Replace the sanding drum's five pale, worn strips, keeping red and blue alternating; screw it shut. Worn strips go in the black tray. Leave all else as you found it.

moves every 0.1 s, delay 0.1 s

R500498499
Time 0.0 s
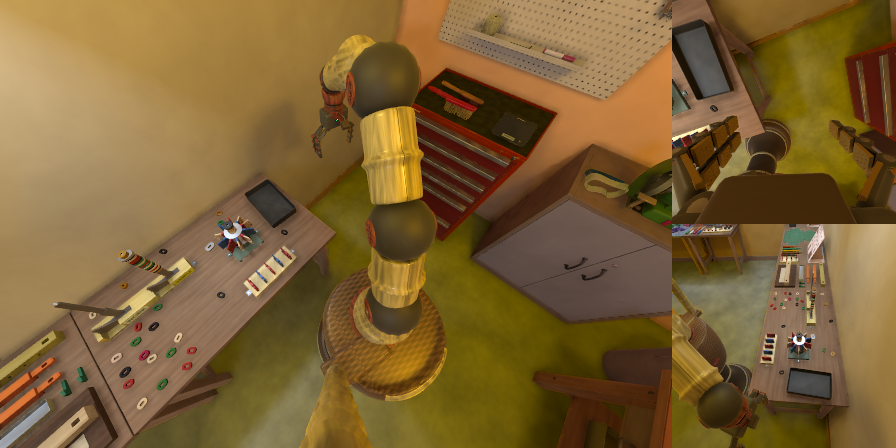C562 R497667430500600500586500551132e517551338

B502505500
B506517500
B512532500
B517544500
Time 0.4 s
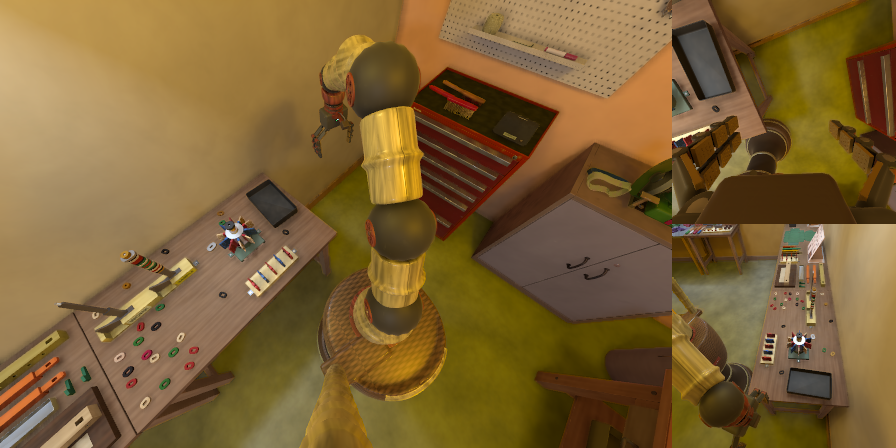C562 R496667430500600499586501551132e516552338

B519549500
B517546500
B513535500
B507519500
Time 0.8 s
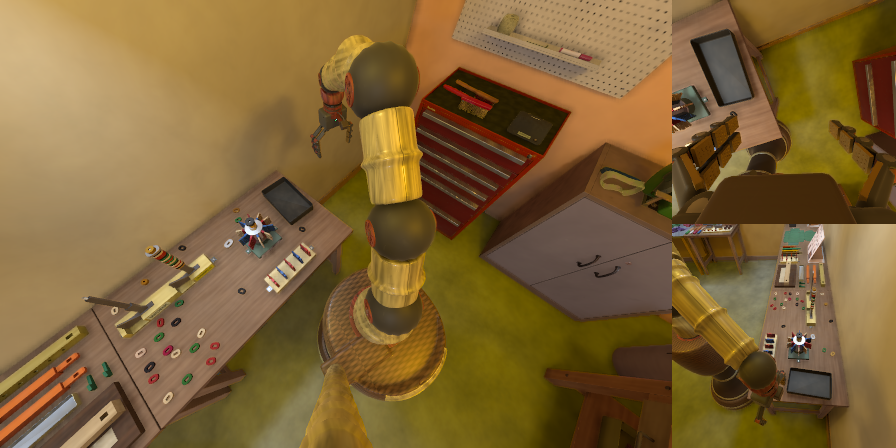C562 R498667430501600499586499552132e521551339

hold
hold
hold
hold
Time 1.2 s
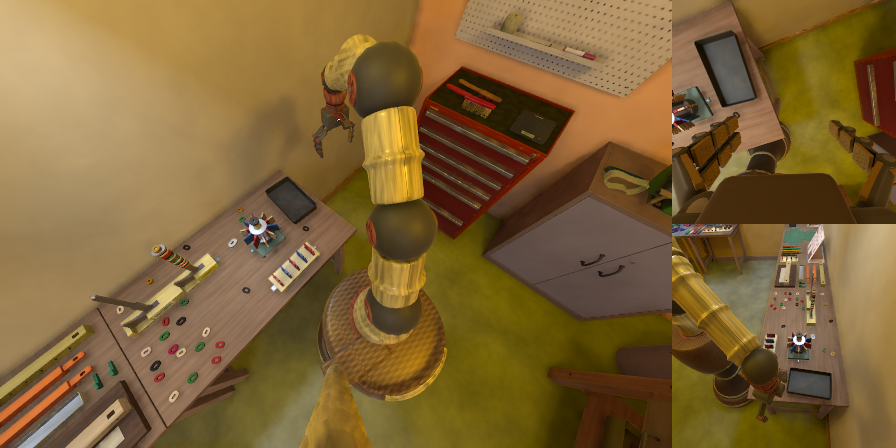C562 R498666430500600499586500551132e517551338

R495499498
hold
hold
hold
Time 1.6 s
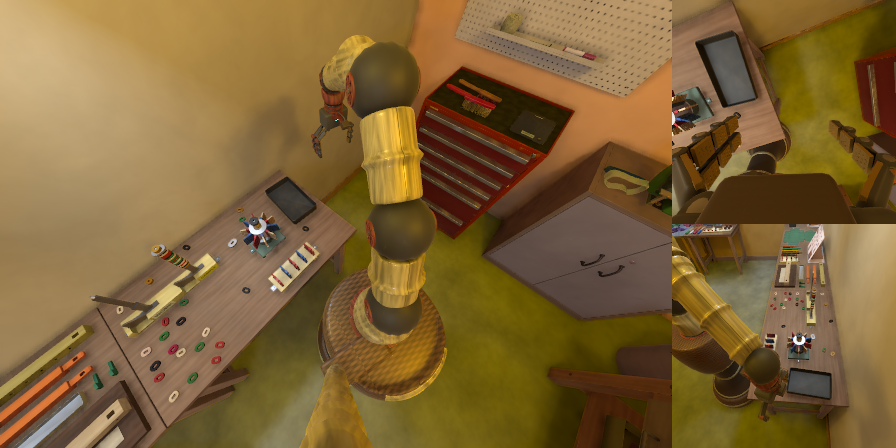C562 R497667430500600499586500551132e518551338

hold
hold
R496500496500503500460
R491501492500508500460
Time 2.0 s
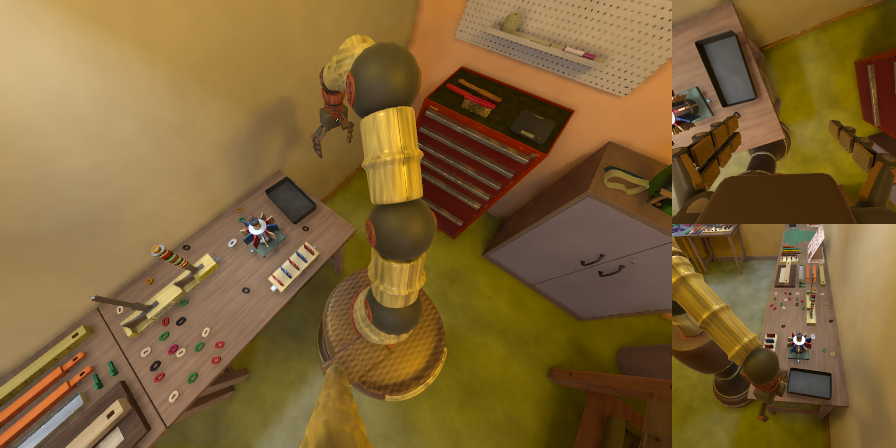C562 R497667430500600499586500551132e517551338

R482503485500514500460
R474503479500518500500
R464505472500520500460
R458505468501521500461
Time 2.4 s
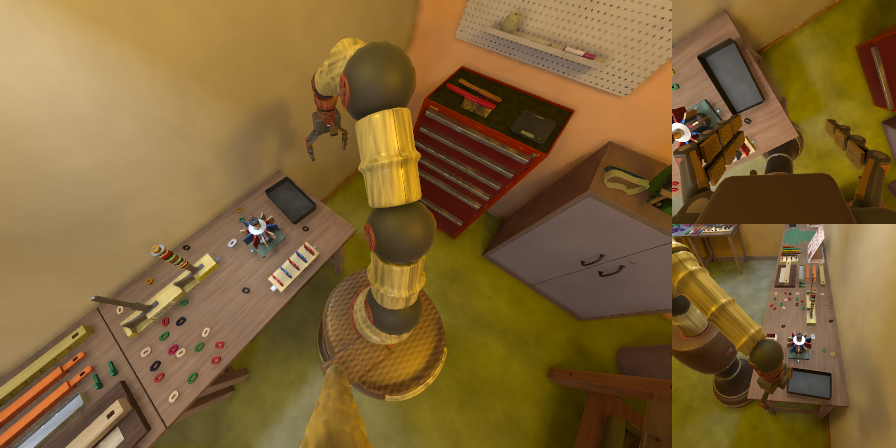C562 R489669424500600499595500533120e515550336

R455506465500521500500
R455505466500521500500
R456507466500521501500
R456507466500521501500
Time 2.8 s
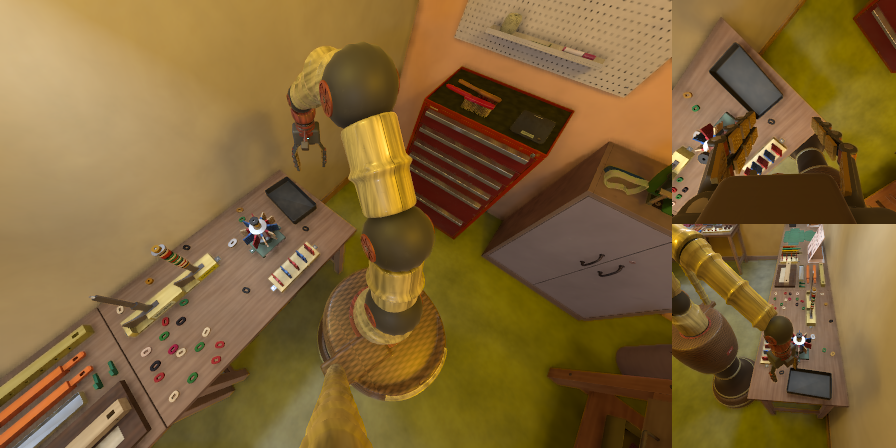C562 R472672412501600500600499504085e508548330

R457507466500521501500
R456506466499521501500
R456507466499521501500
R456507466500521501500
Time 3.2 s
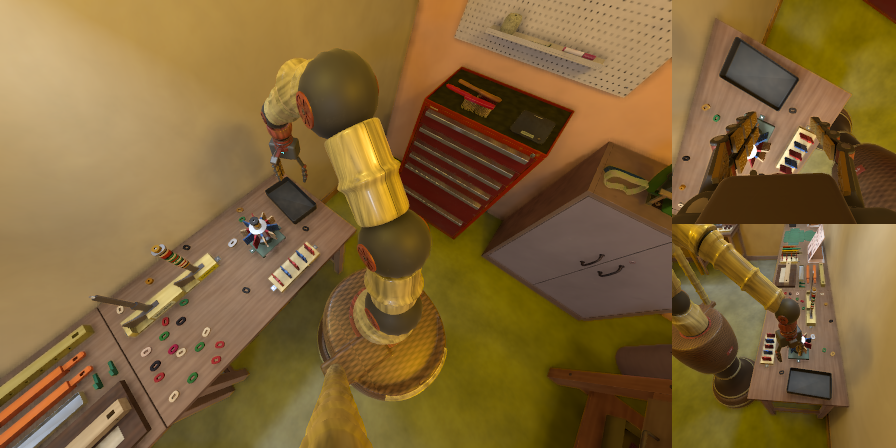C562 R454675399501600500597499474085e500548324

R457507466500521501500
R457506467500521501500
R457506467499521501500
R457507467499521501500
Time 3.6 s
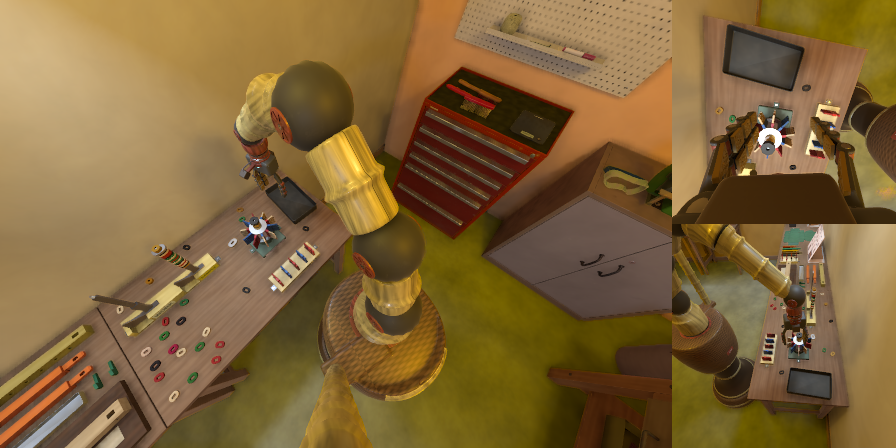C562 R436678385501600501585499447085e492549320

R457506467500521501500
R458506467500521501500
R463505471500521501500
R470504476500520501500
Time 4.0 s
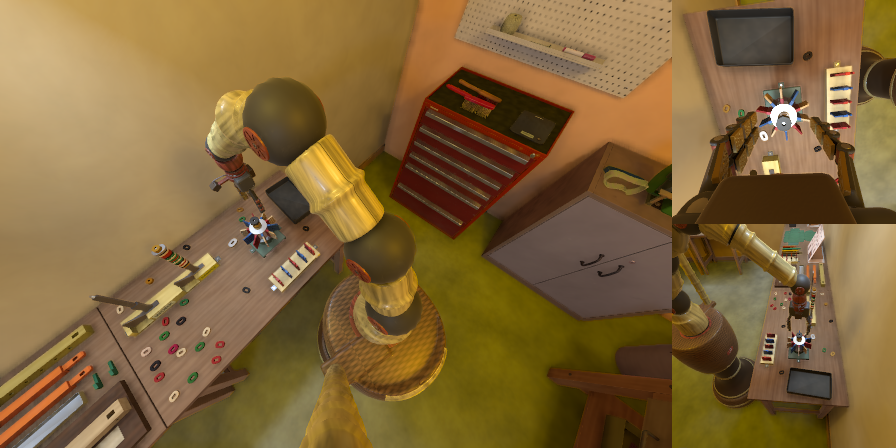C562 R418682372501600500566499425085e483551316

R481503484500516501500
R489502490499511501500
R496500496499506501500
hold
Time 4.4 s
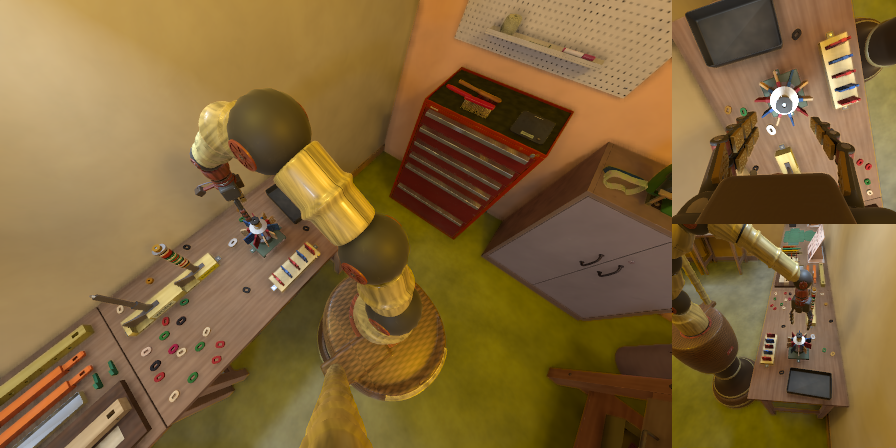C562 R411683367501600500549499413085e478553314

R501498499
hold
hold
hold
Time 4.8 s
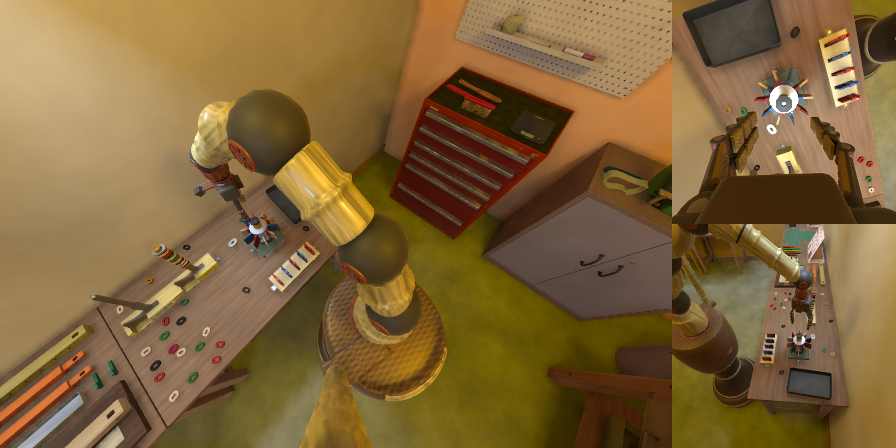C562 R410683367501600500549499413085e478553314

hold
R503497500
hold
hold
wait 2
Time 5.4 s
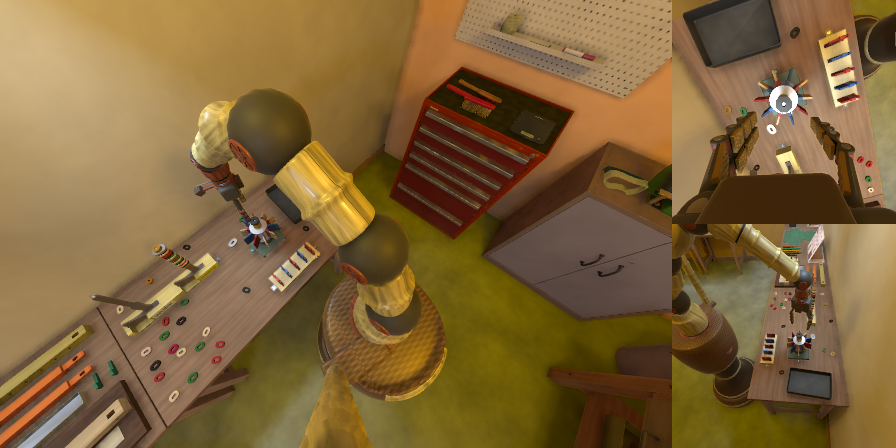C562 R411683367501600500549499413085e478553314

R502503500500501500471
R503510500
R505521500500502500500
R506528501501503500500
R507532502501503500500
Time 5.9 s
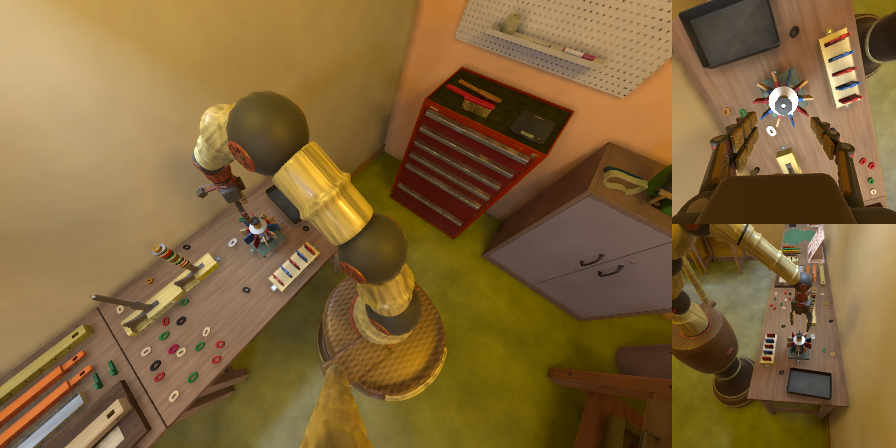C562 R411687367501600500548499412084e477555315

R506530502501503501500
R506526501500503500500
R505520500500502500500
R502512500
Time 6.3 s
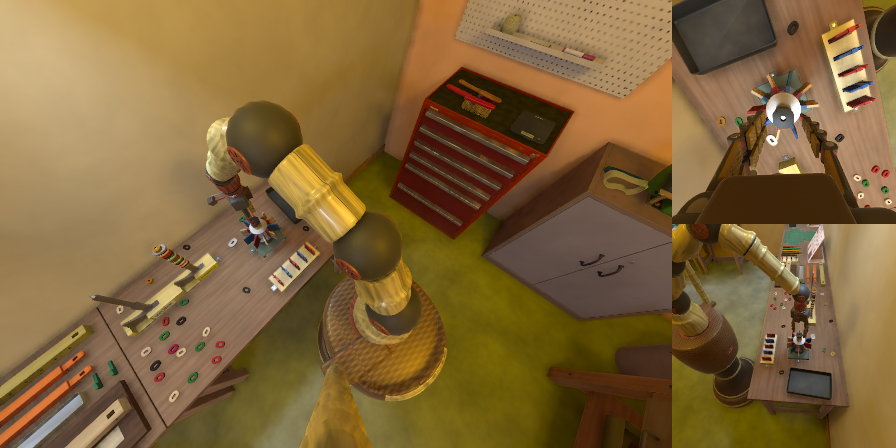C562 R413700367501600500544499410055e474561318

R502508499
hold
hold
R501498500
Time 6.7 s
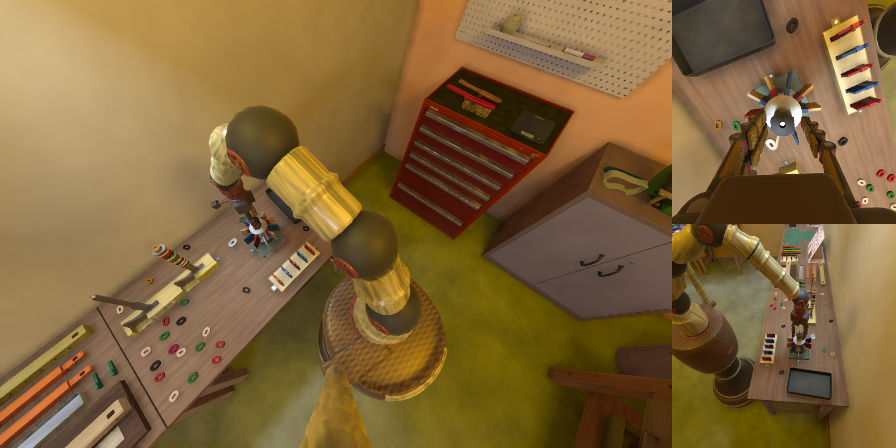C562 R414705367501600500543500410056e472563320

hold
hold
R501500500
R502502501500500500473
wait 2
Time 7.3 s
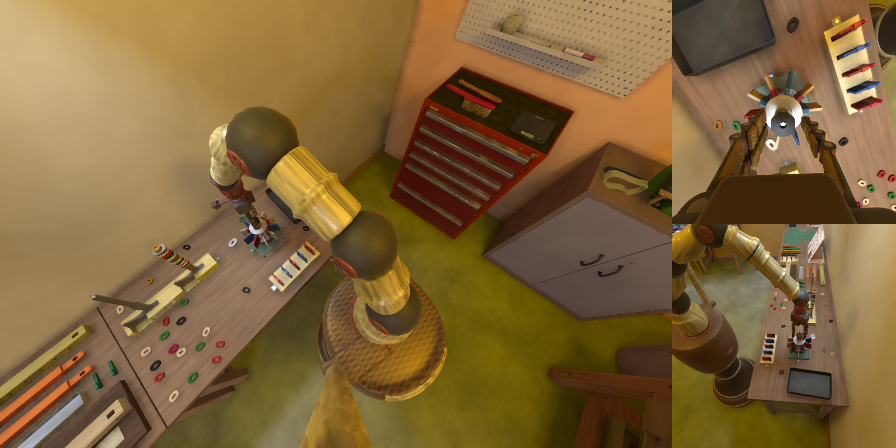C562 R413706368501600500543500410056e472563320

R501498499
hold
hold
hold
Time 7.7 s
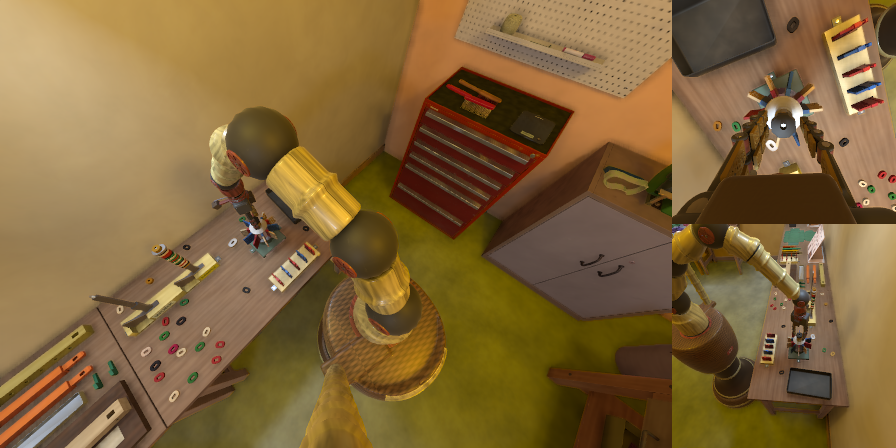C562 R413706368501600500543500410048e472564320

hold
hold
hold
hold
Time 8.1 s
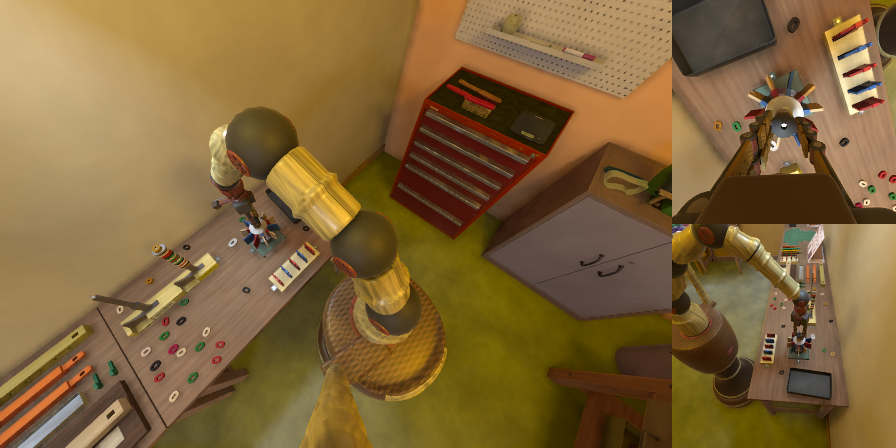C562 R413706368501600500543500410037e472564320

hold
R502498499500498501500
R502498499500485501500
R502498499500469500500
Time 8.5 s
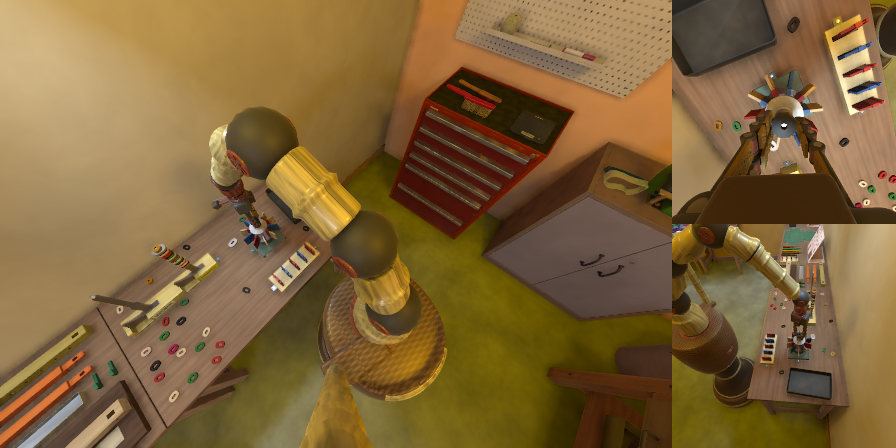C562 R413706368501600500544500410036e472563320

R502498499500454500500
R502498499500446500500
R502498499500442500500
R502498499499441500500
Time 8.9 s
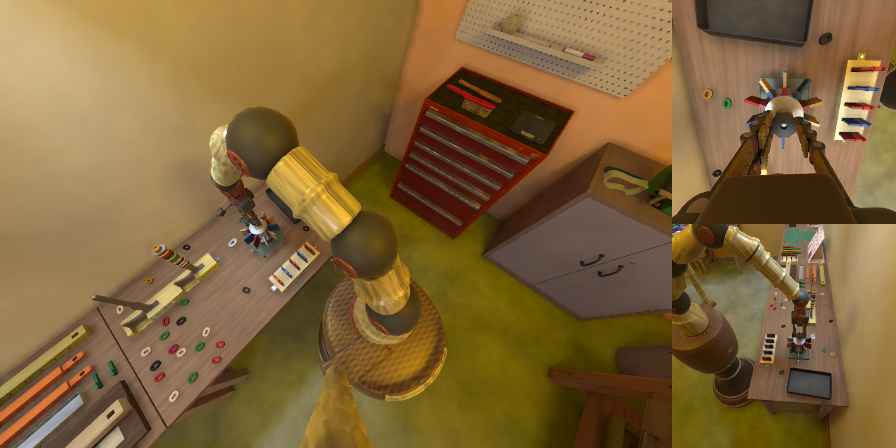C562 R413706368501600501584500446036e472563320

R502498499499441500500
R502498499499441500500
R502498499499442500500
R502498499499442500500
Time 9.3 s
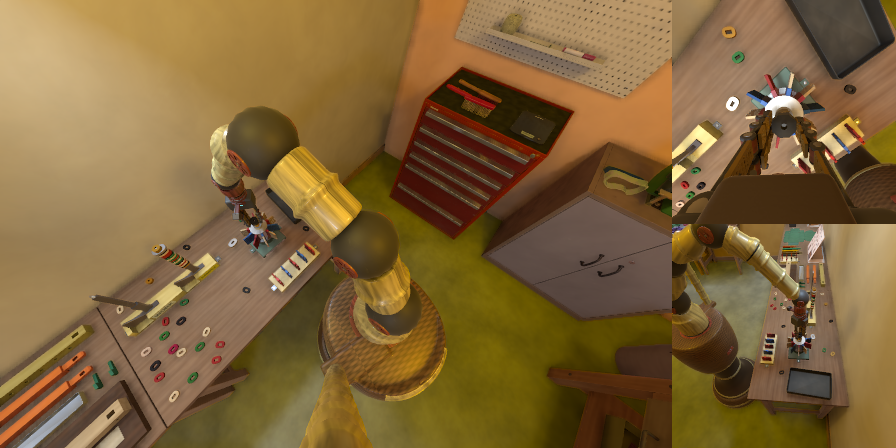C562 R413706368500600501597500524036e472563320

R502498499500441499500
R502498499500441499500
R502498499500442499500
R502498499500442499500
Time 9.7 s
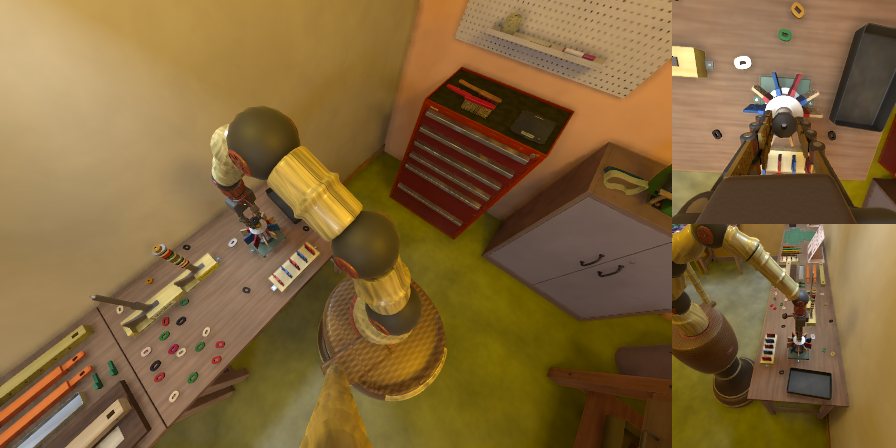C562 R413706368500600500558500581036e473563320

R502498499500441499500
R502498499500441499500
R502498499500442499500
R502498499500442499500
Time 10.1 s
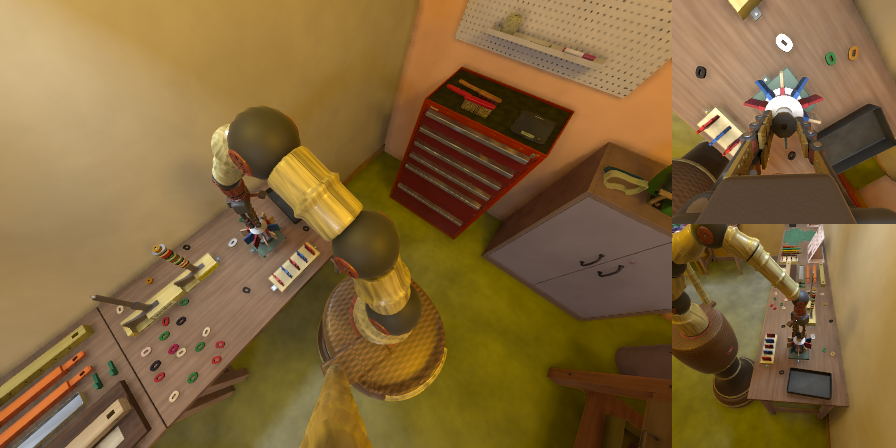C562 R413706368500600500472500596036e473563320

R502498499500442499500
R502498499501441499500
R502498499501441499500
R502498499501442499500
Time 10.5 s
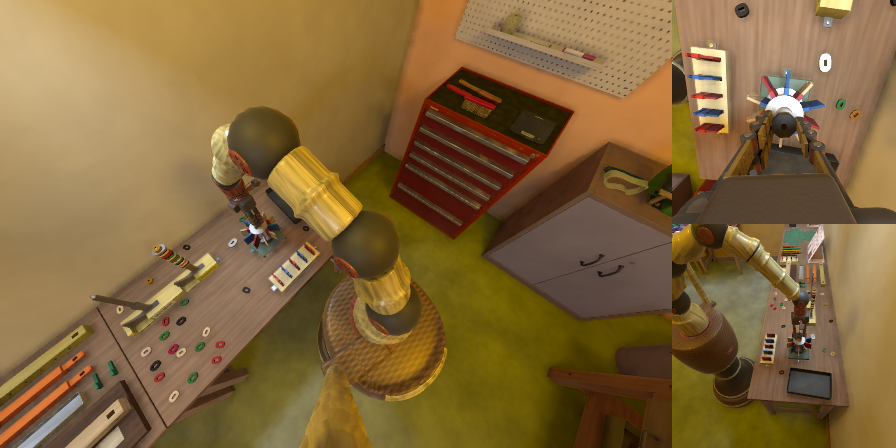C562 R413706368500600499411500546036e473564320

R502498499501442500500
R502498499501443500500
R502498499501448500500
R502498499501457500510
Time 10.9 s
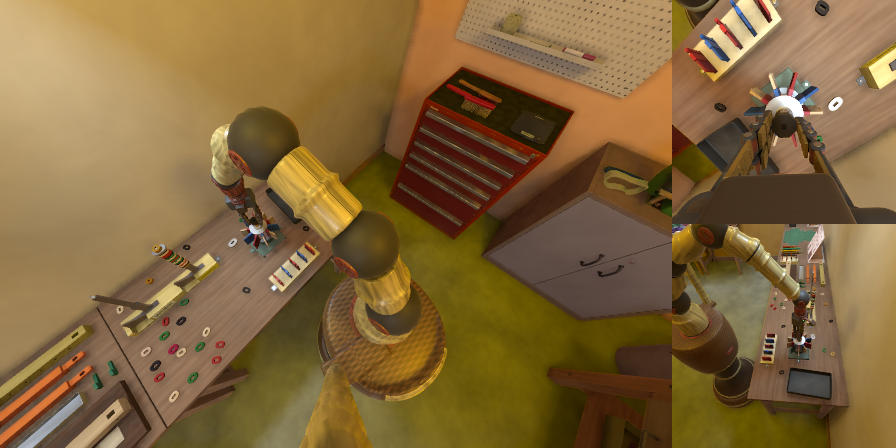C562 R414706368501600499405500468036e473564320

R502498499501474500500
hold
hold
hold
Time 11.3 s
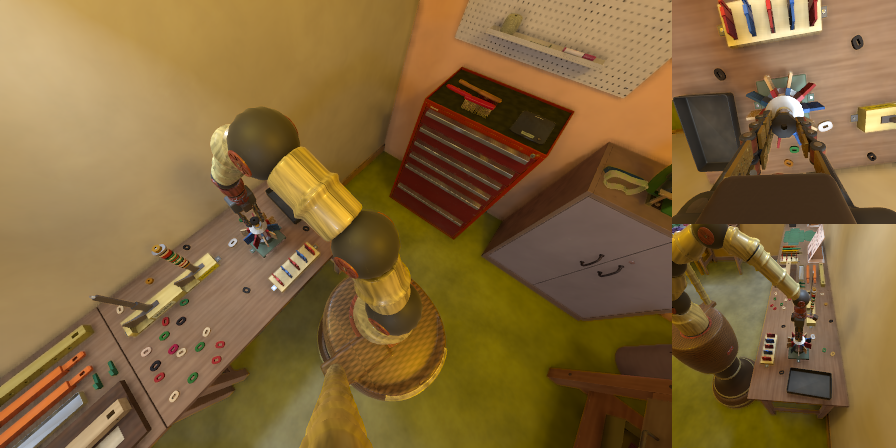C562 R414706368501600500426500433039e472564320

hold
R501499500500503500500
R501498500500516500500
R501498500500532500500
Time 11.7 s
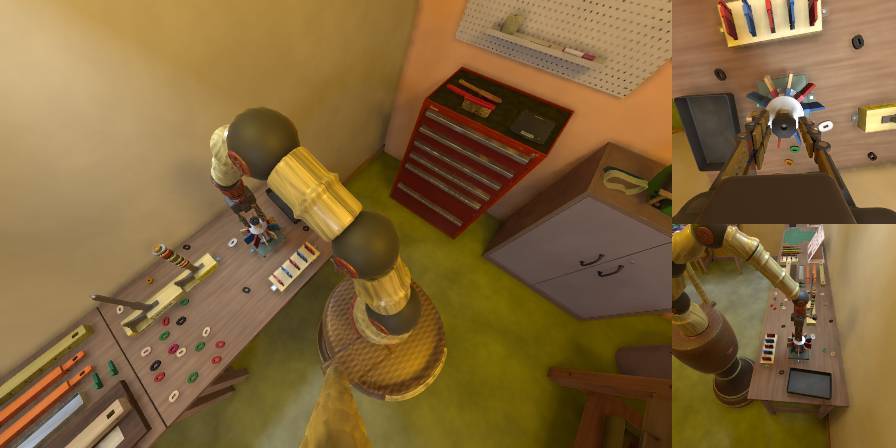C562 R413706368501600500425501434046e472564320

R501498500500546500500
R502498499500554500500
R501498499500558501500
R501498500501560501500
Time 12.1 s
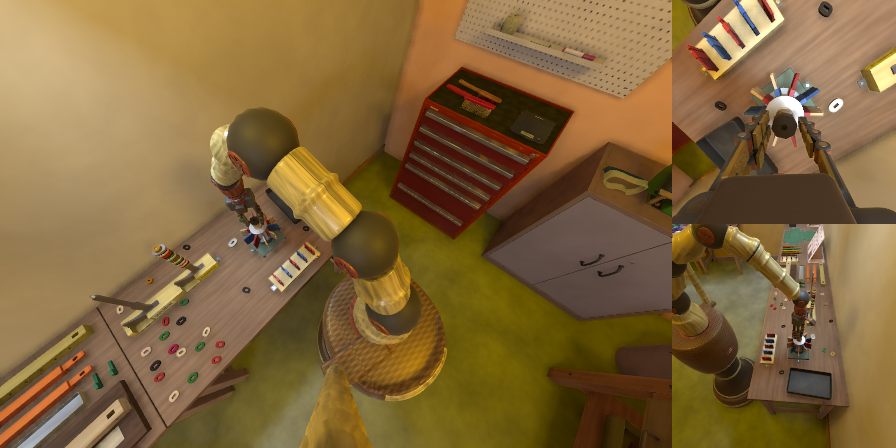C562 R414706368501600500401501485046e472564320

R502498500500560500500
R502498499500559500500
R501498500500559500500
R501499500500559500500
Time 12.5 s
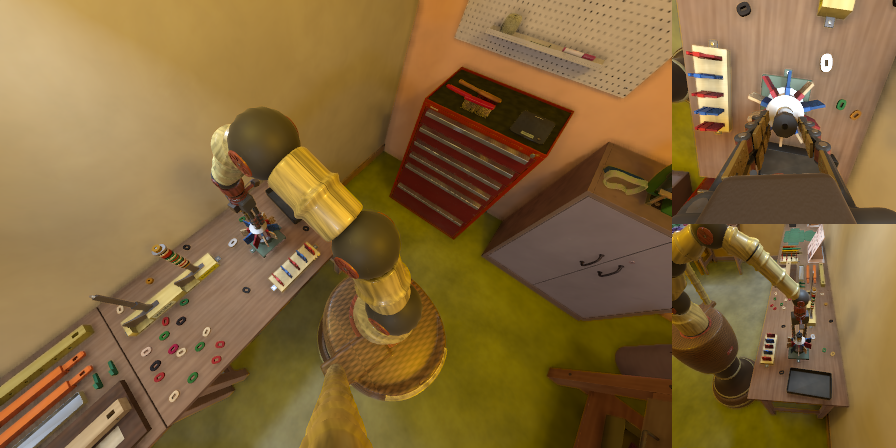C562 R414705368501600500422501562046e472564320

R501499500500560500500
R502498499500560500500
R501498499500559500500
R502498499500559500500
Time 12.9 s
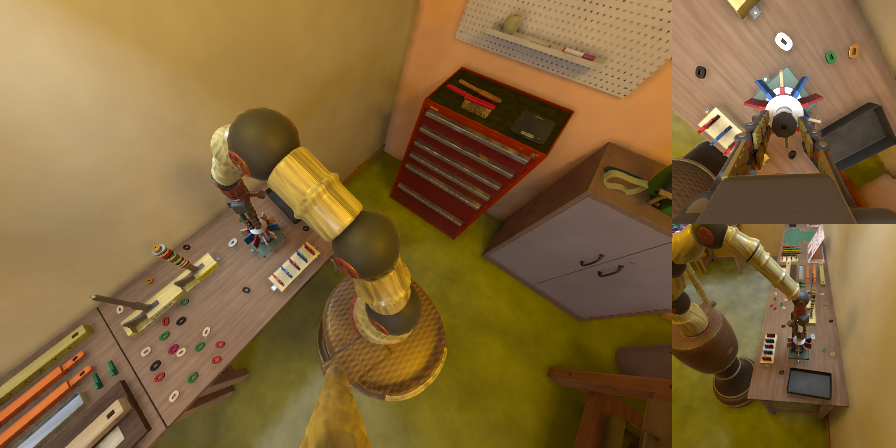C562 R413706368501600500493500600046e472564320

R502498500500559500500
R501498500501560500500
R501498500501560500500
R501498499500559501500
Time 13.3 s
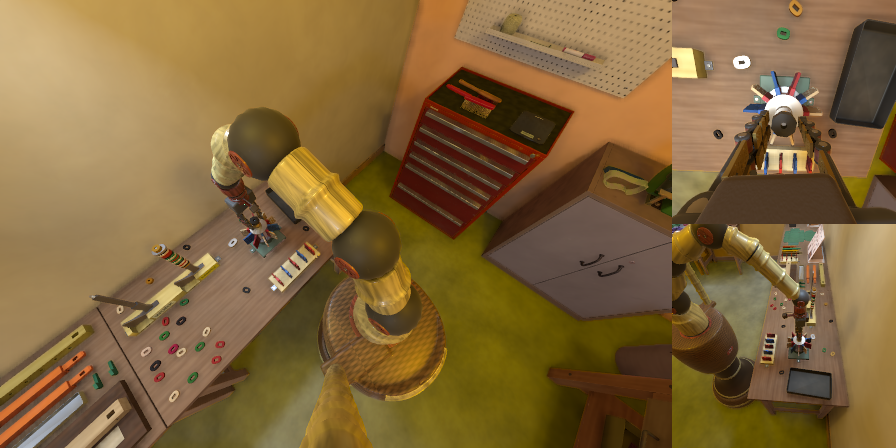C562 R414706368501600500568499573046e472564320

R502498500500559501500
R502498500500559500500
R501498499500560500500
R501498499500560500500
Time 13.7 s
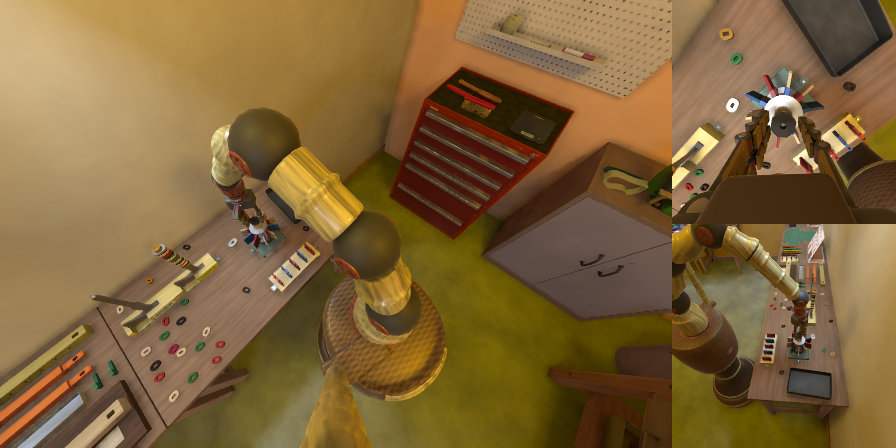C562 R414706368500600500599500511046e472564320

R501498499500559501500
R502498500500559500500
R502498500500559500500
R501498500501558500486
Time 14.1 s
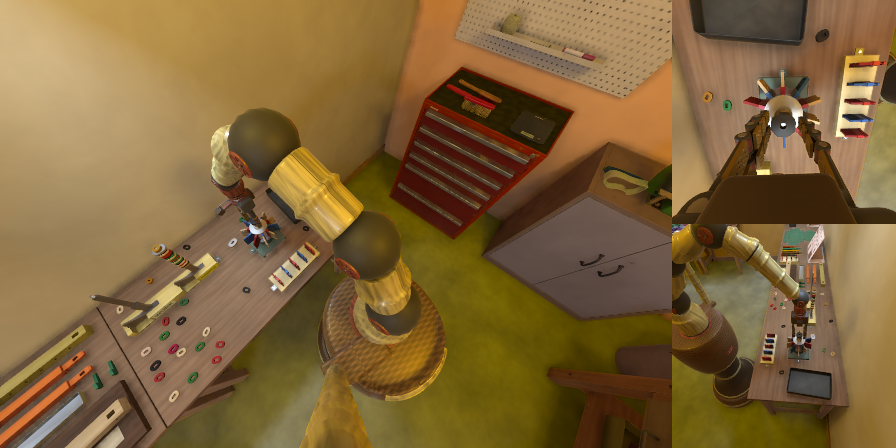C562 R414706368501600500568499427046e473564320

R501498500501553500500
R501498499500544500500
R501498500500526501500
hold
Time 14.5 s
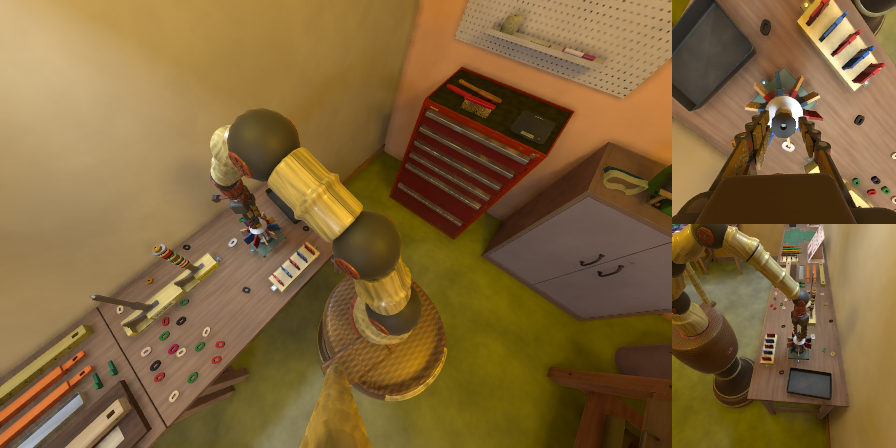C562 R414705368501600500502500400046e472564320

hold
R502498499500500500500
hold
hold
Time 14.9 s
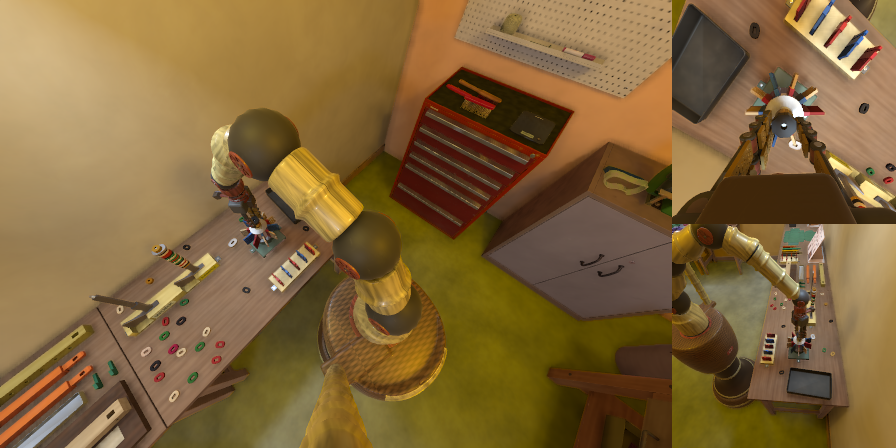C562 R413706368501600500493500400037e473564320

hold
R502498499500484500500
R502498499500467500500
R502498499500452500500
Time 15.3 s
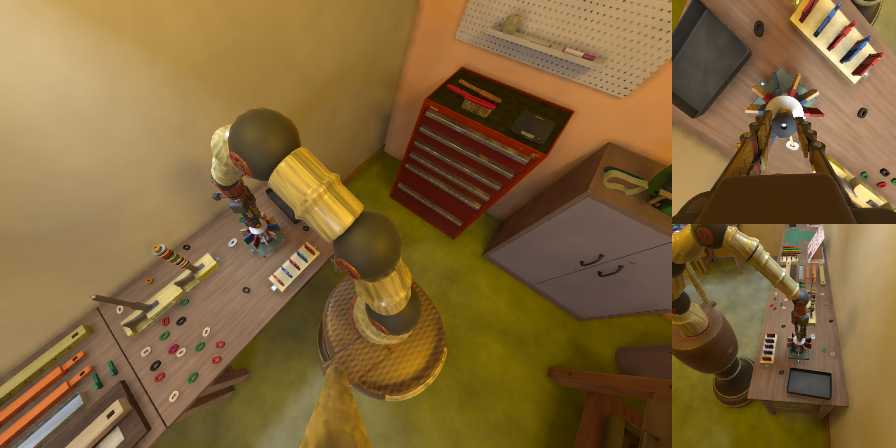C562 R414706368500600500506500400036e473564319

R502498499500445500500
R502498499500441500500
R502498499500440500500
R502498499500440500500
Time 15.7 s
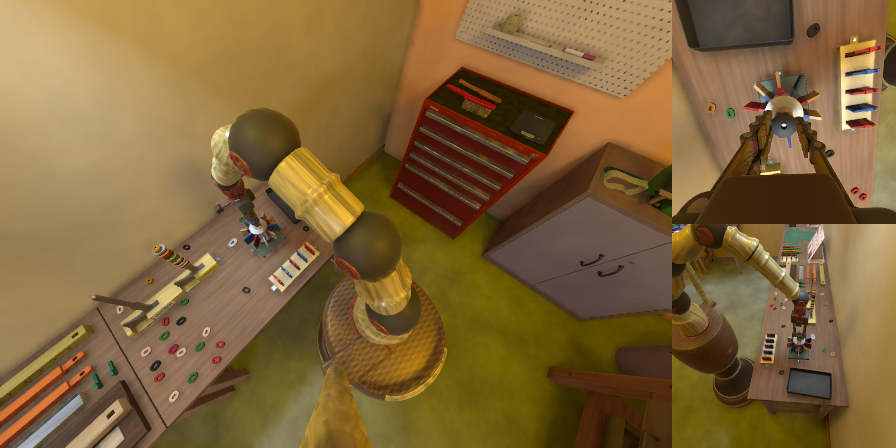C562 R414705368500600500573500431036e473564319

R502498499500440500500
R502498499500440499500
R502498499500440499500
R502498499500440500500
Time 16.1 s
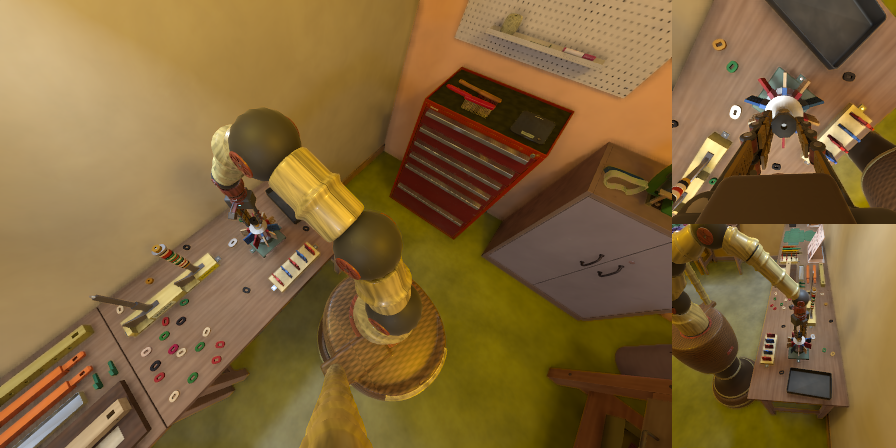C562 R413705368500600500600500506036e473564319

R502498499500440500500
R502498499500440499500
R502498499500440500500
R502498499500440500500
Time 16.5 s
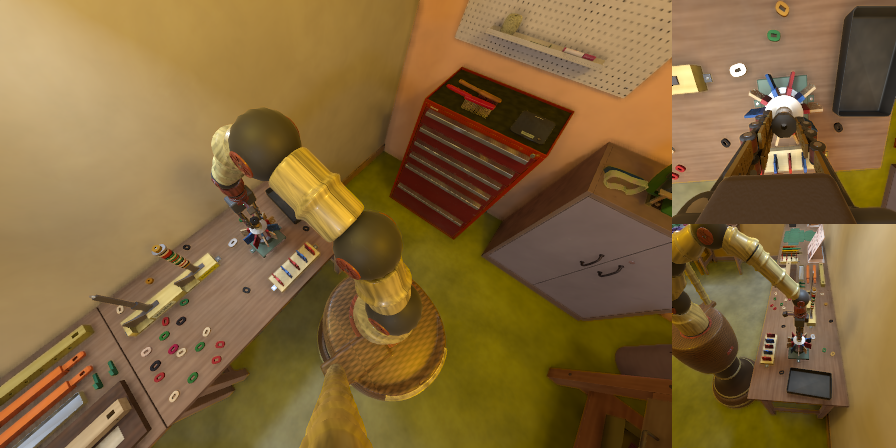C562 R413705368500600500563500578036e473564320

R502498499500440500500
R502498499500440500500
R502498499500441500500
R502498499500441500500
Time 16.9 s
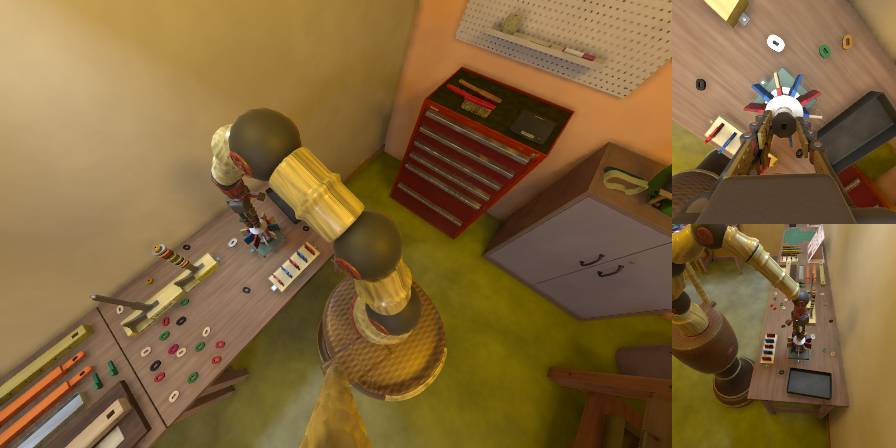C562 R413705368500600500486500599036e473564320

R502498499500440500500
R502498499500440500500
R502498499500440500500
R502498499500441500500
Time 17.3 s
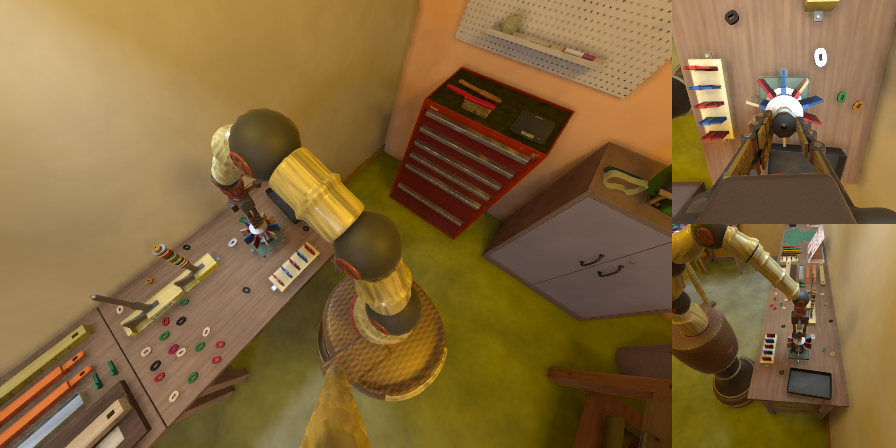C562 R413705368500600500424501565036e473564320

R502498499500441500500
R502498499500441500500
R502498499500441500500
R502498499500447500500
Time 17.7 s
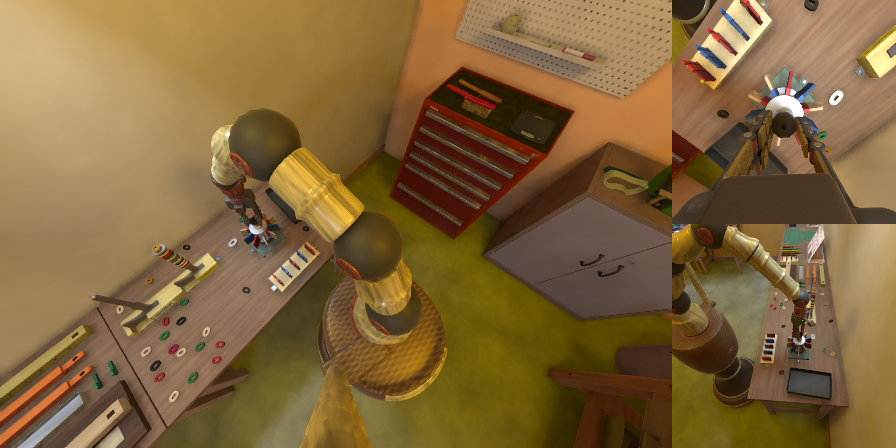C562 R413705368501600500402500479036e473564319

R502498499500456500510
R502498499500474500500
hold
hold
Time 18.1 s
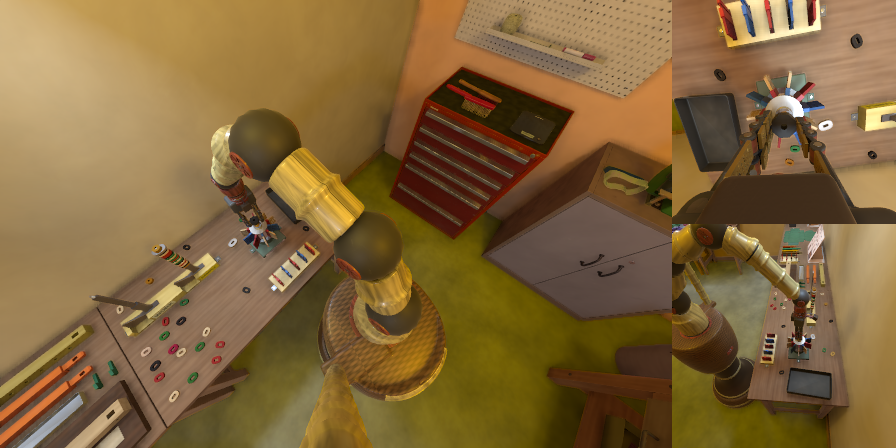C562 R414705368501600500425500434038e473564319

R501498500500500500500
hold
R501499500500503500500
R501498500500516500500
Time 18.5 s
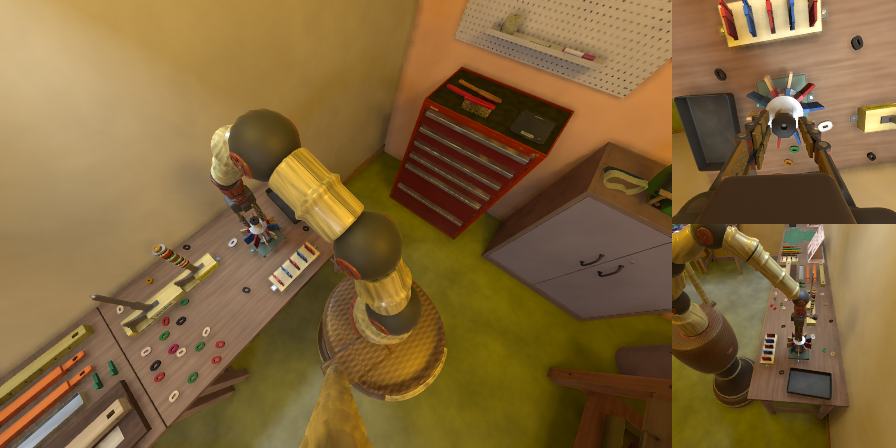C562 R413705368501600500425501433047e473564320

R502498499500532500500
R502498499501546500500
R502498499501554500500
R501498500500558500500
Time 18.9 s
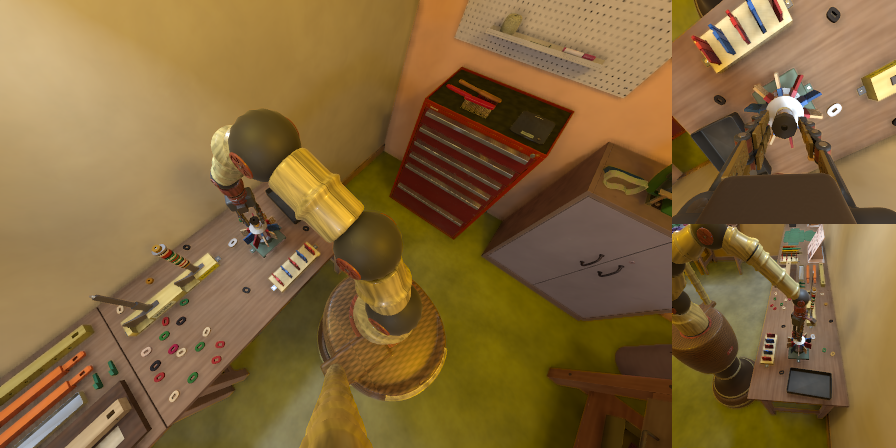C562 R414705368501600500403501475047e473564319

R501498500500559501500
R501499500500560501500
R501498499500560500500
R501498500500559500500
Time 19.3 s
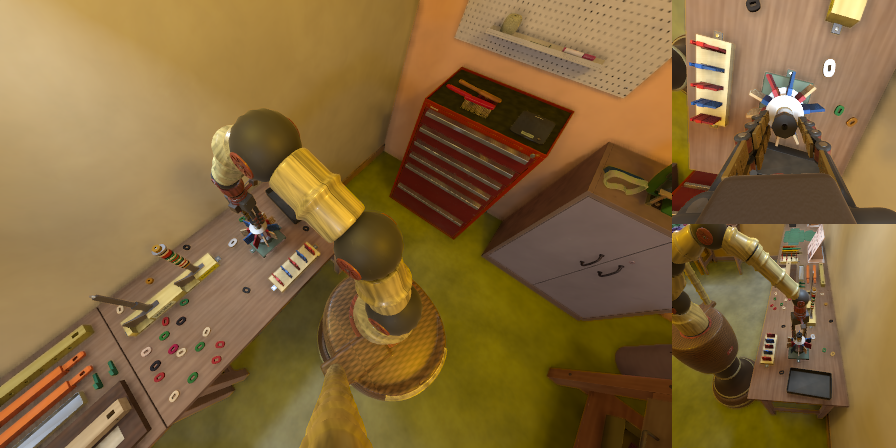C562 R413705368500600500416500554046e473564319

R501498500500559500500
R502498500500559500500
R502498500500559500500
R502498500501559500500
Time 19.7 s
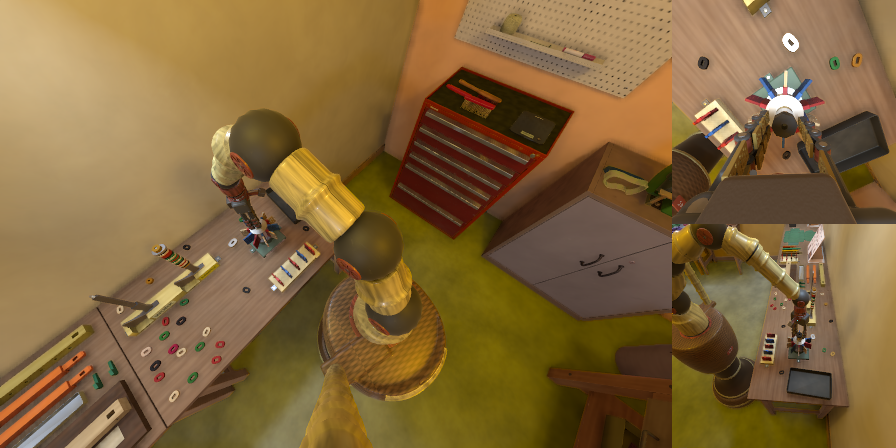C562 R413705368500600500482501598046e473564320

R501498499500560500500
R501498499500560500500
R501498500500559500500
R502498500500559500500
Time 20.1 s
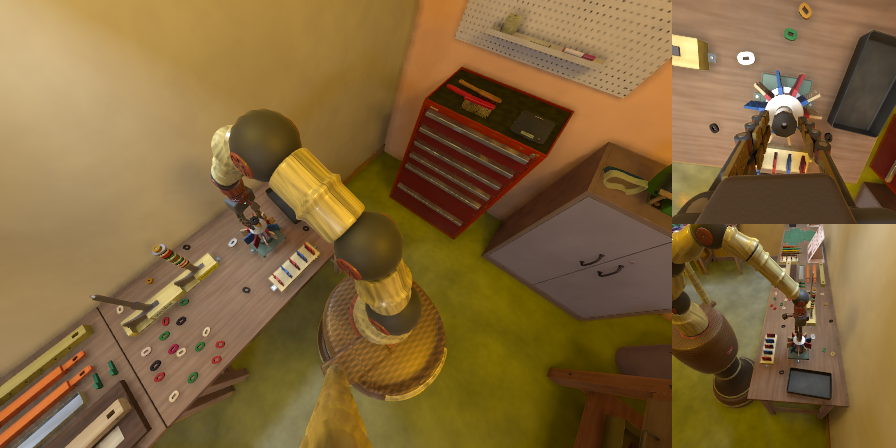C562 R413705368501600500560500580046e473564320

R502498499500559501500
R502498499500559500500
R501498499500559500500
R501498500500559500500
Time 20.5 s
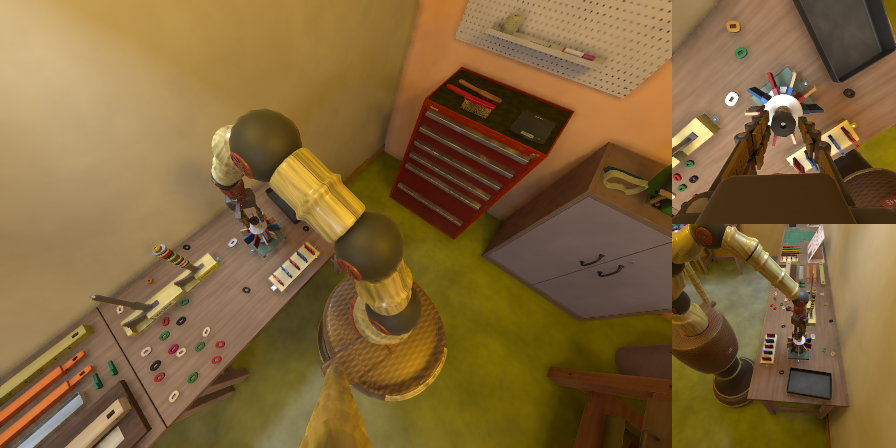C562 R414705368501600500599499511046e473564319

R501499500501560500500
R501498500501560500500
R501498499500559500500
R502498500500559501500
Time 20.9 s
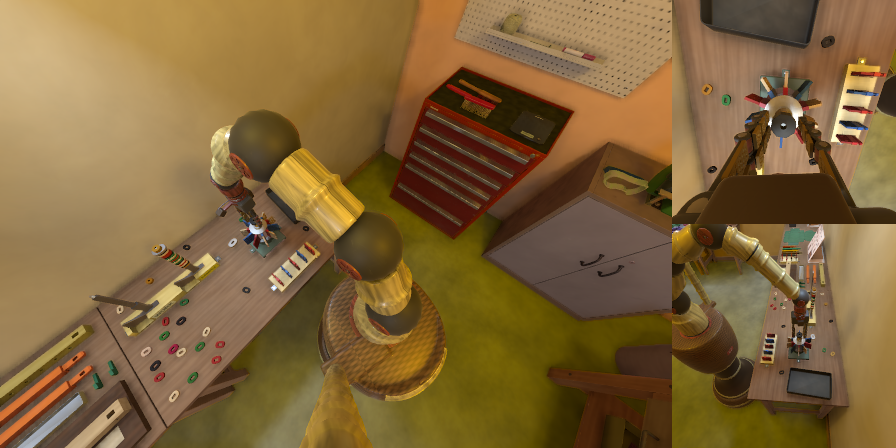C562 R413705368501600500576499435046e473564319

R502498500500558501486
R501498500501552500500
R501498499500543500500
R501499499500526500500
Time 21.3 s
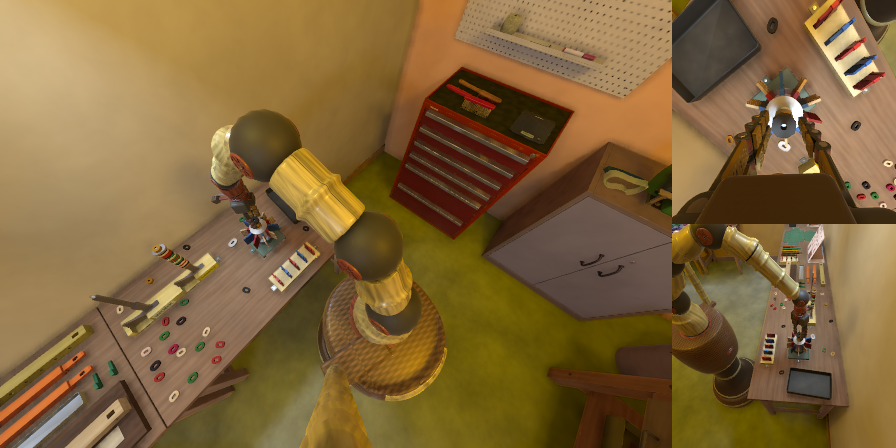C562 R413705368501600500510500401045e473564319

R502498500500511500500
R502498499
hold
hold
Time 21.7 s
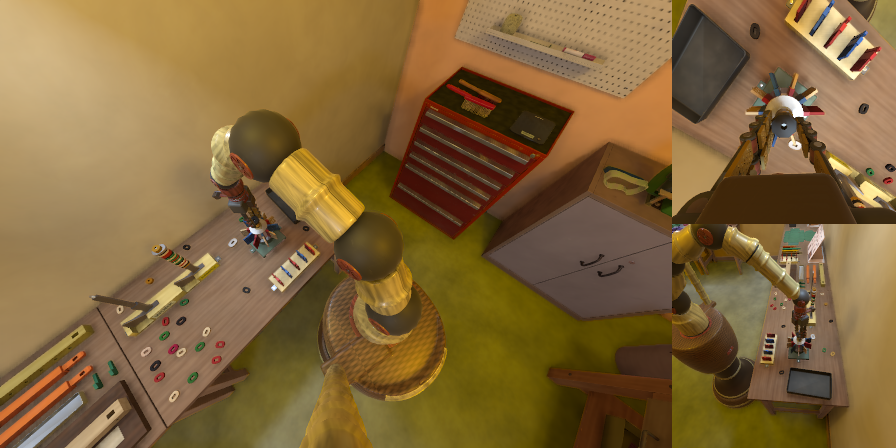C562 R413705368501600500494500400036e473564319

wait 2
R502498499500484500500
R502498499500467500500
R502498499500452500500
R502498499500445500500
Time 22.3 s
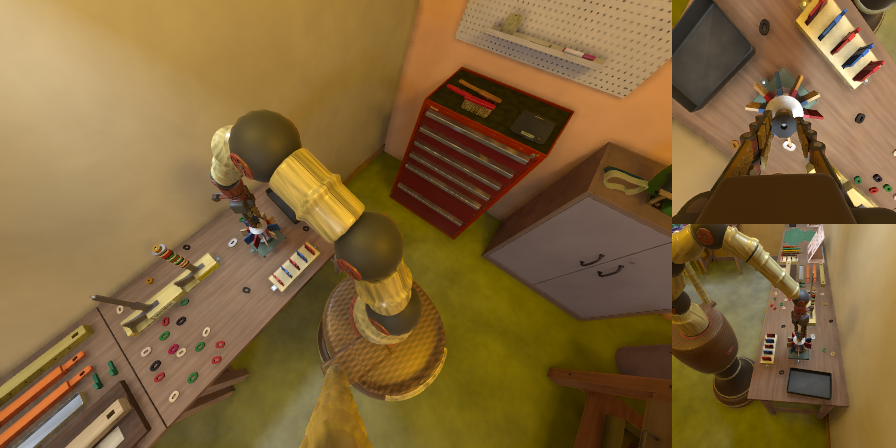C562 R413705368501600500514500401036e473564319

R502498499500441500500
R502498499500440500500
R502498499500439500500
R502498499500439500500
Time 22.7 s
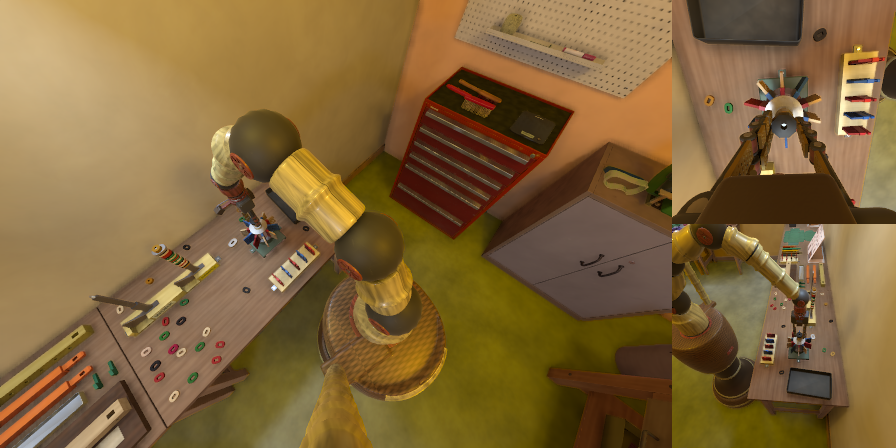C562 R413705368501600501579500439036e473564319

R502498499500439500500
R502498499500440500500
R502498499500440499500
R502498499500440499500
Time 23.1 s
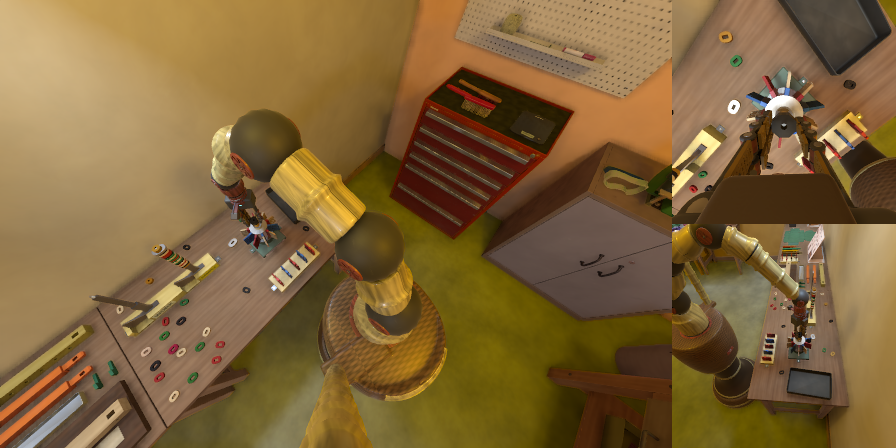C562 R413705368500600501598500517036e473564319

R502498499500440499500
R502498499500440499500
R502498499500441499500
R502498499500441499500
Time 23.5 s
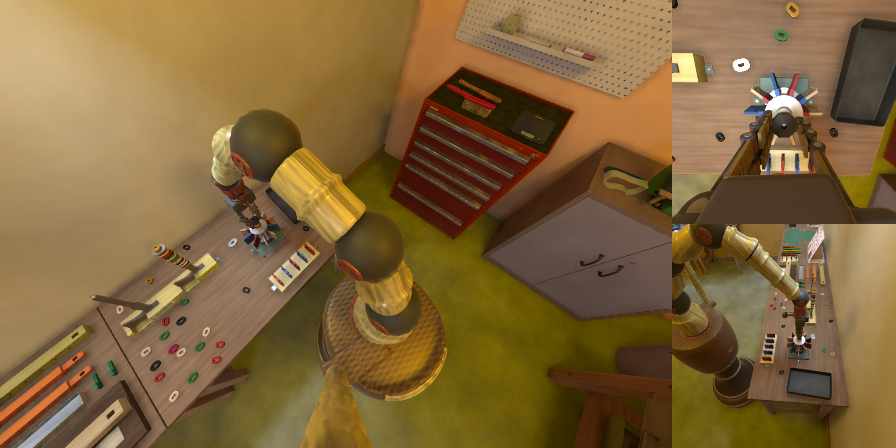C562 R413705368500600500554500584036e473564319

R502498499500440499500
R502498499500440499500
R502498499500440499500
R502498499500441499500
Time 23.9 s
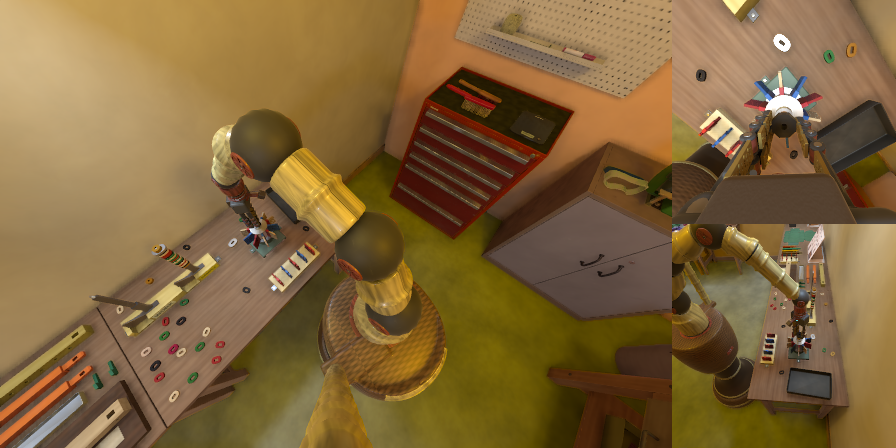C562 R413705368500600500475500597036e473564319

R502498499500441499500
R502498499500440500500
R502498499500440500500
R502498499501440500500
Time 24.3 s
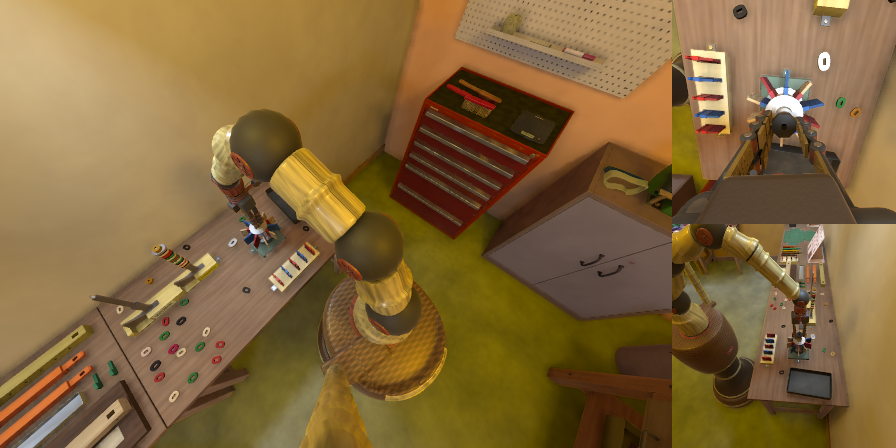C562 R413705368500600499412500548036e473564319

R502498499501441500500
R502498499500442500500
R502498499500447499500
R502498499500456500510
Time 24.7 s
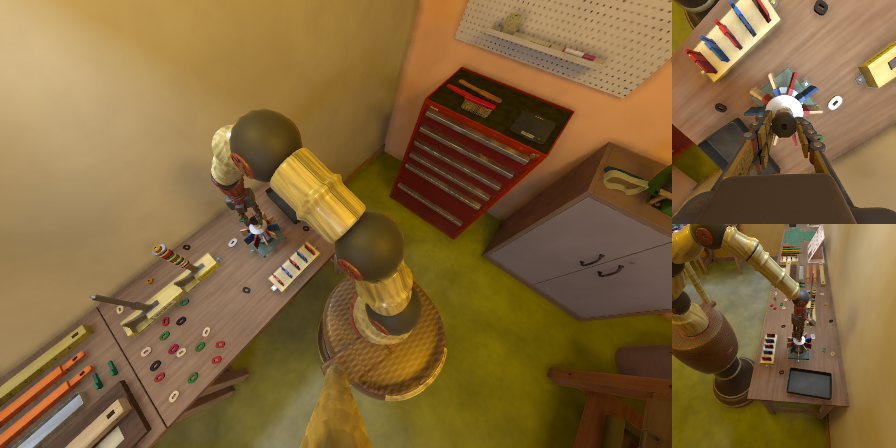C562 R414705368500600500405500469036e473564319

R502498499500474500500
hold
R502498499500498500500
hold
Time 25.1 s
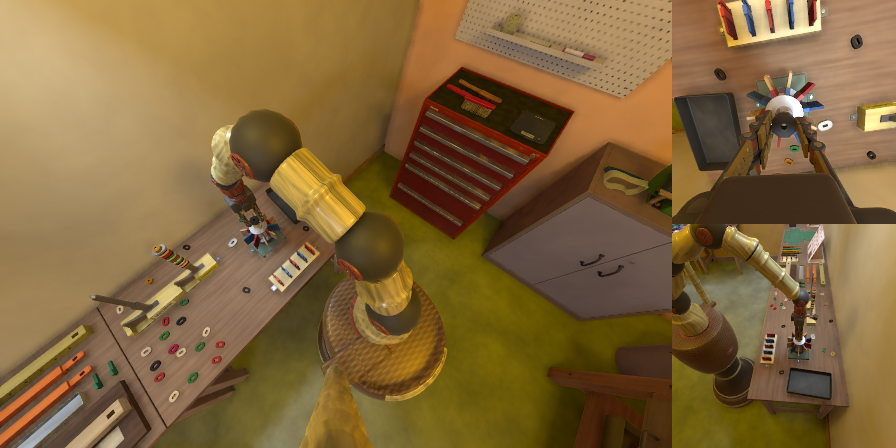C562 R414705368500600500425500434036e473564319

hold
R501498500500503500500
R501499500500516500500
R501498500500532500500
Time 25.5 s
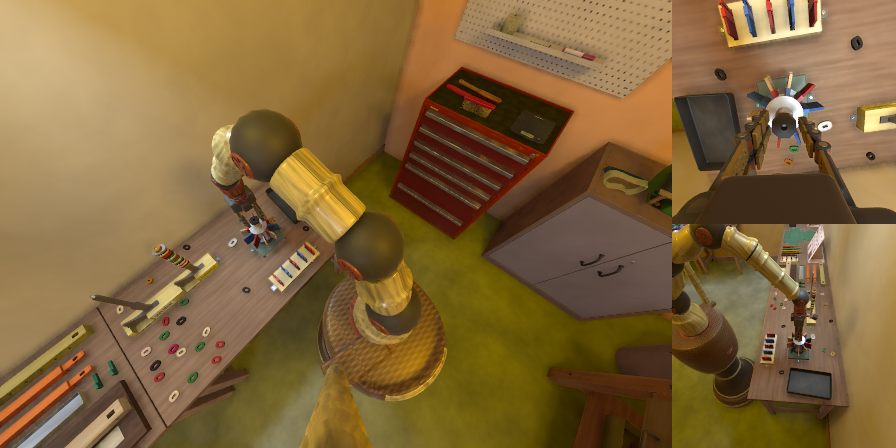C562 R413705368501600500425500434047e473564319

R501498499500547500500
R501498499501555500500
R501498499501559500500
R501498500500560500500
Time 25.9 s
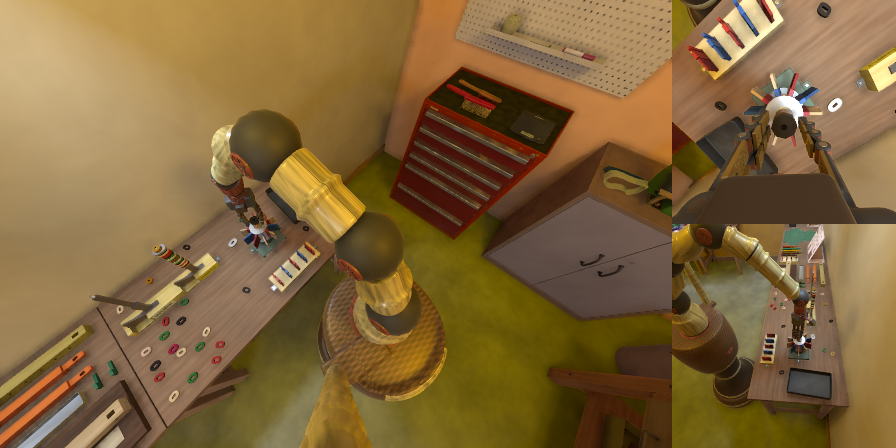C562 R413705368501600500401501485047e473564319

R502498500500560500500
R502499500500560500500
R502498500500560500500
R501498500500560501500
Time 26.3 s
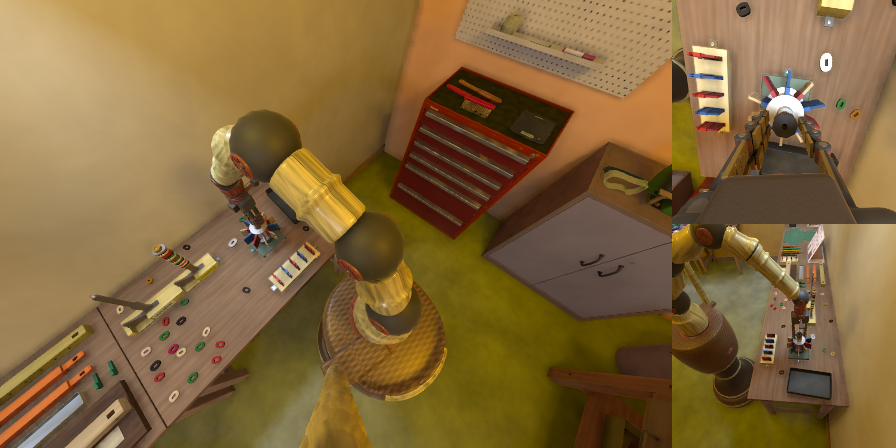C562 R414705368501600500422501563047e473564319

R501498500500559500500
R502498499500559500500
R501498499500559500500
R502498499500560500500
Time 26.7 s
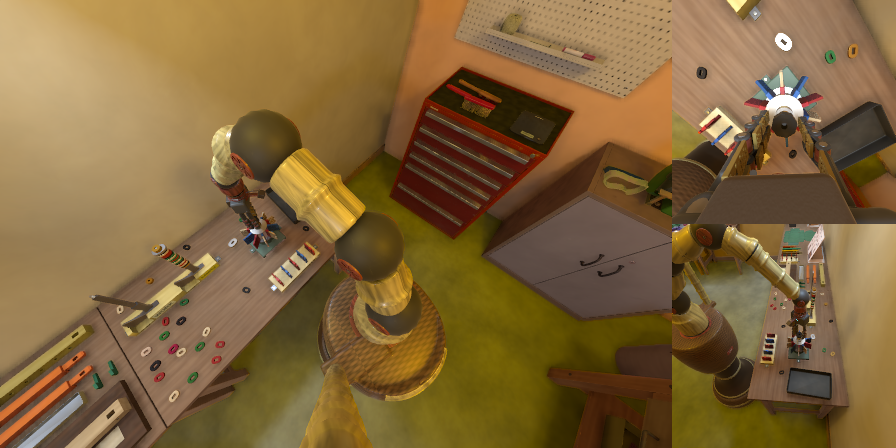C562 R413705368501600500493500600047e473564319

R501498500500560500500
R501498500501560500500
R501499500501560500500
R502499499500560500500
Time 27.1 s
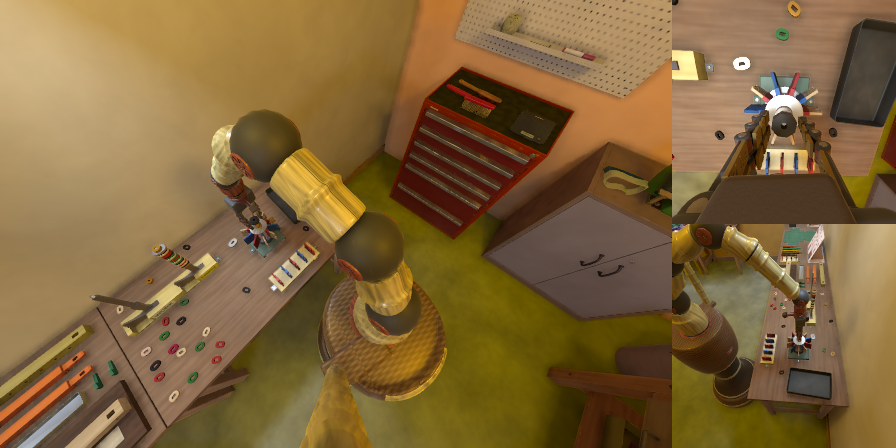C562 R413705368501600500569500572047e473564319

R502498500500559501500
R502498500500559501500
R502498499500560500500
R501498499500560500500
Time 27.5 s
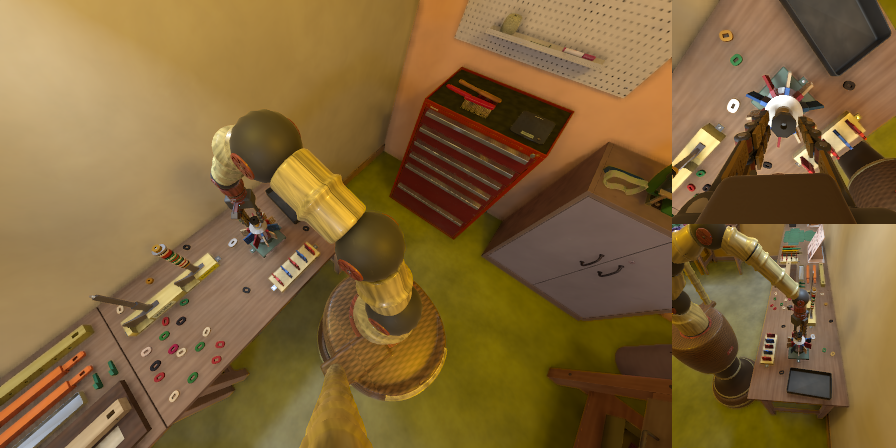C562 R413705368500600500600500499047e473564319

R501498499500560500500
R501498500500559500500
R502498500500560500500
R501498500501559500485
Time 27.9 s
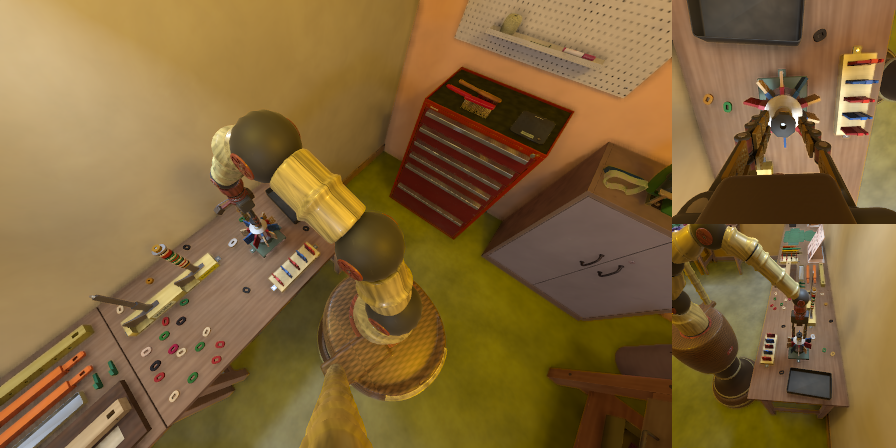C562 R413705368501600500574499432047e473564319

R502498499501553500500
R501498499501543501500
R502498499500526501500
hold
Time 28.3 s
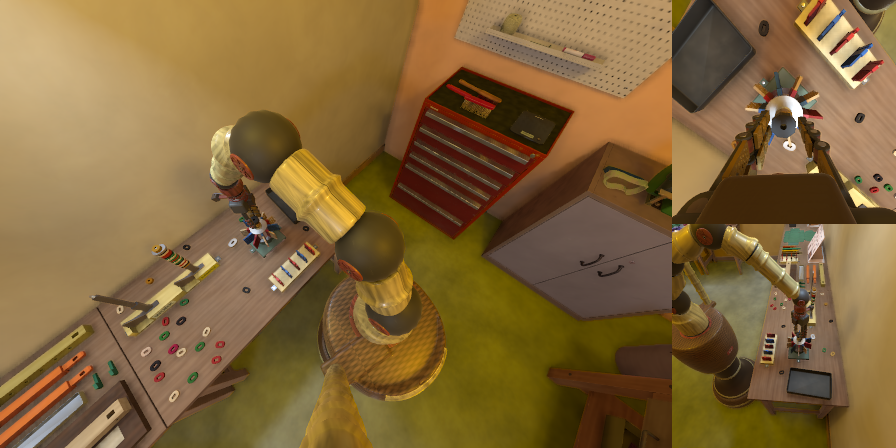C562 R413705368501600500500500400041e473564319

Re491499507
hold
Re491500507
hold
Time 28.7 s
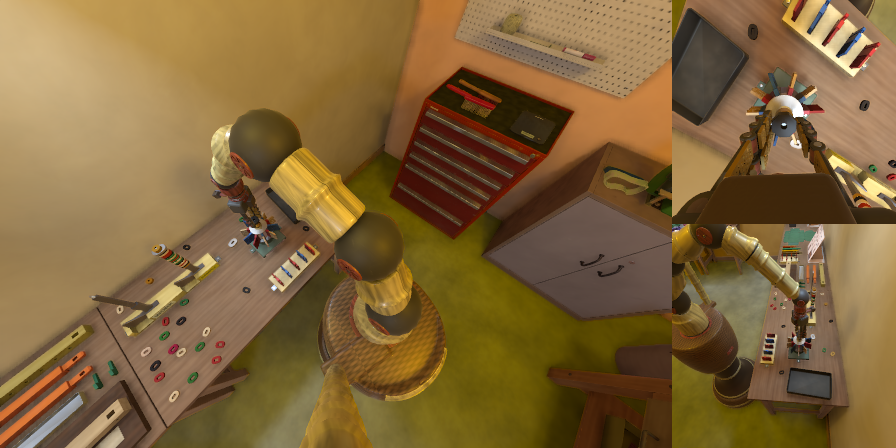C562 R413705368500600500490500400036e473564319

hold
hold
R502499499500484500500
R502499499500467500500
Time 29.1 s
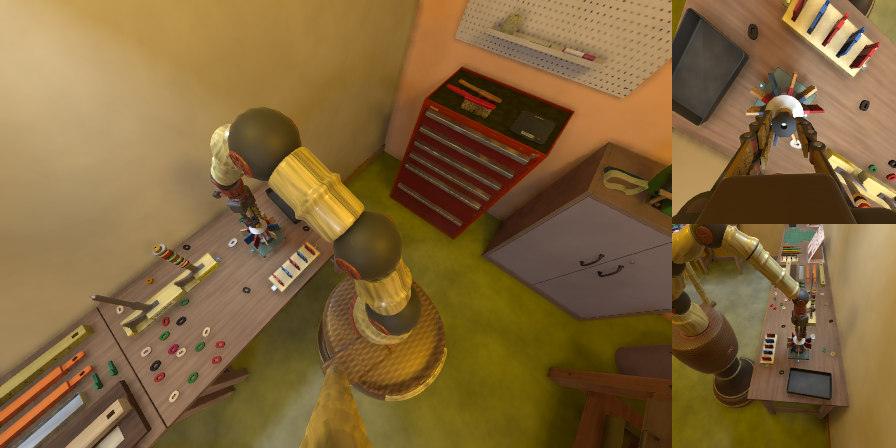C562 R414705368500600500490500400036e473563319

R502498499500451499500
R502498499500444499500
R502498499500440499500
R502498499500440499500
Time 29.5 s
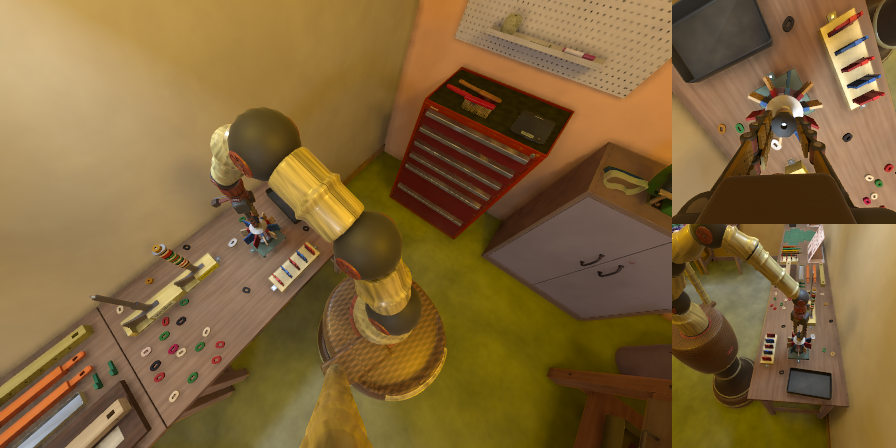C562 R413705368500600501537500407036e473563319

R502498499500439499500
R502498499500439499500
R502498499500439499500
R502498499500439499500
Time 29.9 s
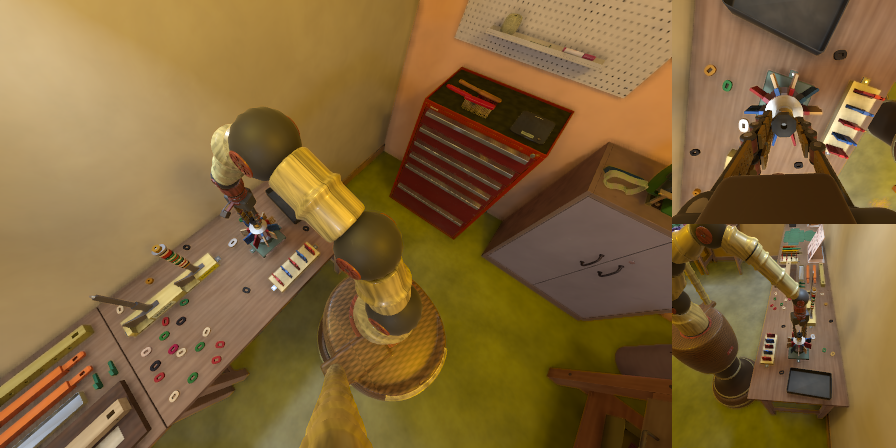C562 R413705368500600500596500474036e473563319

R502498499500439499500
R502498499500439499500
R502498499500440499500
R502499499501440499500
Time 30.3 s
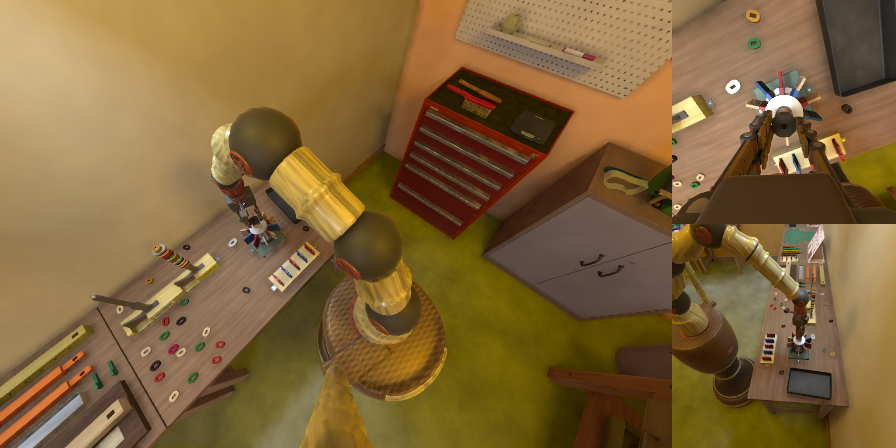C562 R413705368500600500585500553036e473563319

R502499499501439500500
R502499499501439500500
R502499499501439500500
R502499499501439500500
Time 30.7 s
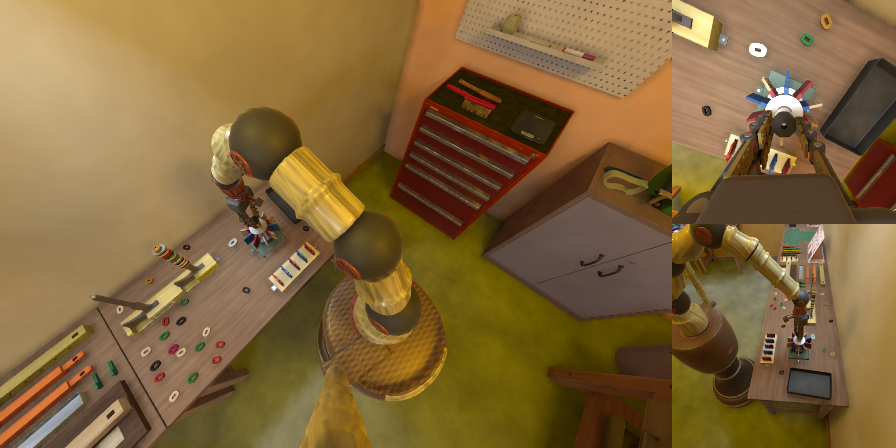C562 R413705368500600499518501598036e473563320

R502499499501439500500
R502499499501439500500
R502499499501440500500
R502498499500440500500
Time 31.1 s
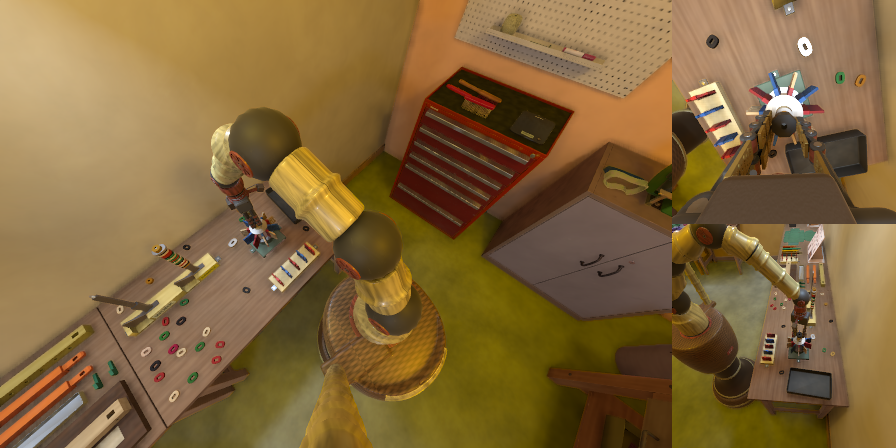C562 R413705368501600499449501586036e473564320

R502498499500439500500
R502498499500439500500
R502497499500440500500
R502497499500441500500
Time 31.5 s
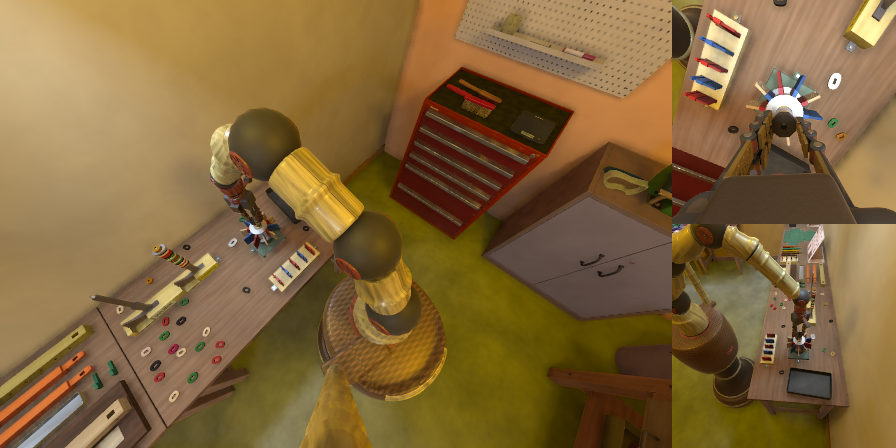C562 R413705368501600500400501510036e473564319

R502497499500447500500
R502496499500456500500
R502496499500473500500
hold
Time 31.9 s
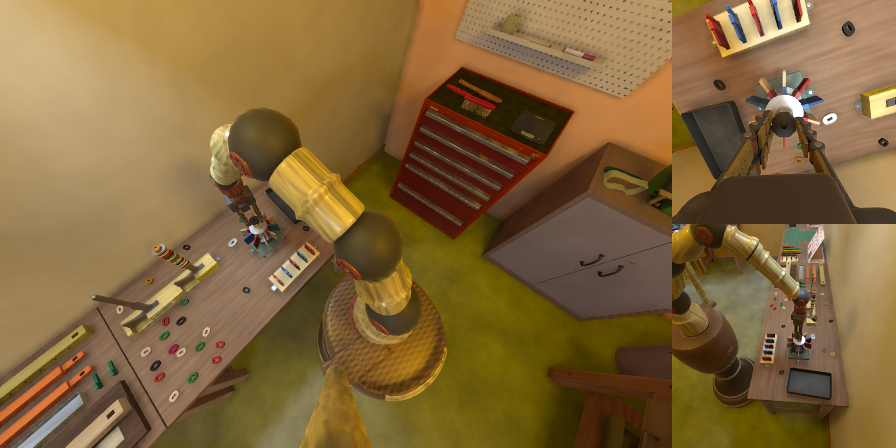C562 R414704368501600500419501441036e473563319

hold
hold
R502498499
R502498499500500500500
hold
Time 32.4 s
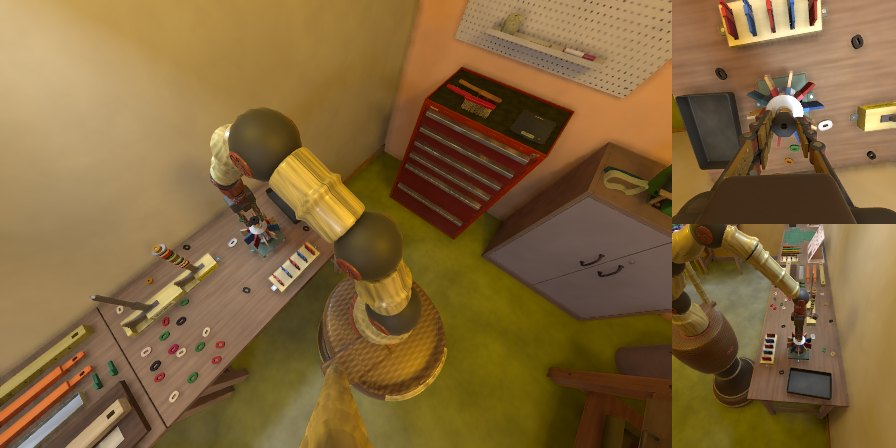C562 R414704368501600501425501433036e473563319

hold
R502498499500500500510
hold
hold
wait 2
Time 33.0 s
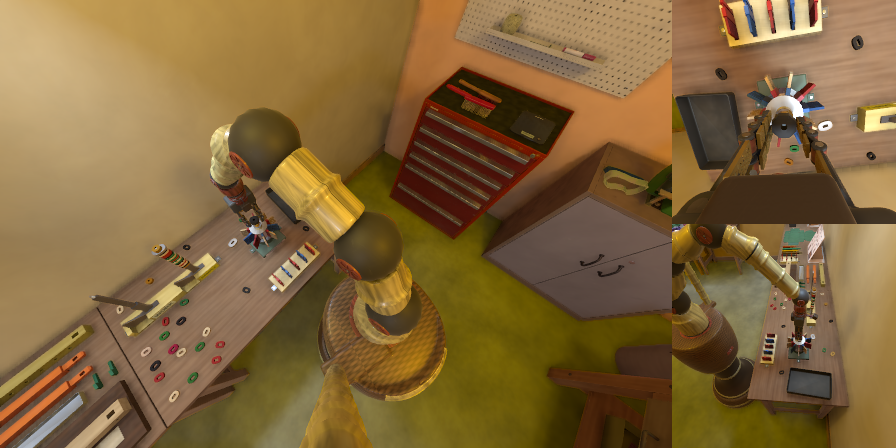C562 R414705368501600500426501433042e473563319

hold
R501498501500506500500
R501497500500521500500
R501497499500537500500
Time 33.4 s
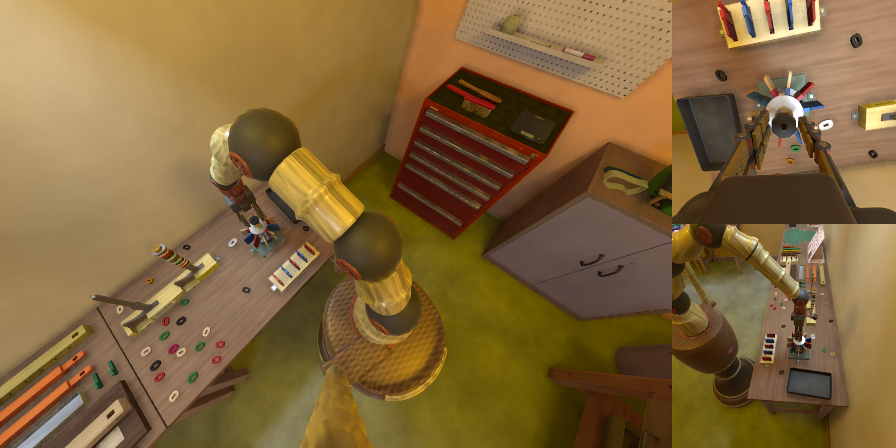C562 R413704368501600500422501437046e473563319

R501497499500550501500
R502498499500556501500
R502498500500559500500
R502499500500559500500
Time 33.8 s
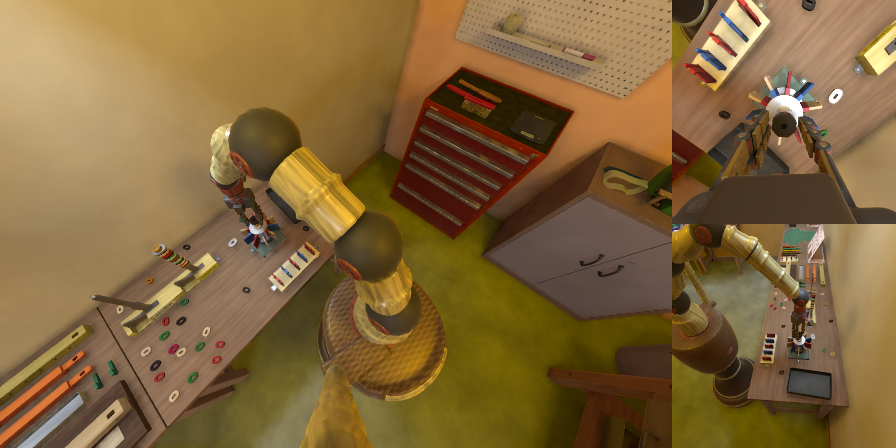C562 R414704368501600500400501501046e473563319

R501499500500560500500
R501499499500560500500
R501498499500560500500
R501498499500559500500
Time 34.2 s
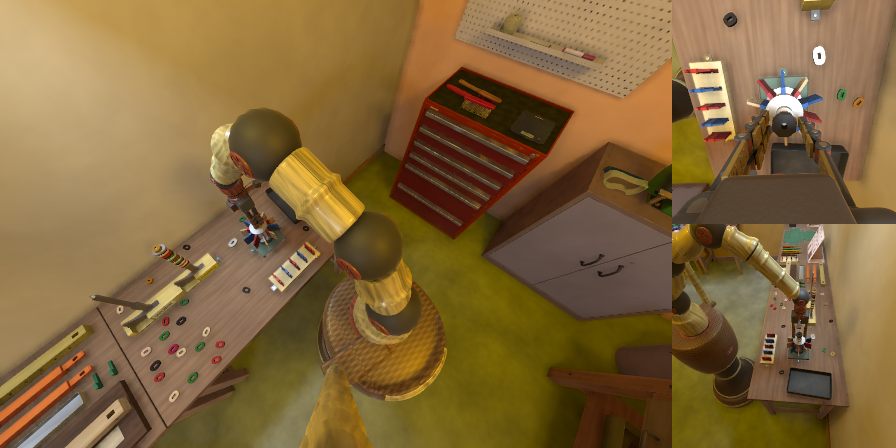C562 R413704368501600500433501575046e473564319

R502498499500559500500
R502498500501559500500
R502498500501560500500
R501498499500560501500
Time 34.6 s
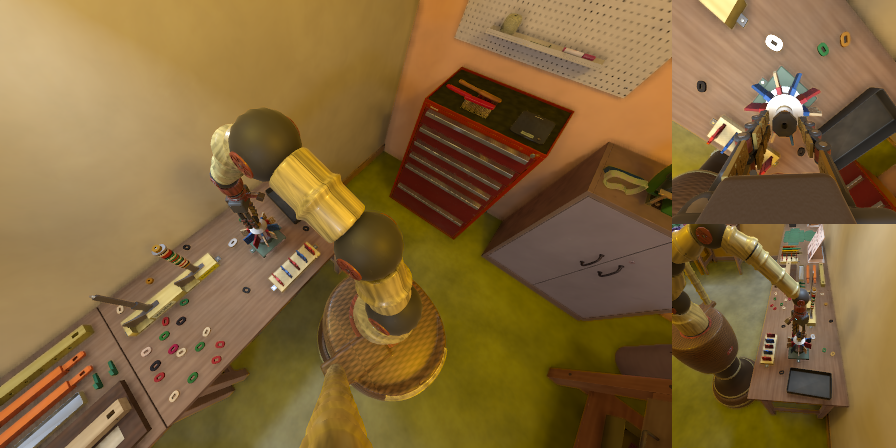C562 R413704368501600500509500600046e473563319

R501499499500560501500
R502499500500559500500
R502499500500559500500
R501498500500560500500
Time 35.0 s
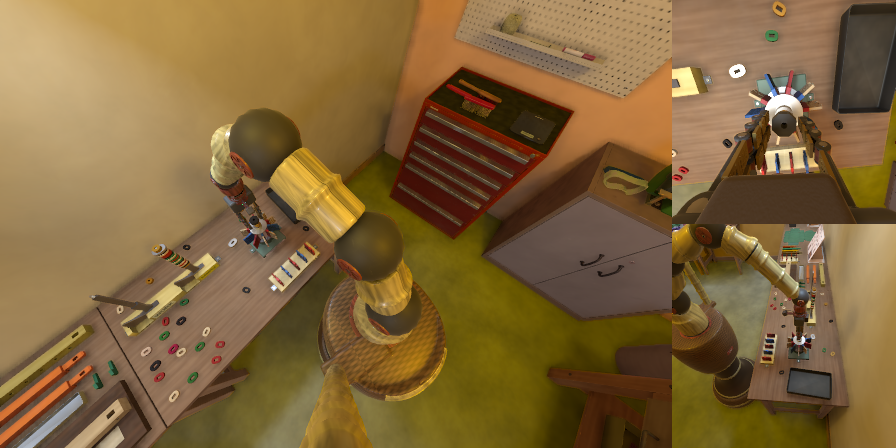C562 R413704368501600500579499561046e473563319

R501498499500560500500
R501498499500559500500
R502499499500559501500
R502499500501560501500
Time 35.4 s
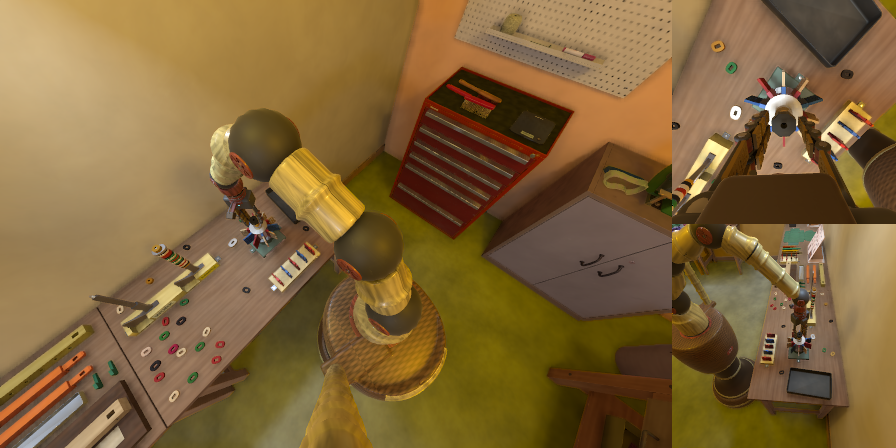C562 R413704368501600500599499483046e473564319

R502498500500560500500
R501498500500559500500
R501498500500559500500
R501499499500557500500
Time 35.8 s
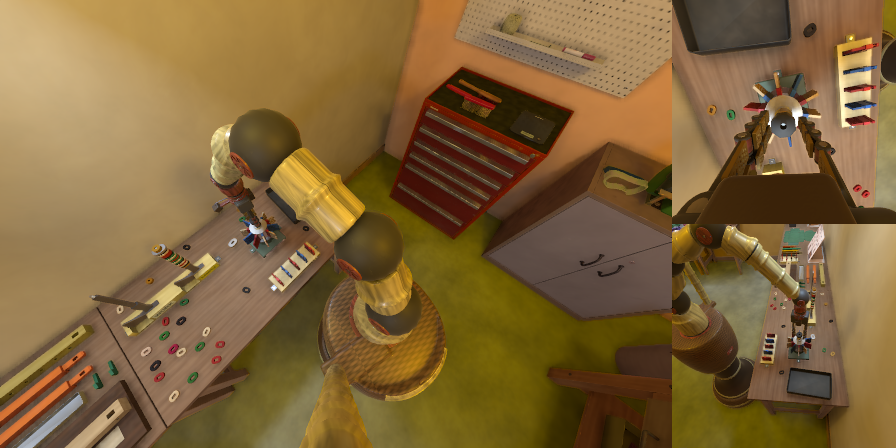C562 R413705368501600500554500416046e473564319

R501498499500551500500
R501498499501539500500
R501498500501521500500
hold
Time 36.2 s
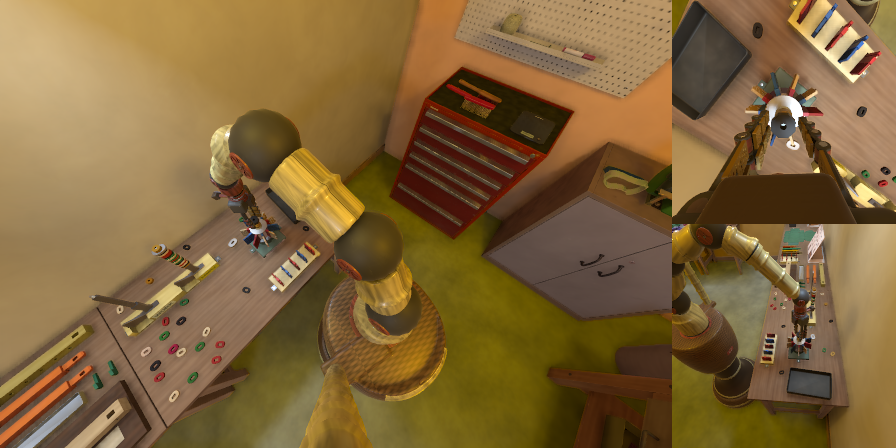C562 R413705368501600500494500400047e473564319

R502498500
R502498500500500501486
hold
hold
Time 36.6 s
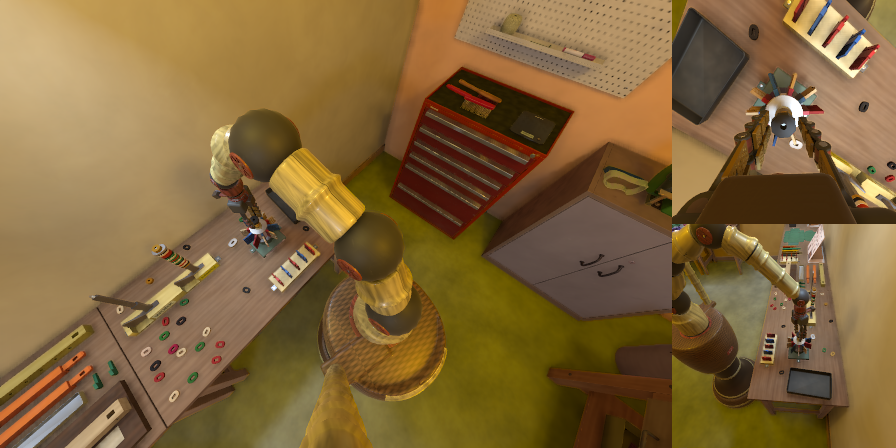C562 R413705368501600500492500400047e473564319

hold
hold
hold
hold
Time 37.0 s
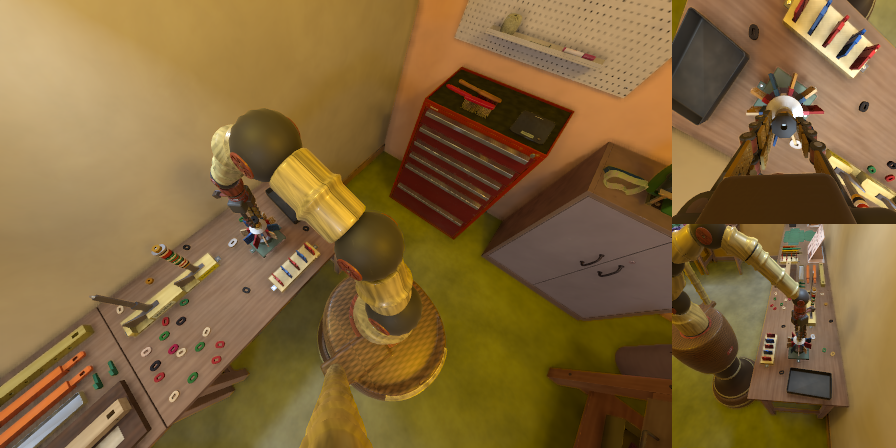C562 R413705368501600500491500400037e473564319

hold
R501498499500494500500
R501498499500479500500
R501498499500463500500
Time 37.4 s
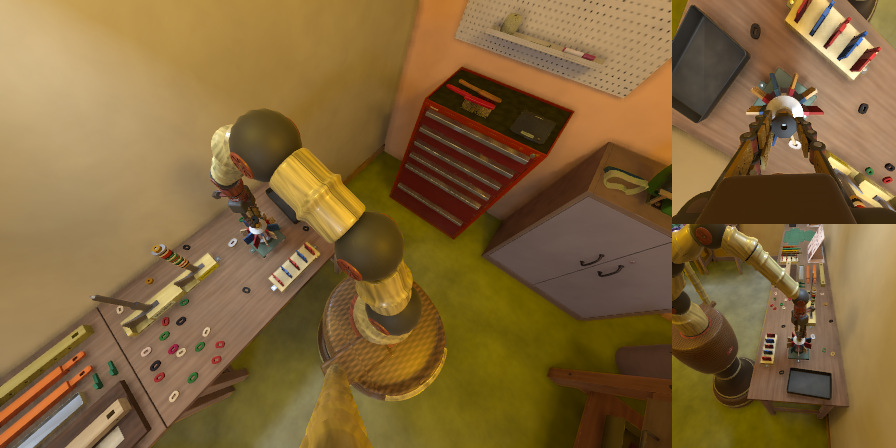C562 R413705368501600500497500400036e473564319

R501498499500450500500
R501498499500443500500
R501498499500441500500
R501498498500440500500
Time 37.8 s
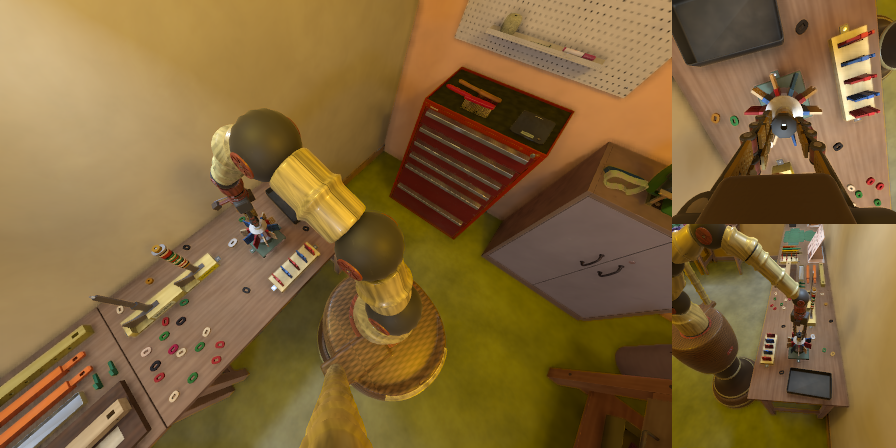C562 R413705368500600500561500421036e473564319

R501498498500440500500
R501498498500439500500
R502498498500440500500
R502498498500440500500
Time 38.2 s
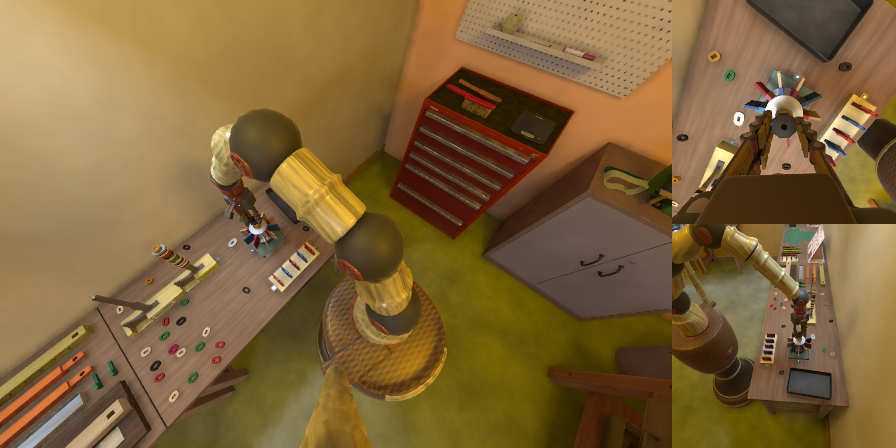C562 R413705368500600500598500481036e473564319

R502498498500440499500
R502498498500440499500
R502498498499440499500
R502498499499440500500
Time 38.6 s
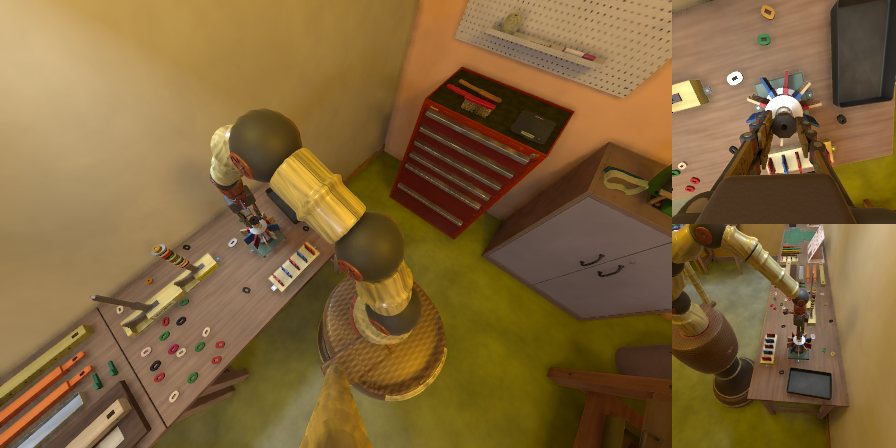C562 R413704368500600501574499567036e473563318

R502498499499440500500
R502498499500440500500
R502499499500440499500
R502499499500440499500
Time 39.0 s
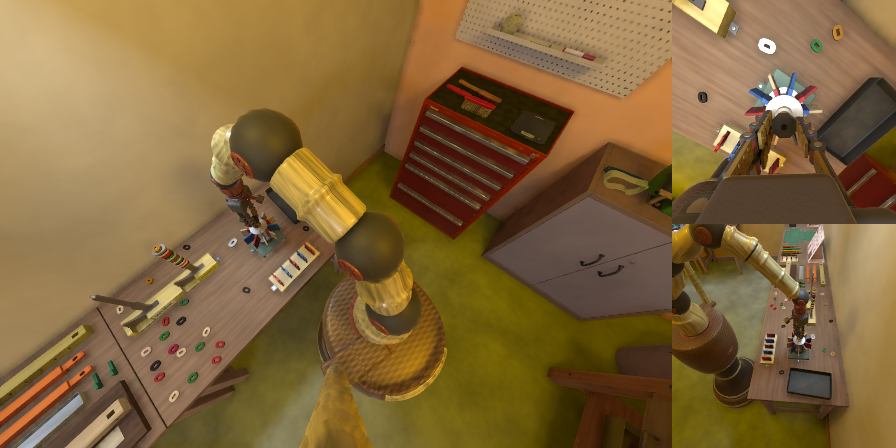C562 R413704368500600500500500600036e474564319

R502499499500441500500
R502498499499441500500
R502498500500441500500
R502498500500440500500
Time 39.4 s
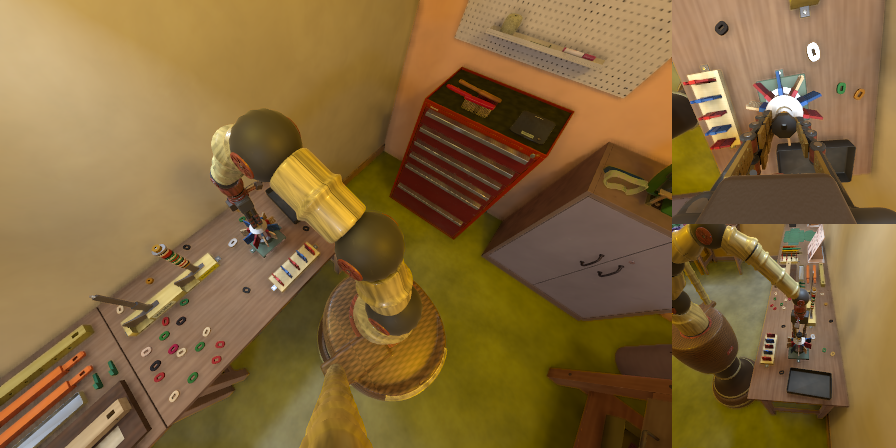C562 R413704368500600500435500576036e473564319

R502497499500440500500
R502497499500440500500
R502497500500440500500
R501497500500443500500
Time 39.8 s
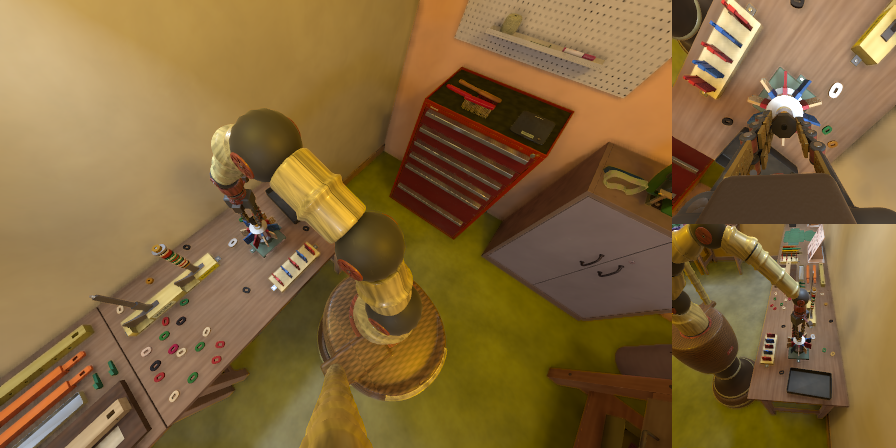C562 R413704368501600500400501492036e473564319

R501497500500450500500
R501497499500462500500
R502497499500479500500
hold
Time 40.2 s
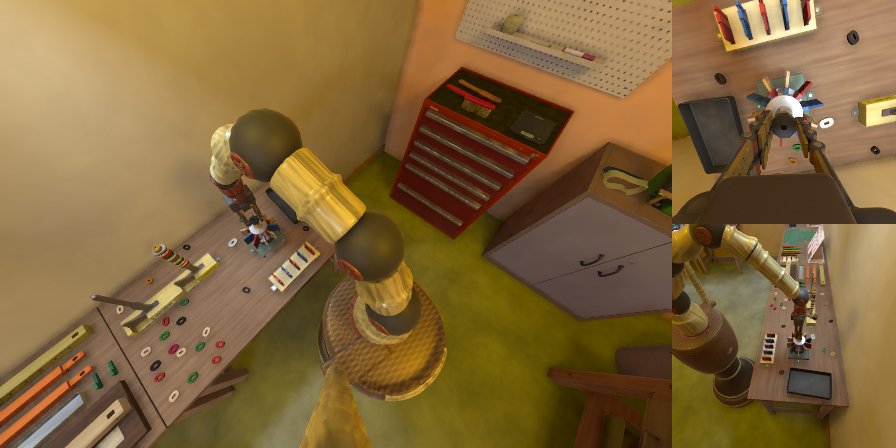C562 R413704368501600500424501435036e473564319

R501498500500499500500
hold
R501498500
R502496500
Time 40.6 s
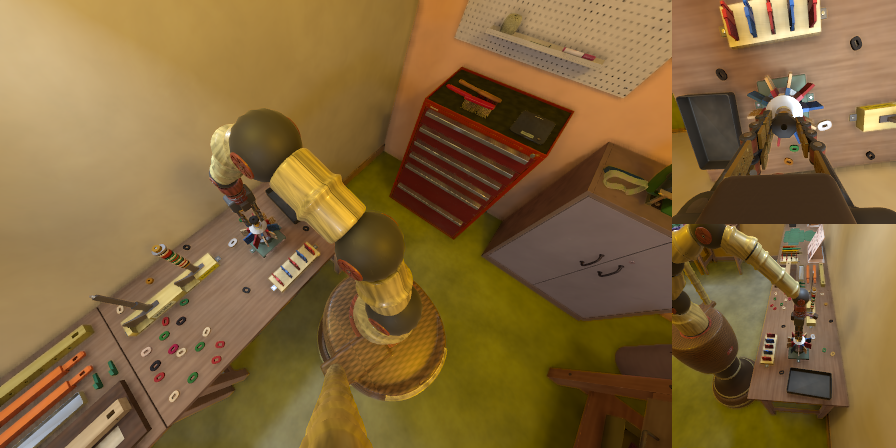C562 R413704368501600500426501433036e473564319

R502493500
R501491500
R501490499
R499489497500501500500
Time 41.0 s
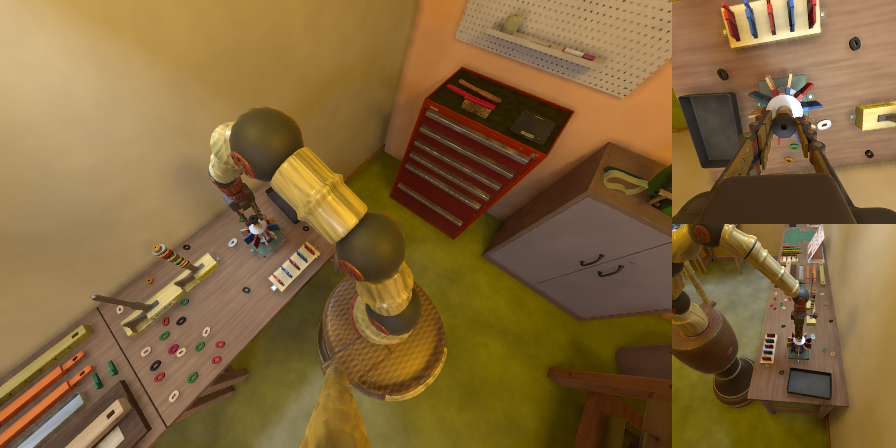C562 R413702368501600500425501433036e474563319

R497489494
R492491488500503500500
R487494482500504500500
R480497475500505500500
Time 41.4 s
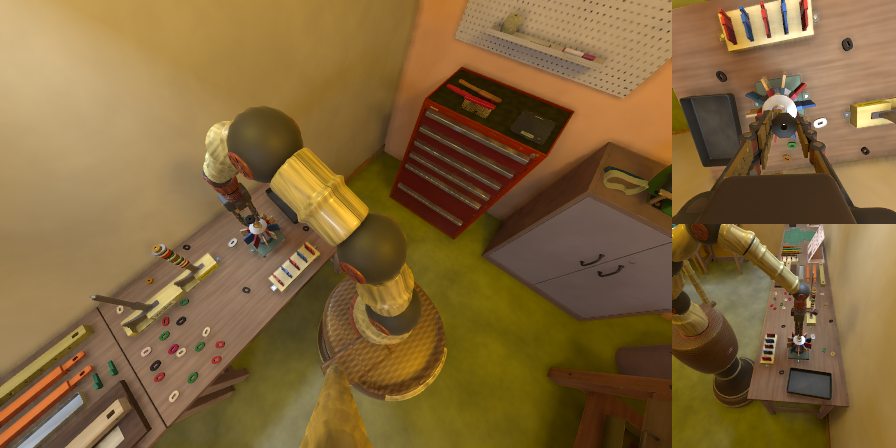C562 R411699365501600500423501436036e474561316

R476501470500505500500
R474508466500505501500
R473515466500505501500
R474522466499505501500
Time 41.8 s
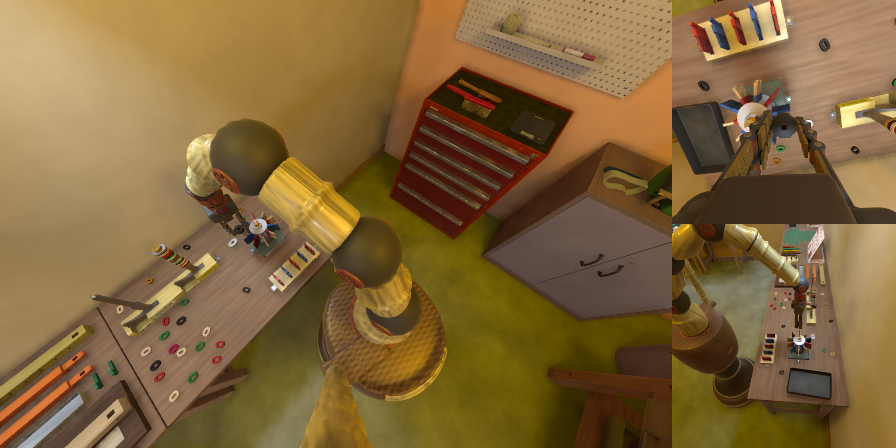C562 R402700355501600501420501440036e469562311

R475529467499505500500
R477536471500505501500
R481542475500505501500
R487547482500504501500
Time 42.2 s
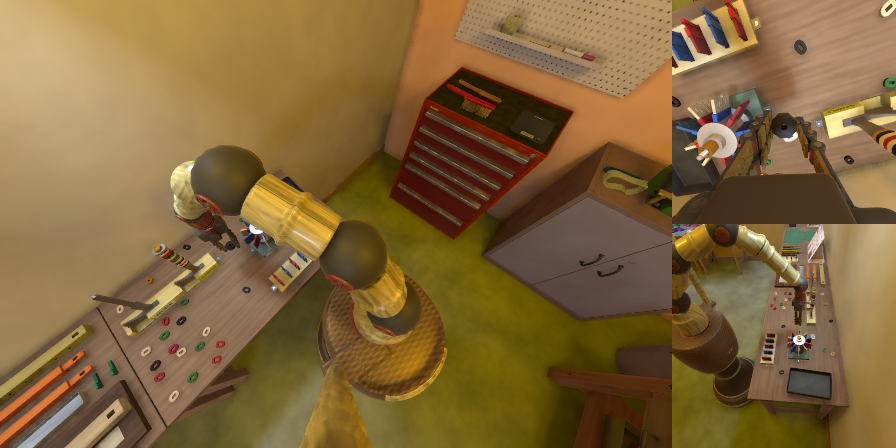C562 R390714341502600500415502447036e459570308

R492549489500503501500
R497548494
R501545498
R502539500
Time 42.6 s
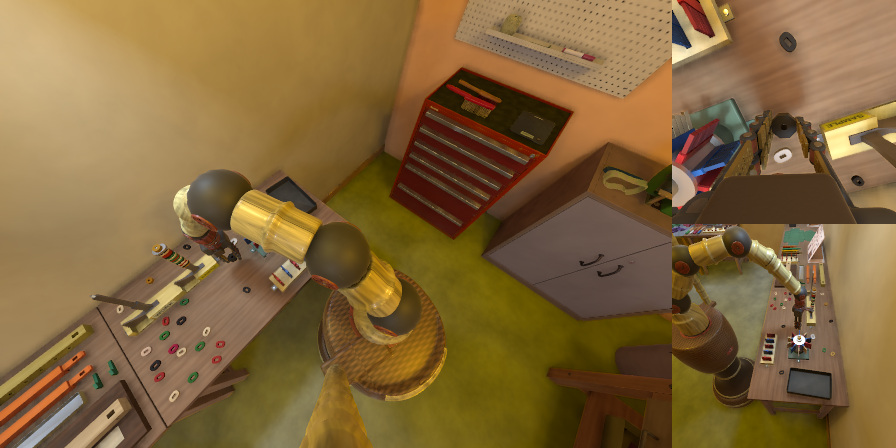C562 R387734336502600500414502450036e450584308

R502532501
R502523500500501501500
R502516500
R502509500
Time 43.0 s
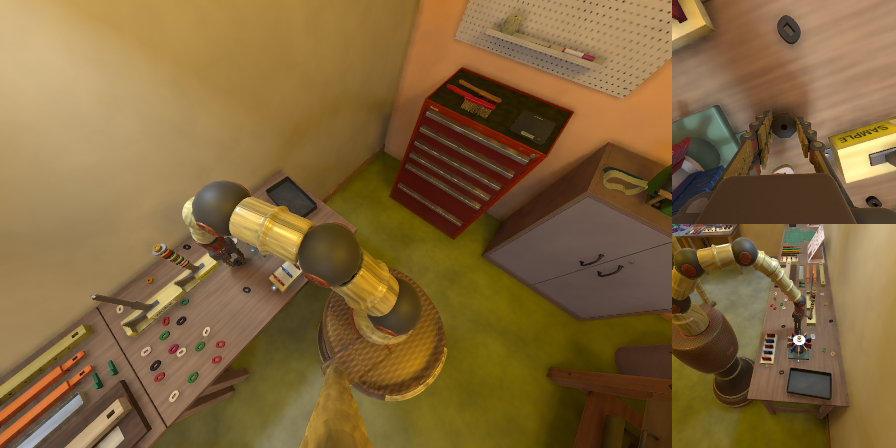C562 R387746336501600500413501450036e446594310

R502505500
R501502500
hold
hold
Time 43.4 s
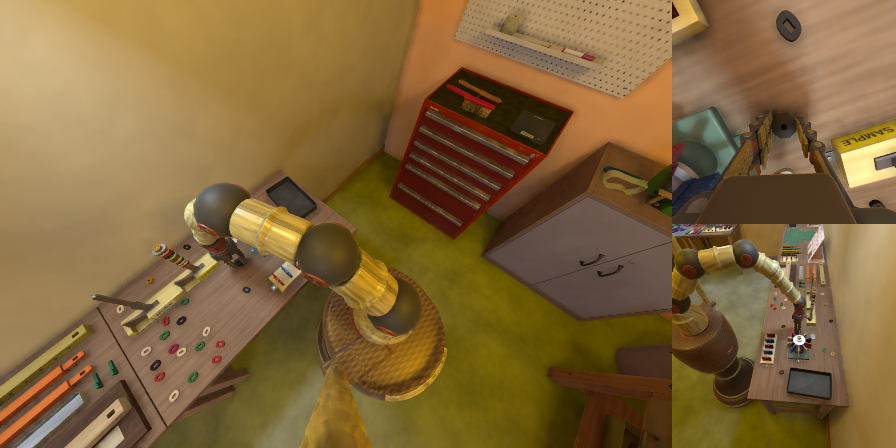C562 R387748337501600500413501451036e445596311

R501499500
hold
hold
hold
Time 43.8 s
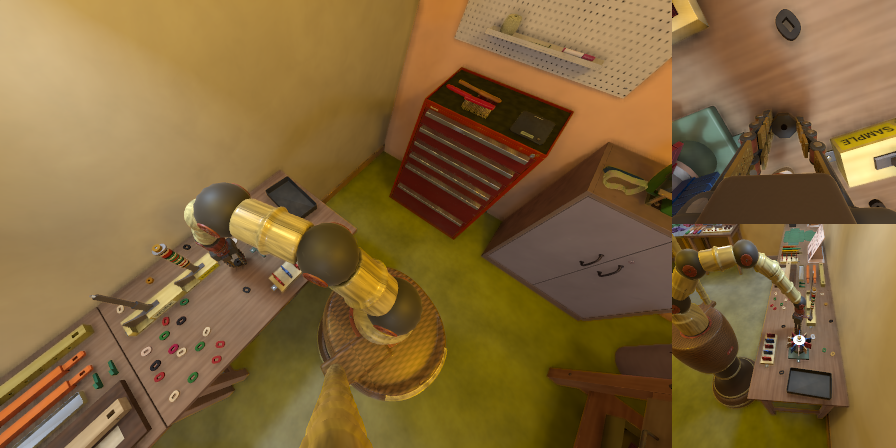C562 R387748337501600500413501451036e445596310

hold
R502498500
hold
hold
R501498499
R501498499500500500511
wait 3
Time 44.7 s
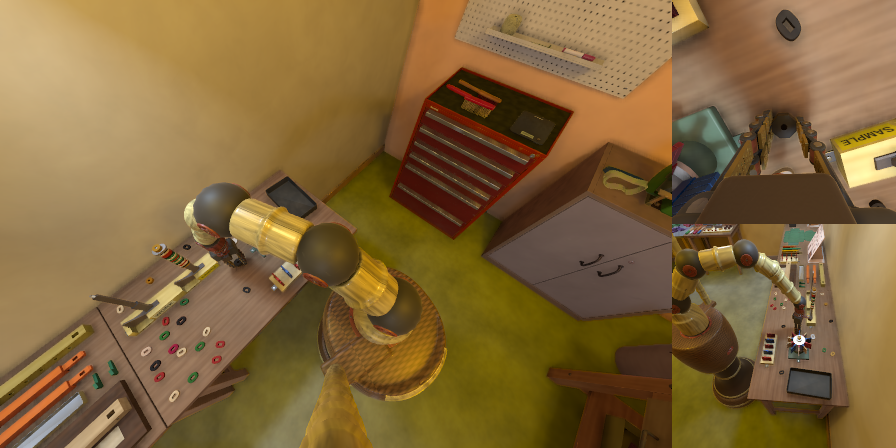C562 R387748337501600500413501451036e445596310

hold
hold
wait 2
R501496500
R502492500
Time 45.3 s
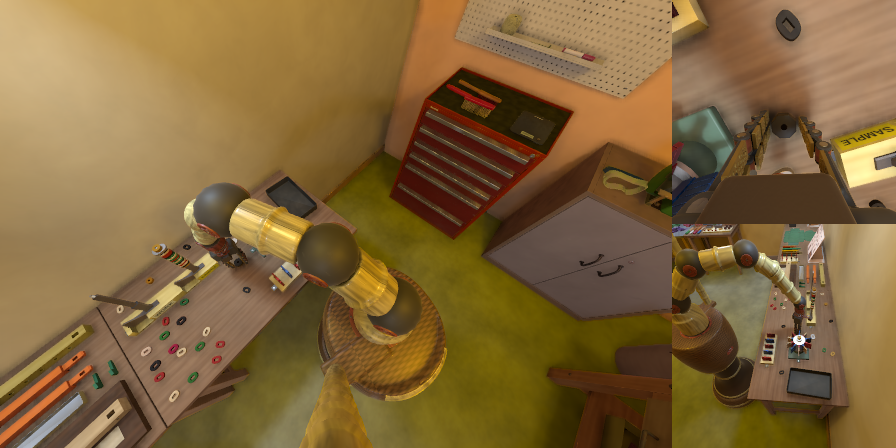C562 R387748337501600500413501450048e445596310

R502484499
R502474499
R501465499
R501458500
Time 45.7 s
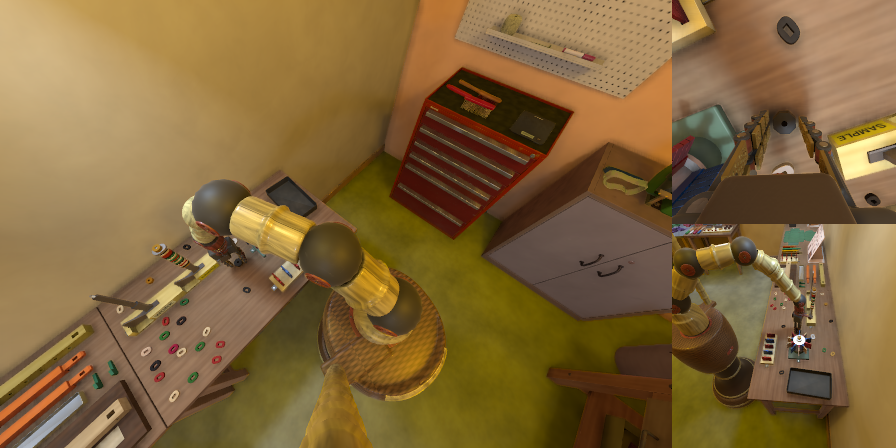C562 R387743336501600500413501451048e447592310

R502454501500500500490
R504451504
R508451508
R513452515
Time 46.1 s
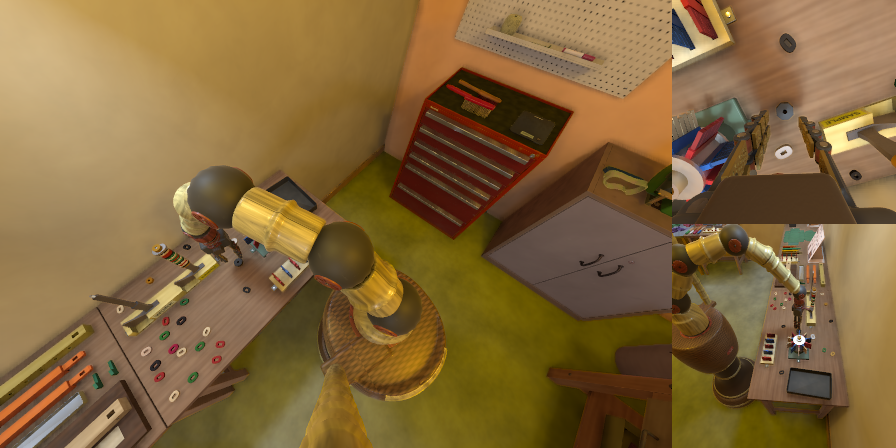C562 R388726337500600500413500451048e453579308

R518455521
R524459527
R528463531
R529468533
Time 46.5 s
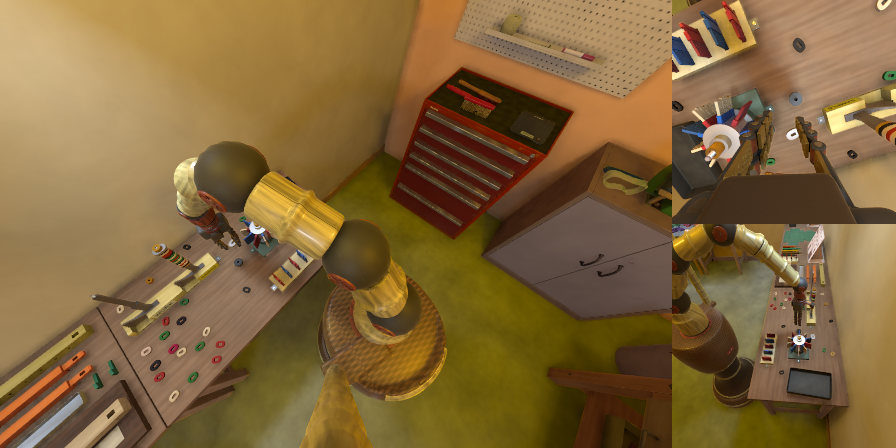C562 R394708345500600500413500451038e462568309

R529475533
R529484533
R528492531
R524499527
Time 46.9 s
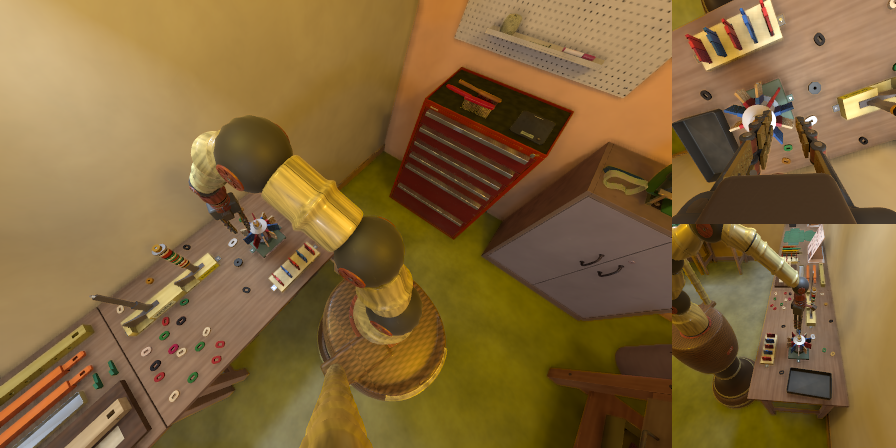C562 R404699356500600500413500451038e471561313

R519504521
R514508514
R508511508
R504514503
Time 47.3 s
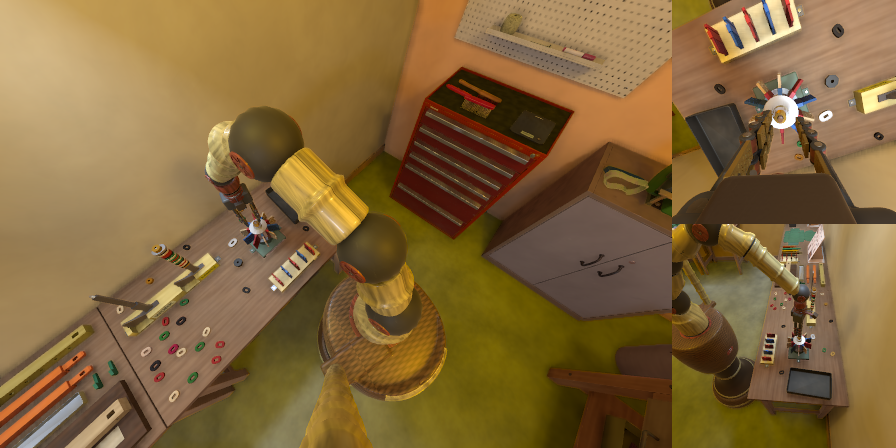C562 R412700367500600499413500451038e474562318

R502516500
R501516499
R502516499500500500480
R502512500
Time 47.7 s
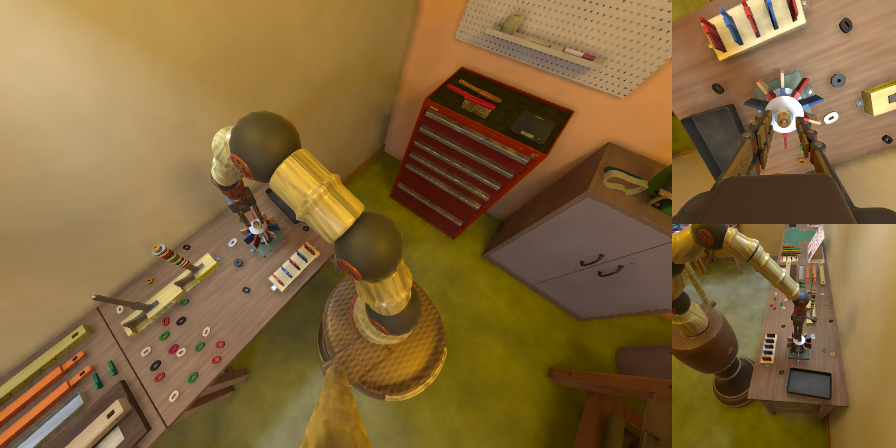C562 R413707368501600500413501451038e472565320

R502507499
R502502499
hold
hold
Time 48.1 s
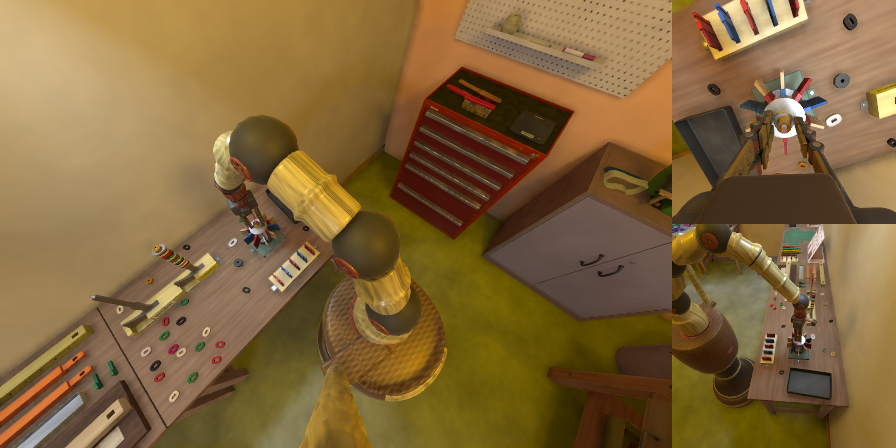C562 R414711368501600500413501450031e471568321

hold
hold
hold
R501494500
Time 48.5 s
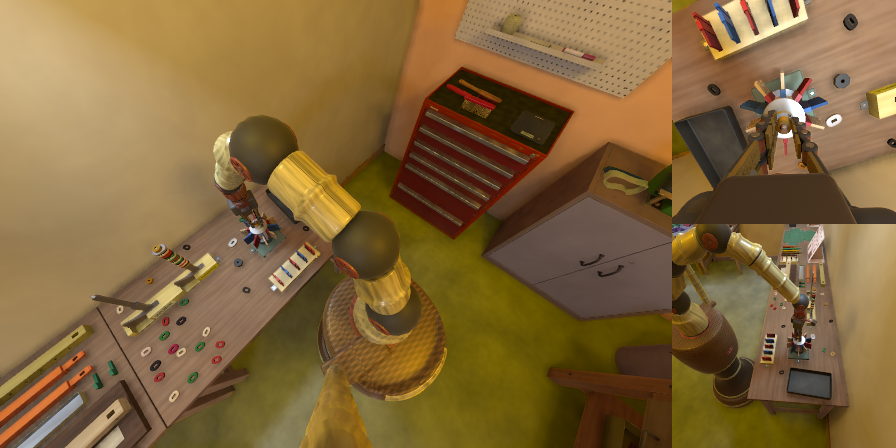C562 R414711368501600500413501450022e471568321

R501489500
R501483500
R502480499
R501478499
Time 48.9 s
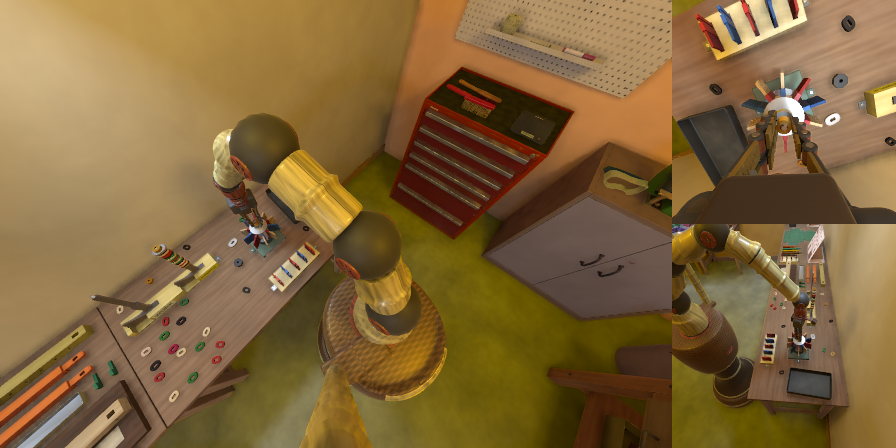C562 R414709368501600500413501450022e472566320

R500479499
R499483496
R497487492
R493492484
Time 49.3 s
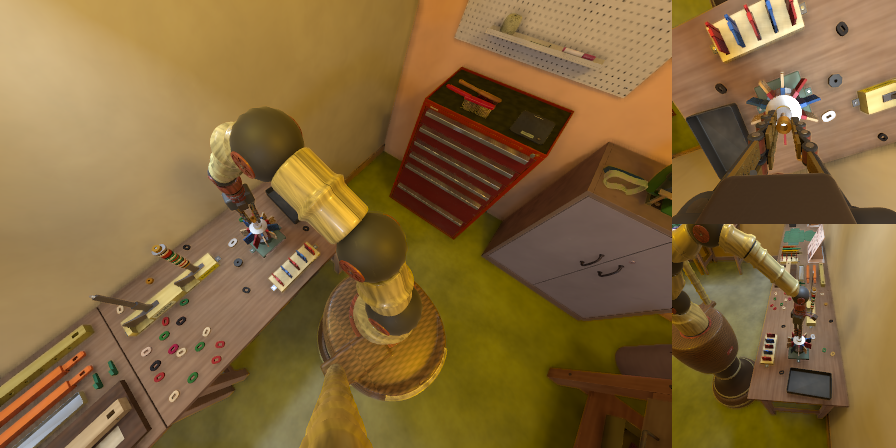C562 R413701367501600500413501451022e474562318

R489496476
R485502466
R482507460
R480513457
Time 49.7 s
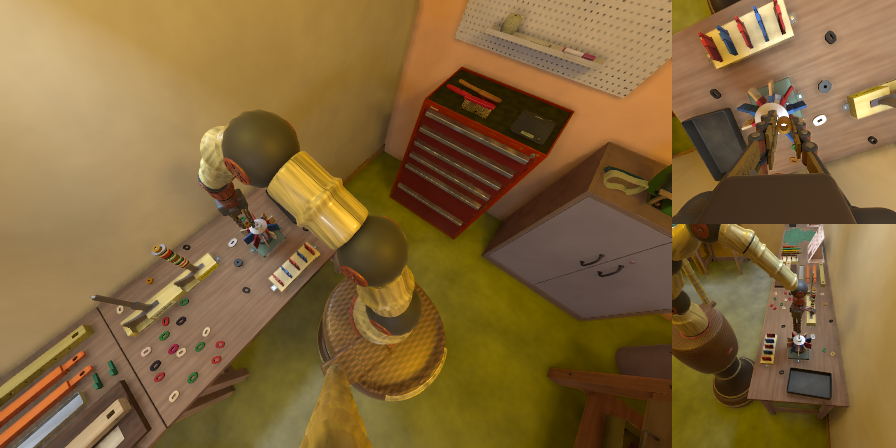C562 R408700358501600500413501451022e472561313

R479517457
R480522457
R481525457
R481528457
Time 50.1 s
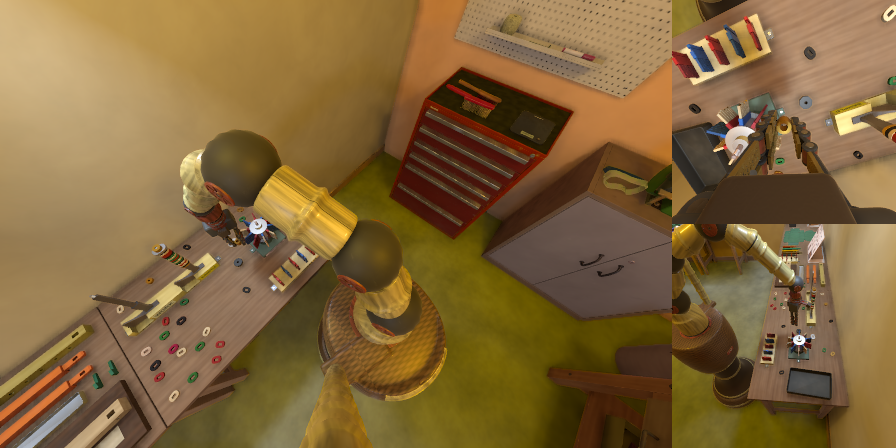C562 R400707342501600500413501451022e466564307

R481531458
R483534463
R486535470
R491535479
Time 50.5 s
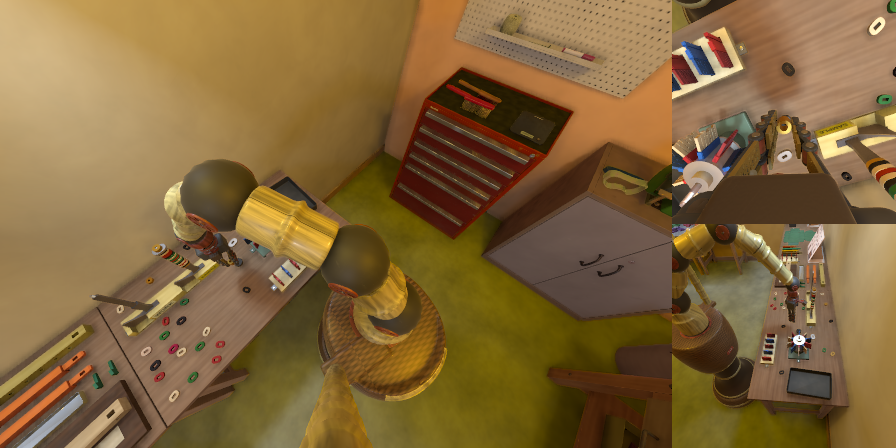C562 R392720326502600500413501451022e456572301

R495534487
R499533494
R501532498
R502530500
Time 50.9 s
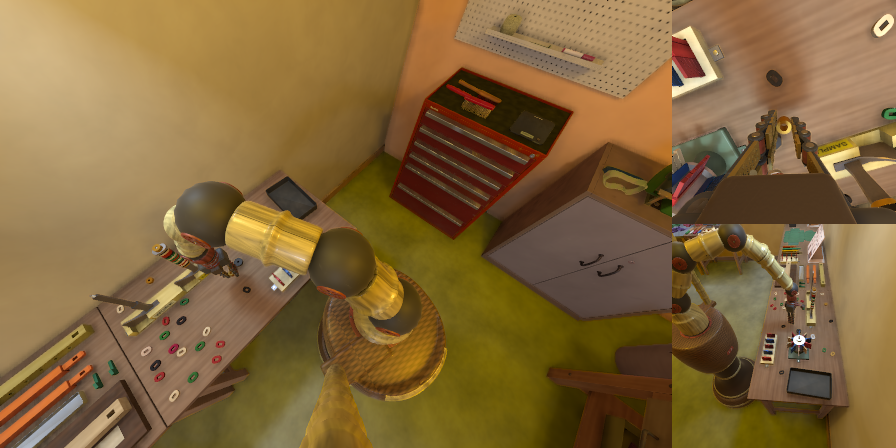C562 R389734320501600500413501450022e449582299

R502526500
R501520500
R501514500
R501508500
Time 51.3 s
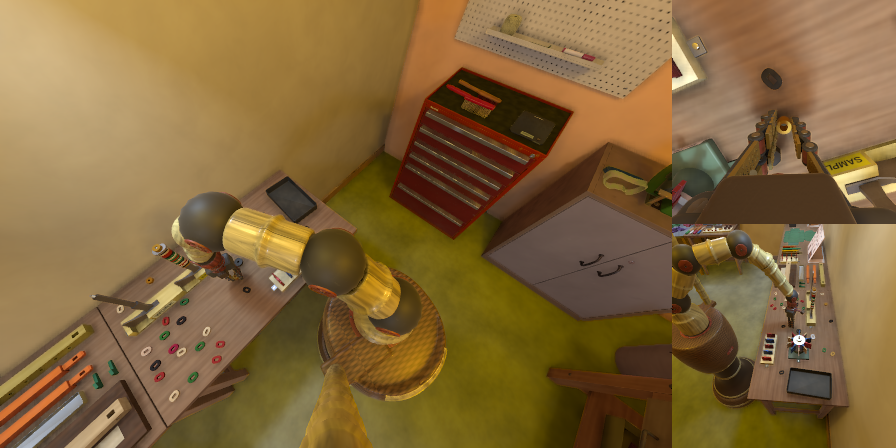C562 R389746319501600500413501450022e445590300

R501504500
hold
hold
R502500499500500500510
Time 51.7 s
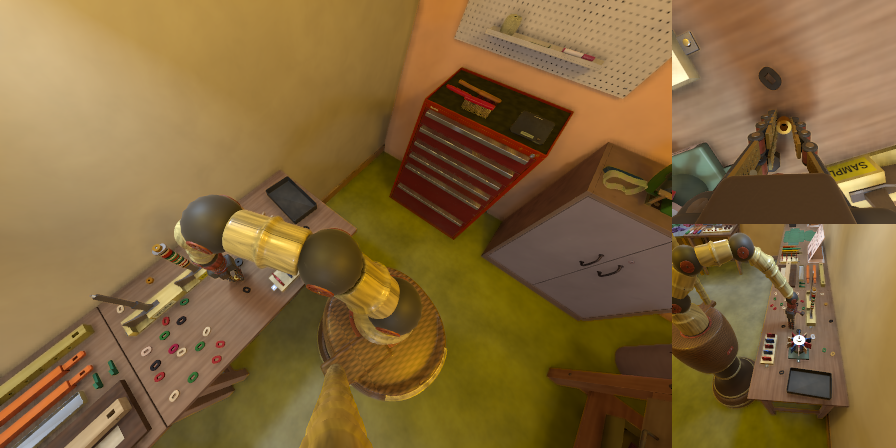C562 R389749320501600500413501450022e444593301

R502500499500500500508
hold
hold
hold
R501498500
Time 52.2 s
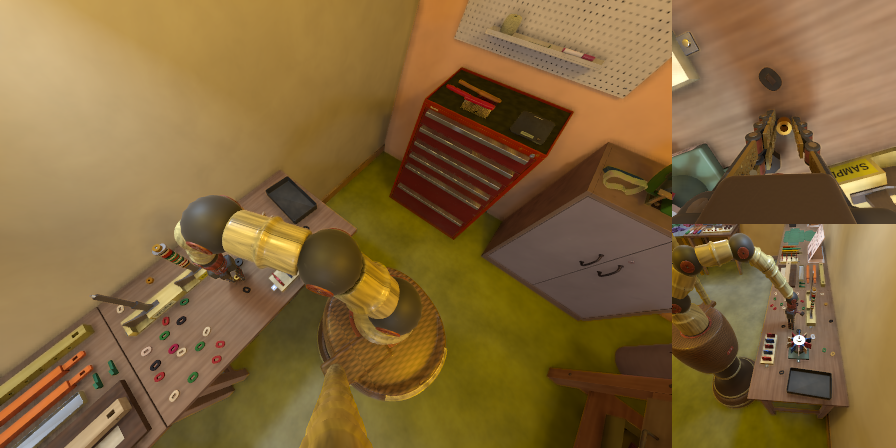C562 R389749319501600500413501450029e444593301

R501497500
R501492500
R501485500
R501476500
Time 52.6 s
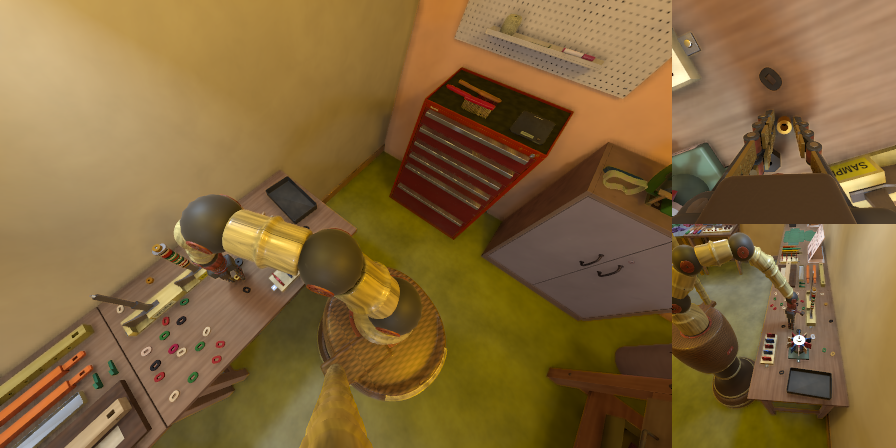C562 R389748319501600500413501450030e445592301

R501471500
R501467499
R501465500500500500519
R502462503
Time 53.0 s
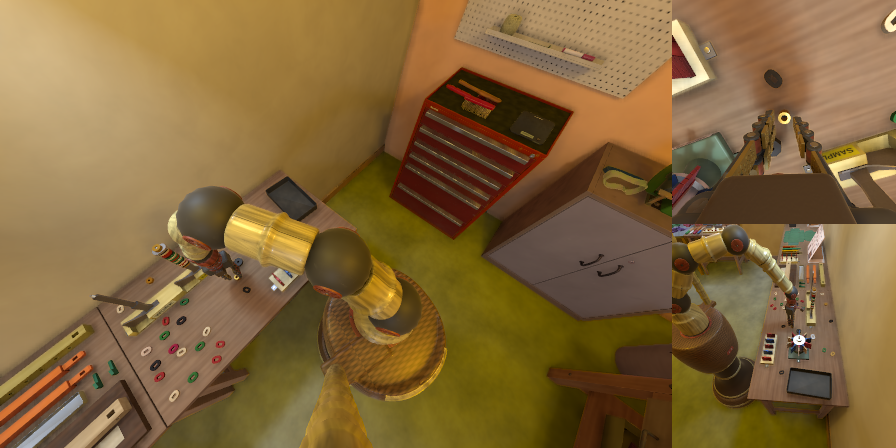C562 R389737319500600500413500451030e448585300

R506461508
R509460517
R514461525
R518461533
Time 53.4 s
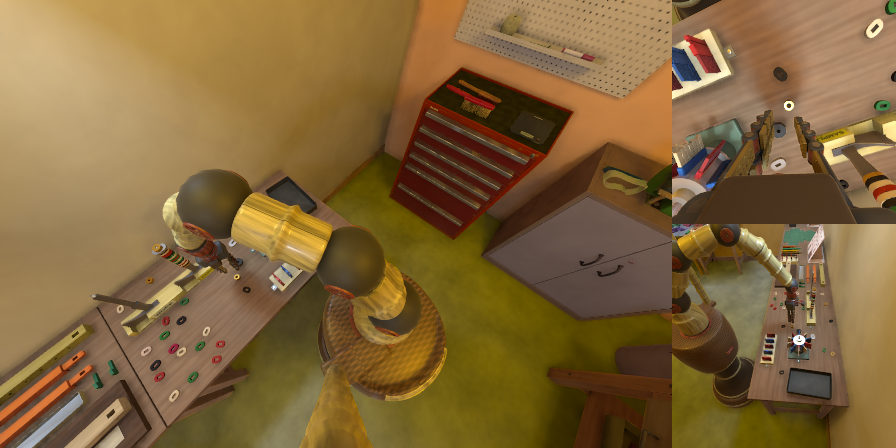C562 R391722324500600500413500451037e455574300

R521462539
R522463542
R523466542
R523470542
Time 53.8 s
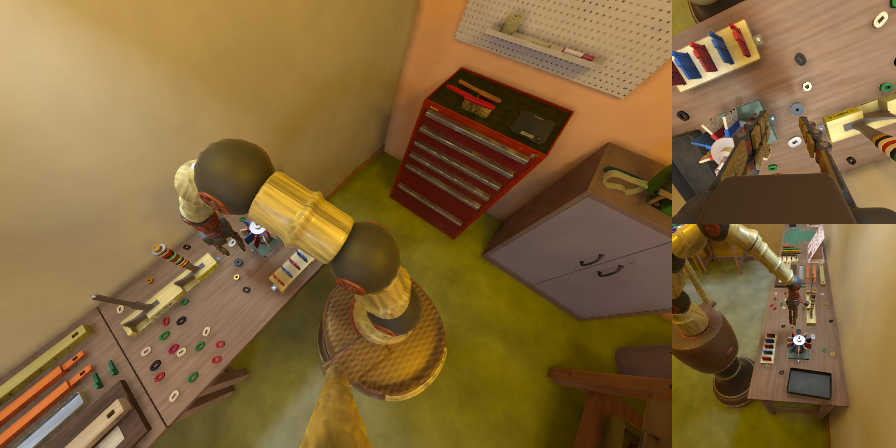C562 R399707339500600499413500451049e464565305

R522473542
R522481543
R522487542
R520496537
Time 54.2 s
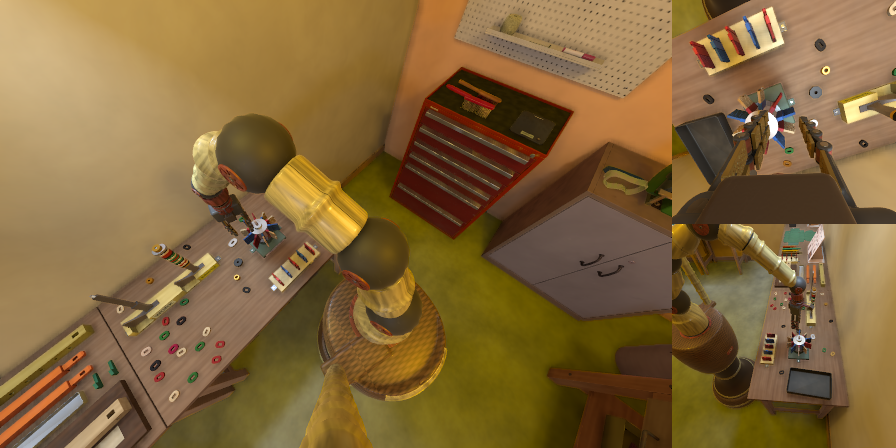C562 R407698356500600499413500451049e472560311

R517501529
R512508519
R508512512
R504521505
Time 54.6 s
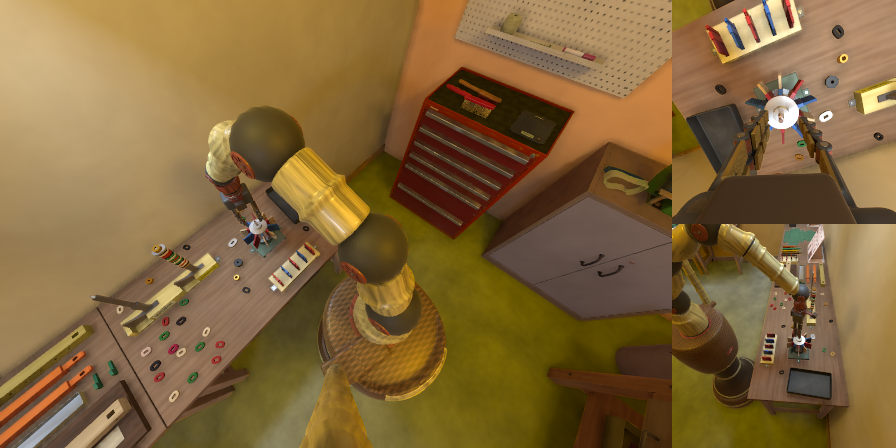C562 R413700367501600499413500450049e475561317

R502526501
R501527499
R502523499501500500480
R502516500
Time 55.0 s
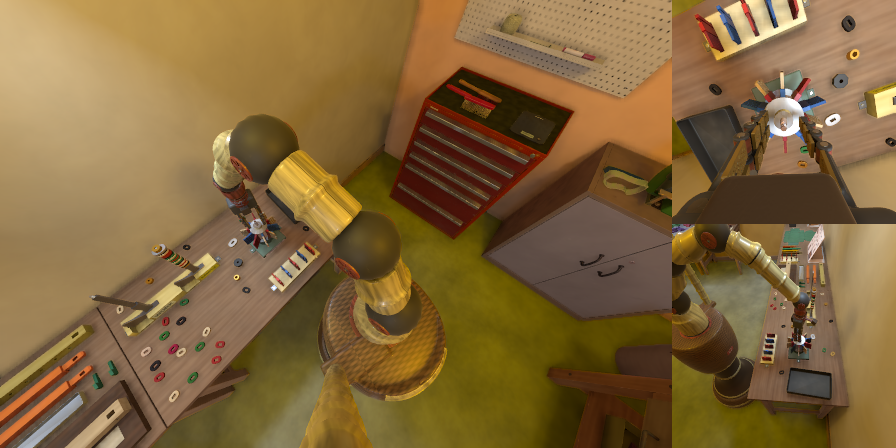C562 R413711368501600499413501450049e472567320

R502510499
R501503500
hold
hold
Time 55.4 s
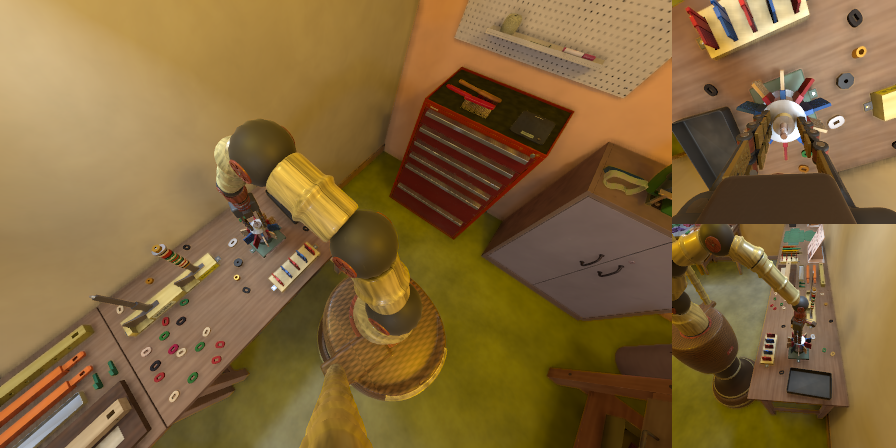C562 R413715368501600500413501450039e470570322

hold
hold
hold
hold
R502494499
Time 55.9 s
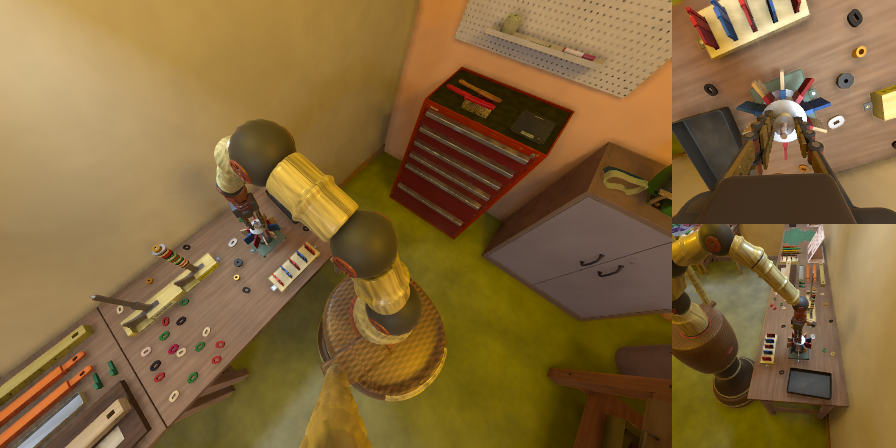C562 R413715368501600500413501450033e470570322

R502488499
R501479500
R501473500
R501468500
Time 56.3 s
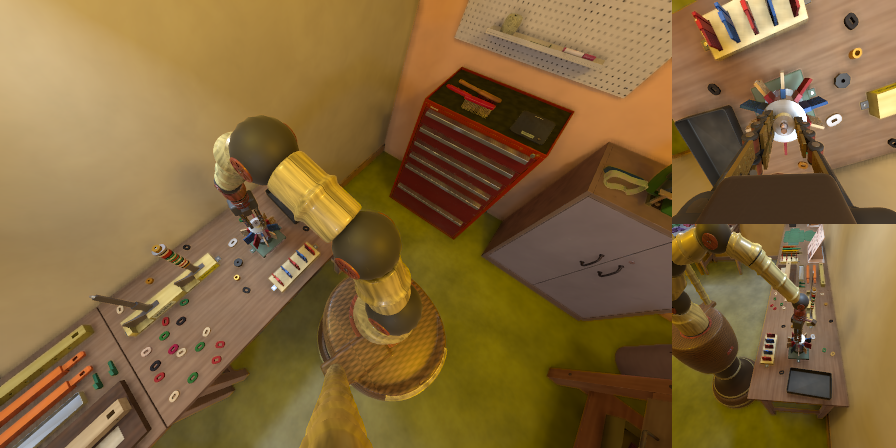C562 R414710368501600500413501450033e471568320

R501466499
R501470496
R501477491
R500486483
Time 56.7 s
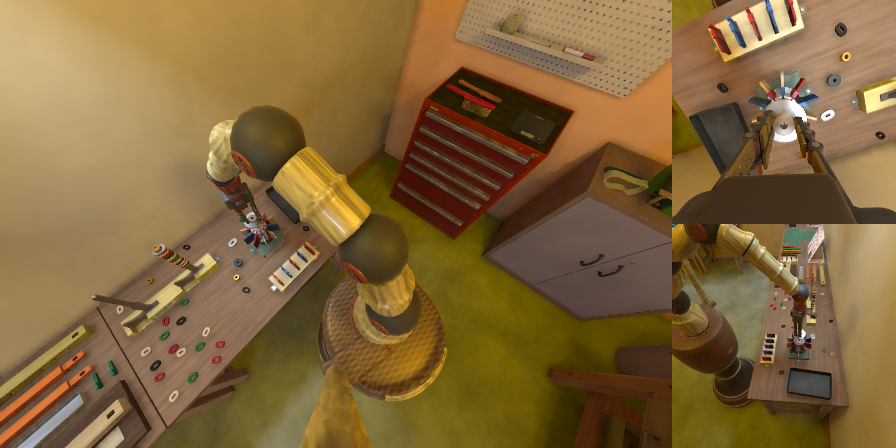C562 R413698367501600500413501450033e475561317

R500491475
R500499466
R499505460
R499515456
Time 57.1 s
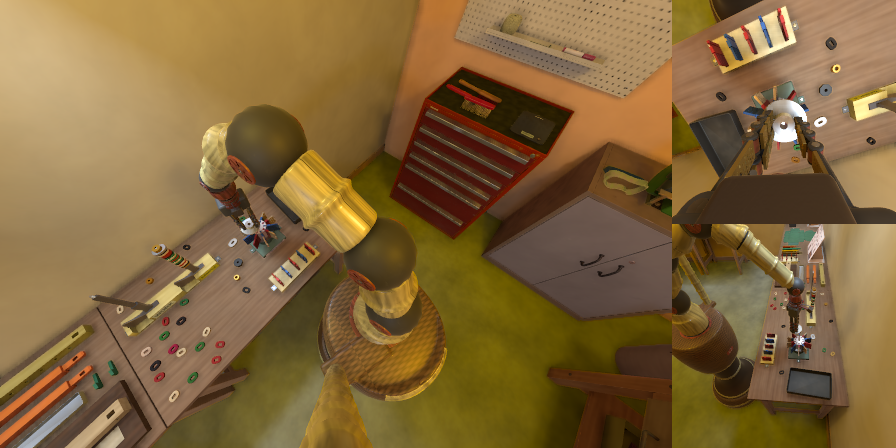C562 R413696356501600501413501451033e477557311

R499521456
R499529457
R499535458
R500540462
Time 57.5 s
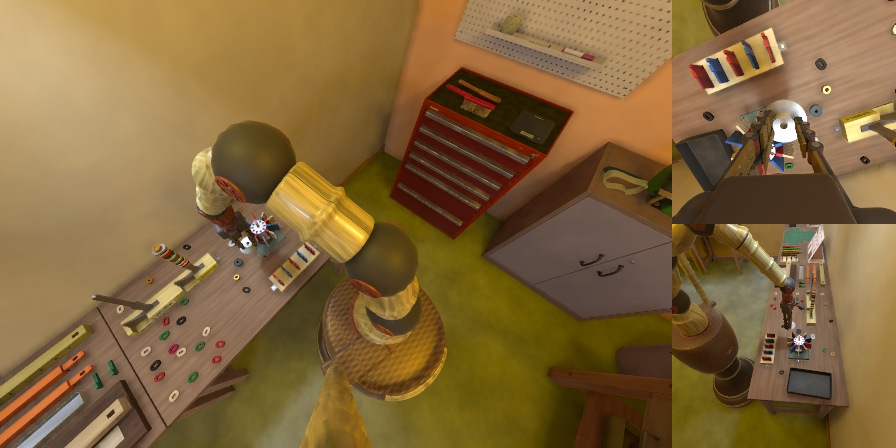C562 R411706339501600501413502450033e473558305

R500543468
R501545478
R501546487499500501500
R502544494
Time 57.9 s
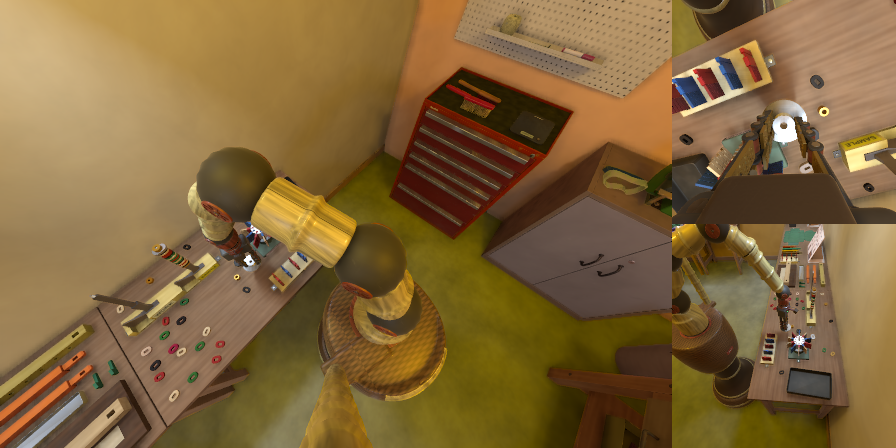C562 R411724328502600501413502450033e465567303

R501541498
R501535500
R502529500
R502521500
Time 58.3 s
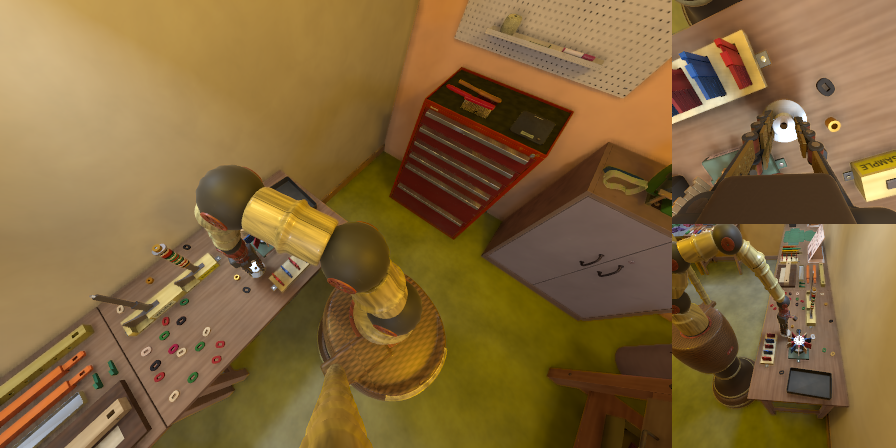C562 R411740327501600499413501450033e457579306

R501514500
R501508500
R501504500
hold
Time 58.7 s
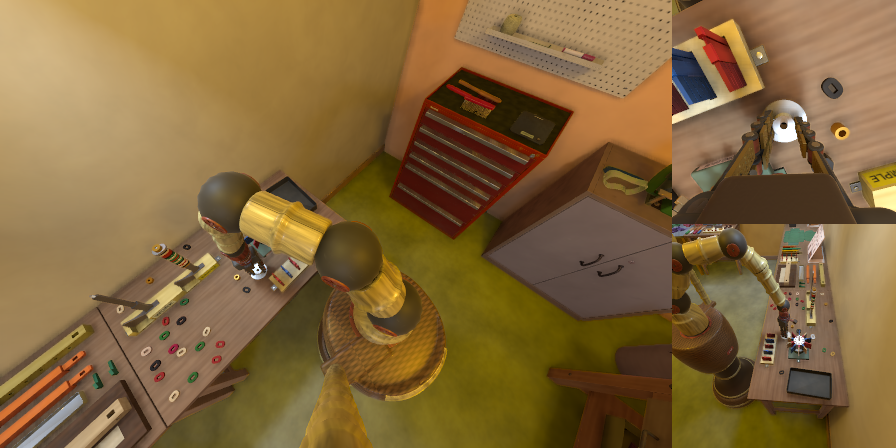C562 R411747327501600500413501450033e454584307

R501500499
R501499499
hold
hold
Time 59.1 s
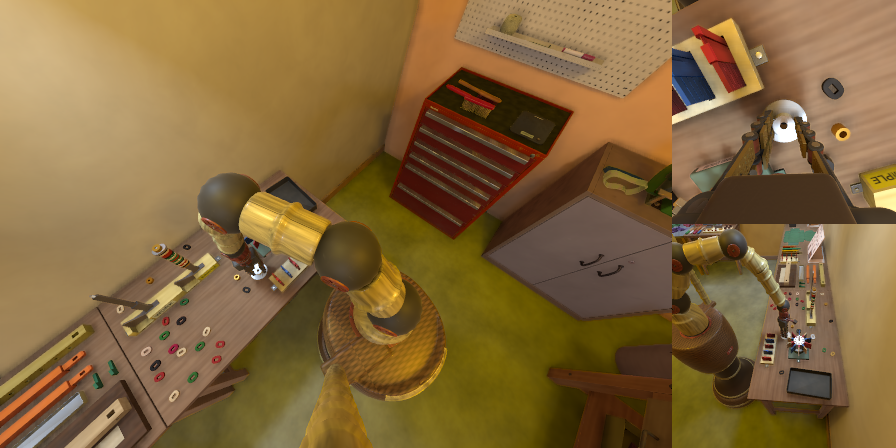C562 R411748327501600500413501450033e454585307

R502499500500500500510
R502499500500500500508
hold
hold
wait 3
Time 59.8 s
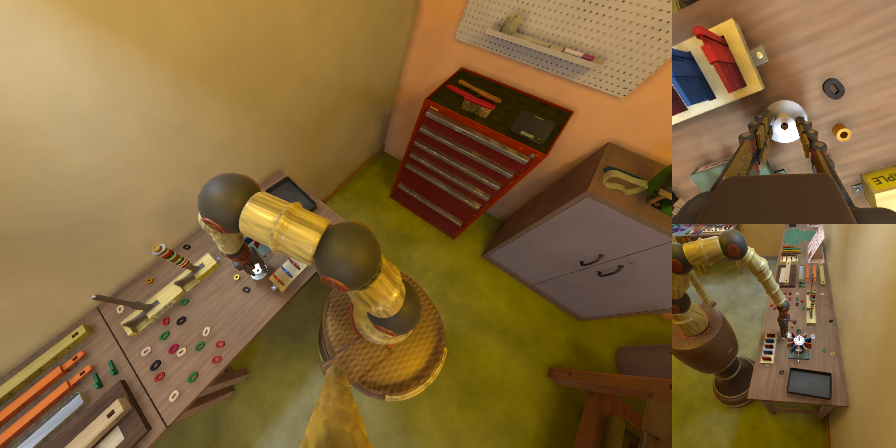C562 R411748327501600500413501450041e454585307

hold
R501495500
R501488500
R500478500
R501469499
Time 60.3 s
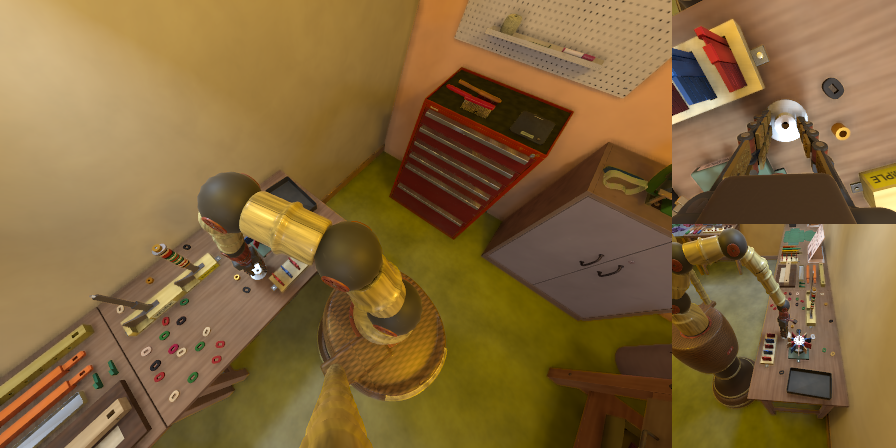C562 R411746327501600500413501450041e455584307

R501461499
R501456500
R501453502500500500478
R503454506
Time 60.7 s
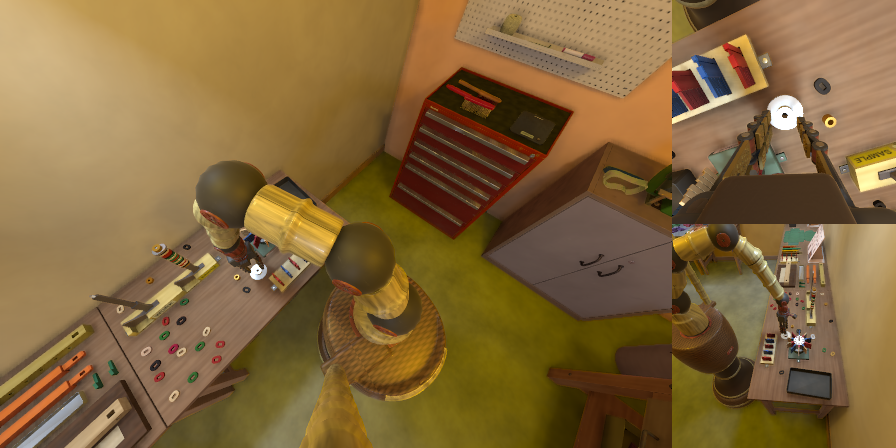C562 R411733327501600500413501450041e460573304

R507457513
R512461521
R516469529
R520480537
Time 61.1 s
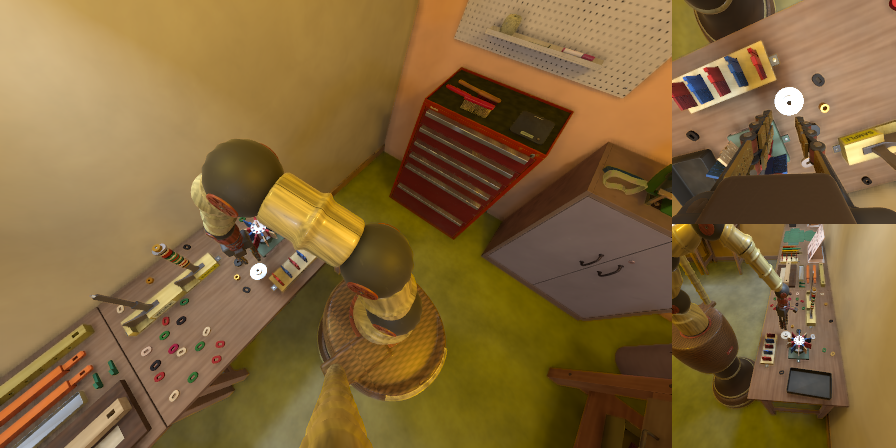C562 R413716332500600500413500450033e469562304

R521491539
R519500535
R515506525
R511510516
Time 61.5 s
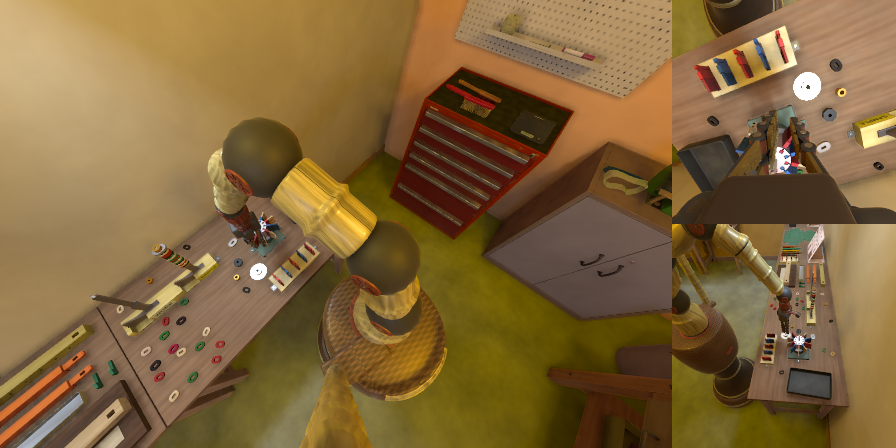C562 R420711346500600499413500450019e475560310

R507513508
R503515503
R501515500501500500481
R501512500
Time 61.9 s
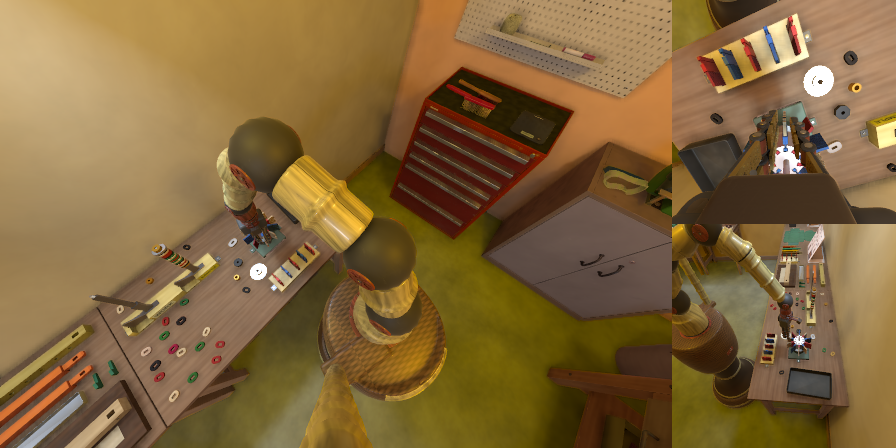C562 R423717351501600500413501450019e474564314

R501506500
R502501500
R502499499
hold
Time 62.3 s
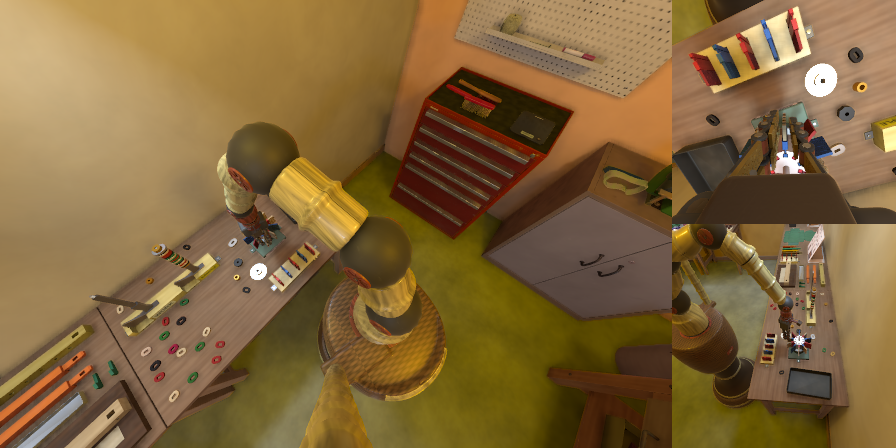C562 R423720351501600500413501450012e472566315

hold
hold
hold
R501494499
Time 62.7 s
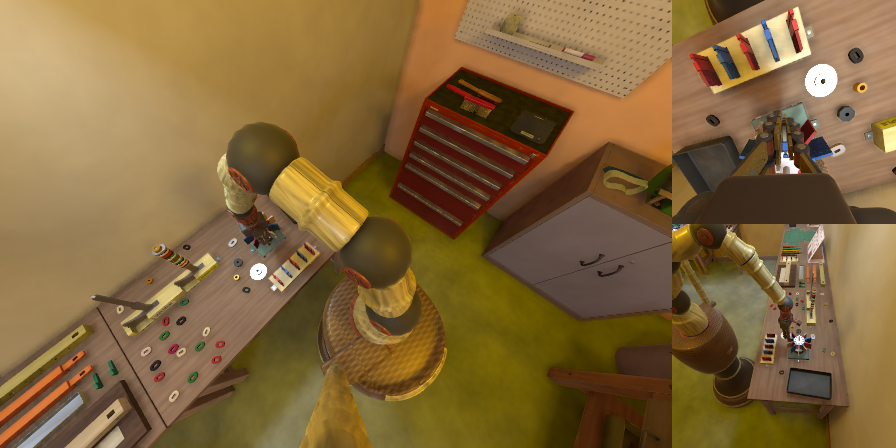C562 R423721351501600500413501450005e472566315

R501488499
R502480499
R502474499
R502468499
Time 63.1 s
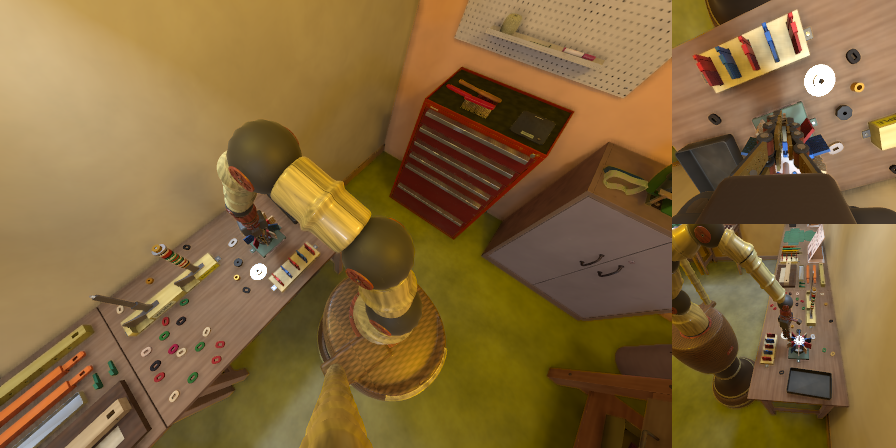C562 R423718350501600500413501450005e474564313

R502463499
R502459499
R501456500
R499456505500503500500
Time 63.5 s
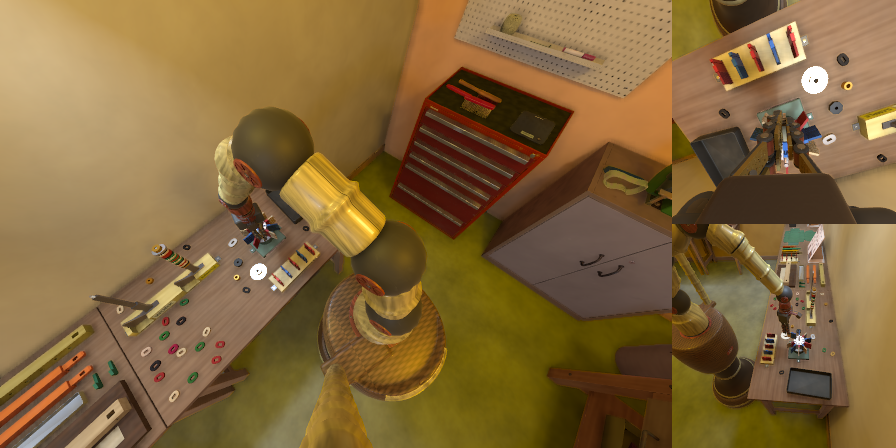C562 R424704350501600500413501450005e480556309

R500461511499507500500
R500473520499512500500
R500484528500517500500
R500496538500519500500
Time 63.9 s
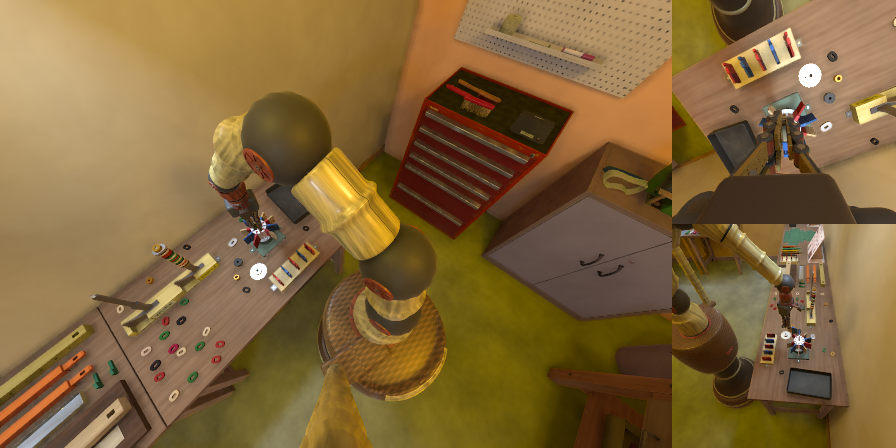C562 R423689355501600500409501458005e485550308

R500503544501520500500
R500509547501520501500
R500513548501520501500
R501516547501520501500
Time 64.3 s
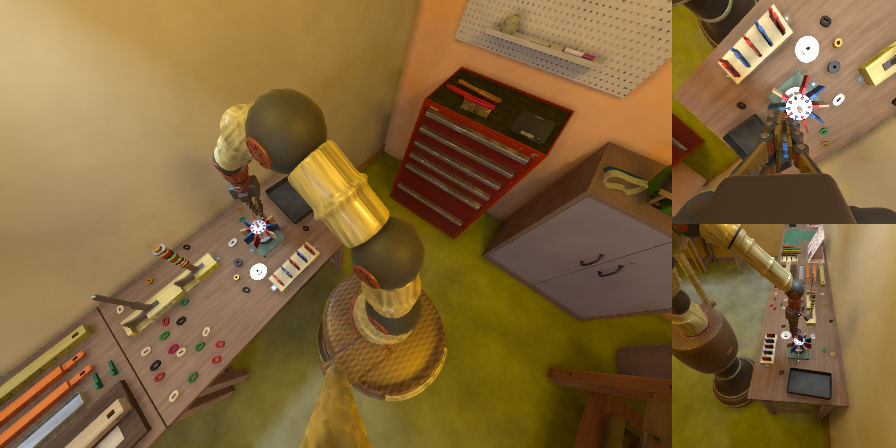C562 R423690371501600499401501484005e483555316

R501519547501520500500
R500522547501519500500
R500523548501519501500
R500525548502519501500
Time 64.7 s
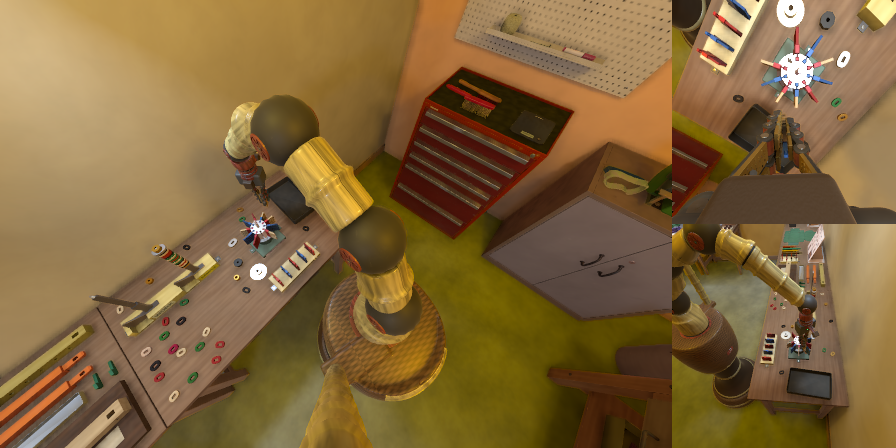C562 R422697390501600499401501512005e479565329

R501525547502520501500
R500526547502520500500
R500526547501520501500
R500526547501520501500
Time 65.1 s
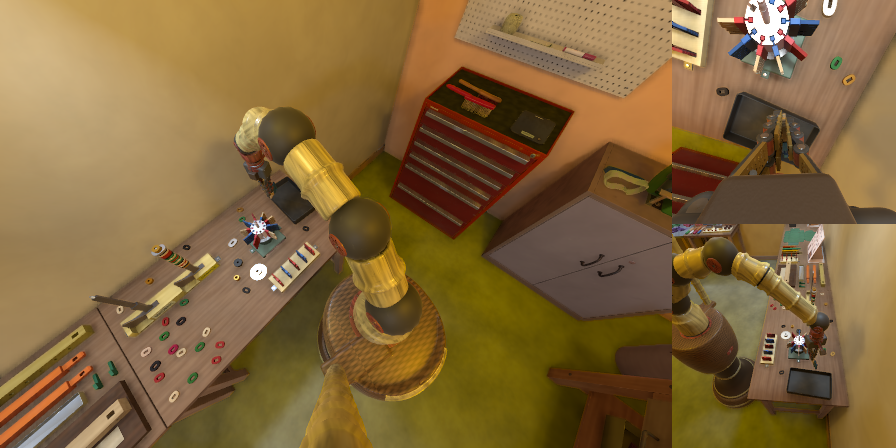C562 R422708409501600500408501538005e476579341

R500525546501520501500
R500522541502519501500
R500521533502518501500
R501516523501515501500
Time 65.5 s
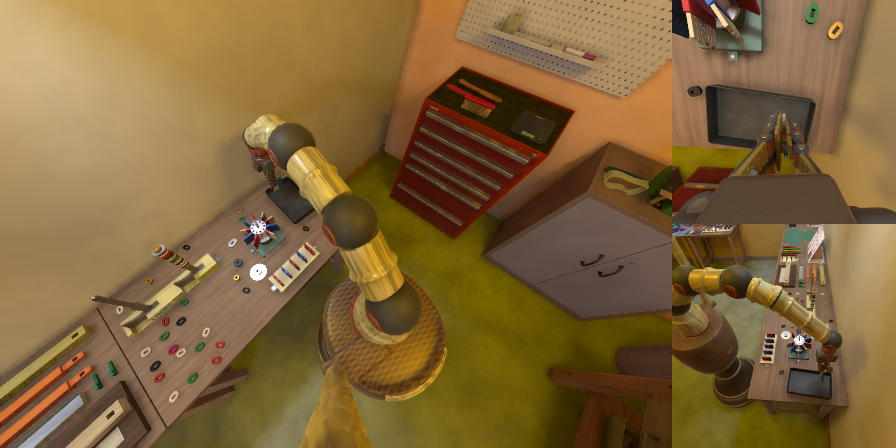C562 R422719427500600499421501562005e475596352

R501513514501511501500
R500506506
R500501501501502500500
hold
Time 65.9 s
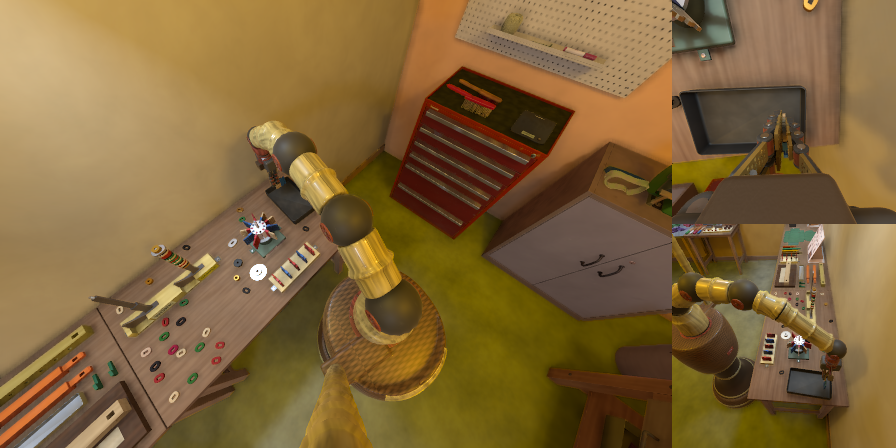C562 R422725433500600500432499574005e474605356

hold
hold
R501503499
R500509498500501500500
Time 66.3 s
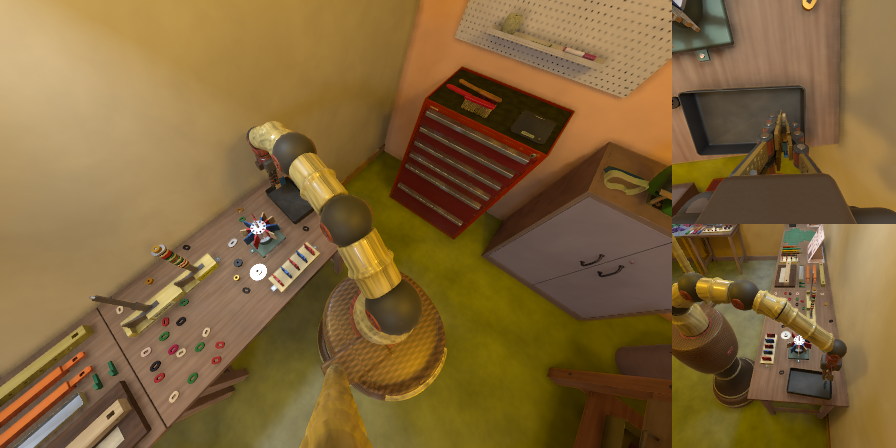C562 R421725434500600501432499574005e474605356

R499518497
R498523497499502500500
R500522497
R501517499
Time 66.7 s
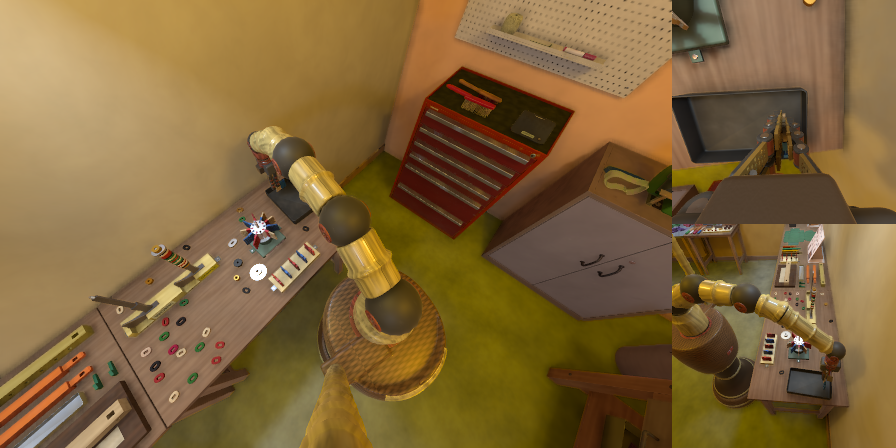C562 R421731433500600500434500575005e473610357

R502510499
R502506498
R501502499
hold
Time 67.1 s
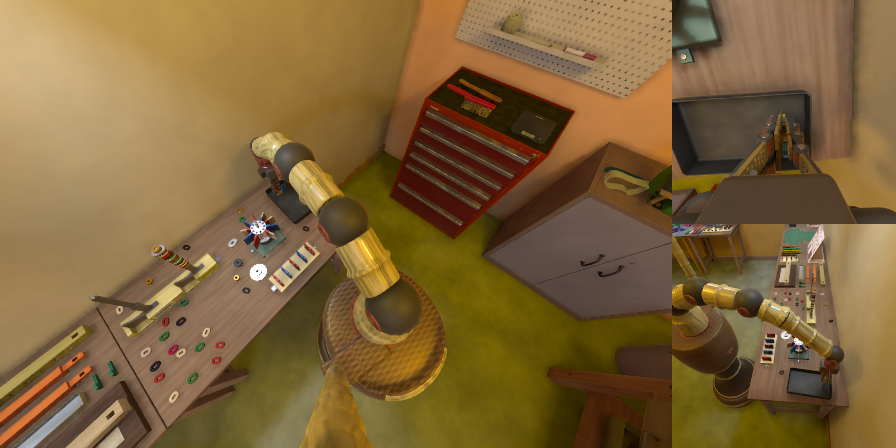C562 R421737433500600500434500575005e472614358

hold
R502499499500500500500
hold
hold
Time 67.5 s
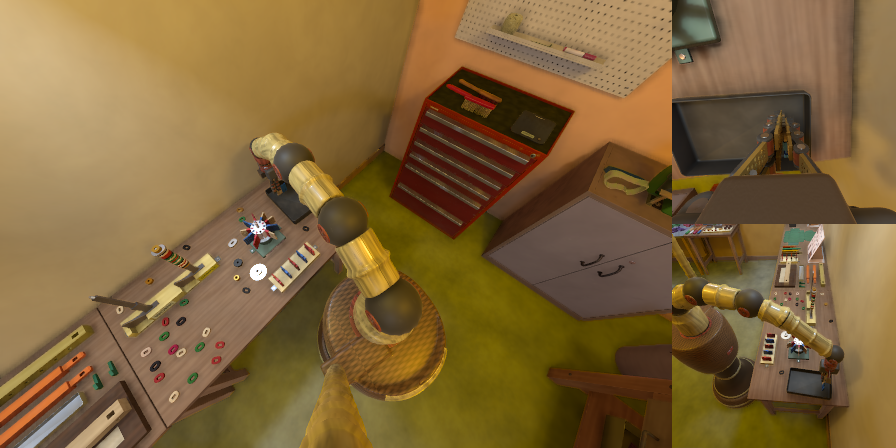C562 R420737433500600500434500575005e472615358

R501499499500500500513
hold
hold
hold
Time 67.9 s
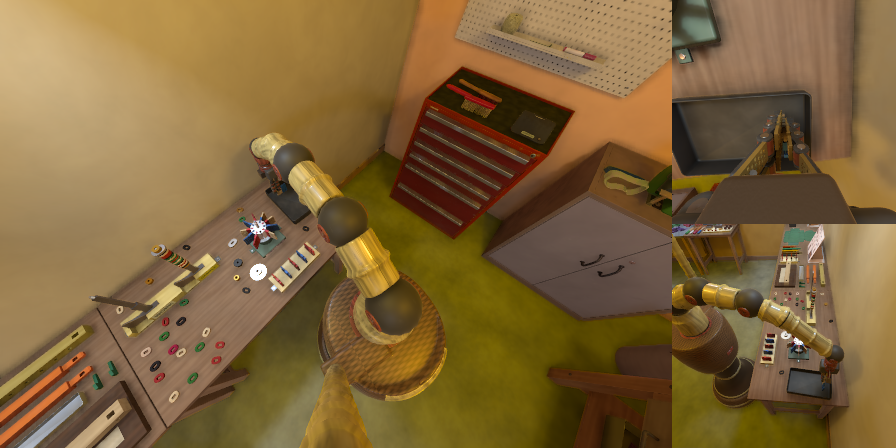C562 R420737433501600500434500575005e472615358

R502498500
hold
hold
hold
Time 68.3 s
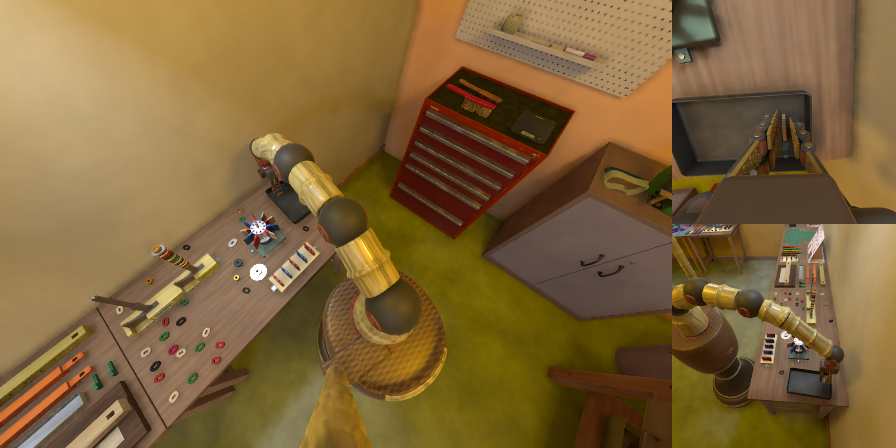C562 R421738433501600500434501575019e472615358

R501496499
R501492499
R501486499
R501483499
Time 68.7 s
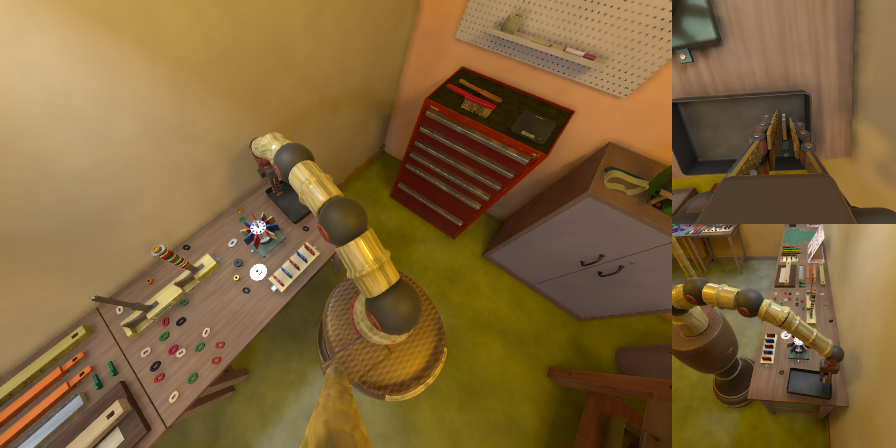C562 R421737433501600500434500575019e472614358

R503481497500502500500
R504479493500505500500
R507478485500510500500
R511477475500516500500
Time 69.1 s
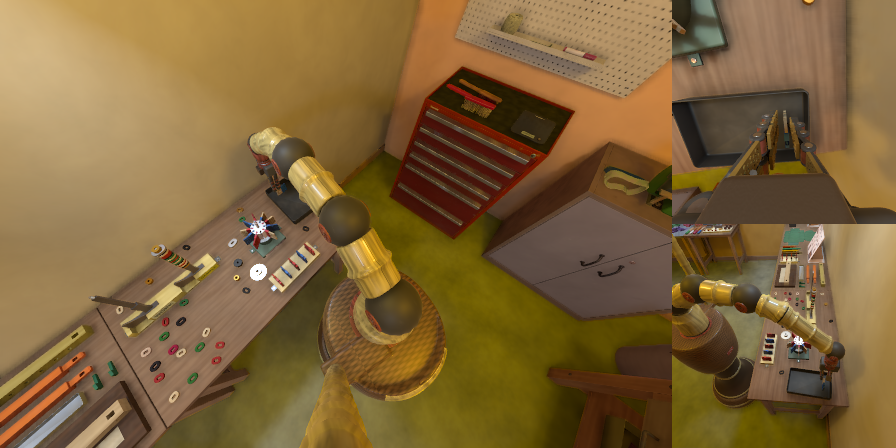C562 R421730432501600500436500577019e473608356

R516477465500520500500
R519475457500521500500
R521477451499521500500
R522478449499521500500
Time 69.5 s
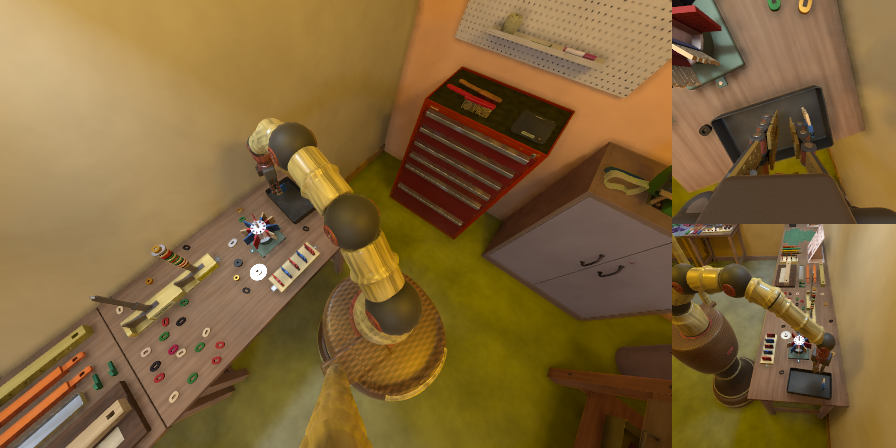C562 R426722419500600501457499590019e476591349

R522481449499521500500
R522482450499521500500
R522486450499521500500
R521489450499521500500
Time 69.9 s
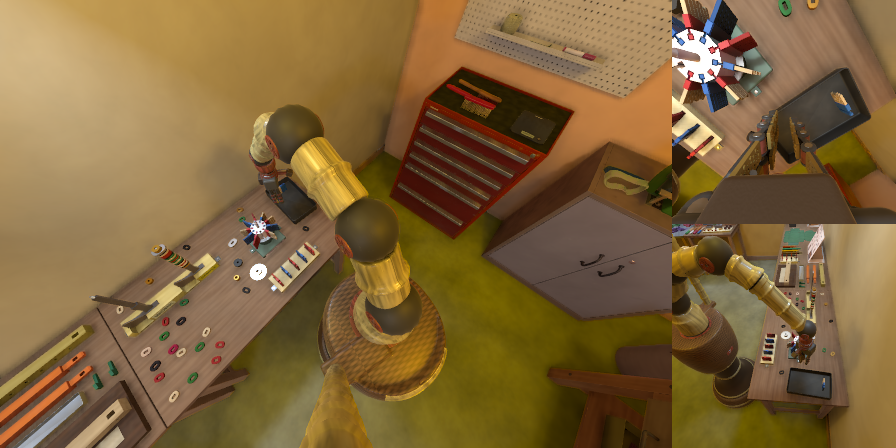C562 R434714400500600501485499599019e481573337

R521494449499521499500
R521498449499522499500
R522505450499522500500
R522512450499521500500
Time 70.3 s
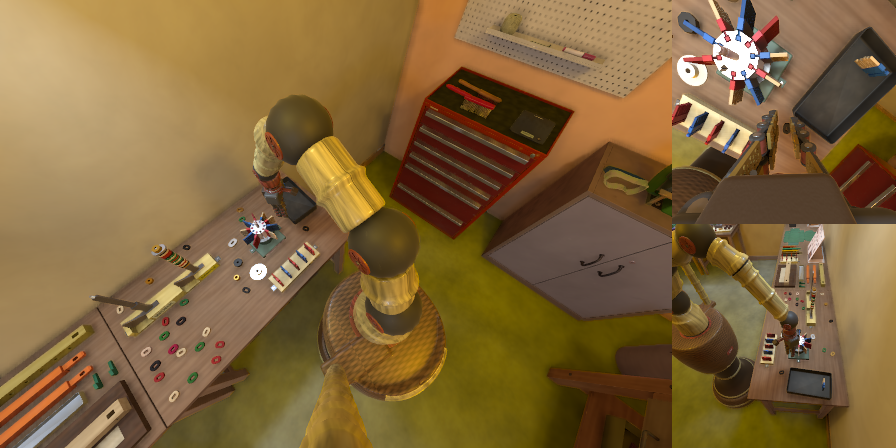C562 R442712380500600501515499599019e486563327

R523518450499521500500
R522522449499521500500
R520523453499521500500
R518524459499521500500
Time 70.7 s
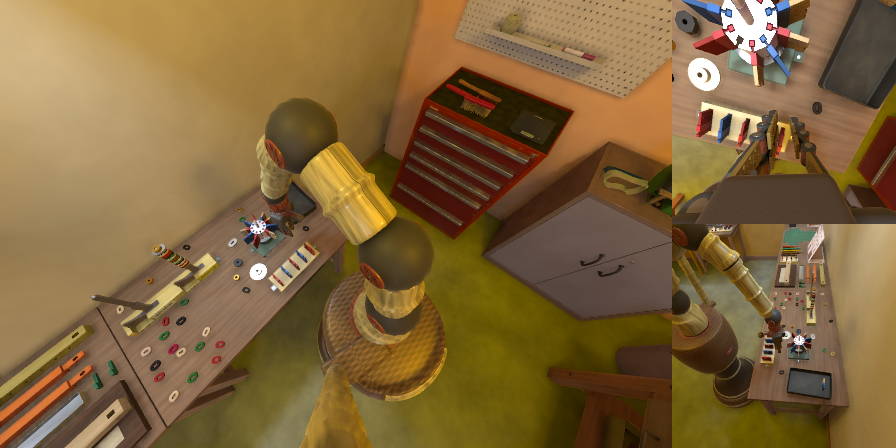C562 R450719360500600501543499590019e487560320

R513522470499518500500
R510519480499514500500
R505512490500509501500
R503505495
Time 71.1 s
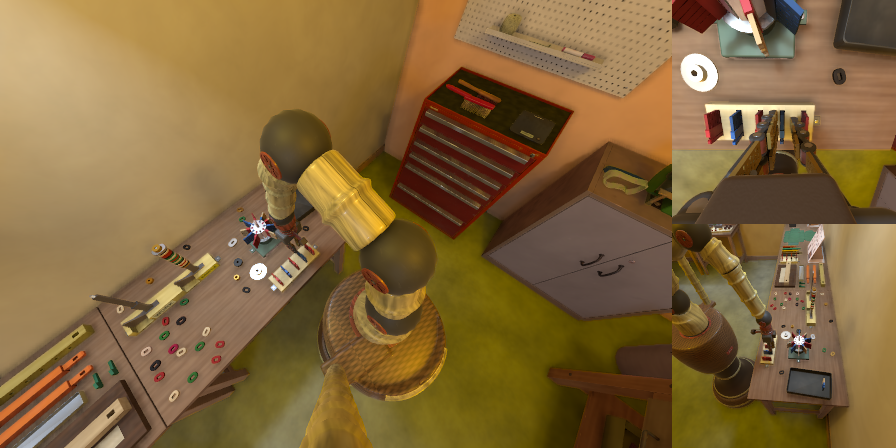C562 R455728348501600500563499578019e484563318

hold
hold
hold
R500504502497500497500
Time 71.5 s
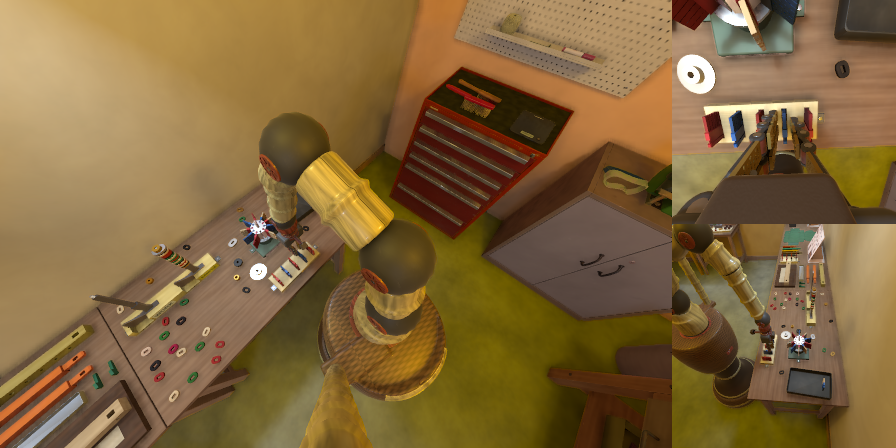C562 R456730346500600501567499574019e484564318

R498509503495500494500
R497514503495500495500
R498514501498500498481
R502512499
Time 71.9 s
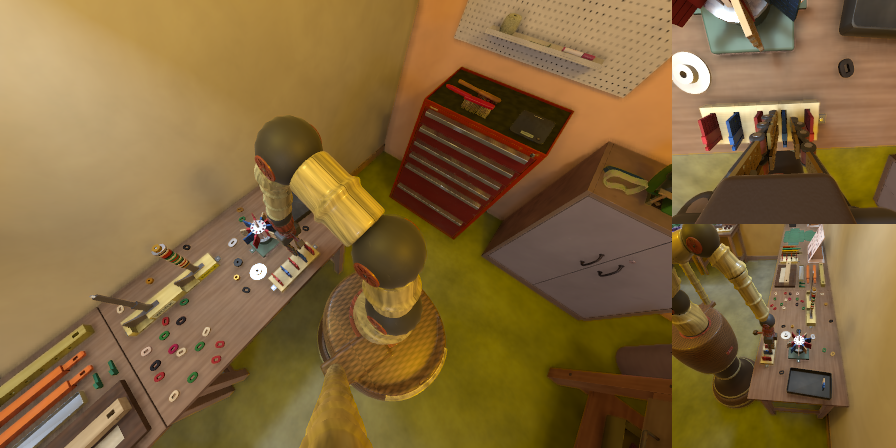C562 R454734347506600496567499574019e480568321

R502507499500500500500
hold
hold
hold
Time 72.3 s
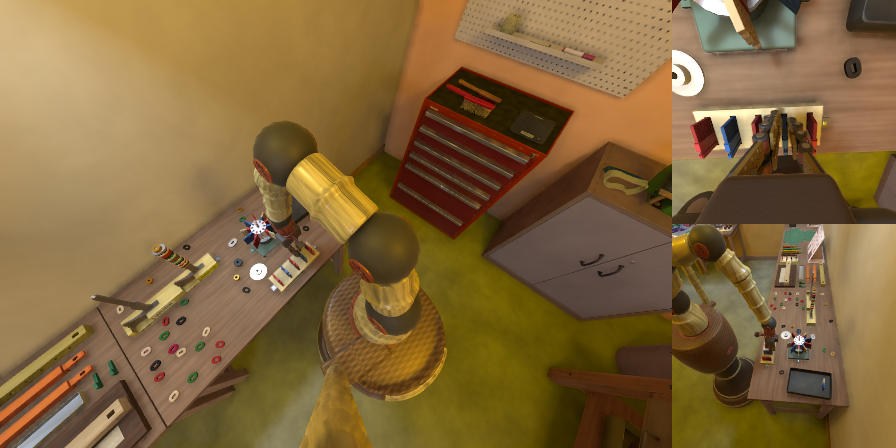C562 R455738347506600495567500574010e478572323

hold
hold
hold
R501494500
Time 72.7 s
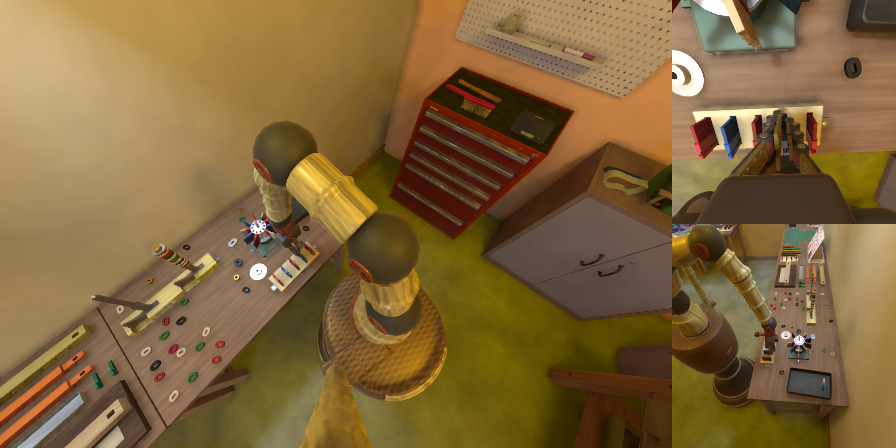C562 R455738347506600495567500574005e478572323

R501489500
R501482500
R501478499
R501475500
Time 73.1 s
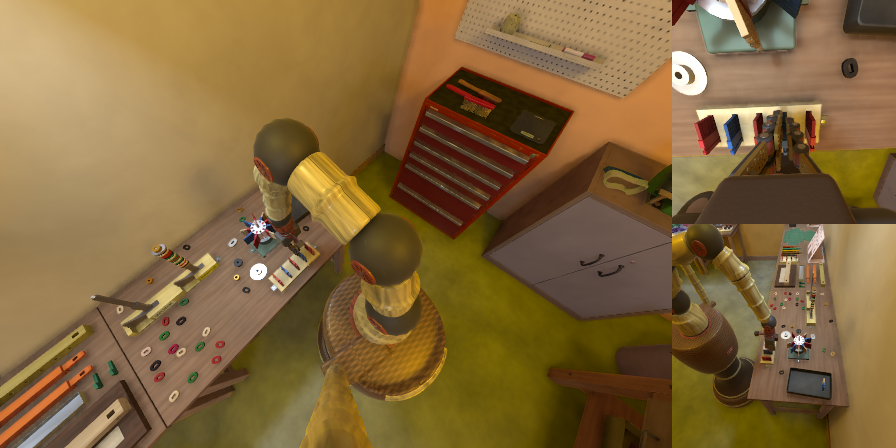C562 R455734347506600495567500574005e480569322

R502474499
R501473500
R501474500500499500500
R500477500500496500500
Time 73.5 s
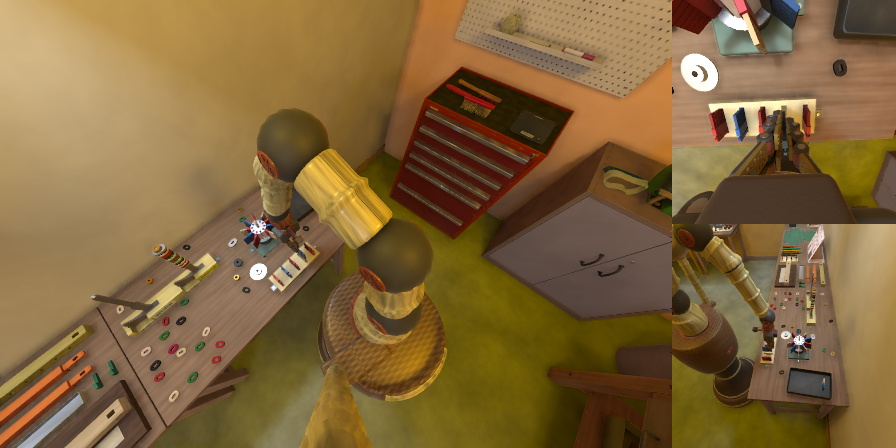C562 R455724347506600495567500574005e484562318

R499481500499493500500
R497484501499487501500
R496486500499483501500
R495488500499480502500
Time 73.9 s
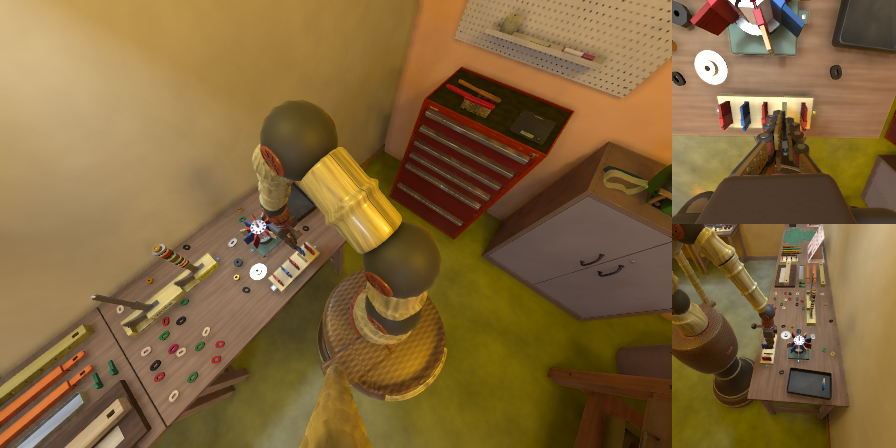C562 R454717347506600495560500580005e487557315

R494489500499480501500
R493490501499480501500
R492490501499480502500
R493491501499479502500
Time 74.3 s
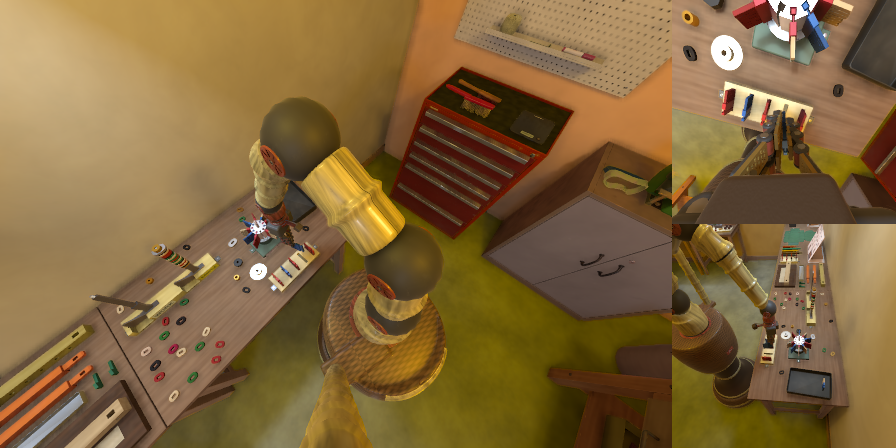C562 R451713347506600495535502593005e488555313

R493492501500480502500
R493492501500480502500
R493493501500480502500
R493493501499480501500
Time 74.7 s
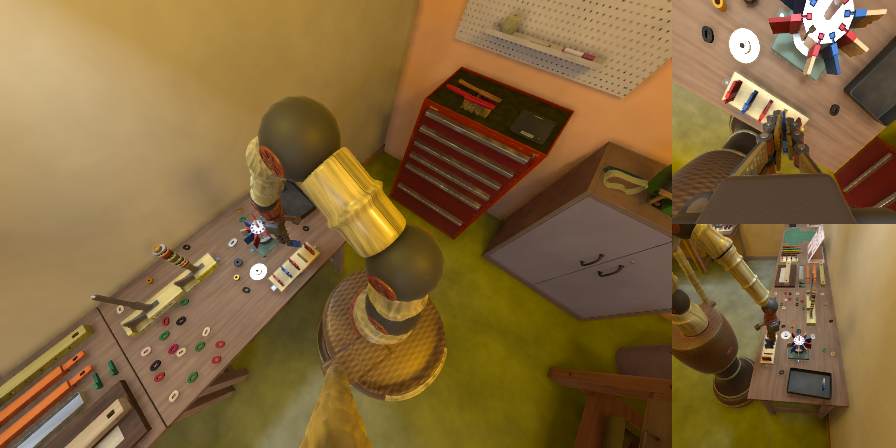C562 R448710348505600496508504600005e488554311

R493493501499480501500
R493493501499479501500
R493493500500479502500
R493493500500480502500
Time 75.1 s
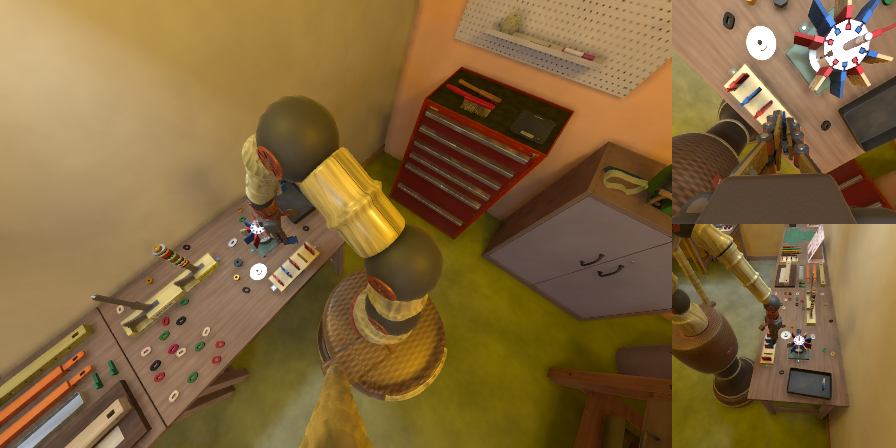C562 R445708348504600496483505598005e487553311

R493492500500480502500
R493493501500480501500
R493493501500480501500
R493494501500480501500
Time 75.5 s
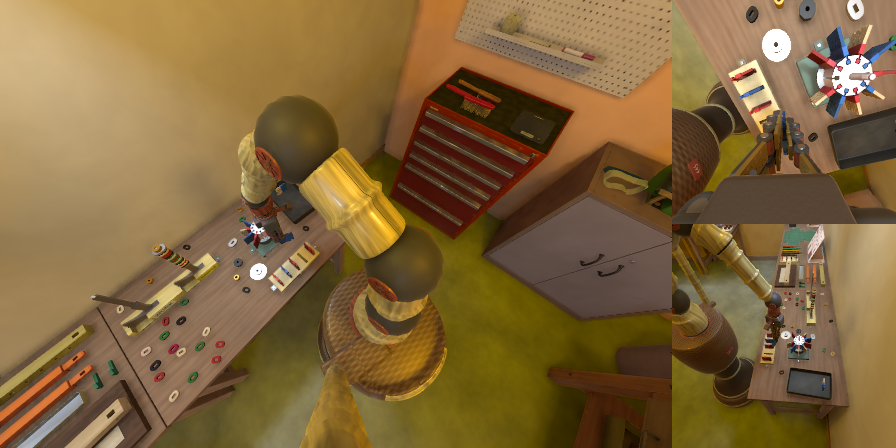C562 R441705348503600497452504588005e487553310

R493494501499480501500
R493494501499480501500
R493493501500480501500
R493494501500479502500
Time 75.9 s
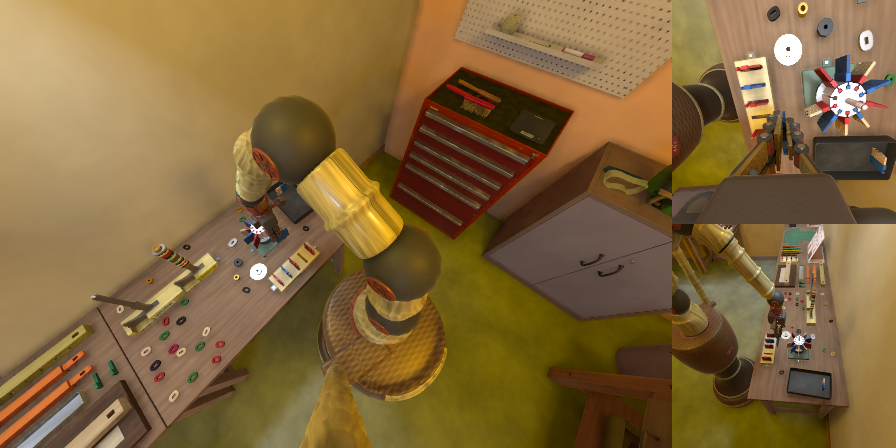C562 R438704349503600497430504571005e486553309

R493494500500479502500
R493495500500480501500
R493495501500480501500
R493496501500480501500
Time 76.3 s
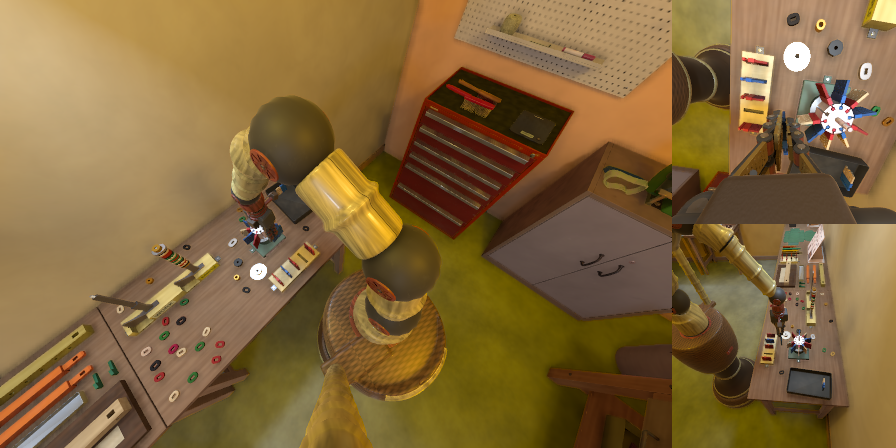C562 R434702349502600498412503548005e486552309

R493496501500480501500
R493497501501480501500
R493497501500479501500
R493498500500479501500
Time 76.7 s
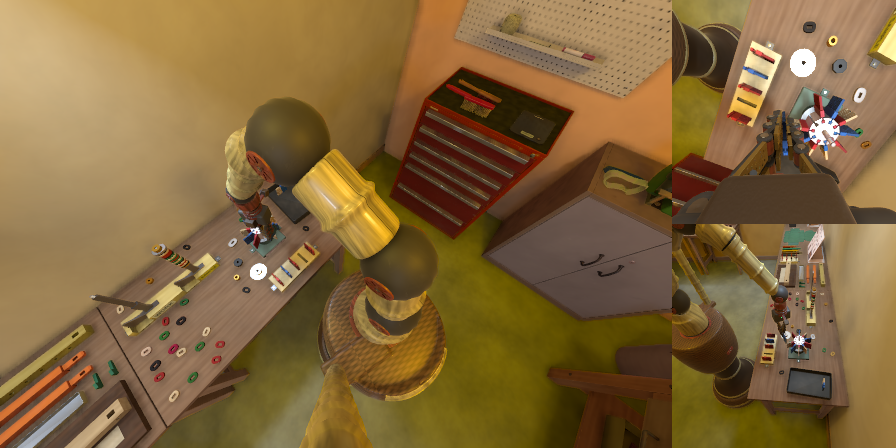C562 R431701350502600498402502522005e484553309

R493499500500480501500
R493500500501480501500
R493500501500480501500
R493501501500480501500
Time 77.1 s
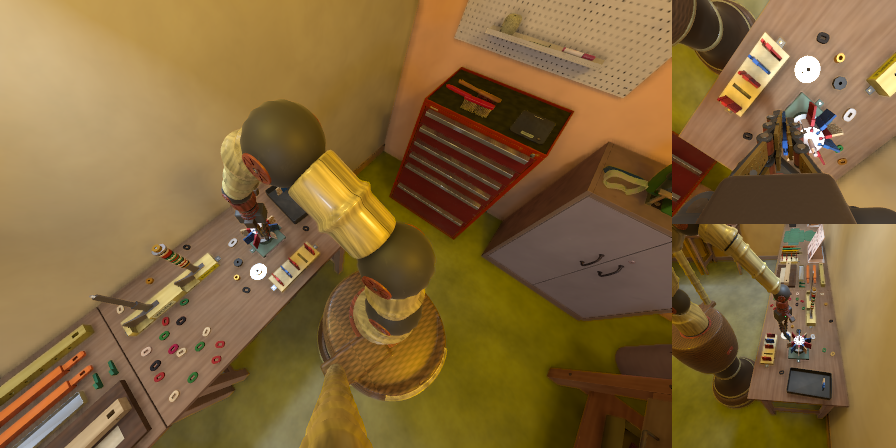C562 R428701350501600499400501493005e483554309

R494502501500480501500
R494503501501480502500
R495503500501480502500
R497503500500484501500
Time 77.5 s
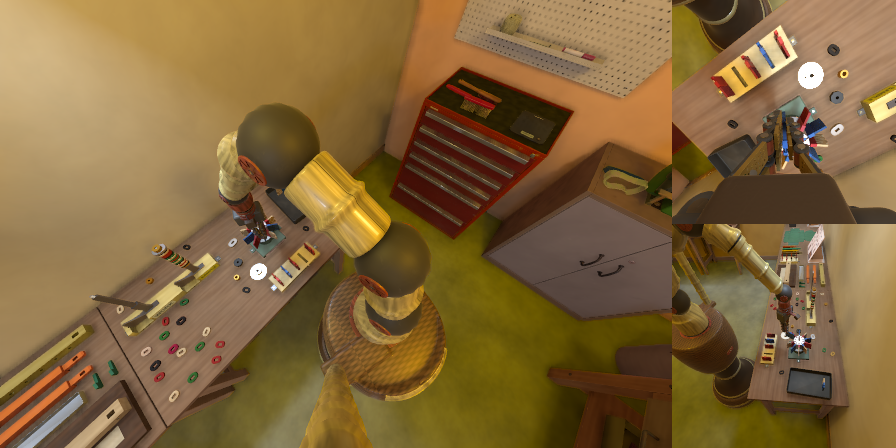C562 R424703351500600499406500466005e481555309

R499502500500489500500
R501501500500495500500
hold
hold
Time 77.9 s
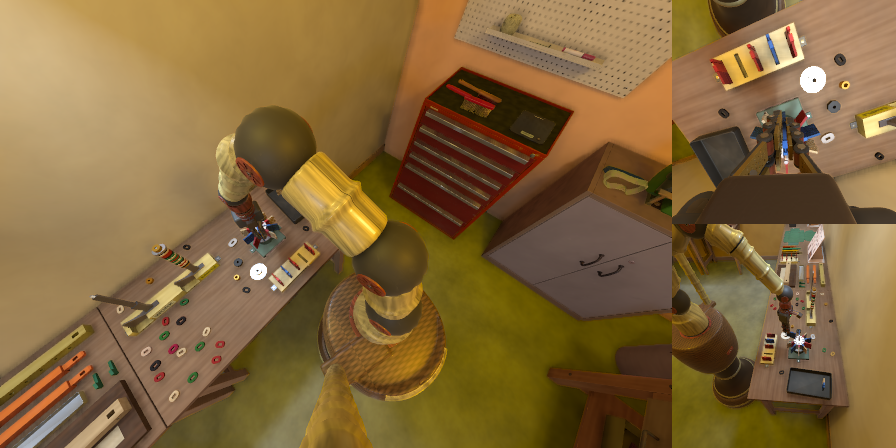C562 R423704351500600499413499450005e480556310

hold
hold
R500500501501500501500
R500502501502499502500
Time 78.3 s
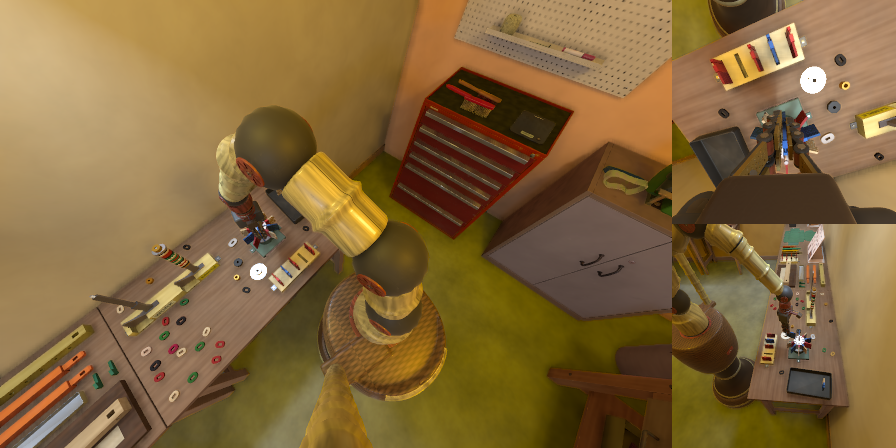C562 R423704351500600499413499450005e480556310

R501503501
R502503500
R501504500
R501504500
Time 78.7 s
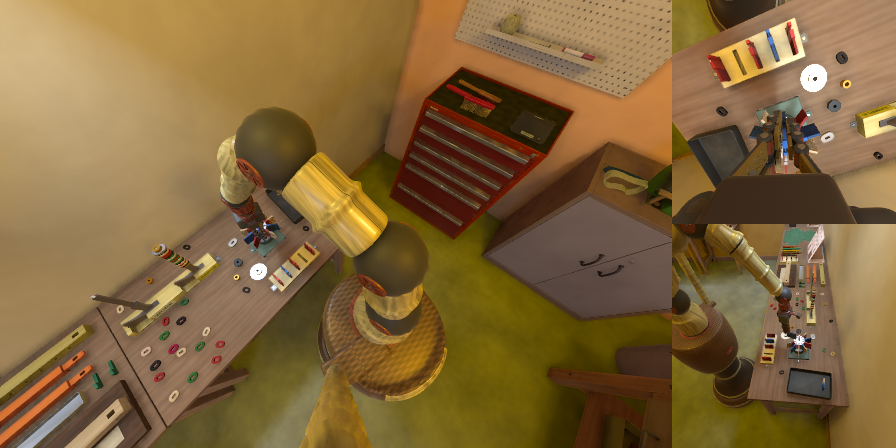C562 R423706351498600501414499450005e480557310

R501502499
hold
R502498499501500500500
R502498500
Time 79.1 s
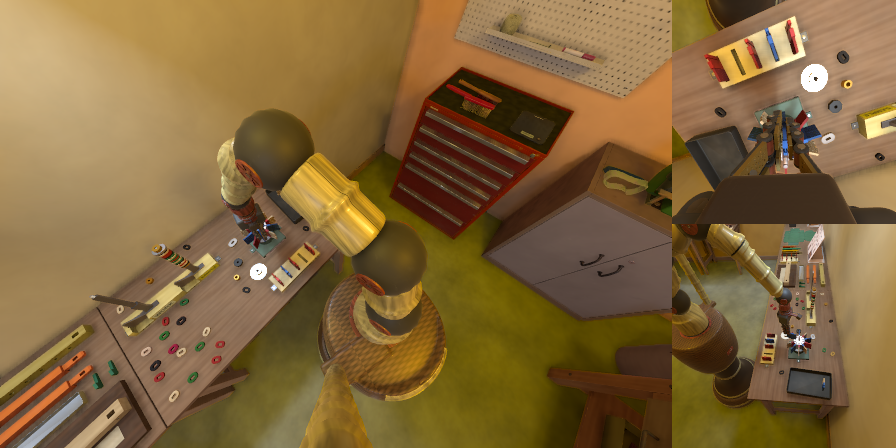C562 R423707351498600501414499450005e479558310

hold
hold
R501503500
R501508499
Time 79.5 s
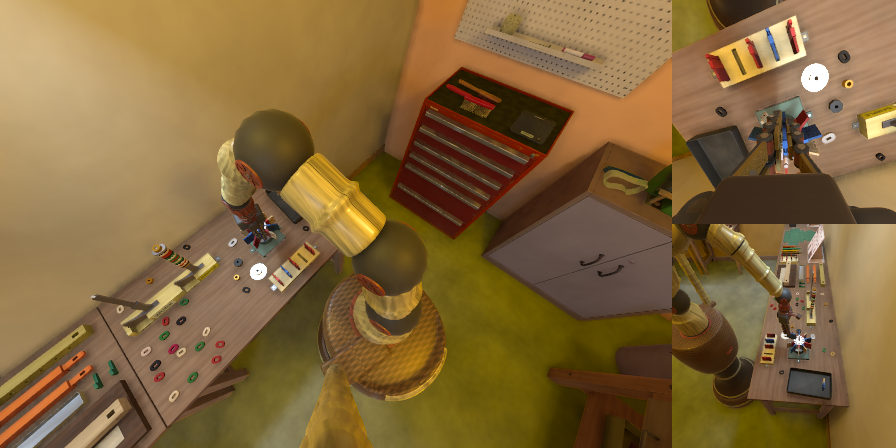C562 R423707351498600502414499450005e479558310

R501514499
R501518500
R502520500
R502518500
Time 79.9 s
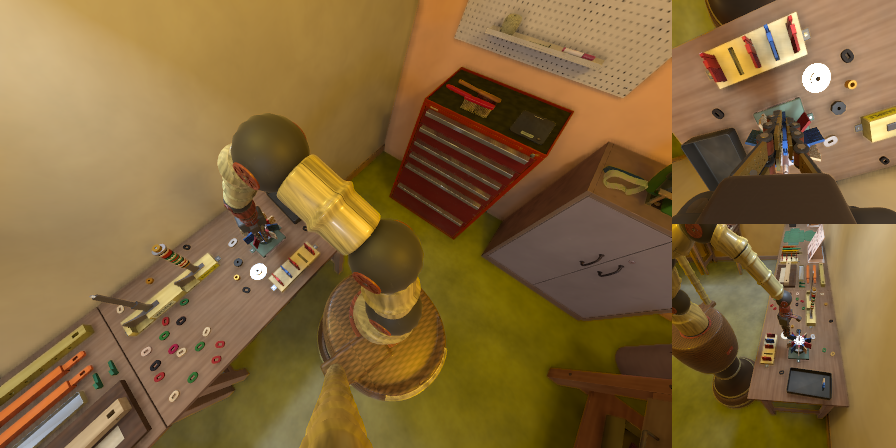C562 R423713351499600502414500450005e476561312

R501514499
R501509499
R501505499
R502503500500500500513
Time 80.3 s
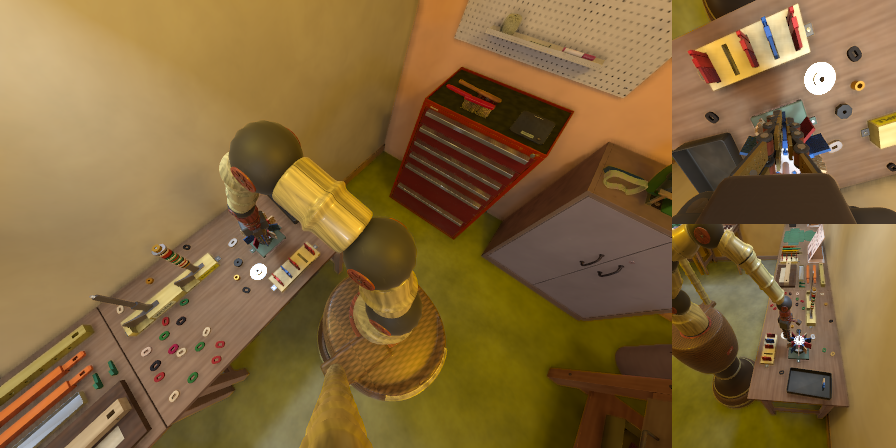C562 R423720351498600502414499450005e474565314

hold
hold
hold
hold
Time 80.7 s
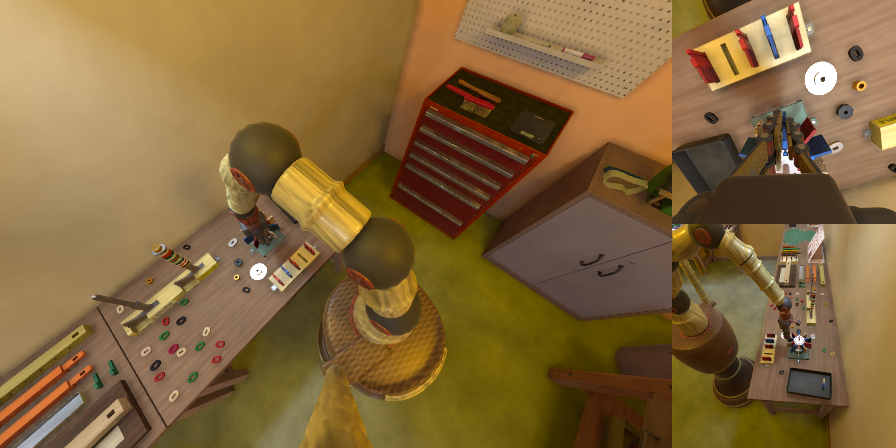C562 R423720351498600502414499450005e473566315

hold
hold
hold
hold
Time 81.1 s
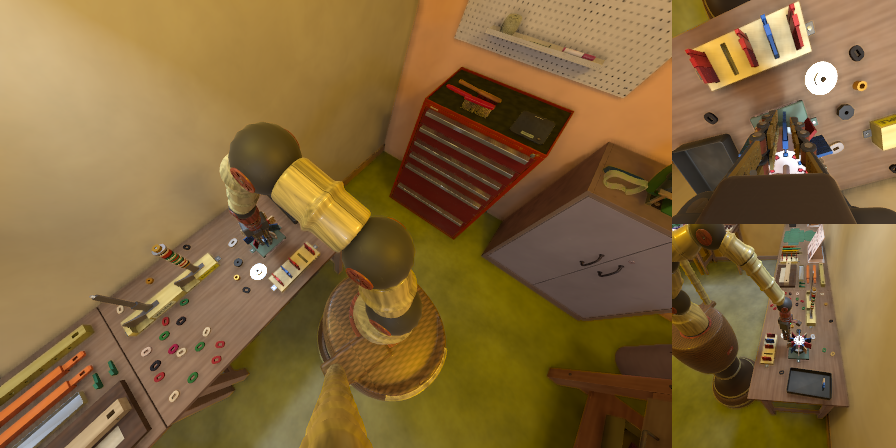C562 R423721351499600502414500450019e473566314

hold
R501494499
R501488499
R501483500
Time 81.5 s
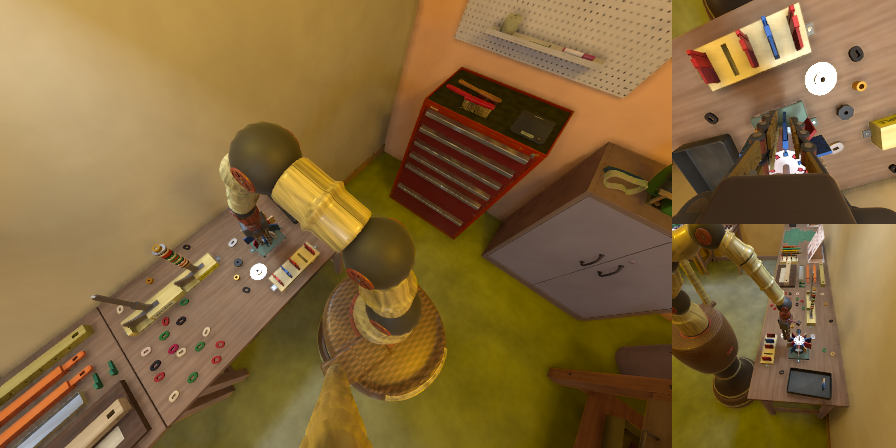C562 R423720351499600502414500450019e473566314

R501483500500501500500
R500483501500504500500
R498485501500507500500
R496486502499513500500
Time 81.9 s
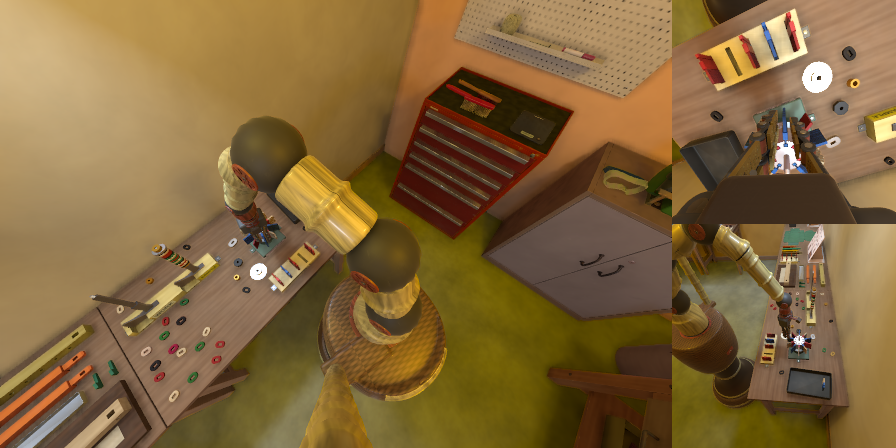C562 R423714351499600502412500453019e476562313

R494488502499518500500
R492488504499521500500
R490489504500521500500
R489489505500521500500
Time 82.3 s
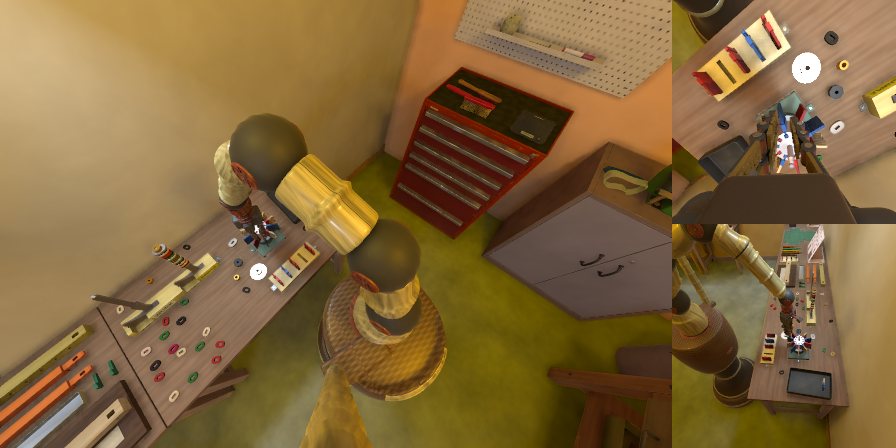C562 R420709353499600501403499476019e476560312

R489490505500521501500
R489490505499521501500
R489491505499521500500
R488491506499521500500
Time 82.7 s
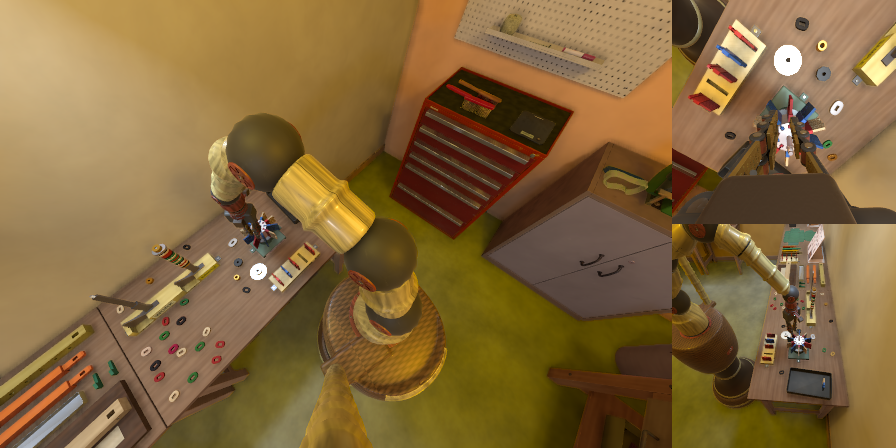C562 R415706355499600501400499505019e475560312

R489493505500521500500
R489494505500521500500
R489495505500521500500
R489498505500521500500
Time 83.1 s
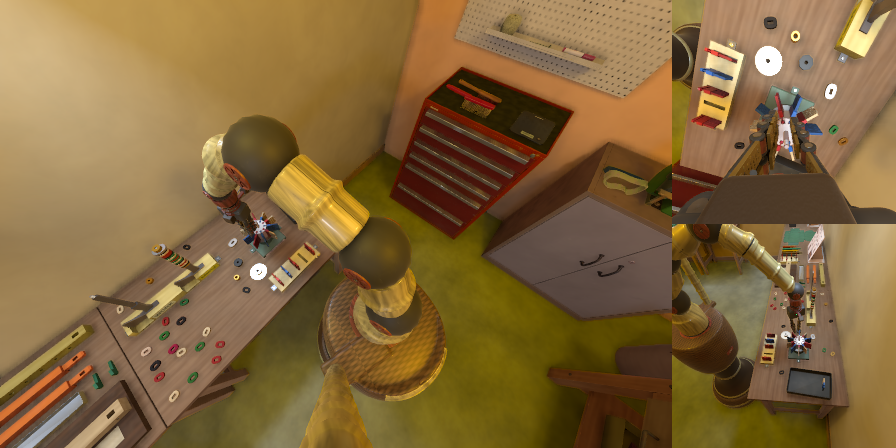C562 R410704357500600501406500534019e473562313

R489500505500521501500
R489502505500521501500
R489502505500521500500
R489504505500521500500
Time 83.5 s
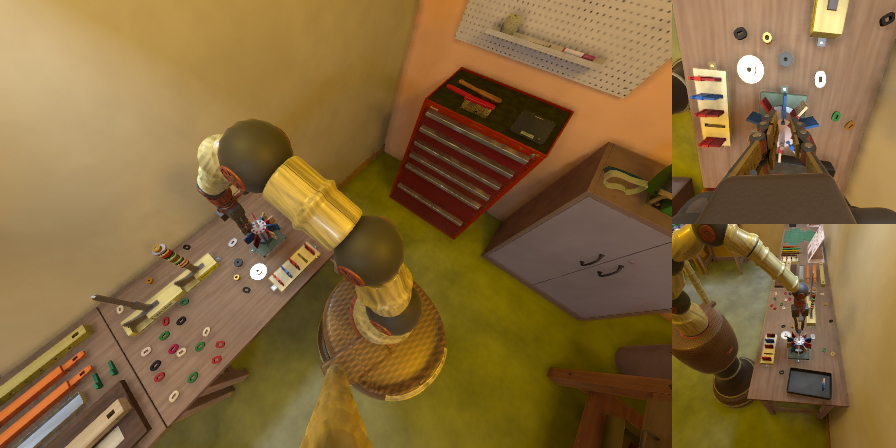C562 R405705359500600501420499560019e470564314

R489504505500520500500
R489506505500520500500
R489506505500521500500
R489507504500521501500
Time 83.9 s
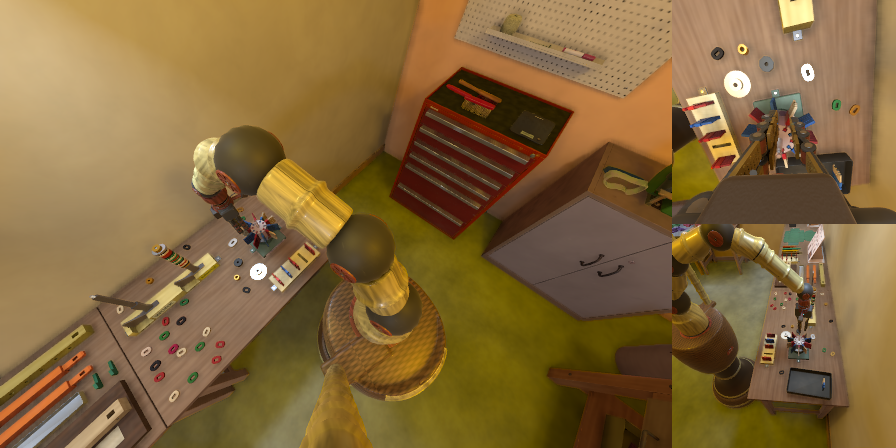C562 R401707361501600500437500578019e466569316

R490507504500521501500
R491508504500521500500
R493510504500520500500
R495511503500516500500
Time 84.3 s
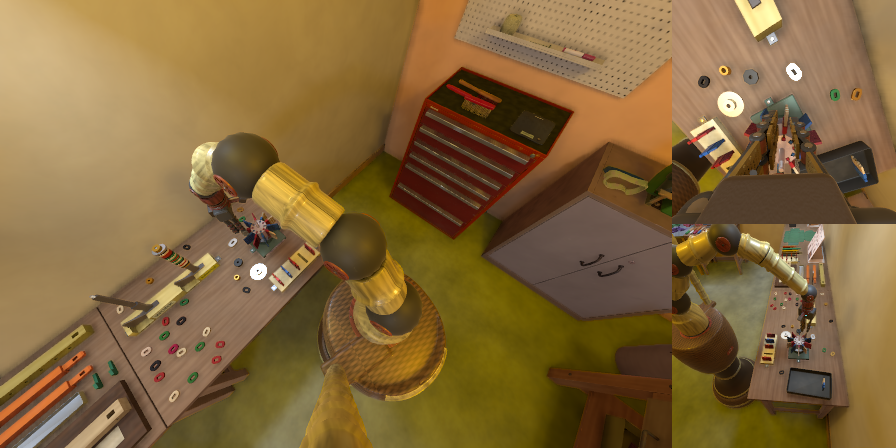C562 R395711363501600500466500594019e463573318

R498512501500511501500
R500513500500506501500
R501515500500502501481
R501512500
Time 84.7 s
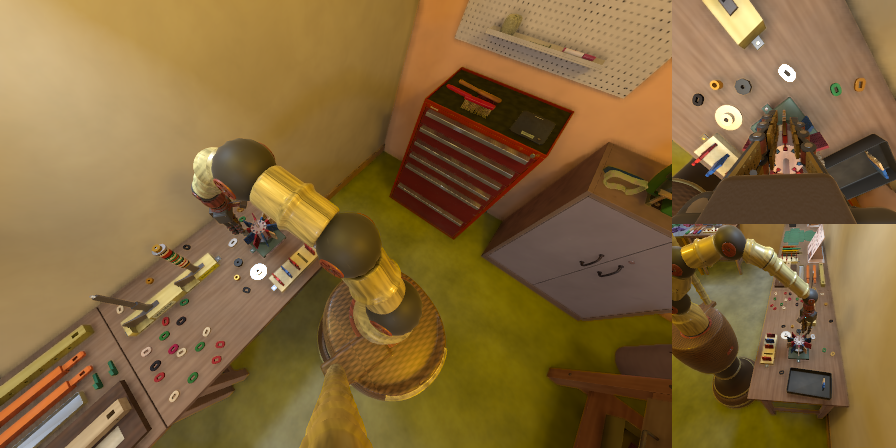C562 R394717364501600500480500598019e460578320

R501509499
R502504499
hold
hold
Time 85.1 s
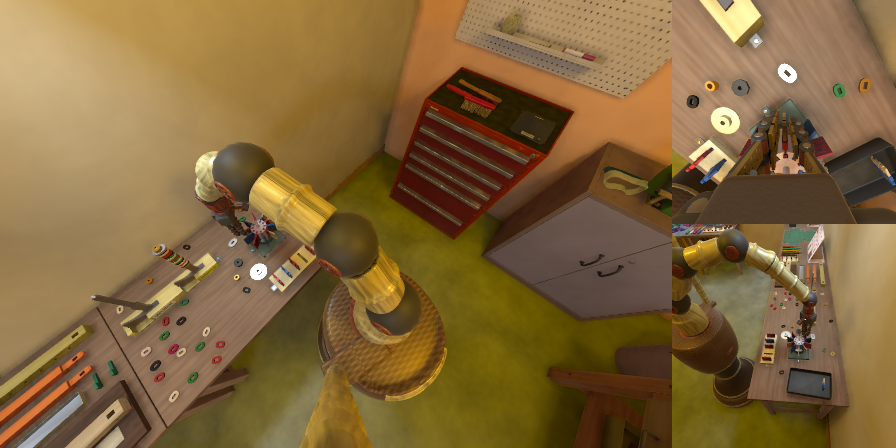C562 R394721364500600500479500598013e459580320

hold
hold
hold
hold
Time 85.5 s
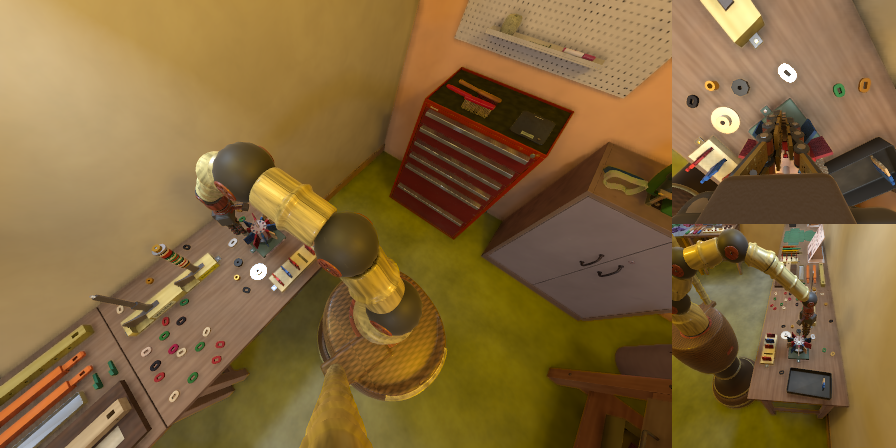C562 R394721364500600500479500598005e459580321

R501493500
R500488500
R500480499
R500474499
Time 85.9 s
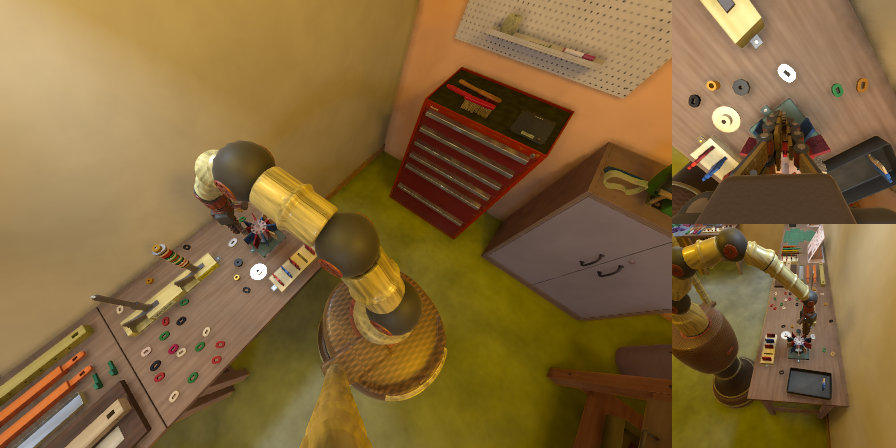C562 R394718364500600500479500598005e459579320

R500467500500500500500
R500462500
R500459499
R501457500
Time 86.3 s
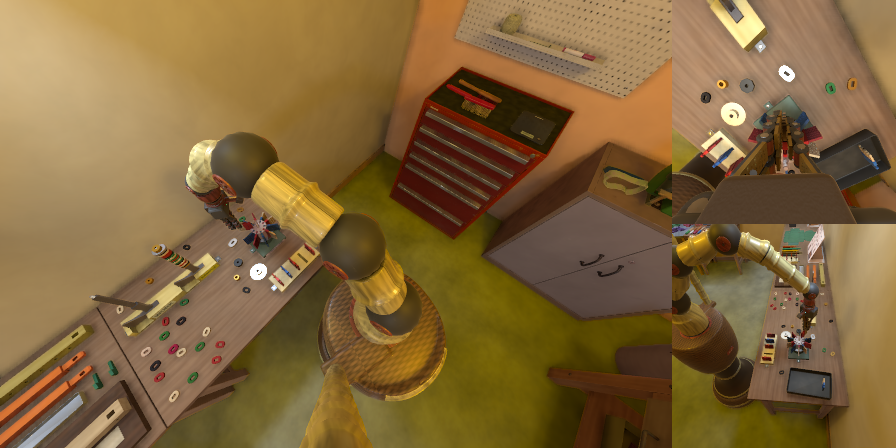C562 R394706364501600500479500598005e462573318

R504459504500498500500
R507464510500497500500
R512475518500494500500
R516488526500492500500
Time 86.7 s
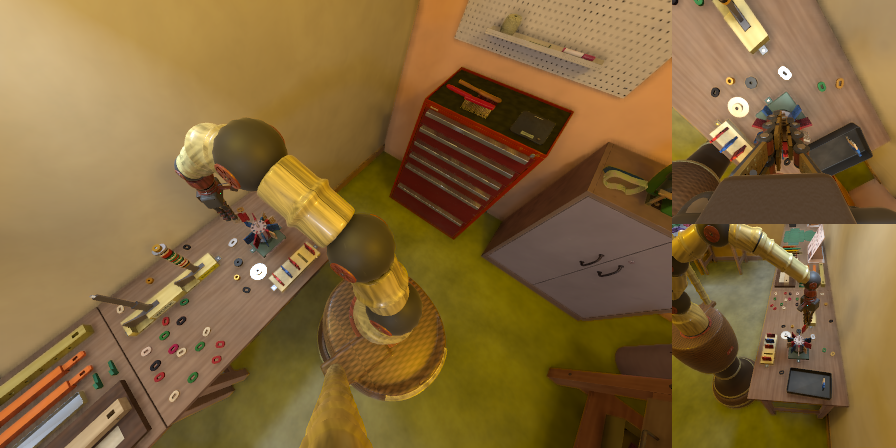C562 R395691366500600500476500597005e468565316

R521500536500490500500
R524508543500490500500
R527515546500490500500
R527518546501490500500
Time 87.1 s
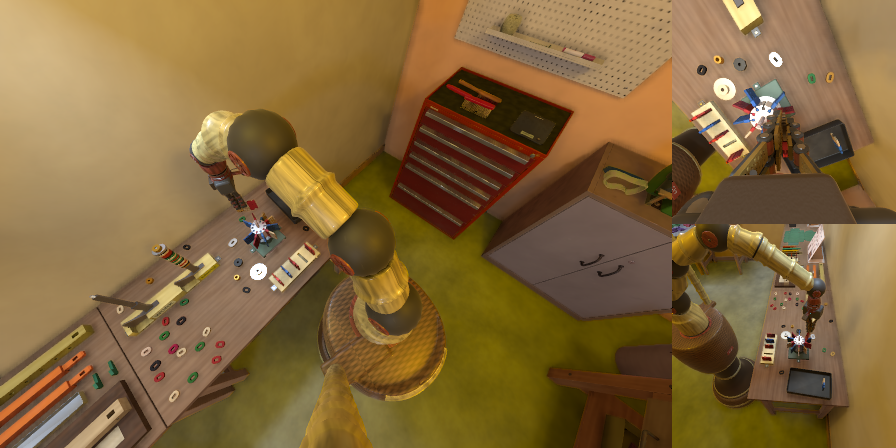C562 R403692381500600499464501593005e471566322

R527521545501490500500
R526523545502491500500
R527526546501491500500
R526526546501490500500
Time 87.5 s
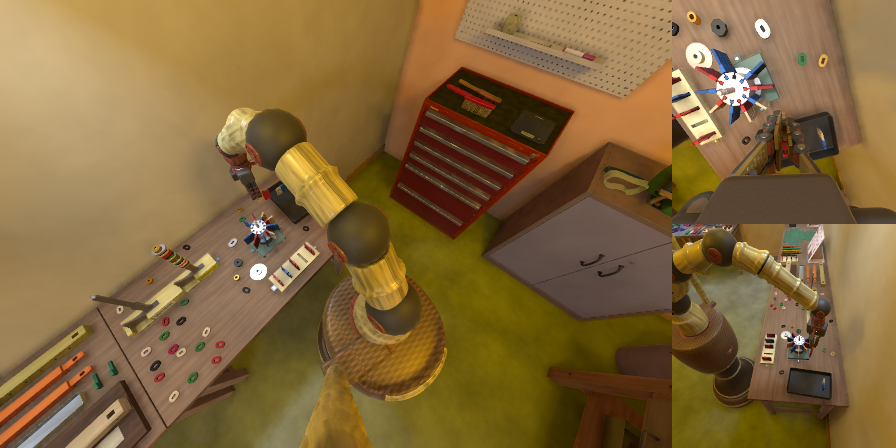C562 R413701399500600500452500587005e473573333

R527526546501490500500
R526525545502490501500
R523524539502491501500
R519522532501491500500
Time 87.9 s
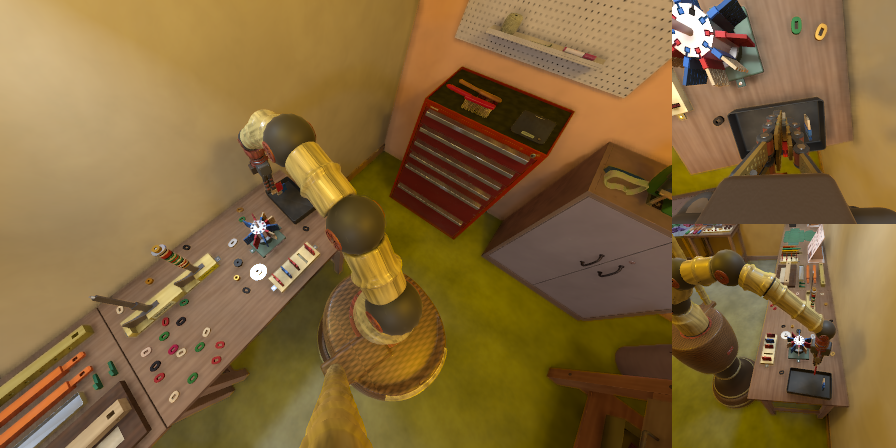C562 R422711415500600500441500581005e476584345

R513518521501492500500
R508514513501495500500
R504507505
R502500501501499500500
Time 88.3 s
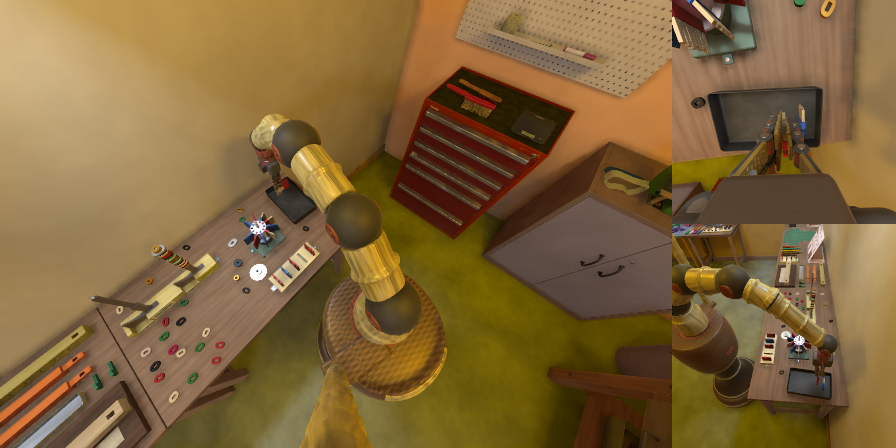C562 R428720425500600500433500574005e477593351

hold
R501498499
hold
hold
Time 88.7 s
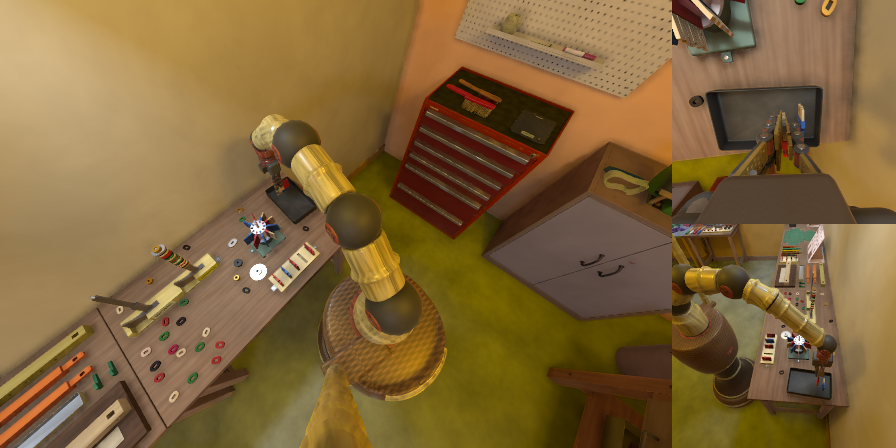C562 R428720426500600501432499574005e477593352

R502503500
R502510500
R502521499
R502527500500499501500
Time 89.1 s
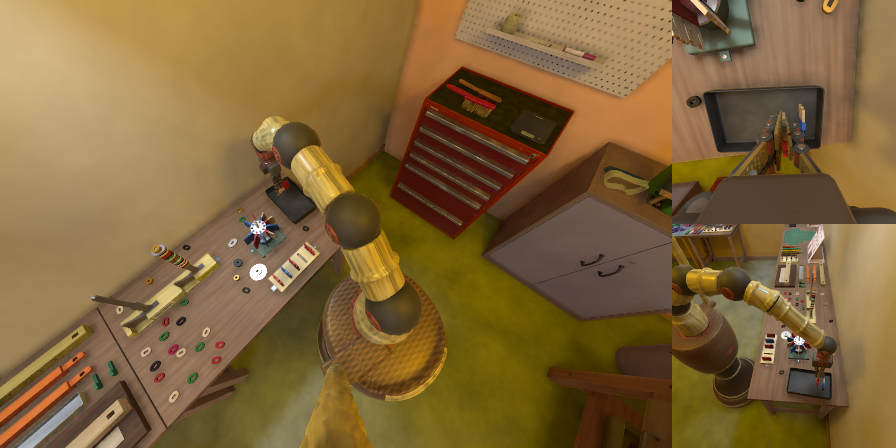C562 R428723426500600501432500574005e477595352

R502528499
R502523500
R502517499
R502512499
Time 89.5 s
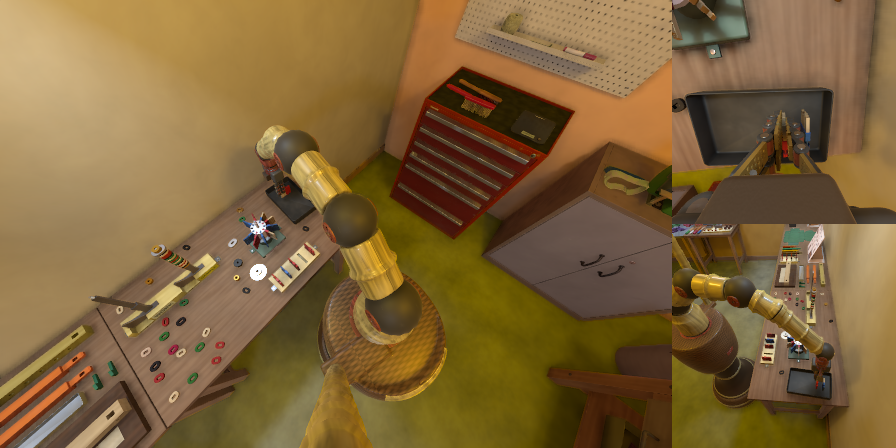C562 R428734426500600500432499573005e476602354

R502507499
R501504499
hold
hold
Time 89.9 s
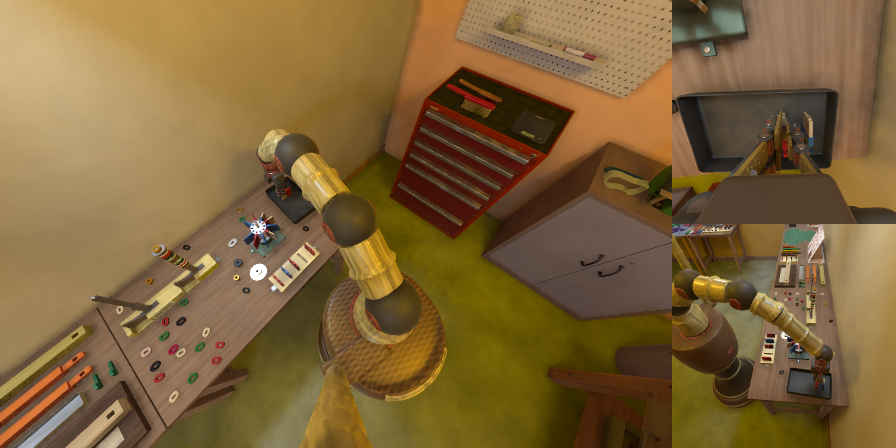C562 R428738426499600501432499573005e476605355

hold
hold
R501499500
R501500500
R502502500
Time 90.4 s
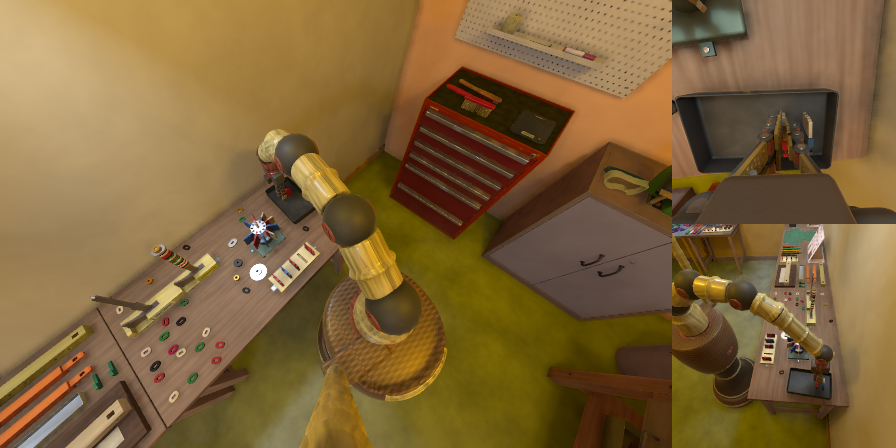C562 R428738426499600501432499573005e475605355

R501498499
R502498499
hold
hold
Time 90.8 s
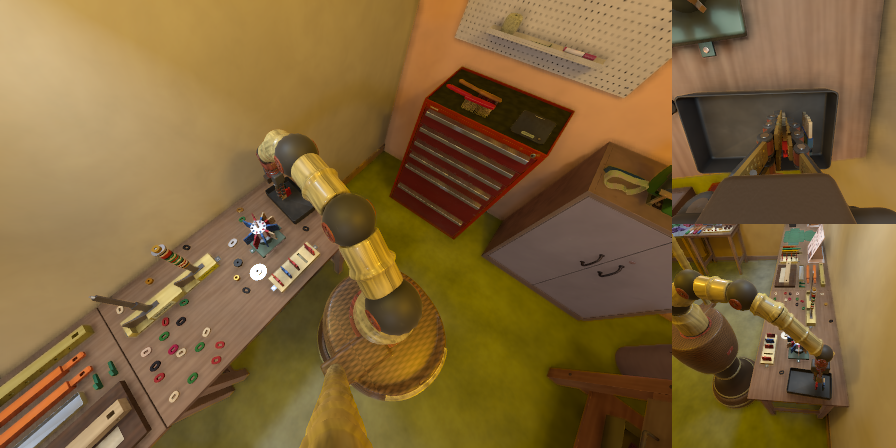C562 R428738426499600501432499573005e475605355

hold
hold
R501498499500500500513
hold
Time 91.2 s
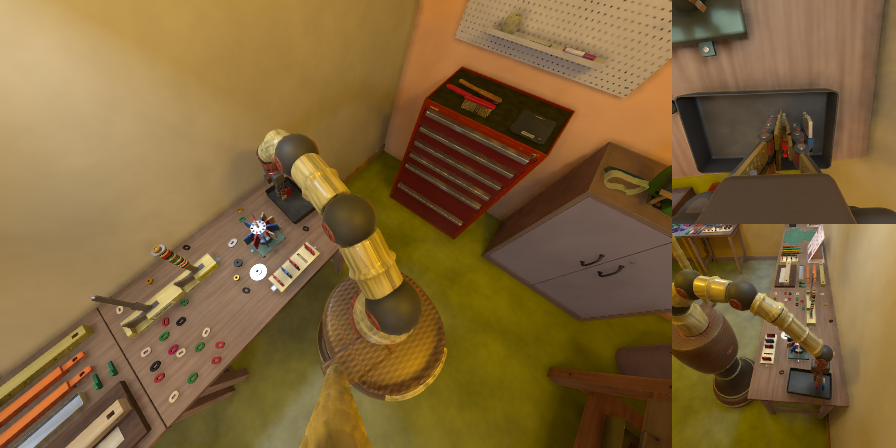C562 R428738426499600501432499573005e475605355

hold
hold
hold
hold
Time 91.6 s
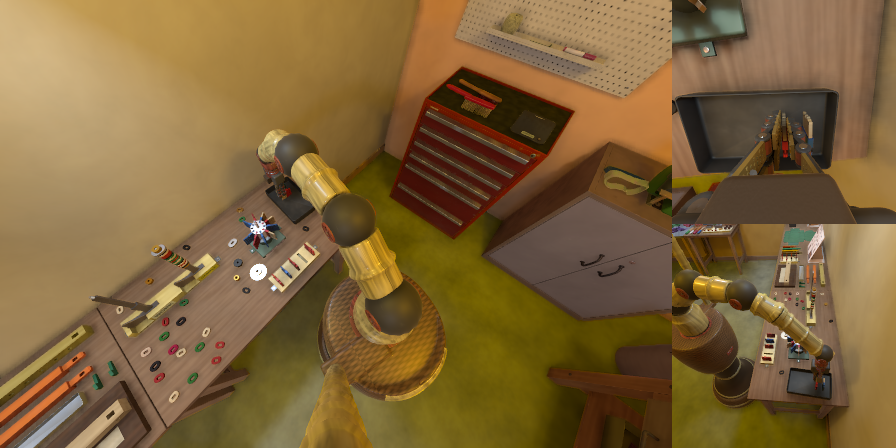C562 R428738426500600501432499573012e475605355

hold
R502495500
R502490500
R502485500
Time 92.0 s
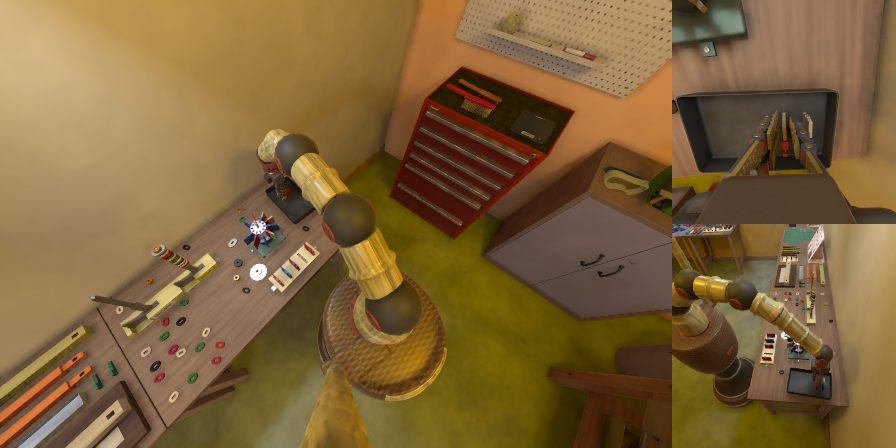C562 R428737426500600501432499573019e476605355

R501483499
R502484497500502500500
R504486494500505500500
R507489488500510500500
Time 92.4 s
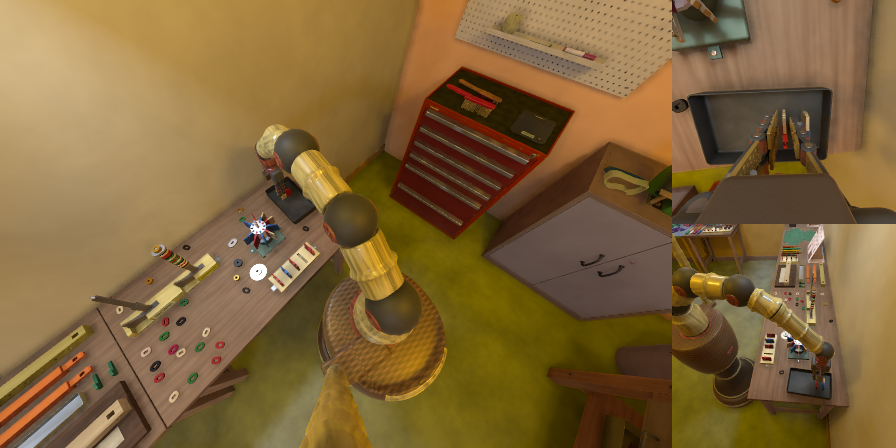C562 R428731425499600501433499574019e476601354

R510491481499515500500
R514492474499519500500
R517494467499520500500
R519495464500520500500
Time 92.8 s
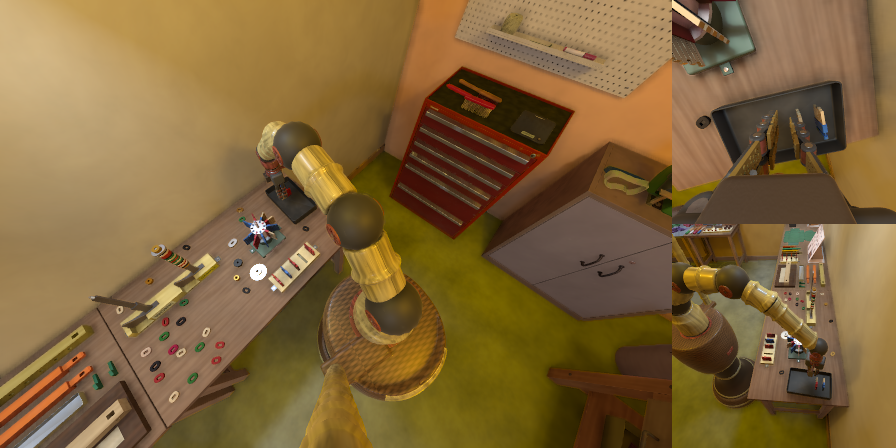C562 R432729417500600500450499587019e478593351

R519496463500519500500
R520496463499519500500
R520497463499520500500
R520497464499520500500
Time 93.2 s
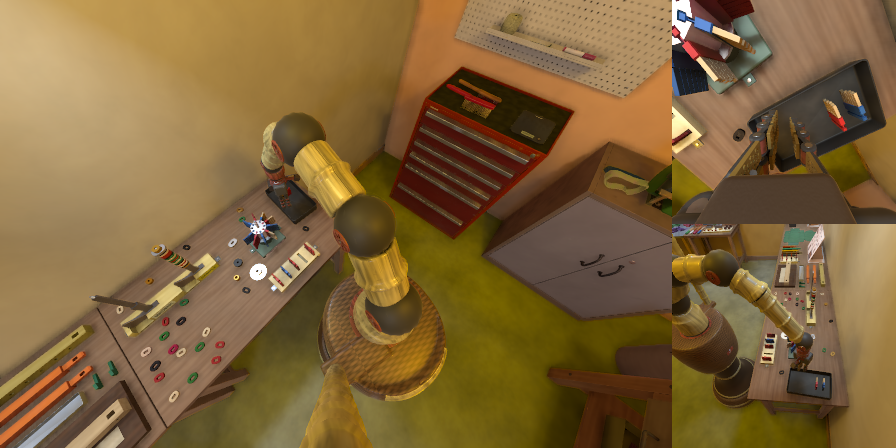C562 R439728403499600501475499597019e481583344

R519498463499520500500
R519498463499519500500
R520498463499519499500
R520498463499519499500
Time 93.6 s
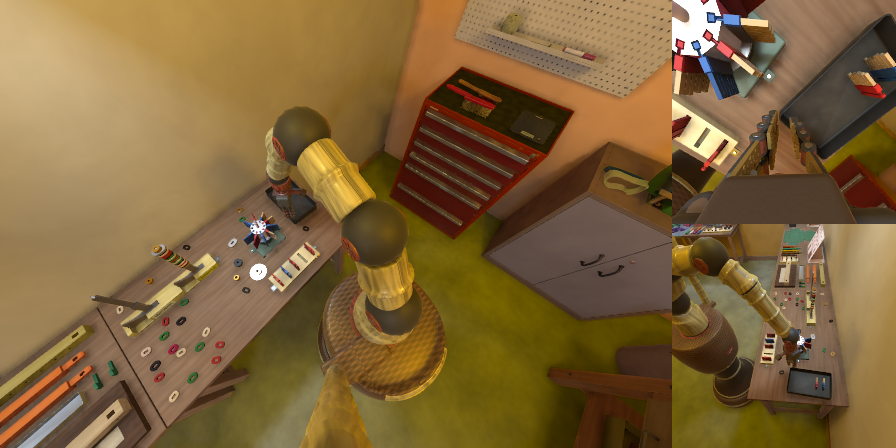C562 R447728388499600501503499600019e484575338

R519499463499520500500
R519499463499520500500
R520500463499520500500
R520500464500519500500
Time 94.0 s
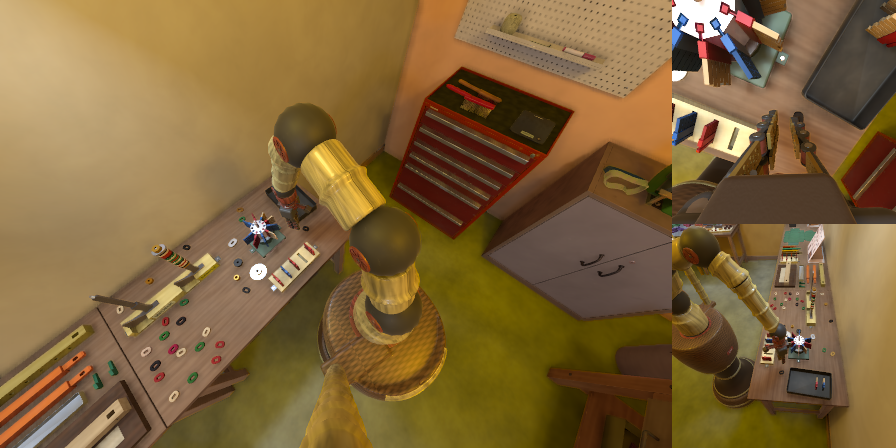C562 R454728374500600500530500595019e486570331

R520501463500519500500
R517501467499519500500
R515503471499519500500
R511504479499517500500
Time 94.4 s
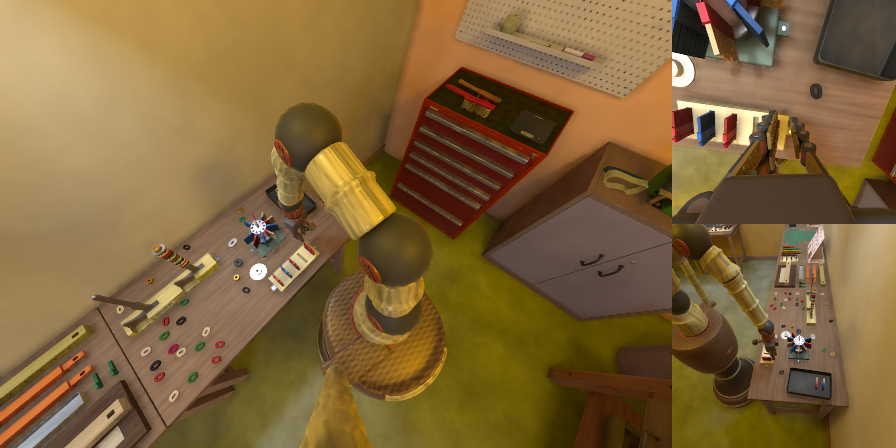C562 R460729360500600500554500584019e488565326

R509504485499513499500
R505501493500507500500
R503500497500503500500
hold
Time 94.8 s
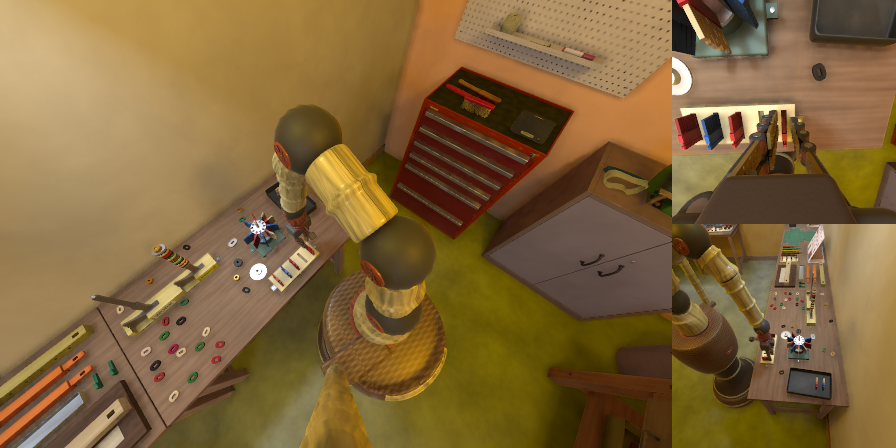C562 R463731355500600500567500574019e489565324

hold
hold
R501503500499500499500
R501507499
R501512499
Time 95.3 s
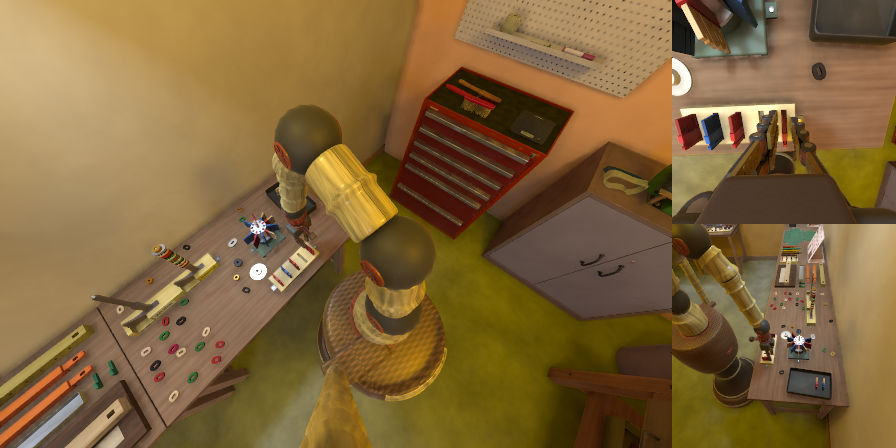C562 R463731355501600500567500574019e488566324

R501512499500499500481
R502510499
R501506500
R501502500
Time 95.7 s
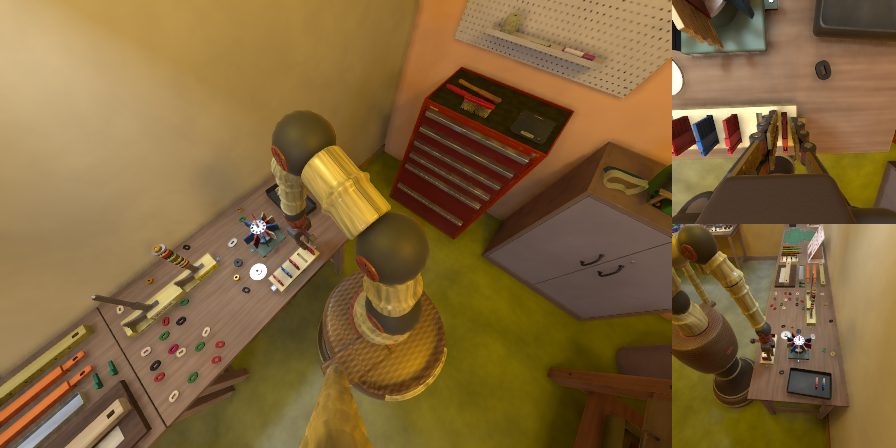C562 R463736355502600499567500575019e486570327

hold
hold
hold
hold
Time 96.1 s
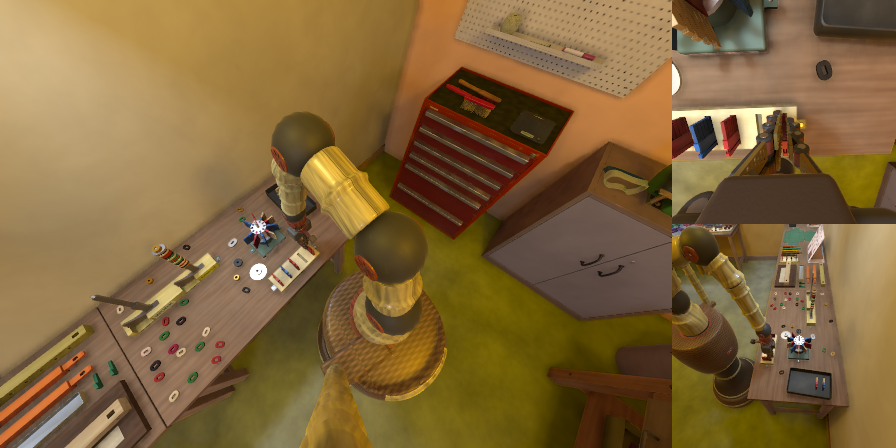C562 R463737355502600499567500575006e486570327

hold
R501494500
R501489500
R501483500
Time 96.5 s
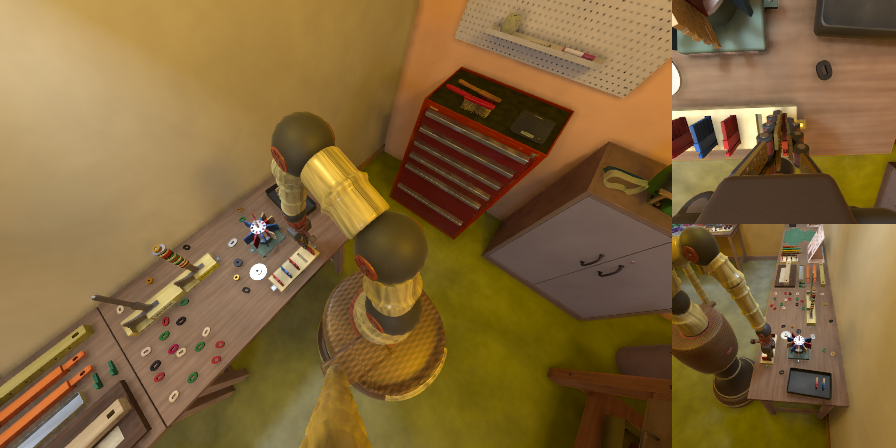C562 R463737355502600499567500575005e486570327

R501479499
R501476499
R501474500
R501472501
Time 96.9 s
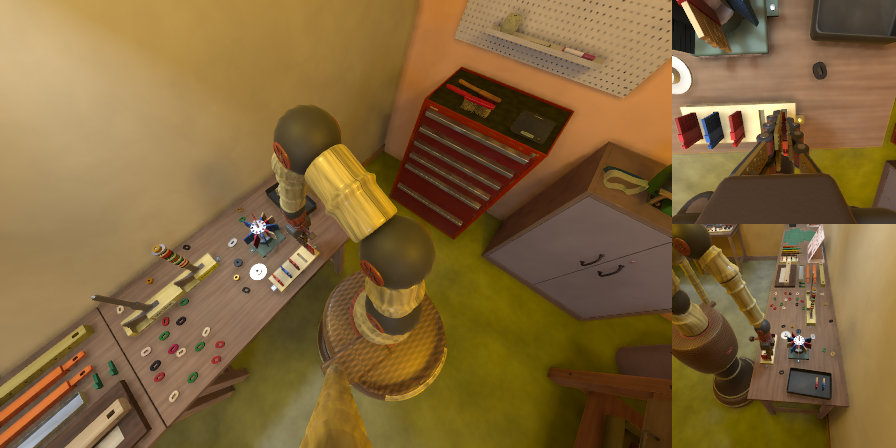C562 R463730355501600499567499575005e489564323

R500470501
R497470500499498500500
R491469501500494500500
R481469502500489500500
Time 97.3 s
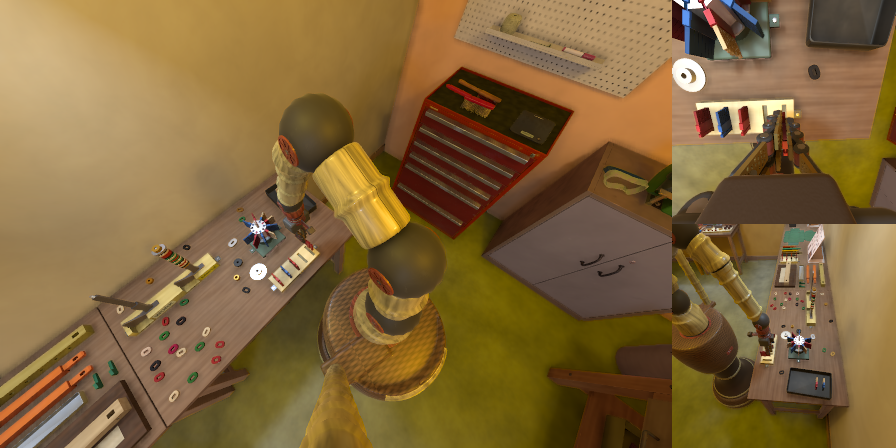C562 R463720355501600499567500575005e493557318

R472469503500485500500
R461469505500483500500
R453469506500483501500
R449470506499483501500
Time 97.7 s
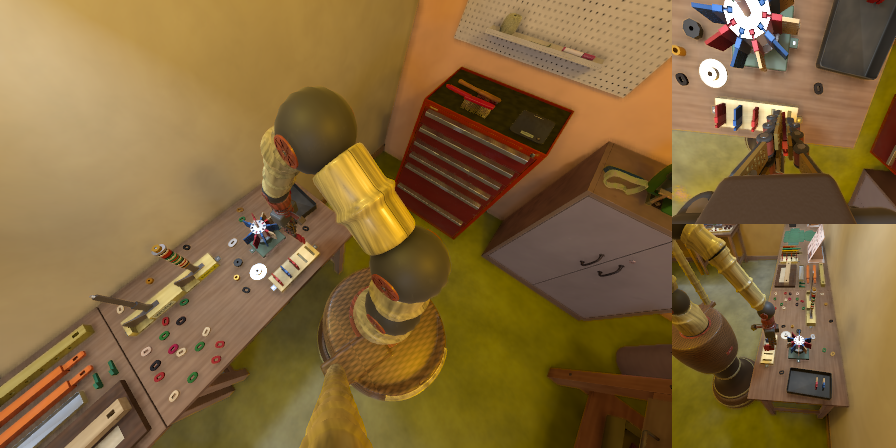C562 R452706357502600500551499586005e492552313

R449471506499483501500
R450473507500483501500
R450475507501483501500
R450478506500482501500
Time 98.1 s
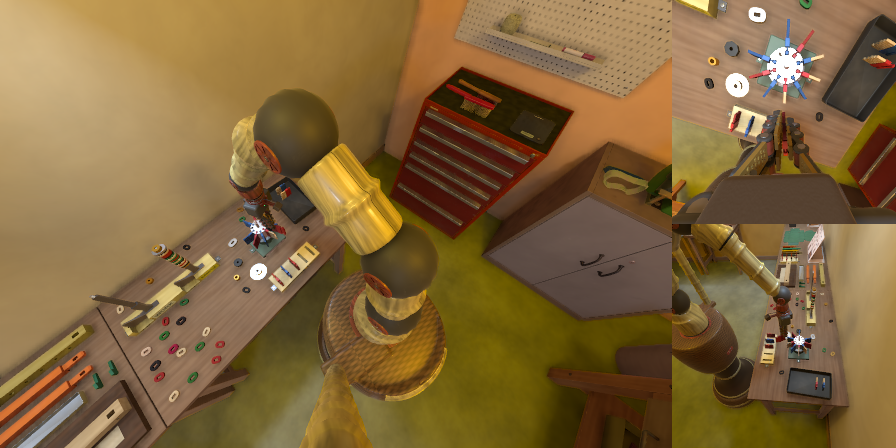C562 R431695359502600500529500596005e486552311

R450481506500482501500
R450487506500483501500
R451492506501483501500
R457499505501483501500
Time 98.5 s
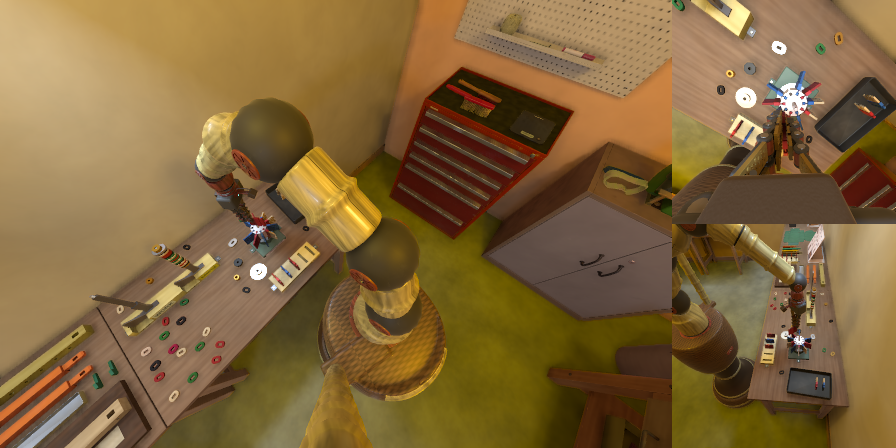C562 R411688362502600500505500600005e477556312

R465505504500484501500
R477515502500487501500
R487522502500491502500
R495526500501495502500
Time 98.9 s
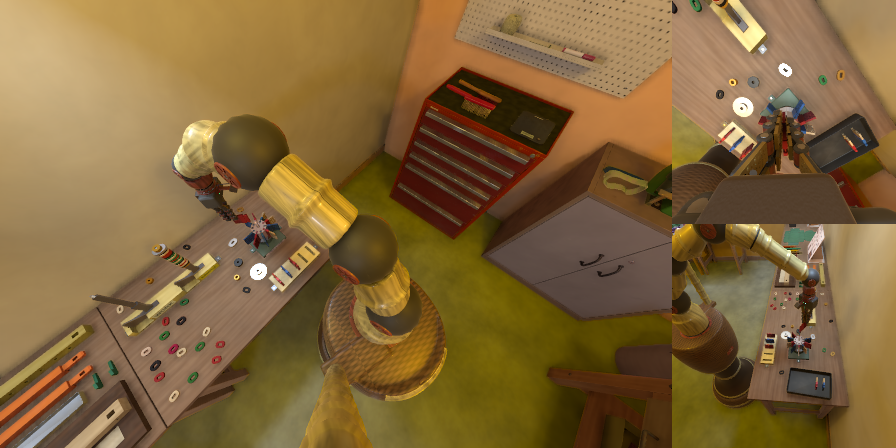C562 R397689364502600500485500599005e468563314

R500526500
R502523499
R502518500
R502509500500500500500
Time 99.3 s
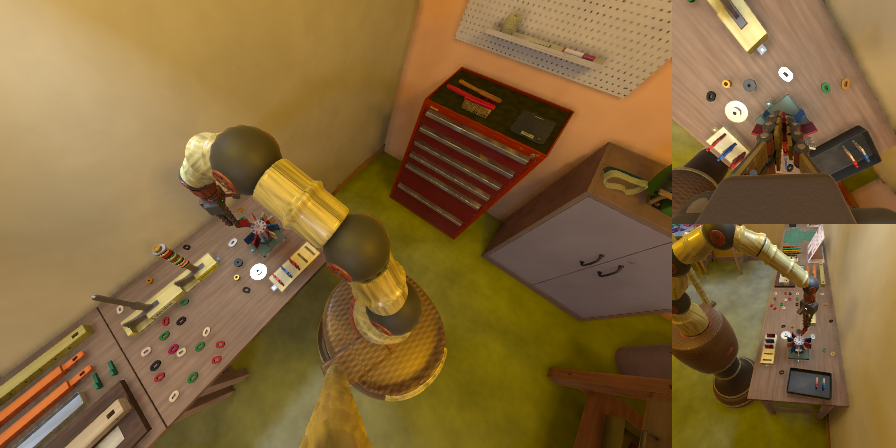C562 R394701364500600501479499598005e464569316

hold
hold
hold
hold
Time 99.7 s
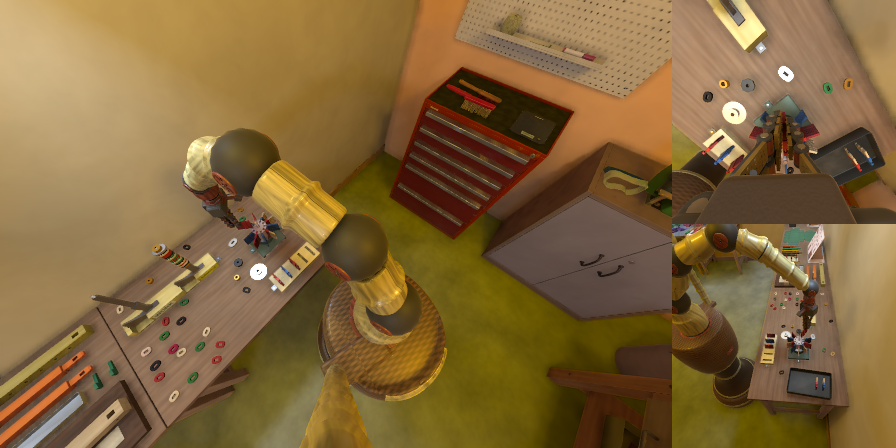C562 R394704364500600501479499598005e464570317

R501500499
R501501499501500499500
R502503498
R502503499
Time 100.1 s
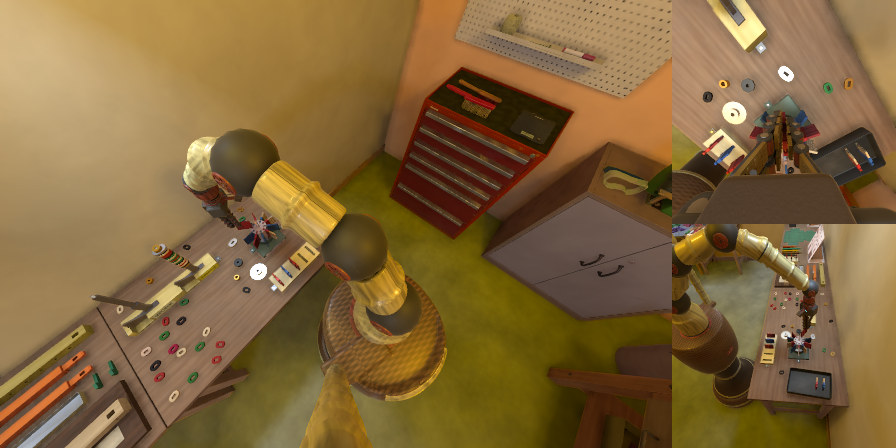C562 R394705364501600501479499598005e463571317

R502504499
R501503500
hold
hold
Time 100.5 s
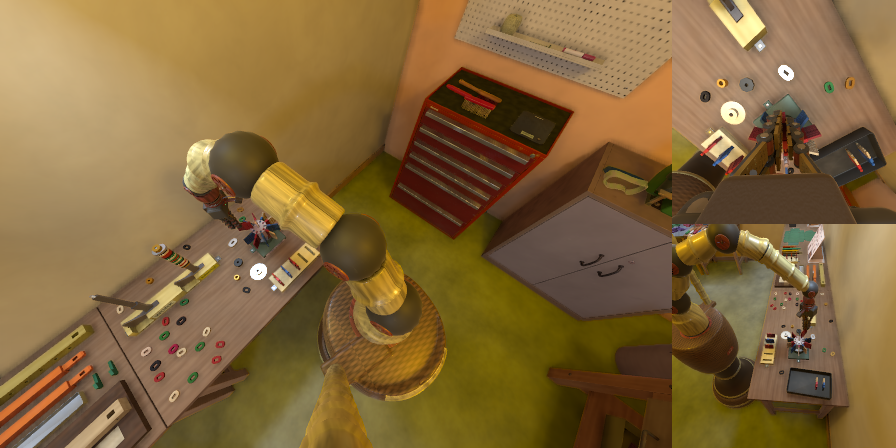C562 R394707364502600502479498598005e462572317

hold
R502503499
R502508499
R502515499
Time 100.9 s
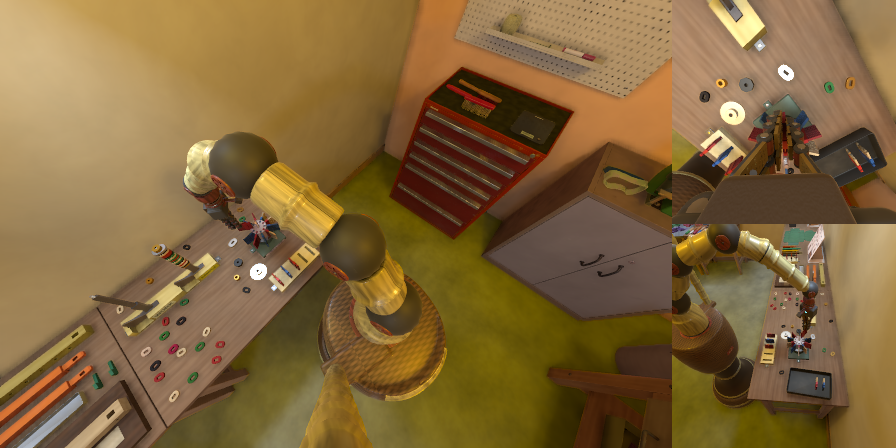C562 R394707364502600502479498598005e462572317

R501518500
R501519500
R501518500
R502514499
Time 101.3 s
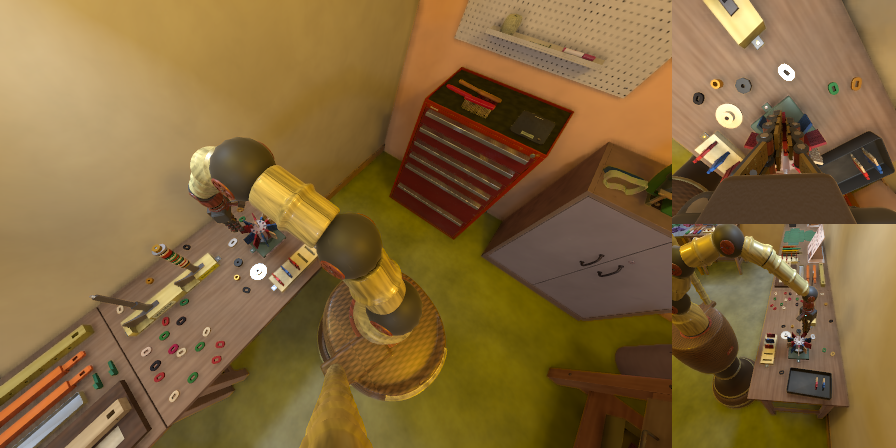C562 R394715364502600502479499598005e460577319

R502510499
R502505499
R501502500500500500513
R501500500
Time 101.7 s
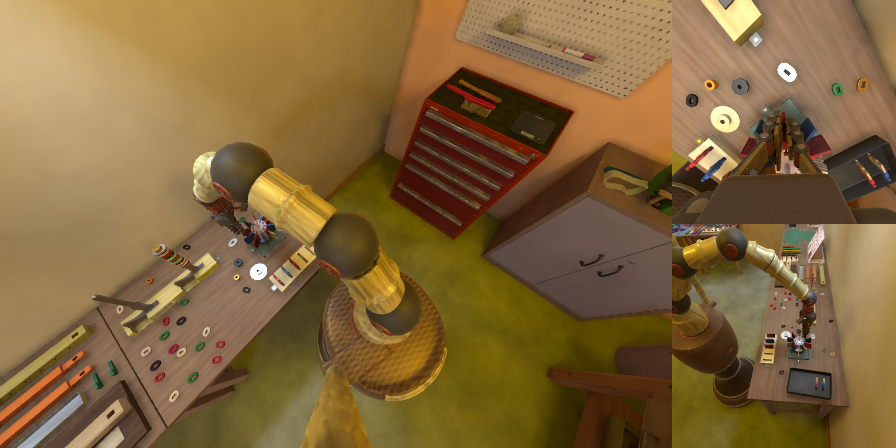C562 R394720363501600502479498598005e459580320

hold
hold
hold
hold
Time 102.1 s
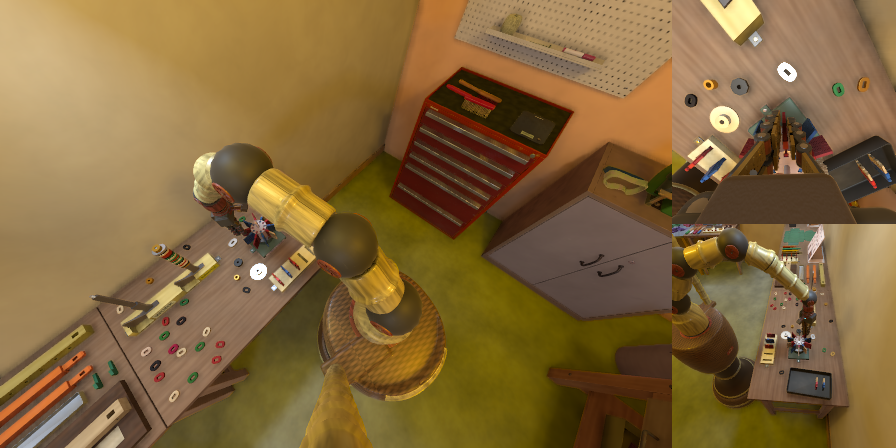C562 R394721364502600502479499598014e458580320

hold
hold
R501493500
R501488500
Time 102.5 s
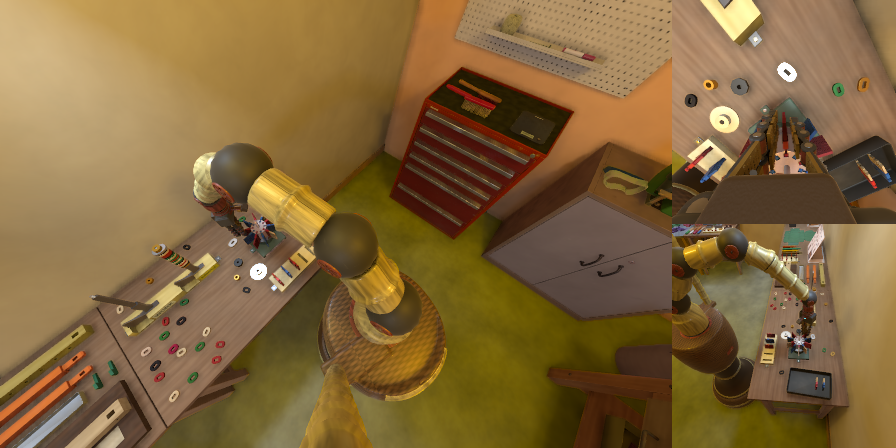C562 R394720364502600502479499598019e458580320

R501484500
R502484499500501500500
R502484500500504500500
R503484502500507500500
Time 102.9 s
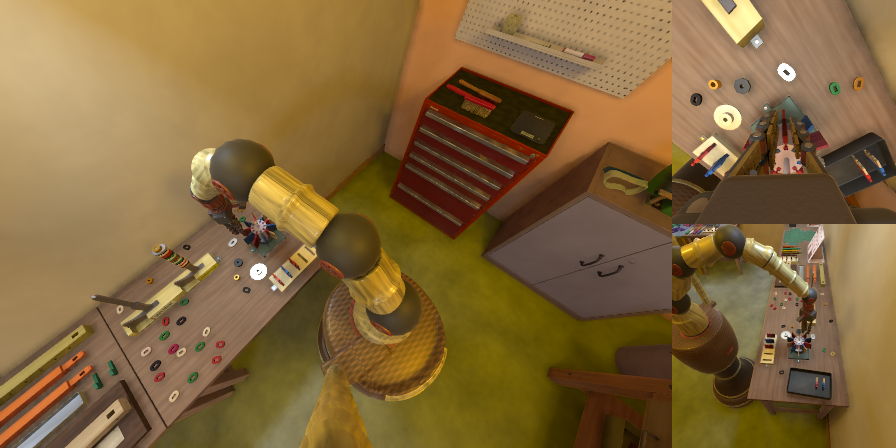C562 R394715364502600502480498598019e460577319

R505486504500513500500
R507487505500518501500
R509488507500521501500
R510488509500521501500
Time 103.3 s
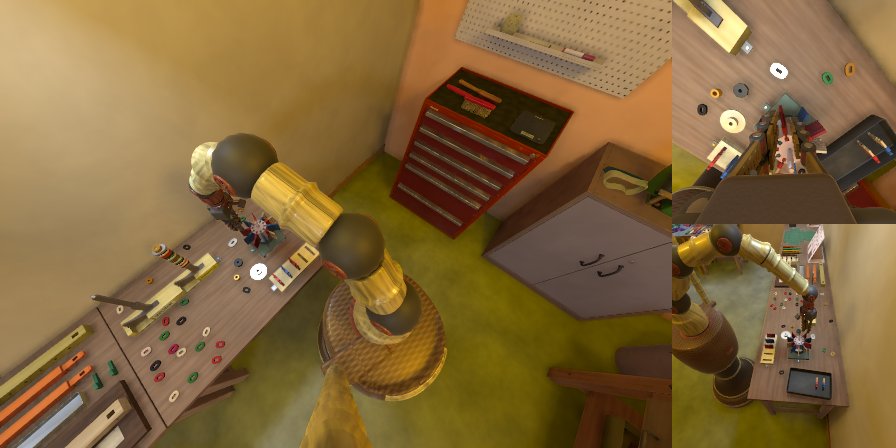C562 R396710365501600502499498600019e462574319

R510489510500521500500
R510490510500521500500
R510490510500521500500
R511490510500521501500
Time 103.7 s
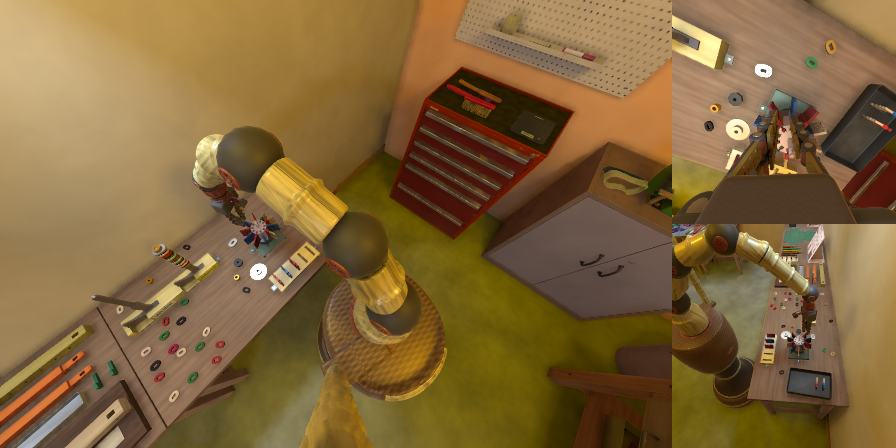C562 R399707369501600501529498596019e465572320

R511491510500521501500
R511492510500521500500
R510494510500521500500
R510496510500521500500
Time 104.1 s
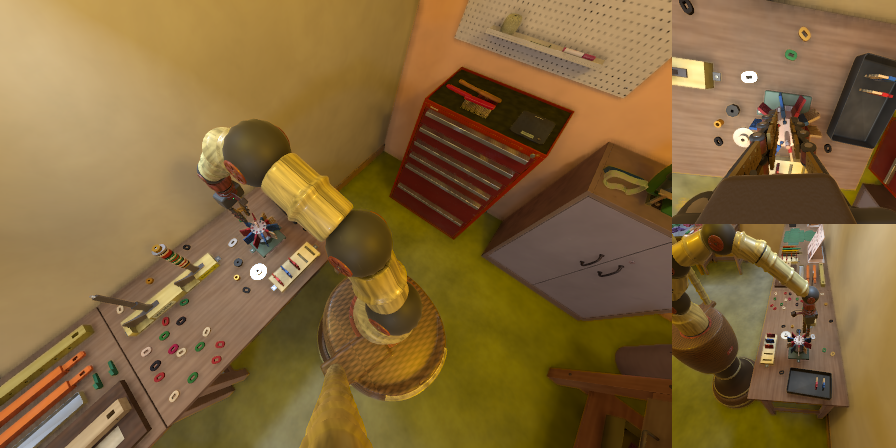C562 R403704374501600501555498583019e468570321

R511498510500521500500
R511499510500520500500
R510501510500520501500
R510503509500521501500
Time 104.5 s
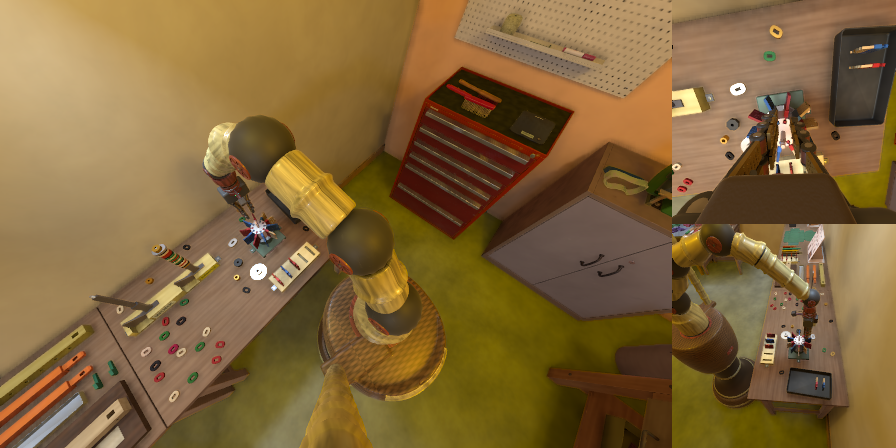C562 R406704377501600501574499567019e470570323

R511504509500521500500
R511505510500521500500
R510506510500521500500
R510507510500521500500
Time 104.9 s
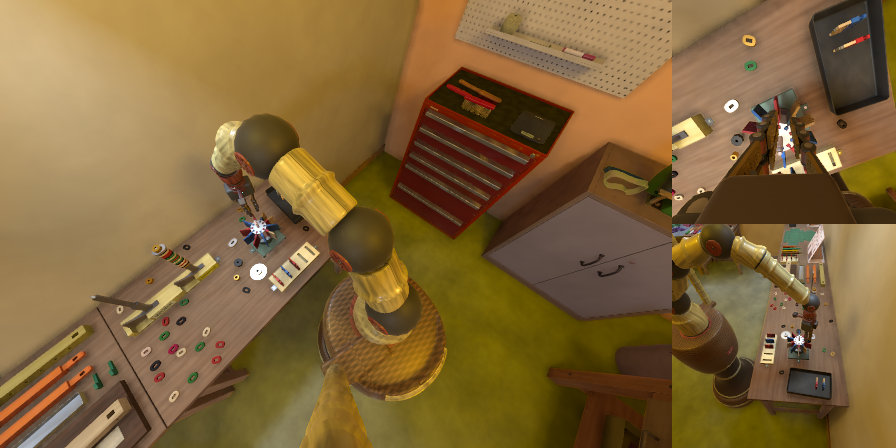C562 R410706382501600500592499539019e471571326

R511507510500521500500
R511507509500521501500
R509508508500521501500
R508509507500520500500
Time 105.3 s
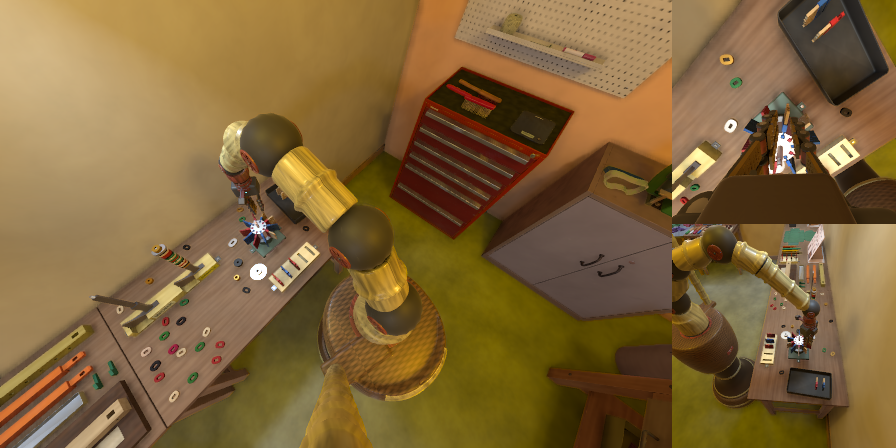C562 R414710385500600500599500511019e472573329

R506511505500516500500
R504512502500511500500
R502513500500506500500
R502514500501502500481
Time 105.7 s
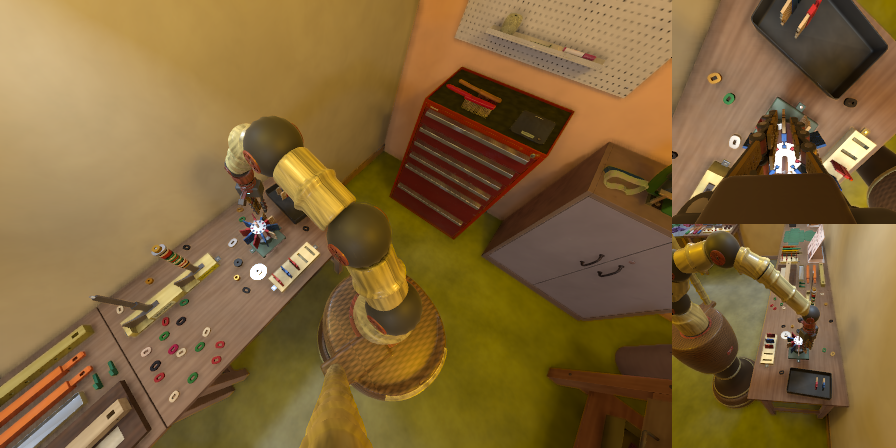C562 R416715387501600499599499490019e471576332

R502513499
R501509499
R501503500
R501500500
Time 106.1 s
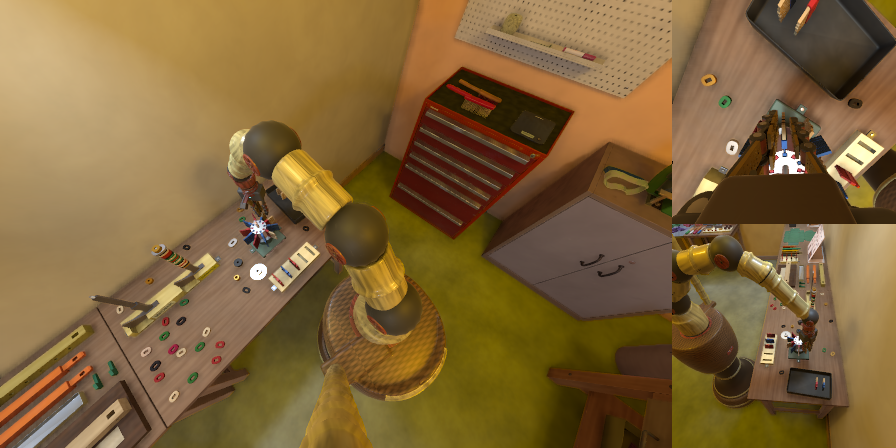C562 R416720387501600500599499489016e470579333

hold
hold
hold
hold
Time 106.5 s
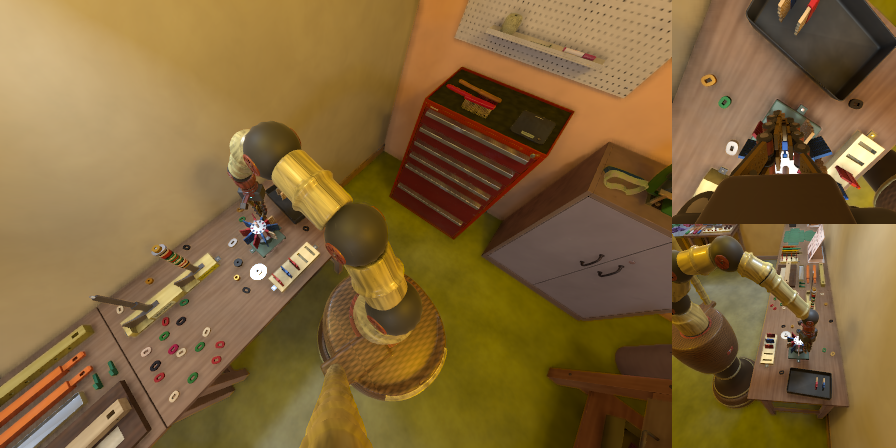C562 R415720387501600500599499489005e470579333

R502494500
R502489500
R501482500
R501477500
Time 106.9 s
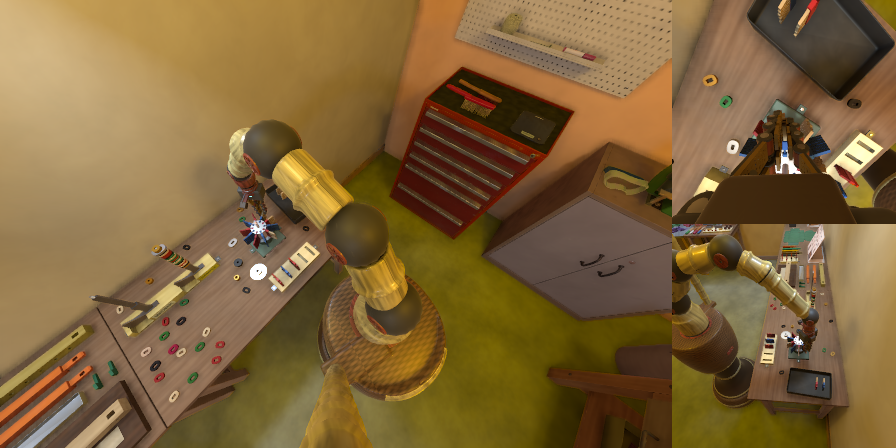C562 R416719387501600500599499490005e471578333

R501474500
R502473500
R501474500
R501475501
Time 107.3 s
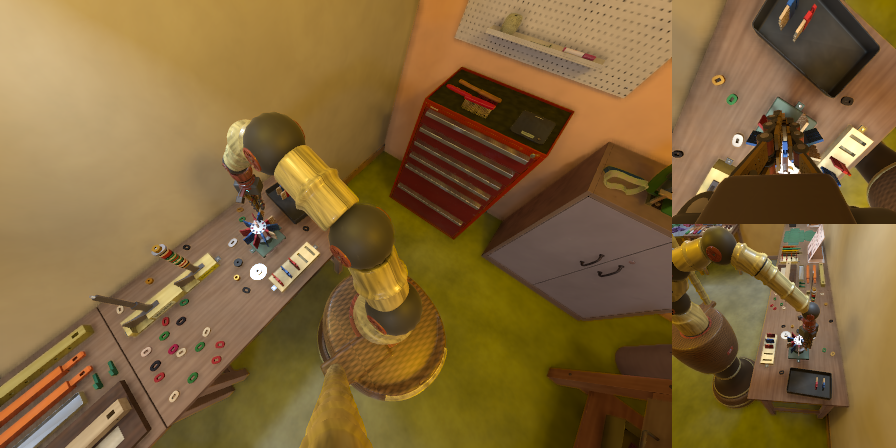C562 R416709388501600500599499490005e473573330

R503479503499503500500
R507482507499506500500
R514488515500511500500
R519492524500515500500
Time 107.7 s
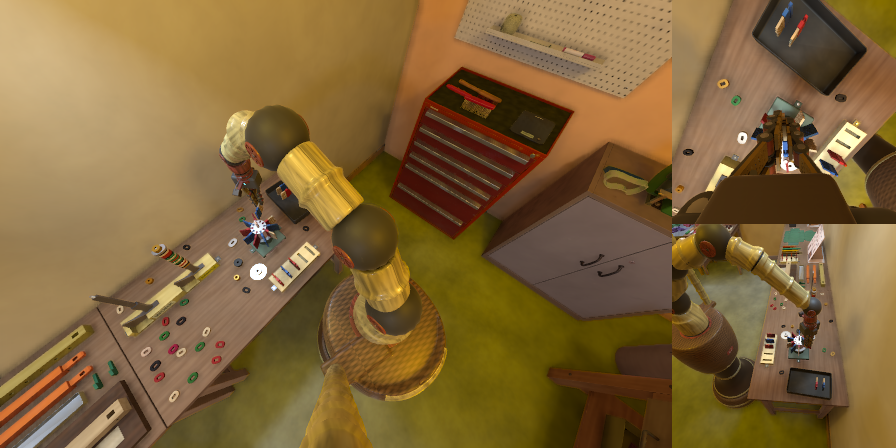C562 R417701390501600500599499484005e475569329

R526498533500518500500
R529503539500518500500
R532512541500518500500
R532517541501518500500
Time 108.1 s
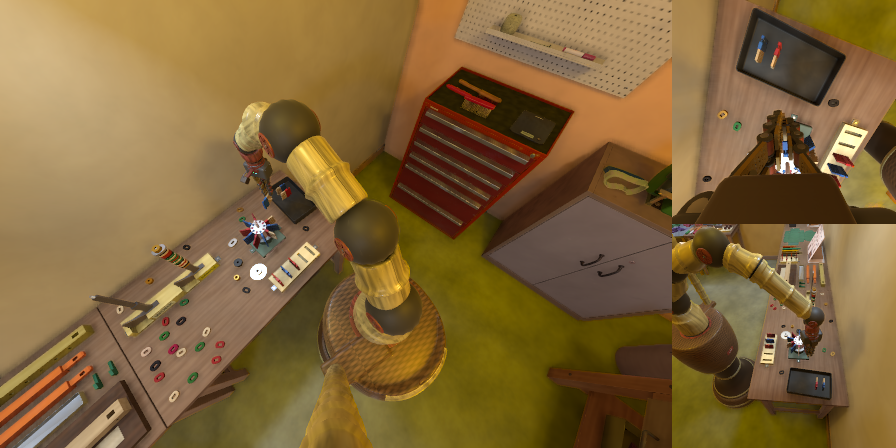C562 R427702403501600499592499461005e479571335

R532523541501517499500
R531525541501517499500
R528527536501518500500
R523526529501517500500
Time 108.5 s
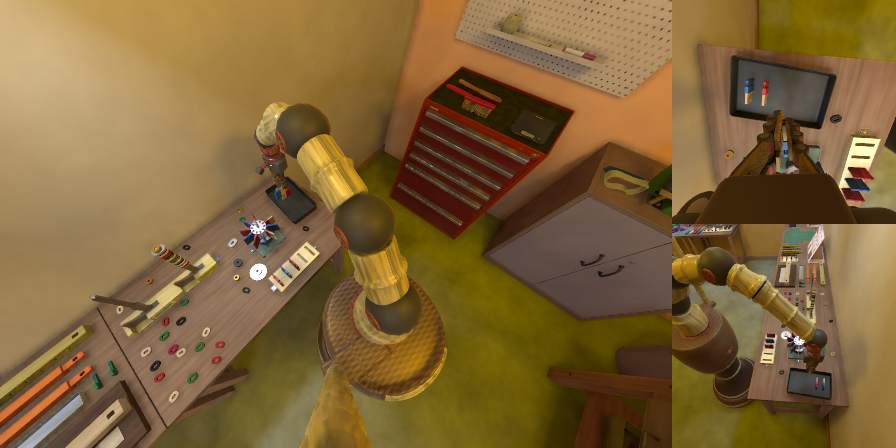C562 R437710417501600498582498442005e483580346

R516522519501514500500
R510517511501509500500
R505509505501505500500
hold
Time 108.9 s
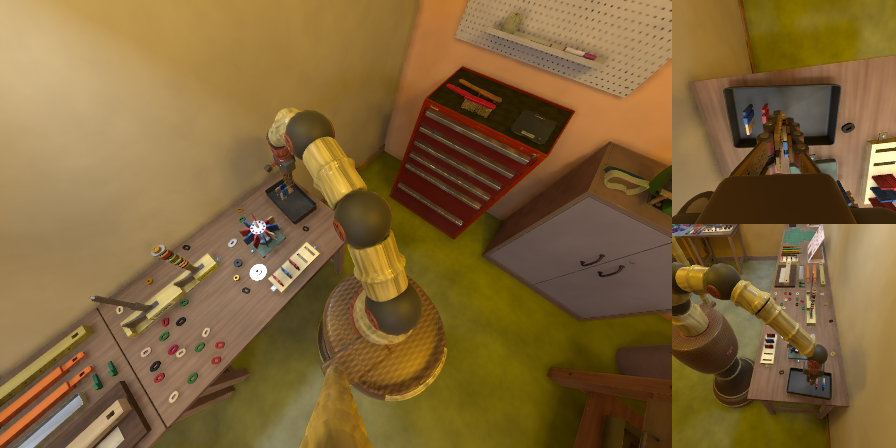C562 R444720427501600499568498427005e485588353

hold
R501498499
hold
R501501500
R501507500
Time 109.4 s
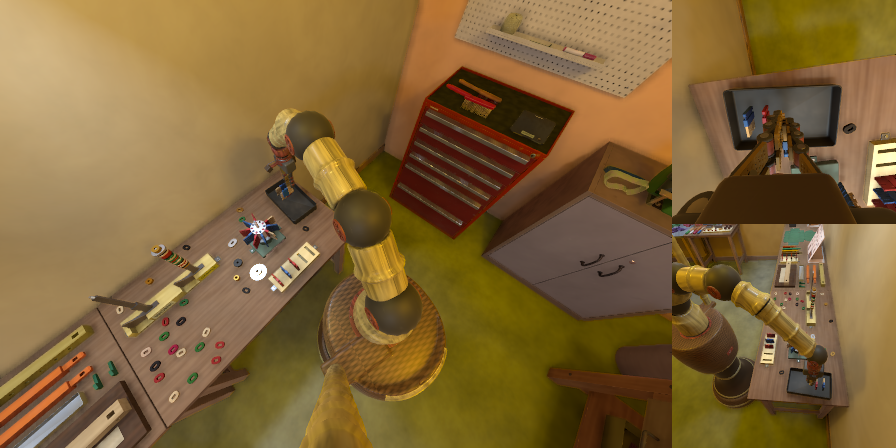C562 R444721427501600499568499426005e485589354

R501515500499500499500
R501524500499500498500
R501528501
R502527500
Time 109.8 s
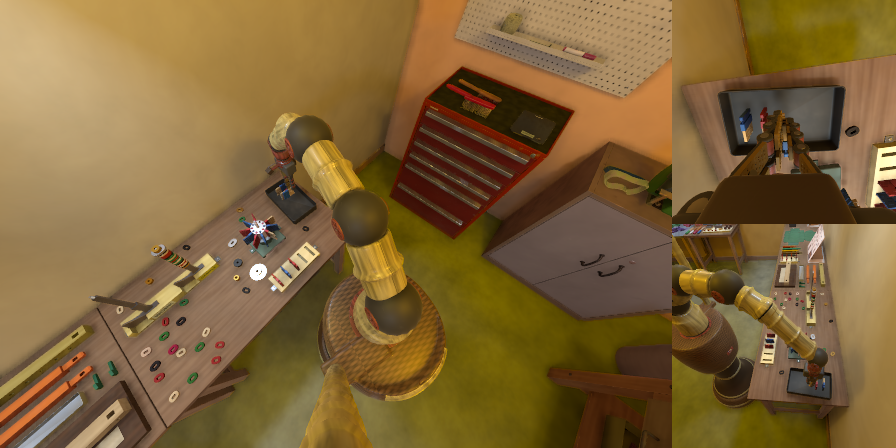C562 R444727428503600498567497426005e484594356

R502520500
R501514499
R501509498
R501505499
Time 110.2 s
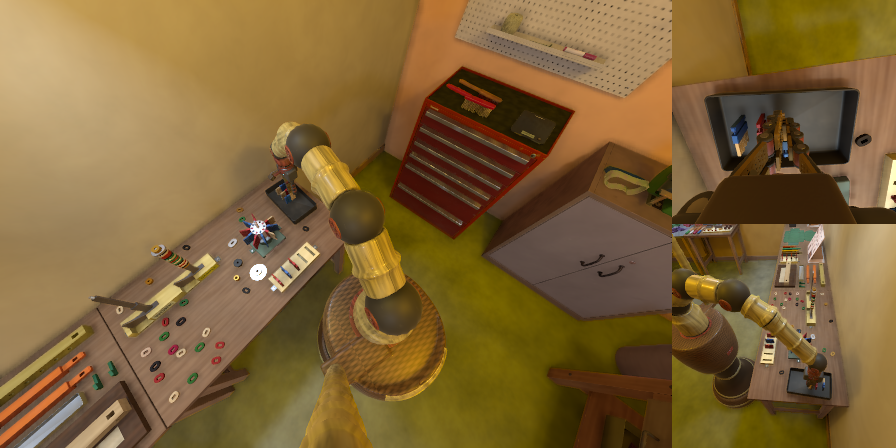C562 R445736427503600498568496426005e483600358

R501502500
hold
hold
R501498499500500500500
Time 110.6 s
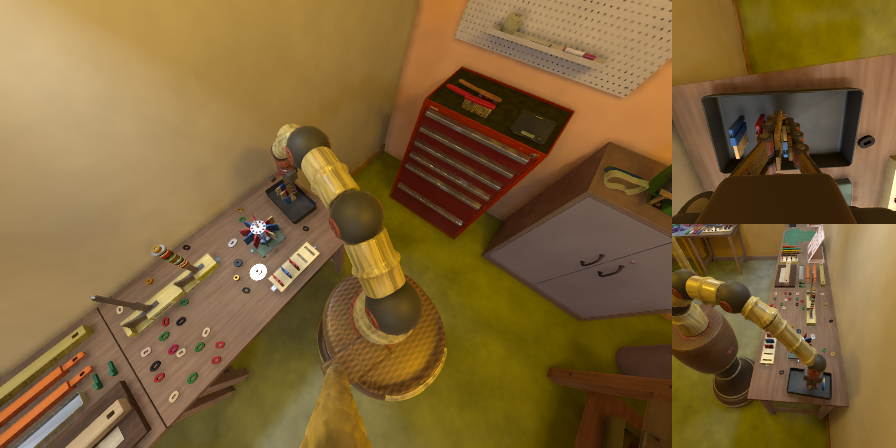C562 R444738428503600498568497426005e483602358

hold
hold
hold
R501499499500500500513
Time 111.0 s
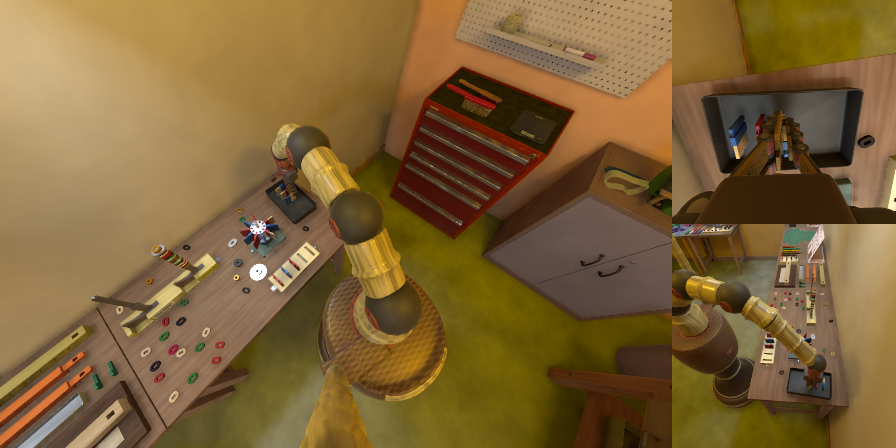C562 R444738428503600498568497426005e483601358

hold
hold
hold
hold
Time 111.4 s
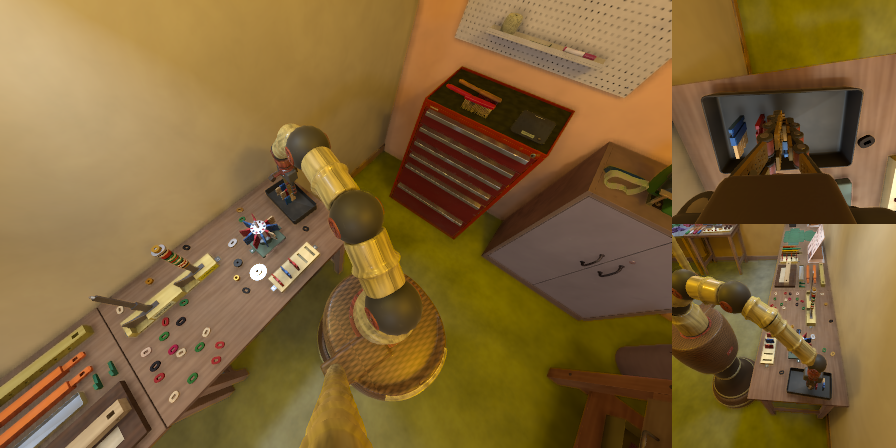C562 R444738428503600498568496426005e483602358

R501498500
hold
hold
R502496499
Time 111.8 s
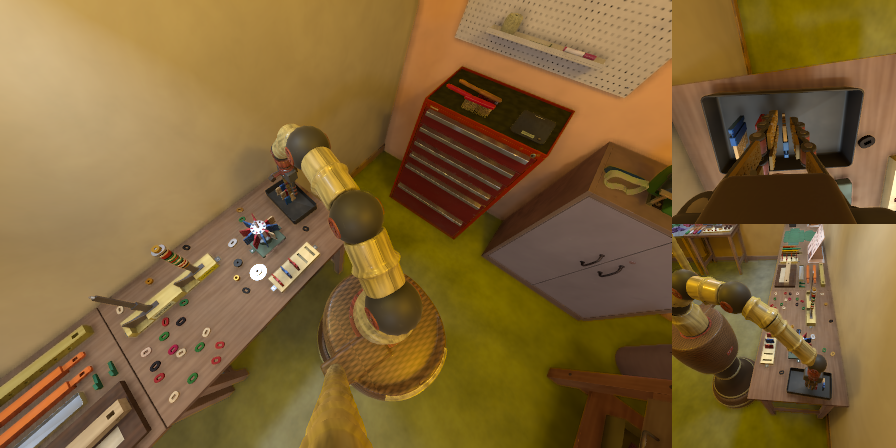C562 R444738428503600498568496426019e483602358

R502493499
R502488499
R501483499
R501480498500498500500
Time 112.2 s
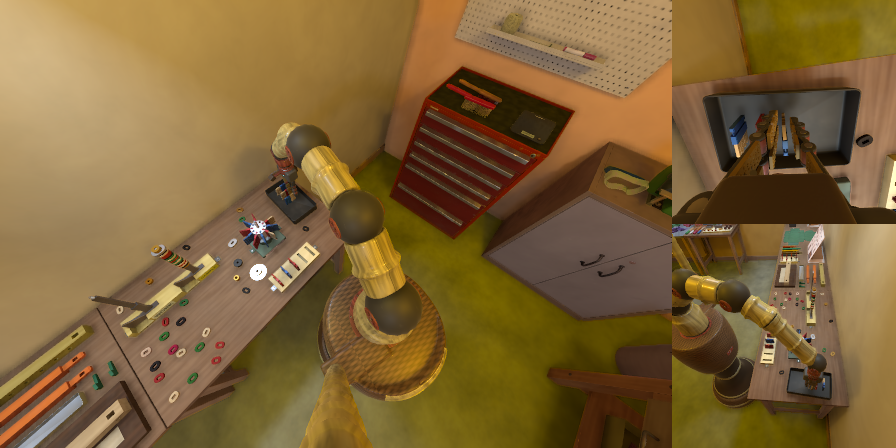C562 R445736427503600498568496426019e483600358

R501480494500495500500
R501481488500491500500
R499480479500486500500
R499480470499482500500
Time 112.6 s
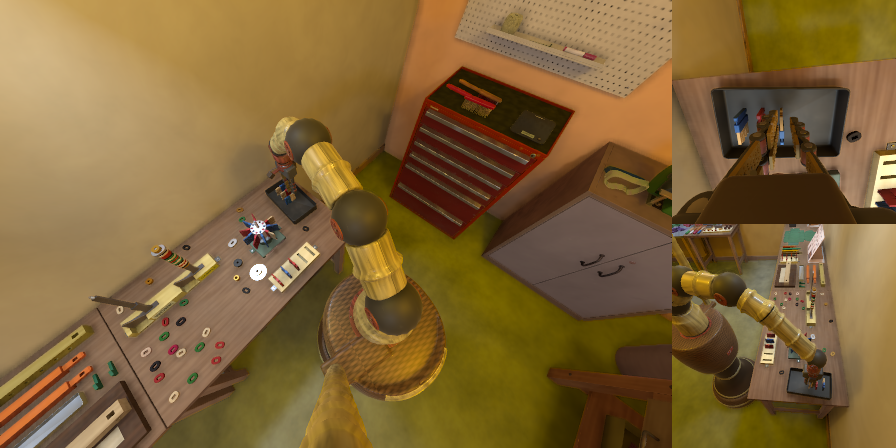C562 R444729425503600498572497431019e484594355

R499480461499480501500
R499481455499480501500
R499482452500480500500
R498482453500480500500
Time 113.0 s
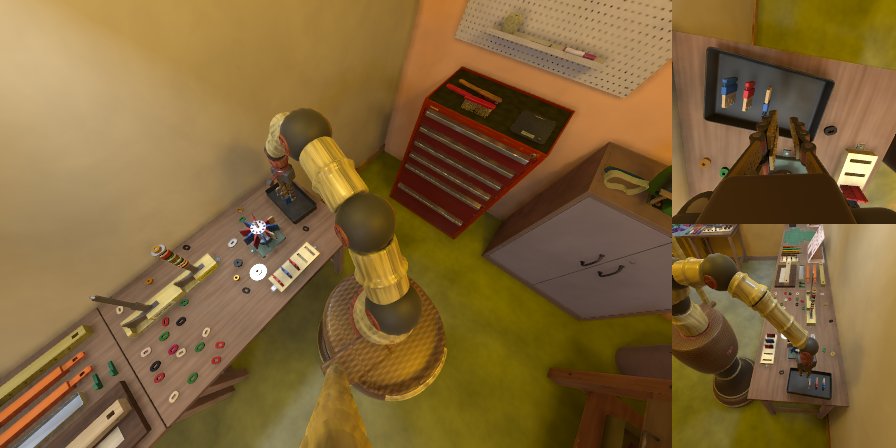C562 R444722411502600499588497452019e484582346

R498483453499480500500
R498483454498480501500
R499484453498480501500
R499485453499480501500
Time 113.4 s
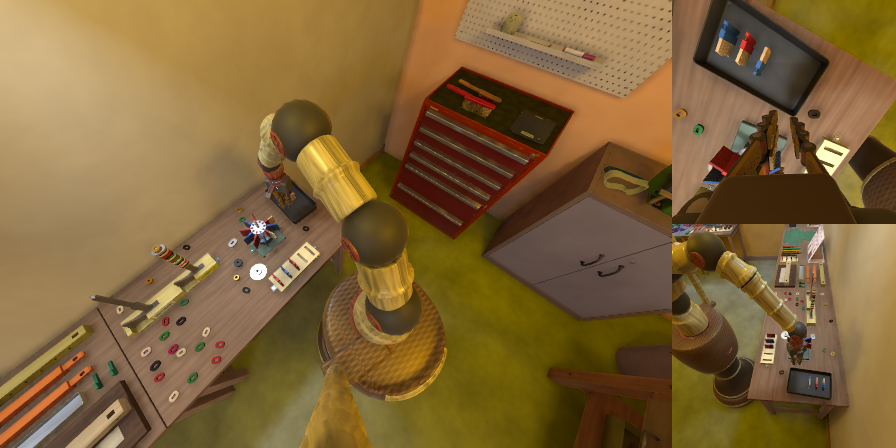C562 R443716395502600500597498475019e484570335

R499486453499480500500
R499488453499480500500
R498490453499480500500
R499493453499480500500
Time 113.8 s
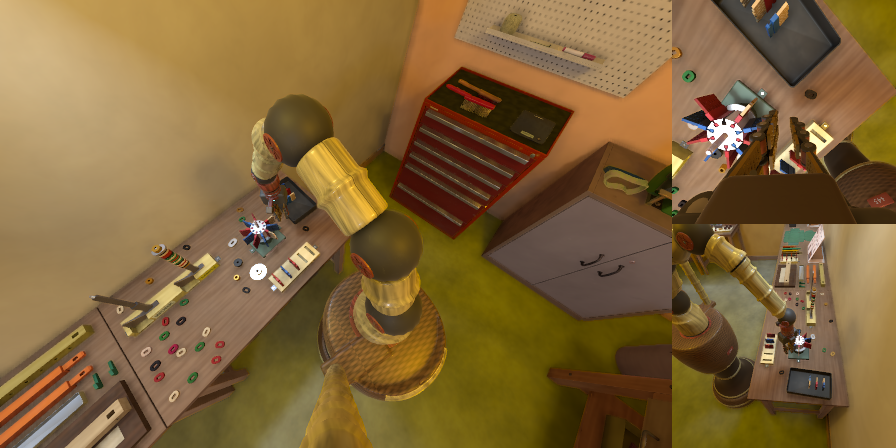C562 R441711377502600499600498503019e485561324

R499496453499480501500
R499501454499480501500
R500507453499480500500
R499515453500480500500
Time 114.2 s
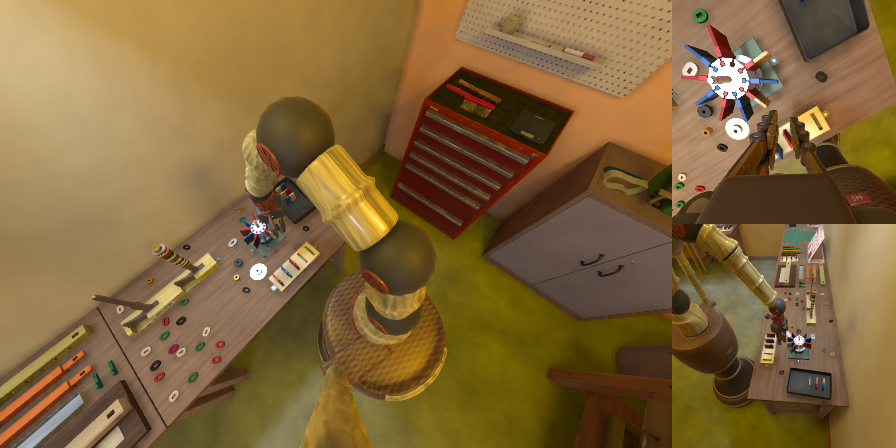C562 R440709356501600500594499534019e486556314

R498524453500480501500
R499532455499480501500
R500536462499480501500
R501534470499482501500
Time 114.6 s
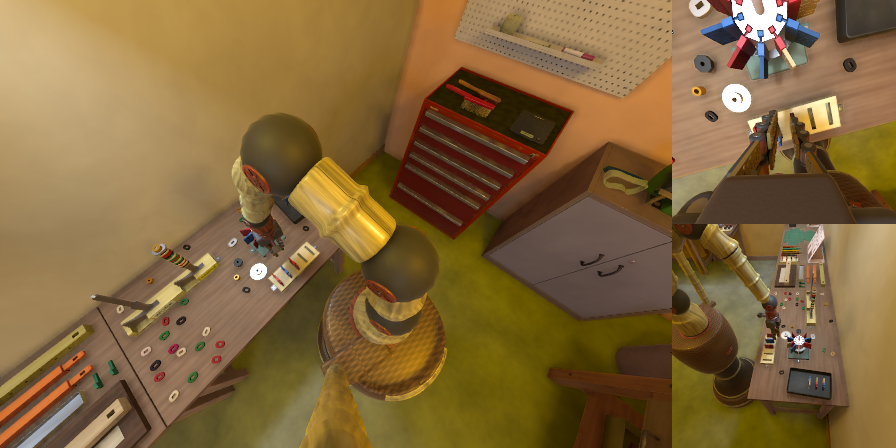C562 R439719338501600500581499559019e480558308

R501526479500486501500
R501515488500491501500
R501506495
hold
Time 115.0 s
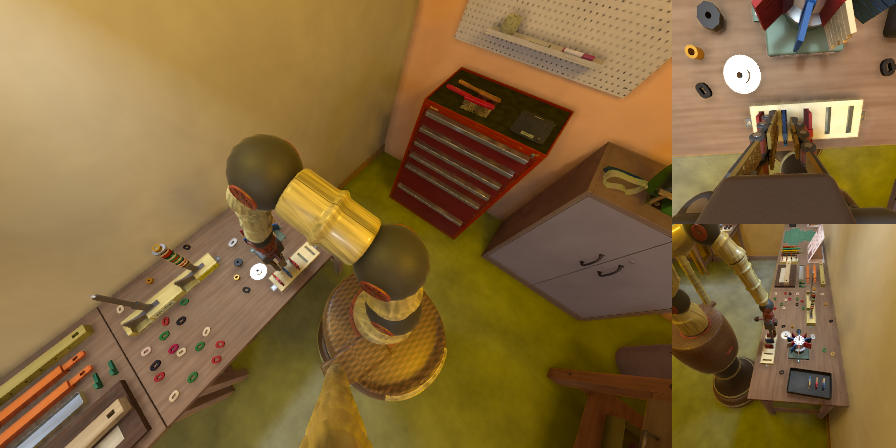C562 R439730329501600500568499573019e474565307

hold
R502503500499500500500
R502507500499500499500
R503512500
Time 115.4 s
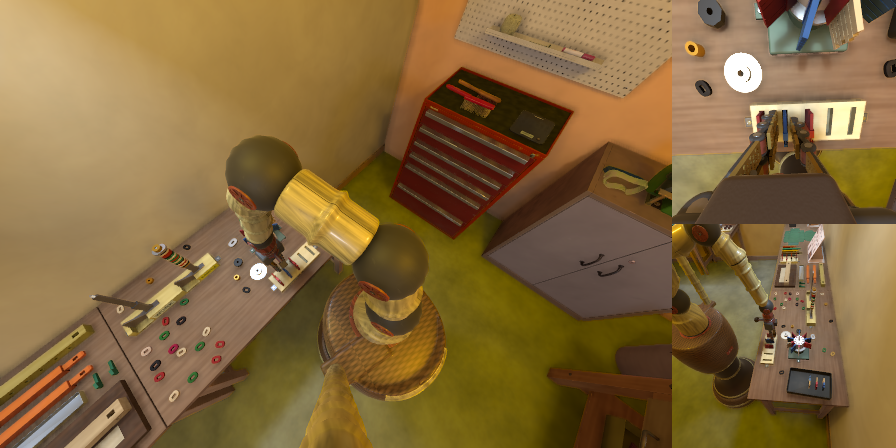C562 R439731328500600500567500574019e473566307

R501512500500500500481
R502510500
R502506500
hold
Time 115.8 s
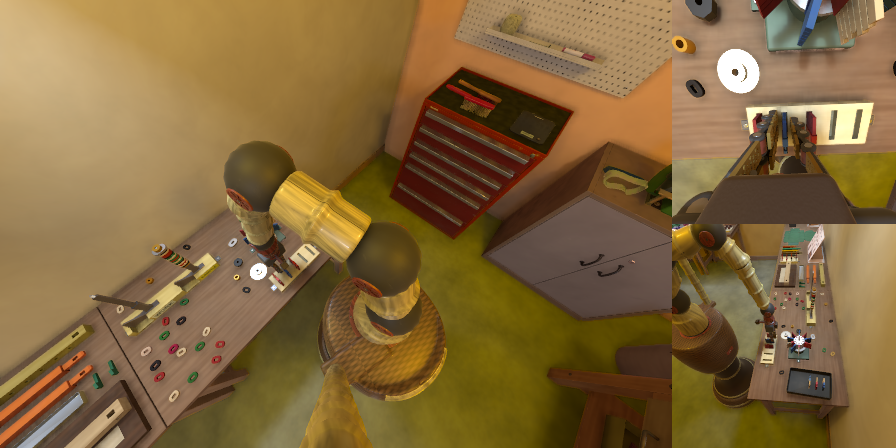C562 R439736328501600499567500574018e471570309

hold
hold
hold
hold
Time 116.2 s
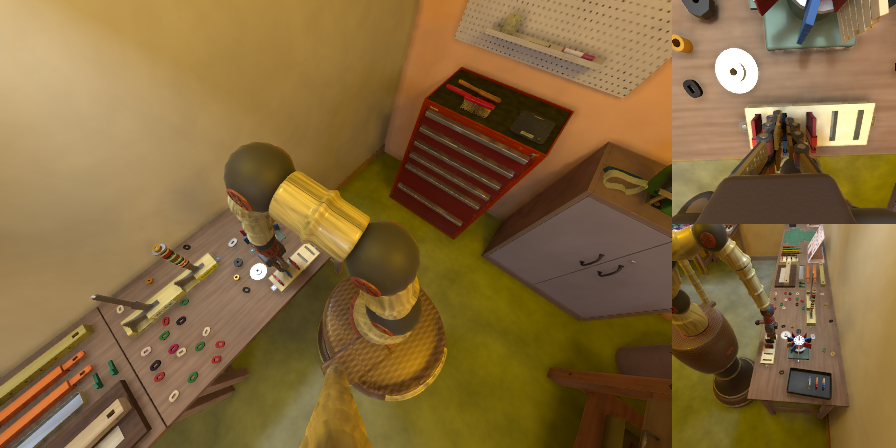C562 R439737328501600499567500574005e470570309

hold
R501494499
R501489499
R501483500
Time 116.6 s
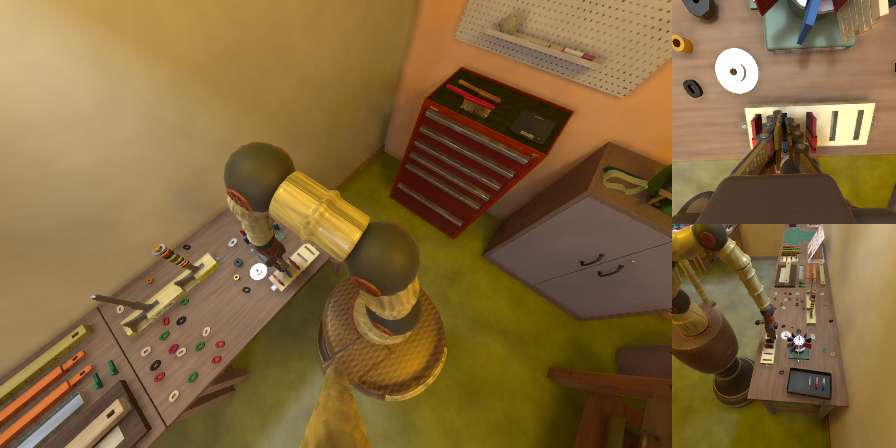C562 R440737328501600499567500574005e471570309

R501479500
R501475500
R501472500
R501470500
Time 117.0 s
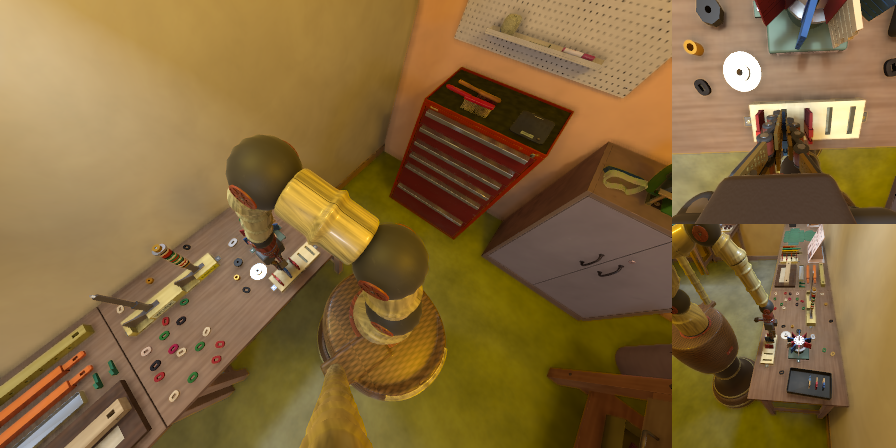C562 R439729328501600499567500574005e475564307

R500469500500501500500
R499469503500503499500
R497469508500506499500
R494469517499511499500
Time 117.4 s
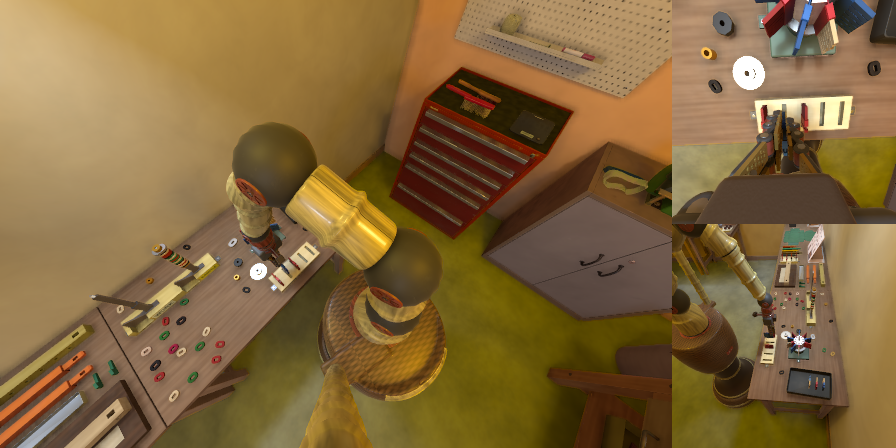C562 R439718329501600500568500573005e481556303

R491469526500515500500
R486469535500517500500
R484470541501517500500
R483472543501517500500
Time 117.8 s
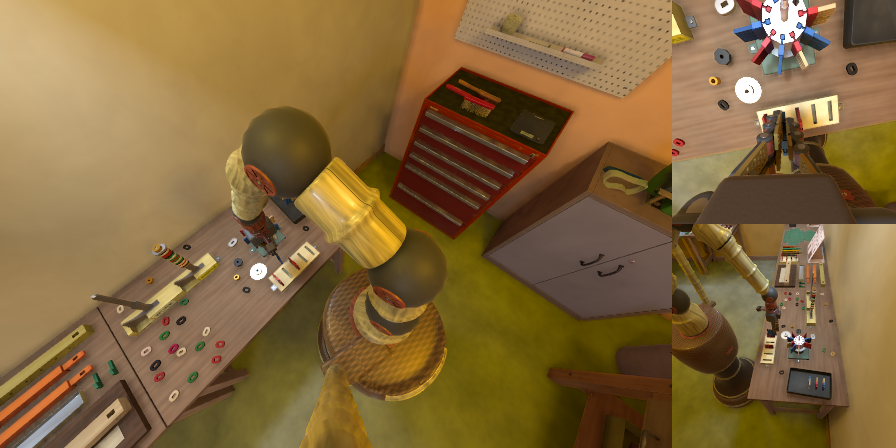C562 R435706338501600499580500560005e485552304

R483474544501517500500
R483476544501517500500
R483478544501517499500
R484481543501517499500
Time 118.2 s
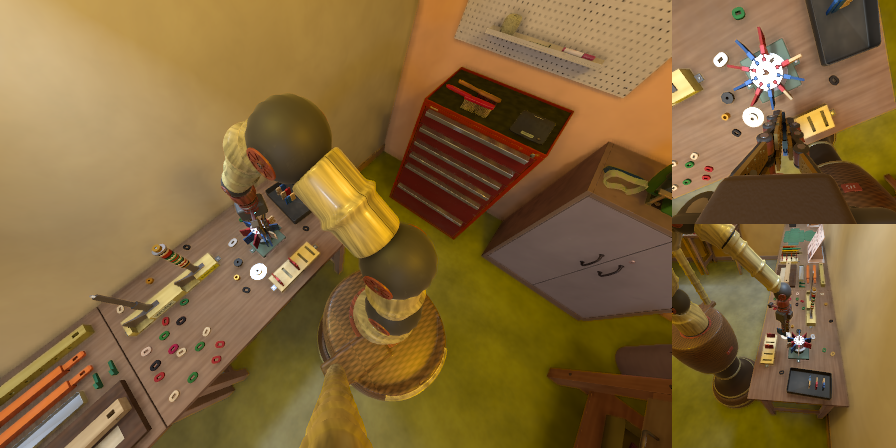C562 R428696356502600499592499539005e485552310

R483483543501517500500
R483487544501517501500
R484490543501517500500
R486497538501517500500
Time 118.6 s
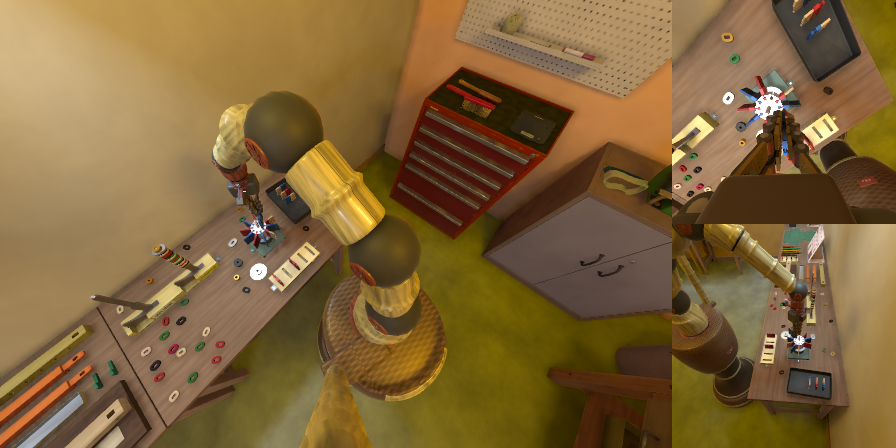C562 R421689373502600499599498516005e481556318

R489503530501516500500
R493512520501513501500
R496519513501509501500
R499526505501505500500
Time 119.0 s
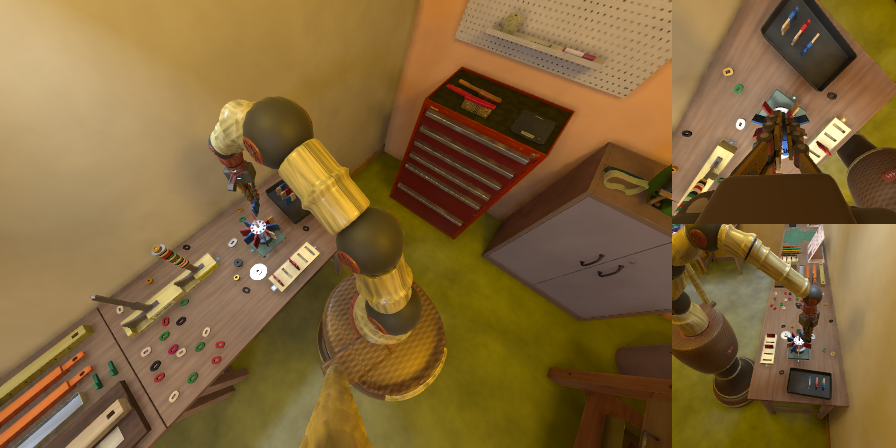C562 R416691386503600499600497494005e477563325

R501527501
R502524499
R501517500
R502509499
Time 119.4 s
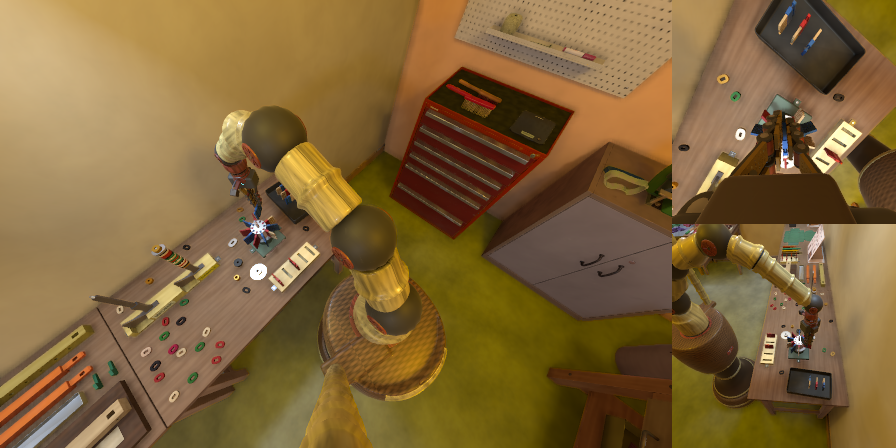C562 R415701387503600499599497490005e474569329

hold
hold
hold
R501498500
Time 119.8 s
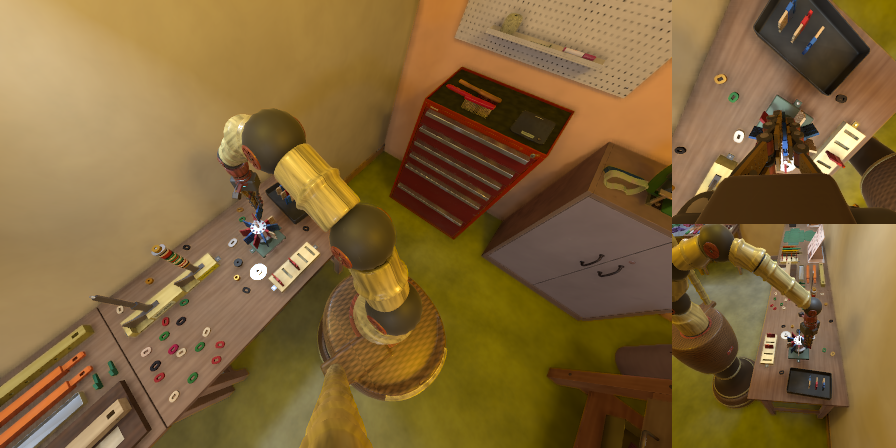C562 R415704387503600499599497490005e473571329

R500499500
R500500500
R500502499499499501500
R501503499
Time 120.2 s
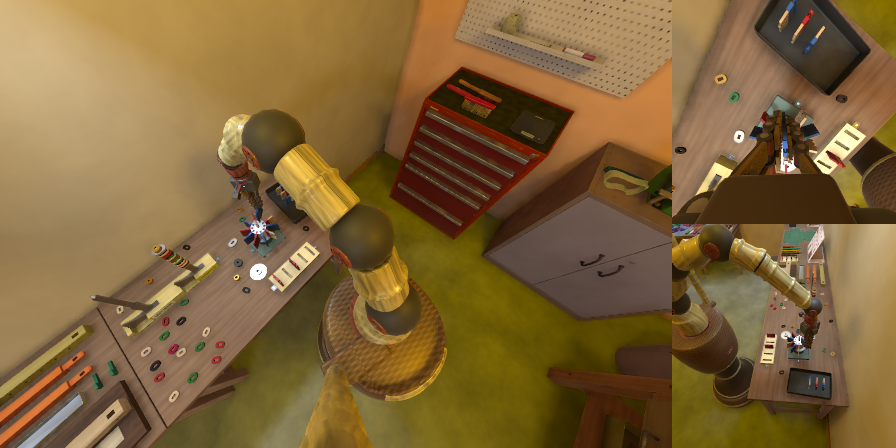C562 R415704387503600499599497490005e473571329

R502504499
R502504499
R502503499
hold
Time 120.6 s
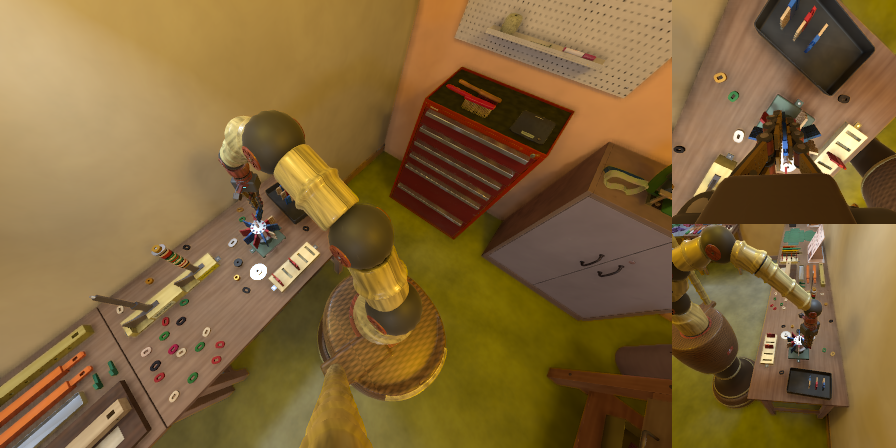C562 R415706387502600498600498491005e473572330

hold
hold
R501503500
R501508500
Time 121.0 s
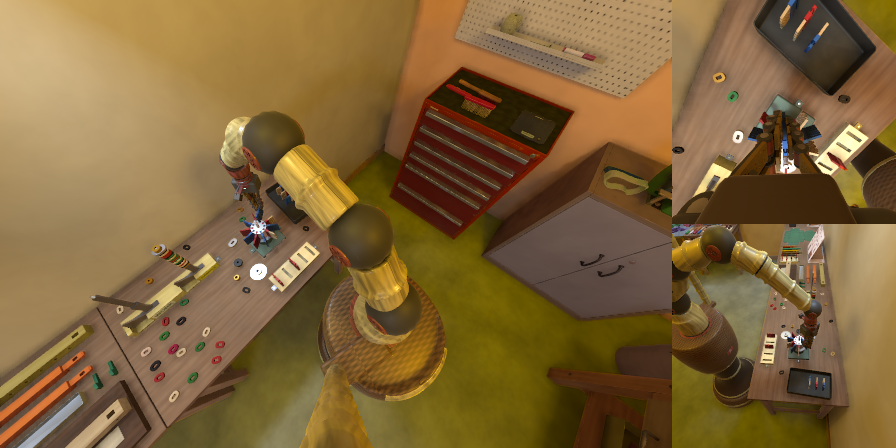C562 R415707387502600498600498491005e473572330

R501514500
R501517500
R502519500501500500500
R502519499
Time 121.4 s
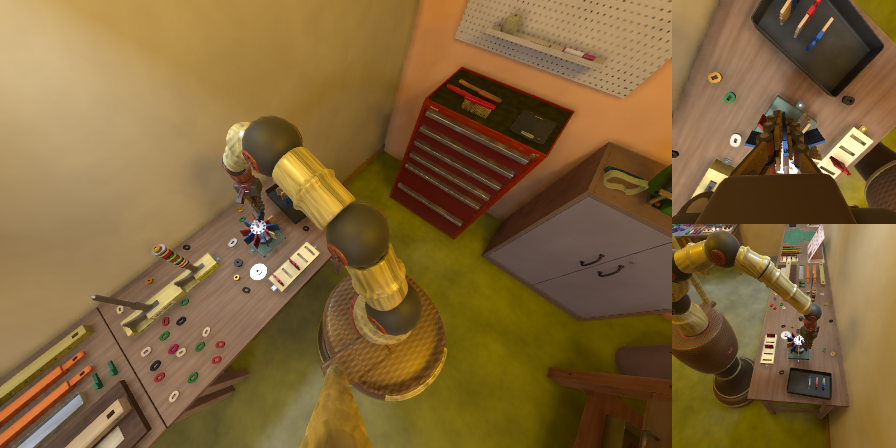C562 R415714387502600498600498491005e471576332

R501514500
R501510500
R502505500
R502502500500500500513
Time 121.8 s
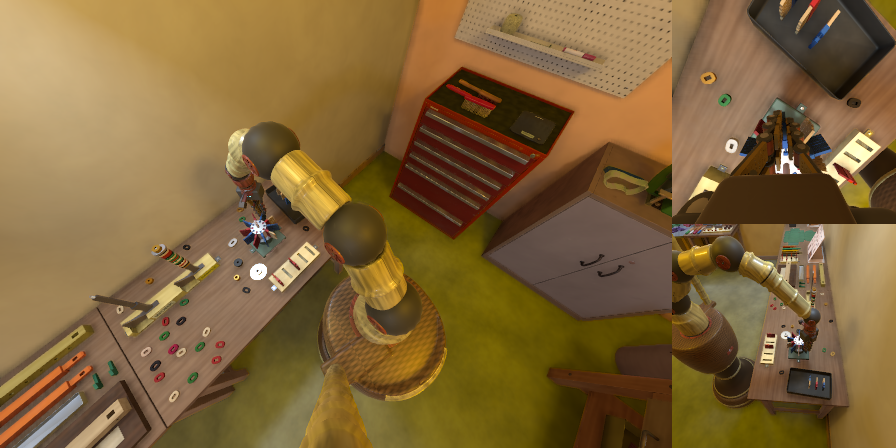C562 R415720387502600499600497491005e469580333

hold
R501499500
hold
hold
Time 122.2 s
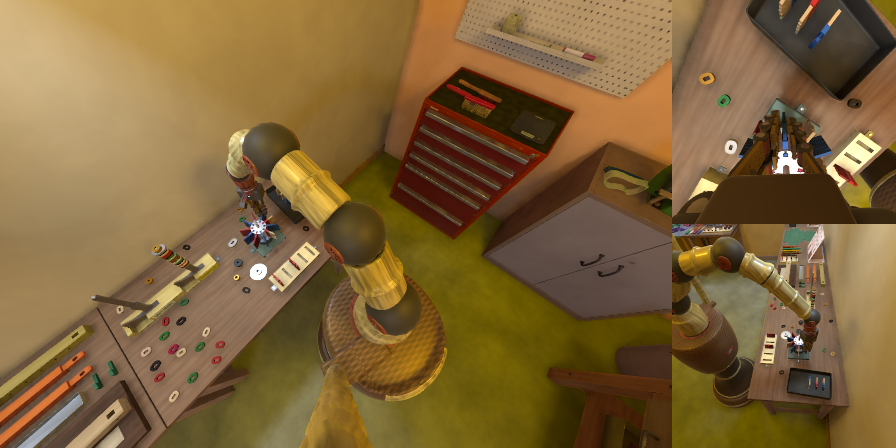C562 R415720388503600498600497491012e469581334

hold
hold
hold
R502493499
R502488499
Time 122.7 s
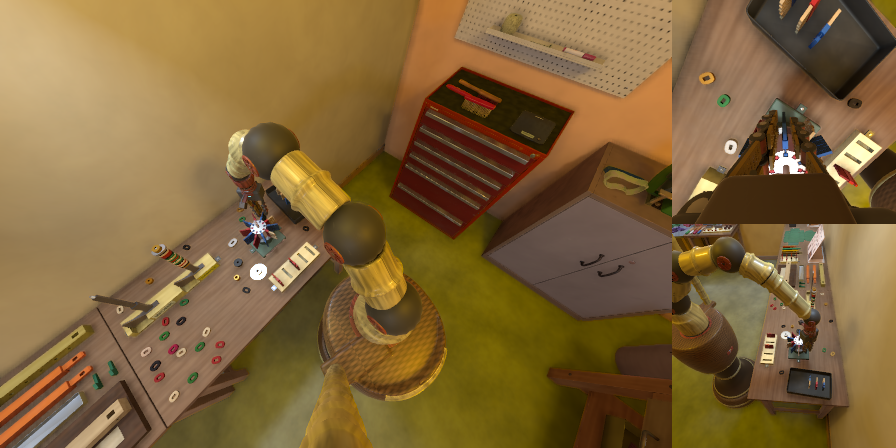C562 R415720387503600498600497491019e469580334

R501483500
R501483500500501500500
R502485499500503500500
R504488498500507501500
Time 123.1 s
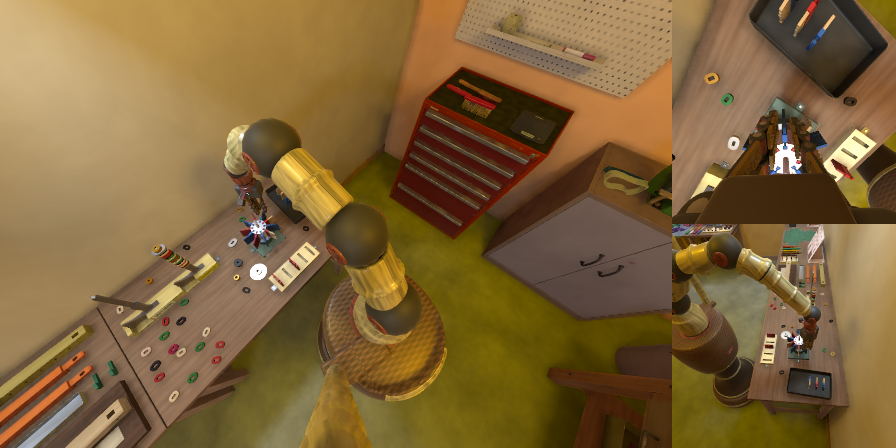C562 R415715387503600499599497490019e470577332

R507491497501512501500
R511493496501516500500
R514495495501518500500
R516496494500519501500
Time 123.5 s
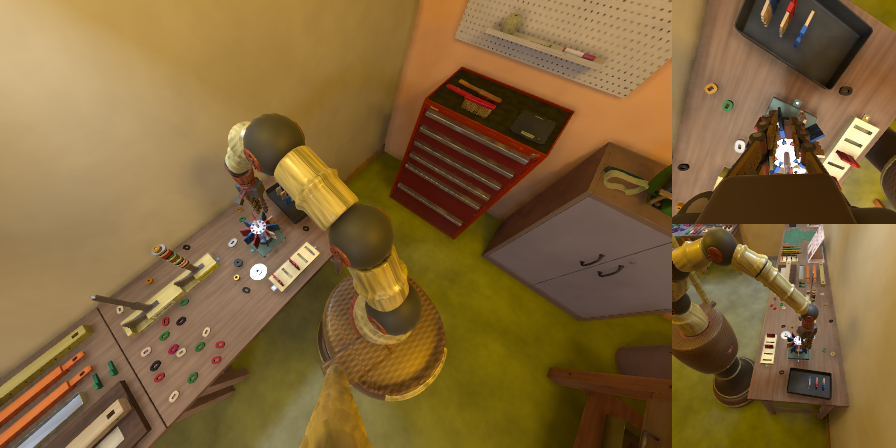C562 R418712386502600499596498473019e473574331

R517498493500519501500
R516498493500519500500
R515501494500519500500
R512502495501518500500
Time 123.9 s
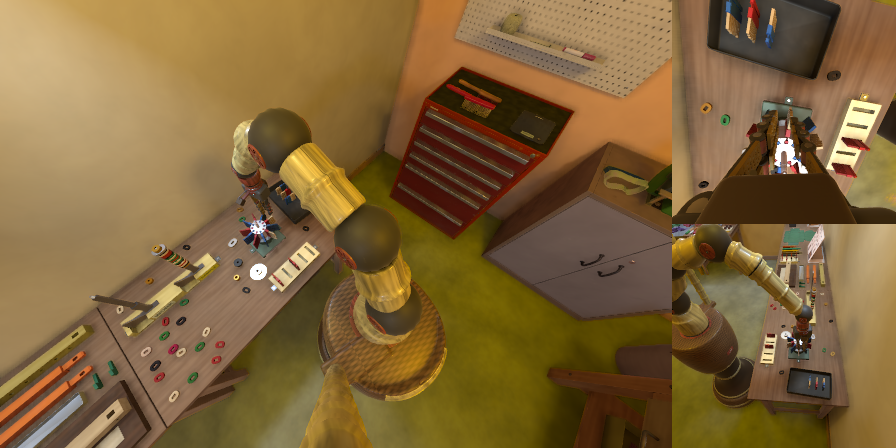C562 R424712384501600499586499448019e476570329

R509505497501515501500
R506507497500510500500
R504512498500505500500
R502515499500502500481
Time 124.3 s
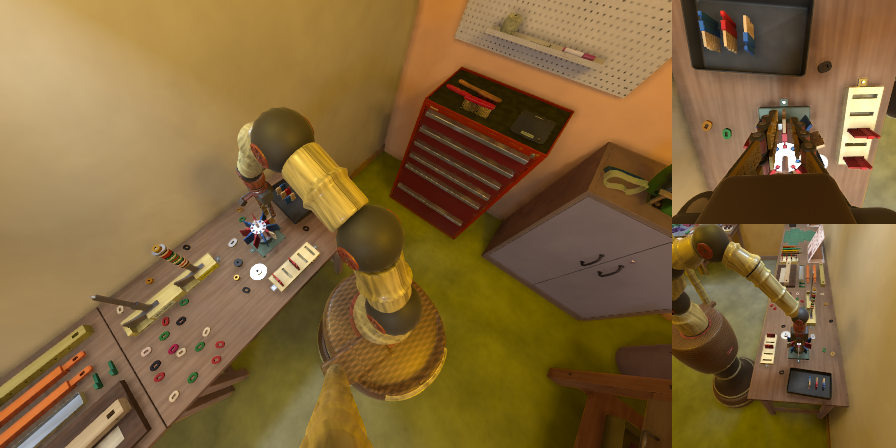C562 R426715383501600500575499433019e477570329

R501513500
R501509500
hold
R502500499
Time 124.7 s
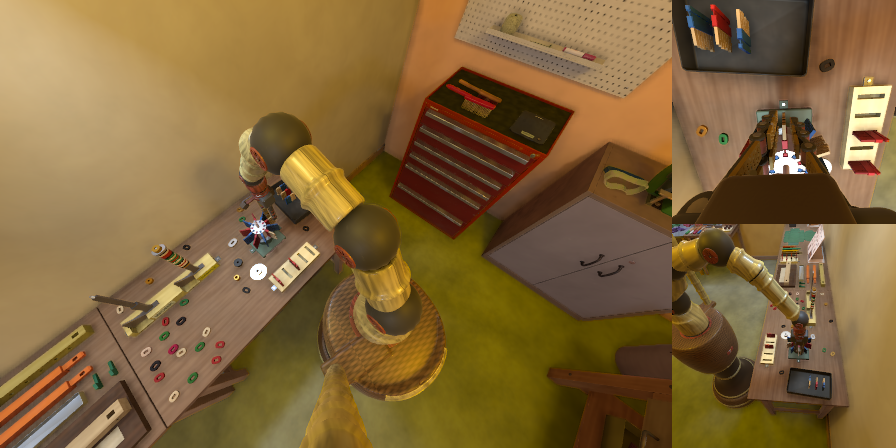C562 R427720382501600500574499433019e476573331

hold
hold
hold
hold
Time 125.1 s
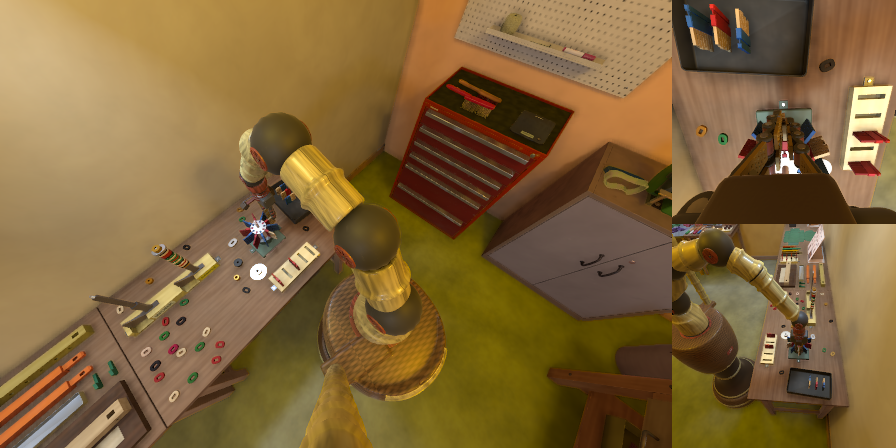C562 R427720382500600500574500433005e475574331

hold
R501493500
R502488500
R502481500
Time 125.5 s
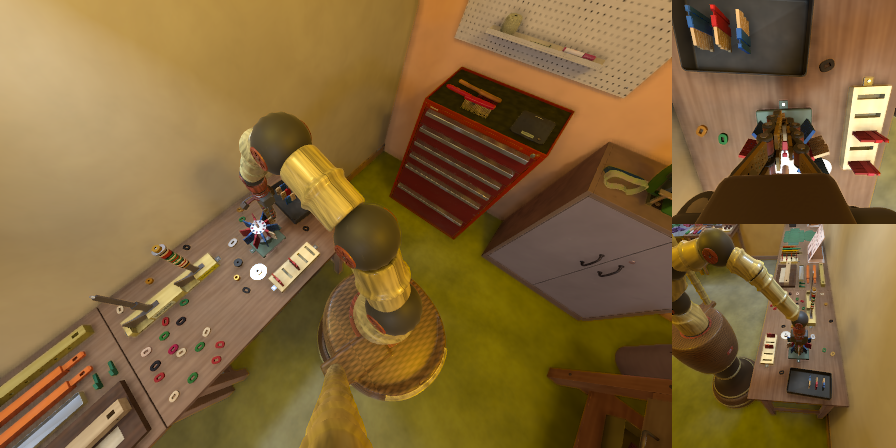C562 R427719382500600500574500433005e476573331

R502479500
R501475501
R501473501
R502473500
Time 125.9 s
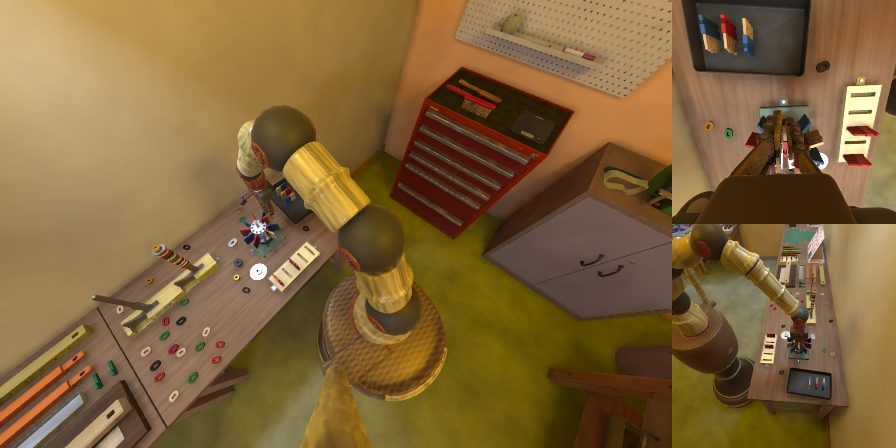C562 R427711383500600500574500433005e478569329

R502475500
R504479503
R505483507
R510488514500501500500
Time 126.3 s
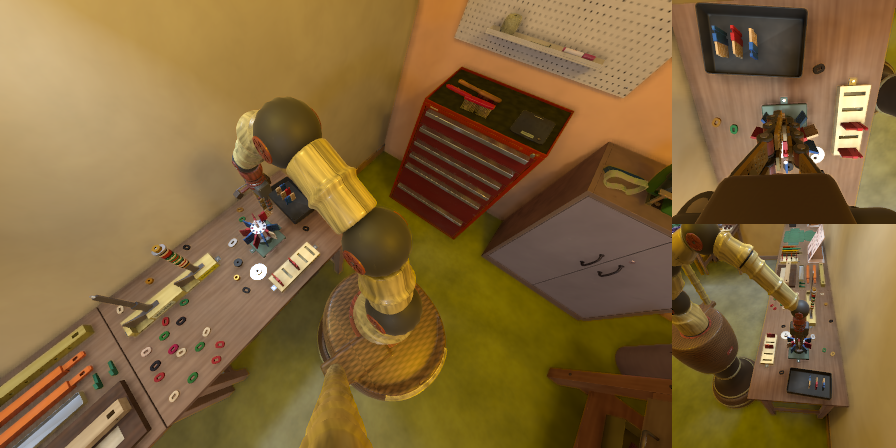C562 R427702384500600500574500433005e481564326

R516492522500502500500
R523498531499503500500
R526503537
R527511539500502500500
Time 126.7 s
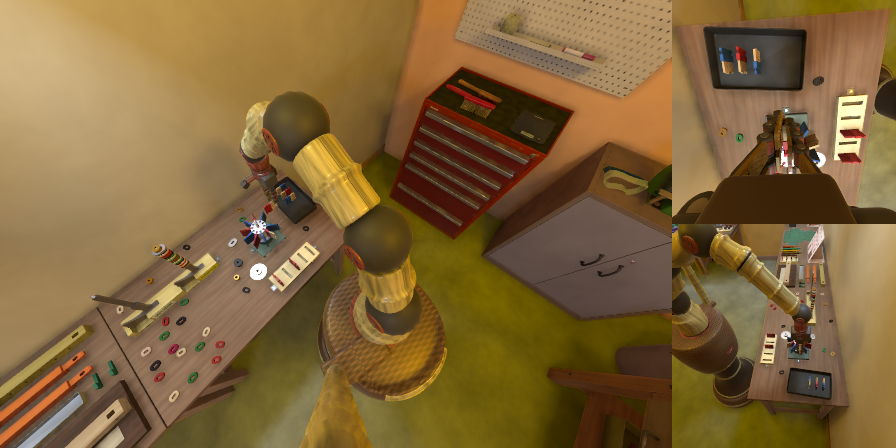C562 R434700393500600499572499431005e484564330

R527518539501502499500
R528523538501503499500
R527525538
R525526533501502500500
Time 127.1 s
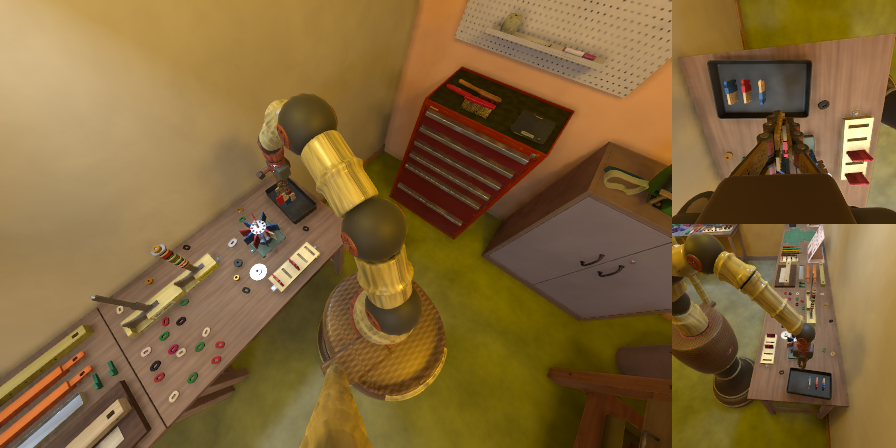C562 R444708409501600499570498428005e487571340

R520525527501502500500
R514522518501502500500
R509517511
R504509505
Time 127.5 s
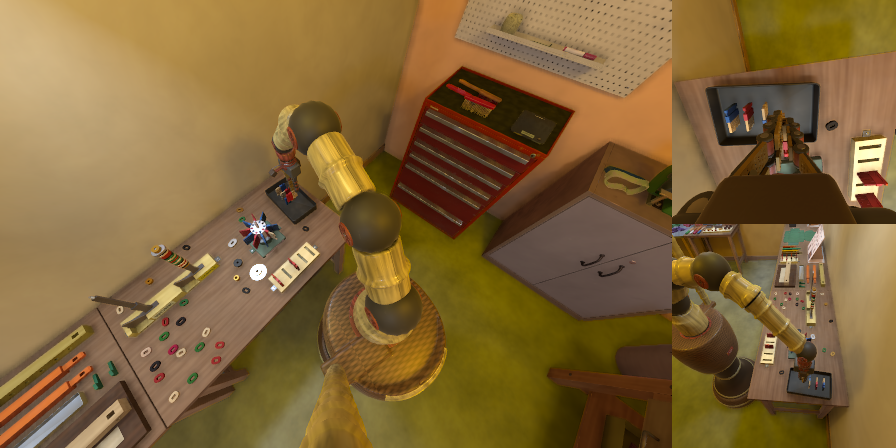C562 R451719418501600499568498427005e489580348

hold
hold
hold
hold
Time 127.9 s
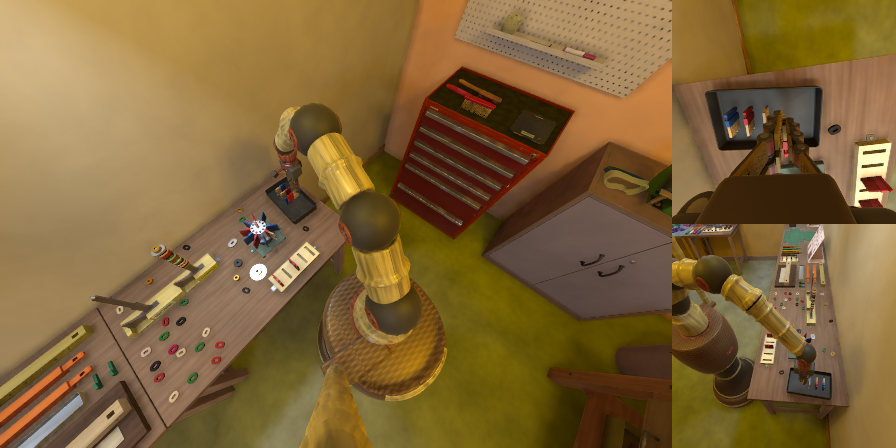C562 R451720420501600499568499427005e489582350

R501504499
R501510500499501499500
R501521500
R501527500
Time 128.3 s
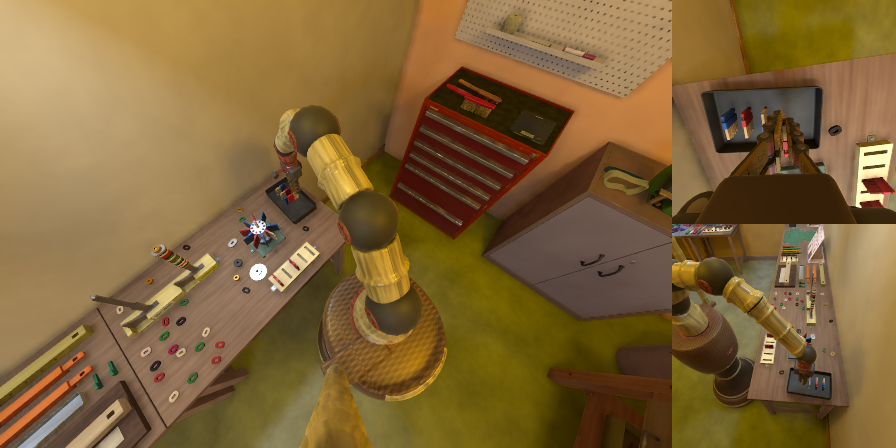C562 R451723420502600498567497426005e488584351

R502528499500500499500
R502523499
R501517500
R501513499
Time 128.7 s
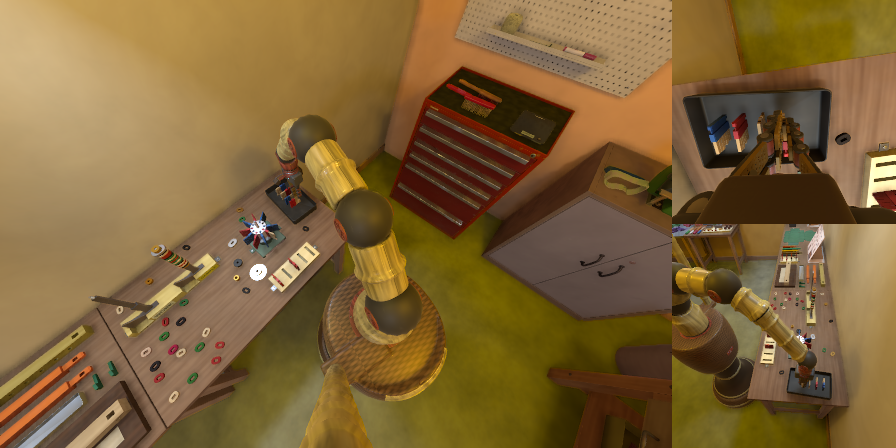C562 R452734420503600498567496426005e486591354

R501507499500500501500
R501503499
hold
R501499500
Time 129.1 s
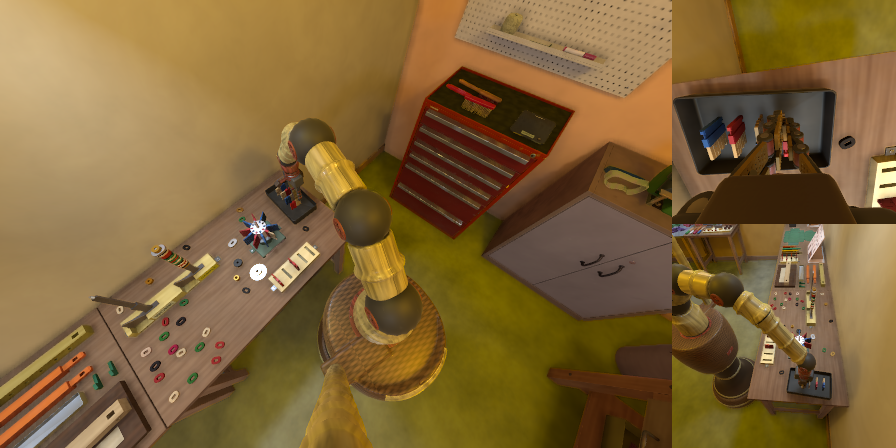C562 R452738420502600498567497426005e486594355

hold
hold
R501499499500500500513
hold
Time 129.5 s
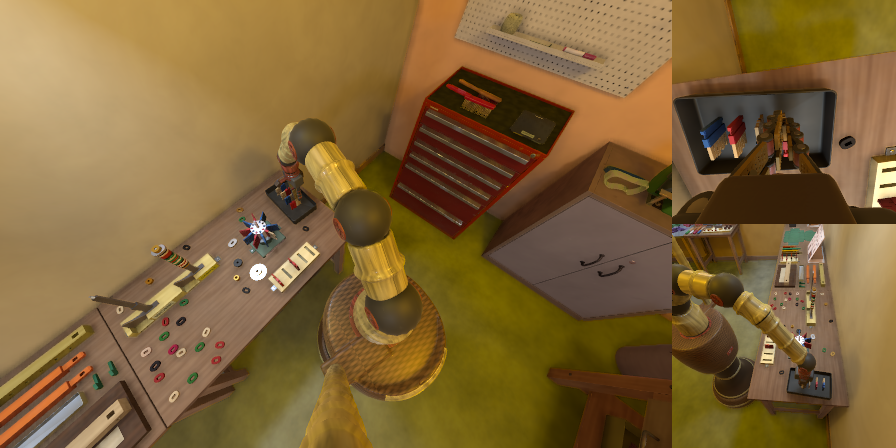C562 R451738420502600498567497426005e486595355

hold
hold
hold
hold
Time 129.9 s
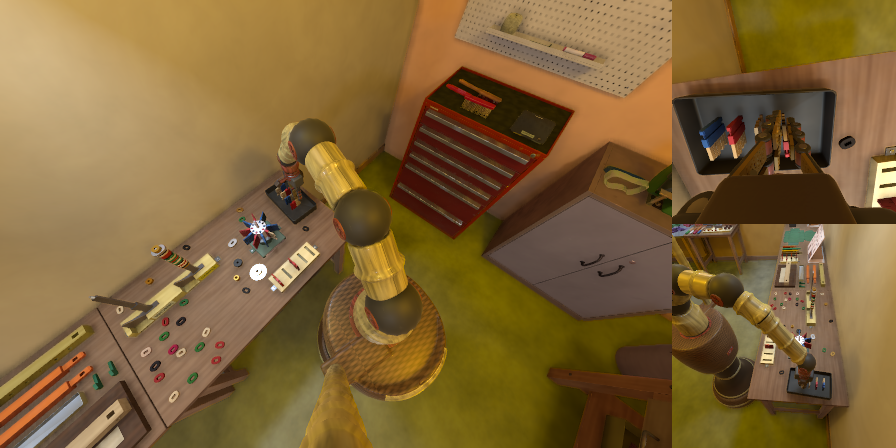C562 R452738420502600498567497426008e486595355

hold
hold
R501497500
R501493500
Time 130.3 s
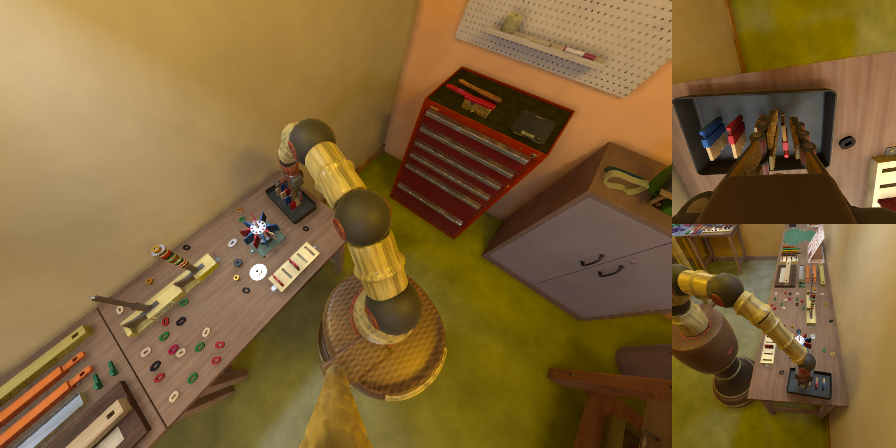C562 R452738420502600498567497426019e486595355

R501488500
R501483499
R501482498
R501484496500497500500
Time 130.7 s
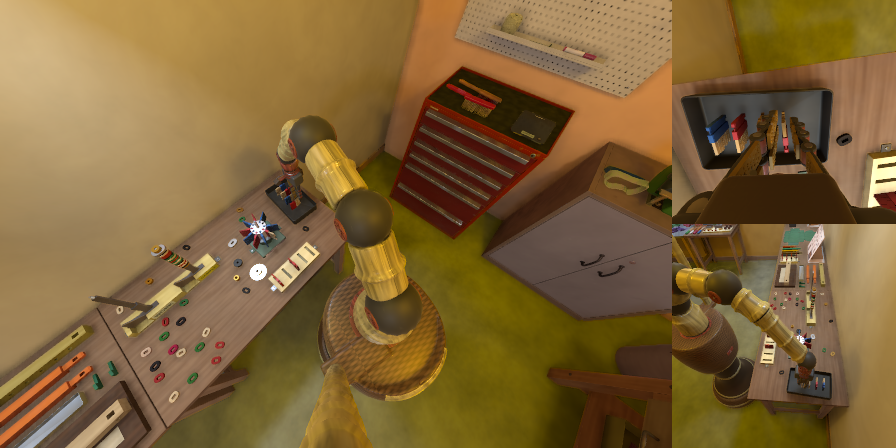C562 R452733420502600498567497426019e487592354

R501486492500493500500
R500489484500487500500
R499489477500483500500
R499490469500480501500
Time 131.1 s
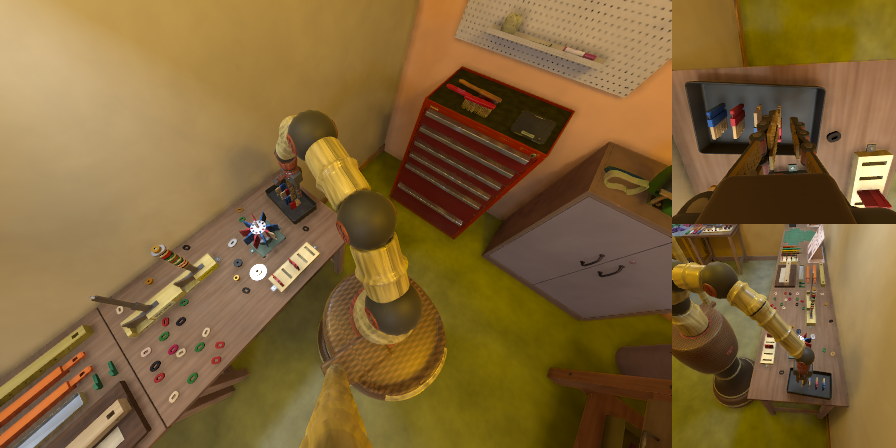C562 R451729415502600498576497435019e487587351

R499491464500480501500
R500492461499480501500
R499493461499480500500
R499494461499480500500
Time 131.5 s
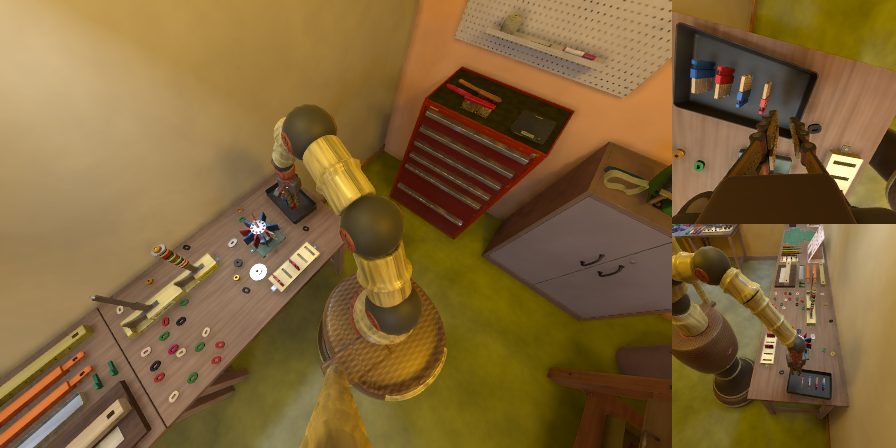C562 R451726402502600499591498459019e487579344

R499494461499479500500
R500494461499480501500
R499494461499480501500
R500496460499480500500
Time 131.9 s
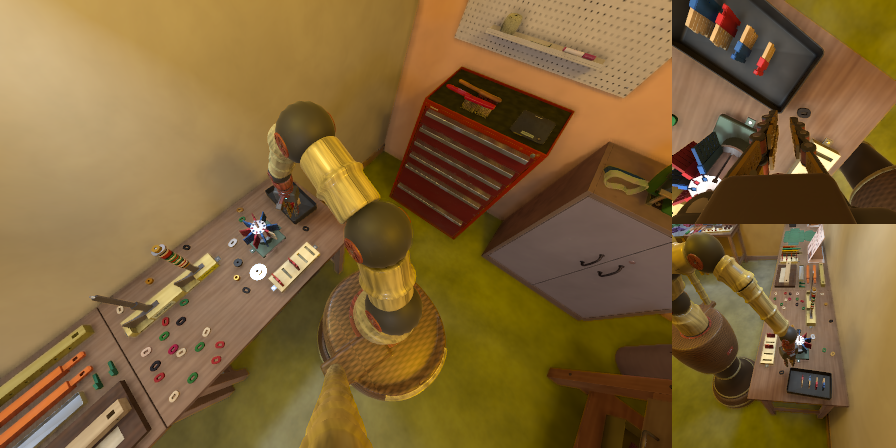C562 R450724386501600499599498486019e486572336

R499496461500480500500
R499497461500480501500
R499498461499480501500
R500499461499480500500
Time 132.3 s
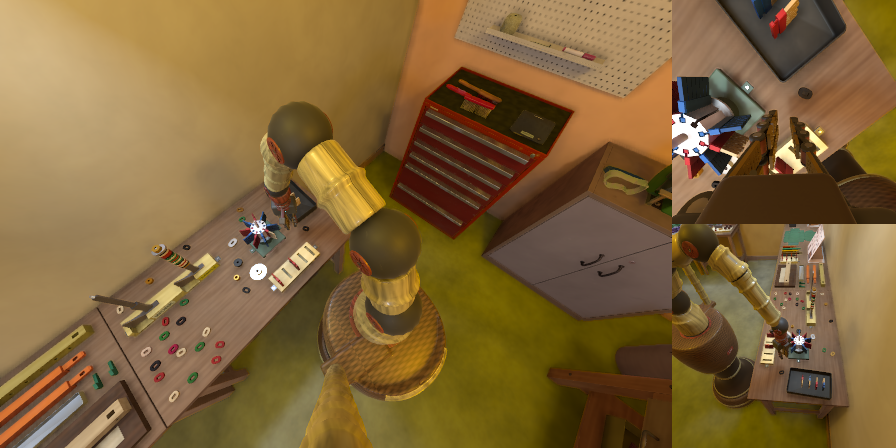C562 R449723371501600500599499514019e485567328

R500501461499480500500
R499503462500480501500
R499505461499480501500
R499507461499480500500
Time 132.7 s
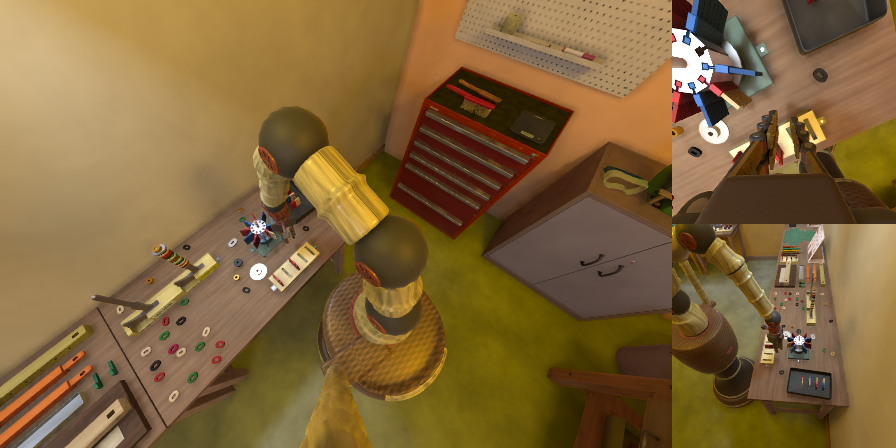C562 R448725356501600500591499541019e483564321

R499507462500480500500
R500508466500480501500
R500507472500481501500
R501507481499485501500
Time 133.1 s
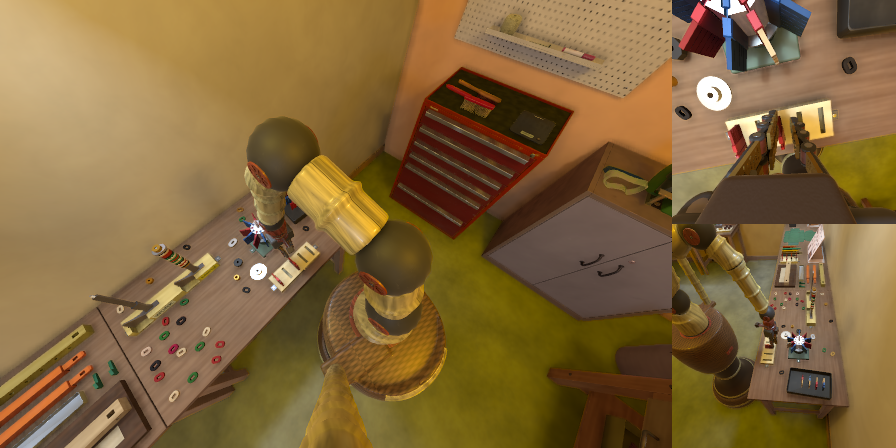C562 R447728342501600500576499565019e480564315

R501505488499489500500
R501502495
R501500498500498500500
hold
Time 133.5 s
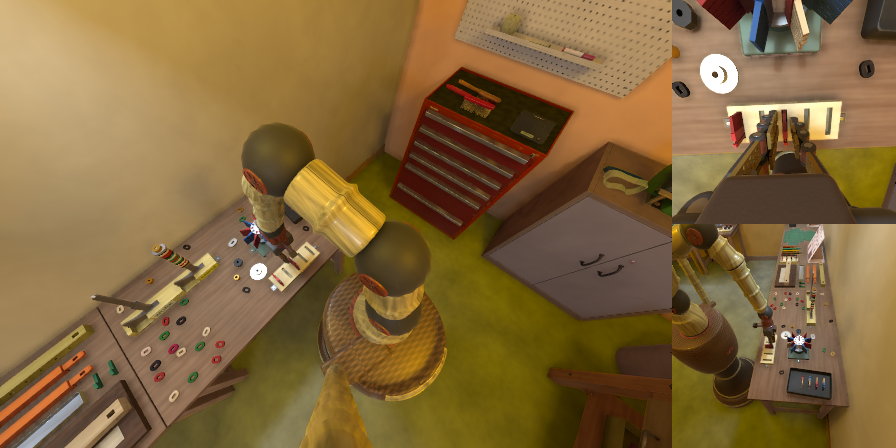C562 R447731337501600500567500574019e478565313

hold
hold
R500503500497500498500
R500508501495500496500
R500513502496500496500
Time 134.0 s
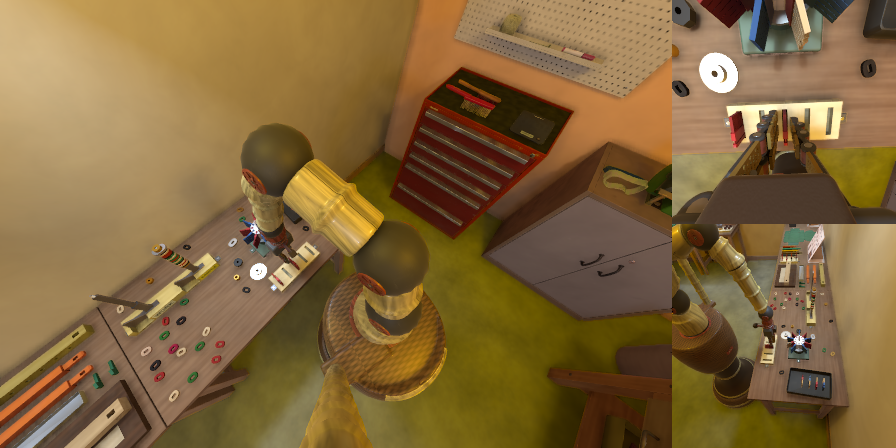C562 R446732338502600498567500574019e477565314

R501514501498500498481
R502511499
R502506499
R501502500
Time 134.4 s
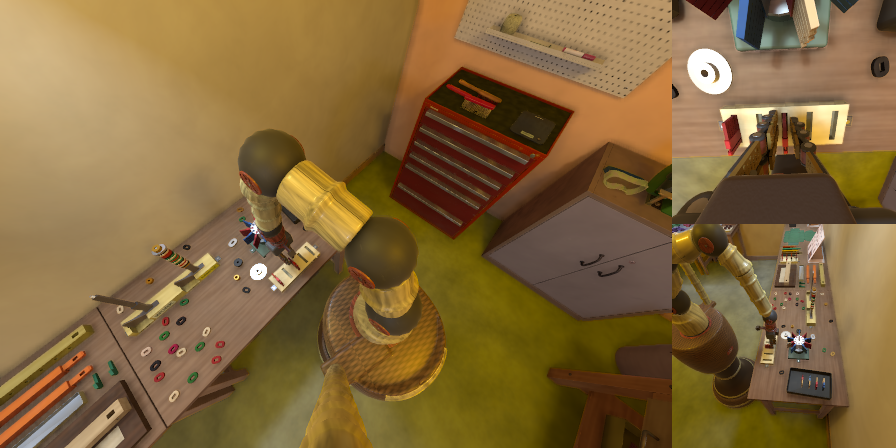C562 R447737337505600495567500574019e474571317

hold
hold
R501498500
hold
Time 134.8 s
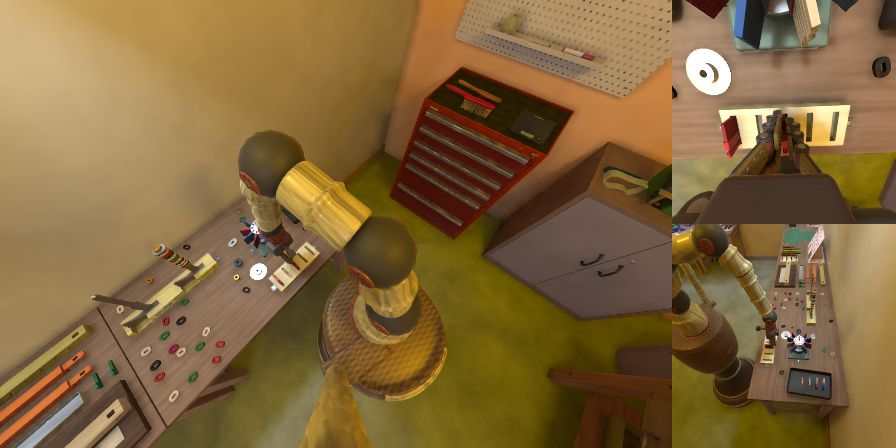C562 R447738338505600495567500574006e474572317

hold
hold
R501494500
R501489500
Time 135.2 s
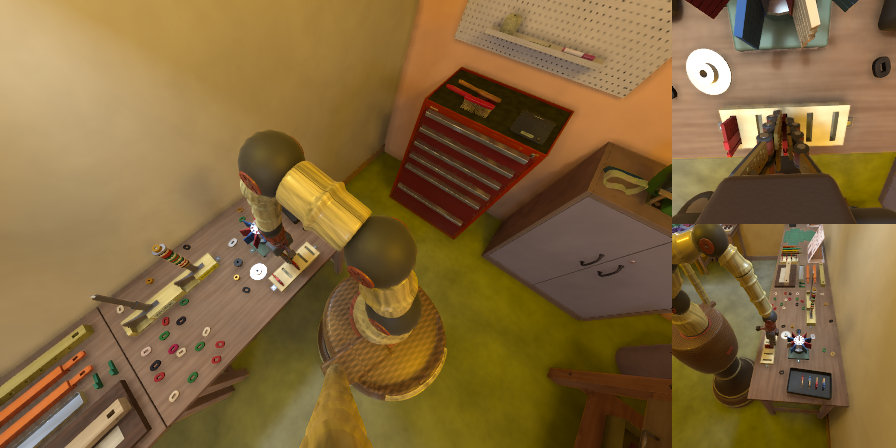C562 R447738338505600495567500574005e474572317

R501482500
R501478499
R501475499
R501474499
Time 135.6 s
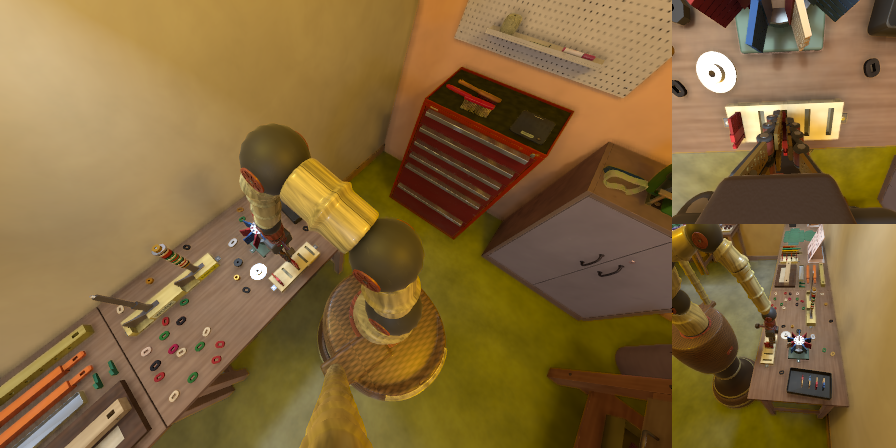C562 R447731338505600495567500574005e476567315

R501472500
R501472501500501499500
R501474502500503499500
R499475504500507499500
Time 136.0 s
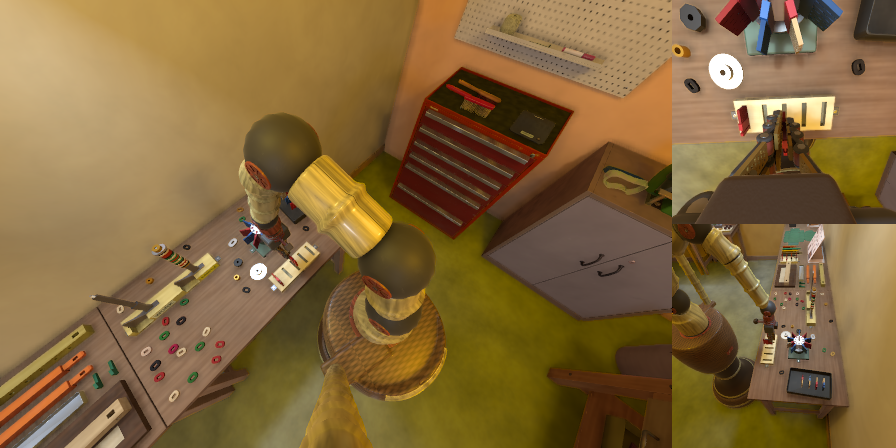C562 R447720338505600495568500574005e481560311

R496476509501513500500
R495478513501518500500
R493479518501520500500
R492480521501521499500
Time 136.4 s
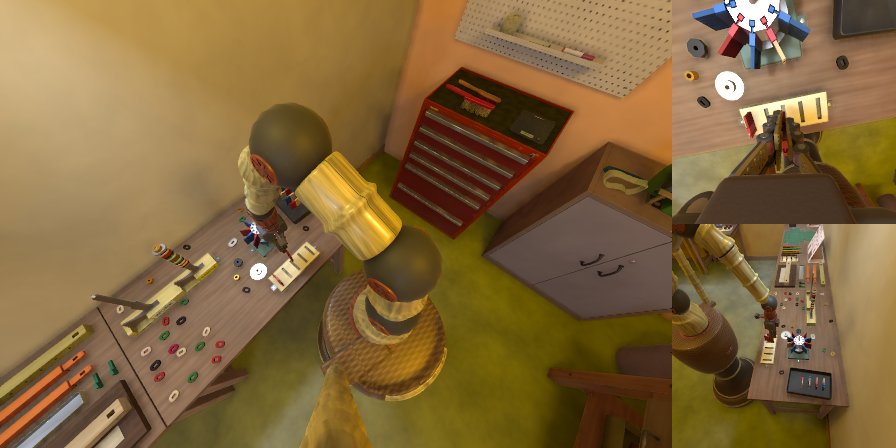C562 R445712342505600495580499559005e485555310

R490481523502521499500
R490483523502520499500
R491484523502520500500
R491485522501521500500
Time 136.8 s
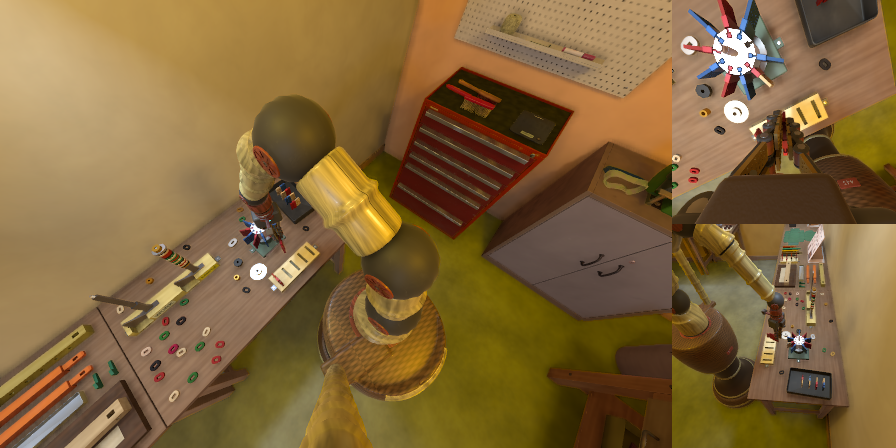C562 R441705351505600496594497534005e486553311

R491487523502521500500
R491490523502520500500
R491493523502520500500
R490493523501521500500
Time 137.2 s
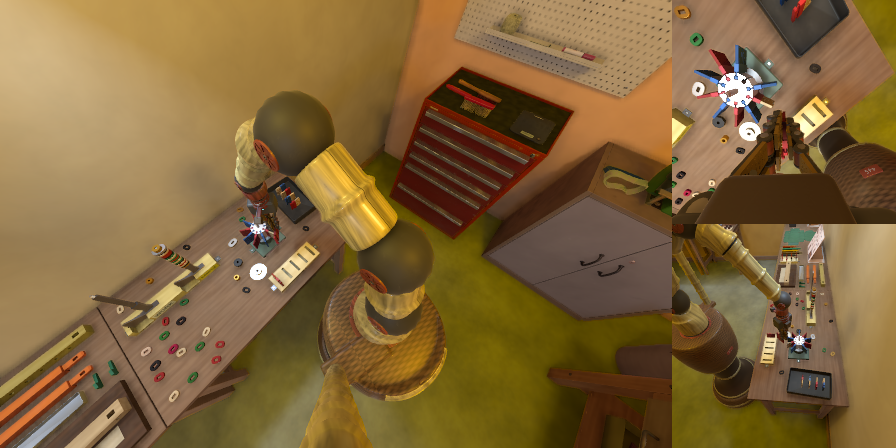C562 R436701360504600497600496506005e486554314

R491496522501521500500
R491496522502520501500
R492497522502520500500
R491497523502520500500
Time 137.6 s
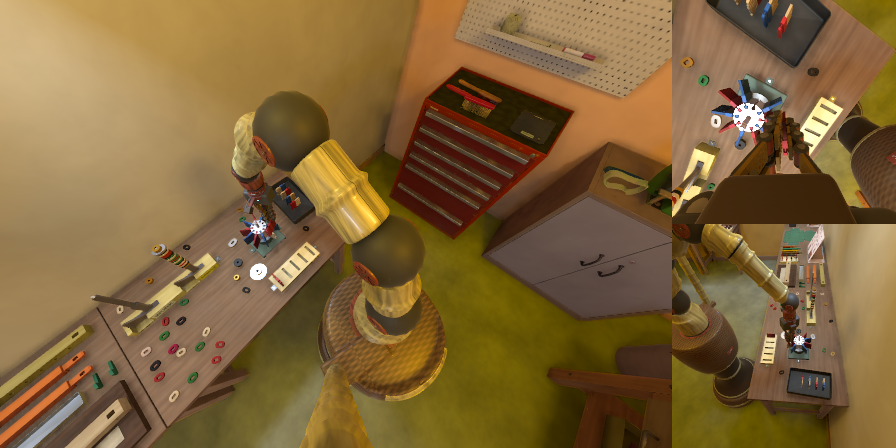C562 R432699369503600497597496477005e484557318

R491499523501521500500
R491500522501521501500
R492501519501520501500
R494503516502519500500
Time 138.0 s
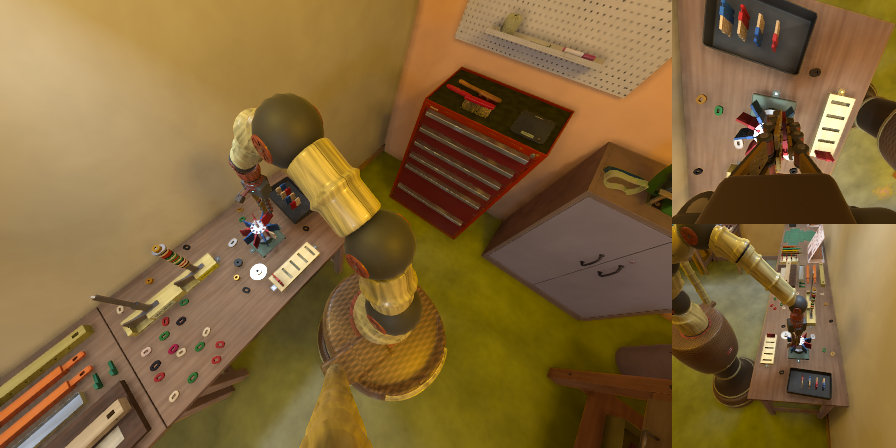C562 R428700378503600497587496450005e482560323

R496505511502516500500
R498506506501511500500
R500506502500506501500
R501506500
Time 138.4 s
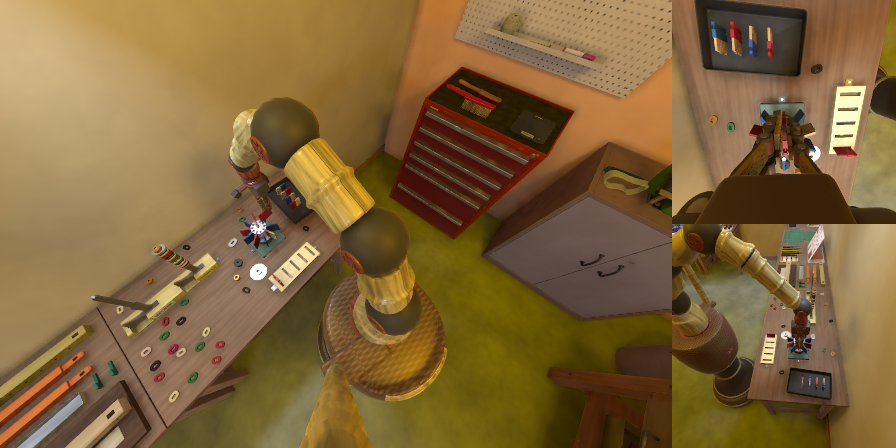C562 R426702382503600498576497435005e480564326

hold
hold
R501498500
hold
hold
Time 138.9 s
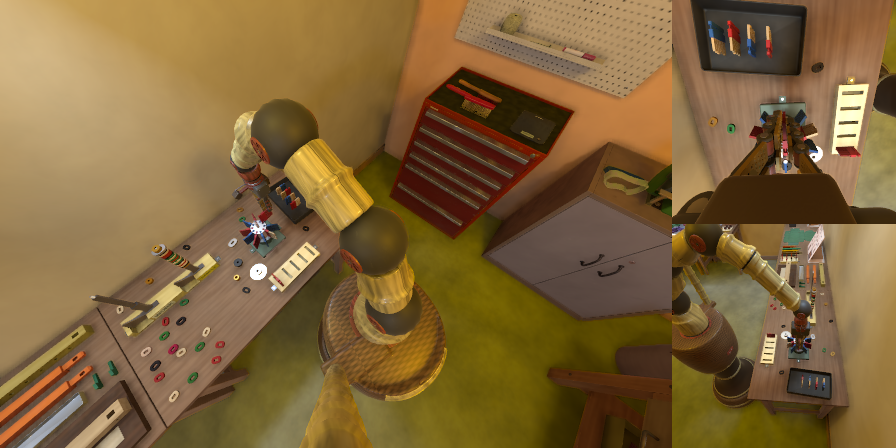C562 R426704383502600498575497433005e479565327

R501501499500500501500
R501503499501500502500
R502504499
R501503500
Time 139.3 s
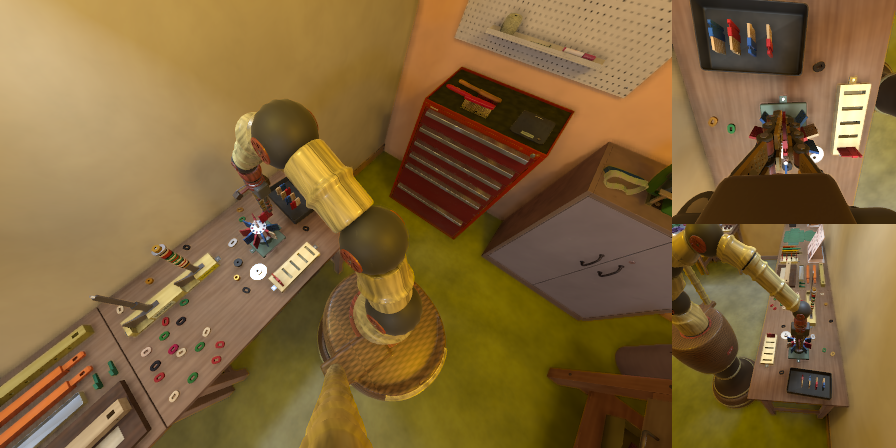C562 R426705382501600499575499433005e479565327

R501504499
R501504499
R502503500500500500500
hold
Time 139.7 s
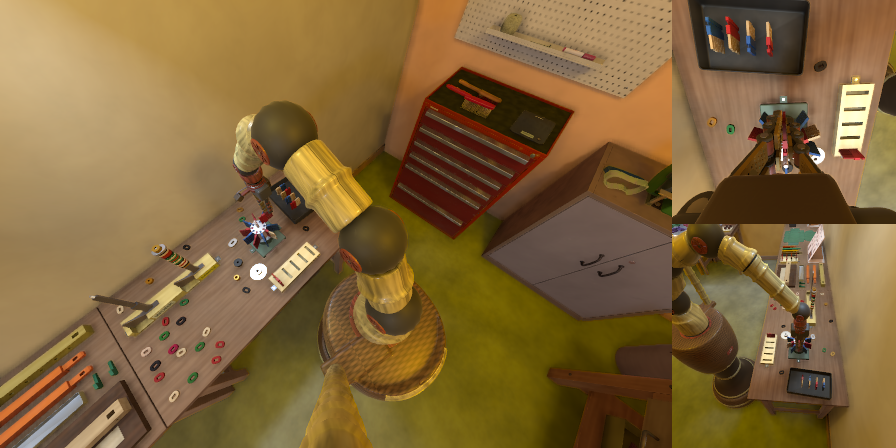C562 R426707382500600499575499433005e479566327

R502498500
hold
hold
R502502500
R501507500
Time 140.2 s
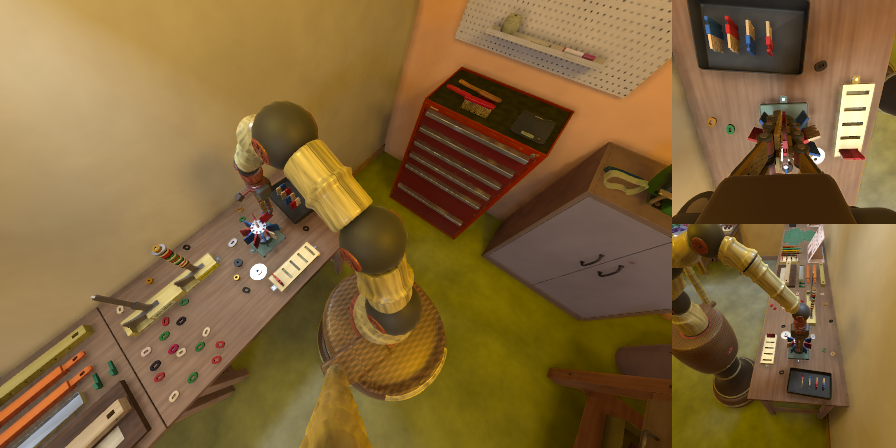C562 R426708382500600498575499433005e479566328

R502515500
R501518500
R502520500
R502518500
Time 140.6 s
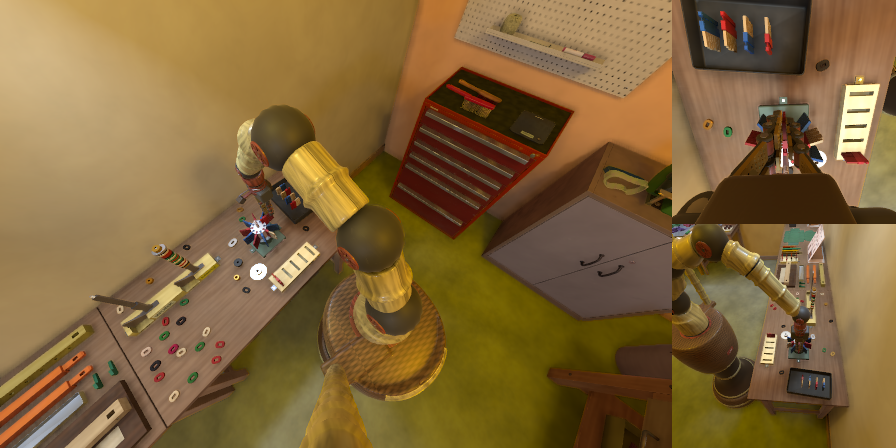C562 R426712383500600498575499433005e477570330

R503515499
R502511499
R502505500
R502503500500500500513
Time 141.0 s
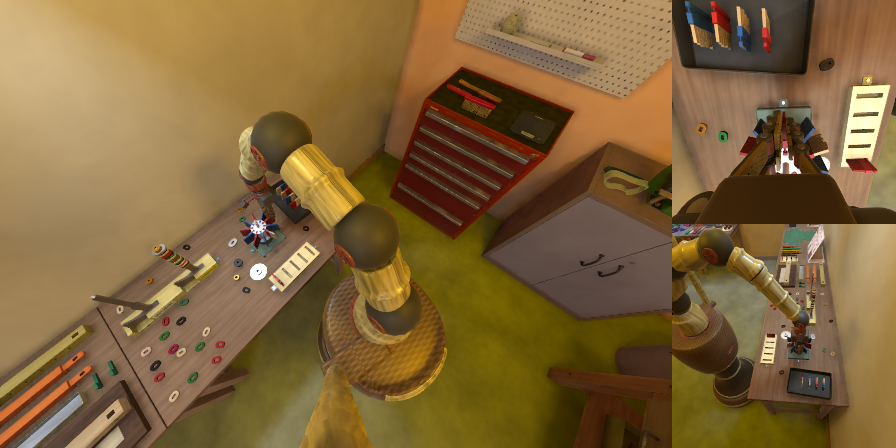C562 R426720382500600498575499433005e476573331

hold
hold
hold
hold
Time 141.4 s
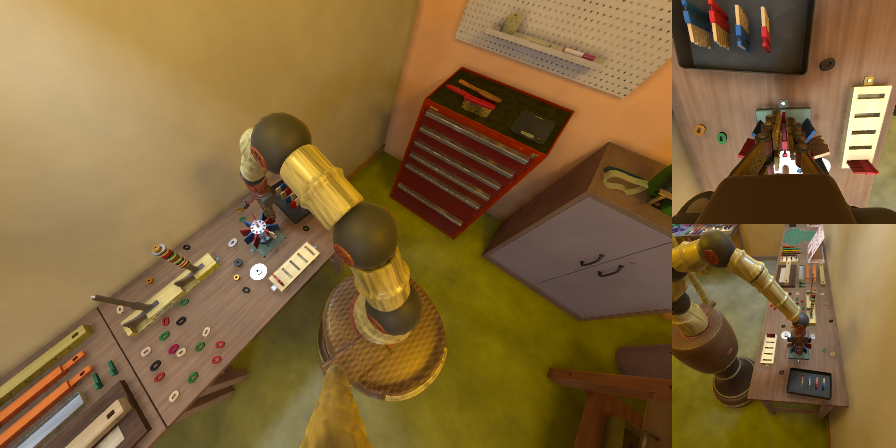C562 R426721383500600498575498433012e475574332

hold
hold
hold
R501493500
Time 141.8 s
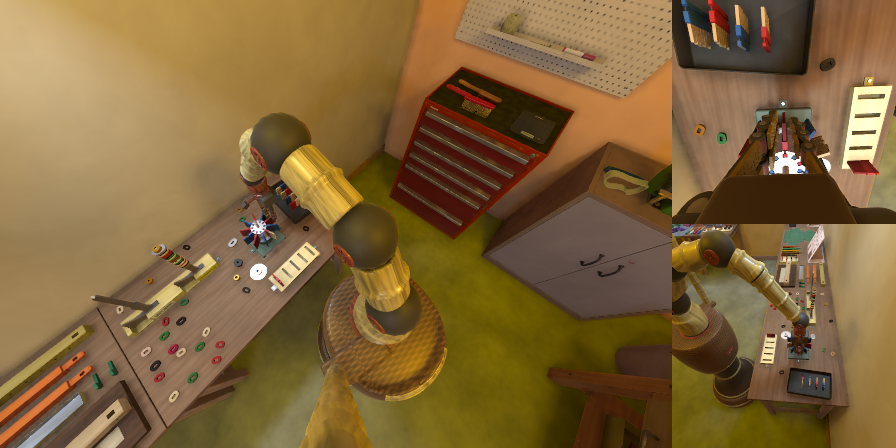C562 R426721382500600498575499433019e475574332

R501487500
R501482500
R502483499
R502485498500503500500
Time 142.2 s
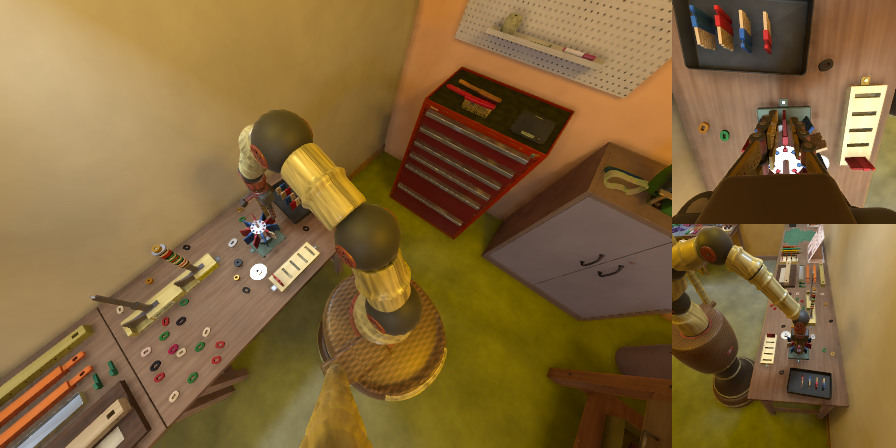C562 R426716382500600498575499433019e476572331

R502488496500507500500
R502490494500513500500
R503491491501518500500
R504493488500520500500
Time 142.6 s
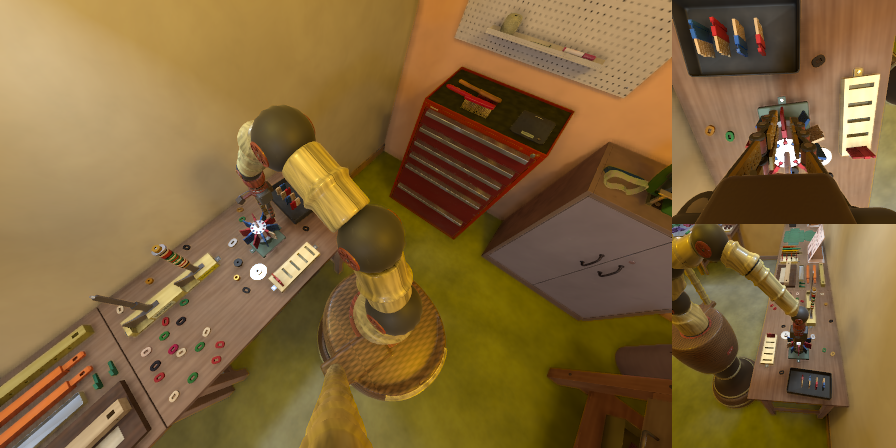C562 R427712381500600499566499425019e478569329

R505495486500521500500
R504495486500521500500
R505496485500520499500
R504497485500520500500
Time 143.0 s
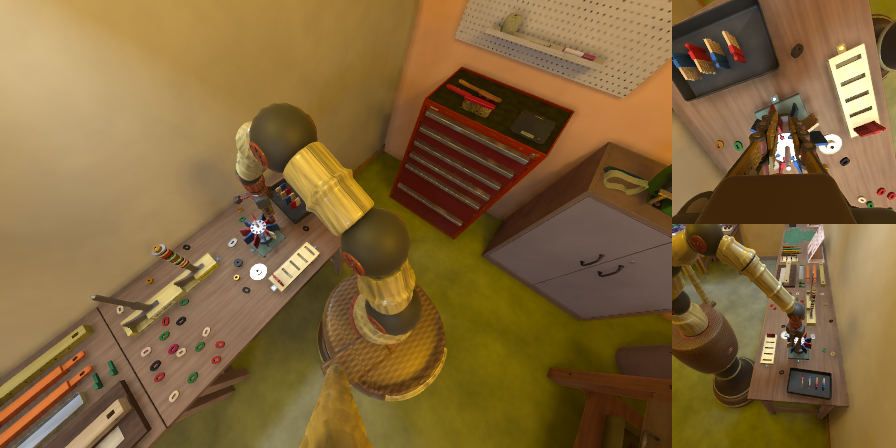C562 R428711376500600499541499409019e479566325

R504497485500520500500
R505498484500521500500
R505498485500520500500
R506500484500520500500
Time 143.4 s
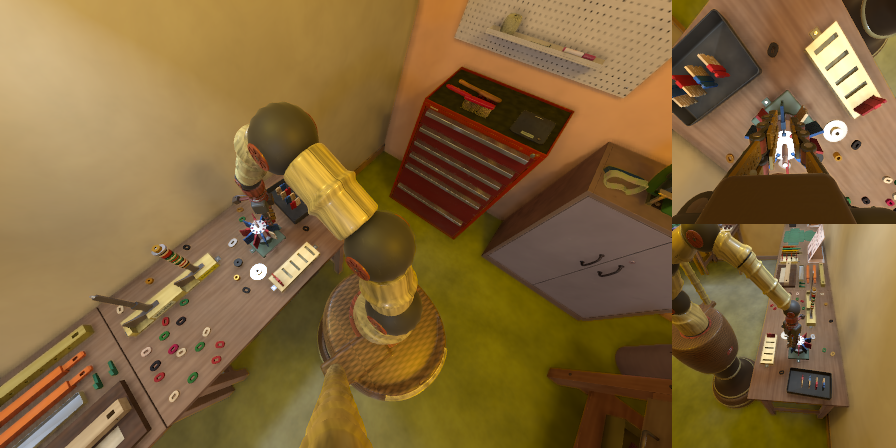C562 R429710370500600500514500401019e480563322

R505500485500520500500
R504500485500521500500
R504501485500521500500
R504502487500520500500
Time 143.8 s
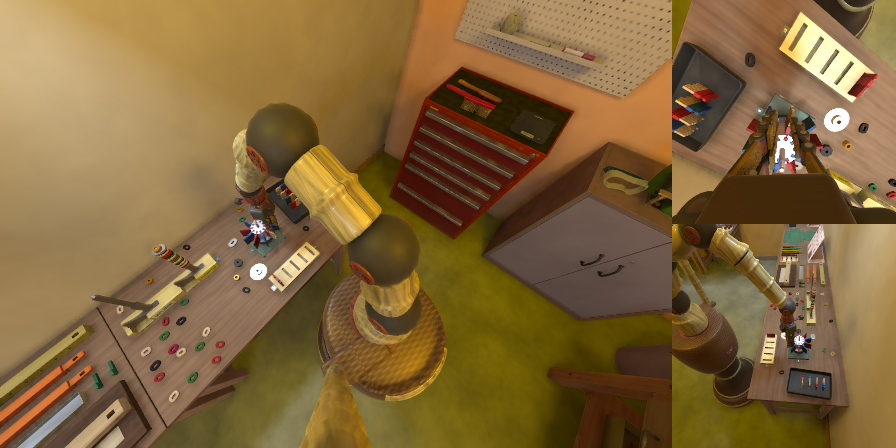C562 R430711364500600500485500401019e480561319

R504504489500519500500
R503506493500516500500
R503508495500511500500
R502512498500505500500
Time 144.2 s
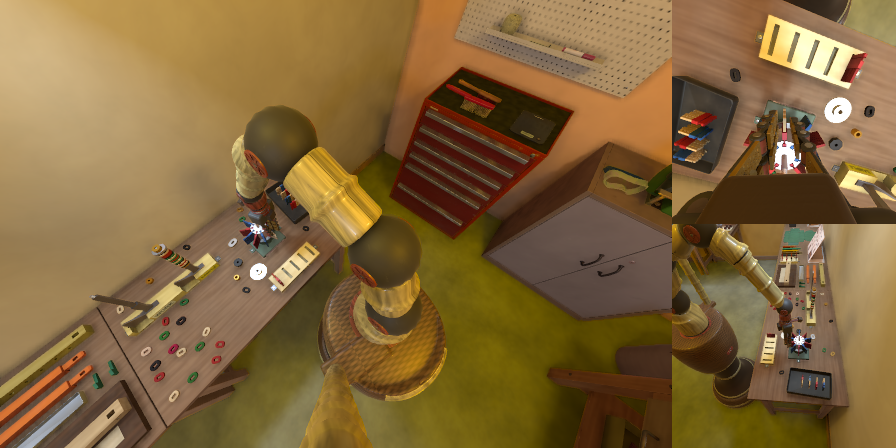C562 R431714360501600500462500408019e479561318

R501514499500502500481
R501513499
R501509499
R502504500
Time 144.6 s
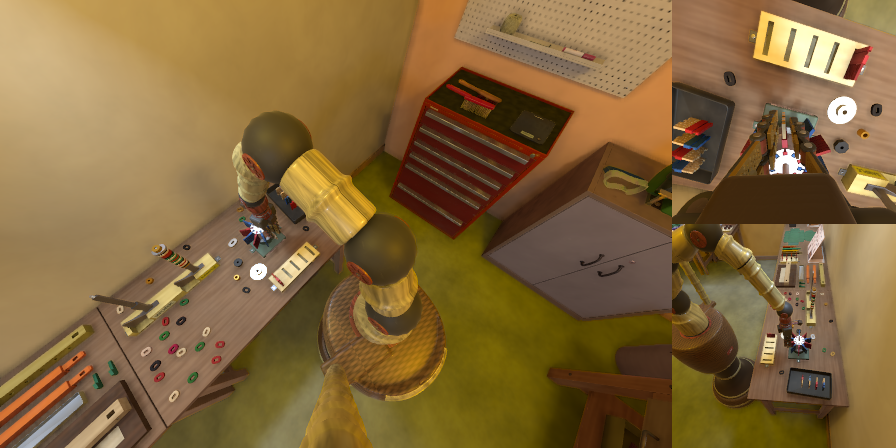C562 R431720360501600500459500409016e477565319

R502500500
hold
hold
hold
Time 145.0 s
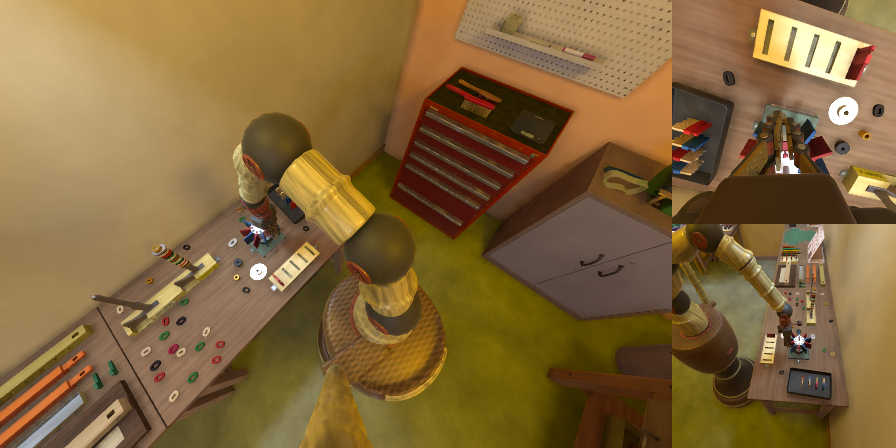C562 R431720360501600500459500409005e477566320

hold
R502494499
R502489499
R502482499
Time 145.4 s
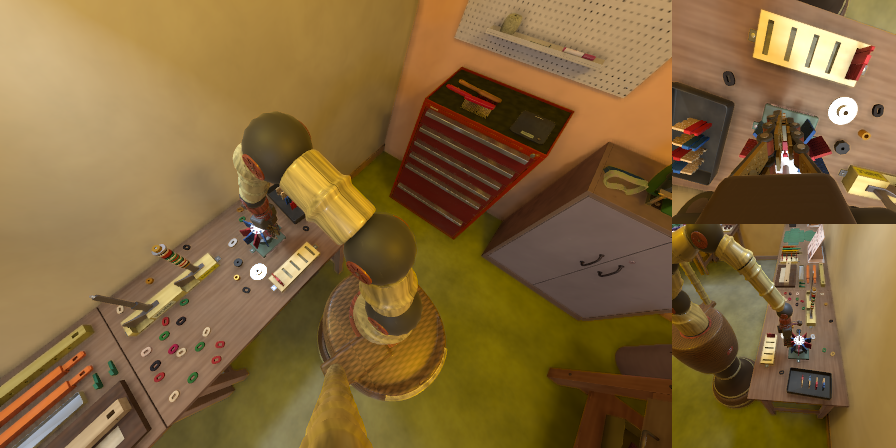C562 R432719360501600500459500409005e477565319

R502478499
R502475499
R502473499
R502474499
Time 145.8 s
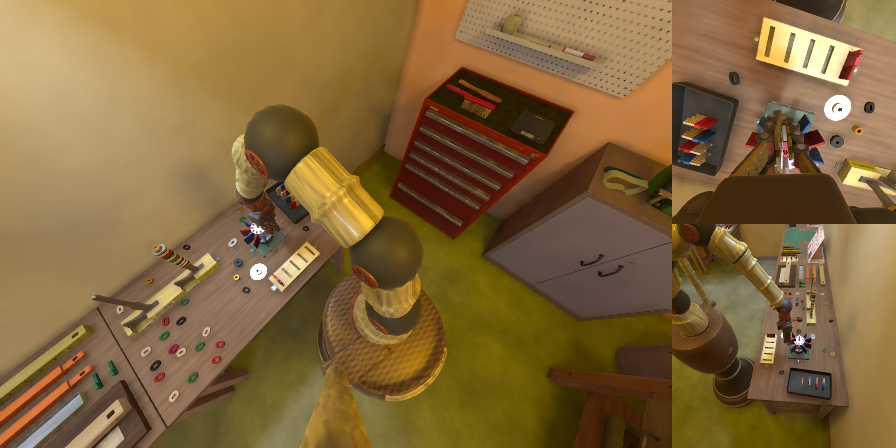C562 R432711360500600500459500409005e480561317

R502475500500499500500
R503480503500497500500
R503483508500493500500
R506487514499488500500
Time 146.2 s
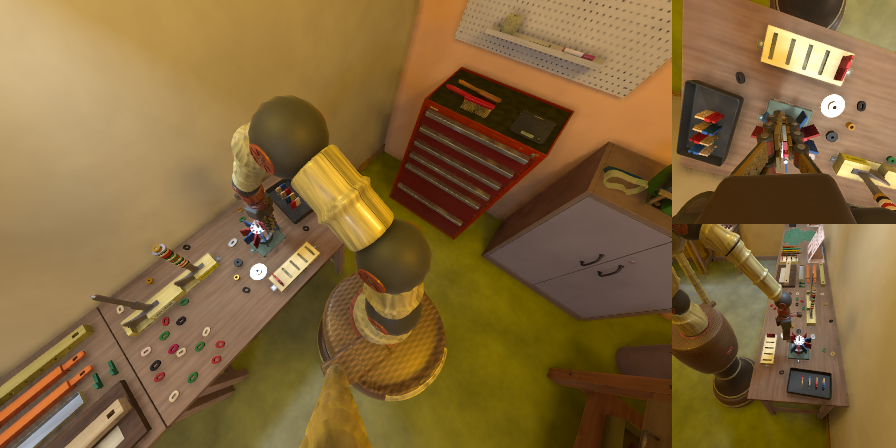C562 R432703360500600500462500408005e484555314

R510490520500484500500
R515493527500482500500
R518495531500481500500
R519497533500481500500
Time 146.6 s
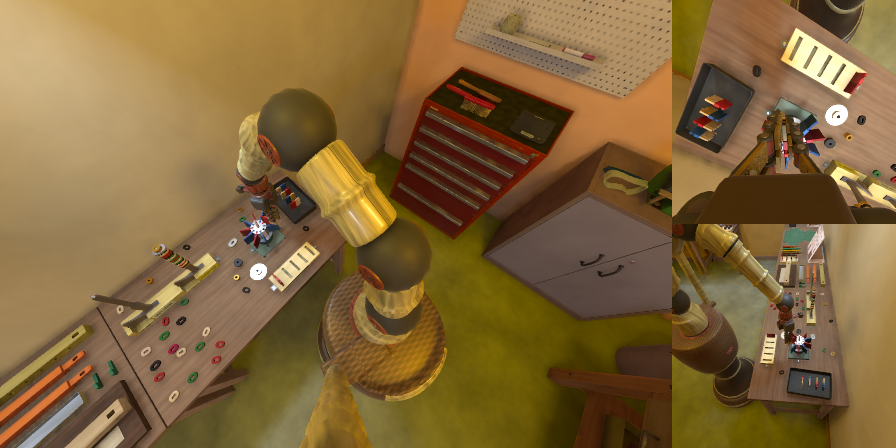C562 R436699369500600500483500401005e487555317

R519500534501481500500
R519503534501481499500
R519506533500481499500
R518510534500482500500
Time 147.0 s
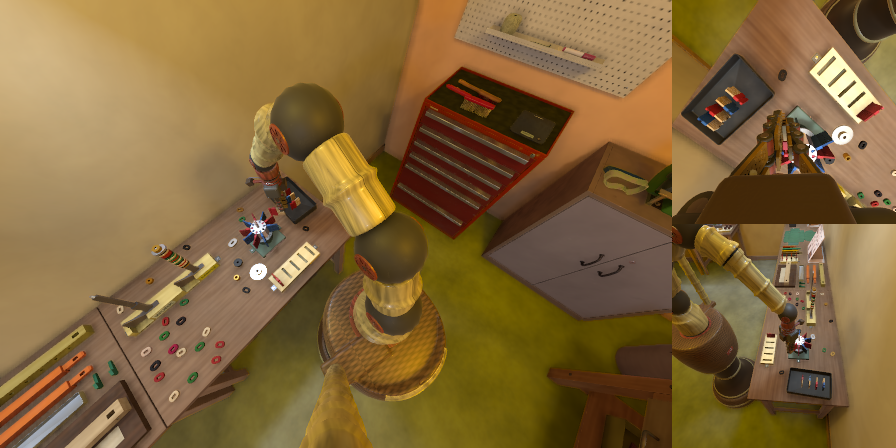C562 R442700381501600499506499400005e489557324

R519514533500482500500
R519518533501481500500
R519519534501481500500
R519521533501481500500
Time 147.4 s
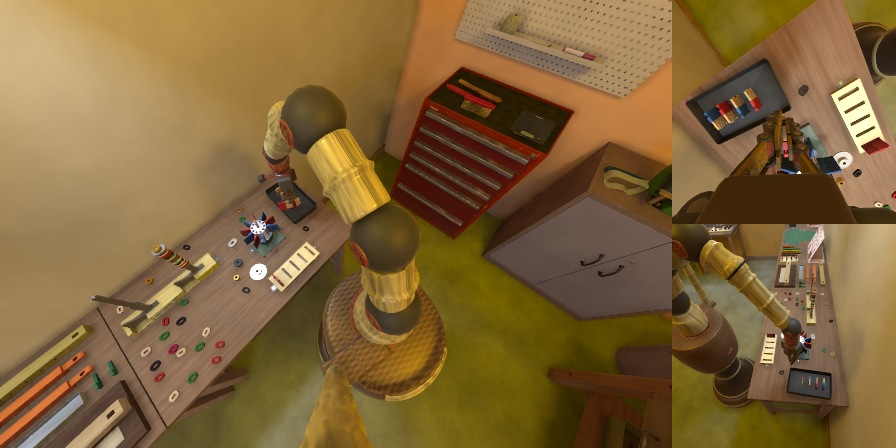C562 R450707396501600499535498406005e491563333

R519520533500481500500
R517520529500481500500
R513518524501482501500
R510516515501486501500
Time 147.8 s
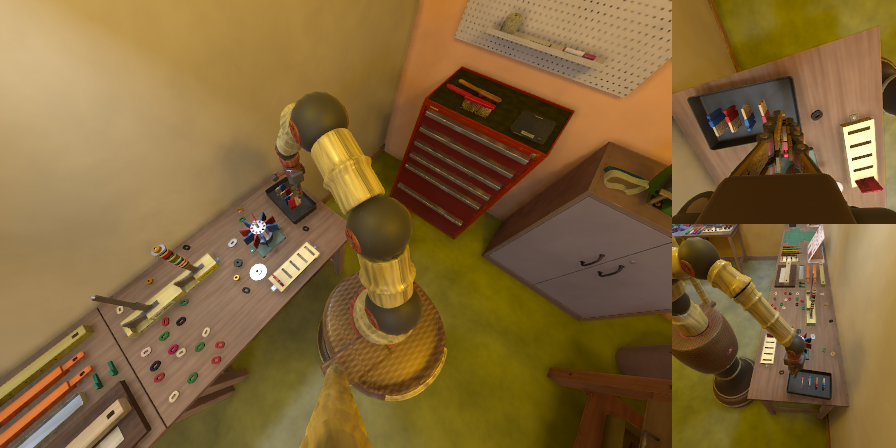C562 R457716408501600498558498419005e492572343

R506512508501490500500
R504506503
hold
R501498500
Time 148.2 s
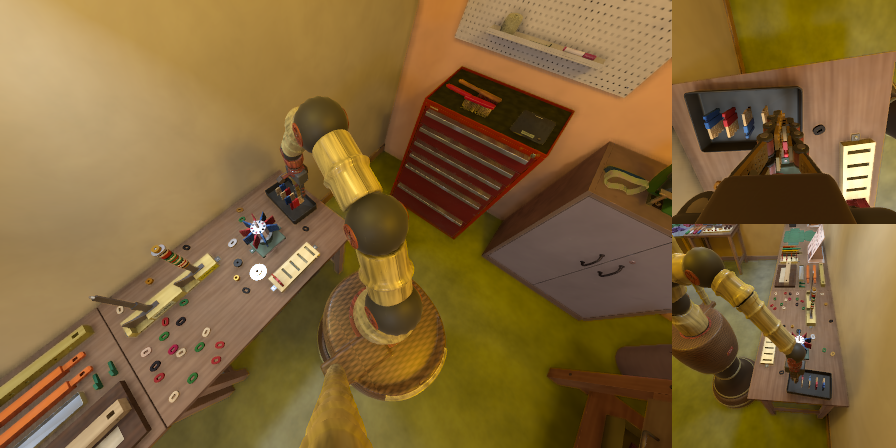C562 R459721412501600499567498426005e492577347

hold
hold
R501504500
R501510500
R501520500
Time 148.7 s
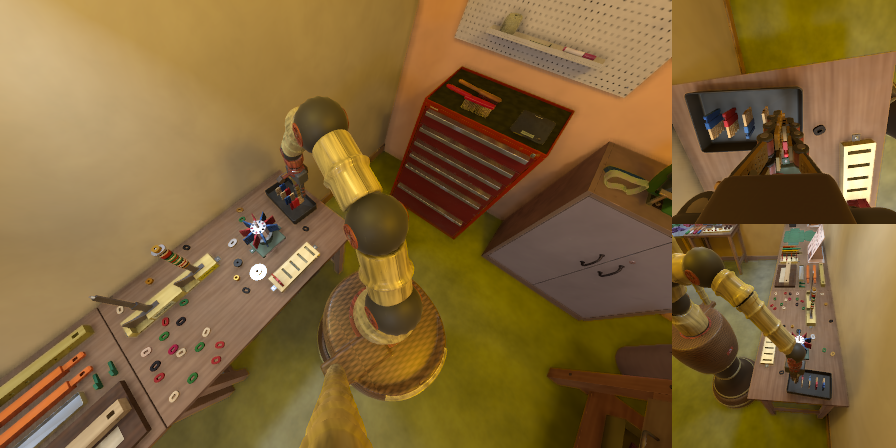C562 R459721412501600499567498426005e492577347

R501526501500500499500
R501528500
R501524499
R501517499
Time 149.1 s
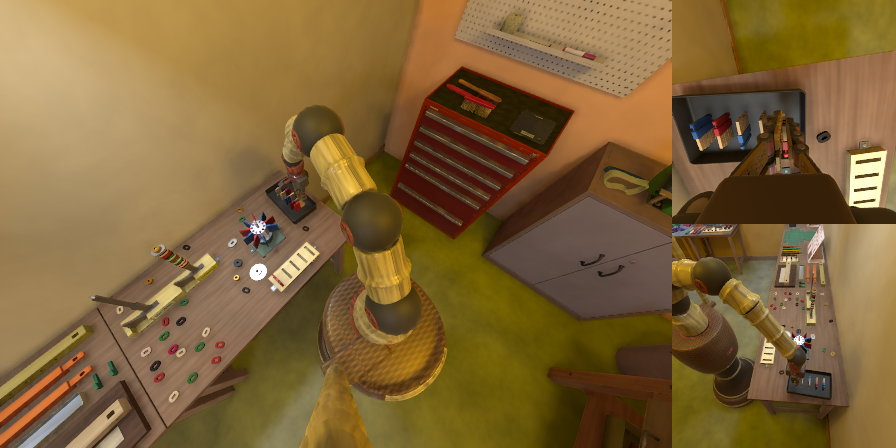C562 R459731412503600498567497426005e490584351

R501512499
R501507499
R501504499
R501501499
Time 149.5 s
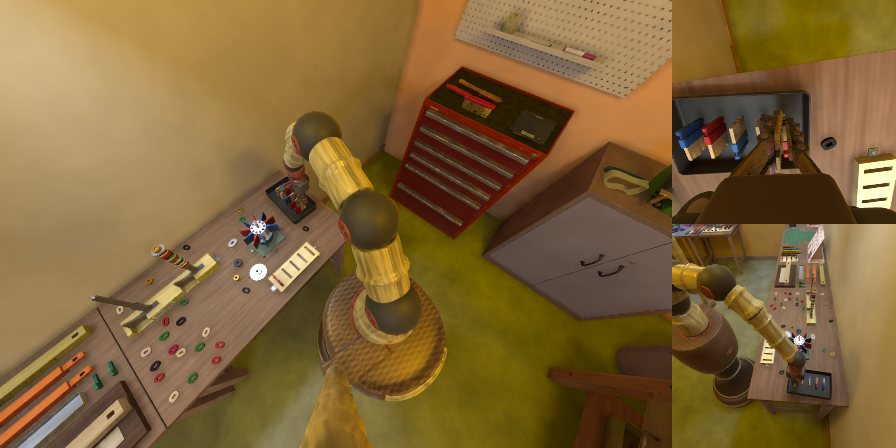C562 R459737412503600499567497426005e489588352

hold
hold
hold
R501500500500500500513
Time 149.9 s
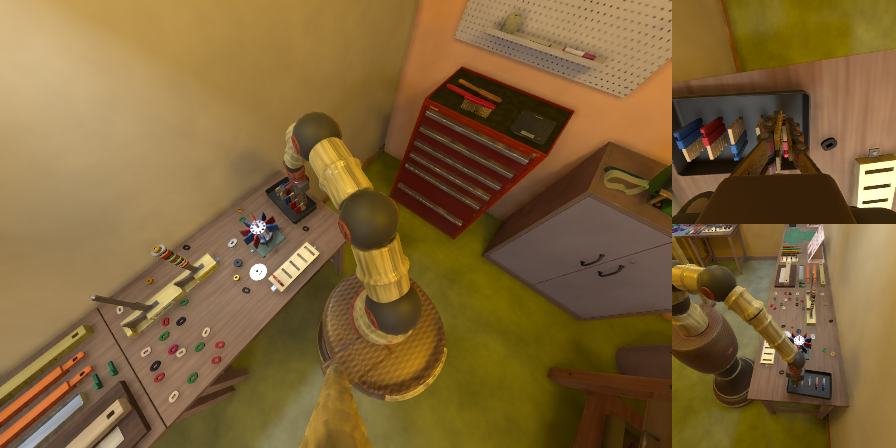C562 R459738412502600499567498426005e489589353

hold
hold
hold
R501498499
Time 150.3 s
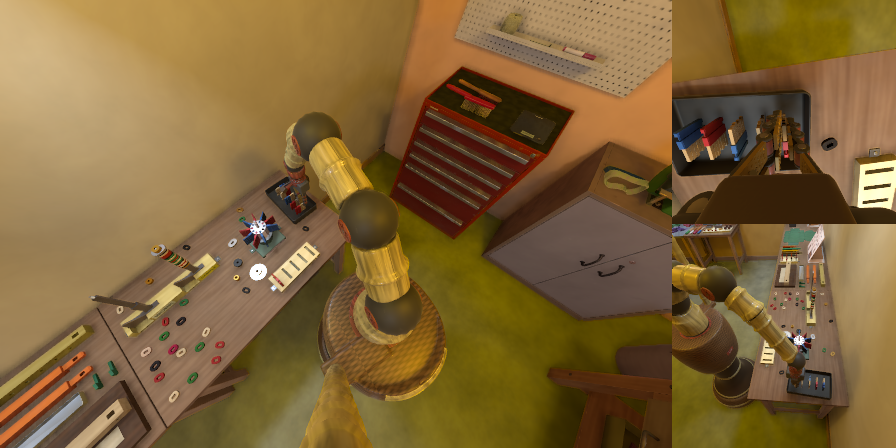C562 R459738412502600498567497426009e489589353

hold
R501495499
R501491499
R501485500
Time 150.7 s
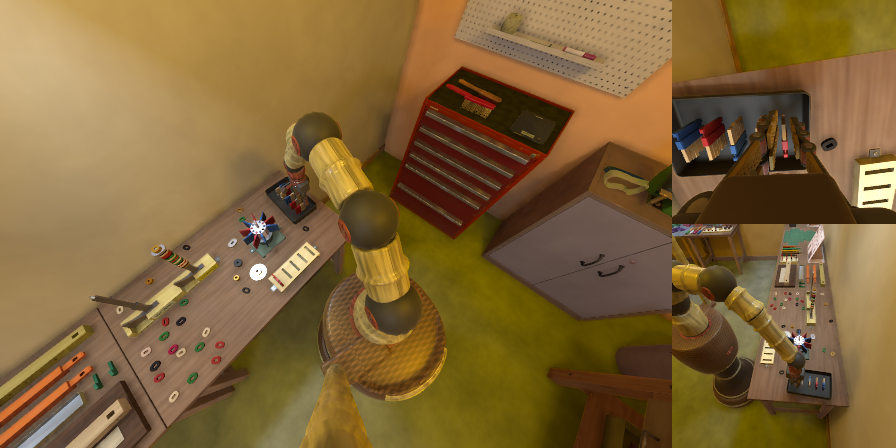C562 R459738412502600499567497426019e489588352

R501482500
R500481497500499500500
R499481494500495500500
R497481487500490500500
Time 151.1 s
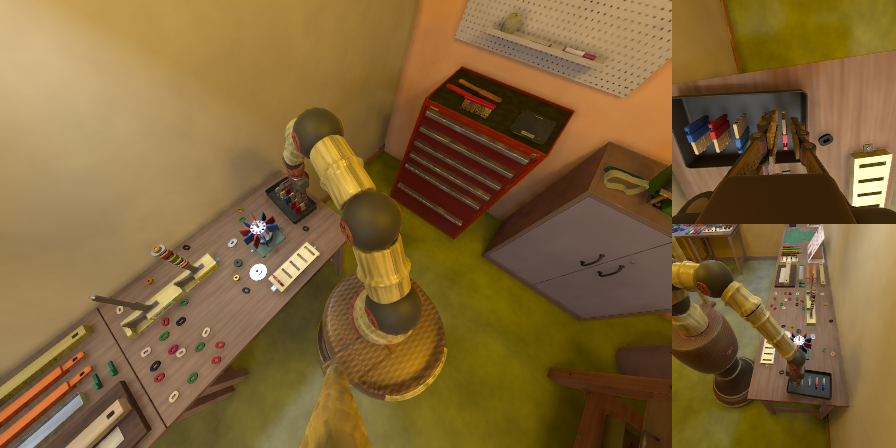C562 R459732412502600499567498426019e490584350

R495481479500485500500
R492482469499481500500
R489482462499480501500
R488483457499480501500
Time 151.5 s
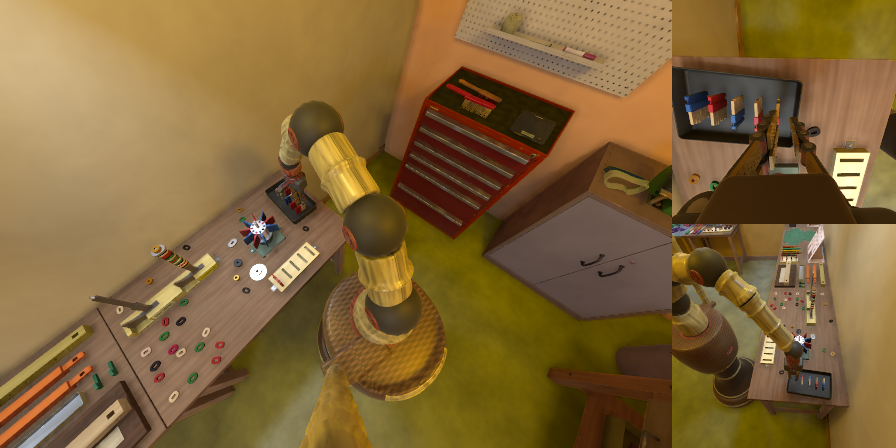C562 R456725404502600499580498440019e490577344

R488483456500480500500
R489484456499479500500
R488484457499479500500
R488485456499480501500
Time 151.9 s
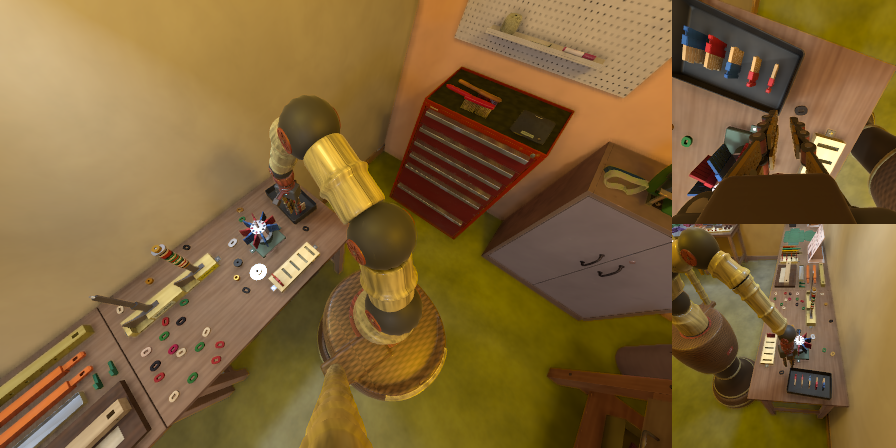C562 R451719388502600500594498465019e488568334

R488486456499480501500
R489487456499480501500
R488488457499480500500
R488490456499480500500
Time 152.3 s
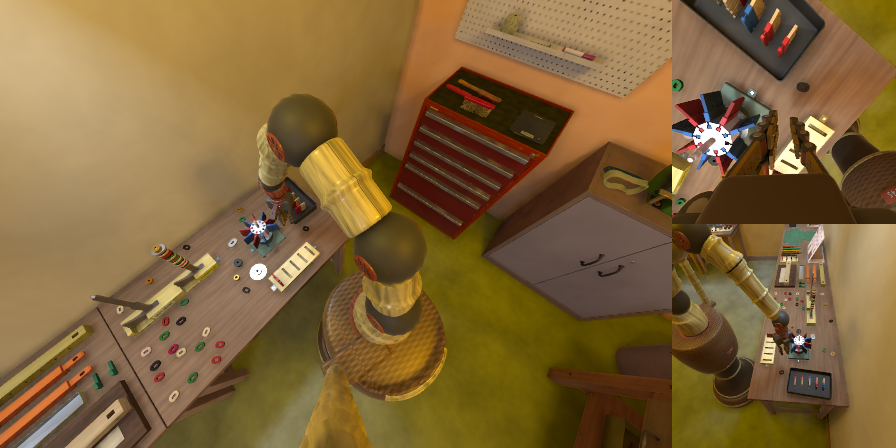C562 R446714370501600500600499493019e487560323

R488493456499480500500
R489496456499480501500
R489500456499480501500
R489506456499480501500
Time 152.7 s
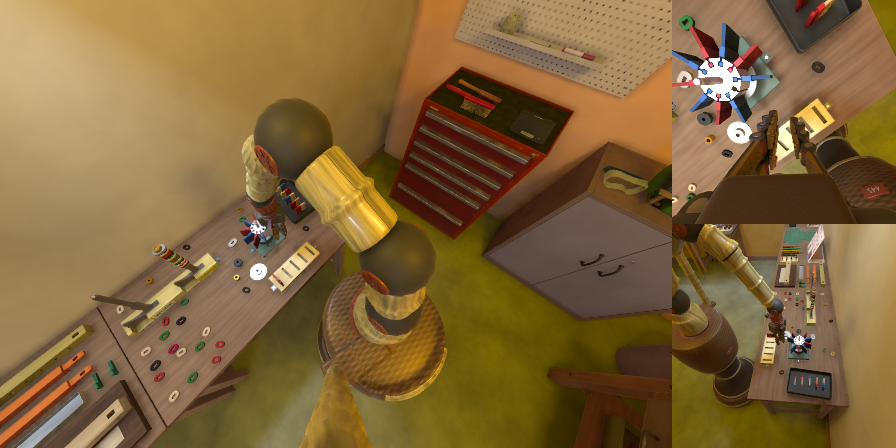C562 R441711353501600500598499521019e485556313

R488514456499480500500
R488520457499480500500
R488524456499480500500
R490525459499480501500
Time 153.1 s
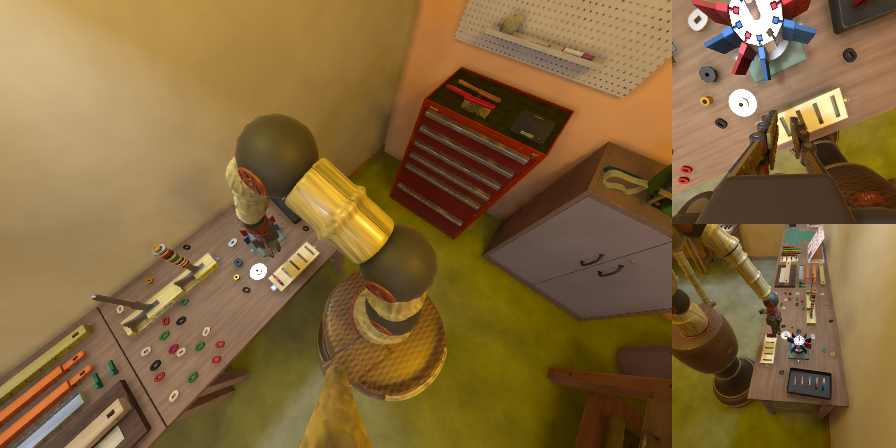C562 R435716336501600500588499547019e479557306

R492525464499480501500
R494523474500482501500
R496519483500486501500
R499513491499492501500
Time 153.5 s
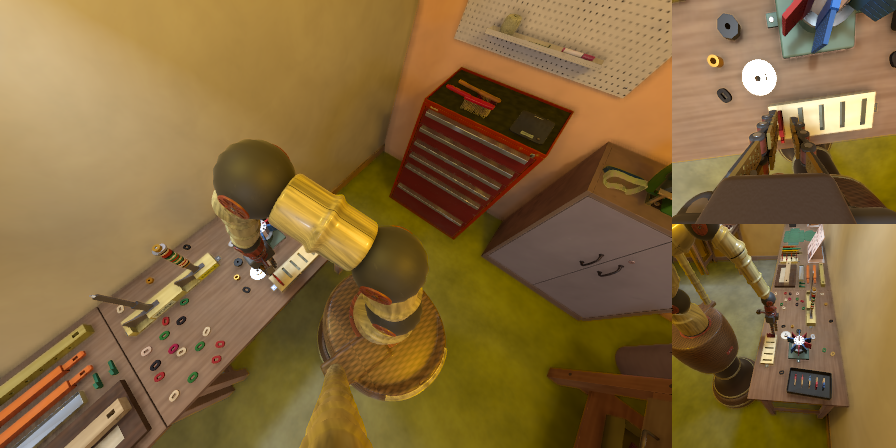C562 R431727322501600500572499569019e471563302

R500505497
hold
hold
R501498499
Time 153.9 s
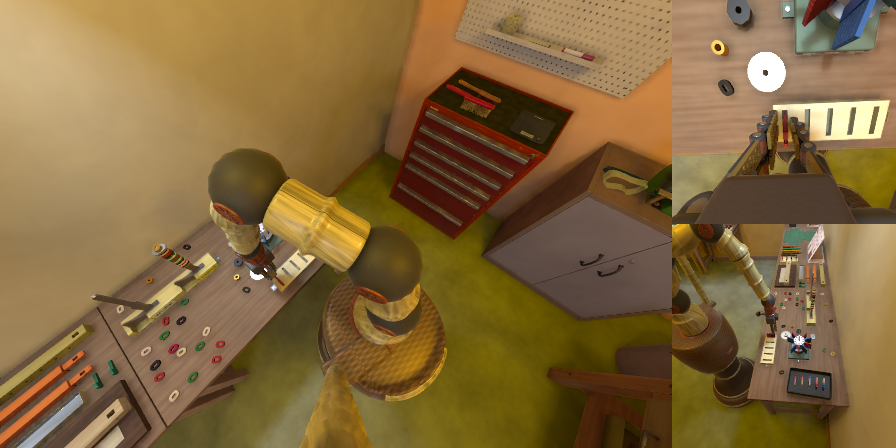C562 R431731320501600500567500574019e469566301

hold
hold
R501503501498500498500
R501508502496500495500
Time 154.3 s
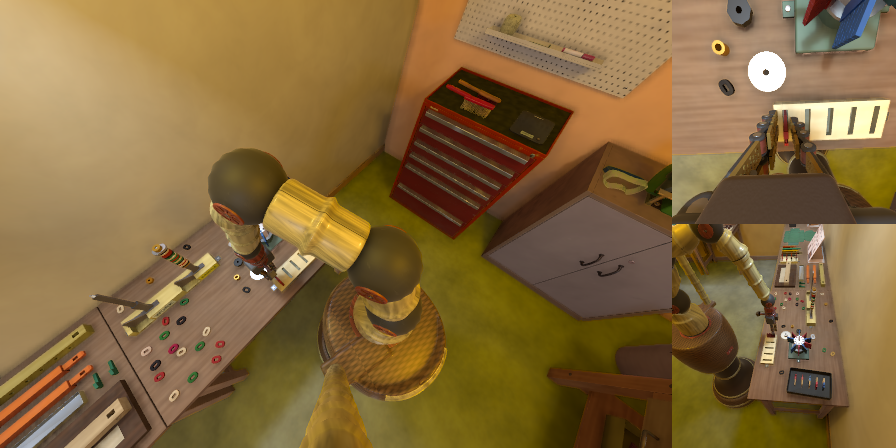C562 R431731319501600500567500574019e469566302

R500512502496500495500
R500513501498500498481
R501510500
R502506499500500500500
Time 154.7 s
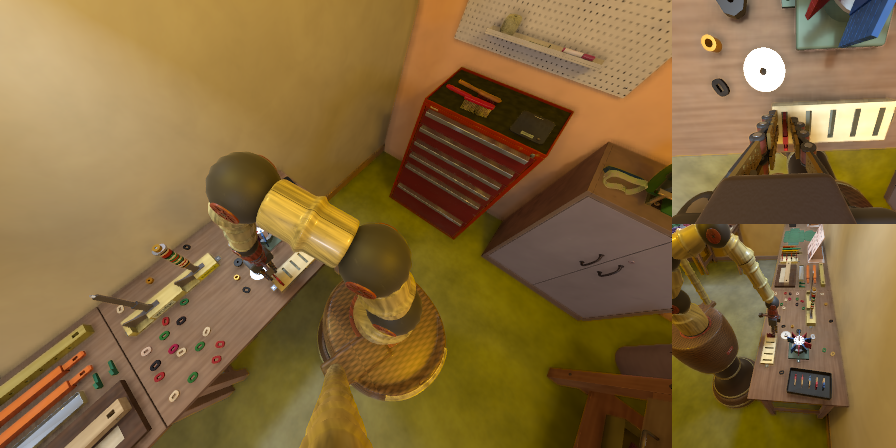C562 R431735320506600495567500574019e465571304

R501501500
hold
R501499500
hold
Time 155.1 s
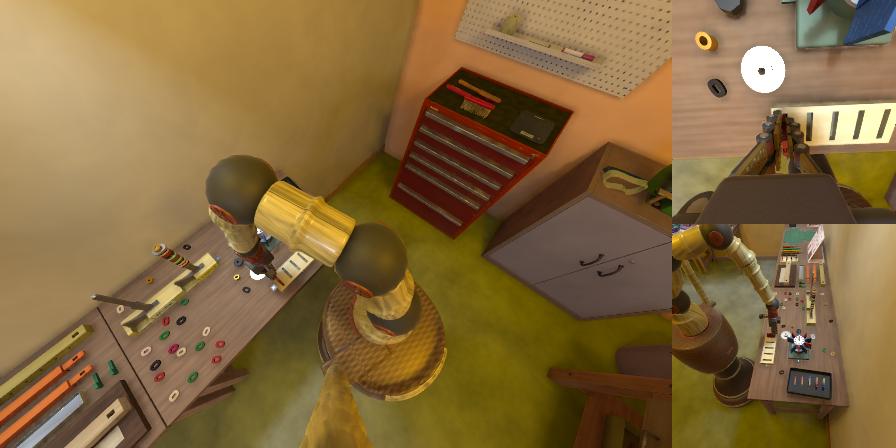C562 R431737320506600495567500574006e464572305

hold
hold
hold
R501494500
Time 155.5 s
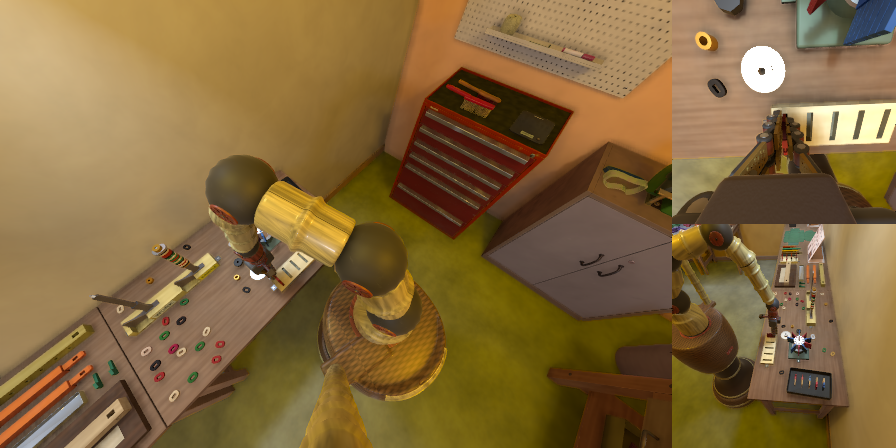C562 R430737320506600495567500574005e464573305

R501489500
R501482500
R502478500
R501474500
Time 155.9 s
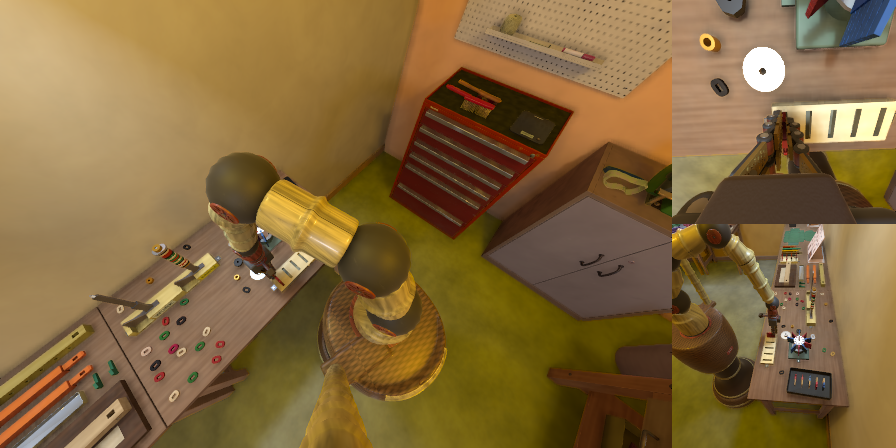C562 R431735320506600495567500574005e466570304

R501473499
R501473499
R501474500
R501477501500503500500
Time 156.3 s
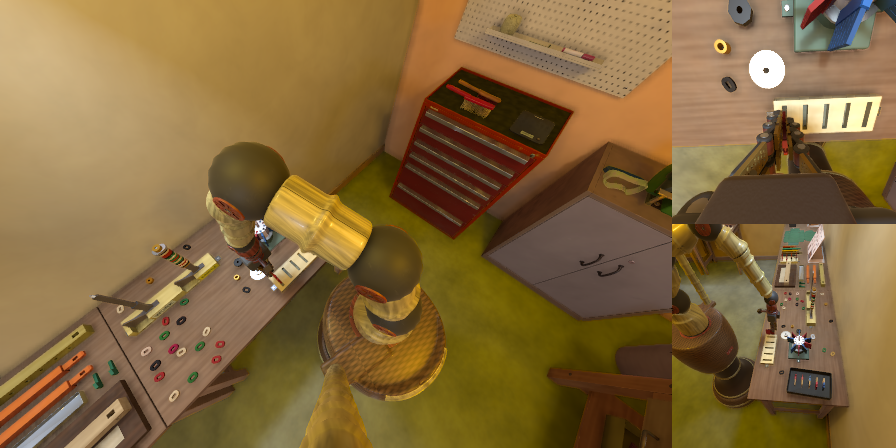C562 R430724320506600495567500574005e471563302

R501480502500507500500
R501484504501513500500
R501486506501518499500
R501488508501520499500
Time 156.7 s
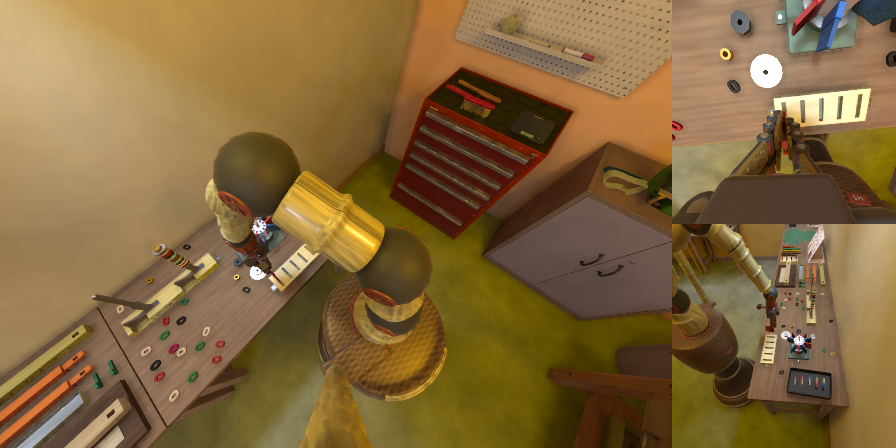C562 R430716321505600495573499568005e475558300

R501489509501520499500
R502490510502520500500
R502490511502520500500
R502491511502520500500
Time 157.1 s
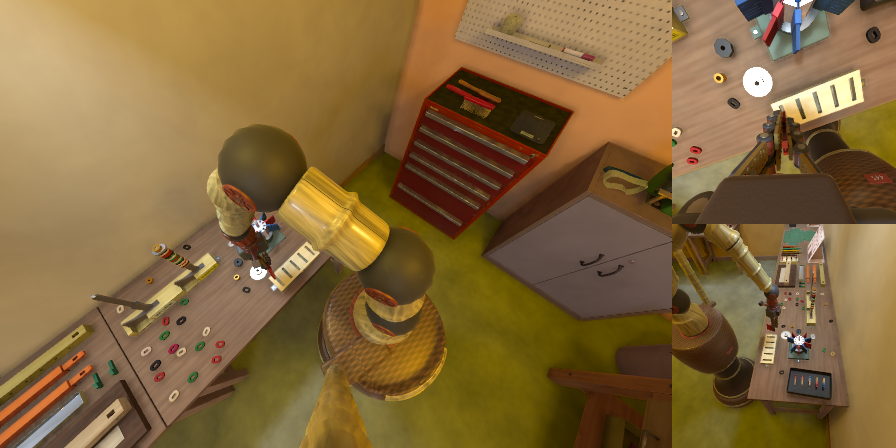C562 R431713324505600495589497545005e478556301

R501492510501520499500
R501492510501521499500
R501492510501521500500
R501492511502520500500
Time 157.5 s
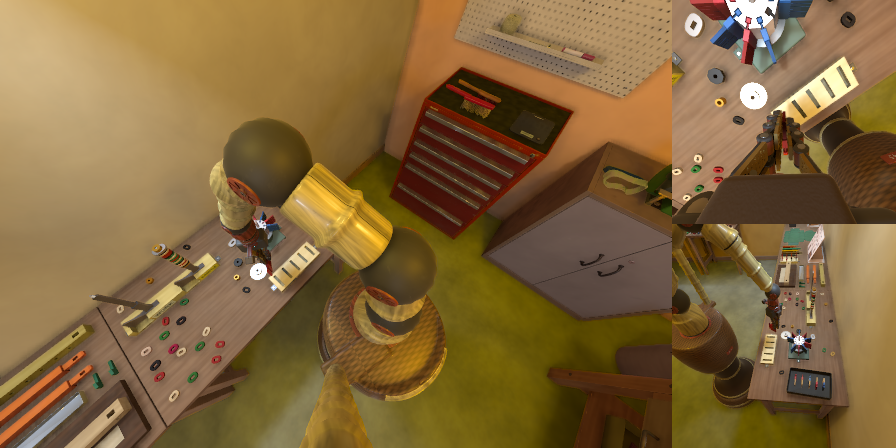C562 R431710328505600496598496522005e479555302

R502493510502520500500
R501493510501520500500
R502493510501520500500
R501493511501520500500
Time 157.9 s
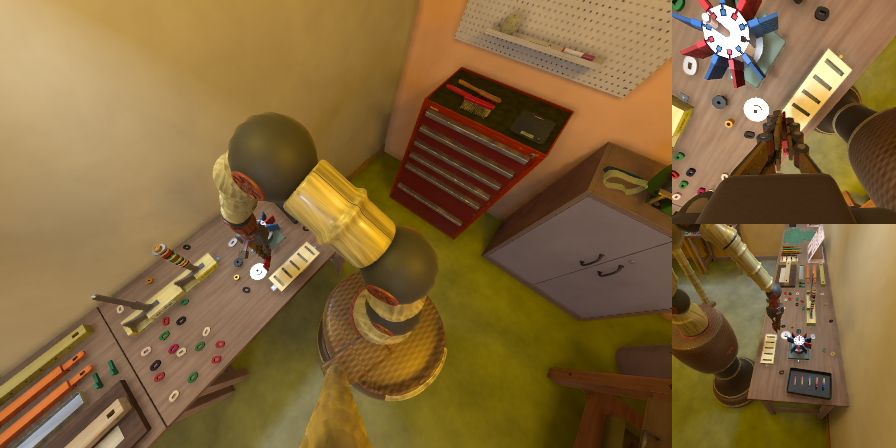C562 R431707333504600497599496489005e481554303

R501493511501520500500
R501493510501520500500
R502494510501520500500
R502494510501521499500
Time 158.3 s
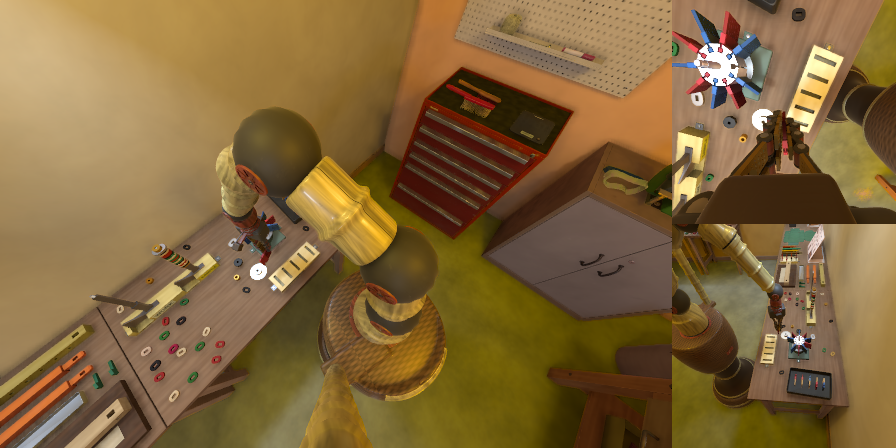C562 R431705337503600497592496462005e482553305

R502494510501521499500
R501493510501520500500
R501494511501520500500
R502494511501520500500
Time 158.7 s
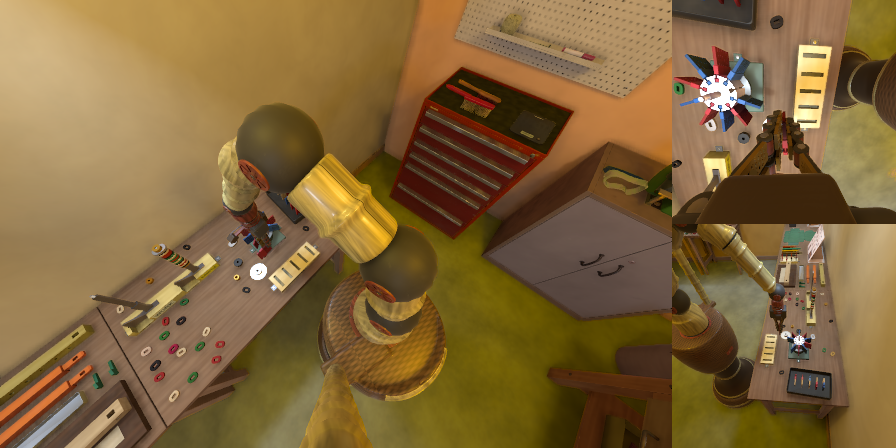C562 R431703341503600497578496437005e483553306

R502495511501520500500
R501494510502520500500
R501494510501520500500
R502495510501520500500
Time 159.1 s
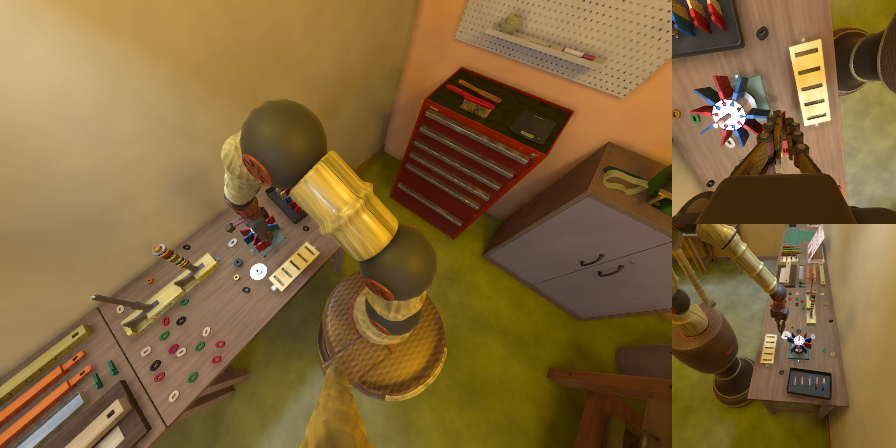C562 R431702346502600498557497418005e484552307

R502497510501520500500
R502498510501520500500
R501498510501520500500
R501498510501521501500
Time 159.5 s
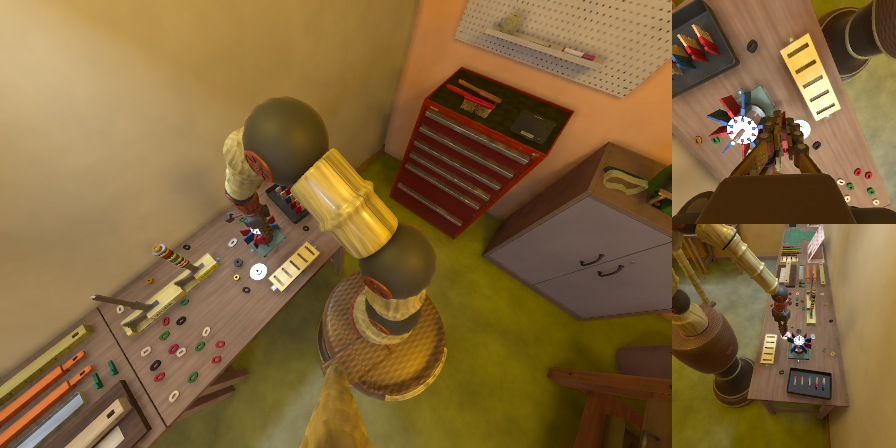C562 R431701350502600498532498405005e484553309

R501498510501521501500
R502499510501520501500
R502500511500520500500
R502501510500520500500
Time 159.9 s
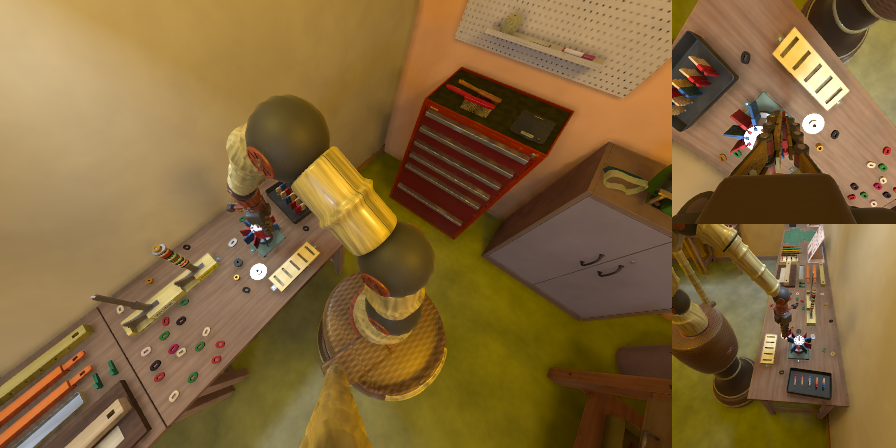C562 R431701354501600499504499400005e484553311

R501502510501520500500
R501503509501520500500
R502503507501520500500
R502503505500516501500
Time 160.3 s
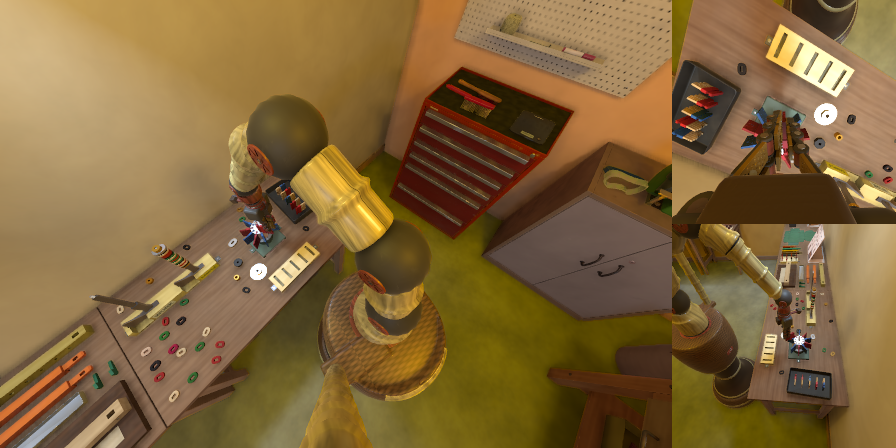C562 R431702358501600499476499403005e484555313

R502502503501511501500
R502501501
R501499500500502500500
hold
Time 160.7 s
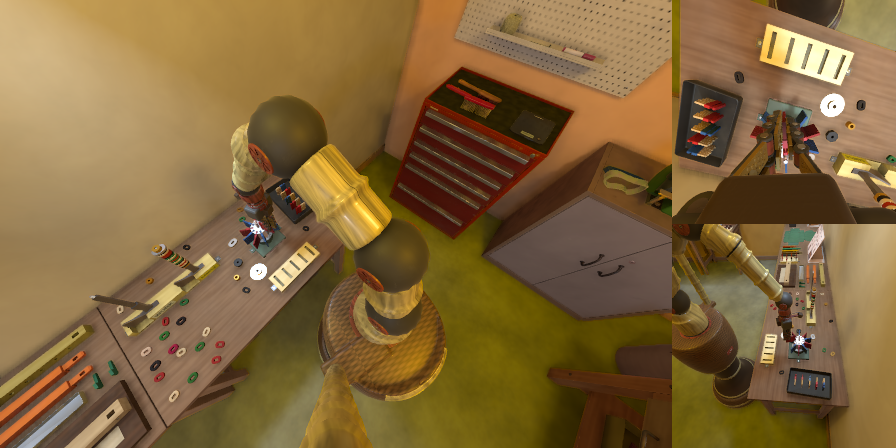C562 R431704360500600500460500408005e483556314

hold
hold
R501501500501500501500
R501503500501500502500
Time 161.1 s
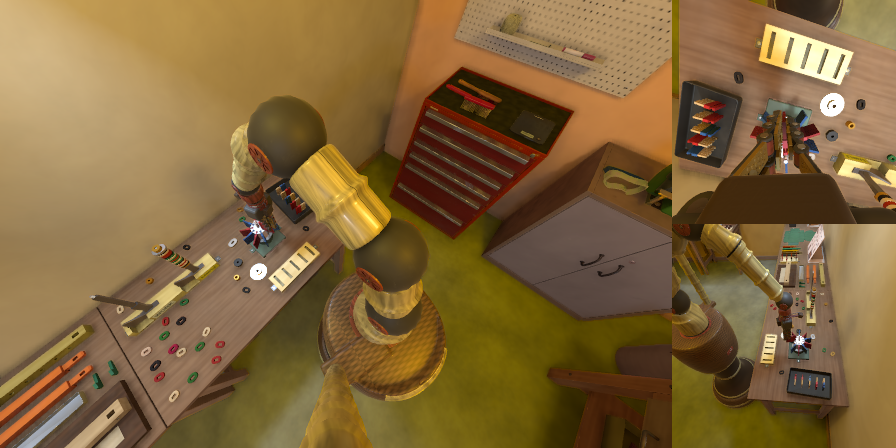C562 R431704360500600499459499409005e483556315

R501504499501500502500
R501503499
R501503500
R502504500
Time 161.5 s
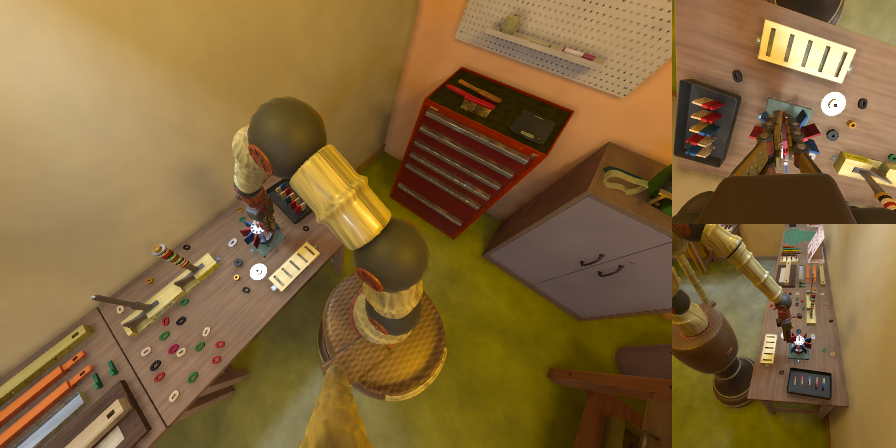C562 R431706360498600500459500409005e483557315

hold
hold
hold
R501503499
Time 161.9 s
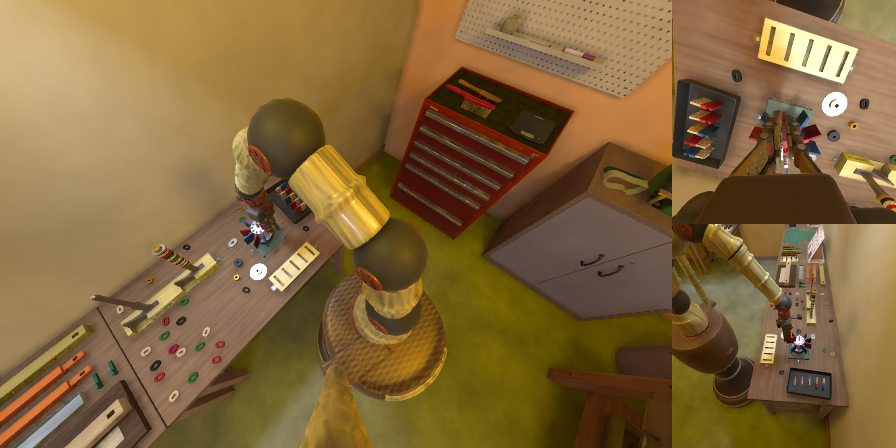C562 R431707360498600500459500409005e483557315

R501508499
R501515499
R502518500
R502519500
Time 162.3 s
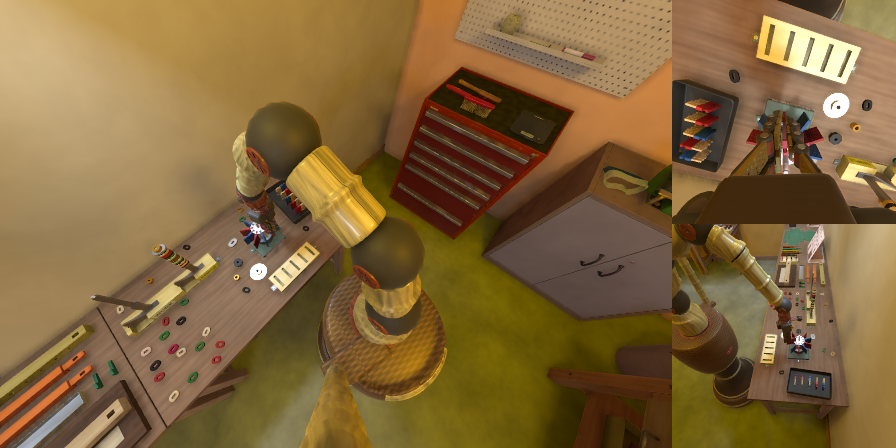C562 R431712360498600500459500409005e481559317

R502518500
R502514499
R502510499
R501506499
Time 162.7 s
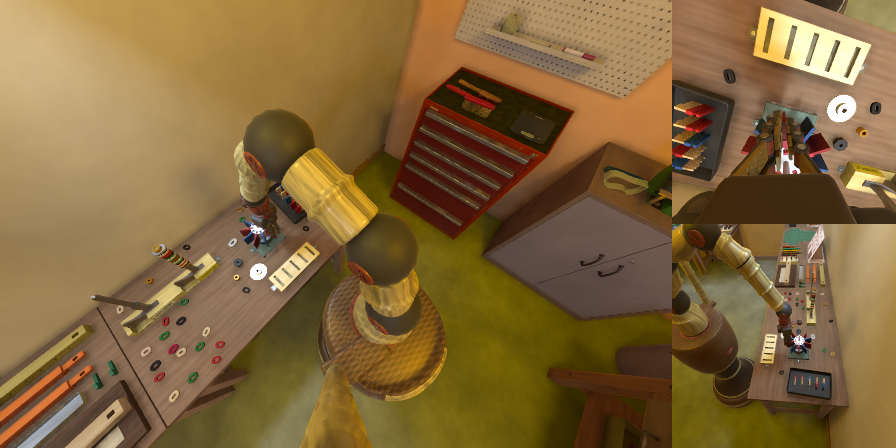C562 R431719360498600500459500409005e478564319

R501503499500500500513
hold
R502500500
hold
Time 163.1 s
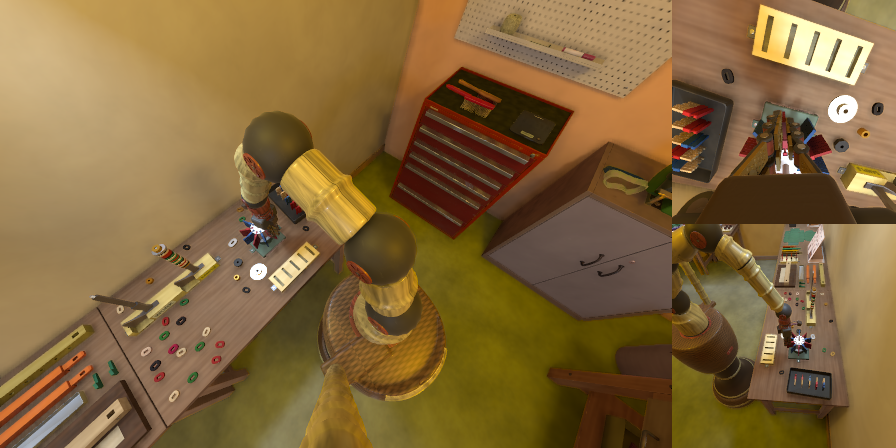C562 R431720360498600501459500409005e477565320

hold
hold
hold
hold
hold
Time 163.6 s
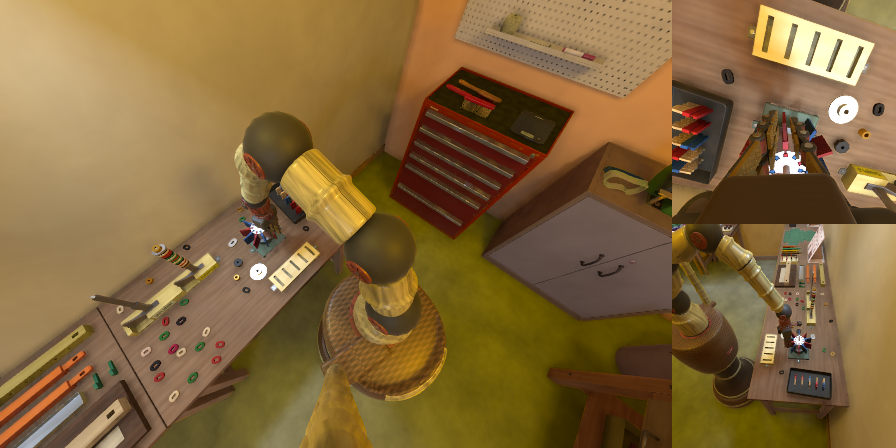C562 R431721360498600500459500409019e477565320

R501493500
R501488500
R501483500
R501483498500499500534
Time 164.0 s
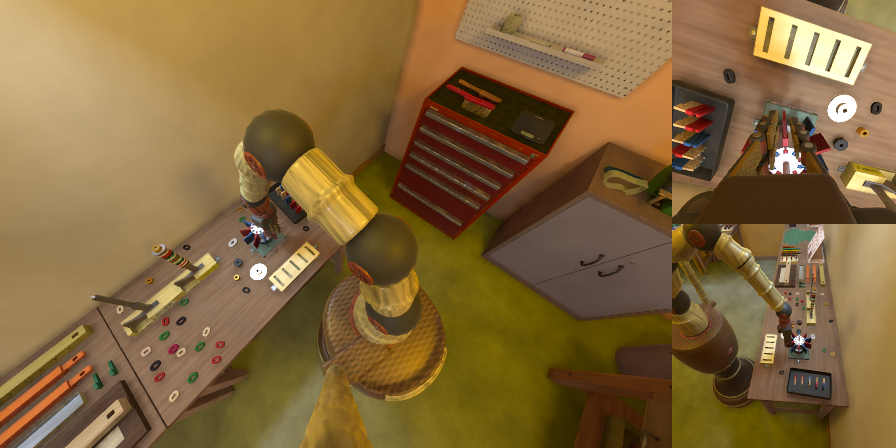C562 R431718360498600500459500409019e478564319

R500483497500497500500
R498484494500494500500
R494486489500489500500
R490488483500484499500
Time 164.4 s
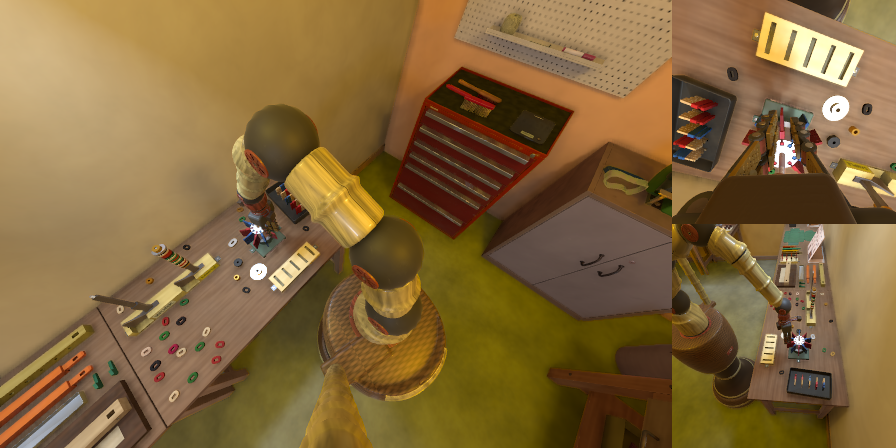C562 R430712359498600501465500407023e480560317

R487489477500482499500
R485490473500482499500
R484493471500482500500
R484495470500481500500
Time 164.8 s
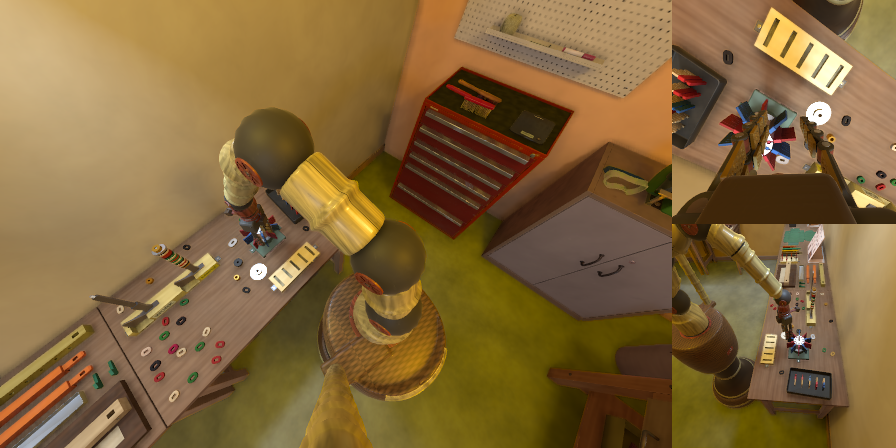C562 R424708350500600501488501401053e479558311

R485499470499481500500
R484502470499482500500
R484508471499482500500
R484514471500482500500
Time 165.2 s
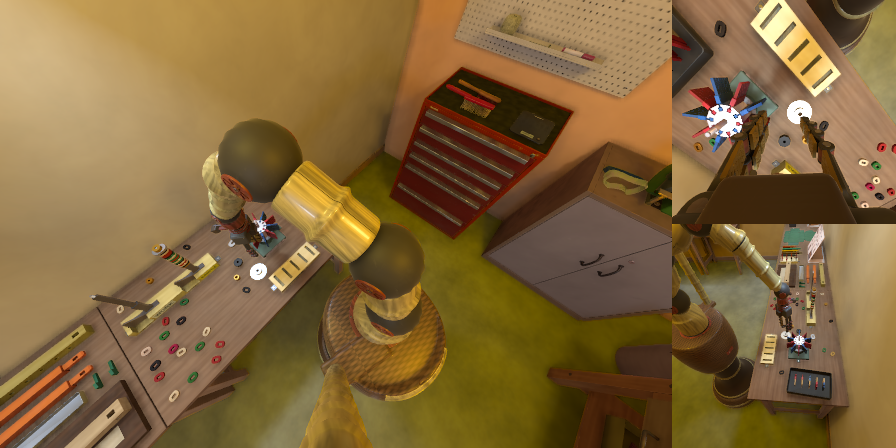C562 R417709338500600500514500401053e475558305

R487523474500482500500
R489531479500483500500
R493538486499486500500
R496541492499490500500
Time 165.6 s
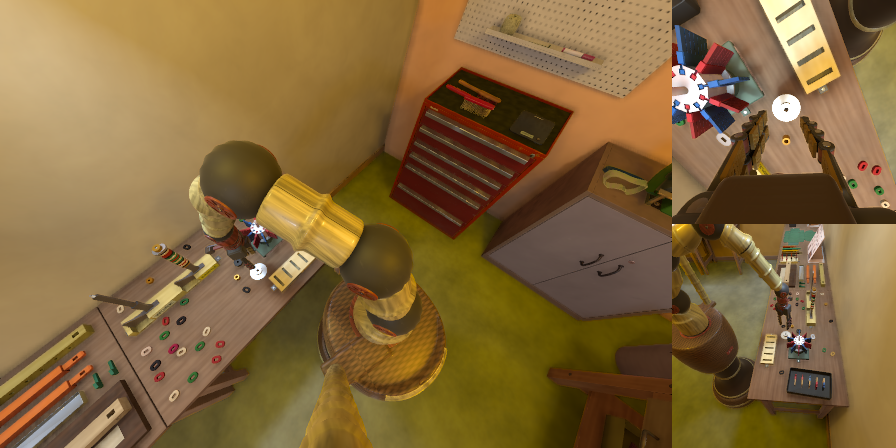C562 R412720329501600501538500407053e467563303

R499540496
R501536498
R502527500
R502518500
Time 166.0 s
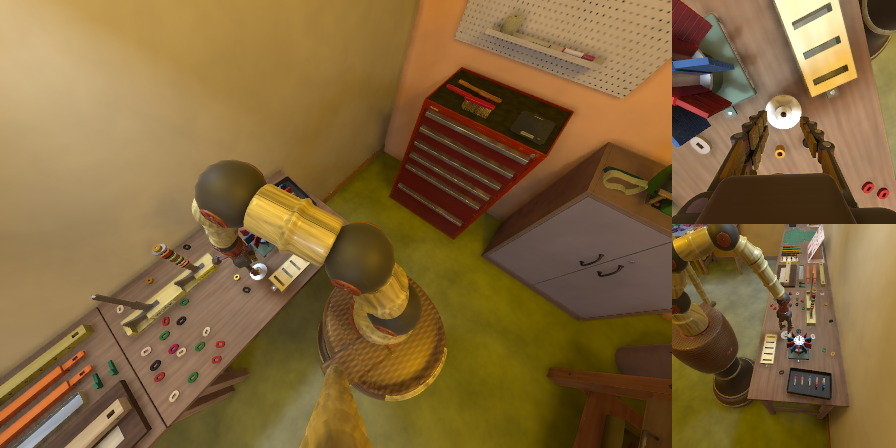C562 R411736327502600500544499410053e459575305

R501508500
hold
hold
hold
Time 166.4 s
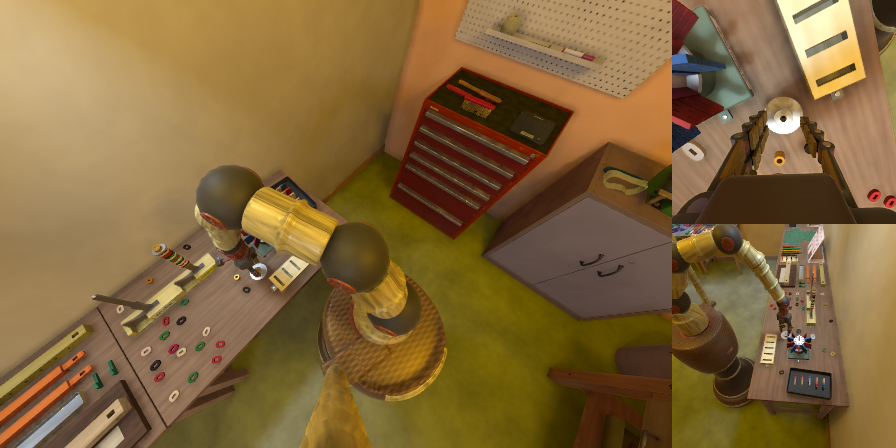C562 R411740327501600500544499410053e457579306

hold
R501504500
R500510500
R501515500
R500514500500500501476
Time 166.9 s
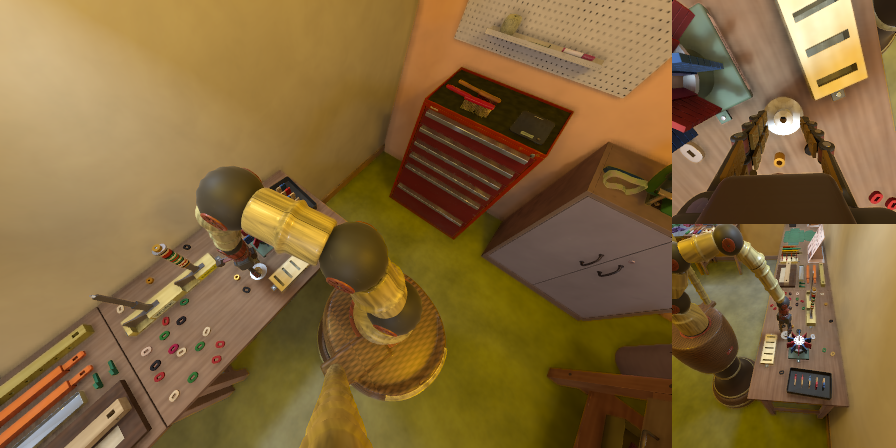C562 R411742327501600500544499410053e456581306

R501512500
R501507499
R501502500
hold
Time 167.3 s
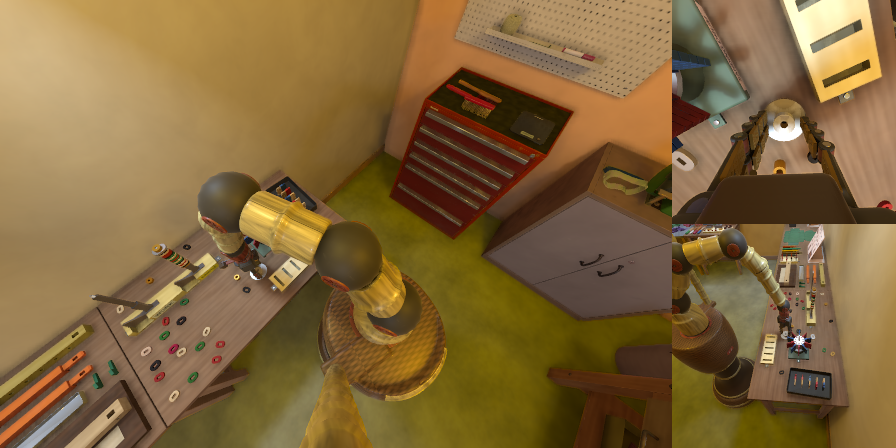C562 R411747327501600499544499410053e454585307

R502499500
hold
hold
hold
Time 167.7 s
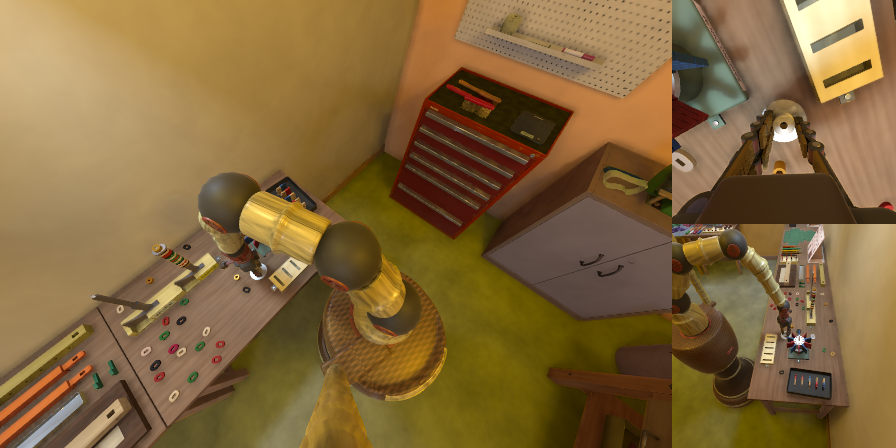C562 R411748327500600500544499410033e454585308

hold
R501492499
R501484499
R500473500
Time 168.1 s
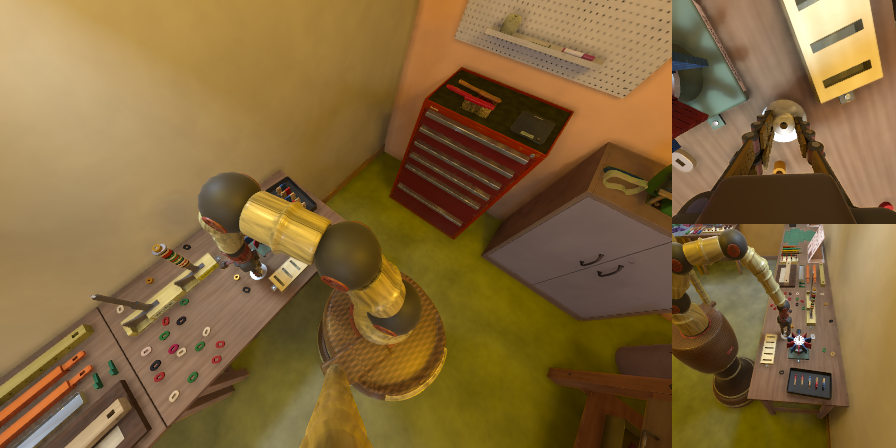C562 R411747327500600499544499410033e454585307

R501465500
R501459500
R501455500500499500500
R501453503500497499500
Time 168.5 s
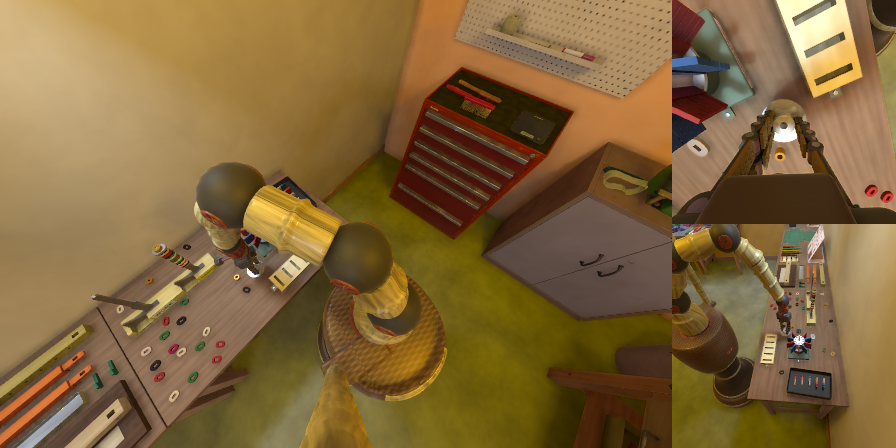C562 R411735327500600500544500410033e459575305

R501452507500493499500
R501454514500488499500
R501456521500484500500
R502460528500483500500
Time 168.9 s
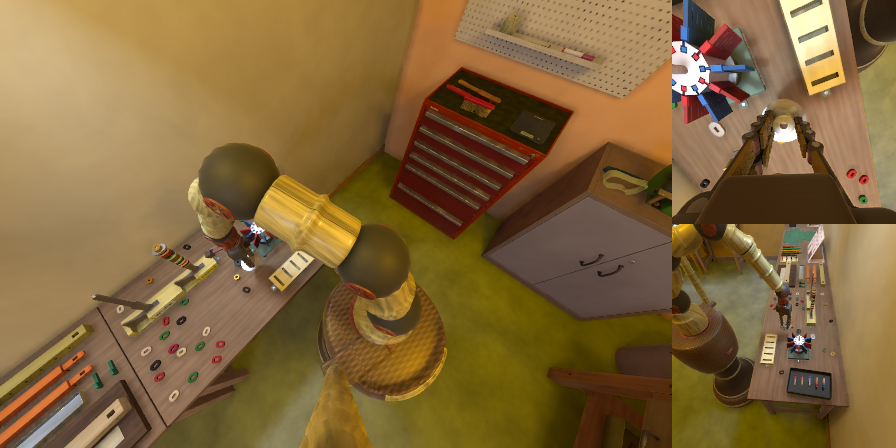C562 R411717330500600500552500414033e467563303

R503465533500482500500
R503471535500482500500
R503475536500482500500
R504480536500482500500
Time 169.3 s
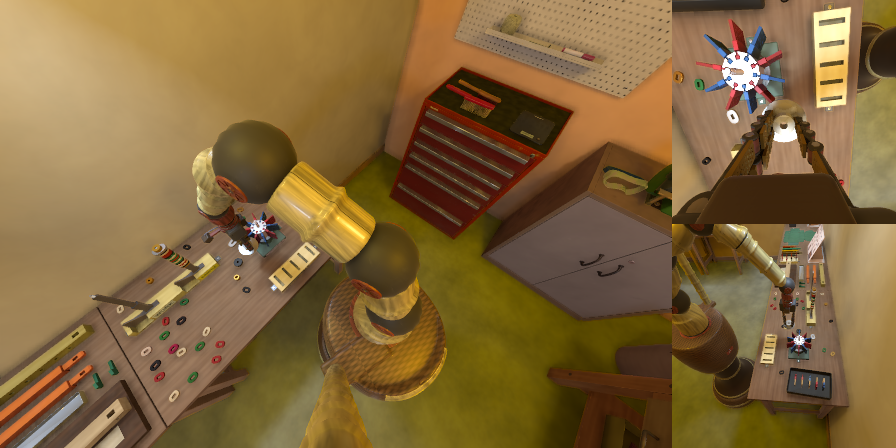C562 R411703342500600500571500430033e474558306

R504485536501481500500
R504492535501481499500
R503496535501482500500
R503500531500482500500
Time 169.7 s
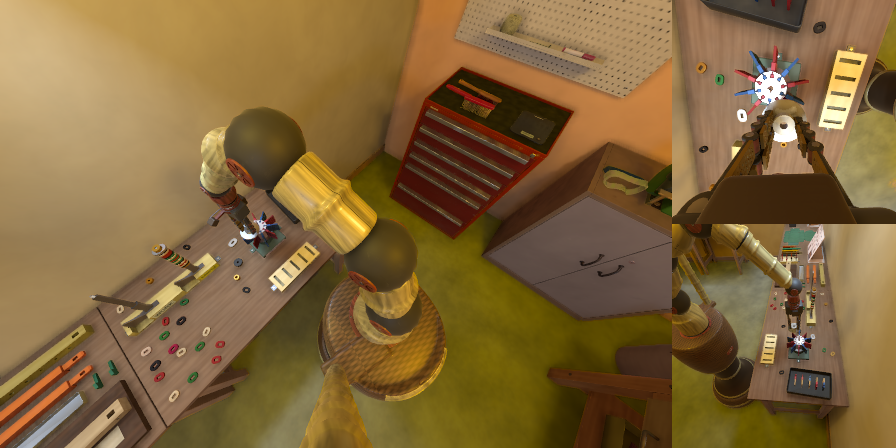C562 R412698354500600499585500447033e476558311

R503503525500483500500
R503504516501486500500
R502503510501490500500
hold
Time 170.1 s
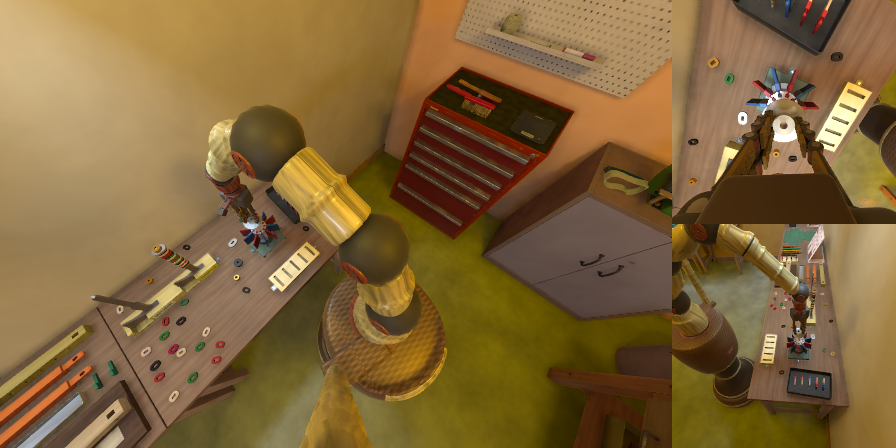C562 R413699366501600499596499471033e475561317

R501499501
hold
hold
R502499500500500501500
R502502500
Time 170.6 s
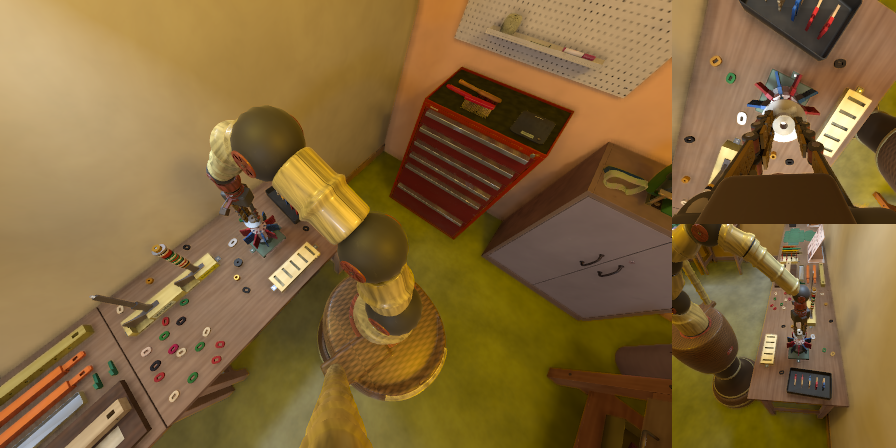C562 R413700368501600500597499476033e475562318

R502504500
R502504500
R501504500
R502504500
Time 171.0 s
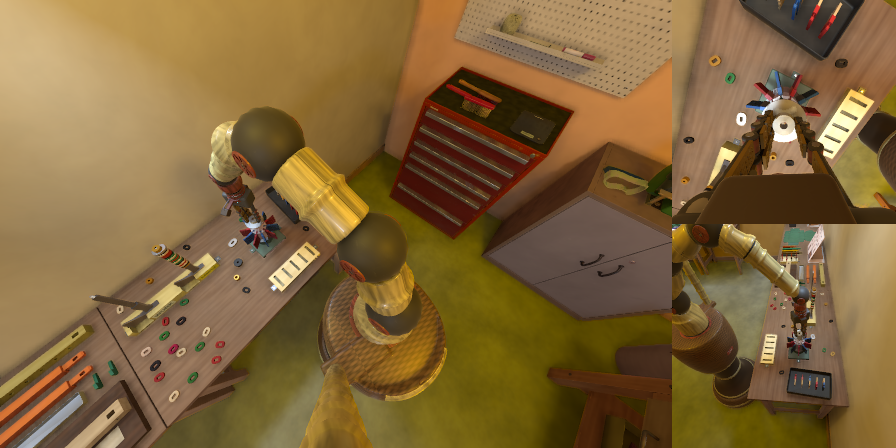C562 R413701368500600500597500476033e475562318

R502504499
hold
hold
R501498499
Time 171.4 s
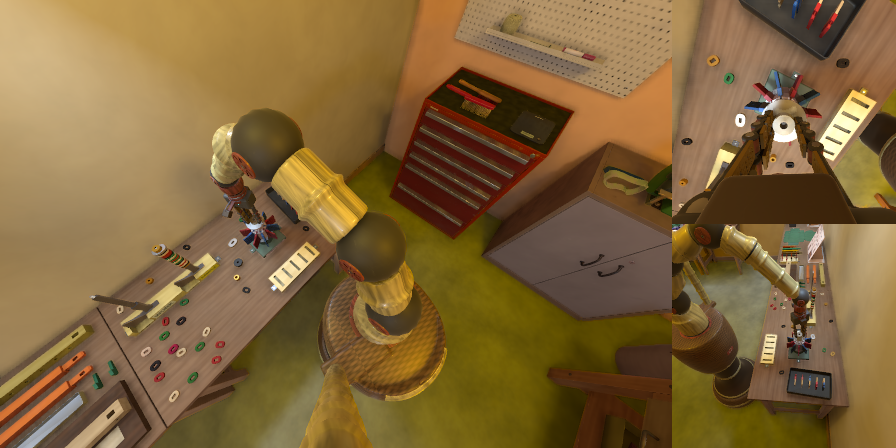C562 R414704368500600500597500476033e474563319

hold
hold
R501504500
R502510500
R502518500
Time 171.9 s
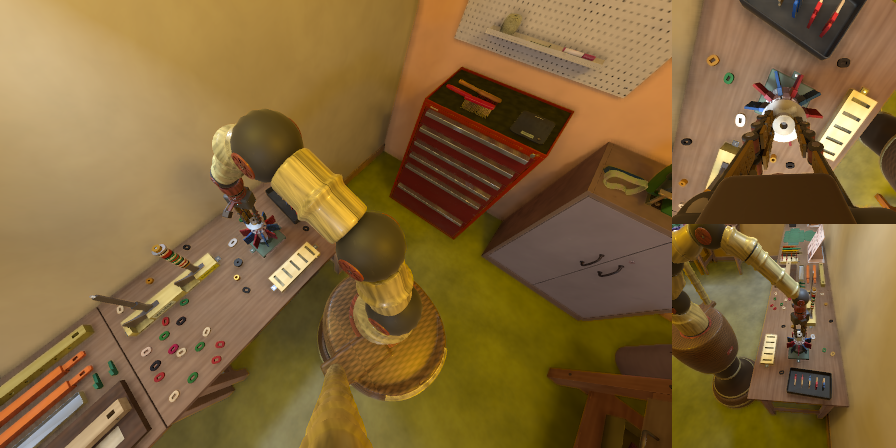C562 R413705368500600500597500476033e474564319

R502520500
R501519499
R501513499
R501507499
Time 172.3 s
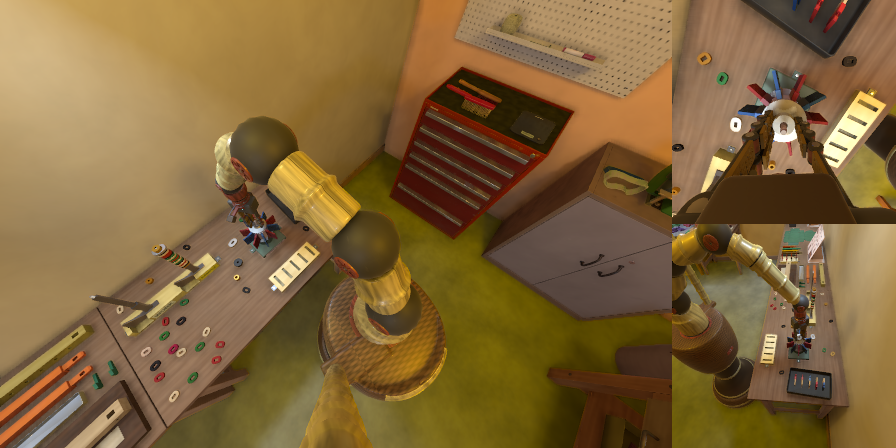C562 R413713368500600499597500476033e471568321

R502503500500500501510
R502500500500500501508
R502499500500500500500
hold
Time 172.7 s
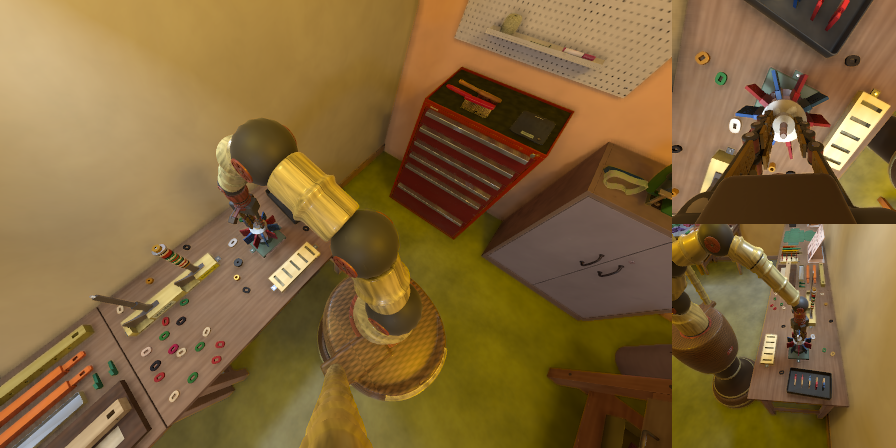C562 R413715368500600500597500476033e470570322

hold
hold
hold
hold
R501492499
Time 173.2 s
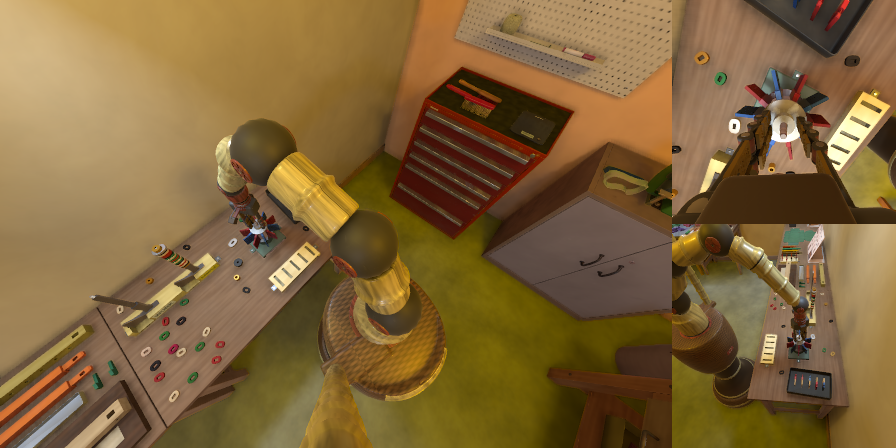C562 R414715368500600500597500476041e470570322

R501485499
R501477500
R502474500
R501473500
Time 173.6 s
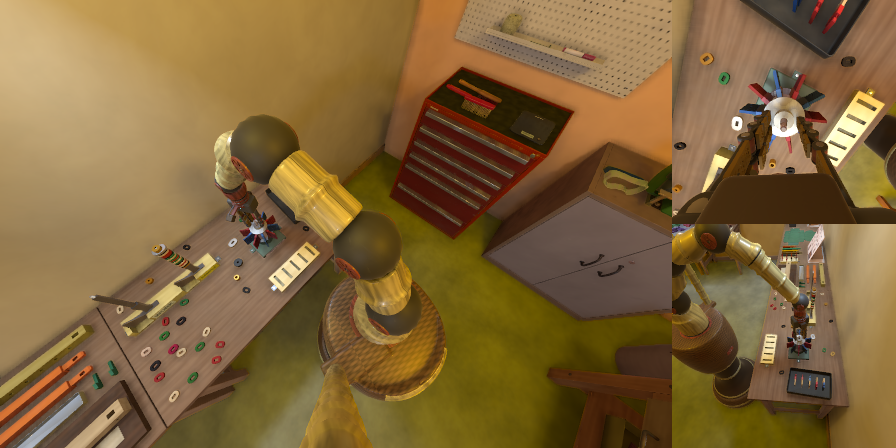C562 R414709368500600500597500476041e472567321

R501475499500499500500
R499480496500497500500
R497484491500494500500
R493490483500489500500
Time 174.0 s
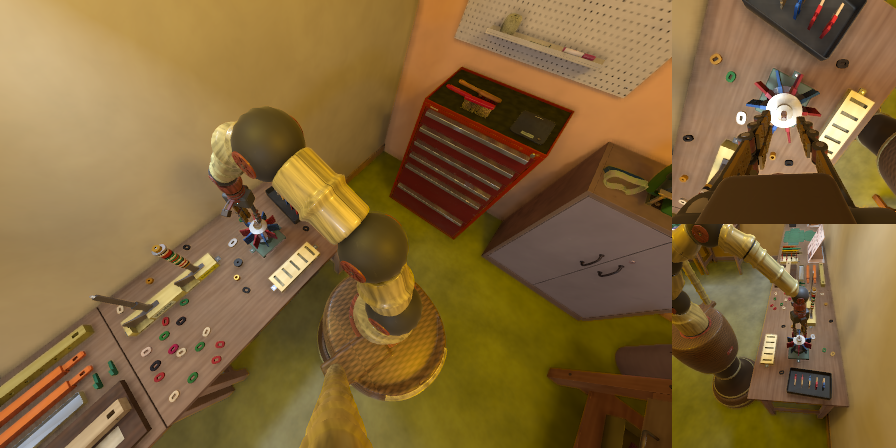C562 R413701367500600500598500478041e475562318

R489496476500484500500
R484503467500482500500
R481508460500482500500
R480513456500482500500
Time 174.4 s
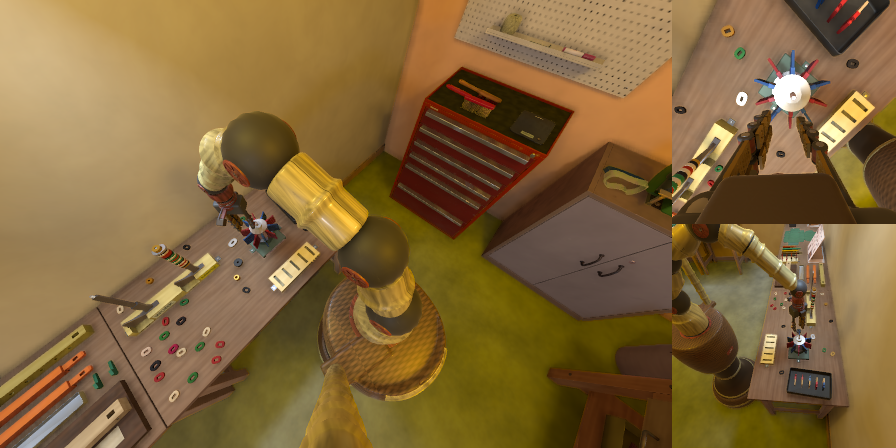C562 R407700357500600500600500499041e473561313

R480517456499481500500
R480521458499481500500
R480524458499482501500
R480527457500482501500
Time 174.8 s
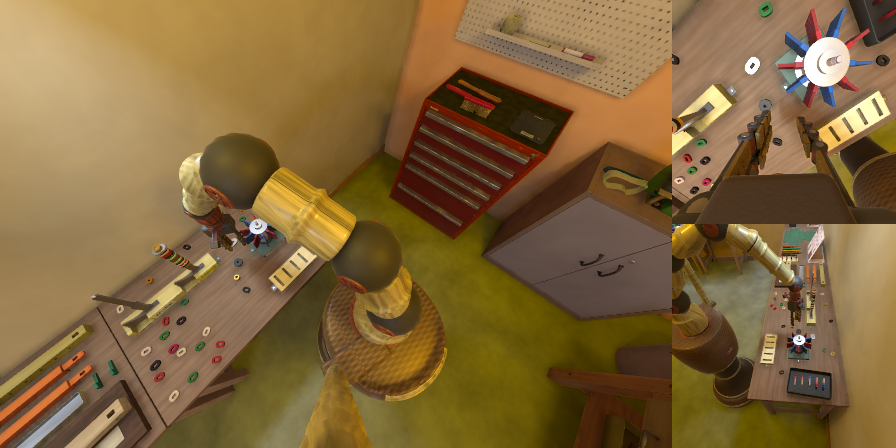C562 R399708340501600500597499525041e466564307

R481530458500482501500
R483532462500482500500
R486533470499483501500
R491533479499486501500
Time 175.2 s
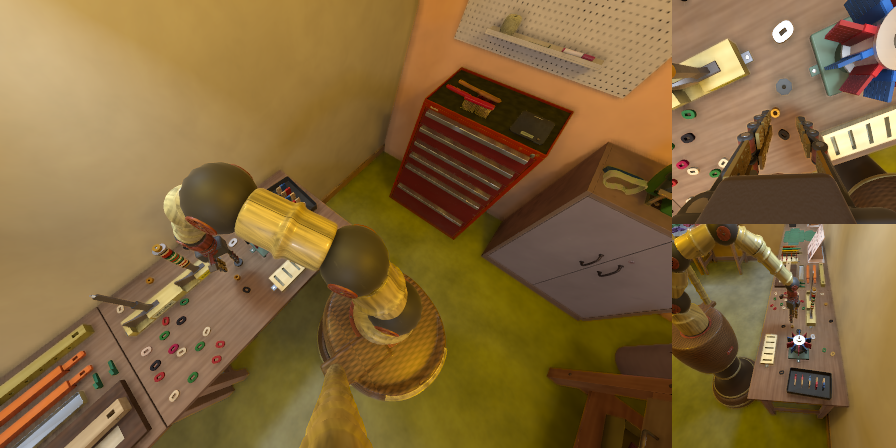C562 R392719326501600500589499546041e457572301

R495532487499490501500
R499529494500495501500
R501527498
R502522500
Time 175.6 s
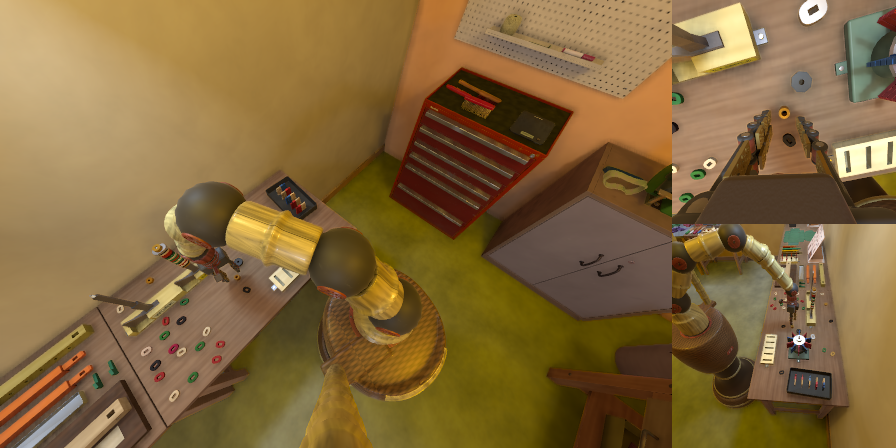C562 R389734320501600500581500559041e450581299

R502516500
R501507500
R501502500
hold
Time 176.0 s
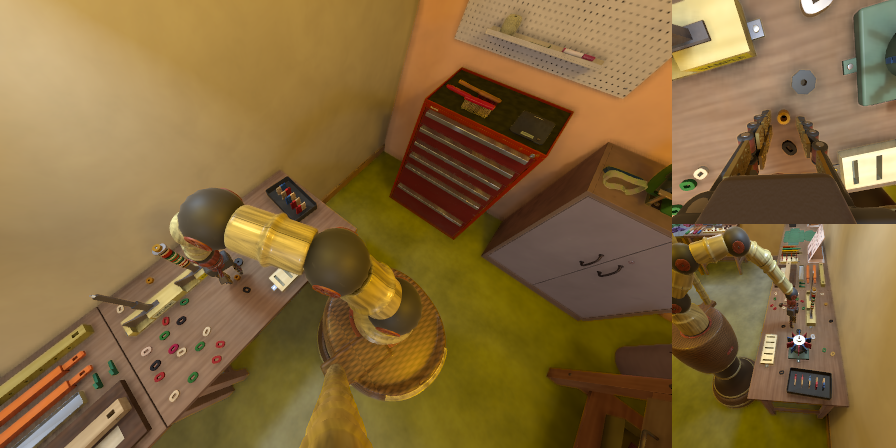C562 R389741320500600500581500559041e448586300

hold
hold
R501503499
R501509499
R502514499
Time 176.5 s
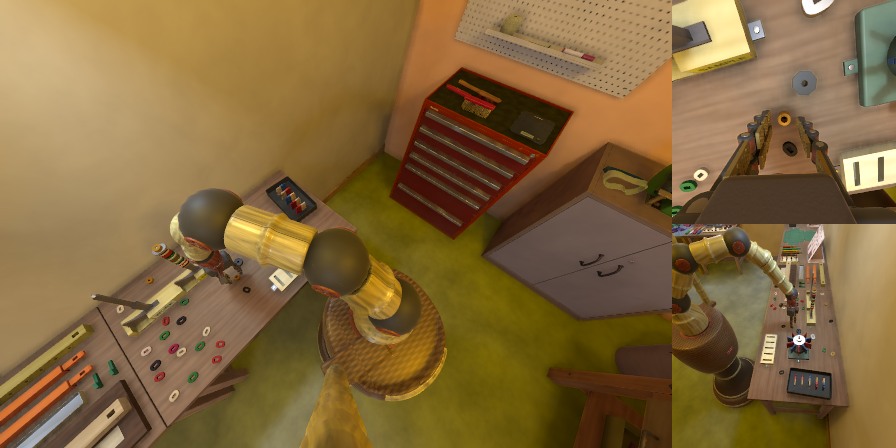C562 R388742320500600500581500559041e447587300

R502515500500500500476
R502512500
R501507500
R501503499
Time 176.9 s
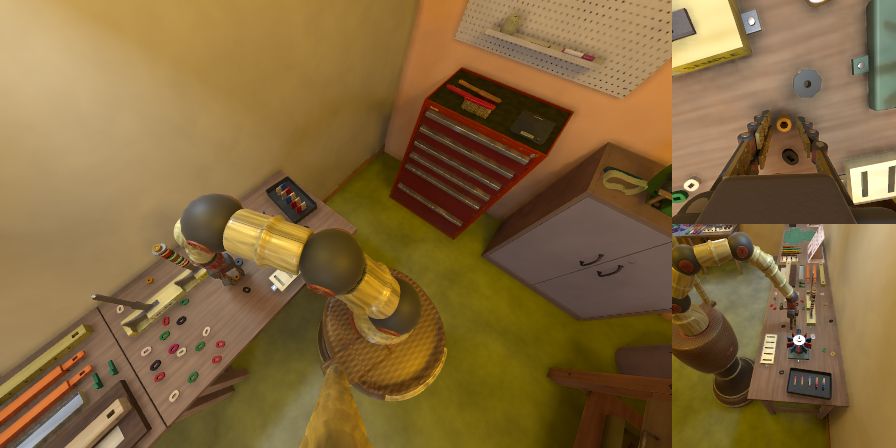C562 R389748320500600500581500559041e445592301

hold
hold
hold
hold
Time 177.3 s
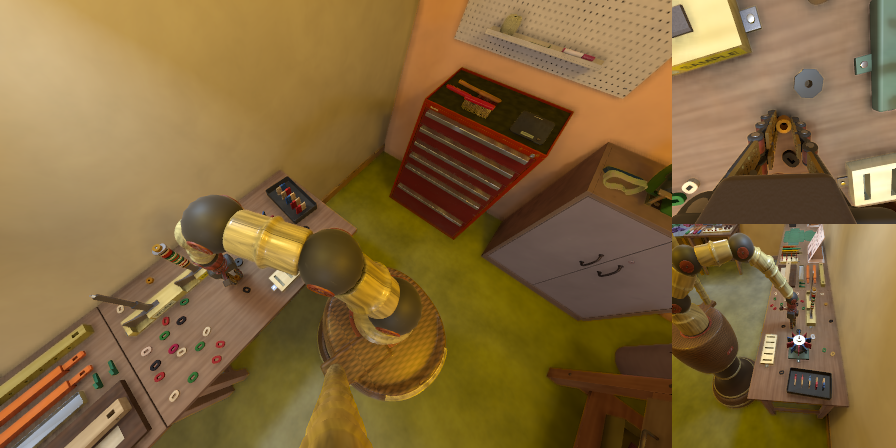C562 R389749319500600500581500559022e445593301

hold
hold
R502491500
R502484500
R501476500
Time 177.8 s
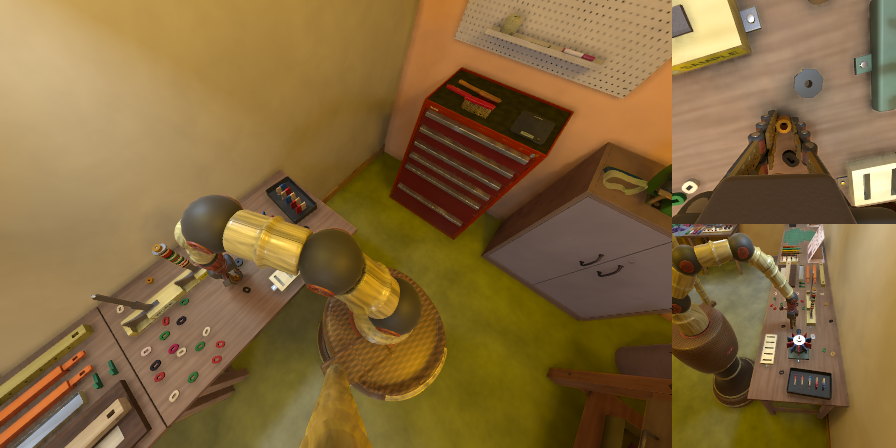C562 R389748319500600500581500559021e445592301

R501474500
R500470500
R502469500500499499500
R502466503500497500500
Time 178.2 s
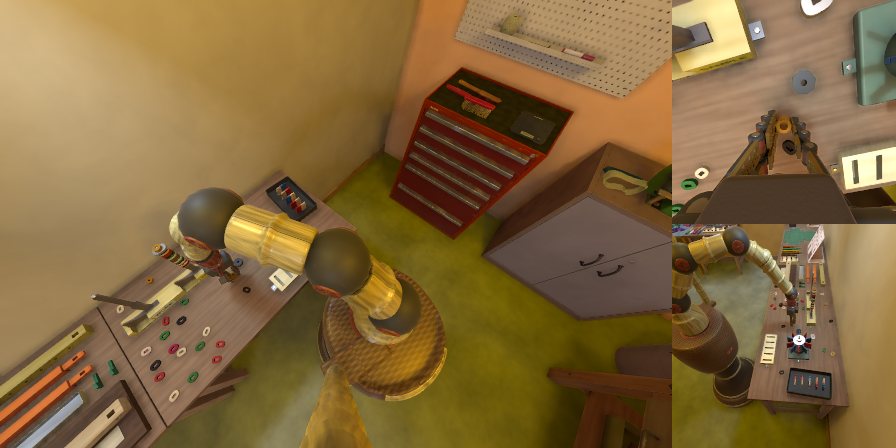C562 R389739320500600500581500559021e448585300

R505465508500494500500
R509463516500489500500
R514463525500484499500
R518464533500482499500
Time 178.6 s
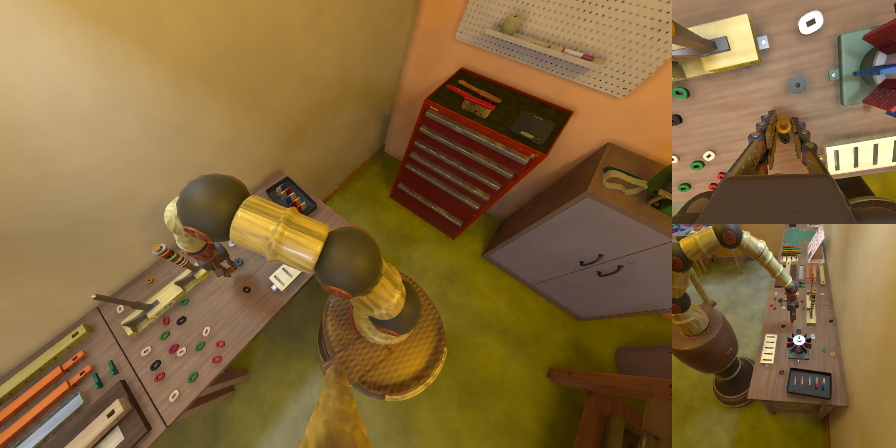C562 R390725323500600500576500565021e454575300

R521465539500482499500
R522466542500482500500
R522467542500481500500
R522469542500481500500
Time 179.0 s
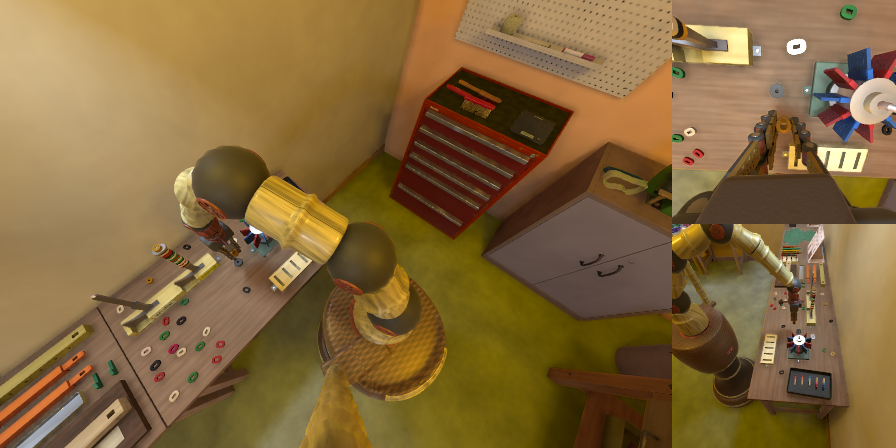C562 R398712337500600499557501582021e463567306

R523473542501482499500
R523477542501482499500
R522482542501482499500
R520489537501482500500
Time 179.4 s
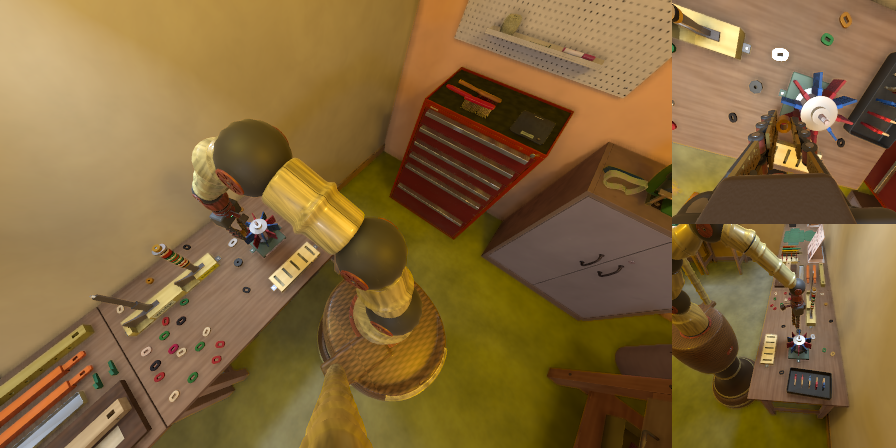C562 R405702352500600499537501593021e471562312

R517496530501483500500
R512502519500486500500
R507503512500490500500
R504503505
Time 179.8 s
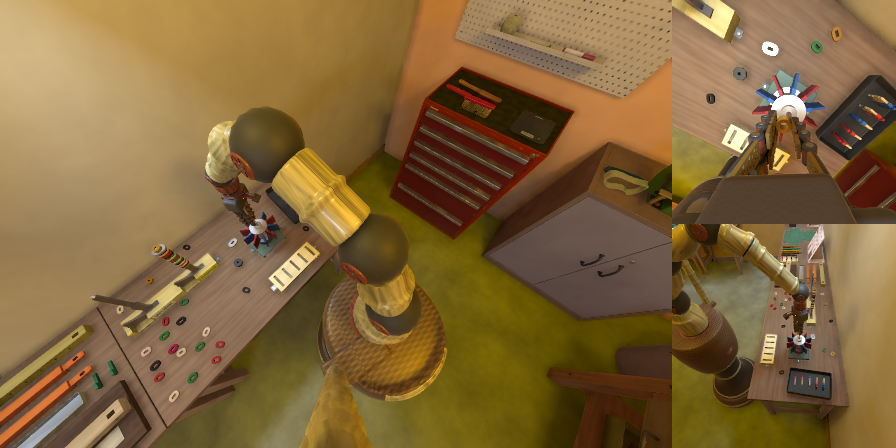C562 R412699366500600499514500599021e475562317

R503500502501498500500
R502498499
hold
hold
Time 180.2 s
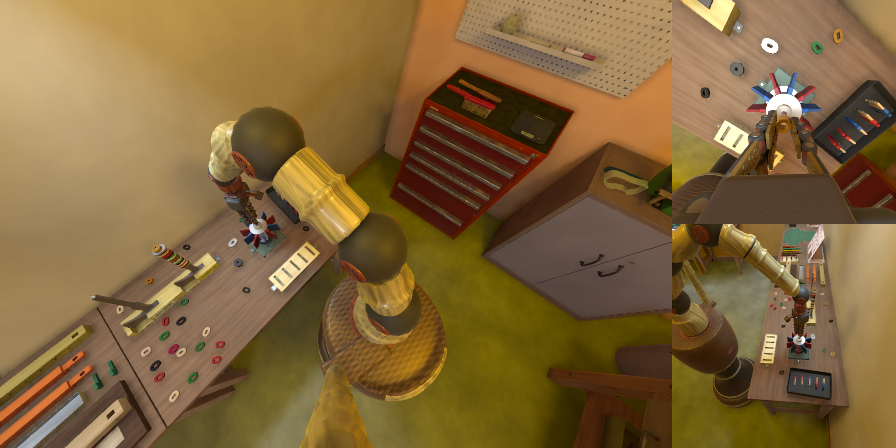C562 R413701368501600500507500600021e475562318

R501500500
R501502500
R502504500
R502504499
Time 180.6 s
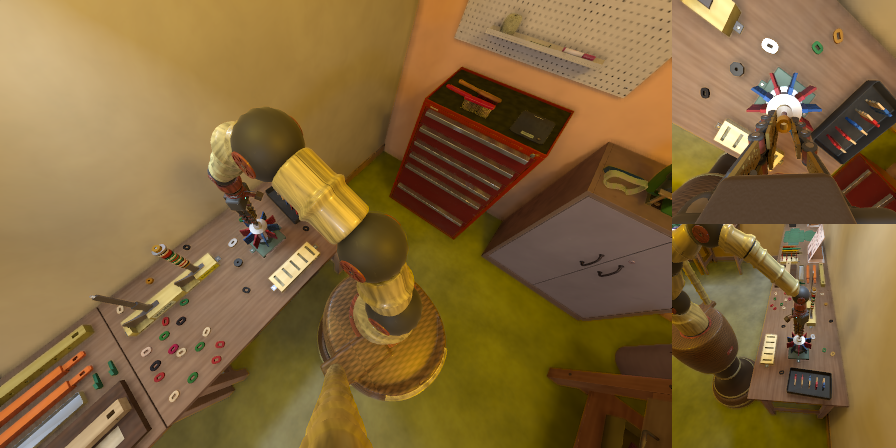C562 R413701368501600500507500600021e474563318

R502504499
R501504499
R501504500
R501502500
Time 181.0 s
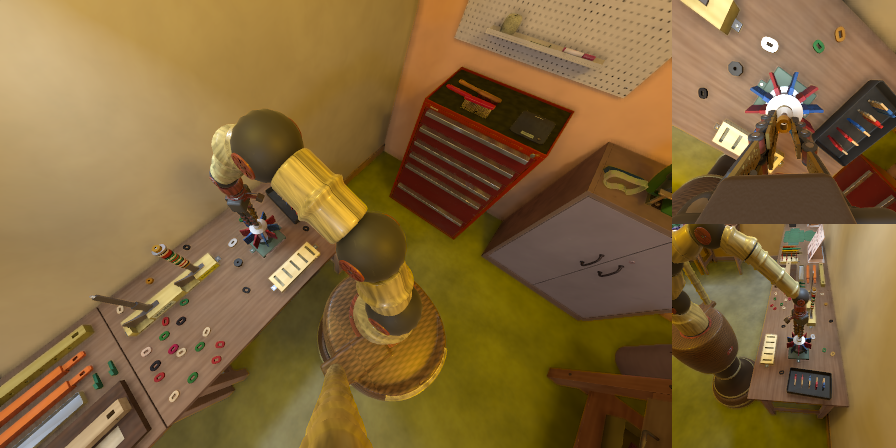C562 R413704368501600500507500600021e474564319

hold
hold
hold
R502504499
R502510499
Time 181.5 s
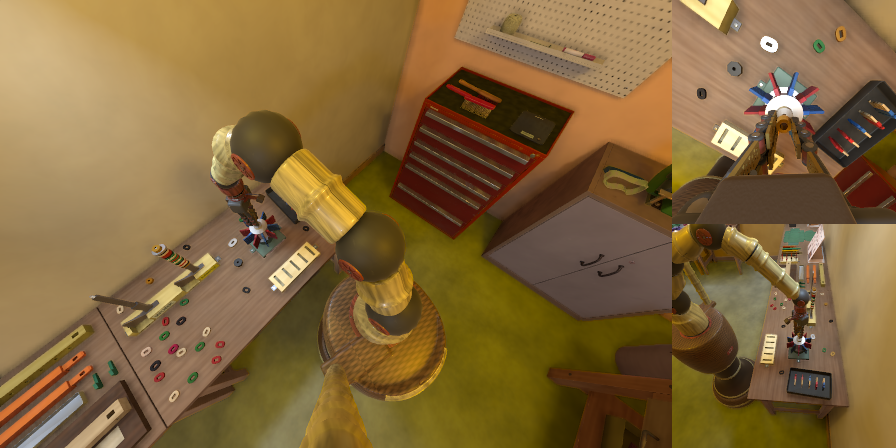C562 R413705368500600500507500600021e473564319

R502513500
R501511500
R501508499
R501504499500500500510
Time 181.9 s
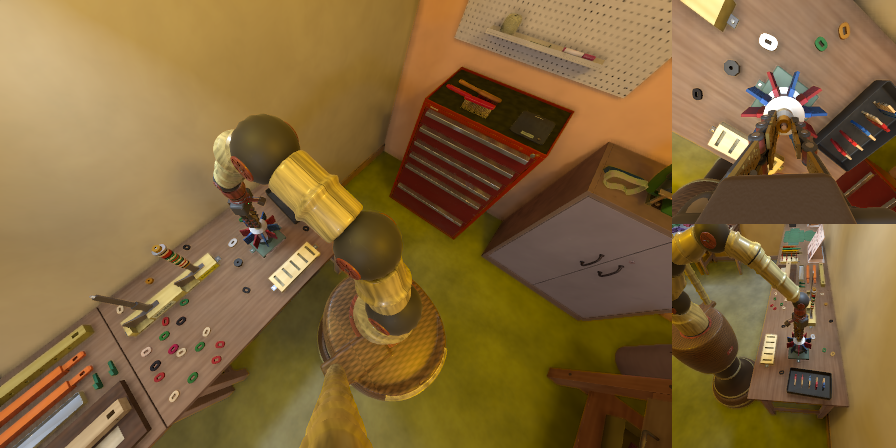C562 R414710368501600500507500600021e472567320

R501500500500500500508
hold
hold
hold
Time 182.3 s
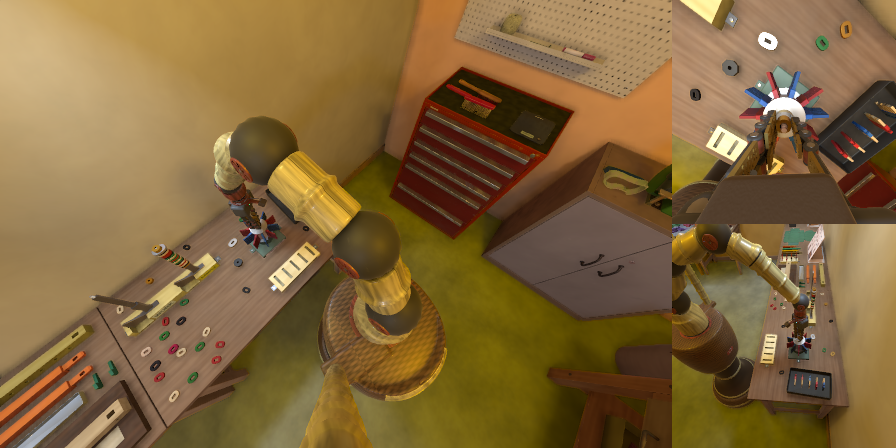C562 R413711368501600500507500600027e471568321

hold
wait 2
R502492499
R501484499
R501475499
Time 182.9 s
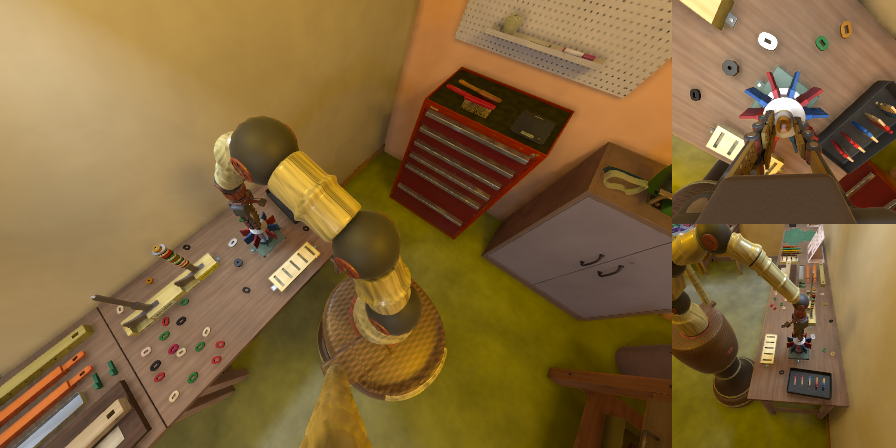C562 R414711368501600500507500600029e471568321

R501471499500500500530
R499473497500498500500
R496479494500495500500
R490487487500490500500
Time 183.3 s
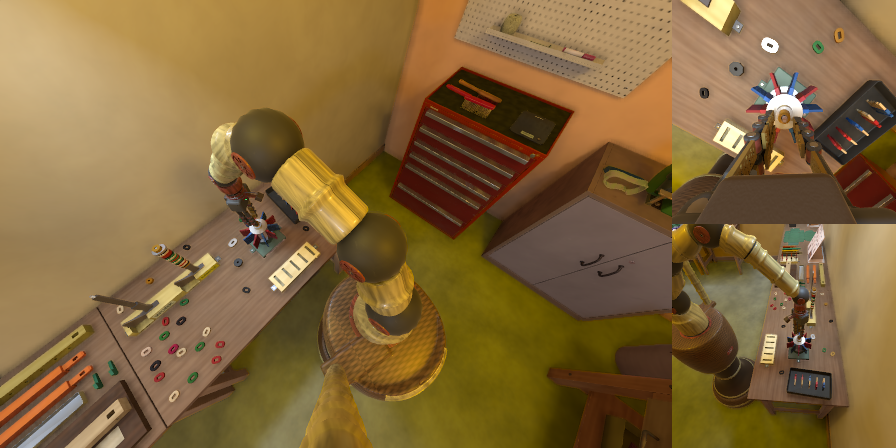C562 R413701368501600500506500600029e474562318

R485492481500487500500
R479498473500485500500
R476504469500485500500
R474513466499485500500
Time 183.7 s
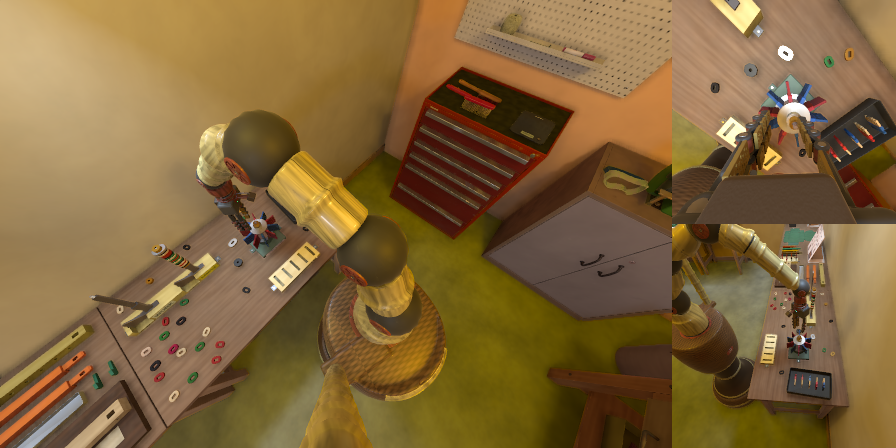C562 R408698362501600500493500600044e472561314

R474519466499485500500
R474526467500485501500
R474531467500485501500
R478538470500485501500
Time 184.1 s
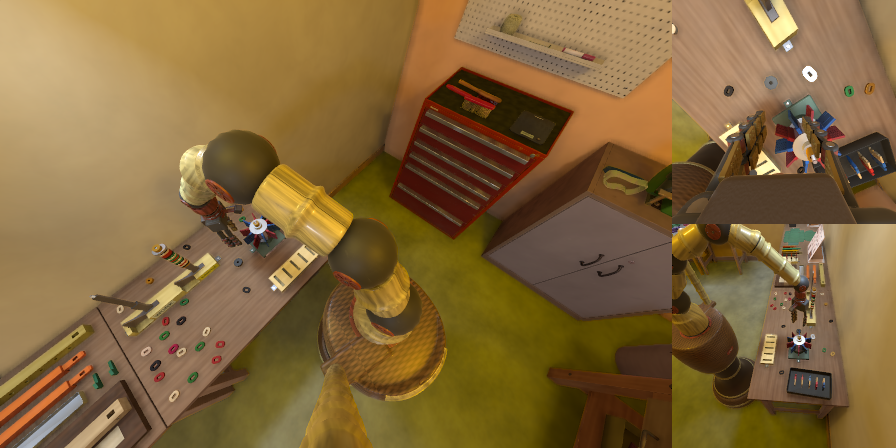C562 R396705348501600500469500595059e464566309

R482541476499486501500
R489544483499489501500
R494543490500492501500
R499541495
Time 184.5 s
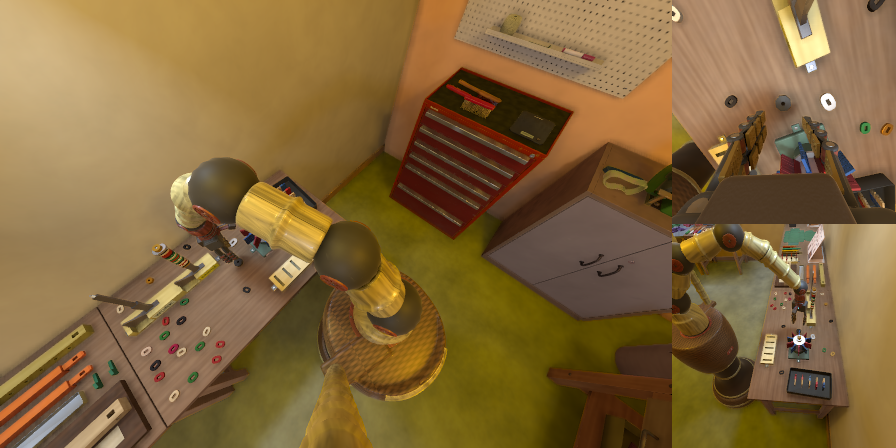C562 R388722338501600500452501588059e454578308

R501536499
R502528500
R502519500
R501508500
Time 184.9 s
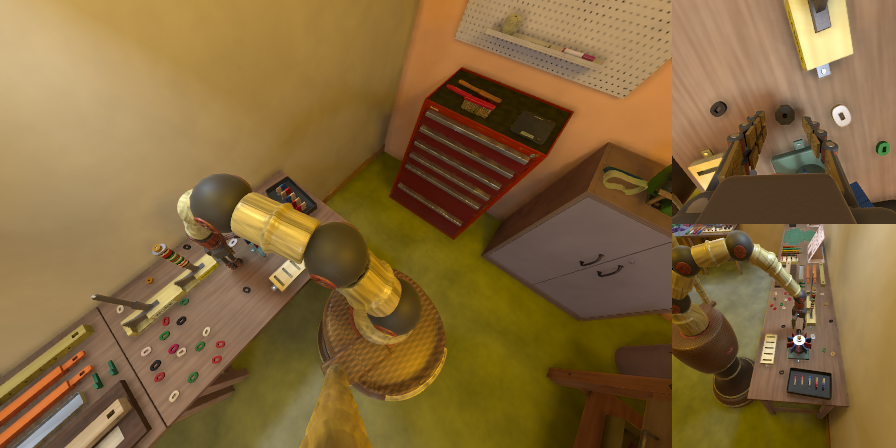C562 R387738337501600500449501586059e449588309

hold
hold
hold
hold
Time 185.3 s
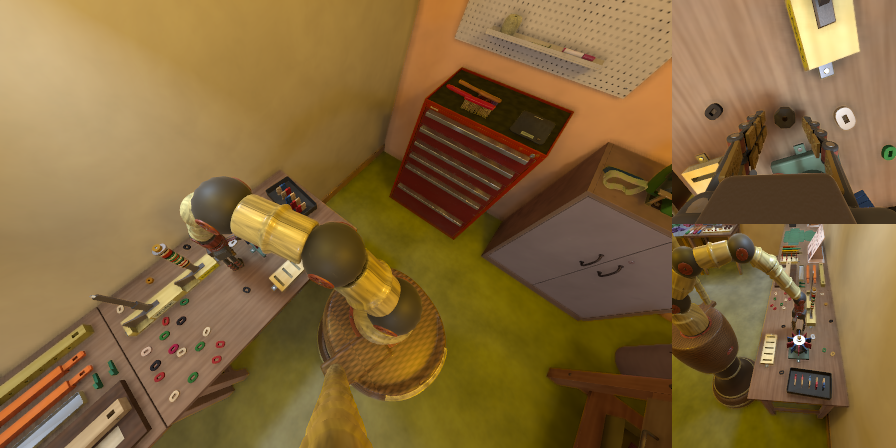C562 R387740337501600500449500586059e448590309

R501504500
R501509500
R501515500
R501515500500500500473
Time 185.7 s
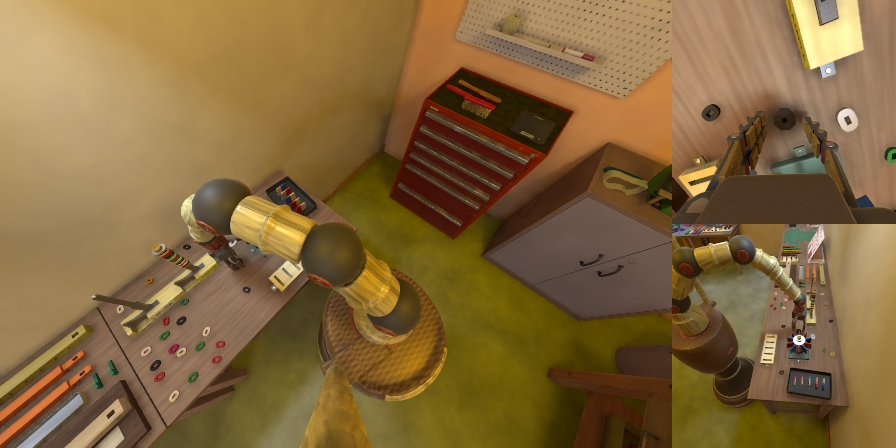C562 R387743337501600500449500586059e447591310

R502513499
R501507499
R501502499500500501500
R501499500
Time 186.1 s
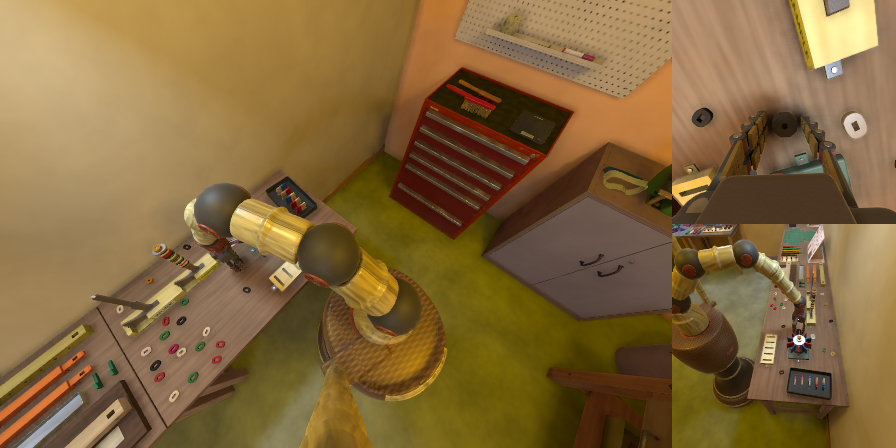C562 R387748337501600500449501586051e446596310

hold
hold
hold
hold
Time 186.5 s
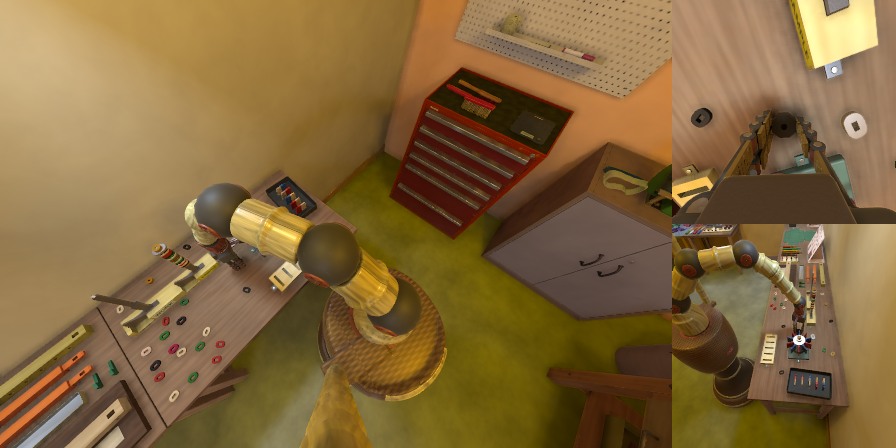C562 R387748337500600500449500586037e446596310

hold
R501491500
R501484500
R501473500
R503466499
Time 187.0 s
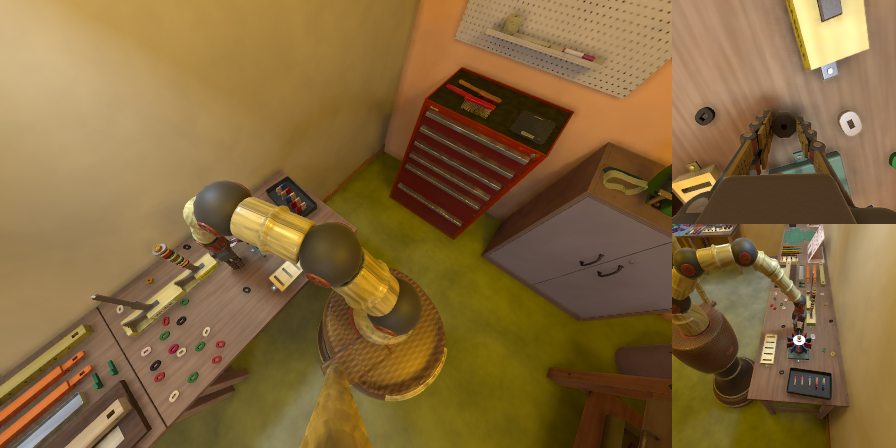C562 R387745337500600500449500586036e447594310

R503458502500497500500
R505454505500493499500
R510452511500488499500
R514451516500484500500
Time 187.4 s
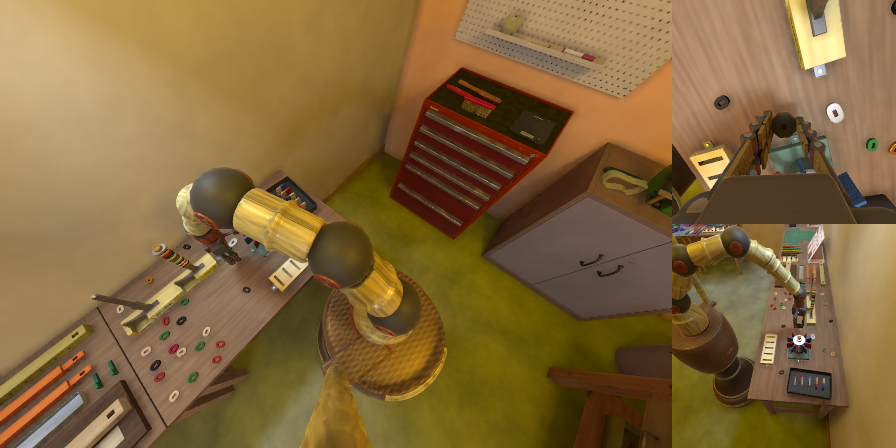C562 R388729338500600500444500583036e452583309

R520452521499482500500
R523453525499482499500
R524457527500482499500
R524461527500482499500
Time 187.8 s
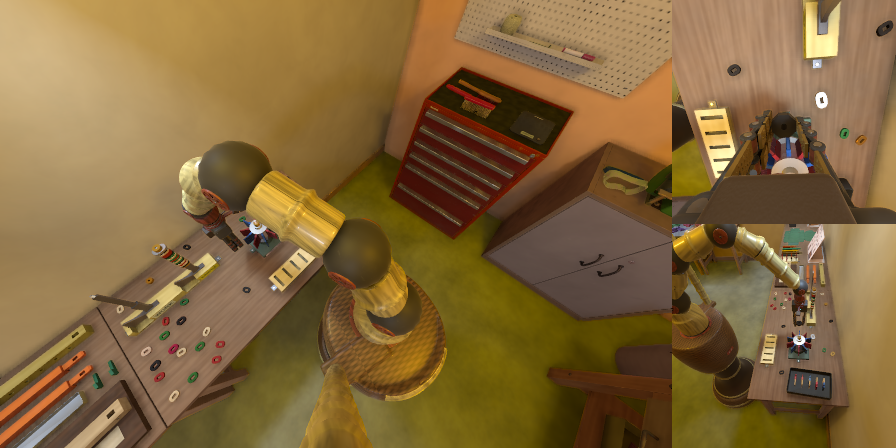C562 R395710347500600499426501567036e461570310

R524467527500482499500
R524474527500482500500
R525484527501481500500
R524491527501481500500
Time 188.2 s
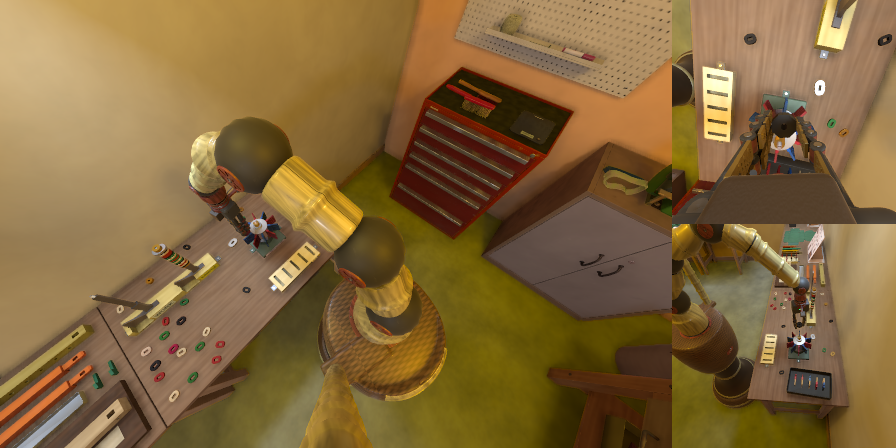C562 R404698358500600499411500546036e470562313

R522499523500482499500
R517503519500483500500
R512506513501486500500
R508505508501490500500
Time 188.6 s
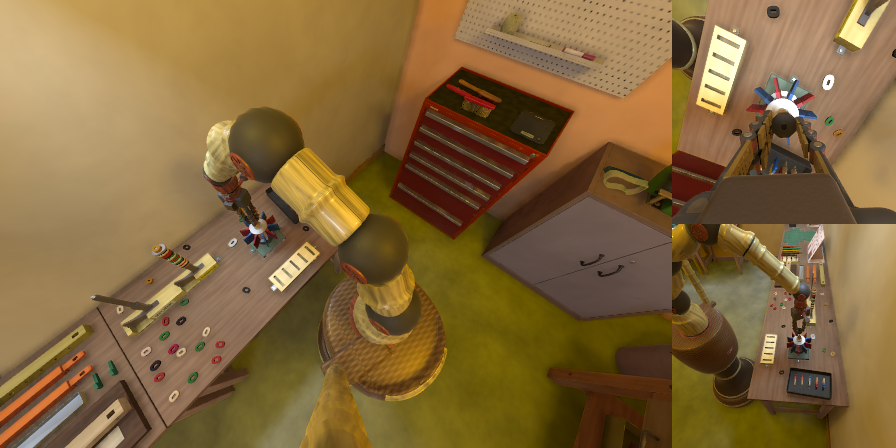C562 R412699366500600499403500522036e474561317

R505503503
hold
R502499499500500500500
hold
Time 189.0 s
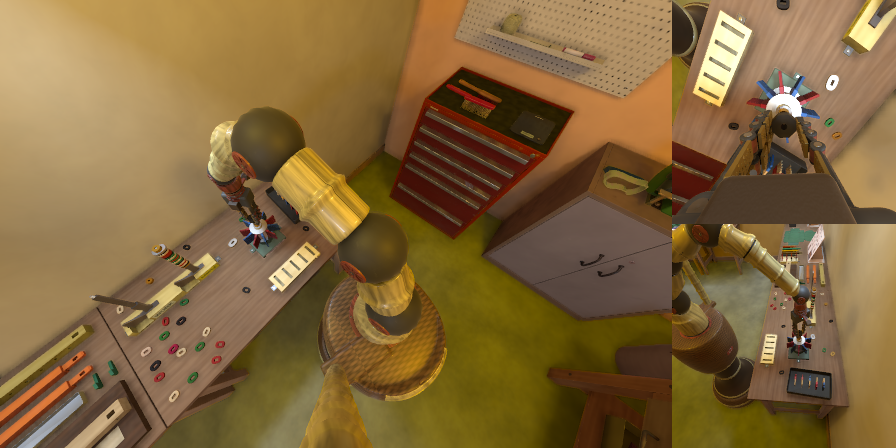C562 R413700368501600500401501516036e475562318

hold
R502500500
R502502500
R502503500
R501503500
R501502500
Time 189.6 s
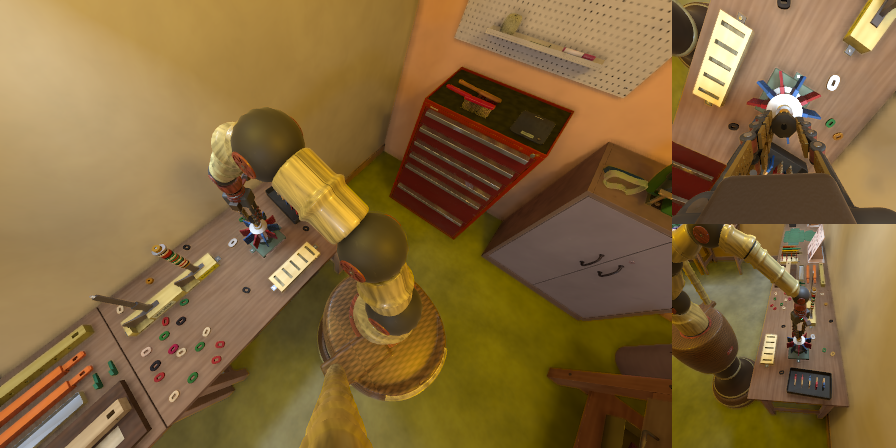C562 R413702368501600500401501516036e474563318

R501502499
R501503499
R502504499
R502502500
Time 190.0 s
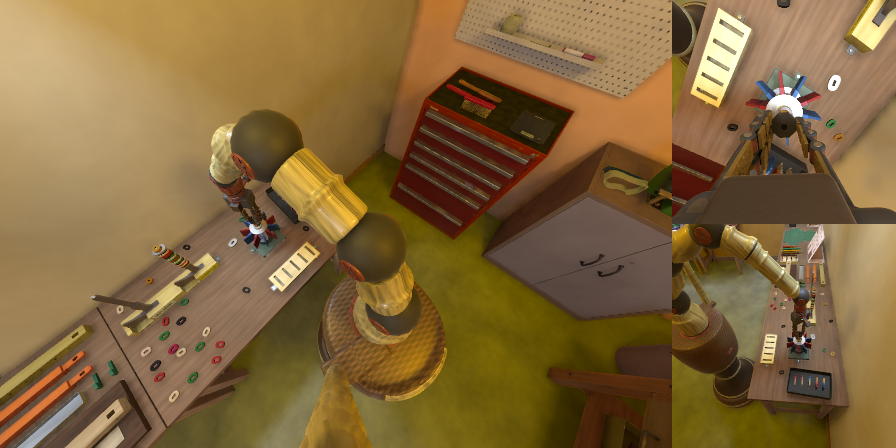C562 R413703368501600500401501516036e474564319

R502500500
hold
hold
R502498500500515500500
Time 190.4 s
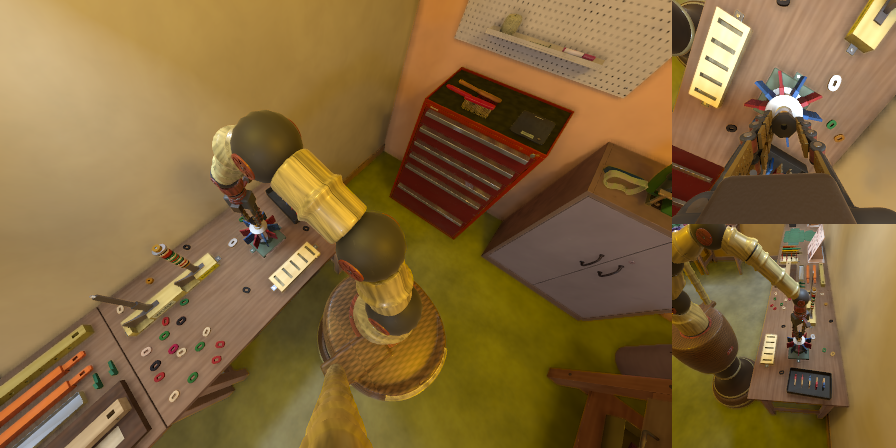C562 R413705368501600500401501516036e474564319

R502498500500532500500
R502498500500547500500
R502498500500555500500
R502498500500559500500
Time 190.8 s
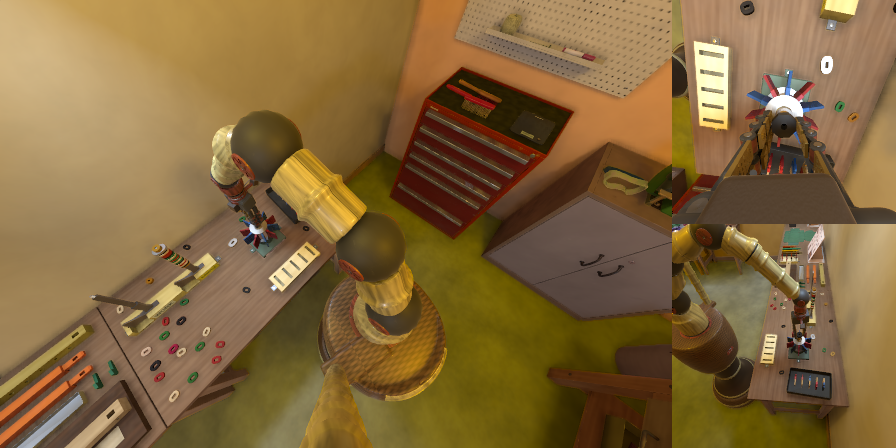C562 R413705368501600500419501559036e474564319

R502498500500560500500
R502498500500560500500
R502498500501560500500
R502498500501559500500
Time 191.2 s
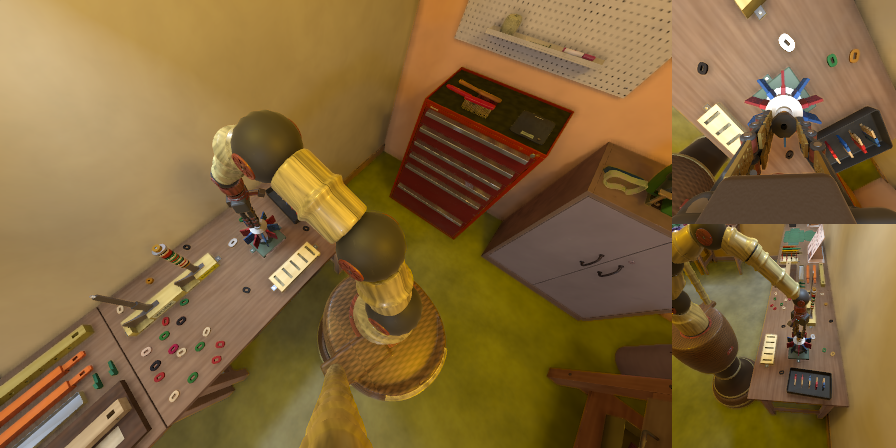C562 R413705368500600500488500599036e474564319

R502498500500559500500
R502498500500559500500
R502498500501560500500
R502498500501560500500
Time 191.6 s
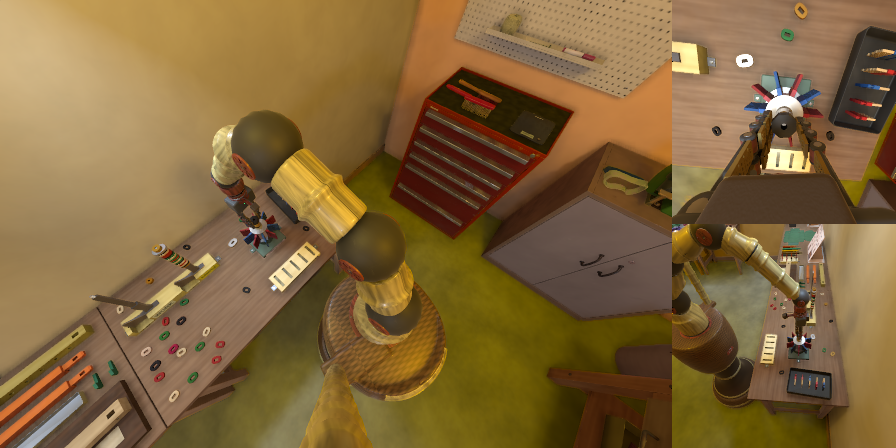C562 R413705368500600500563500577036e474564319

R502498500500560500500
R502498500500559500500
R502498500500559500500
R502498500500559500500
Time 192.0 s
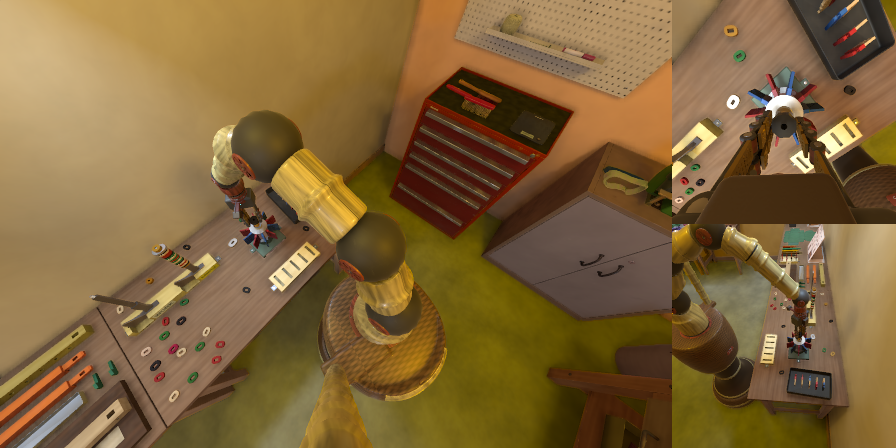C562 R413705368500600500600500506036e474564319

R502498499500559500500
R502498499500559500500
R502498499500559500500
R502498500500559500500
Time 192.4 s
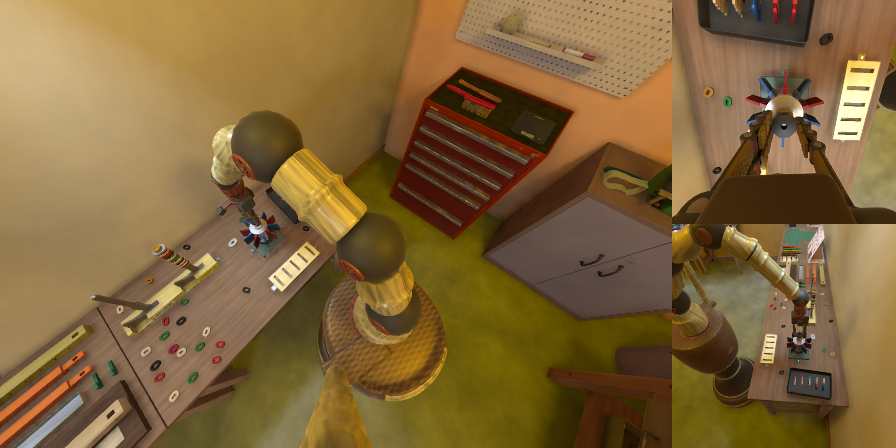C562 R414705368500600500573500431036e474564319

R502498500500559500500
R502498500500559500500
R502498500500558500500
R502498500500552500500
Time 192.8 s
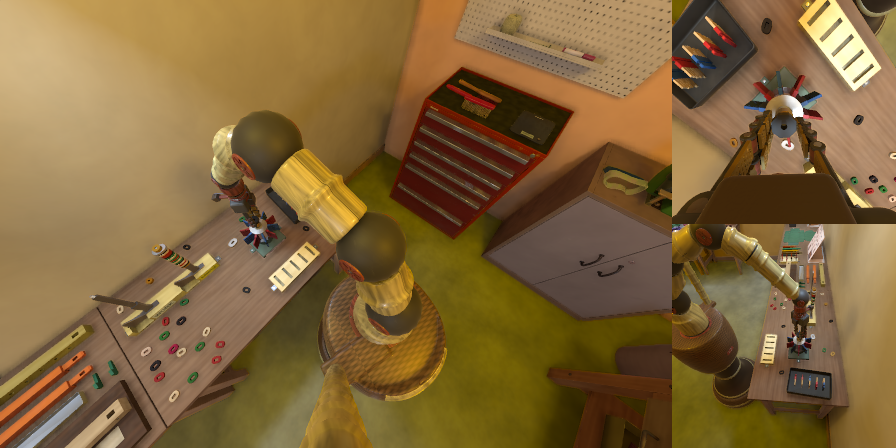C562 R414705368500600500500500400036e474564319

R502498500500543500510
R502498500500526500500
R502498500500511500500
hold
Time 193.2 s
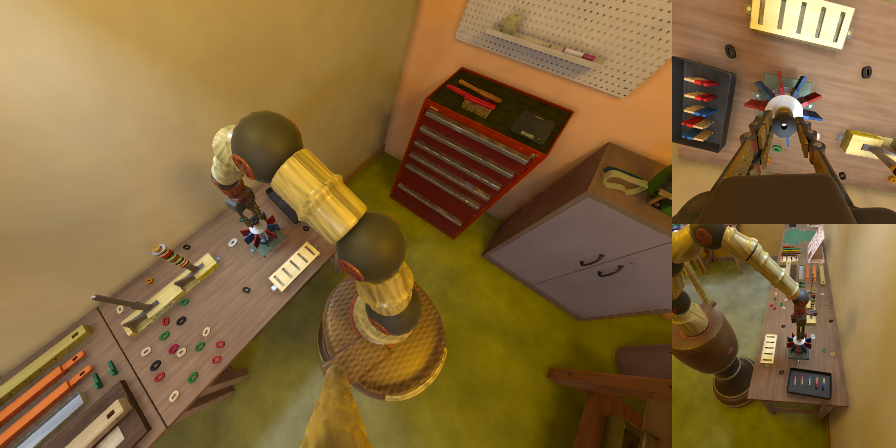C562 R414705368500600500451500413036e474564319

hold
hold
R500498499500497500500
R500498499500484500500
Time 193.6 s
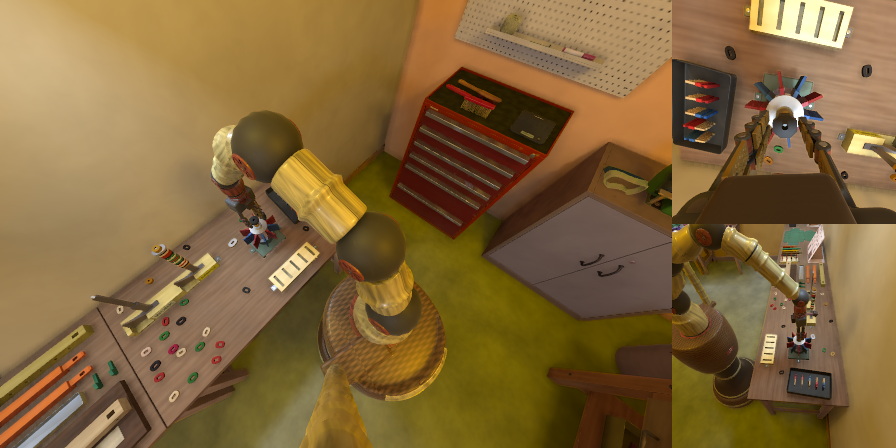C562 R414705368500600500451500413047e473564319

R501498499500468500500
R502498500500453500500
R502498500500445500500
R501498500500441500500
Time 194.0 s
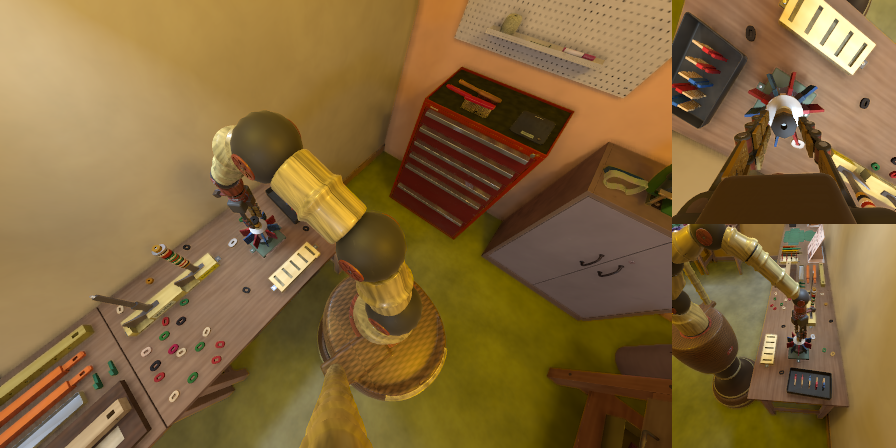C562 R413705368501600500497500400046e473564319

R501498499500440500500
R501498499500440500500
R502498499500440500500
R502498500500440500500
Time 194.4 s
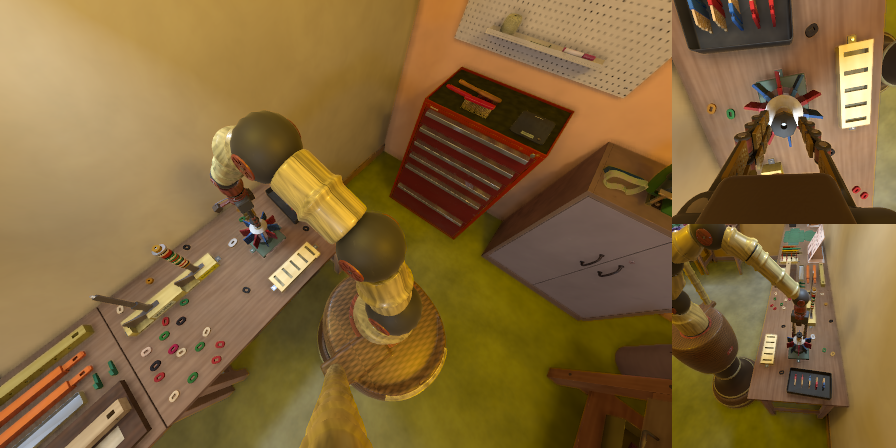C562 R413705368501600500572500430046e473564319

R502498500500441500500
R501498500500441500500
R501498500500440500500
R501498500500440500500
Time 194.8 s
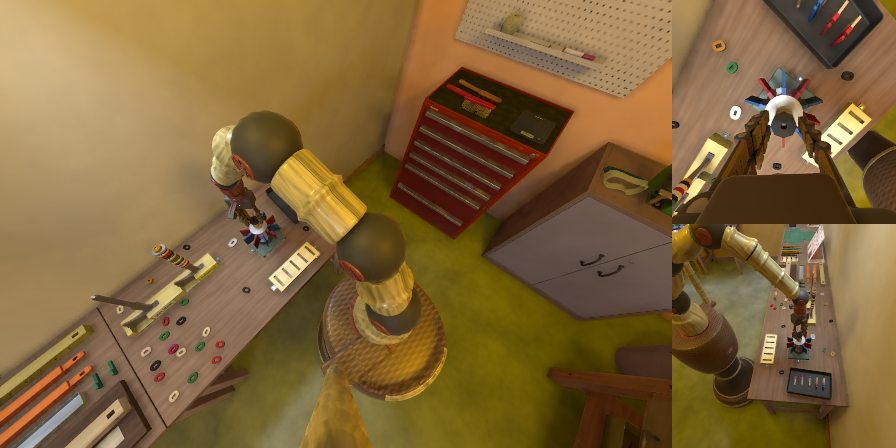C562 R413705368500600500600500505046e473564319

R502498500500440500500
R502498499500440500500
R502498499500440500500
R501498499500440500500
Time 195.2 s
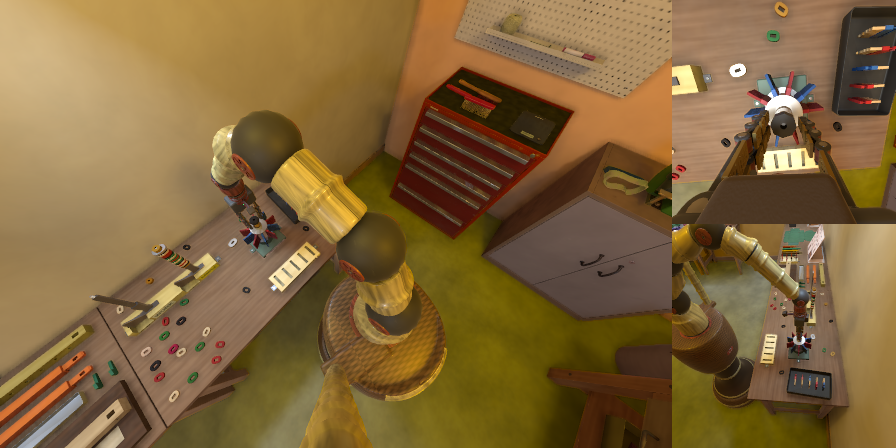C562 R413705368500600500563500577046e474564319

R501499500500441500500
R501499500500441500500
R501498500500440500500
R501498499500440500500
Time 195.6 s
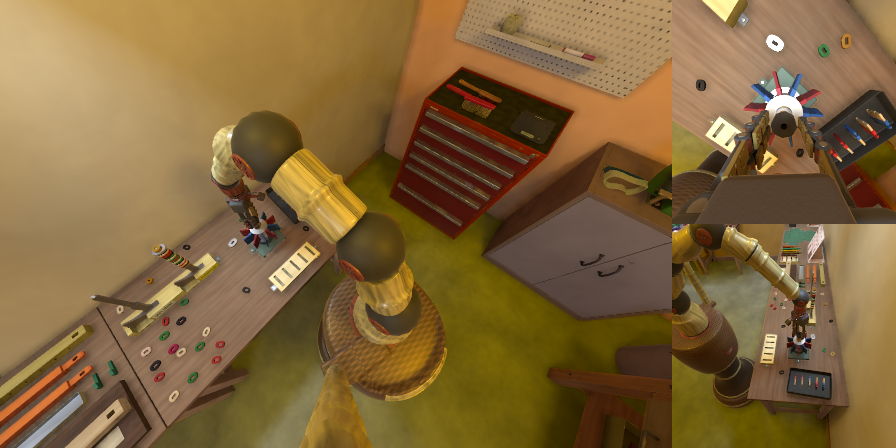C562 R413705368500600500486500599046e474564319

R501498499500441500485
R502498499500447500500
R502498500500456500500
R502498500500474500500
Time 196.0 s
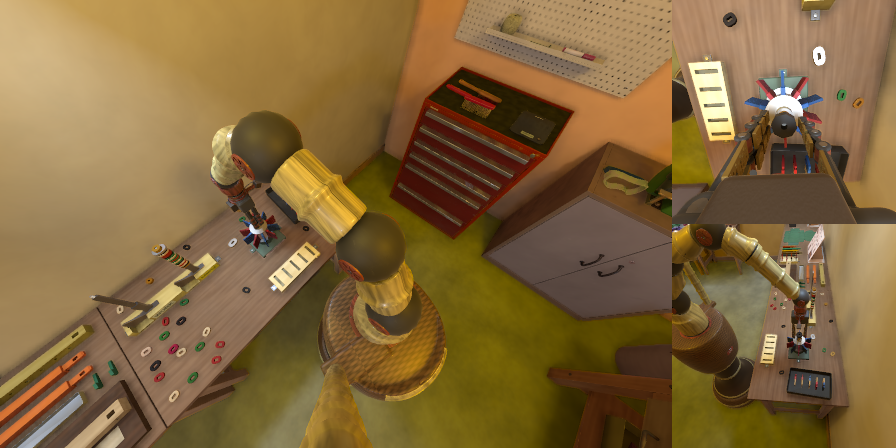C562 R413705368501600500421501561046e473565319

hold
hold
hold
hold
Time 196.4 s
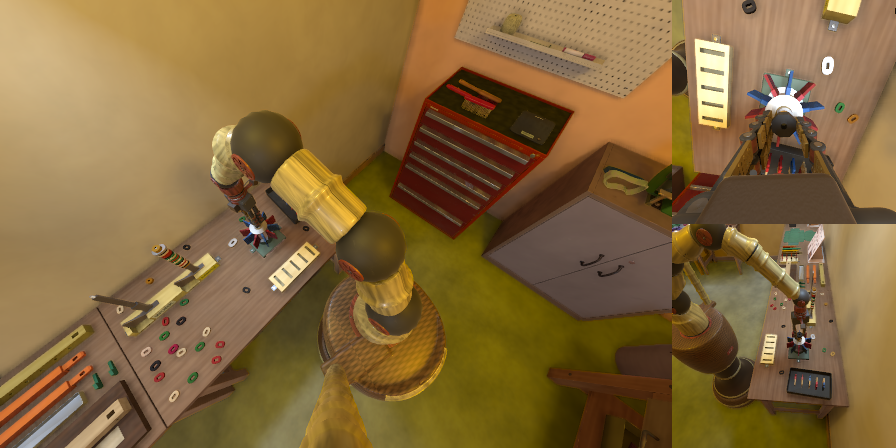C562 R413705368501600500413501549037e474565319

hold
R501498499500516500500
R501498499500533500500
R501498499500548500500
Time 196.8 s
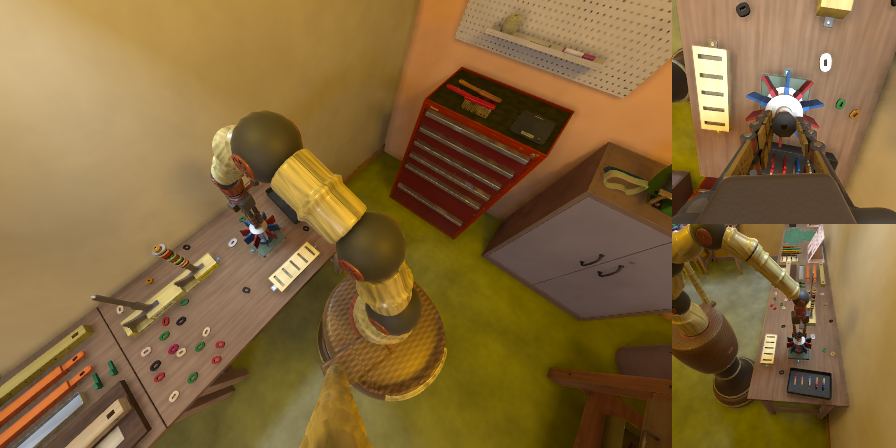C562 R413705368501600500420501560036e473565319

R501498499500555500500
R501498499500558500500
R501498499501559500500
R501498499501560500500
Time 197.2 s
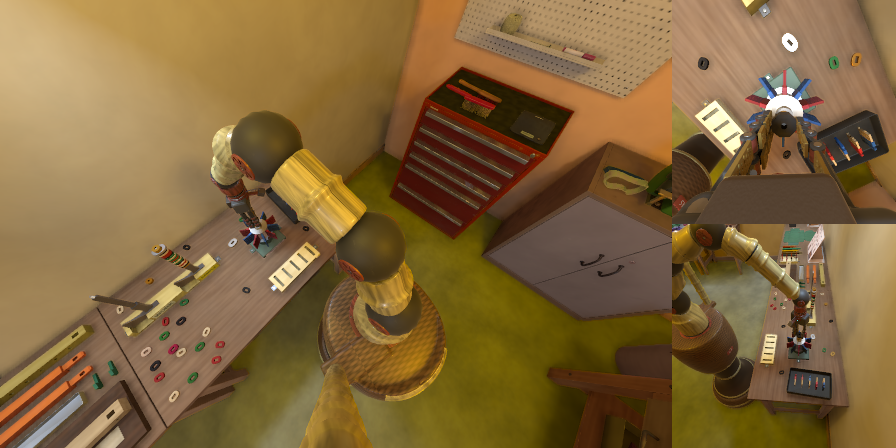C562 R413705368500600500482500598036e473565319

R501498499500560500500
R501498499500560500500
R501498500501560500500
R501498500500560500500
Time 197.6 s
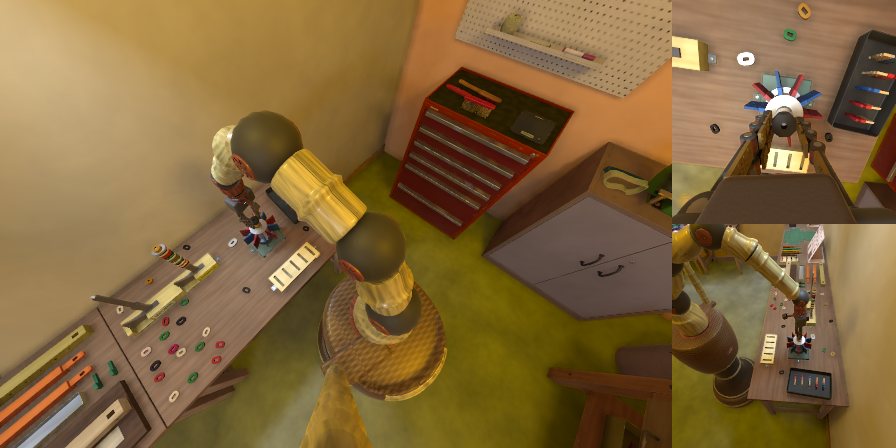C562 R413705368500600500561500579036e473565319

R501498500500560500500
R501498500501560500500
R501498500500560500500
R502498500500560500500
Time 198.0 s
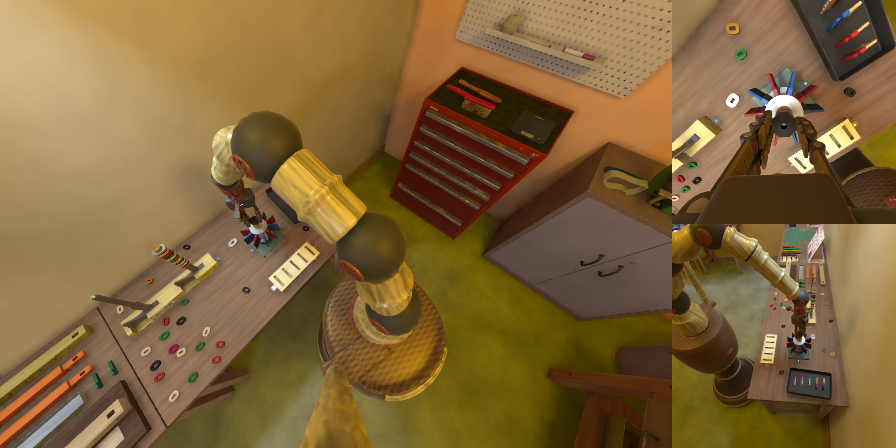C562 R413705368500600500598500519036e473565319

R502498500500560500500
R502498500500560500500
R502498500500560500500
R502498499500560500500
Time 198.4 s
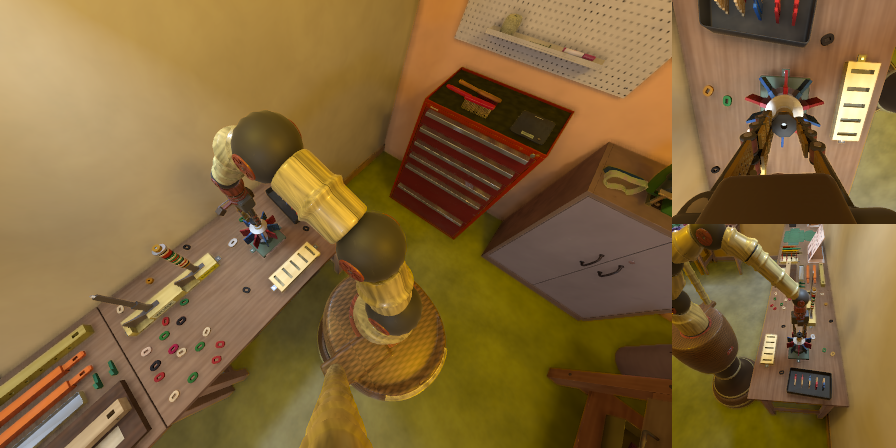C562 R413705368500600500574500433036e474564319

R502498499500560500500
R502498499500560500500
R502498499500558500500
R502498499500552500500
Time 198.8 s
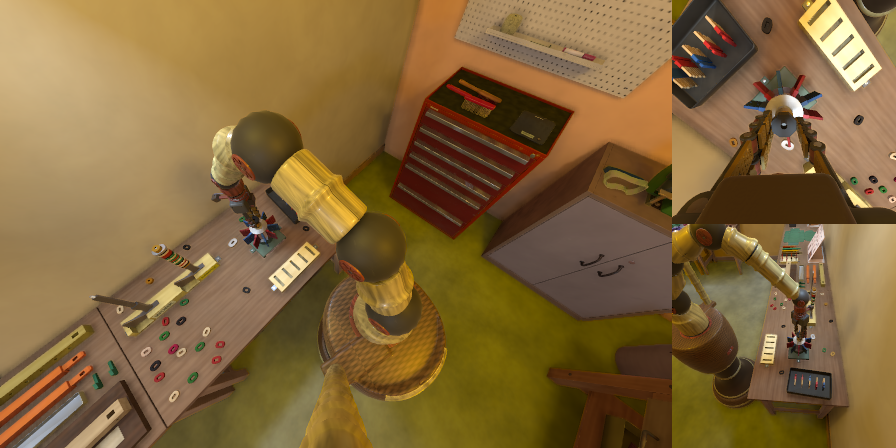C562 R413705368500600500500500400036e474564319

R502498499500544500510
R502498499500527500500
hold
hold
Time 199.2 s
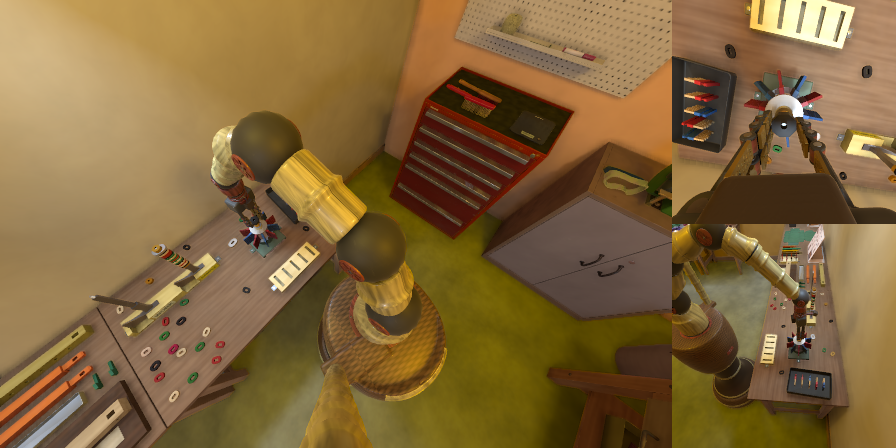C562 R413705368500600500451500413038e474564319

R501498500500500500500
hold
R501499500500497500500
R501498500500484500500
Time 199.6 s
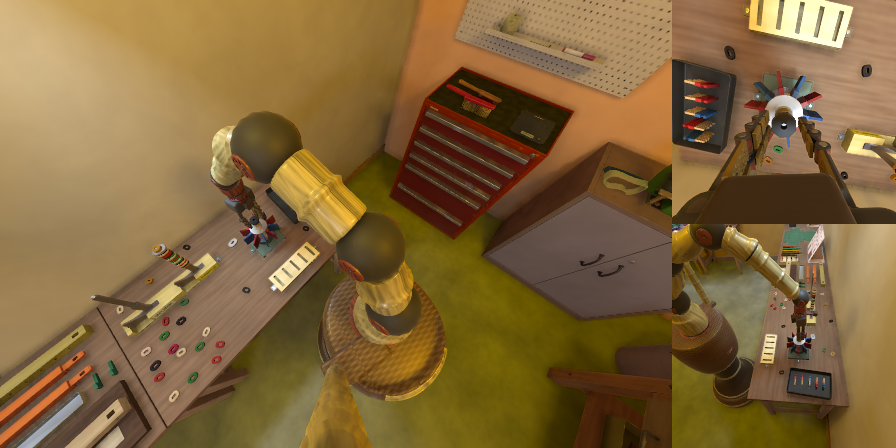C562 R413705368501600500451500413046e473565319

R502498499500468500500
R502498499500454500500
R502498499500446500500
R501498500500442500500
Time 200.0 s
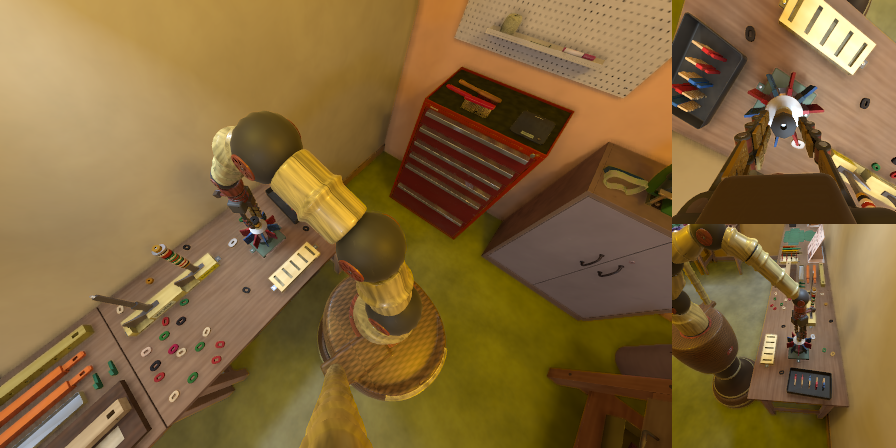C562 R413705368501600500496500400046e473565319

R501498500500440500500
R501498500500440500500
R502498500500441500500
R502498500500441500500
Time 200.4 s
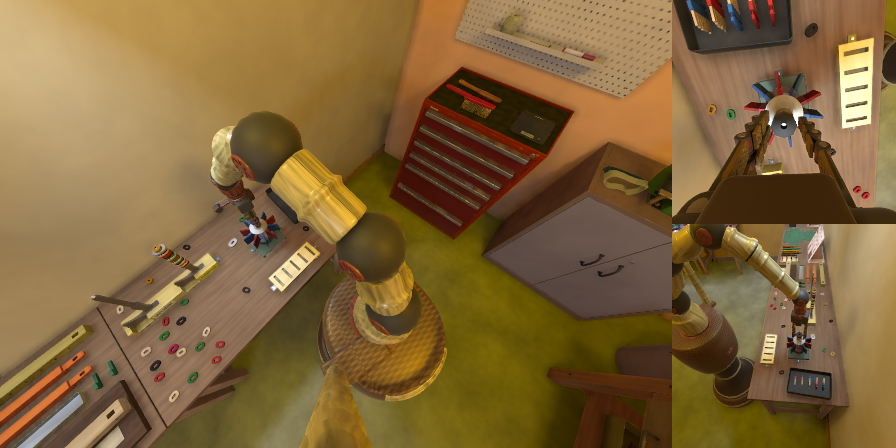C562 R413705368501600501571500429046e473565319

R502498499500441500500
R501498499500440500500
R501498500500440500500
R501499500500441500500
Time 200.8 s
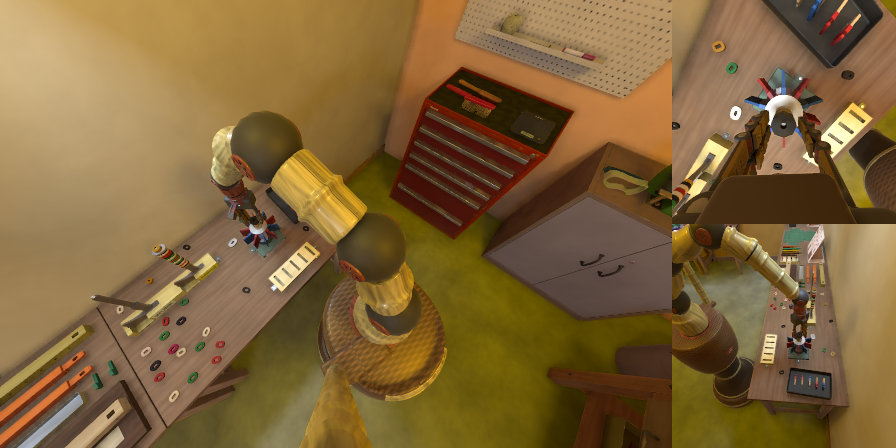C562 R413705368500600501600500493046e474564319

R501498500500441500500
R502498499500441500500
R502498500500441500500
R502498500500441500500
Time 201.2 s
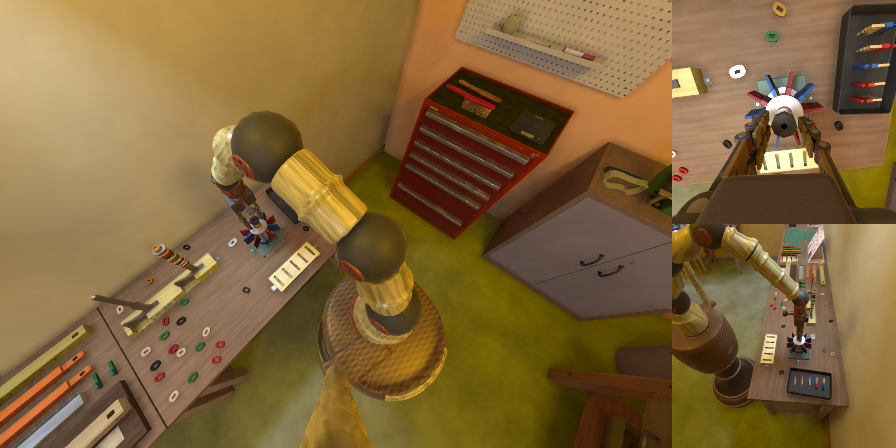C562 R413705368500600500565500576046e474564319

R501498500500440500500
R501498499500440500500
R501499499500441500500
R501498499500441500500
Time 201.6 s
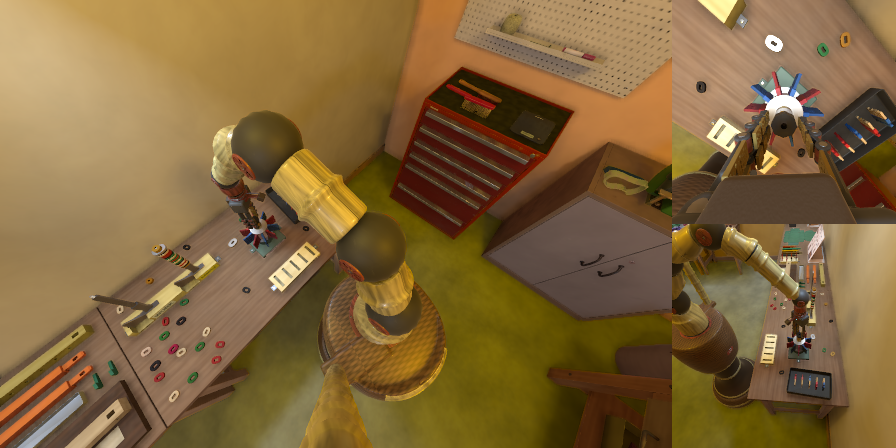C562 R413705368500600500489500599046e474564319

R501498500501441500500
R501498500501440500500
R502499499500440500500
R502498499500441500500
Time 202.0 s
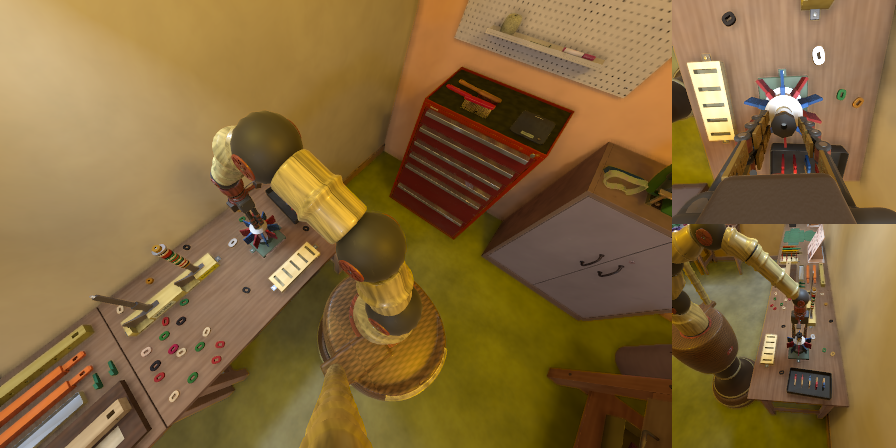C562 R413705368500600500419500559046e473565319

R502498500500442500486
R501498500500448500500
R501498500500457500500
R501498499500474500500
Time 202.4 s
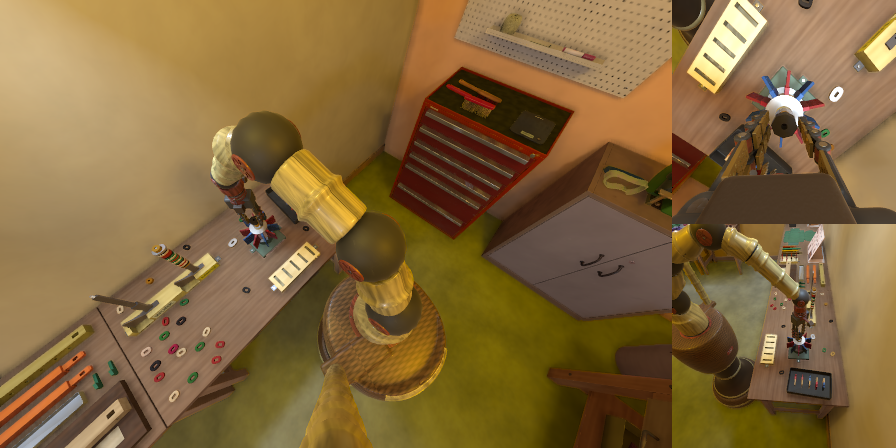C562 R413705368501600500401501488046e473565319

R502498499500489500500
hold
hold
hold
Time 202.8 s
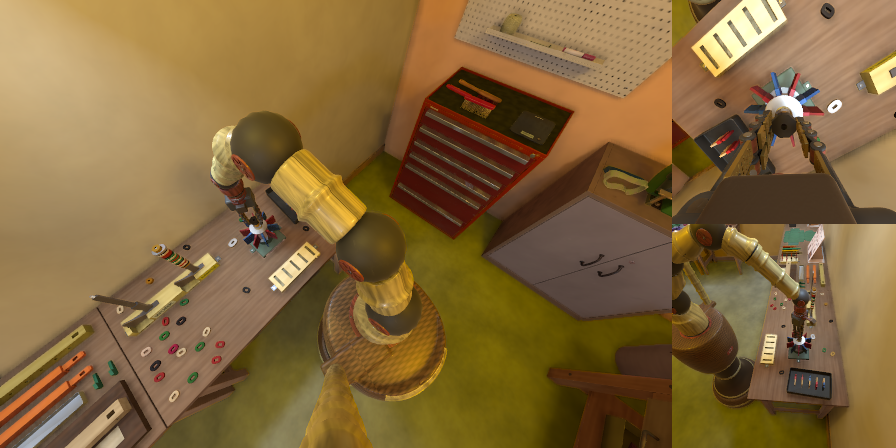C562 R413705368501600500404501472037e473565319

hold
R501498500500516500500
R501498500500533500500
R501498500500548500500
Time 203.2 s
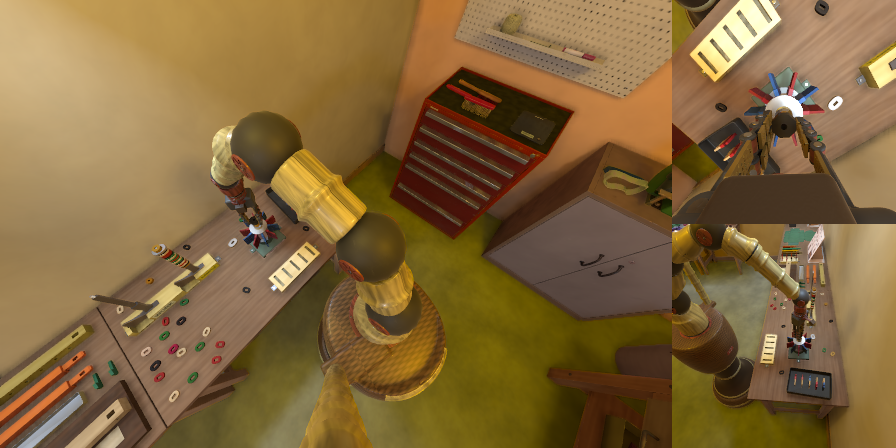C562 R413705368501600500401501485036e473565319

R502498500500555501500
R502498500500558500500
R502498500500559500500
R502498500500559500500
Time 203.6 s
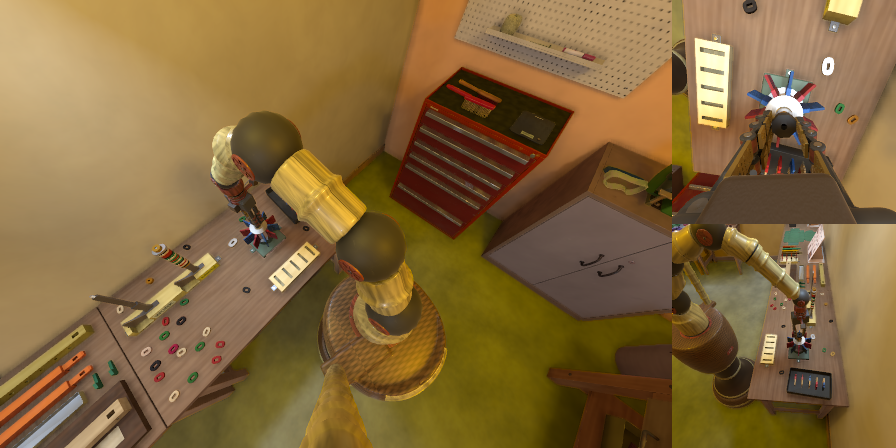C562 R413705368501600500417501556036e474565319

R502498500500560500500
R502498500501560500500
R502498499500559500500
R502498499500559500500
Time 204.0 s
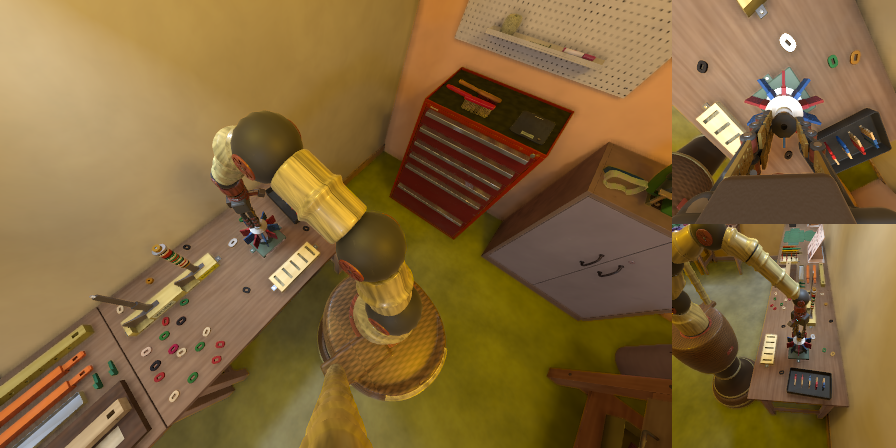C562 R413705368500600500486500599036e474565319

R502498499501559500500
R502498499500559500500
R502498499500560500500
R502498499500560500500
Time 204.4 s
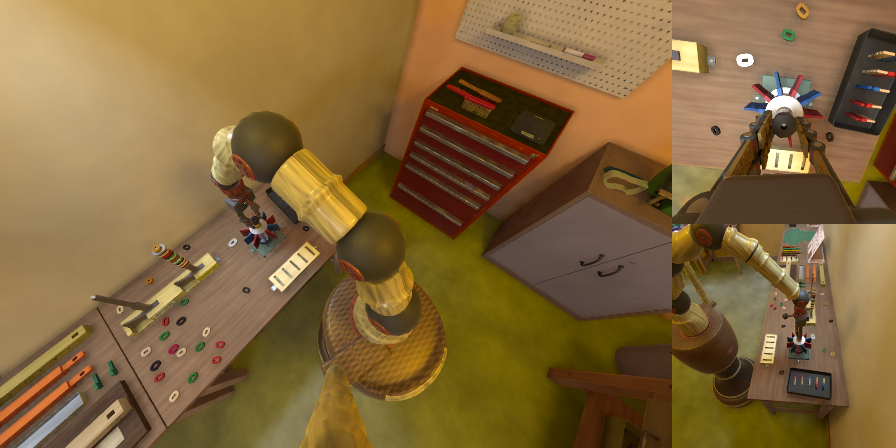C562 R413705368500600500562500578036e474565319

R502498499500559500500
R502498499500559500500
R502498499500559500500
R502498499500560500500
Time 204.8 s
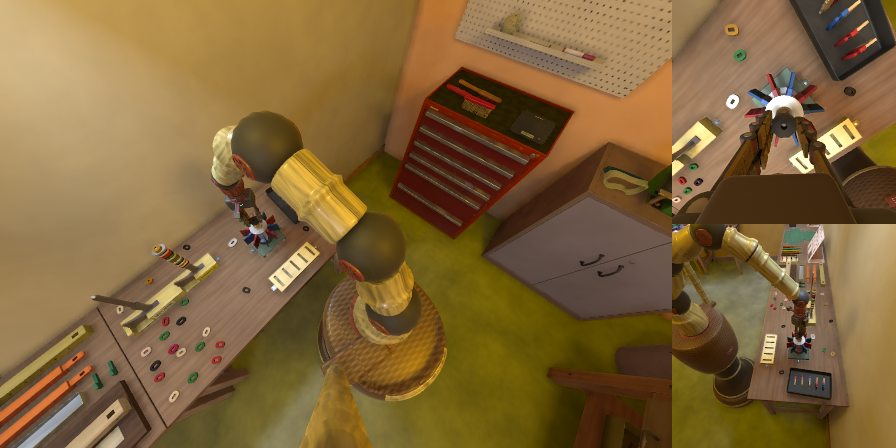C562 R413705368500600500600500507036e474565319

R502498499500560500500
R502498499500559500500
R501498499500559500500
R501498499500559500500
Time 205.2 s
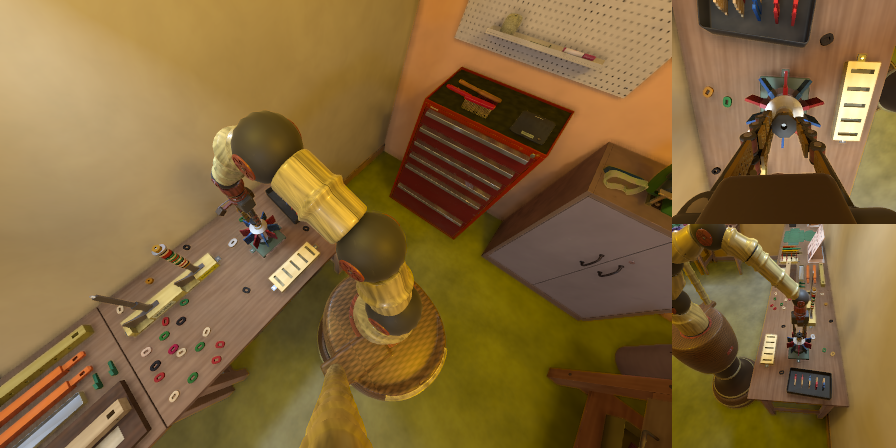C562 R414705368500600500573500432036e474565319

R501498499500560500500
R501498499500560500500
R501498499500558500500
R501498499500552500500
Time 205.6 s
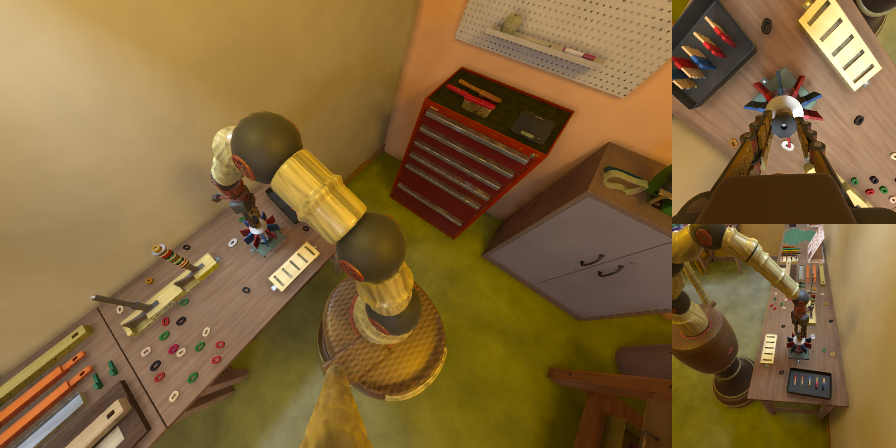C562 R413705368500600500500500400036e473565319

R501498499500543500510
R501498499500526500500
R501498500500511500500
hold
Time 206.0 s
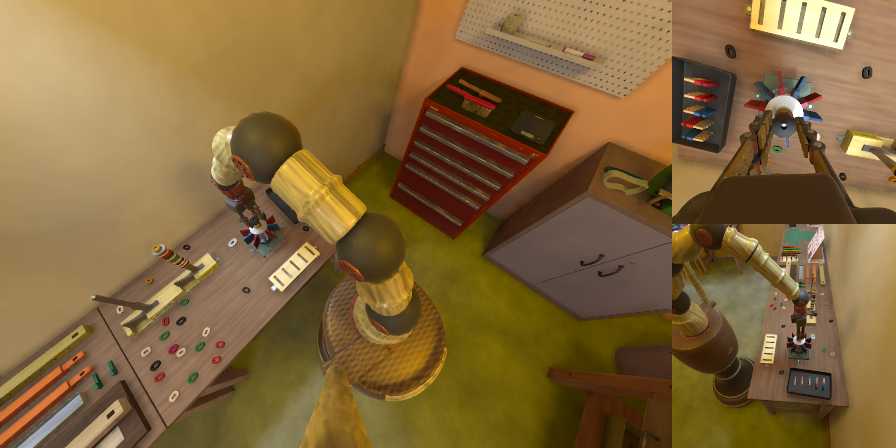C562 R413705368501600500452500412036e473565319

hold
hold
hold
hold
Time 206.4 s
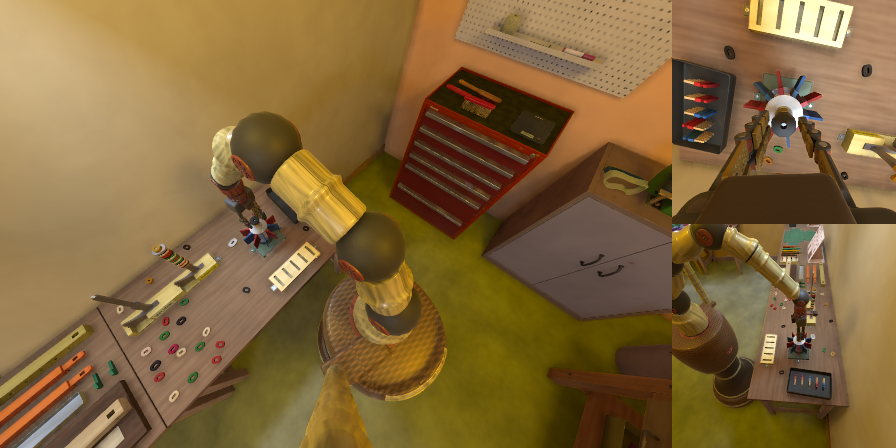C562 R413705368501600500451500413046e473565319

R502498499500497500500
R502498499500484500500
R501498499500468500500
R501498500500453500500
R501498500500445500500
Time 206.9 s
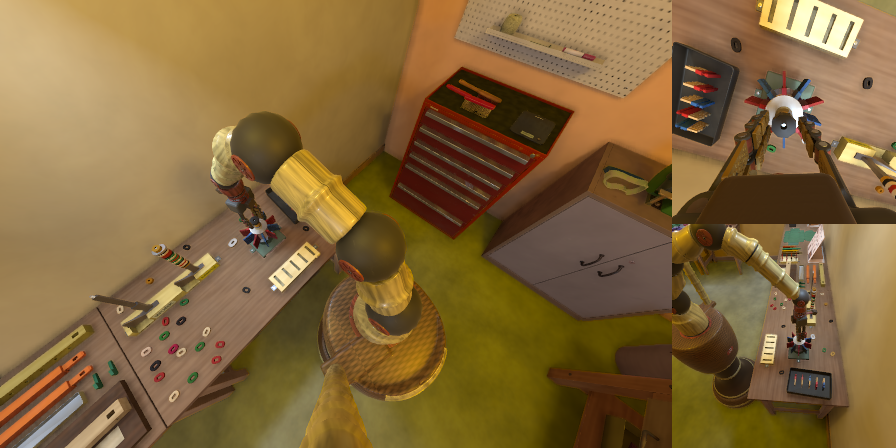C562 R413705368501600500470500404047e473565319

R502499500500441500500
R502498499500440500500
R502498499500440500500
R501498500500440500500
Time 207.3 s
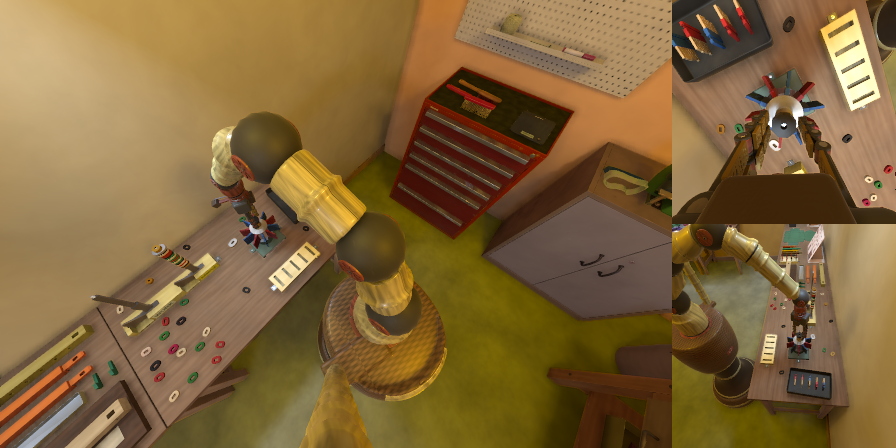C562 R413705368501600500547500412046e473565319

R502499500500440500500
R501498500500440500500
R502498500500440500500
R501498500500440500500
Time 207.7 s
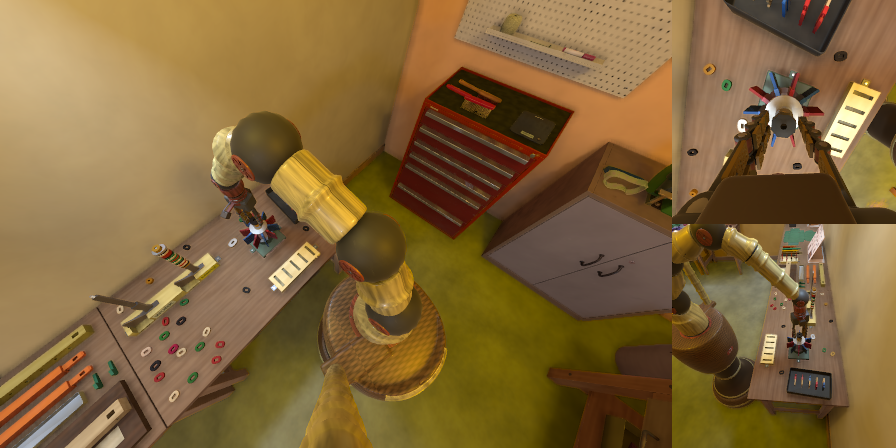C562 R413705368500600501597500475047e473565319

R502498499500440500500
R501498499500441500500
R501498499500441500500
R501498500500440500500
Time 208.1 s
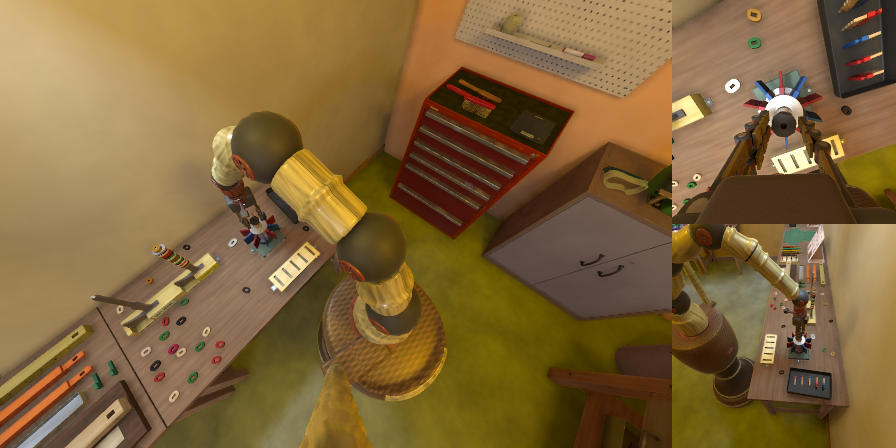C562 R413705368500600500584500555046e474564319

R501498500500440500500
R502498500500440500500
R502499499500440500500
R502498500500440500500
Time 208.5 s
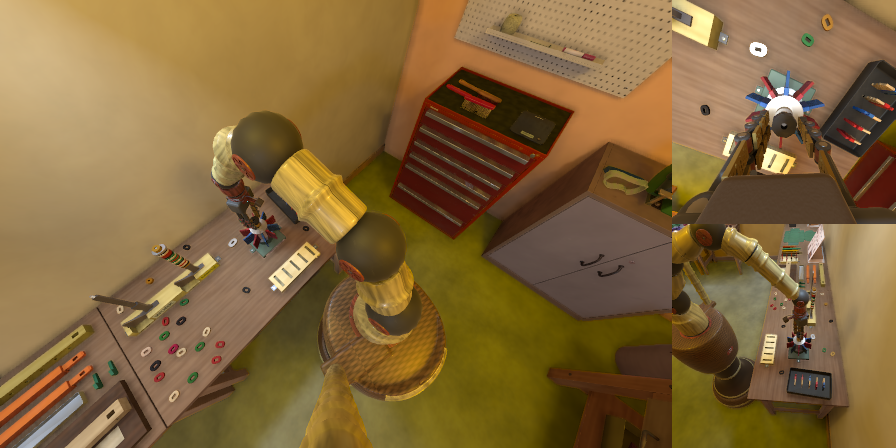C562 R413705368500600500517500599047e474565319

R501498500500440500500
R501498500501441500485
R501499499501447500500
R501498499500456500500
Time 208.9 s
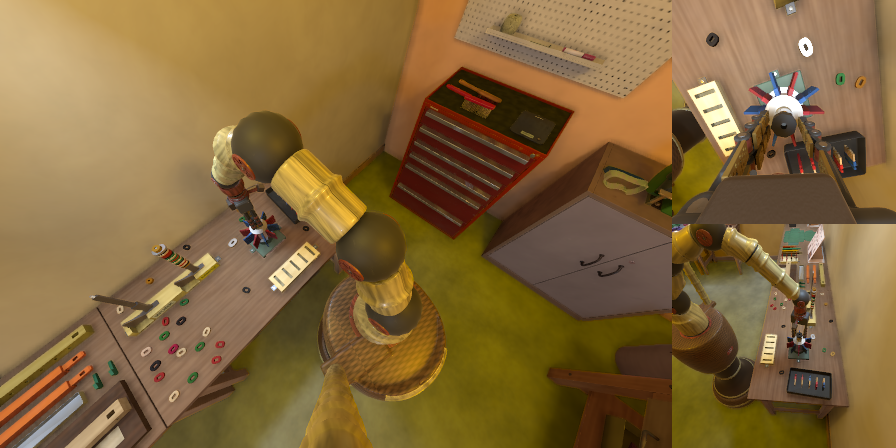C562 R413705368500600500439500579047e473565319

R501498499500474500500
R502498500500490500500
hold
R502498500500500500500
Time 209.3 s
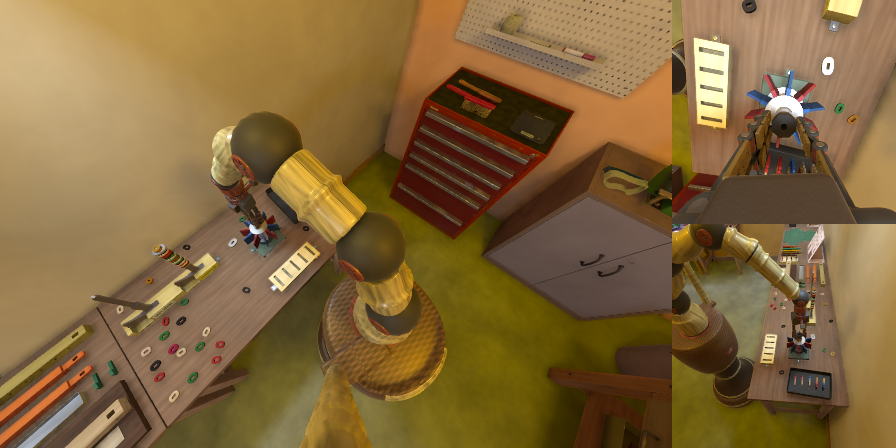C562 R413705368500600500412500548037e473565319

hold
hold
hold
R502498500500516500500
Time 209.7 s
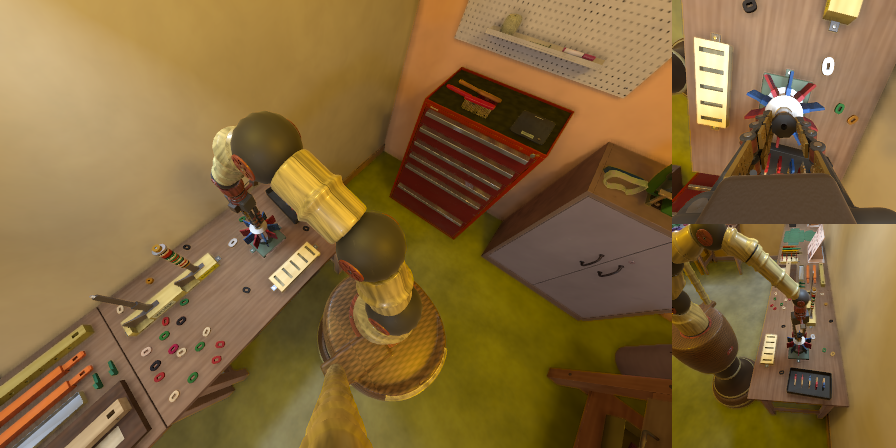C562 R413705368500600500412500548036e473565319

R502498500500533500500
R502498500500548500500
R502498500500556500500
R502498500500560500500
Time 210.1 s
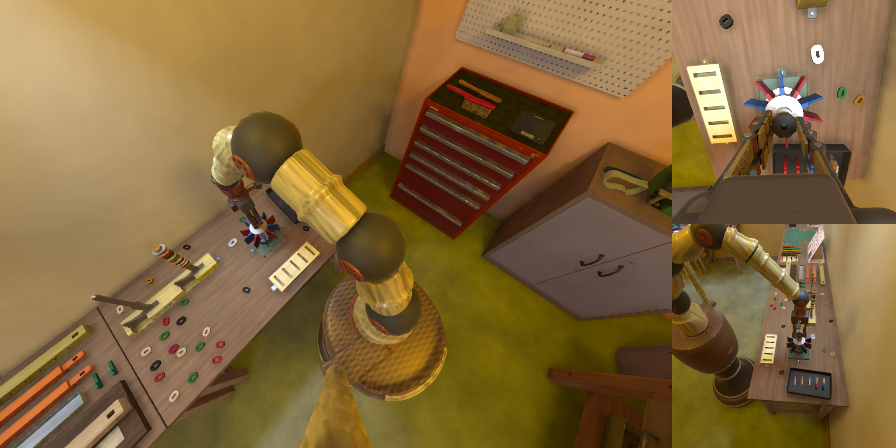C562 R413705368500600500435500576036e474565319

R502498499500561500500
R502498499500561500500
R502498499500561500500
R502498499500561500500
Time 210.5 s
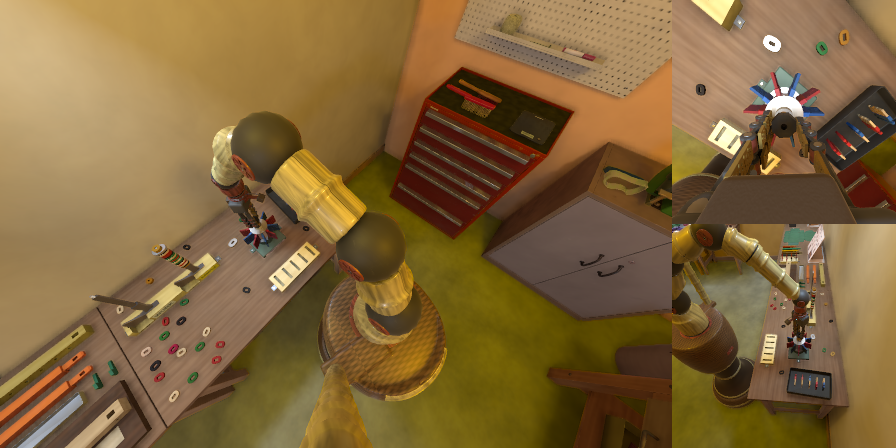C562 R413705368500600500512500599036e474565319

R502498499500561500500
R502498499500561500500
R502498499500560500500
R502498499500560500500
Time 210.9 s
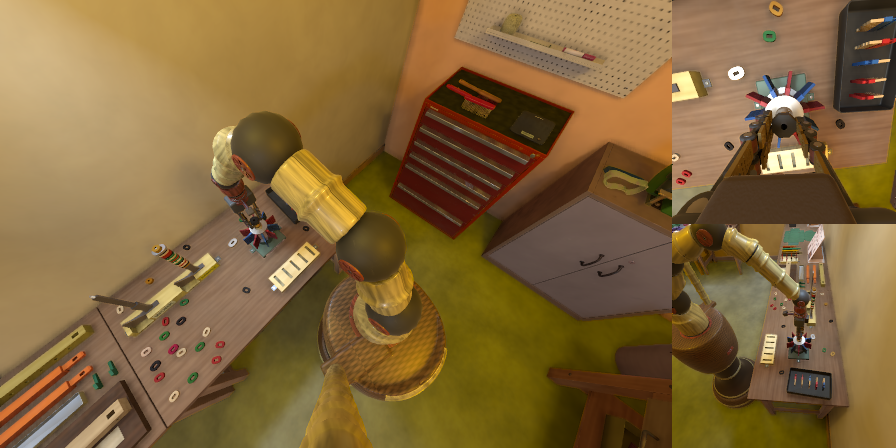C562 R413705368500600500582500558036e474565319

R502498499500560500500
R502498499500561500500
R502498499500561500500
R502498499500560500500
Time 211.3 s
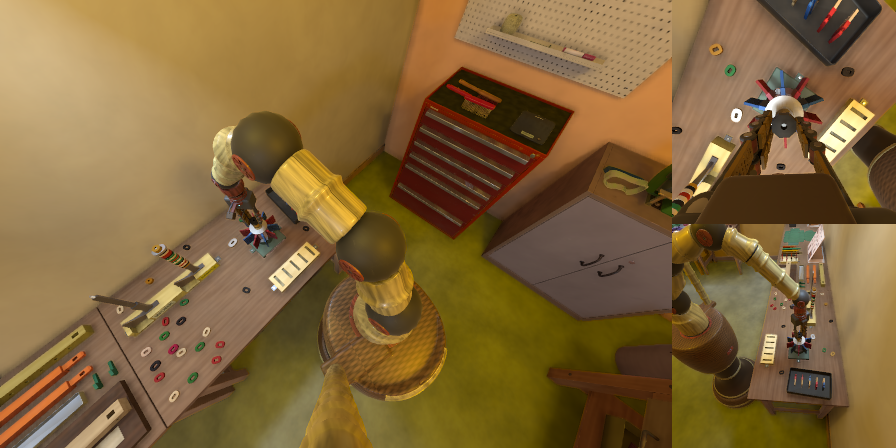C562 R413706368500600500598500479036e474565319

R502498499500560500500
R501498499500560500500
R501498499500560500500
R501498499500560500500
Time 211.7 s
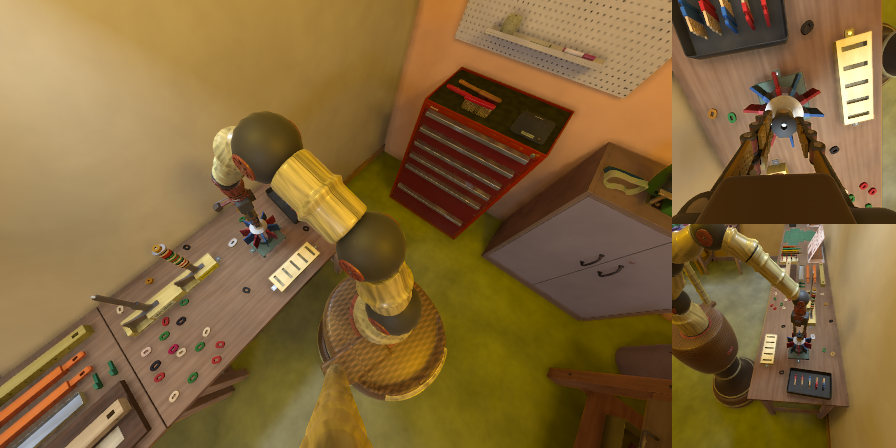C562 R414706368500600500550500413036e474565319

R501498499500559500500
R501498499500553500500
R501498499500544500510
R501498499500526500500
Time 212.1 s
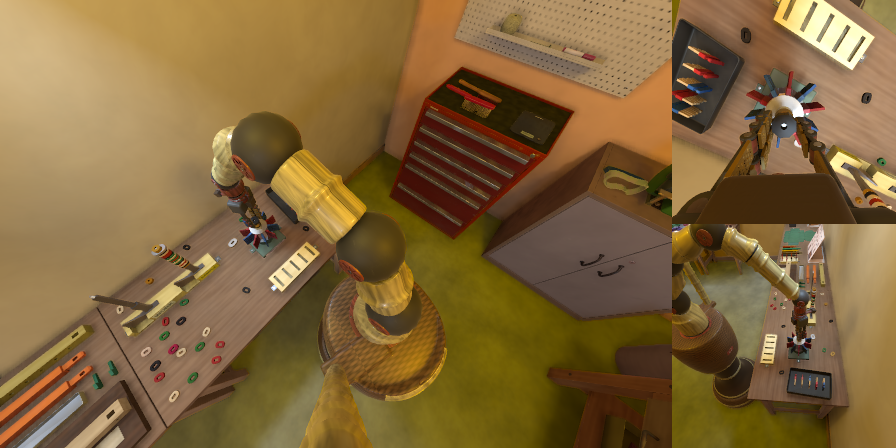C562 R413706368500600500473500404036e473565319

R501498499500510500500
hold
R502498500500500500500
hold
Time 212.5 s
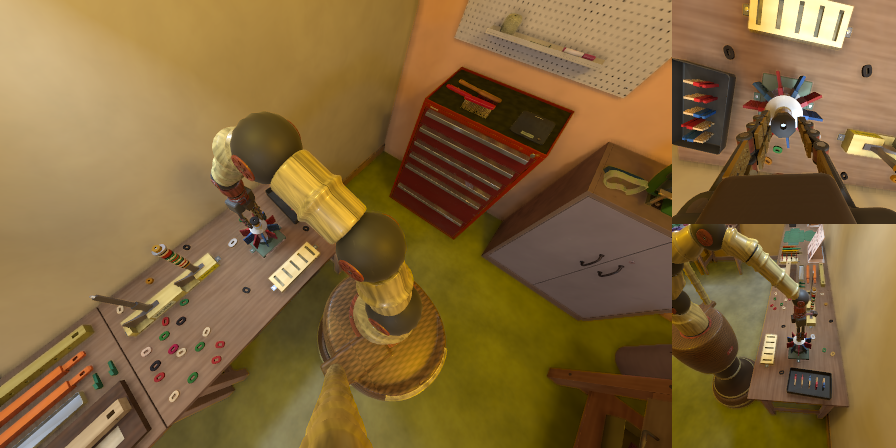C562 R413706368500600500451500413047e473565319

R502498501500498500500
R501498500500484500500
R501498499500468500500
R501498499500453500500
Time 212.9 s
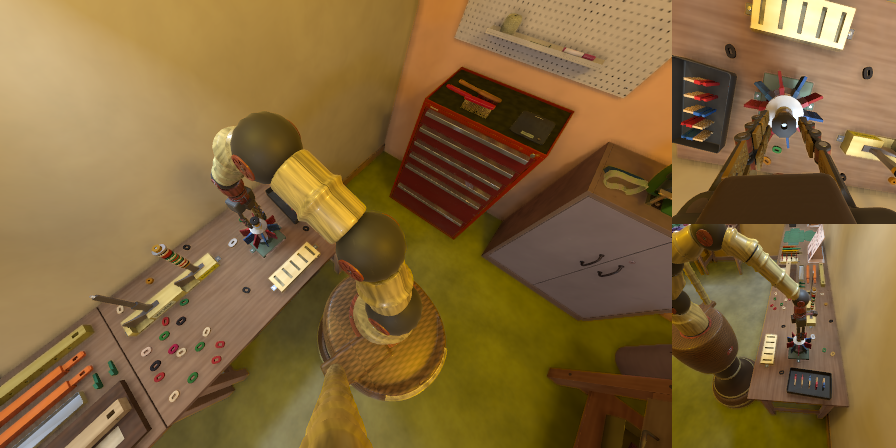C562 R413706368501600500458500409046e473565319

R502498500500445500500
R502498500500441500500
R502498500500440500500
R501498499500440500500
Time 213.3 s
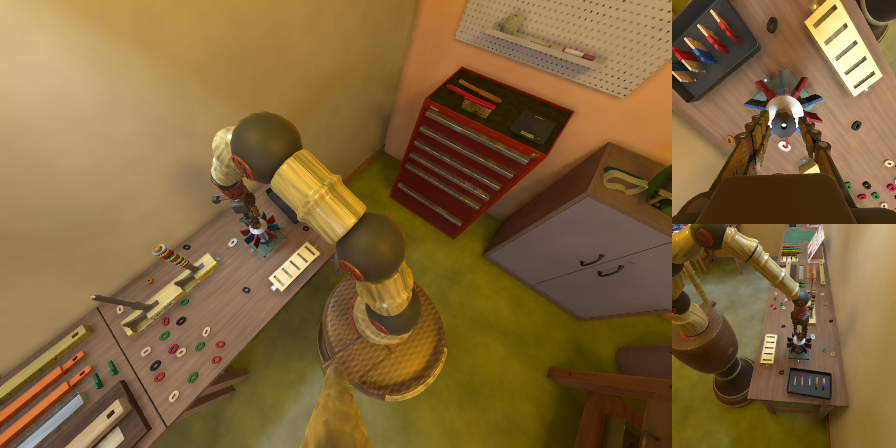C562 R413706368501600500527500404046e473565319

R501498499500441500500
R501498499500441500500
R502498500500440500500
R502499500500440500500
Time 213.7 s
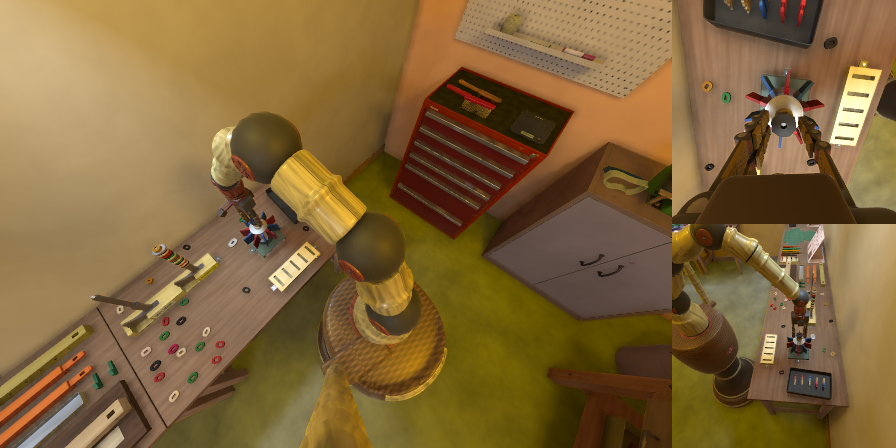C562 R413705368501600500589500455046e473565319

R502499500500440500500
R501498500500441500500
R501498500500441500500
R501498500500440500500
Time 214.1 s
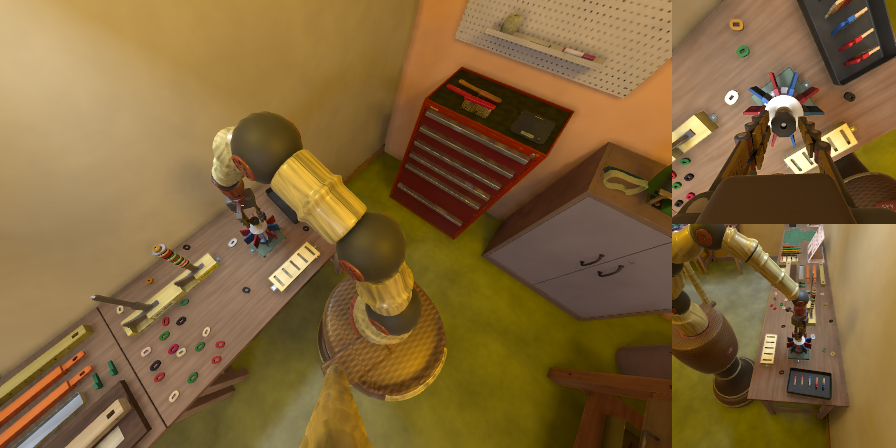C562 R413706368500600500594500535046e473565319

R502498499500440500500
R501498499500440500500
R501498499500440500500
R501498500500440500500
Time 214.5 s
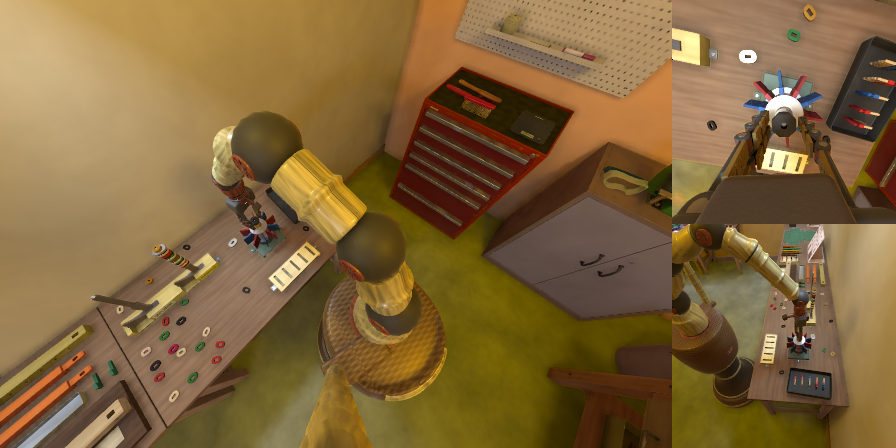C562 R413706368500600500538500593046e473565319

R501498500500441500500
R502498500500441500500
R502499499500441500485
R502498499500447500500
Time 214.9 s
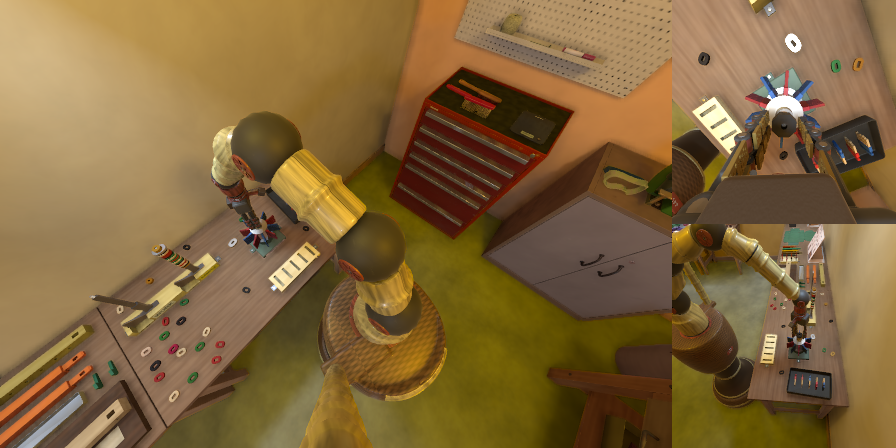C562 R413706368500600500457501591046e473565319

R501498499501457500500
R501498500501474500500
R501498500500489500500
hold
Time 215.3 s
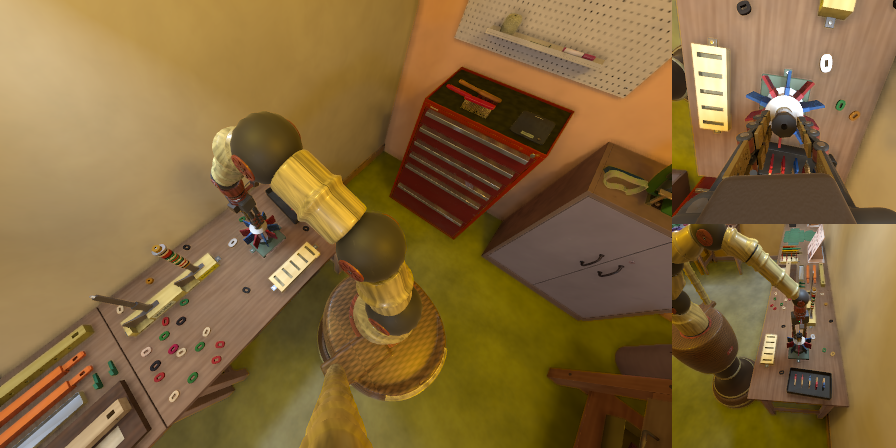C562 R413706368501600500414500551039e473565319

hold
hold
hold
R502498500500516500500
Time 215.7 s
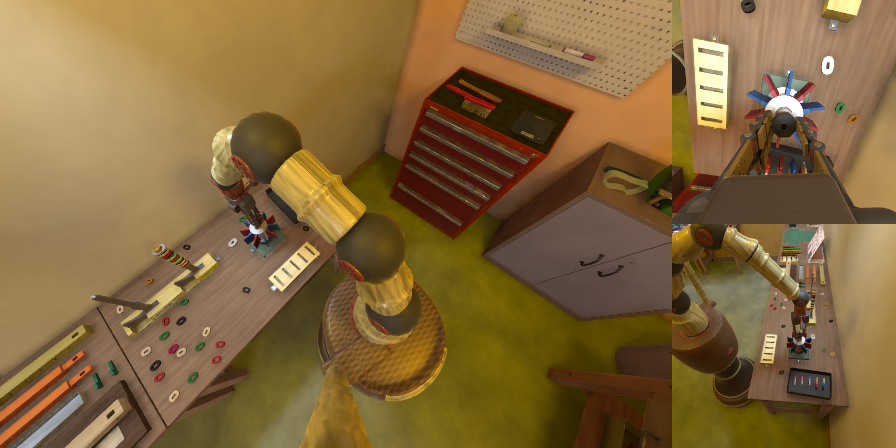C562 R413706368501600500413500549036e473565319

R502498500500532500500
R502498500500546500500
R502498500500552501500
R502498499500556501500
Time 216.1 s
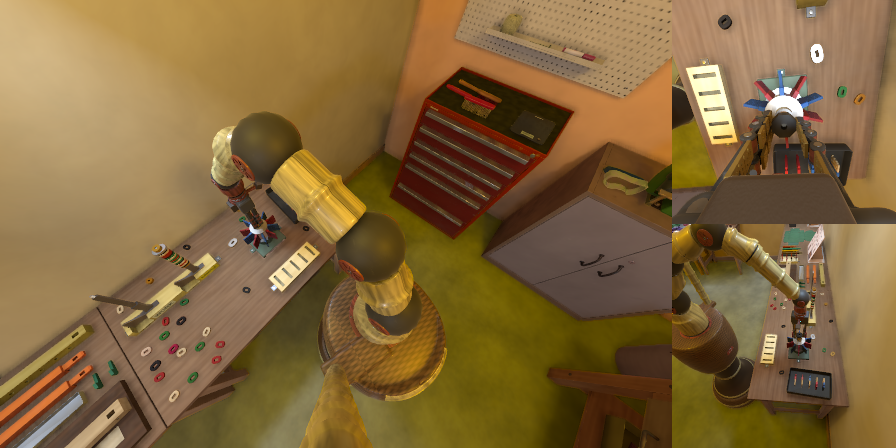C562 R413706368501600500436500577036e473565319

R502498499500557500500
R502498499500558501500
R502498499500558501500
R502498499500557500500
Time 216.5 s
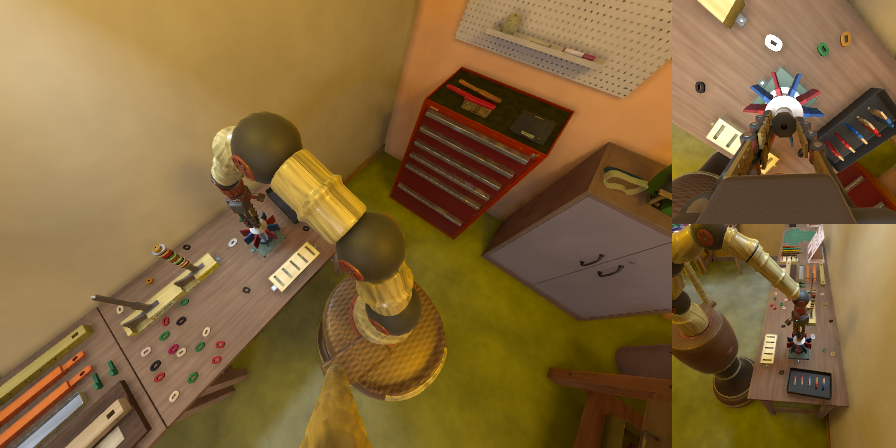C562 R413706368500600500509500600036e474565319

R502498499500557501500
R502498499500557501500
R502498499500556500500
R502498499500551500500
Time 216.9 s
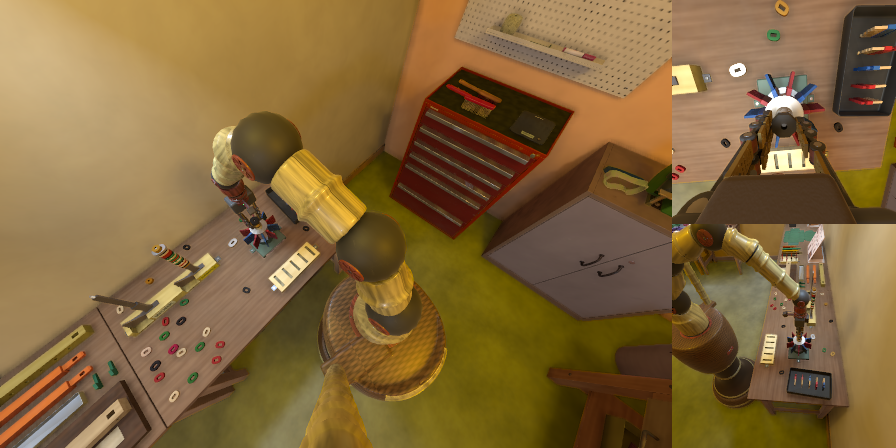C562 R413706368500600500578500563036e474565319

R502498499501542500500
R502498499501525500500
R502498499500510500500
hold
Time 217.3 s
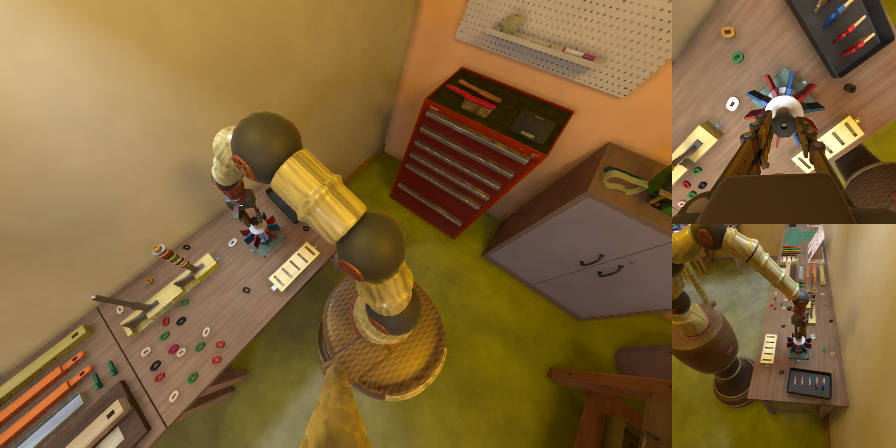C562 R413706368500600500599500511036e474565319

hold
R502498499500506500500
R502498499501513500500
R502498499501518500500
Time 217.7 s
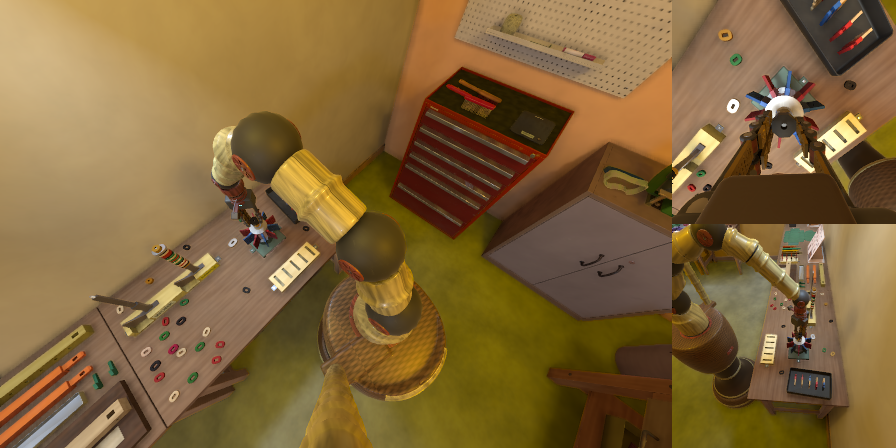C562 R413706368500600500600500506036e474565319

R502498499500521500500
R502498499500523500500
R502498499500524500500
R502498499500519500500
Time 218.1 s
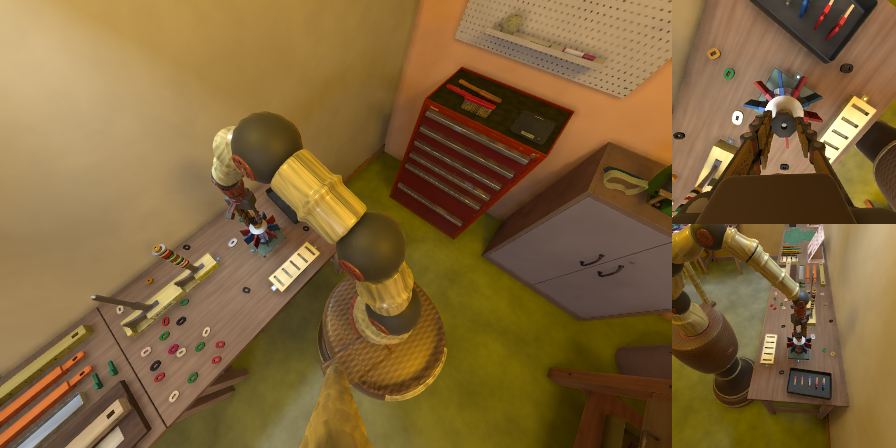C562 R413706368500600500599500484036e474565319

R501498500500497500500
hold
hold
R502498500500497500500
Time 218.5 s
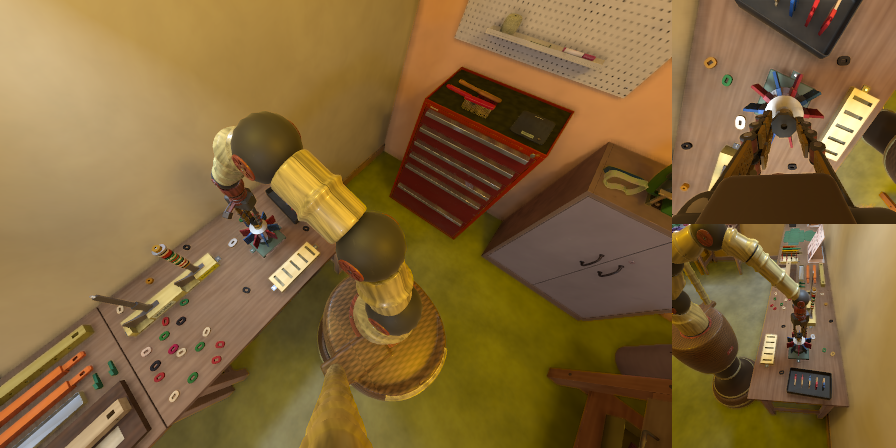C562 R413706368500600500596500473036e473565319

hold
R502498500500498500511
R502498499500498500500
hold
hold
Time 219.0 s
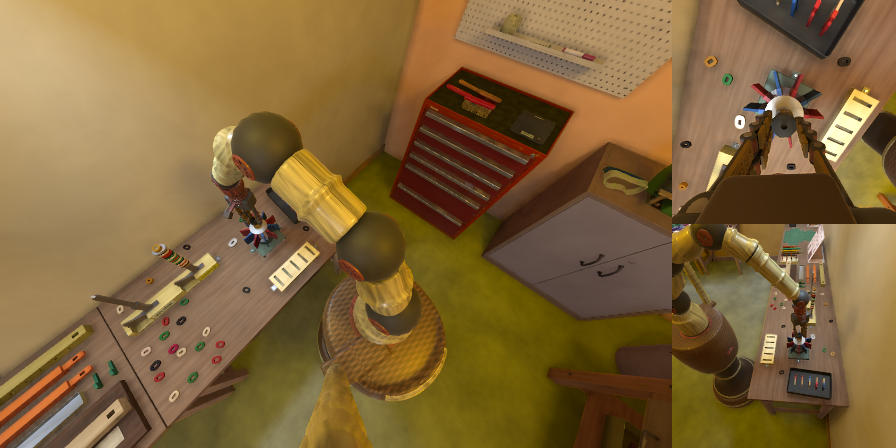C562 R414706368500600500597500474036e474565319

hold
R501498500
hold
hold
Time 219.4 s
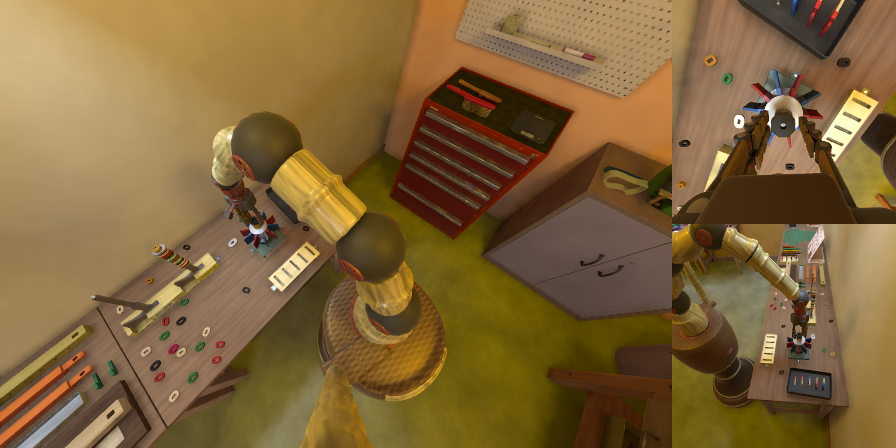C562 R413706368500600500597500475047e473565319

R501497500
R501492499
R501486499
R501479499
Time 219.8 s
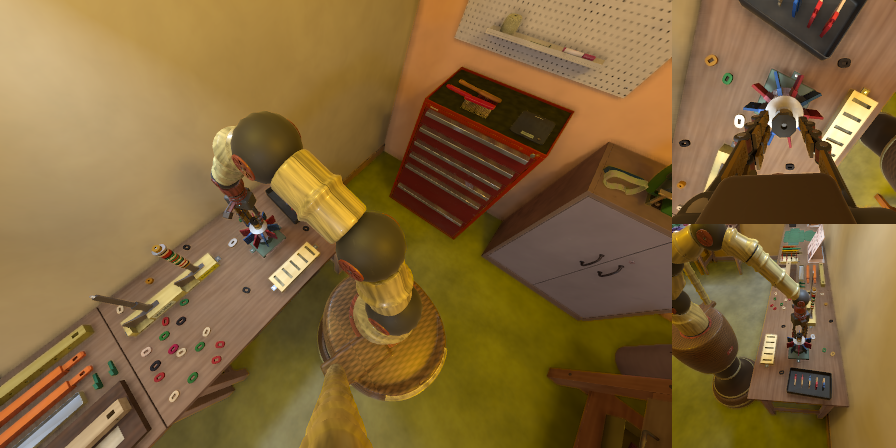C562 R413705368501600500597499476047e474565319

R502476500500499500540
R504474498500497500540
R507474496500495500540
R510473492500490500540
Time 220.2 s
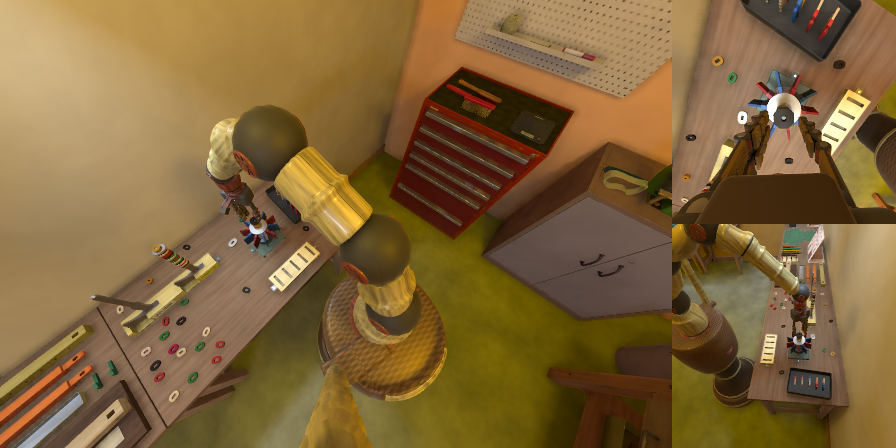C562 R414697368500600500597500477047e476560317

R515473488500486500540
R521474484500484500540
R524474482500484500538
R523476482499484500500
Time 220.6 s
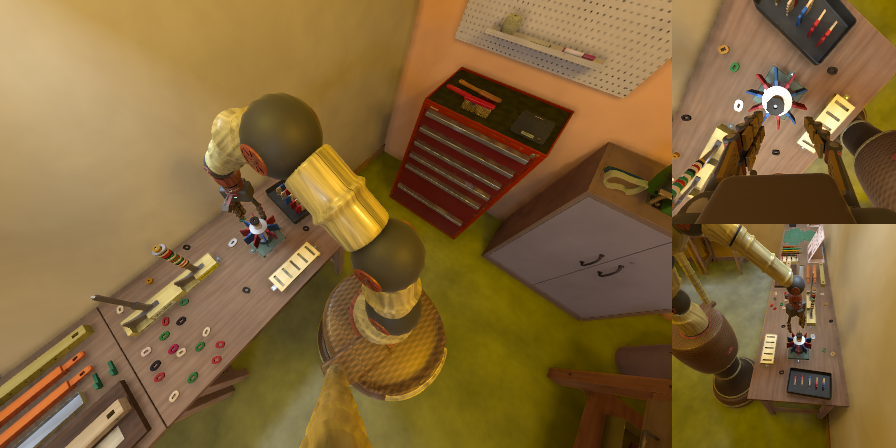C562 R419687364500600501600500494070e484552311

R519478485499484499500
R513482490499487499500
R508486494500491499500
R505492497
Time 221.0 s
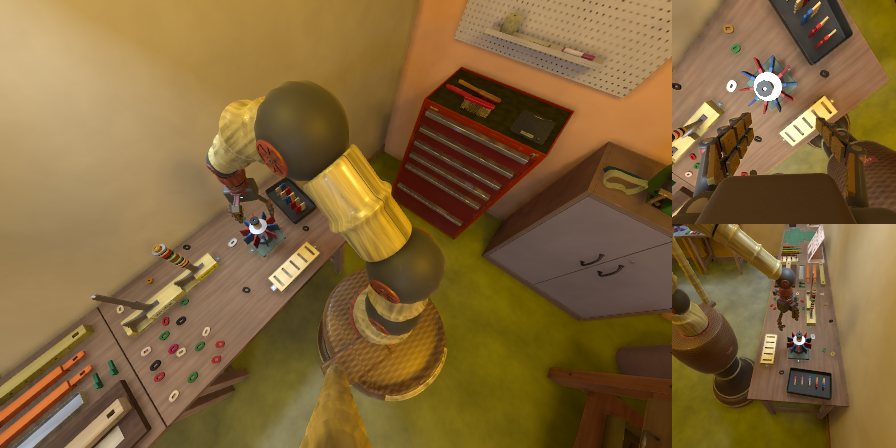C562 R426678358500600500599500516100e491546305

R503496499500499500500
hold
hold
hold
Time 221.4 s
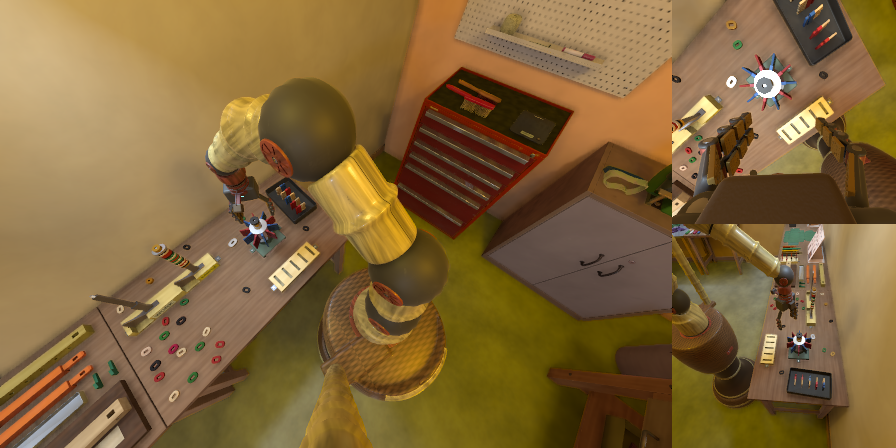C562 R427677357500600500598500519100e492545304

hold
hold
hold
hold
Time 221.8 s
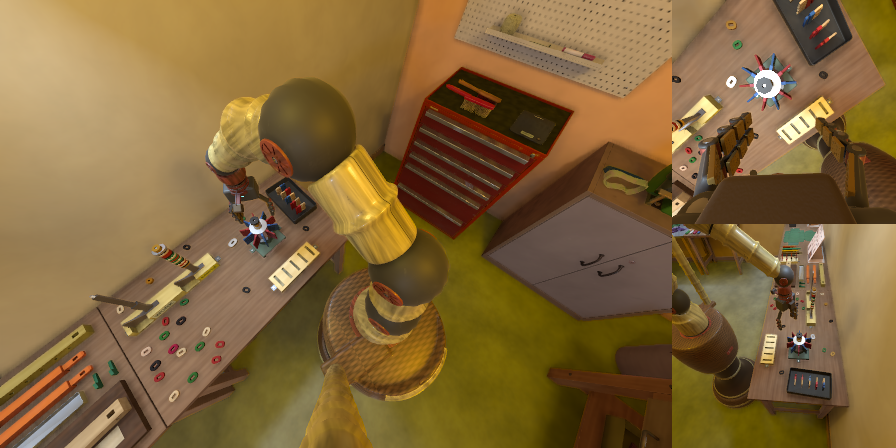C562 R427677357500600500598500519100e492545304

hold
hold
hold
hold
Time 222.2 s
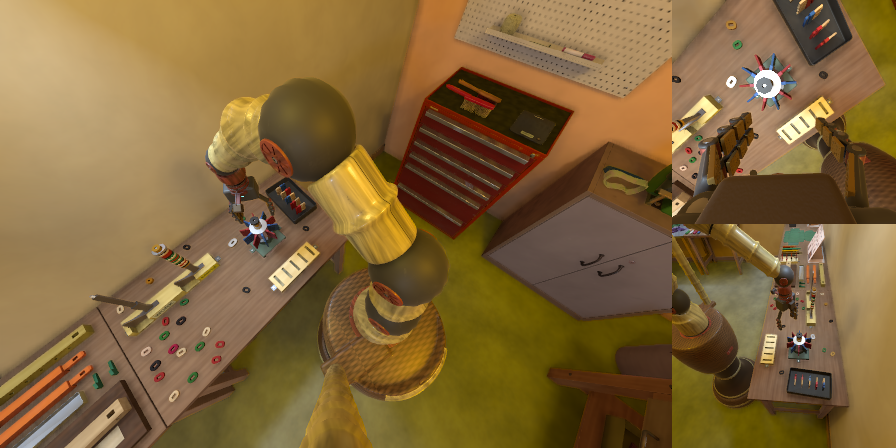C562 R427677357500600500598500519100e492545304

done
